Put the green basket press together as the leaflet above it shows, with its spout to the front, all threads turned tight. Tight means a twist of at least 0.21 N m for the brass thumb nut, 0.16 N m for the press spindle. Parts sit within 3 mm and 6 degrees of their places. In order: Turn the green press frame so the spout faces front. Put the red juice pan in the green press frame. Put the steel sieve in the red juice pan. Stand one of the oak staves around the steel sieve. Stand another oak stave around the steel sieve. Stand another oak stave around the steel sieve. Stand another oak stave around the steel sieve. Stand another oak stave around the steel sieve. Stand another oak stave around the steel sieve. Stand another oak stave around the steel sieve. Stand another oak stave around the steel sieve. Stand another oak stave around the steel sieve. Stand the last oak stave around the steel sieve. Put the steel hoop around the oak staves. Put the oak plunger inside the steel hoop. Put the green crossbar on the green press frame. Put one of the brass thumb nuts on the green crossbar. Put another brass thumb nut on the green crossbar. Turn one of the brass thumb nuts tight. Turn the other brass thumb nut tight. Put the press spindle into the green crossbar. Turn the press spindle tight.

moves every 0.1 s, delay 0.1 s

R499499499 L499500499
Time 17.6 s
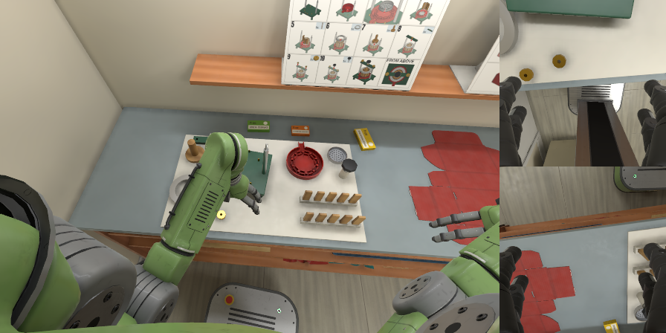C558 R633649288500600500402500519126t518426647i518574647m482574647r482426647e571608248 L487666320500600500598500481126t518574647i518426647m482426647r482574647e453618253

L495499501500497500500
L488499505500491500500
L479499510500484500500
L470499514500477500500
L462499518500470500500
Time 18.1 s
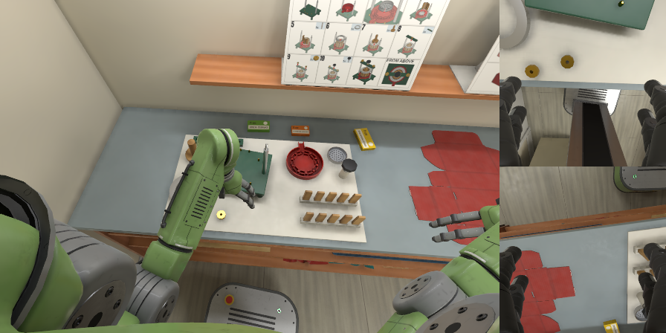C558 R633649288500600500402500519126t518426647i518574647m482574647r482426647e571608248 L478665325500600499600500507126t518574647i518426647m482426647r482574647e453619254

L455499521501465500500
L452499523501462500500
L451499524500461501500
L451499524500461501500
L451499524500462501500
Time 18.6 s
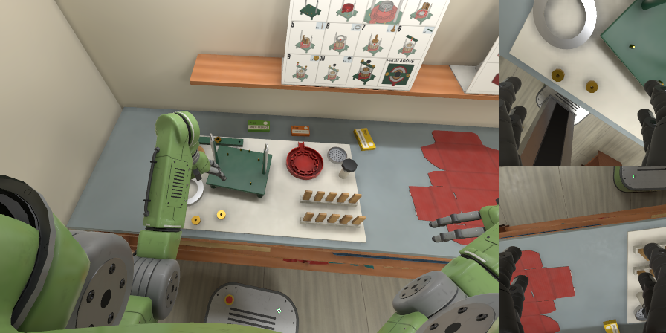C558 R633648288500600500402500519126t518426647i518574647m482574647r482426647e571608248 L456665336501600500577500563126t518574647i518426647m482426647r482574647e453620262

L451499524500462501500
L451498524500461501500
L452498524501461501500
L452499524501462501500
L456499522501465501500
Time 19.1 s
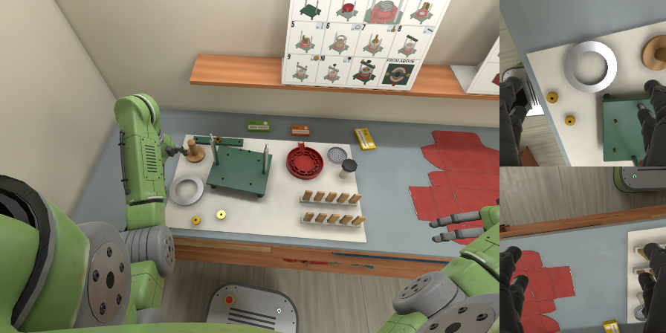C558 R633648288500600500402500519126t518426647i518574647m482574647r482426647e571608247 L431665349501600500519500598126t518574647i518426647m482426647r482574647e447621276

L462498519500470501500
L471499514500477501500
L479499510501483501500
L488499505501490501500
hold
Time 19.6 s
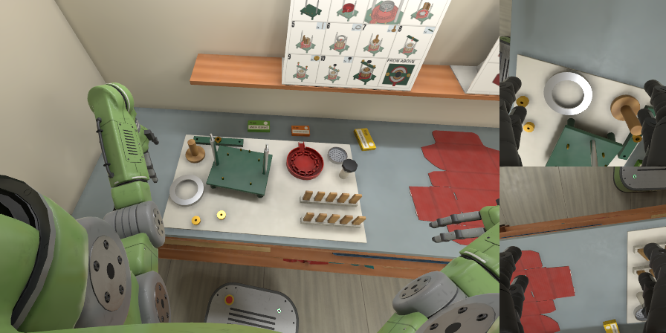C558 R633648288500600500402500519126t518426647i518574647m482574647r482426647e572608247 L418665356500600500480500598126t518574647i518426647m482426647r482574647e442621285

hold
hold
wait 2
L500499499
hold
hold
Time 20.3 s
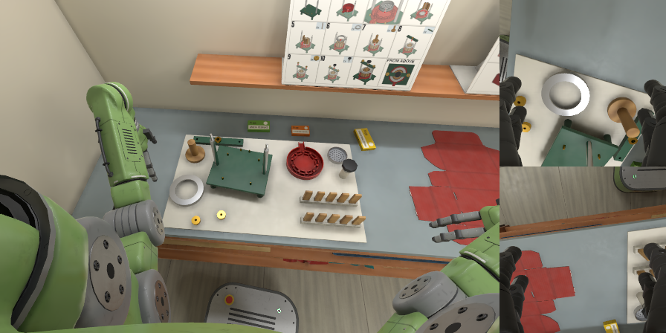C558 R633648288500600500402500519126t518426647i518574647m482574647r482426647e572608247 L418665356500600500480500598126t518574647i518426647m482426647r482574647e442621285

L499498500
L497493506
L494486515
L491478524
L489474529
L490476526
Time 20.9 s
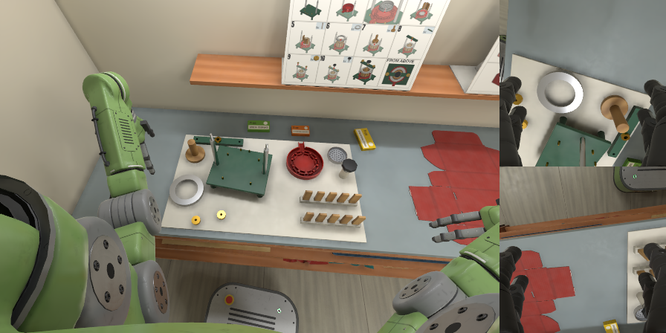C558 R633648288500600500402500519126t518426647i518574647m482574647r482426647e572608247 L414657365500600500480500598126t518574647i518426647m482426647r482574647e438614295

L493482518
L496490508
hold
hold
hold
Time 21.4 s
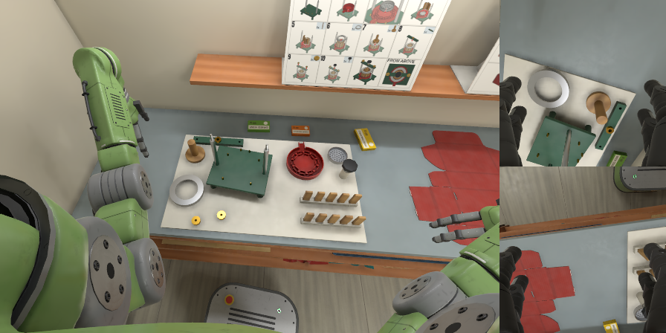C558 R633648287500600500402500519126t518426647i518574647m482574647r482426647e572608247 L412652370500600500480500598126t518574647i518426647m482426647r482574647e437609300

hold
R500503500e500504501 L500504500e500503501
R500509499e500510500 L500509500e500509501
R500516499e500517500 L500516499e500517500
R500522499e500522500 L500522499e500522500
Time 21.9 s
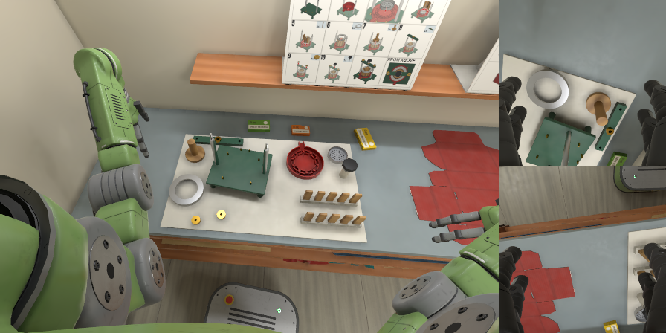C558 R633649288500600500402500519126t518426647i518574647m482574647r482426647e572610247 L413652371500600500480500598126t518574647i518426647m482426647r482574647e437611300

R500527499e500526500 L500527498e500526500
R500528499e500527500 L500528499e500526500
R500525499e500525500 L500524499e500525500
R500523499e500524500 L500522499e500523501
R499523499e500524500 L500523499e500524500
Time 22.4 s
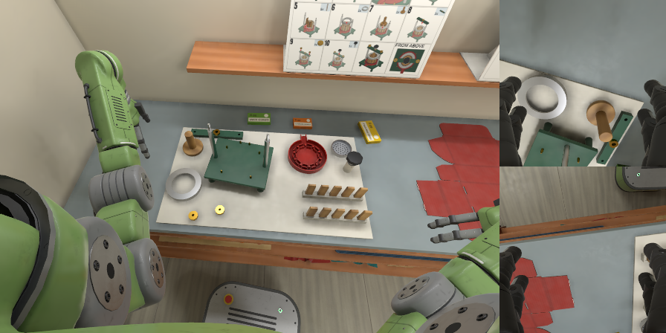C558 R633650288500600500402500519126t518426647i518574647m482574647r482426647e571610247 L413653371500600500480500598126t518574647i518426647m482426647r482574647e437611300

R500522498e500524500 L500523498e500523500
R500522499e500523500 L500522499e500523500
R500521499e500522500 L500521499e500522501
R500522499e500522500 L500521499e500522501
R500521499e500522500 L500520499e500521501
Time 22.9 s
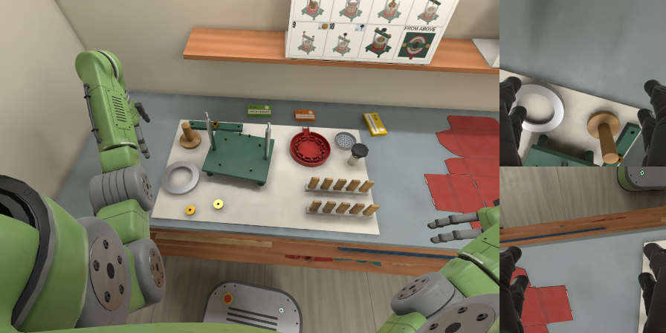C558 R633650288500600500402500519126t518426647i518574647m482574647r482426647e571610247 L413654371500600500480500598126t518574647i518426647m482426647r482574647e437612300

R500519499e500521501 L500519499e500520501
R500514499e501517501 L500514499e499517501
R500508499e501510501 L500507499e499511501
hold
hold
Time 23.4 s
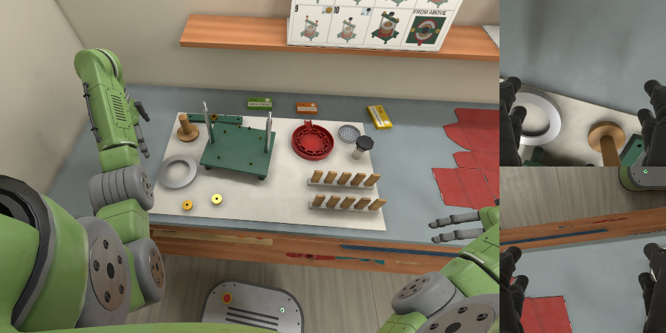C558 R633649288500600500402500519126t518426647i518574647m482574647r482426647e572609247 L413652371500600500480500598126t518574647i518426647m482426647r482574647e437610300

hold
hold
L500500499
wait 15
R499499500500499500500 Lt500499500i500501500m500501500r500499500
R493499505500496500500t500506500i500494500m500494500r500506500 L504500497500499500500t500494500i500506500m500506500r500494500
R484500512500491500500t500512500i500489500m500489500r500511500e494505502 L508500496500498500500t500488500i500512500m500512500r500488500
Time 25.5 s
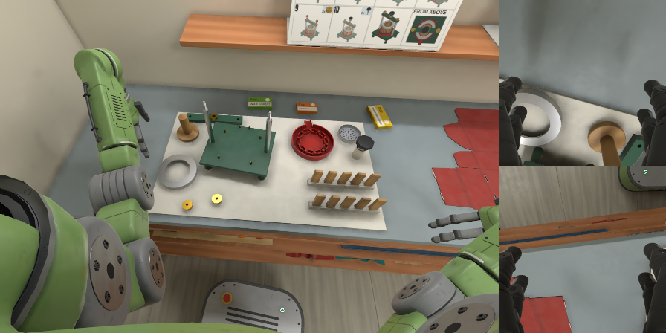C558 R632649288500600500401500517126t518428647i518572647m482572647r482428647e571609247 L413653370500600500480500598126t518572647i518428647m482428647r482572647e437610300

R474500521500485500500t500511500i500489500m500489500r500511500e491507504 L510500495500498501500t500489500i500511500m500511500r500488500
R467500528500480500500t500509499i500490499m500490499r500511499e490506505 L510500495499498501500t500491500i500511500m500511500r500489500
R462499533501476500500t500506500i500489500m500489500r500511500e489502506 L512500494499497501500t500494500i500511500m500511500r500489500
R459500535501475500500t500505500i500489500m500489500r500511500e489501507 L513501493499497501500t500495500i500511500m500511500r500489500
R458500536500475501500t500505500i500488500m500488500r500512500 L516501492499496501500t500495500i500511500m500511500r500489500
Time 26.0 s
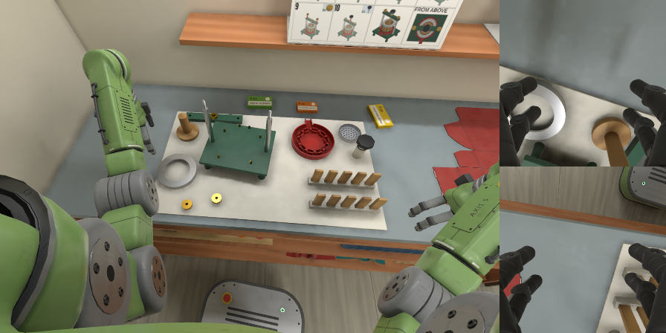C558 R613648306501600500403501476092t518443647i518552647m482552647r482448647e565610250 L420653367498600499475501597092t518556647i518448647m482448647r482551647e440611297

R457500535500474501500t500507500i500489498m500489498r500511498 L518500492499496501500t500493500i500511497m500511497r500489497
R458500535501474501500t500508500i500489493m500489493r500511493 L520500491499496501500t500492500i500511493m500511493r500489493e510500493
R458500536501475500500t500508500i500488487m500488487r500512487 L520501491499496502500t500492500i500512487m500512487r500488487
R459500536501475500500t500509497i500489486m500489486r500511486 L520501491499495502500t500491497i500511487m500511487r500489487
R458500536500474501500t500509493i500496493m500496493r500504493 L521501491499495501500t500491493i500504493m500504493r500496493
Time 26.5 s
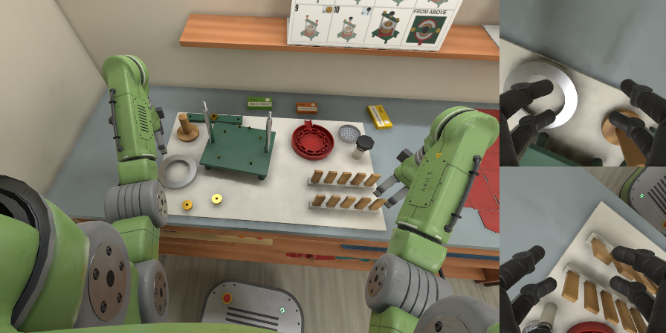C558 R593650323501600500421500439063t518455646i518534635m482534635r482466635e561610256 L429654364495600497467501595063t518545646i518466635m482466635r482534635e445613293

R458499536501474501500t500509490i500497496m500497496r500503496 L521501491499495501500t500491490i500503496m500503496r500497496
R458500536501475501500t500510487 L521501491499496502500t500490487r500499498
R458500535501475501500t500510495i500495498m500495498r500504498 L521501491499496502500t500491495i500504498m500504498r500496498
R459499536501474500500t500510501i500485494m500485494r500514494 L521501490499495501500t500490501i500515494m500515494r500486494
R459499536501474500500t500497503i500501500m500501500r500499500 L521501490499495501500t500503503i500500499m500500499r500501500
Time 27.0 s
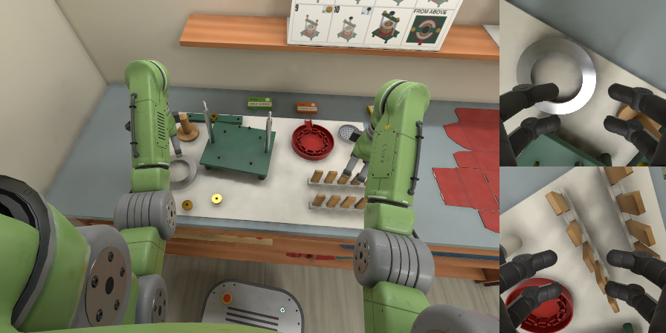C558 R571650342500600499457500410040t518471635i518527630m482527630r482473629e557607269 L440654359492600495459501591041t518530635i518473630m482473630r482527629e450615288

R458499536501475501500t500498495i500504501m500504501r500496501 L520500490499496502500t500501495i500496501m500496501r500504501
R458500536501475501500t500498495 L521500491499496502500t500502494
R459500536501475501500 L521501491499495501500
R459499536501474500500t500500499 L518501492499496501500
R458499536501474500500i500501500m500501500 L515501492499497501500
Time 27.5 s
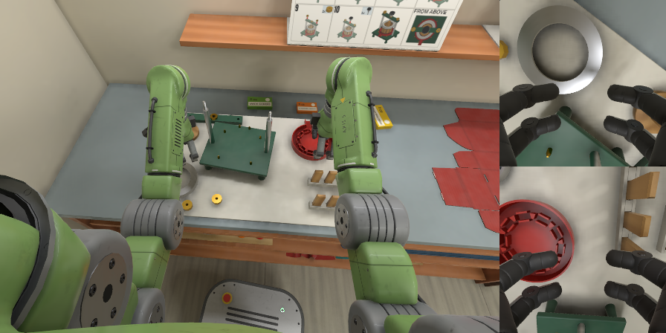C558 R550650361501600499501499400045t518469631i518530630m482530630r482469630e550602286 L450655355490599493452501588046t518531631i518469630m482469630r482531630e454615285

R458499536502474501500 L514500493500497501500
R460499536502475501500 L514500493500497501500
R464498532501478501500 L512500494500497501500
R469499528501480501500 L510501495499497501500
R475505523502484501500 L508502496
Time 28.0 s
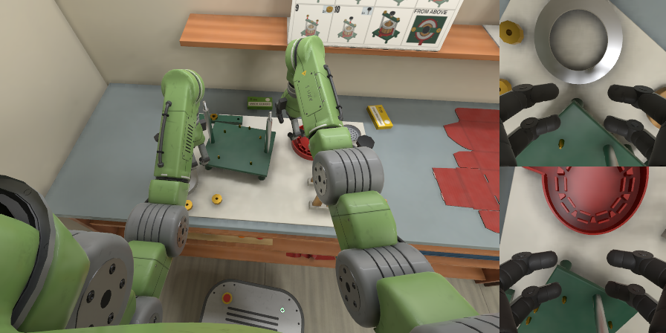C558 R530650378500600499543499410046t518469631i518531630m482531630r482469630e540591302 L456656352488599492448500585046t518531631i518469630m482469630r482531630e457615282

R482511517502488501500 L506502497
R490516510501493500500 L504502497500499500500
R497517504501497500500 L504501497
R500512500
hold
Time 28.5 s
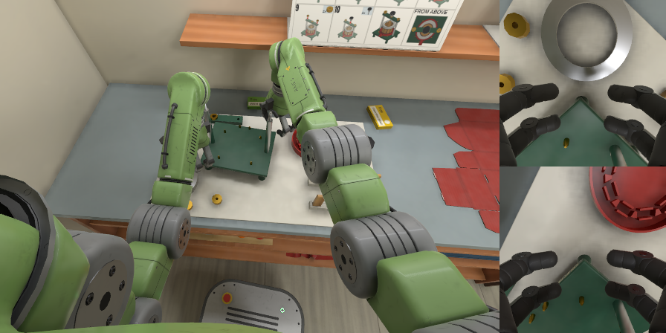C558 R524657384501600500554499416046t518469631i518531630m482531630r482469630e537589307 L459657351488599492447500585046t518531631i518469630m482469630r482531630e457616282

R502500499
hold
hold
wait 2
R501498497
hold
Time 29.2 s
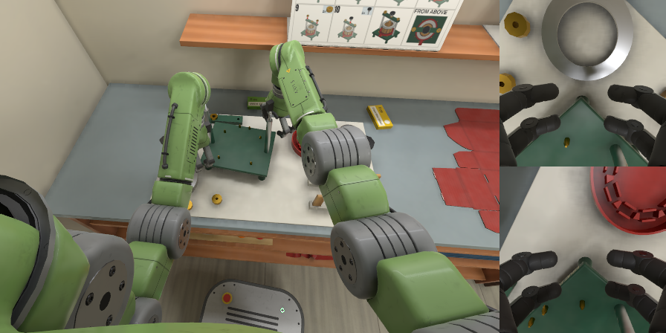C558 R524657384500600500553500415046t518469631i518531630m482531630r482469630e537590307 L459657351488599492447500585046t518531631i518469630m482469630r482531630e457616282

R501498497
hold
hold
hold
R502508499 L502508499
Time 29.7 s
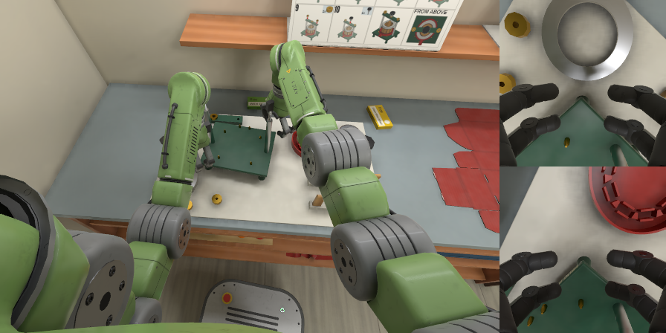C558 R524657384500600500553500415046t518469631i518531630m482531630r482469630e537590307 L459657351488599492447500585046t518531631i518469630m482469630r482531630e457616282

R502516500 L502516499e501508499
R502519500e500501503 L502519498e501508498
R501518500e500498502 L501518499e500507498
R501518499e500497502 L501518498e500508499
R500517498 L501517499
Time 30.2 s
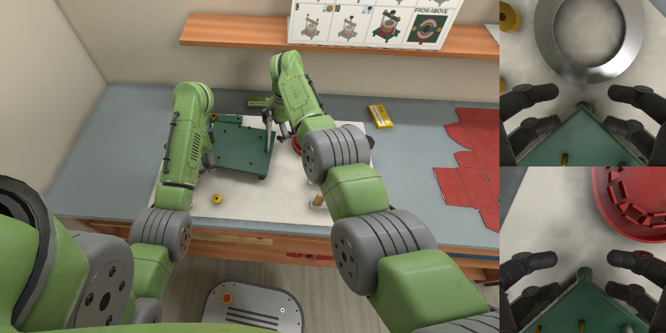C558 R525667384500600500553500415046t518469631i518531630m482531630r482469630e537590309 L459666351488599491447501585046t518531631i518469630m482469630r482531630e457619281

R499514497 L502514500
R497510497 L504509501e501502502
R495505495e498511496 L506504503e501497502
R494500493 L507501503e502498505
L505499502e502500505
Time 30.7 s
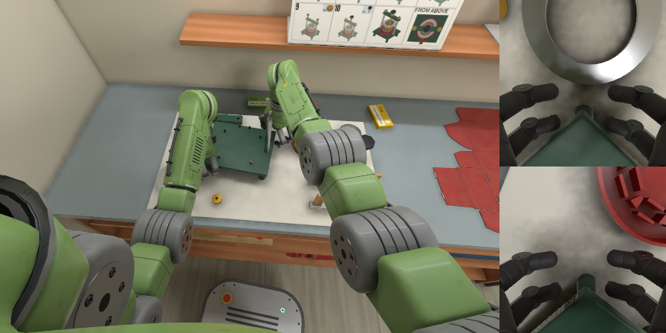C558 R522671383500600500553500415046t518469631i518531630m482531630r482469630e536594308 L461670352488599492447501585046t518531631i518469630m482469630r482531630e458620282

R499498497 Le501500503
hold
Rt500501500i500497500m500497500r500503500 Lt500499500i500503500m500503500r500497500
Rt500507500i500492500m500492500r500508500 Lt500493500i500508500m500508500r500492500
Rt500511500i500488500m500488500r500512500 Lt500489500i500512500m500512500r500488500
Rt500512500i500488500m500488500r500512500 Lt500488500i500512500m500512500r500488500
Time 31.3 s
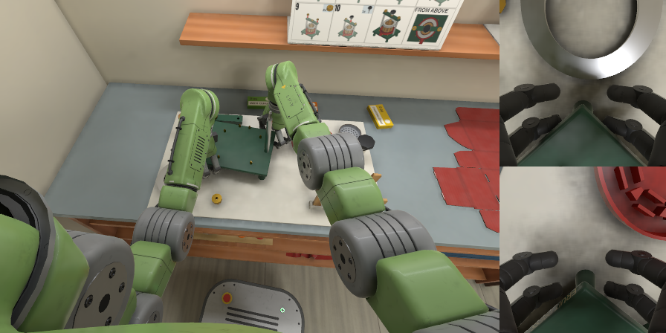C558 R522671383500600500553500415037t518473631i518526630m482526630r482474630e536594307 L462670352488599492447500585037t518527631i518474631m482474631r482526630e458620282

Rt500509500i500489500m500489500r500511500 Lt500492500i500511500m500511500r500489500
Rt500506500i500495500m500495500r500505500 Lt500494500i500505500m500501500r500495500
Rt500505500i500496500m500501500r500504500 Lt500498500m500501500r500499500
Rt500497498i500494497m500492496r500506497 Lt500503498i500506497m500508496r500492496
Rt500502494i500485490m500482489r500515490 L501499499t500497494i500515490m500519489r500482489
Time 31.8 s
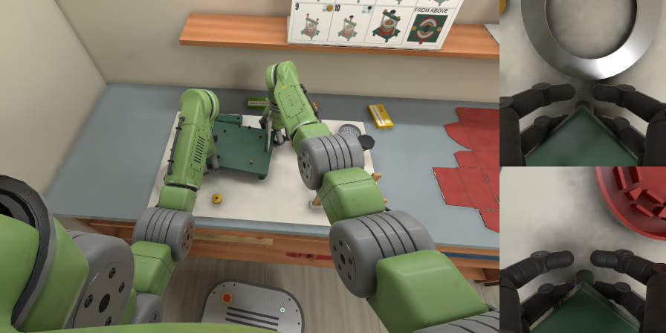C558 R522670383500600500553500415013t518486631i518514630m482519631r482485631e536594308 L462670353488599492447500585015t518516631i518485631m482481631r482518631e458620282

Rt500509491i500478484m500473482r500523483 Lt500489491i500523483m500527482r500474482
Ri500484489 Li500519486m500526482r500473481
Rt500504498i500494497m500475484r500522485 L501498499500499500500t500494497i500509495m500525483
Rt500500501i500499501m500479488r500517489 Lt500499500i500504499m500520488r500478486
Rt500496502i500504503m500485492r500511493 Lt500503502i500499502m500515492r500483491
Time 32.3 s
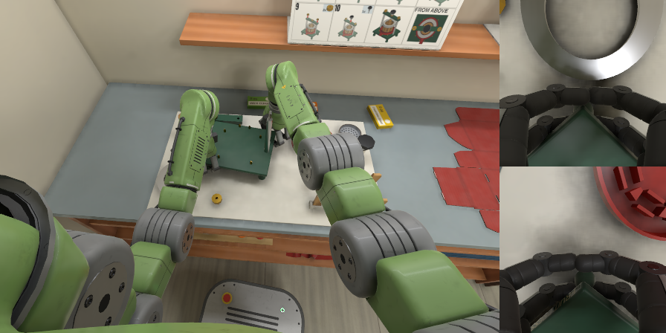C558 R522671383500600500553500415000t518488626i518501623m482518631r482486630e536594307 L462670352488599492446500584000t518511625i518499623m482485629r482517630e458621282

Rt500493503i500509505m500491496r500505497 Lt500506503i500494504m500509496r500489495
R500497498t500491503i500513506m500496498r500500499 L501496499t500509504i500489506m500503499r500495498
R500495499t500497502i500505503m500491496r500506497 L501494499t500504501i500494503m500508496r500490495
R500492499t500504498i500495497m500485492r500512493 L501492500t500497498i500504497m500514492r500484491
R500489499t500511494i500485490m500478486r500518488 L501489500t500492496i500510493m500517489r500481488
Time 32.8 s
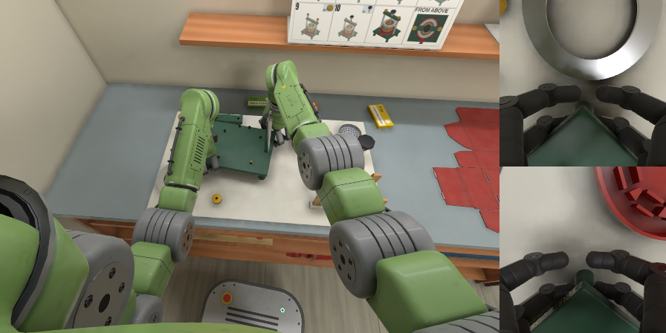C559 R522670382500600500553500415011t518482628i518509627m482518631r482486630e536594307 L461670352487599492446500584010t518518628i518492627m482485630r482517631e458620281

R500487498i500486491m500476485r500520487 L501486500t500493496i500511493m500519488r500479487
R500484498t500505498i500493496m500477485r500519487 L502484500t500496498i500505497m500518489r500480487
Rt500500501i500499501m500481487r500516489 L502485499t500499500i500501500m500517490r500481488
Rt500496503i500504504m500487492r500512492 L501487499t500503502i500496503m500512493r500486491
Rt500492503i500510505m500494495r500505495 Lt500507503i500491505m500506497r500492495
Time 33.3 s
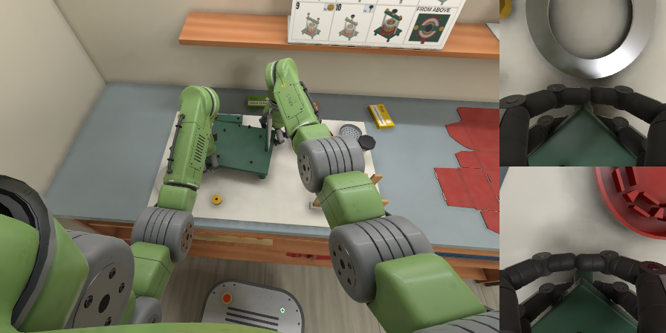C559 R522668381501600500553499415000t518487626i518502624m482516632r482485632e536594304 L461667351487599491446501584000t518513626i518498623m482485630r482517631e458618280

Rt500500504i500511507m500496498r500502499 Lt500508503i500490505m500504497r500494496
Rt500503503 Lt500502501i500498501m500509495r500489493
Rm500495498r500504498 Lt500496499i500505497m500514492r500485491
R500487498i500502501m500494497r500505496 L502487499t500492496i500511493m500518488r500481487
R500480497m500494496r500506495 L502481499i500509495
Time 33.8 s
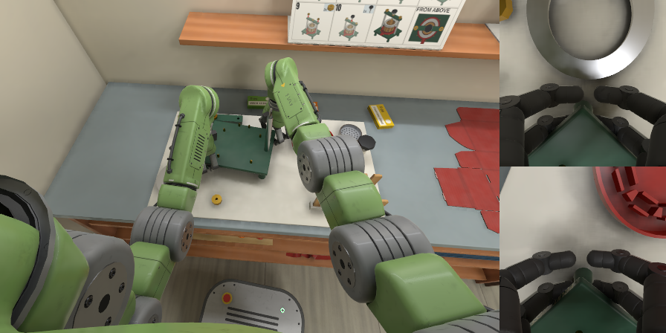C559 R522668381502600500553499415009t518487630i518512630m482516633r482483634e536594305 L461667351486599491446501584003t518515627i518496624m482485631r482517631e458618280

R500474497m500494495r500507494 L502475499t500497498i500504498m500517489r500482488
R501474495m500493494e501493503 L502474499t500500501i500499501m500515490r500483489e500481505
R503476492501502502500m500493494r500508493 L502477499501502499500t500504503i500495504m500510494r500488493
R505482487501505502500m500493494r500508493 L502483501501506499500t500508504i500489506m500504498r500494497
R509488480500510501500m500493494r500509493 L502488502502510498500t500504501i500494503m500508495r500490494
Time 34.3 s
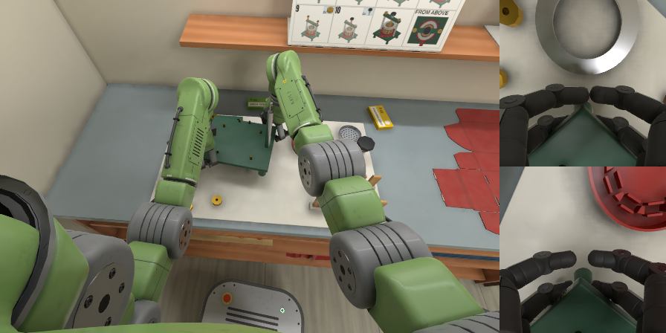C559 R523662379501600500551500414010t518487630i518513631m482515632r482484633e537596302 L461662351486599491450501586006t518517628i518494626m482485631r482517632e458614280

R512490472500514501500r500509492 L502489505502514497500t500499499i500501499m500511493r500487492
R513491464500518502500m500492493r500509492 L503490506502518497500t500496498i500505497m500513492r500486491
R514492456500522502500m500491493r500510492 L505491508502522496500t500496498i500506496m500515491r500484490
R514491452500524501500r500510492 L508491508502524496500
R512491450500525501500m500490493 L510491509502525496500i500502499
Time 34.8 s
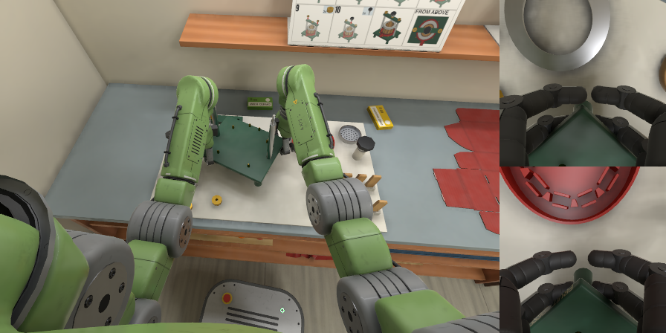C559 R530662362501600500520500402010t518487630i518513631m482515631r482484631e541609285 L462661356488599497481501598001t518514626i518497623m482485631r482517632e458613281

R509492451500526501500r500511492 L513491510501525496500m500514491
R507493452500526501500 L516491510501525496500t500501501i500499502m500513492r500485491
R504493452500525501500m500489493r500512491 L518491510501525495500i500498501m500512492r500486491
R501492452501525501500 L521492509500525495500t500502501i500498501m500511493r500487492
R499492453501525501500m500488492 L523491507500525496500i500498501r500488492
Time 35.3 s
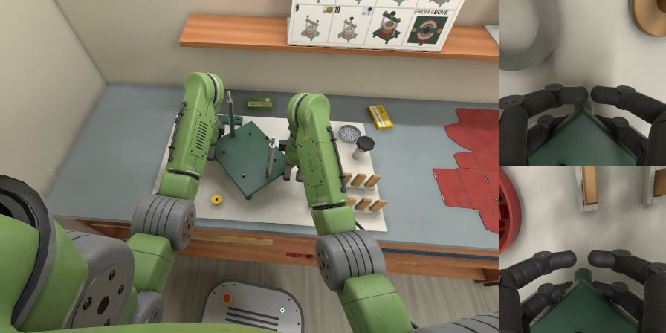C559 R533661338501600500475500403010t518487630i518513631m482515631r482484631e545618263 L470661362492600502525500597003t518515627i518496625m482485631r482517632e460612285

R497493455500526501500r500513490 L525491506499525496500i500498501m500510493
R494493456500526501500 L528491505499525496500m500510494r500488493
R492493457501525501500m500487492r500514490e502503483 L530491504499526496500e509485512
R491493461501524501500 L530492501498525497500i500501500m500511493r500487492e510487512
R489493464501523501500m500486492 L530492499498523497500i500502499m500512492r500486491
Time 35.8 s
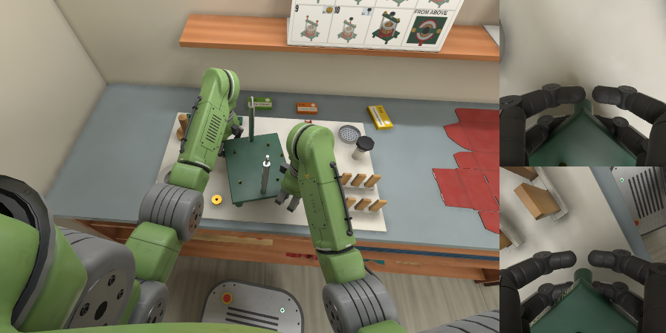C559 R530662317501600499435500424010t518487630i518513631m482516631r482485631e547624245 L483662366497600502565500576005t518516627i518495625m482485631r482517631e464609290

R490493470501520501500m500486491r500515489 L527492498498519497500t500499500
R492492478501515501500m500485491 L521491498499515497500m500513492
R494493486501510501500 L513491497499509498500
Rr500516489 L506492498499504499500m500512492
Rm500484490 Lt500501500i500499501m500512493r500487492
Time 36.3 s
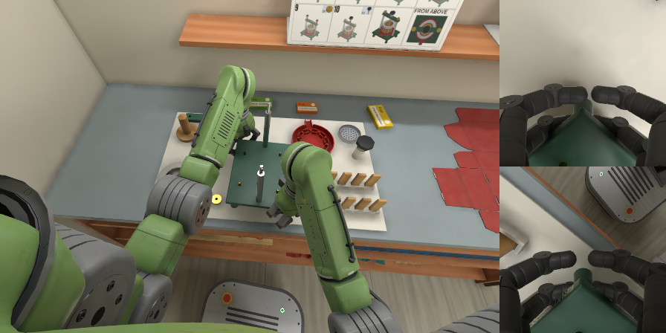C559 R526661307500600499419499441010t518487630i518513631m482516631r482485631e548625238 L492661366500600501581499559003t518515627i518496625m482485631r482517631e467607292

Rr500516488 Lm500511493
Rr500517488
R500493498502500500500m500483489 Li500499500r500488492
Lr500487492
R500497497r500518487 L501495496
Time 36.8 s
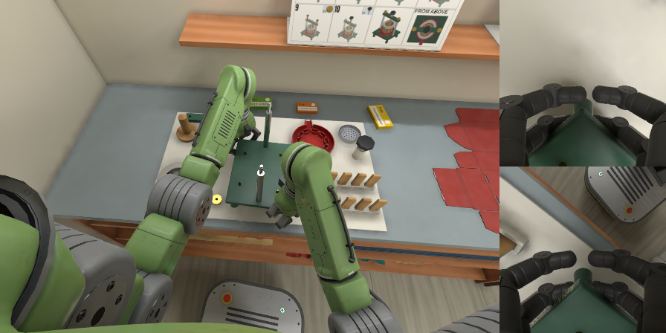C559 R526661307500600499419500441010t518487630i518513631m482515631r482485631e548625238 L492661366500600501581499559005t518516627i518495625m482485631r482517631e467607292

R500501497m500482488 L501499496t500499500i500501500m500512493
R501506497 L501505496i500501499m500512492r500486491
R501508498r500519487e501504499 L501508497
R500509498m500481487e501501497 L500509497
R499507498r500519486e501500497 L500506497
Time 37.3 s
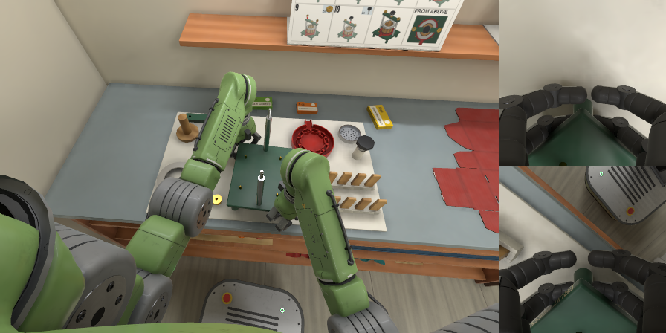C559 R527667307500600499419500441010t518487630i518513631m482516631r482485631e548628237 L493667365500600501580499559003t518515627i518496624m482485631r482517631e467610291

R499504498r500520486 L500503497i500500501m500512493r500487492
R500502498m500480486 L500501497t500501500
R500501499r500520485 L500500497i500499501m500511493
R500502498m500479486 L501500497
R500503498m500479486r500521485 L501500497
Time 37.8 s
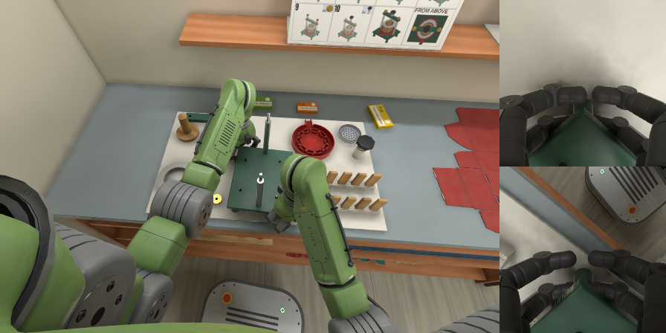C558 R527670308500600500420500441010t518487630i518513631m482516631r482484631e549629237 L493670366500600502580499559005t518516627i518495625m482485630r482517631e467612292

Li500501499m500512493
Rm500479486r500522485 Lt500499499m500513492r500486491
Rm500478486 L501500496i500502498r500485491
Rt500498500i500502500m500480486r500521485 Lt500499500i500502499
Rt500492500i500508500m500485488r500515487 Lt500501501i500497501m500510494r500489493
Rt500487501i500513500m500492489r500509488 Lt500508503i500486505m500498498r500501497
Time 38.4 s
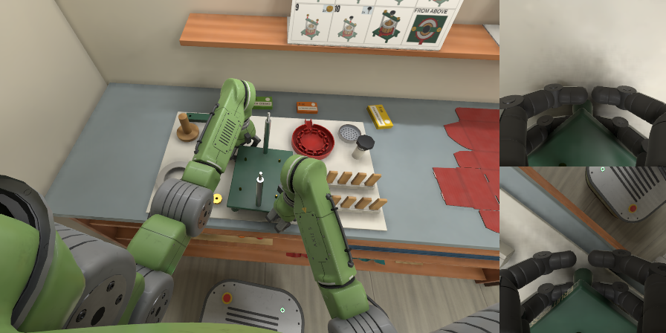C558 R527670308499600501419500441012t518486631i518514631m482516631r482484631e549630237 L493670367501600501581499559002t518515627i518497624m482485630r482516631e467612293

Rt500485500i500516500m500498491r500502490 Lt500514503i500475506m500487500r500512499
Rm500501493r500499492 Lt500514503i500476505m500484501r500515500
Rm500503496r500497496 Lm500485501r500515501
Rm500505500r500495499 Lm500489500r500511500
R503497495m500507502r500493501 L497500501m500493500
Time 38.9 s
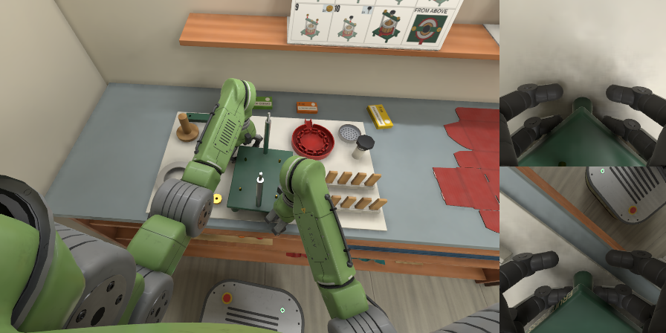C558 R527671308500600500419500441045t518469631i518531631m482518624r482482624e549630237 L493670366501600501581499559044t518531631i518471630m482469631r482531631e467612293

R506497491m500508503r500492502 L493500506m500499500r500502500
R506491491m500508503r500492503 L494493506m500503500r500497500
R503483495m500507504r500493504 L497484503m500504500r500496500
R500476498m500505504r500495504e499482502 L499475500e501495502
R500473499 L499472498r500498500
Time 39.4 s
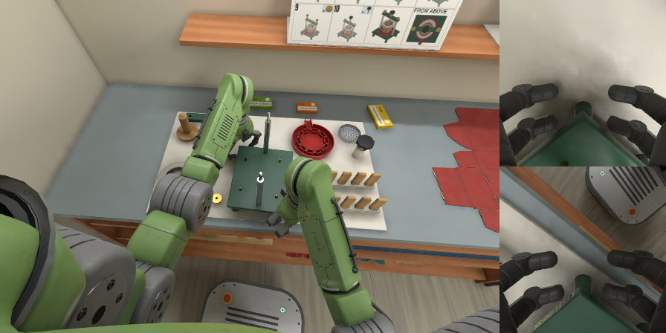C558 R529666306500600501419500441046t518469631i518531631m482529628r482471628e549626235 L491666369501600500581499559046t518531631i518469631m482468630r482532631e467610295

R500475500500499500500r500499502 L500474498500499500500
R500481502500497500500 L499481496500498500500
R501487508500493499500 L499488491499493500500
R503494516500487498500 L497494484499487500500
R504498527501478498500 L496498474500479500500
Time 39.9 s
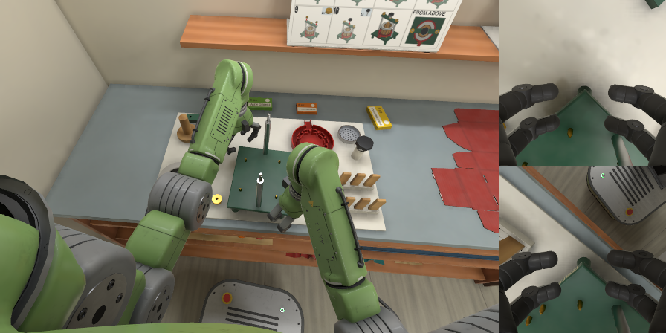C558 R529658309501600501426501433046t518469631i518531631m482531630r482469631e548620239 L491657365501600500574499567046t518531631i518469631m482468630r482531631e466609293

R504499536501470497500 L494499464500471500500
R506497546502463496500 L493499453499463500500
R507497552502458496500 L492499447499457500500
R507498556501455495500 L492500443499454500500
R507498557501454494500 L492500442498453500500
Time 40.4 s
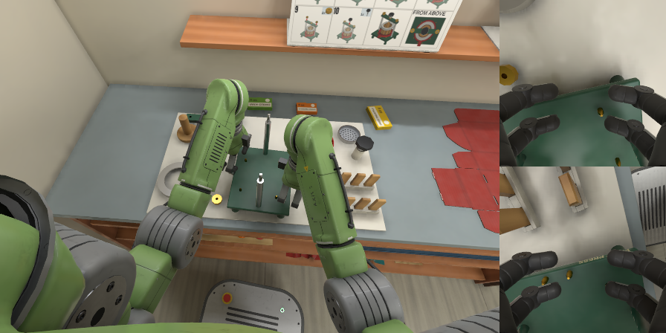C558 R533657334506600503484504401046t518469631i518531631m482531630r482469631e545615259 L487657342501600502517498599046t518531631i518469631m482469630r482531631e460617272

R507497555501455494500 L492500444498455500500
R507497553501457494500 L492500447498457500500
R506497545501463495500 L493500455498463500500
R505498536500471496500 L495500464498471500500
R504501524500480497500 L497502475499480500500
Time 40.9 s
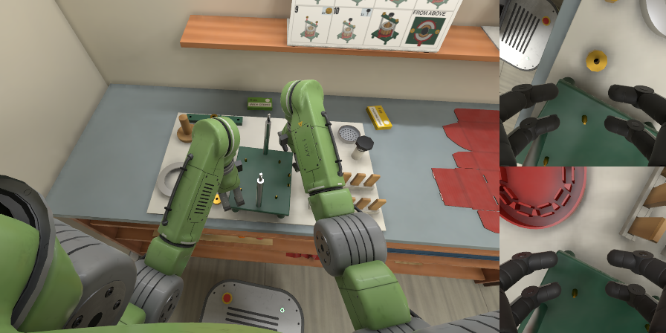C558 R536656357511599507547501412046t518469631i518531631m482531630r482469631e542607279 L483657319501600501453499588046t518531631i518469631m482469630r482531631e453621251

R502503514501488498500 L498505485499488501500
R501503506 L499505492499494501500
R500501502501498500500 L500502496499498500500
hold
hold
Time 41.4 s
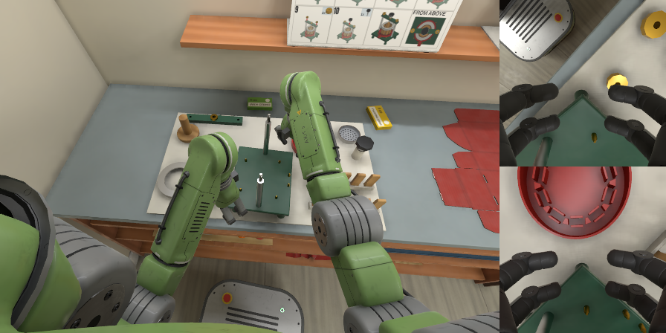C558 R537658363512599509560500420046t518469631i518531631m482531630r482469631e542606282 L482658313501600500440500580046t518531631i518469631m482469630r482531631e451623248

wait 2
Le500490499
R500499500 Le500490499
Le500490499
Le500490499
Le500490499
Le500490499
Le500490499
Le500490499
R500502499 L500502499
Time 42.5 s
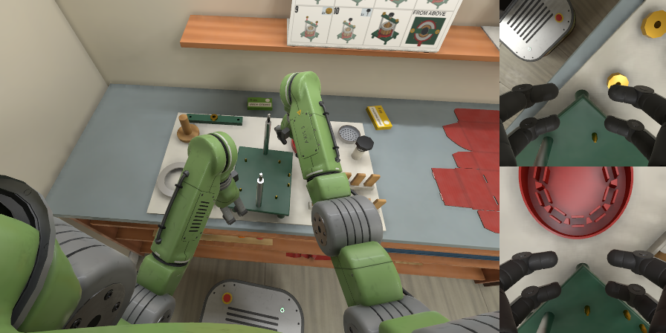C558 R537658363512599509560500420046t518469631i518531631m482531630r482469631e542606282 L483658314501600500440500580046t518531631i518469631m482469630r482531631e451623248

R501509499 L500509500
R501515499 L500515500e499506499
R501518499 L500518500e499504497
R500518499501501500500e500505500 L500519499e498505497
R500518499 L501519499
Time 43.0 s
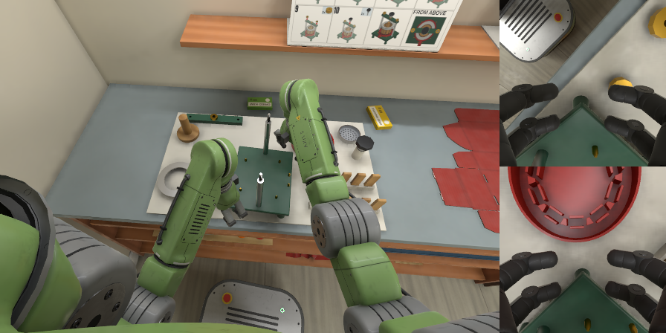C558 R537665363512599509560500420046t518469631i518531631m482531630r482469631e542609281 L482665314501600500440500580046t518531631i518469631m482469630r482531631e451625247

R500516499 L501517499
R499513497 L502513501
R497508496 L504508502
R494504495 L506503503
R493501495 L506500503
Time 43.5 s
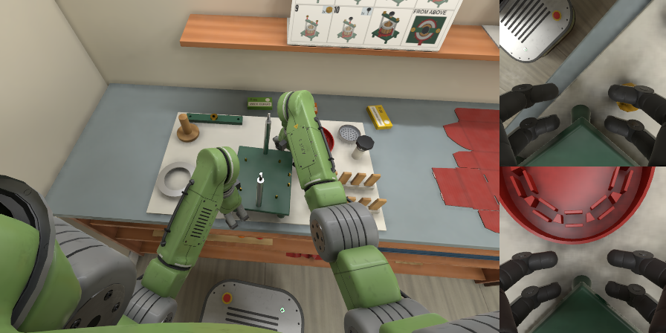C558 R536671362512599510559500419046t518469631i518531631m482531630r482469631e542611280 L484671315501600500440500580046t518531631i518469631m482469630r482531631e451628248

R496499496 L504499502
hold
R500499499
Rt500505500i500496500m500496500r500504500 Lt500497500i500504500m500504500r500496500
Rt500511500i500490500m500491500r500510500 Lt500492500i500509500m500509500r500491500
Rt500512500i500488500m500488500r500512500 Lt500489500i500512500m500512500r500488500
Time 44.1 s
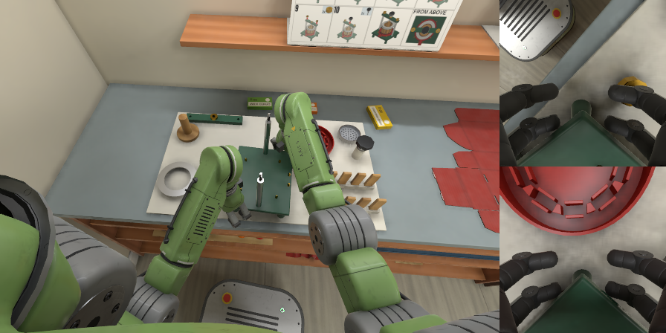C558 R534671361512599510559501419041t518472631i518529631m482529630r482471631e541611279 L485671316501600500440500580043t518530631i518471631m482470631r482529631e452628249

Rt500510500i500488500m500488500r500512500 Lt500489500i500512500m500512500r500488500
Rt500506500i500490500m500489500r500510500 Lt500492500i500511500m500511500r500489500
Rt500505500i500495500m500495500r500505500 Lt500494500i500505500m500505500r500495500
Rt500496500i500499499m500499499r500502499 Lt500500499i500501499m500501499r500499499
Rt500498497i500492495m500492495r500510494 Lt500502498i500507496m500509495r500492495
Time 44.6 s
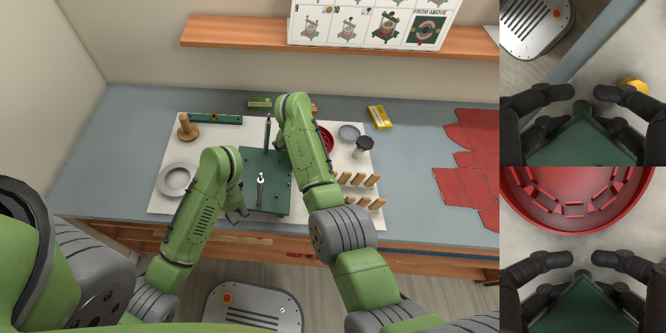C558 R534671361512599510559501419014t518485631i518515631m482516631r482483632e541611279 L485671316501600500440500580014t518516631i518485631m482482631r482516631e451628249

Rt500505494i500483489m500482489r500520488 L500500500t500496494i500517489m500519488r500482488
Rt500514490i500476482m500474481r500527480 Lt500488490i500524482m500528480r500474481
Rt500511493i500483488m500475482r500527481 Lt500489493i500518488m500527481r500475482
Rt500505498i500493497m500476484r500526483 Lt500495498i500507497m500526483r500476484
Rt500501501i500498501m500481489r500521488 Lt500499500i500502500m500521487r500481488
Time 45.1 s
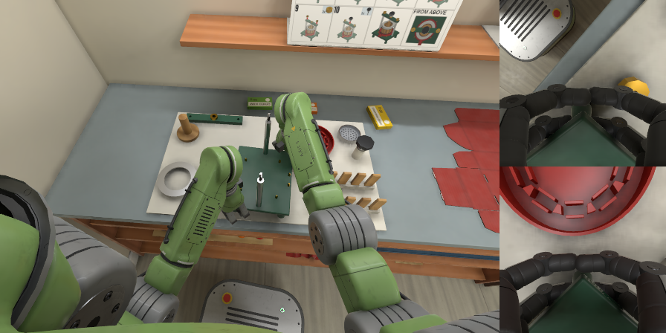C558 R534671361512599510559501419000t518488626i518501623m482515630r482483631e541612279 L485672316501600500440500580000t518512626i518499623m482483630r482515630e452628249

Rt500497502i500502503m500487493r500515492 Lt500503502i500498503m500516492r500486493
Rt500493502i500508504m500493496r500509495 L500498500t500506502i500492504m500510495r500492496
R500497499t500490503i500513506m500499499r500503498 L500497500t500509504i500487507m500503499r500499500
R500494499t500495502i500508504m500495498r500506497 L500495500t500505502i500492504m500507497r500495498
R500491499t500502499i500498498m500490494r500512493 L500492499t500498499i500502498m500513493r500490494
R500489498t500509496i500488492m500483490r500519489 L500489499t500491495i500512492m500520488r500483489
R500486499t500511494i500484489m500479486r500523485 L500486499t500490495i500514491m500522486r500481487
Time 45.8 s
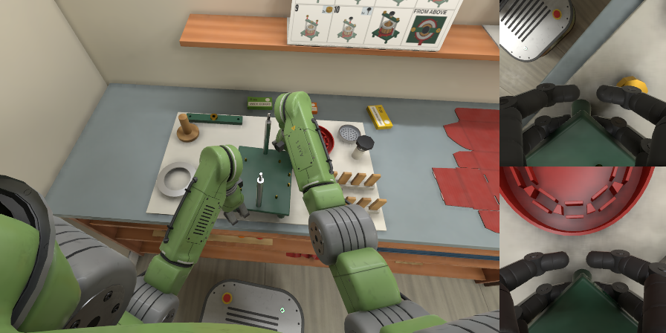C558 R534670361513599509559500419010t518482628i518509627m482515630r482483631e541611278 L485671315500600499440501580010t518518628i518492627m482483631r482514630e451628248

R500484499t500507496i500490494m500480486 L501484499t500490497i500513494m500526485r500476486
Rt500502500i500497500m500481487r500521486 Lt500494500i500507499m500524486r500477487
R500489497t500498502i500502503m500487491r500516490 Lt500498501i500502501m500518490r500482490
Rt500494503i500507505m500493495r500509494 Lt500502504i500488506m500504498r500498498
Rt500491504i500513507m500499500r500502499 Lm500504497
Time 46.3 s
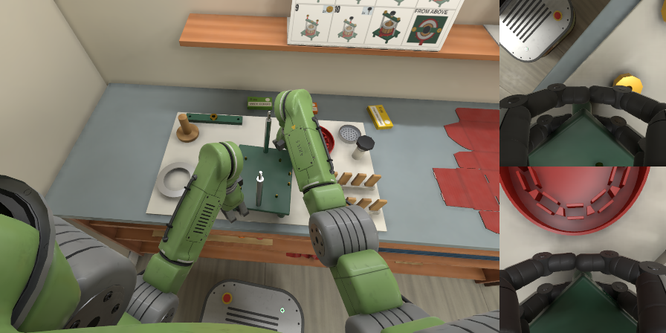C559 R535668360513599510559501419000t518487627i518502624m482515631r482483632e541611277 L485668315500600499440501580000t518511627i518499625m482484633r482515632e452626248

Rt500501504i500510506m500498500r500504499 Lm500505496
Rm500496499r500505498 Lt500500501r500496496
R499488498r500507497 L500488498m500507495r500495496
R499481497t500502500m500494496r500507496 L500482498r500494495
R500476497r500508495 L500478498m500508494r500493495
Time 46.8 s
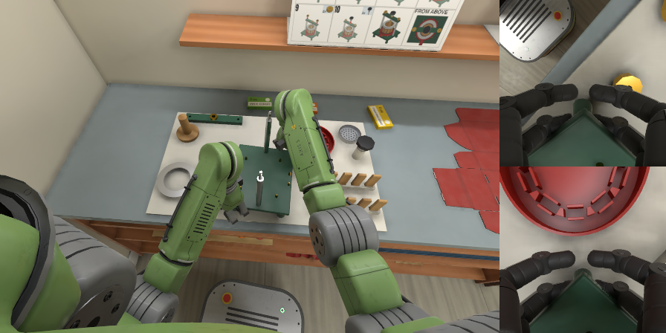C559 R534666360513599510559501419010t518486631i518513630m482517634r482483633e541610277 L485667315500600499440501580010t518513631i518487630m482483633r482517633e452625248

R500477496m500493495 L500477499501501499500m500508494r500493495
R501481496499503501500m500492494r500509494 L498481502502504499500m500509493r500492494
R503486495498506501500r500509493 L494486507502506498500
R505490493498511502500m500491493r500510493 L490491514502511497500m500509493r500491494
R506492491499515503500r500510493 L486492521503515497500m500510493r500491494
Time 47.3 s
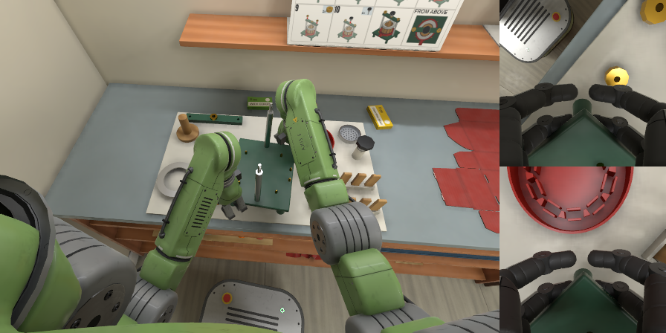C559 R536660360514599509554500416010t518487631i518513630m482516633r482484633e541607278 L483661317501600500446501584010t518513631i518487630m482484632r482516632e453622250

R507494487499519503500m500490493r500510492 L484493526504519496500r500491494
R507494484498522503500m500490493r500511492 L482494531503522495500m500511492r500490493
R505493482498524503500 L483494535503524495500
R502493482499525504500m500490493r500512492 L485493537503525494500m500512492r500490493
R500493481499525504500m500489492r500512491 L488493537503525494500m500512492r500489493
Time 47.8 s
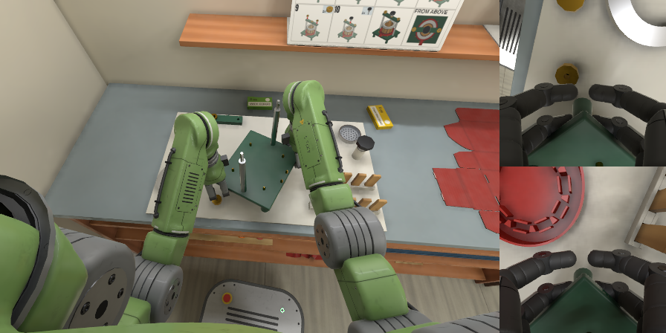C559 R539660353512599503519501402010t518487631i518513630m482516631r482484632e543609274 L475662333508600500481501598010t518513631i518487630m482484632r482516631e455620261

R498494481499524504500r500513491 L490493537502524494500m500512491r500489492
R496493481500524504500 L493493537502524494500m500513491
R493494480500524504500m500488492r500513491 L496492537501524494500r500488492
R490493480500525504500r500514490 L498493538500525494500m500514491
R488493481500525504500m500487492 L501493537500525494500
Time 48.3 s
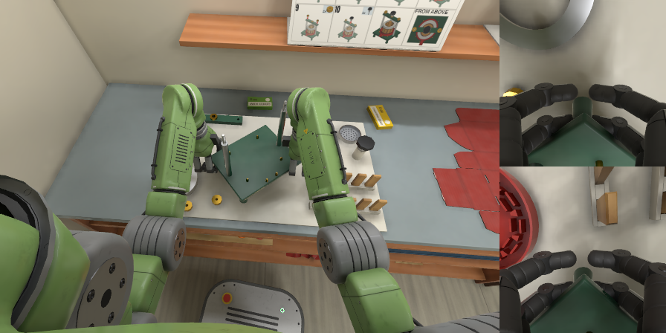C559 R537661344507600499475501403010t518487631i518513630m482516631r482484632e544613268 L471662354516599495525501597010t518513631i518487630m482484631r482516631e455614283

R486493483501524504500 L504493537500524494500m500515490r500487492
R484494483502524503500m500486491r500515490 L506492535499524494500
R482494484502523503500r500515489 L508491533498523495500r500486491
R481493485502523504500r500516489 L510491530498523495500m500516489
R484493488502519503500m500485491 L510491524499519496500r500485491
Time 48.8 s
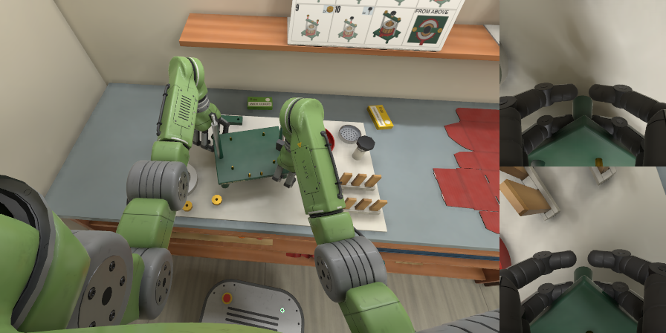C559 R528661336503600499437501423010t518487631i518513630m482516631r482484631e543617262 L473662373519597483564501577010t518513631i518487630m482484631r482516631e457602307

R487493491502514503500m500485490 L509492517499514496500
R492493493501508502500r500517488 L506492508500508497500m500517488r500485490
Rm500484490 Lr500484490
L502491497500500499500
Rm500483489r500518487 Lm500518488r500483489
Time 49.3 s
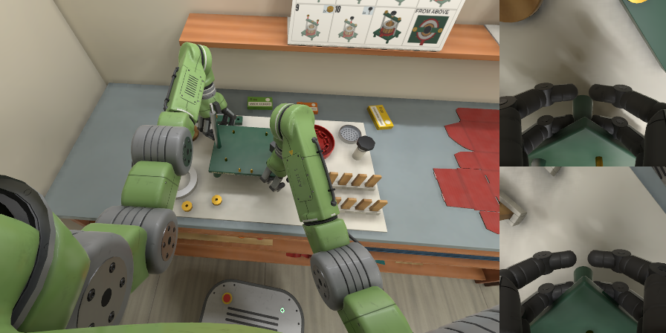C559 R523661333501600499423501436010t518487631i518513630m482516631r482484631e542619261 L475662379519596478577500564010t518513631i518487630m482484631r482516631e458597315

hold
hold
R501498498m500482489r500519487 L501497497m500519487r500482488
R501503497m500482488r500519486 L501502496
R500507496 L501507496
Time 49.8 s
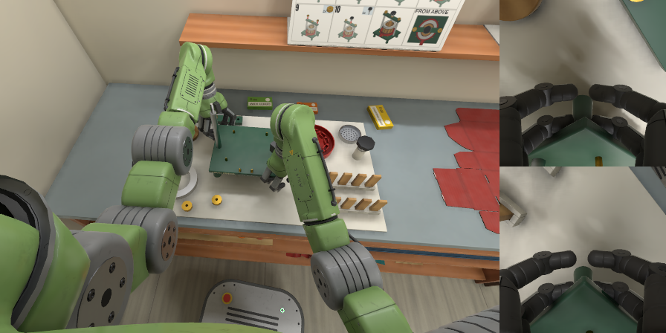C559 R524662334501600499424500435010t518487631i518513630m482516631r482484631e542620261 L476663380519596478576500565010t518513631i518487630m482484631r482516631e458598315

R500508497m500481488r500520486 L501508497m500520487r500481488
R500507498m500481487 L501507497m500520486r500481487
R500505498r500521485 L501505497
R500502498m500480487 L500502497r500480487
R500501498 L501500497m500521485r500480486
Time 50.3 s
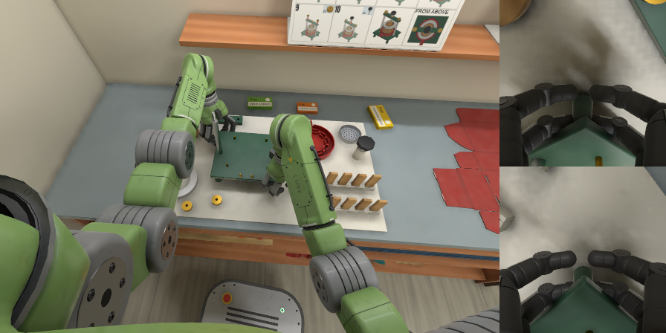C559 R523670333501600499424500436010t518487631i518513630m482516631r482484631e542624260 L476671379519596478576500565010t518513631i518487630m482484631r482516631e458601315

R501500498m500480486r500522484 L501499497
R501501497m500479486 L501500497m500522485r500479486
L501501497
R501501498m500479486r500523484 Lm500522485
R501501498r500523483 Lm500523484r500478485
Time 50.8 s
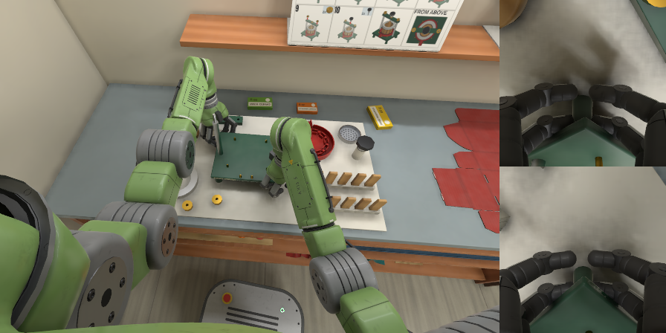C558 R523671335500600500424501436010t518487631i518513630m482516631r482484631e543625261 L476672381519596478576499565010t518513631i518487630m482484631r482516631e458602318

Rm500478485
Rr500524483
Lm500524484
Rt500494500i500507500m500484487r500518485 Lt500506500i500493500m500518485r500483486
Rt500488501i500512500m500490489r500512487 Lt500512501i500488500m500512487r500489488
Rt500484500i500517500m500497491r500505489 Lt500516500i500484501m500504490r500496490
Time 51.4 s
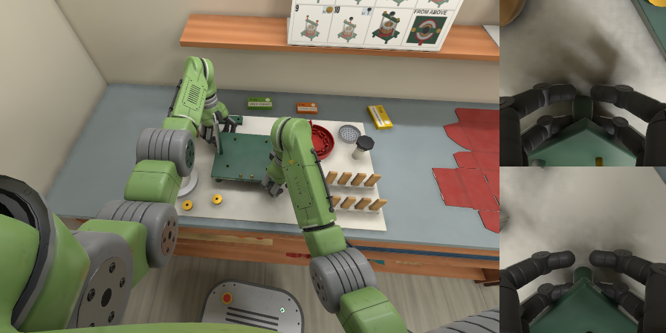C558 R524671335500600500424500436021t518481631i518518631m482516629r482484629e543625261 L476672381519596478576500565021t518519631i518482630m482485629r482517629e458602318

Rt500488500m500500493r500502491 Lt500512500i500487501m500501492r500499492
Rm500502495r500500494 Li500492500m500499494r500501494
Rm500504499r500497498 Lm500496498r500503498
R502496496m500506501r500495501 L498495501m500494501r500505501
R506495492m500508503r500493502 L494495505m500492503r500507503
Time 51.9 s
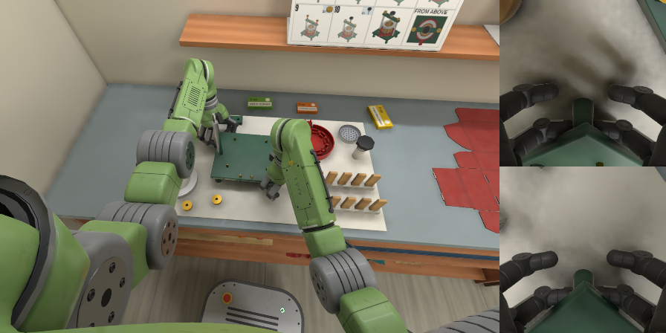C559 R524672334500600500424500435046t518469631i518531631m482520624r482481624e543625260 L476673380519596478576500565046t518531631i518469631m482481624r482520624e458602317

R507491491m500508503r500492503 L493491506m500492503r500508503
R504485494m500507503r500492503 L496484502m500492504r500507503
R501480497m500506503r500493503 L499478499m500493504r500506502
R501476499m500503503r500495504 L500476498m500496504r500504503
R500478497 L499477498500499501500m500498502
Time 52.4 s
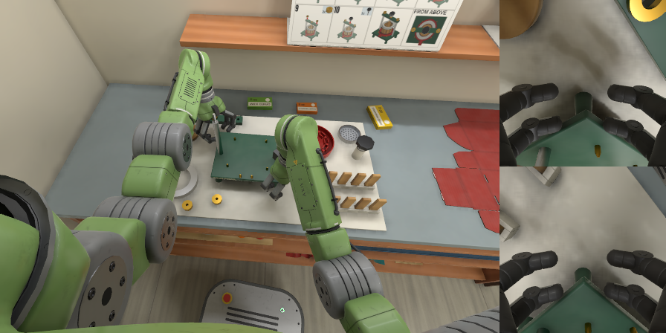C558 R526664332500600500424500435046t518469631i518531631m482531629r482470629e543622260 L474665383520596478576499565046t518531631i518469631m482470630r482530629e457597319

R497482495 L498483497500498501500e500497498
R493484489 L494486496500495503500e498502496
R489482483e499494497 L487485496501490505500e496502492
R487482480 L478483494502483507500
R488485481 L471478492503477509500
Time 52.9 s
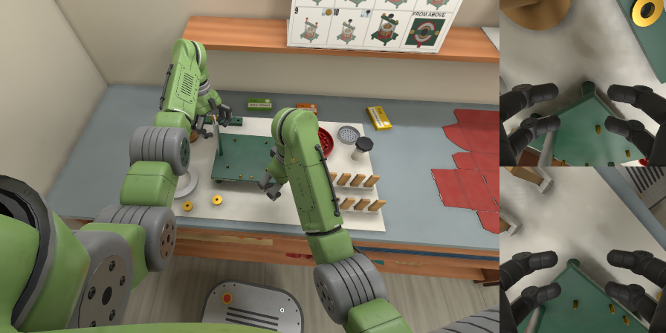C558 R521656326500600500424500435046t518469631i518531631m482531630r482469631e543620256 L468658382516597483566503575046t518531631i518469631m482469630r482531630e455599315

R492489487 L465473491504473511500
R497495494 L463470490504470511500
L464472491505470510500
L468476493505474508500
L475481494504479506500
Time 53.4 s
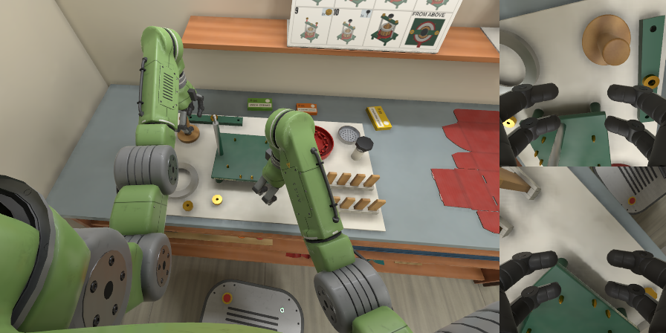C558 R519654324500600500424500435046t518469631i518531631m482531630r482469631e543618255 L450645379505600497521502598046t518531631i518469631m482469630r482531630e451600305

R500499499 L482485495503485505500
L490491496502492503500
L496495498500497501500
hold
hold
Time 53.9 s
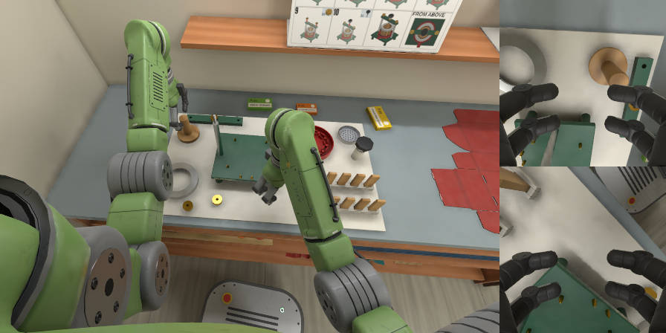C558 R519653324500600500424500435046t518469631i518531631m482531630r482469631e543618255 L444641378501600500506500600046t518531631i518469631m482469630r482531630e449600304

hold
B501498505
B503494519
B505489534
B506486541
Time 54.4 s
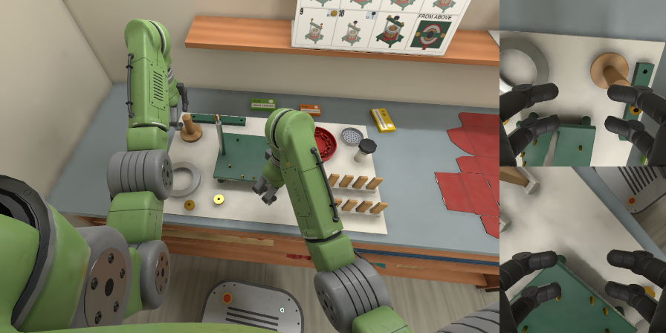C558 R520653324500600500424500435046t518469631i518531631m482531630r482469631e543618255 L445641378501600500506500600046t518531631i518469631m482469630r482531630e450600304

B505488534
B502494518
hold
hold
hold
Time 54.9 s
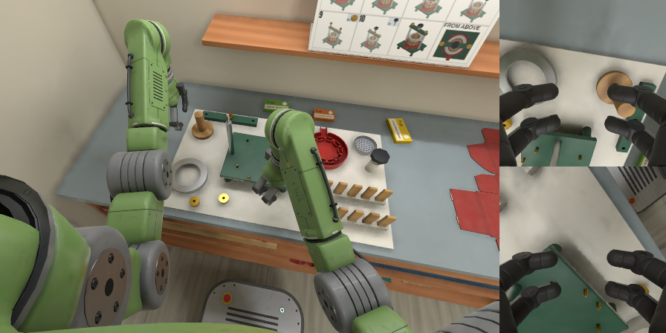C558 R519653323500600500424500435046t518469631i518531631m482531630r482469631e542618255 L444641377501600500506500600046t518531631i518469631m482469630r482531630e449600303

hold
hold
hold
hold
hold
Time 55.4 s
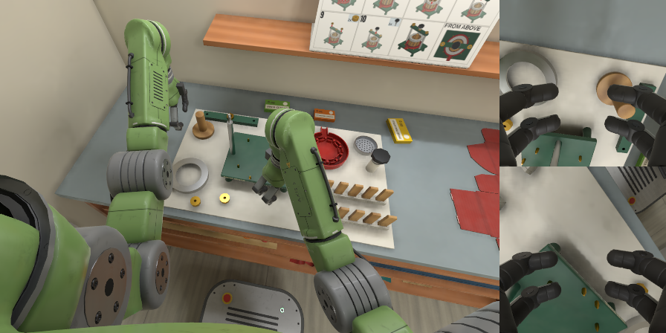C558 R519654324500600500424500435046t518469631i518531631m482531630r482469631e542618255 L444641377501600500506500600046t518531631i518469631m482469630r482531630e449600303

hold
hold
R508497505
R518494512500500501500e503490508 Le500501501
R528490521500501501500
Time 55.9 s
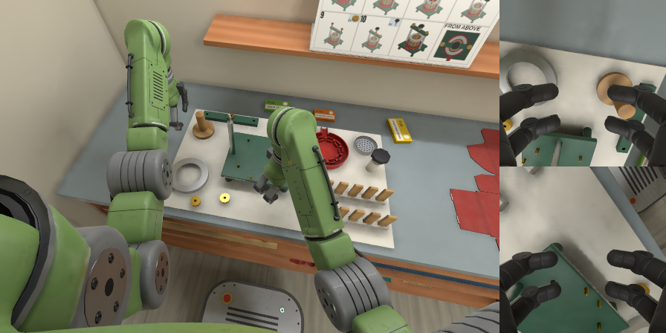C558 R522653326500600500424500435046t518469631i518531631m482531630r482469631e543616257 L444641378501600500506500600046t518531631i518469631m482469630r482531630e450600304

R535489527500501501500
R539489530500501501500
R540490532500501501500
R540494534500501501500
R539498535
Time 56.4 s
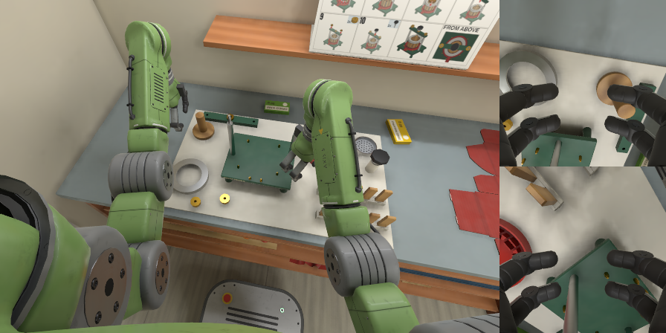C558 R541649342497600499423497437046t518469631i518531631m482531630r482469631e548610270 L444642377501600500506500600046t518531631i518469631m482469630r482531630e449601303

R537503536501501499500
R535507537501502499500
R534511538502502499500
R532514538502501498500
R527514533502501498500
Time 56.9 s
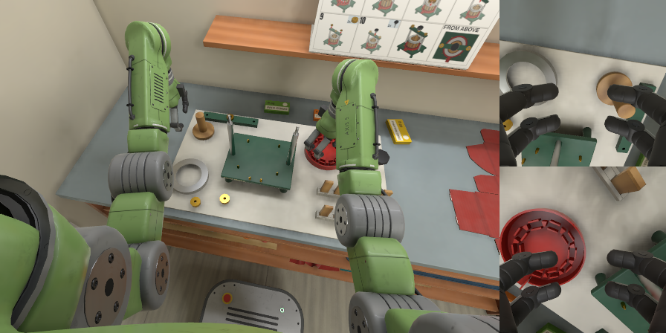C558 R560653362498600498421498438046t518469631i518531631m482531630r482469631e555608287 L444642377501600500506500600046t518531631i518469631m482469630r482531630e449601303

R522511527
R515509518502501499500
R508508510
R503506503
hold
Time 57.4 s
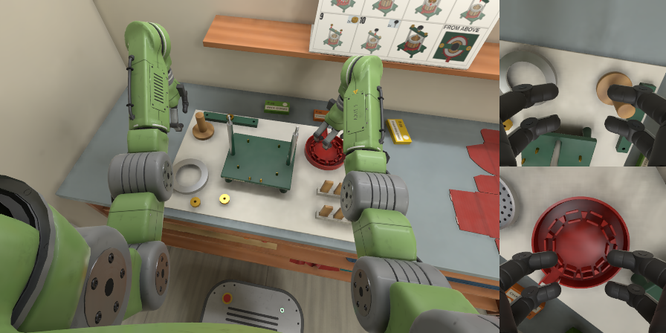C558 R567658371499600500421499439046t518469631i518531631m482531630r482469631e558607295 L444642377501600500506500600046t518531631i518469631m482469630r482531630e449601303

hold
R500499499
Rm500501501
Rt500491505i500509506m500510506r500491506
Rt500468509i500533511m500533511r500468511
Rt500445502i500557504m500556504r500444504
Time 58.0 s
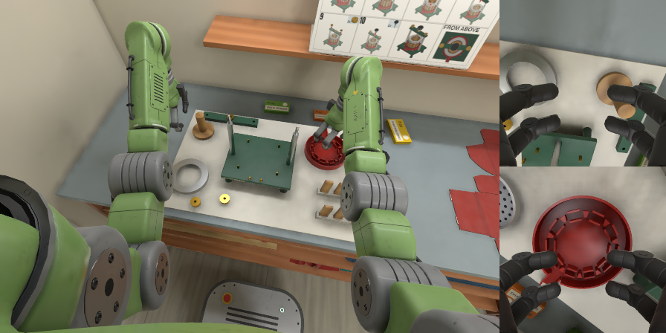C558 R567659371500600500421500439069t518457637i518542638m482543638r482458638e558607294 L444642377501600500506500600046t518531631i518469631m482469630r482531630e449601303

Rt500447493i500558492m500558492r500442492
Rt500462487i500537489m500537489r500463489
Ri500518490m500518490r500481490
hold
hold
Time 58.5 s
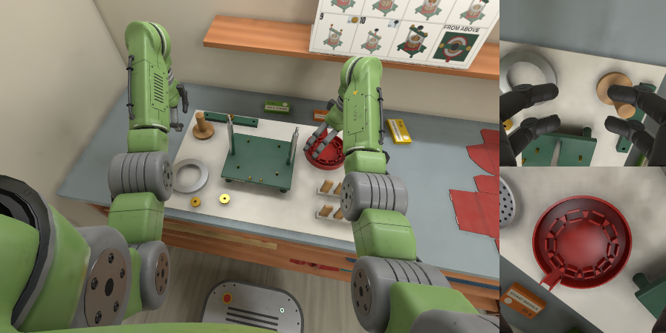C558 R567658371500600500421500439126t518400628i518600630m482600630r482400630e558607294 L444642377501600500506500600046t518531631i518469631m482469630r482531630e449601303

R500505498t500503502i500498501m500497502r500503502
R501512498t500508507i500491505m500490506r500511506
R501516498t500502502i500499501m500499501r500501501
R501516499t500504503i500493505m500493505r500506504
R500516499t500503503i500497502m500498501r500503502
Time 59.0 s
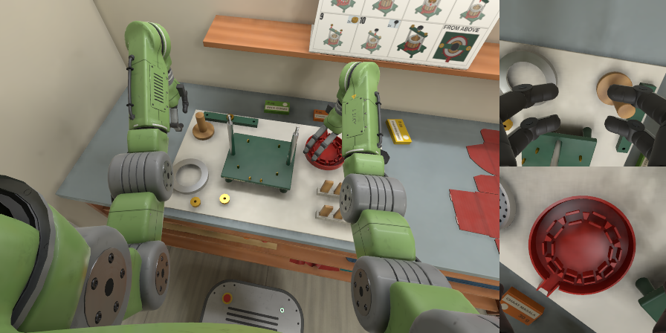C558 R567664371500600500421500439126t518404632i518597632m482597633r482403632e558609294 L444642377501600500506500600046t518531631i518469631m482469630r482531630e449601303

R500516498t500506505m500496502r500504502
R500515498t500505504i500497501m500498501r500503501
R501512498i500497502m500497502r500503502
R501510499i500497502m500497502r500504502
R500508499t500506504i500494503m500494503r500506504
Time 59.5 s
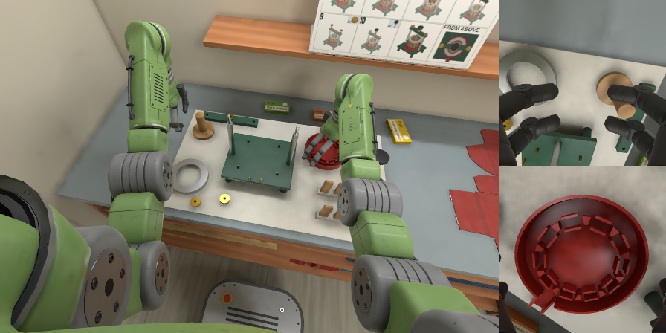C558 R567671370500600500421500439126t518410637i518591636m482591636r482409636e558612294 L444642377501600500506500600046t518531631i518469631m482469630r482531630e449601303

R500505499t500502502i500497502m500496503r500503502
Rt500506505i500492506m500492506r500507505
Rt500510506i500490507m500489507r500511507
Rt500511506i500488507m500489507r500511507
Rt500505502i500493503m500492504r500506503
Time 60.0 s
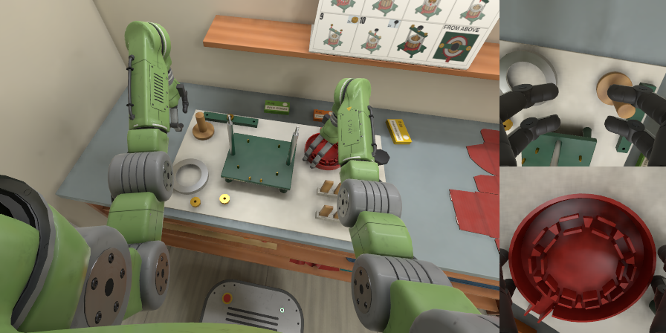C558 R567673371500600500421500439126t518420643i518581643m482581643r482419642e558613293 L444642377501600500506500600046t518531631i518469631m482469630r482531630e449601303

Rt500508502i500487504m500485505r500512504
Rt500513504i500479506m500477507r500520506
R500497499i500481506m500479506
R500488499t500513505
R500476499
R500465499500499499500
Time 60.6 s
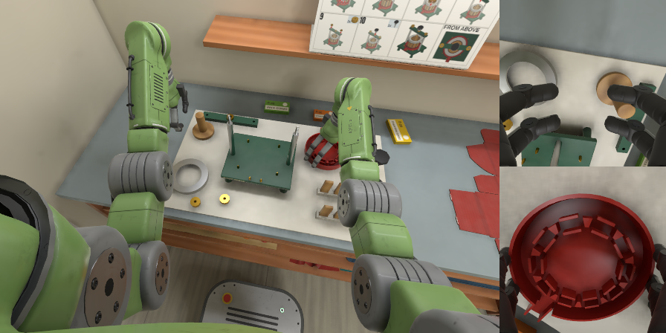C559 R567669370499600500421500439126t519421644i518578644m482578644r482421643e558612293 L444642377501600500506500600046t518531631i518469631m482469630r482531630e449601303

R498461499500497499500
R493466500500491500500
R488475501500484500500
R482486503500476500500
R477493504500470499500
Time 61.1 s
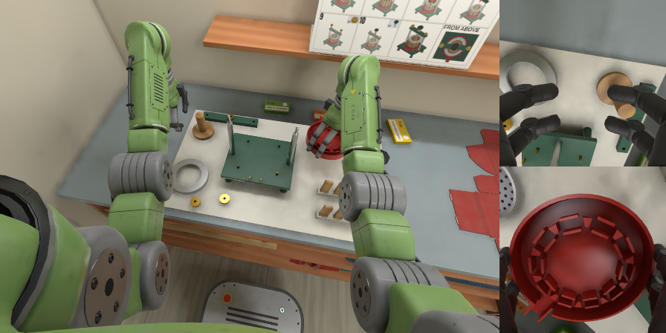C558 R564656371500600500432500427126t519421644i518578644m482578644r482421643e556605295 L444642377501600500506500600046t518531631i518469631m482469630r482531630e449601303

R471497505500462499500
R466496506500456499500
R463495506500452499500
R463495506501451499500
R463496506500451499500
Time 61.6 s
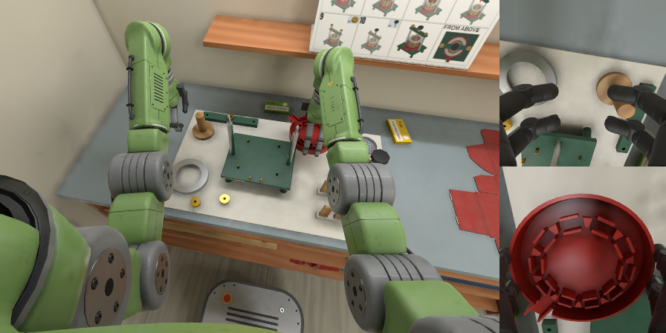C558 R545655375502600501509501400126t519421644i518578644m482578644r482421643e547600297 L444642377501600500506500600046t518531631i518469631m482469630r482531630e449601303

R463495507500451499500
R463496505500450499500
R464496502500450499500
R466496494499450499500
R466495486499449500500
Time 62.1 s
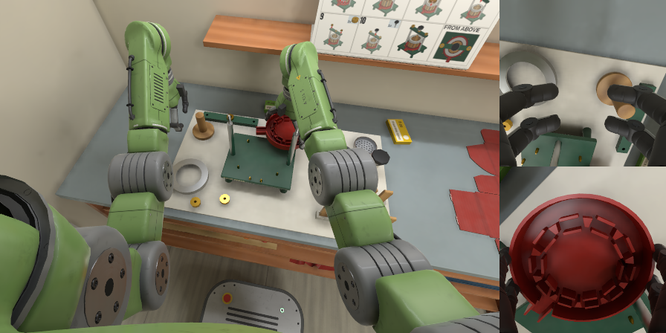C559 R526653377503600502584498446126t519421644i518578644m482578644r482421643e538594300 L444642377501600500506500600046t518531631i518469631m482469630r482531630e450601303

R470495476498449501500
R473495468498450501500t499514505m500482506
R477495464498454501500
R480496465498460501500
R485497472499469501500
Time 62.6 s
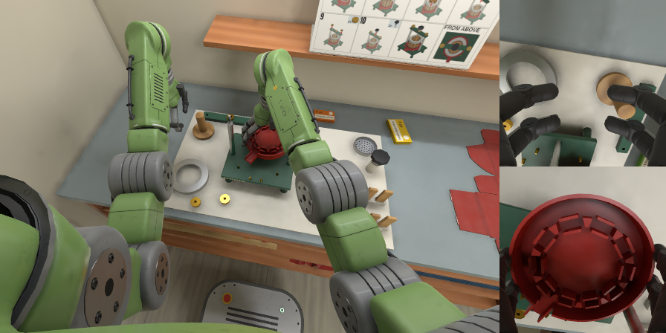C558 R513652365502600501598498521126t518422644i518578644m482578644r482421643e534595288 L444642377501600500506500600046t518531631i518469631m482469630r482531630e450601303

R490499479499477501500
R494504486499486501500
R497509492499492501500
R500508496
R501501498
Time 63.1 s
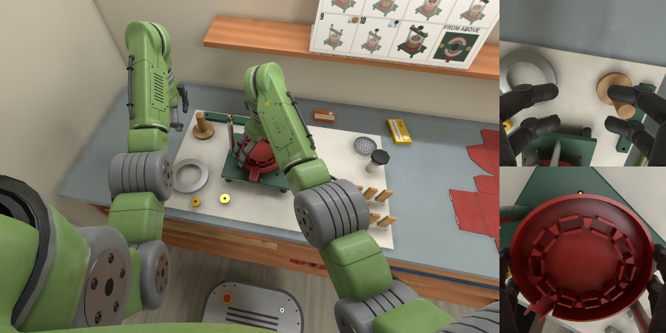C558 R508655357500600500586500551126t518422644i518578644m482578644r482421643e533598283 L444642377501600500506500600046t518531631i518469631m482469630r482531630e450601303

hold
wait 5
R501498498
hold
hold
hold
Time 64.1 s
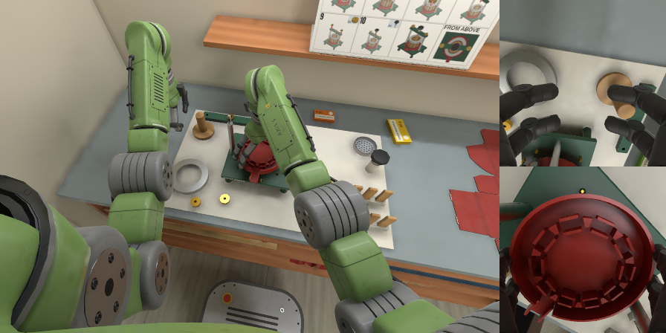C558 R508655357500600500586500550126t518422644i518578644m482578644r482421643e533598283 L444642377501600500506500600046t518531631i518469631m482469630r482531630e450601303

R502499499500499499500
R503501499499499499500
R502503499
R501506499
R501509499
R501511498
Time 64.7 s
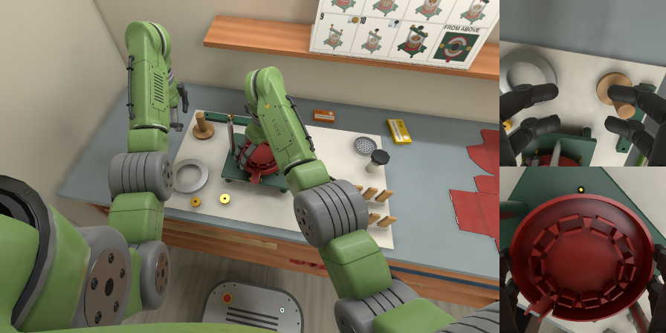C558 R509657357501600499586500551126t518422644i518578644m482578644r482421643e533599284 L444642377501600500506500600046t518531631i518469631m482469630r482531630e450601303

R501509498
R500504499
hold
hold
R501500498
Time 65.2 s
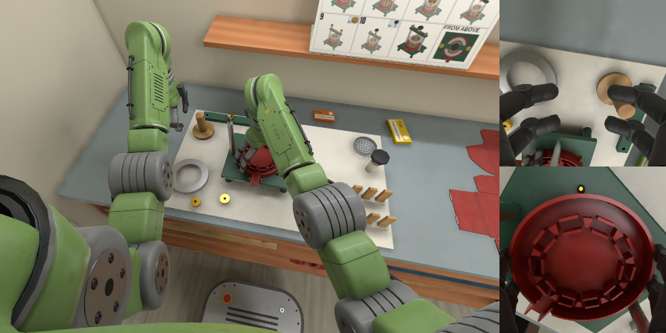C558 R509661357501600499586500551126t518422644i518578644m482578644r482421643e533600284 L444642377501600500506500600046t518531631i518469631m482469630r482531630e450601303

hold
R501501498t500511504i500487505m500487505r500513505
Rt500504502i500496502m500496502r500504502
Rt500499500i500501500m500501500r500499500
Rt500499499i500501499m500501499r500499499
Rt500498499i500501499m500501499r500499499
R501500499t500498498i500501498m500501498r500498498
Rt500493495i500505496m500505496r500494496
Rt500494496i500507496m500506496r500493496
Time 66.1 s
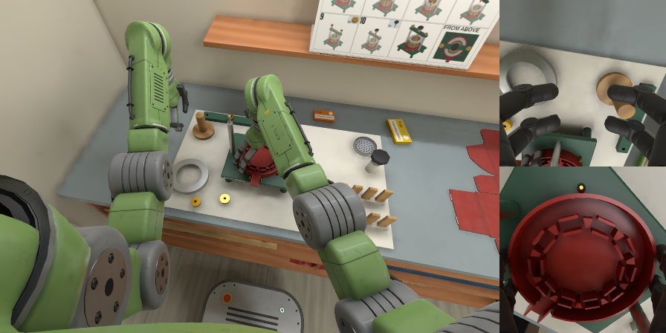C558 R509661357501600499586500551126t519418642i518581642m482581642r482418641e533600284 L444642377501600500506500600046t518531631i518469631m482469630r482531630e450601303

Rt500496498m500505498r500495498
Ri500502500r500499500
R501497499m500501500
R501489499r500501500
R501482499t500505504i500497502m500496503r500504503
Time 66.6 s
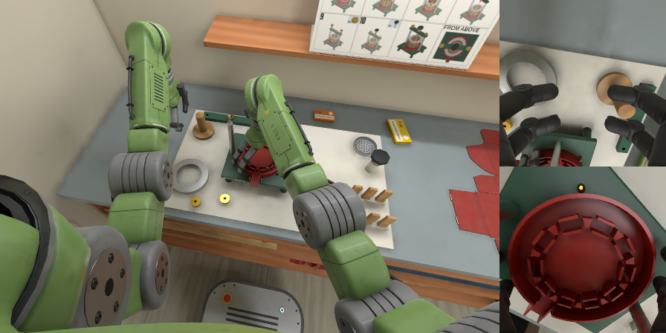C558 R509661357501600499586500551126t519413639i518587639m482587639r482413639e533600284 L444642377501600500506500600046t518531631i518469631m482469630r482531630e450601303

R503483500500501500500t500511507i500492505m500490506r500510506
R508489503500503500500t500514507i500487507m500486507r500512507
R518494508500507500500t500513504i500488506m500486505r500513505
R529497514500511500500i500489504m500489503r500512503e511501511
R540498520501516500500i500490501m500490501r500510501e515504516 Le500500502
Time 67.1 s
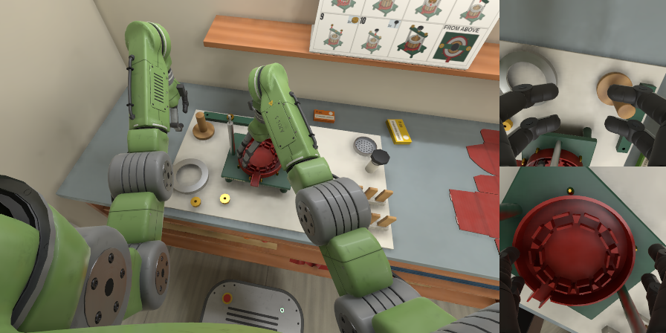C558 R516654361501600499590500543126t519430646i518573646m482570646r482429646e536597286 L445641377501600500506500600046t518531631i518469631m482469630r482531630e450601303

R548497525501519500500t500501500i500487500m500488500r500511500e518501520 Le500498502
R551496527501521500500t500503500i500489500m500488500r500512500
R552497526500521500500t500507500i500489500m500495500r500511500
R553497524501521500500t500510500i500495500m500495500r500505500
R554497522501521500500t500510500i500496500r500503500
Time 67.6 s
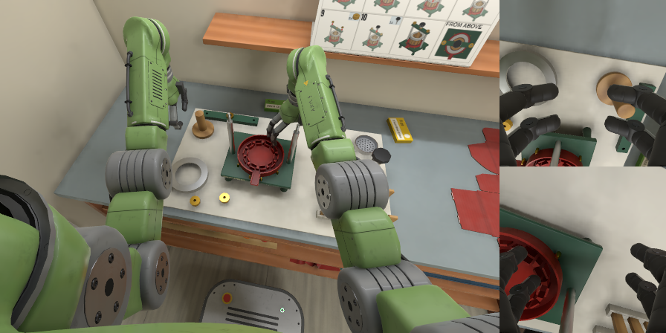C558 R539652373500600499599500512104t519436647i518557647m482558647r482444646e546593297 L444640377501600500506500600046t518531631i518469631m482469630r482531630e449599303

R555499517501521500500t500503500i500498500r500503500
R556499512501521499500t500502501i500489501m500490501r500511501
R557500506501521499500t500501500i500499500m500499500r500501500
R558500502501521500500t500503500i500497500m500497500r500502500
R558502497501521500500t500503499i500504499m500504499r500495499
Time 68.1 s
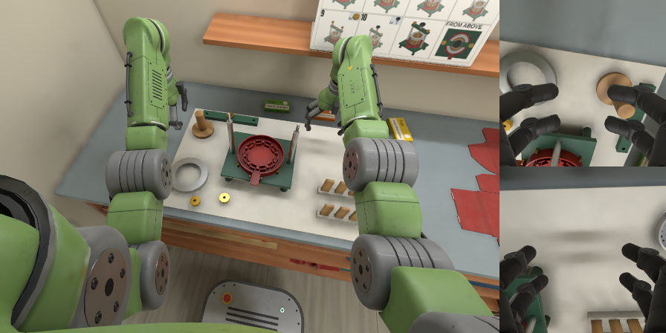C558 R568652380500600500596500473091t519443647i518550647m482551647r482450647e560590303 L444640377501600500506500600046t518531631i518469631m482469630r482531630e449599303

R557502494500521500500m500503500r500496500
R555503492500520499500r500497500
R552502492500518499500i500502500m500501500
R543504492500515499500
R533505493501511500500
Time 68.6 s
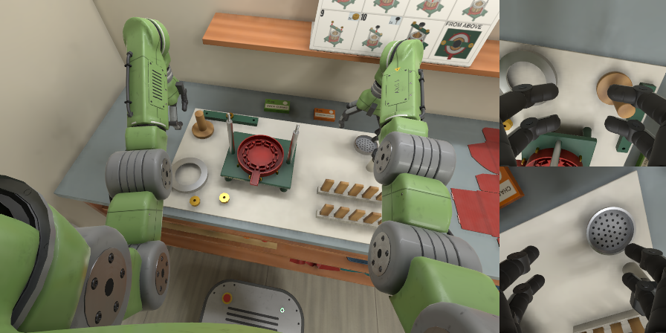C558 R598654377500600499580500440092t519446646i518554647m482554647r482446647e573589304 L444640377501600500506500600046t518531631i518469631m482469630r482531630e449599303

R519511495501507500500
R509514497
R502511498500501499500
hold
hold
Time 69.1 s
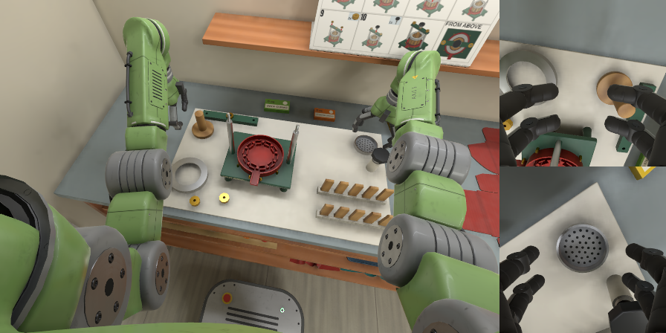C558 R603659376500600500576500434092t519446646i518554647m482554647r482446647e576591303 L444640377501600500506500600046t518531631i518469631m482469630r482531630e449599303

hold
R500499498
hold
R500504498
R499512498
R498519498
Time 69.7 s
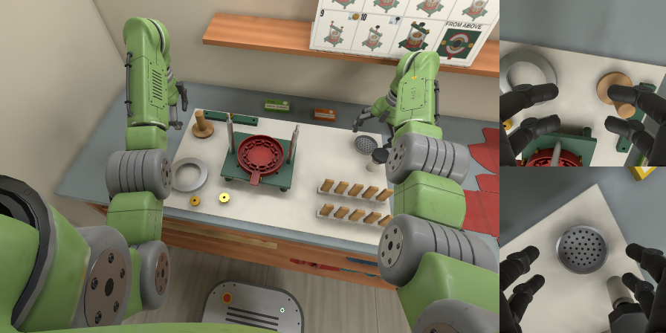C558 R603661376500600500576500434092t519446646i518554647m482554647r482446647e576592304 L444640377501600500506500600046t518531631i518469631m482469630r482531630e449599303

R499522498
R499521497e501499503
R500517498
R499510498
hold
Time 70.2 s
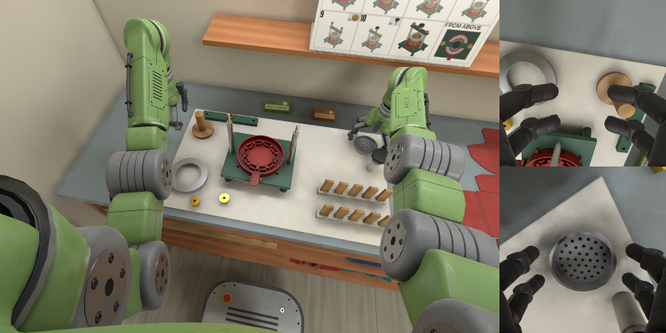C558 R603672376500600500576500435092t519446646i518554647m482554647r482446647e577593305 L444641377501600500506500600046t518531631i518469631m482469630r482531630e449599303

hold
R500498498
Rt500507500i500494500m500495500r500506500
Rt500512500i500489500m500489500r500511500
Rt500512500i500488500m500488500r500512500
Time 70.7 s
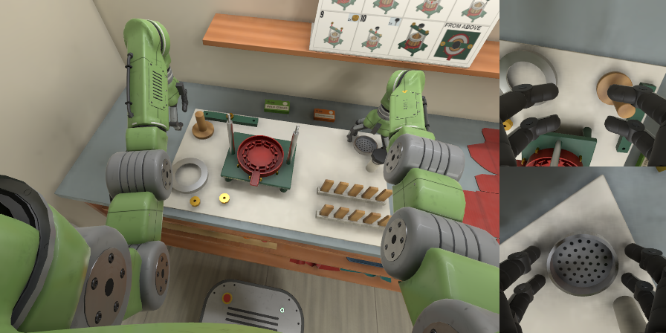C558 R603672376500600500576500435081t519452646i518549647m482549647r482451647e577593305 L444641377501600500506500600046t518531631i518469631m482469630r482531630e449599303

Ri500488500m500488500r500512500
Rt500504500i500495500m500495500r500505500
Rt500492500i500499500m500499500r500501500
Rt500498500i500491499m500491499r500509499
Rt500505500i500483498m500483498r500518498
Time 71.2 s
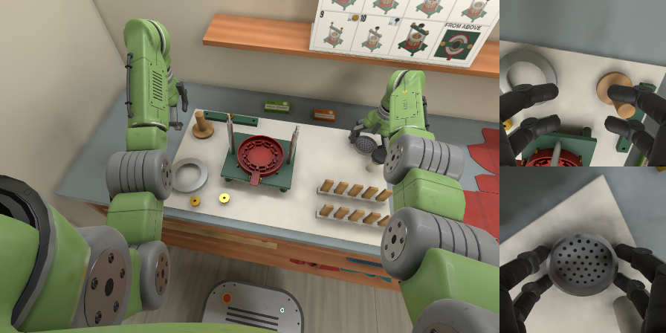C558 R603672376500600500576500435071t519454646i518541647m482542647r482457647e577593305 L444641377501600500506500600046t518531631i518469631m482469630r482531630e449599303

Rt500512499i500478496m500478496r500523496
hold
Ri500481497r500524496
Rm500482497r500523496
R499492498
R499481498
R498471498
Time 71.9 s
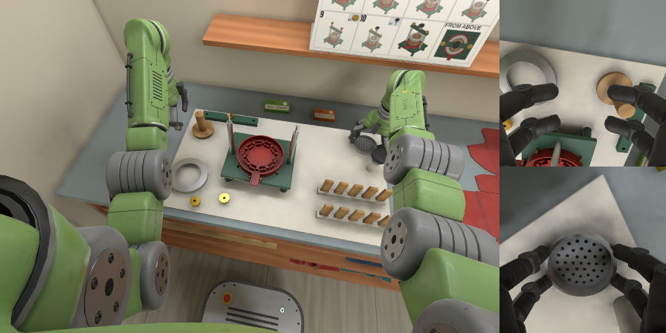C558 R603669376500600500576500434065t519457646i518538646m482538646r482457647e576593304 L444641377501600500506500600046t518531631i518469631m482469630r482531630e449599303

R496464497501501500500
R489464497502502500500
R479468496504503499500
R469471494506504499500e481516481
R460470493508505499500e477521479
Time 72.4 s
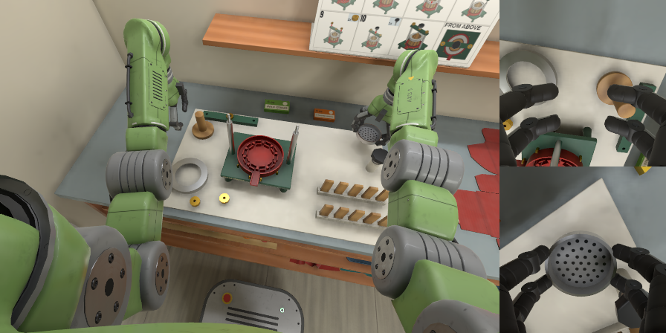C558 R597654376501600505573502432065t519457646i518538646m482538646r482457647e571595297 L444641377501600500506500600046t518531631i518469631m482469630r482531630e449599303

R454469493510506499500e475519479
R452468493510506499500
R452468493510506499500
R452468494511506500500
R452468494510507501500
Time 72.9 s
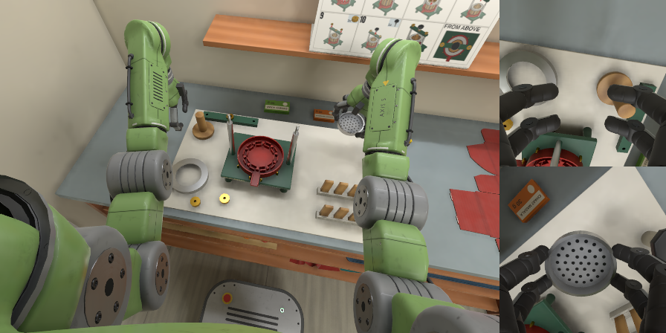C558 R574638373505597523566514426065t519458646i518538646m482538646r482457647e558604286 L444641377501600500506500600046t518531631i518469631m482469630r482531630e449600303

R452468493508507501500
R451468491506506501500
R451468490503506502500
R451468489500506502500
R451469487496506503500
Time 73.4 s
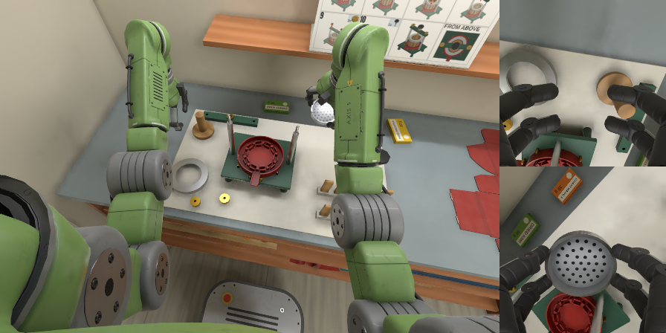C558 R549622370507594533557524421065t519458646i518538646m482538646r482457647e547601283 L444641377501600500506500600046t518531631i518469631m482469630r482531630e449600303

R451470485493506504500
R452470484489506504500
R455471484487506504500
R458473484487505504500
R461480484487505504500
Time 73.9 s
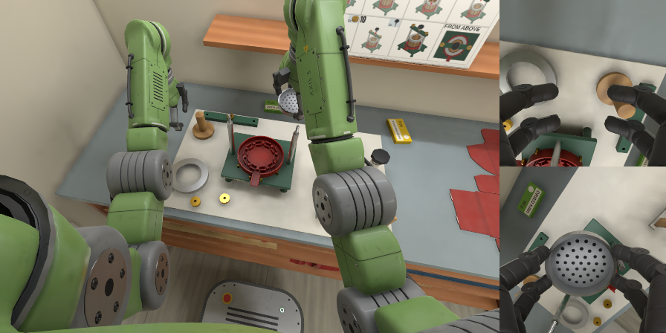C558 R524607362504598517547513412065t519458646i518538646m482538646r482457647e536580286 L444641377501600500506500600046t518531631i518469631m482469630r482531630e450600303

R464490485488505504500
R472505488490504503500
R483523492494502502500
R493536495497501501500
R499542497e500532499
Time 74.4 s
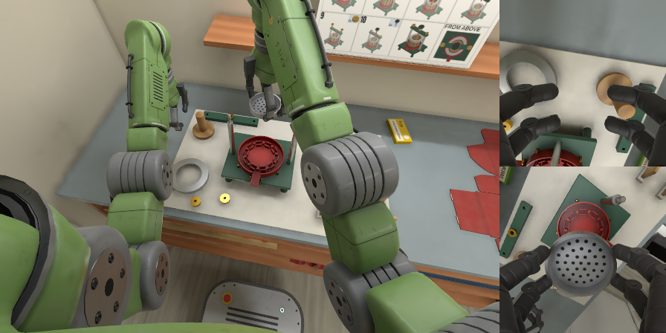C558 R509609357500600500540500409065t519458646i518538646m482538646r482457647e532576288 L445641377501600500506500600046t518531631i518469631m482469630r482531630e450600303

R501542498
R501542499e501531497 Le500499502
R500542499
R501543498
R501541498
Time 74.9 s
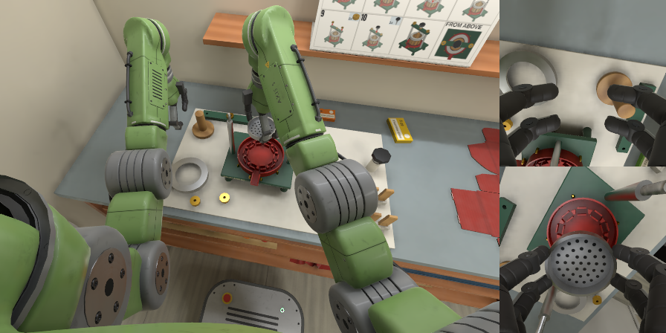C558 R508630357500600500540500408065t519458646i518538646m482538646r482457647e532591286 L444640377501600500506500600046t518531631i518469631m482469630r482531630e450598303

R501542499
R501538499
R501530498
R501519498
R501508499
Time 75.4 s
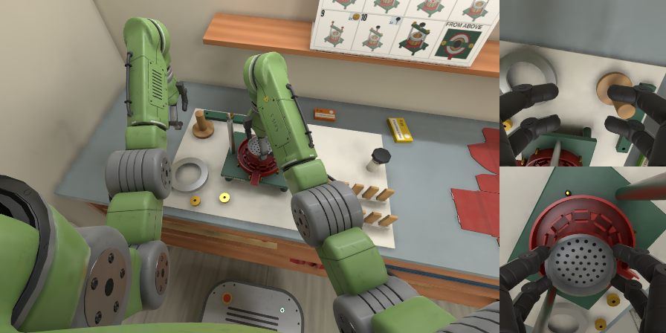C558 R509650356500600500540500408065t519458646i518538646m482538646r482457647e533603284 L444640377501600500506500600046t518531631i518469631m482469630r482531630e450598303

hold
hold
hold
R502500498
R503501497
R502504498
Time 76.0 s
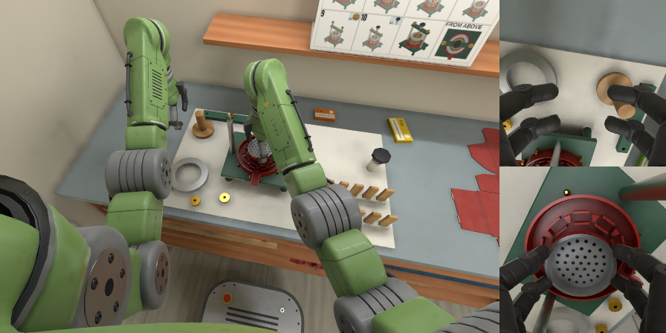C558 R509651356500600500540500408065t519458646i518538646m482538646r482457647e533604284 L444640377501600500506500600046t518531631i518469631m482469630r482531630e450598303

R501506499
R501507499
R501507498
R501506498
R501504499
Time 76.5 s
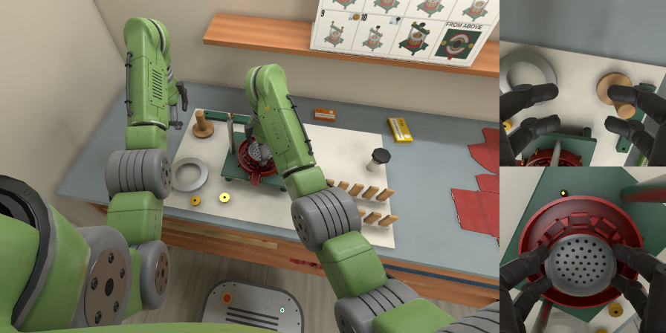C558 R509655356500600500540500408065t519458646i518538646m482538646r482457647e533606284 L444640377501600500506500600046t518531631i518469631m482469630r482531630e450598303

hold
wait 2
Rt500506500i500486498m500486498r500517498
Rt500502500i500495500m500495500r500506500
Rt500499500i500501500m500501500r500499500
Rt500499500r500499500
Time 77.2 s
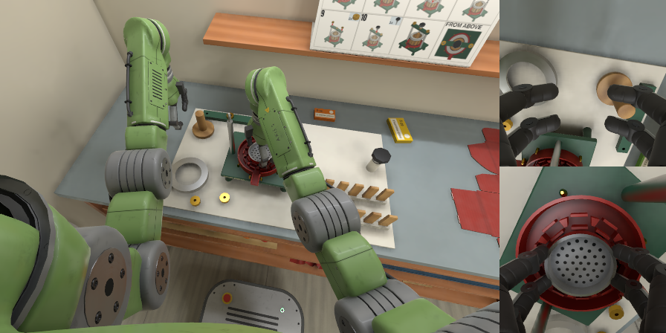C558 R509655356500600500540500408067t519456647i518539646m482539646r482456647e533606284 L444640377501600500506500600046t518531631i518469631m482469630r482531630e450598303

Rt500499500i500502500m500502500r500499500
Rt500498500i500502500m500503500r500499500
Rt500495500i500507500m500508500r500495500
Rt500495500i500508500m500510500
Rm500507500r500497500
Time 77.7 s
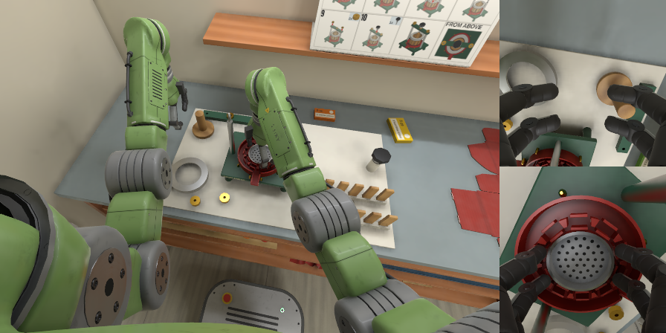C558 R509655356500600500540500408076t519452647i518545646m482545646r482452647e533606284 L444640377501600500506500600046t518531631i518469631m482469630r482531630e450598303

Ri500506500
Rt500499500m500504500
Rt500501500i500505500m500504500
R501498498i500505500m500504500
R501490498i500506500r500497500
R500478499i500503500r500498500
R500465499i500499500m500499500
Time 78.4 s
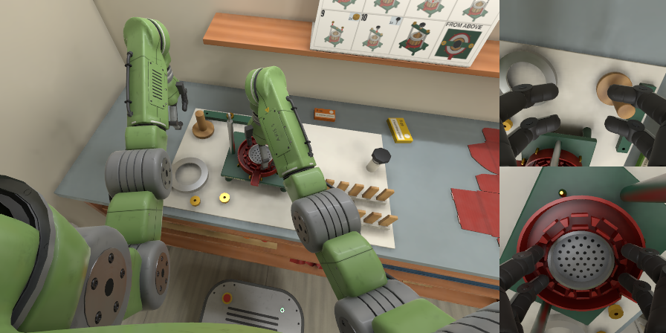C558 R509651356500600500540500408084t519451647i518551647m482550646r482450647e533604284 L444640377501600500506500600046t518531631i518469631m482469630r482531630e450598303

R501458499r500501500
R501461499i500498500
R501470499
R501483498
hold
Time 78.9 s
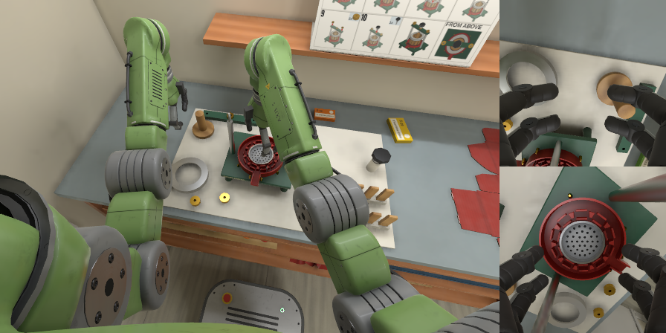C558 R509635356500600500540500408082t519451647i518550646m482549646r482451647e533594285 L444640377501600500506500600046t518531631i518469631m482469630r482531630e450598303

hold
hold
R501499499e500497501 Le501501502
R501494499e500493500 L501494499e501496502
R501486499e500487501 L501486499e500489502
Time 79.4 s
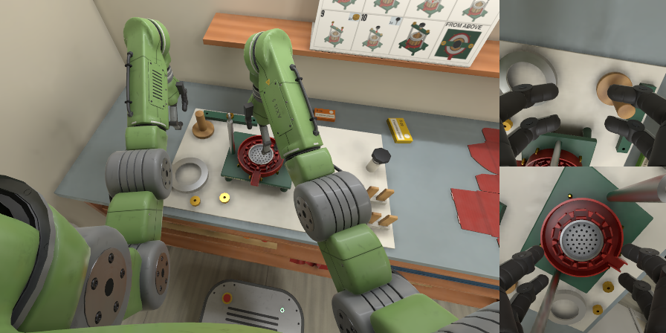C558 R509635356500600500540500408082t519451647i518549646m482549646r482451647e533593285 L444640377501600500506500600046t518531631i518469631m482469630r482531630e450599303

R501478499e499482502 L501477498e500481502
R501477498e500480502 L501476498e500479502
R500478498e500480501 L500478498e500480502
R501481499e500481501 L501481498e500481502
R501480499e500481501 L501481499e500481502
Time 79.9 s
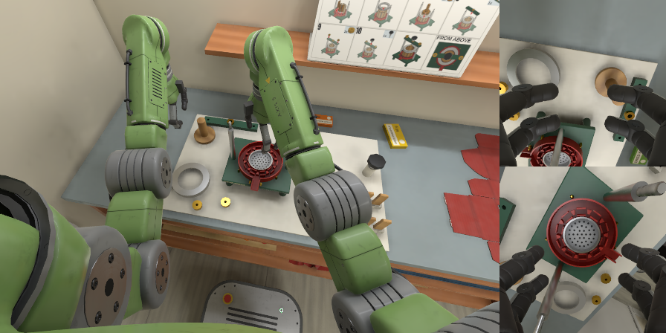C558 R509634356500600500540500408082t519451647i518549646m482549646r482451647e533594286 L445639377501600500506500600046t518531631i518469631m482469630r482531630e450599303

R501482499e500482501 L501482499e500482502
R501488499e500486500 L500488499e500487501
Re500494500 Le500494500
L501499498
hold
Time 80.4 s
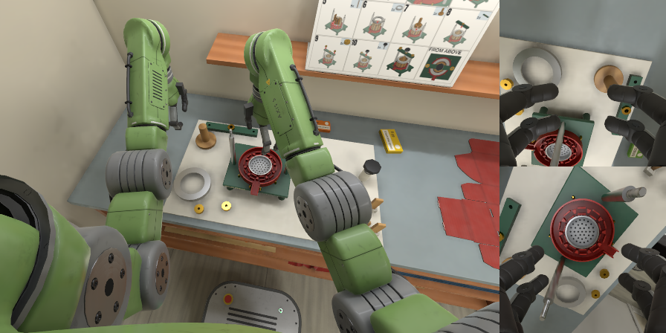C558 R509635356500600500540500408082t519451647i518549646m482549646r482451647e533593285 L444640377501600500506500600046t518531631i518469631m482469630r482531630e450599303

hold
hold
B499503497
B498512488
R500499498 B497525477
B496537466
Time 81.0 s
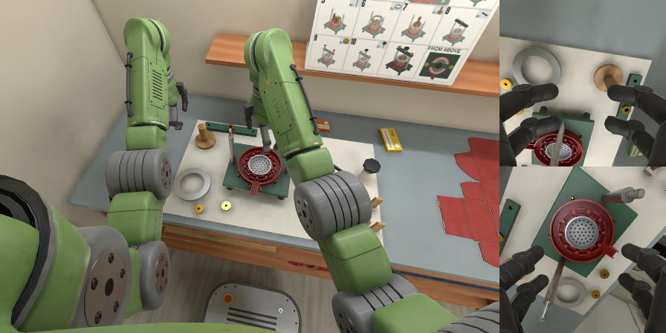C558 R508635356500600500540500408082t519451647i518549646m482549646r482451647e530593285 L444640377500600500506500600046t518531631i518469631m482469630r482531630e447599304

B495546458
B494552452
B494555449
B494554450
B495549454
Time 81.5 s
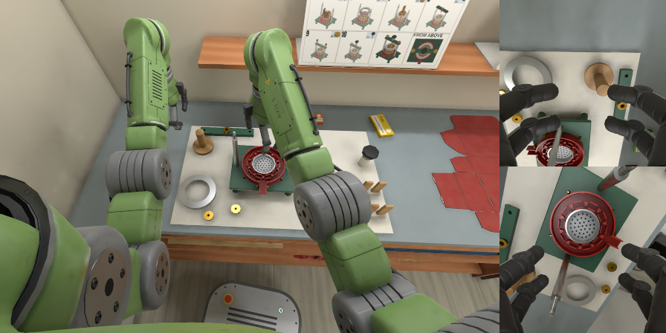C558 R509635356500600500540500408082t519451647i518549646m482549646r482451647e532593285 L445640377501600500506500600046t518531631i518469631m482469630r482531630e449599304

B495542460
B496532469
B497520481
hold
hold
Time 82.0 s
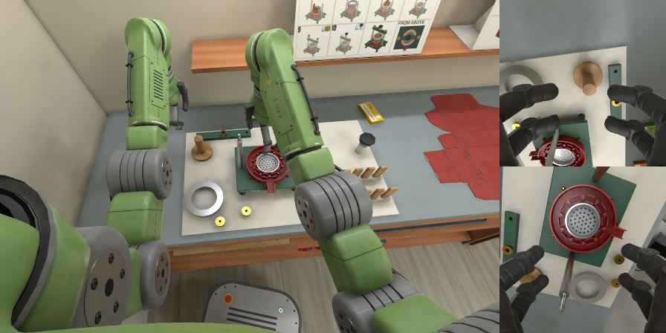C558 R510635356500600500540500408082t519451647i518549646m482549646r482451647e535593285 L446640377501600500506500600046t518531631i518469631m482469630r482531630e452599303

hold
hold
hold
hold
hold
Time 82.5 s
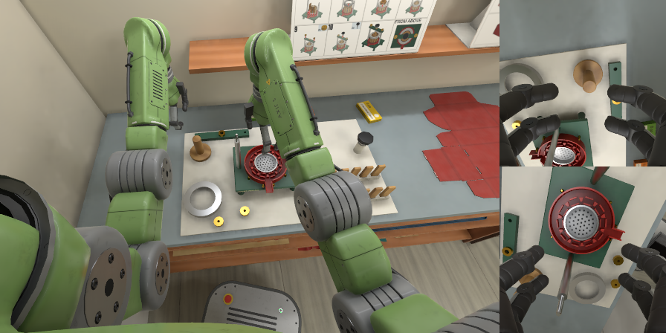C558 R509635356500600500540500408082t519451647i518549646m482549646r482451647e532593285 L444640377501600500506500600046t518531631i518469631m482469630r482531630e449599303

hold
hold
hold
R502499498i500499500m500499500 L500498498
R503495497t500505500i500494500m500493500r500506500 L493496497500498500500
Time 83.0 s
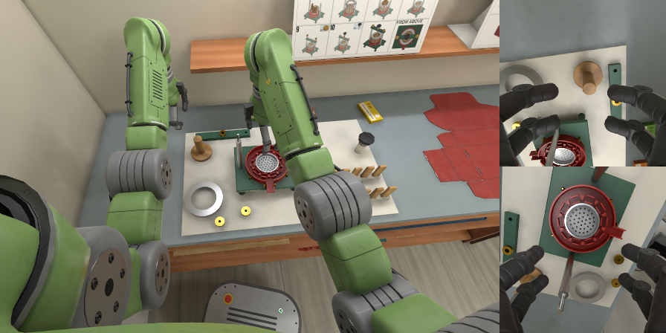C558 R509635356500600500540500408082t519451647i518549646m482549646r482451647e533593285 L445640377501600500506500600046t518531631i518469631m482469630r482531630e449599303

R506493494500501500500t500511500i500488500m500488500r500512500 L484493495500496500500
R511497490500502500500i500488500m500487500r500512500 L473488493500494500500
R517504485500503500500t500507500i500488500m500488500r500512500 L466484491500492501500
R524509481501503500500t500509500i500488500m500488500r500512500 L461481490500490501500
R529513478501504500500t500511500i500488500m500488500r500512500 L459481489500490501500
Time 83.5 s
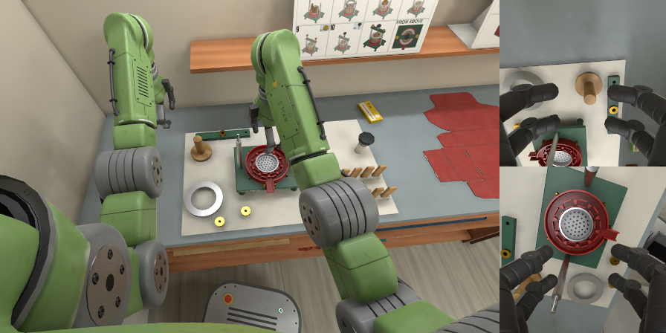C558 R515635352500600501537501407056t519463647i518535647m482534646r482465647e537596279 L432635375501600500496500600046t518531631i518469631m482469630r482531630e444595302

R534517476500505500500t500512500i500488500m500488500r500512500 L460482489500490501500
R536518476500506500500t500512500i500488500m500488500r500512500 L465485491500491501500
R538520478500506500500t500511500i500495500m500495500r500505500 L473488493500493500500
R539521481499506500500t500505500i500495500m500495500r500505500 L482491495500496500500
R540523483499506500500m500498500 L491495497
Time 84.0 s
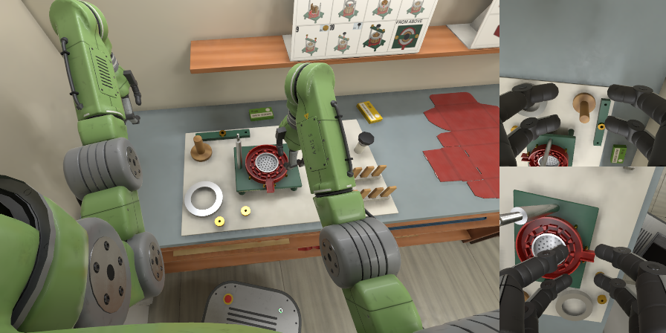C558 R532644341499600502528502404023t519481647i518520647m482520646r482480647e546605266 L414628371501600500481500598046t518531631i518469631m482469630r482531630e437589302

R541523485499506499500t500504499i500491498m500492498r500509498 Le501489497
R540523486499505499500t500502500i500498500m500498500r500502500 Le502492498
R540523486499506499500t500504499i500495499m500495499r500505499
R539523486499506500500t500500501i500502501m500502501r500498501
R538522487500506500500
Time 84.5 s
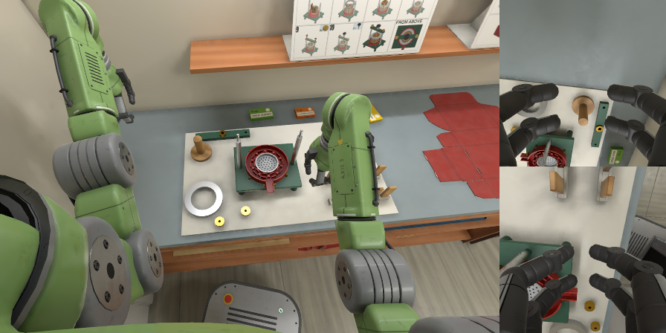C558 R553656334500600500518500402013t519485646i518514646m482514646r482486646e551612257 L412627371500600500480500598046t518531631i518469631m482469630r482531630e436587301

R533519489500505500500
R528516490500504499500
R520513493500503499500
R512510495
R505505498t500500499
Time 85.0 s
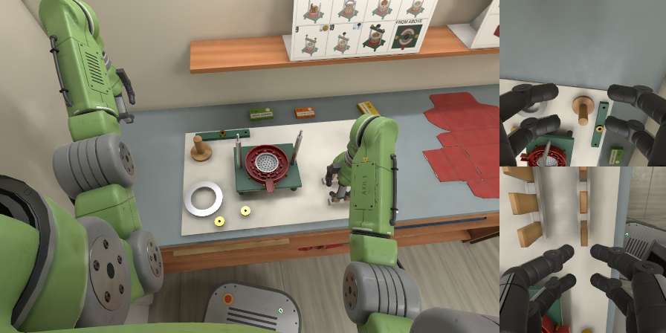C558 R567665329500600500510500401016t519484647i518516647m482516646r482484647e554617254 L413627371500600500480500598046t518531631i518469631m482469630r482531630e436587301

hold
hold
R501499499
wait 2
L501498498
hold
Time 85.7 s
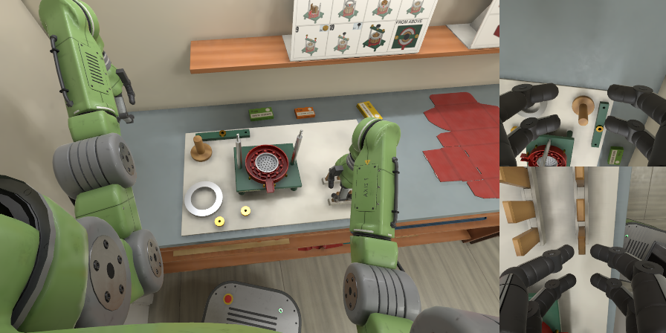C558 R568666329500600500510500401016t519484646i518516647m482516646r482484647e554617254 L413627371500600500480500598046t518531631i518469631m482469630r482531630e436587301

hold
hold
R499504499500501500500
R499509500
R499512500500501500500
R500513499
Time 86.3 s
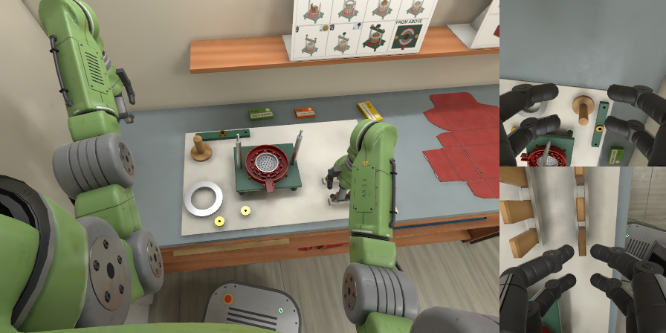C558 R567669329500600500509500400016t519484646i518516647m482516646r482484647e554618254 L413627371500600500480500598046t518531631i518469631m482469630r482531630e437587301

R500511499
R501508499
hold
hold
R500500499
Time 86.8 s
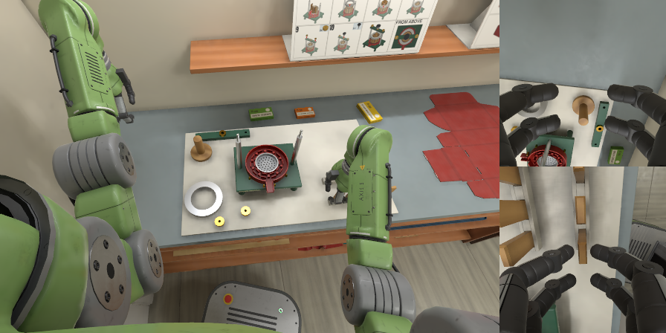C558 R567673329500600500509500400016t519484646i518516647m482516646r482484647e554620254 L413627371500600500480500598046t518531631i518469631m482469630r482531630e436587301

Rt500504500i500495500m500495500r500505500
hold
Rt500504500i500495500m500495500r500506500
Rt500504501i500495500m500495500r500506500
Rt500504500i500495500m500495500r500506500
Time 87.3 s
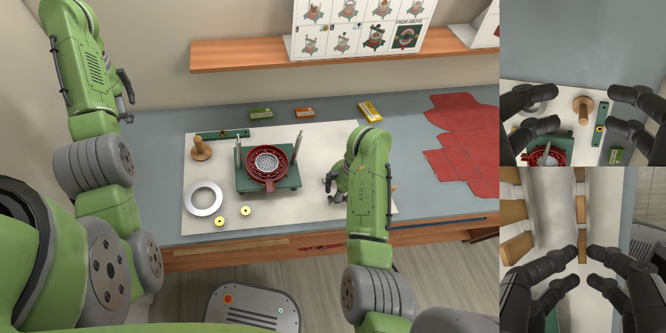C558 R567673329500600500509500400007t519488647i518511647m482511647r482490647e554620254 L413627371500600500480500598046t518531631i518469631m482469630r482531630e437587301

Rt500499500i500499500m500495500r500506500
Rm500495500
Rt500508497i500489495m500492496r500509495
Rt500516494i500480491m500483491r500517490
Rt500520491i500474486m500477486r500524485
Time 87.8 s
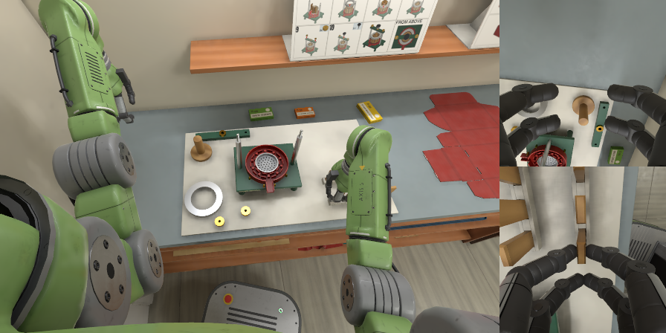C558 R567673329500600500509500400004t519490647i518510647m482506646r482495646e554620254 L413627371500600500480500598046t518531631i518469631m482469630r482531630e436587301

R501494499t500518492m500478487r500522487
R501485499i500474486r500522487
R500479499
R498479499
R492481501500499500500
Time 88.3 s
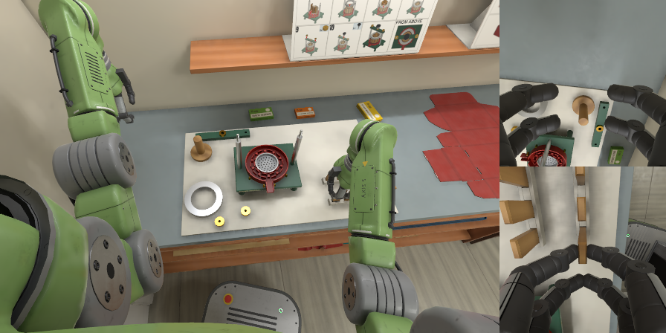C558 R567666329500600500509500400003t519491647i518510647m482506646r482496646e554617254 L413627371500600500480500598046t518531631i518469631m482469630r482531630e436587301

R484483504500497500500
R474481507500495500500
R465477510499494500500
R459475512499493501500
R455475514500492501500
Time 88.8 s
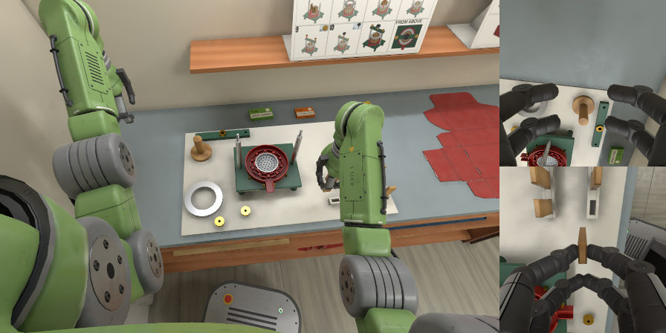C558 R552655334500600499518499402003t519491647i518510647m482506646r482496646e551611259 L413627371500600500480500598046t518531631i518469631m482469630r482531630e436587301

R453480514501492501500
R451486514500492500500
R451494514500492501500
R452500515500492501500
R457503513501492501500
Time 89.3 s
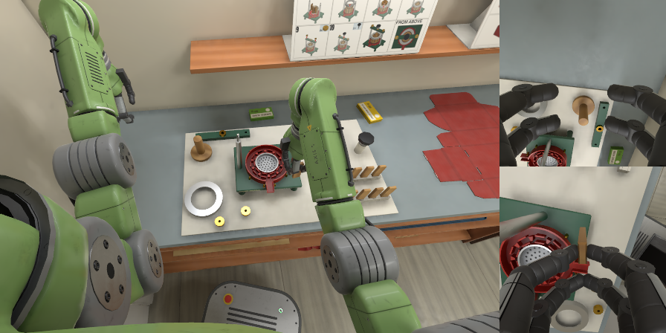C558 R525650343500600499533499406003t519491647i518510647m482506646r482496646e543607269 L413627371500600500480500598046t518531631i518469631m482469630r482531630e437587301

R465504510501494501500
R476506507501496501500
R486510503
R494510501501498501500
hold
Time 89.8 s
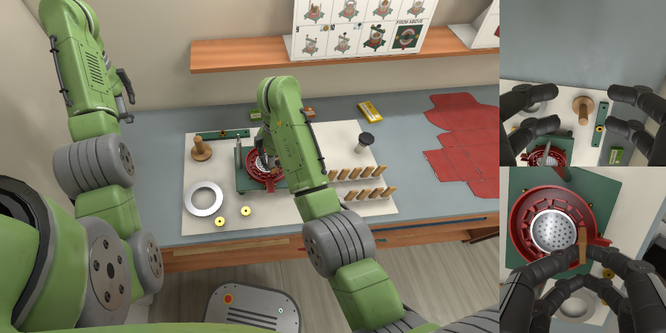C558 R515654346500600500539500408003t519491647i518510647m482506646r482496646e538609274 L413627371500600500480500598046t518531631i518469631m482469630r482531630e437587301

hold
hold
R501501498
R502503497501499500500
R502504497
R501504498
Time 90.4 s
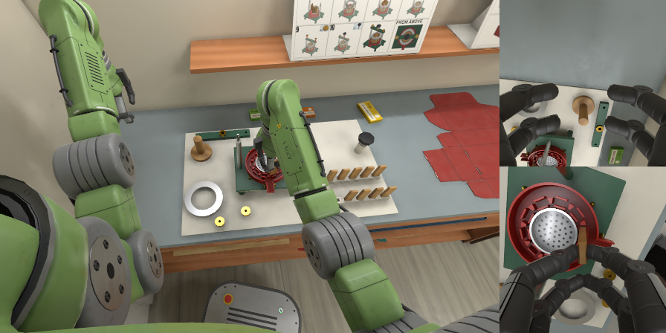C558 R515655346500600501540501408003t519491647i518510647m482506646r482496646e538610273 L413627371500600500480500598046t518531631i518469631m482469630r482531630e437587301

R501503499
R501504499
R501505499
R501506498
R501505499
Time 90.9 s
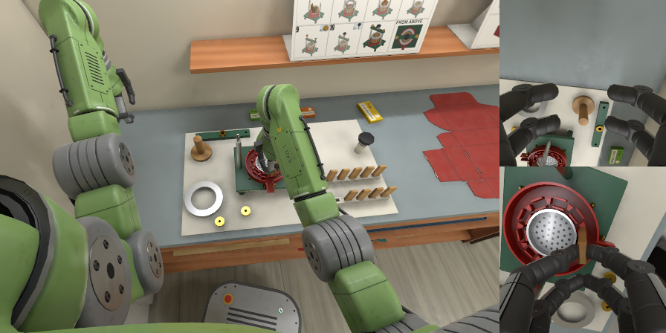C558 R515658346500600501540501408003t519491647i518510647m482506646r482496646e538611273 L413627371500600500480500598046t518531631i518469631m482469630r482531630e437587301

R501505499
R501503499
hold
hold
Rt500509496i500486494m500489494r500512494
Rt500499500i500499500m500499500r500501500
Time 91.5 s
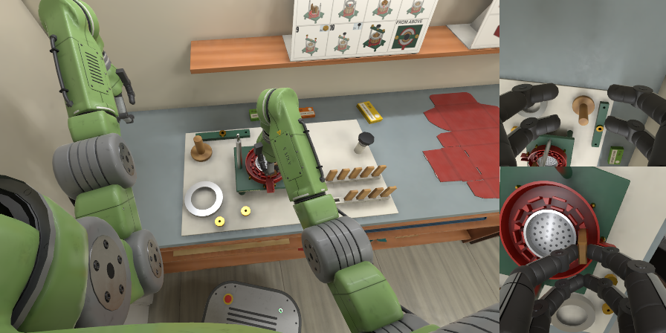C558 R515659346500600501540501408004t519490647i518510647m482507646r482495646e538612273 L413627371500600500480500598046t518531631i518469631m482469630r482531630e437587301

Ri500501500m500501500r500499500
Rt500499500i500502500m500501500r500498500
Rt500499500i500502500m500501500
Rt500498500i500502500m500502500r500498500
Rt500496500i500503500m500505500r500493500
Ri500502499m500505500 L501499498
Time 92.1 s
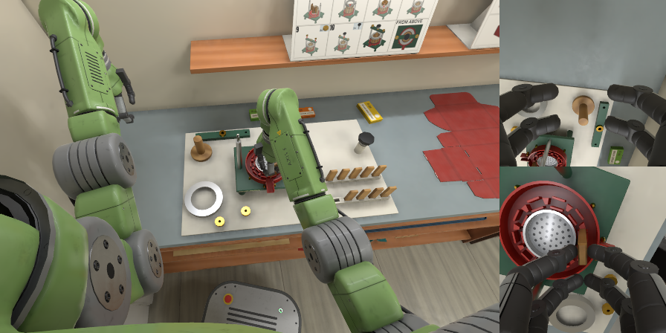C558 R515660346500600501540501408011t519487647i518514647m482510646r482491646e538612272 L413627371500600500480500598046t518531631i518469631m482469630r482531630e437587301

Rt500499499m500504500
hold
R500494499t500501500
R500484499m500501500r500499500
R502479498
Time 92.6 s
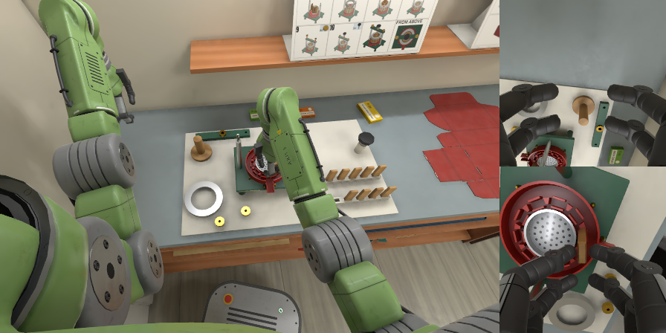C558 R515657346499600501540501408013t519486647i518515646m482514646r482486646e538611273 L413627371500600500480500598046t518531631i518469631m482469630r482531630e437587300

R506482497500501501500
R514490495499502503500t500498500i500502500m500502500r500498500
R524497493499503505500
R536503489499504508500
R548505486499506510500
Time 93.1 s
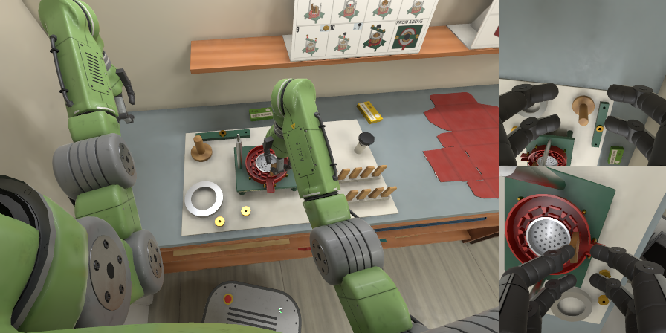C558 R524653343492600500536503407016t519484647i518516646m482516646r482484646e544610269 L413627371500600500480500598046t518531631i518469631m482469630r482531630e437587300

R555506484498507511500
R558507483498507512500
R558507487497507512500
R558509494496507512500
R556511506496507511500
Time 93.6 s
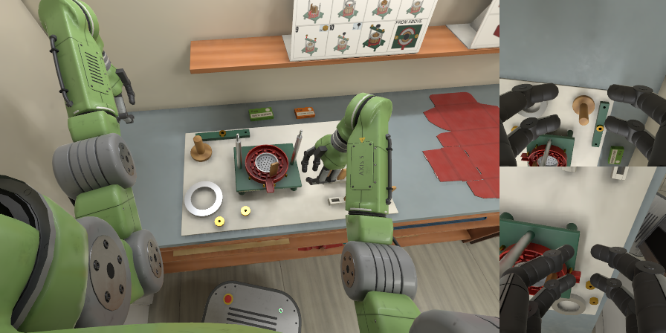C558 R555657337469595498521505402017t519484647i518517646m482516646r482484646e556613264 L413627371500600500480500598046t518531631i518469631m482469630r482531630e437587301

R553513518495507511500
R548512525495507510500
R541511527496506508500
R530509522497504506500
R518507514499503503500
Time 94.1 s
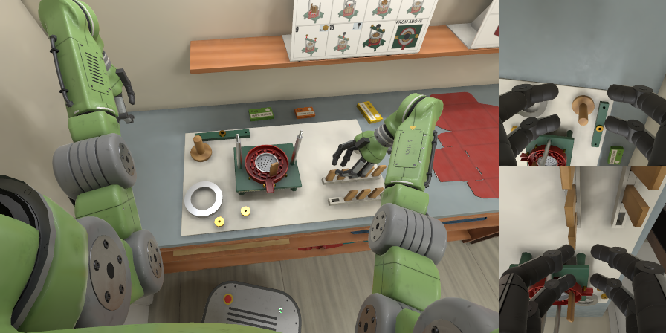C558 R574663348454589495512500401017t519484647i518517646m482516646r482484646e571609280 L413627370500600500480500598046t518531631i518469631m482469630r482531630e436587300

R509505506500502501500
R503502501
hold
hold
hold
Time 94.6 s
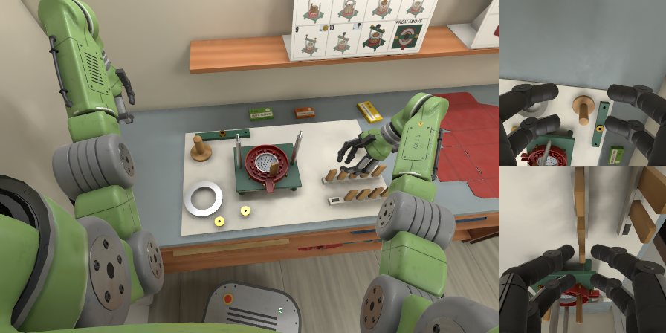C558 R577664350453588495510500401017t519484647i518517646m482516646r482484646e574608283 L413627370500600500480500598046t518531631i518469631m482469630r482531630e436587301

hold
hold
R499500499
hold
R499499499
hold
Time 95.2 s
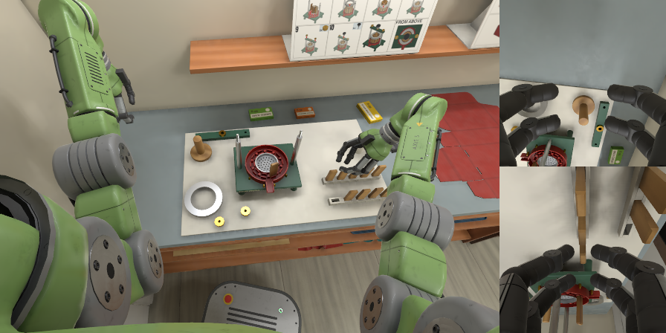C558 R577664350453588495510500401017t519484647i518517646m482516646r482484646e573608283 L413627370500600500480500598046t518531631i518469631m482469630r482531630e436587300

hold
R500504499
R500509498
R500512498
R501513498
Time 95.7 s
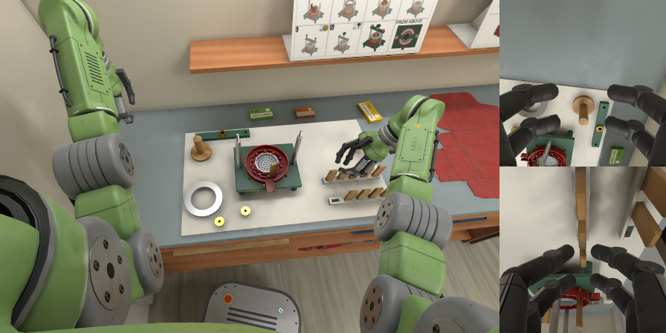C558 R577667350453588495510500401017t519484647i518517646m482516646r482484646e573610283 L413627370500600500480500598046t518531631i518469631m482469630r482531630e436587300

R500511499
R500508499
hold
hold
hold
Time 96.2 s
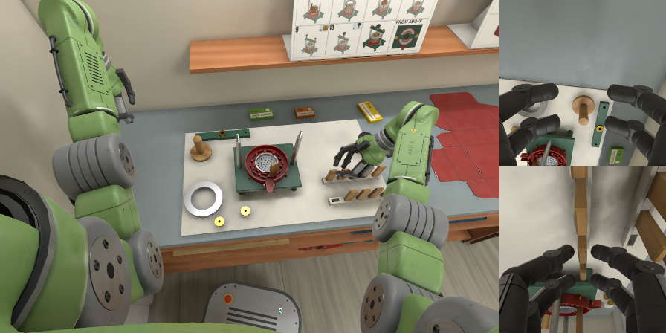C558 R577671350453588495510500401017t519484647i518517646m482516646r482484646e573611283 L413627370500600500480500598046t518531631i518469631m482469630r482531630e436587300

Rt500505500i500496500m500496500r500504500
hold
Rt500505500i500496500m500496500r500504500
Rt500505500i500496500m500496500r500505500
Rt500505500i500496500m500496500
Rt500501500i500501500m500496500r500505500
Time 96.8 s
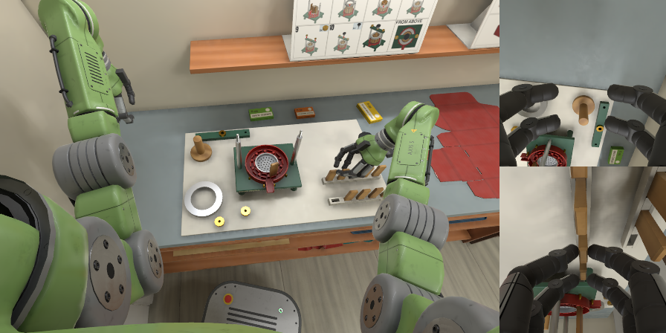C558 R577671350453588495510500401006t519491647i518513647m482510646r482490647e573611283 L413627370500600500480500598046t518531631i518469631m482469630r482531630e436587300

Rm500495500r500505500
Ri500500499m500495500r500505500
Rt500505498i500494498m500497498r500503498
Rt500511495i500485494m500488493r500512493
Rt500517492i500477489m500480488r500520488
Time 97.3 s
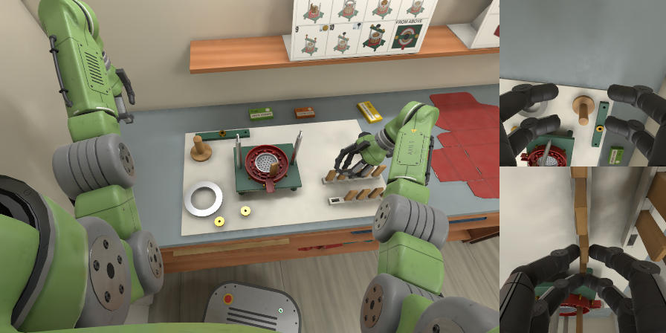C558 R577671350453588495510500401005t519492647i518513646m482506646r482494646e573611283 L413627370500600500480500598046t518531631i518469631m482469630r482531630e436587300

Rt500517491i500475488m500478488r500522488
R500494499r500521488
R500485499
R501472498
R501460498
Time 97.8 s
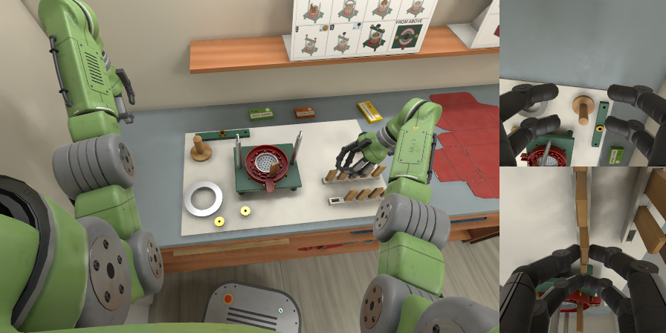C558 R577665350453588496510500401003t519493646i518512646m482505645r482495645e573609282 L413627370500600500480500598046t518531631i518469631m482469630r482531630e436587300

R498452499
R494450499499501500500
R485454498499502500500
R474460497500503500500
R463466497500504500500
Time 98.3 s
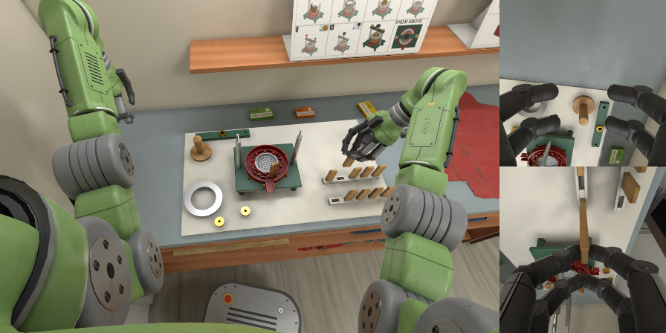C558 R571642350454589497507501400003t519493646i518512646m482505645r482495645e570599281 L413627370500600500480500598046t518531631i518469631m482469630r482531630e436587300

R455471497499506500500
R450474497499507500500e478495491 Le500501502
R447478496500507501500e478500492
R447482496500507501500e479506492
R446487496500507501500e489505497 Le501499500
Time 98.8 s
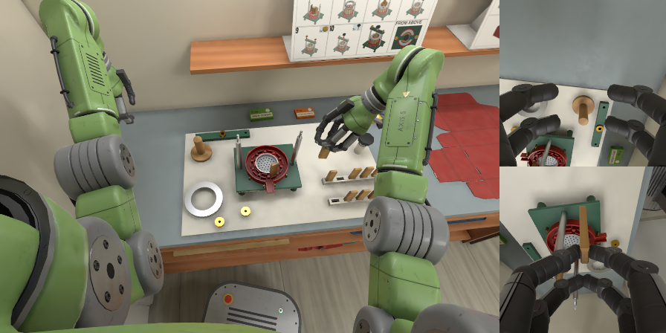C558 R545629349454589502495500400003t519493646i518512646m482505645r482495645e559598276 L413627371500600500480500598046t518531631i518469631m482469630r482531630e437587301

R445490497500508501500
R444496497500508501500
R446503496500508501500
R451507496500507501500
R461517497500506501500
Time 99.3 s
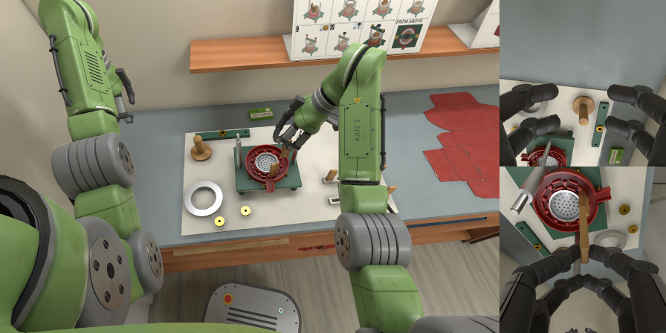C558 R515629348455589509481500402003t519493646i518512646m482505645r482495645e549607273 L413627371500600500480500598046t518531631i518469631m482469630r482531630e437586301

R471528498500504501500
R482537498500503501500
R493541498
R499539498
R501531498
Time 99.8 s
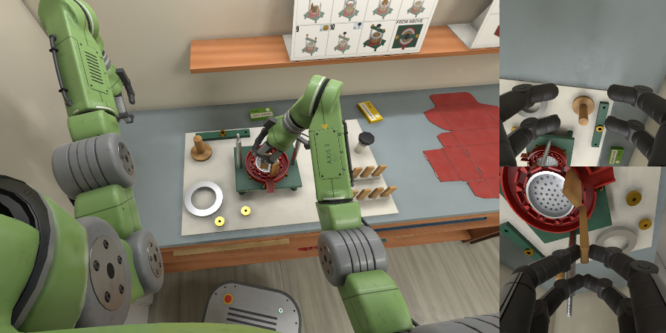C558 R508647348454588510477499403003t519493646i518512646m482505645r482495645e546618269 L413627371500600500480500598046t518531631i518469631m482469630r482531630e437586300

R501519499
R501509499
R501501499
Re499512503
hold
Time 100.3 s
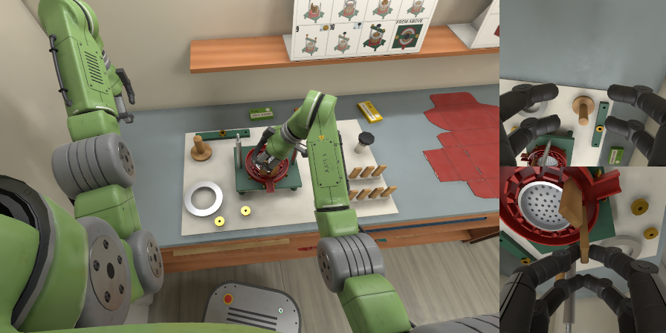C558 R508652348454588510477500403003t519493646i518512646m482505645r482495645e546621268 L413627371500600500480500598046t518531631i518469631m482469630r482531630e437586301

hold
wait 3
R502499498
hold
hold
hold
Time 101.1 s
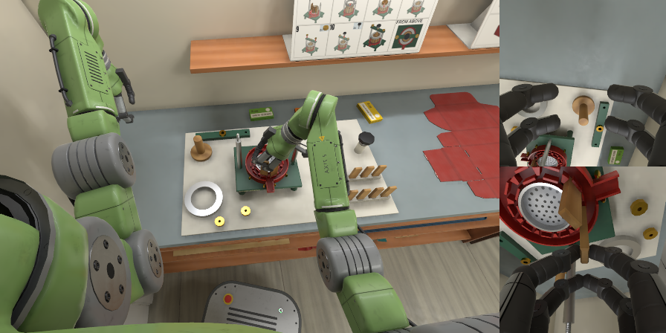C558 R508652348454588510477500403003t519493646i518512646m482505645r482495645e546622269 L413627371500600500480500598046t518531631i518469631m482469630r482531630e437586301

R501501500
R502502501499500500500
R502503501
R501503500
R501504499
R501504498
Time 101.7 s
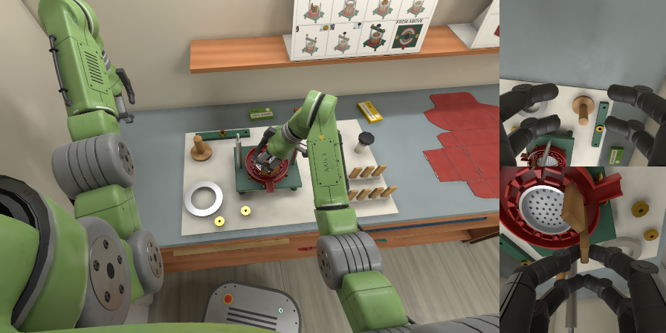C558 R509653348454588509477498403003t519493646i518512646m482505645r482495645e546622269 L413627371500600500480500598046t518531631i518469631m482469630r482531630e437586300

R501505498
R500506499
R500506499
R501505499
R501503499
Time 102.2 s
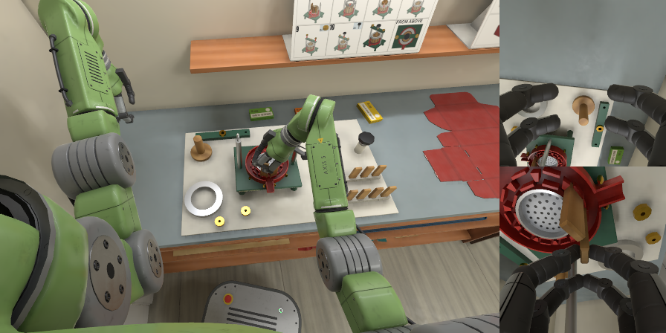C558 R508657348454588509477499403003t519493646i518512646m482505645r482495645e546623269 L413627371500600500480500598046t518531631i518469631m482469630r482531630e437586301

Re501506501
hold
hold
Rt500512495i500481491m500484492r500516492
Rt500504499i500493498m500494498r500506498
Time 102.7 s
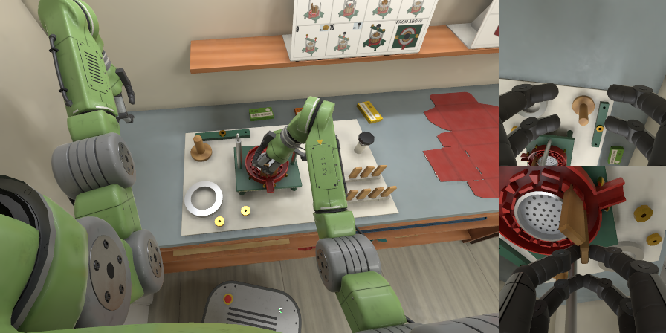C558 R508657348454588510477499403003t519493646i518512646m482505645r482495645e546624269 L413627371500600500480500598046t518531631i518469631m482469630r482531630e437586301

Rt500499500i500501500m500501500r500499500
Rr500499500
Rt500499499i500502499m500501499r500499499
Rt500498499i500502499m500502499r500498499
Rt500496500i500503500m500503500r500497500
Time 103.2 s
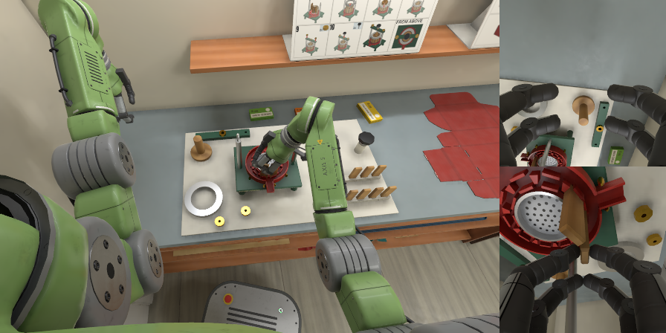C558 R508657348454588509477499403008t519490646i518515646m482508645r482492645e546624269 L413627371500600500480500598046t518531631i518469631m482469630r482531630e437586301

Rt500497500
R501497498t500497501i500501501m500504501r500496501
R501489498t500498500i500499500m500504501r500496501
R501481499i500498500m500504501r500496501
R502477499500501500500i500498500
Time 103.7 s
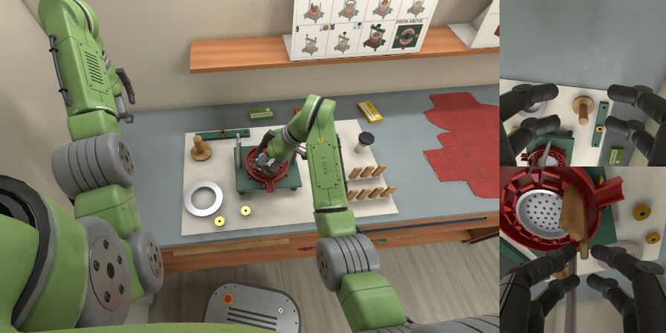C558 R509652348454588510477499403014t519486646i518516646m482513646r482487646e546623269 L413627371500600500480500598046t518531631i518469631m482469630r482531630e437586301

R504478498499502500500t500497500i500501500m500504500r500495500
R510487495497504499500t500492500i500507500m500509500r500491500
R517497493494508497500
R527505490491513494500
R535509487488517492500
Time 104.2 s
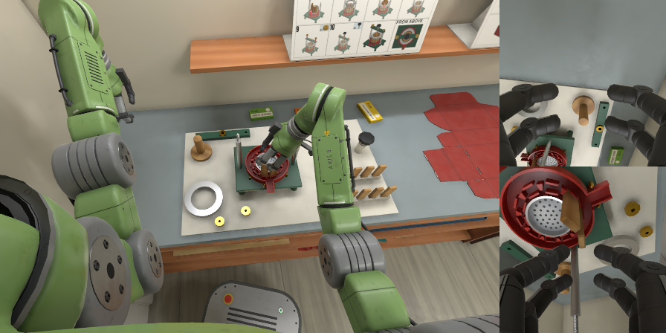C558 R516649346459591508465493406027t519478646i518521646m482522646r482478646e547620269 L413627371500600500480500598046t518531631i518469631m482469630r482531630e437586300

R543511484486521490500
R548512482486525489500
R550513482486527488500
R550513484487527487500
R551514490488528486500
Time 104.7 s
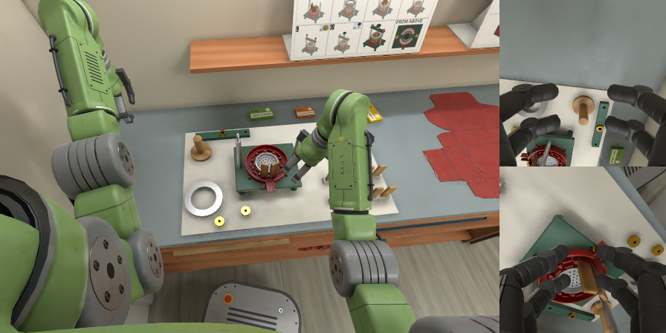C558 R539655338478598499427483433028t519478646i518522646m482522646r482478646e551618265 L413627371500600500480500598046t518531631i518469631m482469630r482531630e437586301

R552514497489528486500
R550514508490528486500
R547513515492528487500
R540511518494524489500
R531509516496519491500
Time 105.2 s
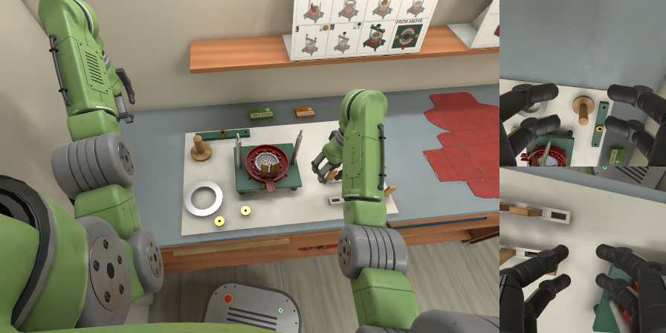C558 R566663342498599487402495481028t519478646i518522646m482522646r482478646e556616274 L413627371500600500480500598046t518531631i518469631m482469630r482531630e437586300

R520507511498512494500
R512505505500507496500
R505503501
hold
hold
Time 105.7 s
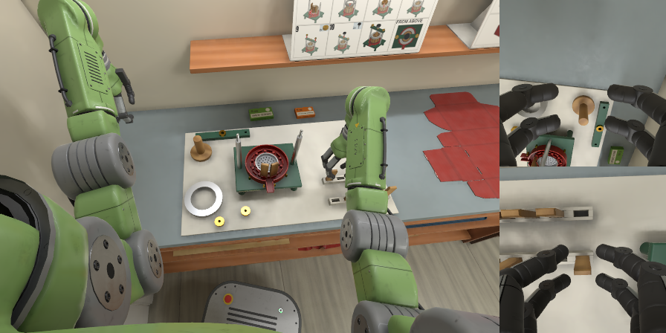C558 R570665345501599486400500490028t519478646i518522646m482522646r482478646e557616278 L413627370500600500480500598046t518531631i518469631m482469630r482531630e437586300

hold
R501500499
hold
hold
R501500499
Re501482501
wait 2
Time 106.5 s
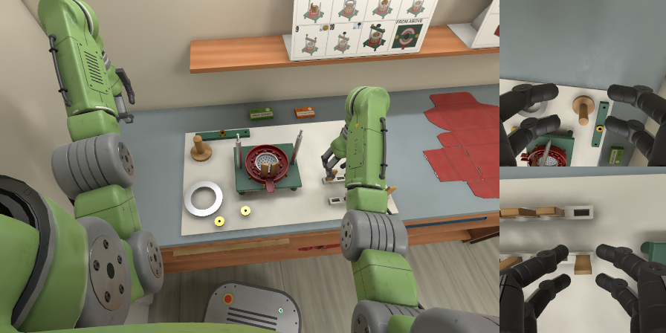C558 R570665345501599486400500490028t519478646i518522646m482522646r482478646e558616278 L413627370500600500480500598046t518531631i518469631m482469630r482531630e437586300

R500504498
R500508498
R500512498
R501512499
R501511499
R501507499t500502500i500498500m500498500r500502500
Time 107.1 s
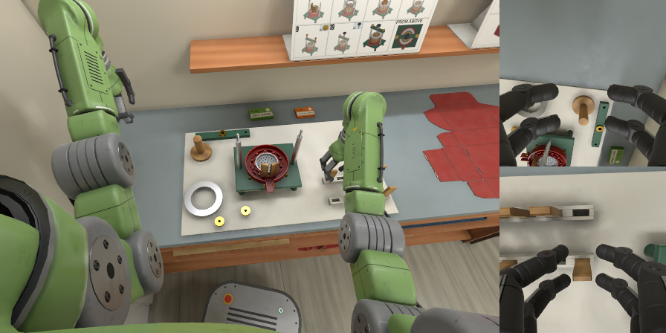C558 R570671345501599486400500490028t519478646i518522646m482522646r482478646e557620278 L413627371500600500480500598046t518531631i518469631m482469630r482531630e437586300

R500503499t500504500i500496500m500496500r500505500
Rt500504500i500496500
Rt500504500i500496500m500496500r500505500
Rt500504500i500496500m500499500r500502500
R501500499t499500500i500499500m500498500r500502500
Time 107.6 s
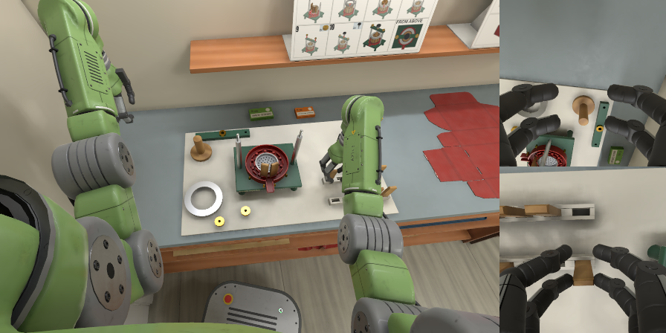C558 R570672345501599486400500490019t519483646i518518646m482519647r482482647e557620278 L413627370500600500480500598046t518531631i518469631m482469630r482531630e437586300

Rt500505498i500492497m500490497r500510496
Rt500510495i500484493m500482493r500519492
Rt500514494i500479490m500476489r500525489
hold
Rt500503499i500495498m500480492r500519492
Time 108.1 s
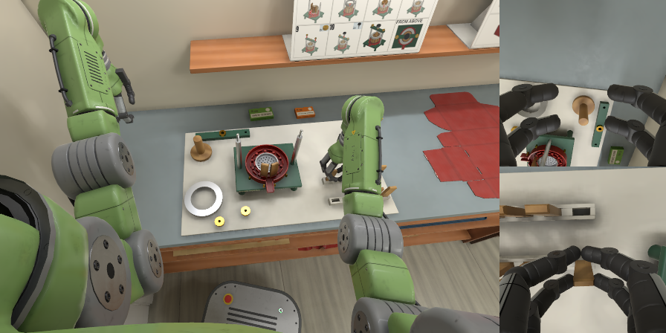C558 R570672345501599486400500490000t518492643i518504641m482518646r482484646e557620278 L413627370500600500480500598046t518531631i518469631m482469630r482531630e437586300

Rt500496502i500505503m500490497r500509497
Rt500492503i500511504m500497499r500503499
hold
Rt500502499i500498499m500488496r500513496
Rt500511495i500485493m500478491r500522491
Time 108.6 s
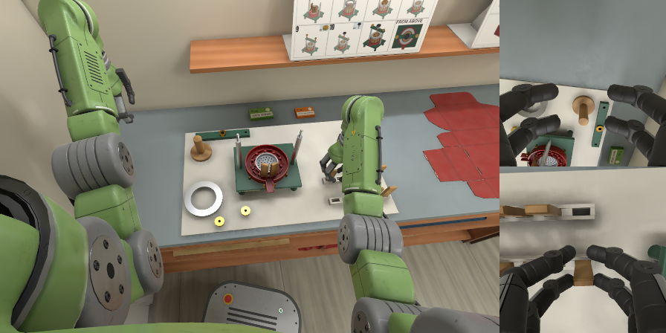C558 R570672345501599486400500490006t519488644i518510644m482519646r482483646e557620278 L413627370500600500480500598046t518531631i518469631m482469630r482531630e437586300

Rt500513494i500482491m500476489r500524489
Rt500508496i500488494
Rt500500501i500500501m500485494r500514494
Rt500492503i500510504m500496499r500504499
Rt500492503i500511504m500497499r500503499
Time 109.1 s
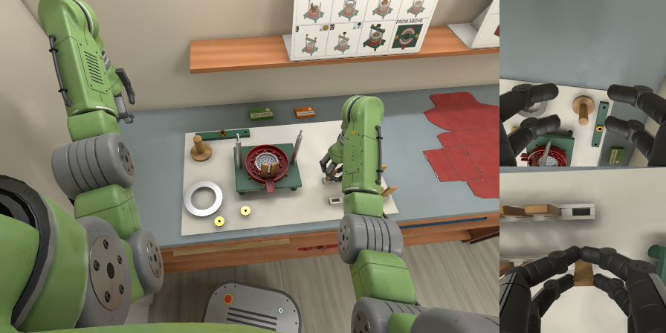C558 R570672345501599486400500490004t519488644i518508643m482519646r482483646e557620278 L413627370500600500480500598046t518531631i518469631m482469630r482531630e437586300

Rt500496501i500505502m500493498r500508498
Rt500507497i500491496m500483494r500517493
Rt500513494i500482491m500476489r500524489
Ri500484492
Rt500506498i500491496m500477490
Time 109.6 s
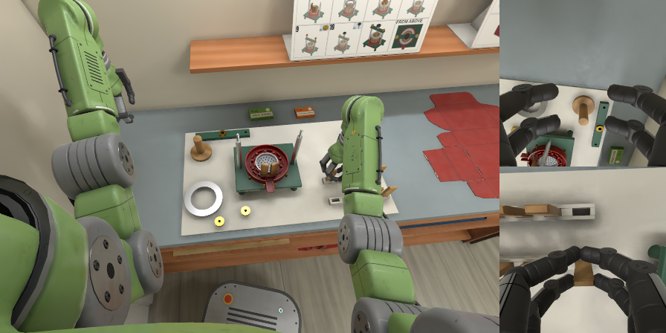C558 R570672345501599486400500490000t519492642i518504641m482518646r482484646e557620278 L413627370500600500480500598046t518531631i518469631m482469630r482531630e437586300

Rt500499501i500501501m500486495r500515495
Rt500492503i500511504m500496499r500504499
Ri500511504m500497499r500503499
Rt500497501i500505502m500493498r500508497
Rt500507497i500491496m500483494r500517493
Rt500513495i500482492m500476490r500524489
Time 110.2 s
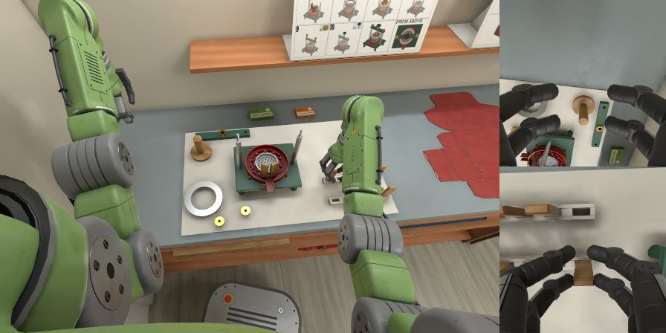C558 R570672345501599486400500490010t519486645i518512644m482519646r482483646e557620278 L413627370500600500480500598046t518531631i518469631m482469630r482531630e437586300

hold
Ri500491496
Rt500499500i500501500m500486494r500515494
Rt500492503i500510504m500496499r500504499
Rt500491503i500511504m500497499r500503499
Rt500496501i500505502m500492498r500507498
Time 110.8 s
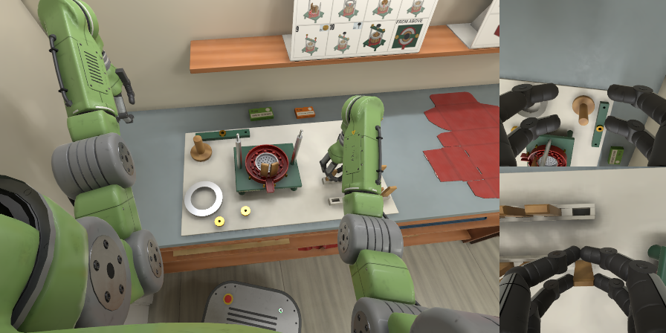C558 R570672345501599486400500490005t519488644i518509643m482519646r482483646e557620278 L413627370500600500480500598046t518531631i518469631m482469630r482531630e437586300

Rt500507497i500491496m500483493r500517493
Rt500513494i500482491m500476489r500524489
Rt500511495
Rt500506497i500491496m500477490
Rt500499501i500501501m500486495r500515495
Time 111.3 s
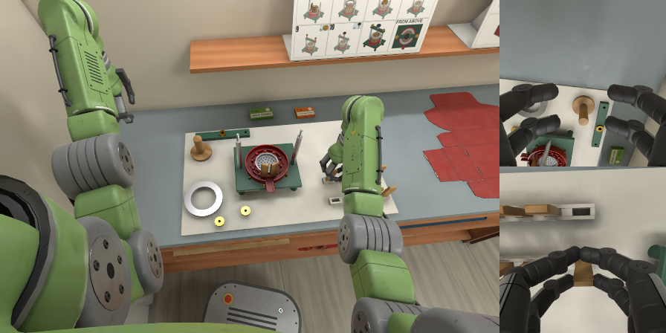C558 R570672345501599486400500490000t519492642i518504641m482518645r482483646e557620278 L413627370500600500480500598046t518531631i518469631m482469630r482531630e437586300

Rt500492503i500511505m500496499r500505499
Rt500492503i500511504m500497499r500504499
Rt500497501i500505502m500493498r500508497
Rt500507497i500491496m500483494r500517493
Rt500513495i500482492m500476490r500524489
hold
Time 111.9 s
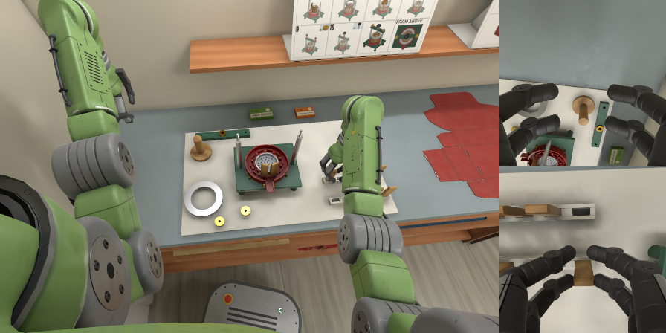C558 R570672345501599486400500490001t519490643i518507642m482518646r482483646e557620278 L413627370500600500480500598046t518531631i518469631m482469630r482531630e437586300

Ri500491496
R500497498t500499500i500501500m500486495r500515495
R500489498t500492503i500510504m500496499r500504499
R500481499t500491503i500511504m500497499r500503499
R499479499500501500500t500496501i500505502m500493498r500508497
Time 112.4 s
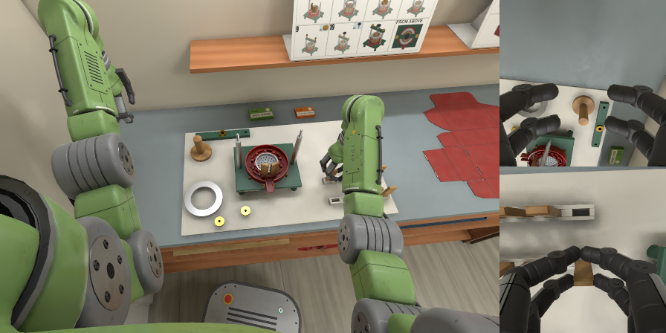C558 R570669345502599487400500490005t519488644i518509643m482519646r482483646e557618278 L413627370500600500480500598046t518531631i518469631m482469630r482531630e436586300

R496482497500503500500t500507497i500491496m500483494r500517493
R490487496500509500500t500514494i500482491m500476489r500524489
R482489495500515500500i500484493
R470489492500523500500t500506498i500491496m500477490
R461486489501529499500t500499501i500501501m500486495r500515495
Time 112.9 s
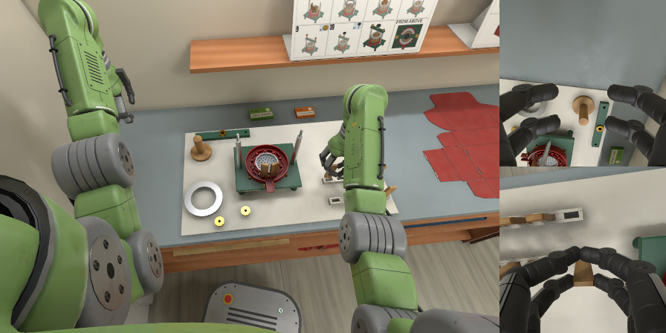C558 R564662344500599487400500506000t519492642i518504641m482518646r482483646e555616276 L413627370500600500480500598046t518531631i518469631m482469630r482531630e436586300

R454485487501534499500t500492503i500511504m500496499r500504499
R451483488500537500500i500511504m500497499
R452484493500539501500t500497501i500505502m500493498r500508498
R456485502500540501500t500507497i500491496m500483494r500517493
R462487514500540501500t500513494i500482491m500476489r500524489
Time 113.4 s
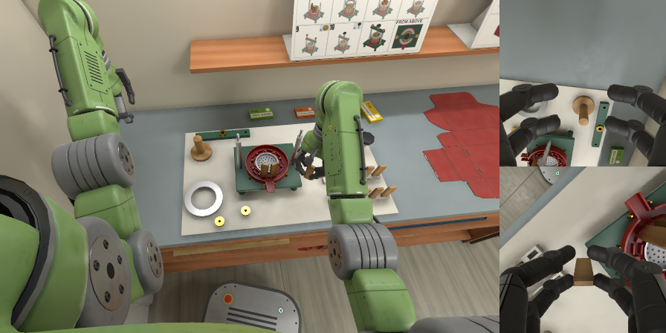C558 R538653340493599491428501570007t519488644i518510644m482518646r482483646e548613272 L413627371500600500480500598046t518531631i518469631m482469630r482531630e437586301

R467488525500539501500t500511495
R474491532500536502500t500506498i500491496m500477490
R480492533501532502500t500499501i500501501m500486495r500515495
R486495528501525502500t500492503i500510504m500496499r500504499
R490499520501518501500t500491503i500511504m500497499r500503499
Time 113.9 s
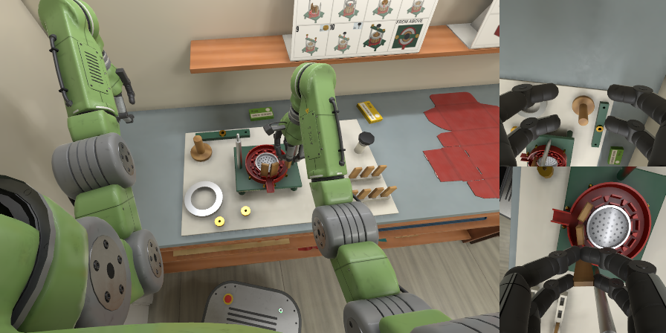C558 R525649354488599496477501597000t519491643i518505642m482518646r482483646e543614285 L413627370500600500480500598046t518531631i518469631m482469630r482531630e437586300

R495507512501511501500t500496501i500505502m500493498r500508497
R498512506501506501500t500507497i500491496m500483494r500517493
R500510501t500513494i500482491m500476489r500524489
Rt500511496i500484493m500476490
Ri500491496
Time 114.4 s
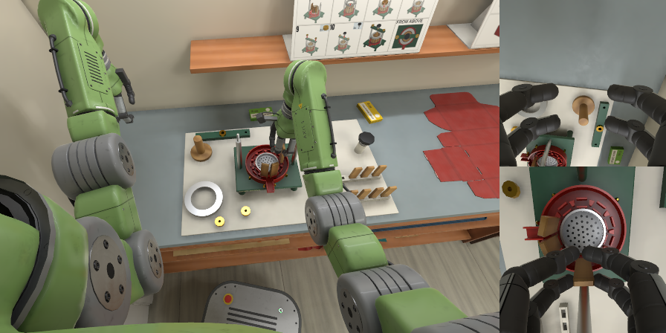C558 R522653359486599498491500600000t519492642i518504641m482518646r482483646e542618288 L413627370500600500480500598046t518531631i518469631m482469630r482531630e437586300

Rt500499501i500501501m500486495r500515495
Rt500492503i500511504m500496499r500504499
Rt500492502i500511504m500497499
Rt500497501i500505502m500493498r500508498
Rt500507497i500491496m500483494r500517493
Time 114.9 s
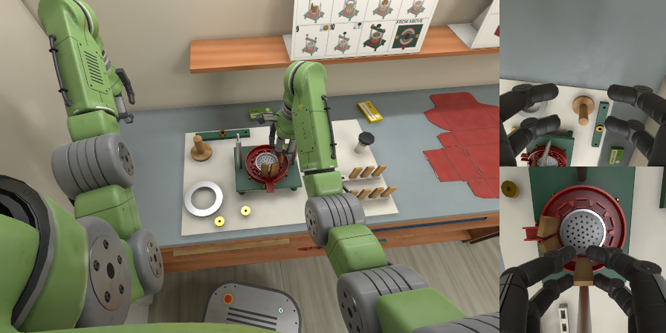C558 R522653359486599499491500600012t519485645i518513645m482519646r482483646e542618288 L413627370500600500480500598046t518531631i518469631m482469630r482531630e437586300

Rt500513494i500482491m500476489r500524489
R501498498t500511495
Rt500506498i500491496m500477490
Rt500499501i500501501m500486495r500515495
Rt500492503i500510504m500496499r500504499
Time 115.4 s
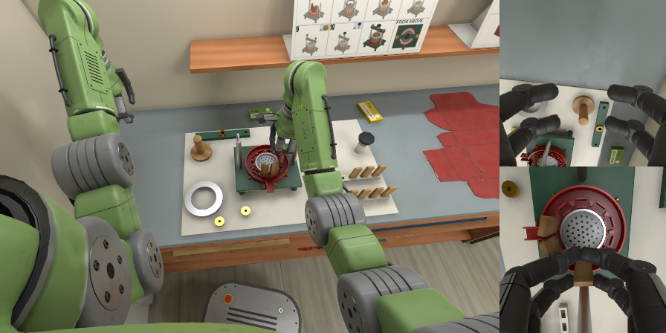C558 R522653359486599499491500600000t519491643i518505642m482518646r482483646e542618288 L413627370500600500480500598046t518531631i518469631m482469630r482531630e437586300

Rt500492503i500511504m500497499r500503499
R502501499t500498500i500503501m500491497r500510496
R503503499499500500500t500508497i500490496m500481493r500519492
R503503498t500513495i500482492m500476490r500524489
R501502498
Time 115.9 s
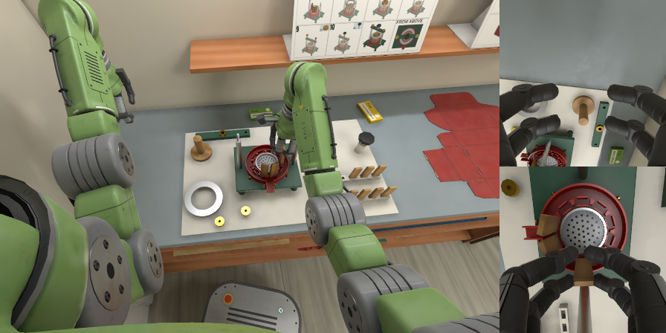C558 R523654359486599498491501600000t519492643i518504641m482518646r482483646e542618288 L413627370500600500480500598046t518531631i518469631m482469630r482531630e437586300

R501503499t500505497i500492496m500478490r500522490e500499501
R501503499t500497501i500502501m500488496r500513496e500499501
R501505498t500491503i500511504m500497499r500503499
R500506498i500511504
R501506499t500499501i500503501m500491497r500510497
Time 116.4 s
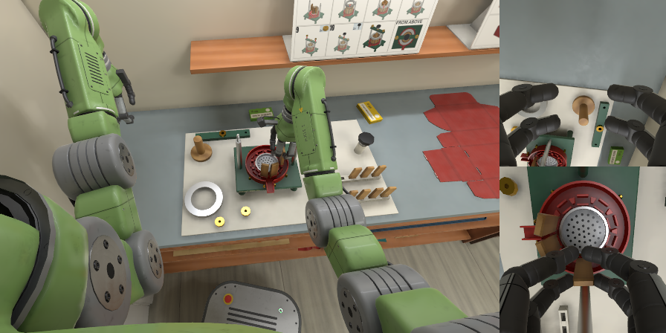C558 R523657359486599498491501600010t519485645i518511644m482519646r482482646e542620288 L413627370500600500480500598046t518531631i518469631m482469630r482531630e437587300

R501505499t500509496i500489495m500481493r500519492
Rt500513494i500482491m500476489r500524489
Ri500486493
R501500498t500505498i500493497m500478490r500522490
Rt500498501i500503502m500488496r500513496
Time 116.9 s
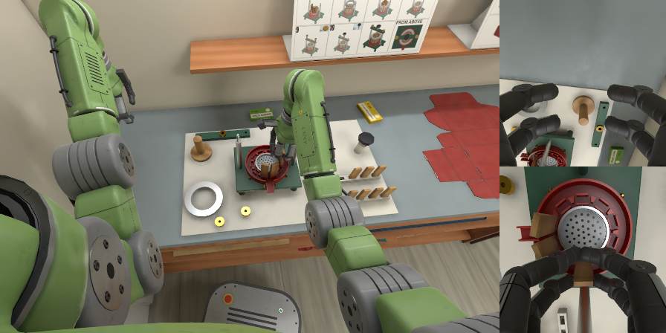C558 R523659359486599498491501600000t519492642i518504641m482518645r482483646e542620287 L413627370500600500480500598046t518531631i518469631m482469630r482531630e437587300

Rt500491503i500511504m500497499r500503499
Ri500511504
Rt500498501i500503501m500492498r500509497
Rt500508497i500490496m500482494r500518493
Rt500513495i500482492m500476490r500524489
Ri500485493
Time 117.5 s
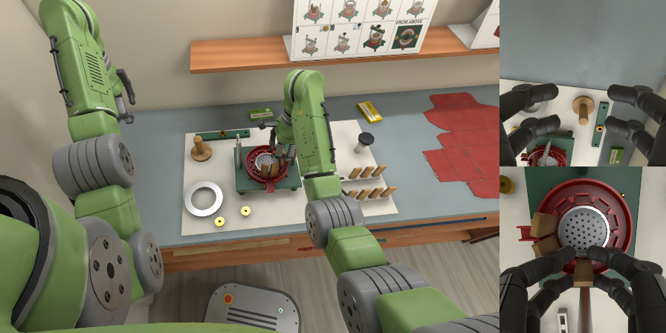C558 R523659359486599498491501600001t519490643i518507642m482518646r482483646e542620287 L413627370500600500480500598046t518531631i518469631m482469630r482531630e437587300

Ri500492496
Rt500502499i500497499m500482493r500518493
Rt500498501i500502501m500487495r500513495
Rt500491503i500511504m500496499r500504499
Rt500487504i500517505m500503501r500497501
Rm500503501r500496501
Rr500496500
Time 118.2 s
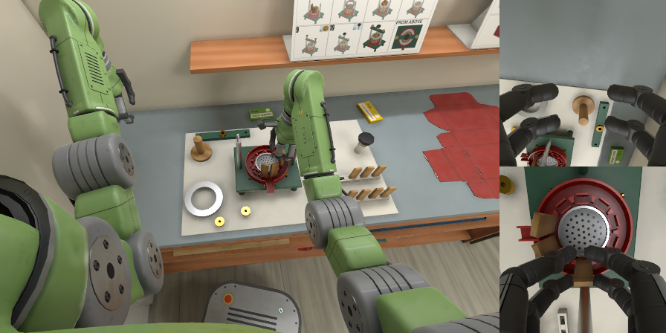C558 R523659359486599498491501600018t519482646i518516645m482520646r482481646e542620287 L413627370500600500480500598046t518531631i518469631m482469630r482531630e437587300

R501497499m500502500
R501488499t500501500m500501500r500499500
R500478499t500503500i500498500m500497500r500503500
R500465499t500505500i500496500m500495500r500504500
R501455498i500496500r500505500
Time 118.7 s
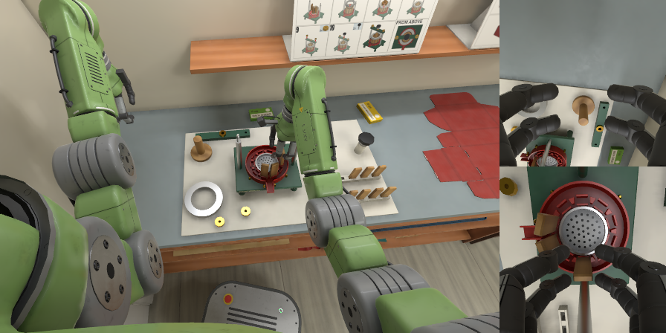C558 R523651359486599498491501600022t519481647i518519646m482519647r482481646e542616289 L413627370500600500480500598046t518531631i518469631m482469630r482531630e437587300

R502450498t500505498i500494498m500494498r500506498
R503451497t500501500i500499500m500499500r500501500
R511456494500500498500
R520466491500500496500i500501501r500499501
R530484488501500494500
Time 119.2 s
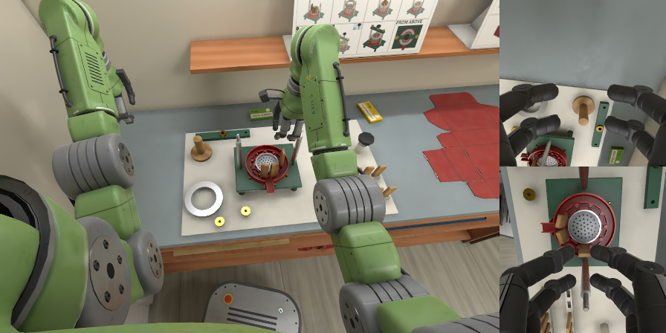C558 R526630358488599498491501600016t519484646i518517646m482516646r482484646e544594287 L413627370500600500480500598046t518531631i518469631m482469630r482531630e437587300

R537500485501500493500
R543511482501500491500
R548515481501500490500
R550517481501500490500
R551517482501499490500
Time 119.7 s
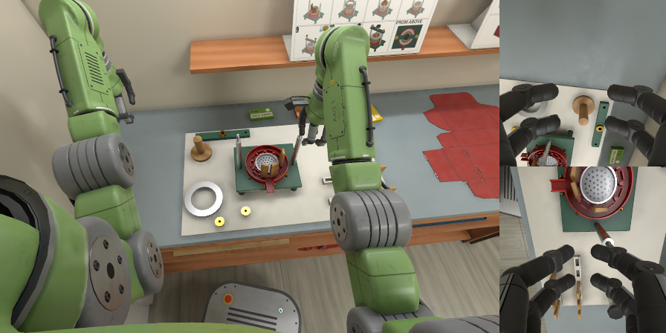C558 R549633349504600501491500600017t519484647i518517646m482516647r482483646e549598276 L413627371500600500480500598046t518531631i518469631m482469630r482531630e437587300

R551518483501499490500
R552518485501500489500
R552519486501500489500
R553519487501500489500
R553518488501500490500
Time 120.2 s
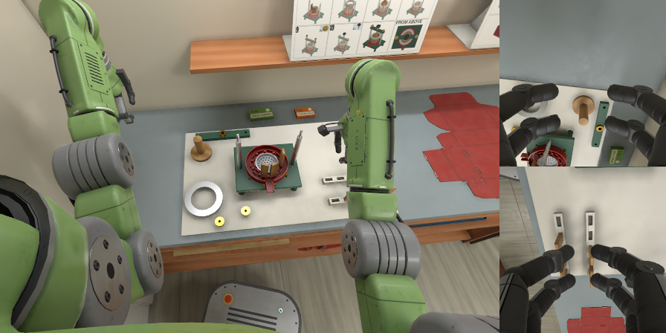C558 R574642343519598502490499600017t519484647i518517646m482516647r482483646e555608268 L413627371500600500480500598046t518531631i518469631m482469630r482531630e437587301

R553518489501500490500
R552518489501500489500
R551518489501500489500
R550517489501500490500
R547517490501499490500
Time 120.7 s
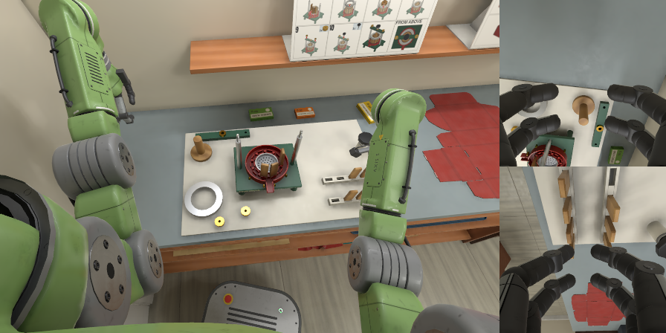C558 R601651337536593504490500600017t519484647i518517646m482516647r482483646e559618263 L413627371500600500480500598046t518531631i518469631m482469630r482531630e436587301

R539519492501500492500
R529522494501500494500
R517523496501500496500
R507521498
R502513499
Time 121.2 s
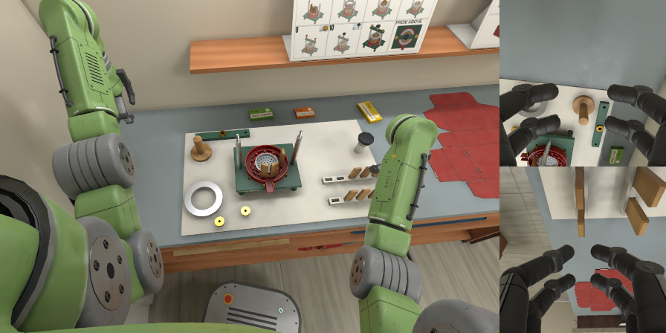C558 R617662334546589505490500599017t519484647i518517646m482516647r482483646e561624261 L413627371500600500480500598046t518531631i518469631m482469630r482531630e436587301

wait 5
R500500499
hold
hold
hold
R500504499
R501509499
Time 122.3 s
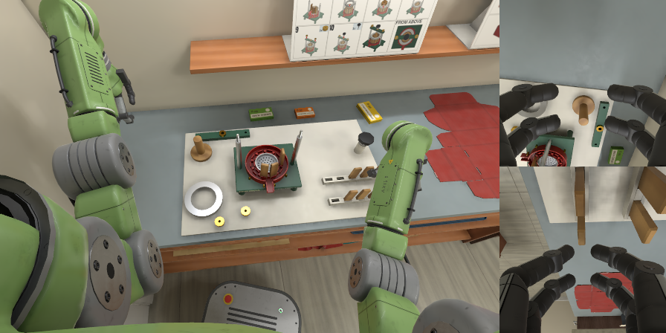C558 R617664334546588505490500599017t519484647i518517646m482516647r482483646e561625260 L413627371500600500480500598046t518531631i518469631m482469630r482531630e436587301

R501512499
R501513499
R500511499
R501508499
hold
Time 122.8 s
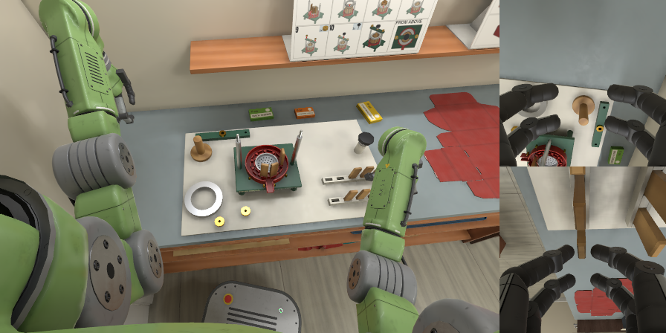C558 R617671334546588505490500599017t519484647i518517646m482516647r482483646e561627260 L413627371500600500480500598046t518531631i518469631m482469630r482531630e436587301

hold
hold
Rt500505500i500496500m500495500r500505500
hold
Rt500505500i500496500m500495500r500505500
Rt500505500i500495500m500495500r500505500
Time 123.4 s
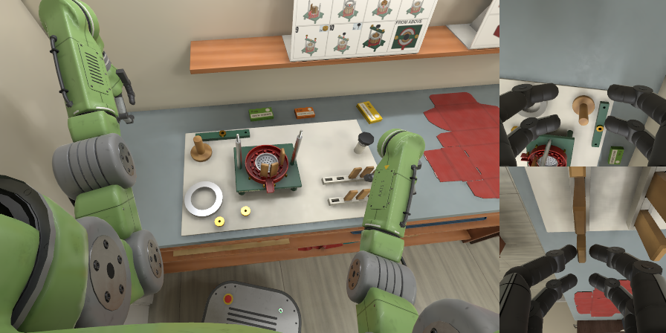C558 R617671334546588505490500599009t519488647i518514646m482513647r482487647e561627260 L413627371500600500480500598046t518531631i518469631m482469630r482531630e436587301

Rt500505500m500495500r500505500
Rt500500499i500501500m500495500r500505500
Rm500495500r500505500
R500500499t500506498i500493497m500495498r500504498
Rt500513496i500483493m500487493r500513493
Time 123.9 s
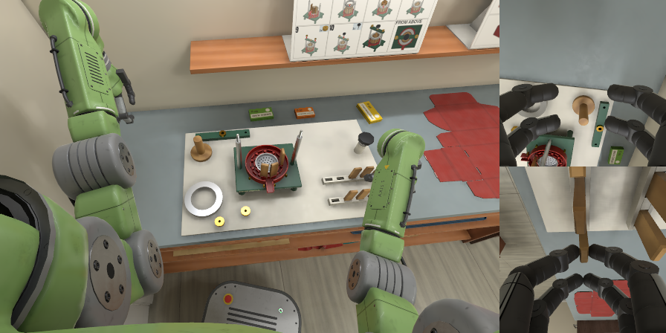C558 R617671334546588505490500599008t519490646i518514647m482507647r482493647e561627260 L413627371500600500480500598046t518531631i518469631m482469630r482531630e436587301

Rt500518492i500475488m500479487r500521487
R500494499t500517491i500474487m500478487r500522487
R500485499t500517491i500474487
R500473499
R501462499
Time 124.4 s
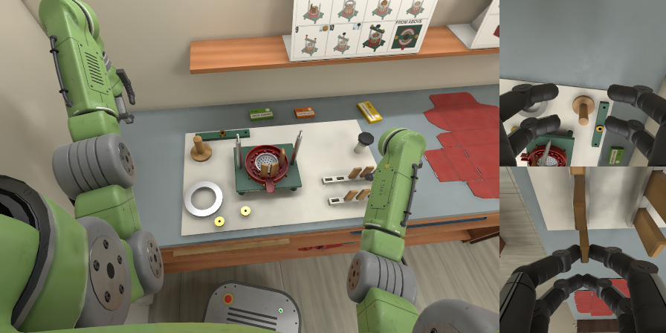C558 R617666334546588505490500599003t519493646i518512646m482505645r482495645e561626260 L413627371500600500480500598046t518531631i518469631m482469630r482531630e436587301

R498458499
R493458500499498500500
R484464501499495501500
R474472503498493501500
R464477504498490502500
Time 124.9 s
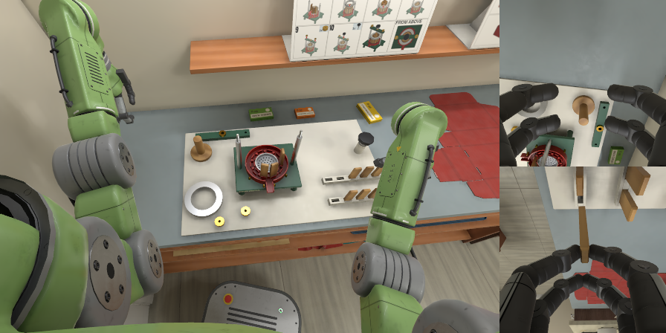C558 R612648335545589507485500599003t519493646i518512646m482505645r482495645e560619262 L413627371500600500480500598046t518531631i518469631m482469630r482531630e436587301

R456479506498487502500
R451479507498486502500
R449480507498485502500
R448481507498485502500
R447483508499484502500
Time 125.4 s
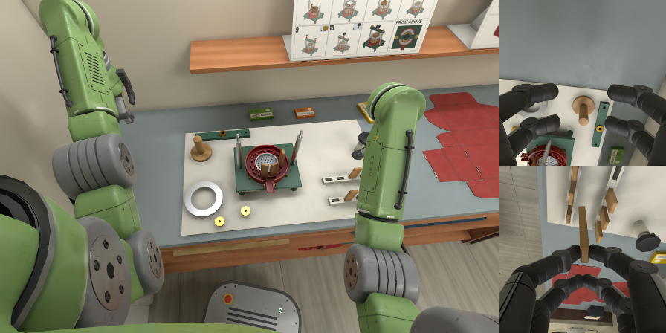C558 R589637339541590514462503592003t519493646i518512646m482505645r482495645e553613261 L413627371500600500480500598046t518531631i518469631m482469630r482531630e437587301

R447486509499484502500
R447489510500484502500
R447492512501484501500
R447494513502483501500
R447496513502483501500
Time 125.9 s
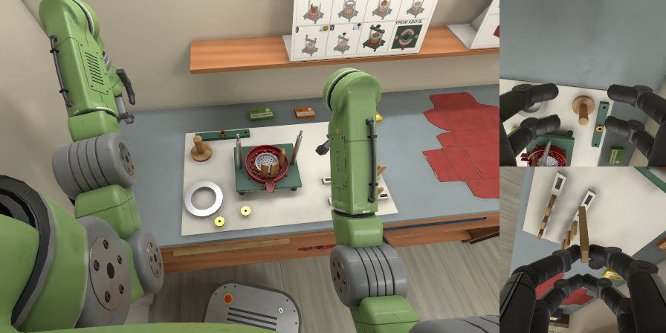C558 R560631345534591524437503578003t519493646i518512646m482505645r482495645e546611263 L413627371500600500480500598046t518531631i518469631m482469630r482531630e437587301

R448497513503484500500
R450500513503485500500
R455503512503486500500
R464511509503488500500
R472523507502490500500
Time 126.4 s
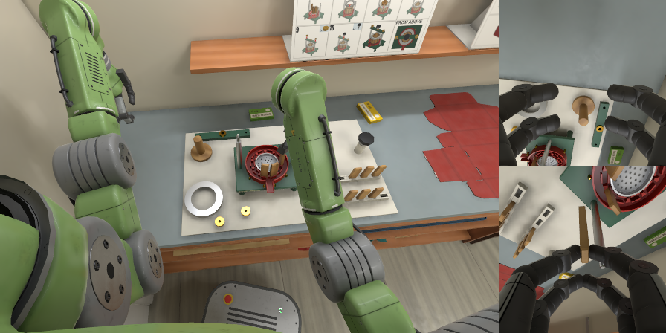C558 R535631353527589536419501558003t519493646i518512646m482505645r482495645e539613266 L413627371500600500480500598046t518531631i518469631m482469630r482531630e437587301

R482534504502494500500
R492540501501497500500
R498537499
R501530499
R501520499
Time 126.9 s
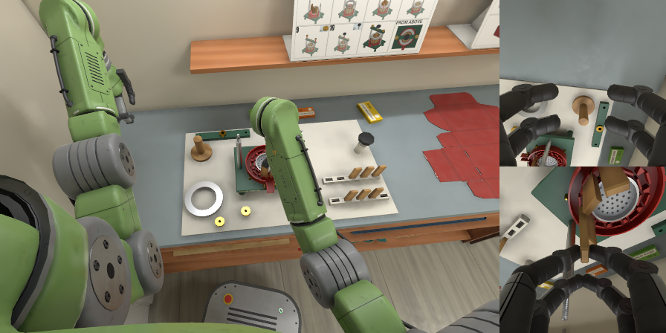C558 R527649355524589540415500552003t519493646i518512646m482505645r482495645e539623263 L413627371500600500480500598046t518531631i518469631m482469630r482531630e437587300

Re503494494
hold
R501499498
hold
hold
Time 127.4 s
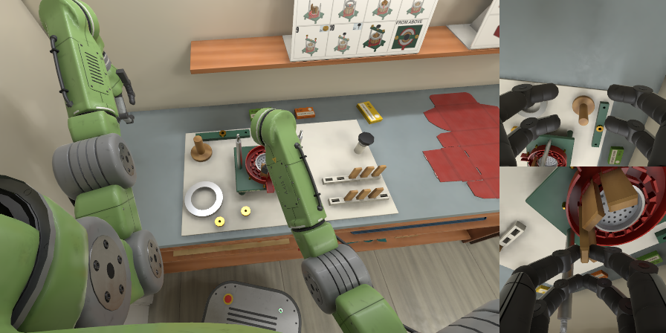C558 R528652355524589540414500552003t519493646i518512646m482505645r482495645e539623262 L413627371500600500480500598046t518531631i518469631m482469630r482531630e437587301

hold
R502499499
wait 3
R500500499501500501500
R500501499502500503500e503498496 Le500501501
R501503499
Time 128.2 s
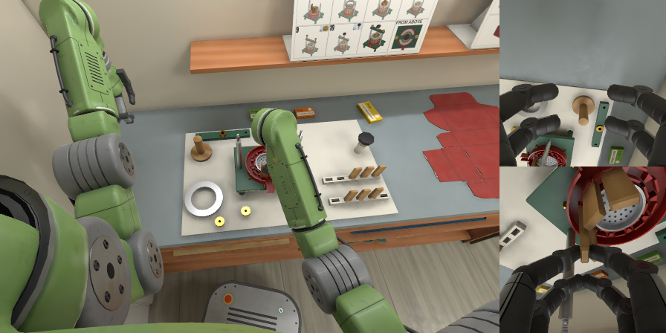C558 R528652355523588541414499552003t519493646i518512646m482505645r482495645e540623261 L413627371500600500480500598046t518531631i518469631m482469630r482531630e437587301

R501504499
R501504499
R501503499
R501505499
R501506498
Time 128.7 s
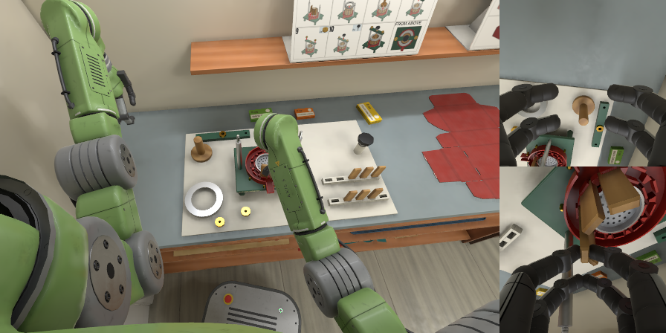C558 R528656355522588541415497552003t519493646i518512646m482505645r482495645e540624260 L413628371500600500480500598046t518531631i518469631m482469630r482531630e437588301

R501506498
R501505498
R500503499
hold
hold
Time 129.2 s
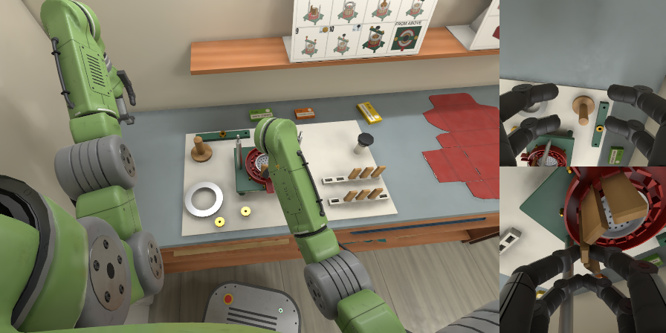C558 R528658355522588541415497552003t519493646i518512646m482505645r482495645e540625260 L413628371500600500480500598046t518531631i518469631m482469630r482531630e437588301

hold
Rt500509496i500487495m500489495r500511495
Rt501500500i500499500m500499500r500501500
Rt500499500i500501500m500501500r500499500
Rt500499500i500501500m500501500r500499500
Rt500498499i500502499m500502499r500498499
Rt500498499i500502499m500502499r500498499
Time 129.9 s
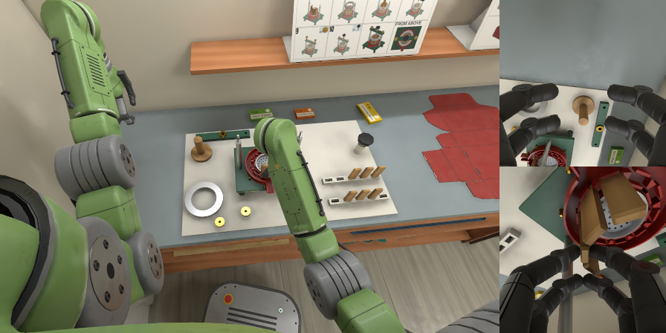C558 R528658355522588541415497552008t519490647i518514647m482507646r482492646e540625260 L413628371500600500480500598046t518531631i518469631m482469630r482531630e437588301

Rt500496500i500504500m500503500r500497500
Ri500502500m500505500r500496500
Ri500500501m500505501r500496501
Ri500497500m500504501r500496501
R501494499t500499500
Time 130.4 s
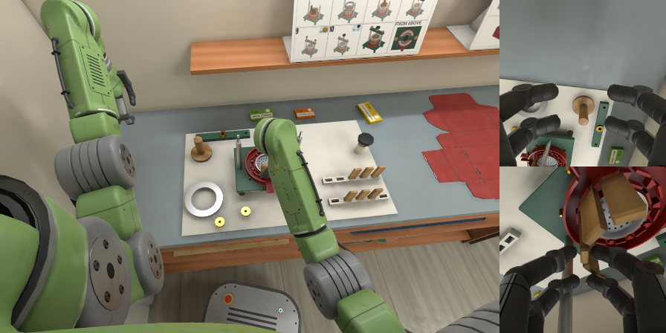C558 R528658355522588541415497552013t519487646i518516647m482513646r482487646e540625260 L413628371500600500480500598046t518531631i518469631m482469630r482531630e437588301

R501485499i500498500m500502501
R502480498m500501500
R504482496500501501500
R510489491499502503500t500498500i500502500m500502500r500498500
R517496485498504505500
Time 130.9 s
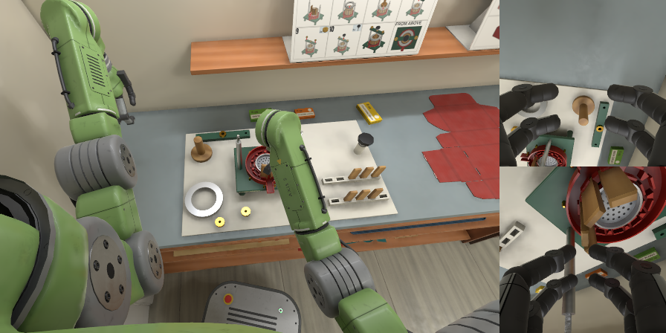C558 R529651354521589541415496553013t519485646i518515647m482514646r482486646e541623260 L413628371500600500480500598046t518531631i518469631m482469630r482531630e437588301

R526501477497507507500m500502500r500498500
R535504469496510509500
R543505466496513511500
R547506467495514512500
R550508473493515512500
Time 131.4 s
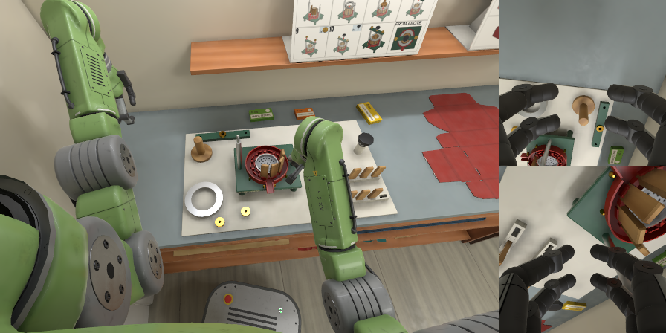C558 R547653339511594532428486568016t519484646i518516647m482516647r482484646e548625249 L413628371500600500480500598046t518531631i518469631m482469630r482531630e437588301

R553510481492516512500
R556511489491517512500
R557512495491517511500
R557512498491517510500
R557512499491517510500
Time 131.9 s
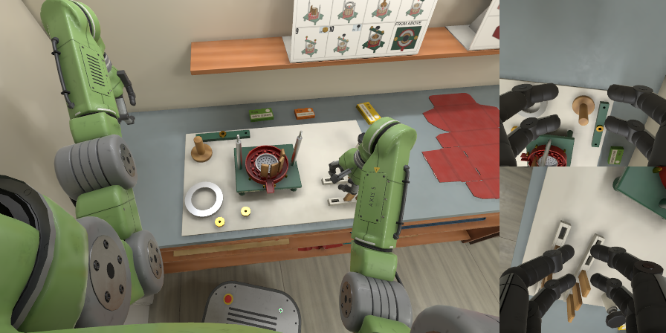C558 R578660333496599515457485589016t519484646i518516647m482516647r482484646e556624253 L413628371500600500480500598046t518531631i518469631m482469630r482531630e437588301

R558512500490518509500
R557512500490518508500
R553511500490516507500
R546510500491514506500
R535508500493510504500
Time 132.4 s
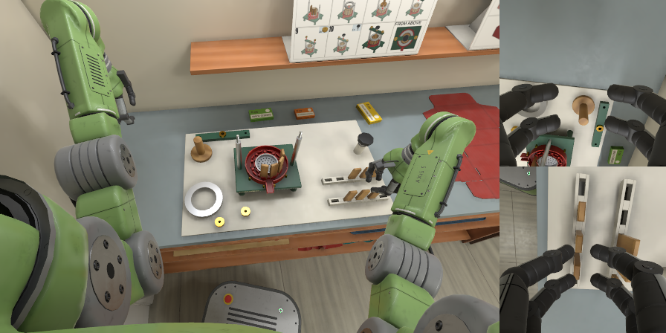C558 R604666333483599500485498599016t519484646i518516647m482516647r482484646e572618268 L413628371500600500480500598046t518531631i518469631m482469630r482531630e436588300

R521507499496507502500
R510505499
hold
hold
R500499499
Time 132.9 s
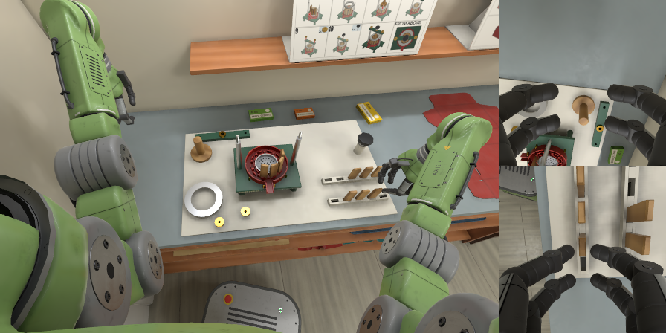C558 R608668333482598498490500599016t519484646i518516647m482516647r482484646e576617271 L413628370500600500480500598046t518531631i518469631m482469630r482531630e436588301

hold
R500502499
R499507499
R499512499
R500513499
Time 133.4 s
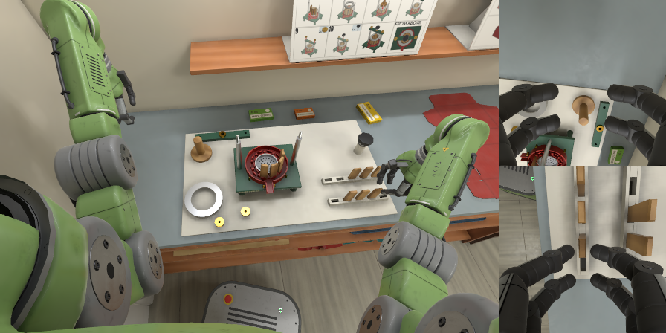C558 R608671333483598498489500599016t519484646i518516647m482516647r482484646e576618270 L413628371500600500480500598046t518531631i518469631m482469630r482531630e436588301

R500512499
R500509499
R500506499t500505500i500495500m500495500r500505500
R500502499
Rt500505500i500495500m500495500
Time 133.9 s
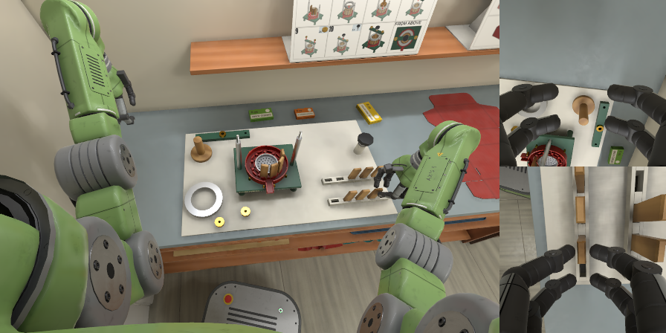C558 R608675333483598498489500599009t519488647i518513647m482513647r482487647e576620270 L413628371500600500480500598046t518531631i518469631m482469630r482531630e436588300

Rt500505500i500494500m500495500r500505500
Rt500503500i500497500m500495500r500505500
Rt500499500i500499499m500495500r500505500
Rm500495500r500505500
Rt500506498i500492497m500495498r500504498
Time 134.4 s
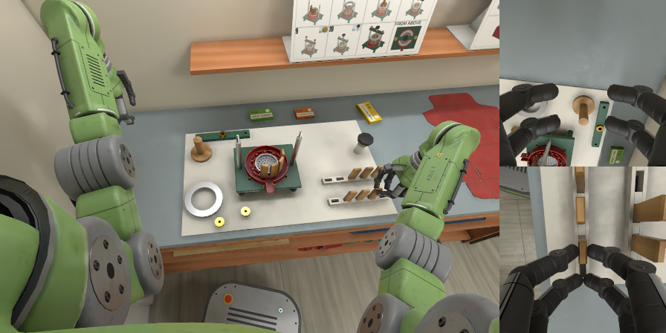C558 R608675333483598498489500599007t519488647i518512647m482507647r482493647e576620270 L413628371500600500480500598046t518531631i518469631m482469630r482531630e436588301

Rt500513495i500483493m500487493r500513493
Rt500519491i500475488m500479487r500521487
R500494499t500518491i500474487m500478487r500522487
R500485499
R500474499m500479488r500521488
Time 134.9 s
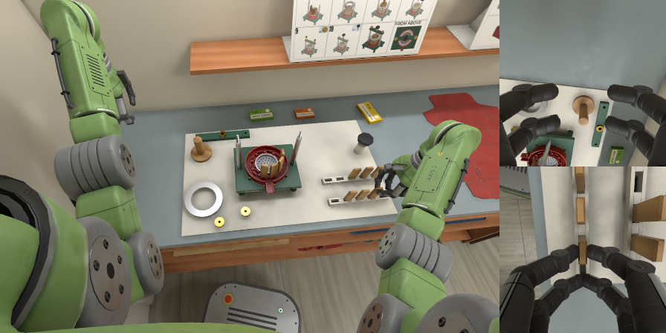C558 R608672333483598499489500599003t519491647i518510647m482505645r482495645e576619270 L413628371500600500480500598046t518531631i518469631m482469630r482531630e436588300

R500464499
R499460500500499500500
R496462503500497500500
R490471507500492499500
R484481512501487499500
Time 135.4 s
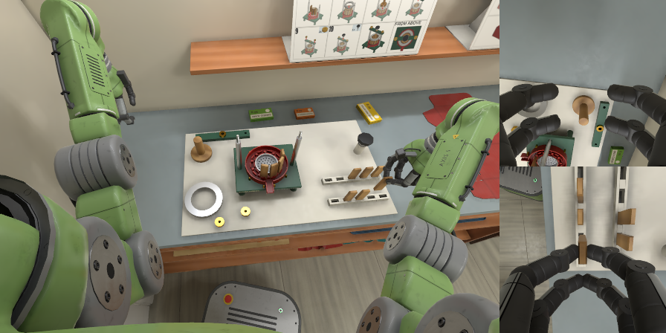C558 R606655335484599498484499599003t519491647i518510647m482505645r482495645e575609272 L413628371500600500480500598046t518531631i518469631m482469630r482531630e436588301

R477489518501482498500
R470494524501476498500
R464497528502471498500
R460498531502468498500
R458498534502466498500
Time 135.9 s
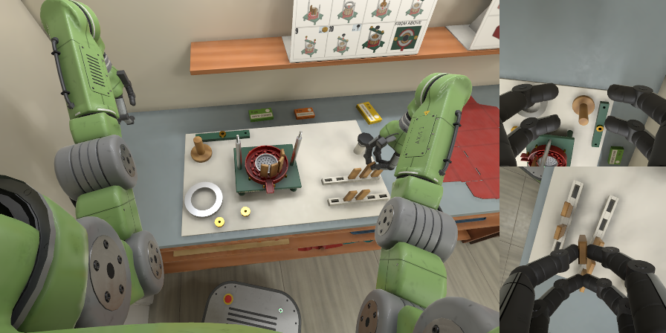C558 R590652348489599494443499582003t519491647i518510647m482505645r482495645e569605281 L413628371500600500480500598046t518531631i518469631m482469630r482531630e436588300

R457498534501465498500
R457497534501465498500
R457497534500465499500
R456497533500465499500
R456497531500465499500
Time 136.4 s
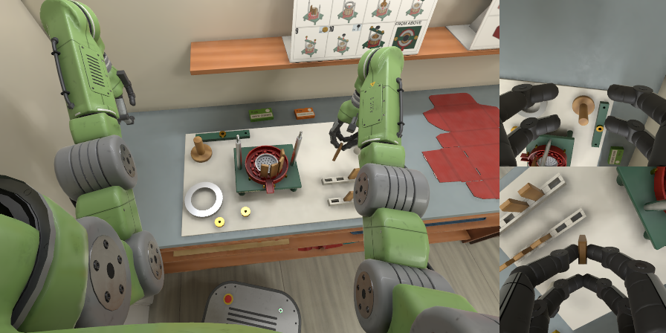C558 R568651366498599489405501532003t519491647i518510647m482505645r482495645e559596296 L413628370500600500480500598046t518531631i518469631m482469630r482531630e437588300

R453498525499465500500
R451499518499466500500
R449501509499466500500
R448502500499467500500
R448502493498470501500e470502499
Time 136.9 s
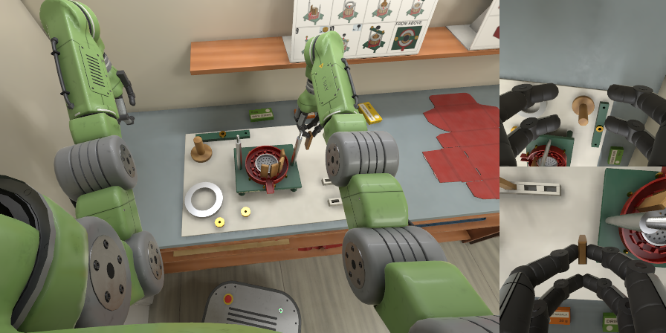C558 R539652374507599487406502466003t519491647i518510647m482505645r482495645e545588305 L413628370500600500480500598046t518531631i518469631m482469630r482531630e437588300

R450502489498472501500e472507496
R458502490498476500500e476504496
R467502491499482500500
R478505493499488501500
R488510495499493501500
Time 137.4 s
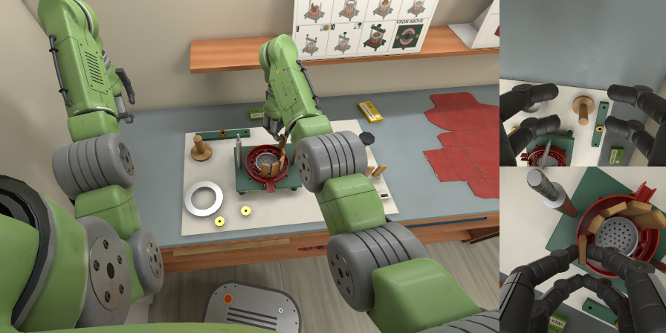C558 R522652371511599487422500437003t519491647i518510647m482505645r482495645e534589304 L413627370500600500480500598046t518531631i518469631m482469630r482531630e437587300

R495509497
R499505498500499500500
hold
hold
hold
hold
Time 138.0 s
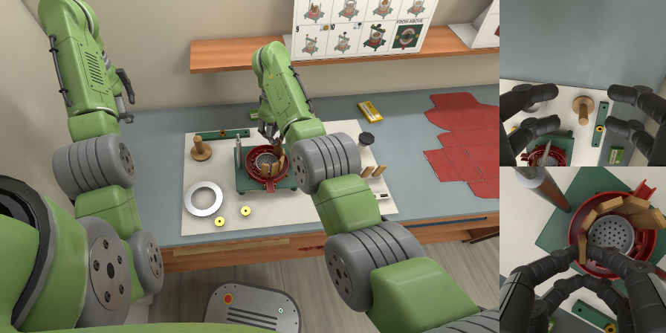C558 R521655371511598487424500435003t519491647i518510647m482505645r482495645e533590304 L413627370500600500480500598046t518531631i518469631m482469630r482531630e437587300

hold
R501499497
Rt500518490
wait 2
R503500498500499500500
R504502497
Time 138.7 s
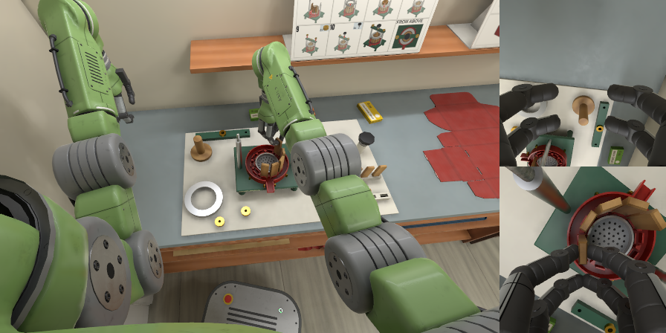C558 R521655370511598487424500435003t519491646i518510647m482505645r482495645e533591303 L413627370500600500480500598046t518531631i518469631m482469630r482531630e437587300

R503503497500499500500
R501502498
R501503498
R501504498
R501505498
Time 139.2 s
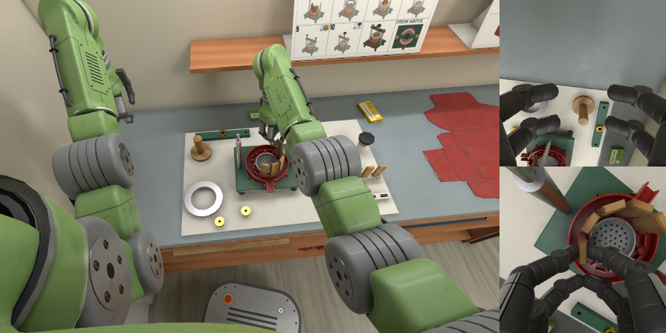C558 R521657370511598487425500434003t519491646i518510647m482505645r482495645e533592303 L413627370500600500480500598046t518531631i518469631m482469630r482531630e437587300

R501506498
R501506498
R501505498
hold
hold
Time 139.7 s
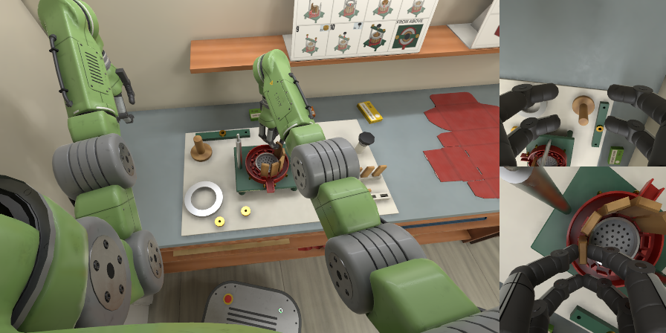C558 R521660370511598486425500434003t519491646i518510647m482505645r482495645e533593303 L413627370500600500480500598046t518531631i518469631m482469630r482531630e437587300

hold
Rt500509496i500487495m500489495r500511495
Rt500501500i500499500m500499500r500501500
Rt500499500i500501500m500501500r500499500
Rt500499500i500501500m500501500r500499500
Rt500498499i500501499m500502499r500498499
Rt500498499i500502499m500502499r500498499
Rt500497500i500504500m500503500r500497500
Rt500498500i500502500m500504500r500496500
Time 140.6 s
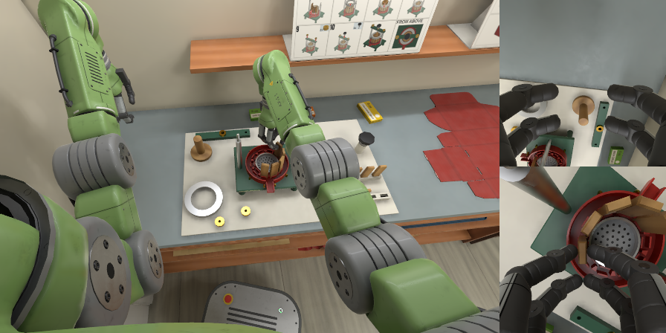C558 R521660370511598487425500434011t519487646i518514647m482509645r482491645e533593303 L413627370500600500480500598046t518531631i518469631m482469630r482531630e437587300

Rm500505501r500496501
Rr500496501
R501495498m500503501
R501486498
R502482499
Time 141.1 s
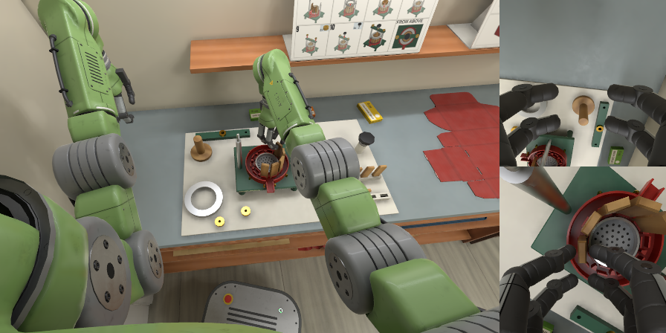C558 R521658370511598487425500434013t519486646i518515647m482514646r482486646e533592303 L413627370500600500480500598046t518531631i518469631m482469630r482531630e437587300

R505485500500499500500
R511491502500498501500t500498500i500502500m500503500r500497500
R520496507499497502500
R531499512499495504500m500502500r500498500
R541500517498494505500
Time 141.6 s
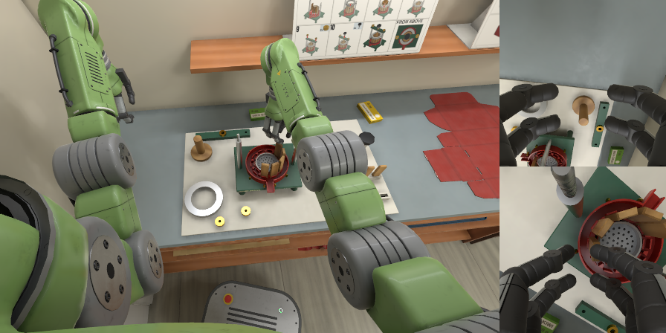C558 R529654374509599486428497431016t519484646i518516647m482516647r482484646e537589306 L413627370500600500480500598046t518531631i518469631m482469630r482531630e437587300

R547501517499492505500
R549501513499490505500
R547503501500487506500e527506501
R544503488501485505500e525523486
R538506473502483504500
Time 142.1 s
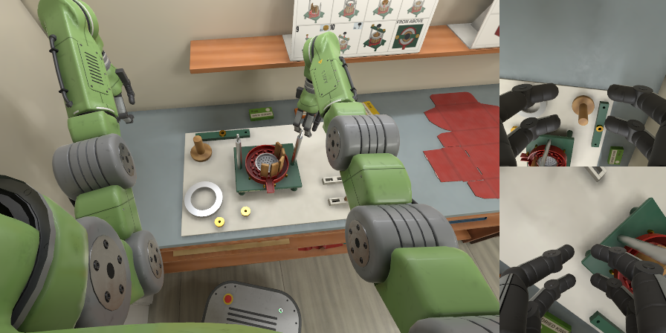C559 R552656377502599485444489418017t519484646i518517647m482516647r482484646e550589308 L413627370500600500480500598046t518531631i518469631m482469630r482531630e437587300

R531506462503482504500
R525508454503482503500
R523507451504481502500
R523507450503481502500
R523508450503481502500
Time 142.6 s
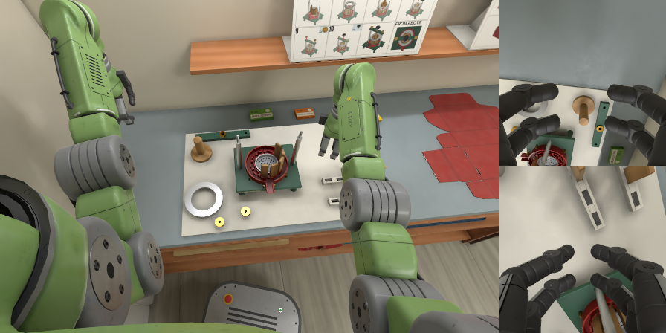C558 R566660356501600493475494404017t519484646i518517647m482516647r482484646e556606284 L413628370500600500480500598046t518531631i518469631m482469630r482531630e436588300

R523508451503481502500
R523508451503481501500
R520507456502483501500
R516506464502486500500
R511507475501490500500
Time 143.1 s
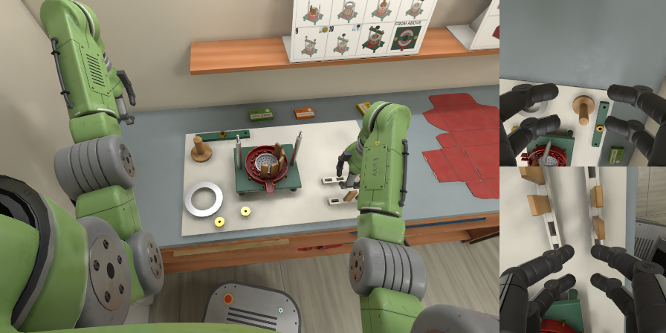C558 R577664333500600500507500400017t519484646i518517647m482516647r482484646e557613260 L413628371500600500480500598046t518531631i518469631m482469630r482531630e436588301

R507509485500494500500
R504508493500497500500
R502505497
hold
hold
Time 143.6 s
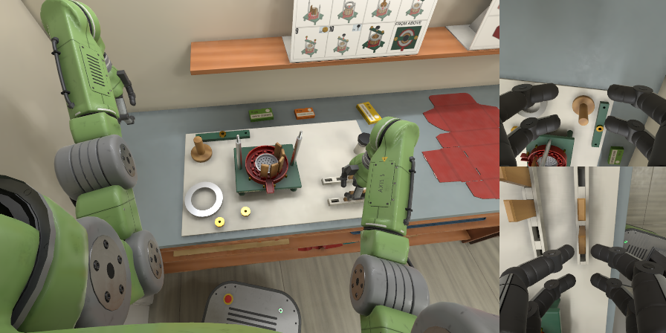C558 R578667330500600500511500401017t519484646i518517647m482516647r482484646e557615256 L413628371500600500480500598046t518531631i518469631m482469630r482531630e436588301

hold
hold
hold
R500500500
hold
hold
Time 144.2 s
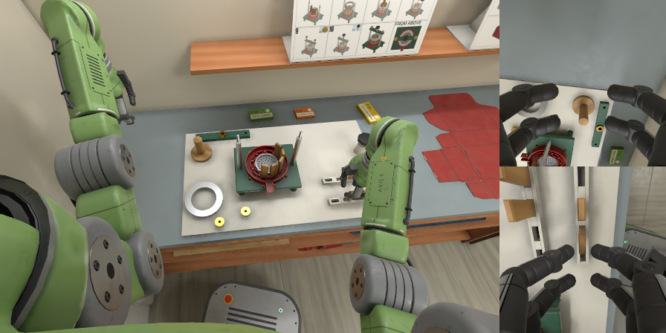C558 R578667330500600500511500401017t519484646i518517647m482516647r482484646e557615256 L413628371500600500480500598046t518531631i518469631m482469630r482531630e436588301

hold
R500504498
R499509498
R500513499
R500513499
R501511499
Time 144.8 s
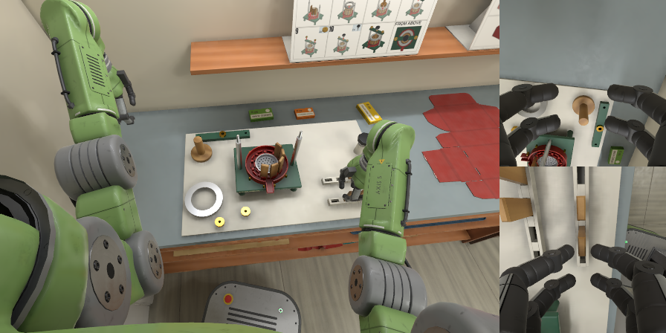C558 R578672330500600500511500401017t519484646i518517647m482516647r482484646e557617256 L413628371500600500480500598046t518531631i518469631m482469630r482531630e437588301

R500508499
hold
hold
hold
Rt500504500i500494500m500495500r500504500
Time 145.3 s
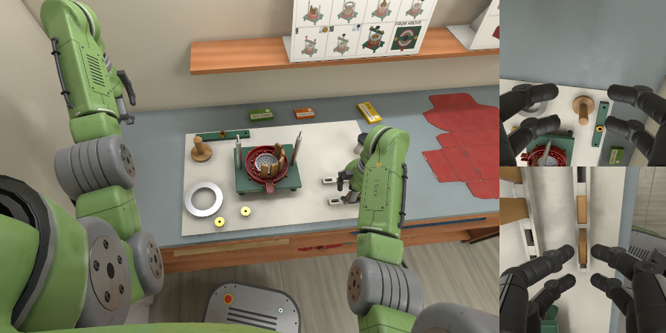C558 R578674330500600500511500401017t519484646i518517647m482516647r482484646e557618256 L413628371500600500480500598046t518531631i518469631m482469630r482531630e437588301

hold
Rt500504500i500494500m500495500r500504500
Rt500504500i500494500m500495500r500504500
Rt500504500i500494500m500495500r500504500
Rt500499500i500499499m500495500r500504500
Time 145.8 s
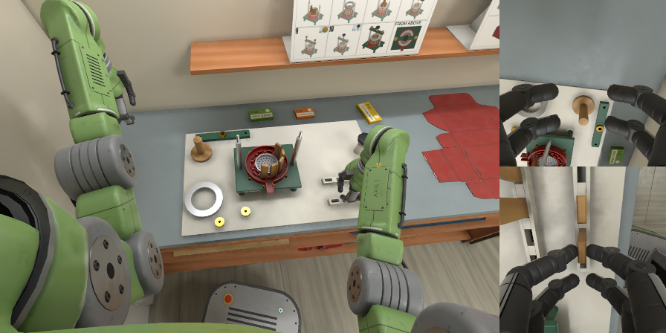C558 R578674330500600500511500401006t519489647i518511648m482509647r482489646e557618256 L413628371500600500480500598046t518531631i518469631m482469630r482531630e437588301

Rm500495500r500505500
Rr500505500
R501500499t500502499i500498499m500499499r500501499
Rt500508497i500488496m500490495r500509496
Rt500514494i500480490m500481489r500517490
Rt500517492i500475487m500476486r500523487
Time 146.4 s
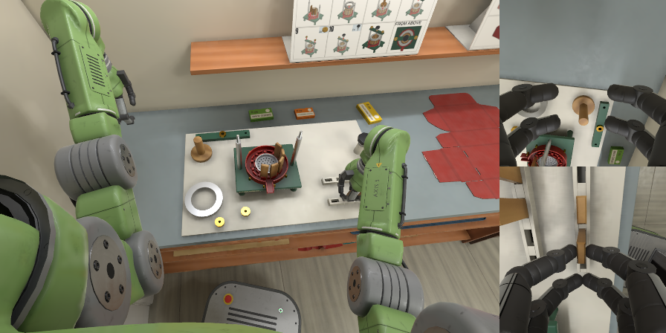C558 R578674330500600500511500401004t519489646i518509646m482505646r482493646e557618256 L413628371500600500480500598046t518531631i518469631m482469630r482531630e436588301

R500494499
R500485499
R500474499
R500464498
R497460499500501500500e501487506
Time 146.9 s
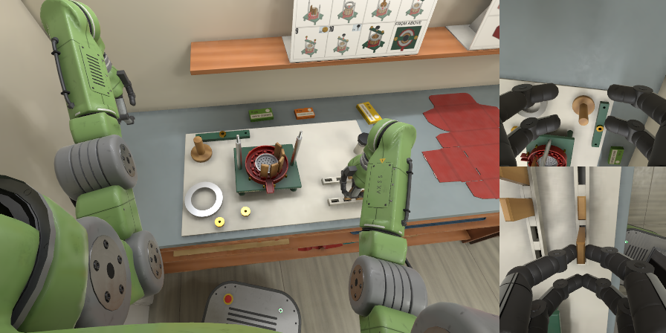C558 R577664330500600501511501401003t519489646i518508646m482504646r482494645e557614256 L413628371500600500480500598046t518531631i518469631m482469630r482531630e436588301

R490463501e499491509
R480470503499502500500e497493510
R470478505499504500500e494495510
R460483507500505500500
R452484509500506500500
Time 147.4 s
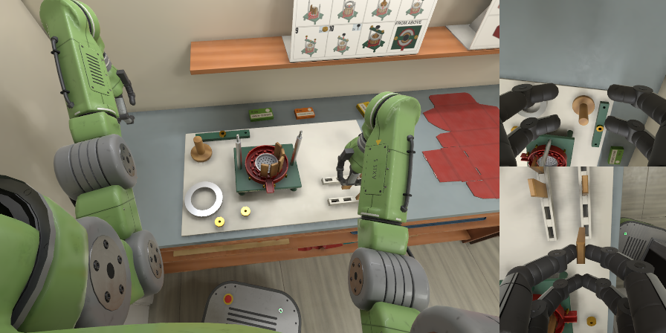C558 R563649333501600500505500400003t519489646i518508646m482504646r482494645e554610259 L413627371500600500480500598046t518531631i518469631m482469630r482531630e436587301

R448483509500506501500
R447484509500506501500
R447484510500506501500
R448484512500507501500
R450484517500507501500
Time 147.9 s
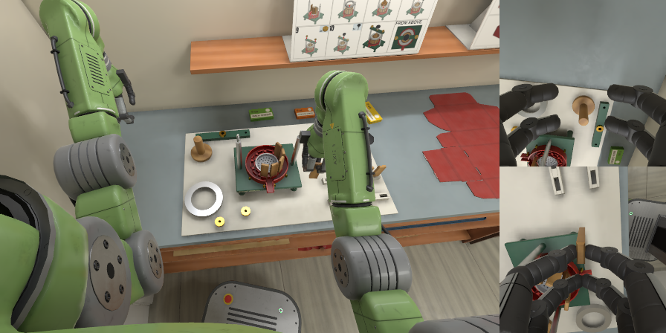C558 R535641339500600500493500400003t519489646i518508646m482504646r482494645e546605267 L413627371500600500480500598046t518531631i518469631m482469630r482531630e437587301

R454485525500507500500
R461485534500506500500
R468487542501506501500
R476490546501506501500
R481494544501505501500
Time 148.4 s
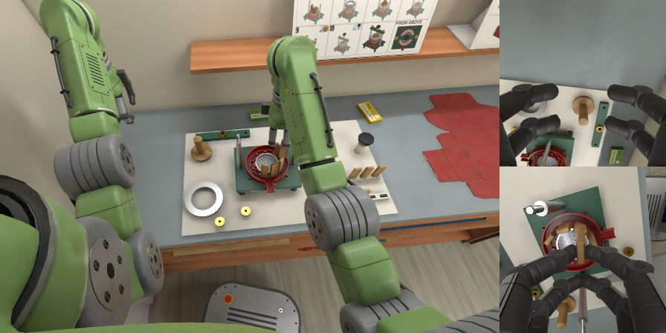C558 R518635357501600499483499402003t519489646i518508646m482504646r482494645e536598287 L413628371500600500480500598046t518531631i518469631m482469630r482531630e437587300

R486503539502504501500
R490517531502504501500
R495530521
R499538510
R501538502
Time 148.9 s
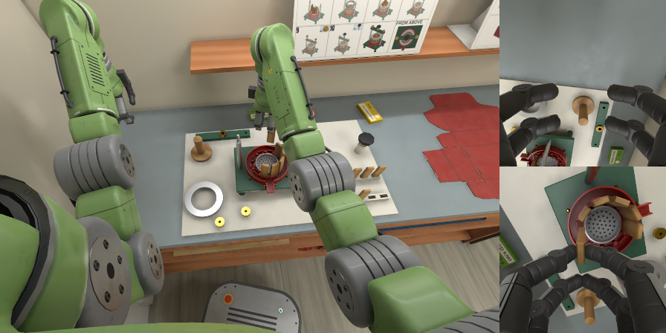C558 R512647371500600499477499403003t519489646i518508646m482504646r482494645e532601299 L413628370500600500480500598046t518531631i518469631m482469630r482531630e437587300

R502532499
R502521499
hold
R502502498
hold
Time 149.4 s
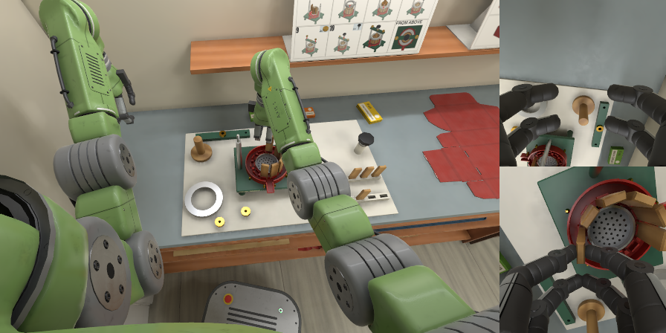C558 R512655372500600500478500403003t519489646i518508646m482504646r482494645e533606298 L413627370500600500480500598046t518531631i518469631m482469630r482531630e437587300

hold
hold
hold
R502498499
hold
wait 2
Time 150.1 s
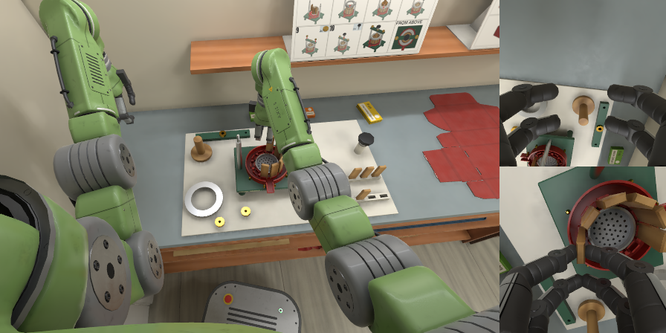C558 R513654372500600500478500403003t519489646i518508646m482504646r482494645e533606298 L413627370500600500480500598046t518531631i518469631m482469630r482531630e437587300

R501501496501500498500
R501503495502499497500
R501503496
R501503498
R501503499
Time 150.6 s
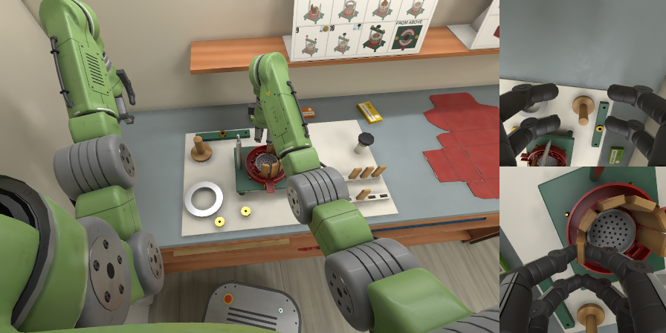C558 R513656371503600502478502402003t519489646i518508646m482504646r482494645e532608297 L413627370500600500480500598046t518531631i518469631m482469630r482531630e437587300

R501504499
R501505499
R501506498
R501505498
R501504498
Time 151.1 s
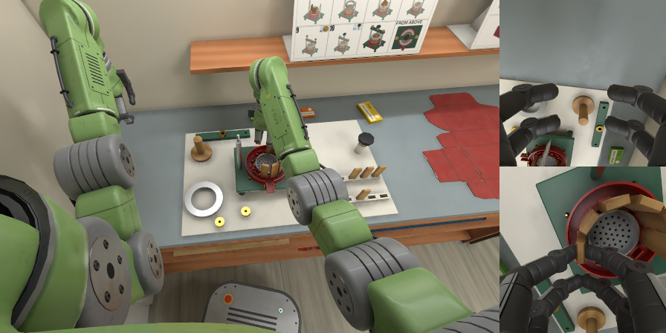C558 R513659371503600502478502402003t519489646i518508646m482504646r482494645e532609296 L413627370500600500480500598046t518531631i518469631m482469630r482531630e437587300

R501502498
hold
R501500499
hold
hold
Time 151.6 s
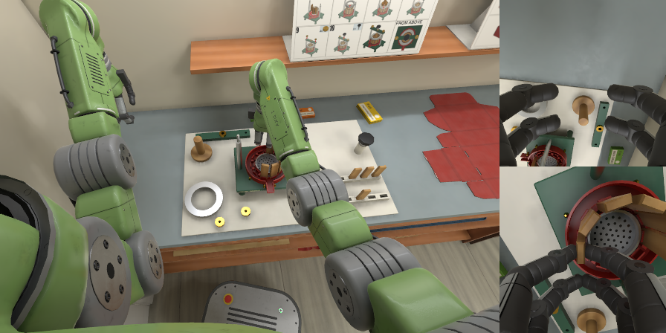C558 R513660371502600502478502402003t519489646i518508646m482504646r482494645e532609296 L413627370500600500480500598046t518531631i518469631m482469630r482531630e437587300

Rt500512494i500482491m500483491r500517491
Rt500504498i500494497m500494497r500506497
Rt500499500i500501500m500501500r500499500
Rt500499500i500501500m500501500r500499500
Rt500498500i500501500m500501500r500499500
Rt500498500i500502500m500502500r500498500
Rt500498500
hold
R501497498t499500500i500503500m500506500r500496500
R501489498t500501500m500506500
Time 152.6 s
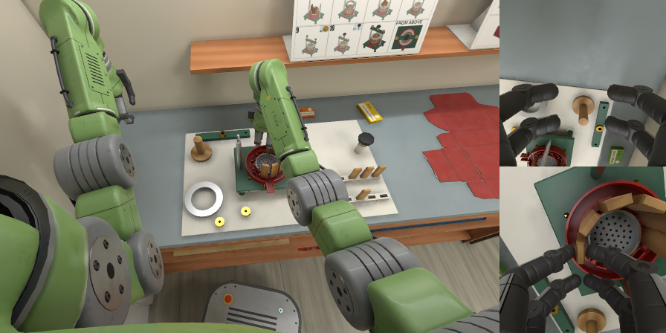C558 R513659371503600502478502402012t519485646i518513646m482510646r482489646e532609296 L413627370500600500480500598046t518531631i518469631m482469630r482531630e437587300

R501478498t500501500r500496500
R501469498
R501465497t500497500i500503500m500505500r500496500
R503469490500501499500t500492500i500508500m500509500r500491500
R507477480500502499500
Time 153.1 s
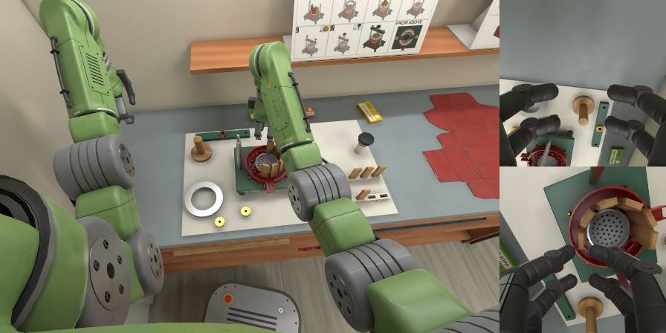C558 R513646370503600502478503402018t519482646i518517646m482517646r482483646e532604296 L413628370500600500480500598046t518531631i518469631m482469630r482531630e437587300

R511490469500504498500
R514499462499506498500
R519505454499508498500
R525507451499510498500
R533509453498514498500
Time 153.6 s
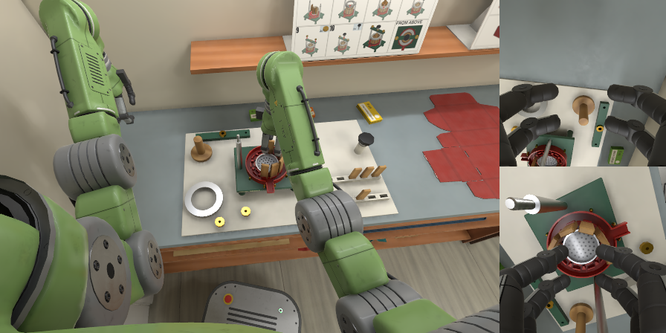C558 R523645348506600502465504407028t519478646i518522646m482522646r482477646e537610279 L413627370500600500480500598046t518531631i518469631m482469630r482531630e437587300

R541510461498518498500
R548512472497521499500
R553513481497523500500
R556513486497525500500
R556513488497525500500
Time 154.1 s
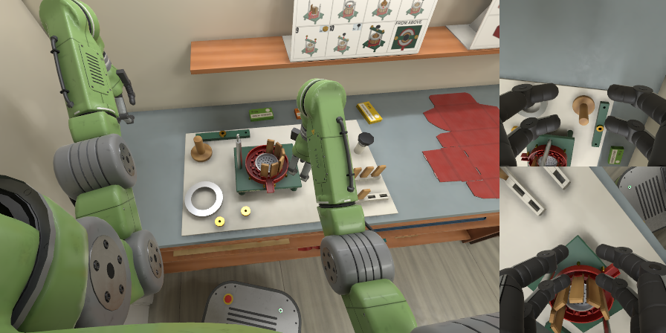C558 R545650337506600497435501424028t519478646i518522646m482522646r482477646e548613266 L413627371500600500480500598046t518531631i518469631m482469630r482531630e437587301

R556512488498525500500
R556512488498525500500
R557511488497525499500
R556511488497525498500
R554511489498524498500
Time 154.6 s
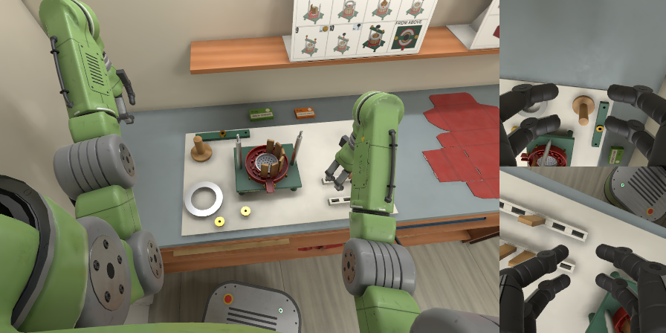C558 R577657330503599489406499465028t519478646i518522646m482522646r482477646e557616265 L413627371500600500480500598046t518531631i518469631m482469630r482531630e436587301

R549511490498522498500
R540510492498517498500
R530510493498513499500
R518513495499508499500
R509516497500504499500
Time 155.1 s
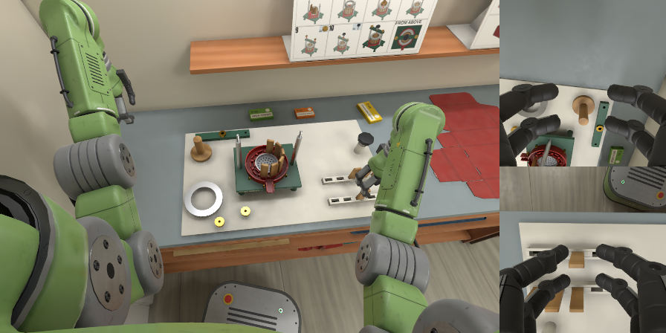C558 R592663327501599486401499488028t519478646i518522646m482522646r482477646e564619266 L413627371500600500480500598046t518531631i518469631m482469630r482531630e436587301

R503512498
hold
hold
hold
hold
hold
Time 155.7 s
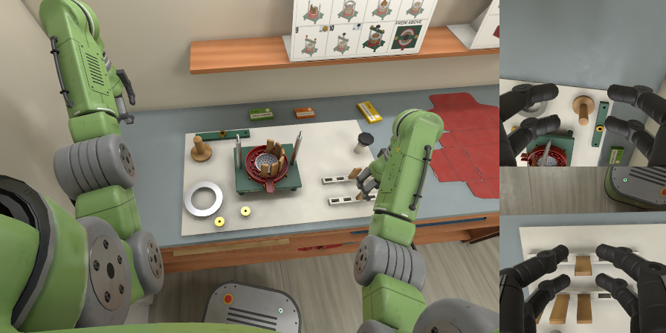C558 R593666327501599486401500489028t519478646i518522646m482522646r482477646e564622266 L413627371500600500480500598046t518531631i518469631m482469630r482531630e436587301

R499500500
hold
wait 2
R500503498
R501508498
R501512499
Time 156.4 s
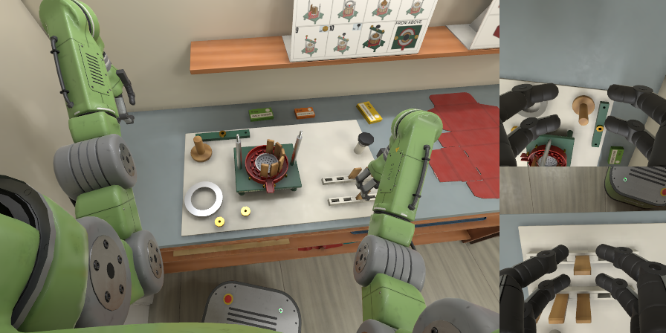C558 R593667327501599486401500489028t519478646i518522646m482522646r482477646e564623266 L413627371500600500480500598046t518531631i518469631m482469630r482531630e436587301

R500513499e500506501
R500511499e499503500
R500508499t500502500i500498500m500498500r500501500e500501500
Rt500504500i500495500m500496500r500504500
hold
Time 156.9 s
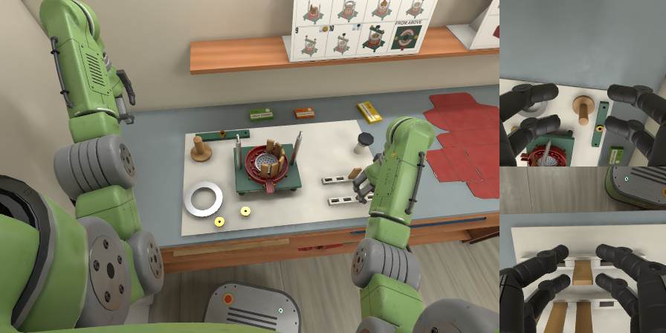C558 R593673327501599486401500489024t519480646i518520646m482521646r482478646e564625265 L413628371500600500480500598046t518531631i518469631m482469630r482531630e436587301

Rt500504500i500495500m500496500
Rt500504500i500496500m500496500r500504500
Rt500499500i500499500m500499500r500500501
Rt500503499i500494498m500494498r500506498
Rt500508496i500486494m500485494r500515494
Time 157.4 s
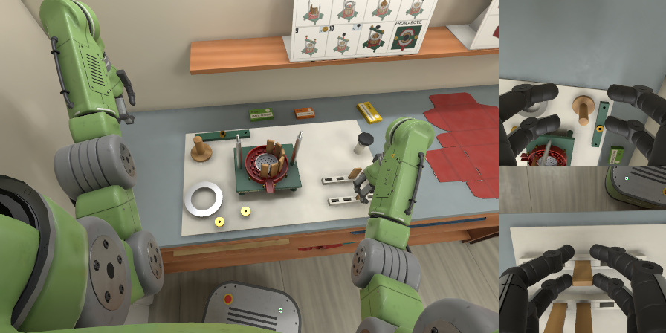C558 R593673327501599486401500489016t519483646i518515646m482518647r482480647e564625265 L413628371500600500480500598046t518531631i518469631m482469630r482531630e436587301

Rt500515494i500479490m500477490r500523490
Rt500512495i500483491m500477490r500523490
Rt500507497i500490495
Rt499500500i500499500m500487495r500514495
Rt500493503i500509504m500497499r500503499
Rt500492503i500510504m500498500
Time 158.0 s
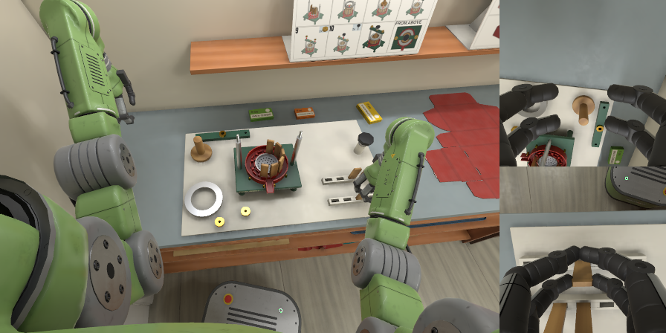C558 R593673327501599486401500489000t518490644i518505642m482517646r482482646e564625265 L413628371500600500480500598046t518531631i518469631m482469630r482531630e436587301

Rt500497501i500505502m500493498r500507498
Rt500507497i500491496m500484494r500516494
Rt500514494i500482491m500476489r500523490
Rt500511495
Rt500504498i500494497m500481492r500519493
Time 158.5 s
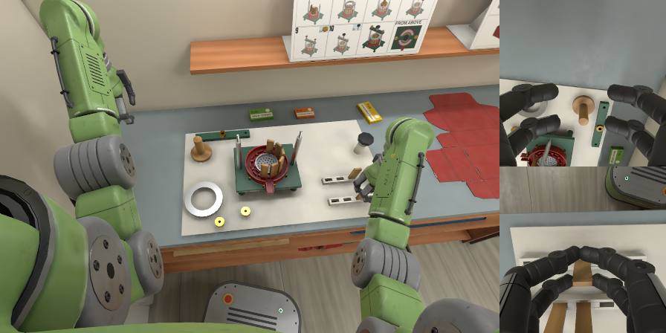C558 R593673327501599486401500489000t518492643i518503641m482516646r482482646e564625265 L413628371500600500480500598046t518531631i518469631m482469630r482531630e436587301

Rt500496501i500504502m500492497r500509497
Rt500492503i500510504m500498500r500502500
Rm500498499
Rt500501499i500499499m500488496r500511496
Rt500511495i500486493m500479491r500521491
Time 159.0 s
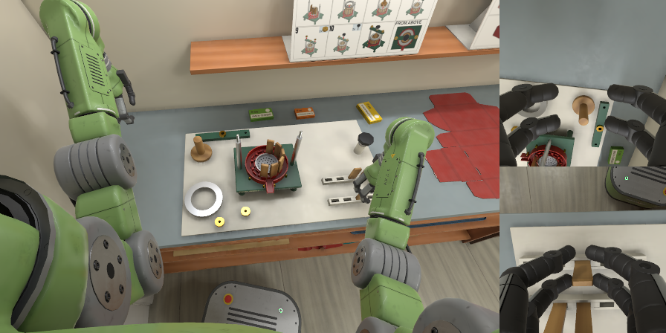C558 R593673327501599486401500489009t518486645i518511644m482517646r482481646e564625265 L413628371500600500480500598046t518531631i518469631m482469630r482531630e436587301

Rt500513494i500483491m500477489r500523489
Rt500508497i500488494m500478490r500523490
Rt500503499i500495498m500482492r500519493
Rt500496501i500505502m500492497r500509497
Rt500492503i500510505m500498500r500502500
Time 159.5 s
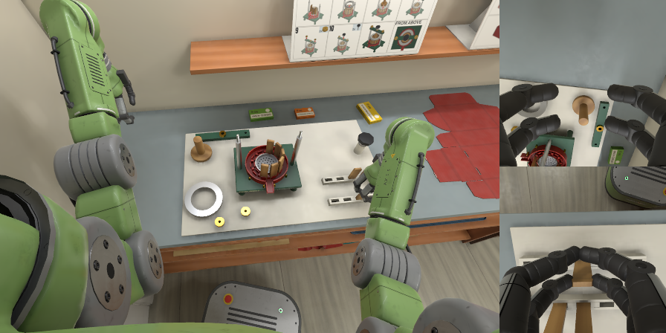C558 R593673327501599486401500489000t518491643i518504641m482517646r482482646e564625265 L413628371500600500480500598046t518531631i518469631m482469630r482531630e436587301

Ri500510504
Rt500501500i500498499m500488496r500511496
Rt500511496i500485493m500479491r500521492
Rt500513494i500482491m500477489r500523490
Rt500509496i500488494
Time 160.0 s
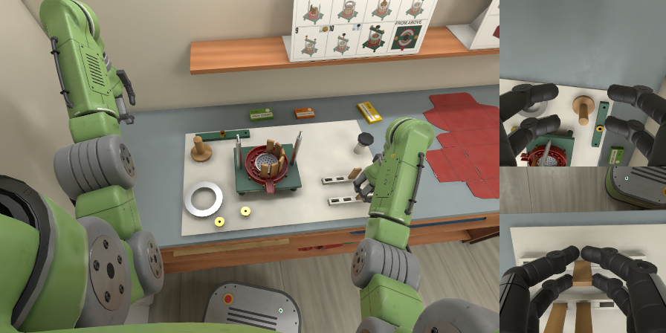C558 R593673327501599486401500489000t518492643i518503641m482516646r482482646e564625265 L413628371500600500480500598046t518531631i518469631m482469630r482531630e436587301

Rt500503498i500495497m500482492r500519492
Rt500496501i500505502m500492497r500509497
Rt500492502i500511504m500498499r500502499
Rt500493502
Rt500501500i500499500m500488496r500511496
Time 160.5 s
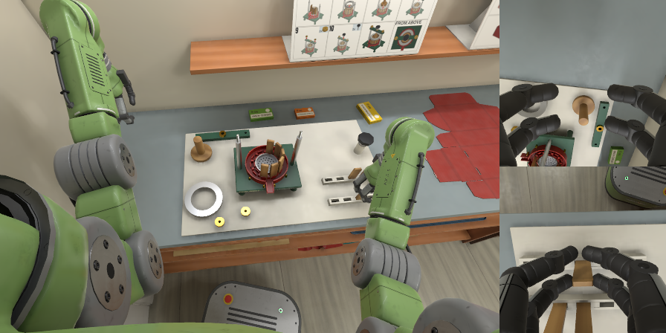C558 R593673327501599486401500489010t518485644i518511644m482518646r482481646e564625265 L413628371500600500480500598046t518531631i518469631m482469630r482531630e436587301

Rt500511496i500485493m500479491r500521491
Rt500513495i500482491m500477490r500523490
Ri500487494
Rt500503499i500495498m500482493r500519493
Rt500496502i500505503m500492498r500509498
Rt500492503i500511504m500498500r500502500
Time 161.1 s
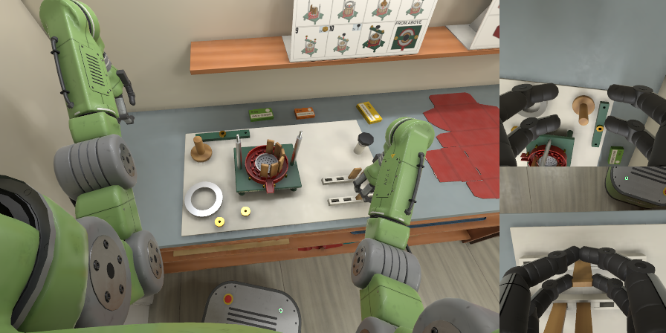C558 R593673327501599486401500489000t518491643i518504642m482517646r482482646e564625265 L413628371500600500480500598046t518531631i518469631m482469630r482531630e436587301

hold
Rt500501499i500498499m500489496r500512496
Rt500511495i500485493m500479491r500521491
Rt500513494i500482491m500477489r500523489
Rt500509496i500488494r500522490
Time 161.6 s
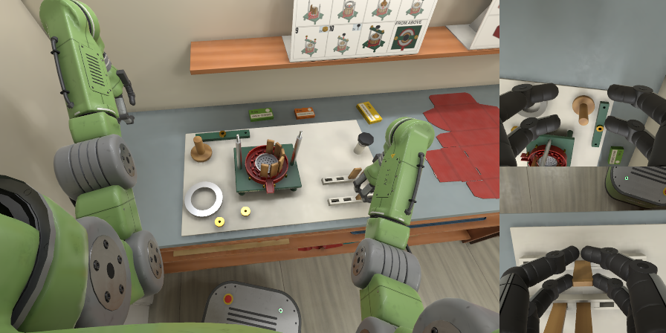C558 R593673327501599486401500489000t518492642i518503641m482517646r482482645e564625265 L413628371500600500480500598046t518531631i518469631m482469630r482531630e436587301

R500498499t500503499i500495498m500481492r500518493
R500490499t500496502i500505503m500491497r500508498
R500480499t500492503i500511504m500498499r500502500
R500472499
R498469499500499500500t500502499i500498499m500489496r500512496
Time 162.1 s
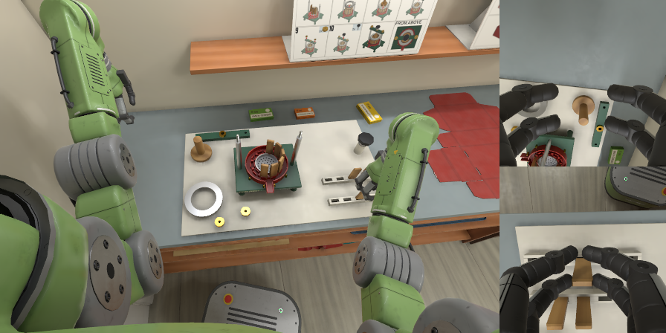C558 R593666327501599486401500489010t518485645i518511644m482518646r482481646e564621266 L413628371500600500480500598046t518531631i518469631m482469630r482531630e436587301

R491472502501495500500t500511495i500485493m500479491r500521491
R483479505501490501500t500513495i500482492m500477490r500523490
R473481508501484501500
R464480512502479501500t500500501i500499500m500486495r500514495
R456477514503475500500t500492503i500510504m500497499r500503499
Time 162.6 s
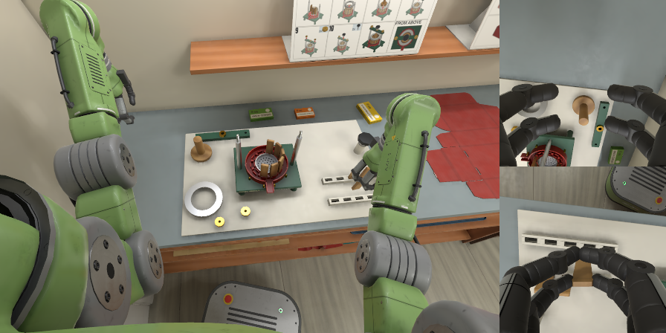C558 R582654331503599489405500468000t518491643i518504641m482517645r482482646e560613266 L413628371500600500480500598046t518531631i518469631m482469630r482531630e436587301

R452475516504472500500i500510504m500498500r500502500
R451475516503471500500t500497501i500505502m500493498r500507498
R451475516503471500500t500507497i500491496m500484494r500516494
R451475516502472499500t500513494i500482491m500477489r500524489
R451475516502472499500t500511495m500477490r500523490
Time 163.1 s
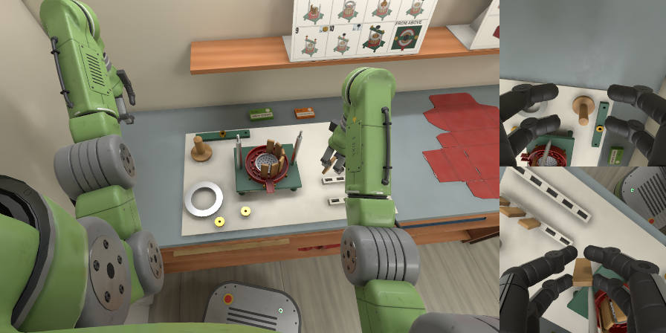C558 R557641341509600497433504426000t518491643i518504641m482517646r482482646e551604269 L413628371500600500480500598046t518531631i518469631m482469630r482531630e437587301

R452475516502472498500t500506497i500491495
R451477516502471498500t500499500i500500501m500487495r500514495
R449484516501473498500t500492503i500510504m500497499r500503499
R448491517499475498500t500492503i500511504m500498500
R448501517498477499500t500497501i500505501m500493498r500507498
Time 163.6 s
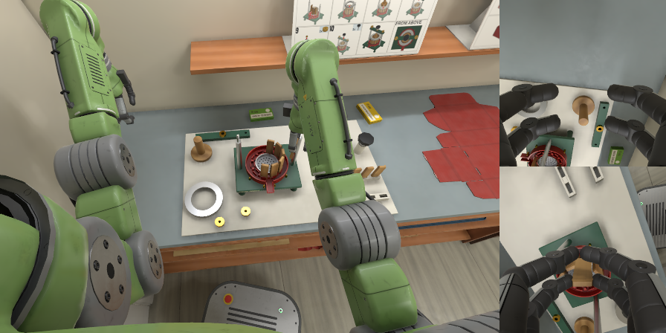C558 R531632350513599503477506403008t518485645i518510644m482518646r482481646e540596277 L413628371500600500480500598046t518531631i518469631m482469630r482531630e437587301

R450509516497479499500t500507497i500491496m500484494r500516494
R455518514497483500500t500513494i500482491m500476489r500523490
R462524511497486500500i500485493m500477490
R474533507498490500500t500506498i500491496
R484538504499494501500t500500501i500500501m500487495r500514495
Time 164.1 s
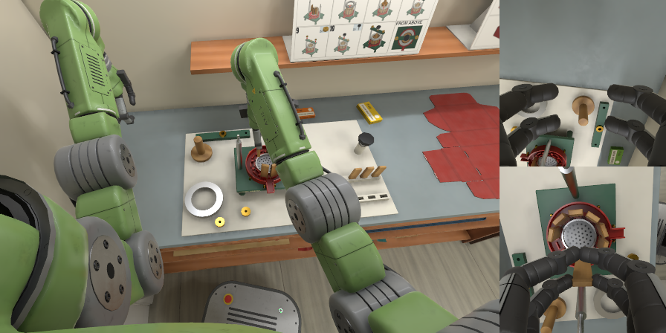C558 R508644357515599500507499400000t518491642i518503641m482516646r482482646e529597287 L413628370500600500480500598046t518531631i518469631m482469630r482531630e437587300

R494536501t500493503i500510504m500497499r500503499
R499528500501500501500t500492503i500511504m500498500
R502516499t500497501i500505502m500493498r500507498
R502506498t500507497i500491496m500484494r500516494
Rt500513494i500482491m500476489r500523490
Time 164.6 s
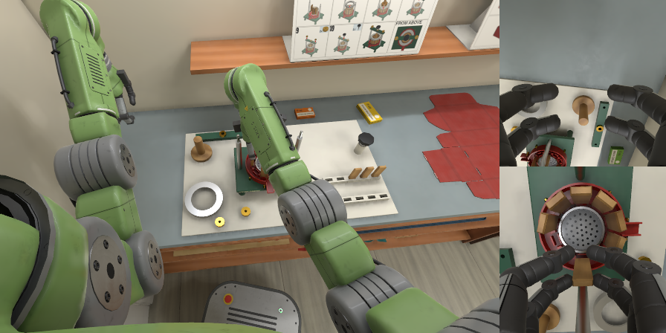C558 R507654358514599501508500400006t518487644i518509644m482517646r482482646e528605287 L413628370500600500480500598046t518531631i518469631m482469630r482531630e437587300

hold
Rt500506497i500491495m500478490
R501499499t500499500i500500501m500487495r500514495
Rt500492503i500510504m500497499r500503499
Rt500492503i500511504m500498499
R501501498500499501500t500495502i500508503m500496499
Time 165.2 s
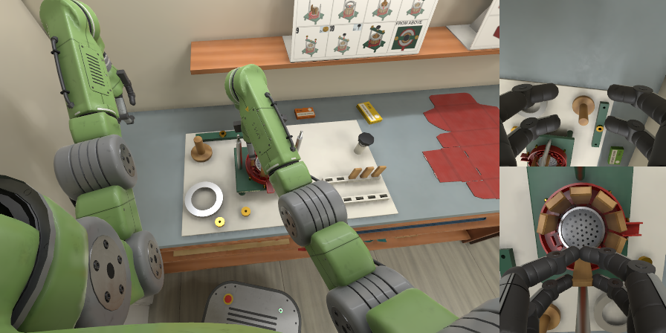C558 R507654358514599501508500400008t518485645i518510644m482518646r482481646e528605287 L413628370500600500480500598046t518531631i518469631m482469630r482531630e437587300

R502503499500499502500t500505498i500494497m500486495r500514495
R502504499500499502500t500513495i500482492m500478491r500522491
R502504499t500513495i500482492m500477490r500523491
R502504498i500489495
R501504498t500502499i500497499m500483493r500516494
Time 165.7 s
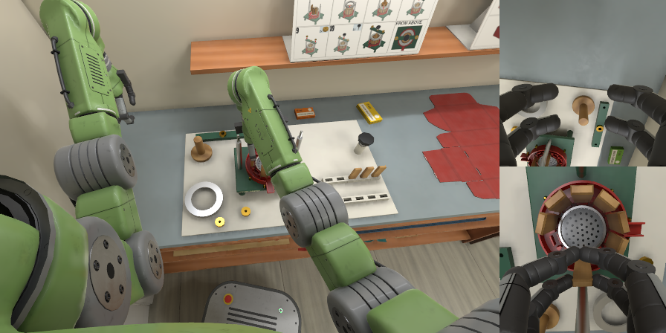C558 R507656358512599501510500400000t518492643i518503641m482517646r482482645e529606286 L413628370500600500480500598046t518531631i518469631m482469630r482531630e437587300

R501505498t500495502i500507503m500493498r500506498
R501508498t500492503i500511504m500498500r500502500
R501509498t500494502i500508503m500497499r500504499
R501506499t500503498i500495498m500487495r500514495
R501504499t500512495i500483492m500478491r500523491
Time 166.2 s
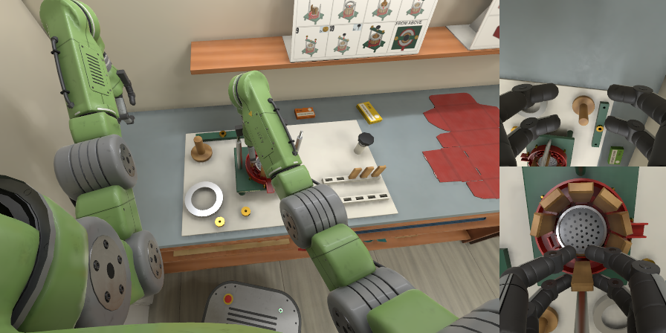C558 R507659358512599501510500400011t518485645i518512645m482517646r482481646e529608286 L413628371500600500480500598046t518531631i518469631m482469630r482531630e437587300

Rt500512495i500483492m500477490r500523490
hold
Rt500502500i500497499m500483494r500516494
Rt500495502i500507503m500494498r500506498
Rt500492503i500511504m500498500r500502500
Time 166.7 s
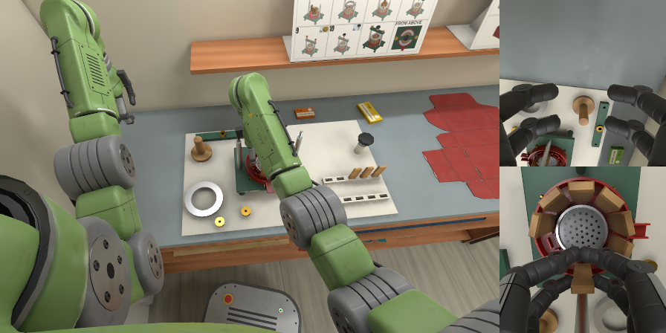C558 R507660358512599501510500400000t518490643i518504642m482517646r482482645e529608286 L413628371500600500480500598046t518531631i518469631m482469630r482531630e437587301

Rt500495502i500507503m500495499r500504499
R501496499t500504498i500495497m500486494r500514495
R501493498t500513494i500483491m500477489r500523490
R500493498t500512495i500483492m500477490r500523490
Rt500507497i500490495
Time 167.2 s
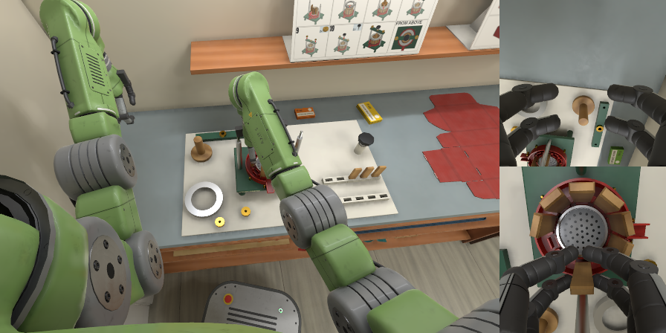C558 R507658358512599501510500400000t518492642i518503641m482516645r482482646e529608286 L413628370500600500480500598046t518531631i518469631m482469630r482531630e437587300

Rt500501500i500498500m500485495r500516495
Rt500494502i500508503m500495498r500506498
Rt500492502i500511504m500498499r500503499
Rt500494502i500508503m500497499r500504499
Rt500504498i500495498m500486495r500513495
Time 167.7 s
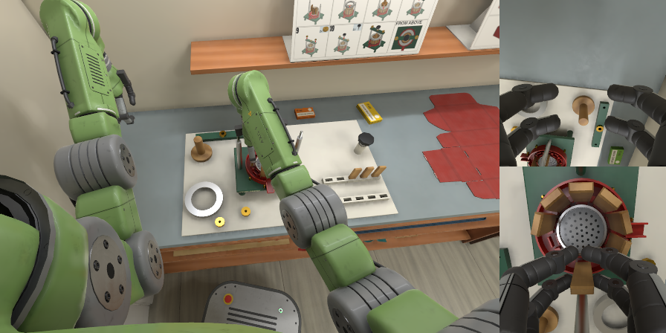C558 R507658358512599501510500400009t518485644i518511644m482518646r482481646e529607286 L413628370500600500480500598046t518531631i518469631m482469630r482531630e437587300

R501500499500500496500t500513495i500483492m500478491r500522491
R501501499500501493500i500483492m500477490r500523490
R500501499501501494500i500489495
R500501499t500500501i500499500m500487495r500514495
R501503499t500493503i500510504m500497499r500503499
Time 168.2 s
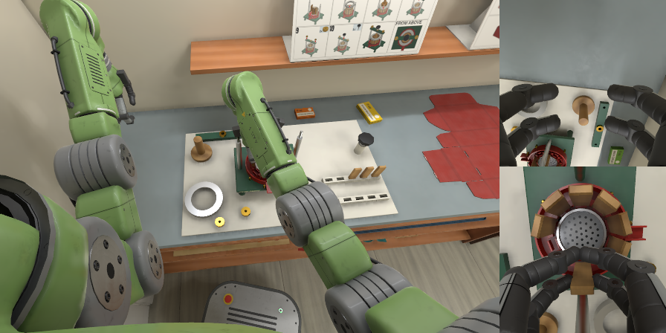C558 R507659358519598501509500400000t518491643i518503641m482517645r482482646e527607287 L413628370500600500480500598046t518531631i518469631m482469630r482531630e437587300

R501503498t500492503i500510504m500498500r500502500
R501503498t500497501i500505502m500493498r500507498
R501504498t500507497i500491496m500484494r500516494
R501505499t500513494i500482491m500477490r500524490
R501505499t500511495m500477490r500523490
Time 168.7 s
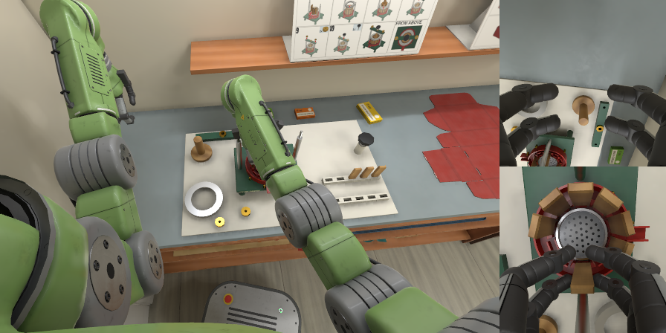C558 R507661358519598501509500400000t518490643i518506642m482517646r482482646e527608287 L413628370500600500480500598046t518531631i518469631m482469630r482531630e437587300

R501504499t500503498i500494497m500481492r500519492
Rt500496501i500505502m500491497r500508497
R501501499t500492503i500511504m500497499r500502499
Ri500510504
Rt500502500i500498500m500489496r500512496
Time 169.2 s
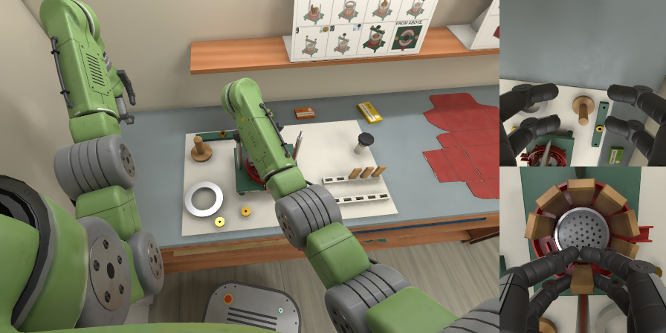C558 R507663358519598501509500400007t518486644i518509644m482517646r482481646e527609287 L413628370500600500480500598046t518531631i518469631m482469630r482531630e437587300

Rt500511495i500485493m500480491r500521491
Rt500513494i500482491m500477490r500523490
Rt500508496i500488494
R501499498t500500501i500499500m500486495r500514495
Rt500493503i500510504m500497499r500503499
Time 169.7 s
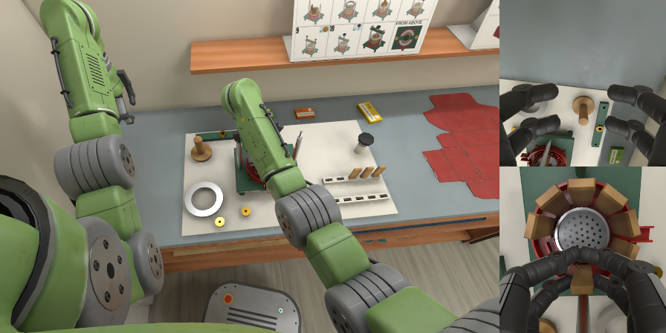C558 R507663358519598501509500400000t518492642i518503641m482516645r482482645e527609286 L413628370500600500480500598046t518531631i518469631m482469630r482531630e437587300

R501498498t500492503i500511504m500498500r500502500
Rt500497501i500505502m500493498r500507498
Rt500507497i500491496m500484494r500516494
Rt500513494i500482491m500477490r500524490
Rt500511495r500523490
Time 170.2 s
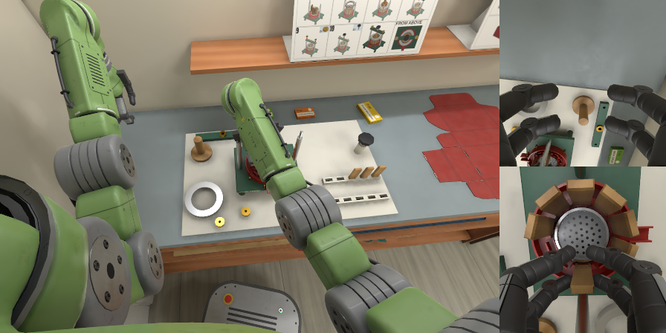C558 R507663358519598502509500400000t518490643i518506642m482517646r482482646e527609286 L413628370500600500480500598046t518531631i518469631m482469630r482531630e437587300

Rt500504498i500494497m500480492r500520492
Rt500497502i500504502m500490497r500509497
Rt500492503i500511504m500497499r500502499
Ri500510504m500497499
Rt500500499i500499500m500489496r500511497
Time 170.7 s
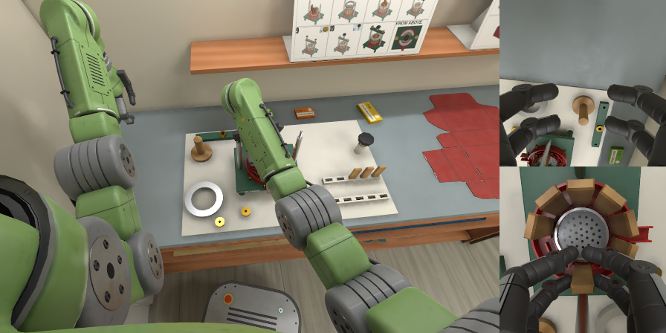C558 R507663358519598501509500400010t518485645i518511644m482518646r482481646e527609286 L413628370500600500480500598046t518531631i518469631m482469630r482531630e437587300

Rt500510496i500486494m500480492r500520492
Rt500513494i500482491m500477489r500523490
Rt500509497i500487494m500477490
Rt500504498i500494497m500481491r500520492
Rt500497502i500504502m500491497r500510497
Rt500492503i500511504m500498500r500502500
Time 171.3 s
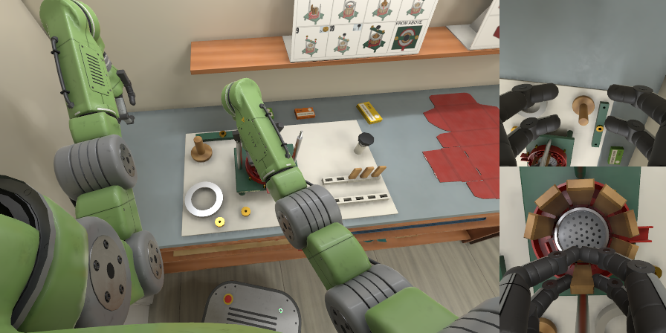C558 R507663358519598501509500400000t518491643i518503641m482516646r482482646e527609286 L413628370500600500480500598046t518531631i518469631m482469630r482531630e437587300

Rt500491503i500512504m500499500
Rt500492502i500512503m500501500r500499500
Rt500494501i500510502m500503500r500498500
Rt500496501
R501491499m500502500
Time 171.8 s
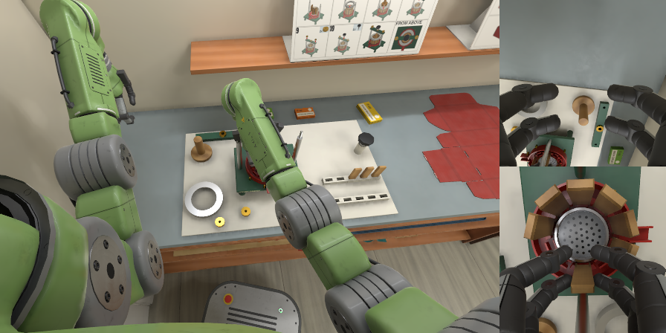C558 R507663358519598501509500400023t518480646i518519646m482520646r482480646e527609286 L413628370500600500480500598046t518531631i518469631m482469630r482531630e437587300

R501482499t500501500i500499500m500499500r500501500
R502474498t500501500i500499500
R504472496t500506498i500492497m500491497r500509497
R509479493t500503500i500497500m500497500r500503500
R516489488t500503499i500495499m500495499r500505499
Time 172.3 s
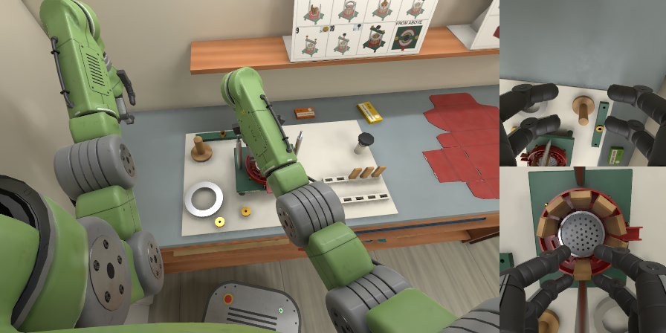C558 R509652357519598502509500400017t518483645i518516645m482515645r482485645e528604286 L413628370500600500480500598046t518531631i518469631m482469630r482531630e437587300

R527497480t500498501i500503502m500502502r500497502
R536501474t500501500i500498500m500498500r500502500
R543504470t500508497i500489496m500489496r500511496
R546505469499499499500t500499500i500501500m500499500r500500501
R549505472t500498501i500503501m500504501
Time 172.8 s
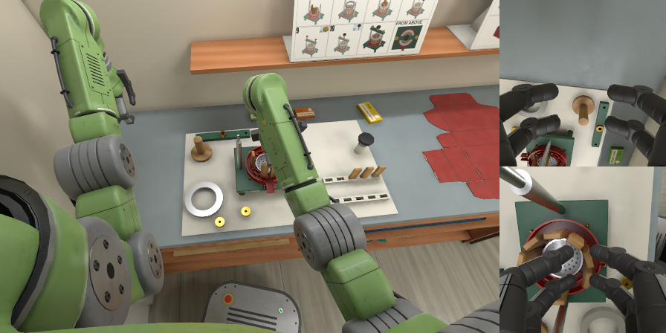C558 R524652346518598502509501400007t518487644i518511644m482510644r482490644e538609271 L413628370500600500480500598046t518531631i518469631m482469630r482531630e437587300

R552505476r500494502
R554505483i500502501m500504501
R556506490i500501501
R557506499r500499500
R557505505500500500500
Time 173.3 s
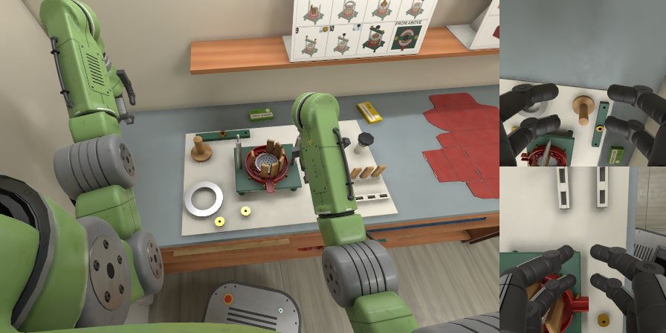C558 R551655337519598502510500400017t518483646i518516646m482516646r482484646e548613262 L413628371500600500480500598046t518531631i518469631m482469630r482531630e437587301

R556505510
R555505513500499500500
R555505515
R555504515
R555504515501500500500
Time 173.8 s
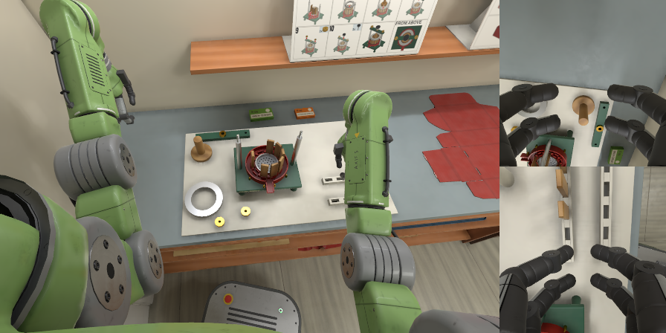C558 R580658344518598501510499401017t518483646i518517647m482516646r482484646e557613269 L413628371500600500480500598046t518531631i518469631m482469630r482531630e437587301

R554504515
R553504515
R551504515
R544505512
R534506509501499500500
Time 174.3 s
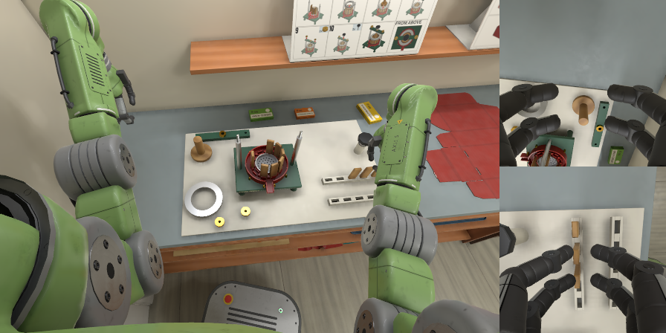C558 R607660351517599501510499401017t518483646i518517647m482516646r482484646e569609280 L413628371500600500480500598046t518531631i518469631m482469630r482531630e436587300

R521511505
R511514503
R503512500
R501505499
hold
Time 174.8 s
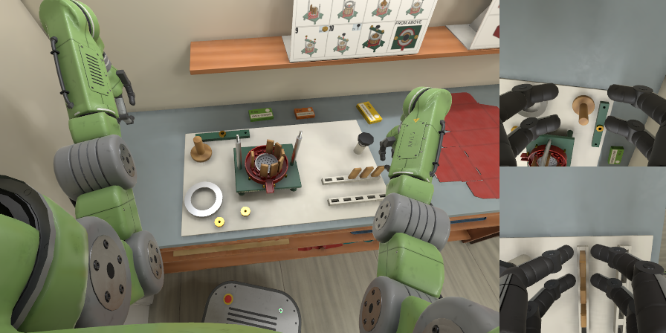C558 R615666354517599502511500401017t518483646i518517647m482516646r482484646e572610282 L413628370500600500480500598046t518531631i518469631m482469630r482531630e436587300

hold
hold
hold
R499499499
R499499500
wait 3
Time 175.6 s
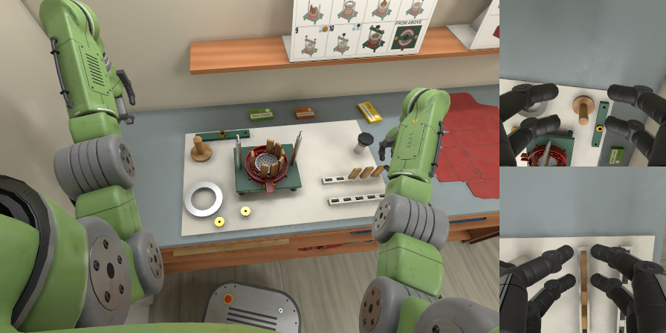C558 R615666354517599502511500401017t518483646i518517647m482516646r482484646e572610282 L413628370500600500480500598046t518531631i518469631m482469630r482531630e436587300

R499504498
R498509498
R499513498
R500513498
R500511498
R500508499
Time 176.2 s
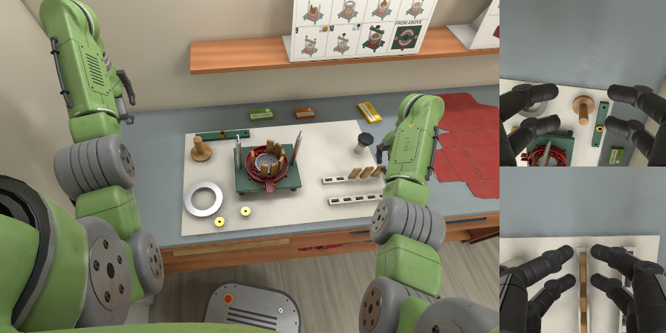C558 R614671354517599502511500401017t518483646i518517647m482516646r482484646e572613282 L413628370500600500480500598046t518531631i518469631m482469630r482531630e436587300

R500504499
hold
hold
Rt500502500i500497500m500498500r500502500
Rt500504500i500495500m500496500r500504500
Ri500495500r500504500
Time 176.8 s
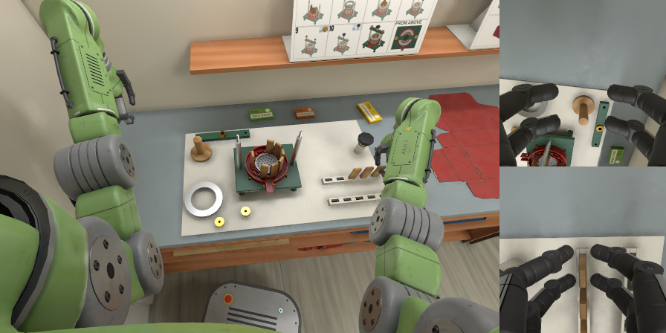C558 R614673354517599502511500401015t518484646i518515647m482516646r482484646e572613282 L413628370500600500480500598046t518531631i518469631m482469630r482531630e436587300

Rt500504500i500495500m500496500r500505500
Rt500504500i500495500m500496500r500505500
Rt500504500i500495500m500496500r500505500
Rt500504500i500495500m500501500r500499500
Rt500504501i500495500m500501500r500499500
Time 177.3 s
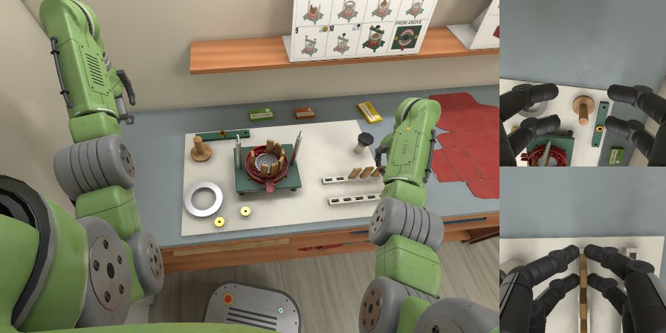C558 R614673354517599502511500401001t518491646i518508647m482512647r482489647e572613282 L413628370500600500480500598046t518531631i518469631m482469630r482531630e436587300

R500498499t500504501i500497500
R500490499t500501499i500497498m500496498r500504498
R500479499t500504498i500492497m500492498r500509498
R500468499m500492498
R499462499
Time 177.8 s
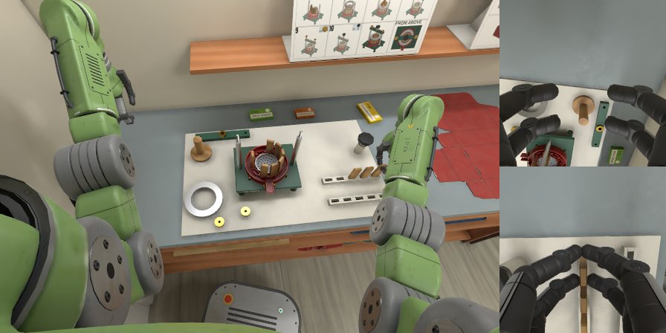C558 R614667354517598502511500401000t518493647i518505647m482511647r482490647e572610282 L413628370500600500480500598046t518531631i518469631m482469630r482531630e436587300

R495461501500499500500r500507497
R489464504500497500500t500504498
R480474509499495501500
R472483514499493501500
R463489519499490501500i500494497e487487512 Le500501502
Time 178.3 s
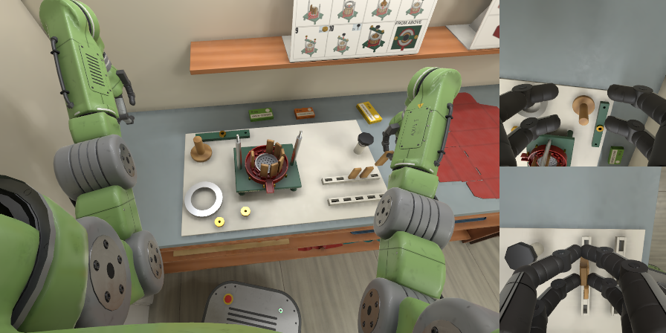C558 R608651357517599503516500401000t518493647i518505647m482511647r482490647e570603285 L413628371500600500480500598046t518531631i518469631m482469630r482531630e436587301

R456490522500488501500
R452489524500487501500t500503498
R452490524500487501500
R451490524500487501500i500495497
R451490523500487501500
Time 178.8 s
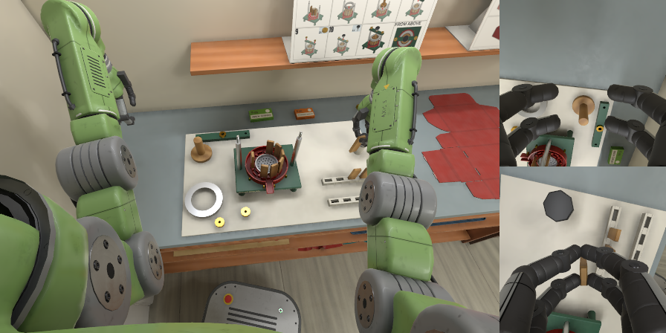C558 R583646371515599505539499408000t518492646i518504647m482511647r482490647e561598292 L413628370500600500480500598046t518531631i518469631m482469630r482531630e437588300

R451490523500487501500i500495498
R451489522501487501500i500495498
R450489517501487501500
R449490511501487501500t500503499i500495498
R447490504501487500500
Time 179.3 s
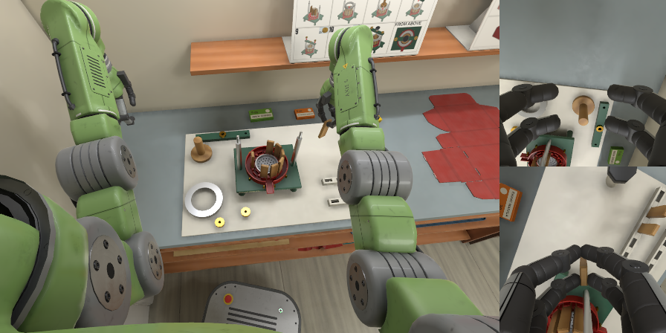C558 R559641381512599508558500418000t518492646i518505647m482511647r482490647e550592299 L413629370500600500480500598046t518531631i518469631m482469630r482531630e437588300

R446491498501487500500
R447490492501487500500
R448491486501488500500i500496498
R449491481501489500500
R450493477500489500500
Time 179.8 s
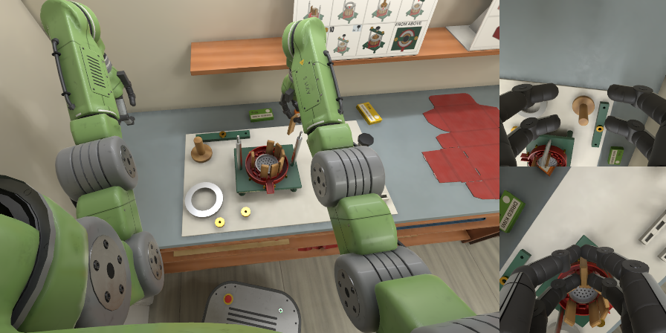C558 R531637379511599513575500433000t518492646i518505647m482511647r482490647e537592295 L413629370500600500480500598046t518531631i518469631m482469630r482531630e437588300

R455495478500490500500t500502498
R459499480500491500500
R466510483500493500500
R473522486500494500500
R484533491t500503499
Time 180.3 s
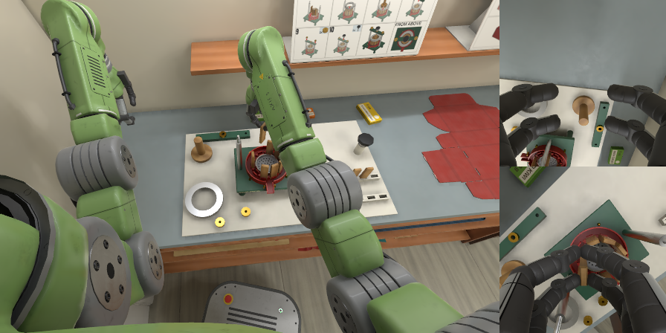C558 R509638369510598514584500446000t518492646i518505646m482511647r482490647e529596289 L413629370500600500480500598046t518531631i518469631m482469630r482531630e437588301

R493537496
R500534498
R501525498
R501513498
R501504498
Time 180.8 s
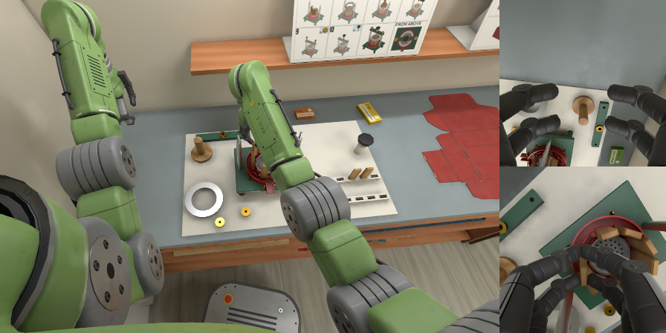C558 R506655368509599514585499448000t518492646i518505646m482511647r482490647e529603287 L413628370500600500480500598046t518531631i518469631m482469630r482531630e437588300

hold
Rt500502499
hold
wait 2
R502499499
hold
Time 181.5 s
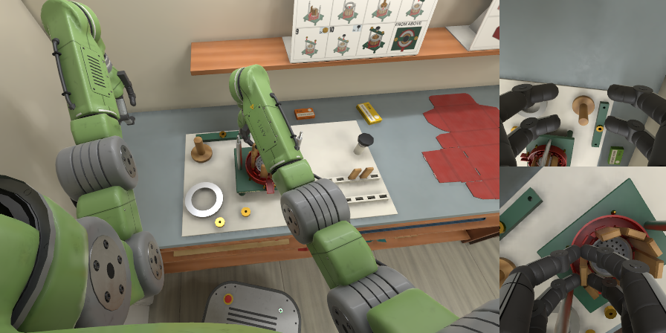C558 R506655368509599515585500448000t518492646i518505646m482511647r482490647e529604287 L413628370500600500480500598046t518531631i518469631m482469630r482531630e437588300

hold
hold
R499499497502500498500
R498499496504500497500
R499500496503500497500
R500502497
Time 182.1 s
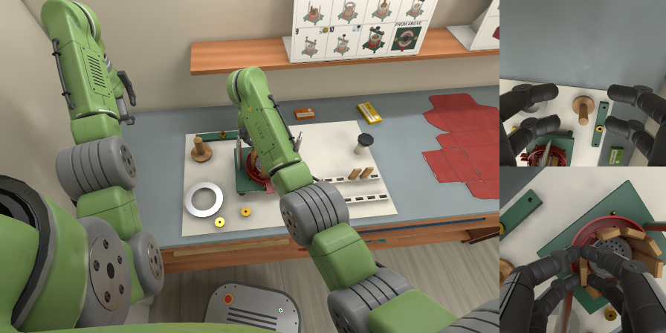C558 R506655367512598518585499448000t518492646i518505646m482511647r482490647e528605285 L413629370500600500480500598046t518531631i518469631m482469630r482531630e437588300

R500504498
R501505499
R501505499
R501505499
R501506498
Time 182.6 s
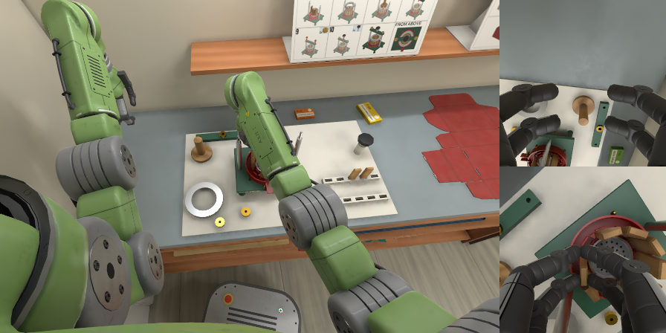C558 R506657367513598518585498448000t518492646i518505646m482511647r482490647e528606285 L413629370500600500480500598046t518531631i518469631m482469630r482531630e437588300

R501505498
hold
R501500499
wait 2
Rt500502499i500498499m500494498r500506498
Rt500498500i500504500m500497499r500501499
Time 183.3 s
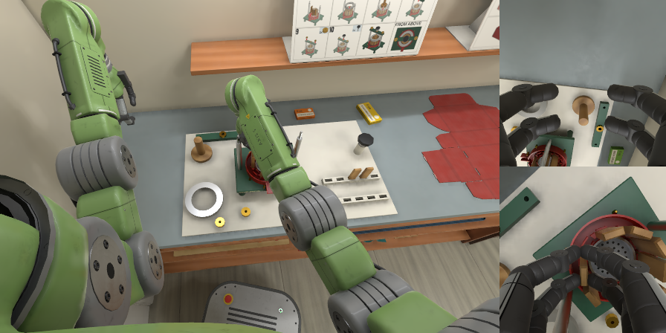C558 R506659367513598518585498448000t518491646i518505646m482511647r482490647e528607285 L413629371500600500480500598046t518531631i518469631m482469630r482531630e437588300

Rt500493500i500510500m500502499r500497499
Rt500492501i500511501m500503500r500495500
Rm500503500r500496500
Rt500498500
R501494499i500501500r500499500
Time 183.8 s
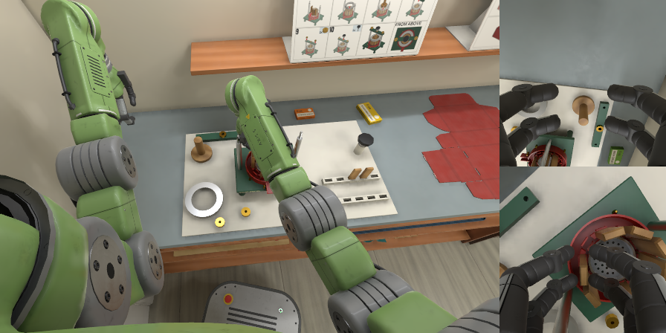C558 R506659367513598518585498448016t518484646i518516647m482514647r482485647e528607285 L413628370500600500480500598046t518531631i518469631m482469630r482531630e437588300

R501484499t500501500
R501477498
R503478495501501501500i500499500
R507484490501503502500t500499500i500501500m500502500r500498500
R513492484501506503500
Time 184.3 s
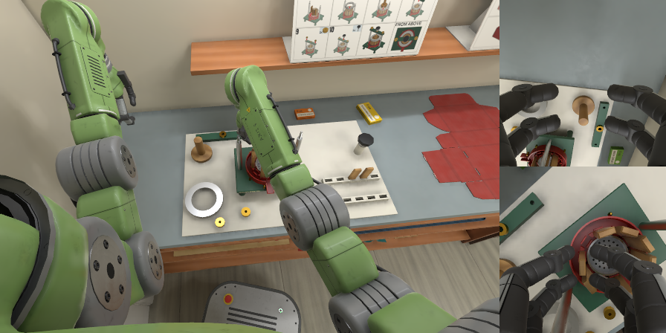C558 R507651366512598519584500446015t518484646i518515647m482515647r482485647e529605283 L413629370500600500480500598046t518531631i518469631m482469630r482531630e437588300

R520497475501509505500
R528500466501512507500
R536500461500514508500
R541501460499516509500
R546502466498517511500
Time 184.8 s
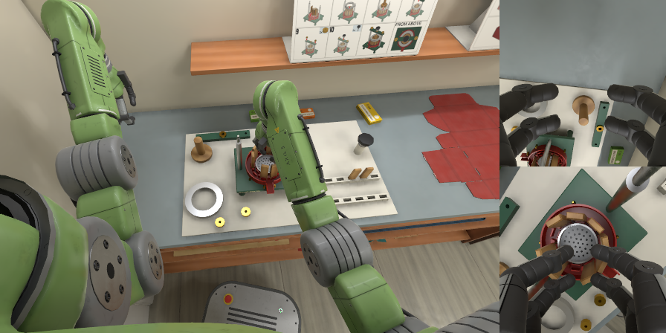C558 R521650350503598519570511430017t518483646i518517647m482516647r482483647e540613267 L413628371500600500480500598046t518531631i518469631m482469630r482531630e437588301

R550505475496517513500
R554507487494516514500
R557508498492515514500
R558508505491514514500
R558509509491514514500
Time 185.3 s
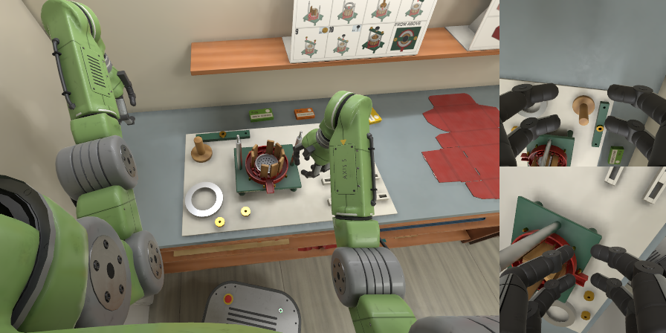C558 R548654344483598511544517412017t518483646i518517647m482516647r482483647e553616264 L413628371500600500480500598046t518531631i518469631m482469630r482531630e437588301

R557509510490513513500
R557509509490513513500
R556508509490512512500
R554508509490512511500
R547508508491510509500
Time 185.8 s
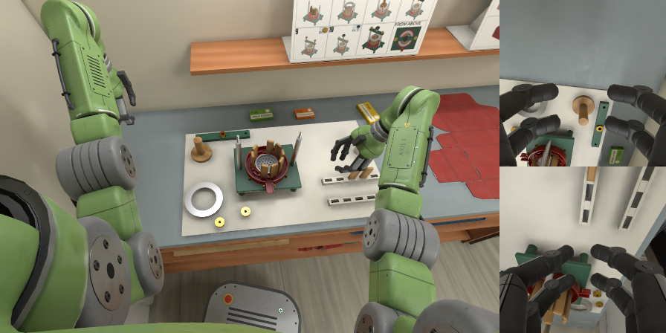C558 R576658349461592499520507402017t518483646i518517647m482516647r482483647e570609279 L413628371500600500480500598046t518531631i518469631m482469630r482531630e436588301

R536509506493508507500
R524511503495505504500e520488517 Le500501502
R512515501497503502500
R504514499
R501508499
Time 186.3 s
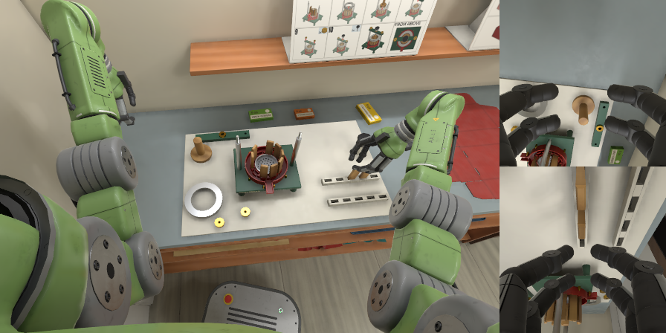C558 R587666351453588494511500401017t518483646i518517647m482516647r482483647e580605286 L412629370500600500480500598046t518531631i518469631m482469630r482531630e436589300

hold
hold
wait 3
R499499498
hold
hold
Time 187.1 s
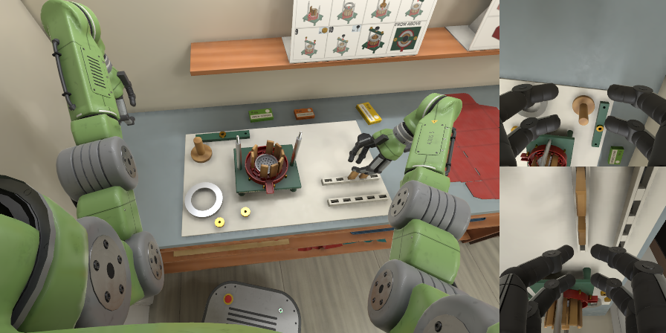C558 R587666351453588495511500401017t518483646i518517647m482516647r482483647e579605286 L413629370500600500480500598046t518531631i518469631m482469630r482531630e436589300

hold
R500504499
R499509499
R499513499
R500513499
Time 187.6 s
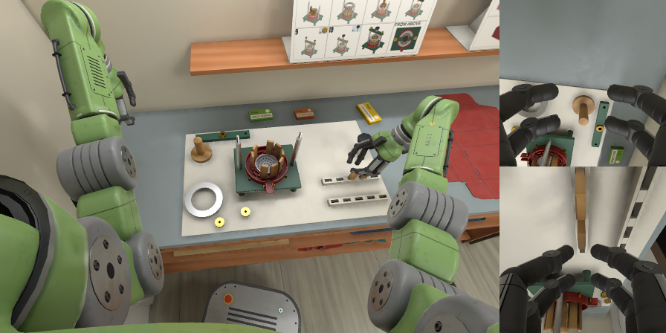C558 R587669351453588495511500401017t518483646i518517647m482516647r482483647e579607286 L413629370500600500480500598046t518531631i518469631m482469630r482531630e436589300

R500511499
R500507499
R500503499
hold
hold
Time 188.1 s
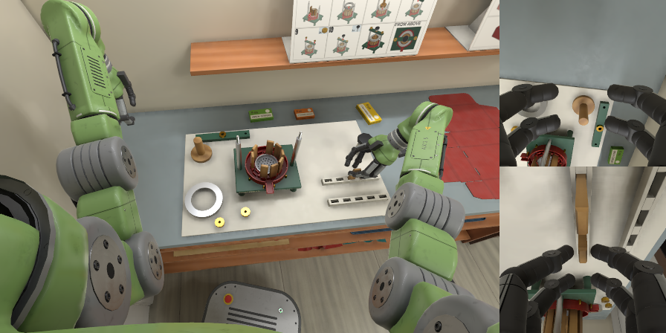C558 R587673351453588495511500401017t518483646i518517647m482516647r482483647e579608287 L413629370500600500480500598046t518531631i518469631m482469630r482531630e436589300

Rt500502500i500496500m500496500r500503500
Rt500504500i500494500m500494500r500505500
Rt500504500r500505500
Rt500504501i500494500m500494500r500505500
Rt500504501i500494500m500494500r500505500
Rt500501500i500499500m500494500r500505500
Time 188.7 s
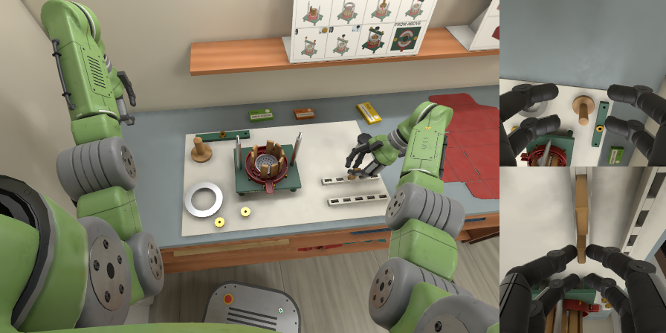C558 R587673351453588495511500401006t518488647i518510648m482509647r482490647e579608287 L413629370500600500480500598046t518531631i518469631m482469630r482531630e436589300

Rt500500499i500499499r500505500
Rt500506498i500492497m500495498r500505498
Rt500513495i500482492m500486492r500513493
Rt500518492i500475487m500478487r500521488
R500498499t500519491i500473485m500477486r500522487
R500489498
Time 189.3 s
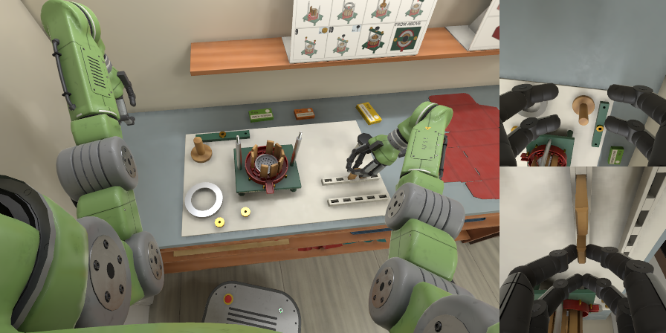C558 R587673351453588495511500401003t518490647i518509647m482504646r482494646e579608287 L413629370500600500480500598046t518531631i518469631m482469630r482531630e436589300

R500479499
R498473499
R495471501
R488476505500499500500
R479481510500497500500
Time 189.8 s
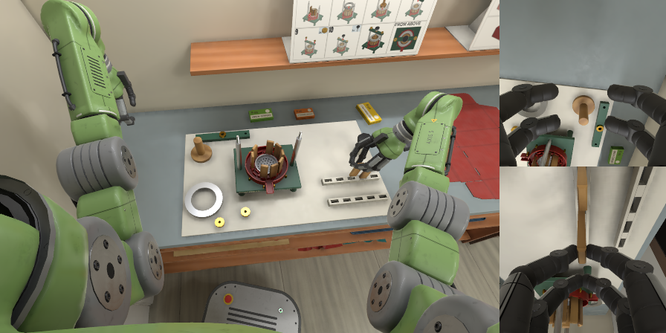C558 R586662352454589495511500401003t518490647i518509647m482504646r482494646e578604287 L413629370500600500480500598046t518531631i518469631m482469630r482531630e436589301

R468482517499496500500
R459479522499495501500
R454477524500495501500
R453477524500495500500
R453477524500494500500
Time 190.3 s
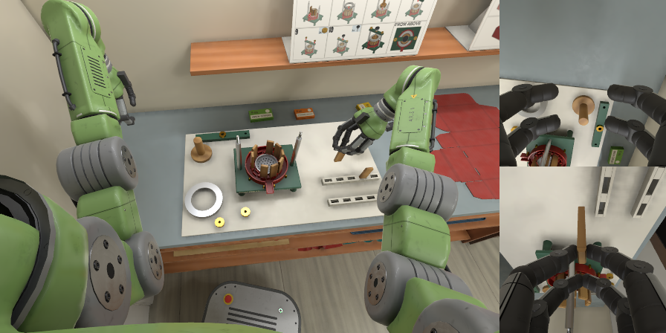C558 R567652362454588491519499402003t518490647i518509647m482504646r482494646e570597295 L413629370500600500480500598046t518531631i518469631m482469630r482531630e436589300

R453476524500494500500
R453476523500495500500
R452477521500495501500
R450478515500495501500
R449479507501495500500
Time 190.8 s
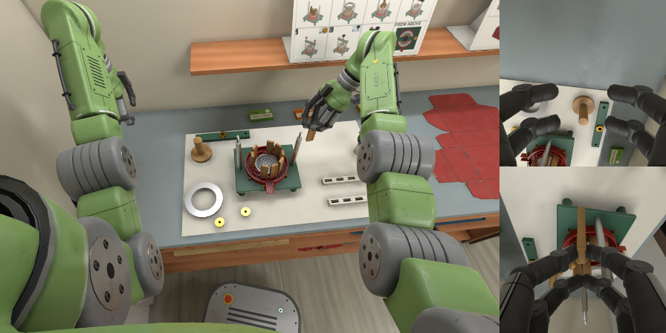C558 R539639375455588484530498405003t518490647i518509647m482504646r482494646e559586308 L413629370500600500480500598046t518531631i518469631m482469630r482531630e436589300

R447481498501495500500
R447484490501496501500
R452489485501496501500
R458497484501497501500
R467512487501497501500
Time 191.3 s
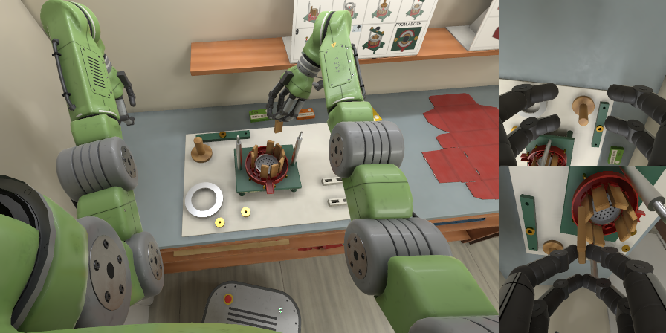C558 R515632373457588482537499407003t518490647i518509647m482504646r482494646e546587306 L413629370500600500480500598046t518531631i518469631m482469630r482531630e437589300

R476528490
R488538493
R497540496
R501535498
R501526499
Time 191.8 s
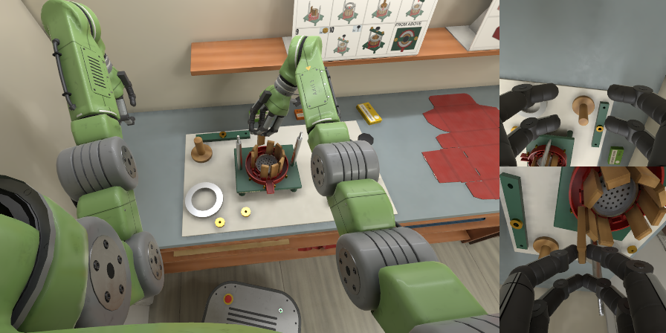C558 R506649369456588481539500408003t518490647i518509647m482504646r482494646e542598304 L413629370500600500480500598046t518531631i518469631m482469630r482531630e437589300

R501513498
R501504498
hold
hold
hold
hold
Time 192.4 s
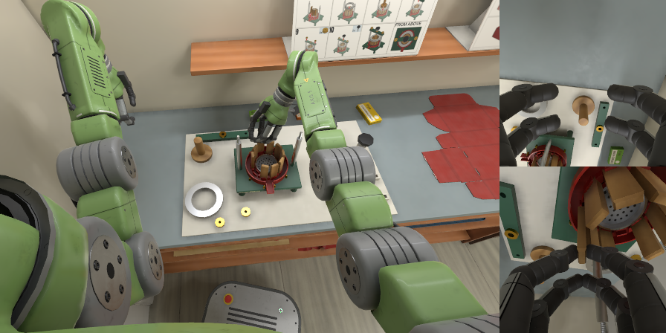C558 R506654370456588482538500408003t518490647i518509647m482504646r482494646e542599304 L413629370500600500480500598046t518531631i518469631m482469630r482531630e437589300

hold
R502498498
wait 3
R501500495500499500500
R502501493
R502502494
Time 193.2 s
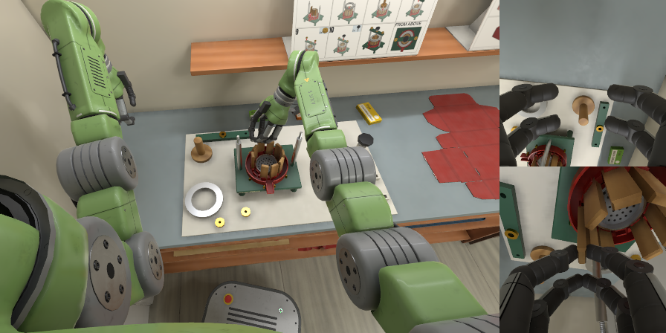C558 R507654368456588481539500408003t518490647i518509647m482504646r482494646e543600303 L413629370500600500480500598046t518531631i518469631m482469630r482531630e437589300

R501502497
R501502498
R501503499
R501503499
R501503499
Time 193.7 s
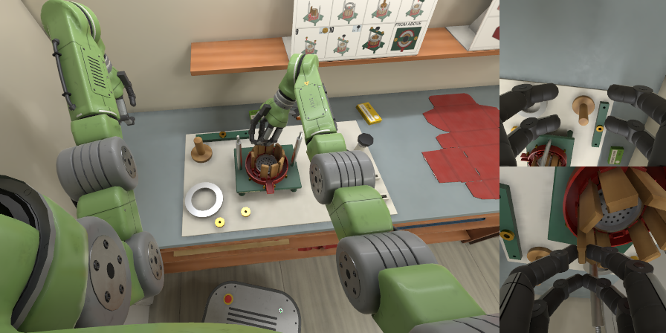C558 R507656368457588481539500408003t518490647i518509647m482504646r482494646e543601303 L413629370500600500480500598046t518531631i518469631m482469630r482531630e437589300

R501504498
R501506498
R501506498
R501505498
hold
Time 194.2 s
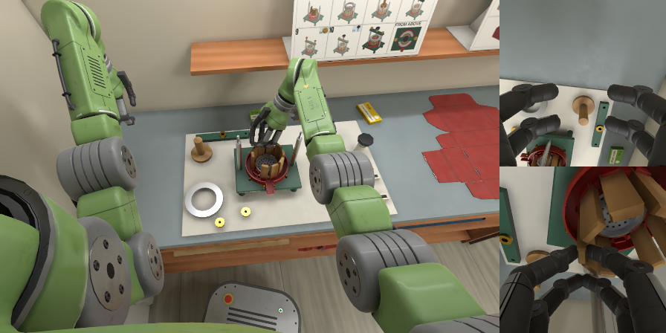C558 R507659368456588481539500408003t518490647i518509647m482504646r482494646e543602303 L413629370500600500480500598046t518531631i518469631m482469630r482531630e437589300

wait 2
Rt500513494i500479490m500483491r500516492
Rt500505498i500493497m500494497r500506497
Rt500499500i500501500m500501500r500499500
Rt500499500i500501500m500501500r500499500
Rt500498500i500501500m500501500r500499500
Rt500498500i500502500m500502500r500498500
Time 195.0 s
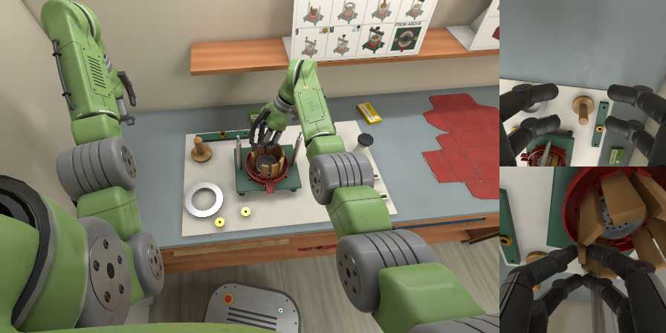C558 R507659368457588481539500408007t518488647i518511647m482506646r482492646e543602303 L413629370500600500480500598046t518531631i518469631m482469630r482531630e437589300

Rt500496500i500504500m500506500r500496500
Ri500503499m500508500r500495500
Rt500499499
hold
R501497498t500501500r500498501
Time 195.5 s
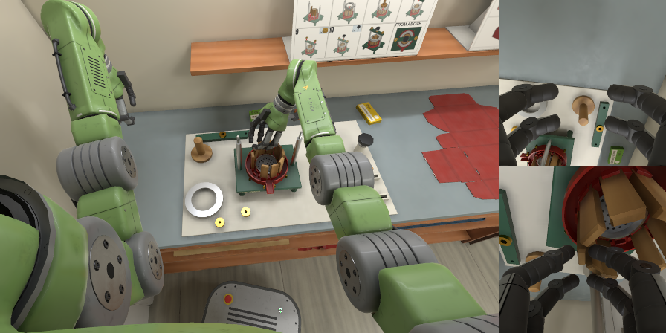C558 R507659368456588481539500408014t518485647i518514647m482513646r482487646e543602303 L413629370500600500480500598046t518531631i518469631m482469630r482531630e437589300

R501490498m500502501
R501482499t500499500i500502500m500503501r500497500
R503481500500500499500
R507486501
R517492505499501498500t500499500r500499500
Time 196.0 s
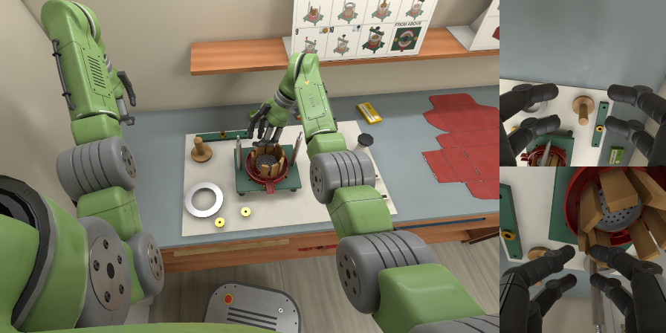C558 R507653369457588481539500408016t518484646i518516647m482516647r482484646e543599303 L413629370500600500480500598046t518531631i518469631m482469630r482531630e437589300

R528495510499502497500
R540495515499503496500
R548494517500503496500
R553495516500504496500
R554498511500504496500e523482512
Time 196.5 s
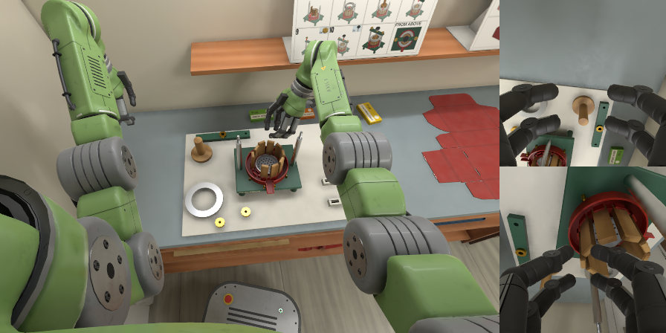C558 R526651376461590482535496406017t518484647i518516647m482516647r482484646e552589310 L413629370500600500480500598046t518531631i518469631m482469630r482531630e437589300

R555500503500505496500e525493504
R555504495501505498500
R554506486501505500500
R552510478501505501500
R550511474501505502500
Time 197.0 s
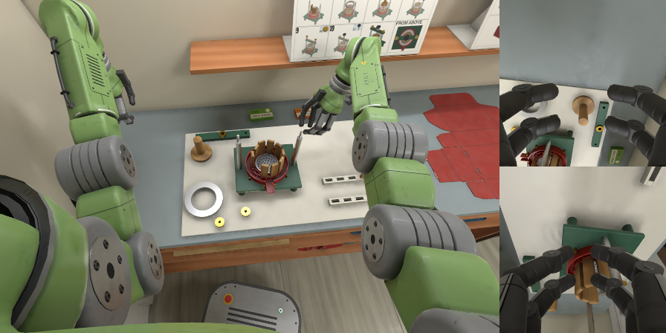C558 R554652375463592486526496404017t518484647i518516647m482517647r482484646e565592306 L413628370500600500480500598046t518531631i518469631m482469630r482531630e437588300

R549512472501505502500
R548513472501505503500
R548513473500505503500
R549513473500505503500
R548512474500505502500
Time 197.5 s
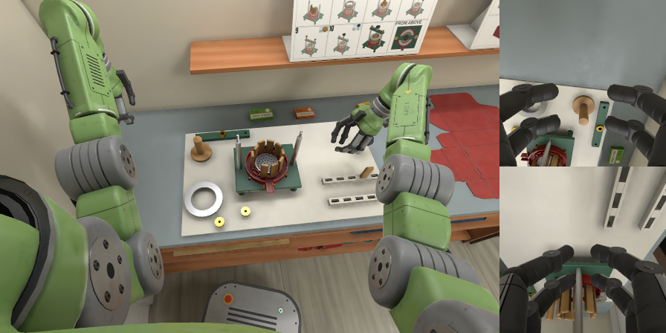C558 R579659362457590491517499402017t518484647i518516647m482517647r482484646e578600295 L413628370500600500480500598046t518531631i518469631m482469630r482531630e436588301

R543512475501505502500
R536509479501504502500
R525508484
R514506491500501501500
R505504496
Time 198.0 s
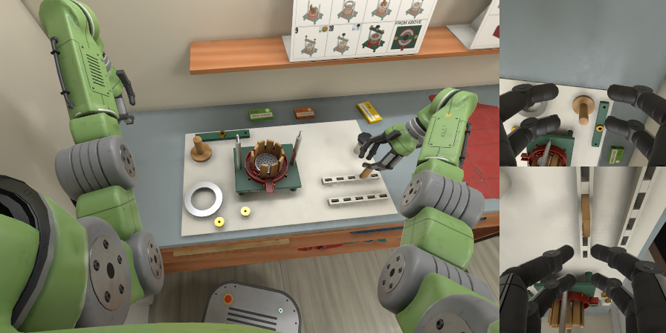C558 R597664352453588495511500401017t518484647i518516647m482517647r482484646e586602290 L412628370500600500480500598046t518531631i518469631m482469630r482531630e436588301

hold
R500499499
hold
hold
hold
R499499499
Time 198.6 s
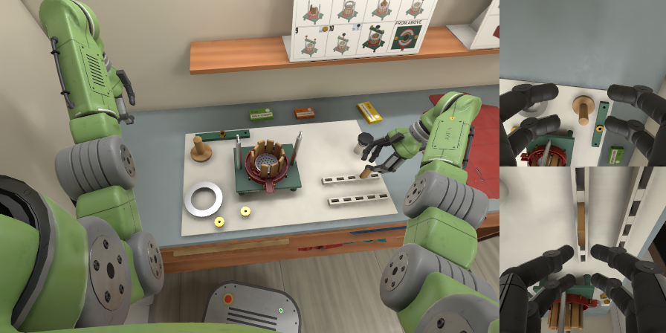C558 R598665352453588495510500401017t518484647i518516647m482517647r482484646e586602290 L412628370500600500480500598046t518531631i518469631m482469630r482531630e436588301

R498499499
hold
hold
hold
R500504498
R499509498
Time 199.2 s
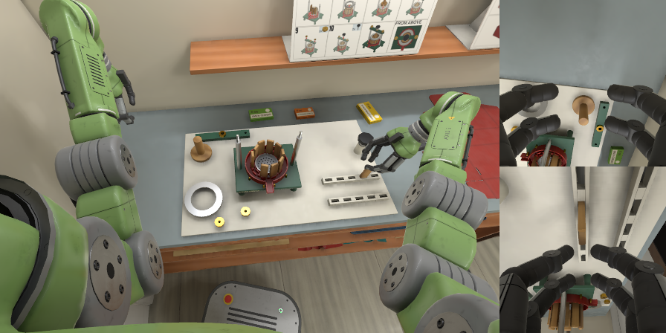C558 R598666352453588495510500401017t518484647i518516647m482517647r482484646e586603289 L413628370500600500480500598046t518531631i518469631m482469630r482531630e436588301

R499512498
R500512499
R500510499
R500507499
R499504498
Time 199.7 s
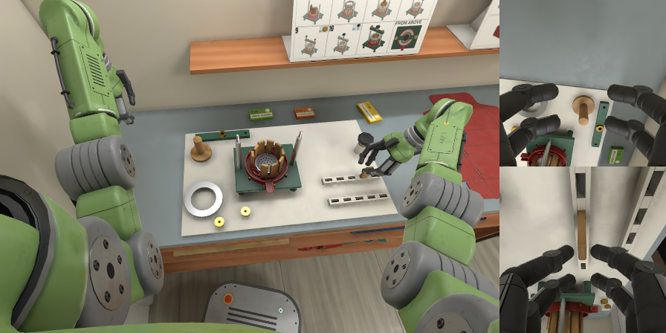C558 R597672352453588495510500401017t518484647i518516647m482517647r482484646e586605290 L412628370500600500480500598046t518531631i518469631m482469630r482531630e436588300

hold
hold
Rt500503500i500497500m500497500r500502500
Rt500505500i500495500m500494500r500504500
Rt500505500r500504500
Rt500505500i500495500m500494500r500504500
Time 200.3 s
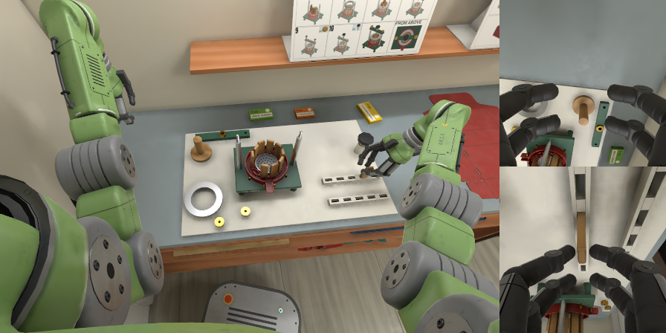C558 R597672352453588495510500401010t518487647i518513647m482513647r482486646e586605290 L413628370500600500480500598046t518531631i518469631m482469630r482531630e436588301

Rt500505500i500495500m500494500r500504500
Rt501500500i500499500m500494500r500504500
Rt500499499i500500499m500495499r500505500
Rt500499499r500505500
Rr500505500
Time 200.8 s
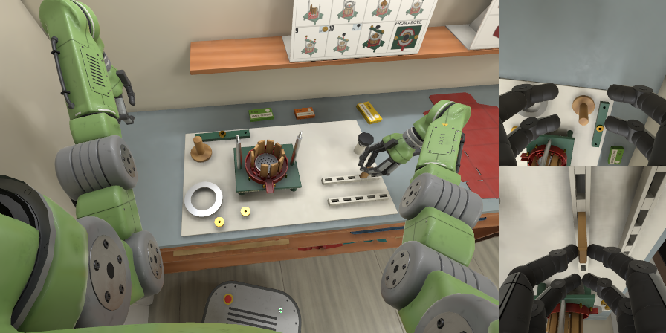C558 R597672352453588495510500401008t519488647i518512647m482506647r482491647e586605290 L413628370500600500480500598046t518531631i518469631m482469630r482531630e436588301

R500499499t500507498i500490497m500491496r500508496
Rt500513495i500481492m500482491r500516491
Rt500517492i500475487m500475485r500523486
R500498498r500522487
R500490498t500517492m500476486
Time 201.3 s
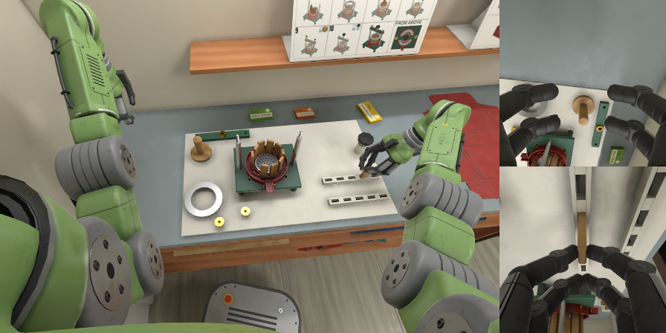C558 R597672352453588495510500401003t519490646i518510646m482504646r482494646e586605290 L412628370500600500480500598046t518531631i518469631m482469630r482531630e436588300

R500479498
R499468499t500516492
R498462499
R494462498500502500500
R488466497500503499500
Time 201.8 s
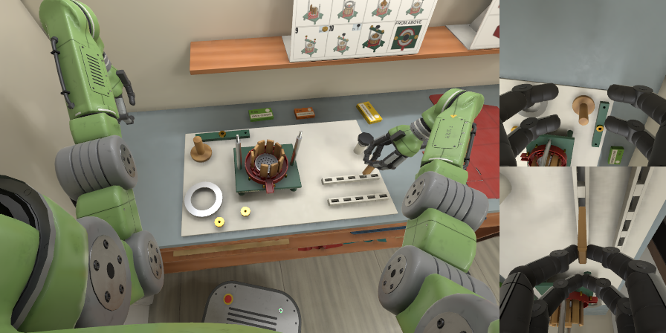C558 R597658352453588496510501400003t519491646i518510646m482504646r482494646e585600288 L412628370500600500480500598046t518531631i518469631m482469630r482531630e436588300

R477475496499505499500
R468482495499508499500
R458486493500511499500
R451486493501513498500
R447485493500514499500
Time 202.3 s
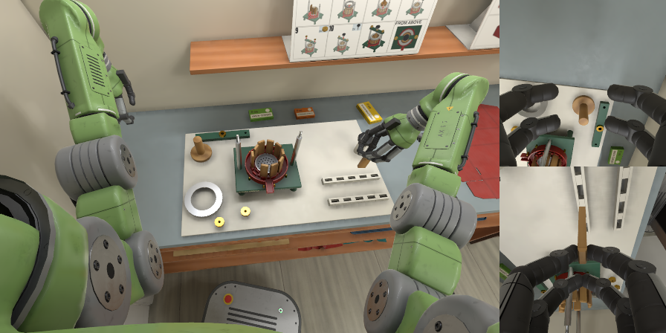C558 R582647350456590503495501400003t519491646i518510646m482504646r482494646e573606279 L412628370500600500480500598046t518531631i518469631m482469630r482531630e436588300

R446485493500514499500
R447486494500515500500
R447486496501515500500
R447486497500515501500
R446486498500515501500
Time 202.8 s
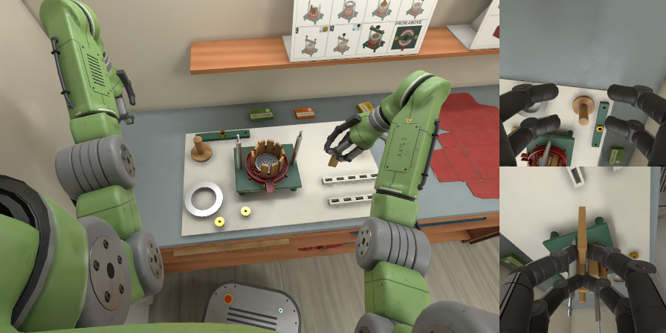C558 R554640349461591515469503405003t519491646i518510646m482504646r482494646e560616271 L413628371500600500480500598046t518531631i518469631m482469630r482531630e436588301

R447486500500516501500
R447486501500516502500
R447485502500516502500
R447486503500516502500
R450486503501515503500
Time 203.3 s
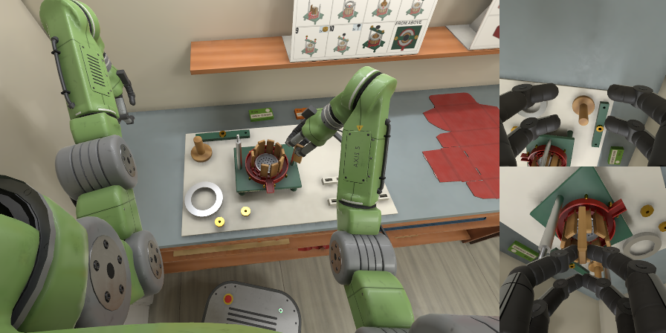C558 R523632350466590527441502419003t519491646i518510646m482504646r482494646e548621271 L413628371500600500480500598046t518531631i518469631m482469630r482531630e437588301

R455489503501514503500
R460496503501513503500
R465507502501511503500
R476521501500508502500
R487533500500504501500
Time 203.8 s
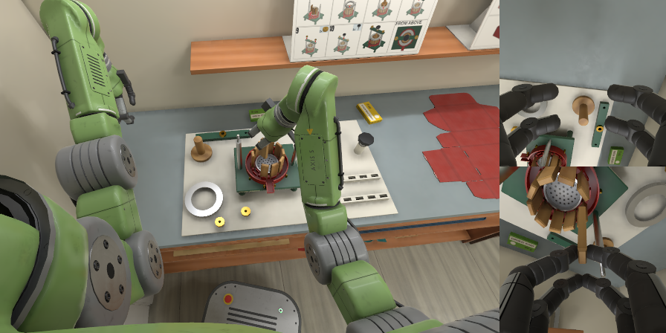C558 R505632352469589535426500433003t519491646i518510646m482504646r482494646e540625272 L413628371500600500480500598046t518531631i518469631m482469630r482531630e437588301

R495539499501502501500
R500539498
R501533498
R502525498
R501513499
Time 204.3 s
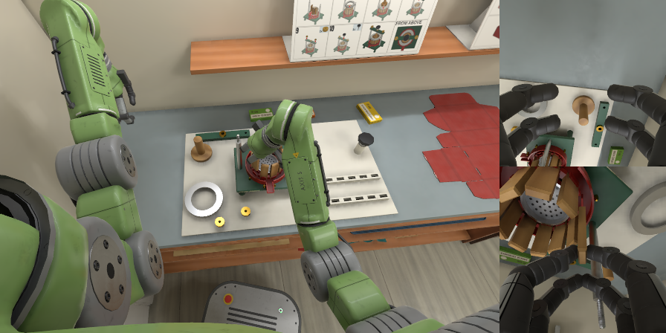C558 R502651353469588536424500435003t519491646i518510646m482504646r482494646e541633265 L413628371500600500480500598046t518531631i518469631m482469630r482531630e437588301

R501504499500500500500
hold
hold
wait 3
R502499499
hold
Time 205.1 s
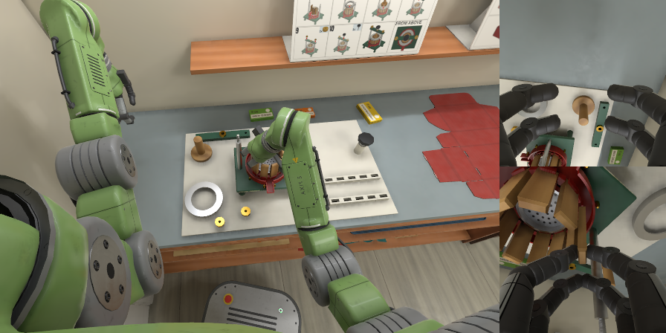C558 R502653353469588535424500435003t519491646i518510646m482504646r482494646e541633265 L413628371500600500480500598046t518531631i518469631m482469630r482531630e437588301

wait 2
R502500500
R503501502501499499500
hold
R501501500
R501502499
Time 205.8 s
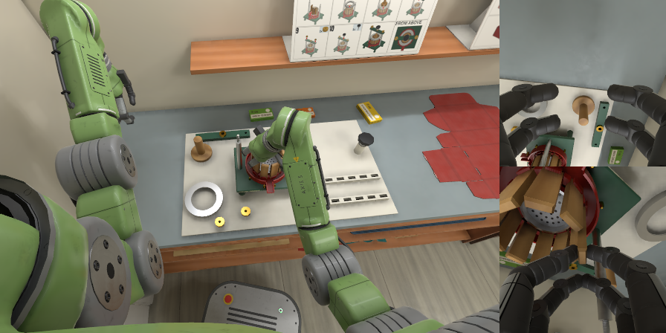C558 R503653353470588536425501434003t519491646i518510646m482504646r482494646e541633265 L413628371500600500480500598046t518531631i518469631m482469630r482531630e437588301

R501503498
R501504498
R500504499
R500505499
R501505499
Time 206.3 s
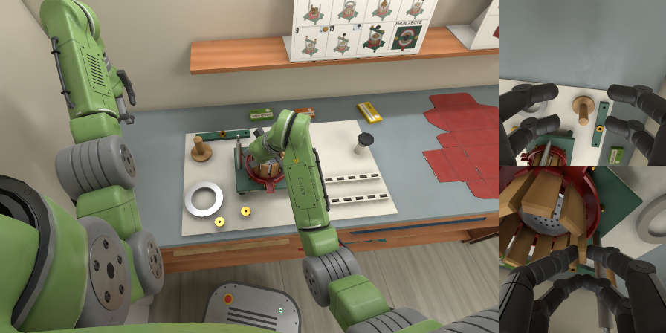C558 R503656353470588536425501434003t519491646i518510646m482504646r482494646e541634264 L413628371500600500480500598046t518531631i518469631m482469630r482531630e437588301

R501506499
R501505499
R501503498
hold
hold
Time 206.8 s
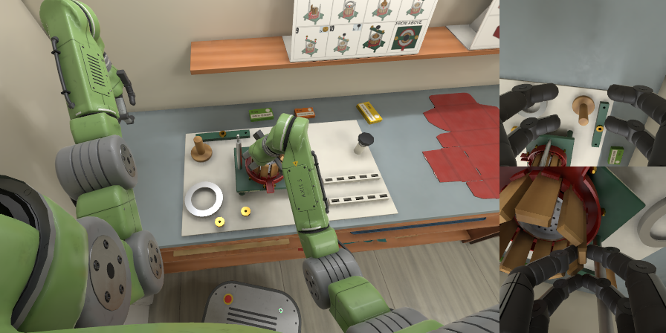C558 R503658353470588536425501434003t519491646i518510646m482504646r482494646e542635263 L413628371500600500480500598046t518531631i518469631m482469630r482531630e437588301

hold
Rt500508496i500488495m500487494r500512494
Rt500501500i500499500m500499500r500501500
Rt500499500i500501500m500501500r500499500
Rt500499500i500501500m500501500r500499500
Rt500498499i500501499m500502499r500499499
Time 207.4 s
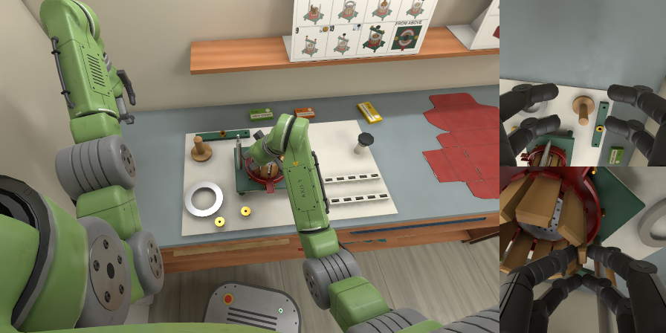C558 R503658353470588536425501434007t519489647i518512647m482506647r482492646e542635263 L413628371500600500480500598046t518531631i518469631m482469630r482531630e437588301

Rt500498499i500502499m500502499r500498499
Rt500497500i500503500m500503500r500497500
Rt500498500m500503500r500496500
R500494499t500500501i500501500m500506500
R501486499m500505500r500497500
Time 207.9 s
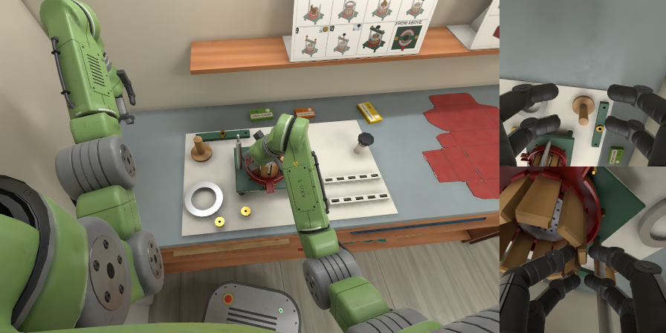C558 R503657353470588536425501434012t519486646i518514646m482511646r482488646e542635263 L413628371500600500480500598046t518531631i518469631m482469630r482531630e437588301

R500483498t500495500i500505500m500509500r500493500
R500489497t500489500i500511501m500513501r500488501
R500494495500499499500t500484500i500516501m500517501r500483501
R500497495t500483500i500518500m500518500r500481500
R500497494500498499500t500482500i500518500m500519500r500481500
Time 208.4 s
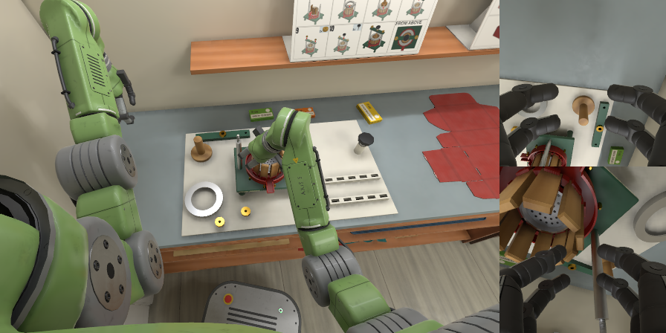C558 R503653352470589536425502433048t519467647i518532647m482532647r482468647e541633264 L413628371500600500480500598046t518531631i518469631m482469630r482531630e437588301

R499497492500497499500t500482500i500519500m500519500r500481500
R498497489500497498500t500482500i500519500m500519500r500481500
R497497487499496497500t500483500i500519500m500519500r500481500
R497497485499496497500t500482500i500518500m500518500r500482500
R497497485499496498500t500482500i500518500m500518500r500482500
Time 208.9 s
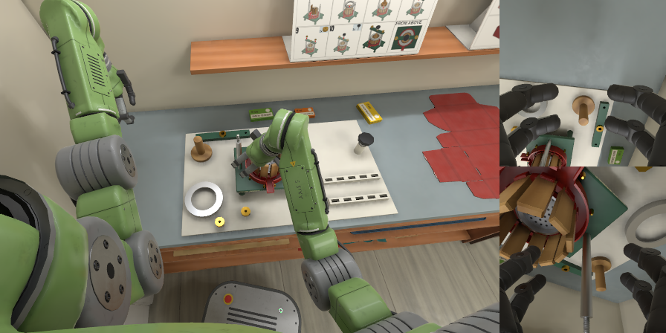C558 R501651347472590533430504429100t519442647i518558647m482558647r482442647e541633262 L413628371500600500480500598046t518531631i518469631m482469630r482531630e437588301

R495499485499495497500t500483498i500518498m500518498r500482498
R493499487499494496500t500488498i500513498m500513498r500487498
R492501487498494496500i500507498m500507498
R491501487498494497500t500497499
R490502488498494496500
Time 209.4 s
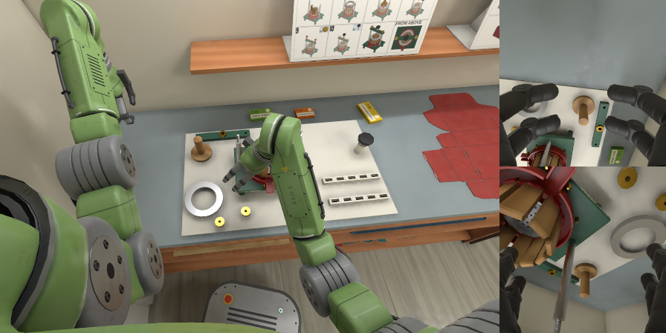C558 R498652340474592528437506422126t519423645i518576645m482576645r482423645e539633261 L413628371500600500480500598046t518531631i518469631m482469630r482531630e437588301

R490503490498494496500
R488504492498495496500
R487505495498495496500
R486506496498494496500
R486507496498494496500
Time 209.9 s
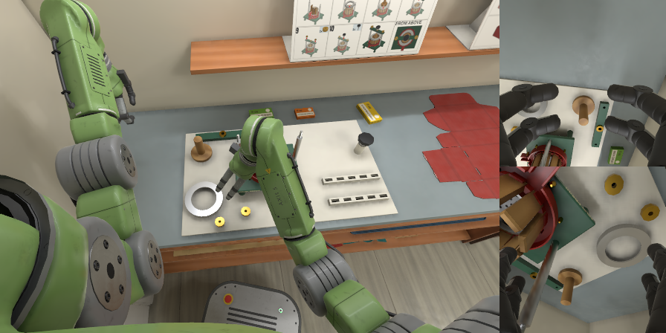C558 R491655337479595522446508416126t519423645i518577645m482577645r482423645e536631262 L413628371500600500480500598046t518531631i518469631m482469630r482531630e437588301

R485508495498494495500
R482508496498493495500
R479509496497492495500
R474511498496489495500r500508504
R471513499495487495500r500513507
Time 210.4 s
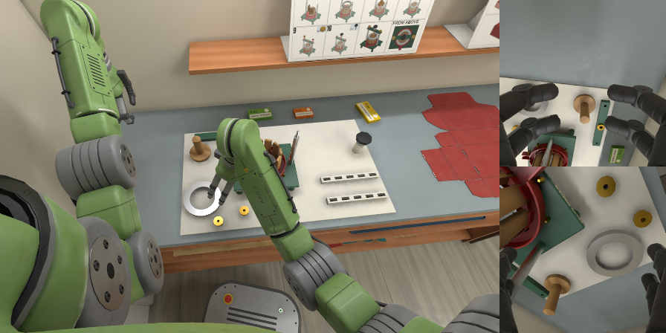C558 R482659336486597518452510413126t519422645i518577645m482577645r482409637e528629266 L412627371500600500480500598046t518531631i518469631m482469630r482531630e435588303

R469514499495485495500r500519510
R469515498494485495500r500526513
R471514497493484495500r500532515
R475511498494486494500r500520509
R481509496495489495500r500499500
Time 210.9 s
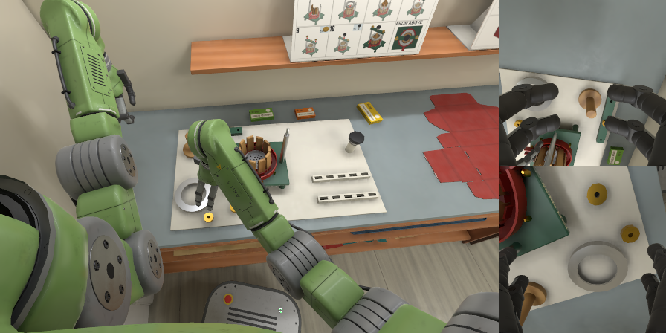C558 R472665334493599508469506405126t519423645i518577645m482577645r482432648e522624269 L413628371500600500480500598046t518531631i518469631m482469630r482531630e438588300

R486507495496491497500r500492497
R490507495497493498500r500492497
R491506497498495498500r500495498
R491507498498496498500
R490507498498497499500
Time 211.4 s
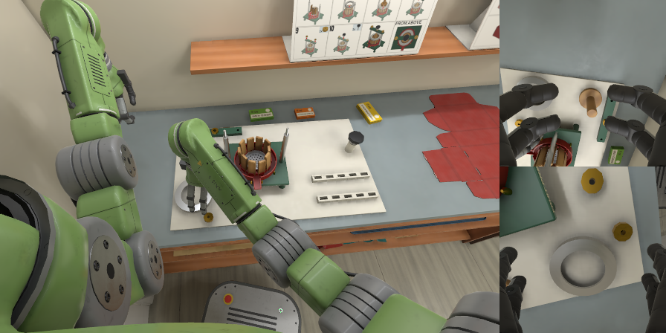C558 R465669333498600502480502402126t519423645i518577645m482577645r482424646e515621274 L413628371500600500480500598046t518531631i518469631m482469630r482531630e437588301

R492507498499497499500
R495507498
R498507498500499500500
R499507499500499500500
R499507499
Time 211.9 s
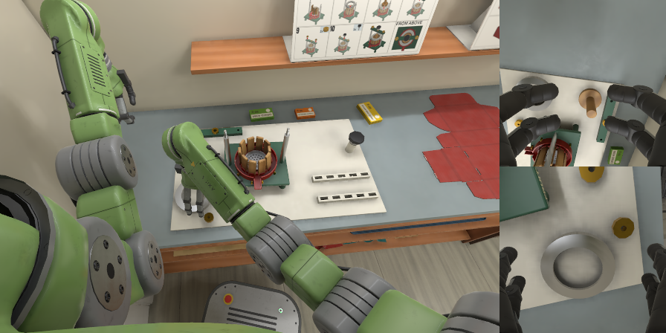C558 R462674332499600500483500401126t519423645i518577645m482577645r482423645e514620274 L413628371500600500480500598046t518531631i518469631m482469630r482531630e437588301

R500506499500499500500
hold
R501500499500500500500
hold
hold
R493498502
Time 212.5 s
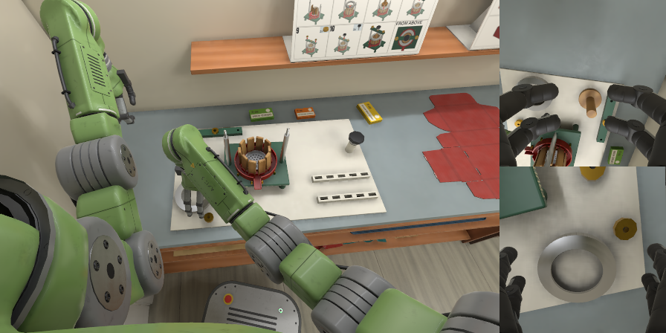C558 R462676332500600500484500401126t519423645i518577645m482577645r482423645e513620274 L413628371500600500480500598046t518531631i518469631m482469630r482531630e437588301

R486497505500501500500
R481496508
R480497507500501500500
R485499505
R492502502
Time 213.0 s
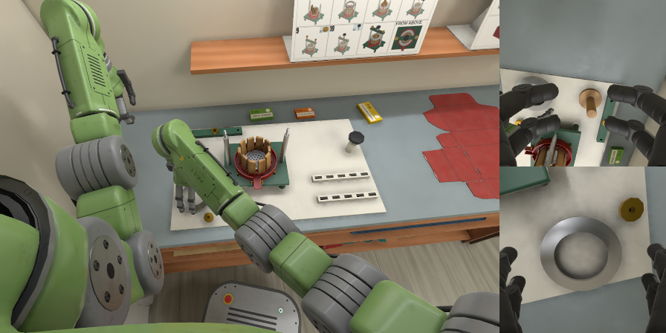C558 R454675336500600499483499401126t519423645i518577645m482577645r482423645e506613280 L413628371500600500480500598046t518531631i518469631m482469630r482531630e437588301

R498502500
hold
hold
hold
R501509500
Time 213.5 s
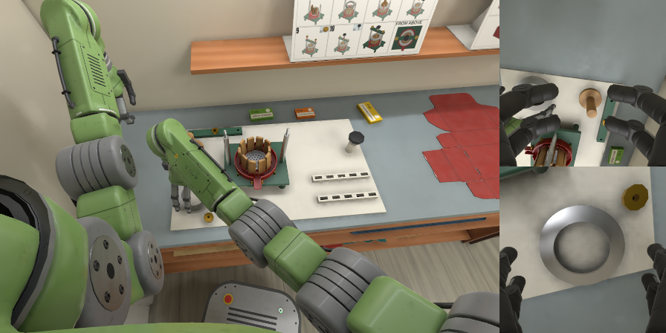C558 R452676336500600500483500402126t519423645i518577645m482577645r482423645e506613280 L413628371500600500480500598046t518531631i518469631m482469630r482531630e437588301

R501519500
R501525499
R501525499
R501521499
R501515499
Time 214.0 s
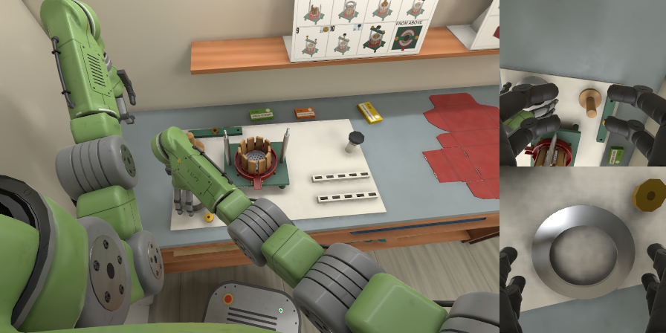C558 R452686336500600499483499402126t519423645i518577645m482577645r482423645e505613281 L413628371500600500480500598046t518531631i518469631m482469630r482531630e437588301

R501507499
hold
hold
R501499498t500507502i500498501m500498501r500504501
Rt500512502i500492502m500492502r500510501
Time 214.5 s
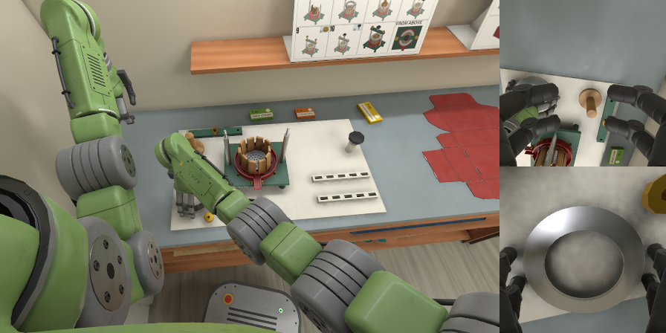C558 R452689337500600500483500402126t519424645i518576645m482576645r482424646e505613281 L413628371500600500480500598046t518531631i518469631m482469630r482531630e437588301

Rt500514501i500489501m500489501r500512501
Rt500505500i500489501m500489501r500505500
Rt500496500i500501500m500498500r500501500
Rt500504503i500490504m500491503r500511503
Rt500514504i500480505m500482505r500523504
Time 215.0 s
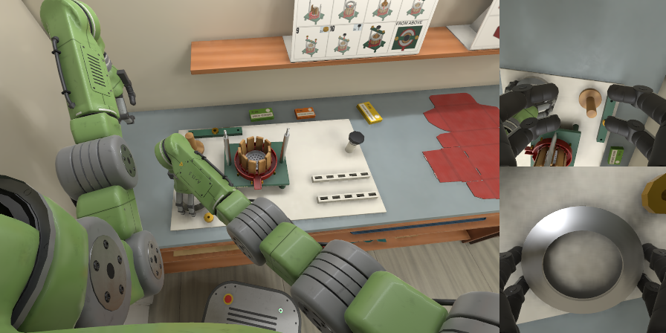C558 R452689337500600500483500402119t519433647i518568647m482567647r482433647e505613281 L413628371500600500480500598046t518531631i518469631m482469630r482531630e437588301

Rt500520503i500469504m500470504r500532503
R501497499r500531503
R501488499
R501476499
R503465499500501500500
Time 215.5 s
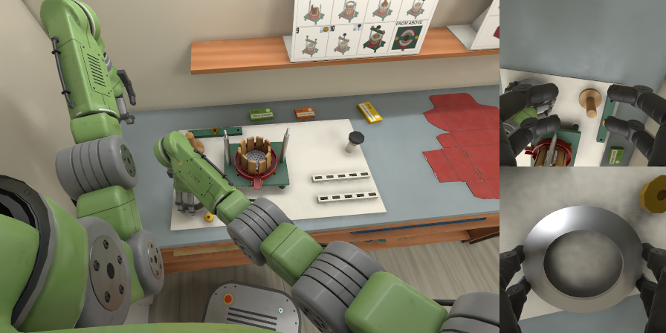C558 R452685337500600500483500402117t519434647i518567647m482566647r482435647e506613280 L413628370500600500480500598046t518531631i518469631m482469630r482531630e437588300

R506459498500502500500
R513461498500504500500
R522466498500506499500
R534471498500509499500
R542472497500512499500
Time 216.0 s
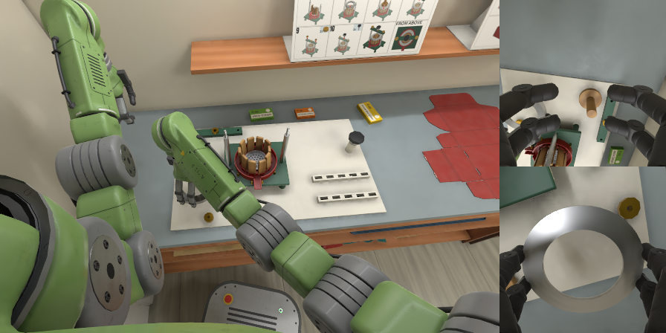C558 R461667336500600501474501403117t519434647i518567647m482566647r482435647e511616278 L413628371500600500480500598046t518531631i518469631m482469630r482531630e437588301

R547473497499514499500
R549471498499514499500
R550471499499514499500
R549471503500515498500
R545471513500515498500
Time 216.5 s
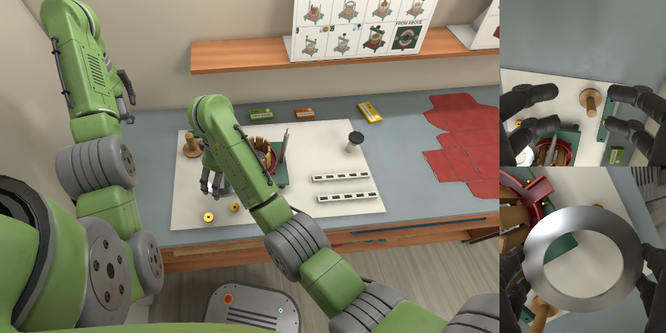C558 R485653336500600501451501413117t519434647i518567647m482566647r482435647e524616274 L413628371500600500480500598046t518531631i518469631m482469630r482531630e437588301

R541472523499514499500
R534474534499512500500
R527478540500511500500
R521486540500509500500
R518494536500507500500
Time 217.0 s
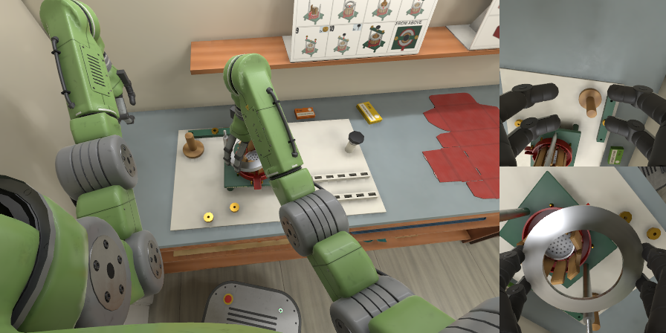C558 R501641353500600499433500425117t519434647i518567647m482566647r482434647e528605286 L413628371500600500480500598046t518531631i518469631m482469630r482531630e437588301

R513510527501505500500
R509524518501504500500
R505530508
R502524502
R500514499
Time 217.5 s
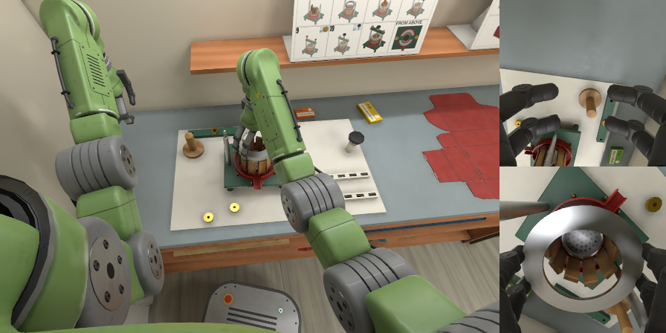C558 R505651363500600499429499429117t519434647i518567647m482566647r482435647e529609293 L413628370500600500480500598046t518531631i518469631m482469630r482531630e437588300

Re502485494
Re502482495
Re502481495
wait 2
R502500497501501501500
R503501496
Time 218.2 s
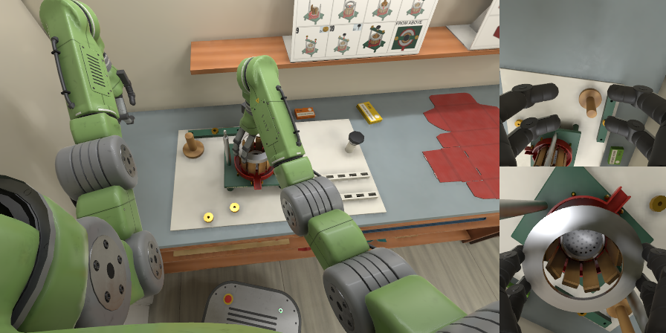C558 R505653363500600500429500429117t519434647i518567647m482566647r482435647e530611292 L413628370500600500480500598046t518531631i518469631m482469630r482531630e437588300

R502503497
R501506498
R501511498
R501512499
R501509499
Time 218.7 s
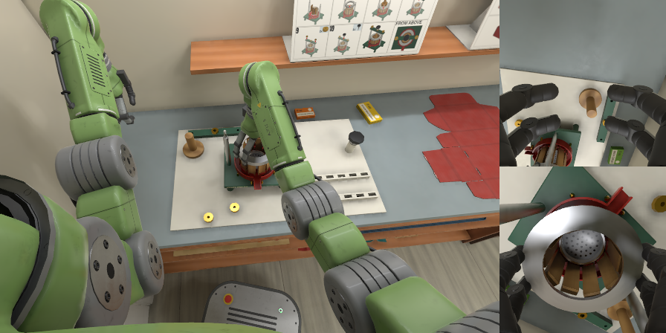C558 R505657362499600501429500430117t519434647i518567647m482566647r482434647e530614291 L413628370500600500480500598046t518531631i518469631m482469630r482531630e437588300

R501507498
R502505498
R502505498t498517503i501470504m501472504r501531503
Ri501470504m501472504r501531503
Ri501470504m501472504r501531503
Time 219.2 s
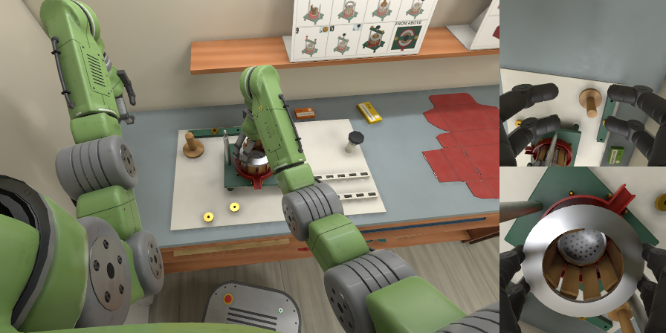C558 R505658363498600501429500430117t519434648i518567647m482566647r482434647e531614291 L413628371500600500480500598046t518531631i518469631m482469630r482531630e437588301

Ri501470504m501472504r501530503
Ri501470504m501472504r501530503
R502503498i501470504m501472504r501530503
R502498498i501470504m501472504r501531503
R502491498i501470503m501472503r501531503
R501486498i501470504m501472503r501531503
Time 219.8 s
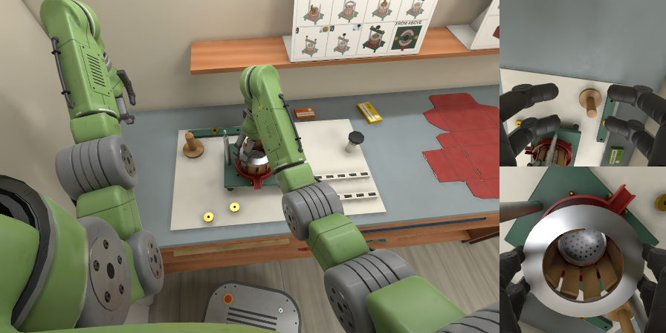C558 R505657362499600501429499430117t519434648i518567647m482566648r482435647e531613291 L413628371500600500480500598046t518531631i518469631m482469630r482531630e437588301

R501485498i501470504m501472503r501531503
R501490498i501470504m501472503r501530503
R500495498i501470504m501472503r501531503
Ri501470504m501472503r501531503
Ri501470504m501472503r501531503
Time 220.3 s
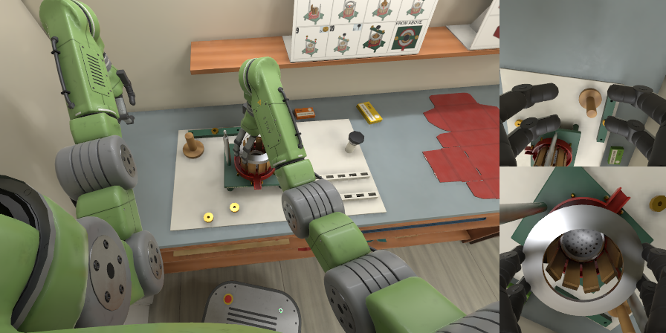C558 R505653362499600500429500430117t519434648i518567647m482566648r482434647e530612292 L413628370500600500480500598046t518531631i518469631m482469630r482531630e437588301

R501500499i501470504m501472503r501531503
R501503499498500497500i501470504m501473503r501531503
R500505499496500495500i501470504m501473503r501531503
R500507499i501470504m501473503r501531503
R500508499i501470504m501473503r501531503
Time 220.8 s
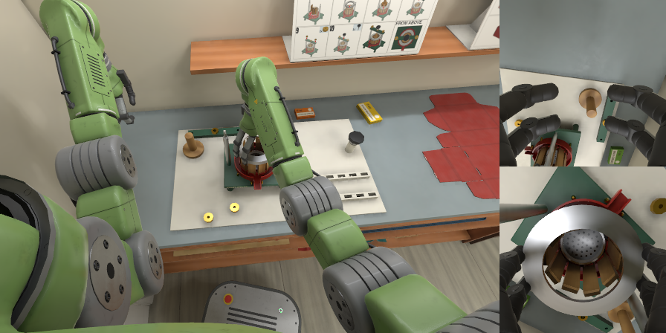C558 R505655362504600497429500430117t519434648i518567647m482566648r482434647e528610293 L413628370500600500480500598046t518531631i518469631m482469630r482531630e437588300

R501509498i501470504m501473503r501531503
R501507498i501470504m501473503r501531503
R502506498i501470504m501473503r501531503
R501503499i501470504m501473503r501531503
Ri501470504m501473503r501531503
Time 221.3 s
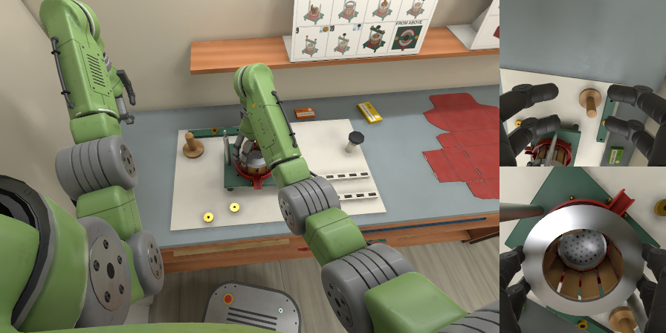C558 R505659362504600497429500430117t519434648i518567647m482566648r482434647e529611293 L413628370500600500480500598046t518531631i518469631m482469630r482531630e437588300

Ri501470504m501473503r501531503
Ri501470504m501473503r501531503
Ri501470504m501473503r501531503
Ri501470504m501473503r501531503
Ri501470504m501473503r501531503
Ri501470504m501473503r501531503
Ri501470504m501473503r501531503
Ri501470504m501473503r501531503
Ri501470504m501473503r501531503
Ri501470504m501473503r501531503
Ri501470504m501473503r501531503
Ri501470504m501473503r501531503
Ri501470504m501473503r501531503
Ri501470504m501473503r501531503
Ri501470504m501473503r501531503
Ri501470504m501473503r501531503
Ri501470504m501473503r501531503
Ri501470504m501473503r501531503
Ri501470504m501473503r501531503
Ri501470504m501473503r501531503
Ri501470504m501473503r501531503
Ri501470504m501473503r501531503
Ri501470504m501473503r501531503
Ri501470504m501473503r501531503
Ri501470504m501473503r501531503
Ri501470504m501474503r501531503
Ri501470504m501474503r501531503
Ri501470504m501474503r501531503
Ri501470504m501474503r501531503
Ri501470504m501474503r501531503
Ri501470504m501474503r501531503
Ri501470504m501474503r501531503
Ri501470504m501474503r501532503
Ri501470504m501474503r501532503
Ri501470504m501474503r501532503
Ri501470504m501474503r501532503
Ri501470504m501474503r501532503
Ri502469504m502474503r501532503
Ri502469504m502474503r501532503 Lt500502501i500498502m500498502r500501502
Ri502469504m502474503r501532503 Lt500510509i500489510m500489510r500510510
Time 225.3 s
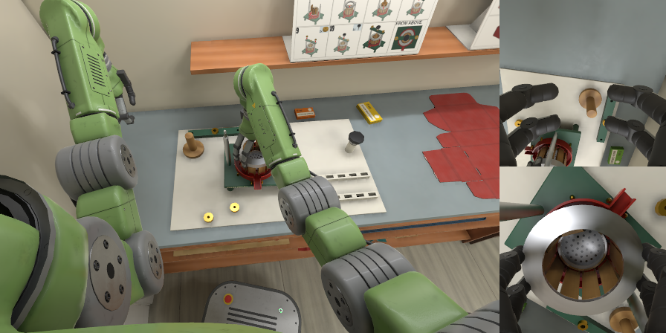C558 R505659362504600497429500430117t519434648i518567647m482566648r482435647e529611293 L413628370500600500480500598049t518532632i518468632m482468632r482532632e437588301

Ri502469504m502474503r501532503 Lt500526516i500474516m500474516r500526516
Ri502469504m502474503r501532503 Lt500534514i500469514m500468514r500532514
Ri502469504m502474503r502532503 Lt500529506i500474507m500474507r500526507
Ri502469504m502474503r502532503 Lt500518499i500482500m500482500r500518500
Ri502469504m502474503r502532503 Lm500491499r500509499
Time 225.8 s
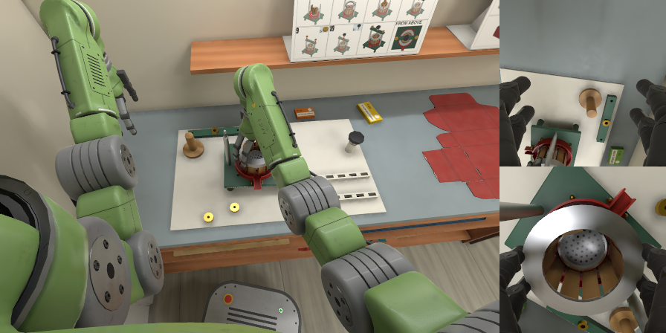C558 R505659362504600497429500430117t519434648i518567647m482566648r482435647e529611293 L413628370500600500480500598124t518571647i518430648m482431647r482570647e437588301

Ri502469504m502474503r502532503 Lt500503499
Ri502469504m502474503r502532503 Lt500501500
Ri502469504m502474503r502532503
Ri502469504m502474503r502532503
Ri502469504m502474503r502532503
Ri502469504m502474503r502532503
Ri502469504m502474503r502532503
Ri502469504m502474503r502532503
Ri502469504m502474503r502532503
Ri502469504m502474503r502532503
Ri502469504m502474503r502532503
Ri502469504m502474503r502532503
Ri502469504m502474503r502532503
Ri502469504m502474503r502532503
Ri502469504m502475503r502532503
Ri502469504m502475503r502532503
Ri502469504m502475503r502532503
Ri502469504m502475503r502532503
Ri502469504m502475503r502532503
Ri502469504m502475503r502532503
R501501498t499515503i501472504m501477503r501529503 Lt500498500i500501500m500501500r500498500
Rt499507502i501488503m501490502r501513503 L503501500t500493500i500507500m500507500r500493500
Rt500499500i500501500m500501500r500499500 L506504501501501500500t500488500i500512500m500512500r500488500
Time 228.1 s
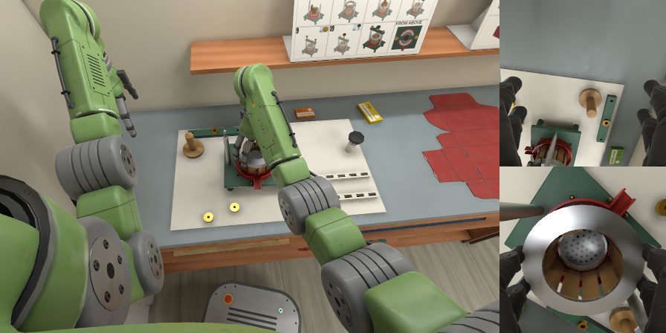C558 R505659362504600497429501430118t519433648i518567647m482566648r482434647e529612293 L413628371500600500480500598126t518571647i518429647m482429647r482571647e437588301

L507506501500502500500t500489500i500512500m500512500r500488500
Rt500499500i500501500m500502500r500499500 L508506501500502501500t500491500i500511500m500511500r500489500
Rt500499500i500501500r500499500 L509507502500503501500t500494500i500511500m500511500r500489500
Rt500497500i500503500m500503500r500497500 L510509503500503500500t500496500i500512500m500511500r500488500
Rt500494499i500506499m500505499r500493500 L512510503500504500500t500495500i500511500m500511500r500488500
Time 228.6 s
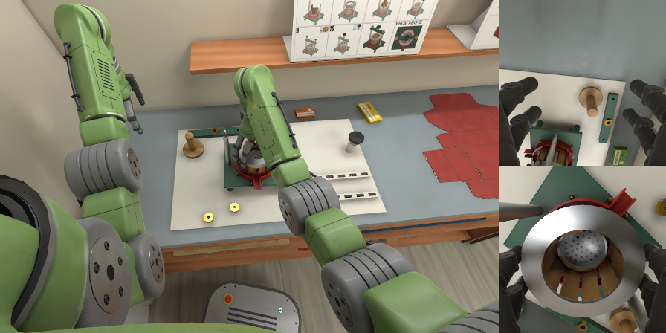C558 R505660362504600497429500430125t519430647i518571647m482570647r482431646e529612293 L417632372500600500485500599093t518557647i518448647m482447647r482552647e439591301

R501498499r500494500 L514511504501504500500t500493500i500512500m500511500r500488500
R501492499i500502500r500497500 L514513504501504500500t500492500i500512500m500512500r500488500
R501484499m500502500 L514513504500504500500t500491500i500512500m500512500r500488500
R501481497 L515513504500505500500t500491500i500512500m500512500r500488500
R501483495m500501500 L516513505500505500500t500491500i500512500m500512500r500488500
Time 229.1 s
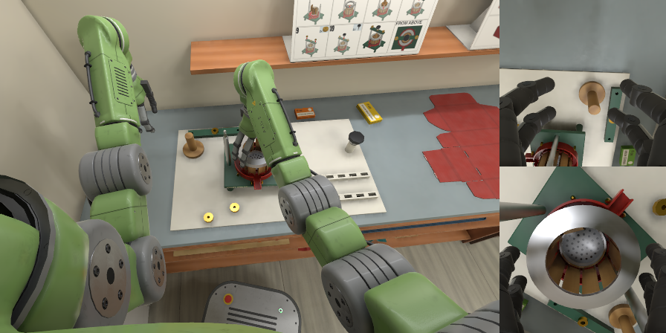C558 R505655362504600497429501430126t519425646i518575646m482575646r482425646e529610293 L424639375500600500492500600063t518544647i518465647m482464647r482534647e442596302

R500488488 L515514505500505500500t500491500i500512500m500512500r500488500
R499493481 L515514505501505500500t500488500i500506500m500511500r500495500
R499497468501500501500 L515514505501505500500t500488500i500506500m500506500r500495500
R498496456 L516514504500505500500t500488500i500504500m500504500r500496500
R501498449501499501500 L516513504500505500500t500498499i500505499m500505499r500495499
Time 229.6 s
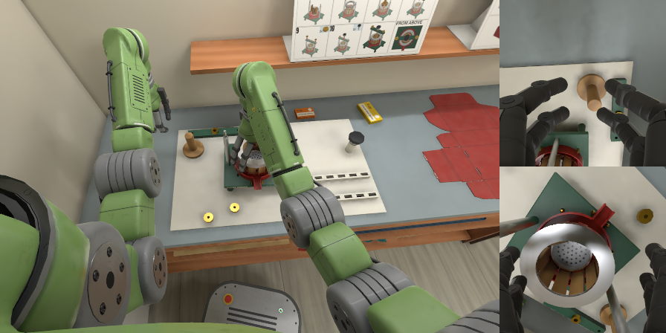C558 R504651350503600498429501430126t519425646i518575646m482575646r482425646e530613282 L432647378500600500501501600034t518527647i518477647m482478647r482523647e445600304

R505500447501499501500 L515513505501504500500t500490497i500518494m500518494r500482494
R513507448500500501500 L516514505501504500500t500496500i500501500m500500499r500499500
R520512452500500501500 L516514505501505500500t500493499i500507498m500507498r500493498
R527518457 L514513505500505500500t500500502i500492503m500491503r500508503
R531520461499500501500 L513511505500504500500t500501501
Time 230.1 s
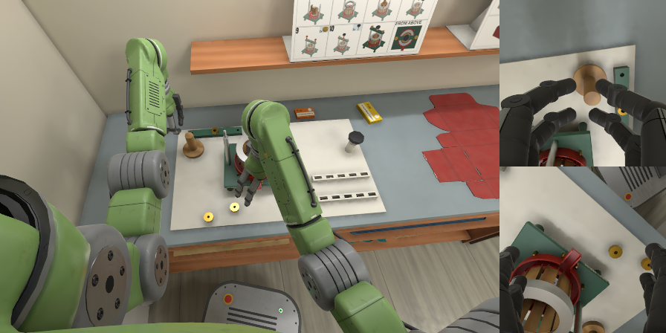C558 R511655326501600501429501429126t519425646i518575646m482575646r482425646e539621259 L439655382500600500510500600018t518520646i518486645m482486645r482515645e448604306

R530520466 L511510504501503500500
R527519469 L511510503501504500500
R521516476 L510509503r500501500
R514512485 L509508503501503500500
R506506493 L507507501
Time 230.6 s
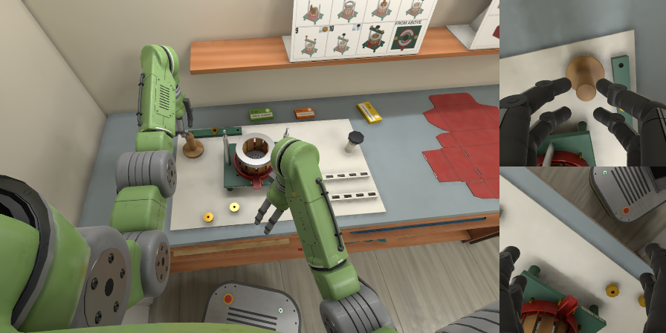C558 R523664312500600500429500430126t519425646i518575646m482575646r482425646e546628244 L444660384500600500516500599026t518521647i518480647m482479647r482521647e449606308

R502503497 L504506501500501500500
L503505500500501500500
L503505500
L503503499500501500500
hold
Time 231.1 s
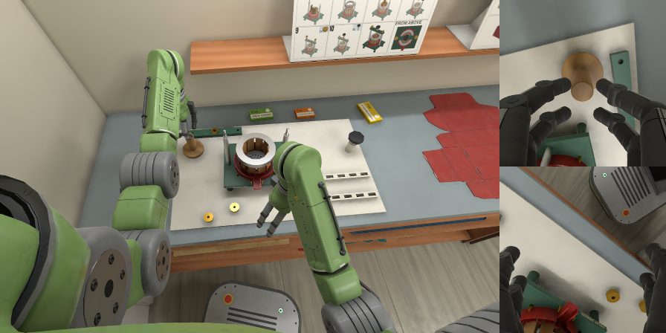C558 R523665311500600500429500430126t519425646i518575646m482575646r482425646e547628243 L446663385500600500518500598026t518521647i518480647m482479647r482521647e450607308

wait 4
R500500499
hold
hold
L500509499
L500519500
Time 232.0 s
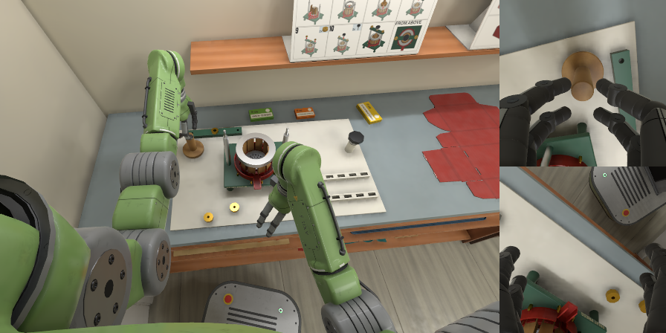C558 R523665312500600500429500430126t519425646i518575646m482575646r482425646e547629243 L446664385500600500518500598026t518521647i518480647m482479647r482521647e450608308

L500521499
L501516499
L501509499
hold
hold
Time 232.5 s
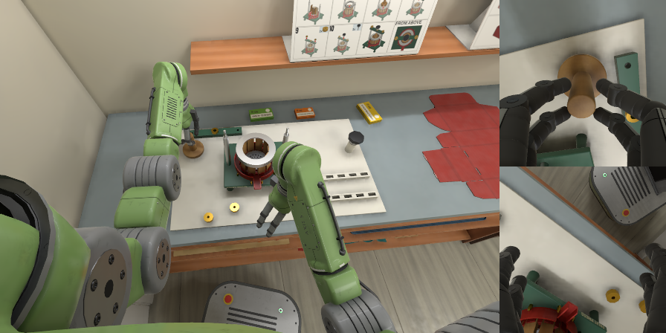C558 R523665312500600500429500430126t519425646i518575646m482575646r482425646e547629243 L446672385500600500518500598026t518521647i518480647m482479647r482521647e450611308

L500499498t500497500i500504500m500503500r500497500
Lt500494500i500506500m500505500r500495500
Lm500505500r500495500
Lt500494500i500506500m500505500r500495500
Lt500494500i500506500m500505500r500495500
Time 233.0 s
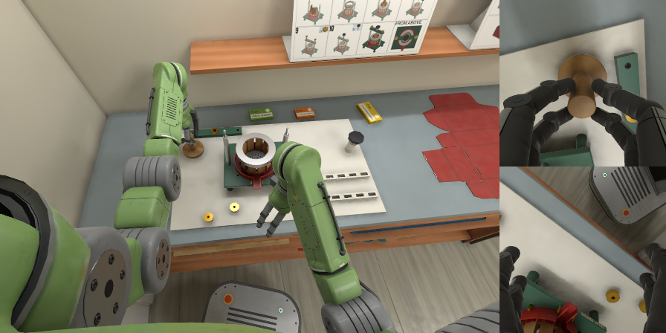C558 R523665312500600500429500430126t519425646i518575646m482575646r482425646e547629243 L446672385500600500518500598014t518515647i518486647m482484647r482516647e450611308

Lt500495500i500506500m500505500r500495500
Lt500494500i500506500m500505500r500494500
Lt500499500i500502500m500503500r500497500
Lt500496498i500507497m500507497r500493497
Lt500492496i500513493m500513494r500488494
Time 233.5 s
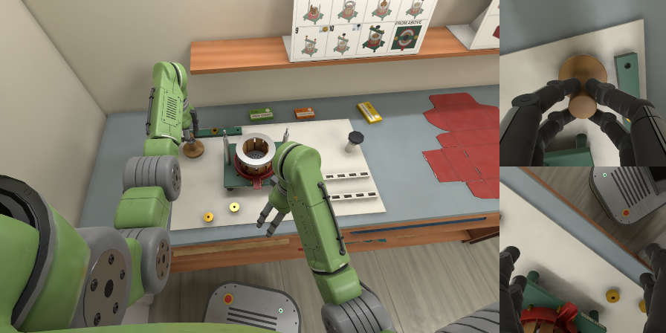C558 R523665312500600500429500430126t519425646i518575646m482575646r482425646e547629243 L446672385500600500518500598004t519510647i518490647m482488647r482512647e450611308

L501498499t500489494i500517491m500517492r500483492
L501491499t500489495i500516492
L502483499r500484493
L506481498500501500500
L513481498500502500500
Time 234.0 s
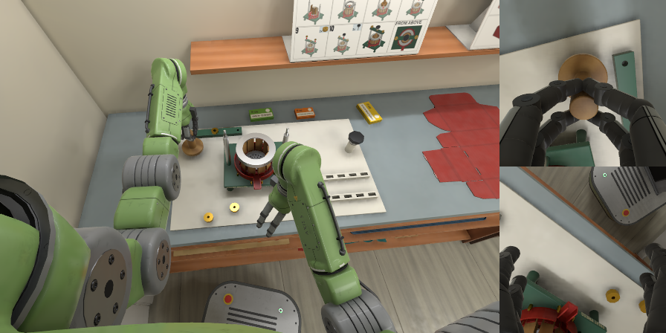C558 R523665311500600500429500430126t519425646i518575646m482575646r482425646e547629243 L447667385500600500518500598000t520506645i518494645m482492645r482509646e451609308

L523477498500503499500m500514494
L532471498500504499500
L537467497499505500500i500515493
L540465496499505500500
L541464496499505499500
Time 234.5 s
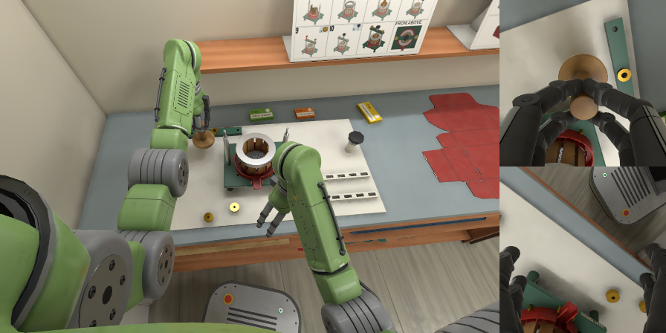C558 R523665311500600500429500430126t519425646i518575646m482575646r482425646e547628243 L463653384500600500525500597000t520506645i518494645m482493645r482510646e457603308

L541464496499506499500
L541463495500506499500
L541465492500505499500
L540466486500505499500
L539469480500505500500
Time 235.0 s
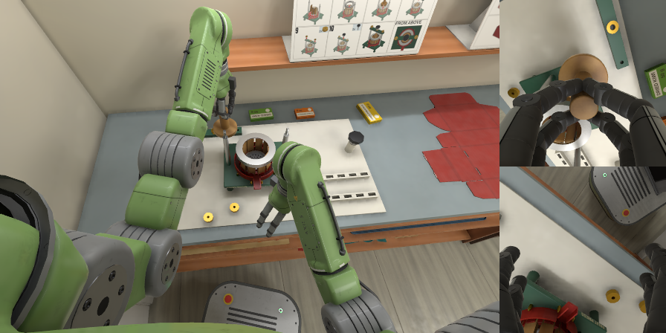C558 R523665311500600500429500430126t519425646i518575646m482575646r482425646e547628243 L484635381501600499535500594000t520506645i518494645m482493645r482510646e466592308

L537471474500504500500
L535475470500504501500
L531481470500504501500
L527491472500503501500
R500500500 L521508477500502500500
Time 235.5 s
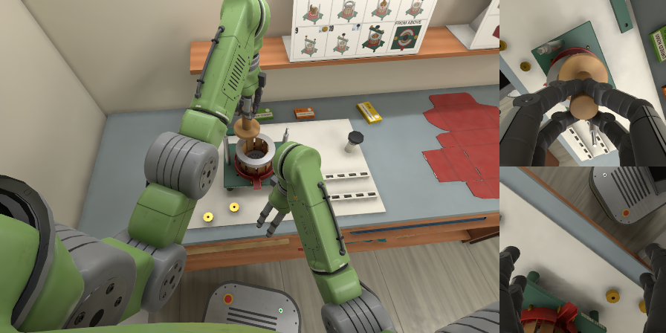C558 R523665312500600500429500430126t519425646i518575646m482575646r482425646e546629243 L501624367500600500541500591000t520506645i518494645m482493645r482510646e473587299

L514522484500502500500
L507527491e501516493
L502522496e500509496
L500512499
hold
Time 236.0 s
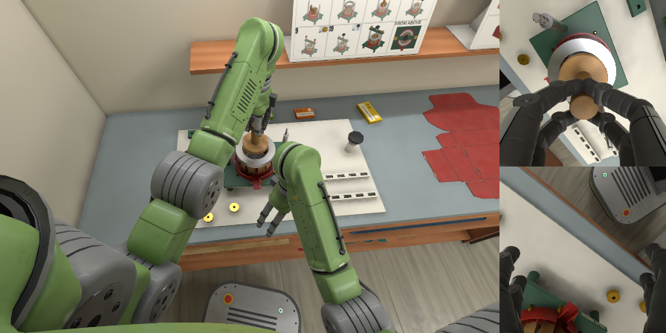C558 R523665312500600500429500430126t519425646i518575646m482575646r482425646e547629243 L505635363500600500543500590000t520506645i518494645m482493645r482510646e474593295

L500498499
hold
L500499498
L500501497
L500502496
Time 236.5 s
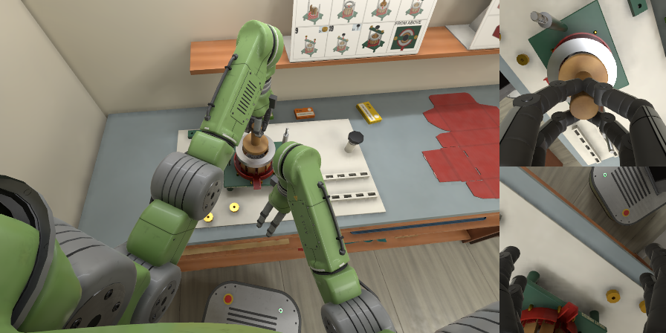C558 R523665312500600500429500430126t519425646i518575646m482575646r482425646e546629243 L505635362500600500543500591000t520506645i518494645m482493645r482510646e473594295

L500504497
L500506498
L500507499
L500506499
L499503499
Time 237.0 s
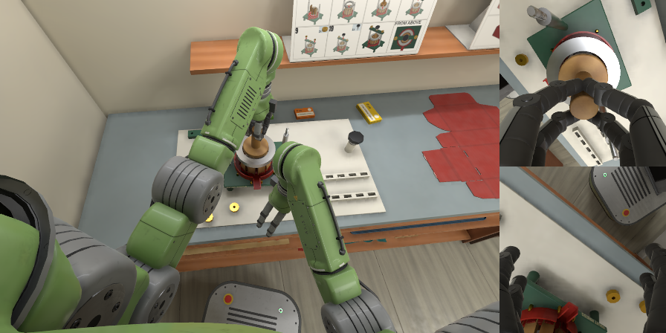C558 R523665312500600500429500430126t519425646i518575646m482575646r482425646e546629243 L505638362500600500543500590000t520506645i518494645m482493645r482510646e473596295

L498501500
L498501500
L499503499
L500505498
L500505499
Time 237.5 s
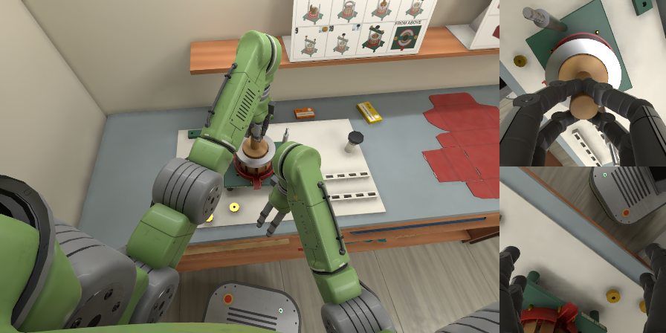C558 R523665312500600500429500430126t519425646i518575646m482575646r482425646e546629243 L505640362500600500542500591000t520506645i518494645m482493645r482510646e473597294

L500503499
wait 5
L499499499
hold
hold
hold
L500503498501500501500
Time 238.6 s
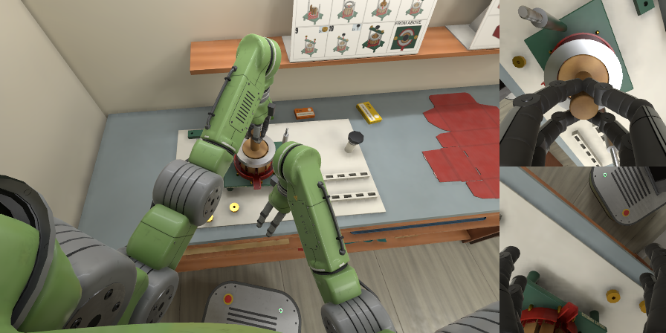C558 R523665312500600500429500430126t519425646i518575646m482575646r482425646e546629243 L504641362500600500543500590000t520506645i518494645m482493645r482510646e473598294

L501507498501500502500
L501507498501500502500
L501503499
L501501498
L501499498
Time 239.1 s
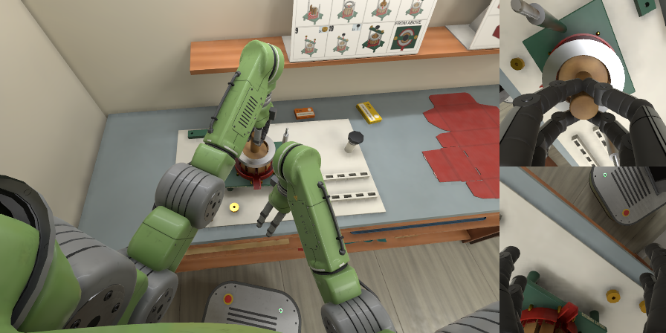C558 R523665312500600500429500430126t519425646i518575646m482575646r482425646e546629243 L505644362498600502543500590000t520506645i518494645m482493645r482510646e473600294

L502499498
L502499498
L501499498
hold
hold
L497502500499500499500
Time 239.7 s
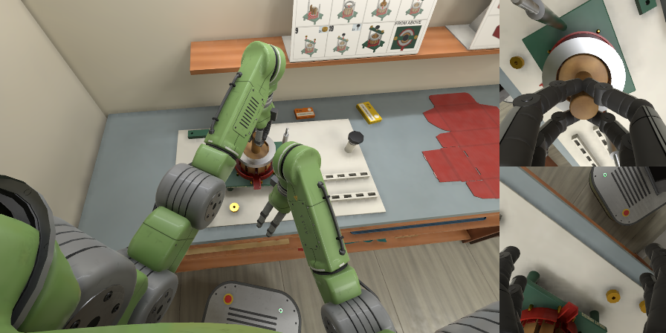C558 R523665312500600500429500430126t519425646i518575646m482575646r482425646e546629243 L505644362498600502543500590000t520506645i518494645m482493645r482510646e474600293

L495506501499500498500
L496511501
L498515500500500499500
L500517499
L500515499
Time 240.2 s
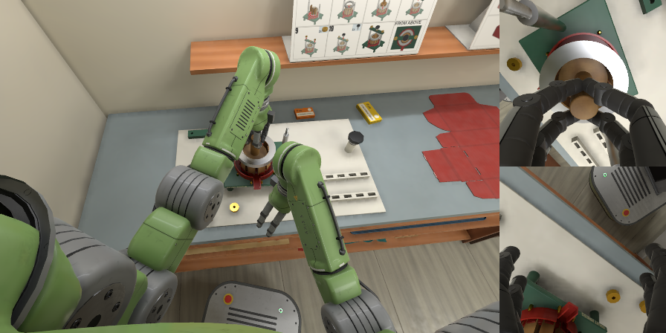C558 R523665312500600500429500430126t519425646i518575646m482575646r482425646e547629243 L504649362500600500543500591000t520506645i518494645m482493645r482510646e473604294

L500511499
L500507499
L500505499
L500504498
hold
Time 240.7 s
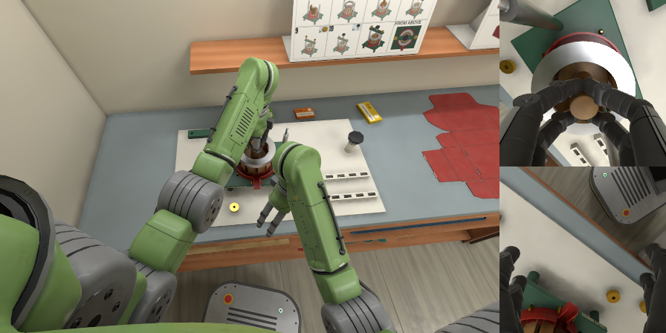C558 R523665312500600500429500430126t519425646i518575646m482575646r482425646e546629243 L504654362500600500543500590000t520506645i518494645m482493645r482510646e472606293

hold
Lt499493497i500513494m500511495r500486494
Lt499501499i500503498m500503498r500495497
Lt499509501i500492500m500493500r500505500
Lt499512501i500488501m500489501r500508500
Lt499512502i500487502m500488502r500508501
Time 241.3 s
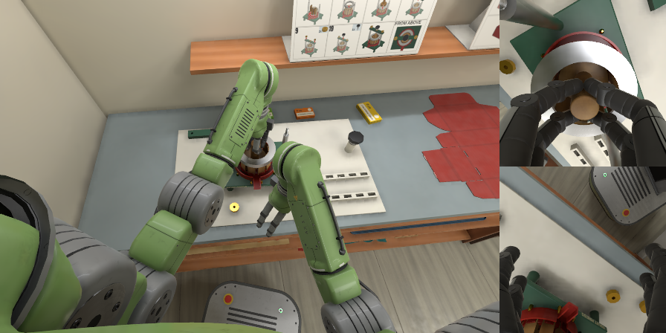C558 R523665312500600500429500430126t519425646i518575646m482575646r482425646e546629243 L504655362500600500543500590010t519513646i518488646m482488645r482513646e472606293

Lt499507501i500491501r500507501
Lt500502500i500497500m500498500r500502500
Lt500499500i500501500
L499494499m500501500r500499500
L499486499
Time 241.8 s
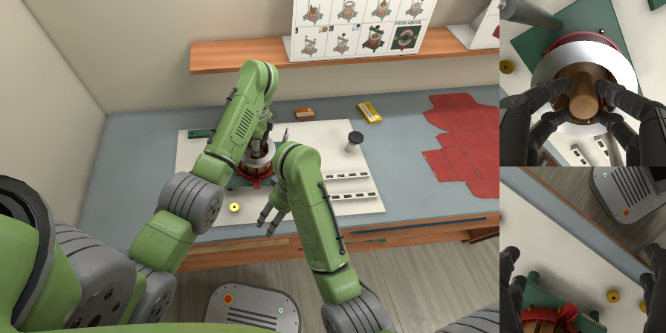C558 R523665312500600500429500430126t519425646i518575646m482575646r482425646e546629243 L504654362500600501543500590021t519519647i518481647m482481646r482518646e472606293

L500478500
L500474500
L498478503
L495487509500499500500
R495497503t500498499i500502499m500502499r500498499 L490496519500497499500
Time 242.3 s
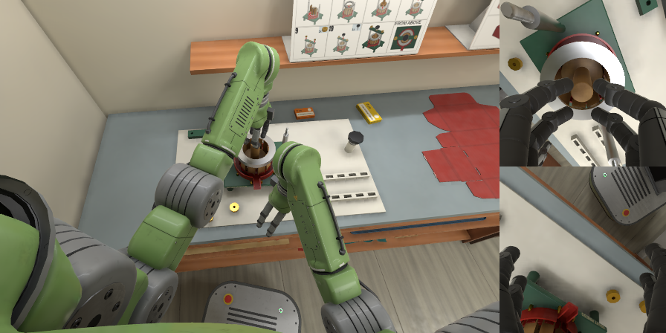C558 R523665312500600500429500430126t519425646i518575646m482575646r482425646e546629244 L503644365500600501542499591020t519518647i518482647m482482647r482518646e473600296

R487492510501499500500 L486504528500496499500
R478486520501498500500 L481510535500496499500
R470481529501497500500 L477514538500495499500
R468477537501496500500 L471517534500494499500
R471475543501494501500 L464520524501493499500
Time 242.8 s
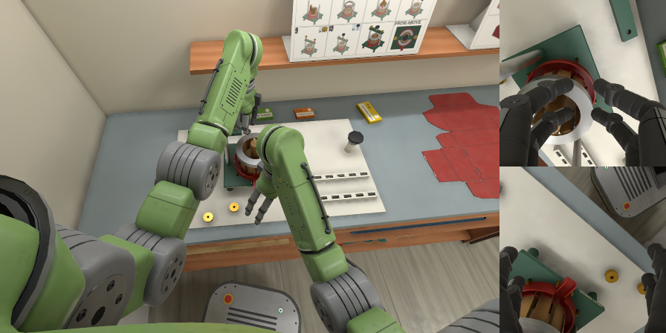C558 R512658324501600501432501427126t519423645i518577646m482577645r482423645e540623257 L493649381501600499534500594020t519518647i518482647m482482647r482518646e470599308

R478474546501493501500 L459522511501492500500
R486474549500492501500 L456524499501492500500
R493475550500492500500 L455524492501493501500
R498476551501491500500 L455525489500492501500
R501480546501492501500 L455525489500492501500
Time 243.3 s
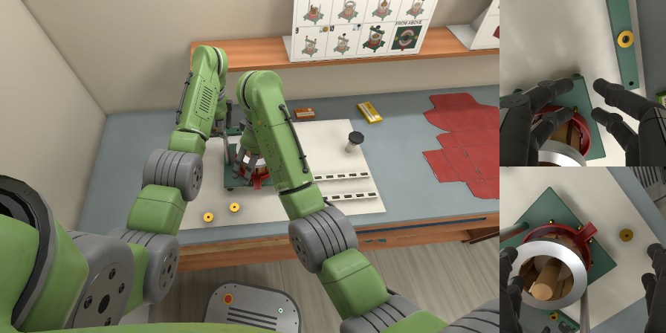C558 R505644352500600500444500417126t519423645i518577646m482577645r482423645e531609282 L469663382501600500519500598020t519518647i518482647m482482647r482518646e461607306

R503485538501493501500 L454525489500492501500
R502495526501495500500 L456524490500493501500
R502507514501497500500 L458523490500493501500
R502511506 L464519490500494501500
L474514492500496501500
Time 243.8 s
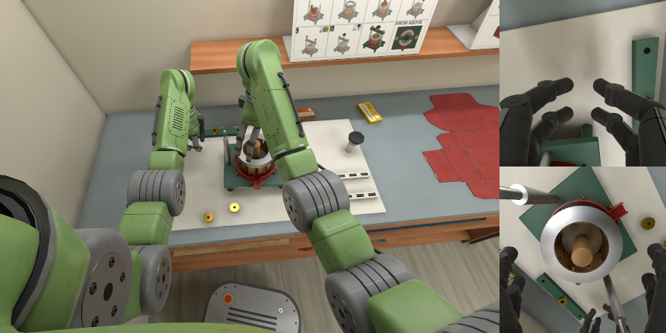C558 R505645362500600499450500414126t519423645i518577646m482577645r482423645e530604292 L449675377501600500508500600020t519518647i518482647m482482647r482518646e452615300

R501501499 L485507495501497501500
L494503497
hold
hold
hold
hold
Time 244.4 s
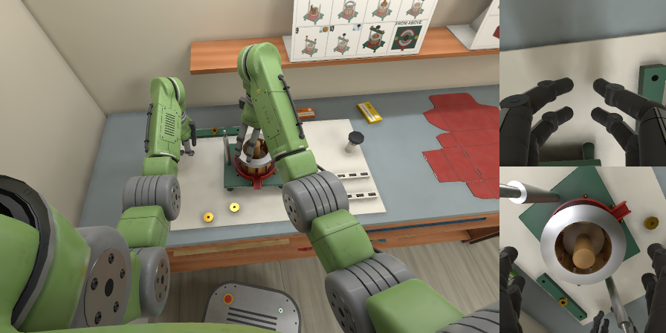C558 R505645362500600500450500414126t519423645i518577645m482577645r482423645e530605292 L445677377500600500506500600020t519518647i518482647m482482647r482518646e450616299

R501499498
hold
R502499498 L502499498
hold
R501499498
hold
R501500498
R501508498
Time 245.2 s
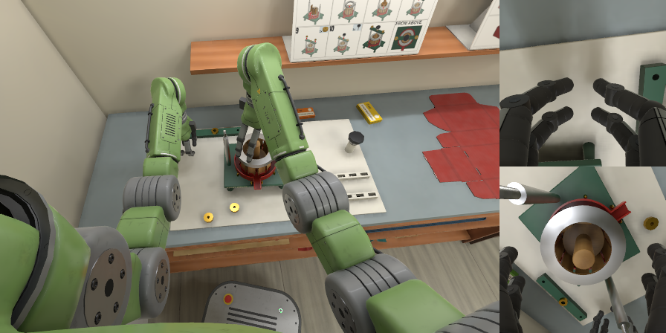C558 R505645362500600500450500414126t519423645i518577645m482577645r482423645e530605292 L445677377500600500506500600020t519518647i518482647m482482647r482518646e450616299

R500518498
R500525498
R500525499
R501521499
R501515498
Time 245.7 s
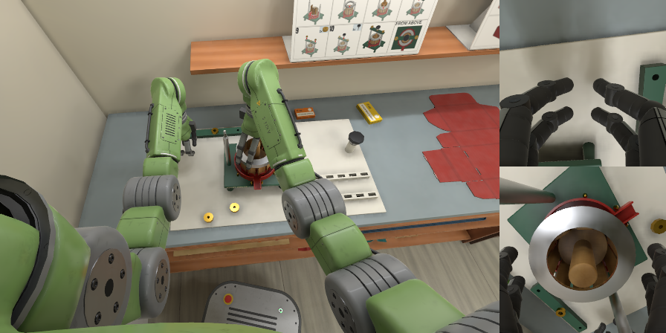C558 R505657362500600500450500414126t519423645i518577645m482577645r482423645e530611291 L445677377500600500506500600020t519518647i518482647m482482647r482518646e450616299

R501508498
hold
hold
Rt500506501i500494501m500495501r500506501
Rt500511501i500489501m500490501r500511501
Rt500514501i500487501m500488501r500512501
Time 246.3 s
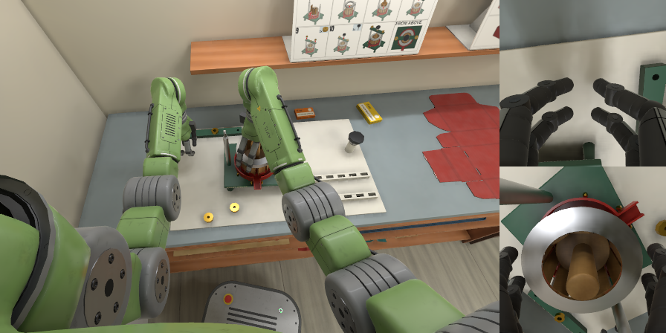C558 R505659362500600500450500414126t519427646i518573646m482574646r482427646e530612290 L445677377500600500506500600020t519518647i518482647m482482647r482518646e450616299

Rt500506501i500497501m500497501r500501501
Rt500503502i500493503m500493503r500507503
Rt500510504i500480505m500481505r500519505
Rt500517504i500470505m500470505r500529504
R501497499i500472504m500473504
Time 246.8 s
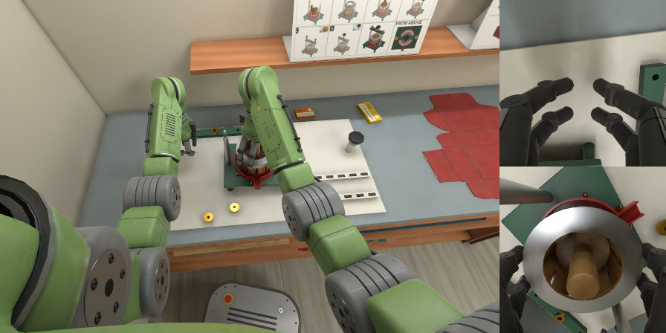C558 R505659362500600500450500414117t519433648i518567648m482567648r482433648e530612290 L445677377500600500506500600020t519518647i518482647m482482647r482518646e450616299

R501494499
hold
hold
hold
hold
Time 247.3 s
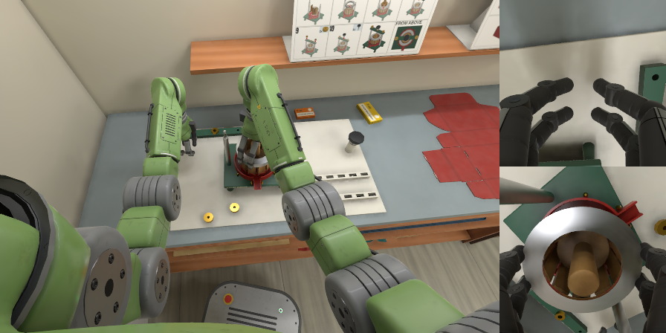C558 R505657362500600500450500414116t519433648i518566648m482566648r482433648e530612290 L445677377500600500506500600020t519518647i518482647m482482647r482518646e450616299

R500500499
R499502500500500501500
R499503500
R501502499
R501501498500500500500
hold
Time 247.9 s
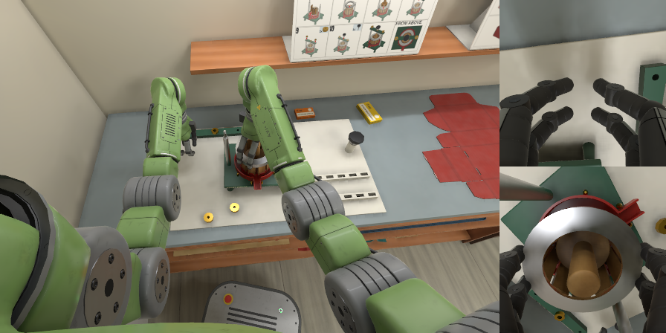C558 R505659362500600500450500414116t519433648i518566648m482566648r482433648e530612291 L445677377500600500506500600020t519518647i518482647m482482647r482518646e450616299

R502500499
R503500499
R503500499
R502499498
R501498498
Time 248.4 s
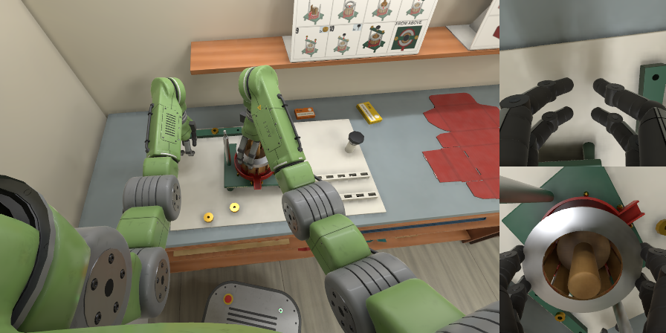C558 R505659362500600500450500414116t519433648i518566648m482566648r482433648e530612291 L445677377500600500506500600020t519518647i518482647m482482647r482518646e450616299

R500496498
R500496499
hold
hold
hold
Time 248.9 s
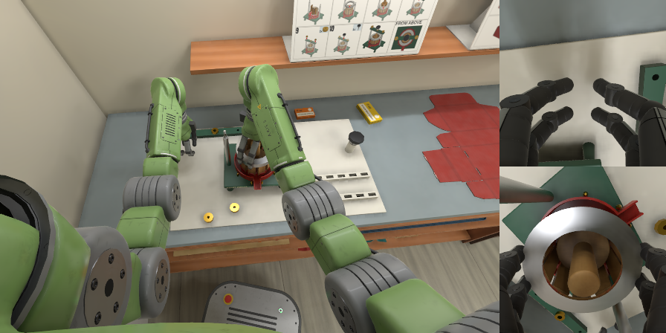C558 R505658362500600500450499414116t519433648i518566648m482566648r482433648e530612291 L445677377500600500506500600020t519518647i518482647m482482647r482518646e450616299

hold
R501499499
R500501499
R500502498
Rt499517503m500475504r500529504
R501500498
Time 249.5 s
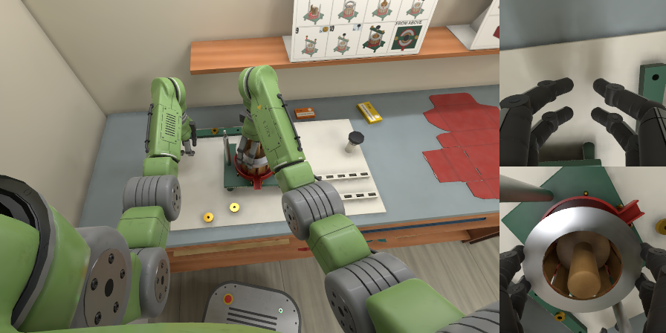C558 R505659362500600500450500414116t519433648i518566648m482566648r482433648e530612291 L445677377500600500506500600020t519518647i518482647m482482647r482518646e450616299

hold
hold
hold
R502500498
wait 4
R500499499t500512503i500480504m500481504r500522504
Rt500504501i500493502m500494502r500507502
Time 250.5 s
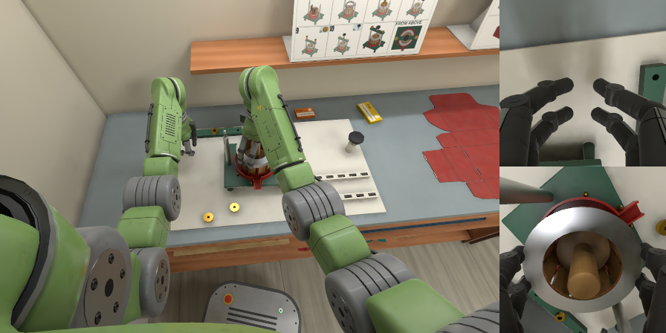C558 R505659362500600500450500414117t519433648i518567648m482567648r482433648e530612291 L445677377500600500506500600020t519518647i518482647m482482647r482518646e450616299

Rt500499500i500501500m500501500r500499500
Rt500499500i500501500m500501500r500499500
Rt500498500i500501500m500501500r500499500
Rt500498500i500502500m500502500r500498500
Rt500495499i500504499m500504499r500495499
Ri500505499m500505499r500495499
Rt500497499r500497499
Rm500502499
R501497499
R501489498r500499500
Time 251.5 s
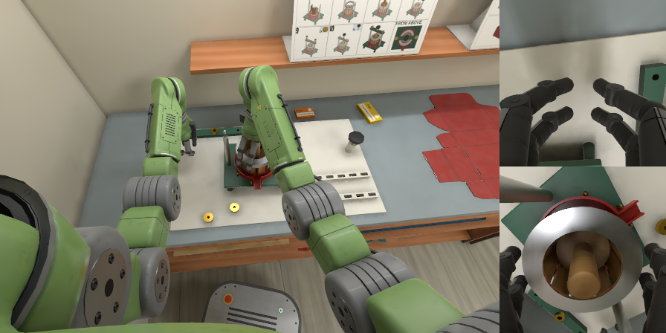C558 R505659362500600500450499414126t519426646i518574647m482574647r482426646e530612291 L445677377500600500506500600020t519518647i518482647m482482647r482518646e450616299

R501479498m500501500
R501475499m500501500
R501477499
R501486498
hold
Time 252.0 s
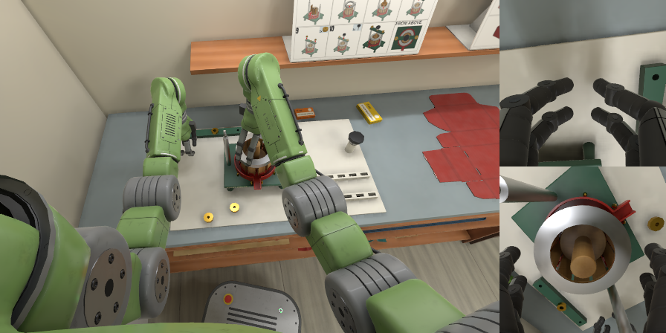C558 R505649362499600500450500414126t519425646i518574647m482575646r482425646e530607292 L445677377500600500506500600020t519518647i518482647m482482647r482518646e450616299

hold
hold
R503497488 L506498507501499500500t500503500i500497500m500497500r500503500
R504495476 L513497516502498500500t500508500i500491500m500492500r500509500
R506494462 L522495526503496500500t500512500i500487500m500488500r500513500
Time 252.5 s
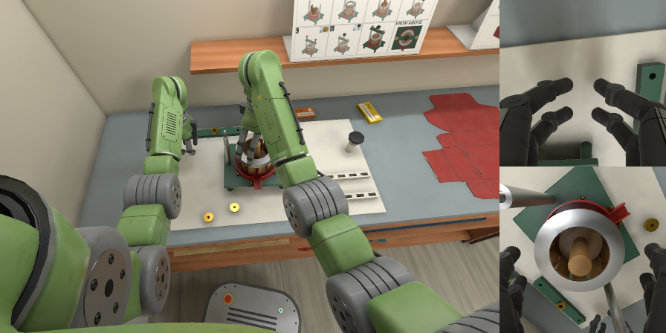C558 R506648358500600500450500414126t519425646i518574647m482575646r482425646e531608288 L447677380500600501504499600026t519522647i518479647m482479647r482521647e451615301

R508493453 L527494533505495500500i500490500r500510500
R512497447 L530493538506494501500
R515502446 L531494539506494500500
R518509448e520491448 L528494535505495500500e508490518
R521515451 L522496528505496500500
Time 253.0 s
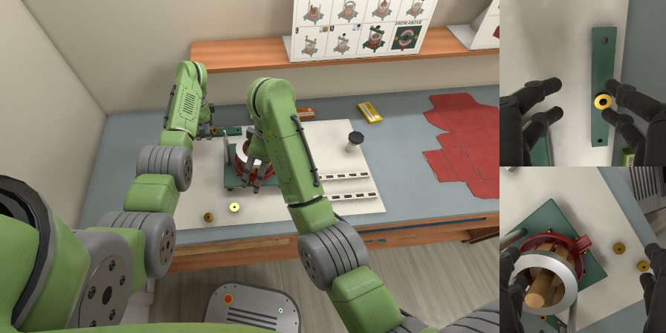C558 R512648333499600501450500414126t519425646i518574647m482575646r482425646e538612264 L461675399499600509495491599045t519531647i518469647m482469647r482531647e457609316

R523521454 L515499518504497500500
R524525457 L509502510
R521523465 L504502504
R516521474 L501500501501499500500
R510520483
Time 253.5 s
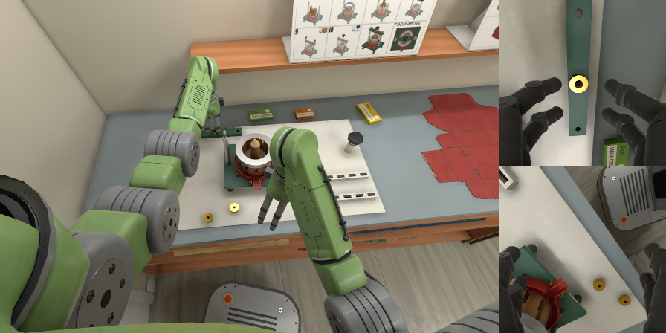C558 R522660314499600500450500414126t519425646i518574647m482575646r482425646e547618243 L466676405499599512492488599046t519531647i518469647m482469647r482531647e459606321

R505518491
R502512496
hold
hold
hold
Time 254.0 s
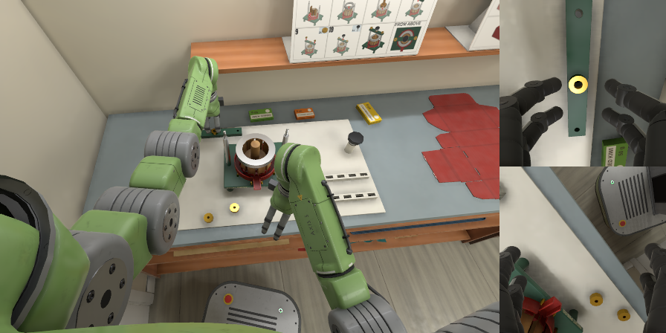C558 R523665311499600500450499414126t519425646i518574647m482575646r482425646e548621240 L466676405498599512491488599046t519531647i518469647m482469647r482531647e460607320

Re500496500 L500509498
L500519498
L500525498
L500525499
L500521499
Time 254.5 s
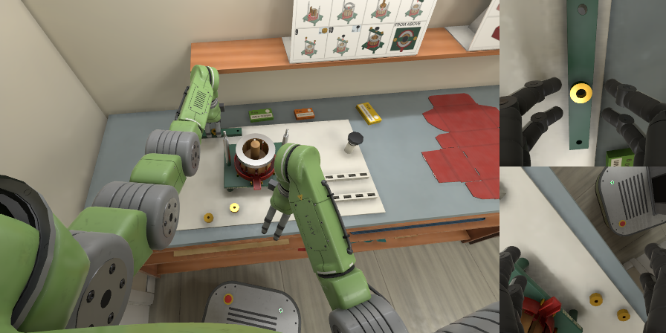C558 R523665311500600500450499414126t519425646i518574647m482575646r482425646e548621240 L465686405498599512491488599046t519531647i518469647m482469647r482531647e460607322

L500515498
hold
L500502498
Lt500497500i500503500m500503500r500497500
Lt500492500i500508500m500508500r500492500
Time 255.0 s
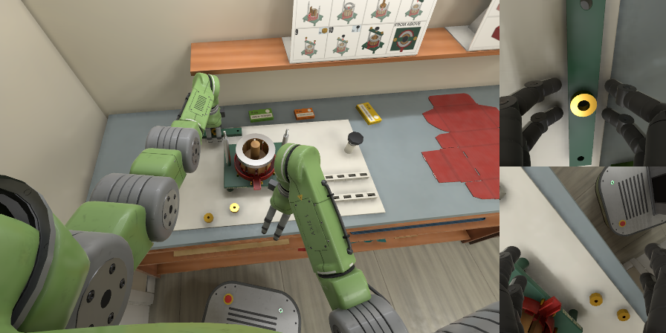C558 R523665312499600500450500414126t519425646i518574647m482575646r482425646e548621241 L465690405499599512491488599043t519529647i518470647m482470647r482530647e460606324

Lt500488500i500512500m500512500r500488500
Lt500496499i500506499m500506499r500494499
Lt500488496i500517494m500517494r500482494
Lt500479491i500530486m500531486r500470486
L500497499t500473487i500537480m500537480r500463480
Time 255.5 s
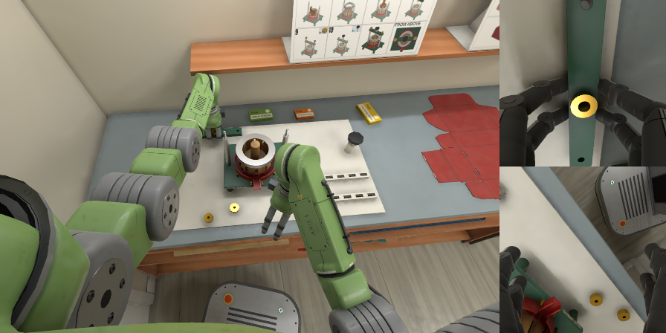C558 R523665311499600500450499414126t519425646i518574647m482575646r482425646e548621240 L465690405498599512491488599027t519521646i518479645m482479645r482521646e460606323

L501489498i500536481m500536481r500464481
L501480498t500474488i500536482
L503475496
L507472492
L512467486500501500500
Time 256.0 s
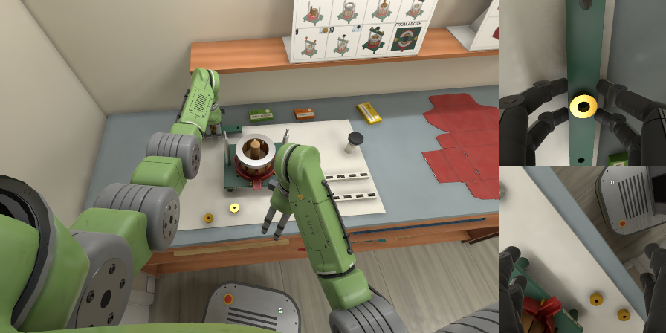C558 R523665311500600500450499414126t519425646i518574647m482575646r482425646e548620240 L467681402499599512491488599026t519521645i518479646m482479645r482521645e460609319

L517461482
L520457478
L522454477500501500500
L522452477
L522454476
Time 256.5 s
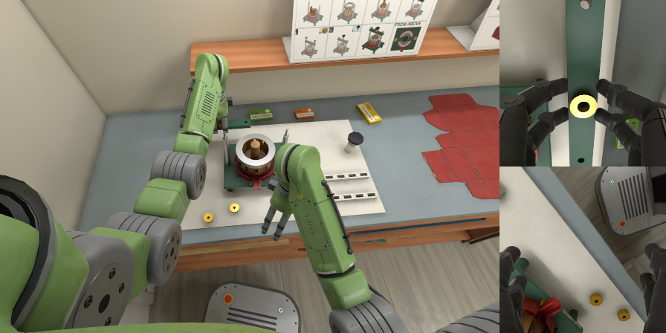C558 R523665311499600500450499414126t519425646i518574647m482575646r482425646e548620240 L477660392499599513493487599026t519521645i518479646m482479645r482521645e464612309

L523454475
L524455474499501500500
L525458473
L527460471
L529462469499501500500
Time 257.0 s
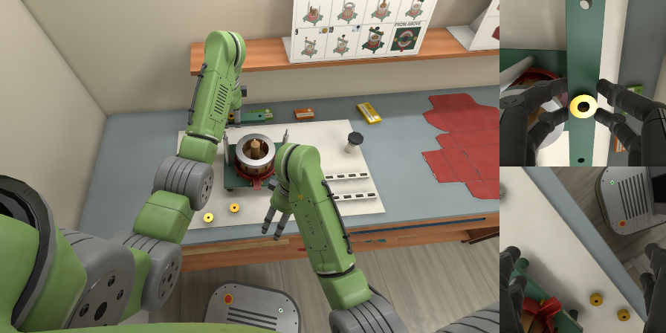C558 R523665311499600500450499414126t519425646i518574647m482575646r482425646e548620240 L490639378499599513494487599026t519520645i518479646m482479645r482521645e468607302

L529463469
L527467470
L526471472500501500500
L522481475
L518490480
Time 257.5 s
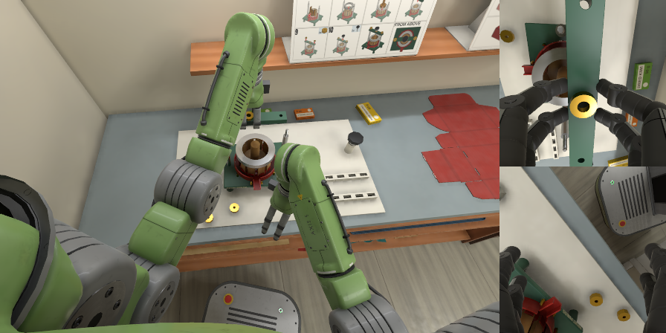C558 R523665312499600500450499414126t519425646i518574647m482575646r482425646e547620241 L502627365499599513495487599026t519520645i518479646m482479645r482521645e473599294

L511503487
L505511493
L501510497
hold
hold
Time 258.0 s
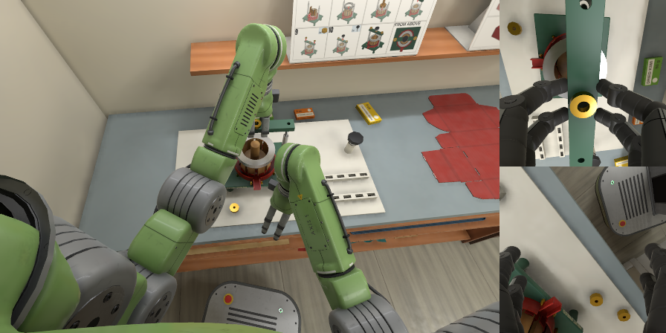C558 R523665311499600500450499414126t519425646i518574647m482575646r482425646e547620240 L505631362499599513495487599026t519520645i518479646m482479645r482521645e474602292

hold
hold
hold
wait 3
L499499499499500500500
L498500499499501501500
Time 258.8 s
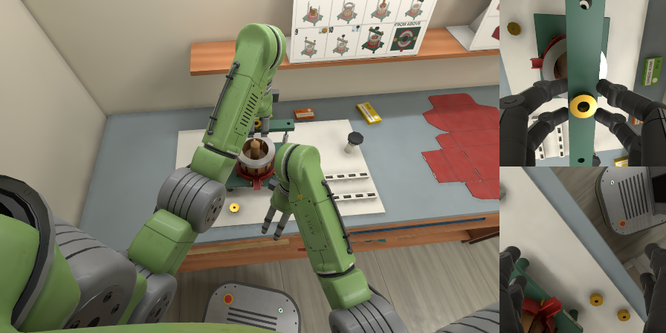C558 R523665312499600500450499414126t519425646i518574647m482575646r482425646e547620240 L505631362499599512495488599026t519520645i518479646m482479645r482521645e474602292

L499502499
L500504499e500501500
L500504499e499500500
L499502499e499499499
L499501498e499499500
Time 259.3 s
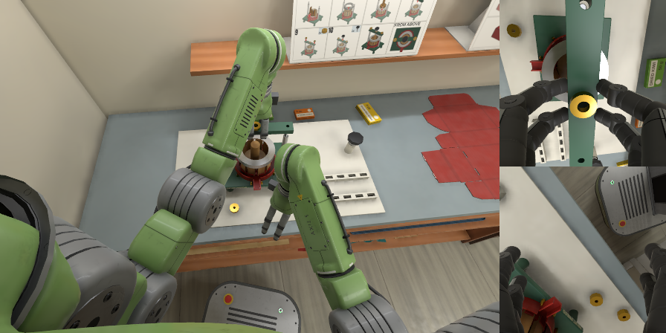C558 R523666311499600500450499414126t519425646i518574647m482575646r482425646e547621240 L504634362498599511496489599026t519520645i518479646m482479645r482521645e473603292

L499500498e499499500
Le500499500
L499498499
hold
hold
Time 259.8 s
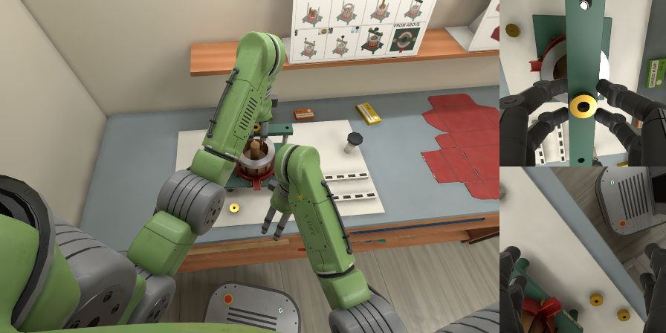C558 R523666312499600500450499414126t519425646i518574647m482575646r482425646e547621240 L504635362498599511496488599026t519520645i518479646m482479645r482521645e473603292

L500501499
L500505499
L499510498
L499512498
L499509499
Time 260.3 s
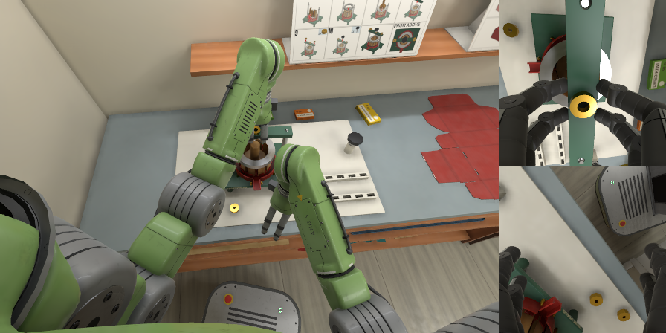C558 R523666312499600500450499414126t519425646i518574647m482575646r482425646e547621240 L504639363498599512496488599026t519520645i518479646m482479645r482521645e473606291

L499504499
L499500499t500475489i500537481m500536481r500465482
hold
hold
L499501498t500487495i500520492m500520493r500481493
Lt500499500i500501500m500501500r500499500
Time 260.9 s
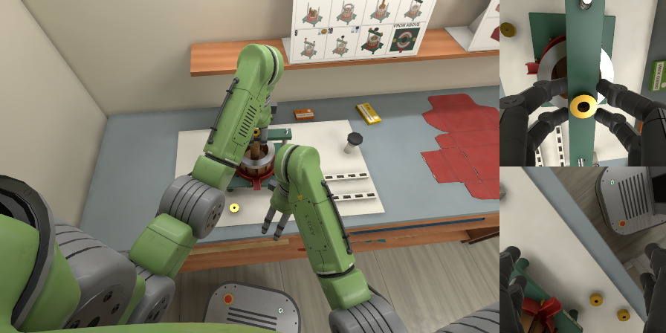C558 R523666312499600500450499414126t519425646i518574647m482575646r482425646e547621241 L504641363498599512496488599026t519521645i518479646m482479645r482521645e473608291

Lt500501500i500499500m500499500r500501500
Lt500501500i500498500m500498500r500501500
L500501499t500501500i500498500m500498500r500501500
L500500499t500502500i500498500m500498500r500501500
Lt500503500i500497500m500497500r500503500
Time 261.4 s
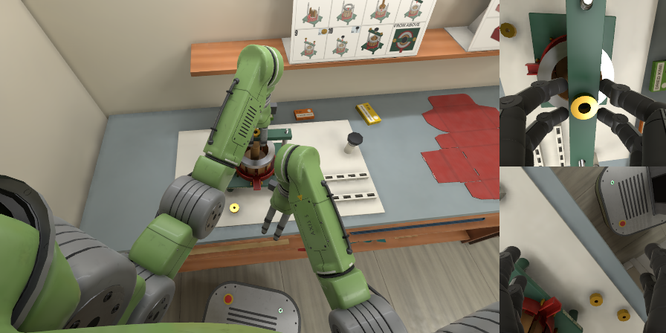C558 R523666312499600500450499414126t519425646i518574647m482575646r482425646e547621241 L504641363498599511496488599032t519524646i518476646m482476646r482524646e473608291

Lr500502500
Lt500502500i500497500m500497500r500503500
Lt500502500
L500494499r500502500
L500485499i500499501m500498501
R497500499500499500500t500507500i500494500m500493500r500507500 L499479499i500499501
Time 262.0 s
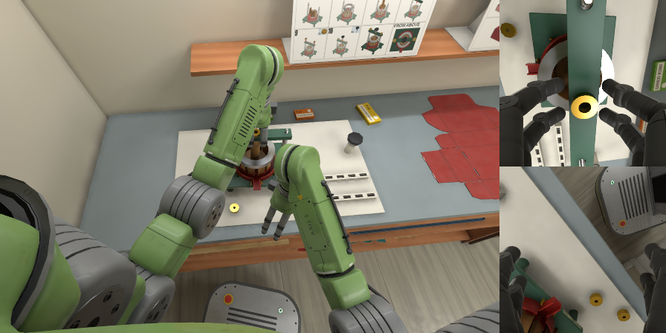C558 R523666312499600500450499414126t519425646i518574647m482575646r482425646e547621241 L504640363498599512496488599040t519528646i518472646m482472646r482528646e473606292

R494501499500497500500t500512500i500488500m500488500r500512500 L497479499t500501500r500501500
R491502500500496500500t500512500i500488500m500488500r500512500 L490485500500499500500
R489502500501496500500t500509500i500489500m500489500r500511500 L480491501499499500500
R487502500501495500500t500506500i500489500m500488500r500511500 L468496502498498500500
R485502500500493500500t500505500i500489500m500488500r500511500 L456497502498498499500
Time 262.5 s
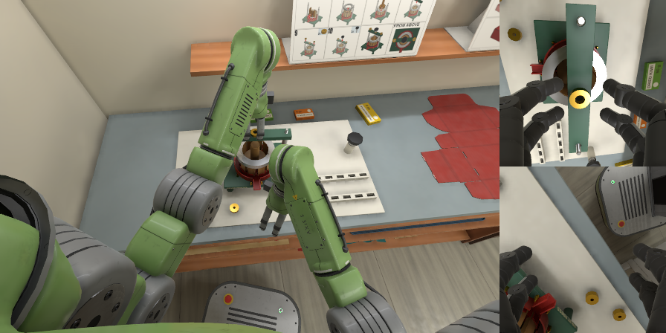C558 R519667312500600500455500411103t519440647i518559647m482559647r482441647e546622242 L499632363498599511495489599042t519529646i518471647m482471647r482529646e470601292

R482503500500492500500t500505500i500489500m500489500r500511500 L448496503499497499500
R480505500500492500500t500506500i500489500m500488500r500511500 L445496504498497500500
R479505501500491500500t500508500i500489500m500488500r500511500 L444496504498497500500
R478504501500490500500t500509500i500489500m500488500r500512500 L444496504498497500500
R478504500500490500500t500509500i500488500m500488500r500512500 L444496504498497500500
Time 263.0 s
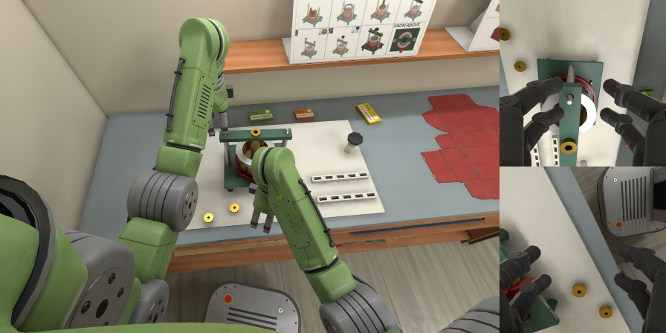C558 R510669313500600500469500405076t519450647i518542647m482541647r482458647e543622246 L472631366500600508490492599042t519529646i518471647m482471647r482529646e459598291

R477505500501490500500t500509500i500488500m500488500r500512500 L444495504498498501500
R477505501501490501500t500508500i500488500m500488500r500512500 L444496503498497501500
R477505501500490501500t500511500i500488500m500489500r500512500 L444496503498497500500
R477504501500490501500t500512500i500494500m500495500r500506500 L445496504498497500500
R477505500500490500500t500512500i500495500m500496500r500505500 L445495504499497501500
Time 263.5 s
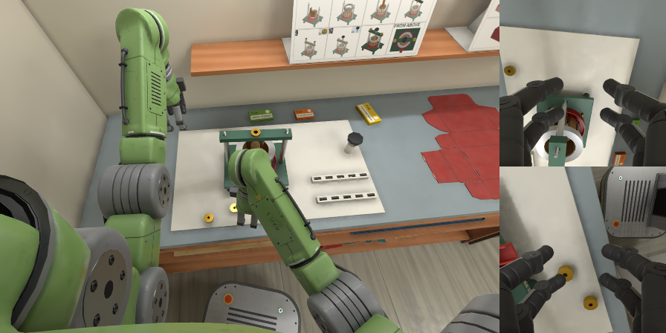C558 R498672314500600500486500401043t519465647i518525647m482524647r482475647e539623251 L442629368500600503485497599042t519529646i518471647m482471647r482529646e448593295

R477505500500490500500t500509500i500498500m500499500r500501500 L446495503499497501500
R477505500500490501500t500503499i500490498m500491498r500510498 L448496503498498500500
R477504500501490501500t500502500i500499500m500499500r500502500 L456496502498498500500
R478504501501489501500t500503499i500497499m500497499r500503499 L467496502
R479505501500490500500t500509498i500491497m500490497r500509497 L481497500500499501500
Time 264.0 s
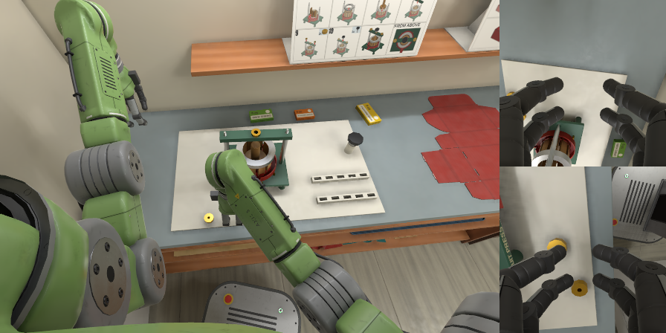C558 R484675314500600500507500400026t519476646i518519646m482519646r482481646e533622255 L415627370501600500481500598042t519529646i518471647m482471647r482529646e438588300

R478505500500490500500t500503500i500502500m500502500r500498500 L493498499
R479504500500490501500t500500501
R481504500501491501500m500507502
R483503500501492501500
R485503500500493500500
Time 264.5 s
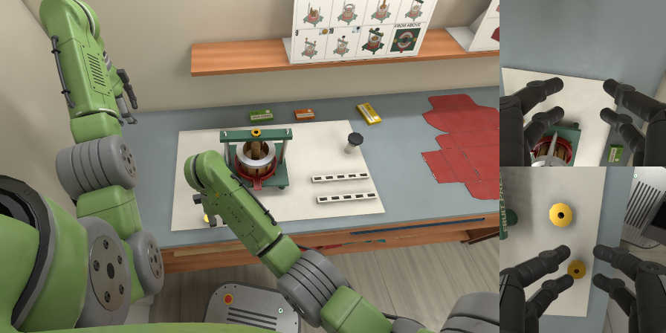C558 R473678315500600500524500403025t519479646i518520646m482520646r482480646e526621259 L413627371500600500480500598042t519529646i518471647m482471647r482529646e437588301

R487503500500494500500
R488502500500495501500
R491503499500496501500
R494502500501497501500
R497503499501498500500
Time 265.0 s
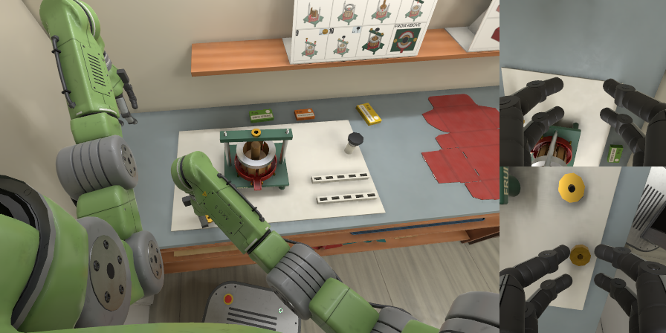C558 R468679316500600500531500405025t519479646i518521646m482521647r482480646e523621261 L413627371500600500480500598042t519529646i518471647m482471647r482529646e437588301

R497502499500498500500
R498502499
hold
hold
R501499499
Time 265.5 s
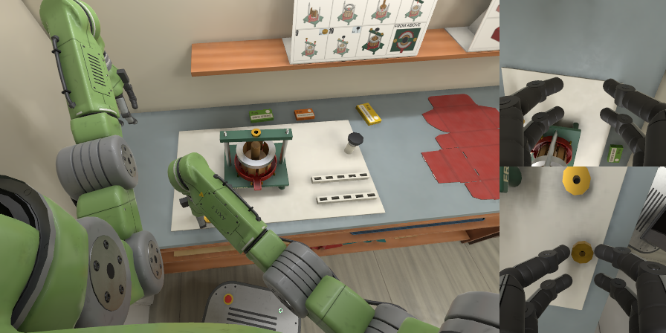C558 R467681316500600500534500406025t519479646i518521646m482521647r482480646e522621261 L413627371500600500480500598042t519529646i518471647m482471647r482529646e437588301

hold
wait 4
R500507499
R501514499
R501518499
R501518500
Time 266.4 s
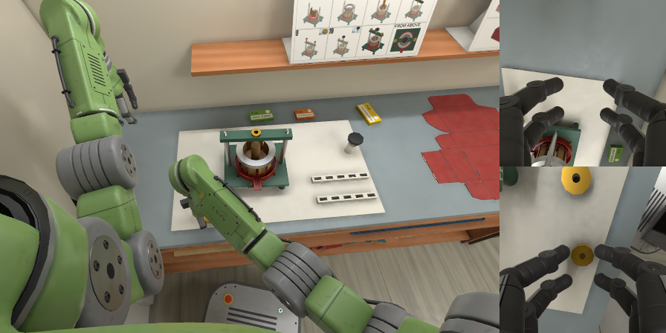C558 R467685316500600500534500406025t519479646i518521646m482521647r482480646e522622262 L413627371500600500480500598042t519529646i518471647m482471647r482529646e437588301

R501515499
R501511499
R500506499
hold
hold
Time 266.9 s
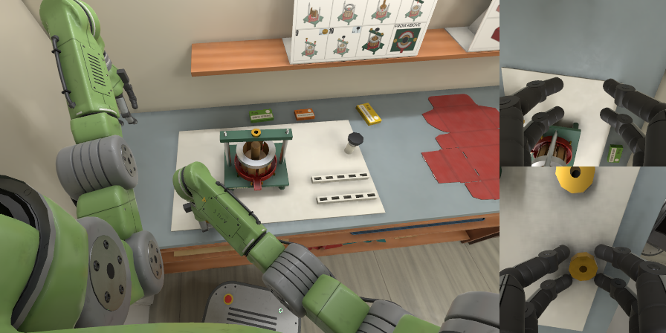C558 R466691316500600500534500406025t519479646i518521646m482521647r482480646e521624262 L413627371500600500480500598042t519529646i518471647m482471647r482529646e437588301

Rt500502500i500498500m500497500r500502500
Rt500505500i500496500m500495500r500504500
Rm500495500
Rt500505500i500496500m500495500r500504500
Rt500505500i500496500m500495500r500504500
Rt500505500i500496500m500495500r500504500
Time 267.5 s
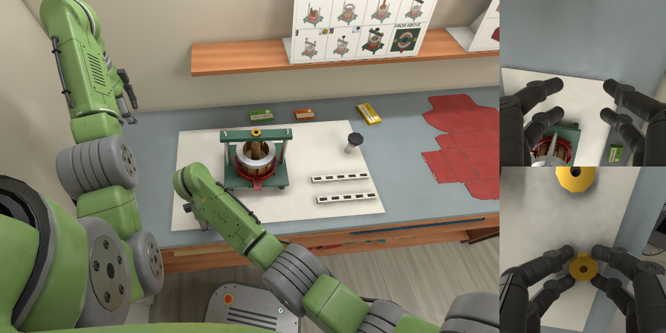C558 R466691316500600500534500406015t519485646i518516646m482515647r482484646e521624262 L413627371500600500480500598042t519529646i518471647m482471647r482529646e437588301

Rt500505500i500496500m500495500r500504500
Rt500505500i500495500m500495500r500504500
Rt500499500i500501500m500499500r500501500
Rt500503498i500495498m500494497r500504498
Rt500507497i500490496m500489495r500509496
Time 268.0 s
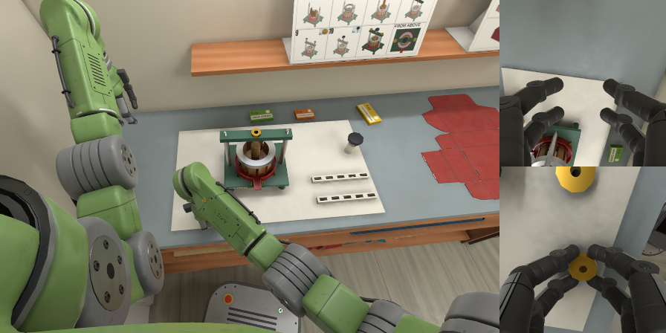C558 R466691316500600500534500406009t519489647i518514647m482511647r482487647e521624262 L413627371500600500480500598042t519529646i518471647m482471647r482529646e437588301

Rm500490495
R501497499m500492497
R501488499i500492497m500493497r500507498
R502478499t499505498
R505473500
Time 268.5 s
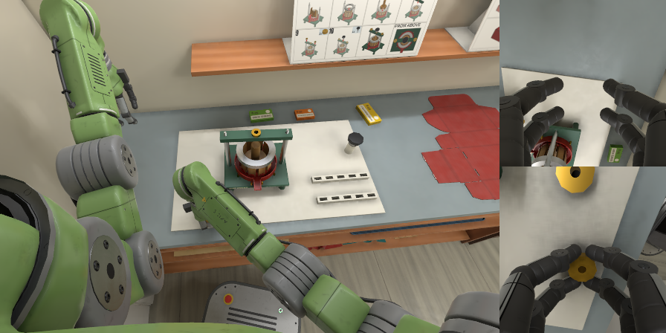C558 R467688316500600500534500406003t519492646i518511646m482507645r482490645e522623261 L413627371500600500480500598042t519529646i518471647m482471647r482529646e437588301

R510474502
R519478506500501500500t499507497i500490496m500491496r500509496
R528481509t499508497i500489496m500490496r500510496
R538481512500502500500t499508496i500488495m500489495 L502498499
R545479515500503500500
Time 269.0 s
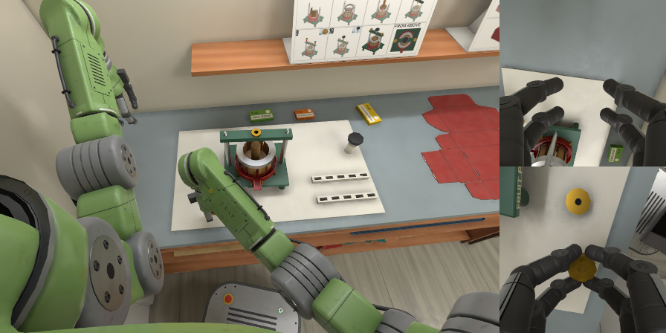C558 R476676319499600500533500405001t519492646i518510646m482507645r482491645e528620260 L413627371500600500480500598042t519529646i518471647m482471647r482529646e437588301

R549478517500503499500r500510495
R550479517500503499500r500510496
R551482518500503499500
R552485518500503499500
R553489518
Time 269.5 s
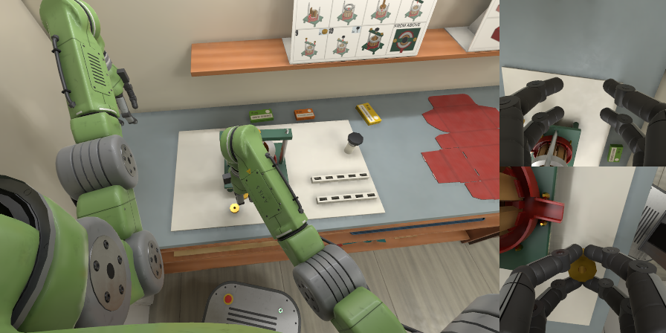C558 R501666328499600500527501404001t520493645i518509645m482506645r482492645e537617261 L413627371500600500480500598042t519529646i518471647m482471647r482529646e437588301

R553493518500503499500
R554496518500503499500
R553499518500503500500
R551501518500503500500
R548502516500503499500
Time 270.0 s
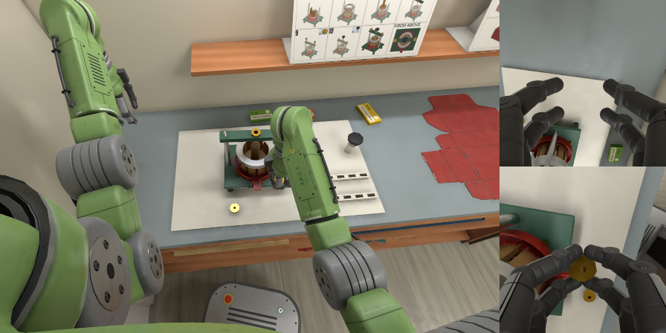C558 R528664338499600500522500403001t520493645i518509645m482506645r482492645e545615264 L413627371500600500480500598042t519529646i518471647m482471647r482529646e437588301

R538501512
R527500508
R514500504 L500499498
R505499501501501500500
hold
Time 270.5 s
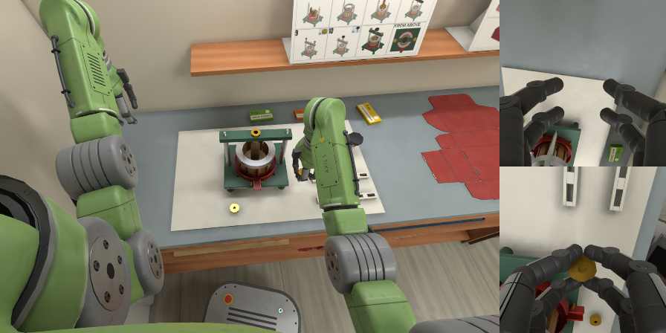C558 R542665343500600500520500402001t520493645i518509645m482506645r482492645e548615267 L413627370500600500480500598042t519529646i518471647m482471647r482529646e437588301

hold
B500500501
B498495507
B495485519
B492472534
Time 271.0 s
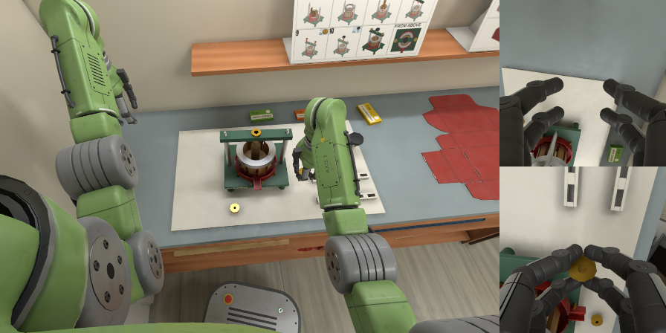C559 R543665343500600500520500402001t520493645i518509645m482506645r482492645e549615266 L413627370500600500480500598042t519529646i518471647m482471647r482529646e438588299

R504498496500500500500 B490462548
B487453559
B485446567
B485441573
R499500500 B485439577
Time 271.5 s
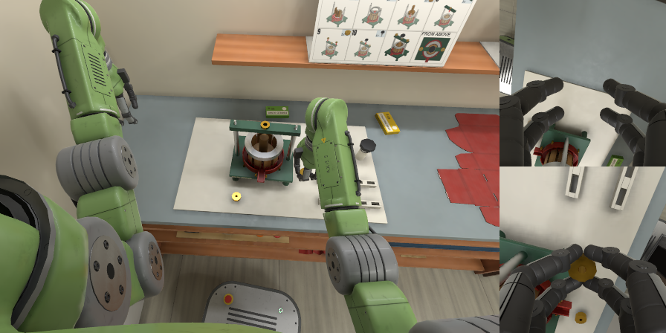C558 R543664343500600500520500402001t520493645i518509645m482506645r482492645e550615267 L414627370500600500480500598042t519529646i518471647m482471647r482529646e438588298

B485439578
B485441575
B486445569
B487452561
B489460550
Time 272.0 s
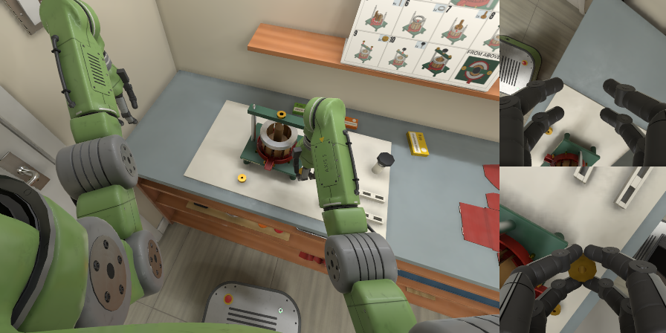C558 R542665344500600500520500402001t520493645i518509645m482506645r482492645e549615268 L413627371500600500480500598042t519529646i518471647m482471647r482529646e437588299

B492470538
B495482523
hold
hold
hold
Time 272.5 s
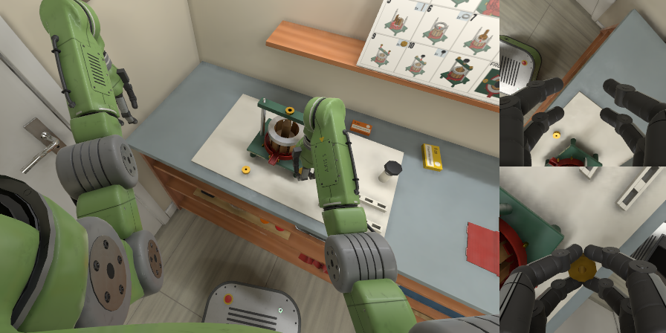C558 R542665344500600500520500402001t520493645i518509645m482506645r482492645e546615268 L412627371500600500480500598042t519529646i518471647m482471647r482529646e435588302

hold
hold
hold
R503499498
hold
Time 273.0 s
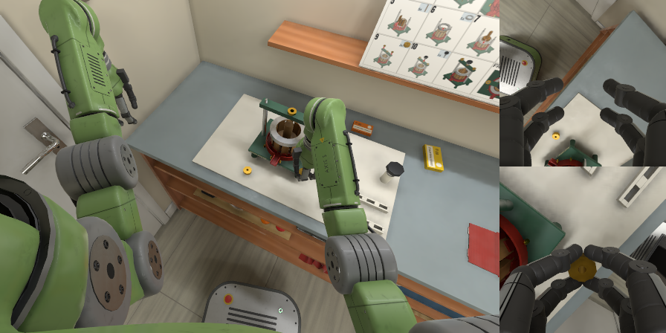C558 R542665343500600500520500402001t520493645i518509645m482506645r482492645e548615267 L413627370500600500480500598042t519529646i518471647m482471647r482529646e437588301

hold
hold
L502500498i500501500m500501500
L511504497500499500500t500496501i500506500m500505500r500496501
L521511496500497500500
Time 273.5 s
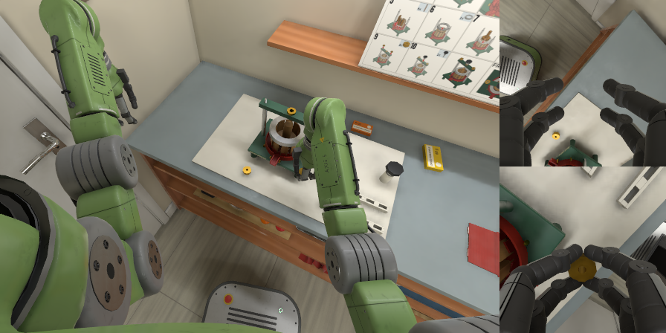C558 R542665343500600500520500402001t520493645i518509645m482506645r482492645e548615267 L415628370500600500480500598039t519528646i518473647m482472647r482528646e438589300

L534519495500496500500t500496500i500506500m500505500r500495500e515515492
L542525495500495500500t500497500i500501500m500502500r500498500e519519489
L548528494500494500500t500492498i500511497m500511497r500489497
L549529494500494500500t500498500i500502500m500502500r500497500
L549528494500494500500t500495499i500509498m500508498r500492498
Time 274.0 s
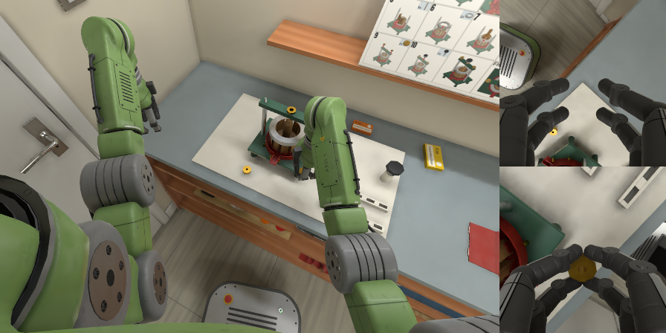C558 R542664343500600500520500402001t520493645i518509645m482506645r482492645e548614267 L433638368500600500472500596023t519520646i518482646m482481646r482520646e447599295

L549530494500494499500t500501501i500496501m500498501r500502501
L549530494500494499500m500498501
L548529494500494499500i500495501
L548529494500494500500
L548529494500494500500
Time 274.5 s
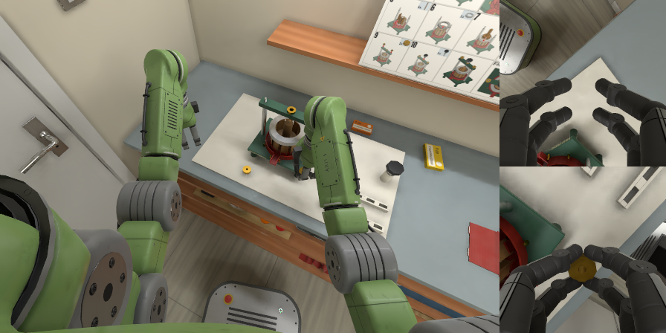C558 R542664343500600500520500402001t520493645i518509645m482506645r482492645e548614267 L458654366500600500461500592025t519521647i518479646m482480647r482520646e456612291

L548529494501494499500
L549529494501494499500
L548529494500493499500
L547528494500493499500
L543526495501494499500
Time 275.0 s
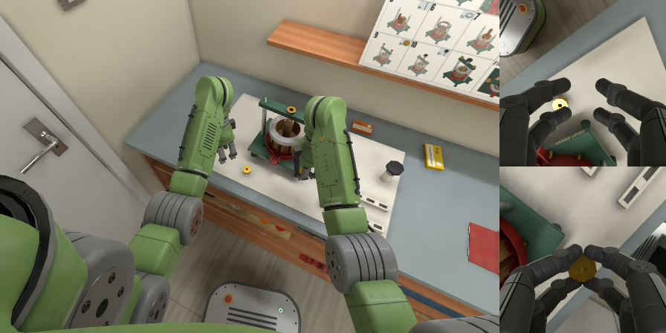C558 R542664343500600500520500402001t520493645i518509645m482506645r482492645e548614267 L485671363500600499450500587026t519521647i518479646m482480647r482521646e464621290

L538522495501496500500
L526517497501497499500
L515512498500498499500
L506507498
hold
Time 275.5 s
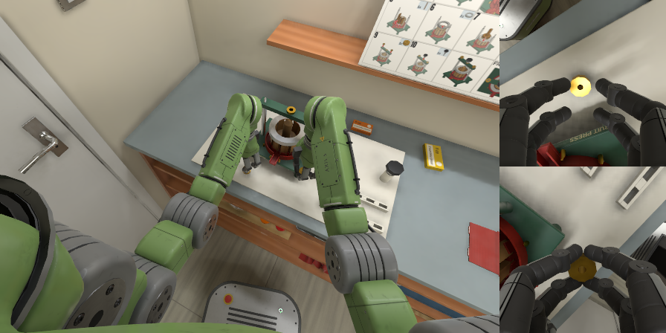C558 R542664343500600500520500402001t520493645i518509645m482506645r482492645e547614267 L497679362500600499446500584026t519521647i518479646m482480647r482521646e469624290

hold
hold
hold
hold
L499499500
hold
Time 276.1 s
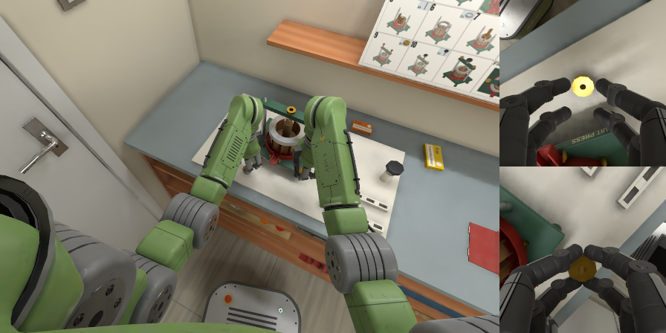C558 R542664343500600500520500402001t520493645i518509645m482506645r482492645e547614267 L497680362500600500446500584026t519521647i518479646m482480647r482521646e469624290

L499499500
hold
hold
hold
L500507498
L501514497
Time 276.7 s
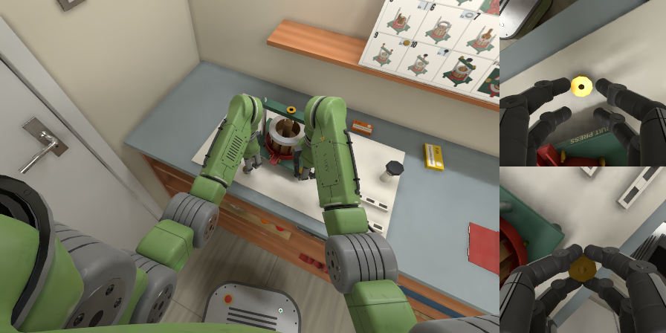C558 R542664343500600500520500402001t520493645i518509645m482506645r482492645e548614267 L497682362500600500446500584026t519521647i518479646m482480647r482521646e468624290

L501518497
L500518498
L499516499
L500511499
L500505499
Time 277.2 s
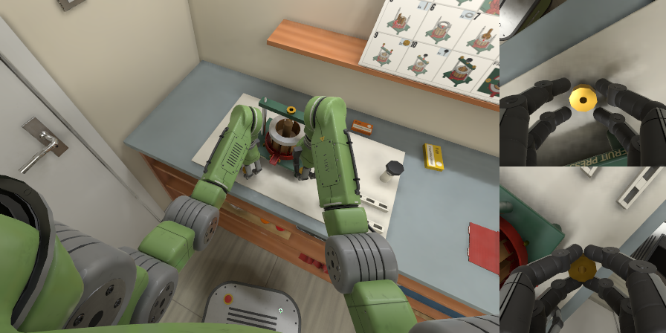C558 R542664343500600500520500402001t520493645i518509645m482506645r482492645e548614267 L497689361500600500446500584026t519521647i518479646m482480647r482521646e468627290

hold
hold
Lt500497500i500502500m500503500r500498500
Lt500494500i500505500m500505500r500495500
Lm500505500
Lt500494500i500505500m500505500r500495500
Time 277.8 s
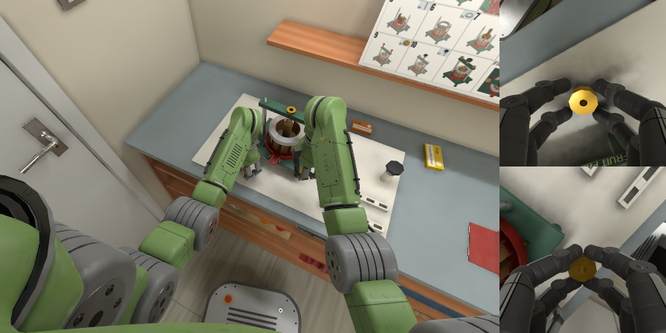C558 R542664343500600500520500402001t520493645i518509645m482506645r482492645e548614267 L497690361500600500446500584019t519517647i518482647m482483647r482518646e468627290

Lt500495500i500505500m500505500r500495500
Lt500495500i500505500m500505500r500495500
Li500505500m500505500r500495500
Lt500497498i500503498m500504498r500497498
Lt500494497i500508496m500508496r500492496
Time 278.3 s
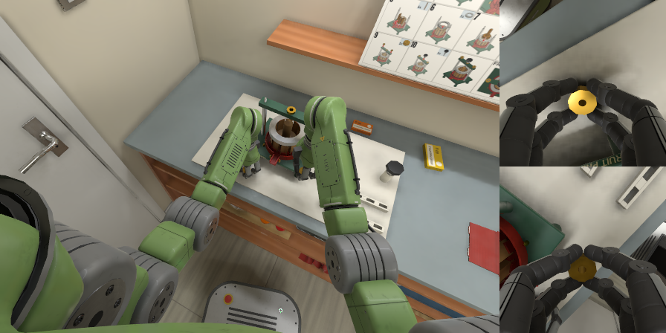C558 R542664343500600500520500402001t520493645i518509645m482506645r482492645e548614267 L497690361500600500446500584008t519511647i518487647m482488647r482513647e468627290

Lt500491496i500512494m500512494r500488494
L500497499
L500489499
L500479499
L500469499t499494497
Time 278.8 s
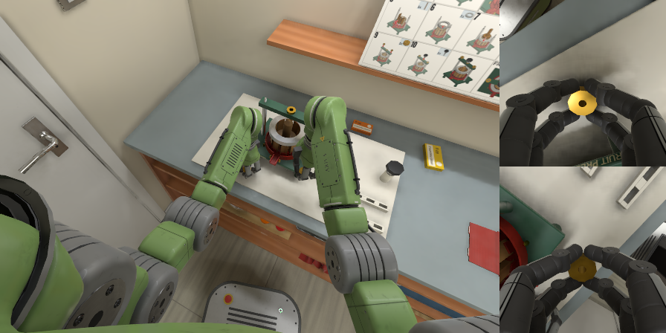C558 R542664343500600500520500402001t520493645i518509645m482506645r482492645e548614267 L497686361500600500446500584004t519509646i518488645m482490645r482511645e468626289

L500464499
L500467499
L500476499
L499487499
hold
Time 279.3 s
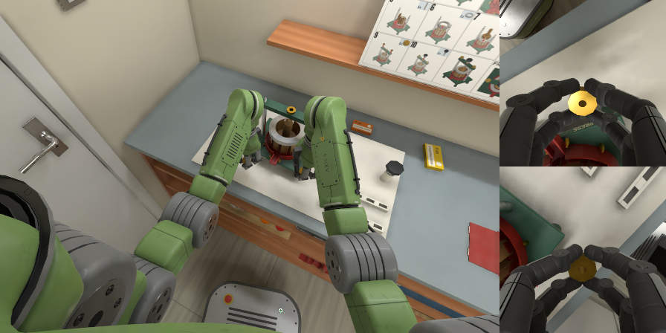C558 R542664343500600500520500402001t520493645i518509645m482506645r482492645e548614267 L497672361500600500446500584004t519509646i518489645m482490646r482511645e469622290

hold
hold
R501492502500494500500 L501493502500493500500
R503483505500487500500 L502485506500485500500
R506473510500478500500 L503476511500475500500
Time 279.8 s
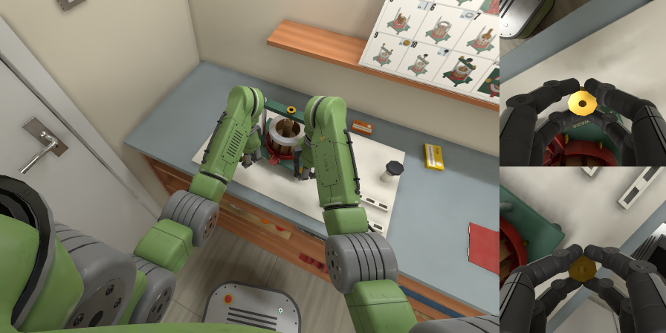C558 R542662344500600500525500403001t520493645i518509645m482506645r482492645e548612269 L498671362500600500440500580004t519509646i518489645m482490646r482511645e469621292

R508466513500471500500 L504469514500467500500
R509457518501464500500 L505461518500459500500
R510454520501459500500 L506456520500454500500
R511457521500455500500 L506454521500451500500
R512463521500453500500e502478515 L506456521500451500500e509464525
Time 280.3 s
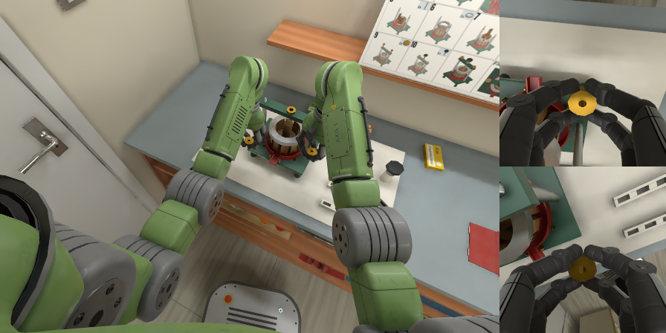C558 R547643353500600500575500434001t520493645i518509645m482506645r482492645e549595278 L500653371500600500403500525004t519509646i518489645m482490645r482511645e473610303

R512472522501453500500e503493514 L506460521500451500500e508462523
R512479522501454500500e503499515 L506464521500450500500e507463522
R511486519500460499500 L506469521500450500500e507469523
R508488515499468499500 L506472521501450500500e507474523
R505494509500479500500e503480509 L506476521501450500500e507477522
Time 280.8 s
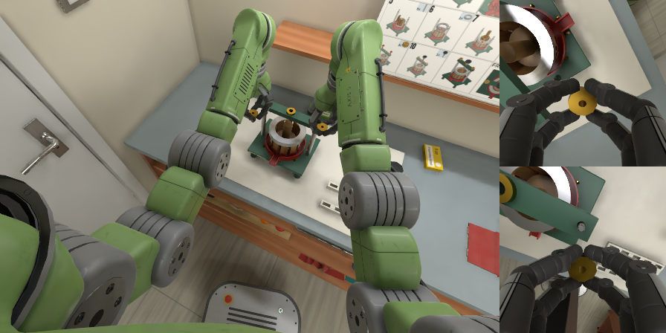C558 R553633364500600501600500506001t520493645i518509645m482506645r482492645e551589289 L503636383500600499420500440004t519509646i518489645m482490645r482511645e477594315

R502499504501488500500 L505479520500451499500e506479523
R501500500501495500500 L505480517500456499500e506480519
R500500498 L504485514500462500500
L503491512501470500500
L502500509501477500500
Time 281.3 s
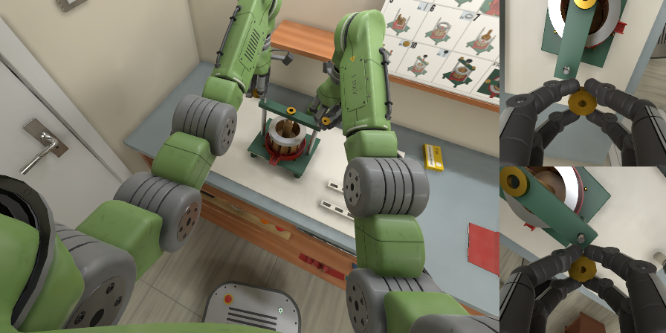C558 R554631366500600501598500521001t520493645i518509645m482506645r482492645e552586290 L506625393500600499485499401004t519509646i518489645m482490645r482511645e480584324

L501511504501486500500
L500515501501493500500
L499512498
hold
hold
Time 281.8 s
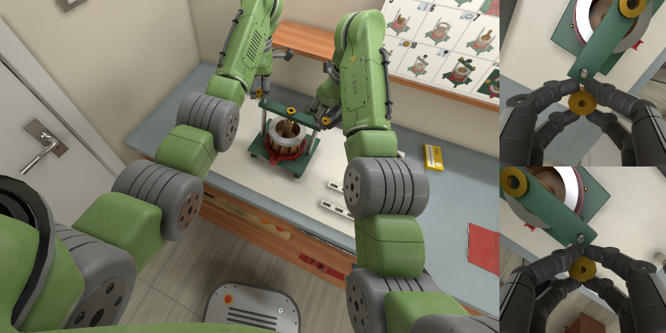C559 R554631366500600501598500521001t520493645i518509645m482506645r482492645e552586289 L507631395500600500504500400004t519509646i518489645m482490645r482511645e480587324

hold
hold
hold
L499499497500499500500
hold
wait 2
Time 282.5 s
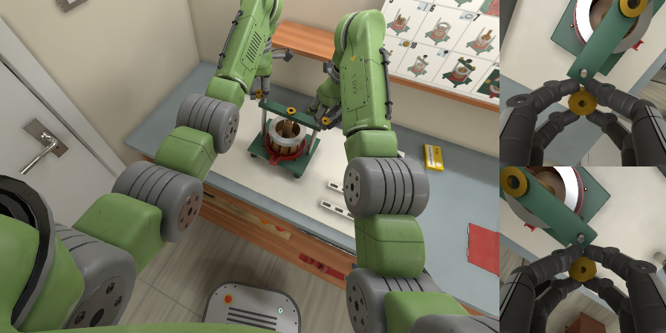C558 R554631366500600501598500521001t520493645i518509645m482506645r482492645e552586289 L507631395500600500504500400004t519509646i518489645m482490645r482511645e480587324

R498498504 L505499497
R497498510 L510499497500500499500
R496499513 L513500498
R497501512 L512501499
R498501508 L509501498
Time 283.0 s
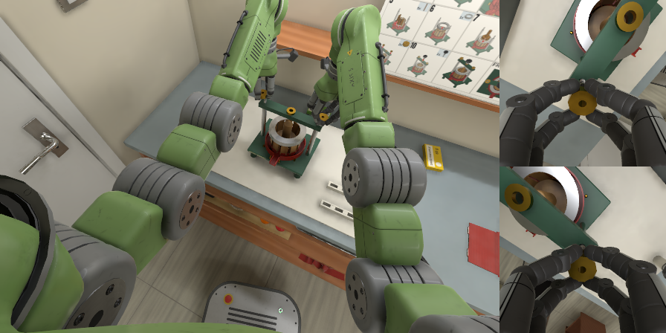C558 R553631371500600500598500521001t520493645i518509645m482506645r482492645e551585294 L512631395501600500504500400004t519509646i518489645m482490646r482511645e483586325

R498501503 L504500498
R499501499 L501501497
R499501498 L499501497
R500502498 L499502497
R500503499 L499503498
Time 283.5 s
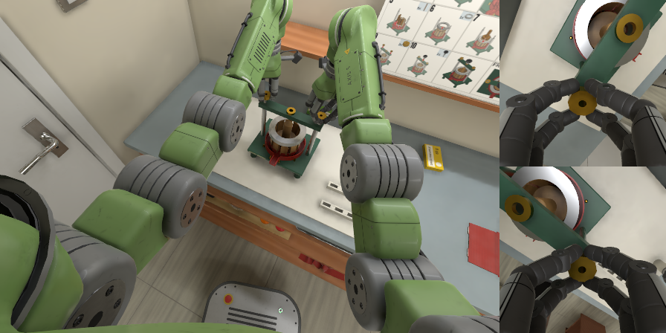C558 R552633372500600501598500521001t520493645i518509645m482506645r482492645e551585295 L513633395501600500504500400004t519509646i518489645m482490645r482511645e483587325

R500504499 L499504498
R500504499 L499503498
L499502498
hold
hold
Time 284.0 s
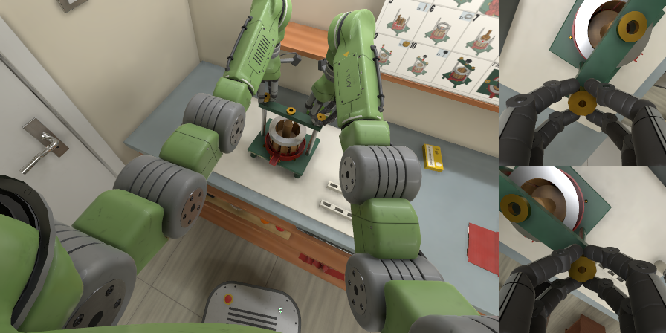C558 R553634372500600501598500521000t520493645i518509645m482506645r482492645e551587296 L513634395501600500504500400004t519509646i518489645m482490645r482511645e483587325

hold
R499501499 L499500498
R499503499 L499502498
R500504499 L499503498
R500504499500501501500 L500503498500502500500
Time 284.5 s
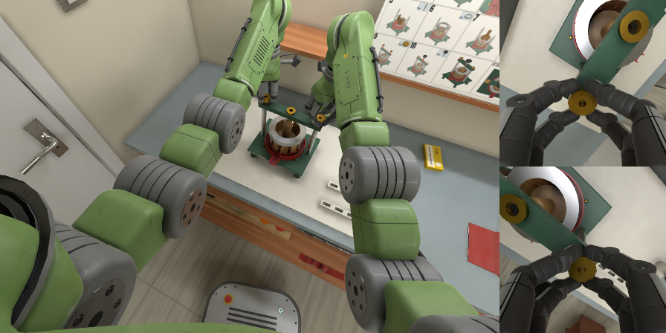C558 R553636372500600501598500521000t520493645i518509645m482506645r482492645e551587295 L513635395501600500504500400004t519509646i518489645m482490645r482511645e483588325

R499502499501509500500 L500502498500510500500
R499501499500521500500 L500500497500521500500
R499501499500538500500 L500500497500537500500
R500501499500552500500 L500500498500551500500
R499501499500560500500 L500500498500559500500
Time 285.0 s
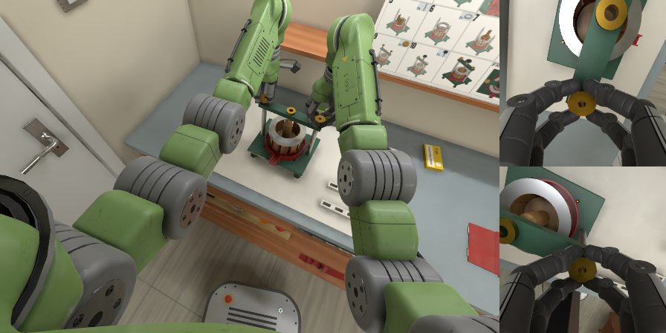C558 R553636372500600501596500473000t520493645i518508645m482506645r482492645e551591296 L513636395501600500457500410001t519507645i518490645m482490645r482511645e483587325

R499501499500562500500 L500500498500561500500
R499501499500561500500 L500500497500561500500
R500501499500561500500 L500500497500560500500
R500501499500562500500 L500500497500560500500i500508497r500488495e500487501
R500501499500562500500e500504505 L500500497500561500500e500491500
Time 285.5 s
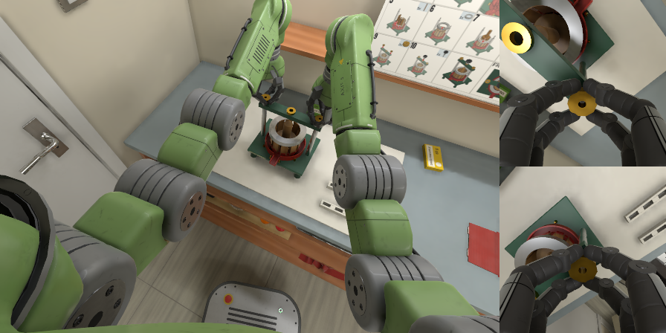C558 R553637372501600501510501400000t520493645i518509645m482507645r482492645e551597297 L513637395500600500400500507001t519507645i518490645m482490645r482511645e483584324

R500501499500561500500 L500500497500560500500
R500500499500562501500 L500500497500560500500
R500500499500562501500 L500500497500560500500
R500501499500561500500 L500500497500560500500e501493501
R500500499500561500500 L499500497500560501500t499494497i500509496m500509496r500489496
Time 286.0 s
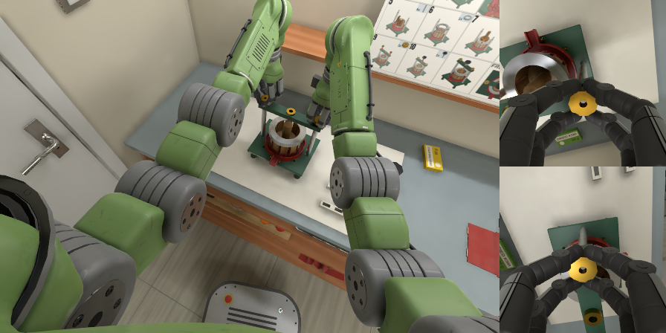C558 R552636372500600500423500436000t520494645i518509645m482507645r482492645e551600299 L513636395500600500449500586001t519507645i518491645m482493645r482510645e483580323

R500500499500562500500 L499499498500561500500
R500500499500562500500 L499499498500560500500
R500500499500562500500 L499499498500560500500
R500500499500562500500 L499499498500560500500
R500500499500562500500 L499499498500560500500
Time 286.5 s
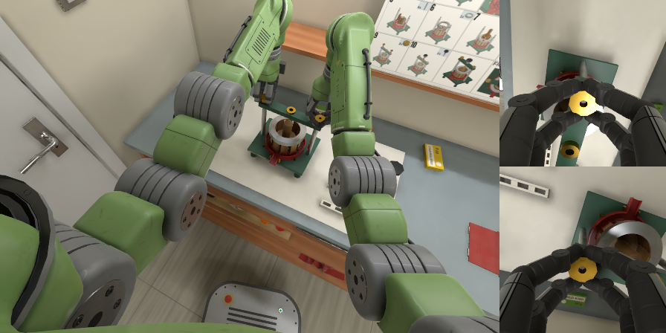C558 R552636372500600500408500539000t520493645i518509645m482506645r482492645e551601300 L513636395499600500552500586000t520507645i518491645m482493644r482509645e483574323

R500500499500561500500 L500499498500560500500
R500500498501561500500 L500499498500560500500
R500500498501562500500 L500499498500561499500
R500500498500562500500 L500499498500561499500
R499500498500562500500 L500499498500560500500
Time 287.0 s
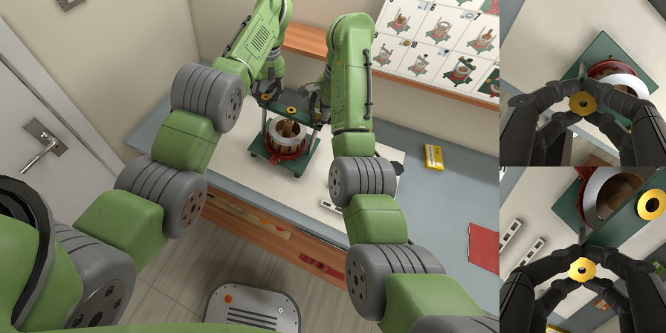C558 R553636372500600500492500600000t520493645i518508645m482506645r482492645e551601300 L513636395500600500600500495000t520507645i518491645m482493644r482509645e483571323

R499500498500560500500i500491496m500490496 L500499497500558500500t499495498i500509497m500508497r500491496
R499500498501551500500t499502499i500496498m500495498r500505498 L500499497500550500500t499499499i500505498m500503498r500496498
R499500498500540500500t499494500i500504500m500505500r500496500e501489497 L500499497500540500500t499507501i500496500m500495500r500504500e501529503
R499500498500524500500t499489501i500511501m500512501r500490501 L500499497500523500500t499512502i500491502m500489502r500510502e501532502
Rt499488502i500511502m500513502r500489502e500493499 L499499497500509500500t499512502i500490502m500488502r500511502e501517502
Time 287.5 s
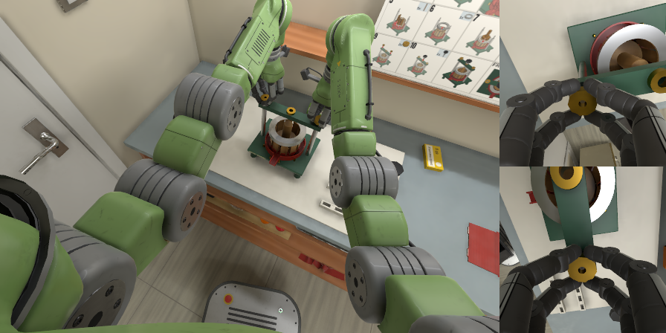C558 R553637372500600500566500575008t519488645i518511645m482510645r482489645e551599299 L513637395500600500567500426010t519513645i518487645m482489645r482512645e483580323

Rt499490502i500511502m500513502r500489502 L499500498t499509502i500492502m500489502r500510502
Rt500497501i500505501m500506501r500494501 Lt500503501i500494501m500494501r500504501
Ri500501500m500501500r500499500 Li500499500m500499500r500501500
R499499499500498500500 L499499498500497500500
R499499498500485500500i500499500 L499499498500485500500
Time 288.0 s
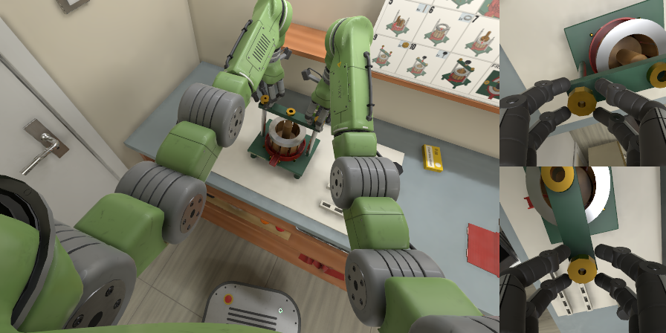C558 R552637372500600500565500576024t519480647i518520647m482520647r482480647e551599298 L513637395500600500569500427025t519520647i518479647m482480647r482520647e483581323

R500498498500470500500 L499498498500470500500i500501500m500501500
R500498498500455500500 L499498498500455500500
R500498498500444500500 L499498498501444500500
R500498498500439500500 L499499497500439500500
R500498498500438500500 L499498497500438500500
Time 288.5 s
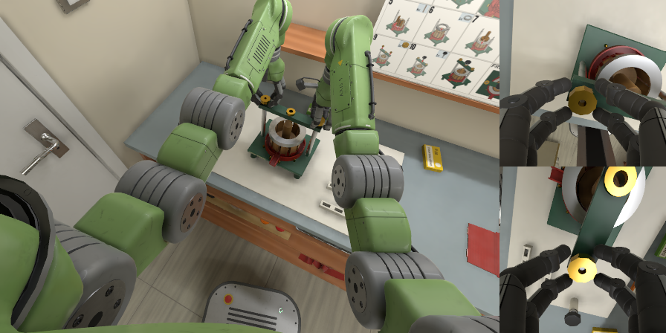C558 R552637372500600500491500600024t519480647i518520647m482520647r482480647e551595297 L513637395500600500600500498024t519520647i518480647m482480647r482520647e483584323

R500498498500438500500 L499497498500438500500
R500498498500438500500 L499499498500438500500
R500498498500439500500 L499499498500438500500
R500499498500439500500 L499499498500438500500
R500499499500438500500 L500499498500439500500
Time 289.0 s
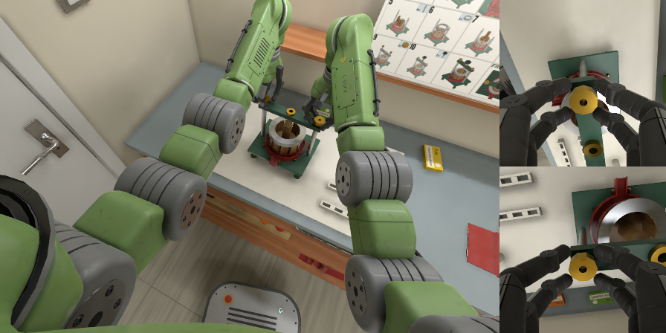C558 R553636372500600500404500526024t519480647i518520647m482520647r482480647e551590296 L513636395500600500536500593024t519520647i518480647m482480647r482520647e483588324

R499499499500438500500 L500499498500438500500
R499499499500438500500e500495502 L499499498500438500500e501501502
R499500498500438500500 L499499498500438500500
R500499498500438500500e500501502 L499499497500439500500e500500502
R500498498500438500500e500502503 L499498497500438500500e500499501
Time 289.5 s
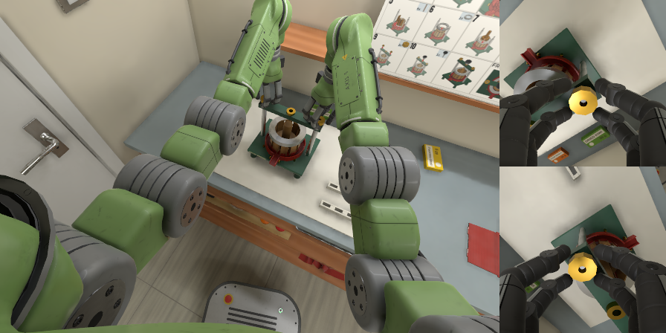C558 R552636372500600500434500425024t519480647i518520647m482520647r482480647e551587295 L513636395500600500433500574024t519520647i518480647m482480647r482520647e483589324

R500500498500438500500 L499499497500438500500
R500499499500438500500e500499502 L499499498500438500500e500499501
R500499499501439500500 L499499498500438500500
R500499498500438500500e500502502 L499499498500438500500e500498502
R500499498500438500500 L499499498500438500500
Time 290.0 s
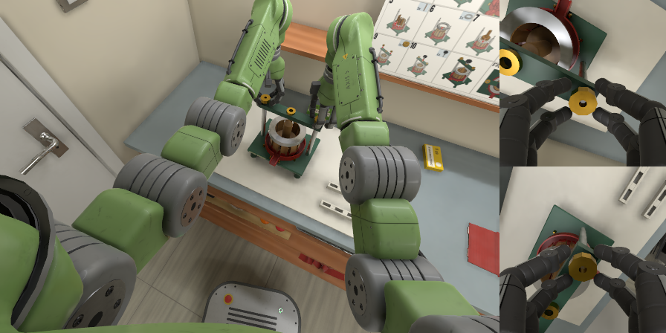C558 R553636372500600500527500404024t519480647i518520647m482520647r482480647e551587295 L513636395500600500401500484024t519520647i518480647m482480647r482520647e484590324

R499499498500438500500e500502503 L499499498500438500500e500498502
R499499499500438500500e500503503 L499499498500438500500e500497502
R499499499500439500500t500504500i500497500m500497500r500503500 L499499497500439499500t500496500i500504500m500503500r500497500
R500499499500443500500t500506500i500495500m500495500r500506500 L499498498500443499500t500494500i500506500m500505500r500495500
R500499498501449500500t500506500i500495500m500495500e501499501 L499499498500449500500t500494500i500506500m500505500r500495500e499498502
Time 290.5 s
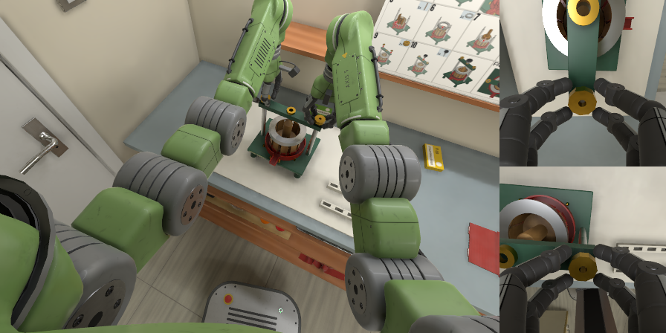C558 R552635372500600500598500478018t519483647i518518647m482518647r482482647e551585295 L513635395500600500468500405018t519517647i518483647m482483647r482518647e483590325

R500499498501461500500t500506500i500495500m500495500r500506500 L500498498500461500500t500494500i500506500m500505500r500494500
R500499498500473500500t500506500i500495500m500495500r500506500 L500500497500473500500t500495500i500506500m500505500r500494500
R500499498500486500500t500506500i500495500m500495500r500506500 L499499497500486500500t500498499i500502499m500503499r500497499
Rt500507500i500495500m500494500r500506500 Lt500497498i500506498m500505498r500495498
R500500498500500500500t499506499i500494499m500494499r500507499 Lt500494497i500509496m500508496r500492496
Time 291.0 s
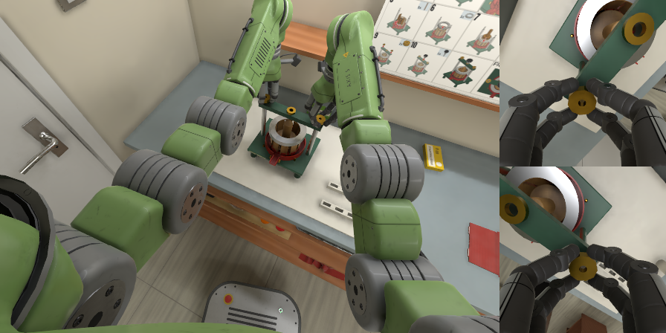C558 R552635372500600500598500521005t519491648i518512647m482513648r482489648e551585295 L513635395500600500510500400007t519510646i518488647m482487646r482512647e484590325

R500500498500503500500i500499499m500493499r500502499 L499499498500503500500i500509496
R500500498500511500500m500492499 L499498498500511500500i500510496m500508497r500491496
R500500499500521500500t499507497i500494498m500493497r500508497 L499498497501521500500t500496498r500492497
R500500499500535500500t499510496i500488496m500488495r500513495 L499498497501535500500
R500499498500546500500t499513494i500484494m500484492r500517493 L500498497500546500500t499496499
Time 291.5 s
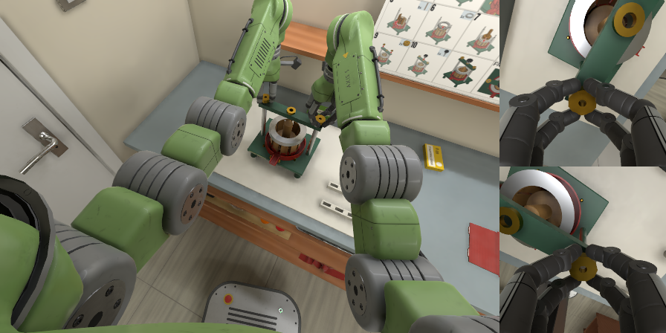C559 R552635372500600500599500483000t519493647i518509647m482510647r482492647e551586295 L513635395500600500472500404001t519507645i518490646m482490645r482509645e484590324

R500499498500555500500m500485493 L500498498500555500500t499496498i500510496m500508497r500492497
R500499498500559500500 L500498497500559500500t499494498i500511496m500509497r500491497
R500499498500561500500 L499498497500561500500t499493497i500512495m500510496r500489496
R500499498500561500500 L499498497500561500500
R500499498500562500500 L499498497500562500500
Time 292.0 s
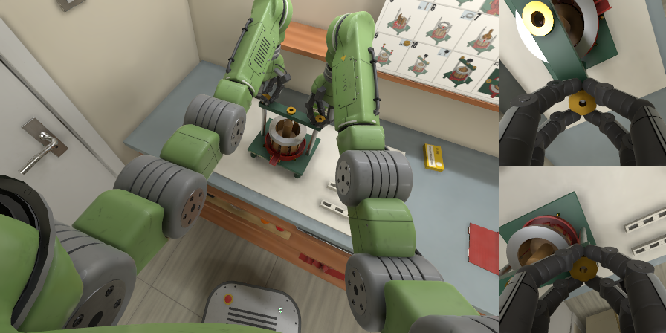C559 R552635372500600500543500410000t519494647i518509646m482509647r482493647e551592296 L513635395500600500406500466000t519507645i518491646m482491645r482509645e483588324

R500499498500561500500 L499498497500562500500
R500499498500561500500e500505504 L500498497500561500500
R500499498500561500500 L500498497501561500500t499495498i500510496m500508497r500491497
R500499498500561500500 L499499497501562500500
R499499497500562500500 L499499497500562500500i500509496m500507497r500492496
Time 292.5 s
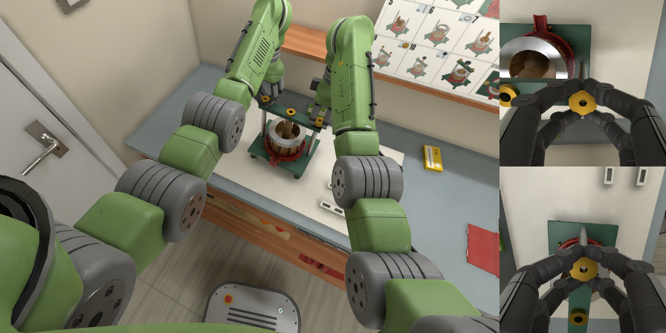C559 R553637372500600500440500420000t519495647i518509646m482509647r482493647e551598298 L513637395500600500428500569000t519507646i518492646m482492645r482509646e483586323

R499499498500561500500e499494500 L499499497500561500500t499495498r500492496e501511504
R499499498500561500500 L499499497500561500500t499496498i500507497m500505498r500493497
R499499498500561500500 L499498497500561500500t499497499r500494498
R499499498500561500500e500495502 L500499498500561500500e501498501
R499499498500562500500e500491500 L500499498500562500500t499496498r500493497e501501502
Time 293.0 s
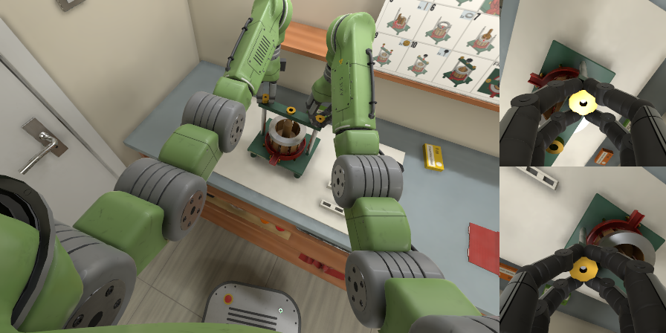C559 R553636372500600500401500517000t519495647i518508646m482509647r482493647e551596298 L513636395500600500527500596000t519508646i518491646m482492645r482510646e483587324

R499499498500562500500 L500499497500562500500
R499499499500562500500e500500503 L500499497500562500500e502496501
R499499499500561500500 L500499497500561500500
R499499498501561500500 L500499497500562500500
R499499498501561500500 L500499497500562499500t499495498i500509496m500507497r500492497
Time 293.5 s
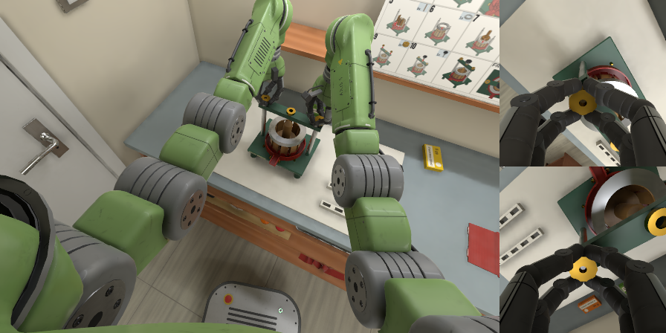C558 R552636372500600500471500596000t519495647i518508646m482508647r482493647e551598298 L513636395500600500598500519000t519507645i518491646m482492646r482509645e483586324

R500499499501561500500 L500499497500561499500e499486499
R500499499500560500500t499510495i500487494r500514493 L499499497500559500500
R500499499500552500500t499505497i500493496m500493496r500508495 L499499497500552500500t499500499i500505497m500503498r500496498
R500499499500540500500t499494499i500503499m500503499r500497499 L500499497500541500500t499507500i500496499m500495500r500504500
R500499498501523500500t499487500i500510501m500510500r500489500 L500499497500523500500t499512501i500490501m500490501r500510501
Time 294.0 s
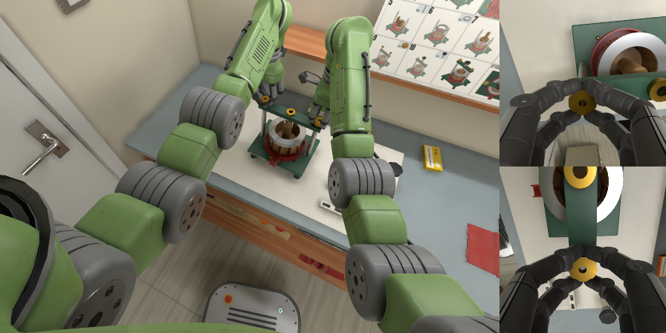C558 R552637372500600499561500579000t519493647i518509646m482509646r482491646e551602300 L513637395500600500572500431003t519509645i518490646m482490645r482510645e483582323

Rt499487500i500512501m500511500r500488500 L499499497500509500500t499512501i500490501m500489501r500511501
Rt499489500i500512501m500511500r500488500 Lt500508501i500491501m500490501
R499499498500500500500t500496500i500506500m500506500r500494500 Lt500502501i500496501m500494501r500503501
Rt500499500i500501500m500501500r500499500 Li500499500m500499500
Rt500501500 Lt500499500i500501500m500501500
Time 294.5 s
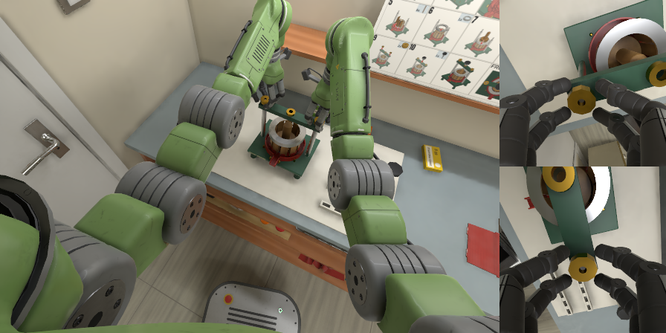C558 R552637372500600500567500574025t518479646i518521647m482521646r482479646e551603299 L513637395500600500566500425025t518520647i518479647m482479647r482520647e483582323

R500499498
Rt500501500i500499500
R500499498500492500500 L499499498500492500500m500501500
R500498498500478500500 L499499498500478500500
R500498498500462500500 L499498498500462500500
R500498498500449500500 L500498498500448500500
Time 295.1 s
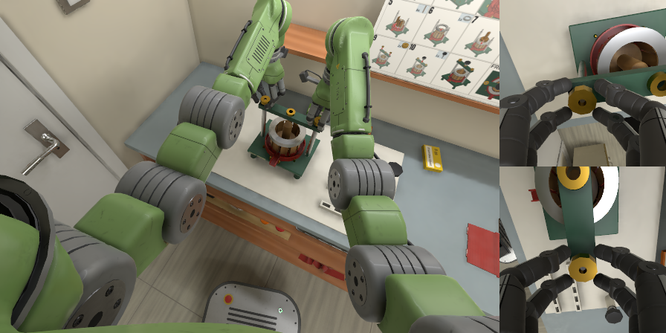C558 R552637372500600500543500590023t518480646i518520646m482520646r482480646e551602299 L513637395500600500585500447023t518519647i518480647m482480646r482520647e483583323

R500499498500441500500 L500498498501441500500
R500499498500438500500 L499499498501438500500
R500499498500438500500 L499499497500438500500
R500498499500438500500 L499498498500438500500
R500499498500439500500 L500499498500439500500
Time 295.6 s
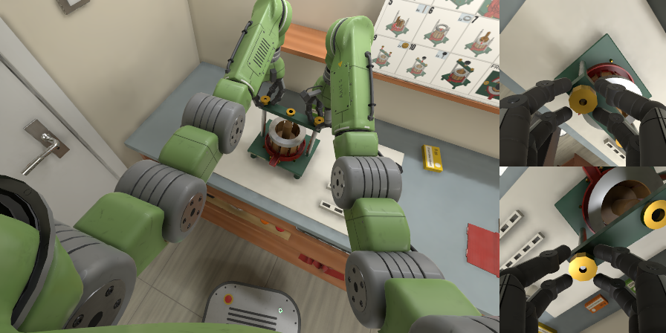C558 R553637372500600500432500573023t518480646i518520646m482520646r482480646e551597298 L513637395500600500580500560023t518519647i518480647m482481646r482520647e483587324

R500499498500438500500 L499500498500438500500
R500499498500438500500 L499499498500438500500
R499498499500438500500 L499498498500438500500
R499499499500439500500 L499499497500438500500
R499499498501439500500e500480497 L499499498500438500500e500502501
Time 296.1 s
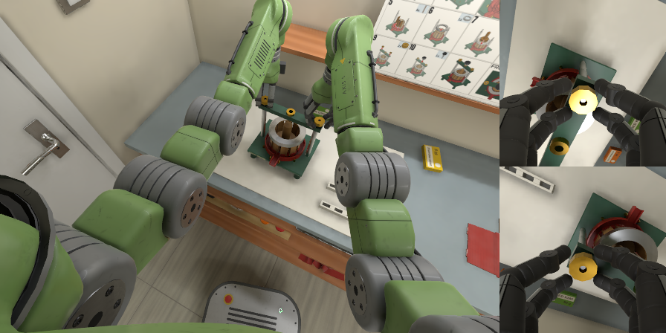C558 R552637372500600500402500482023t518480646i518520646m482520646r482480646e551592296 L513637395500600500493500600023t518519647i518480647m482481646r482520647e483589324

R500499498501438500500e500484498 L499499498500438500500e501500502
R500499498500438500500e500494501 L499498498500438500500e500498501
R500499498500439500500 L499499497500439500500
R500499499500438500500e500500502 L499499498500438500500e500498501
R500499499500438500500e500503503 L499499498500438500500e500497501
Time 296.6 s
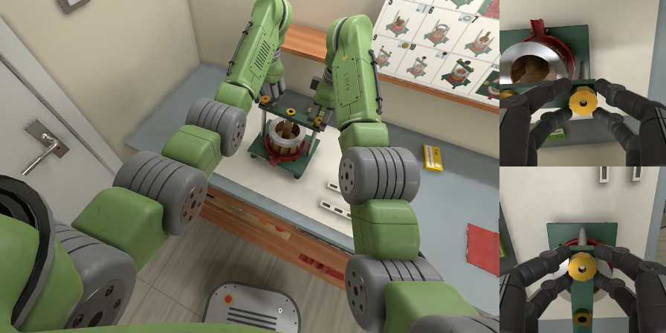C558 R553637372500600500483500401023t518480646i518520646m482520646r482480646e551587295 L513637395500600500404500527023t518519647i518480647m482481646r482520647e484590324

R499500498500438500500 L499499498500438500500
R499499498501438500500e500499501 L499499497500439500500e499498502
R500499498501438500500e500502502 L499498497500438500500e500498500
R500499498500438500500e500502503 L499499497500438500500e500498500
R500499499500438500500 L499499498500438500500
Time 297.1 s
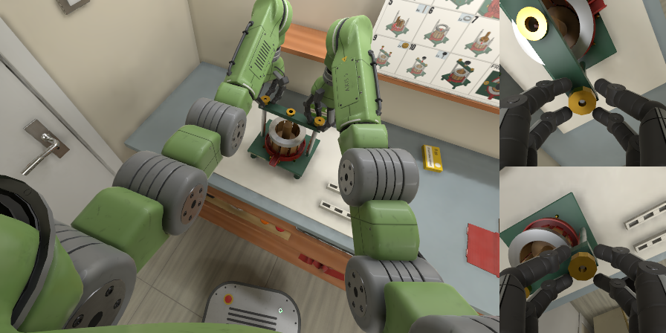C558 R552637372500600500573500432023t518480646i518520646m482520646r482480646e551588295 L513637395500600500424500434023t518519647i518480647m482481646r482520647e484590325

R500499499500441500500t500505500i500495500m500496500r500504500e500498502 L499499498500441500500t500495500i500505500m500505500r500494500e500498501
R500499499500446500500e500502503 L499499498501445500500e500499501
R500500498500455500500t500505500i500495500r500504500 L499500498500455500500t500495500i500505500m500505500r500494499
R499499498500467500500t500505500i500495500m500496500r500504500 L500499498500467500500t500495500i500506500m500505500r500494499
R499499498500480500500t500505500i500495500r500504500 L499498498500480500500t500495500i500505500m500501500
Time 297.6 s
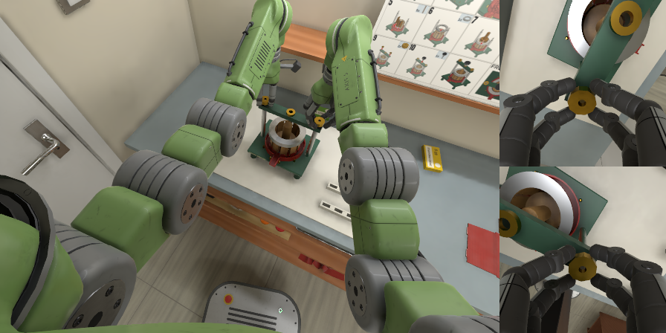C558 R552637372500600500599500513011t518486647i518514647m482516646r482484646e551587295 L513637395500600500502500400011t518513647i518486647m482486647r482513647e484590325

R500499498500491500500t500505500i500495500m500496500r500504500 L499498497501491500500t500497499i500505498m500504498r500495498
R500499498t500505500i500495500m500501500r500504500 Lt500494497i500510496m500510496r500490496
R500499498500501500500t500506499i500500499r500504500 L499499498500501500500t500493497i500511495m500511496r500489496
R500499498501507500500t500507499i500501499r500499500 L499498498500507500500t500494498i500510496
R500499498501516500500t500503498i500494498m500495499r500503499 L499498497500516500500
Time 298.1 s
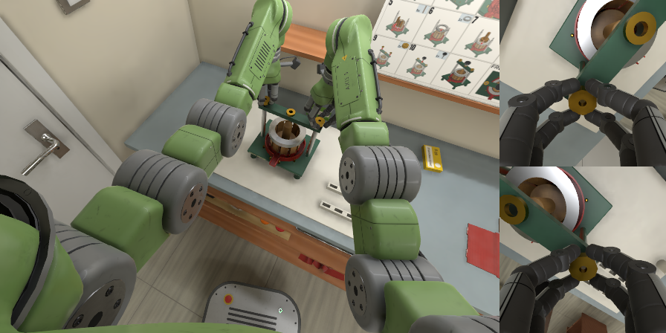C559 R552637372500600500599500514003t519493647i518512646m482516646r482488646e551587295 L513637395500600500503500400003t519509646i518490646m482491645r482509646e484591324

R501499498500528500500t499505497i500488496m500490497r500508496 L500498497500528500500
R501499498500540500500t499507496i500486495m500487495r500511495 L500498497500540500500
R500499498500551500500t499506497i500490496m500491497r500508497 L500498497500551500500
R499499498500557500500t500507497i500490496m500492497r500509497 L500498497500558500500
R499499498500560500500i500489495m500491497r500510496 L500498497500560500500t499495498i500511496m500509497r500490496
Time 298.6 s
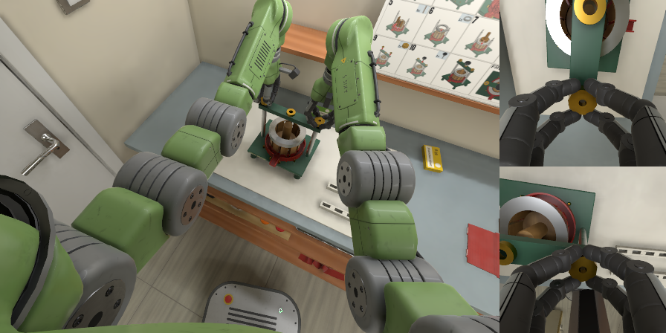C559 R553637372500600500584500446000t519493646i518508646m482511645r482491646e551591296 L513637395500600500437500423002t519508646i518490646m482491645r482508646e484590324

R500499498500561500500t500508496i500487494m500490495r500511495 L500498497500561499500t499494497i500512495m500510496r500488495
R500499498500562500500m500490496 L499498497500562499500t499493497i500512495m500510496
R499499498500562500500 L499498497500562500500i500512495m500510496
R499499498500561500500 L500498497500561500500r500488495
R499499498500561500500 L500498497500562500500
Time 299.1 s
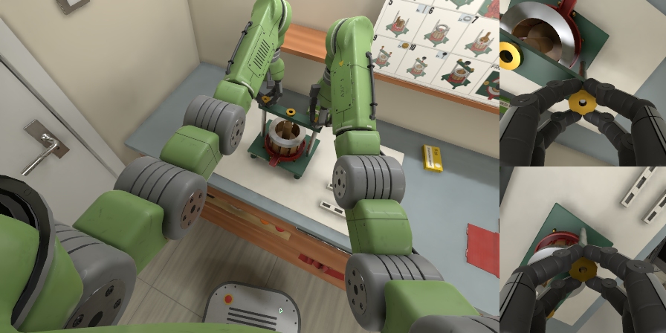C559 R552637372500600500479500402000t520494645i518507646m482510645r482491645e551597297 L513637395500600500405500531001t519508646i518492646m482493645r482508646e483588324

R499499498500561500500 L499498497500561500500
R499499498500562500500 L499499497501561500500
R500499498500561500500 L499499497500561500500t499494498i500510496m500508497r500489496
R500499498500561500500e500489499 L499499497500562500500i500509496r500490496e501510503
R500499499500561500500e500484498 L499499497500562500500m500507497e501514503
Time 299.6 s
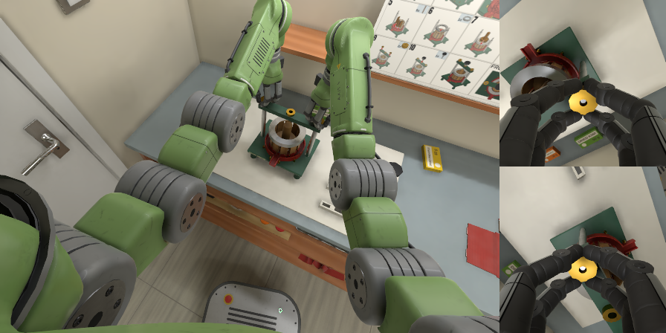C558 R553637372500600500407500464000t520494645i518507646m482510645r482491645e551599298 L513637395500600500474500597001t519508646i518491646m482492645r482508646e483587324

R499499499500561500500e500492501 L499499497500561500500t499495498i500508497m500506498r500492497
R500499499500562500500e500498503 L499499498500561500500t499496498i500506497m500504498r500494497e500496502
R500499499500562500500e500499502 L499499498500562500500t499497499i500505498m500503499r500495498e500498501
R500499498500562500500e500499502 L499499497500562500500t499498499i500504498m500502499r500496498e500500501
R500499499500561500500 L500499497500561500500i500504499r500496499
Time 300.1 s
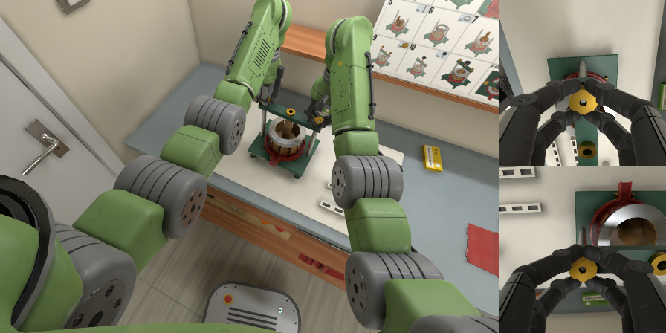C558 R552637372500600500433500574000t520494645i518507646m482509645r482491645e551597297 L513637395500600500581500559002t519509646i518490646m482492646r482509646e483589324

R500499498500561500500 L500499497500561500500
R500499498501562500500 L499499497500562500500
R500499498501562500500 L499499497500562500500
R500499498500561500500 L499499497500562500500
R500499498500556500500t499506497i500490496m500493497r500509496 L500499497500556500500t499499500i500503499m500501500r500498499e499486500
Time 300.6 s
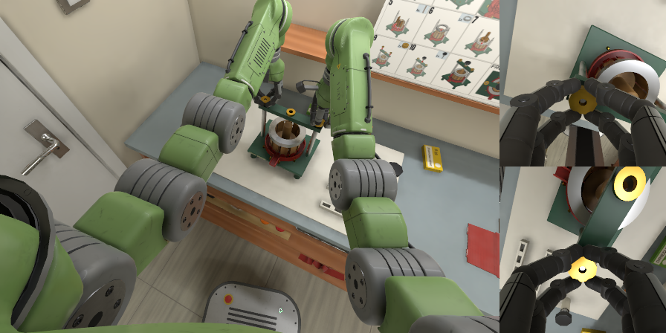C559 R552638372500600500534500594000t520494645i518507646m482509645r482491645e551602299 L513637395500600500589500455003t519509646i518490647m482491646r482509647e483586323

R500499498500547500500t499498499i500499498m500500499r500501498 L500499497500547500500t499504500i500498499m500496500r500503499
R500499498500532500500t499490501i500509501m500508501r500493501 L499499497500532499500t499509501i500493500m500491501r500509500
R500499498500515500500t499488501i500512501m500510501r500490501 L499499498500515499500t499510501i500491500m500490501r500510501
Rt499488502i500513502m500510502r500490502 L499499498500504500500t500509500i500492500m500490501r500509501
Ri500510501r500492501 Lt500504500r500504500
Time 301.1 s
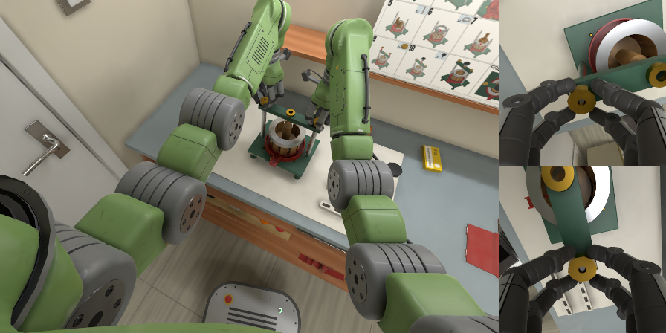C558 R553638372500600500567500574022t518480647i518519647m482519646r482481647e551603300 L513638395500600500566500425023t518520647i518481647m482481647r482519647e483583323

Rt500499500i500503500m500502501r500498500 Lt500501500i500498500m500498500
Lm500501500
R499498498i500498500 Li500501500
Rr500501500 L499499498
R499498497
hold
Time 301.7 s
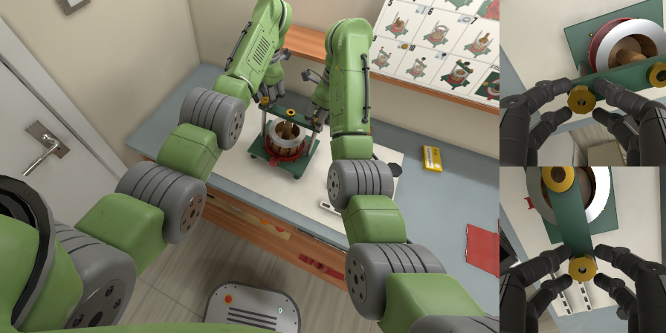C558 R552638372500600500567500574023t518480647i518520647m482520647r482480646e551603299 L513638395500600500566500425023t518520647i518481646m482481647r482519646e483583323

hold
hold
R500499498500486500500 L499499498500485500500
R500499498500469500500 L499499498500469500500
R500499498500453500500 L499499498500454500500
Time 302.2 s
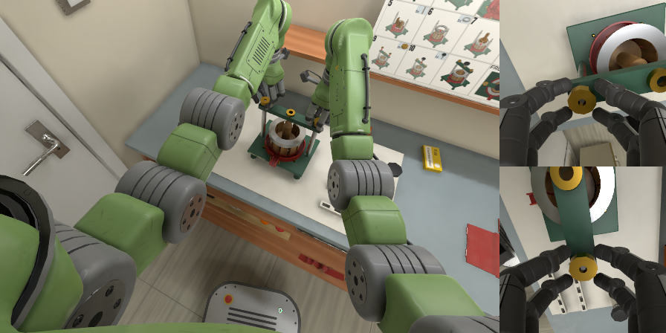C558 R552638372500600500550500586023t518480647i518520647m482520647r482480646e551603299 L513638395500600499581500441023t518520647i518481646m482481647r482519646e483584323

R499498498500444500500 L499498498501444500500
R499498498500440500500 L499498497500439500500
R499498498500438500500 L500499497500438500500
R500498498500438500500 L499499498500438500500
R500499498500438500500 L499499498500439500500
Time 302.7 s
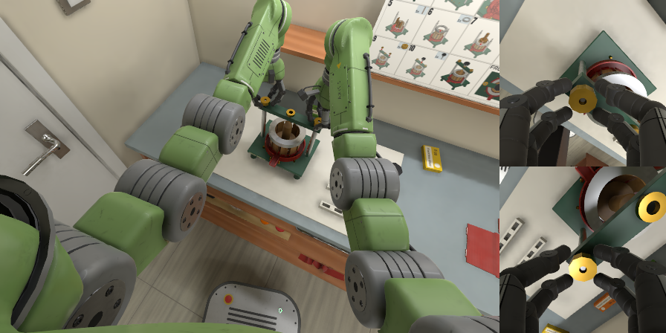C558 R552638372500600500440500580023t518480647i518519647m482520647r482480646e551598298 L513638395500600500586500551023t518520647i518481646m482481647r482519646e483588324

R500500499500438500500 L499499498500438500500
R500499499500439500500 L499499498500438500500
R500499498500439500500 L499499498500438500500
R500499498500438500500 L499499498500438500500
R500499498500438500500e500475497 L500499497500438500500e501500502
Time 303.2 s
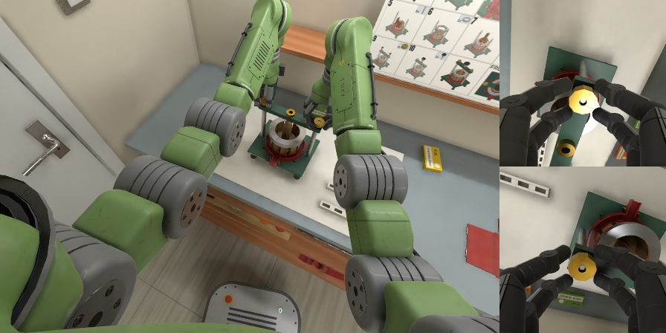C558 R552638372500600500402500482023t518480647i518519647m482520647r482480646e551593296 L513638395500600500493500600023t518520647i518481646m482481647r482519646e483590324

R500499498500438500500e500480498 L500498498500438500500e501499501
R499498498500438500500 L499498498500438500500
R499500498500438500500e500500502 L499500497499438500500e500499501
R500498500501438500500 L499498498500438500500
R500500499500439500500e500502502 L499500498500439500500e500499500
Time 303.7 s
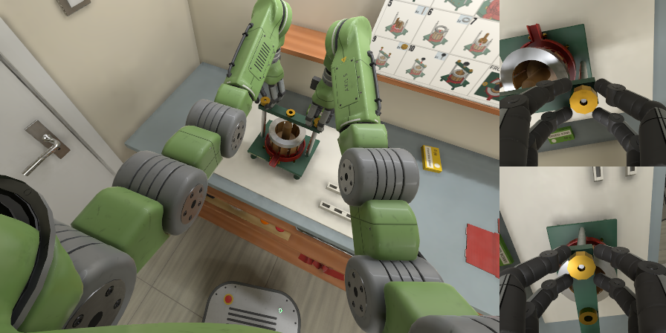C558 R552638372500600500462500408023t518480647i518519647m482520647r482480646e551587295 L513638395500600500412500548023t518520647i518481646m482481647r482519646e484591324

R500498499500438500500e500502503 L499499498500438500500e500497501
R499499498500438500500 L499499497500438500500
R500499498501438500500e500500501 L499498497500438500500e500498500
R500499498501438500500e500503502 L499499497500438500500e500497501
R500500498500439500500e500503503 L499499498500438500500e500496501
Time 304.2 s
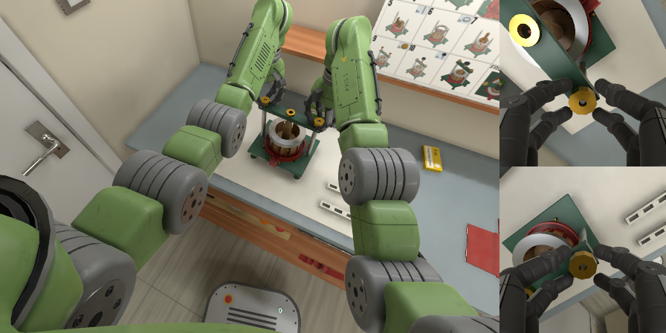C558 R552638372500600500574500432023t518480647i518519647m482520647r482480646e551588295 L513638395500600500425500434023t518520647i518481646m482481647r482519646e484591324

R500499499500439500500t500503500i500497500m500496500r500502500 L499499498500439500500t500496500i500502500m500503500r500498500
R499499499500443500500t500505500i500495500m500494500r500505500e500500503 L499499498500443499500t500494500i500505500m500506500r500495500e500498502
R499499499500449500500t500505500i500495500 L499499498500449499500t500494500
R499500498500461500500t500505500i500494500m500494500r500505500 L499499498500461500500t500494500i500505500m500506500r500495500
R500498498500473500500t500505500i500497500m500494500r500505500 L499499498500473500500t500495500i500505500m500501500r500495500
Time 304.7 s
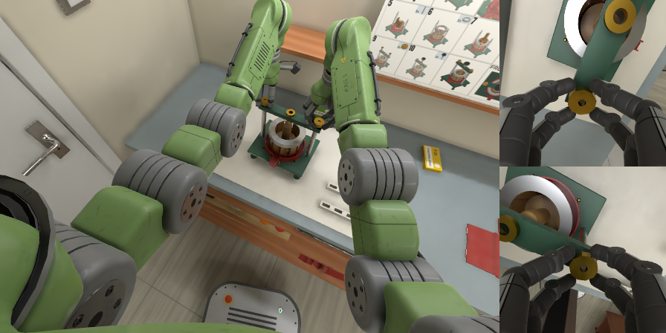C558 R552638372500600500600500508012t518486647i518515647m482514647r482485646e551587295 L513638395500600499498500400012t518513647i518485647m482485647r482515647e483591325

R500499498500486500500t500505500i500500499m500494500r500505500 L499498497501486500500t500499499i500505500r500495500
Rt500499500m500493499r500505500 Lt500496499i500504499m500506498r500496499
Rt500499500i500501500m500493499r500505500 L499499498500501500500t500493497i500508496m500512496r500492496
R500499498500503500500t500502499m500495499r500501500 L499499498500504500500t500492498i500510496m500513496r500491496
R499500498500511500500t500507498i500495499m500493497r500504498 L499499498500511500500t500494497m500511496
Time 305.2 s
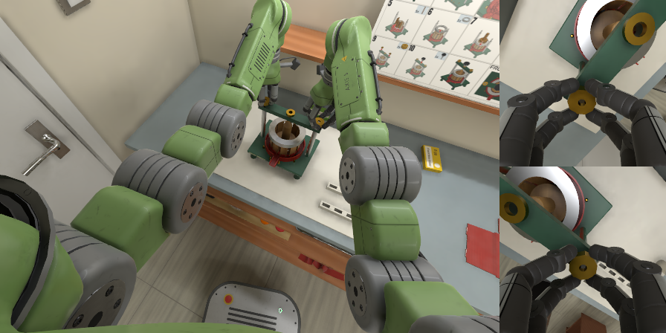C558 R552638372500600500598500519012t519487647i518515647m482510648r482490647e551586295 L513638395500600500508500400003t519508646i518489646m482490646r482510646e483591325

R499500499500522500500t500510496i500489496m500488494r500509495 L499498498500521500500t500494498m500510496r500492497
R499499499500535500500t499508497i500490496 L499498497500534500500i500509497m500510496r500492497
R500499498501546500500t499506498 L500499497500546500500t499496498i500507497m500508497r500494498
R500498498501555500500t499506498i500491497m500489495r500508497 L500499497500555500500m500507497
R499498498500559500500t499507497i500490496m500488494r500509496 L500498497500559500500t499497498i500506497r500495498
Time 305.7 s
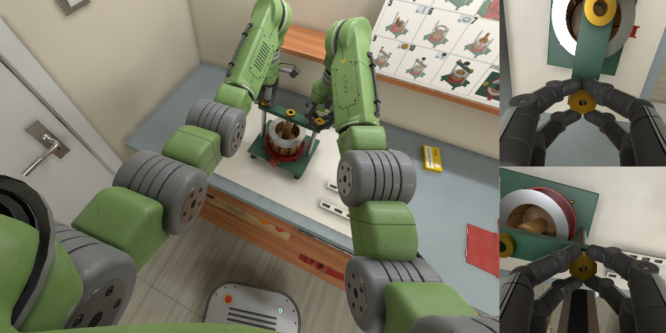C559 R552638372500600500584500446004t519491646i518511646m482508646r482493645e551591295 L513638395500600500437500422001t519508646i518490646m482492646r482509646e484591324

R499498498500561500500t499509496i500489495m500486493r500511495 L500499497500561500500i500506498
R500498498500561500500m500486494 L499499497500562500500t499495498i500508497m500509496r500493497
R500498498500561500500 L499498497500562500500t499493497i500509496m500510495r500490496
R500498498500561500500 L499499497500561500500t499492497i500510496m500511495r500489496
R499499498500562500500 L499499497501561500500r500490496
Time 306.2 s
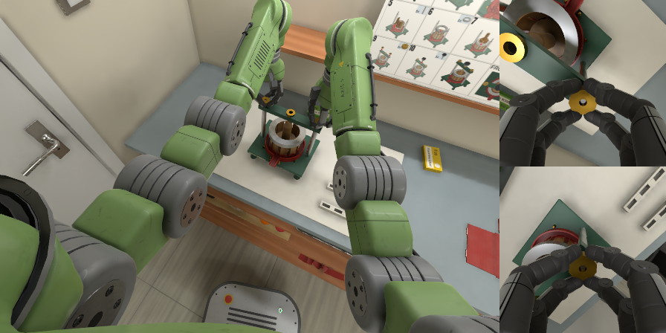C559 R552638372500600500501500400003t519491646i518510645m482507646r482493645e551597296 L513638395500600499401500510001t519507646i518491645m482492646r482509645e483589324

R500499498500562500500 L499498497501561500500t499494497
R500498498500562500500 L499498497500562500500i500509496m500509496r500492496
R500498498500561500500 L499498497500562500500t499495498i500507497m500508497r500493497
R500498498500561500500 L499498497500561500500t499496498
R499498497500561500500 L499498497500561500500t499495498
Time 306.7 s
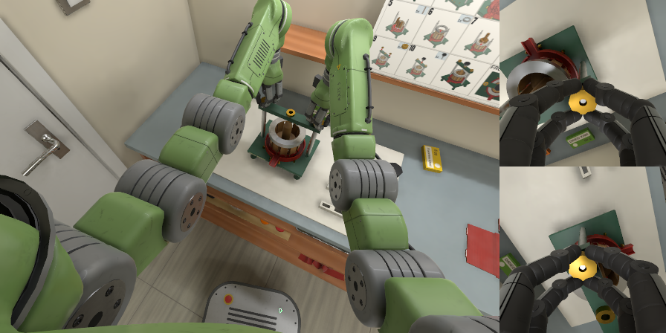C559 R552638372500600500411500454003t519492646i518510645m482506646r482493645e551602298 L513638394500600500464500593001t519508646i518491646m482492646r482509645e483586323

R499498497500561500500e500483497 L499499497500561500500e501513503
R499499497500561500500 L499499497501561500500
R499499497500563500500e501489499 L499498497501562500500e500508500
R499498497500562501500e501496502 L499499497500562500500t499496499i500507498m500507497r500494498e500498500
R499499497500561501500e501497502 L499499497500561500500i500506498e500498502
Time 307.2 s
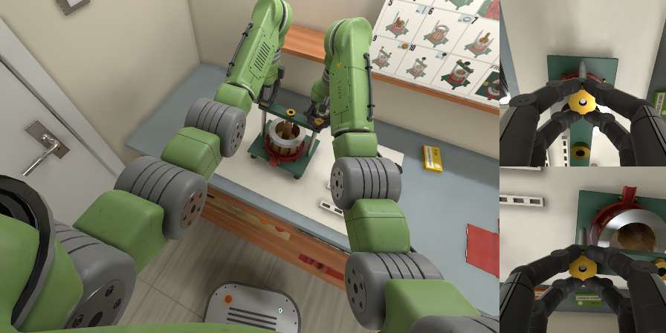C559 R552638372500600500418500558002t519492646i518510645m482506646r482493645e551598297 L513638395500600500566500575001t519507646i518490646m482492646r482509645e483590324

R499499497500561500500 L499499497500561500500r500495498
R499499498500561500500 L499499497500561500500t499498499i500505498m500505498r500496499
R498499498500561500500 L499499497500562500500t499499499i500504499m500504499r500497499
R498498498501561500500 L500499497500562500500i500503499m500503499r500498499
R499499498501559500500i500490496m500488494 L500499497500560500500t499499499i500502499m500502499r500499499
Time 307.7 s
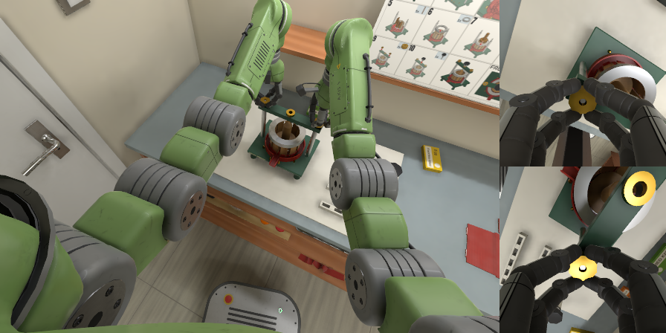C559 R552638372500600500514500599002t519492646i518510645m482506646r482493645e551602299 L513638395500600500597500475002t519508646i518490646m482491647r482509646e483588324

R499499498500551500500t499503498i500495498m500494496r500505497 L499499497500552500500t499502500i500500499m500499499r500501500
R499498498500540500500t499495500i500503500m500505499r500495500 L499499497500540500500t499508501i500495500m500494500r500506501
R499498498500523500500t499490500i500509501m500512500r500489501 L499499498500523500500t499511501i500492500m500490500r500509501
R499498498500509500500t499490501i500510502m500513501r500488502 L499499498500509500500t499510501i500491501m500490501r500510501
R499499498t500491501i500509502m500512501r500488502 Li500493501m500491501r500506501
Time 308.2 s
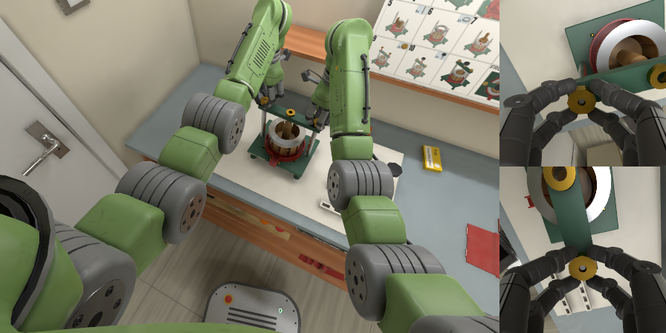C558 R552638372500600500567500574017t518483646i518517646m482516646r482484646e551603300 L513638395500600500566500425019t518518647i518483646m482483646r482517647e483586323

Rt500497501i500504501m500505501r500494501e501486495 L499499498i500497500m500496500r500503500e500490502
Ri500501500m500501500r500499500 Lm500499500
Rt500501500m500499500 Li500501500m500501500
Ri500499500 Lt500499500
R500498498500498500500m500499500r500501500 L499499498500497500500
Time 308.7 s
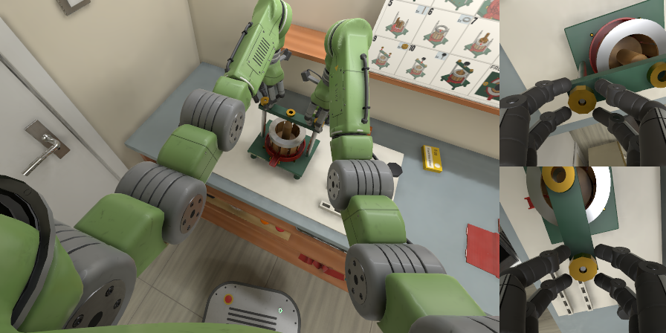C558 R552638372500600500567500574024t518480647i518520647m482520647r482480647e551603299 L513638395500600500566500425023t518520647i518480647m482480647r482520647e483584323

R500498498500488500500 L499499498500486500500
R500498498500476500500 L499499498500473500500
R499499498500464500500 L499498498500458500500
R499499498500456500500 L499498497500448500500
R500499498500452500500 L500498497500444500500
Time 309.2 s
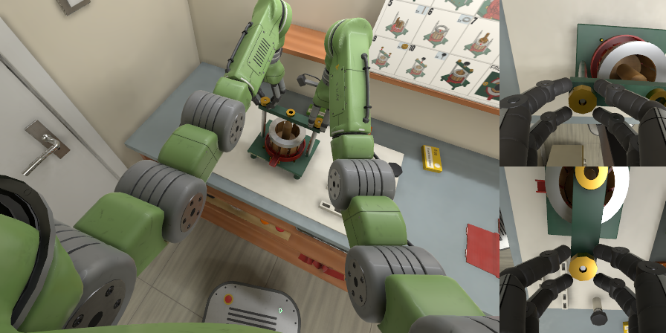C558 R552638372500600500526500597023t518480647i518519647m482520647r482480647e551602299 L513638395500600500596500471022t518519647i518481647m482480647r482520647e483586324

R500498498500451500500 L499499497500443500500
R500498498500451500500 L499499498501443500500
R500499498500451500500 L499499498500443500500
R500499498500452500500 L499499498500443500500
R500499498500452500500 L499499498500443500500
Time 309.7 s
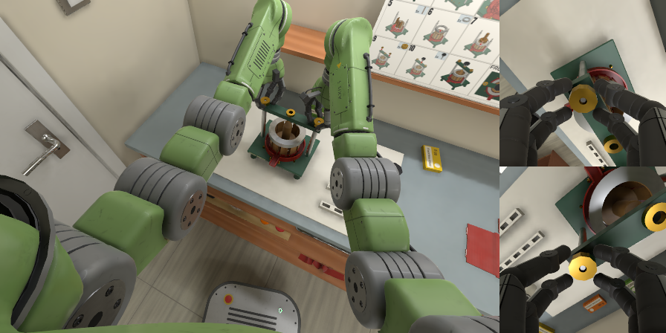C558 R552638372500600500442500582023t518480647i518519647m482520647r482480647e551598297 L513638395500600500574500567022t518519647i518481647m482480647r482520647e483589324

R499499498500451500500 L500500498500443500500
R499499498500451500500 L500499498500443500500
R500499499500451500500e500472496 L499498498500443500500e501500502
R500499499500451500500 L499499497500443500500
R499498498500452500500 L499499497500443500500
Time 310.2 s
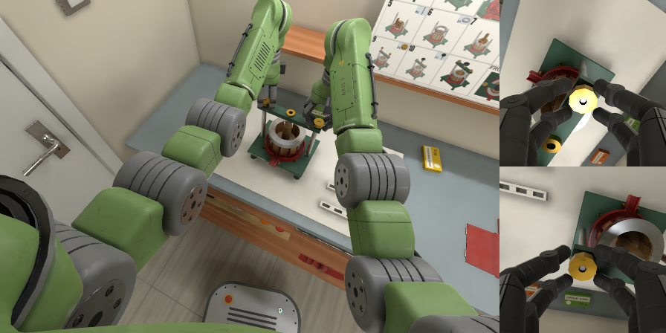C558 R552639372500600500400500507023t518480647i518519647m482520647r482480647e551590295 L513639395500600500482500598022t518519647i518481647m482480647r482520647e483591324

R499500498500452500500e500498502 L499500497500443500500e500500501
R500499499500452500500 L499498498500443500500
R500499499500451500500e501500502 L499499498500443500500e500499502
R500499498500451500500 L499499498500443500500
R500499498500452500500t500503500i500497500m500497500r500503500e500500502 L499499498500443500500t500496500i500503500m500503500r500497500e500498502
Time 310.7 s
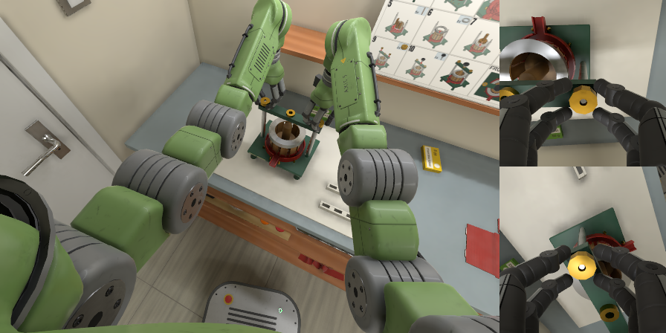C558 R552638372500600500430500428023t518480647i518519647m482520647r482480647e551588295 L513638395500600500407500536022t518519647i518481647m482480647r482520647e483592324

R500499498500455500500t500506500i500495500m500495500r500505500 L499498498500447500500t500494500i500505500m500506500r500495500
R500499498500460500500i500495500m500495500r500505500e500503503 L499498497500453500500t500494500i500505500r500495500e500497502
R500499499500469500500t500506500i500494500m500495500r500505500 L499498497500464500500t500494500i500505500m500506500r500495500
R500500498500479500500t500506500i500494500m500495500r500505500 L499499498500476500500i500505500m500506500r500495500
R499499498500489500500t500503500i500494500m500495500r500505500 L499499498500487500500i500505500m500501500r500495500
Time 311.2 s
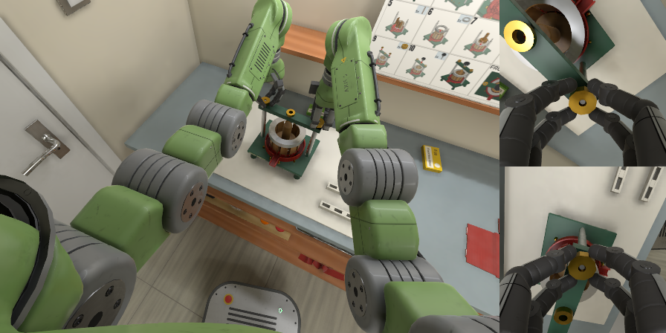C558 R552638372500600500486500401009t518488647i518513647m482513647r482486647e551588295 L513638395500600500407500464008t518511647i518487647m482487647r482514647e484591325

Rt500499500i500499500m500495500r500501500 Lt500496498i500504498m500504498r500496498
Ri500500499m500495500r500501499 L499499497500500500500t500492496i500507496m500509496r500492496
R499500499501503500500t500503499i500496498m500498499r500504498 L499499498500504500500r500493497
R499499499501510500500t500507497i500490496m500495497r500510496 L499499498500512500500i500507497m500510496r500493497
R500499498500519500500t500510496i500485495m500490495r500514495 L499498498500521500500i500507497r500492497
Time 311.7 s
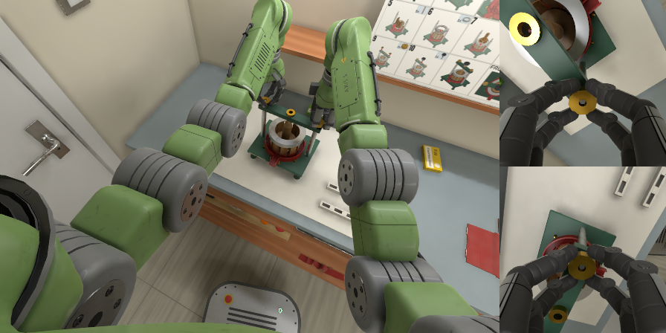C558 R552638372500600500480500402006t519489647i518511647m482510646r482488647e551589295 L513638395500600500405500470004t518509646i518489646m482489646r482512646e484591325

R500499498500531500500t500511495i500484493m500487494r500515494 L499499498500534500500i500508497
R499499499500541500500i500486494e500504504 L499498498501546499500r500491496e500497501
R499499498500549500500t499507497i500490496m500492496r500509496 L499498497501555499500t500493497i500509496m500509496r500490495
R500499498500553500500i500489496r500510497 L499499497500560500500i500510496m500510496r500488495e500498500
R500499498500554500500t499508497i500488495m500491496r500512496 L500499498500561500500t499493497i500511496m500511495
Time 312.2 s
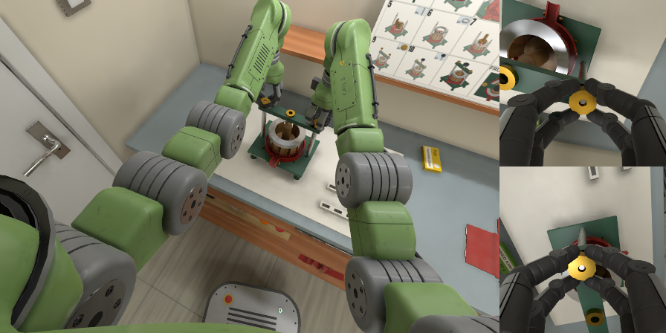C558 R552638372500600500421500438004t519490646i518510647m482509646r482488647e551592295 L513639395500600500411500546003t519508646i518490645m482490646r482512646e483592324

R500499498500555500500t500509496i500487494m500489495r500513494 L500498497500562500500
R500499498500555500500t500510496i500486494m500488495r500514494 L500498497501562500500m500510496
R500499498500555500500 L500498497501562500500
R500499498500555500500e500504505 L499498497500562500500t499493498i500510496m500510496r500489496e501497502
R499499498500555500500 L499498498500562500500
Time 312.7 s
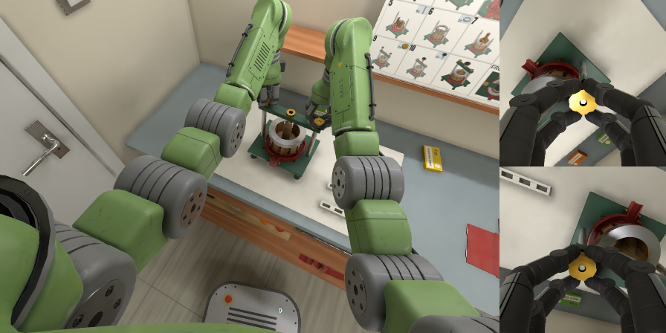C559 R552638372500600500405500531003t519491646i518510647m482509646r482489646e551596297 L513638394500600500501500600000t519507645i518492645m482492645r482510645e483590324

R499499498500555500500e500504504 L500498498500562500500
R499499498500554500500e500503502 L500498497501562500500e500492501
R500499497501555500500e500500501 L500498497501562500500t499497498i500508497m500507497r500493497e500497500
R499499497501555500500 L499498497500561500500t499499499i500506498m500505498r500496499
R499499497500554500500e500500502 L500498497500561500500t499500499i500504499m500503499r500497499e500496502
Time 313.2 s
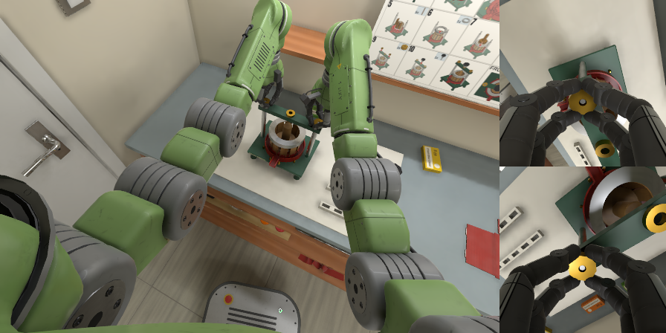C559 R552639372500600500473500596003t519491646i518510647m482509646r482489646e551599297 L513639395500600500590500544000t520506646i518491646m482492645r482509645e483589324

R499499498500553500500t499506498i500489496m500491496r500510496e500497502 L500499497500560499500t499500499i500503499m500502499r500498499e500498501
R499499498500546500500t500502499i500496499m500497499r500503499 L500499497500552499500t499505501i500498500m500498500r500502500
R499499497500536500500t500499500i500501500m500501500r500499500 L499499497500541500500t499513502i500490501m500489501r500511501
R499499498500521500500i500501500m500501500 L499499497500524500500t499518501i500485500m500483501r500516501
Rt500499500i500502500m500500499r500498500 L499499498500509500500t499516500i500485500m500483501r500514501
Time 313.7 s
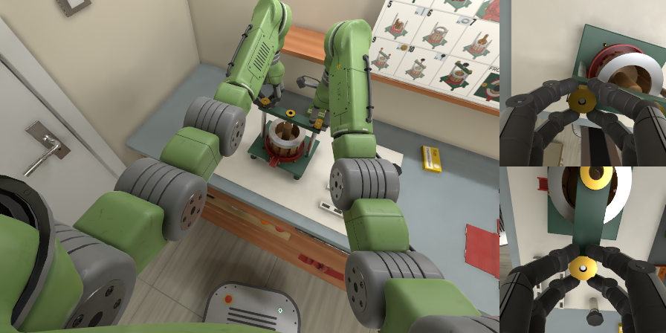C558 R552639372500600500544500590007t519489647i518512647m482513647r482488647e551600298 L513639395500600500593500464026t519522647i518480647m482480647r482521647e483589324

Rt500498500i500503500m500500499r500497500 L499499498t499508500i500491500m500488500
Rt500495499i500507499m500504499r500494500 Lm500495500
Rt499487499i500512499m500510499r500488500 Lm500499500
Rt499486500i500513500m500516500r500488500
R500499498t500491500i500509500m500511500 Lm500501500
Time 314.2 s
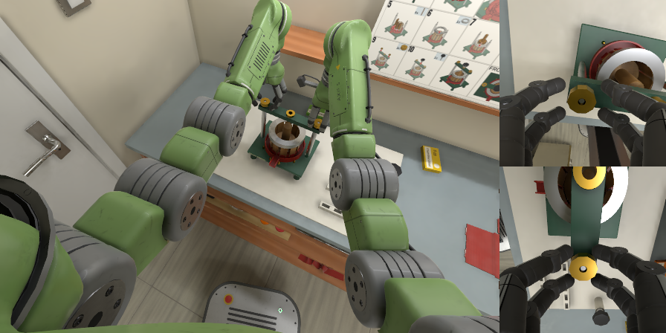C558 R552639372500600500544500590033t518475646i518524647m482525646r482476647e551600298 L513639395500600500593500464037t518527647i518474647m482473647r482526647e483589324

Rm500505500
R500499498500493500500t500499500 L499499497500495500500
R500499498500482500500 L499499497500487500500
R500499498500470500500 L499499496500479500500
R500499498500460500500 L499499495500472500500
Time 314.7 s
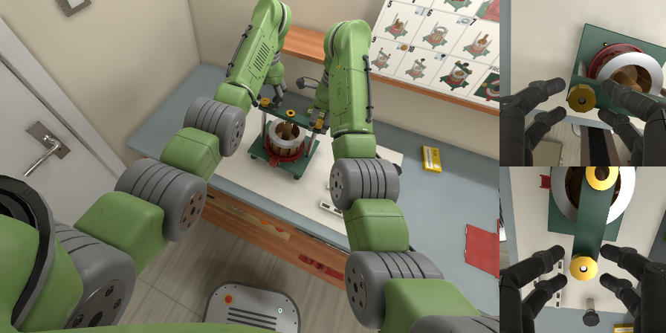C558 R552639372500600500521500598037t519474646i518527646m482527646r482474647e551599297 L513639394500600500598500480037t518527647i518474647m482473647r482526647e483590323

R499499499500453500500 L500499494500467500500
R499499499500449500500 L501499494500464500500
R500499499500446500500 L502499495500463500500
R501499499500445500500 L503499495500462500500
R501499501500447500500e501485501 L504499496500462500500e502501501
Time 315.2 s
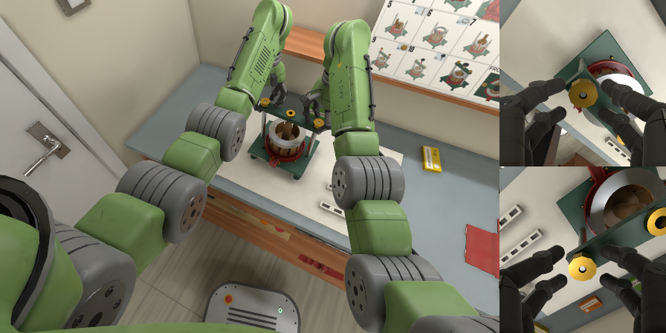C558 R553639372500600500429500570037t519473646i518527646m482527646r482473647e551595297 L514639393500600500587500549037t518527647i518474647m482473647r482526647e484592323

R501499502500449500500 L505500497500464500500
R500499504500453500500 L504499498500467500500
R499499506500457500500 L504498499500470500500
R498499506500464500500 L503498499500474500500
R497499505500470500500 L502499499500479500500
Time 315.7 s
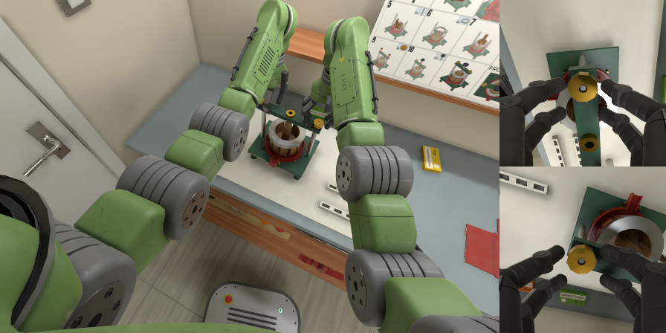C558 R552639375500600500400500506037t519473646i518527646m482527646r482473647e551589298 L516639393500600500553500585037t518527647i518474647m482473647r482526647e485592323

R497499503500479500500 L501499499500485500500
R497498500501486500500i500499500r500501500e499501504 L500499498500490500500t500498500i500501500m500501500r500498500
R498499499501493500500t500506500i500494500m500494500r500507500 Lt500494500i500507500m500507500r500494500
R499499498t500511500i500489500m500489500r500510500 Li500510500m500510500
R500498498500500500500t500505499i500492498m500492499r500508498 L500498498500500500500t500494500i500505500m500505500r500494500
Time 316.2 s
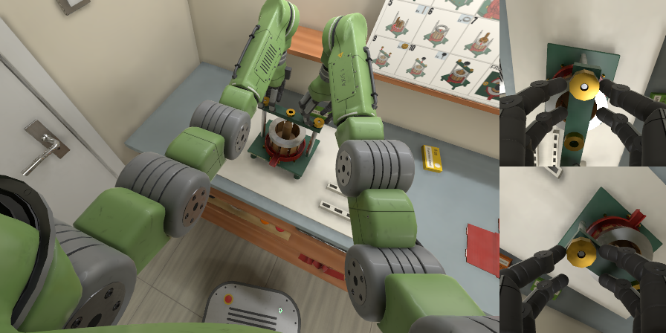C558 R552638376500600500401500483028t519477647i518522647m482522646r482479647e550587299 L517638393500600500538500592029t518523647i518478647m482479647r482522647e486591323

Rt500515494i500478491m500479492r500521491 Lt500500499i500501500m500505500r500494500
R499500498t500526486i500463479m500467481r500534480 L499499498t500490496i500514495m500512495r500487495
Rt500528486i500462478m500469481r500531481 Lt500478490i500532485m500528486r500472486
Rt500529485i500460476m500477485r500523485 Lt500468484i500544473m500538475r500463475
Rt500529485m500477486r500523486 Lm500528481r500472481
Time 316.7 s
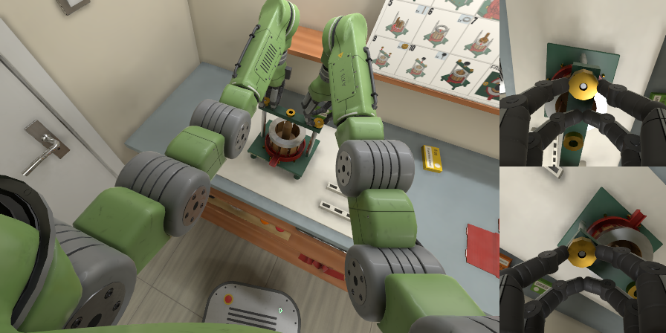C559 R552638376500600500401500483024t518480645i518519645m482506640r482496639e550587299 L517638393500600500538500592024t518520646i518480646m482495641r482505641e486591323

R500498498500504500500 L499498497501503500500i500543474m500526484r500474484
R501498498500510500500 L498498496501507500500t501470485i500542476m500525485r500476485
R502498498500518500500 L498498496500512500500t501471486i500541477m500524486r500476486
R503498498500524500500 L498498495500516500500t500472487i500540478m500523486r500477486
R504498498500529500500 L497498495500520500500t500473488i500539479m500522487r500478487
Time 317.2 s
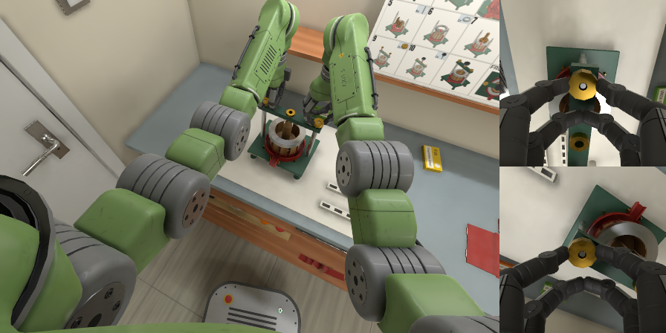C559 R552638376500600500400500505024t518480645i518520645m482506640r482496640e551589299 L517638392500600500552500585023t519519646i518480646m482495641r482505641e485592323

R504498497500534500500 L496498495500523500500t499474488i500538480m500521488r500479488
R504498497500536500500 L496498495500524500500t499475489i500537481m500520489r500480489
R504498496500536500500 L496498495500525500500t499476489i500536481m500519489r500481489
R504498495500536500500 L496498495500525500500t500477490i500535483m500518490r500482490
R504498495500537500500 L495498496501525500500i500534483m500517490r500483490
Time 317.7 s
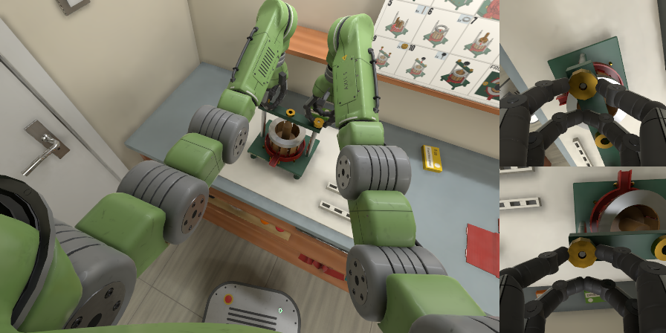C558 R555638375500600500421500561024t517480645i518520645m482506640r482496640e552593299 L515638391500600500583500556023t519519646i518480646m482495642r482506642e484593322

R504498496500534500500 L496499496501523500500r500483491
R505498497501529499500 L496499497500520500500t499477490i501532484m500516491r500484491
R506498498501523499500 L497499498500516500500i501531485m500515492r500484492
R506498499500517499500 L498499498500511501500t499478490i501530485r500485492
R505498499500511500500 L499499498500506501500t499478491i501530486m500514492
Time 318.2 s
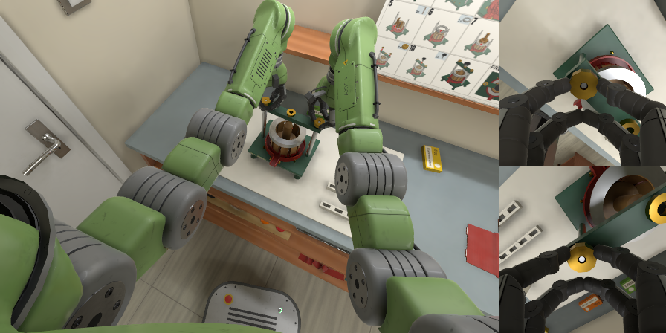C558 R556638373500600500459500591021t518481645i518518645m482506640r482496640e553596299 L514638390500600500597500526023t519520646i518481646m482495642r482506642e484594321

Li501529486r500486492
Li501529486
Ri499461476 L500499498500500500500t500479491i501529486m500513493r500486493
Li501529486
Ri499461476 Li501529487
Ri499461476 L499499498500504500500i501529487
Ri499461476 L499499498500510500500i502529487
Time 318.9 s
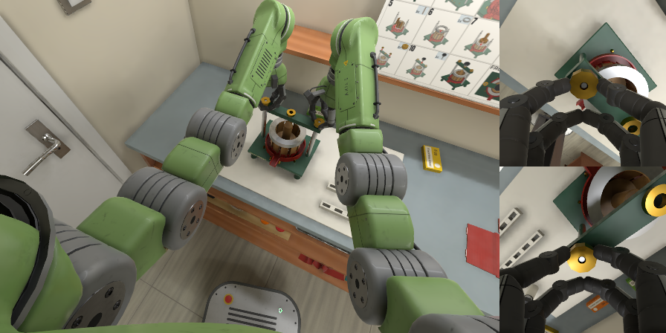C558 R556638373499600500461500592021t518481645i518518645m482506640r482496640e553597299 L514638390501600500598499521023t519520646i518481646m482495642r482506642e484594321

Ri499461476 L498499498500514501500i502529487
Ri499461476 L498499498500515501500i502529487
Ri498461476 L499499499501511500500i502529486
Ri498461476 Li502529486
Ri498461476 Li502529487
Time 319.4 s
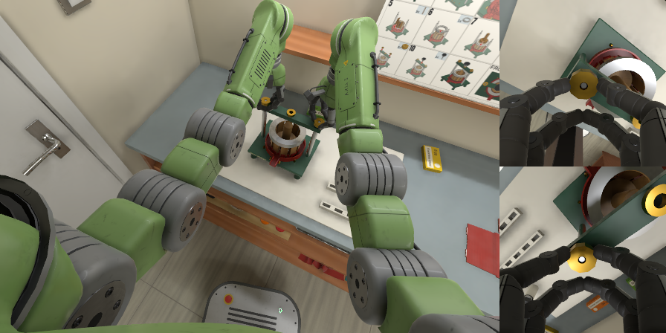C558 R556638373499600500461500592021t518481645i518518645m482506640r482496640e553597299 L513638390500600500600500504023t519520646i518481646m482495642r482506642e484594321

Ri498461476 Li502529487
Ri498461476 Li502529487r500487493
Ri498461476 L500499499500505500500i502529486
Ri498461476 L499499499500510500500i503529486
Ri498461476 L498499499500514500500t499480492i503529486
Ri498461476 L498499499500515501500i503529486
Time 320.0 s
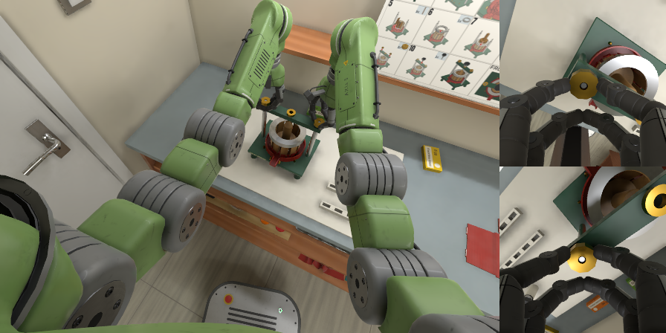C558 R556638373499600500461500592021t518481645i518518645m482506640r482496640e553597299 L513638391501600500600499490023t519520646i518481646m482495642r482506642e483593321

Ri498461476 L499499498500511501500i503529486
Ri498461476 Li503528487
Ri498461476 Li503529486
Ri498461476 Li503529486
Ri498461476 L501499498500501500500i504528486
Ri498461476 L500499499500505500500i504528486
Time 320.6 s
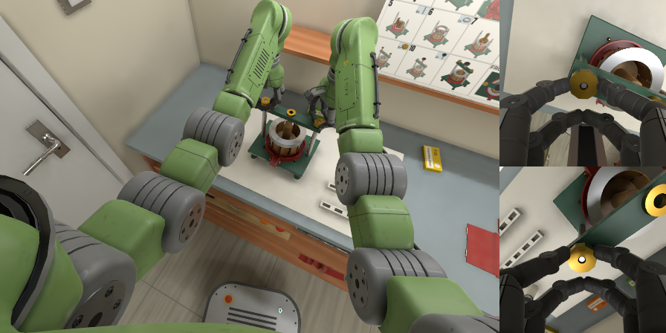C558 R556638373499600500461500592021t518481645i518518645m482506640r482496640e553596299 L512638390500600500599500484023t519520646i518481646m482495642r482506642e483593321

Ri498461476 L499499499500511500500i504528487
Rt501527486i498461476 L499499499500514500500i504529487
Ri498461476 L498499499500515500500i504529486
Ri498461476 L499499499500511500500i504529486
Ri497461476 Li504529486e499493499
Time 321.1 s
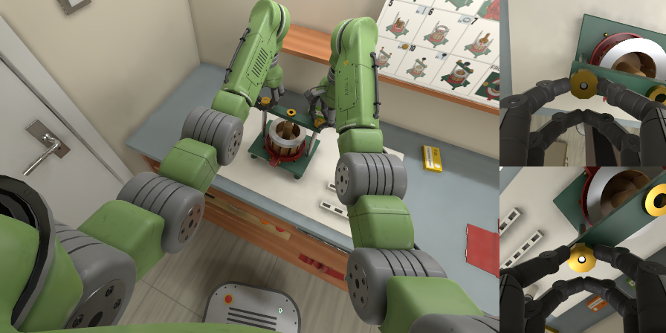C558 R556638373499600500461500592021t519481645i518518645m482506640r482496640e553596299 L511638391500600500594500465024t520520647i518481646m482495642r482506642e483592321

Ri497461476 Li504529486
Ri498461476 Li505528486
Ri498461476 Li505528486
Ri498461476 Li505528486
Ri498461476 Li505528486
Ri498461476 L502499499i505529486
Ri498461475 Li505529486
Ri498461475 Li506529486
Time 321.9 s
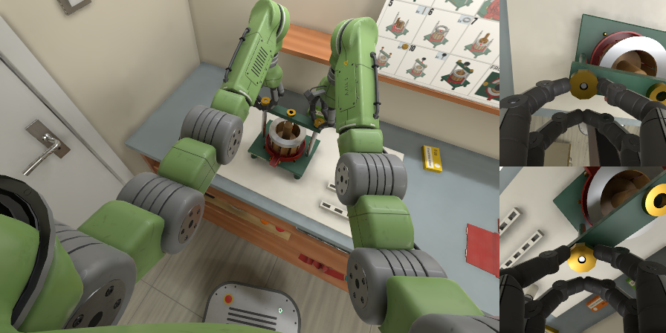C558 R556638373499600500461500592021t519481645i518518645m482506640r482496640e553597299 L512638391500600500593500464024t519520647i518481646m482495642r482506642e483591321

Ri498461476 L502499498501502500500i506529486
Ri498461476 Li506529486
Rt500519492i498472486m500484491r500516491 Li506529486
Rt500505499i500493498m500496499r500504499 Li506529486
Rt500499500i500501500m500501500r500499500 Li506529486
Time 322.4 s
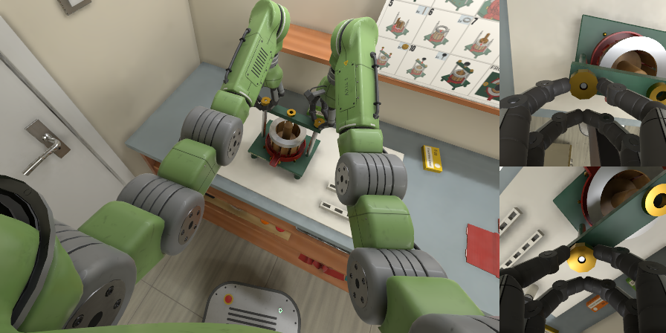C558 R556638374499600500461500592024t518480645i518519646m482507641r482495641e553596299 L512638391500600500593500464024t520520647i518481646m482495642r482506642e483592320

Rt500499500i500501500m500501500 Li506529486
Rt500499499i500501499m500501499r500499499 Li507529486
Rt500499500i500501500m500502500r500498500 Lt498480492i507529486
Rt500497499i500502499m500502500r500497500 Li507529486m500512493
Rt500497500m500502500 Li507529487m500512494
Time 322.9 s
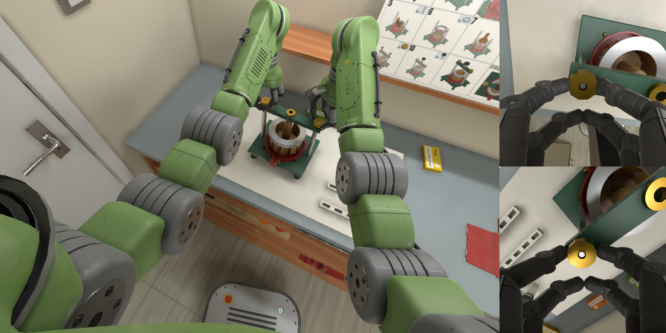C558 R556638374500600500461500592030t519477645i518523645m482510641r482493640e553596299 L511638391500600500593500464024t519519646i518480646m482495642r482506642e482592320

Rt500499500 Lt499482493i507529487r500488494
Rt500500501i500501501m500508503r500490503 Li507528487
R500499498500501500500t500500501i500502501m500512504r500487505 Li507528487m500512494
R501499498500504500500t500499501i500502501m500512504r500486505 Li507528487m500511494
R501499497500507500500i500502501m500509503r500491503 Li508528487
R501499497500510500500t500499501r500494502 Li508528487
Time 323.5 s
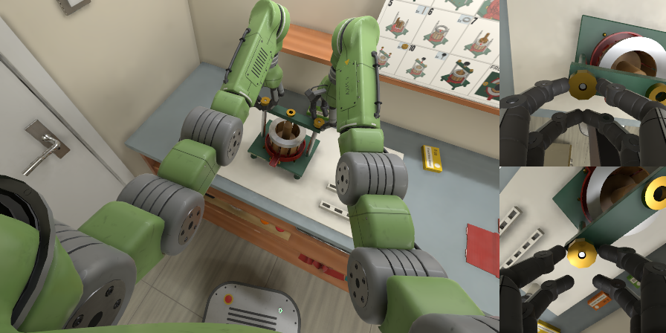C558 R557638373500600500466500594035t519475646i518525646m482523645r482477645e553597299 L511638391500600500593500464024t519519646i518480646m482495642r482506642e482592320

R501499497500511500500m500503501 Li508528487
R501499497500511500500m500502501 Li508528487
R501499497500510500500 Li508528487
R500499497500507500500r500499500 Li508528487
R500499497500504500500 Li508528487
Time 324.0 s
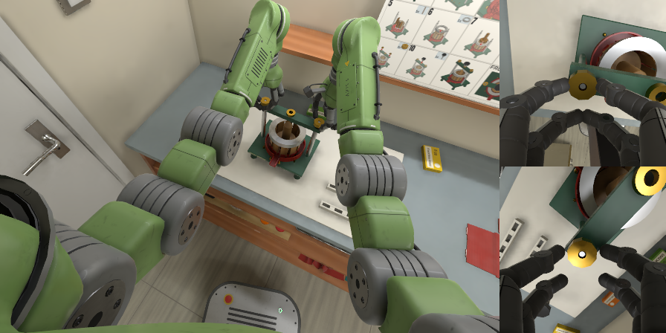C558 R557638373500600500482500598036t519474647i518526646m482526647r482474647e553598298 L511638391500600500593500464024t519519646i518480646m482495642r482506642e482592320

R500499498 Li508528487
Li508528487
Li508528487
Rt500505500i500496500m500496500r500504500 Li508528487
Rt500506500i500491500m500490500r500510500 Li508528487
Rt500506500i500494500m500495500r500507500 Li509528487
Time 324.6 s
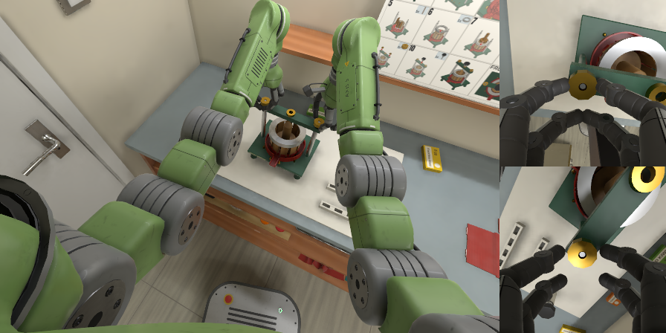C558 R557638373500600500485500599032t519476647i518524647m482524647r482475647e553598298 L511638391500600500593500464024t519519646i518480646m482495642r482506642e482592320

Ri500495500m500495500r500505500 Li509528487
Rt500504499i500496499m500496499r500503499 Lt498482493i509528487
Rt500517493i500477491m500478491r500521491 Li509528487
Rt500528487i500463480m500465481r500535481 Li509528487
Rt500530484i500460476m500467479r500533479 Li509528487
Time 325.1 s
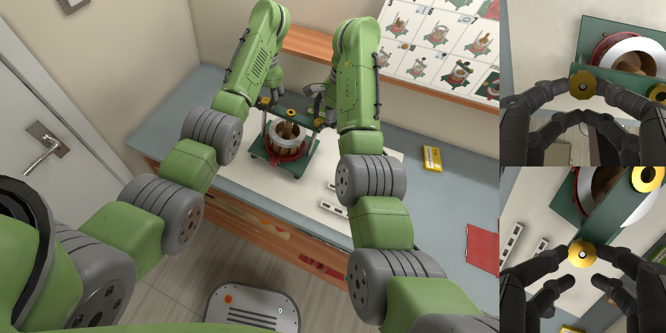C558 R557638373500600500484500599024t519480647i518520647m482507642r482492642e553598298 L511638391500600500593500464024t518520646i518480646m482495642r482506642e482592320

R500499498501502500500t500529486i500461478m500477486r500523486 Li509528487
R501499498501504500500t500527488i500464482m500480489r500520489 Li509528487
R501498497500508500500t500525489i500465483m500481490r500519490 Li509528487
R501499497500512500500i500466483m500482490r500518490 Li509528487
R500499497500514500500t500523490i500467484m500483491r500517491 Li509528487
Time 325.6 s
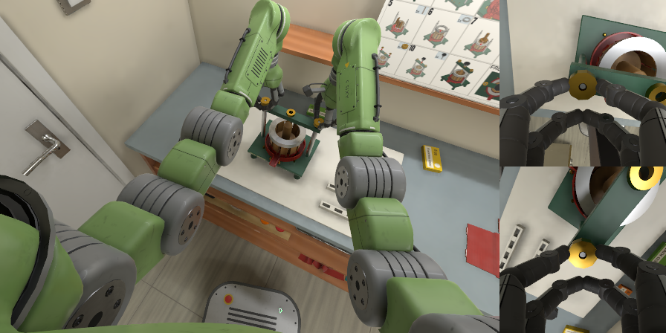C558 R557638372500600500494500600023t518480646i518520646m482505642r482495641e553599298 L511638391500600500593500464024t518520646i518480646m482495642r482506642e482592320

R501499496500515500500t501523490i500469485m500484491r500515492e500498500 Li509528487e501499502
R501499496500514500500t501522491i500470486m500485492r500514493e500497500 Li509528487
R501499497500512500500i500470487m500486493e500497500 Li509528487e501500502
R501499497500509500500t501521491i499471487r500513493 Li509528487
Rt502521492m500487494r500513494 Li509528487e501492502
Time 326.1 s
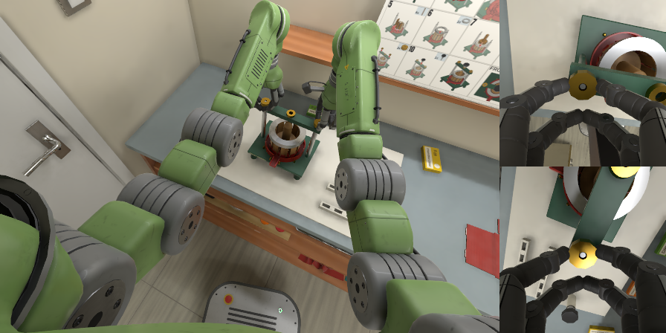C558 R557639371500600500513500599024t517480647i518520646m482505642r482495642e553599297 L512639391500600500593500464024t518520646i518480646m482495642r482506642e482593320

R501499498t502520492i499472488r500512494 Li509528487
Ri499472488m500488494 Li509528487
Ri499473488r500511494 Li509528487
R501499498500502500500t501519493i499474489m500489495r500510495 Li509528487
R501499498500506500500i499474489 Li509528487r500489494
R501499497500509500500i498474489m500490495 Li509528487
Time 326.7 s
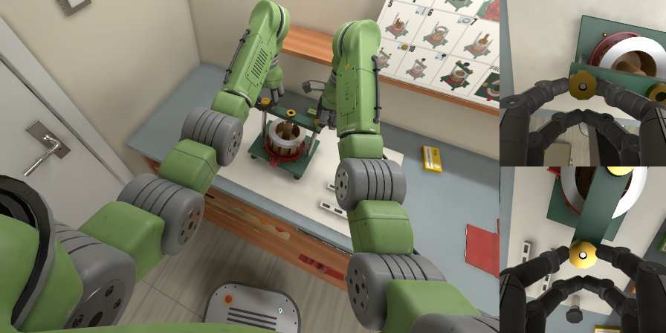C558 R557639371500600500516500599024t517480647i518520647m482505642r482494642e553599297 L512639391500600500593500464024t518520647i518480646m482495642r482506642e482592320

R501499496501511500500t502519493i498475490 Li509528487
R502499497501510500500t501518493i498476490m500491495r500509496 Li509528487
R503499497500506500500t501515494i498478491m500492496r500507497 Li509528487
Rt500514495i498479492m500494497r500506498 L501499498i509528487
Rt500513495i498480493m500495498r500505498 Li509528487
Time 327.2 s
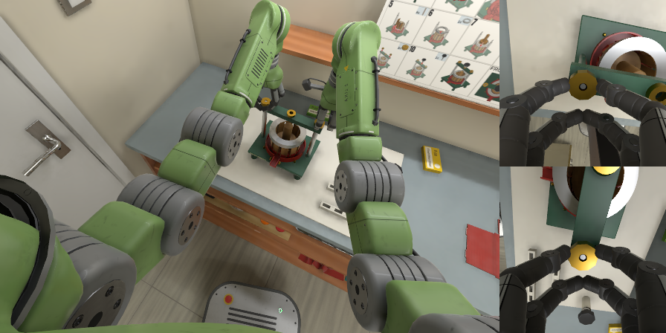C559 R556639371500600500529500596023t519481647i518520647m482506643r482494643e553600297 L512639391500600500593500464024t518520647i518480646m482495642r482506642e483592320

Rt500512495i498481493m500496498r500504498 Li509528487
Rt500508497i499487496m500497499r500503499 Lt500488496i503519493m500507496r500492496
Rt500502499i500497499m500499499r500501499 Lt500497499i502505499m500502499r500498499
Rt500499500i500501500m500501500r500499500 Lt500501500i500499500m500499500r500501500
Rt500499500i500501500r500499500 Lt500501500i500499500m500499500r500501500
Rt500499500i500501500m500502500r500498500 Lt500502500i500499500m500498500r500502500
Rt500498500i500501500m500502500r500497500 Lt500503500i500499500m500498500r500502500
Rt500494499i500505499m500511501r500489501 Lt500506500i500495500m500489502r500511502
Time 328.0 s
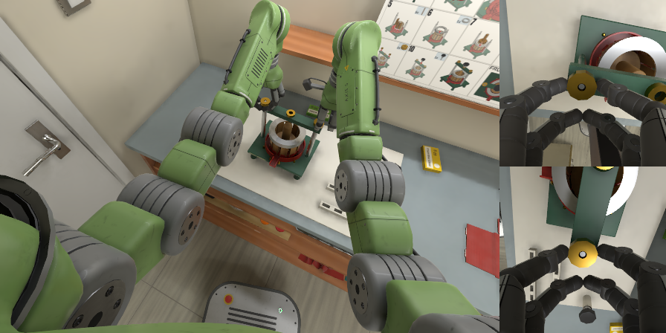C558 R557639371500600500530500596029t519478647i518523647m482508643r482492643e553600297 L512639391500600500593500463030t518522647i518476647m482492642r482508642e482592320

Rt500493499i500507499m500515503r500486503 Lt500504500i500494499m500485503r500514503
Rt500496500i500505500m500514503r500487503 Lm500486503r500514503
Rt499500500i500501500m500509502r500491502 Li500499500m500490503
R499497498t500502500i500498500m500505501r500495501 L499496498i500502501r500505502
R499489498r500497501 L499488498i500503500m500497501r500503501
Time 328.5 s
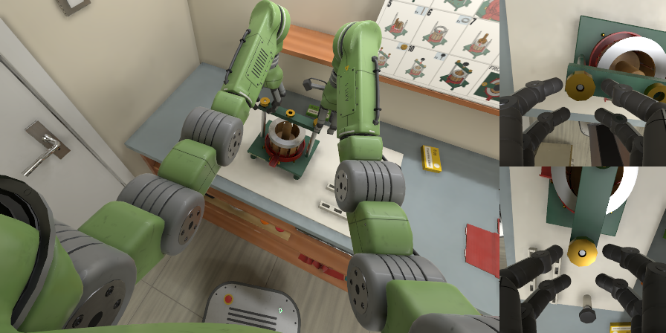C558 R557639371500600500530500596040t518472647i518529647m482524646r482476646e553600297 L512639391500600500593500463040t518527647i518471646m482476646r482524646e482592320

R500484498t500496500i500503500m500506501r500493501 L498483498500499500500
R503487497500498500500t500491500i500508500m500511500r500489500 L496484497500496500500m500499500
R509496496500494500500i500508500 L493489495500491500500r500501500
R518505494500489500500r500494500 L487491493500483500500
R528512491500484500500 L481492490499475500500
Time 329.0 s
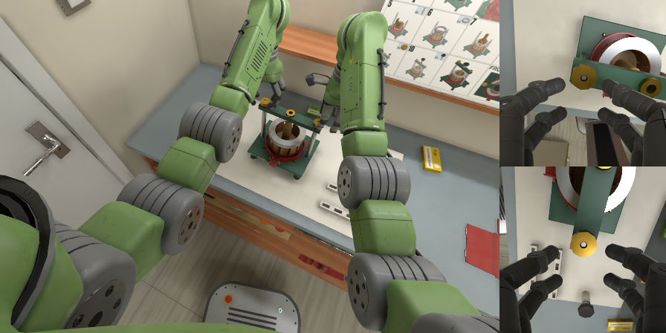C558 R559635370500600500524500597053t518465646i518534647m482535646r482465646e555597296 L510632390500600501596500471037t518527647i518473646m482474647r482526647e481590320

R537518488500478500500 L473490486499465500500
R544521486500473500500 L468490483500458500500
R547522485501471500500 L465495482500453500500
R548523485501471499500 L464503482499451500500
R548524485500471499500 L463512482499450501500
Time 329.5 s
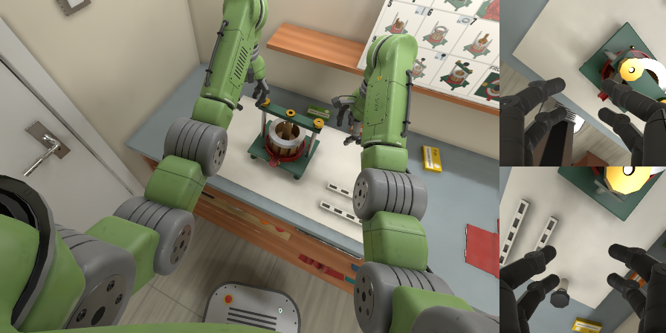C558 R583646363500600501475499597055t518464646i518536647m482536646r482464647e564603290 L493629382501600501588499548037t518527647i518473646m482474647r482526647e471596313

R548524486500471499500 L464518483499453501500
R548524486500471500500 L469520485499458500500
R548523486500470500500 L474518488499466500500
R548522486500470499500 L482514490499475500500
R545522486500473499500 L489509493499484500500
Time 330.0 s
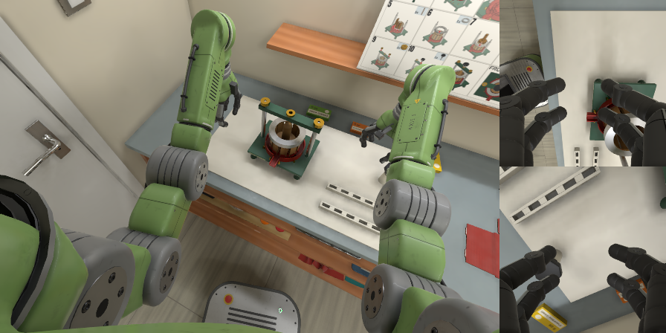C558 R606658357499600500433500575055t518464646i518536647m482536646r482464647e576606287 L479638376501600501541499591037t518527647i518473646m482474647r482526647e464604305

R538518488501477499500 L494504496
R529514491501482500500
R518511494500488499500 L499499499500500501500
R509508496500494499500
R502504498
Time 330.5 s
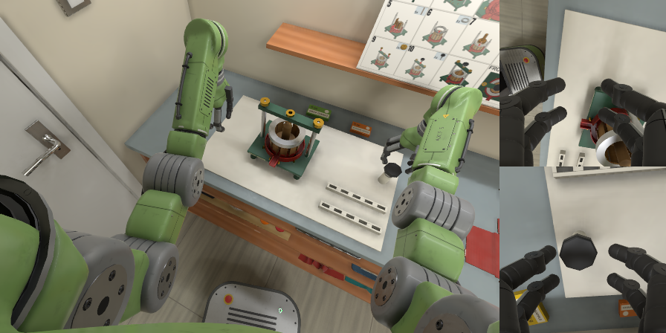C558 R621667353500600500413500549055t518464646i518536647m482536646r482464647e582606286 L477639375500600500531500595037t518527647i518473646m482474647r482526647e463605304

hold
hold
hold
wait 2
L498500499
hold
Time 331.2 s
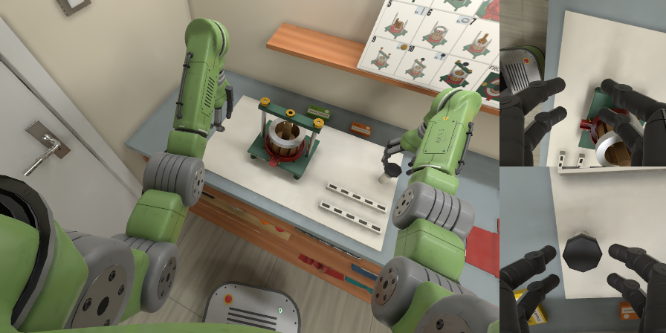C558 R622667353500600500412500548055t518464646i518536647m482536646r482464647e582607286 L477640375500600500531500595037t518527647i518473646m482474647r482526647e463605304

R499499499
hold
hold
R500506499
R500514499500499500500
R500519499
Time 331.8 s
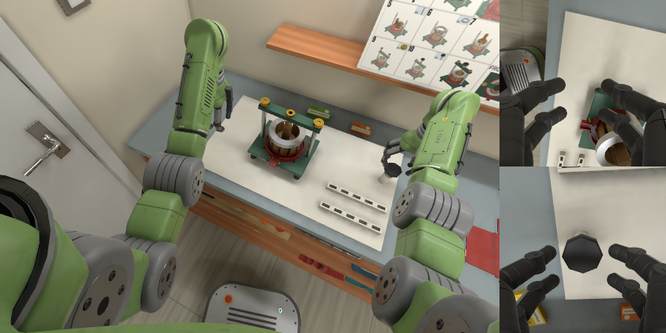C558 R622670353500600500412500548055t518464646i518536647m482536646r482464647e582607286 L477640375500600500531500595037t518527647i518473646m482474647r482526647e463605304

R499518499
R499514499
R499510499t500503500i500497500m500497500r500503500
R499505499t500508500i500492500m500492500r500509500
Rt500512500i500488500m500488500r500512500
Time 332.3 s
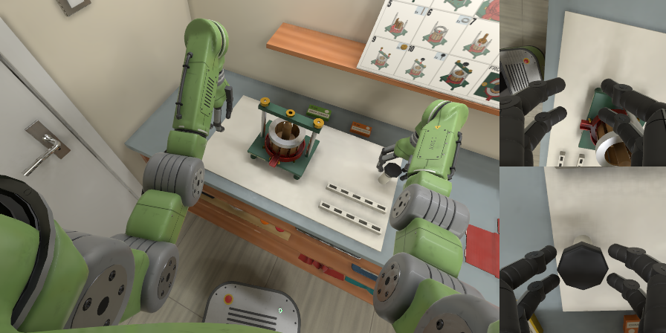C558 R622677353500600500412500547046t518469647i518531647m482532646r482469647e582610286 L477640375500600500531500595037t518527647i518473646m482474647r482526647e463605304

Rt500501500i500498500m500499500r500502500
Rt500504499i500492498m500494499r500507498
Rt500511497i500483495m500484496r500516495
R499497499t500517495i500475492m500476493r500524492
R499489499t500516495m500478493
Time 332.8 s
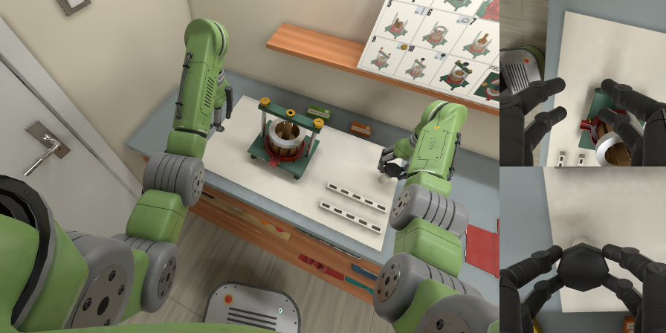C558 R622677353500600500412500547040t519472646i518528646m482527646r482473646e582610286 L477640375500600500531500595037t518527647i518473646m482474647r482526647e463605304

R499479499
R500472499
R499470498
R499471498
R498474500500499500500
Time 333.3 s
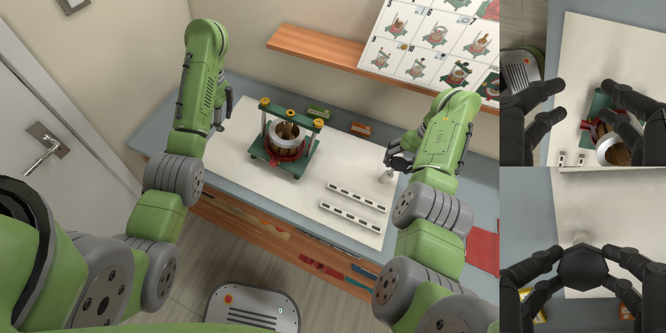C558 R622665353500600500412500547039t519472646i518528646m482527646r482473646e582606286 L477640375500600500531500595037t518527647i518473646m482474647r482526647e463605304

R496480503500496500500
R493486506500490500500
R488487512500482500500
R483486519500474500500
R476481526500464500500
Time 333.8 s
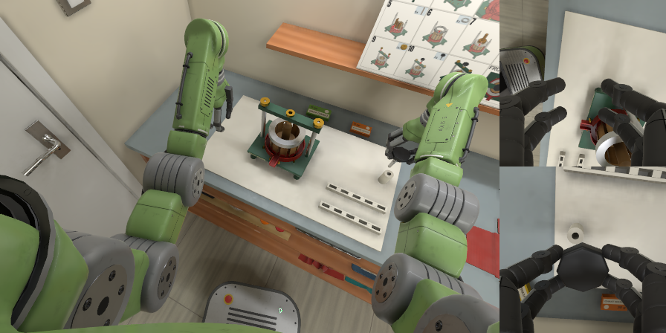C558 R618657358500600500403500525039t519472646i518528646m482527646r482473646e581600290 L477640375500600500531500595037t518527647i518473646m482474647r482526647e463605304

R471479531500457500500
R469475534500453500500
R468475534500452500500
R466475530501450500500e487474525
R463476526501449500500e485480520
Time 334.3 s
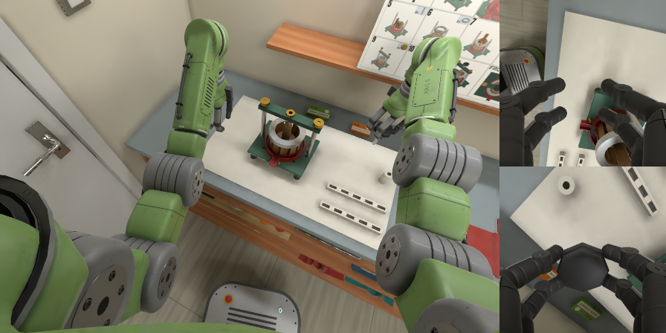C558 R600644377500600500422500437039t519472646i518528646m482527646r482473646e575585302 L477639375500600500531500595037t518527647i518473646m482474647r482526647e463604304

R462477519500450500500
R460476514500450500500
R458478507501449500500
R456479502501450500500
R456481499500450500500
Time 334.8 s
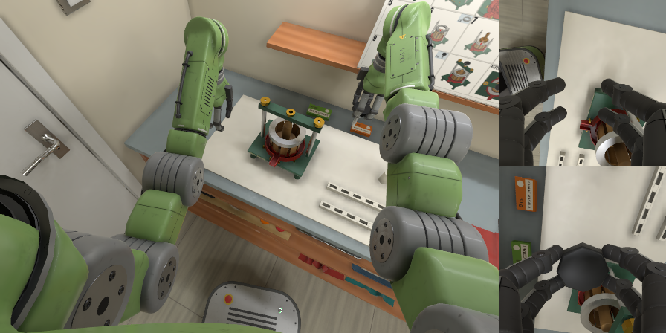C558 R581634383500600500492500400039t519472646i518528646m482527646r482473646e565575306 L477639375500600500531500595037t518527647i518473646m482474647r482526647e463604304

R457480498500450500500
R457481498500450500500
R456480499500451501500
R456480499499451501500
R457480499500451500500
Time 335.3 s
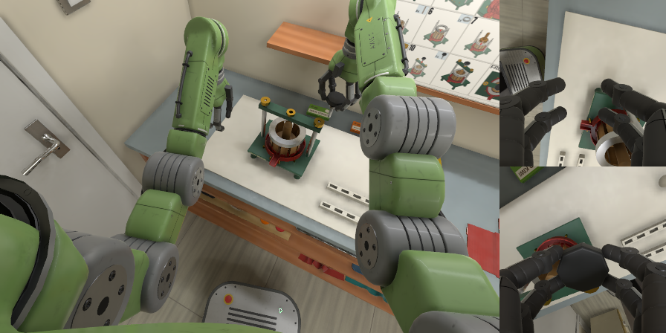C558 R557623383500600500579500438039t519472646i518528646m482527646r482473646e554569306 L477639375500600500531500595037t518527647i518473646m482474647r482526647e463604304

R457481498500450500500
R457481498500451500500
R461482498500456500500
R467484499500462501500
R475490498500470501500
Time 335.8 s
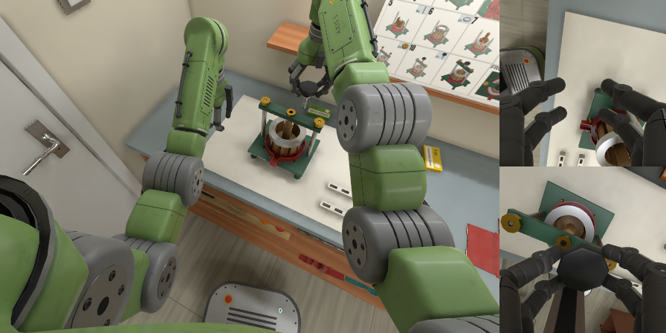C558 R537615384500600500599500511039t519472646i518528646m482527646r482473646e544564307 L477639375500600500531500595037t518527647i518473646m482474647r482526647e464604304

R482495498500478500500
R489505498500487500500
R495511498500493500500
R499510498
R500503498
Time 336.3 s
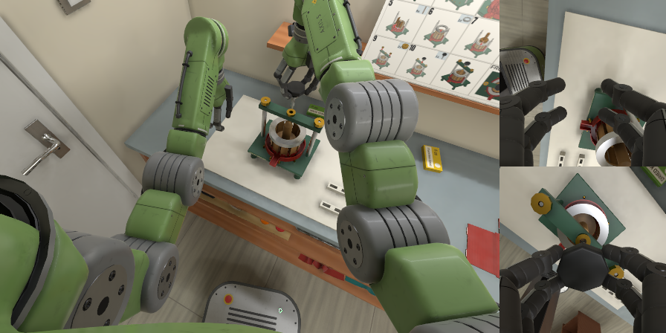C558 R532618384501600500596500529039t519472646i518528646m482527646r482473646e541565307 L477639375500600500531500595037t518527647i518473646m482474647r482526647e463604304

hold
hold
hold
R501499498
R502501498
R503503498
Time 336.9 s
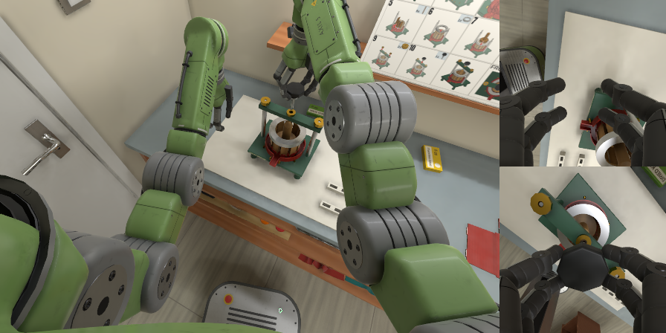C558 R533618384500600500596500529039t519472646i518528646m482527646r482473646e541565307 L477639375500600500531500595037t518527647i518473646m482474647r482526647e463604304

R502505497i501477492m501479493r501521493e501510502
R501504497e501512502
R501504498e501511502 Le500499502
R501503498
R501504498
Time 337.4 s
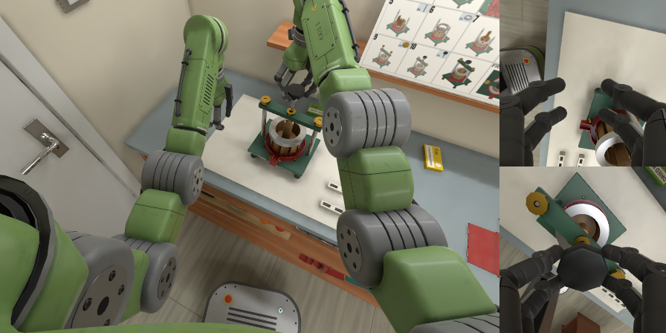C558 R533620384500600500596500529039t519472646i518528646m482527646r482473646e541569307 L477638375500600500531500595037t518527647i518473646m482474647r482526647e463603304

R500504498
R500503498
hold
hold
hold
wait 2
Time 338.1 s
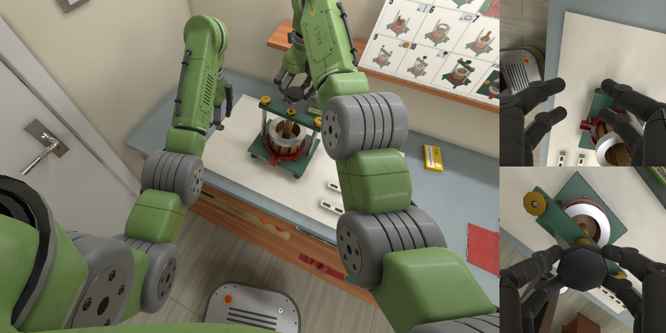C558 R533622384500600500596500529039t519472646i518528646m482527646r482473646e541570307 L477638375500600500531500595037t518527647i518473646m482474647r482526647e463603304

R502499497
hold
R502499497i501477493m501479493r501521493
Ri501477493m501479493r501521493
Ri501477493m501479493r501521493
R501500497i501477493m501479493r501521493
R501506497i501477493m501479493r501521493
R501512498i501477493m501479493r501521493
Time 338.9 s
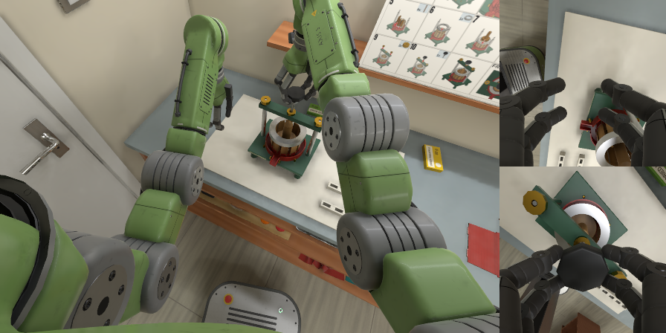C558 R533623383500600500596500529039t519472646i518528646m482527646r482473646e542571307 L477638375500600500531500595037t518527647i518473646m482474647r482526647e463603304

R501516498i501477493m501479493r501521493
R501516498i501477493m501479493r501521493
R501512498i501477493m501479493r501521493
R502507498501501500500i501477493m501479493r501521493
R502503497501509500500i501478492m501480493r501521493
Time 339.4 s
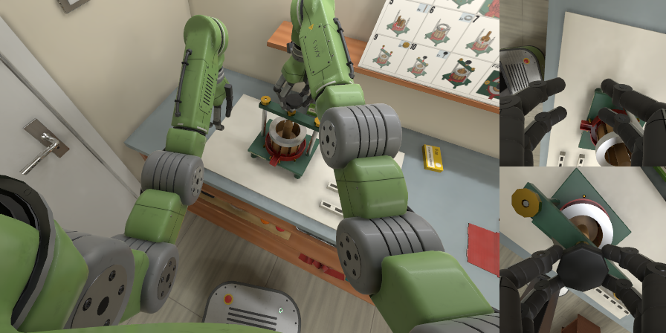C558 R533629383500600500596500529039t519472646i518528646m482526646r482473646e542576306 L477638375500600500531500595037t518527647i518473646m482474647r482526647e463603304

R502502497500520500500t499516495i502478493m502481494r502521493
R502502498499538500500i502478493m502481494r502521494
R502502498500552500500i502478493m502481494r502521494
R502502498500559500500i502478493m502481494r502521494
R503502498500560500500i502478493m502481494r502522493
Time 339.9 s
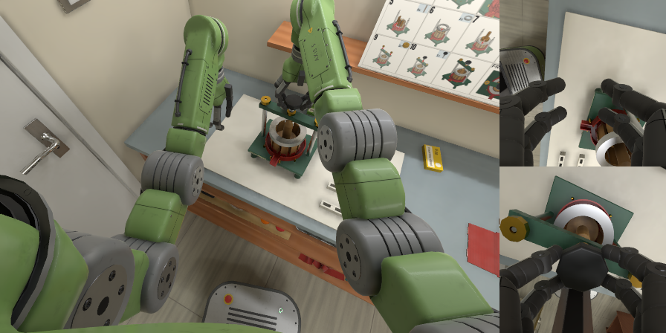C558 R533630384500600501592500461039t519472646i518527646m482526646r482473646e542581307 L477638375500600500531500595037t518527647i518473646m482474647r482526647e464603304

R503502498500561500500i502478493m502481494r502521493
R503502498500561500500i502478493m502481494r502522493
R503502498500561500500i502478493m502481494r502522493
R504502498499560500500i502478493m502481494r502522493
R504501498499560500500i502478493m502481494r502522493
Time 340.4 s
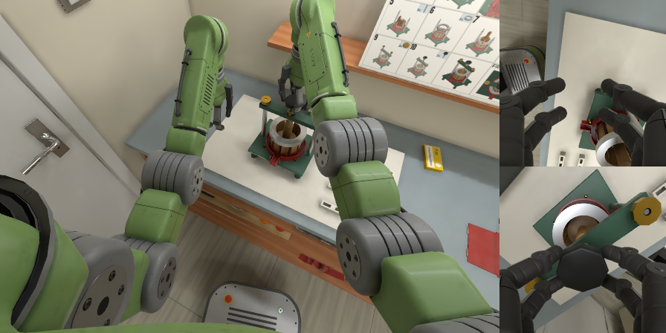C558 R533630384500600501520501402039t519472646i518527646m482526646r482473646e542586309 L477638375500600500531500595037t518527647i518473646m482474647r482526647e464603304

R504501497500561500500i502478493m502481494r502522493
R504501497500561500500i502478493m502480494r502521493
R504501497500561500500i502478493m502480494r502521493
R504501497499560500500i502478493m502480494r502521493
R504501496499561500500i502478493m502480494r502521494
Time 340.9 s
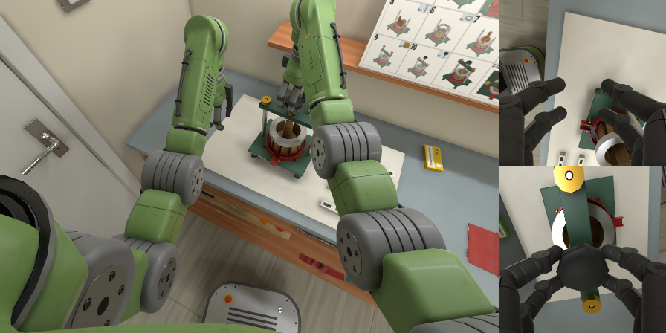C559 R533630384500600501424500435039t518472646i518528646m482527646r482473646e542589309 L477638375500600500531500595037t518527647i518473646m482474647r482526647e464603304

R504501496500561500500i502478493m502480494r502521494
R503501496500561500500i502478493m502480494r502521494
R503501496500561500500i502477493m502479494r502521494
R503501496499560500500i502477492m502479493r502520493
R503501496499560500500i502477492m502479493r502520493
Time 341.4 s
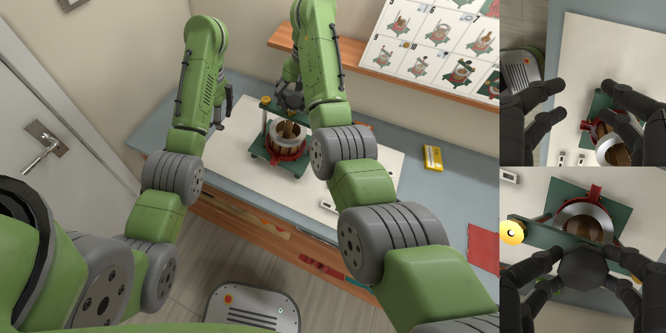C558 R533630384500600500411500546039t518473646i518528646m482527646r482474646e542592310 L477638375500600500531500595037t518527647i518473646m482474647r482526647e464603304

R502501496500560500500i502477492m502479493r502520493
R502501496500561500500i502477492m502479493r502520494
R502501496500561500500i502477492m502479493r502520494
R502501497500561500500i502477493m502479493r502519494
R502501497500559500500t500512497i501482495m501484496r501515496
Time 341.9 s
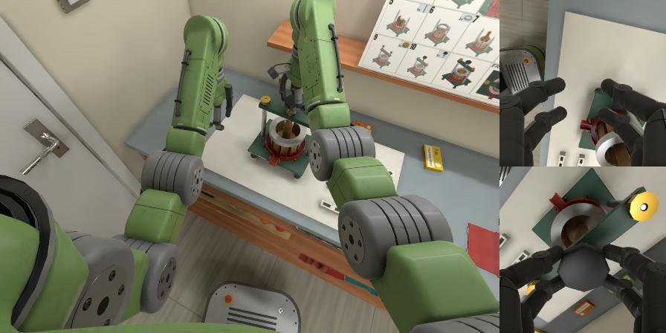C558 R533630384500600501498499600039t519473646i518528646m482527646r482474646e542593311 L477638375500600500531500595037t518527647i518473646m482474647r482526647e464603304

R502501497500551500500t500504499i500494499m500495499r500505499
R502501497500540500500t500499500i500501500m500501500r500499500
R502501497500524500500m500502500
Rt500499500i500502500m500502500r500499500
Rt500498500i500502500m500502500r500498500
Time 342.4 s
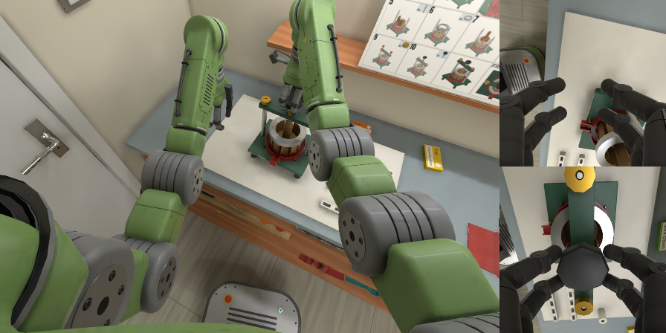C558 R533630384500600500553500585044t519470646i518530646m482529646r482472646e541594311 L477638375500600500531500595037t518527647i518473646m482474647r482526647e464603304

Rt500497500i500504500m500504500r500496500
Rt499497500i500504500m500503500
R501499497500498500500i500502500r500498500
R501498497500486500500t500499500m500501500r500498500
R500498497500471500500m500502500r500498500
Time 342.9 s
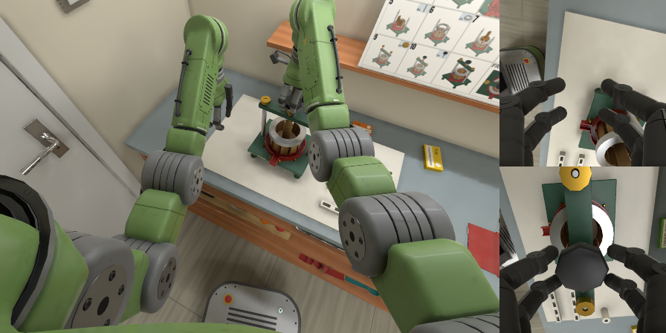C558 R533631383500600500551500586051t518467646i518534646m482532646r482468646e541594311 L477638375500600500531500595037t518527647i518473646m482474647r482526647e463603304

R500497498500456500500t500499500
R500498497500445500500m500501501
R501497497500441500500m500501501
R501498497499440500500
R501497498500440500500r500499500
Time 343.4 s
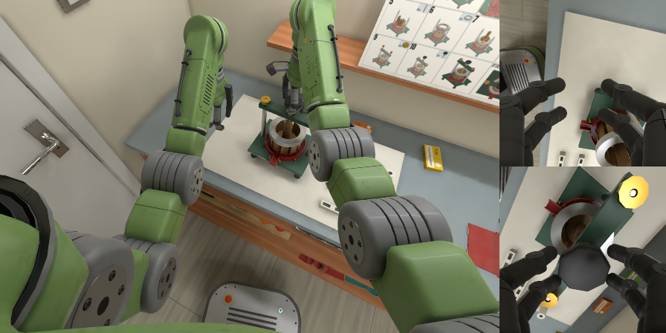C558 R533630384500600500457500590052t518466646i518534646m482535647r482467646e541593310 L477638375500600500531500595037t518527647i518473646m482474647r482526647e463603304

R500498497500440500500
R500499497500439500500
R500498498500439500500
R501499497500440500500
R501499497500441500500
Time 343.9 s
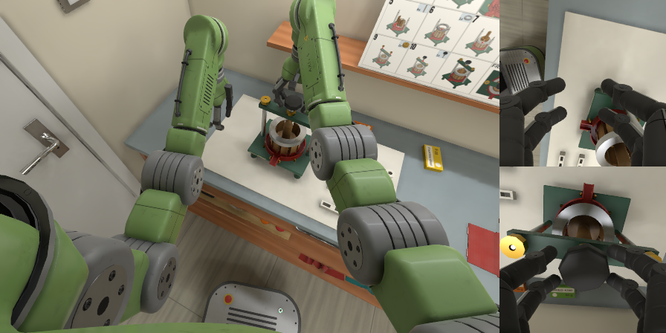C558 R533630384500600500400500504052t518466646i518534646m482535647r482466646e541591310 L477638375500600500531500595037t518527647i518473646m482474647r482526647e463603304

R501499497500440500500
R501498498500440500500
R500499498500440500500
R500499498500440500500
R500499498500440500500
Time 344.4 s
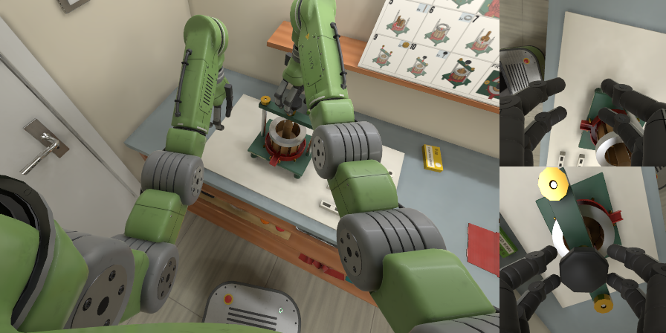C558 R533630383500600500440500420052t518466646i518534646m482535647r482466646e542587309 L477638375500600500531500595037t518527647i518473646m482474647r482526647e463603304

R501499498500440500500
R501499498500440500500
R501499498501440500500
R501499498501440500500
R501499497500440500500
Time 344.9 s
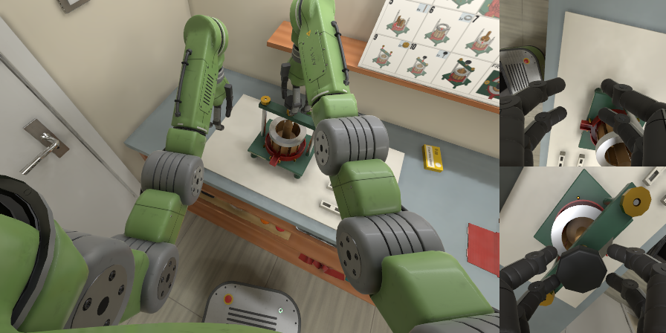C558 R533630384500600500542500409052t518466646i518534646m482535647r482466646e542583308 L477638375500600500531500595037t518527647i518473646m482474647r482526647e463603304

R500499498500440500500
R500499498500441500500t500502501i500498501m500497500r500502501
R500499498500444500500t500508501i500492501m500491500r500508501
R500499498500451500500t500505500i500496500m500495500r500504500
R501499498500462500500t500504499i500494499m500494499r500506499
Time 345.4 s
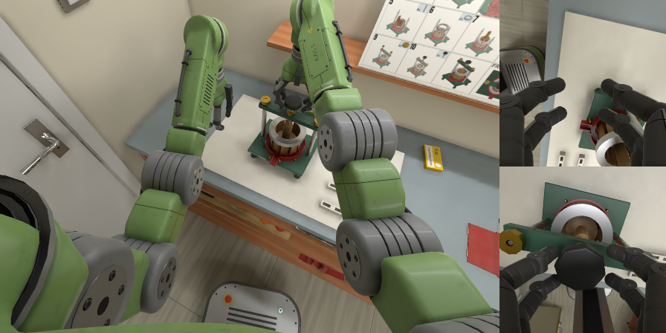C558 R533630383500600500600500490045t518469647i518530647m482530647r482469647e542577307 L477638375500600500531500595037t518527647i518473646m482474647r482526647e463603304

R502500497500474500500t500509497i500487496m500487496r500514496
R502499497500487500500t500515495i500477492m500478492r500523492
R501499497500498500500t500515495m500480493
R501499497500511500500m500482494
R501498497500521500500i500480494r500520494
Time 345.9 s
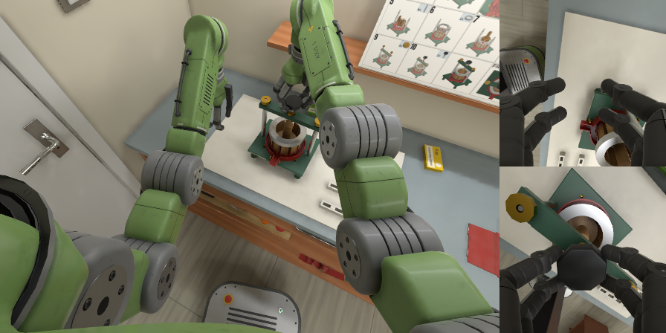C559 R533630383500600500598500520039t519472646i518527645m482526645r482473646e542576306 L477638375500600500531500595037t518527647i518473646m482474647r482526647e463603304

R502498497500534500500
R502499498501546500500
R502499498501555500500
R502499498500559500500
R502499498500560500500
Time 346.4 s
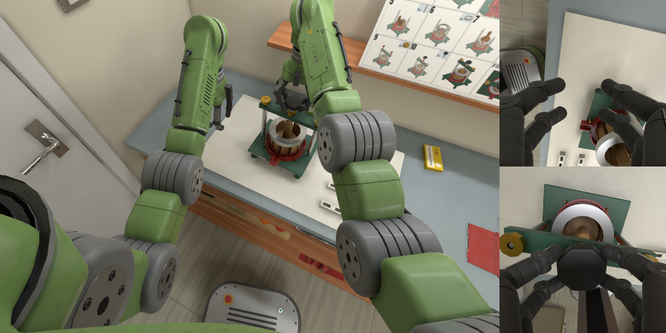C558 R533630383500600500586500450039t519471646i518527646m482525645r482472646e542581307 L477638375500600500531500595037t518527647i518473646m482474647r482526647e464603304

R502499498500560500500
R502499498500561500500
R503499498500561500500
R503499498500561500500
R503499498500561500500
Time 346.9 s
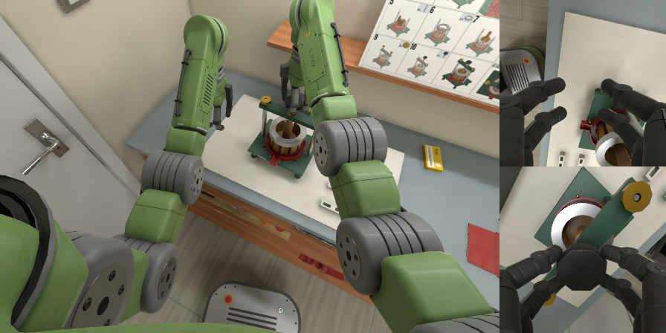C558 R533630383500600500498500400039t519472646i518527646m482526645r482472646e542586308 L477638375500600500531500595037t518527647i518473646m482474647r482526647e464603304

R503499498500561499500
R504499497500561499500
R504499497500561500500
R504499497500561500500
R504499496500561500500
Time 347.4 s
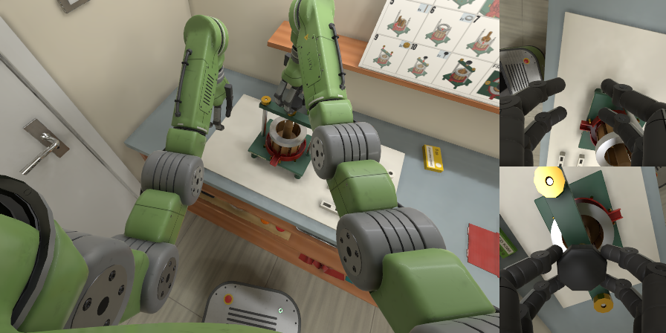C559 R533630383500600500412500453039t519472646i518527646m482526645r482473646e542590309 L477638375500600500531500595037t518527647i518473646m482474647r482526647e464603303

R503499496500561500500
R503499496500561500500
R503499496500561499500
R503499496500561499500
R502499496500561500500i501479493m501480494r501519494
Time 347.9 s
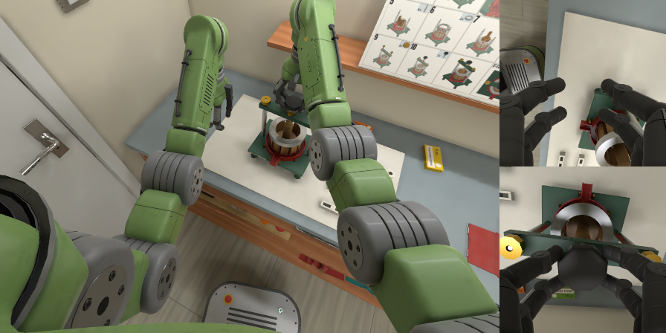C559 R533630383500600500417500555039t519472645i518528646m482526645r482473646e541592310 L477638375500600500531500595037t518527647i518473646m482474647r482526647e464603303

R502499496500561500500
R502499496500561500500
R502499496500561500500
R502499496500559500500t499510498i501484496m501485496r501514496
R502499496500551500500t500503499i500494499m500495499r500505499
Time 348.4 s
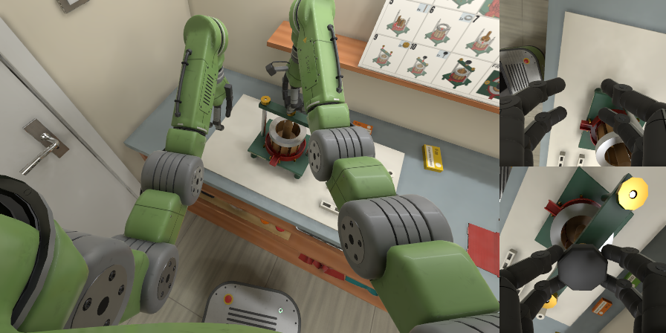C559 R533631384500600500508500600039t519472646i518528646m482526645r482473646e541593310 L477638375500600500531500595037t518527647i518473646m482474647r482526647e463603304

R502499497500540500500t500499500i500501500m500501500r500499500
R502499497500524500500t500499500i500501500m500501500r500499500
R502499497500510500500t500499500i500502500m500502500r500499500
R501499497t500498500i500502500m500502500r500498500
Rt500497500i500503500m500503500r500497500
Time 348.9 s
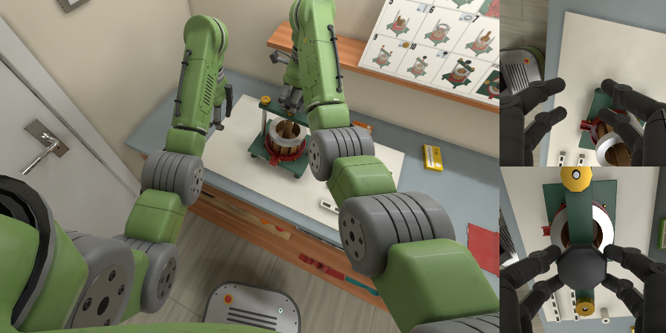C558 R533631384500600500553500585045t519469646i518530646m482528646r482471646e541593311 L477638375500600500531500595037t518527647i518473646m482474647r482526647e463603304

Rr500497500
R501499497500497500500m500502500
R501499497500485500500m500503500r500498500
R501498497500471500500i500501501m500503501r500498501
R500498497500456500500t499499501
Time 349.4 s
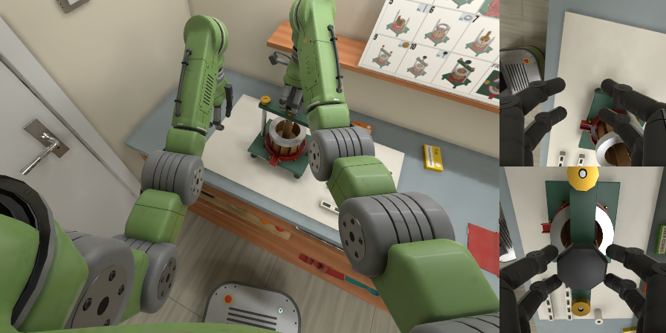C558 R533631384500600500535500594050t519467646i518533646m482533646r482467646e541593311 L477638375500600500531500595037t518527647i518473646m482474647r482526647e463603304

R500498497500446500500i500501501
R501499497500441500500i500501500m500501500r500499500
R501499497500440500500
R501498498500440500500
R501498497500439500500
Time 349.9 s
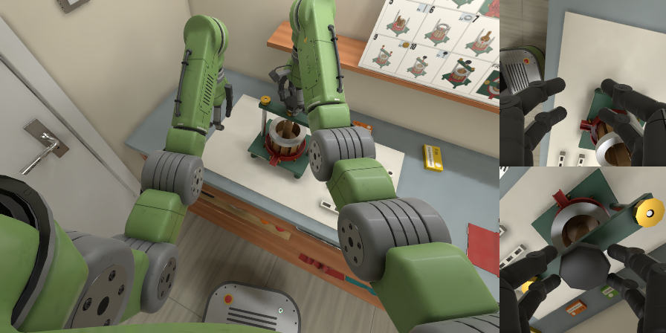C558 R533630384500600500438500579053t518466647i518534647m482534646r482466647e541593310 L477638375500600500531500595037t518527647i518473646m482474647r482526647e463603304

R501498497500439500500
R501499497500440500500
R500499498500441500500
R500500498500440500500
R500499498500440500500
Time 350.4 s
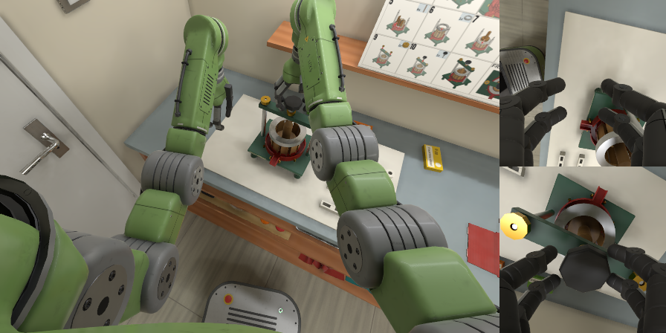C558 R533630384500600500402500483053t518466647i518535647m482535646r482465647e542590310 L477638375500600500531500595037t518527647i518473646m482474647r482526647e463603304

R501499498500440500500
R501499497500440500500
R501498497500440500500
R501498498500440500500
R500499498500440500500
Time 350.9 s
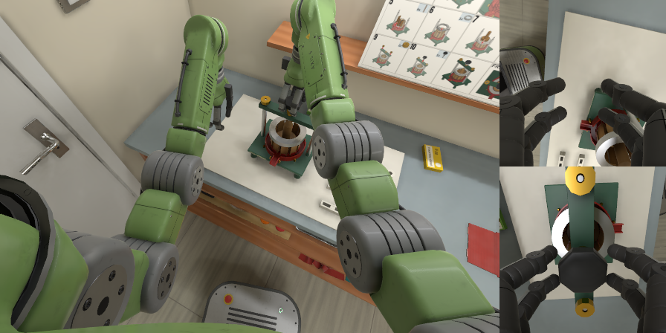C558 R533630383500600500469500405053t518466647i518535647m482535646r482465647e542586309 L477638375500600500531500595037t518527647i518473646m482474647r482526647e463603304

R500499498501440500500
R500499498501440500500
R501499498500440500500
R501499498500440500500
R501499498500440500500
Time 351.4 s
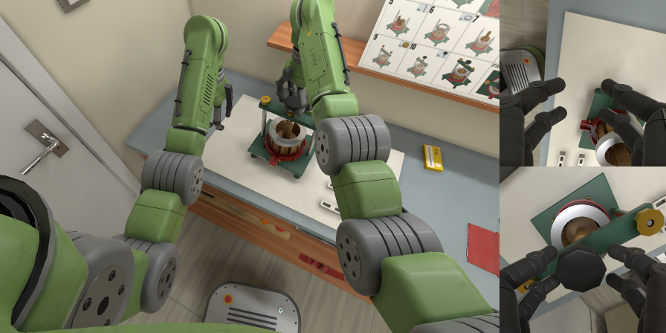C558 R533630384500600500569500428053t518466647i518535647m482535646r482465647e542581307 L477638375500600500531500595037t518527647i518473646m482474647r482526647e463603304

R500500498500441500500t500503500i500497500m500497500r500503500
R500499498500445500500t500509500i500492500m500492500r500508500
R500499498500451500500t500502500i500498500m500499500r500502500
R501499498500462500500t500505499i500493499m500493499r500507499
R502499497500474500500t500511496i500485496m500486496r500515496
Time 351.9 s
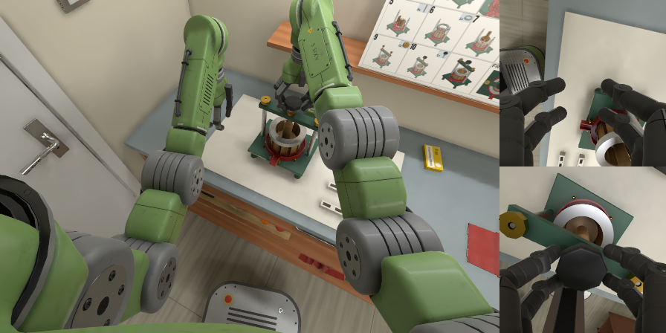C559 R533630383500600500599500510044t519469647i518530647m482530646r482470647e542576307 L477638375500600500531500595037t518527647i518473646m482474647r482526647e464603304

R502499497501487500500t500517494i500477492m500476492r500524492
R502499497501498501500i500479493m500480494
R502498497500510501500
R502498498500521500500m500482495
R502498498500535500500
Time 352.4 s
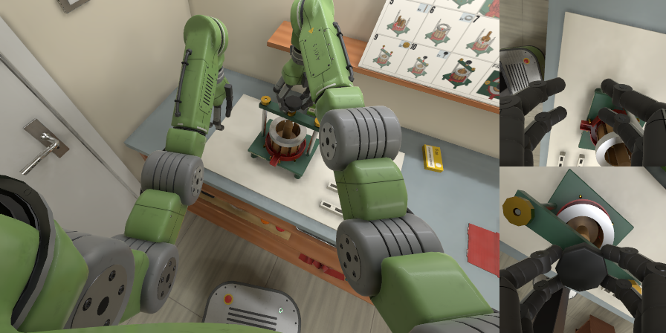C559 R533631383500600500600500509040t519471646i518527646m482526645r482472646e542577306 L477638375500600500531500595037t518527647i518473646m482474647r482526647e463603304

R502498497500546500500
R502498498500555500500
R502498498500559500500
R502498498501561500500
R503498498501561500500
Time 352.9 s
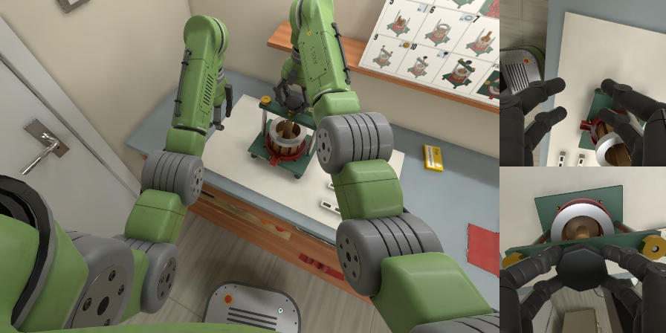C559 R533631383500600500567500425039t519471646i518527646m482526645r482472646e542582307 L477638375500600500531500595037t518527647i518473646m482474647r482526647e464603304

R503498498500561500500
R503498498500561500500
R503498498500561500500
R503498498501561499500
R504498497501562499500
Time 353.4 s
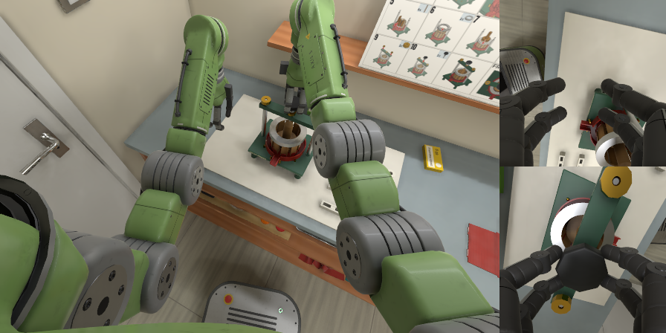C559 R533631383500600500467500406039t519471646i518527646m482526645r482472646e542587308 L477638375500600500531500595037t518527647i518473646m482474647r482526647e464603303

R504498497500561500500
R504499497500561500500
R504499497500561500500
R503498496500562499500
R503498496500562499500
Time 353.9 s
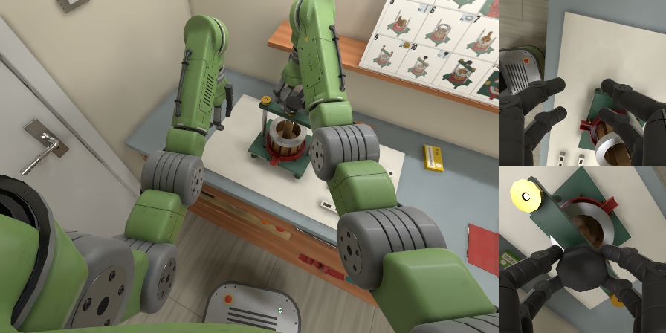C559 R533631383500600500401500483039t519472646i518527646m482527646r482473646e542591309 L477638375500600500531500595037t518527647i518473646m482474647r482526647e464603303

R503499496500561500500
R503499496500561500500
R503499496500561500500t499514496m500480494r500520494
R502498496500562499500
R502499496500562500500
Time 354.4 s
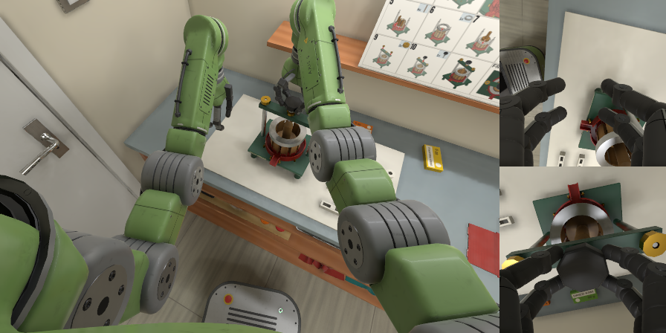C559 R533631383500600500438500578040t518472646i518528646m482527646r482474646e542593310 L477638375500600500531500595037t518527647i518473646m482474647r482526647e464603303

R502499496500561500500
R502499496500560500500
R502499497499559500500t500511498i500483496m500485496r500514496
R502499497499552500500t500504499i500494499m500495499r500505499
R502499497500541500500t500499500i500501500m500501500r500499500
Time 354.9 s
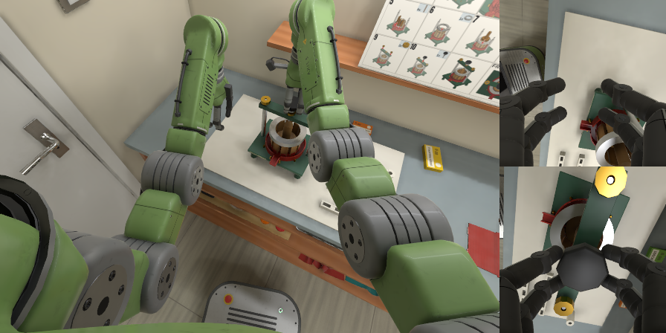C558 R533631384500600500541500591041t519471646i518528646m482527646r482472646e541593311 L477638375500600500531500595037t518527647i518473646m482474647r482526647e464603304

R502499497500524500500i500501500m500501500
Rt500499500i500502500m500502500r500499500
Rt500499500i500502500m500502500r500498500
Rt500497500i500503500m500503500r500497500
Ri500503500
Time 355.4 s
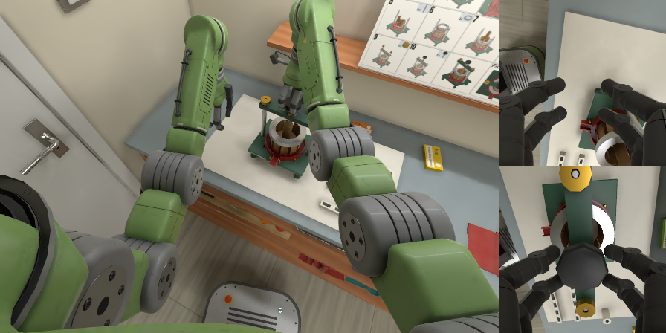C558 R533631384500600500553500585047t519468646i518531646m482530646r482470646e541593311 L477638375500600500531500595037t518527647i518473646m482474647r482526647e463603304

R501498497501498500500i500502500
R500498497501486500500m500502500r500498500
R500499497500471500500i500501500m500503500r500498500
R500499497499455500500m500503501r500498501
R501498497500445500500
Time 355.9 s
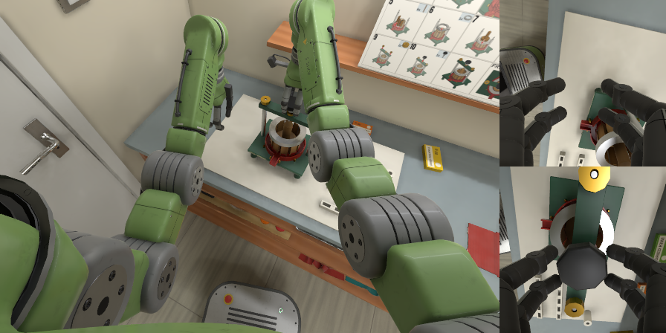C558 R533631384500600500519500598051t519467646i518533646m482533646r482467646e541593311 L477638375500600500531500595037t518527647i518473646m482474647r482526647e463603304

R501499497500441500500t500499501i500501501
R501499498500440500500r500499500
R501498498500440500500
R501498497500440500500
R500499497500440500500
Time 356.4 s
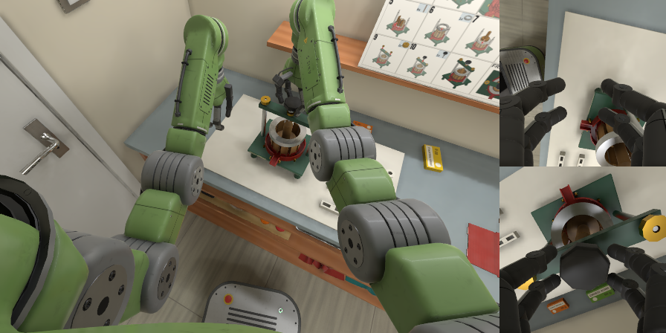C558 R533631384500600500423500564053t519465647i518534647m482535647r482465647e541592310 L477638375500600500531500595037t518527647i518473646m482474647r482526647e463603304

R500499497500440500500
R500499498500440500500
R501499498500439500500
R501499498500440500500
R501499497500440500500
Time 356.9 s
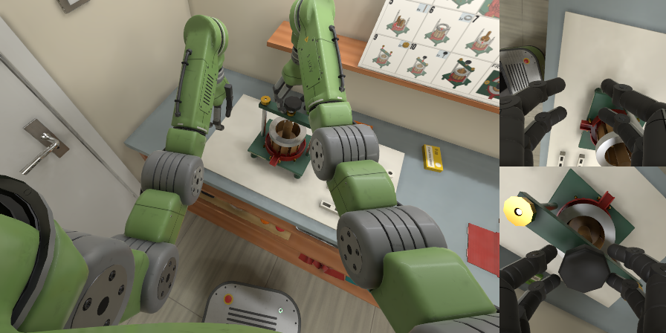C558 R533631384500600500407500462053t519465647i518534647m482535647r482465647e542590309 L477638375500600500531500595037t518527647i518473646m482474647r482526647e463603304

R501499497500440500500
R501498498500440500500
R500499498500440500500
R500499498500440500500
R500499498501440500500
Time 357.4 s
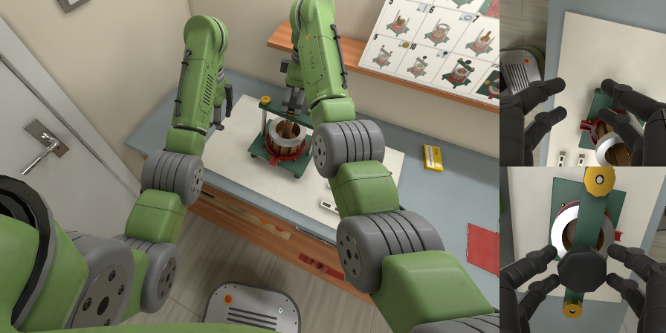C558 R533631383500600499490499401053t519465647i518534647m482535647r482465647e542586308 L477638375500600500531500595037t518527647i518473646m482474647r482526647e463603304

R501498498501440500500
R501499497500440500500
R501499498500440500500
R501499498500440500500
R500499498500441500500t500504500i500497500m500497500r500503500
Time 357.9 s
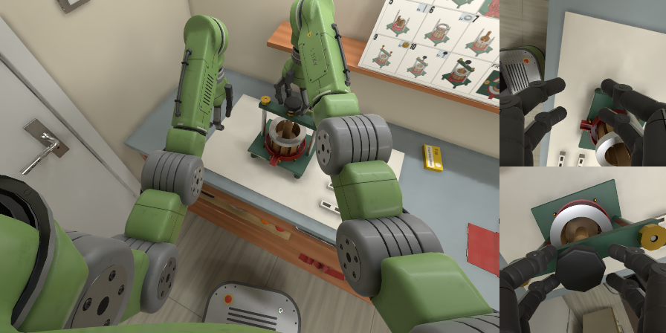C558 R534631383500600500588500453053t519466647i518534647m482535647r482465647e542581307 L477638375500600500531500595037t518527647i518473646m482474647r482526647e463603304

R500499498500445500500t500509500i500491500m500492500r500509500
R500499498500451500500t500502500i500498500m500498500r500502500
R501499498500462500500t500505498i500493498m500493498r500507498
R502499497500474500500t499510497i500486496m500486496r500515496
R502499498500487500500t499517494i500477492m500477492r500524492
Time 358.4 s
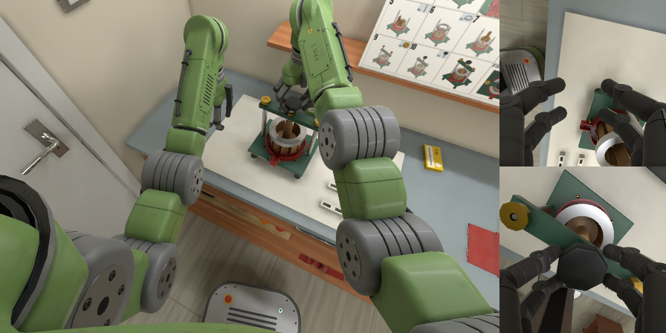C559 R533631383501600500598499518041t519470646i518528646m482527645r482471646e542576306 L477638375500600500531500595037t518527647i518473646m482474647r482526647e464603304

R501499498500498501500m500481494r500522493
R501499497501510501500
R502499497501521500500i500480494r500520494
R502499498500535500500
R501499498500546500500
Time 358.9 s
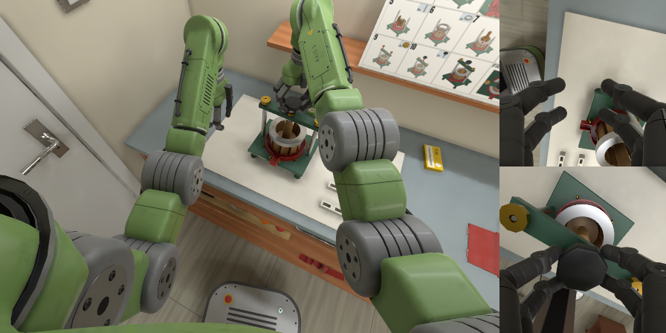C558 R533631383500600500600500494039t519471646i518527646m482526645r482472646e542578306 L477638375500600500531500595037t518527647i518473646m482474647r482526647e464603304

R502499498500554500500
R502499498500558500500
R502499498500559500500
R502499498501560500500
R503499498501560500500
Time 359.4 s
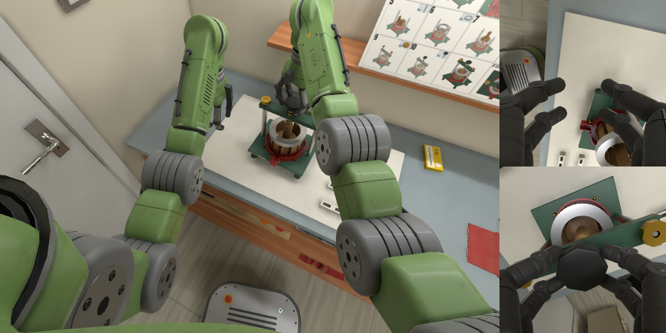C558 R533631383500600500548500412039t519471646i518527646m482526645r482472646e542584307 L477638375500600500531500595037t518527647i518473646m482474647r482526647e464603304

R503499498500560500500
R503499498500560500500
R503499498500560500500
R503499498500560500500
R503499498500560499500
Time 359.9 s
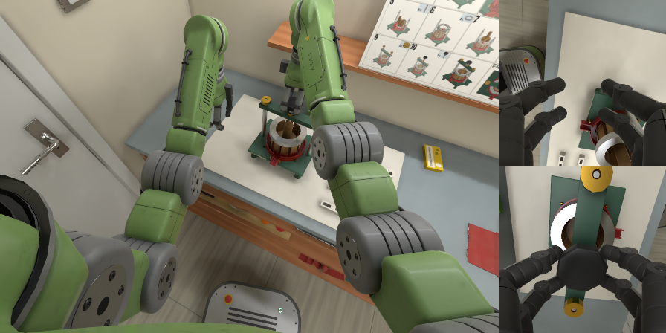C559 R533631383499600500447500415039t519472646i518527646m482526645r482473646e542588308 L477638375500600500531500595037t518527647i518473646m482474647r482526647e464603304

R504499497500560499500
R504499497500560500500
R504499497500560500500
R503499496500560500500
R503499496500561499500
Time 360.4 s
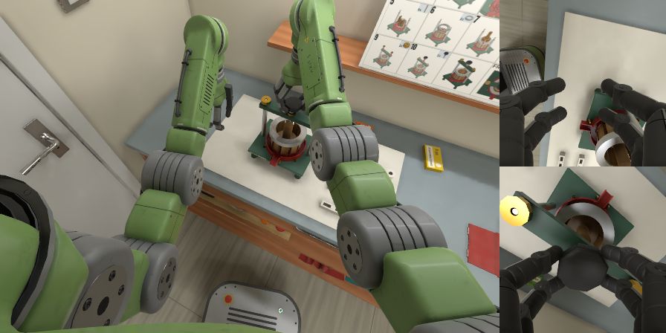C559 R533632383500600500401500516039t519472646i518527646m482526645r482473646e542592309 L477638375500600500531500595037t518527647i518473646m482474647r482526647e464603303

R503499496500561499500
R503499496500560500500
R502499496500559500500
R502499496500560500500
R502499497500560500500
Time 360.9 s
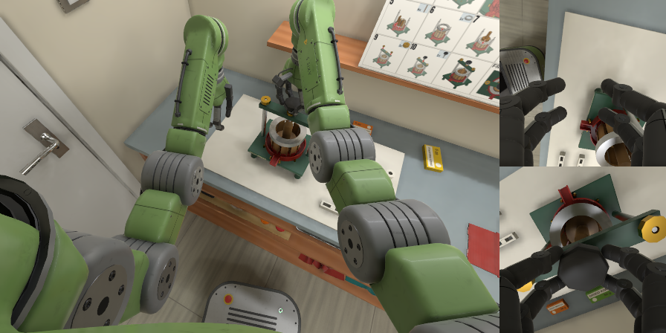C559 R533632383500600501457499590039t519472646i518528646m482527645r482474646e542594310 L477638375500600500531500595037t518527647i518473646m482474647r482526647e464603303

R502499497500560500500
R502499497499558500500t500510498i500484496m500485496r500515496
R502499497499551500500t500503499i500494499m500495499r500505499
R502499497500540500500t500499500i500501500m500501500r500499500
R502499497500523500500i500501500r500499500
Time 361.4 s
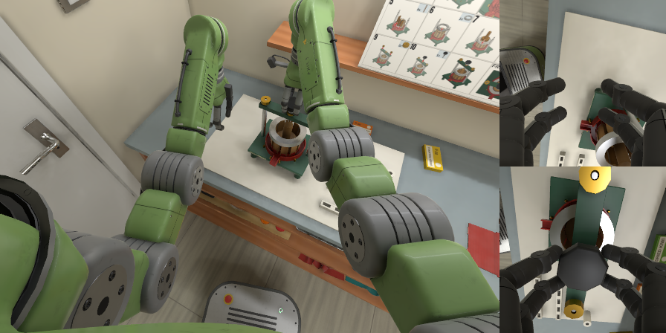C558 R533632384500600500551500586042t519470646i518529646m482527645r482471646e541594310 L477638375500600500531500595037t518527647i518473646m482474647r482526647e464603304

Rt500499500i500502500m500502500r500499500
Rt500498500i500502500m500502500r500498500
Rt500497500i500503500m500503500r500497500
R501499497i500503500
R501499497500498500500i500502500
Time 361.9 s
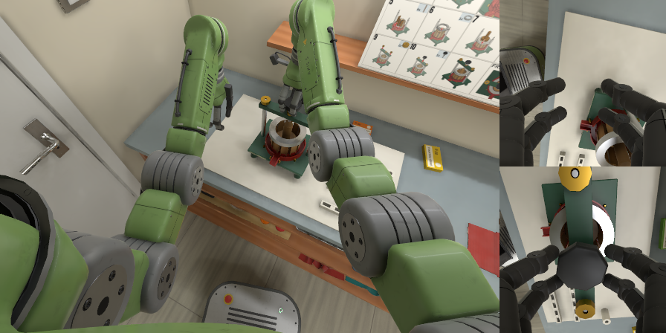C558 R533632384500600500553500585049t519467646i518532646m482530645r482469646e541594311 L477638375500600500531500595037t518527647i518473646m482474647r482526647e463603304

R500499497500486500500m500502500r500498500
R500499497500470500500i500501500m500502501r500498500
R500499497500455500500m500503501
R501498497500445500500t499499501i500501501r500498501
R501499497500440500500
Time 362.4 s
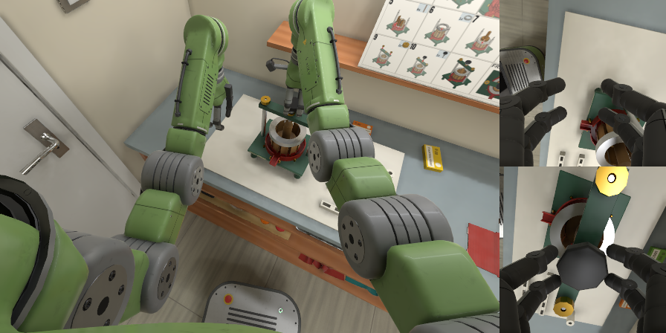C558 R533632383500600500486500599052t519466647i518534647m482534646r482466646e541594310 L477638375500600500531500595037t518527647i518473646m482474647r482526647e463603304

R501499497500439500500i500501500
R501499497500439500500
R500498498500439500500
R500499498500439500500
R501499497500439500500
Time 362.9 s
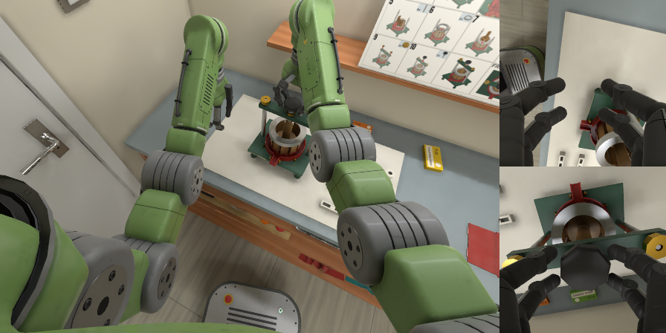C558 R533632384500600500410500543052t518466647i518534646m482534646r482465647e541592310 L477638375500600500531500595037t518527647i518473646m482474647r482526647e463603304

R501499497500439500500
R501499498500439500500
R500499498500439500500
R501499498500439500500
R500498498500439500500
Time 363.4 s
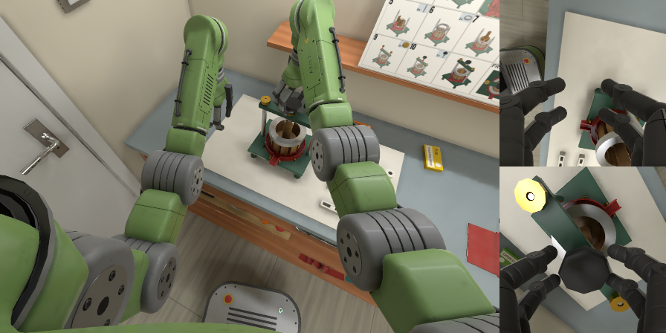C558 R533632383500600500420500440053t518466647i518534646m482534646r482465647e542590309 L477638375500600500531500595037t518527647i518473646m482474647r482526647e463603304

R501499498500439500500
R501499497500438500500
R501499497500439500500
R500499498500439500500
R500499498500440500500t500503500i500498501m500498501r500503500
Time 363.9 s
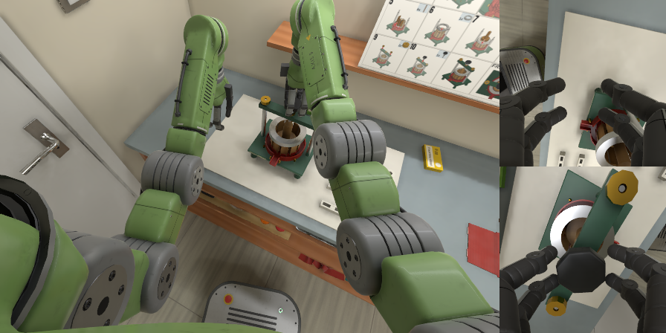C558 R533632383500600500517500402053t518466647i518534646m482534646r482465647e542585308 L477638375500600500531500595037t518527647i518473646m482474647r482526647e463603304

R501499498501444500500t500509500i500492501m500492501r500509500
R501499498501450500500t500502500i500498500m500498500r500502500
R501499498500462500500t500506498i500490498m500491498r500511498
R500499497500474500500t500513496i500482494m500482494r500521494
R501499497500487500500t500520493i500474490m500474490r500530489
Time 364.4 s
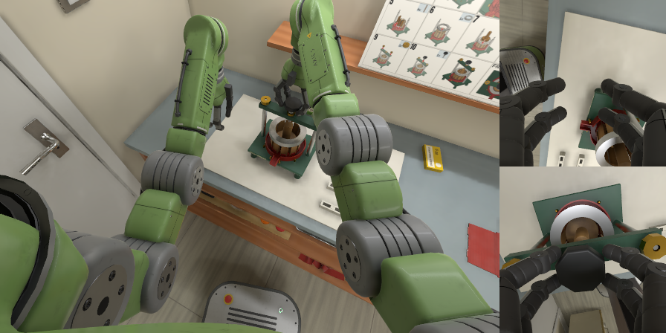C559 R533632383500600500582500443039t518471646i518526646m482527646r482470647e542581307 L477638375500600500531500595037t518527647i518473646m482474647r482526647e463603304

R501499497500498500500i500477492m500476491r500528490
R501498497500510500500m500477492
R501498497500521500500t500517495
R501498497500535500500
R501498497501547500500
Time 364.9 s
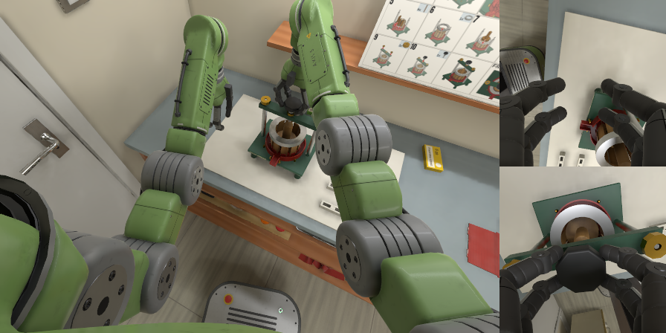C559 R533632383500600500567500426037t519472646i518525645m482526645r482471646e542583307 L477638375500600500531500595037t518527647i518473646m482474647r482526647e463603303

R501498497501556500500
R502498497500560500500
R502498498500561500500
R502498498500562500500
R502498498500562500500
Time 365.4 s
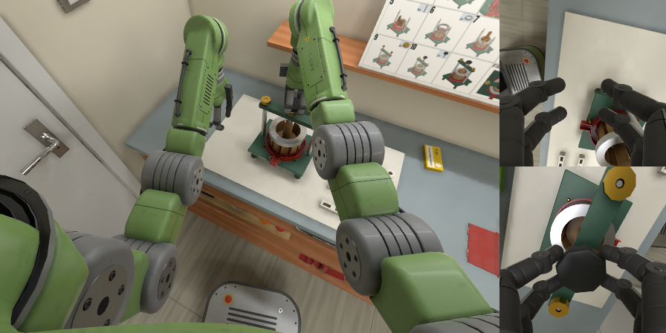C559 R533632383500600500470500405037t519473646i518525645m482526645r482471646e542588308 L477638375500600500531500595037t518527647i518473646m482474647r482526647e464603304

R503498498500562500500
R503498498500562500500
R503498498500562500500
R503498497501561500500
R503498497501561499500
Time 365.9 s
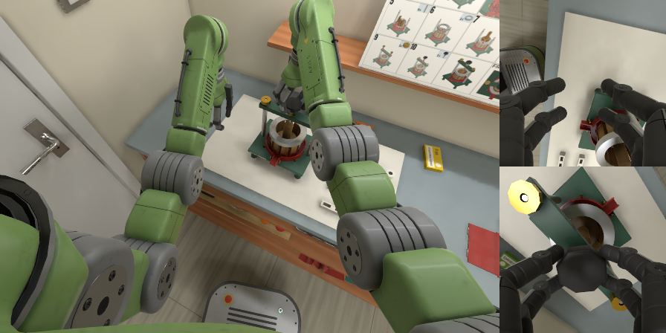C559 R533632383500600500400500494037t519473646i518526645m482527645r482472646e542591309 L477638375500600500531500595037t518527647i518473646m482474647r482526647e464603303

R503498497500562500500
R503498497500562500500t499516495i501477492m501475491r501526491
R503498497500562500500
R503498497500561500500
R503498497500556500500
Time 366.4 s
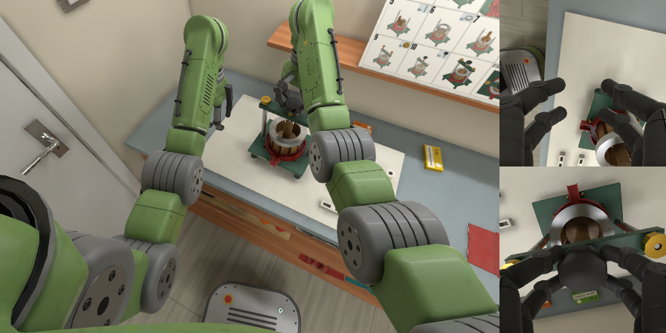C559 R533632383500600500439500579037t519473646i518526645m482527645r482472646e542594310 L477638375500600500531500595037t518527647i518473646m482474647r482526647e464603303

R503498497500549499500
R503498497500541499500
R503498497500534500500
R503498496500526500500i501476492m501475491r501525491
R503498496500519500500
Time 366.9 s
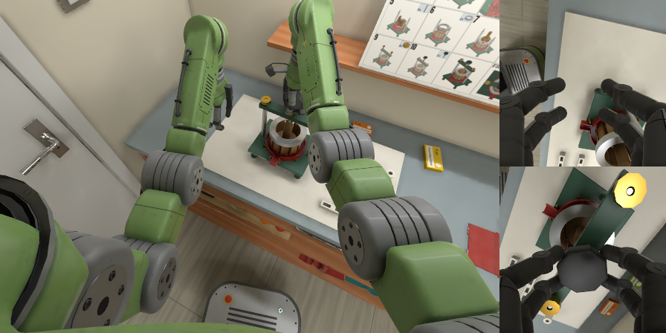C559 R533632383500600500503500600037t519473646i518527645m482527645r482473646e542594310 L477638375500600500531500595037t518527647i518473646m482474647r482526647e464603303

R503498497500511500500i501477492m501475491r501525491
Ri501477492m501475491r501525491
Ri501476492m501475491r501525491
Ri501477492m501475491r501525491
Ri501477492m501475491r501525491
R503498496500503500500i501476492m501475491r501525491
R503498496500505500500i501476491m501475491r501525491
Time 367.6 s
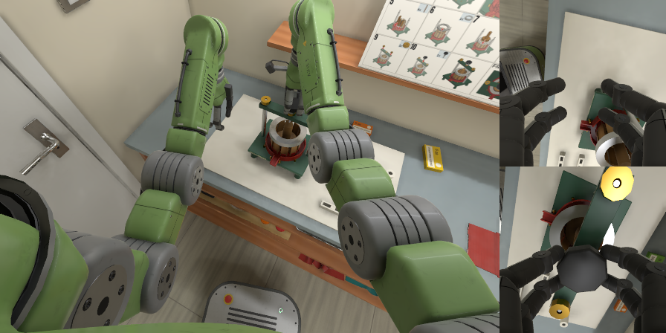C559 R533632383500600500512500599037t519473646i518526645m482527645r482473646e542594310 L477638375500600500531500595037t518527647i518473646m482474647r482526647e464603304

R503498496500506500500i501477492m501475491r501525491
R503498496500506500500i501477492m501475491r501525491
R503498496500505500500i501477492m501475491r502525491
Ri502477492m502475491r502525491
Ri502477492m502475491r502525491
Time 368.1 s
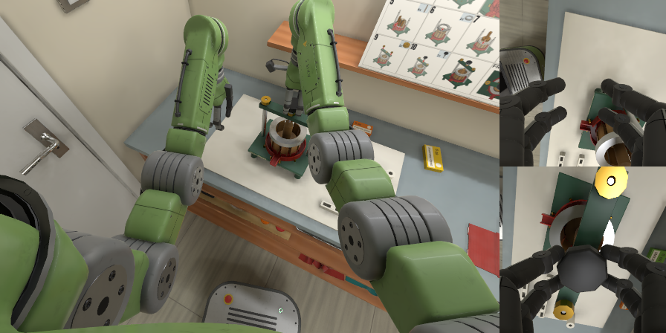C559 R533632383500600501519499598037t519473646i518526645m482527645r482473646e542595310 L477638375500600500531500595037t518527647i518473646m482474647r482526647e464603303

Ri502477492m502475491r502525491
Rt499512496i501482494m501480494r501519494
Rt500504499i500494499m500493499r500507499
Rt500499500i500501500m500501500r500499500
Rt500499500i500501500m500501500r500499500
Rt500498500i500501500m500501500r500498500
Rt500498500i500501500m500501500r500498500
Rt500495500i500504500m500504500r500495500
Rt500495500i500505500m500505500
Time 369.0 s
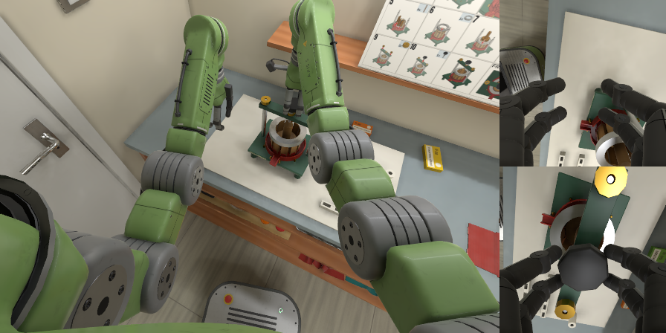C558 R533632383500600501520500598045t519470646i518531646m482531646r482470646e542595310 L477638375500600500531500595037t518527647i518473646m482474647r482526647e464603304

Rm500504500r500496500
hold
R500497498t500499501i500501501
R500490498m500500501
R501483497t500497500i500503500m500503500r500496500
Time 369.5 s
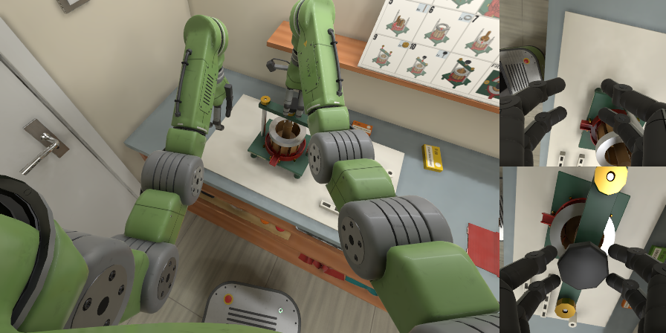C558 R533632384500600500520500598054t519465646i518536646m482535646r482466646e541594310 L477638375500600500531500595037t518527647i518473646m482474647r482526647e463603304

R504483496500497500500t500492500i500507500m500508500r500492500
R507489493499493500500i500507500r500492500
R511491490500488500500
R515492487500484500500
R521490482500477500500
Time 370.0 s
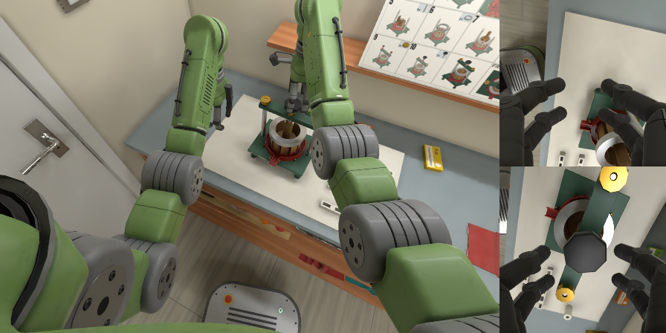C558 R536626381500600500508500600069t519458647i518542647m482542646r482458646e544591308 L477638375500600500531500595037t518527647i518473646m482474647r482526647e463603304

R527486478500468500500
R534483474500460500500
R538482471500456499500
R538483472500457499500
R533484476499461500500e515477478 Le501501502
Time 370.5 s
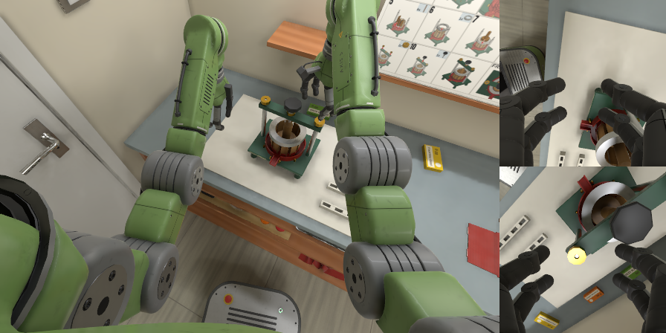C558 R552619370500600501447499585069t519457647i518543647m482543646r482457646e552584295 L477638375500600500531500595037t518527647i518473646m482474647r482526647e463603304

R526487481499469500500
R518490486500478500500
R511495491499486499500
R505496496
hold
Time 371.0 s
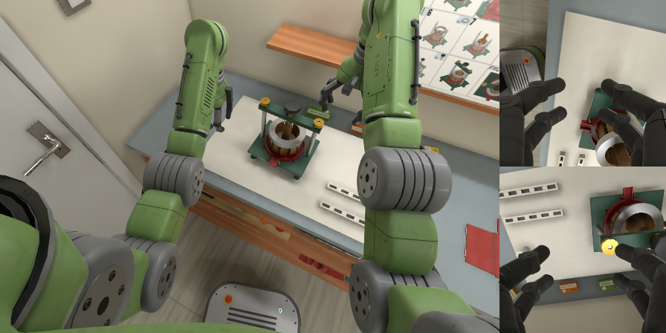C558 R562616362500600500416500554069t519457647i518543647m482543646r482457646e555579290 L477640375500600500531500595037t518527647i518473646m482474647r482526647e463605304

hold
hold
hold
hold
R500499499
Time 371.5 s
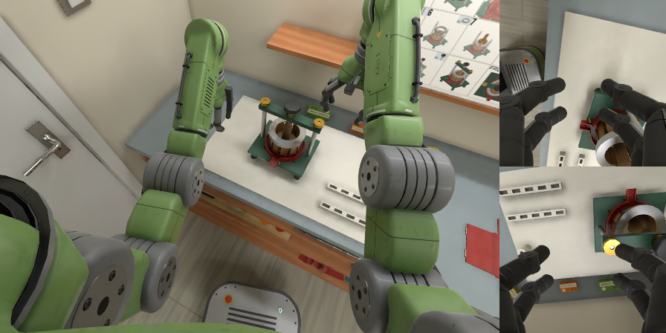C558 R562616362500600500416501554069t519457647i518543647m482543646r482457646e555579290 L477640375500600500531500595037t518527647i518473646m482474647r482526647e463605304

hold
hold
hold
hold
hold
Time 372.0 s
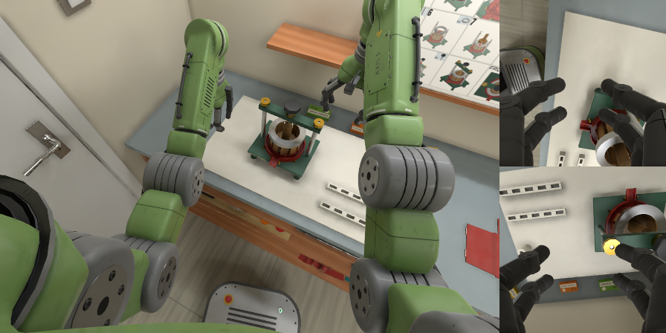C558 R562616363500600500416501554069t519457647i518543647m482543646r482457646e555579290 L477640375500600500531500595037t518527647i518473646m482474647r482526647e463605304

done
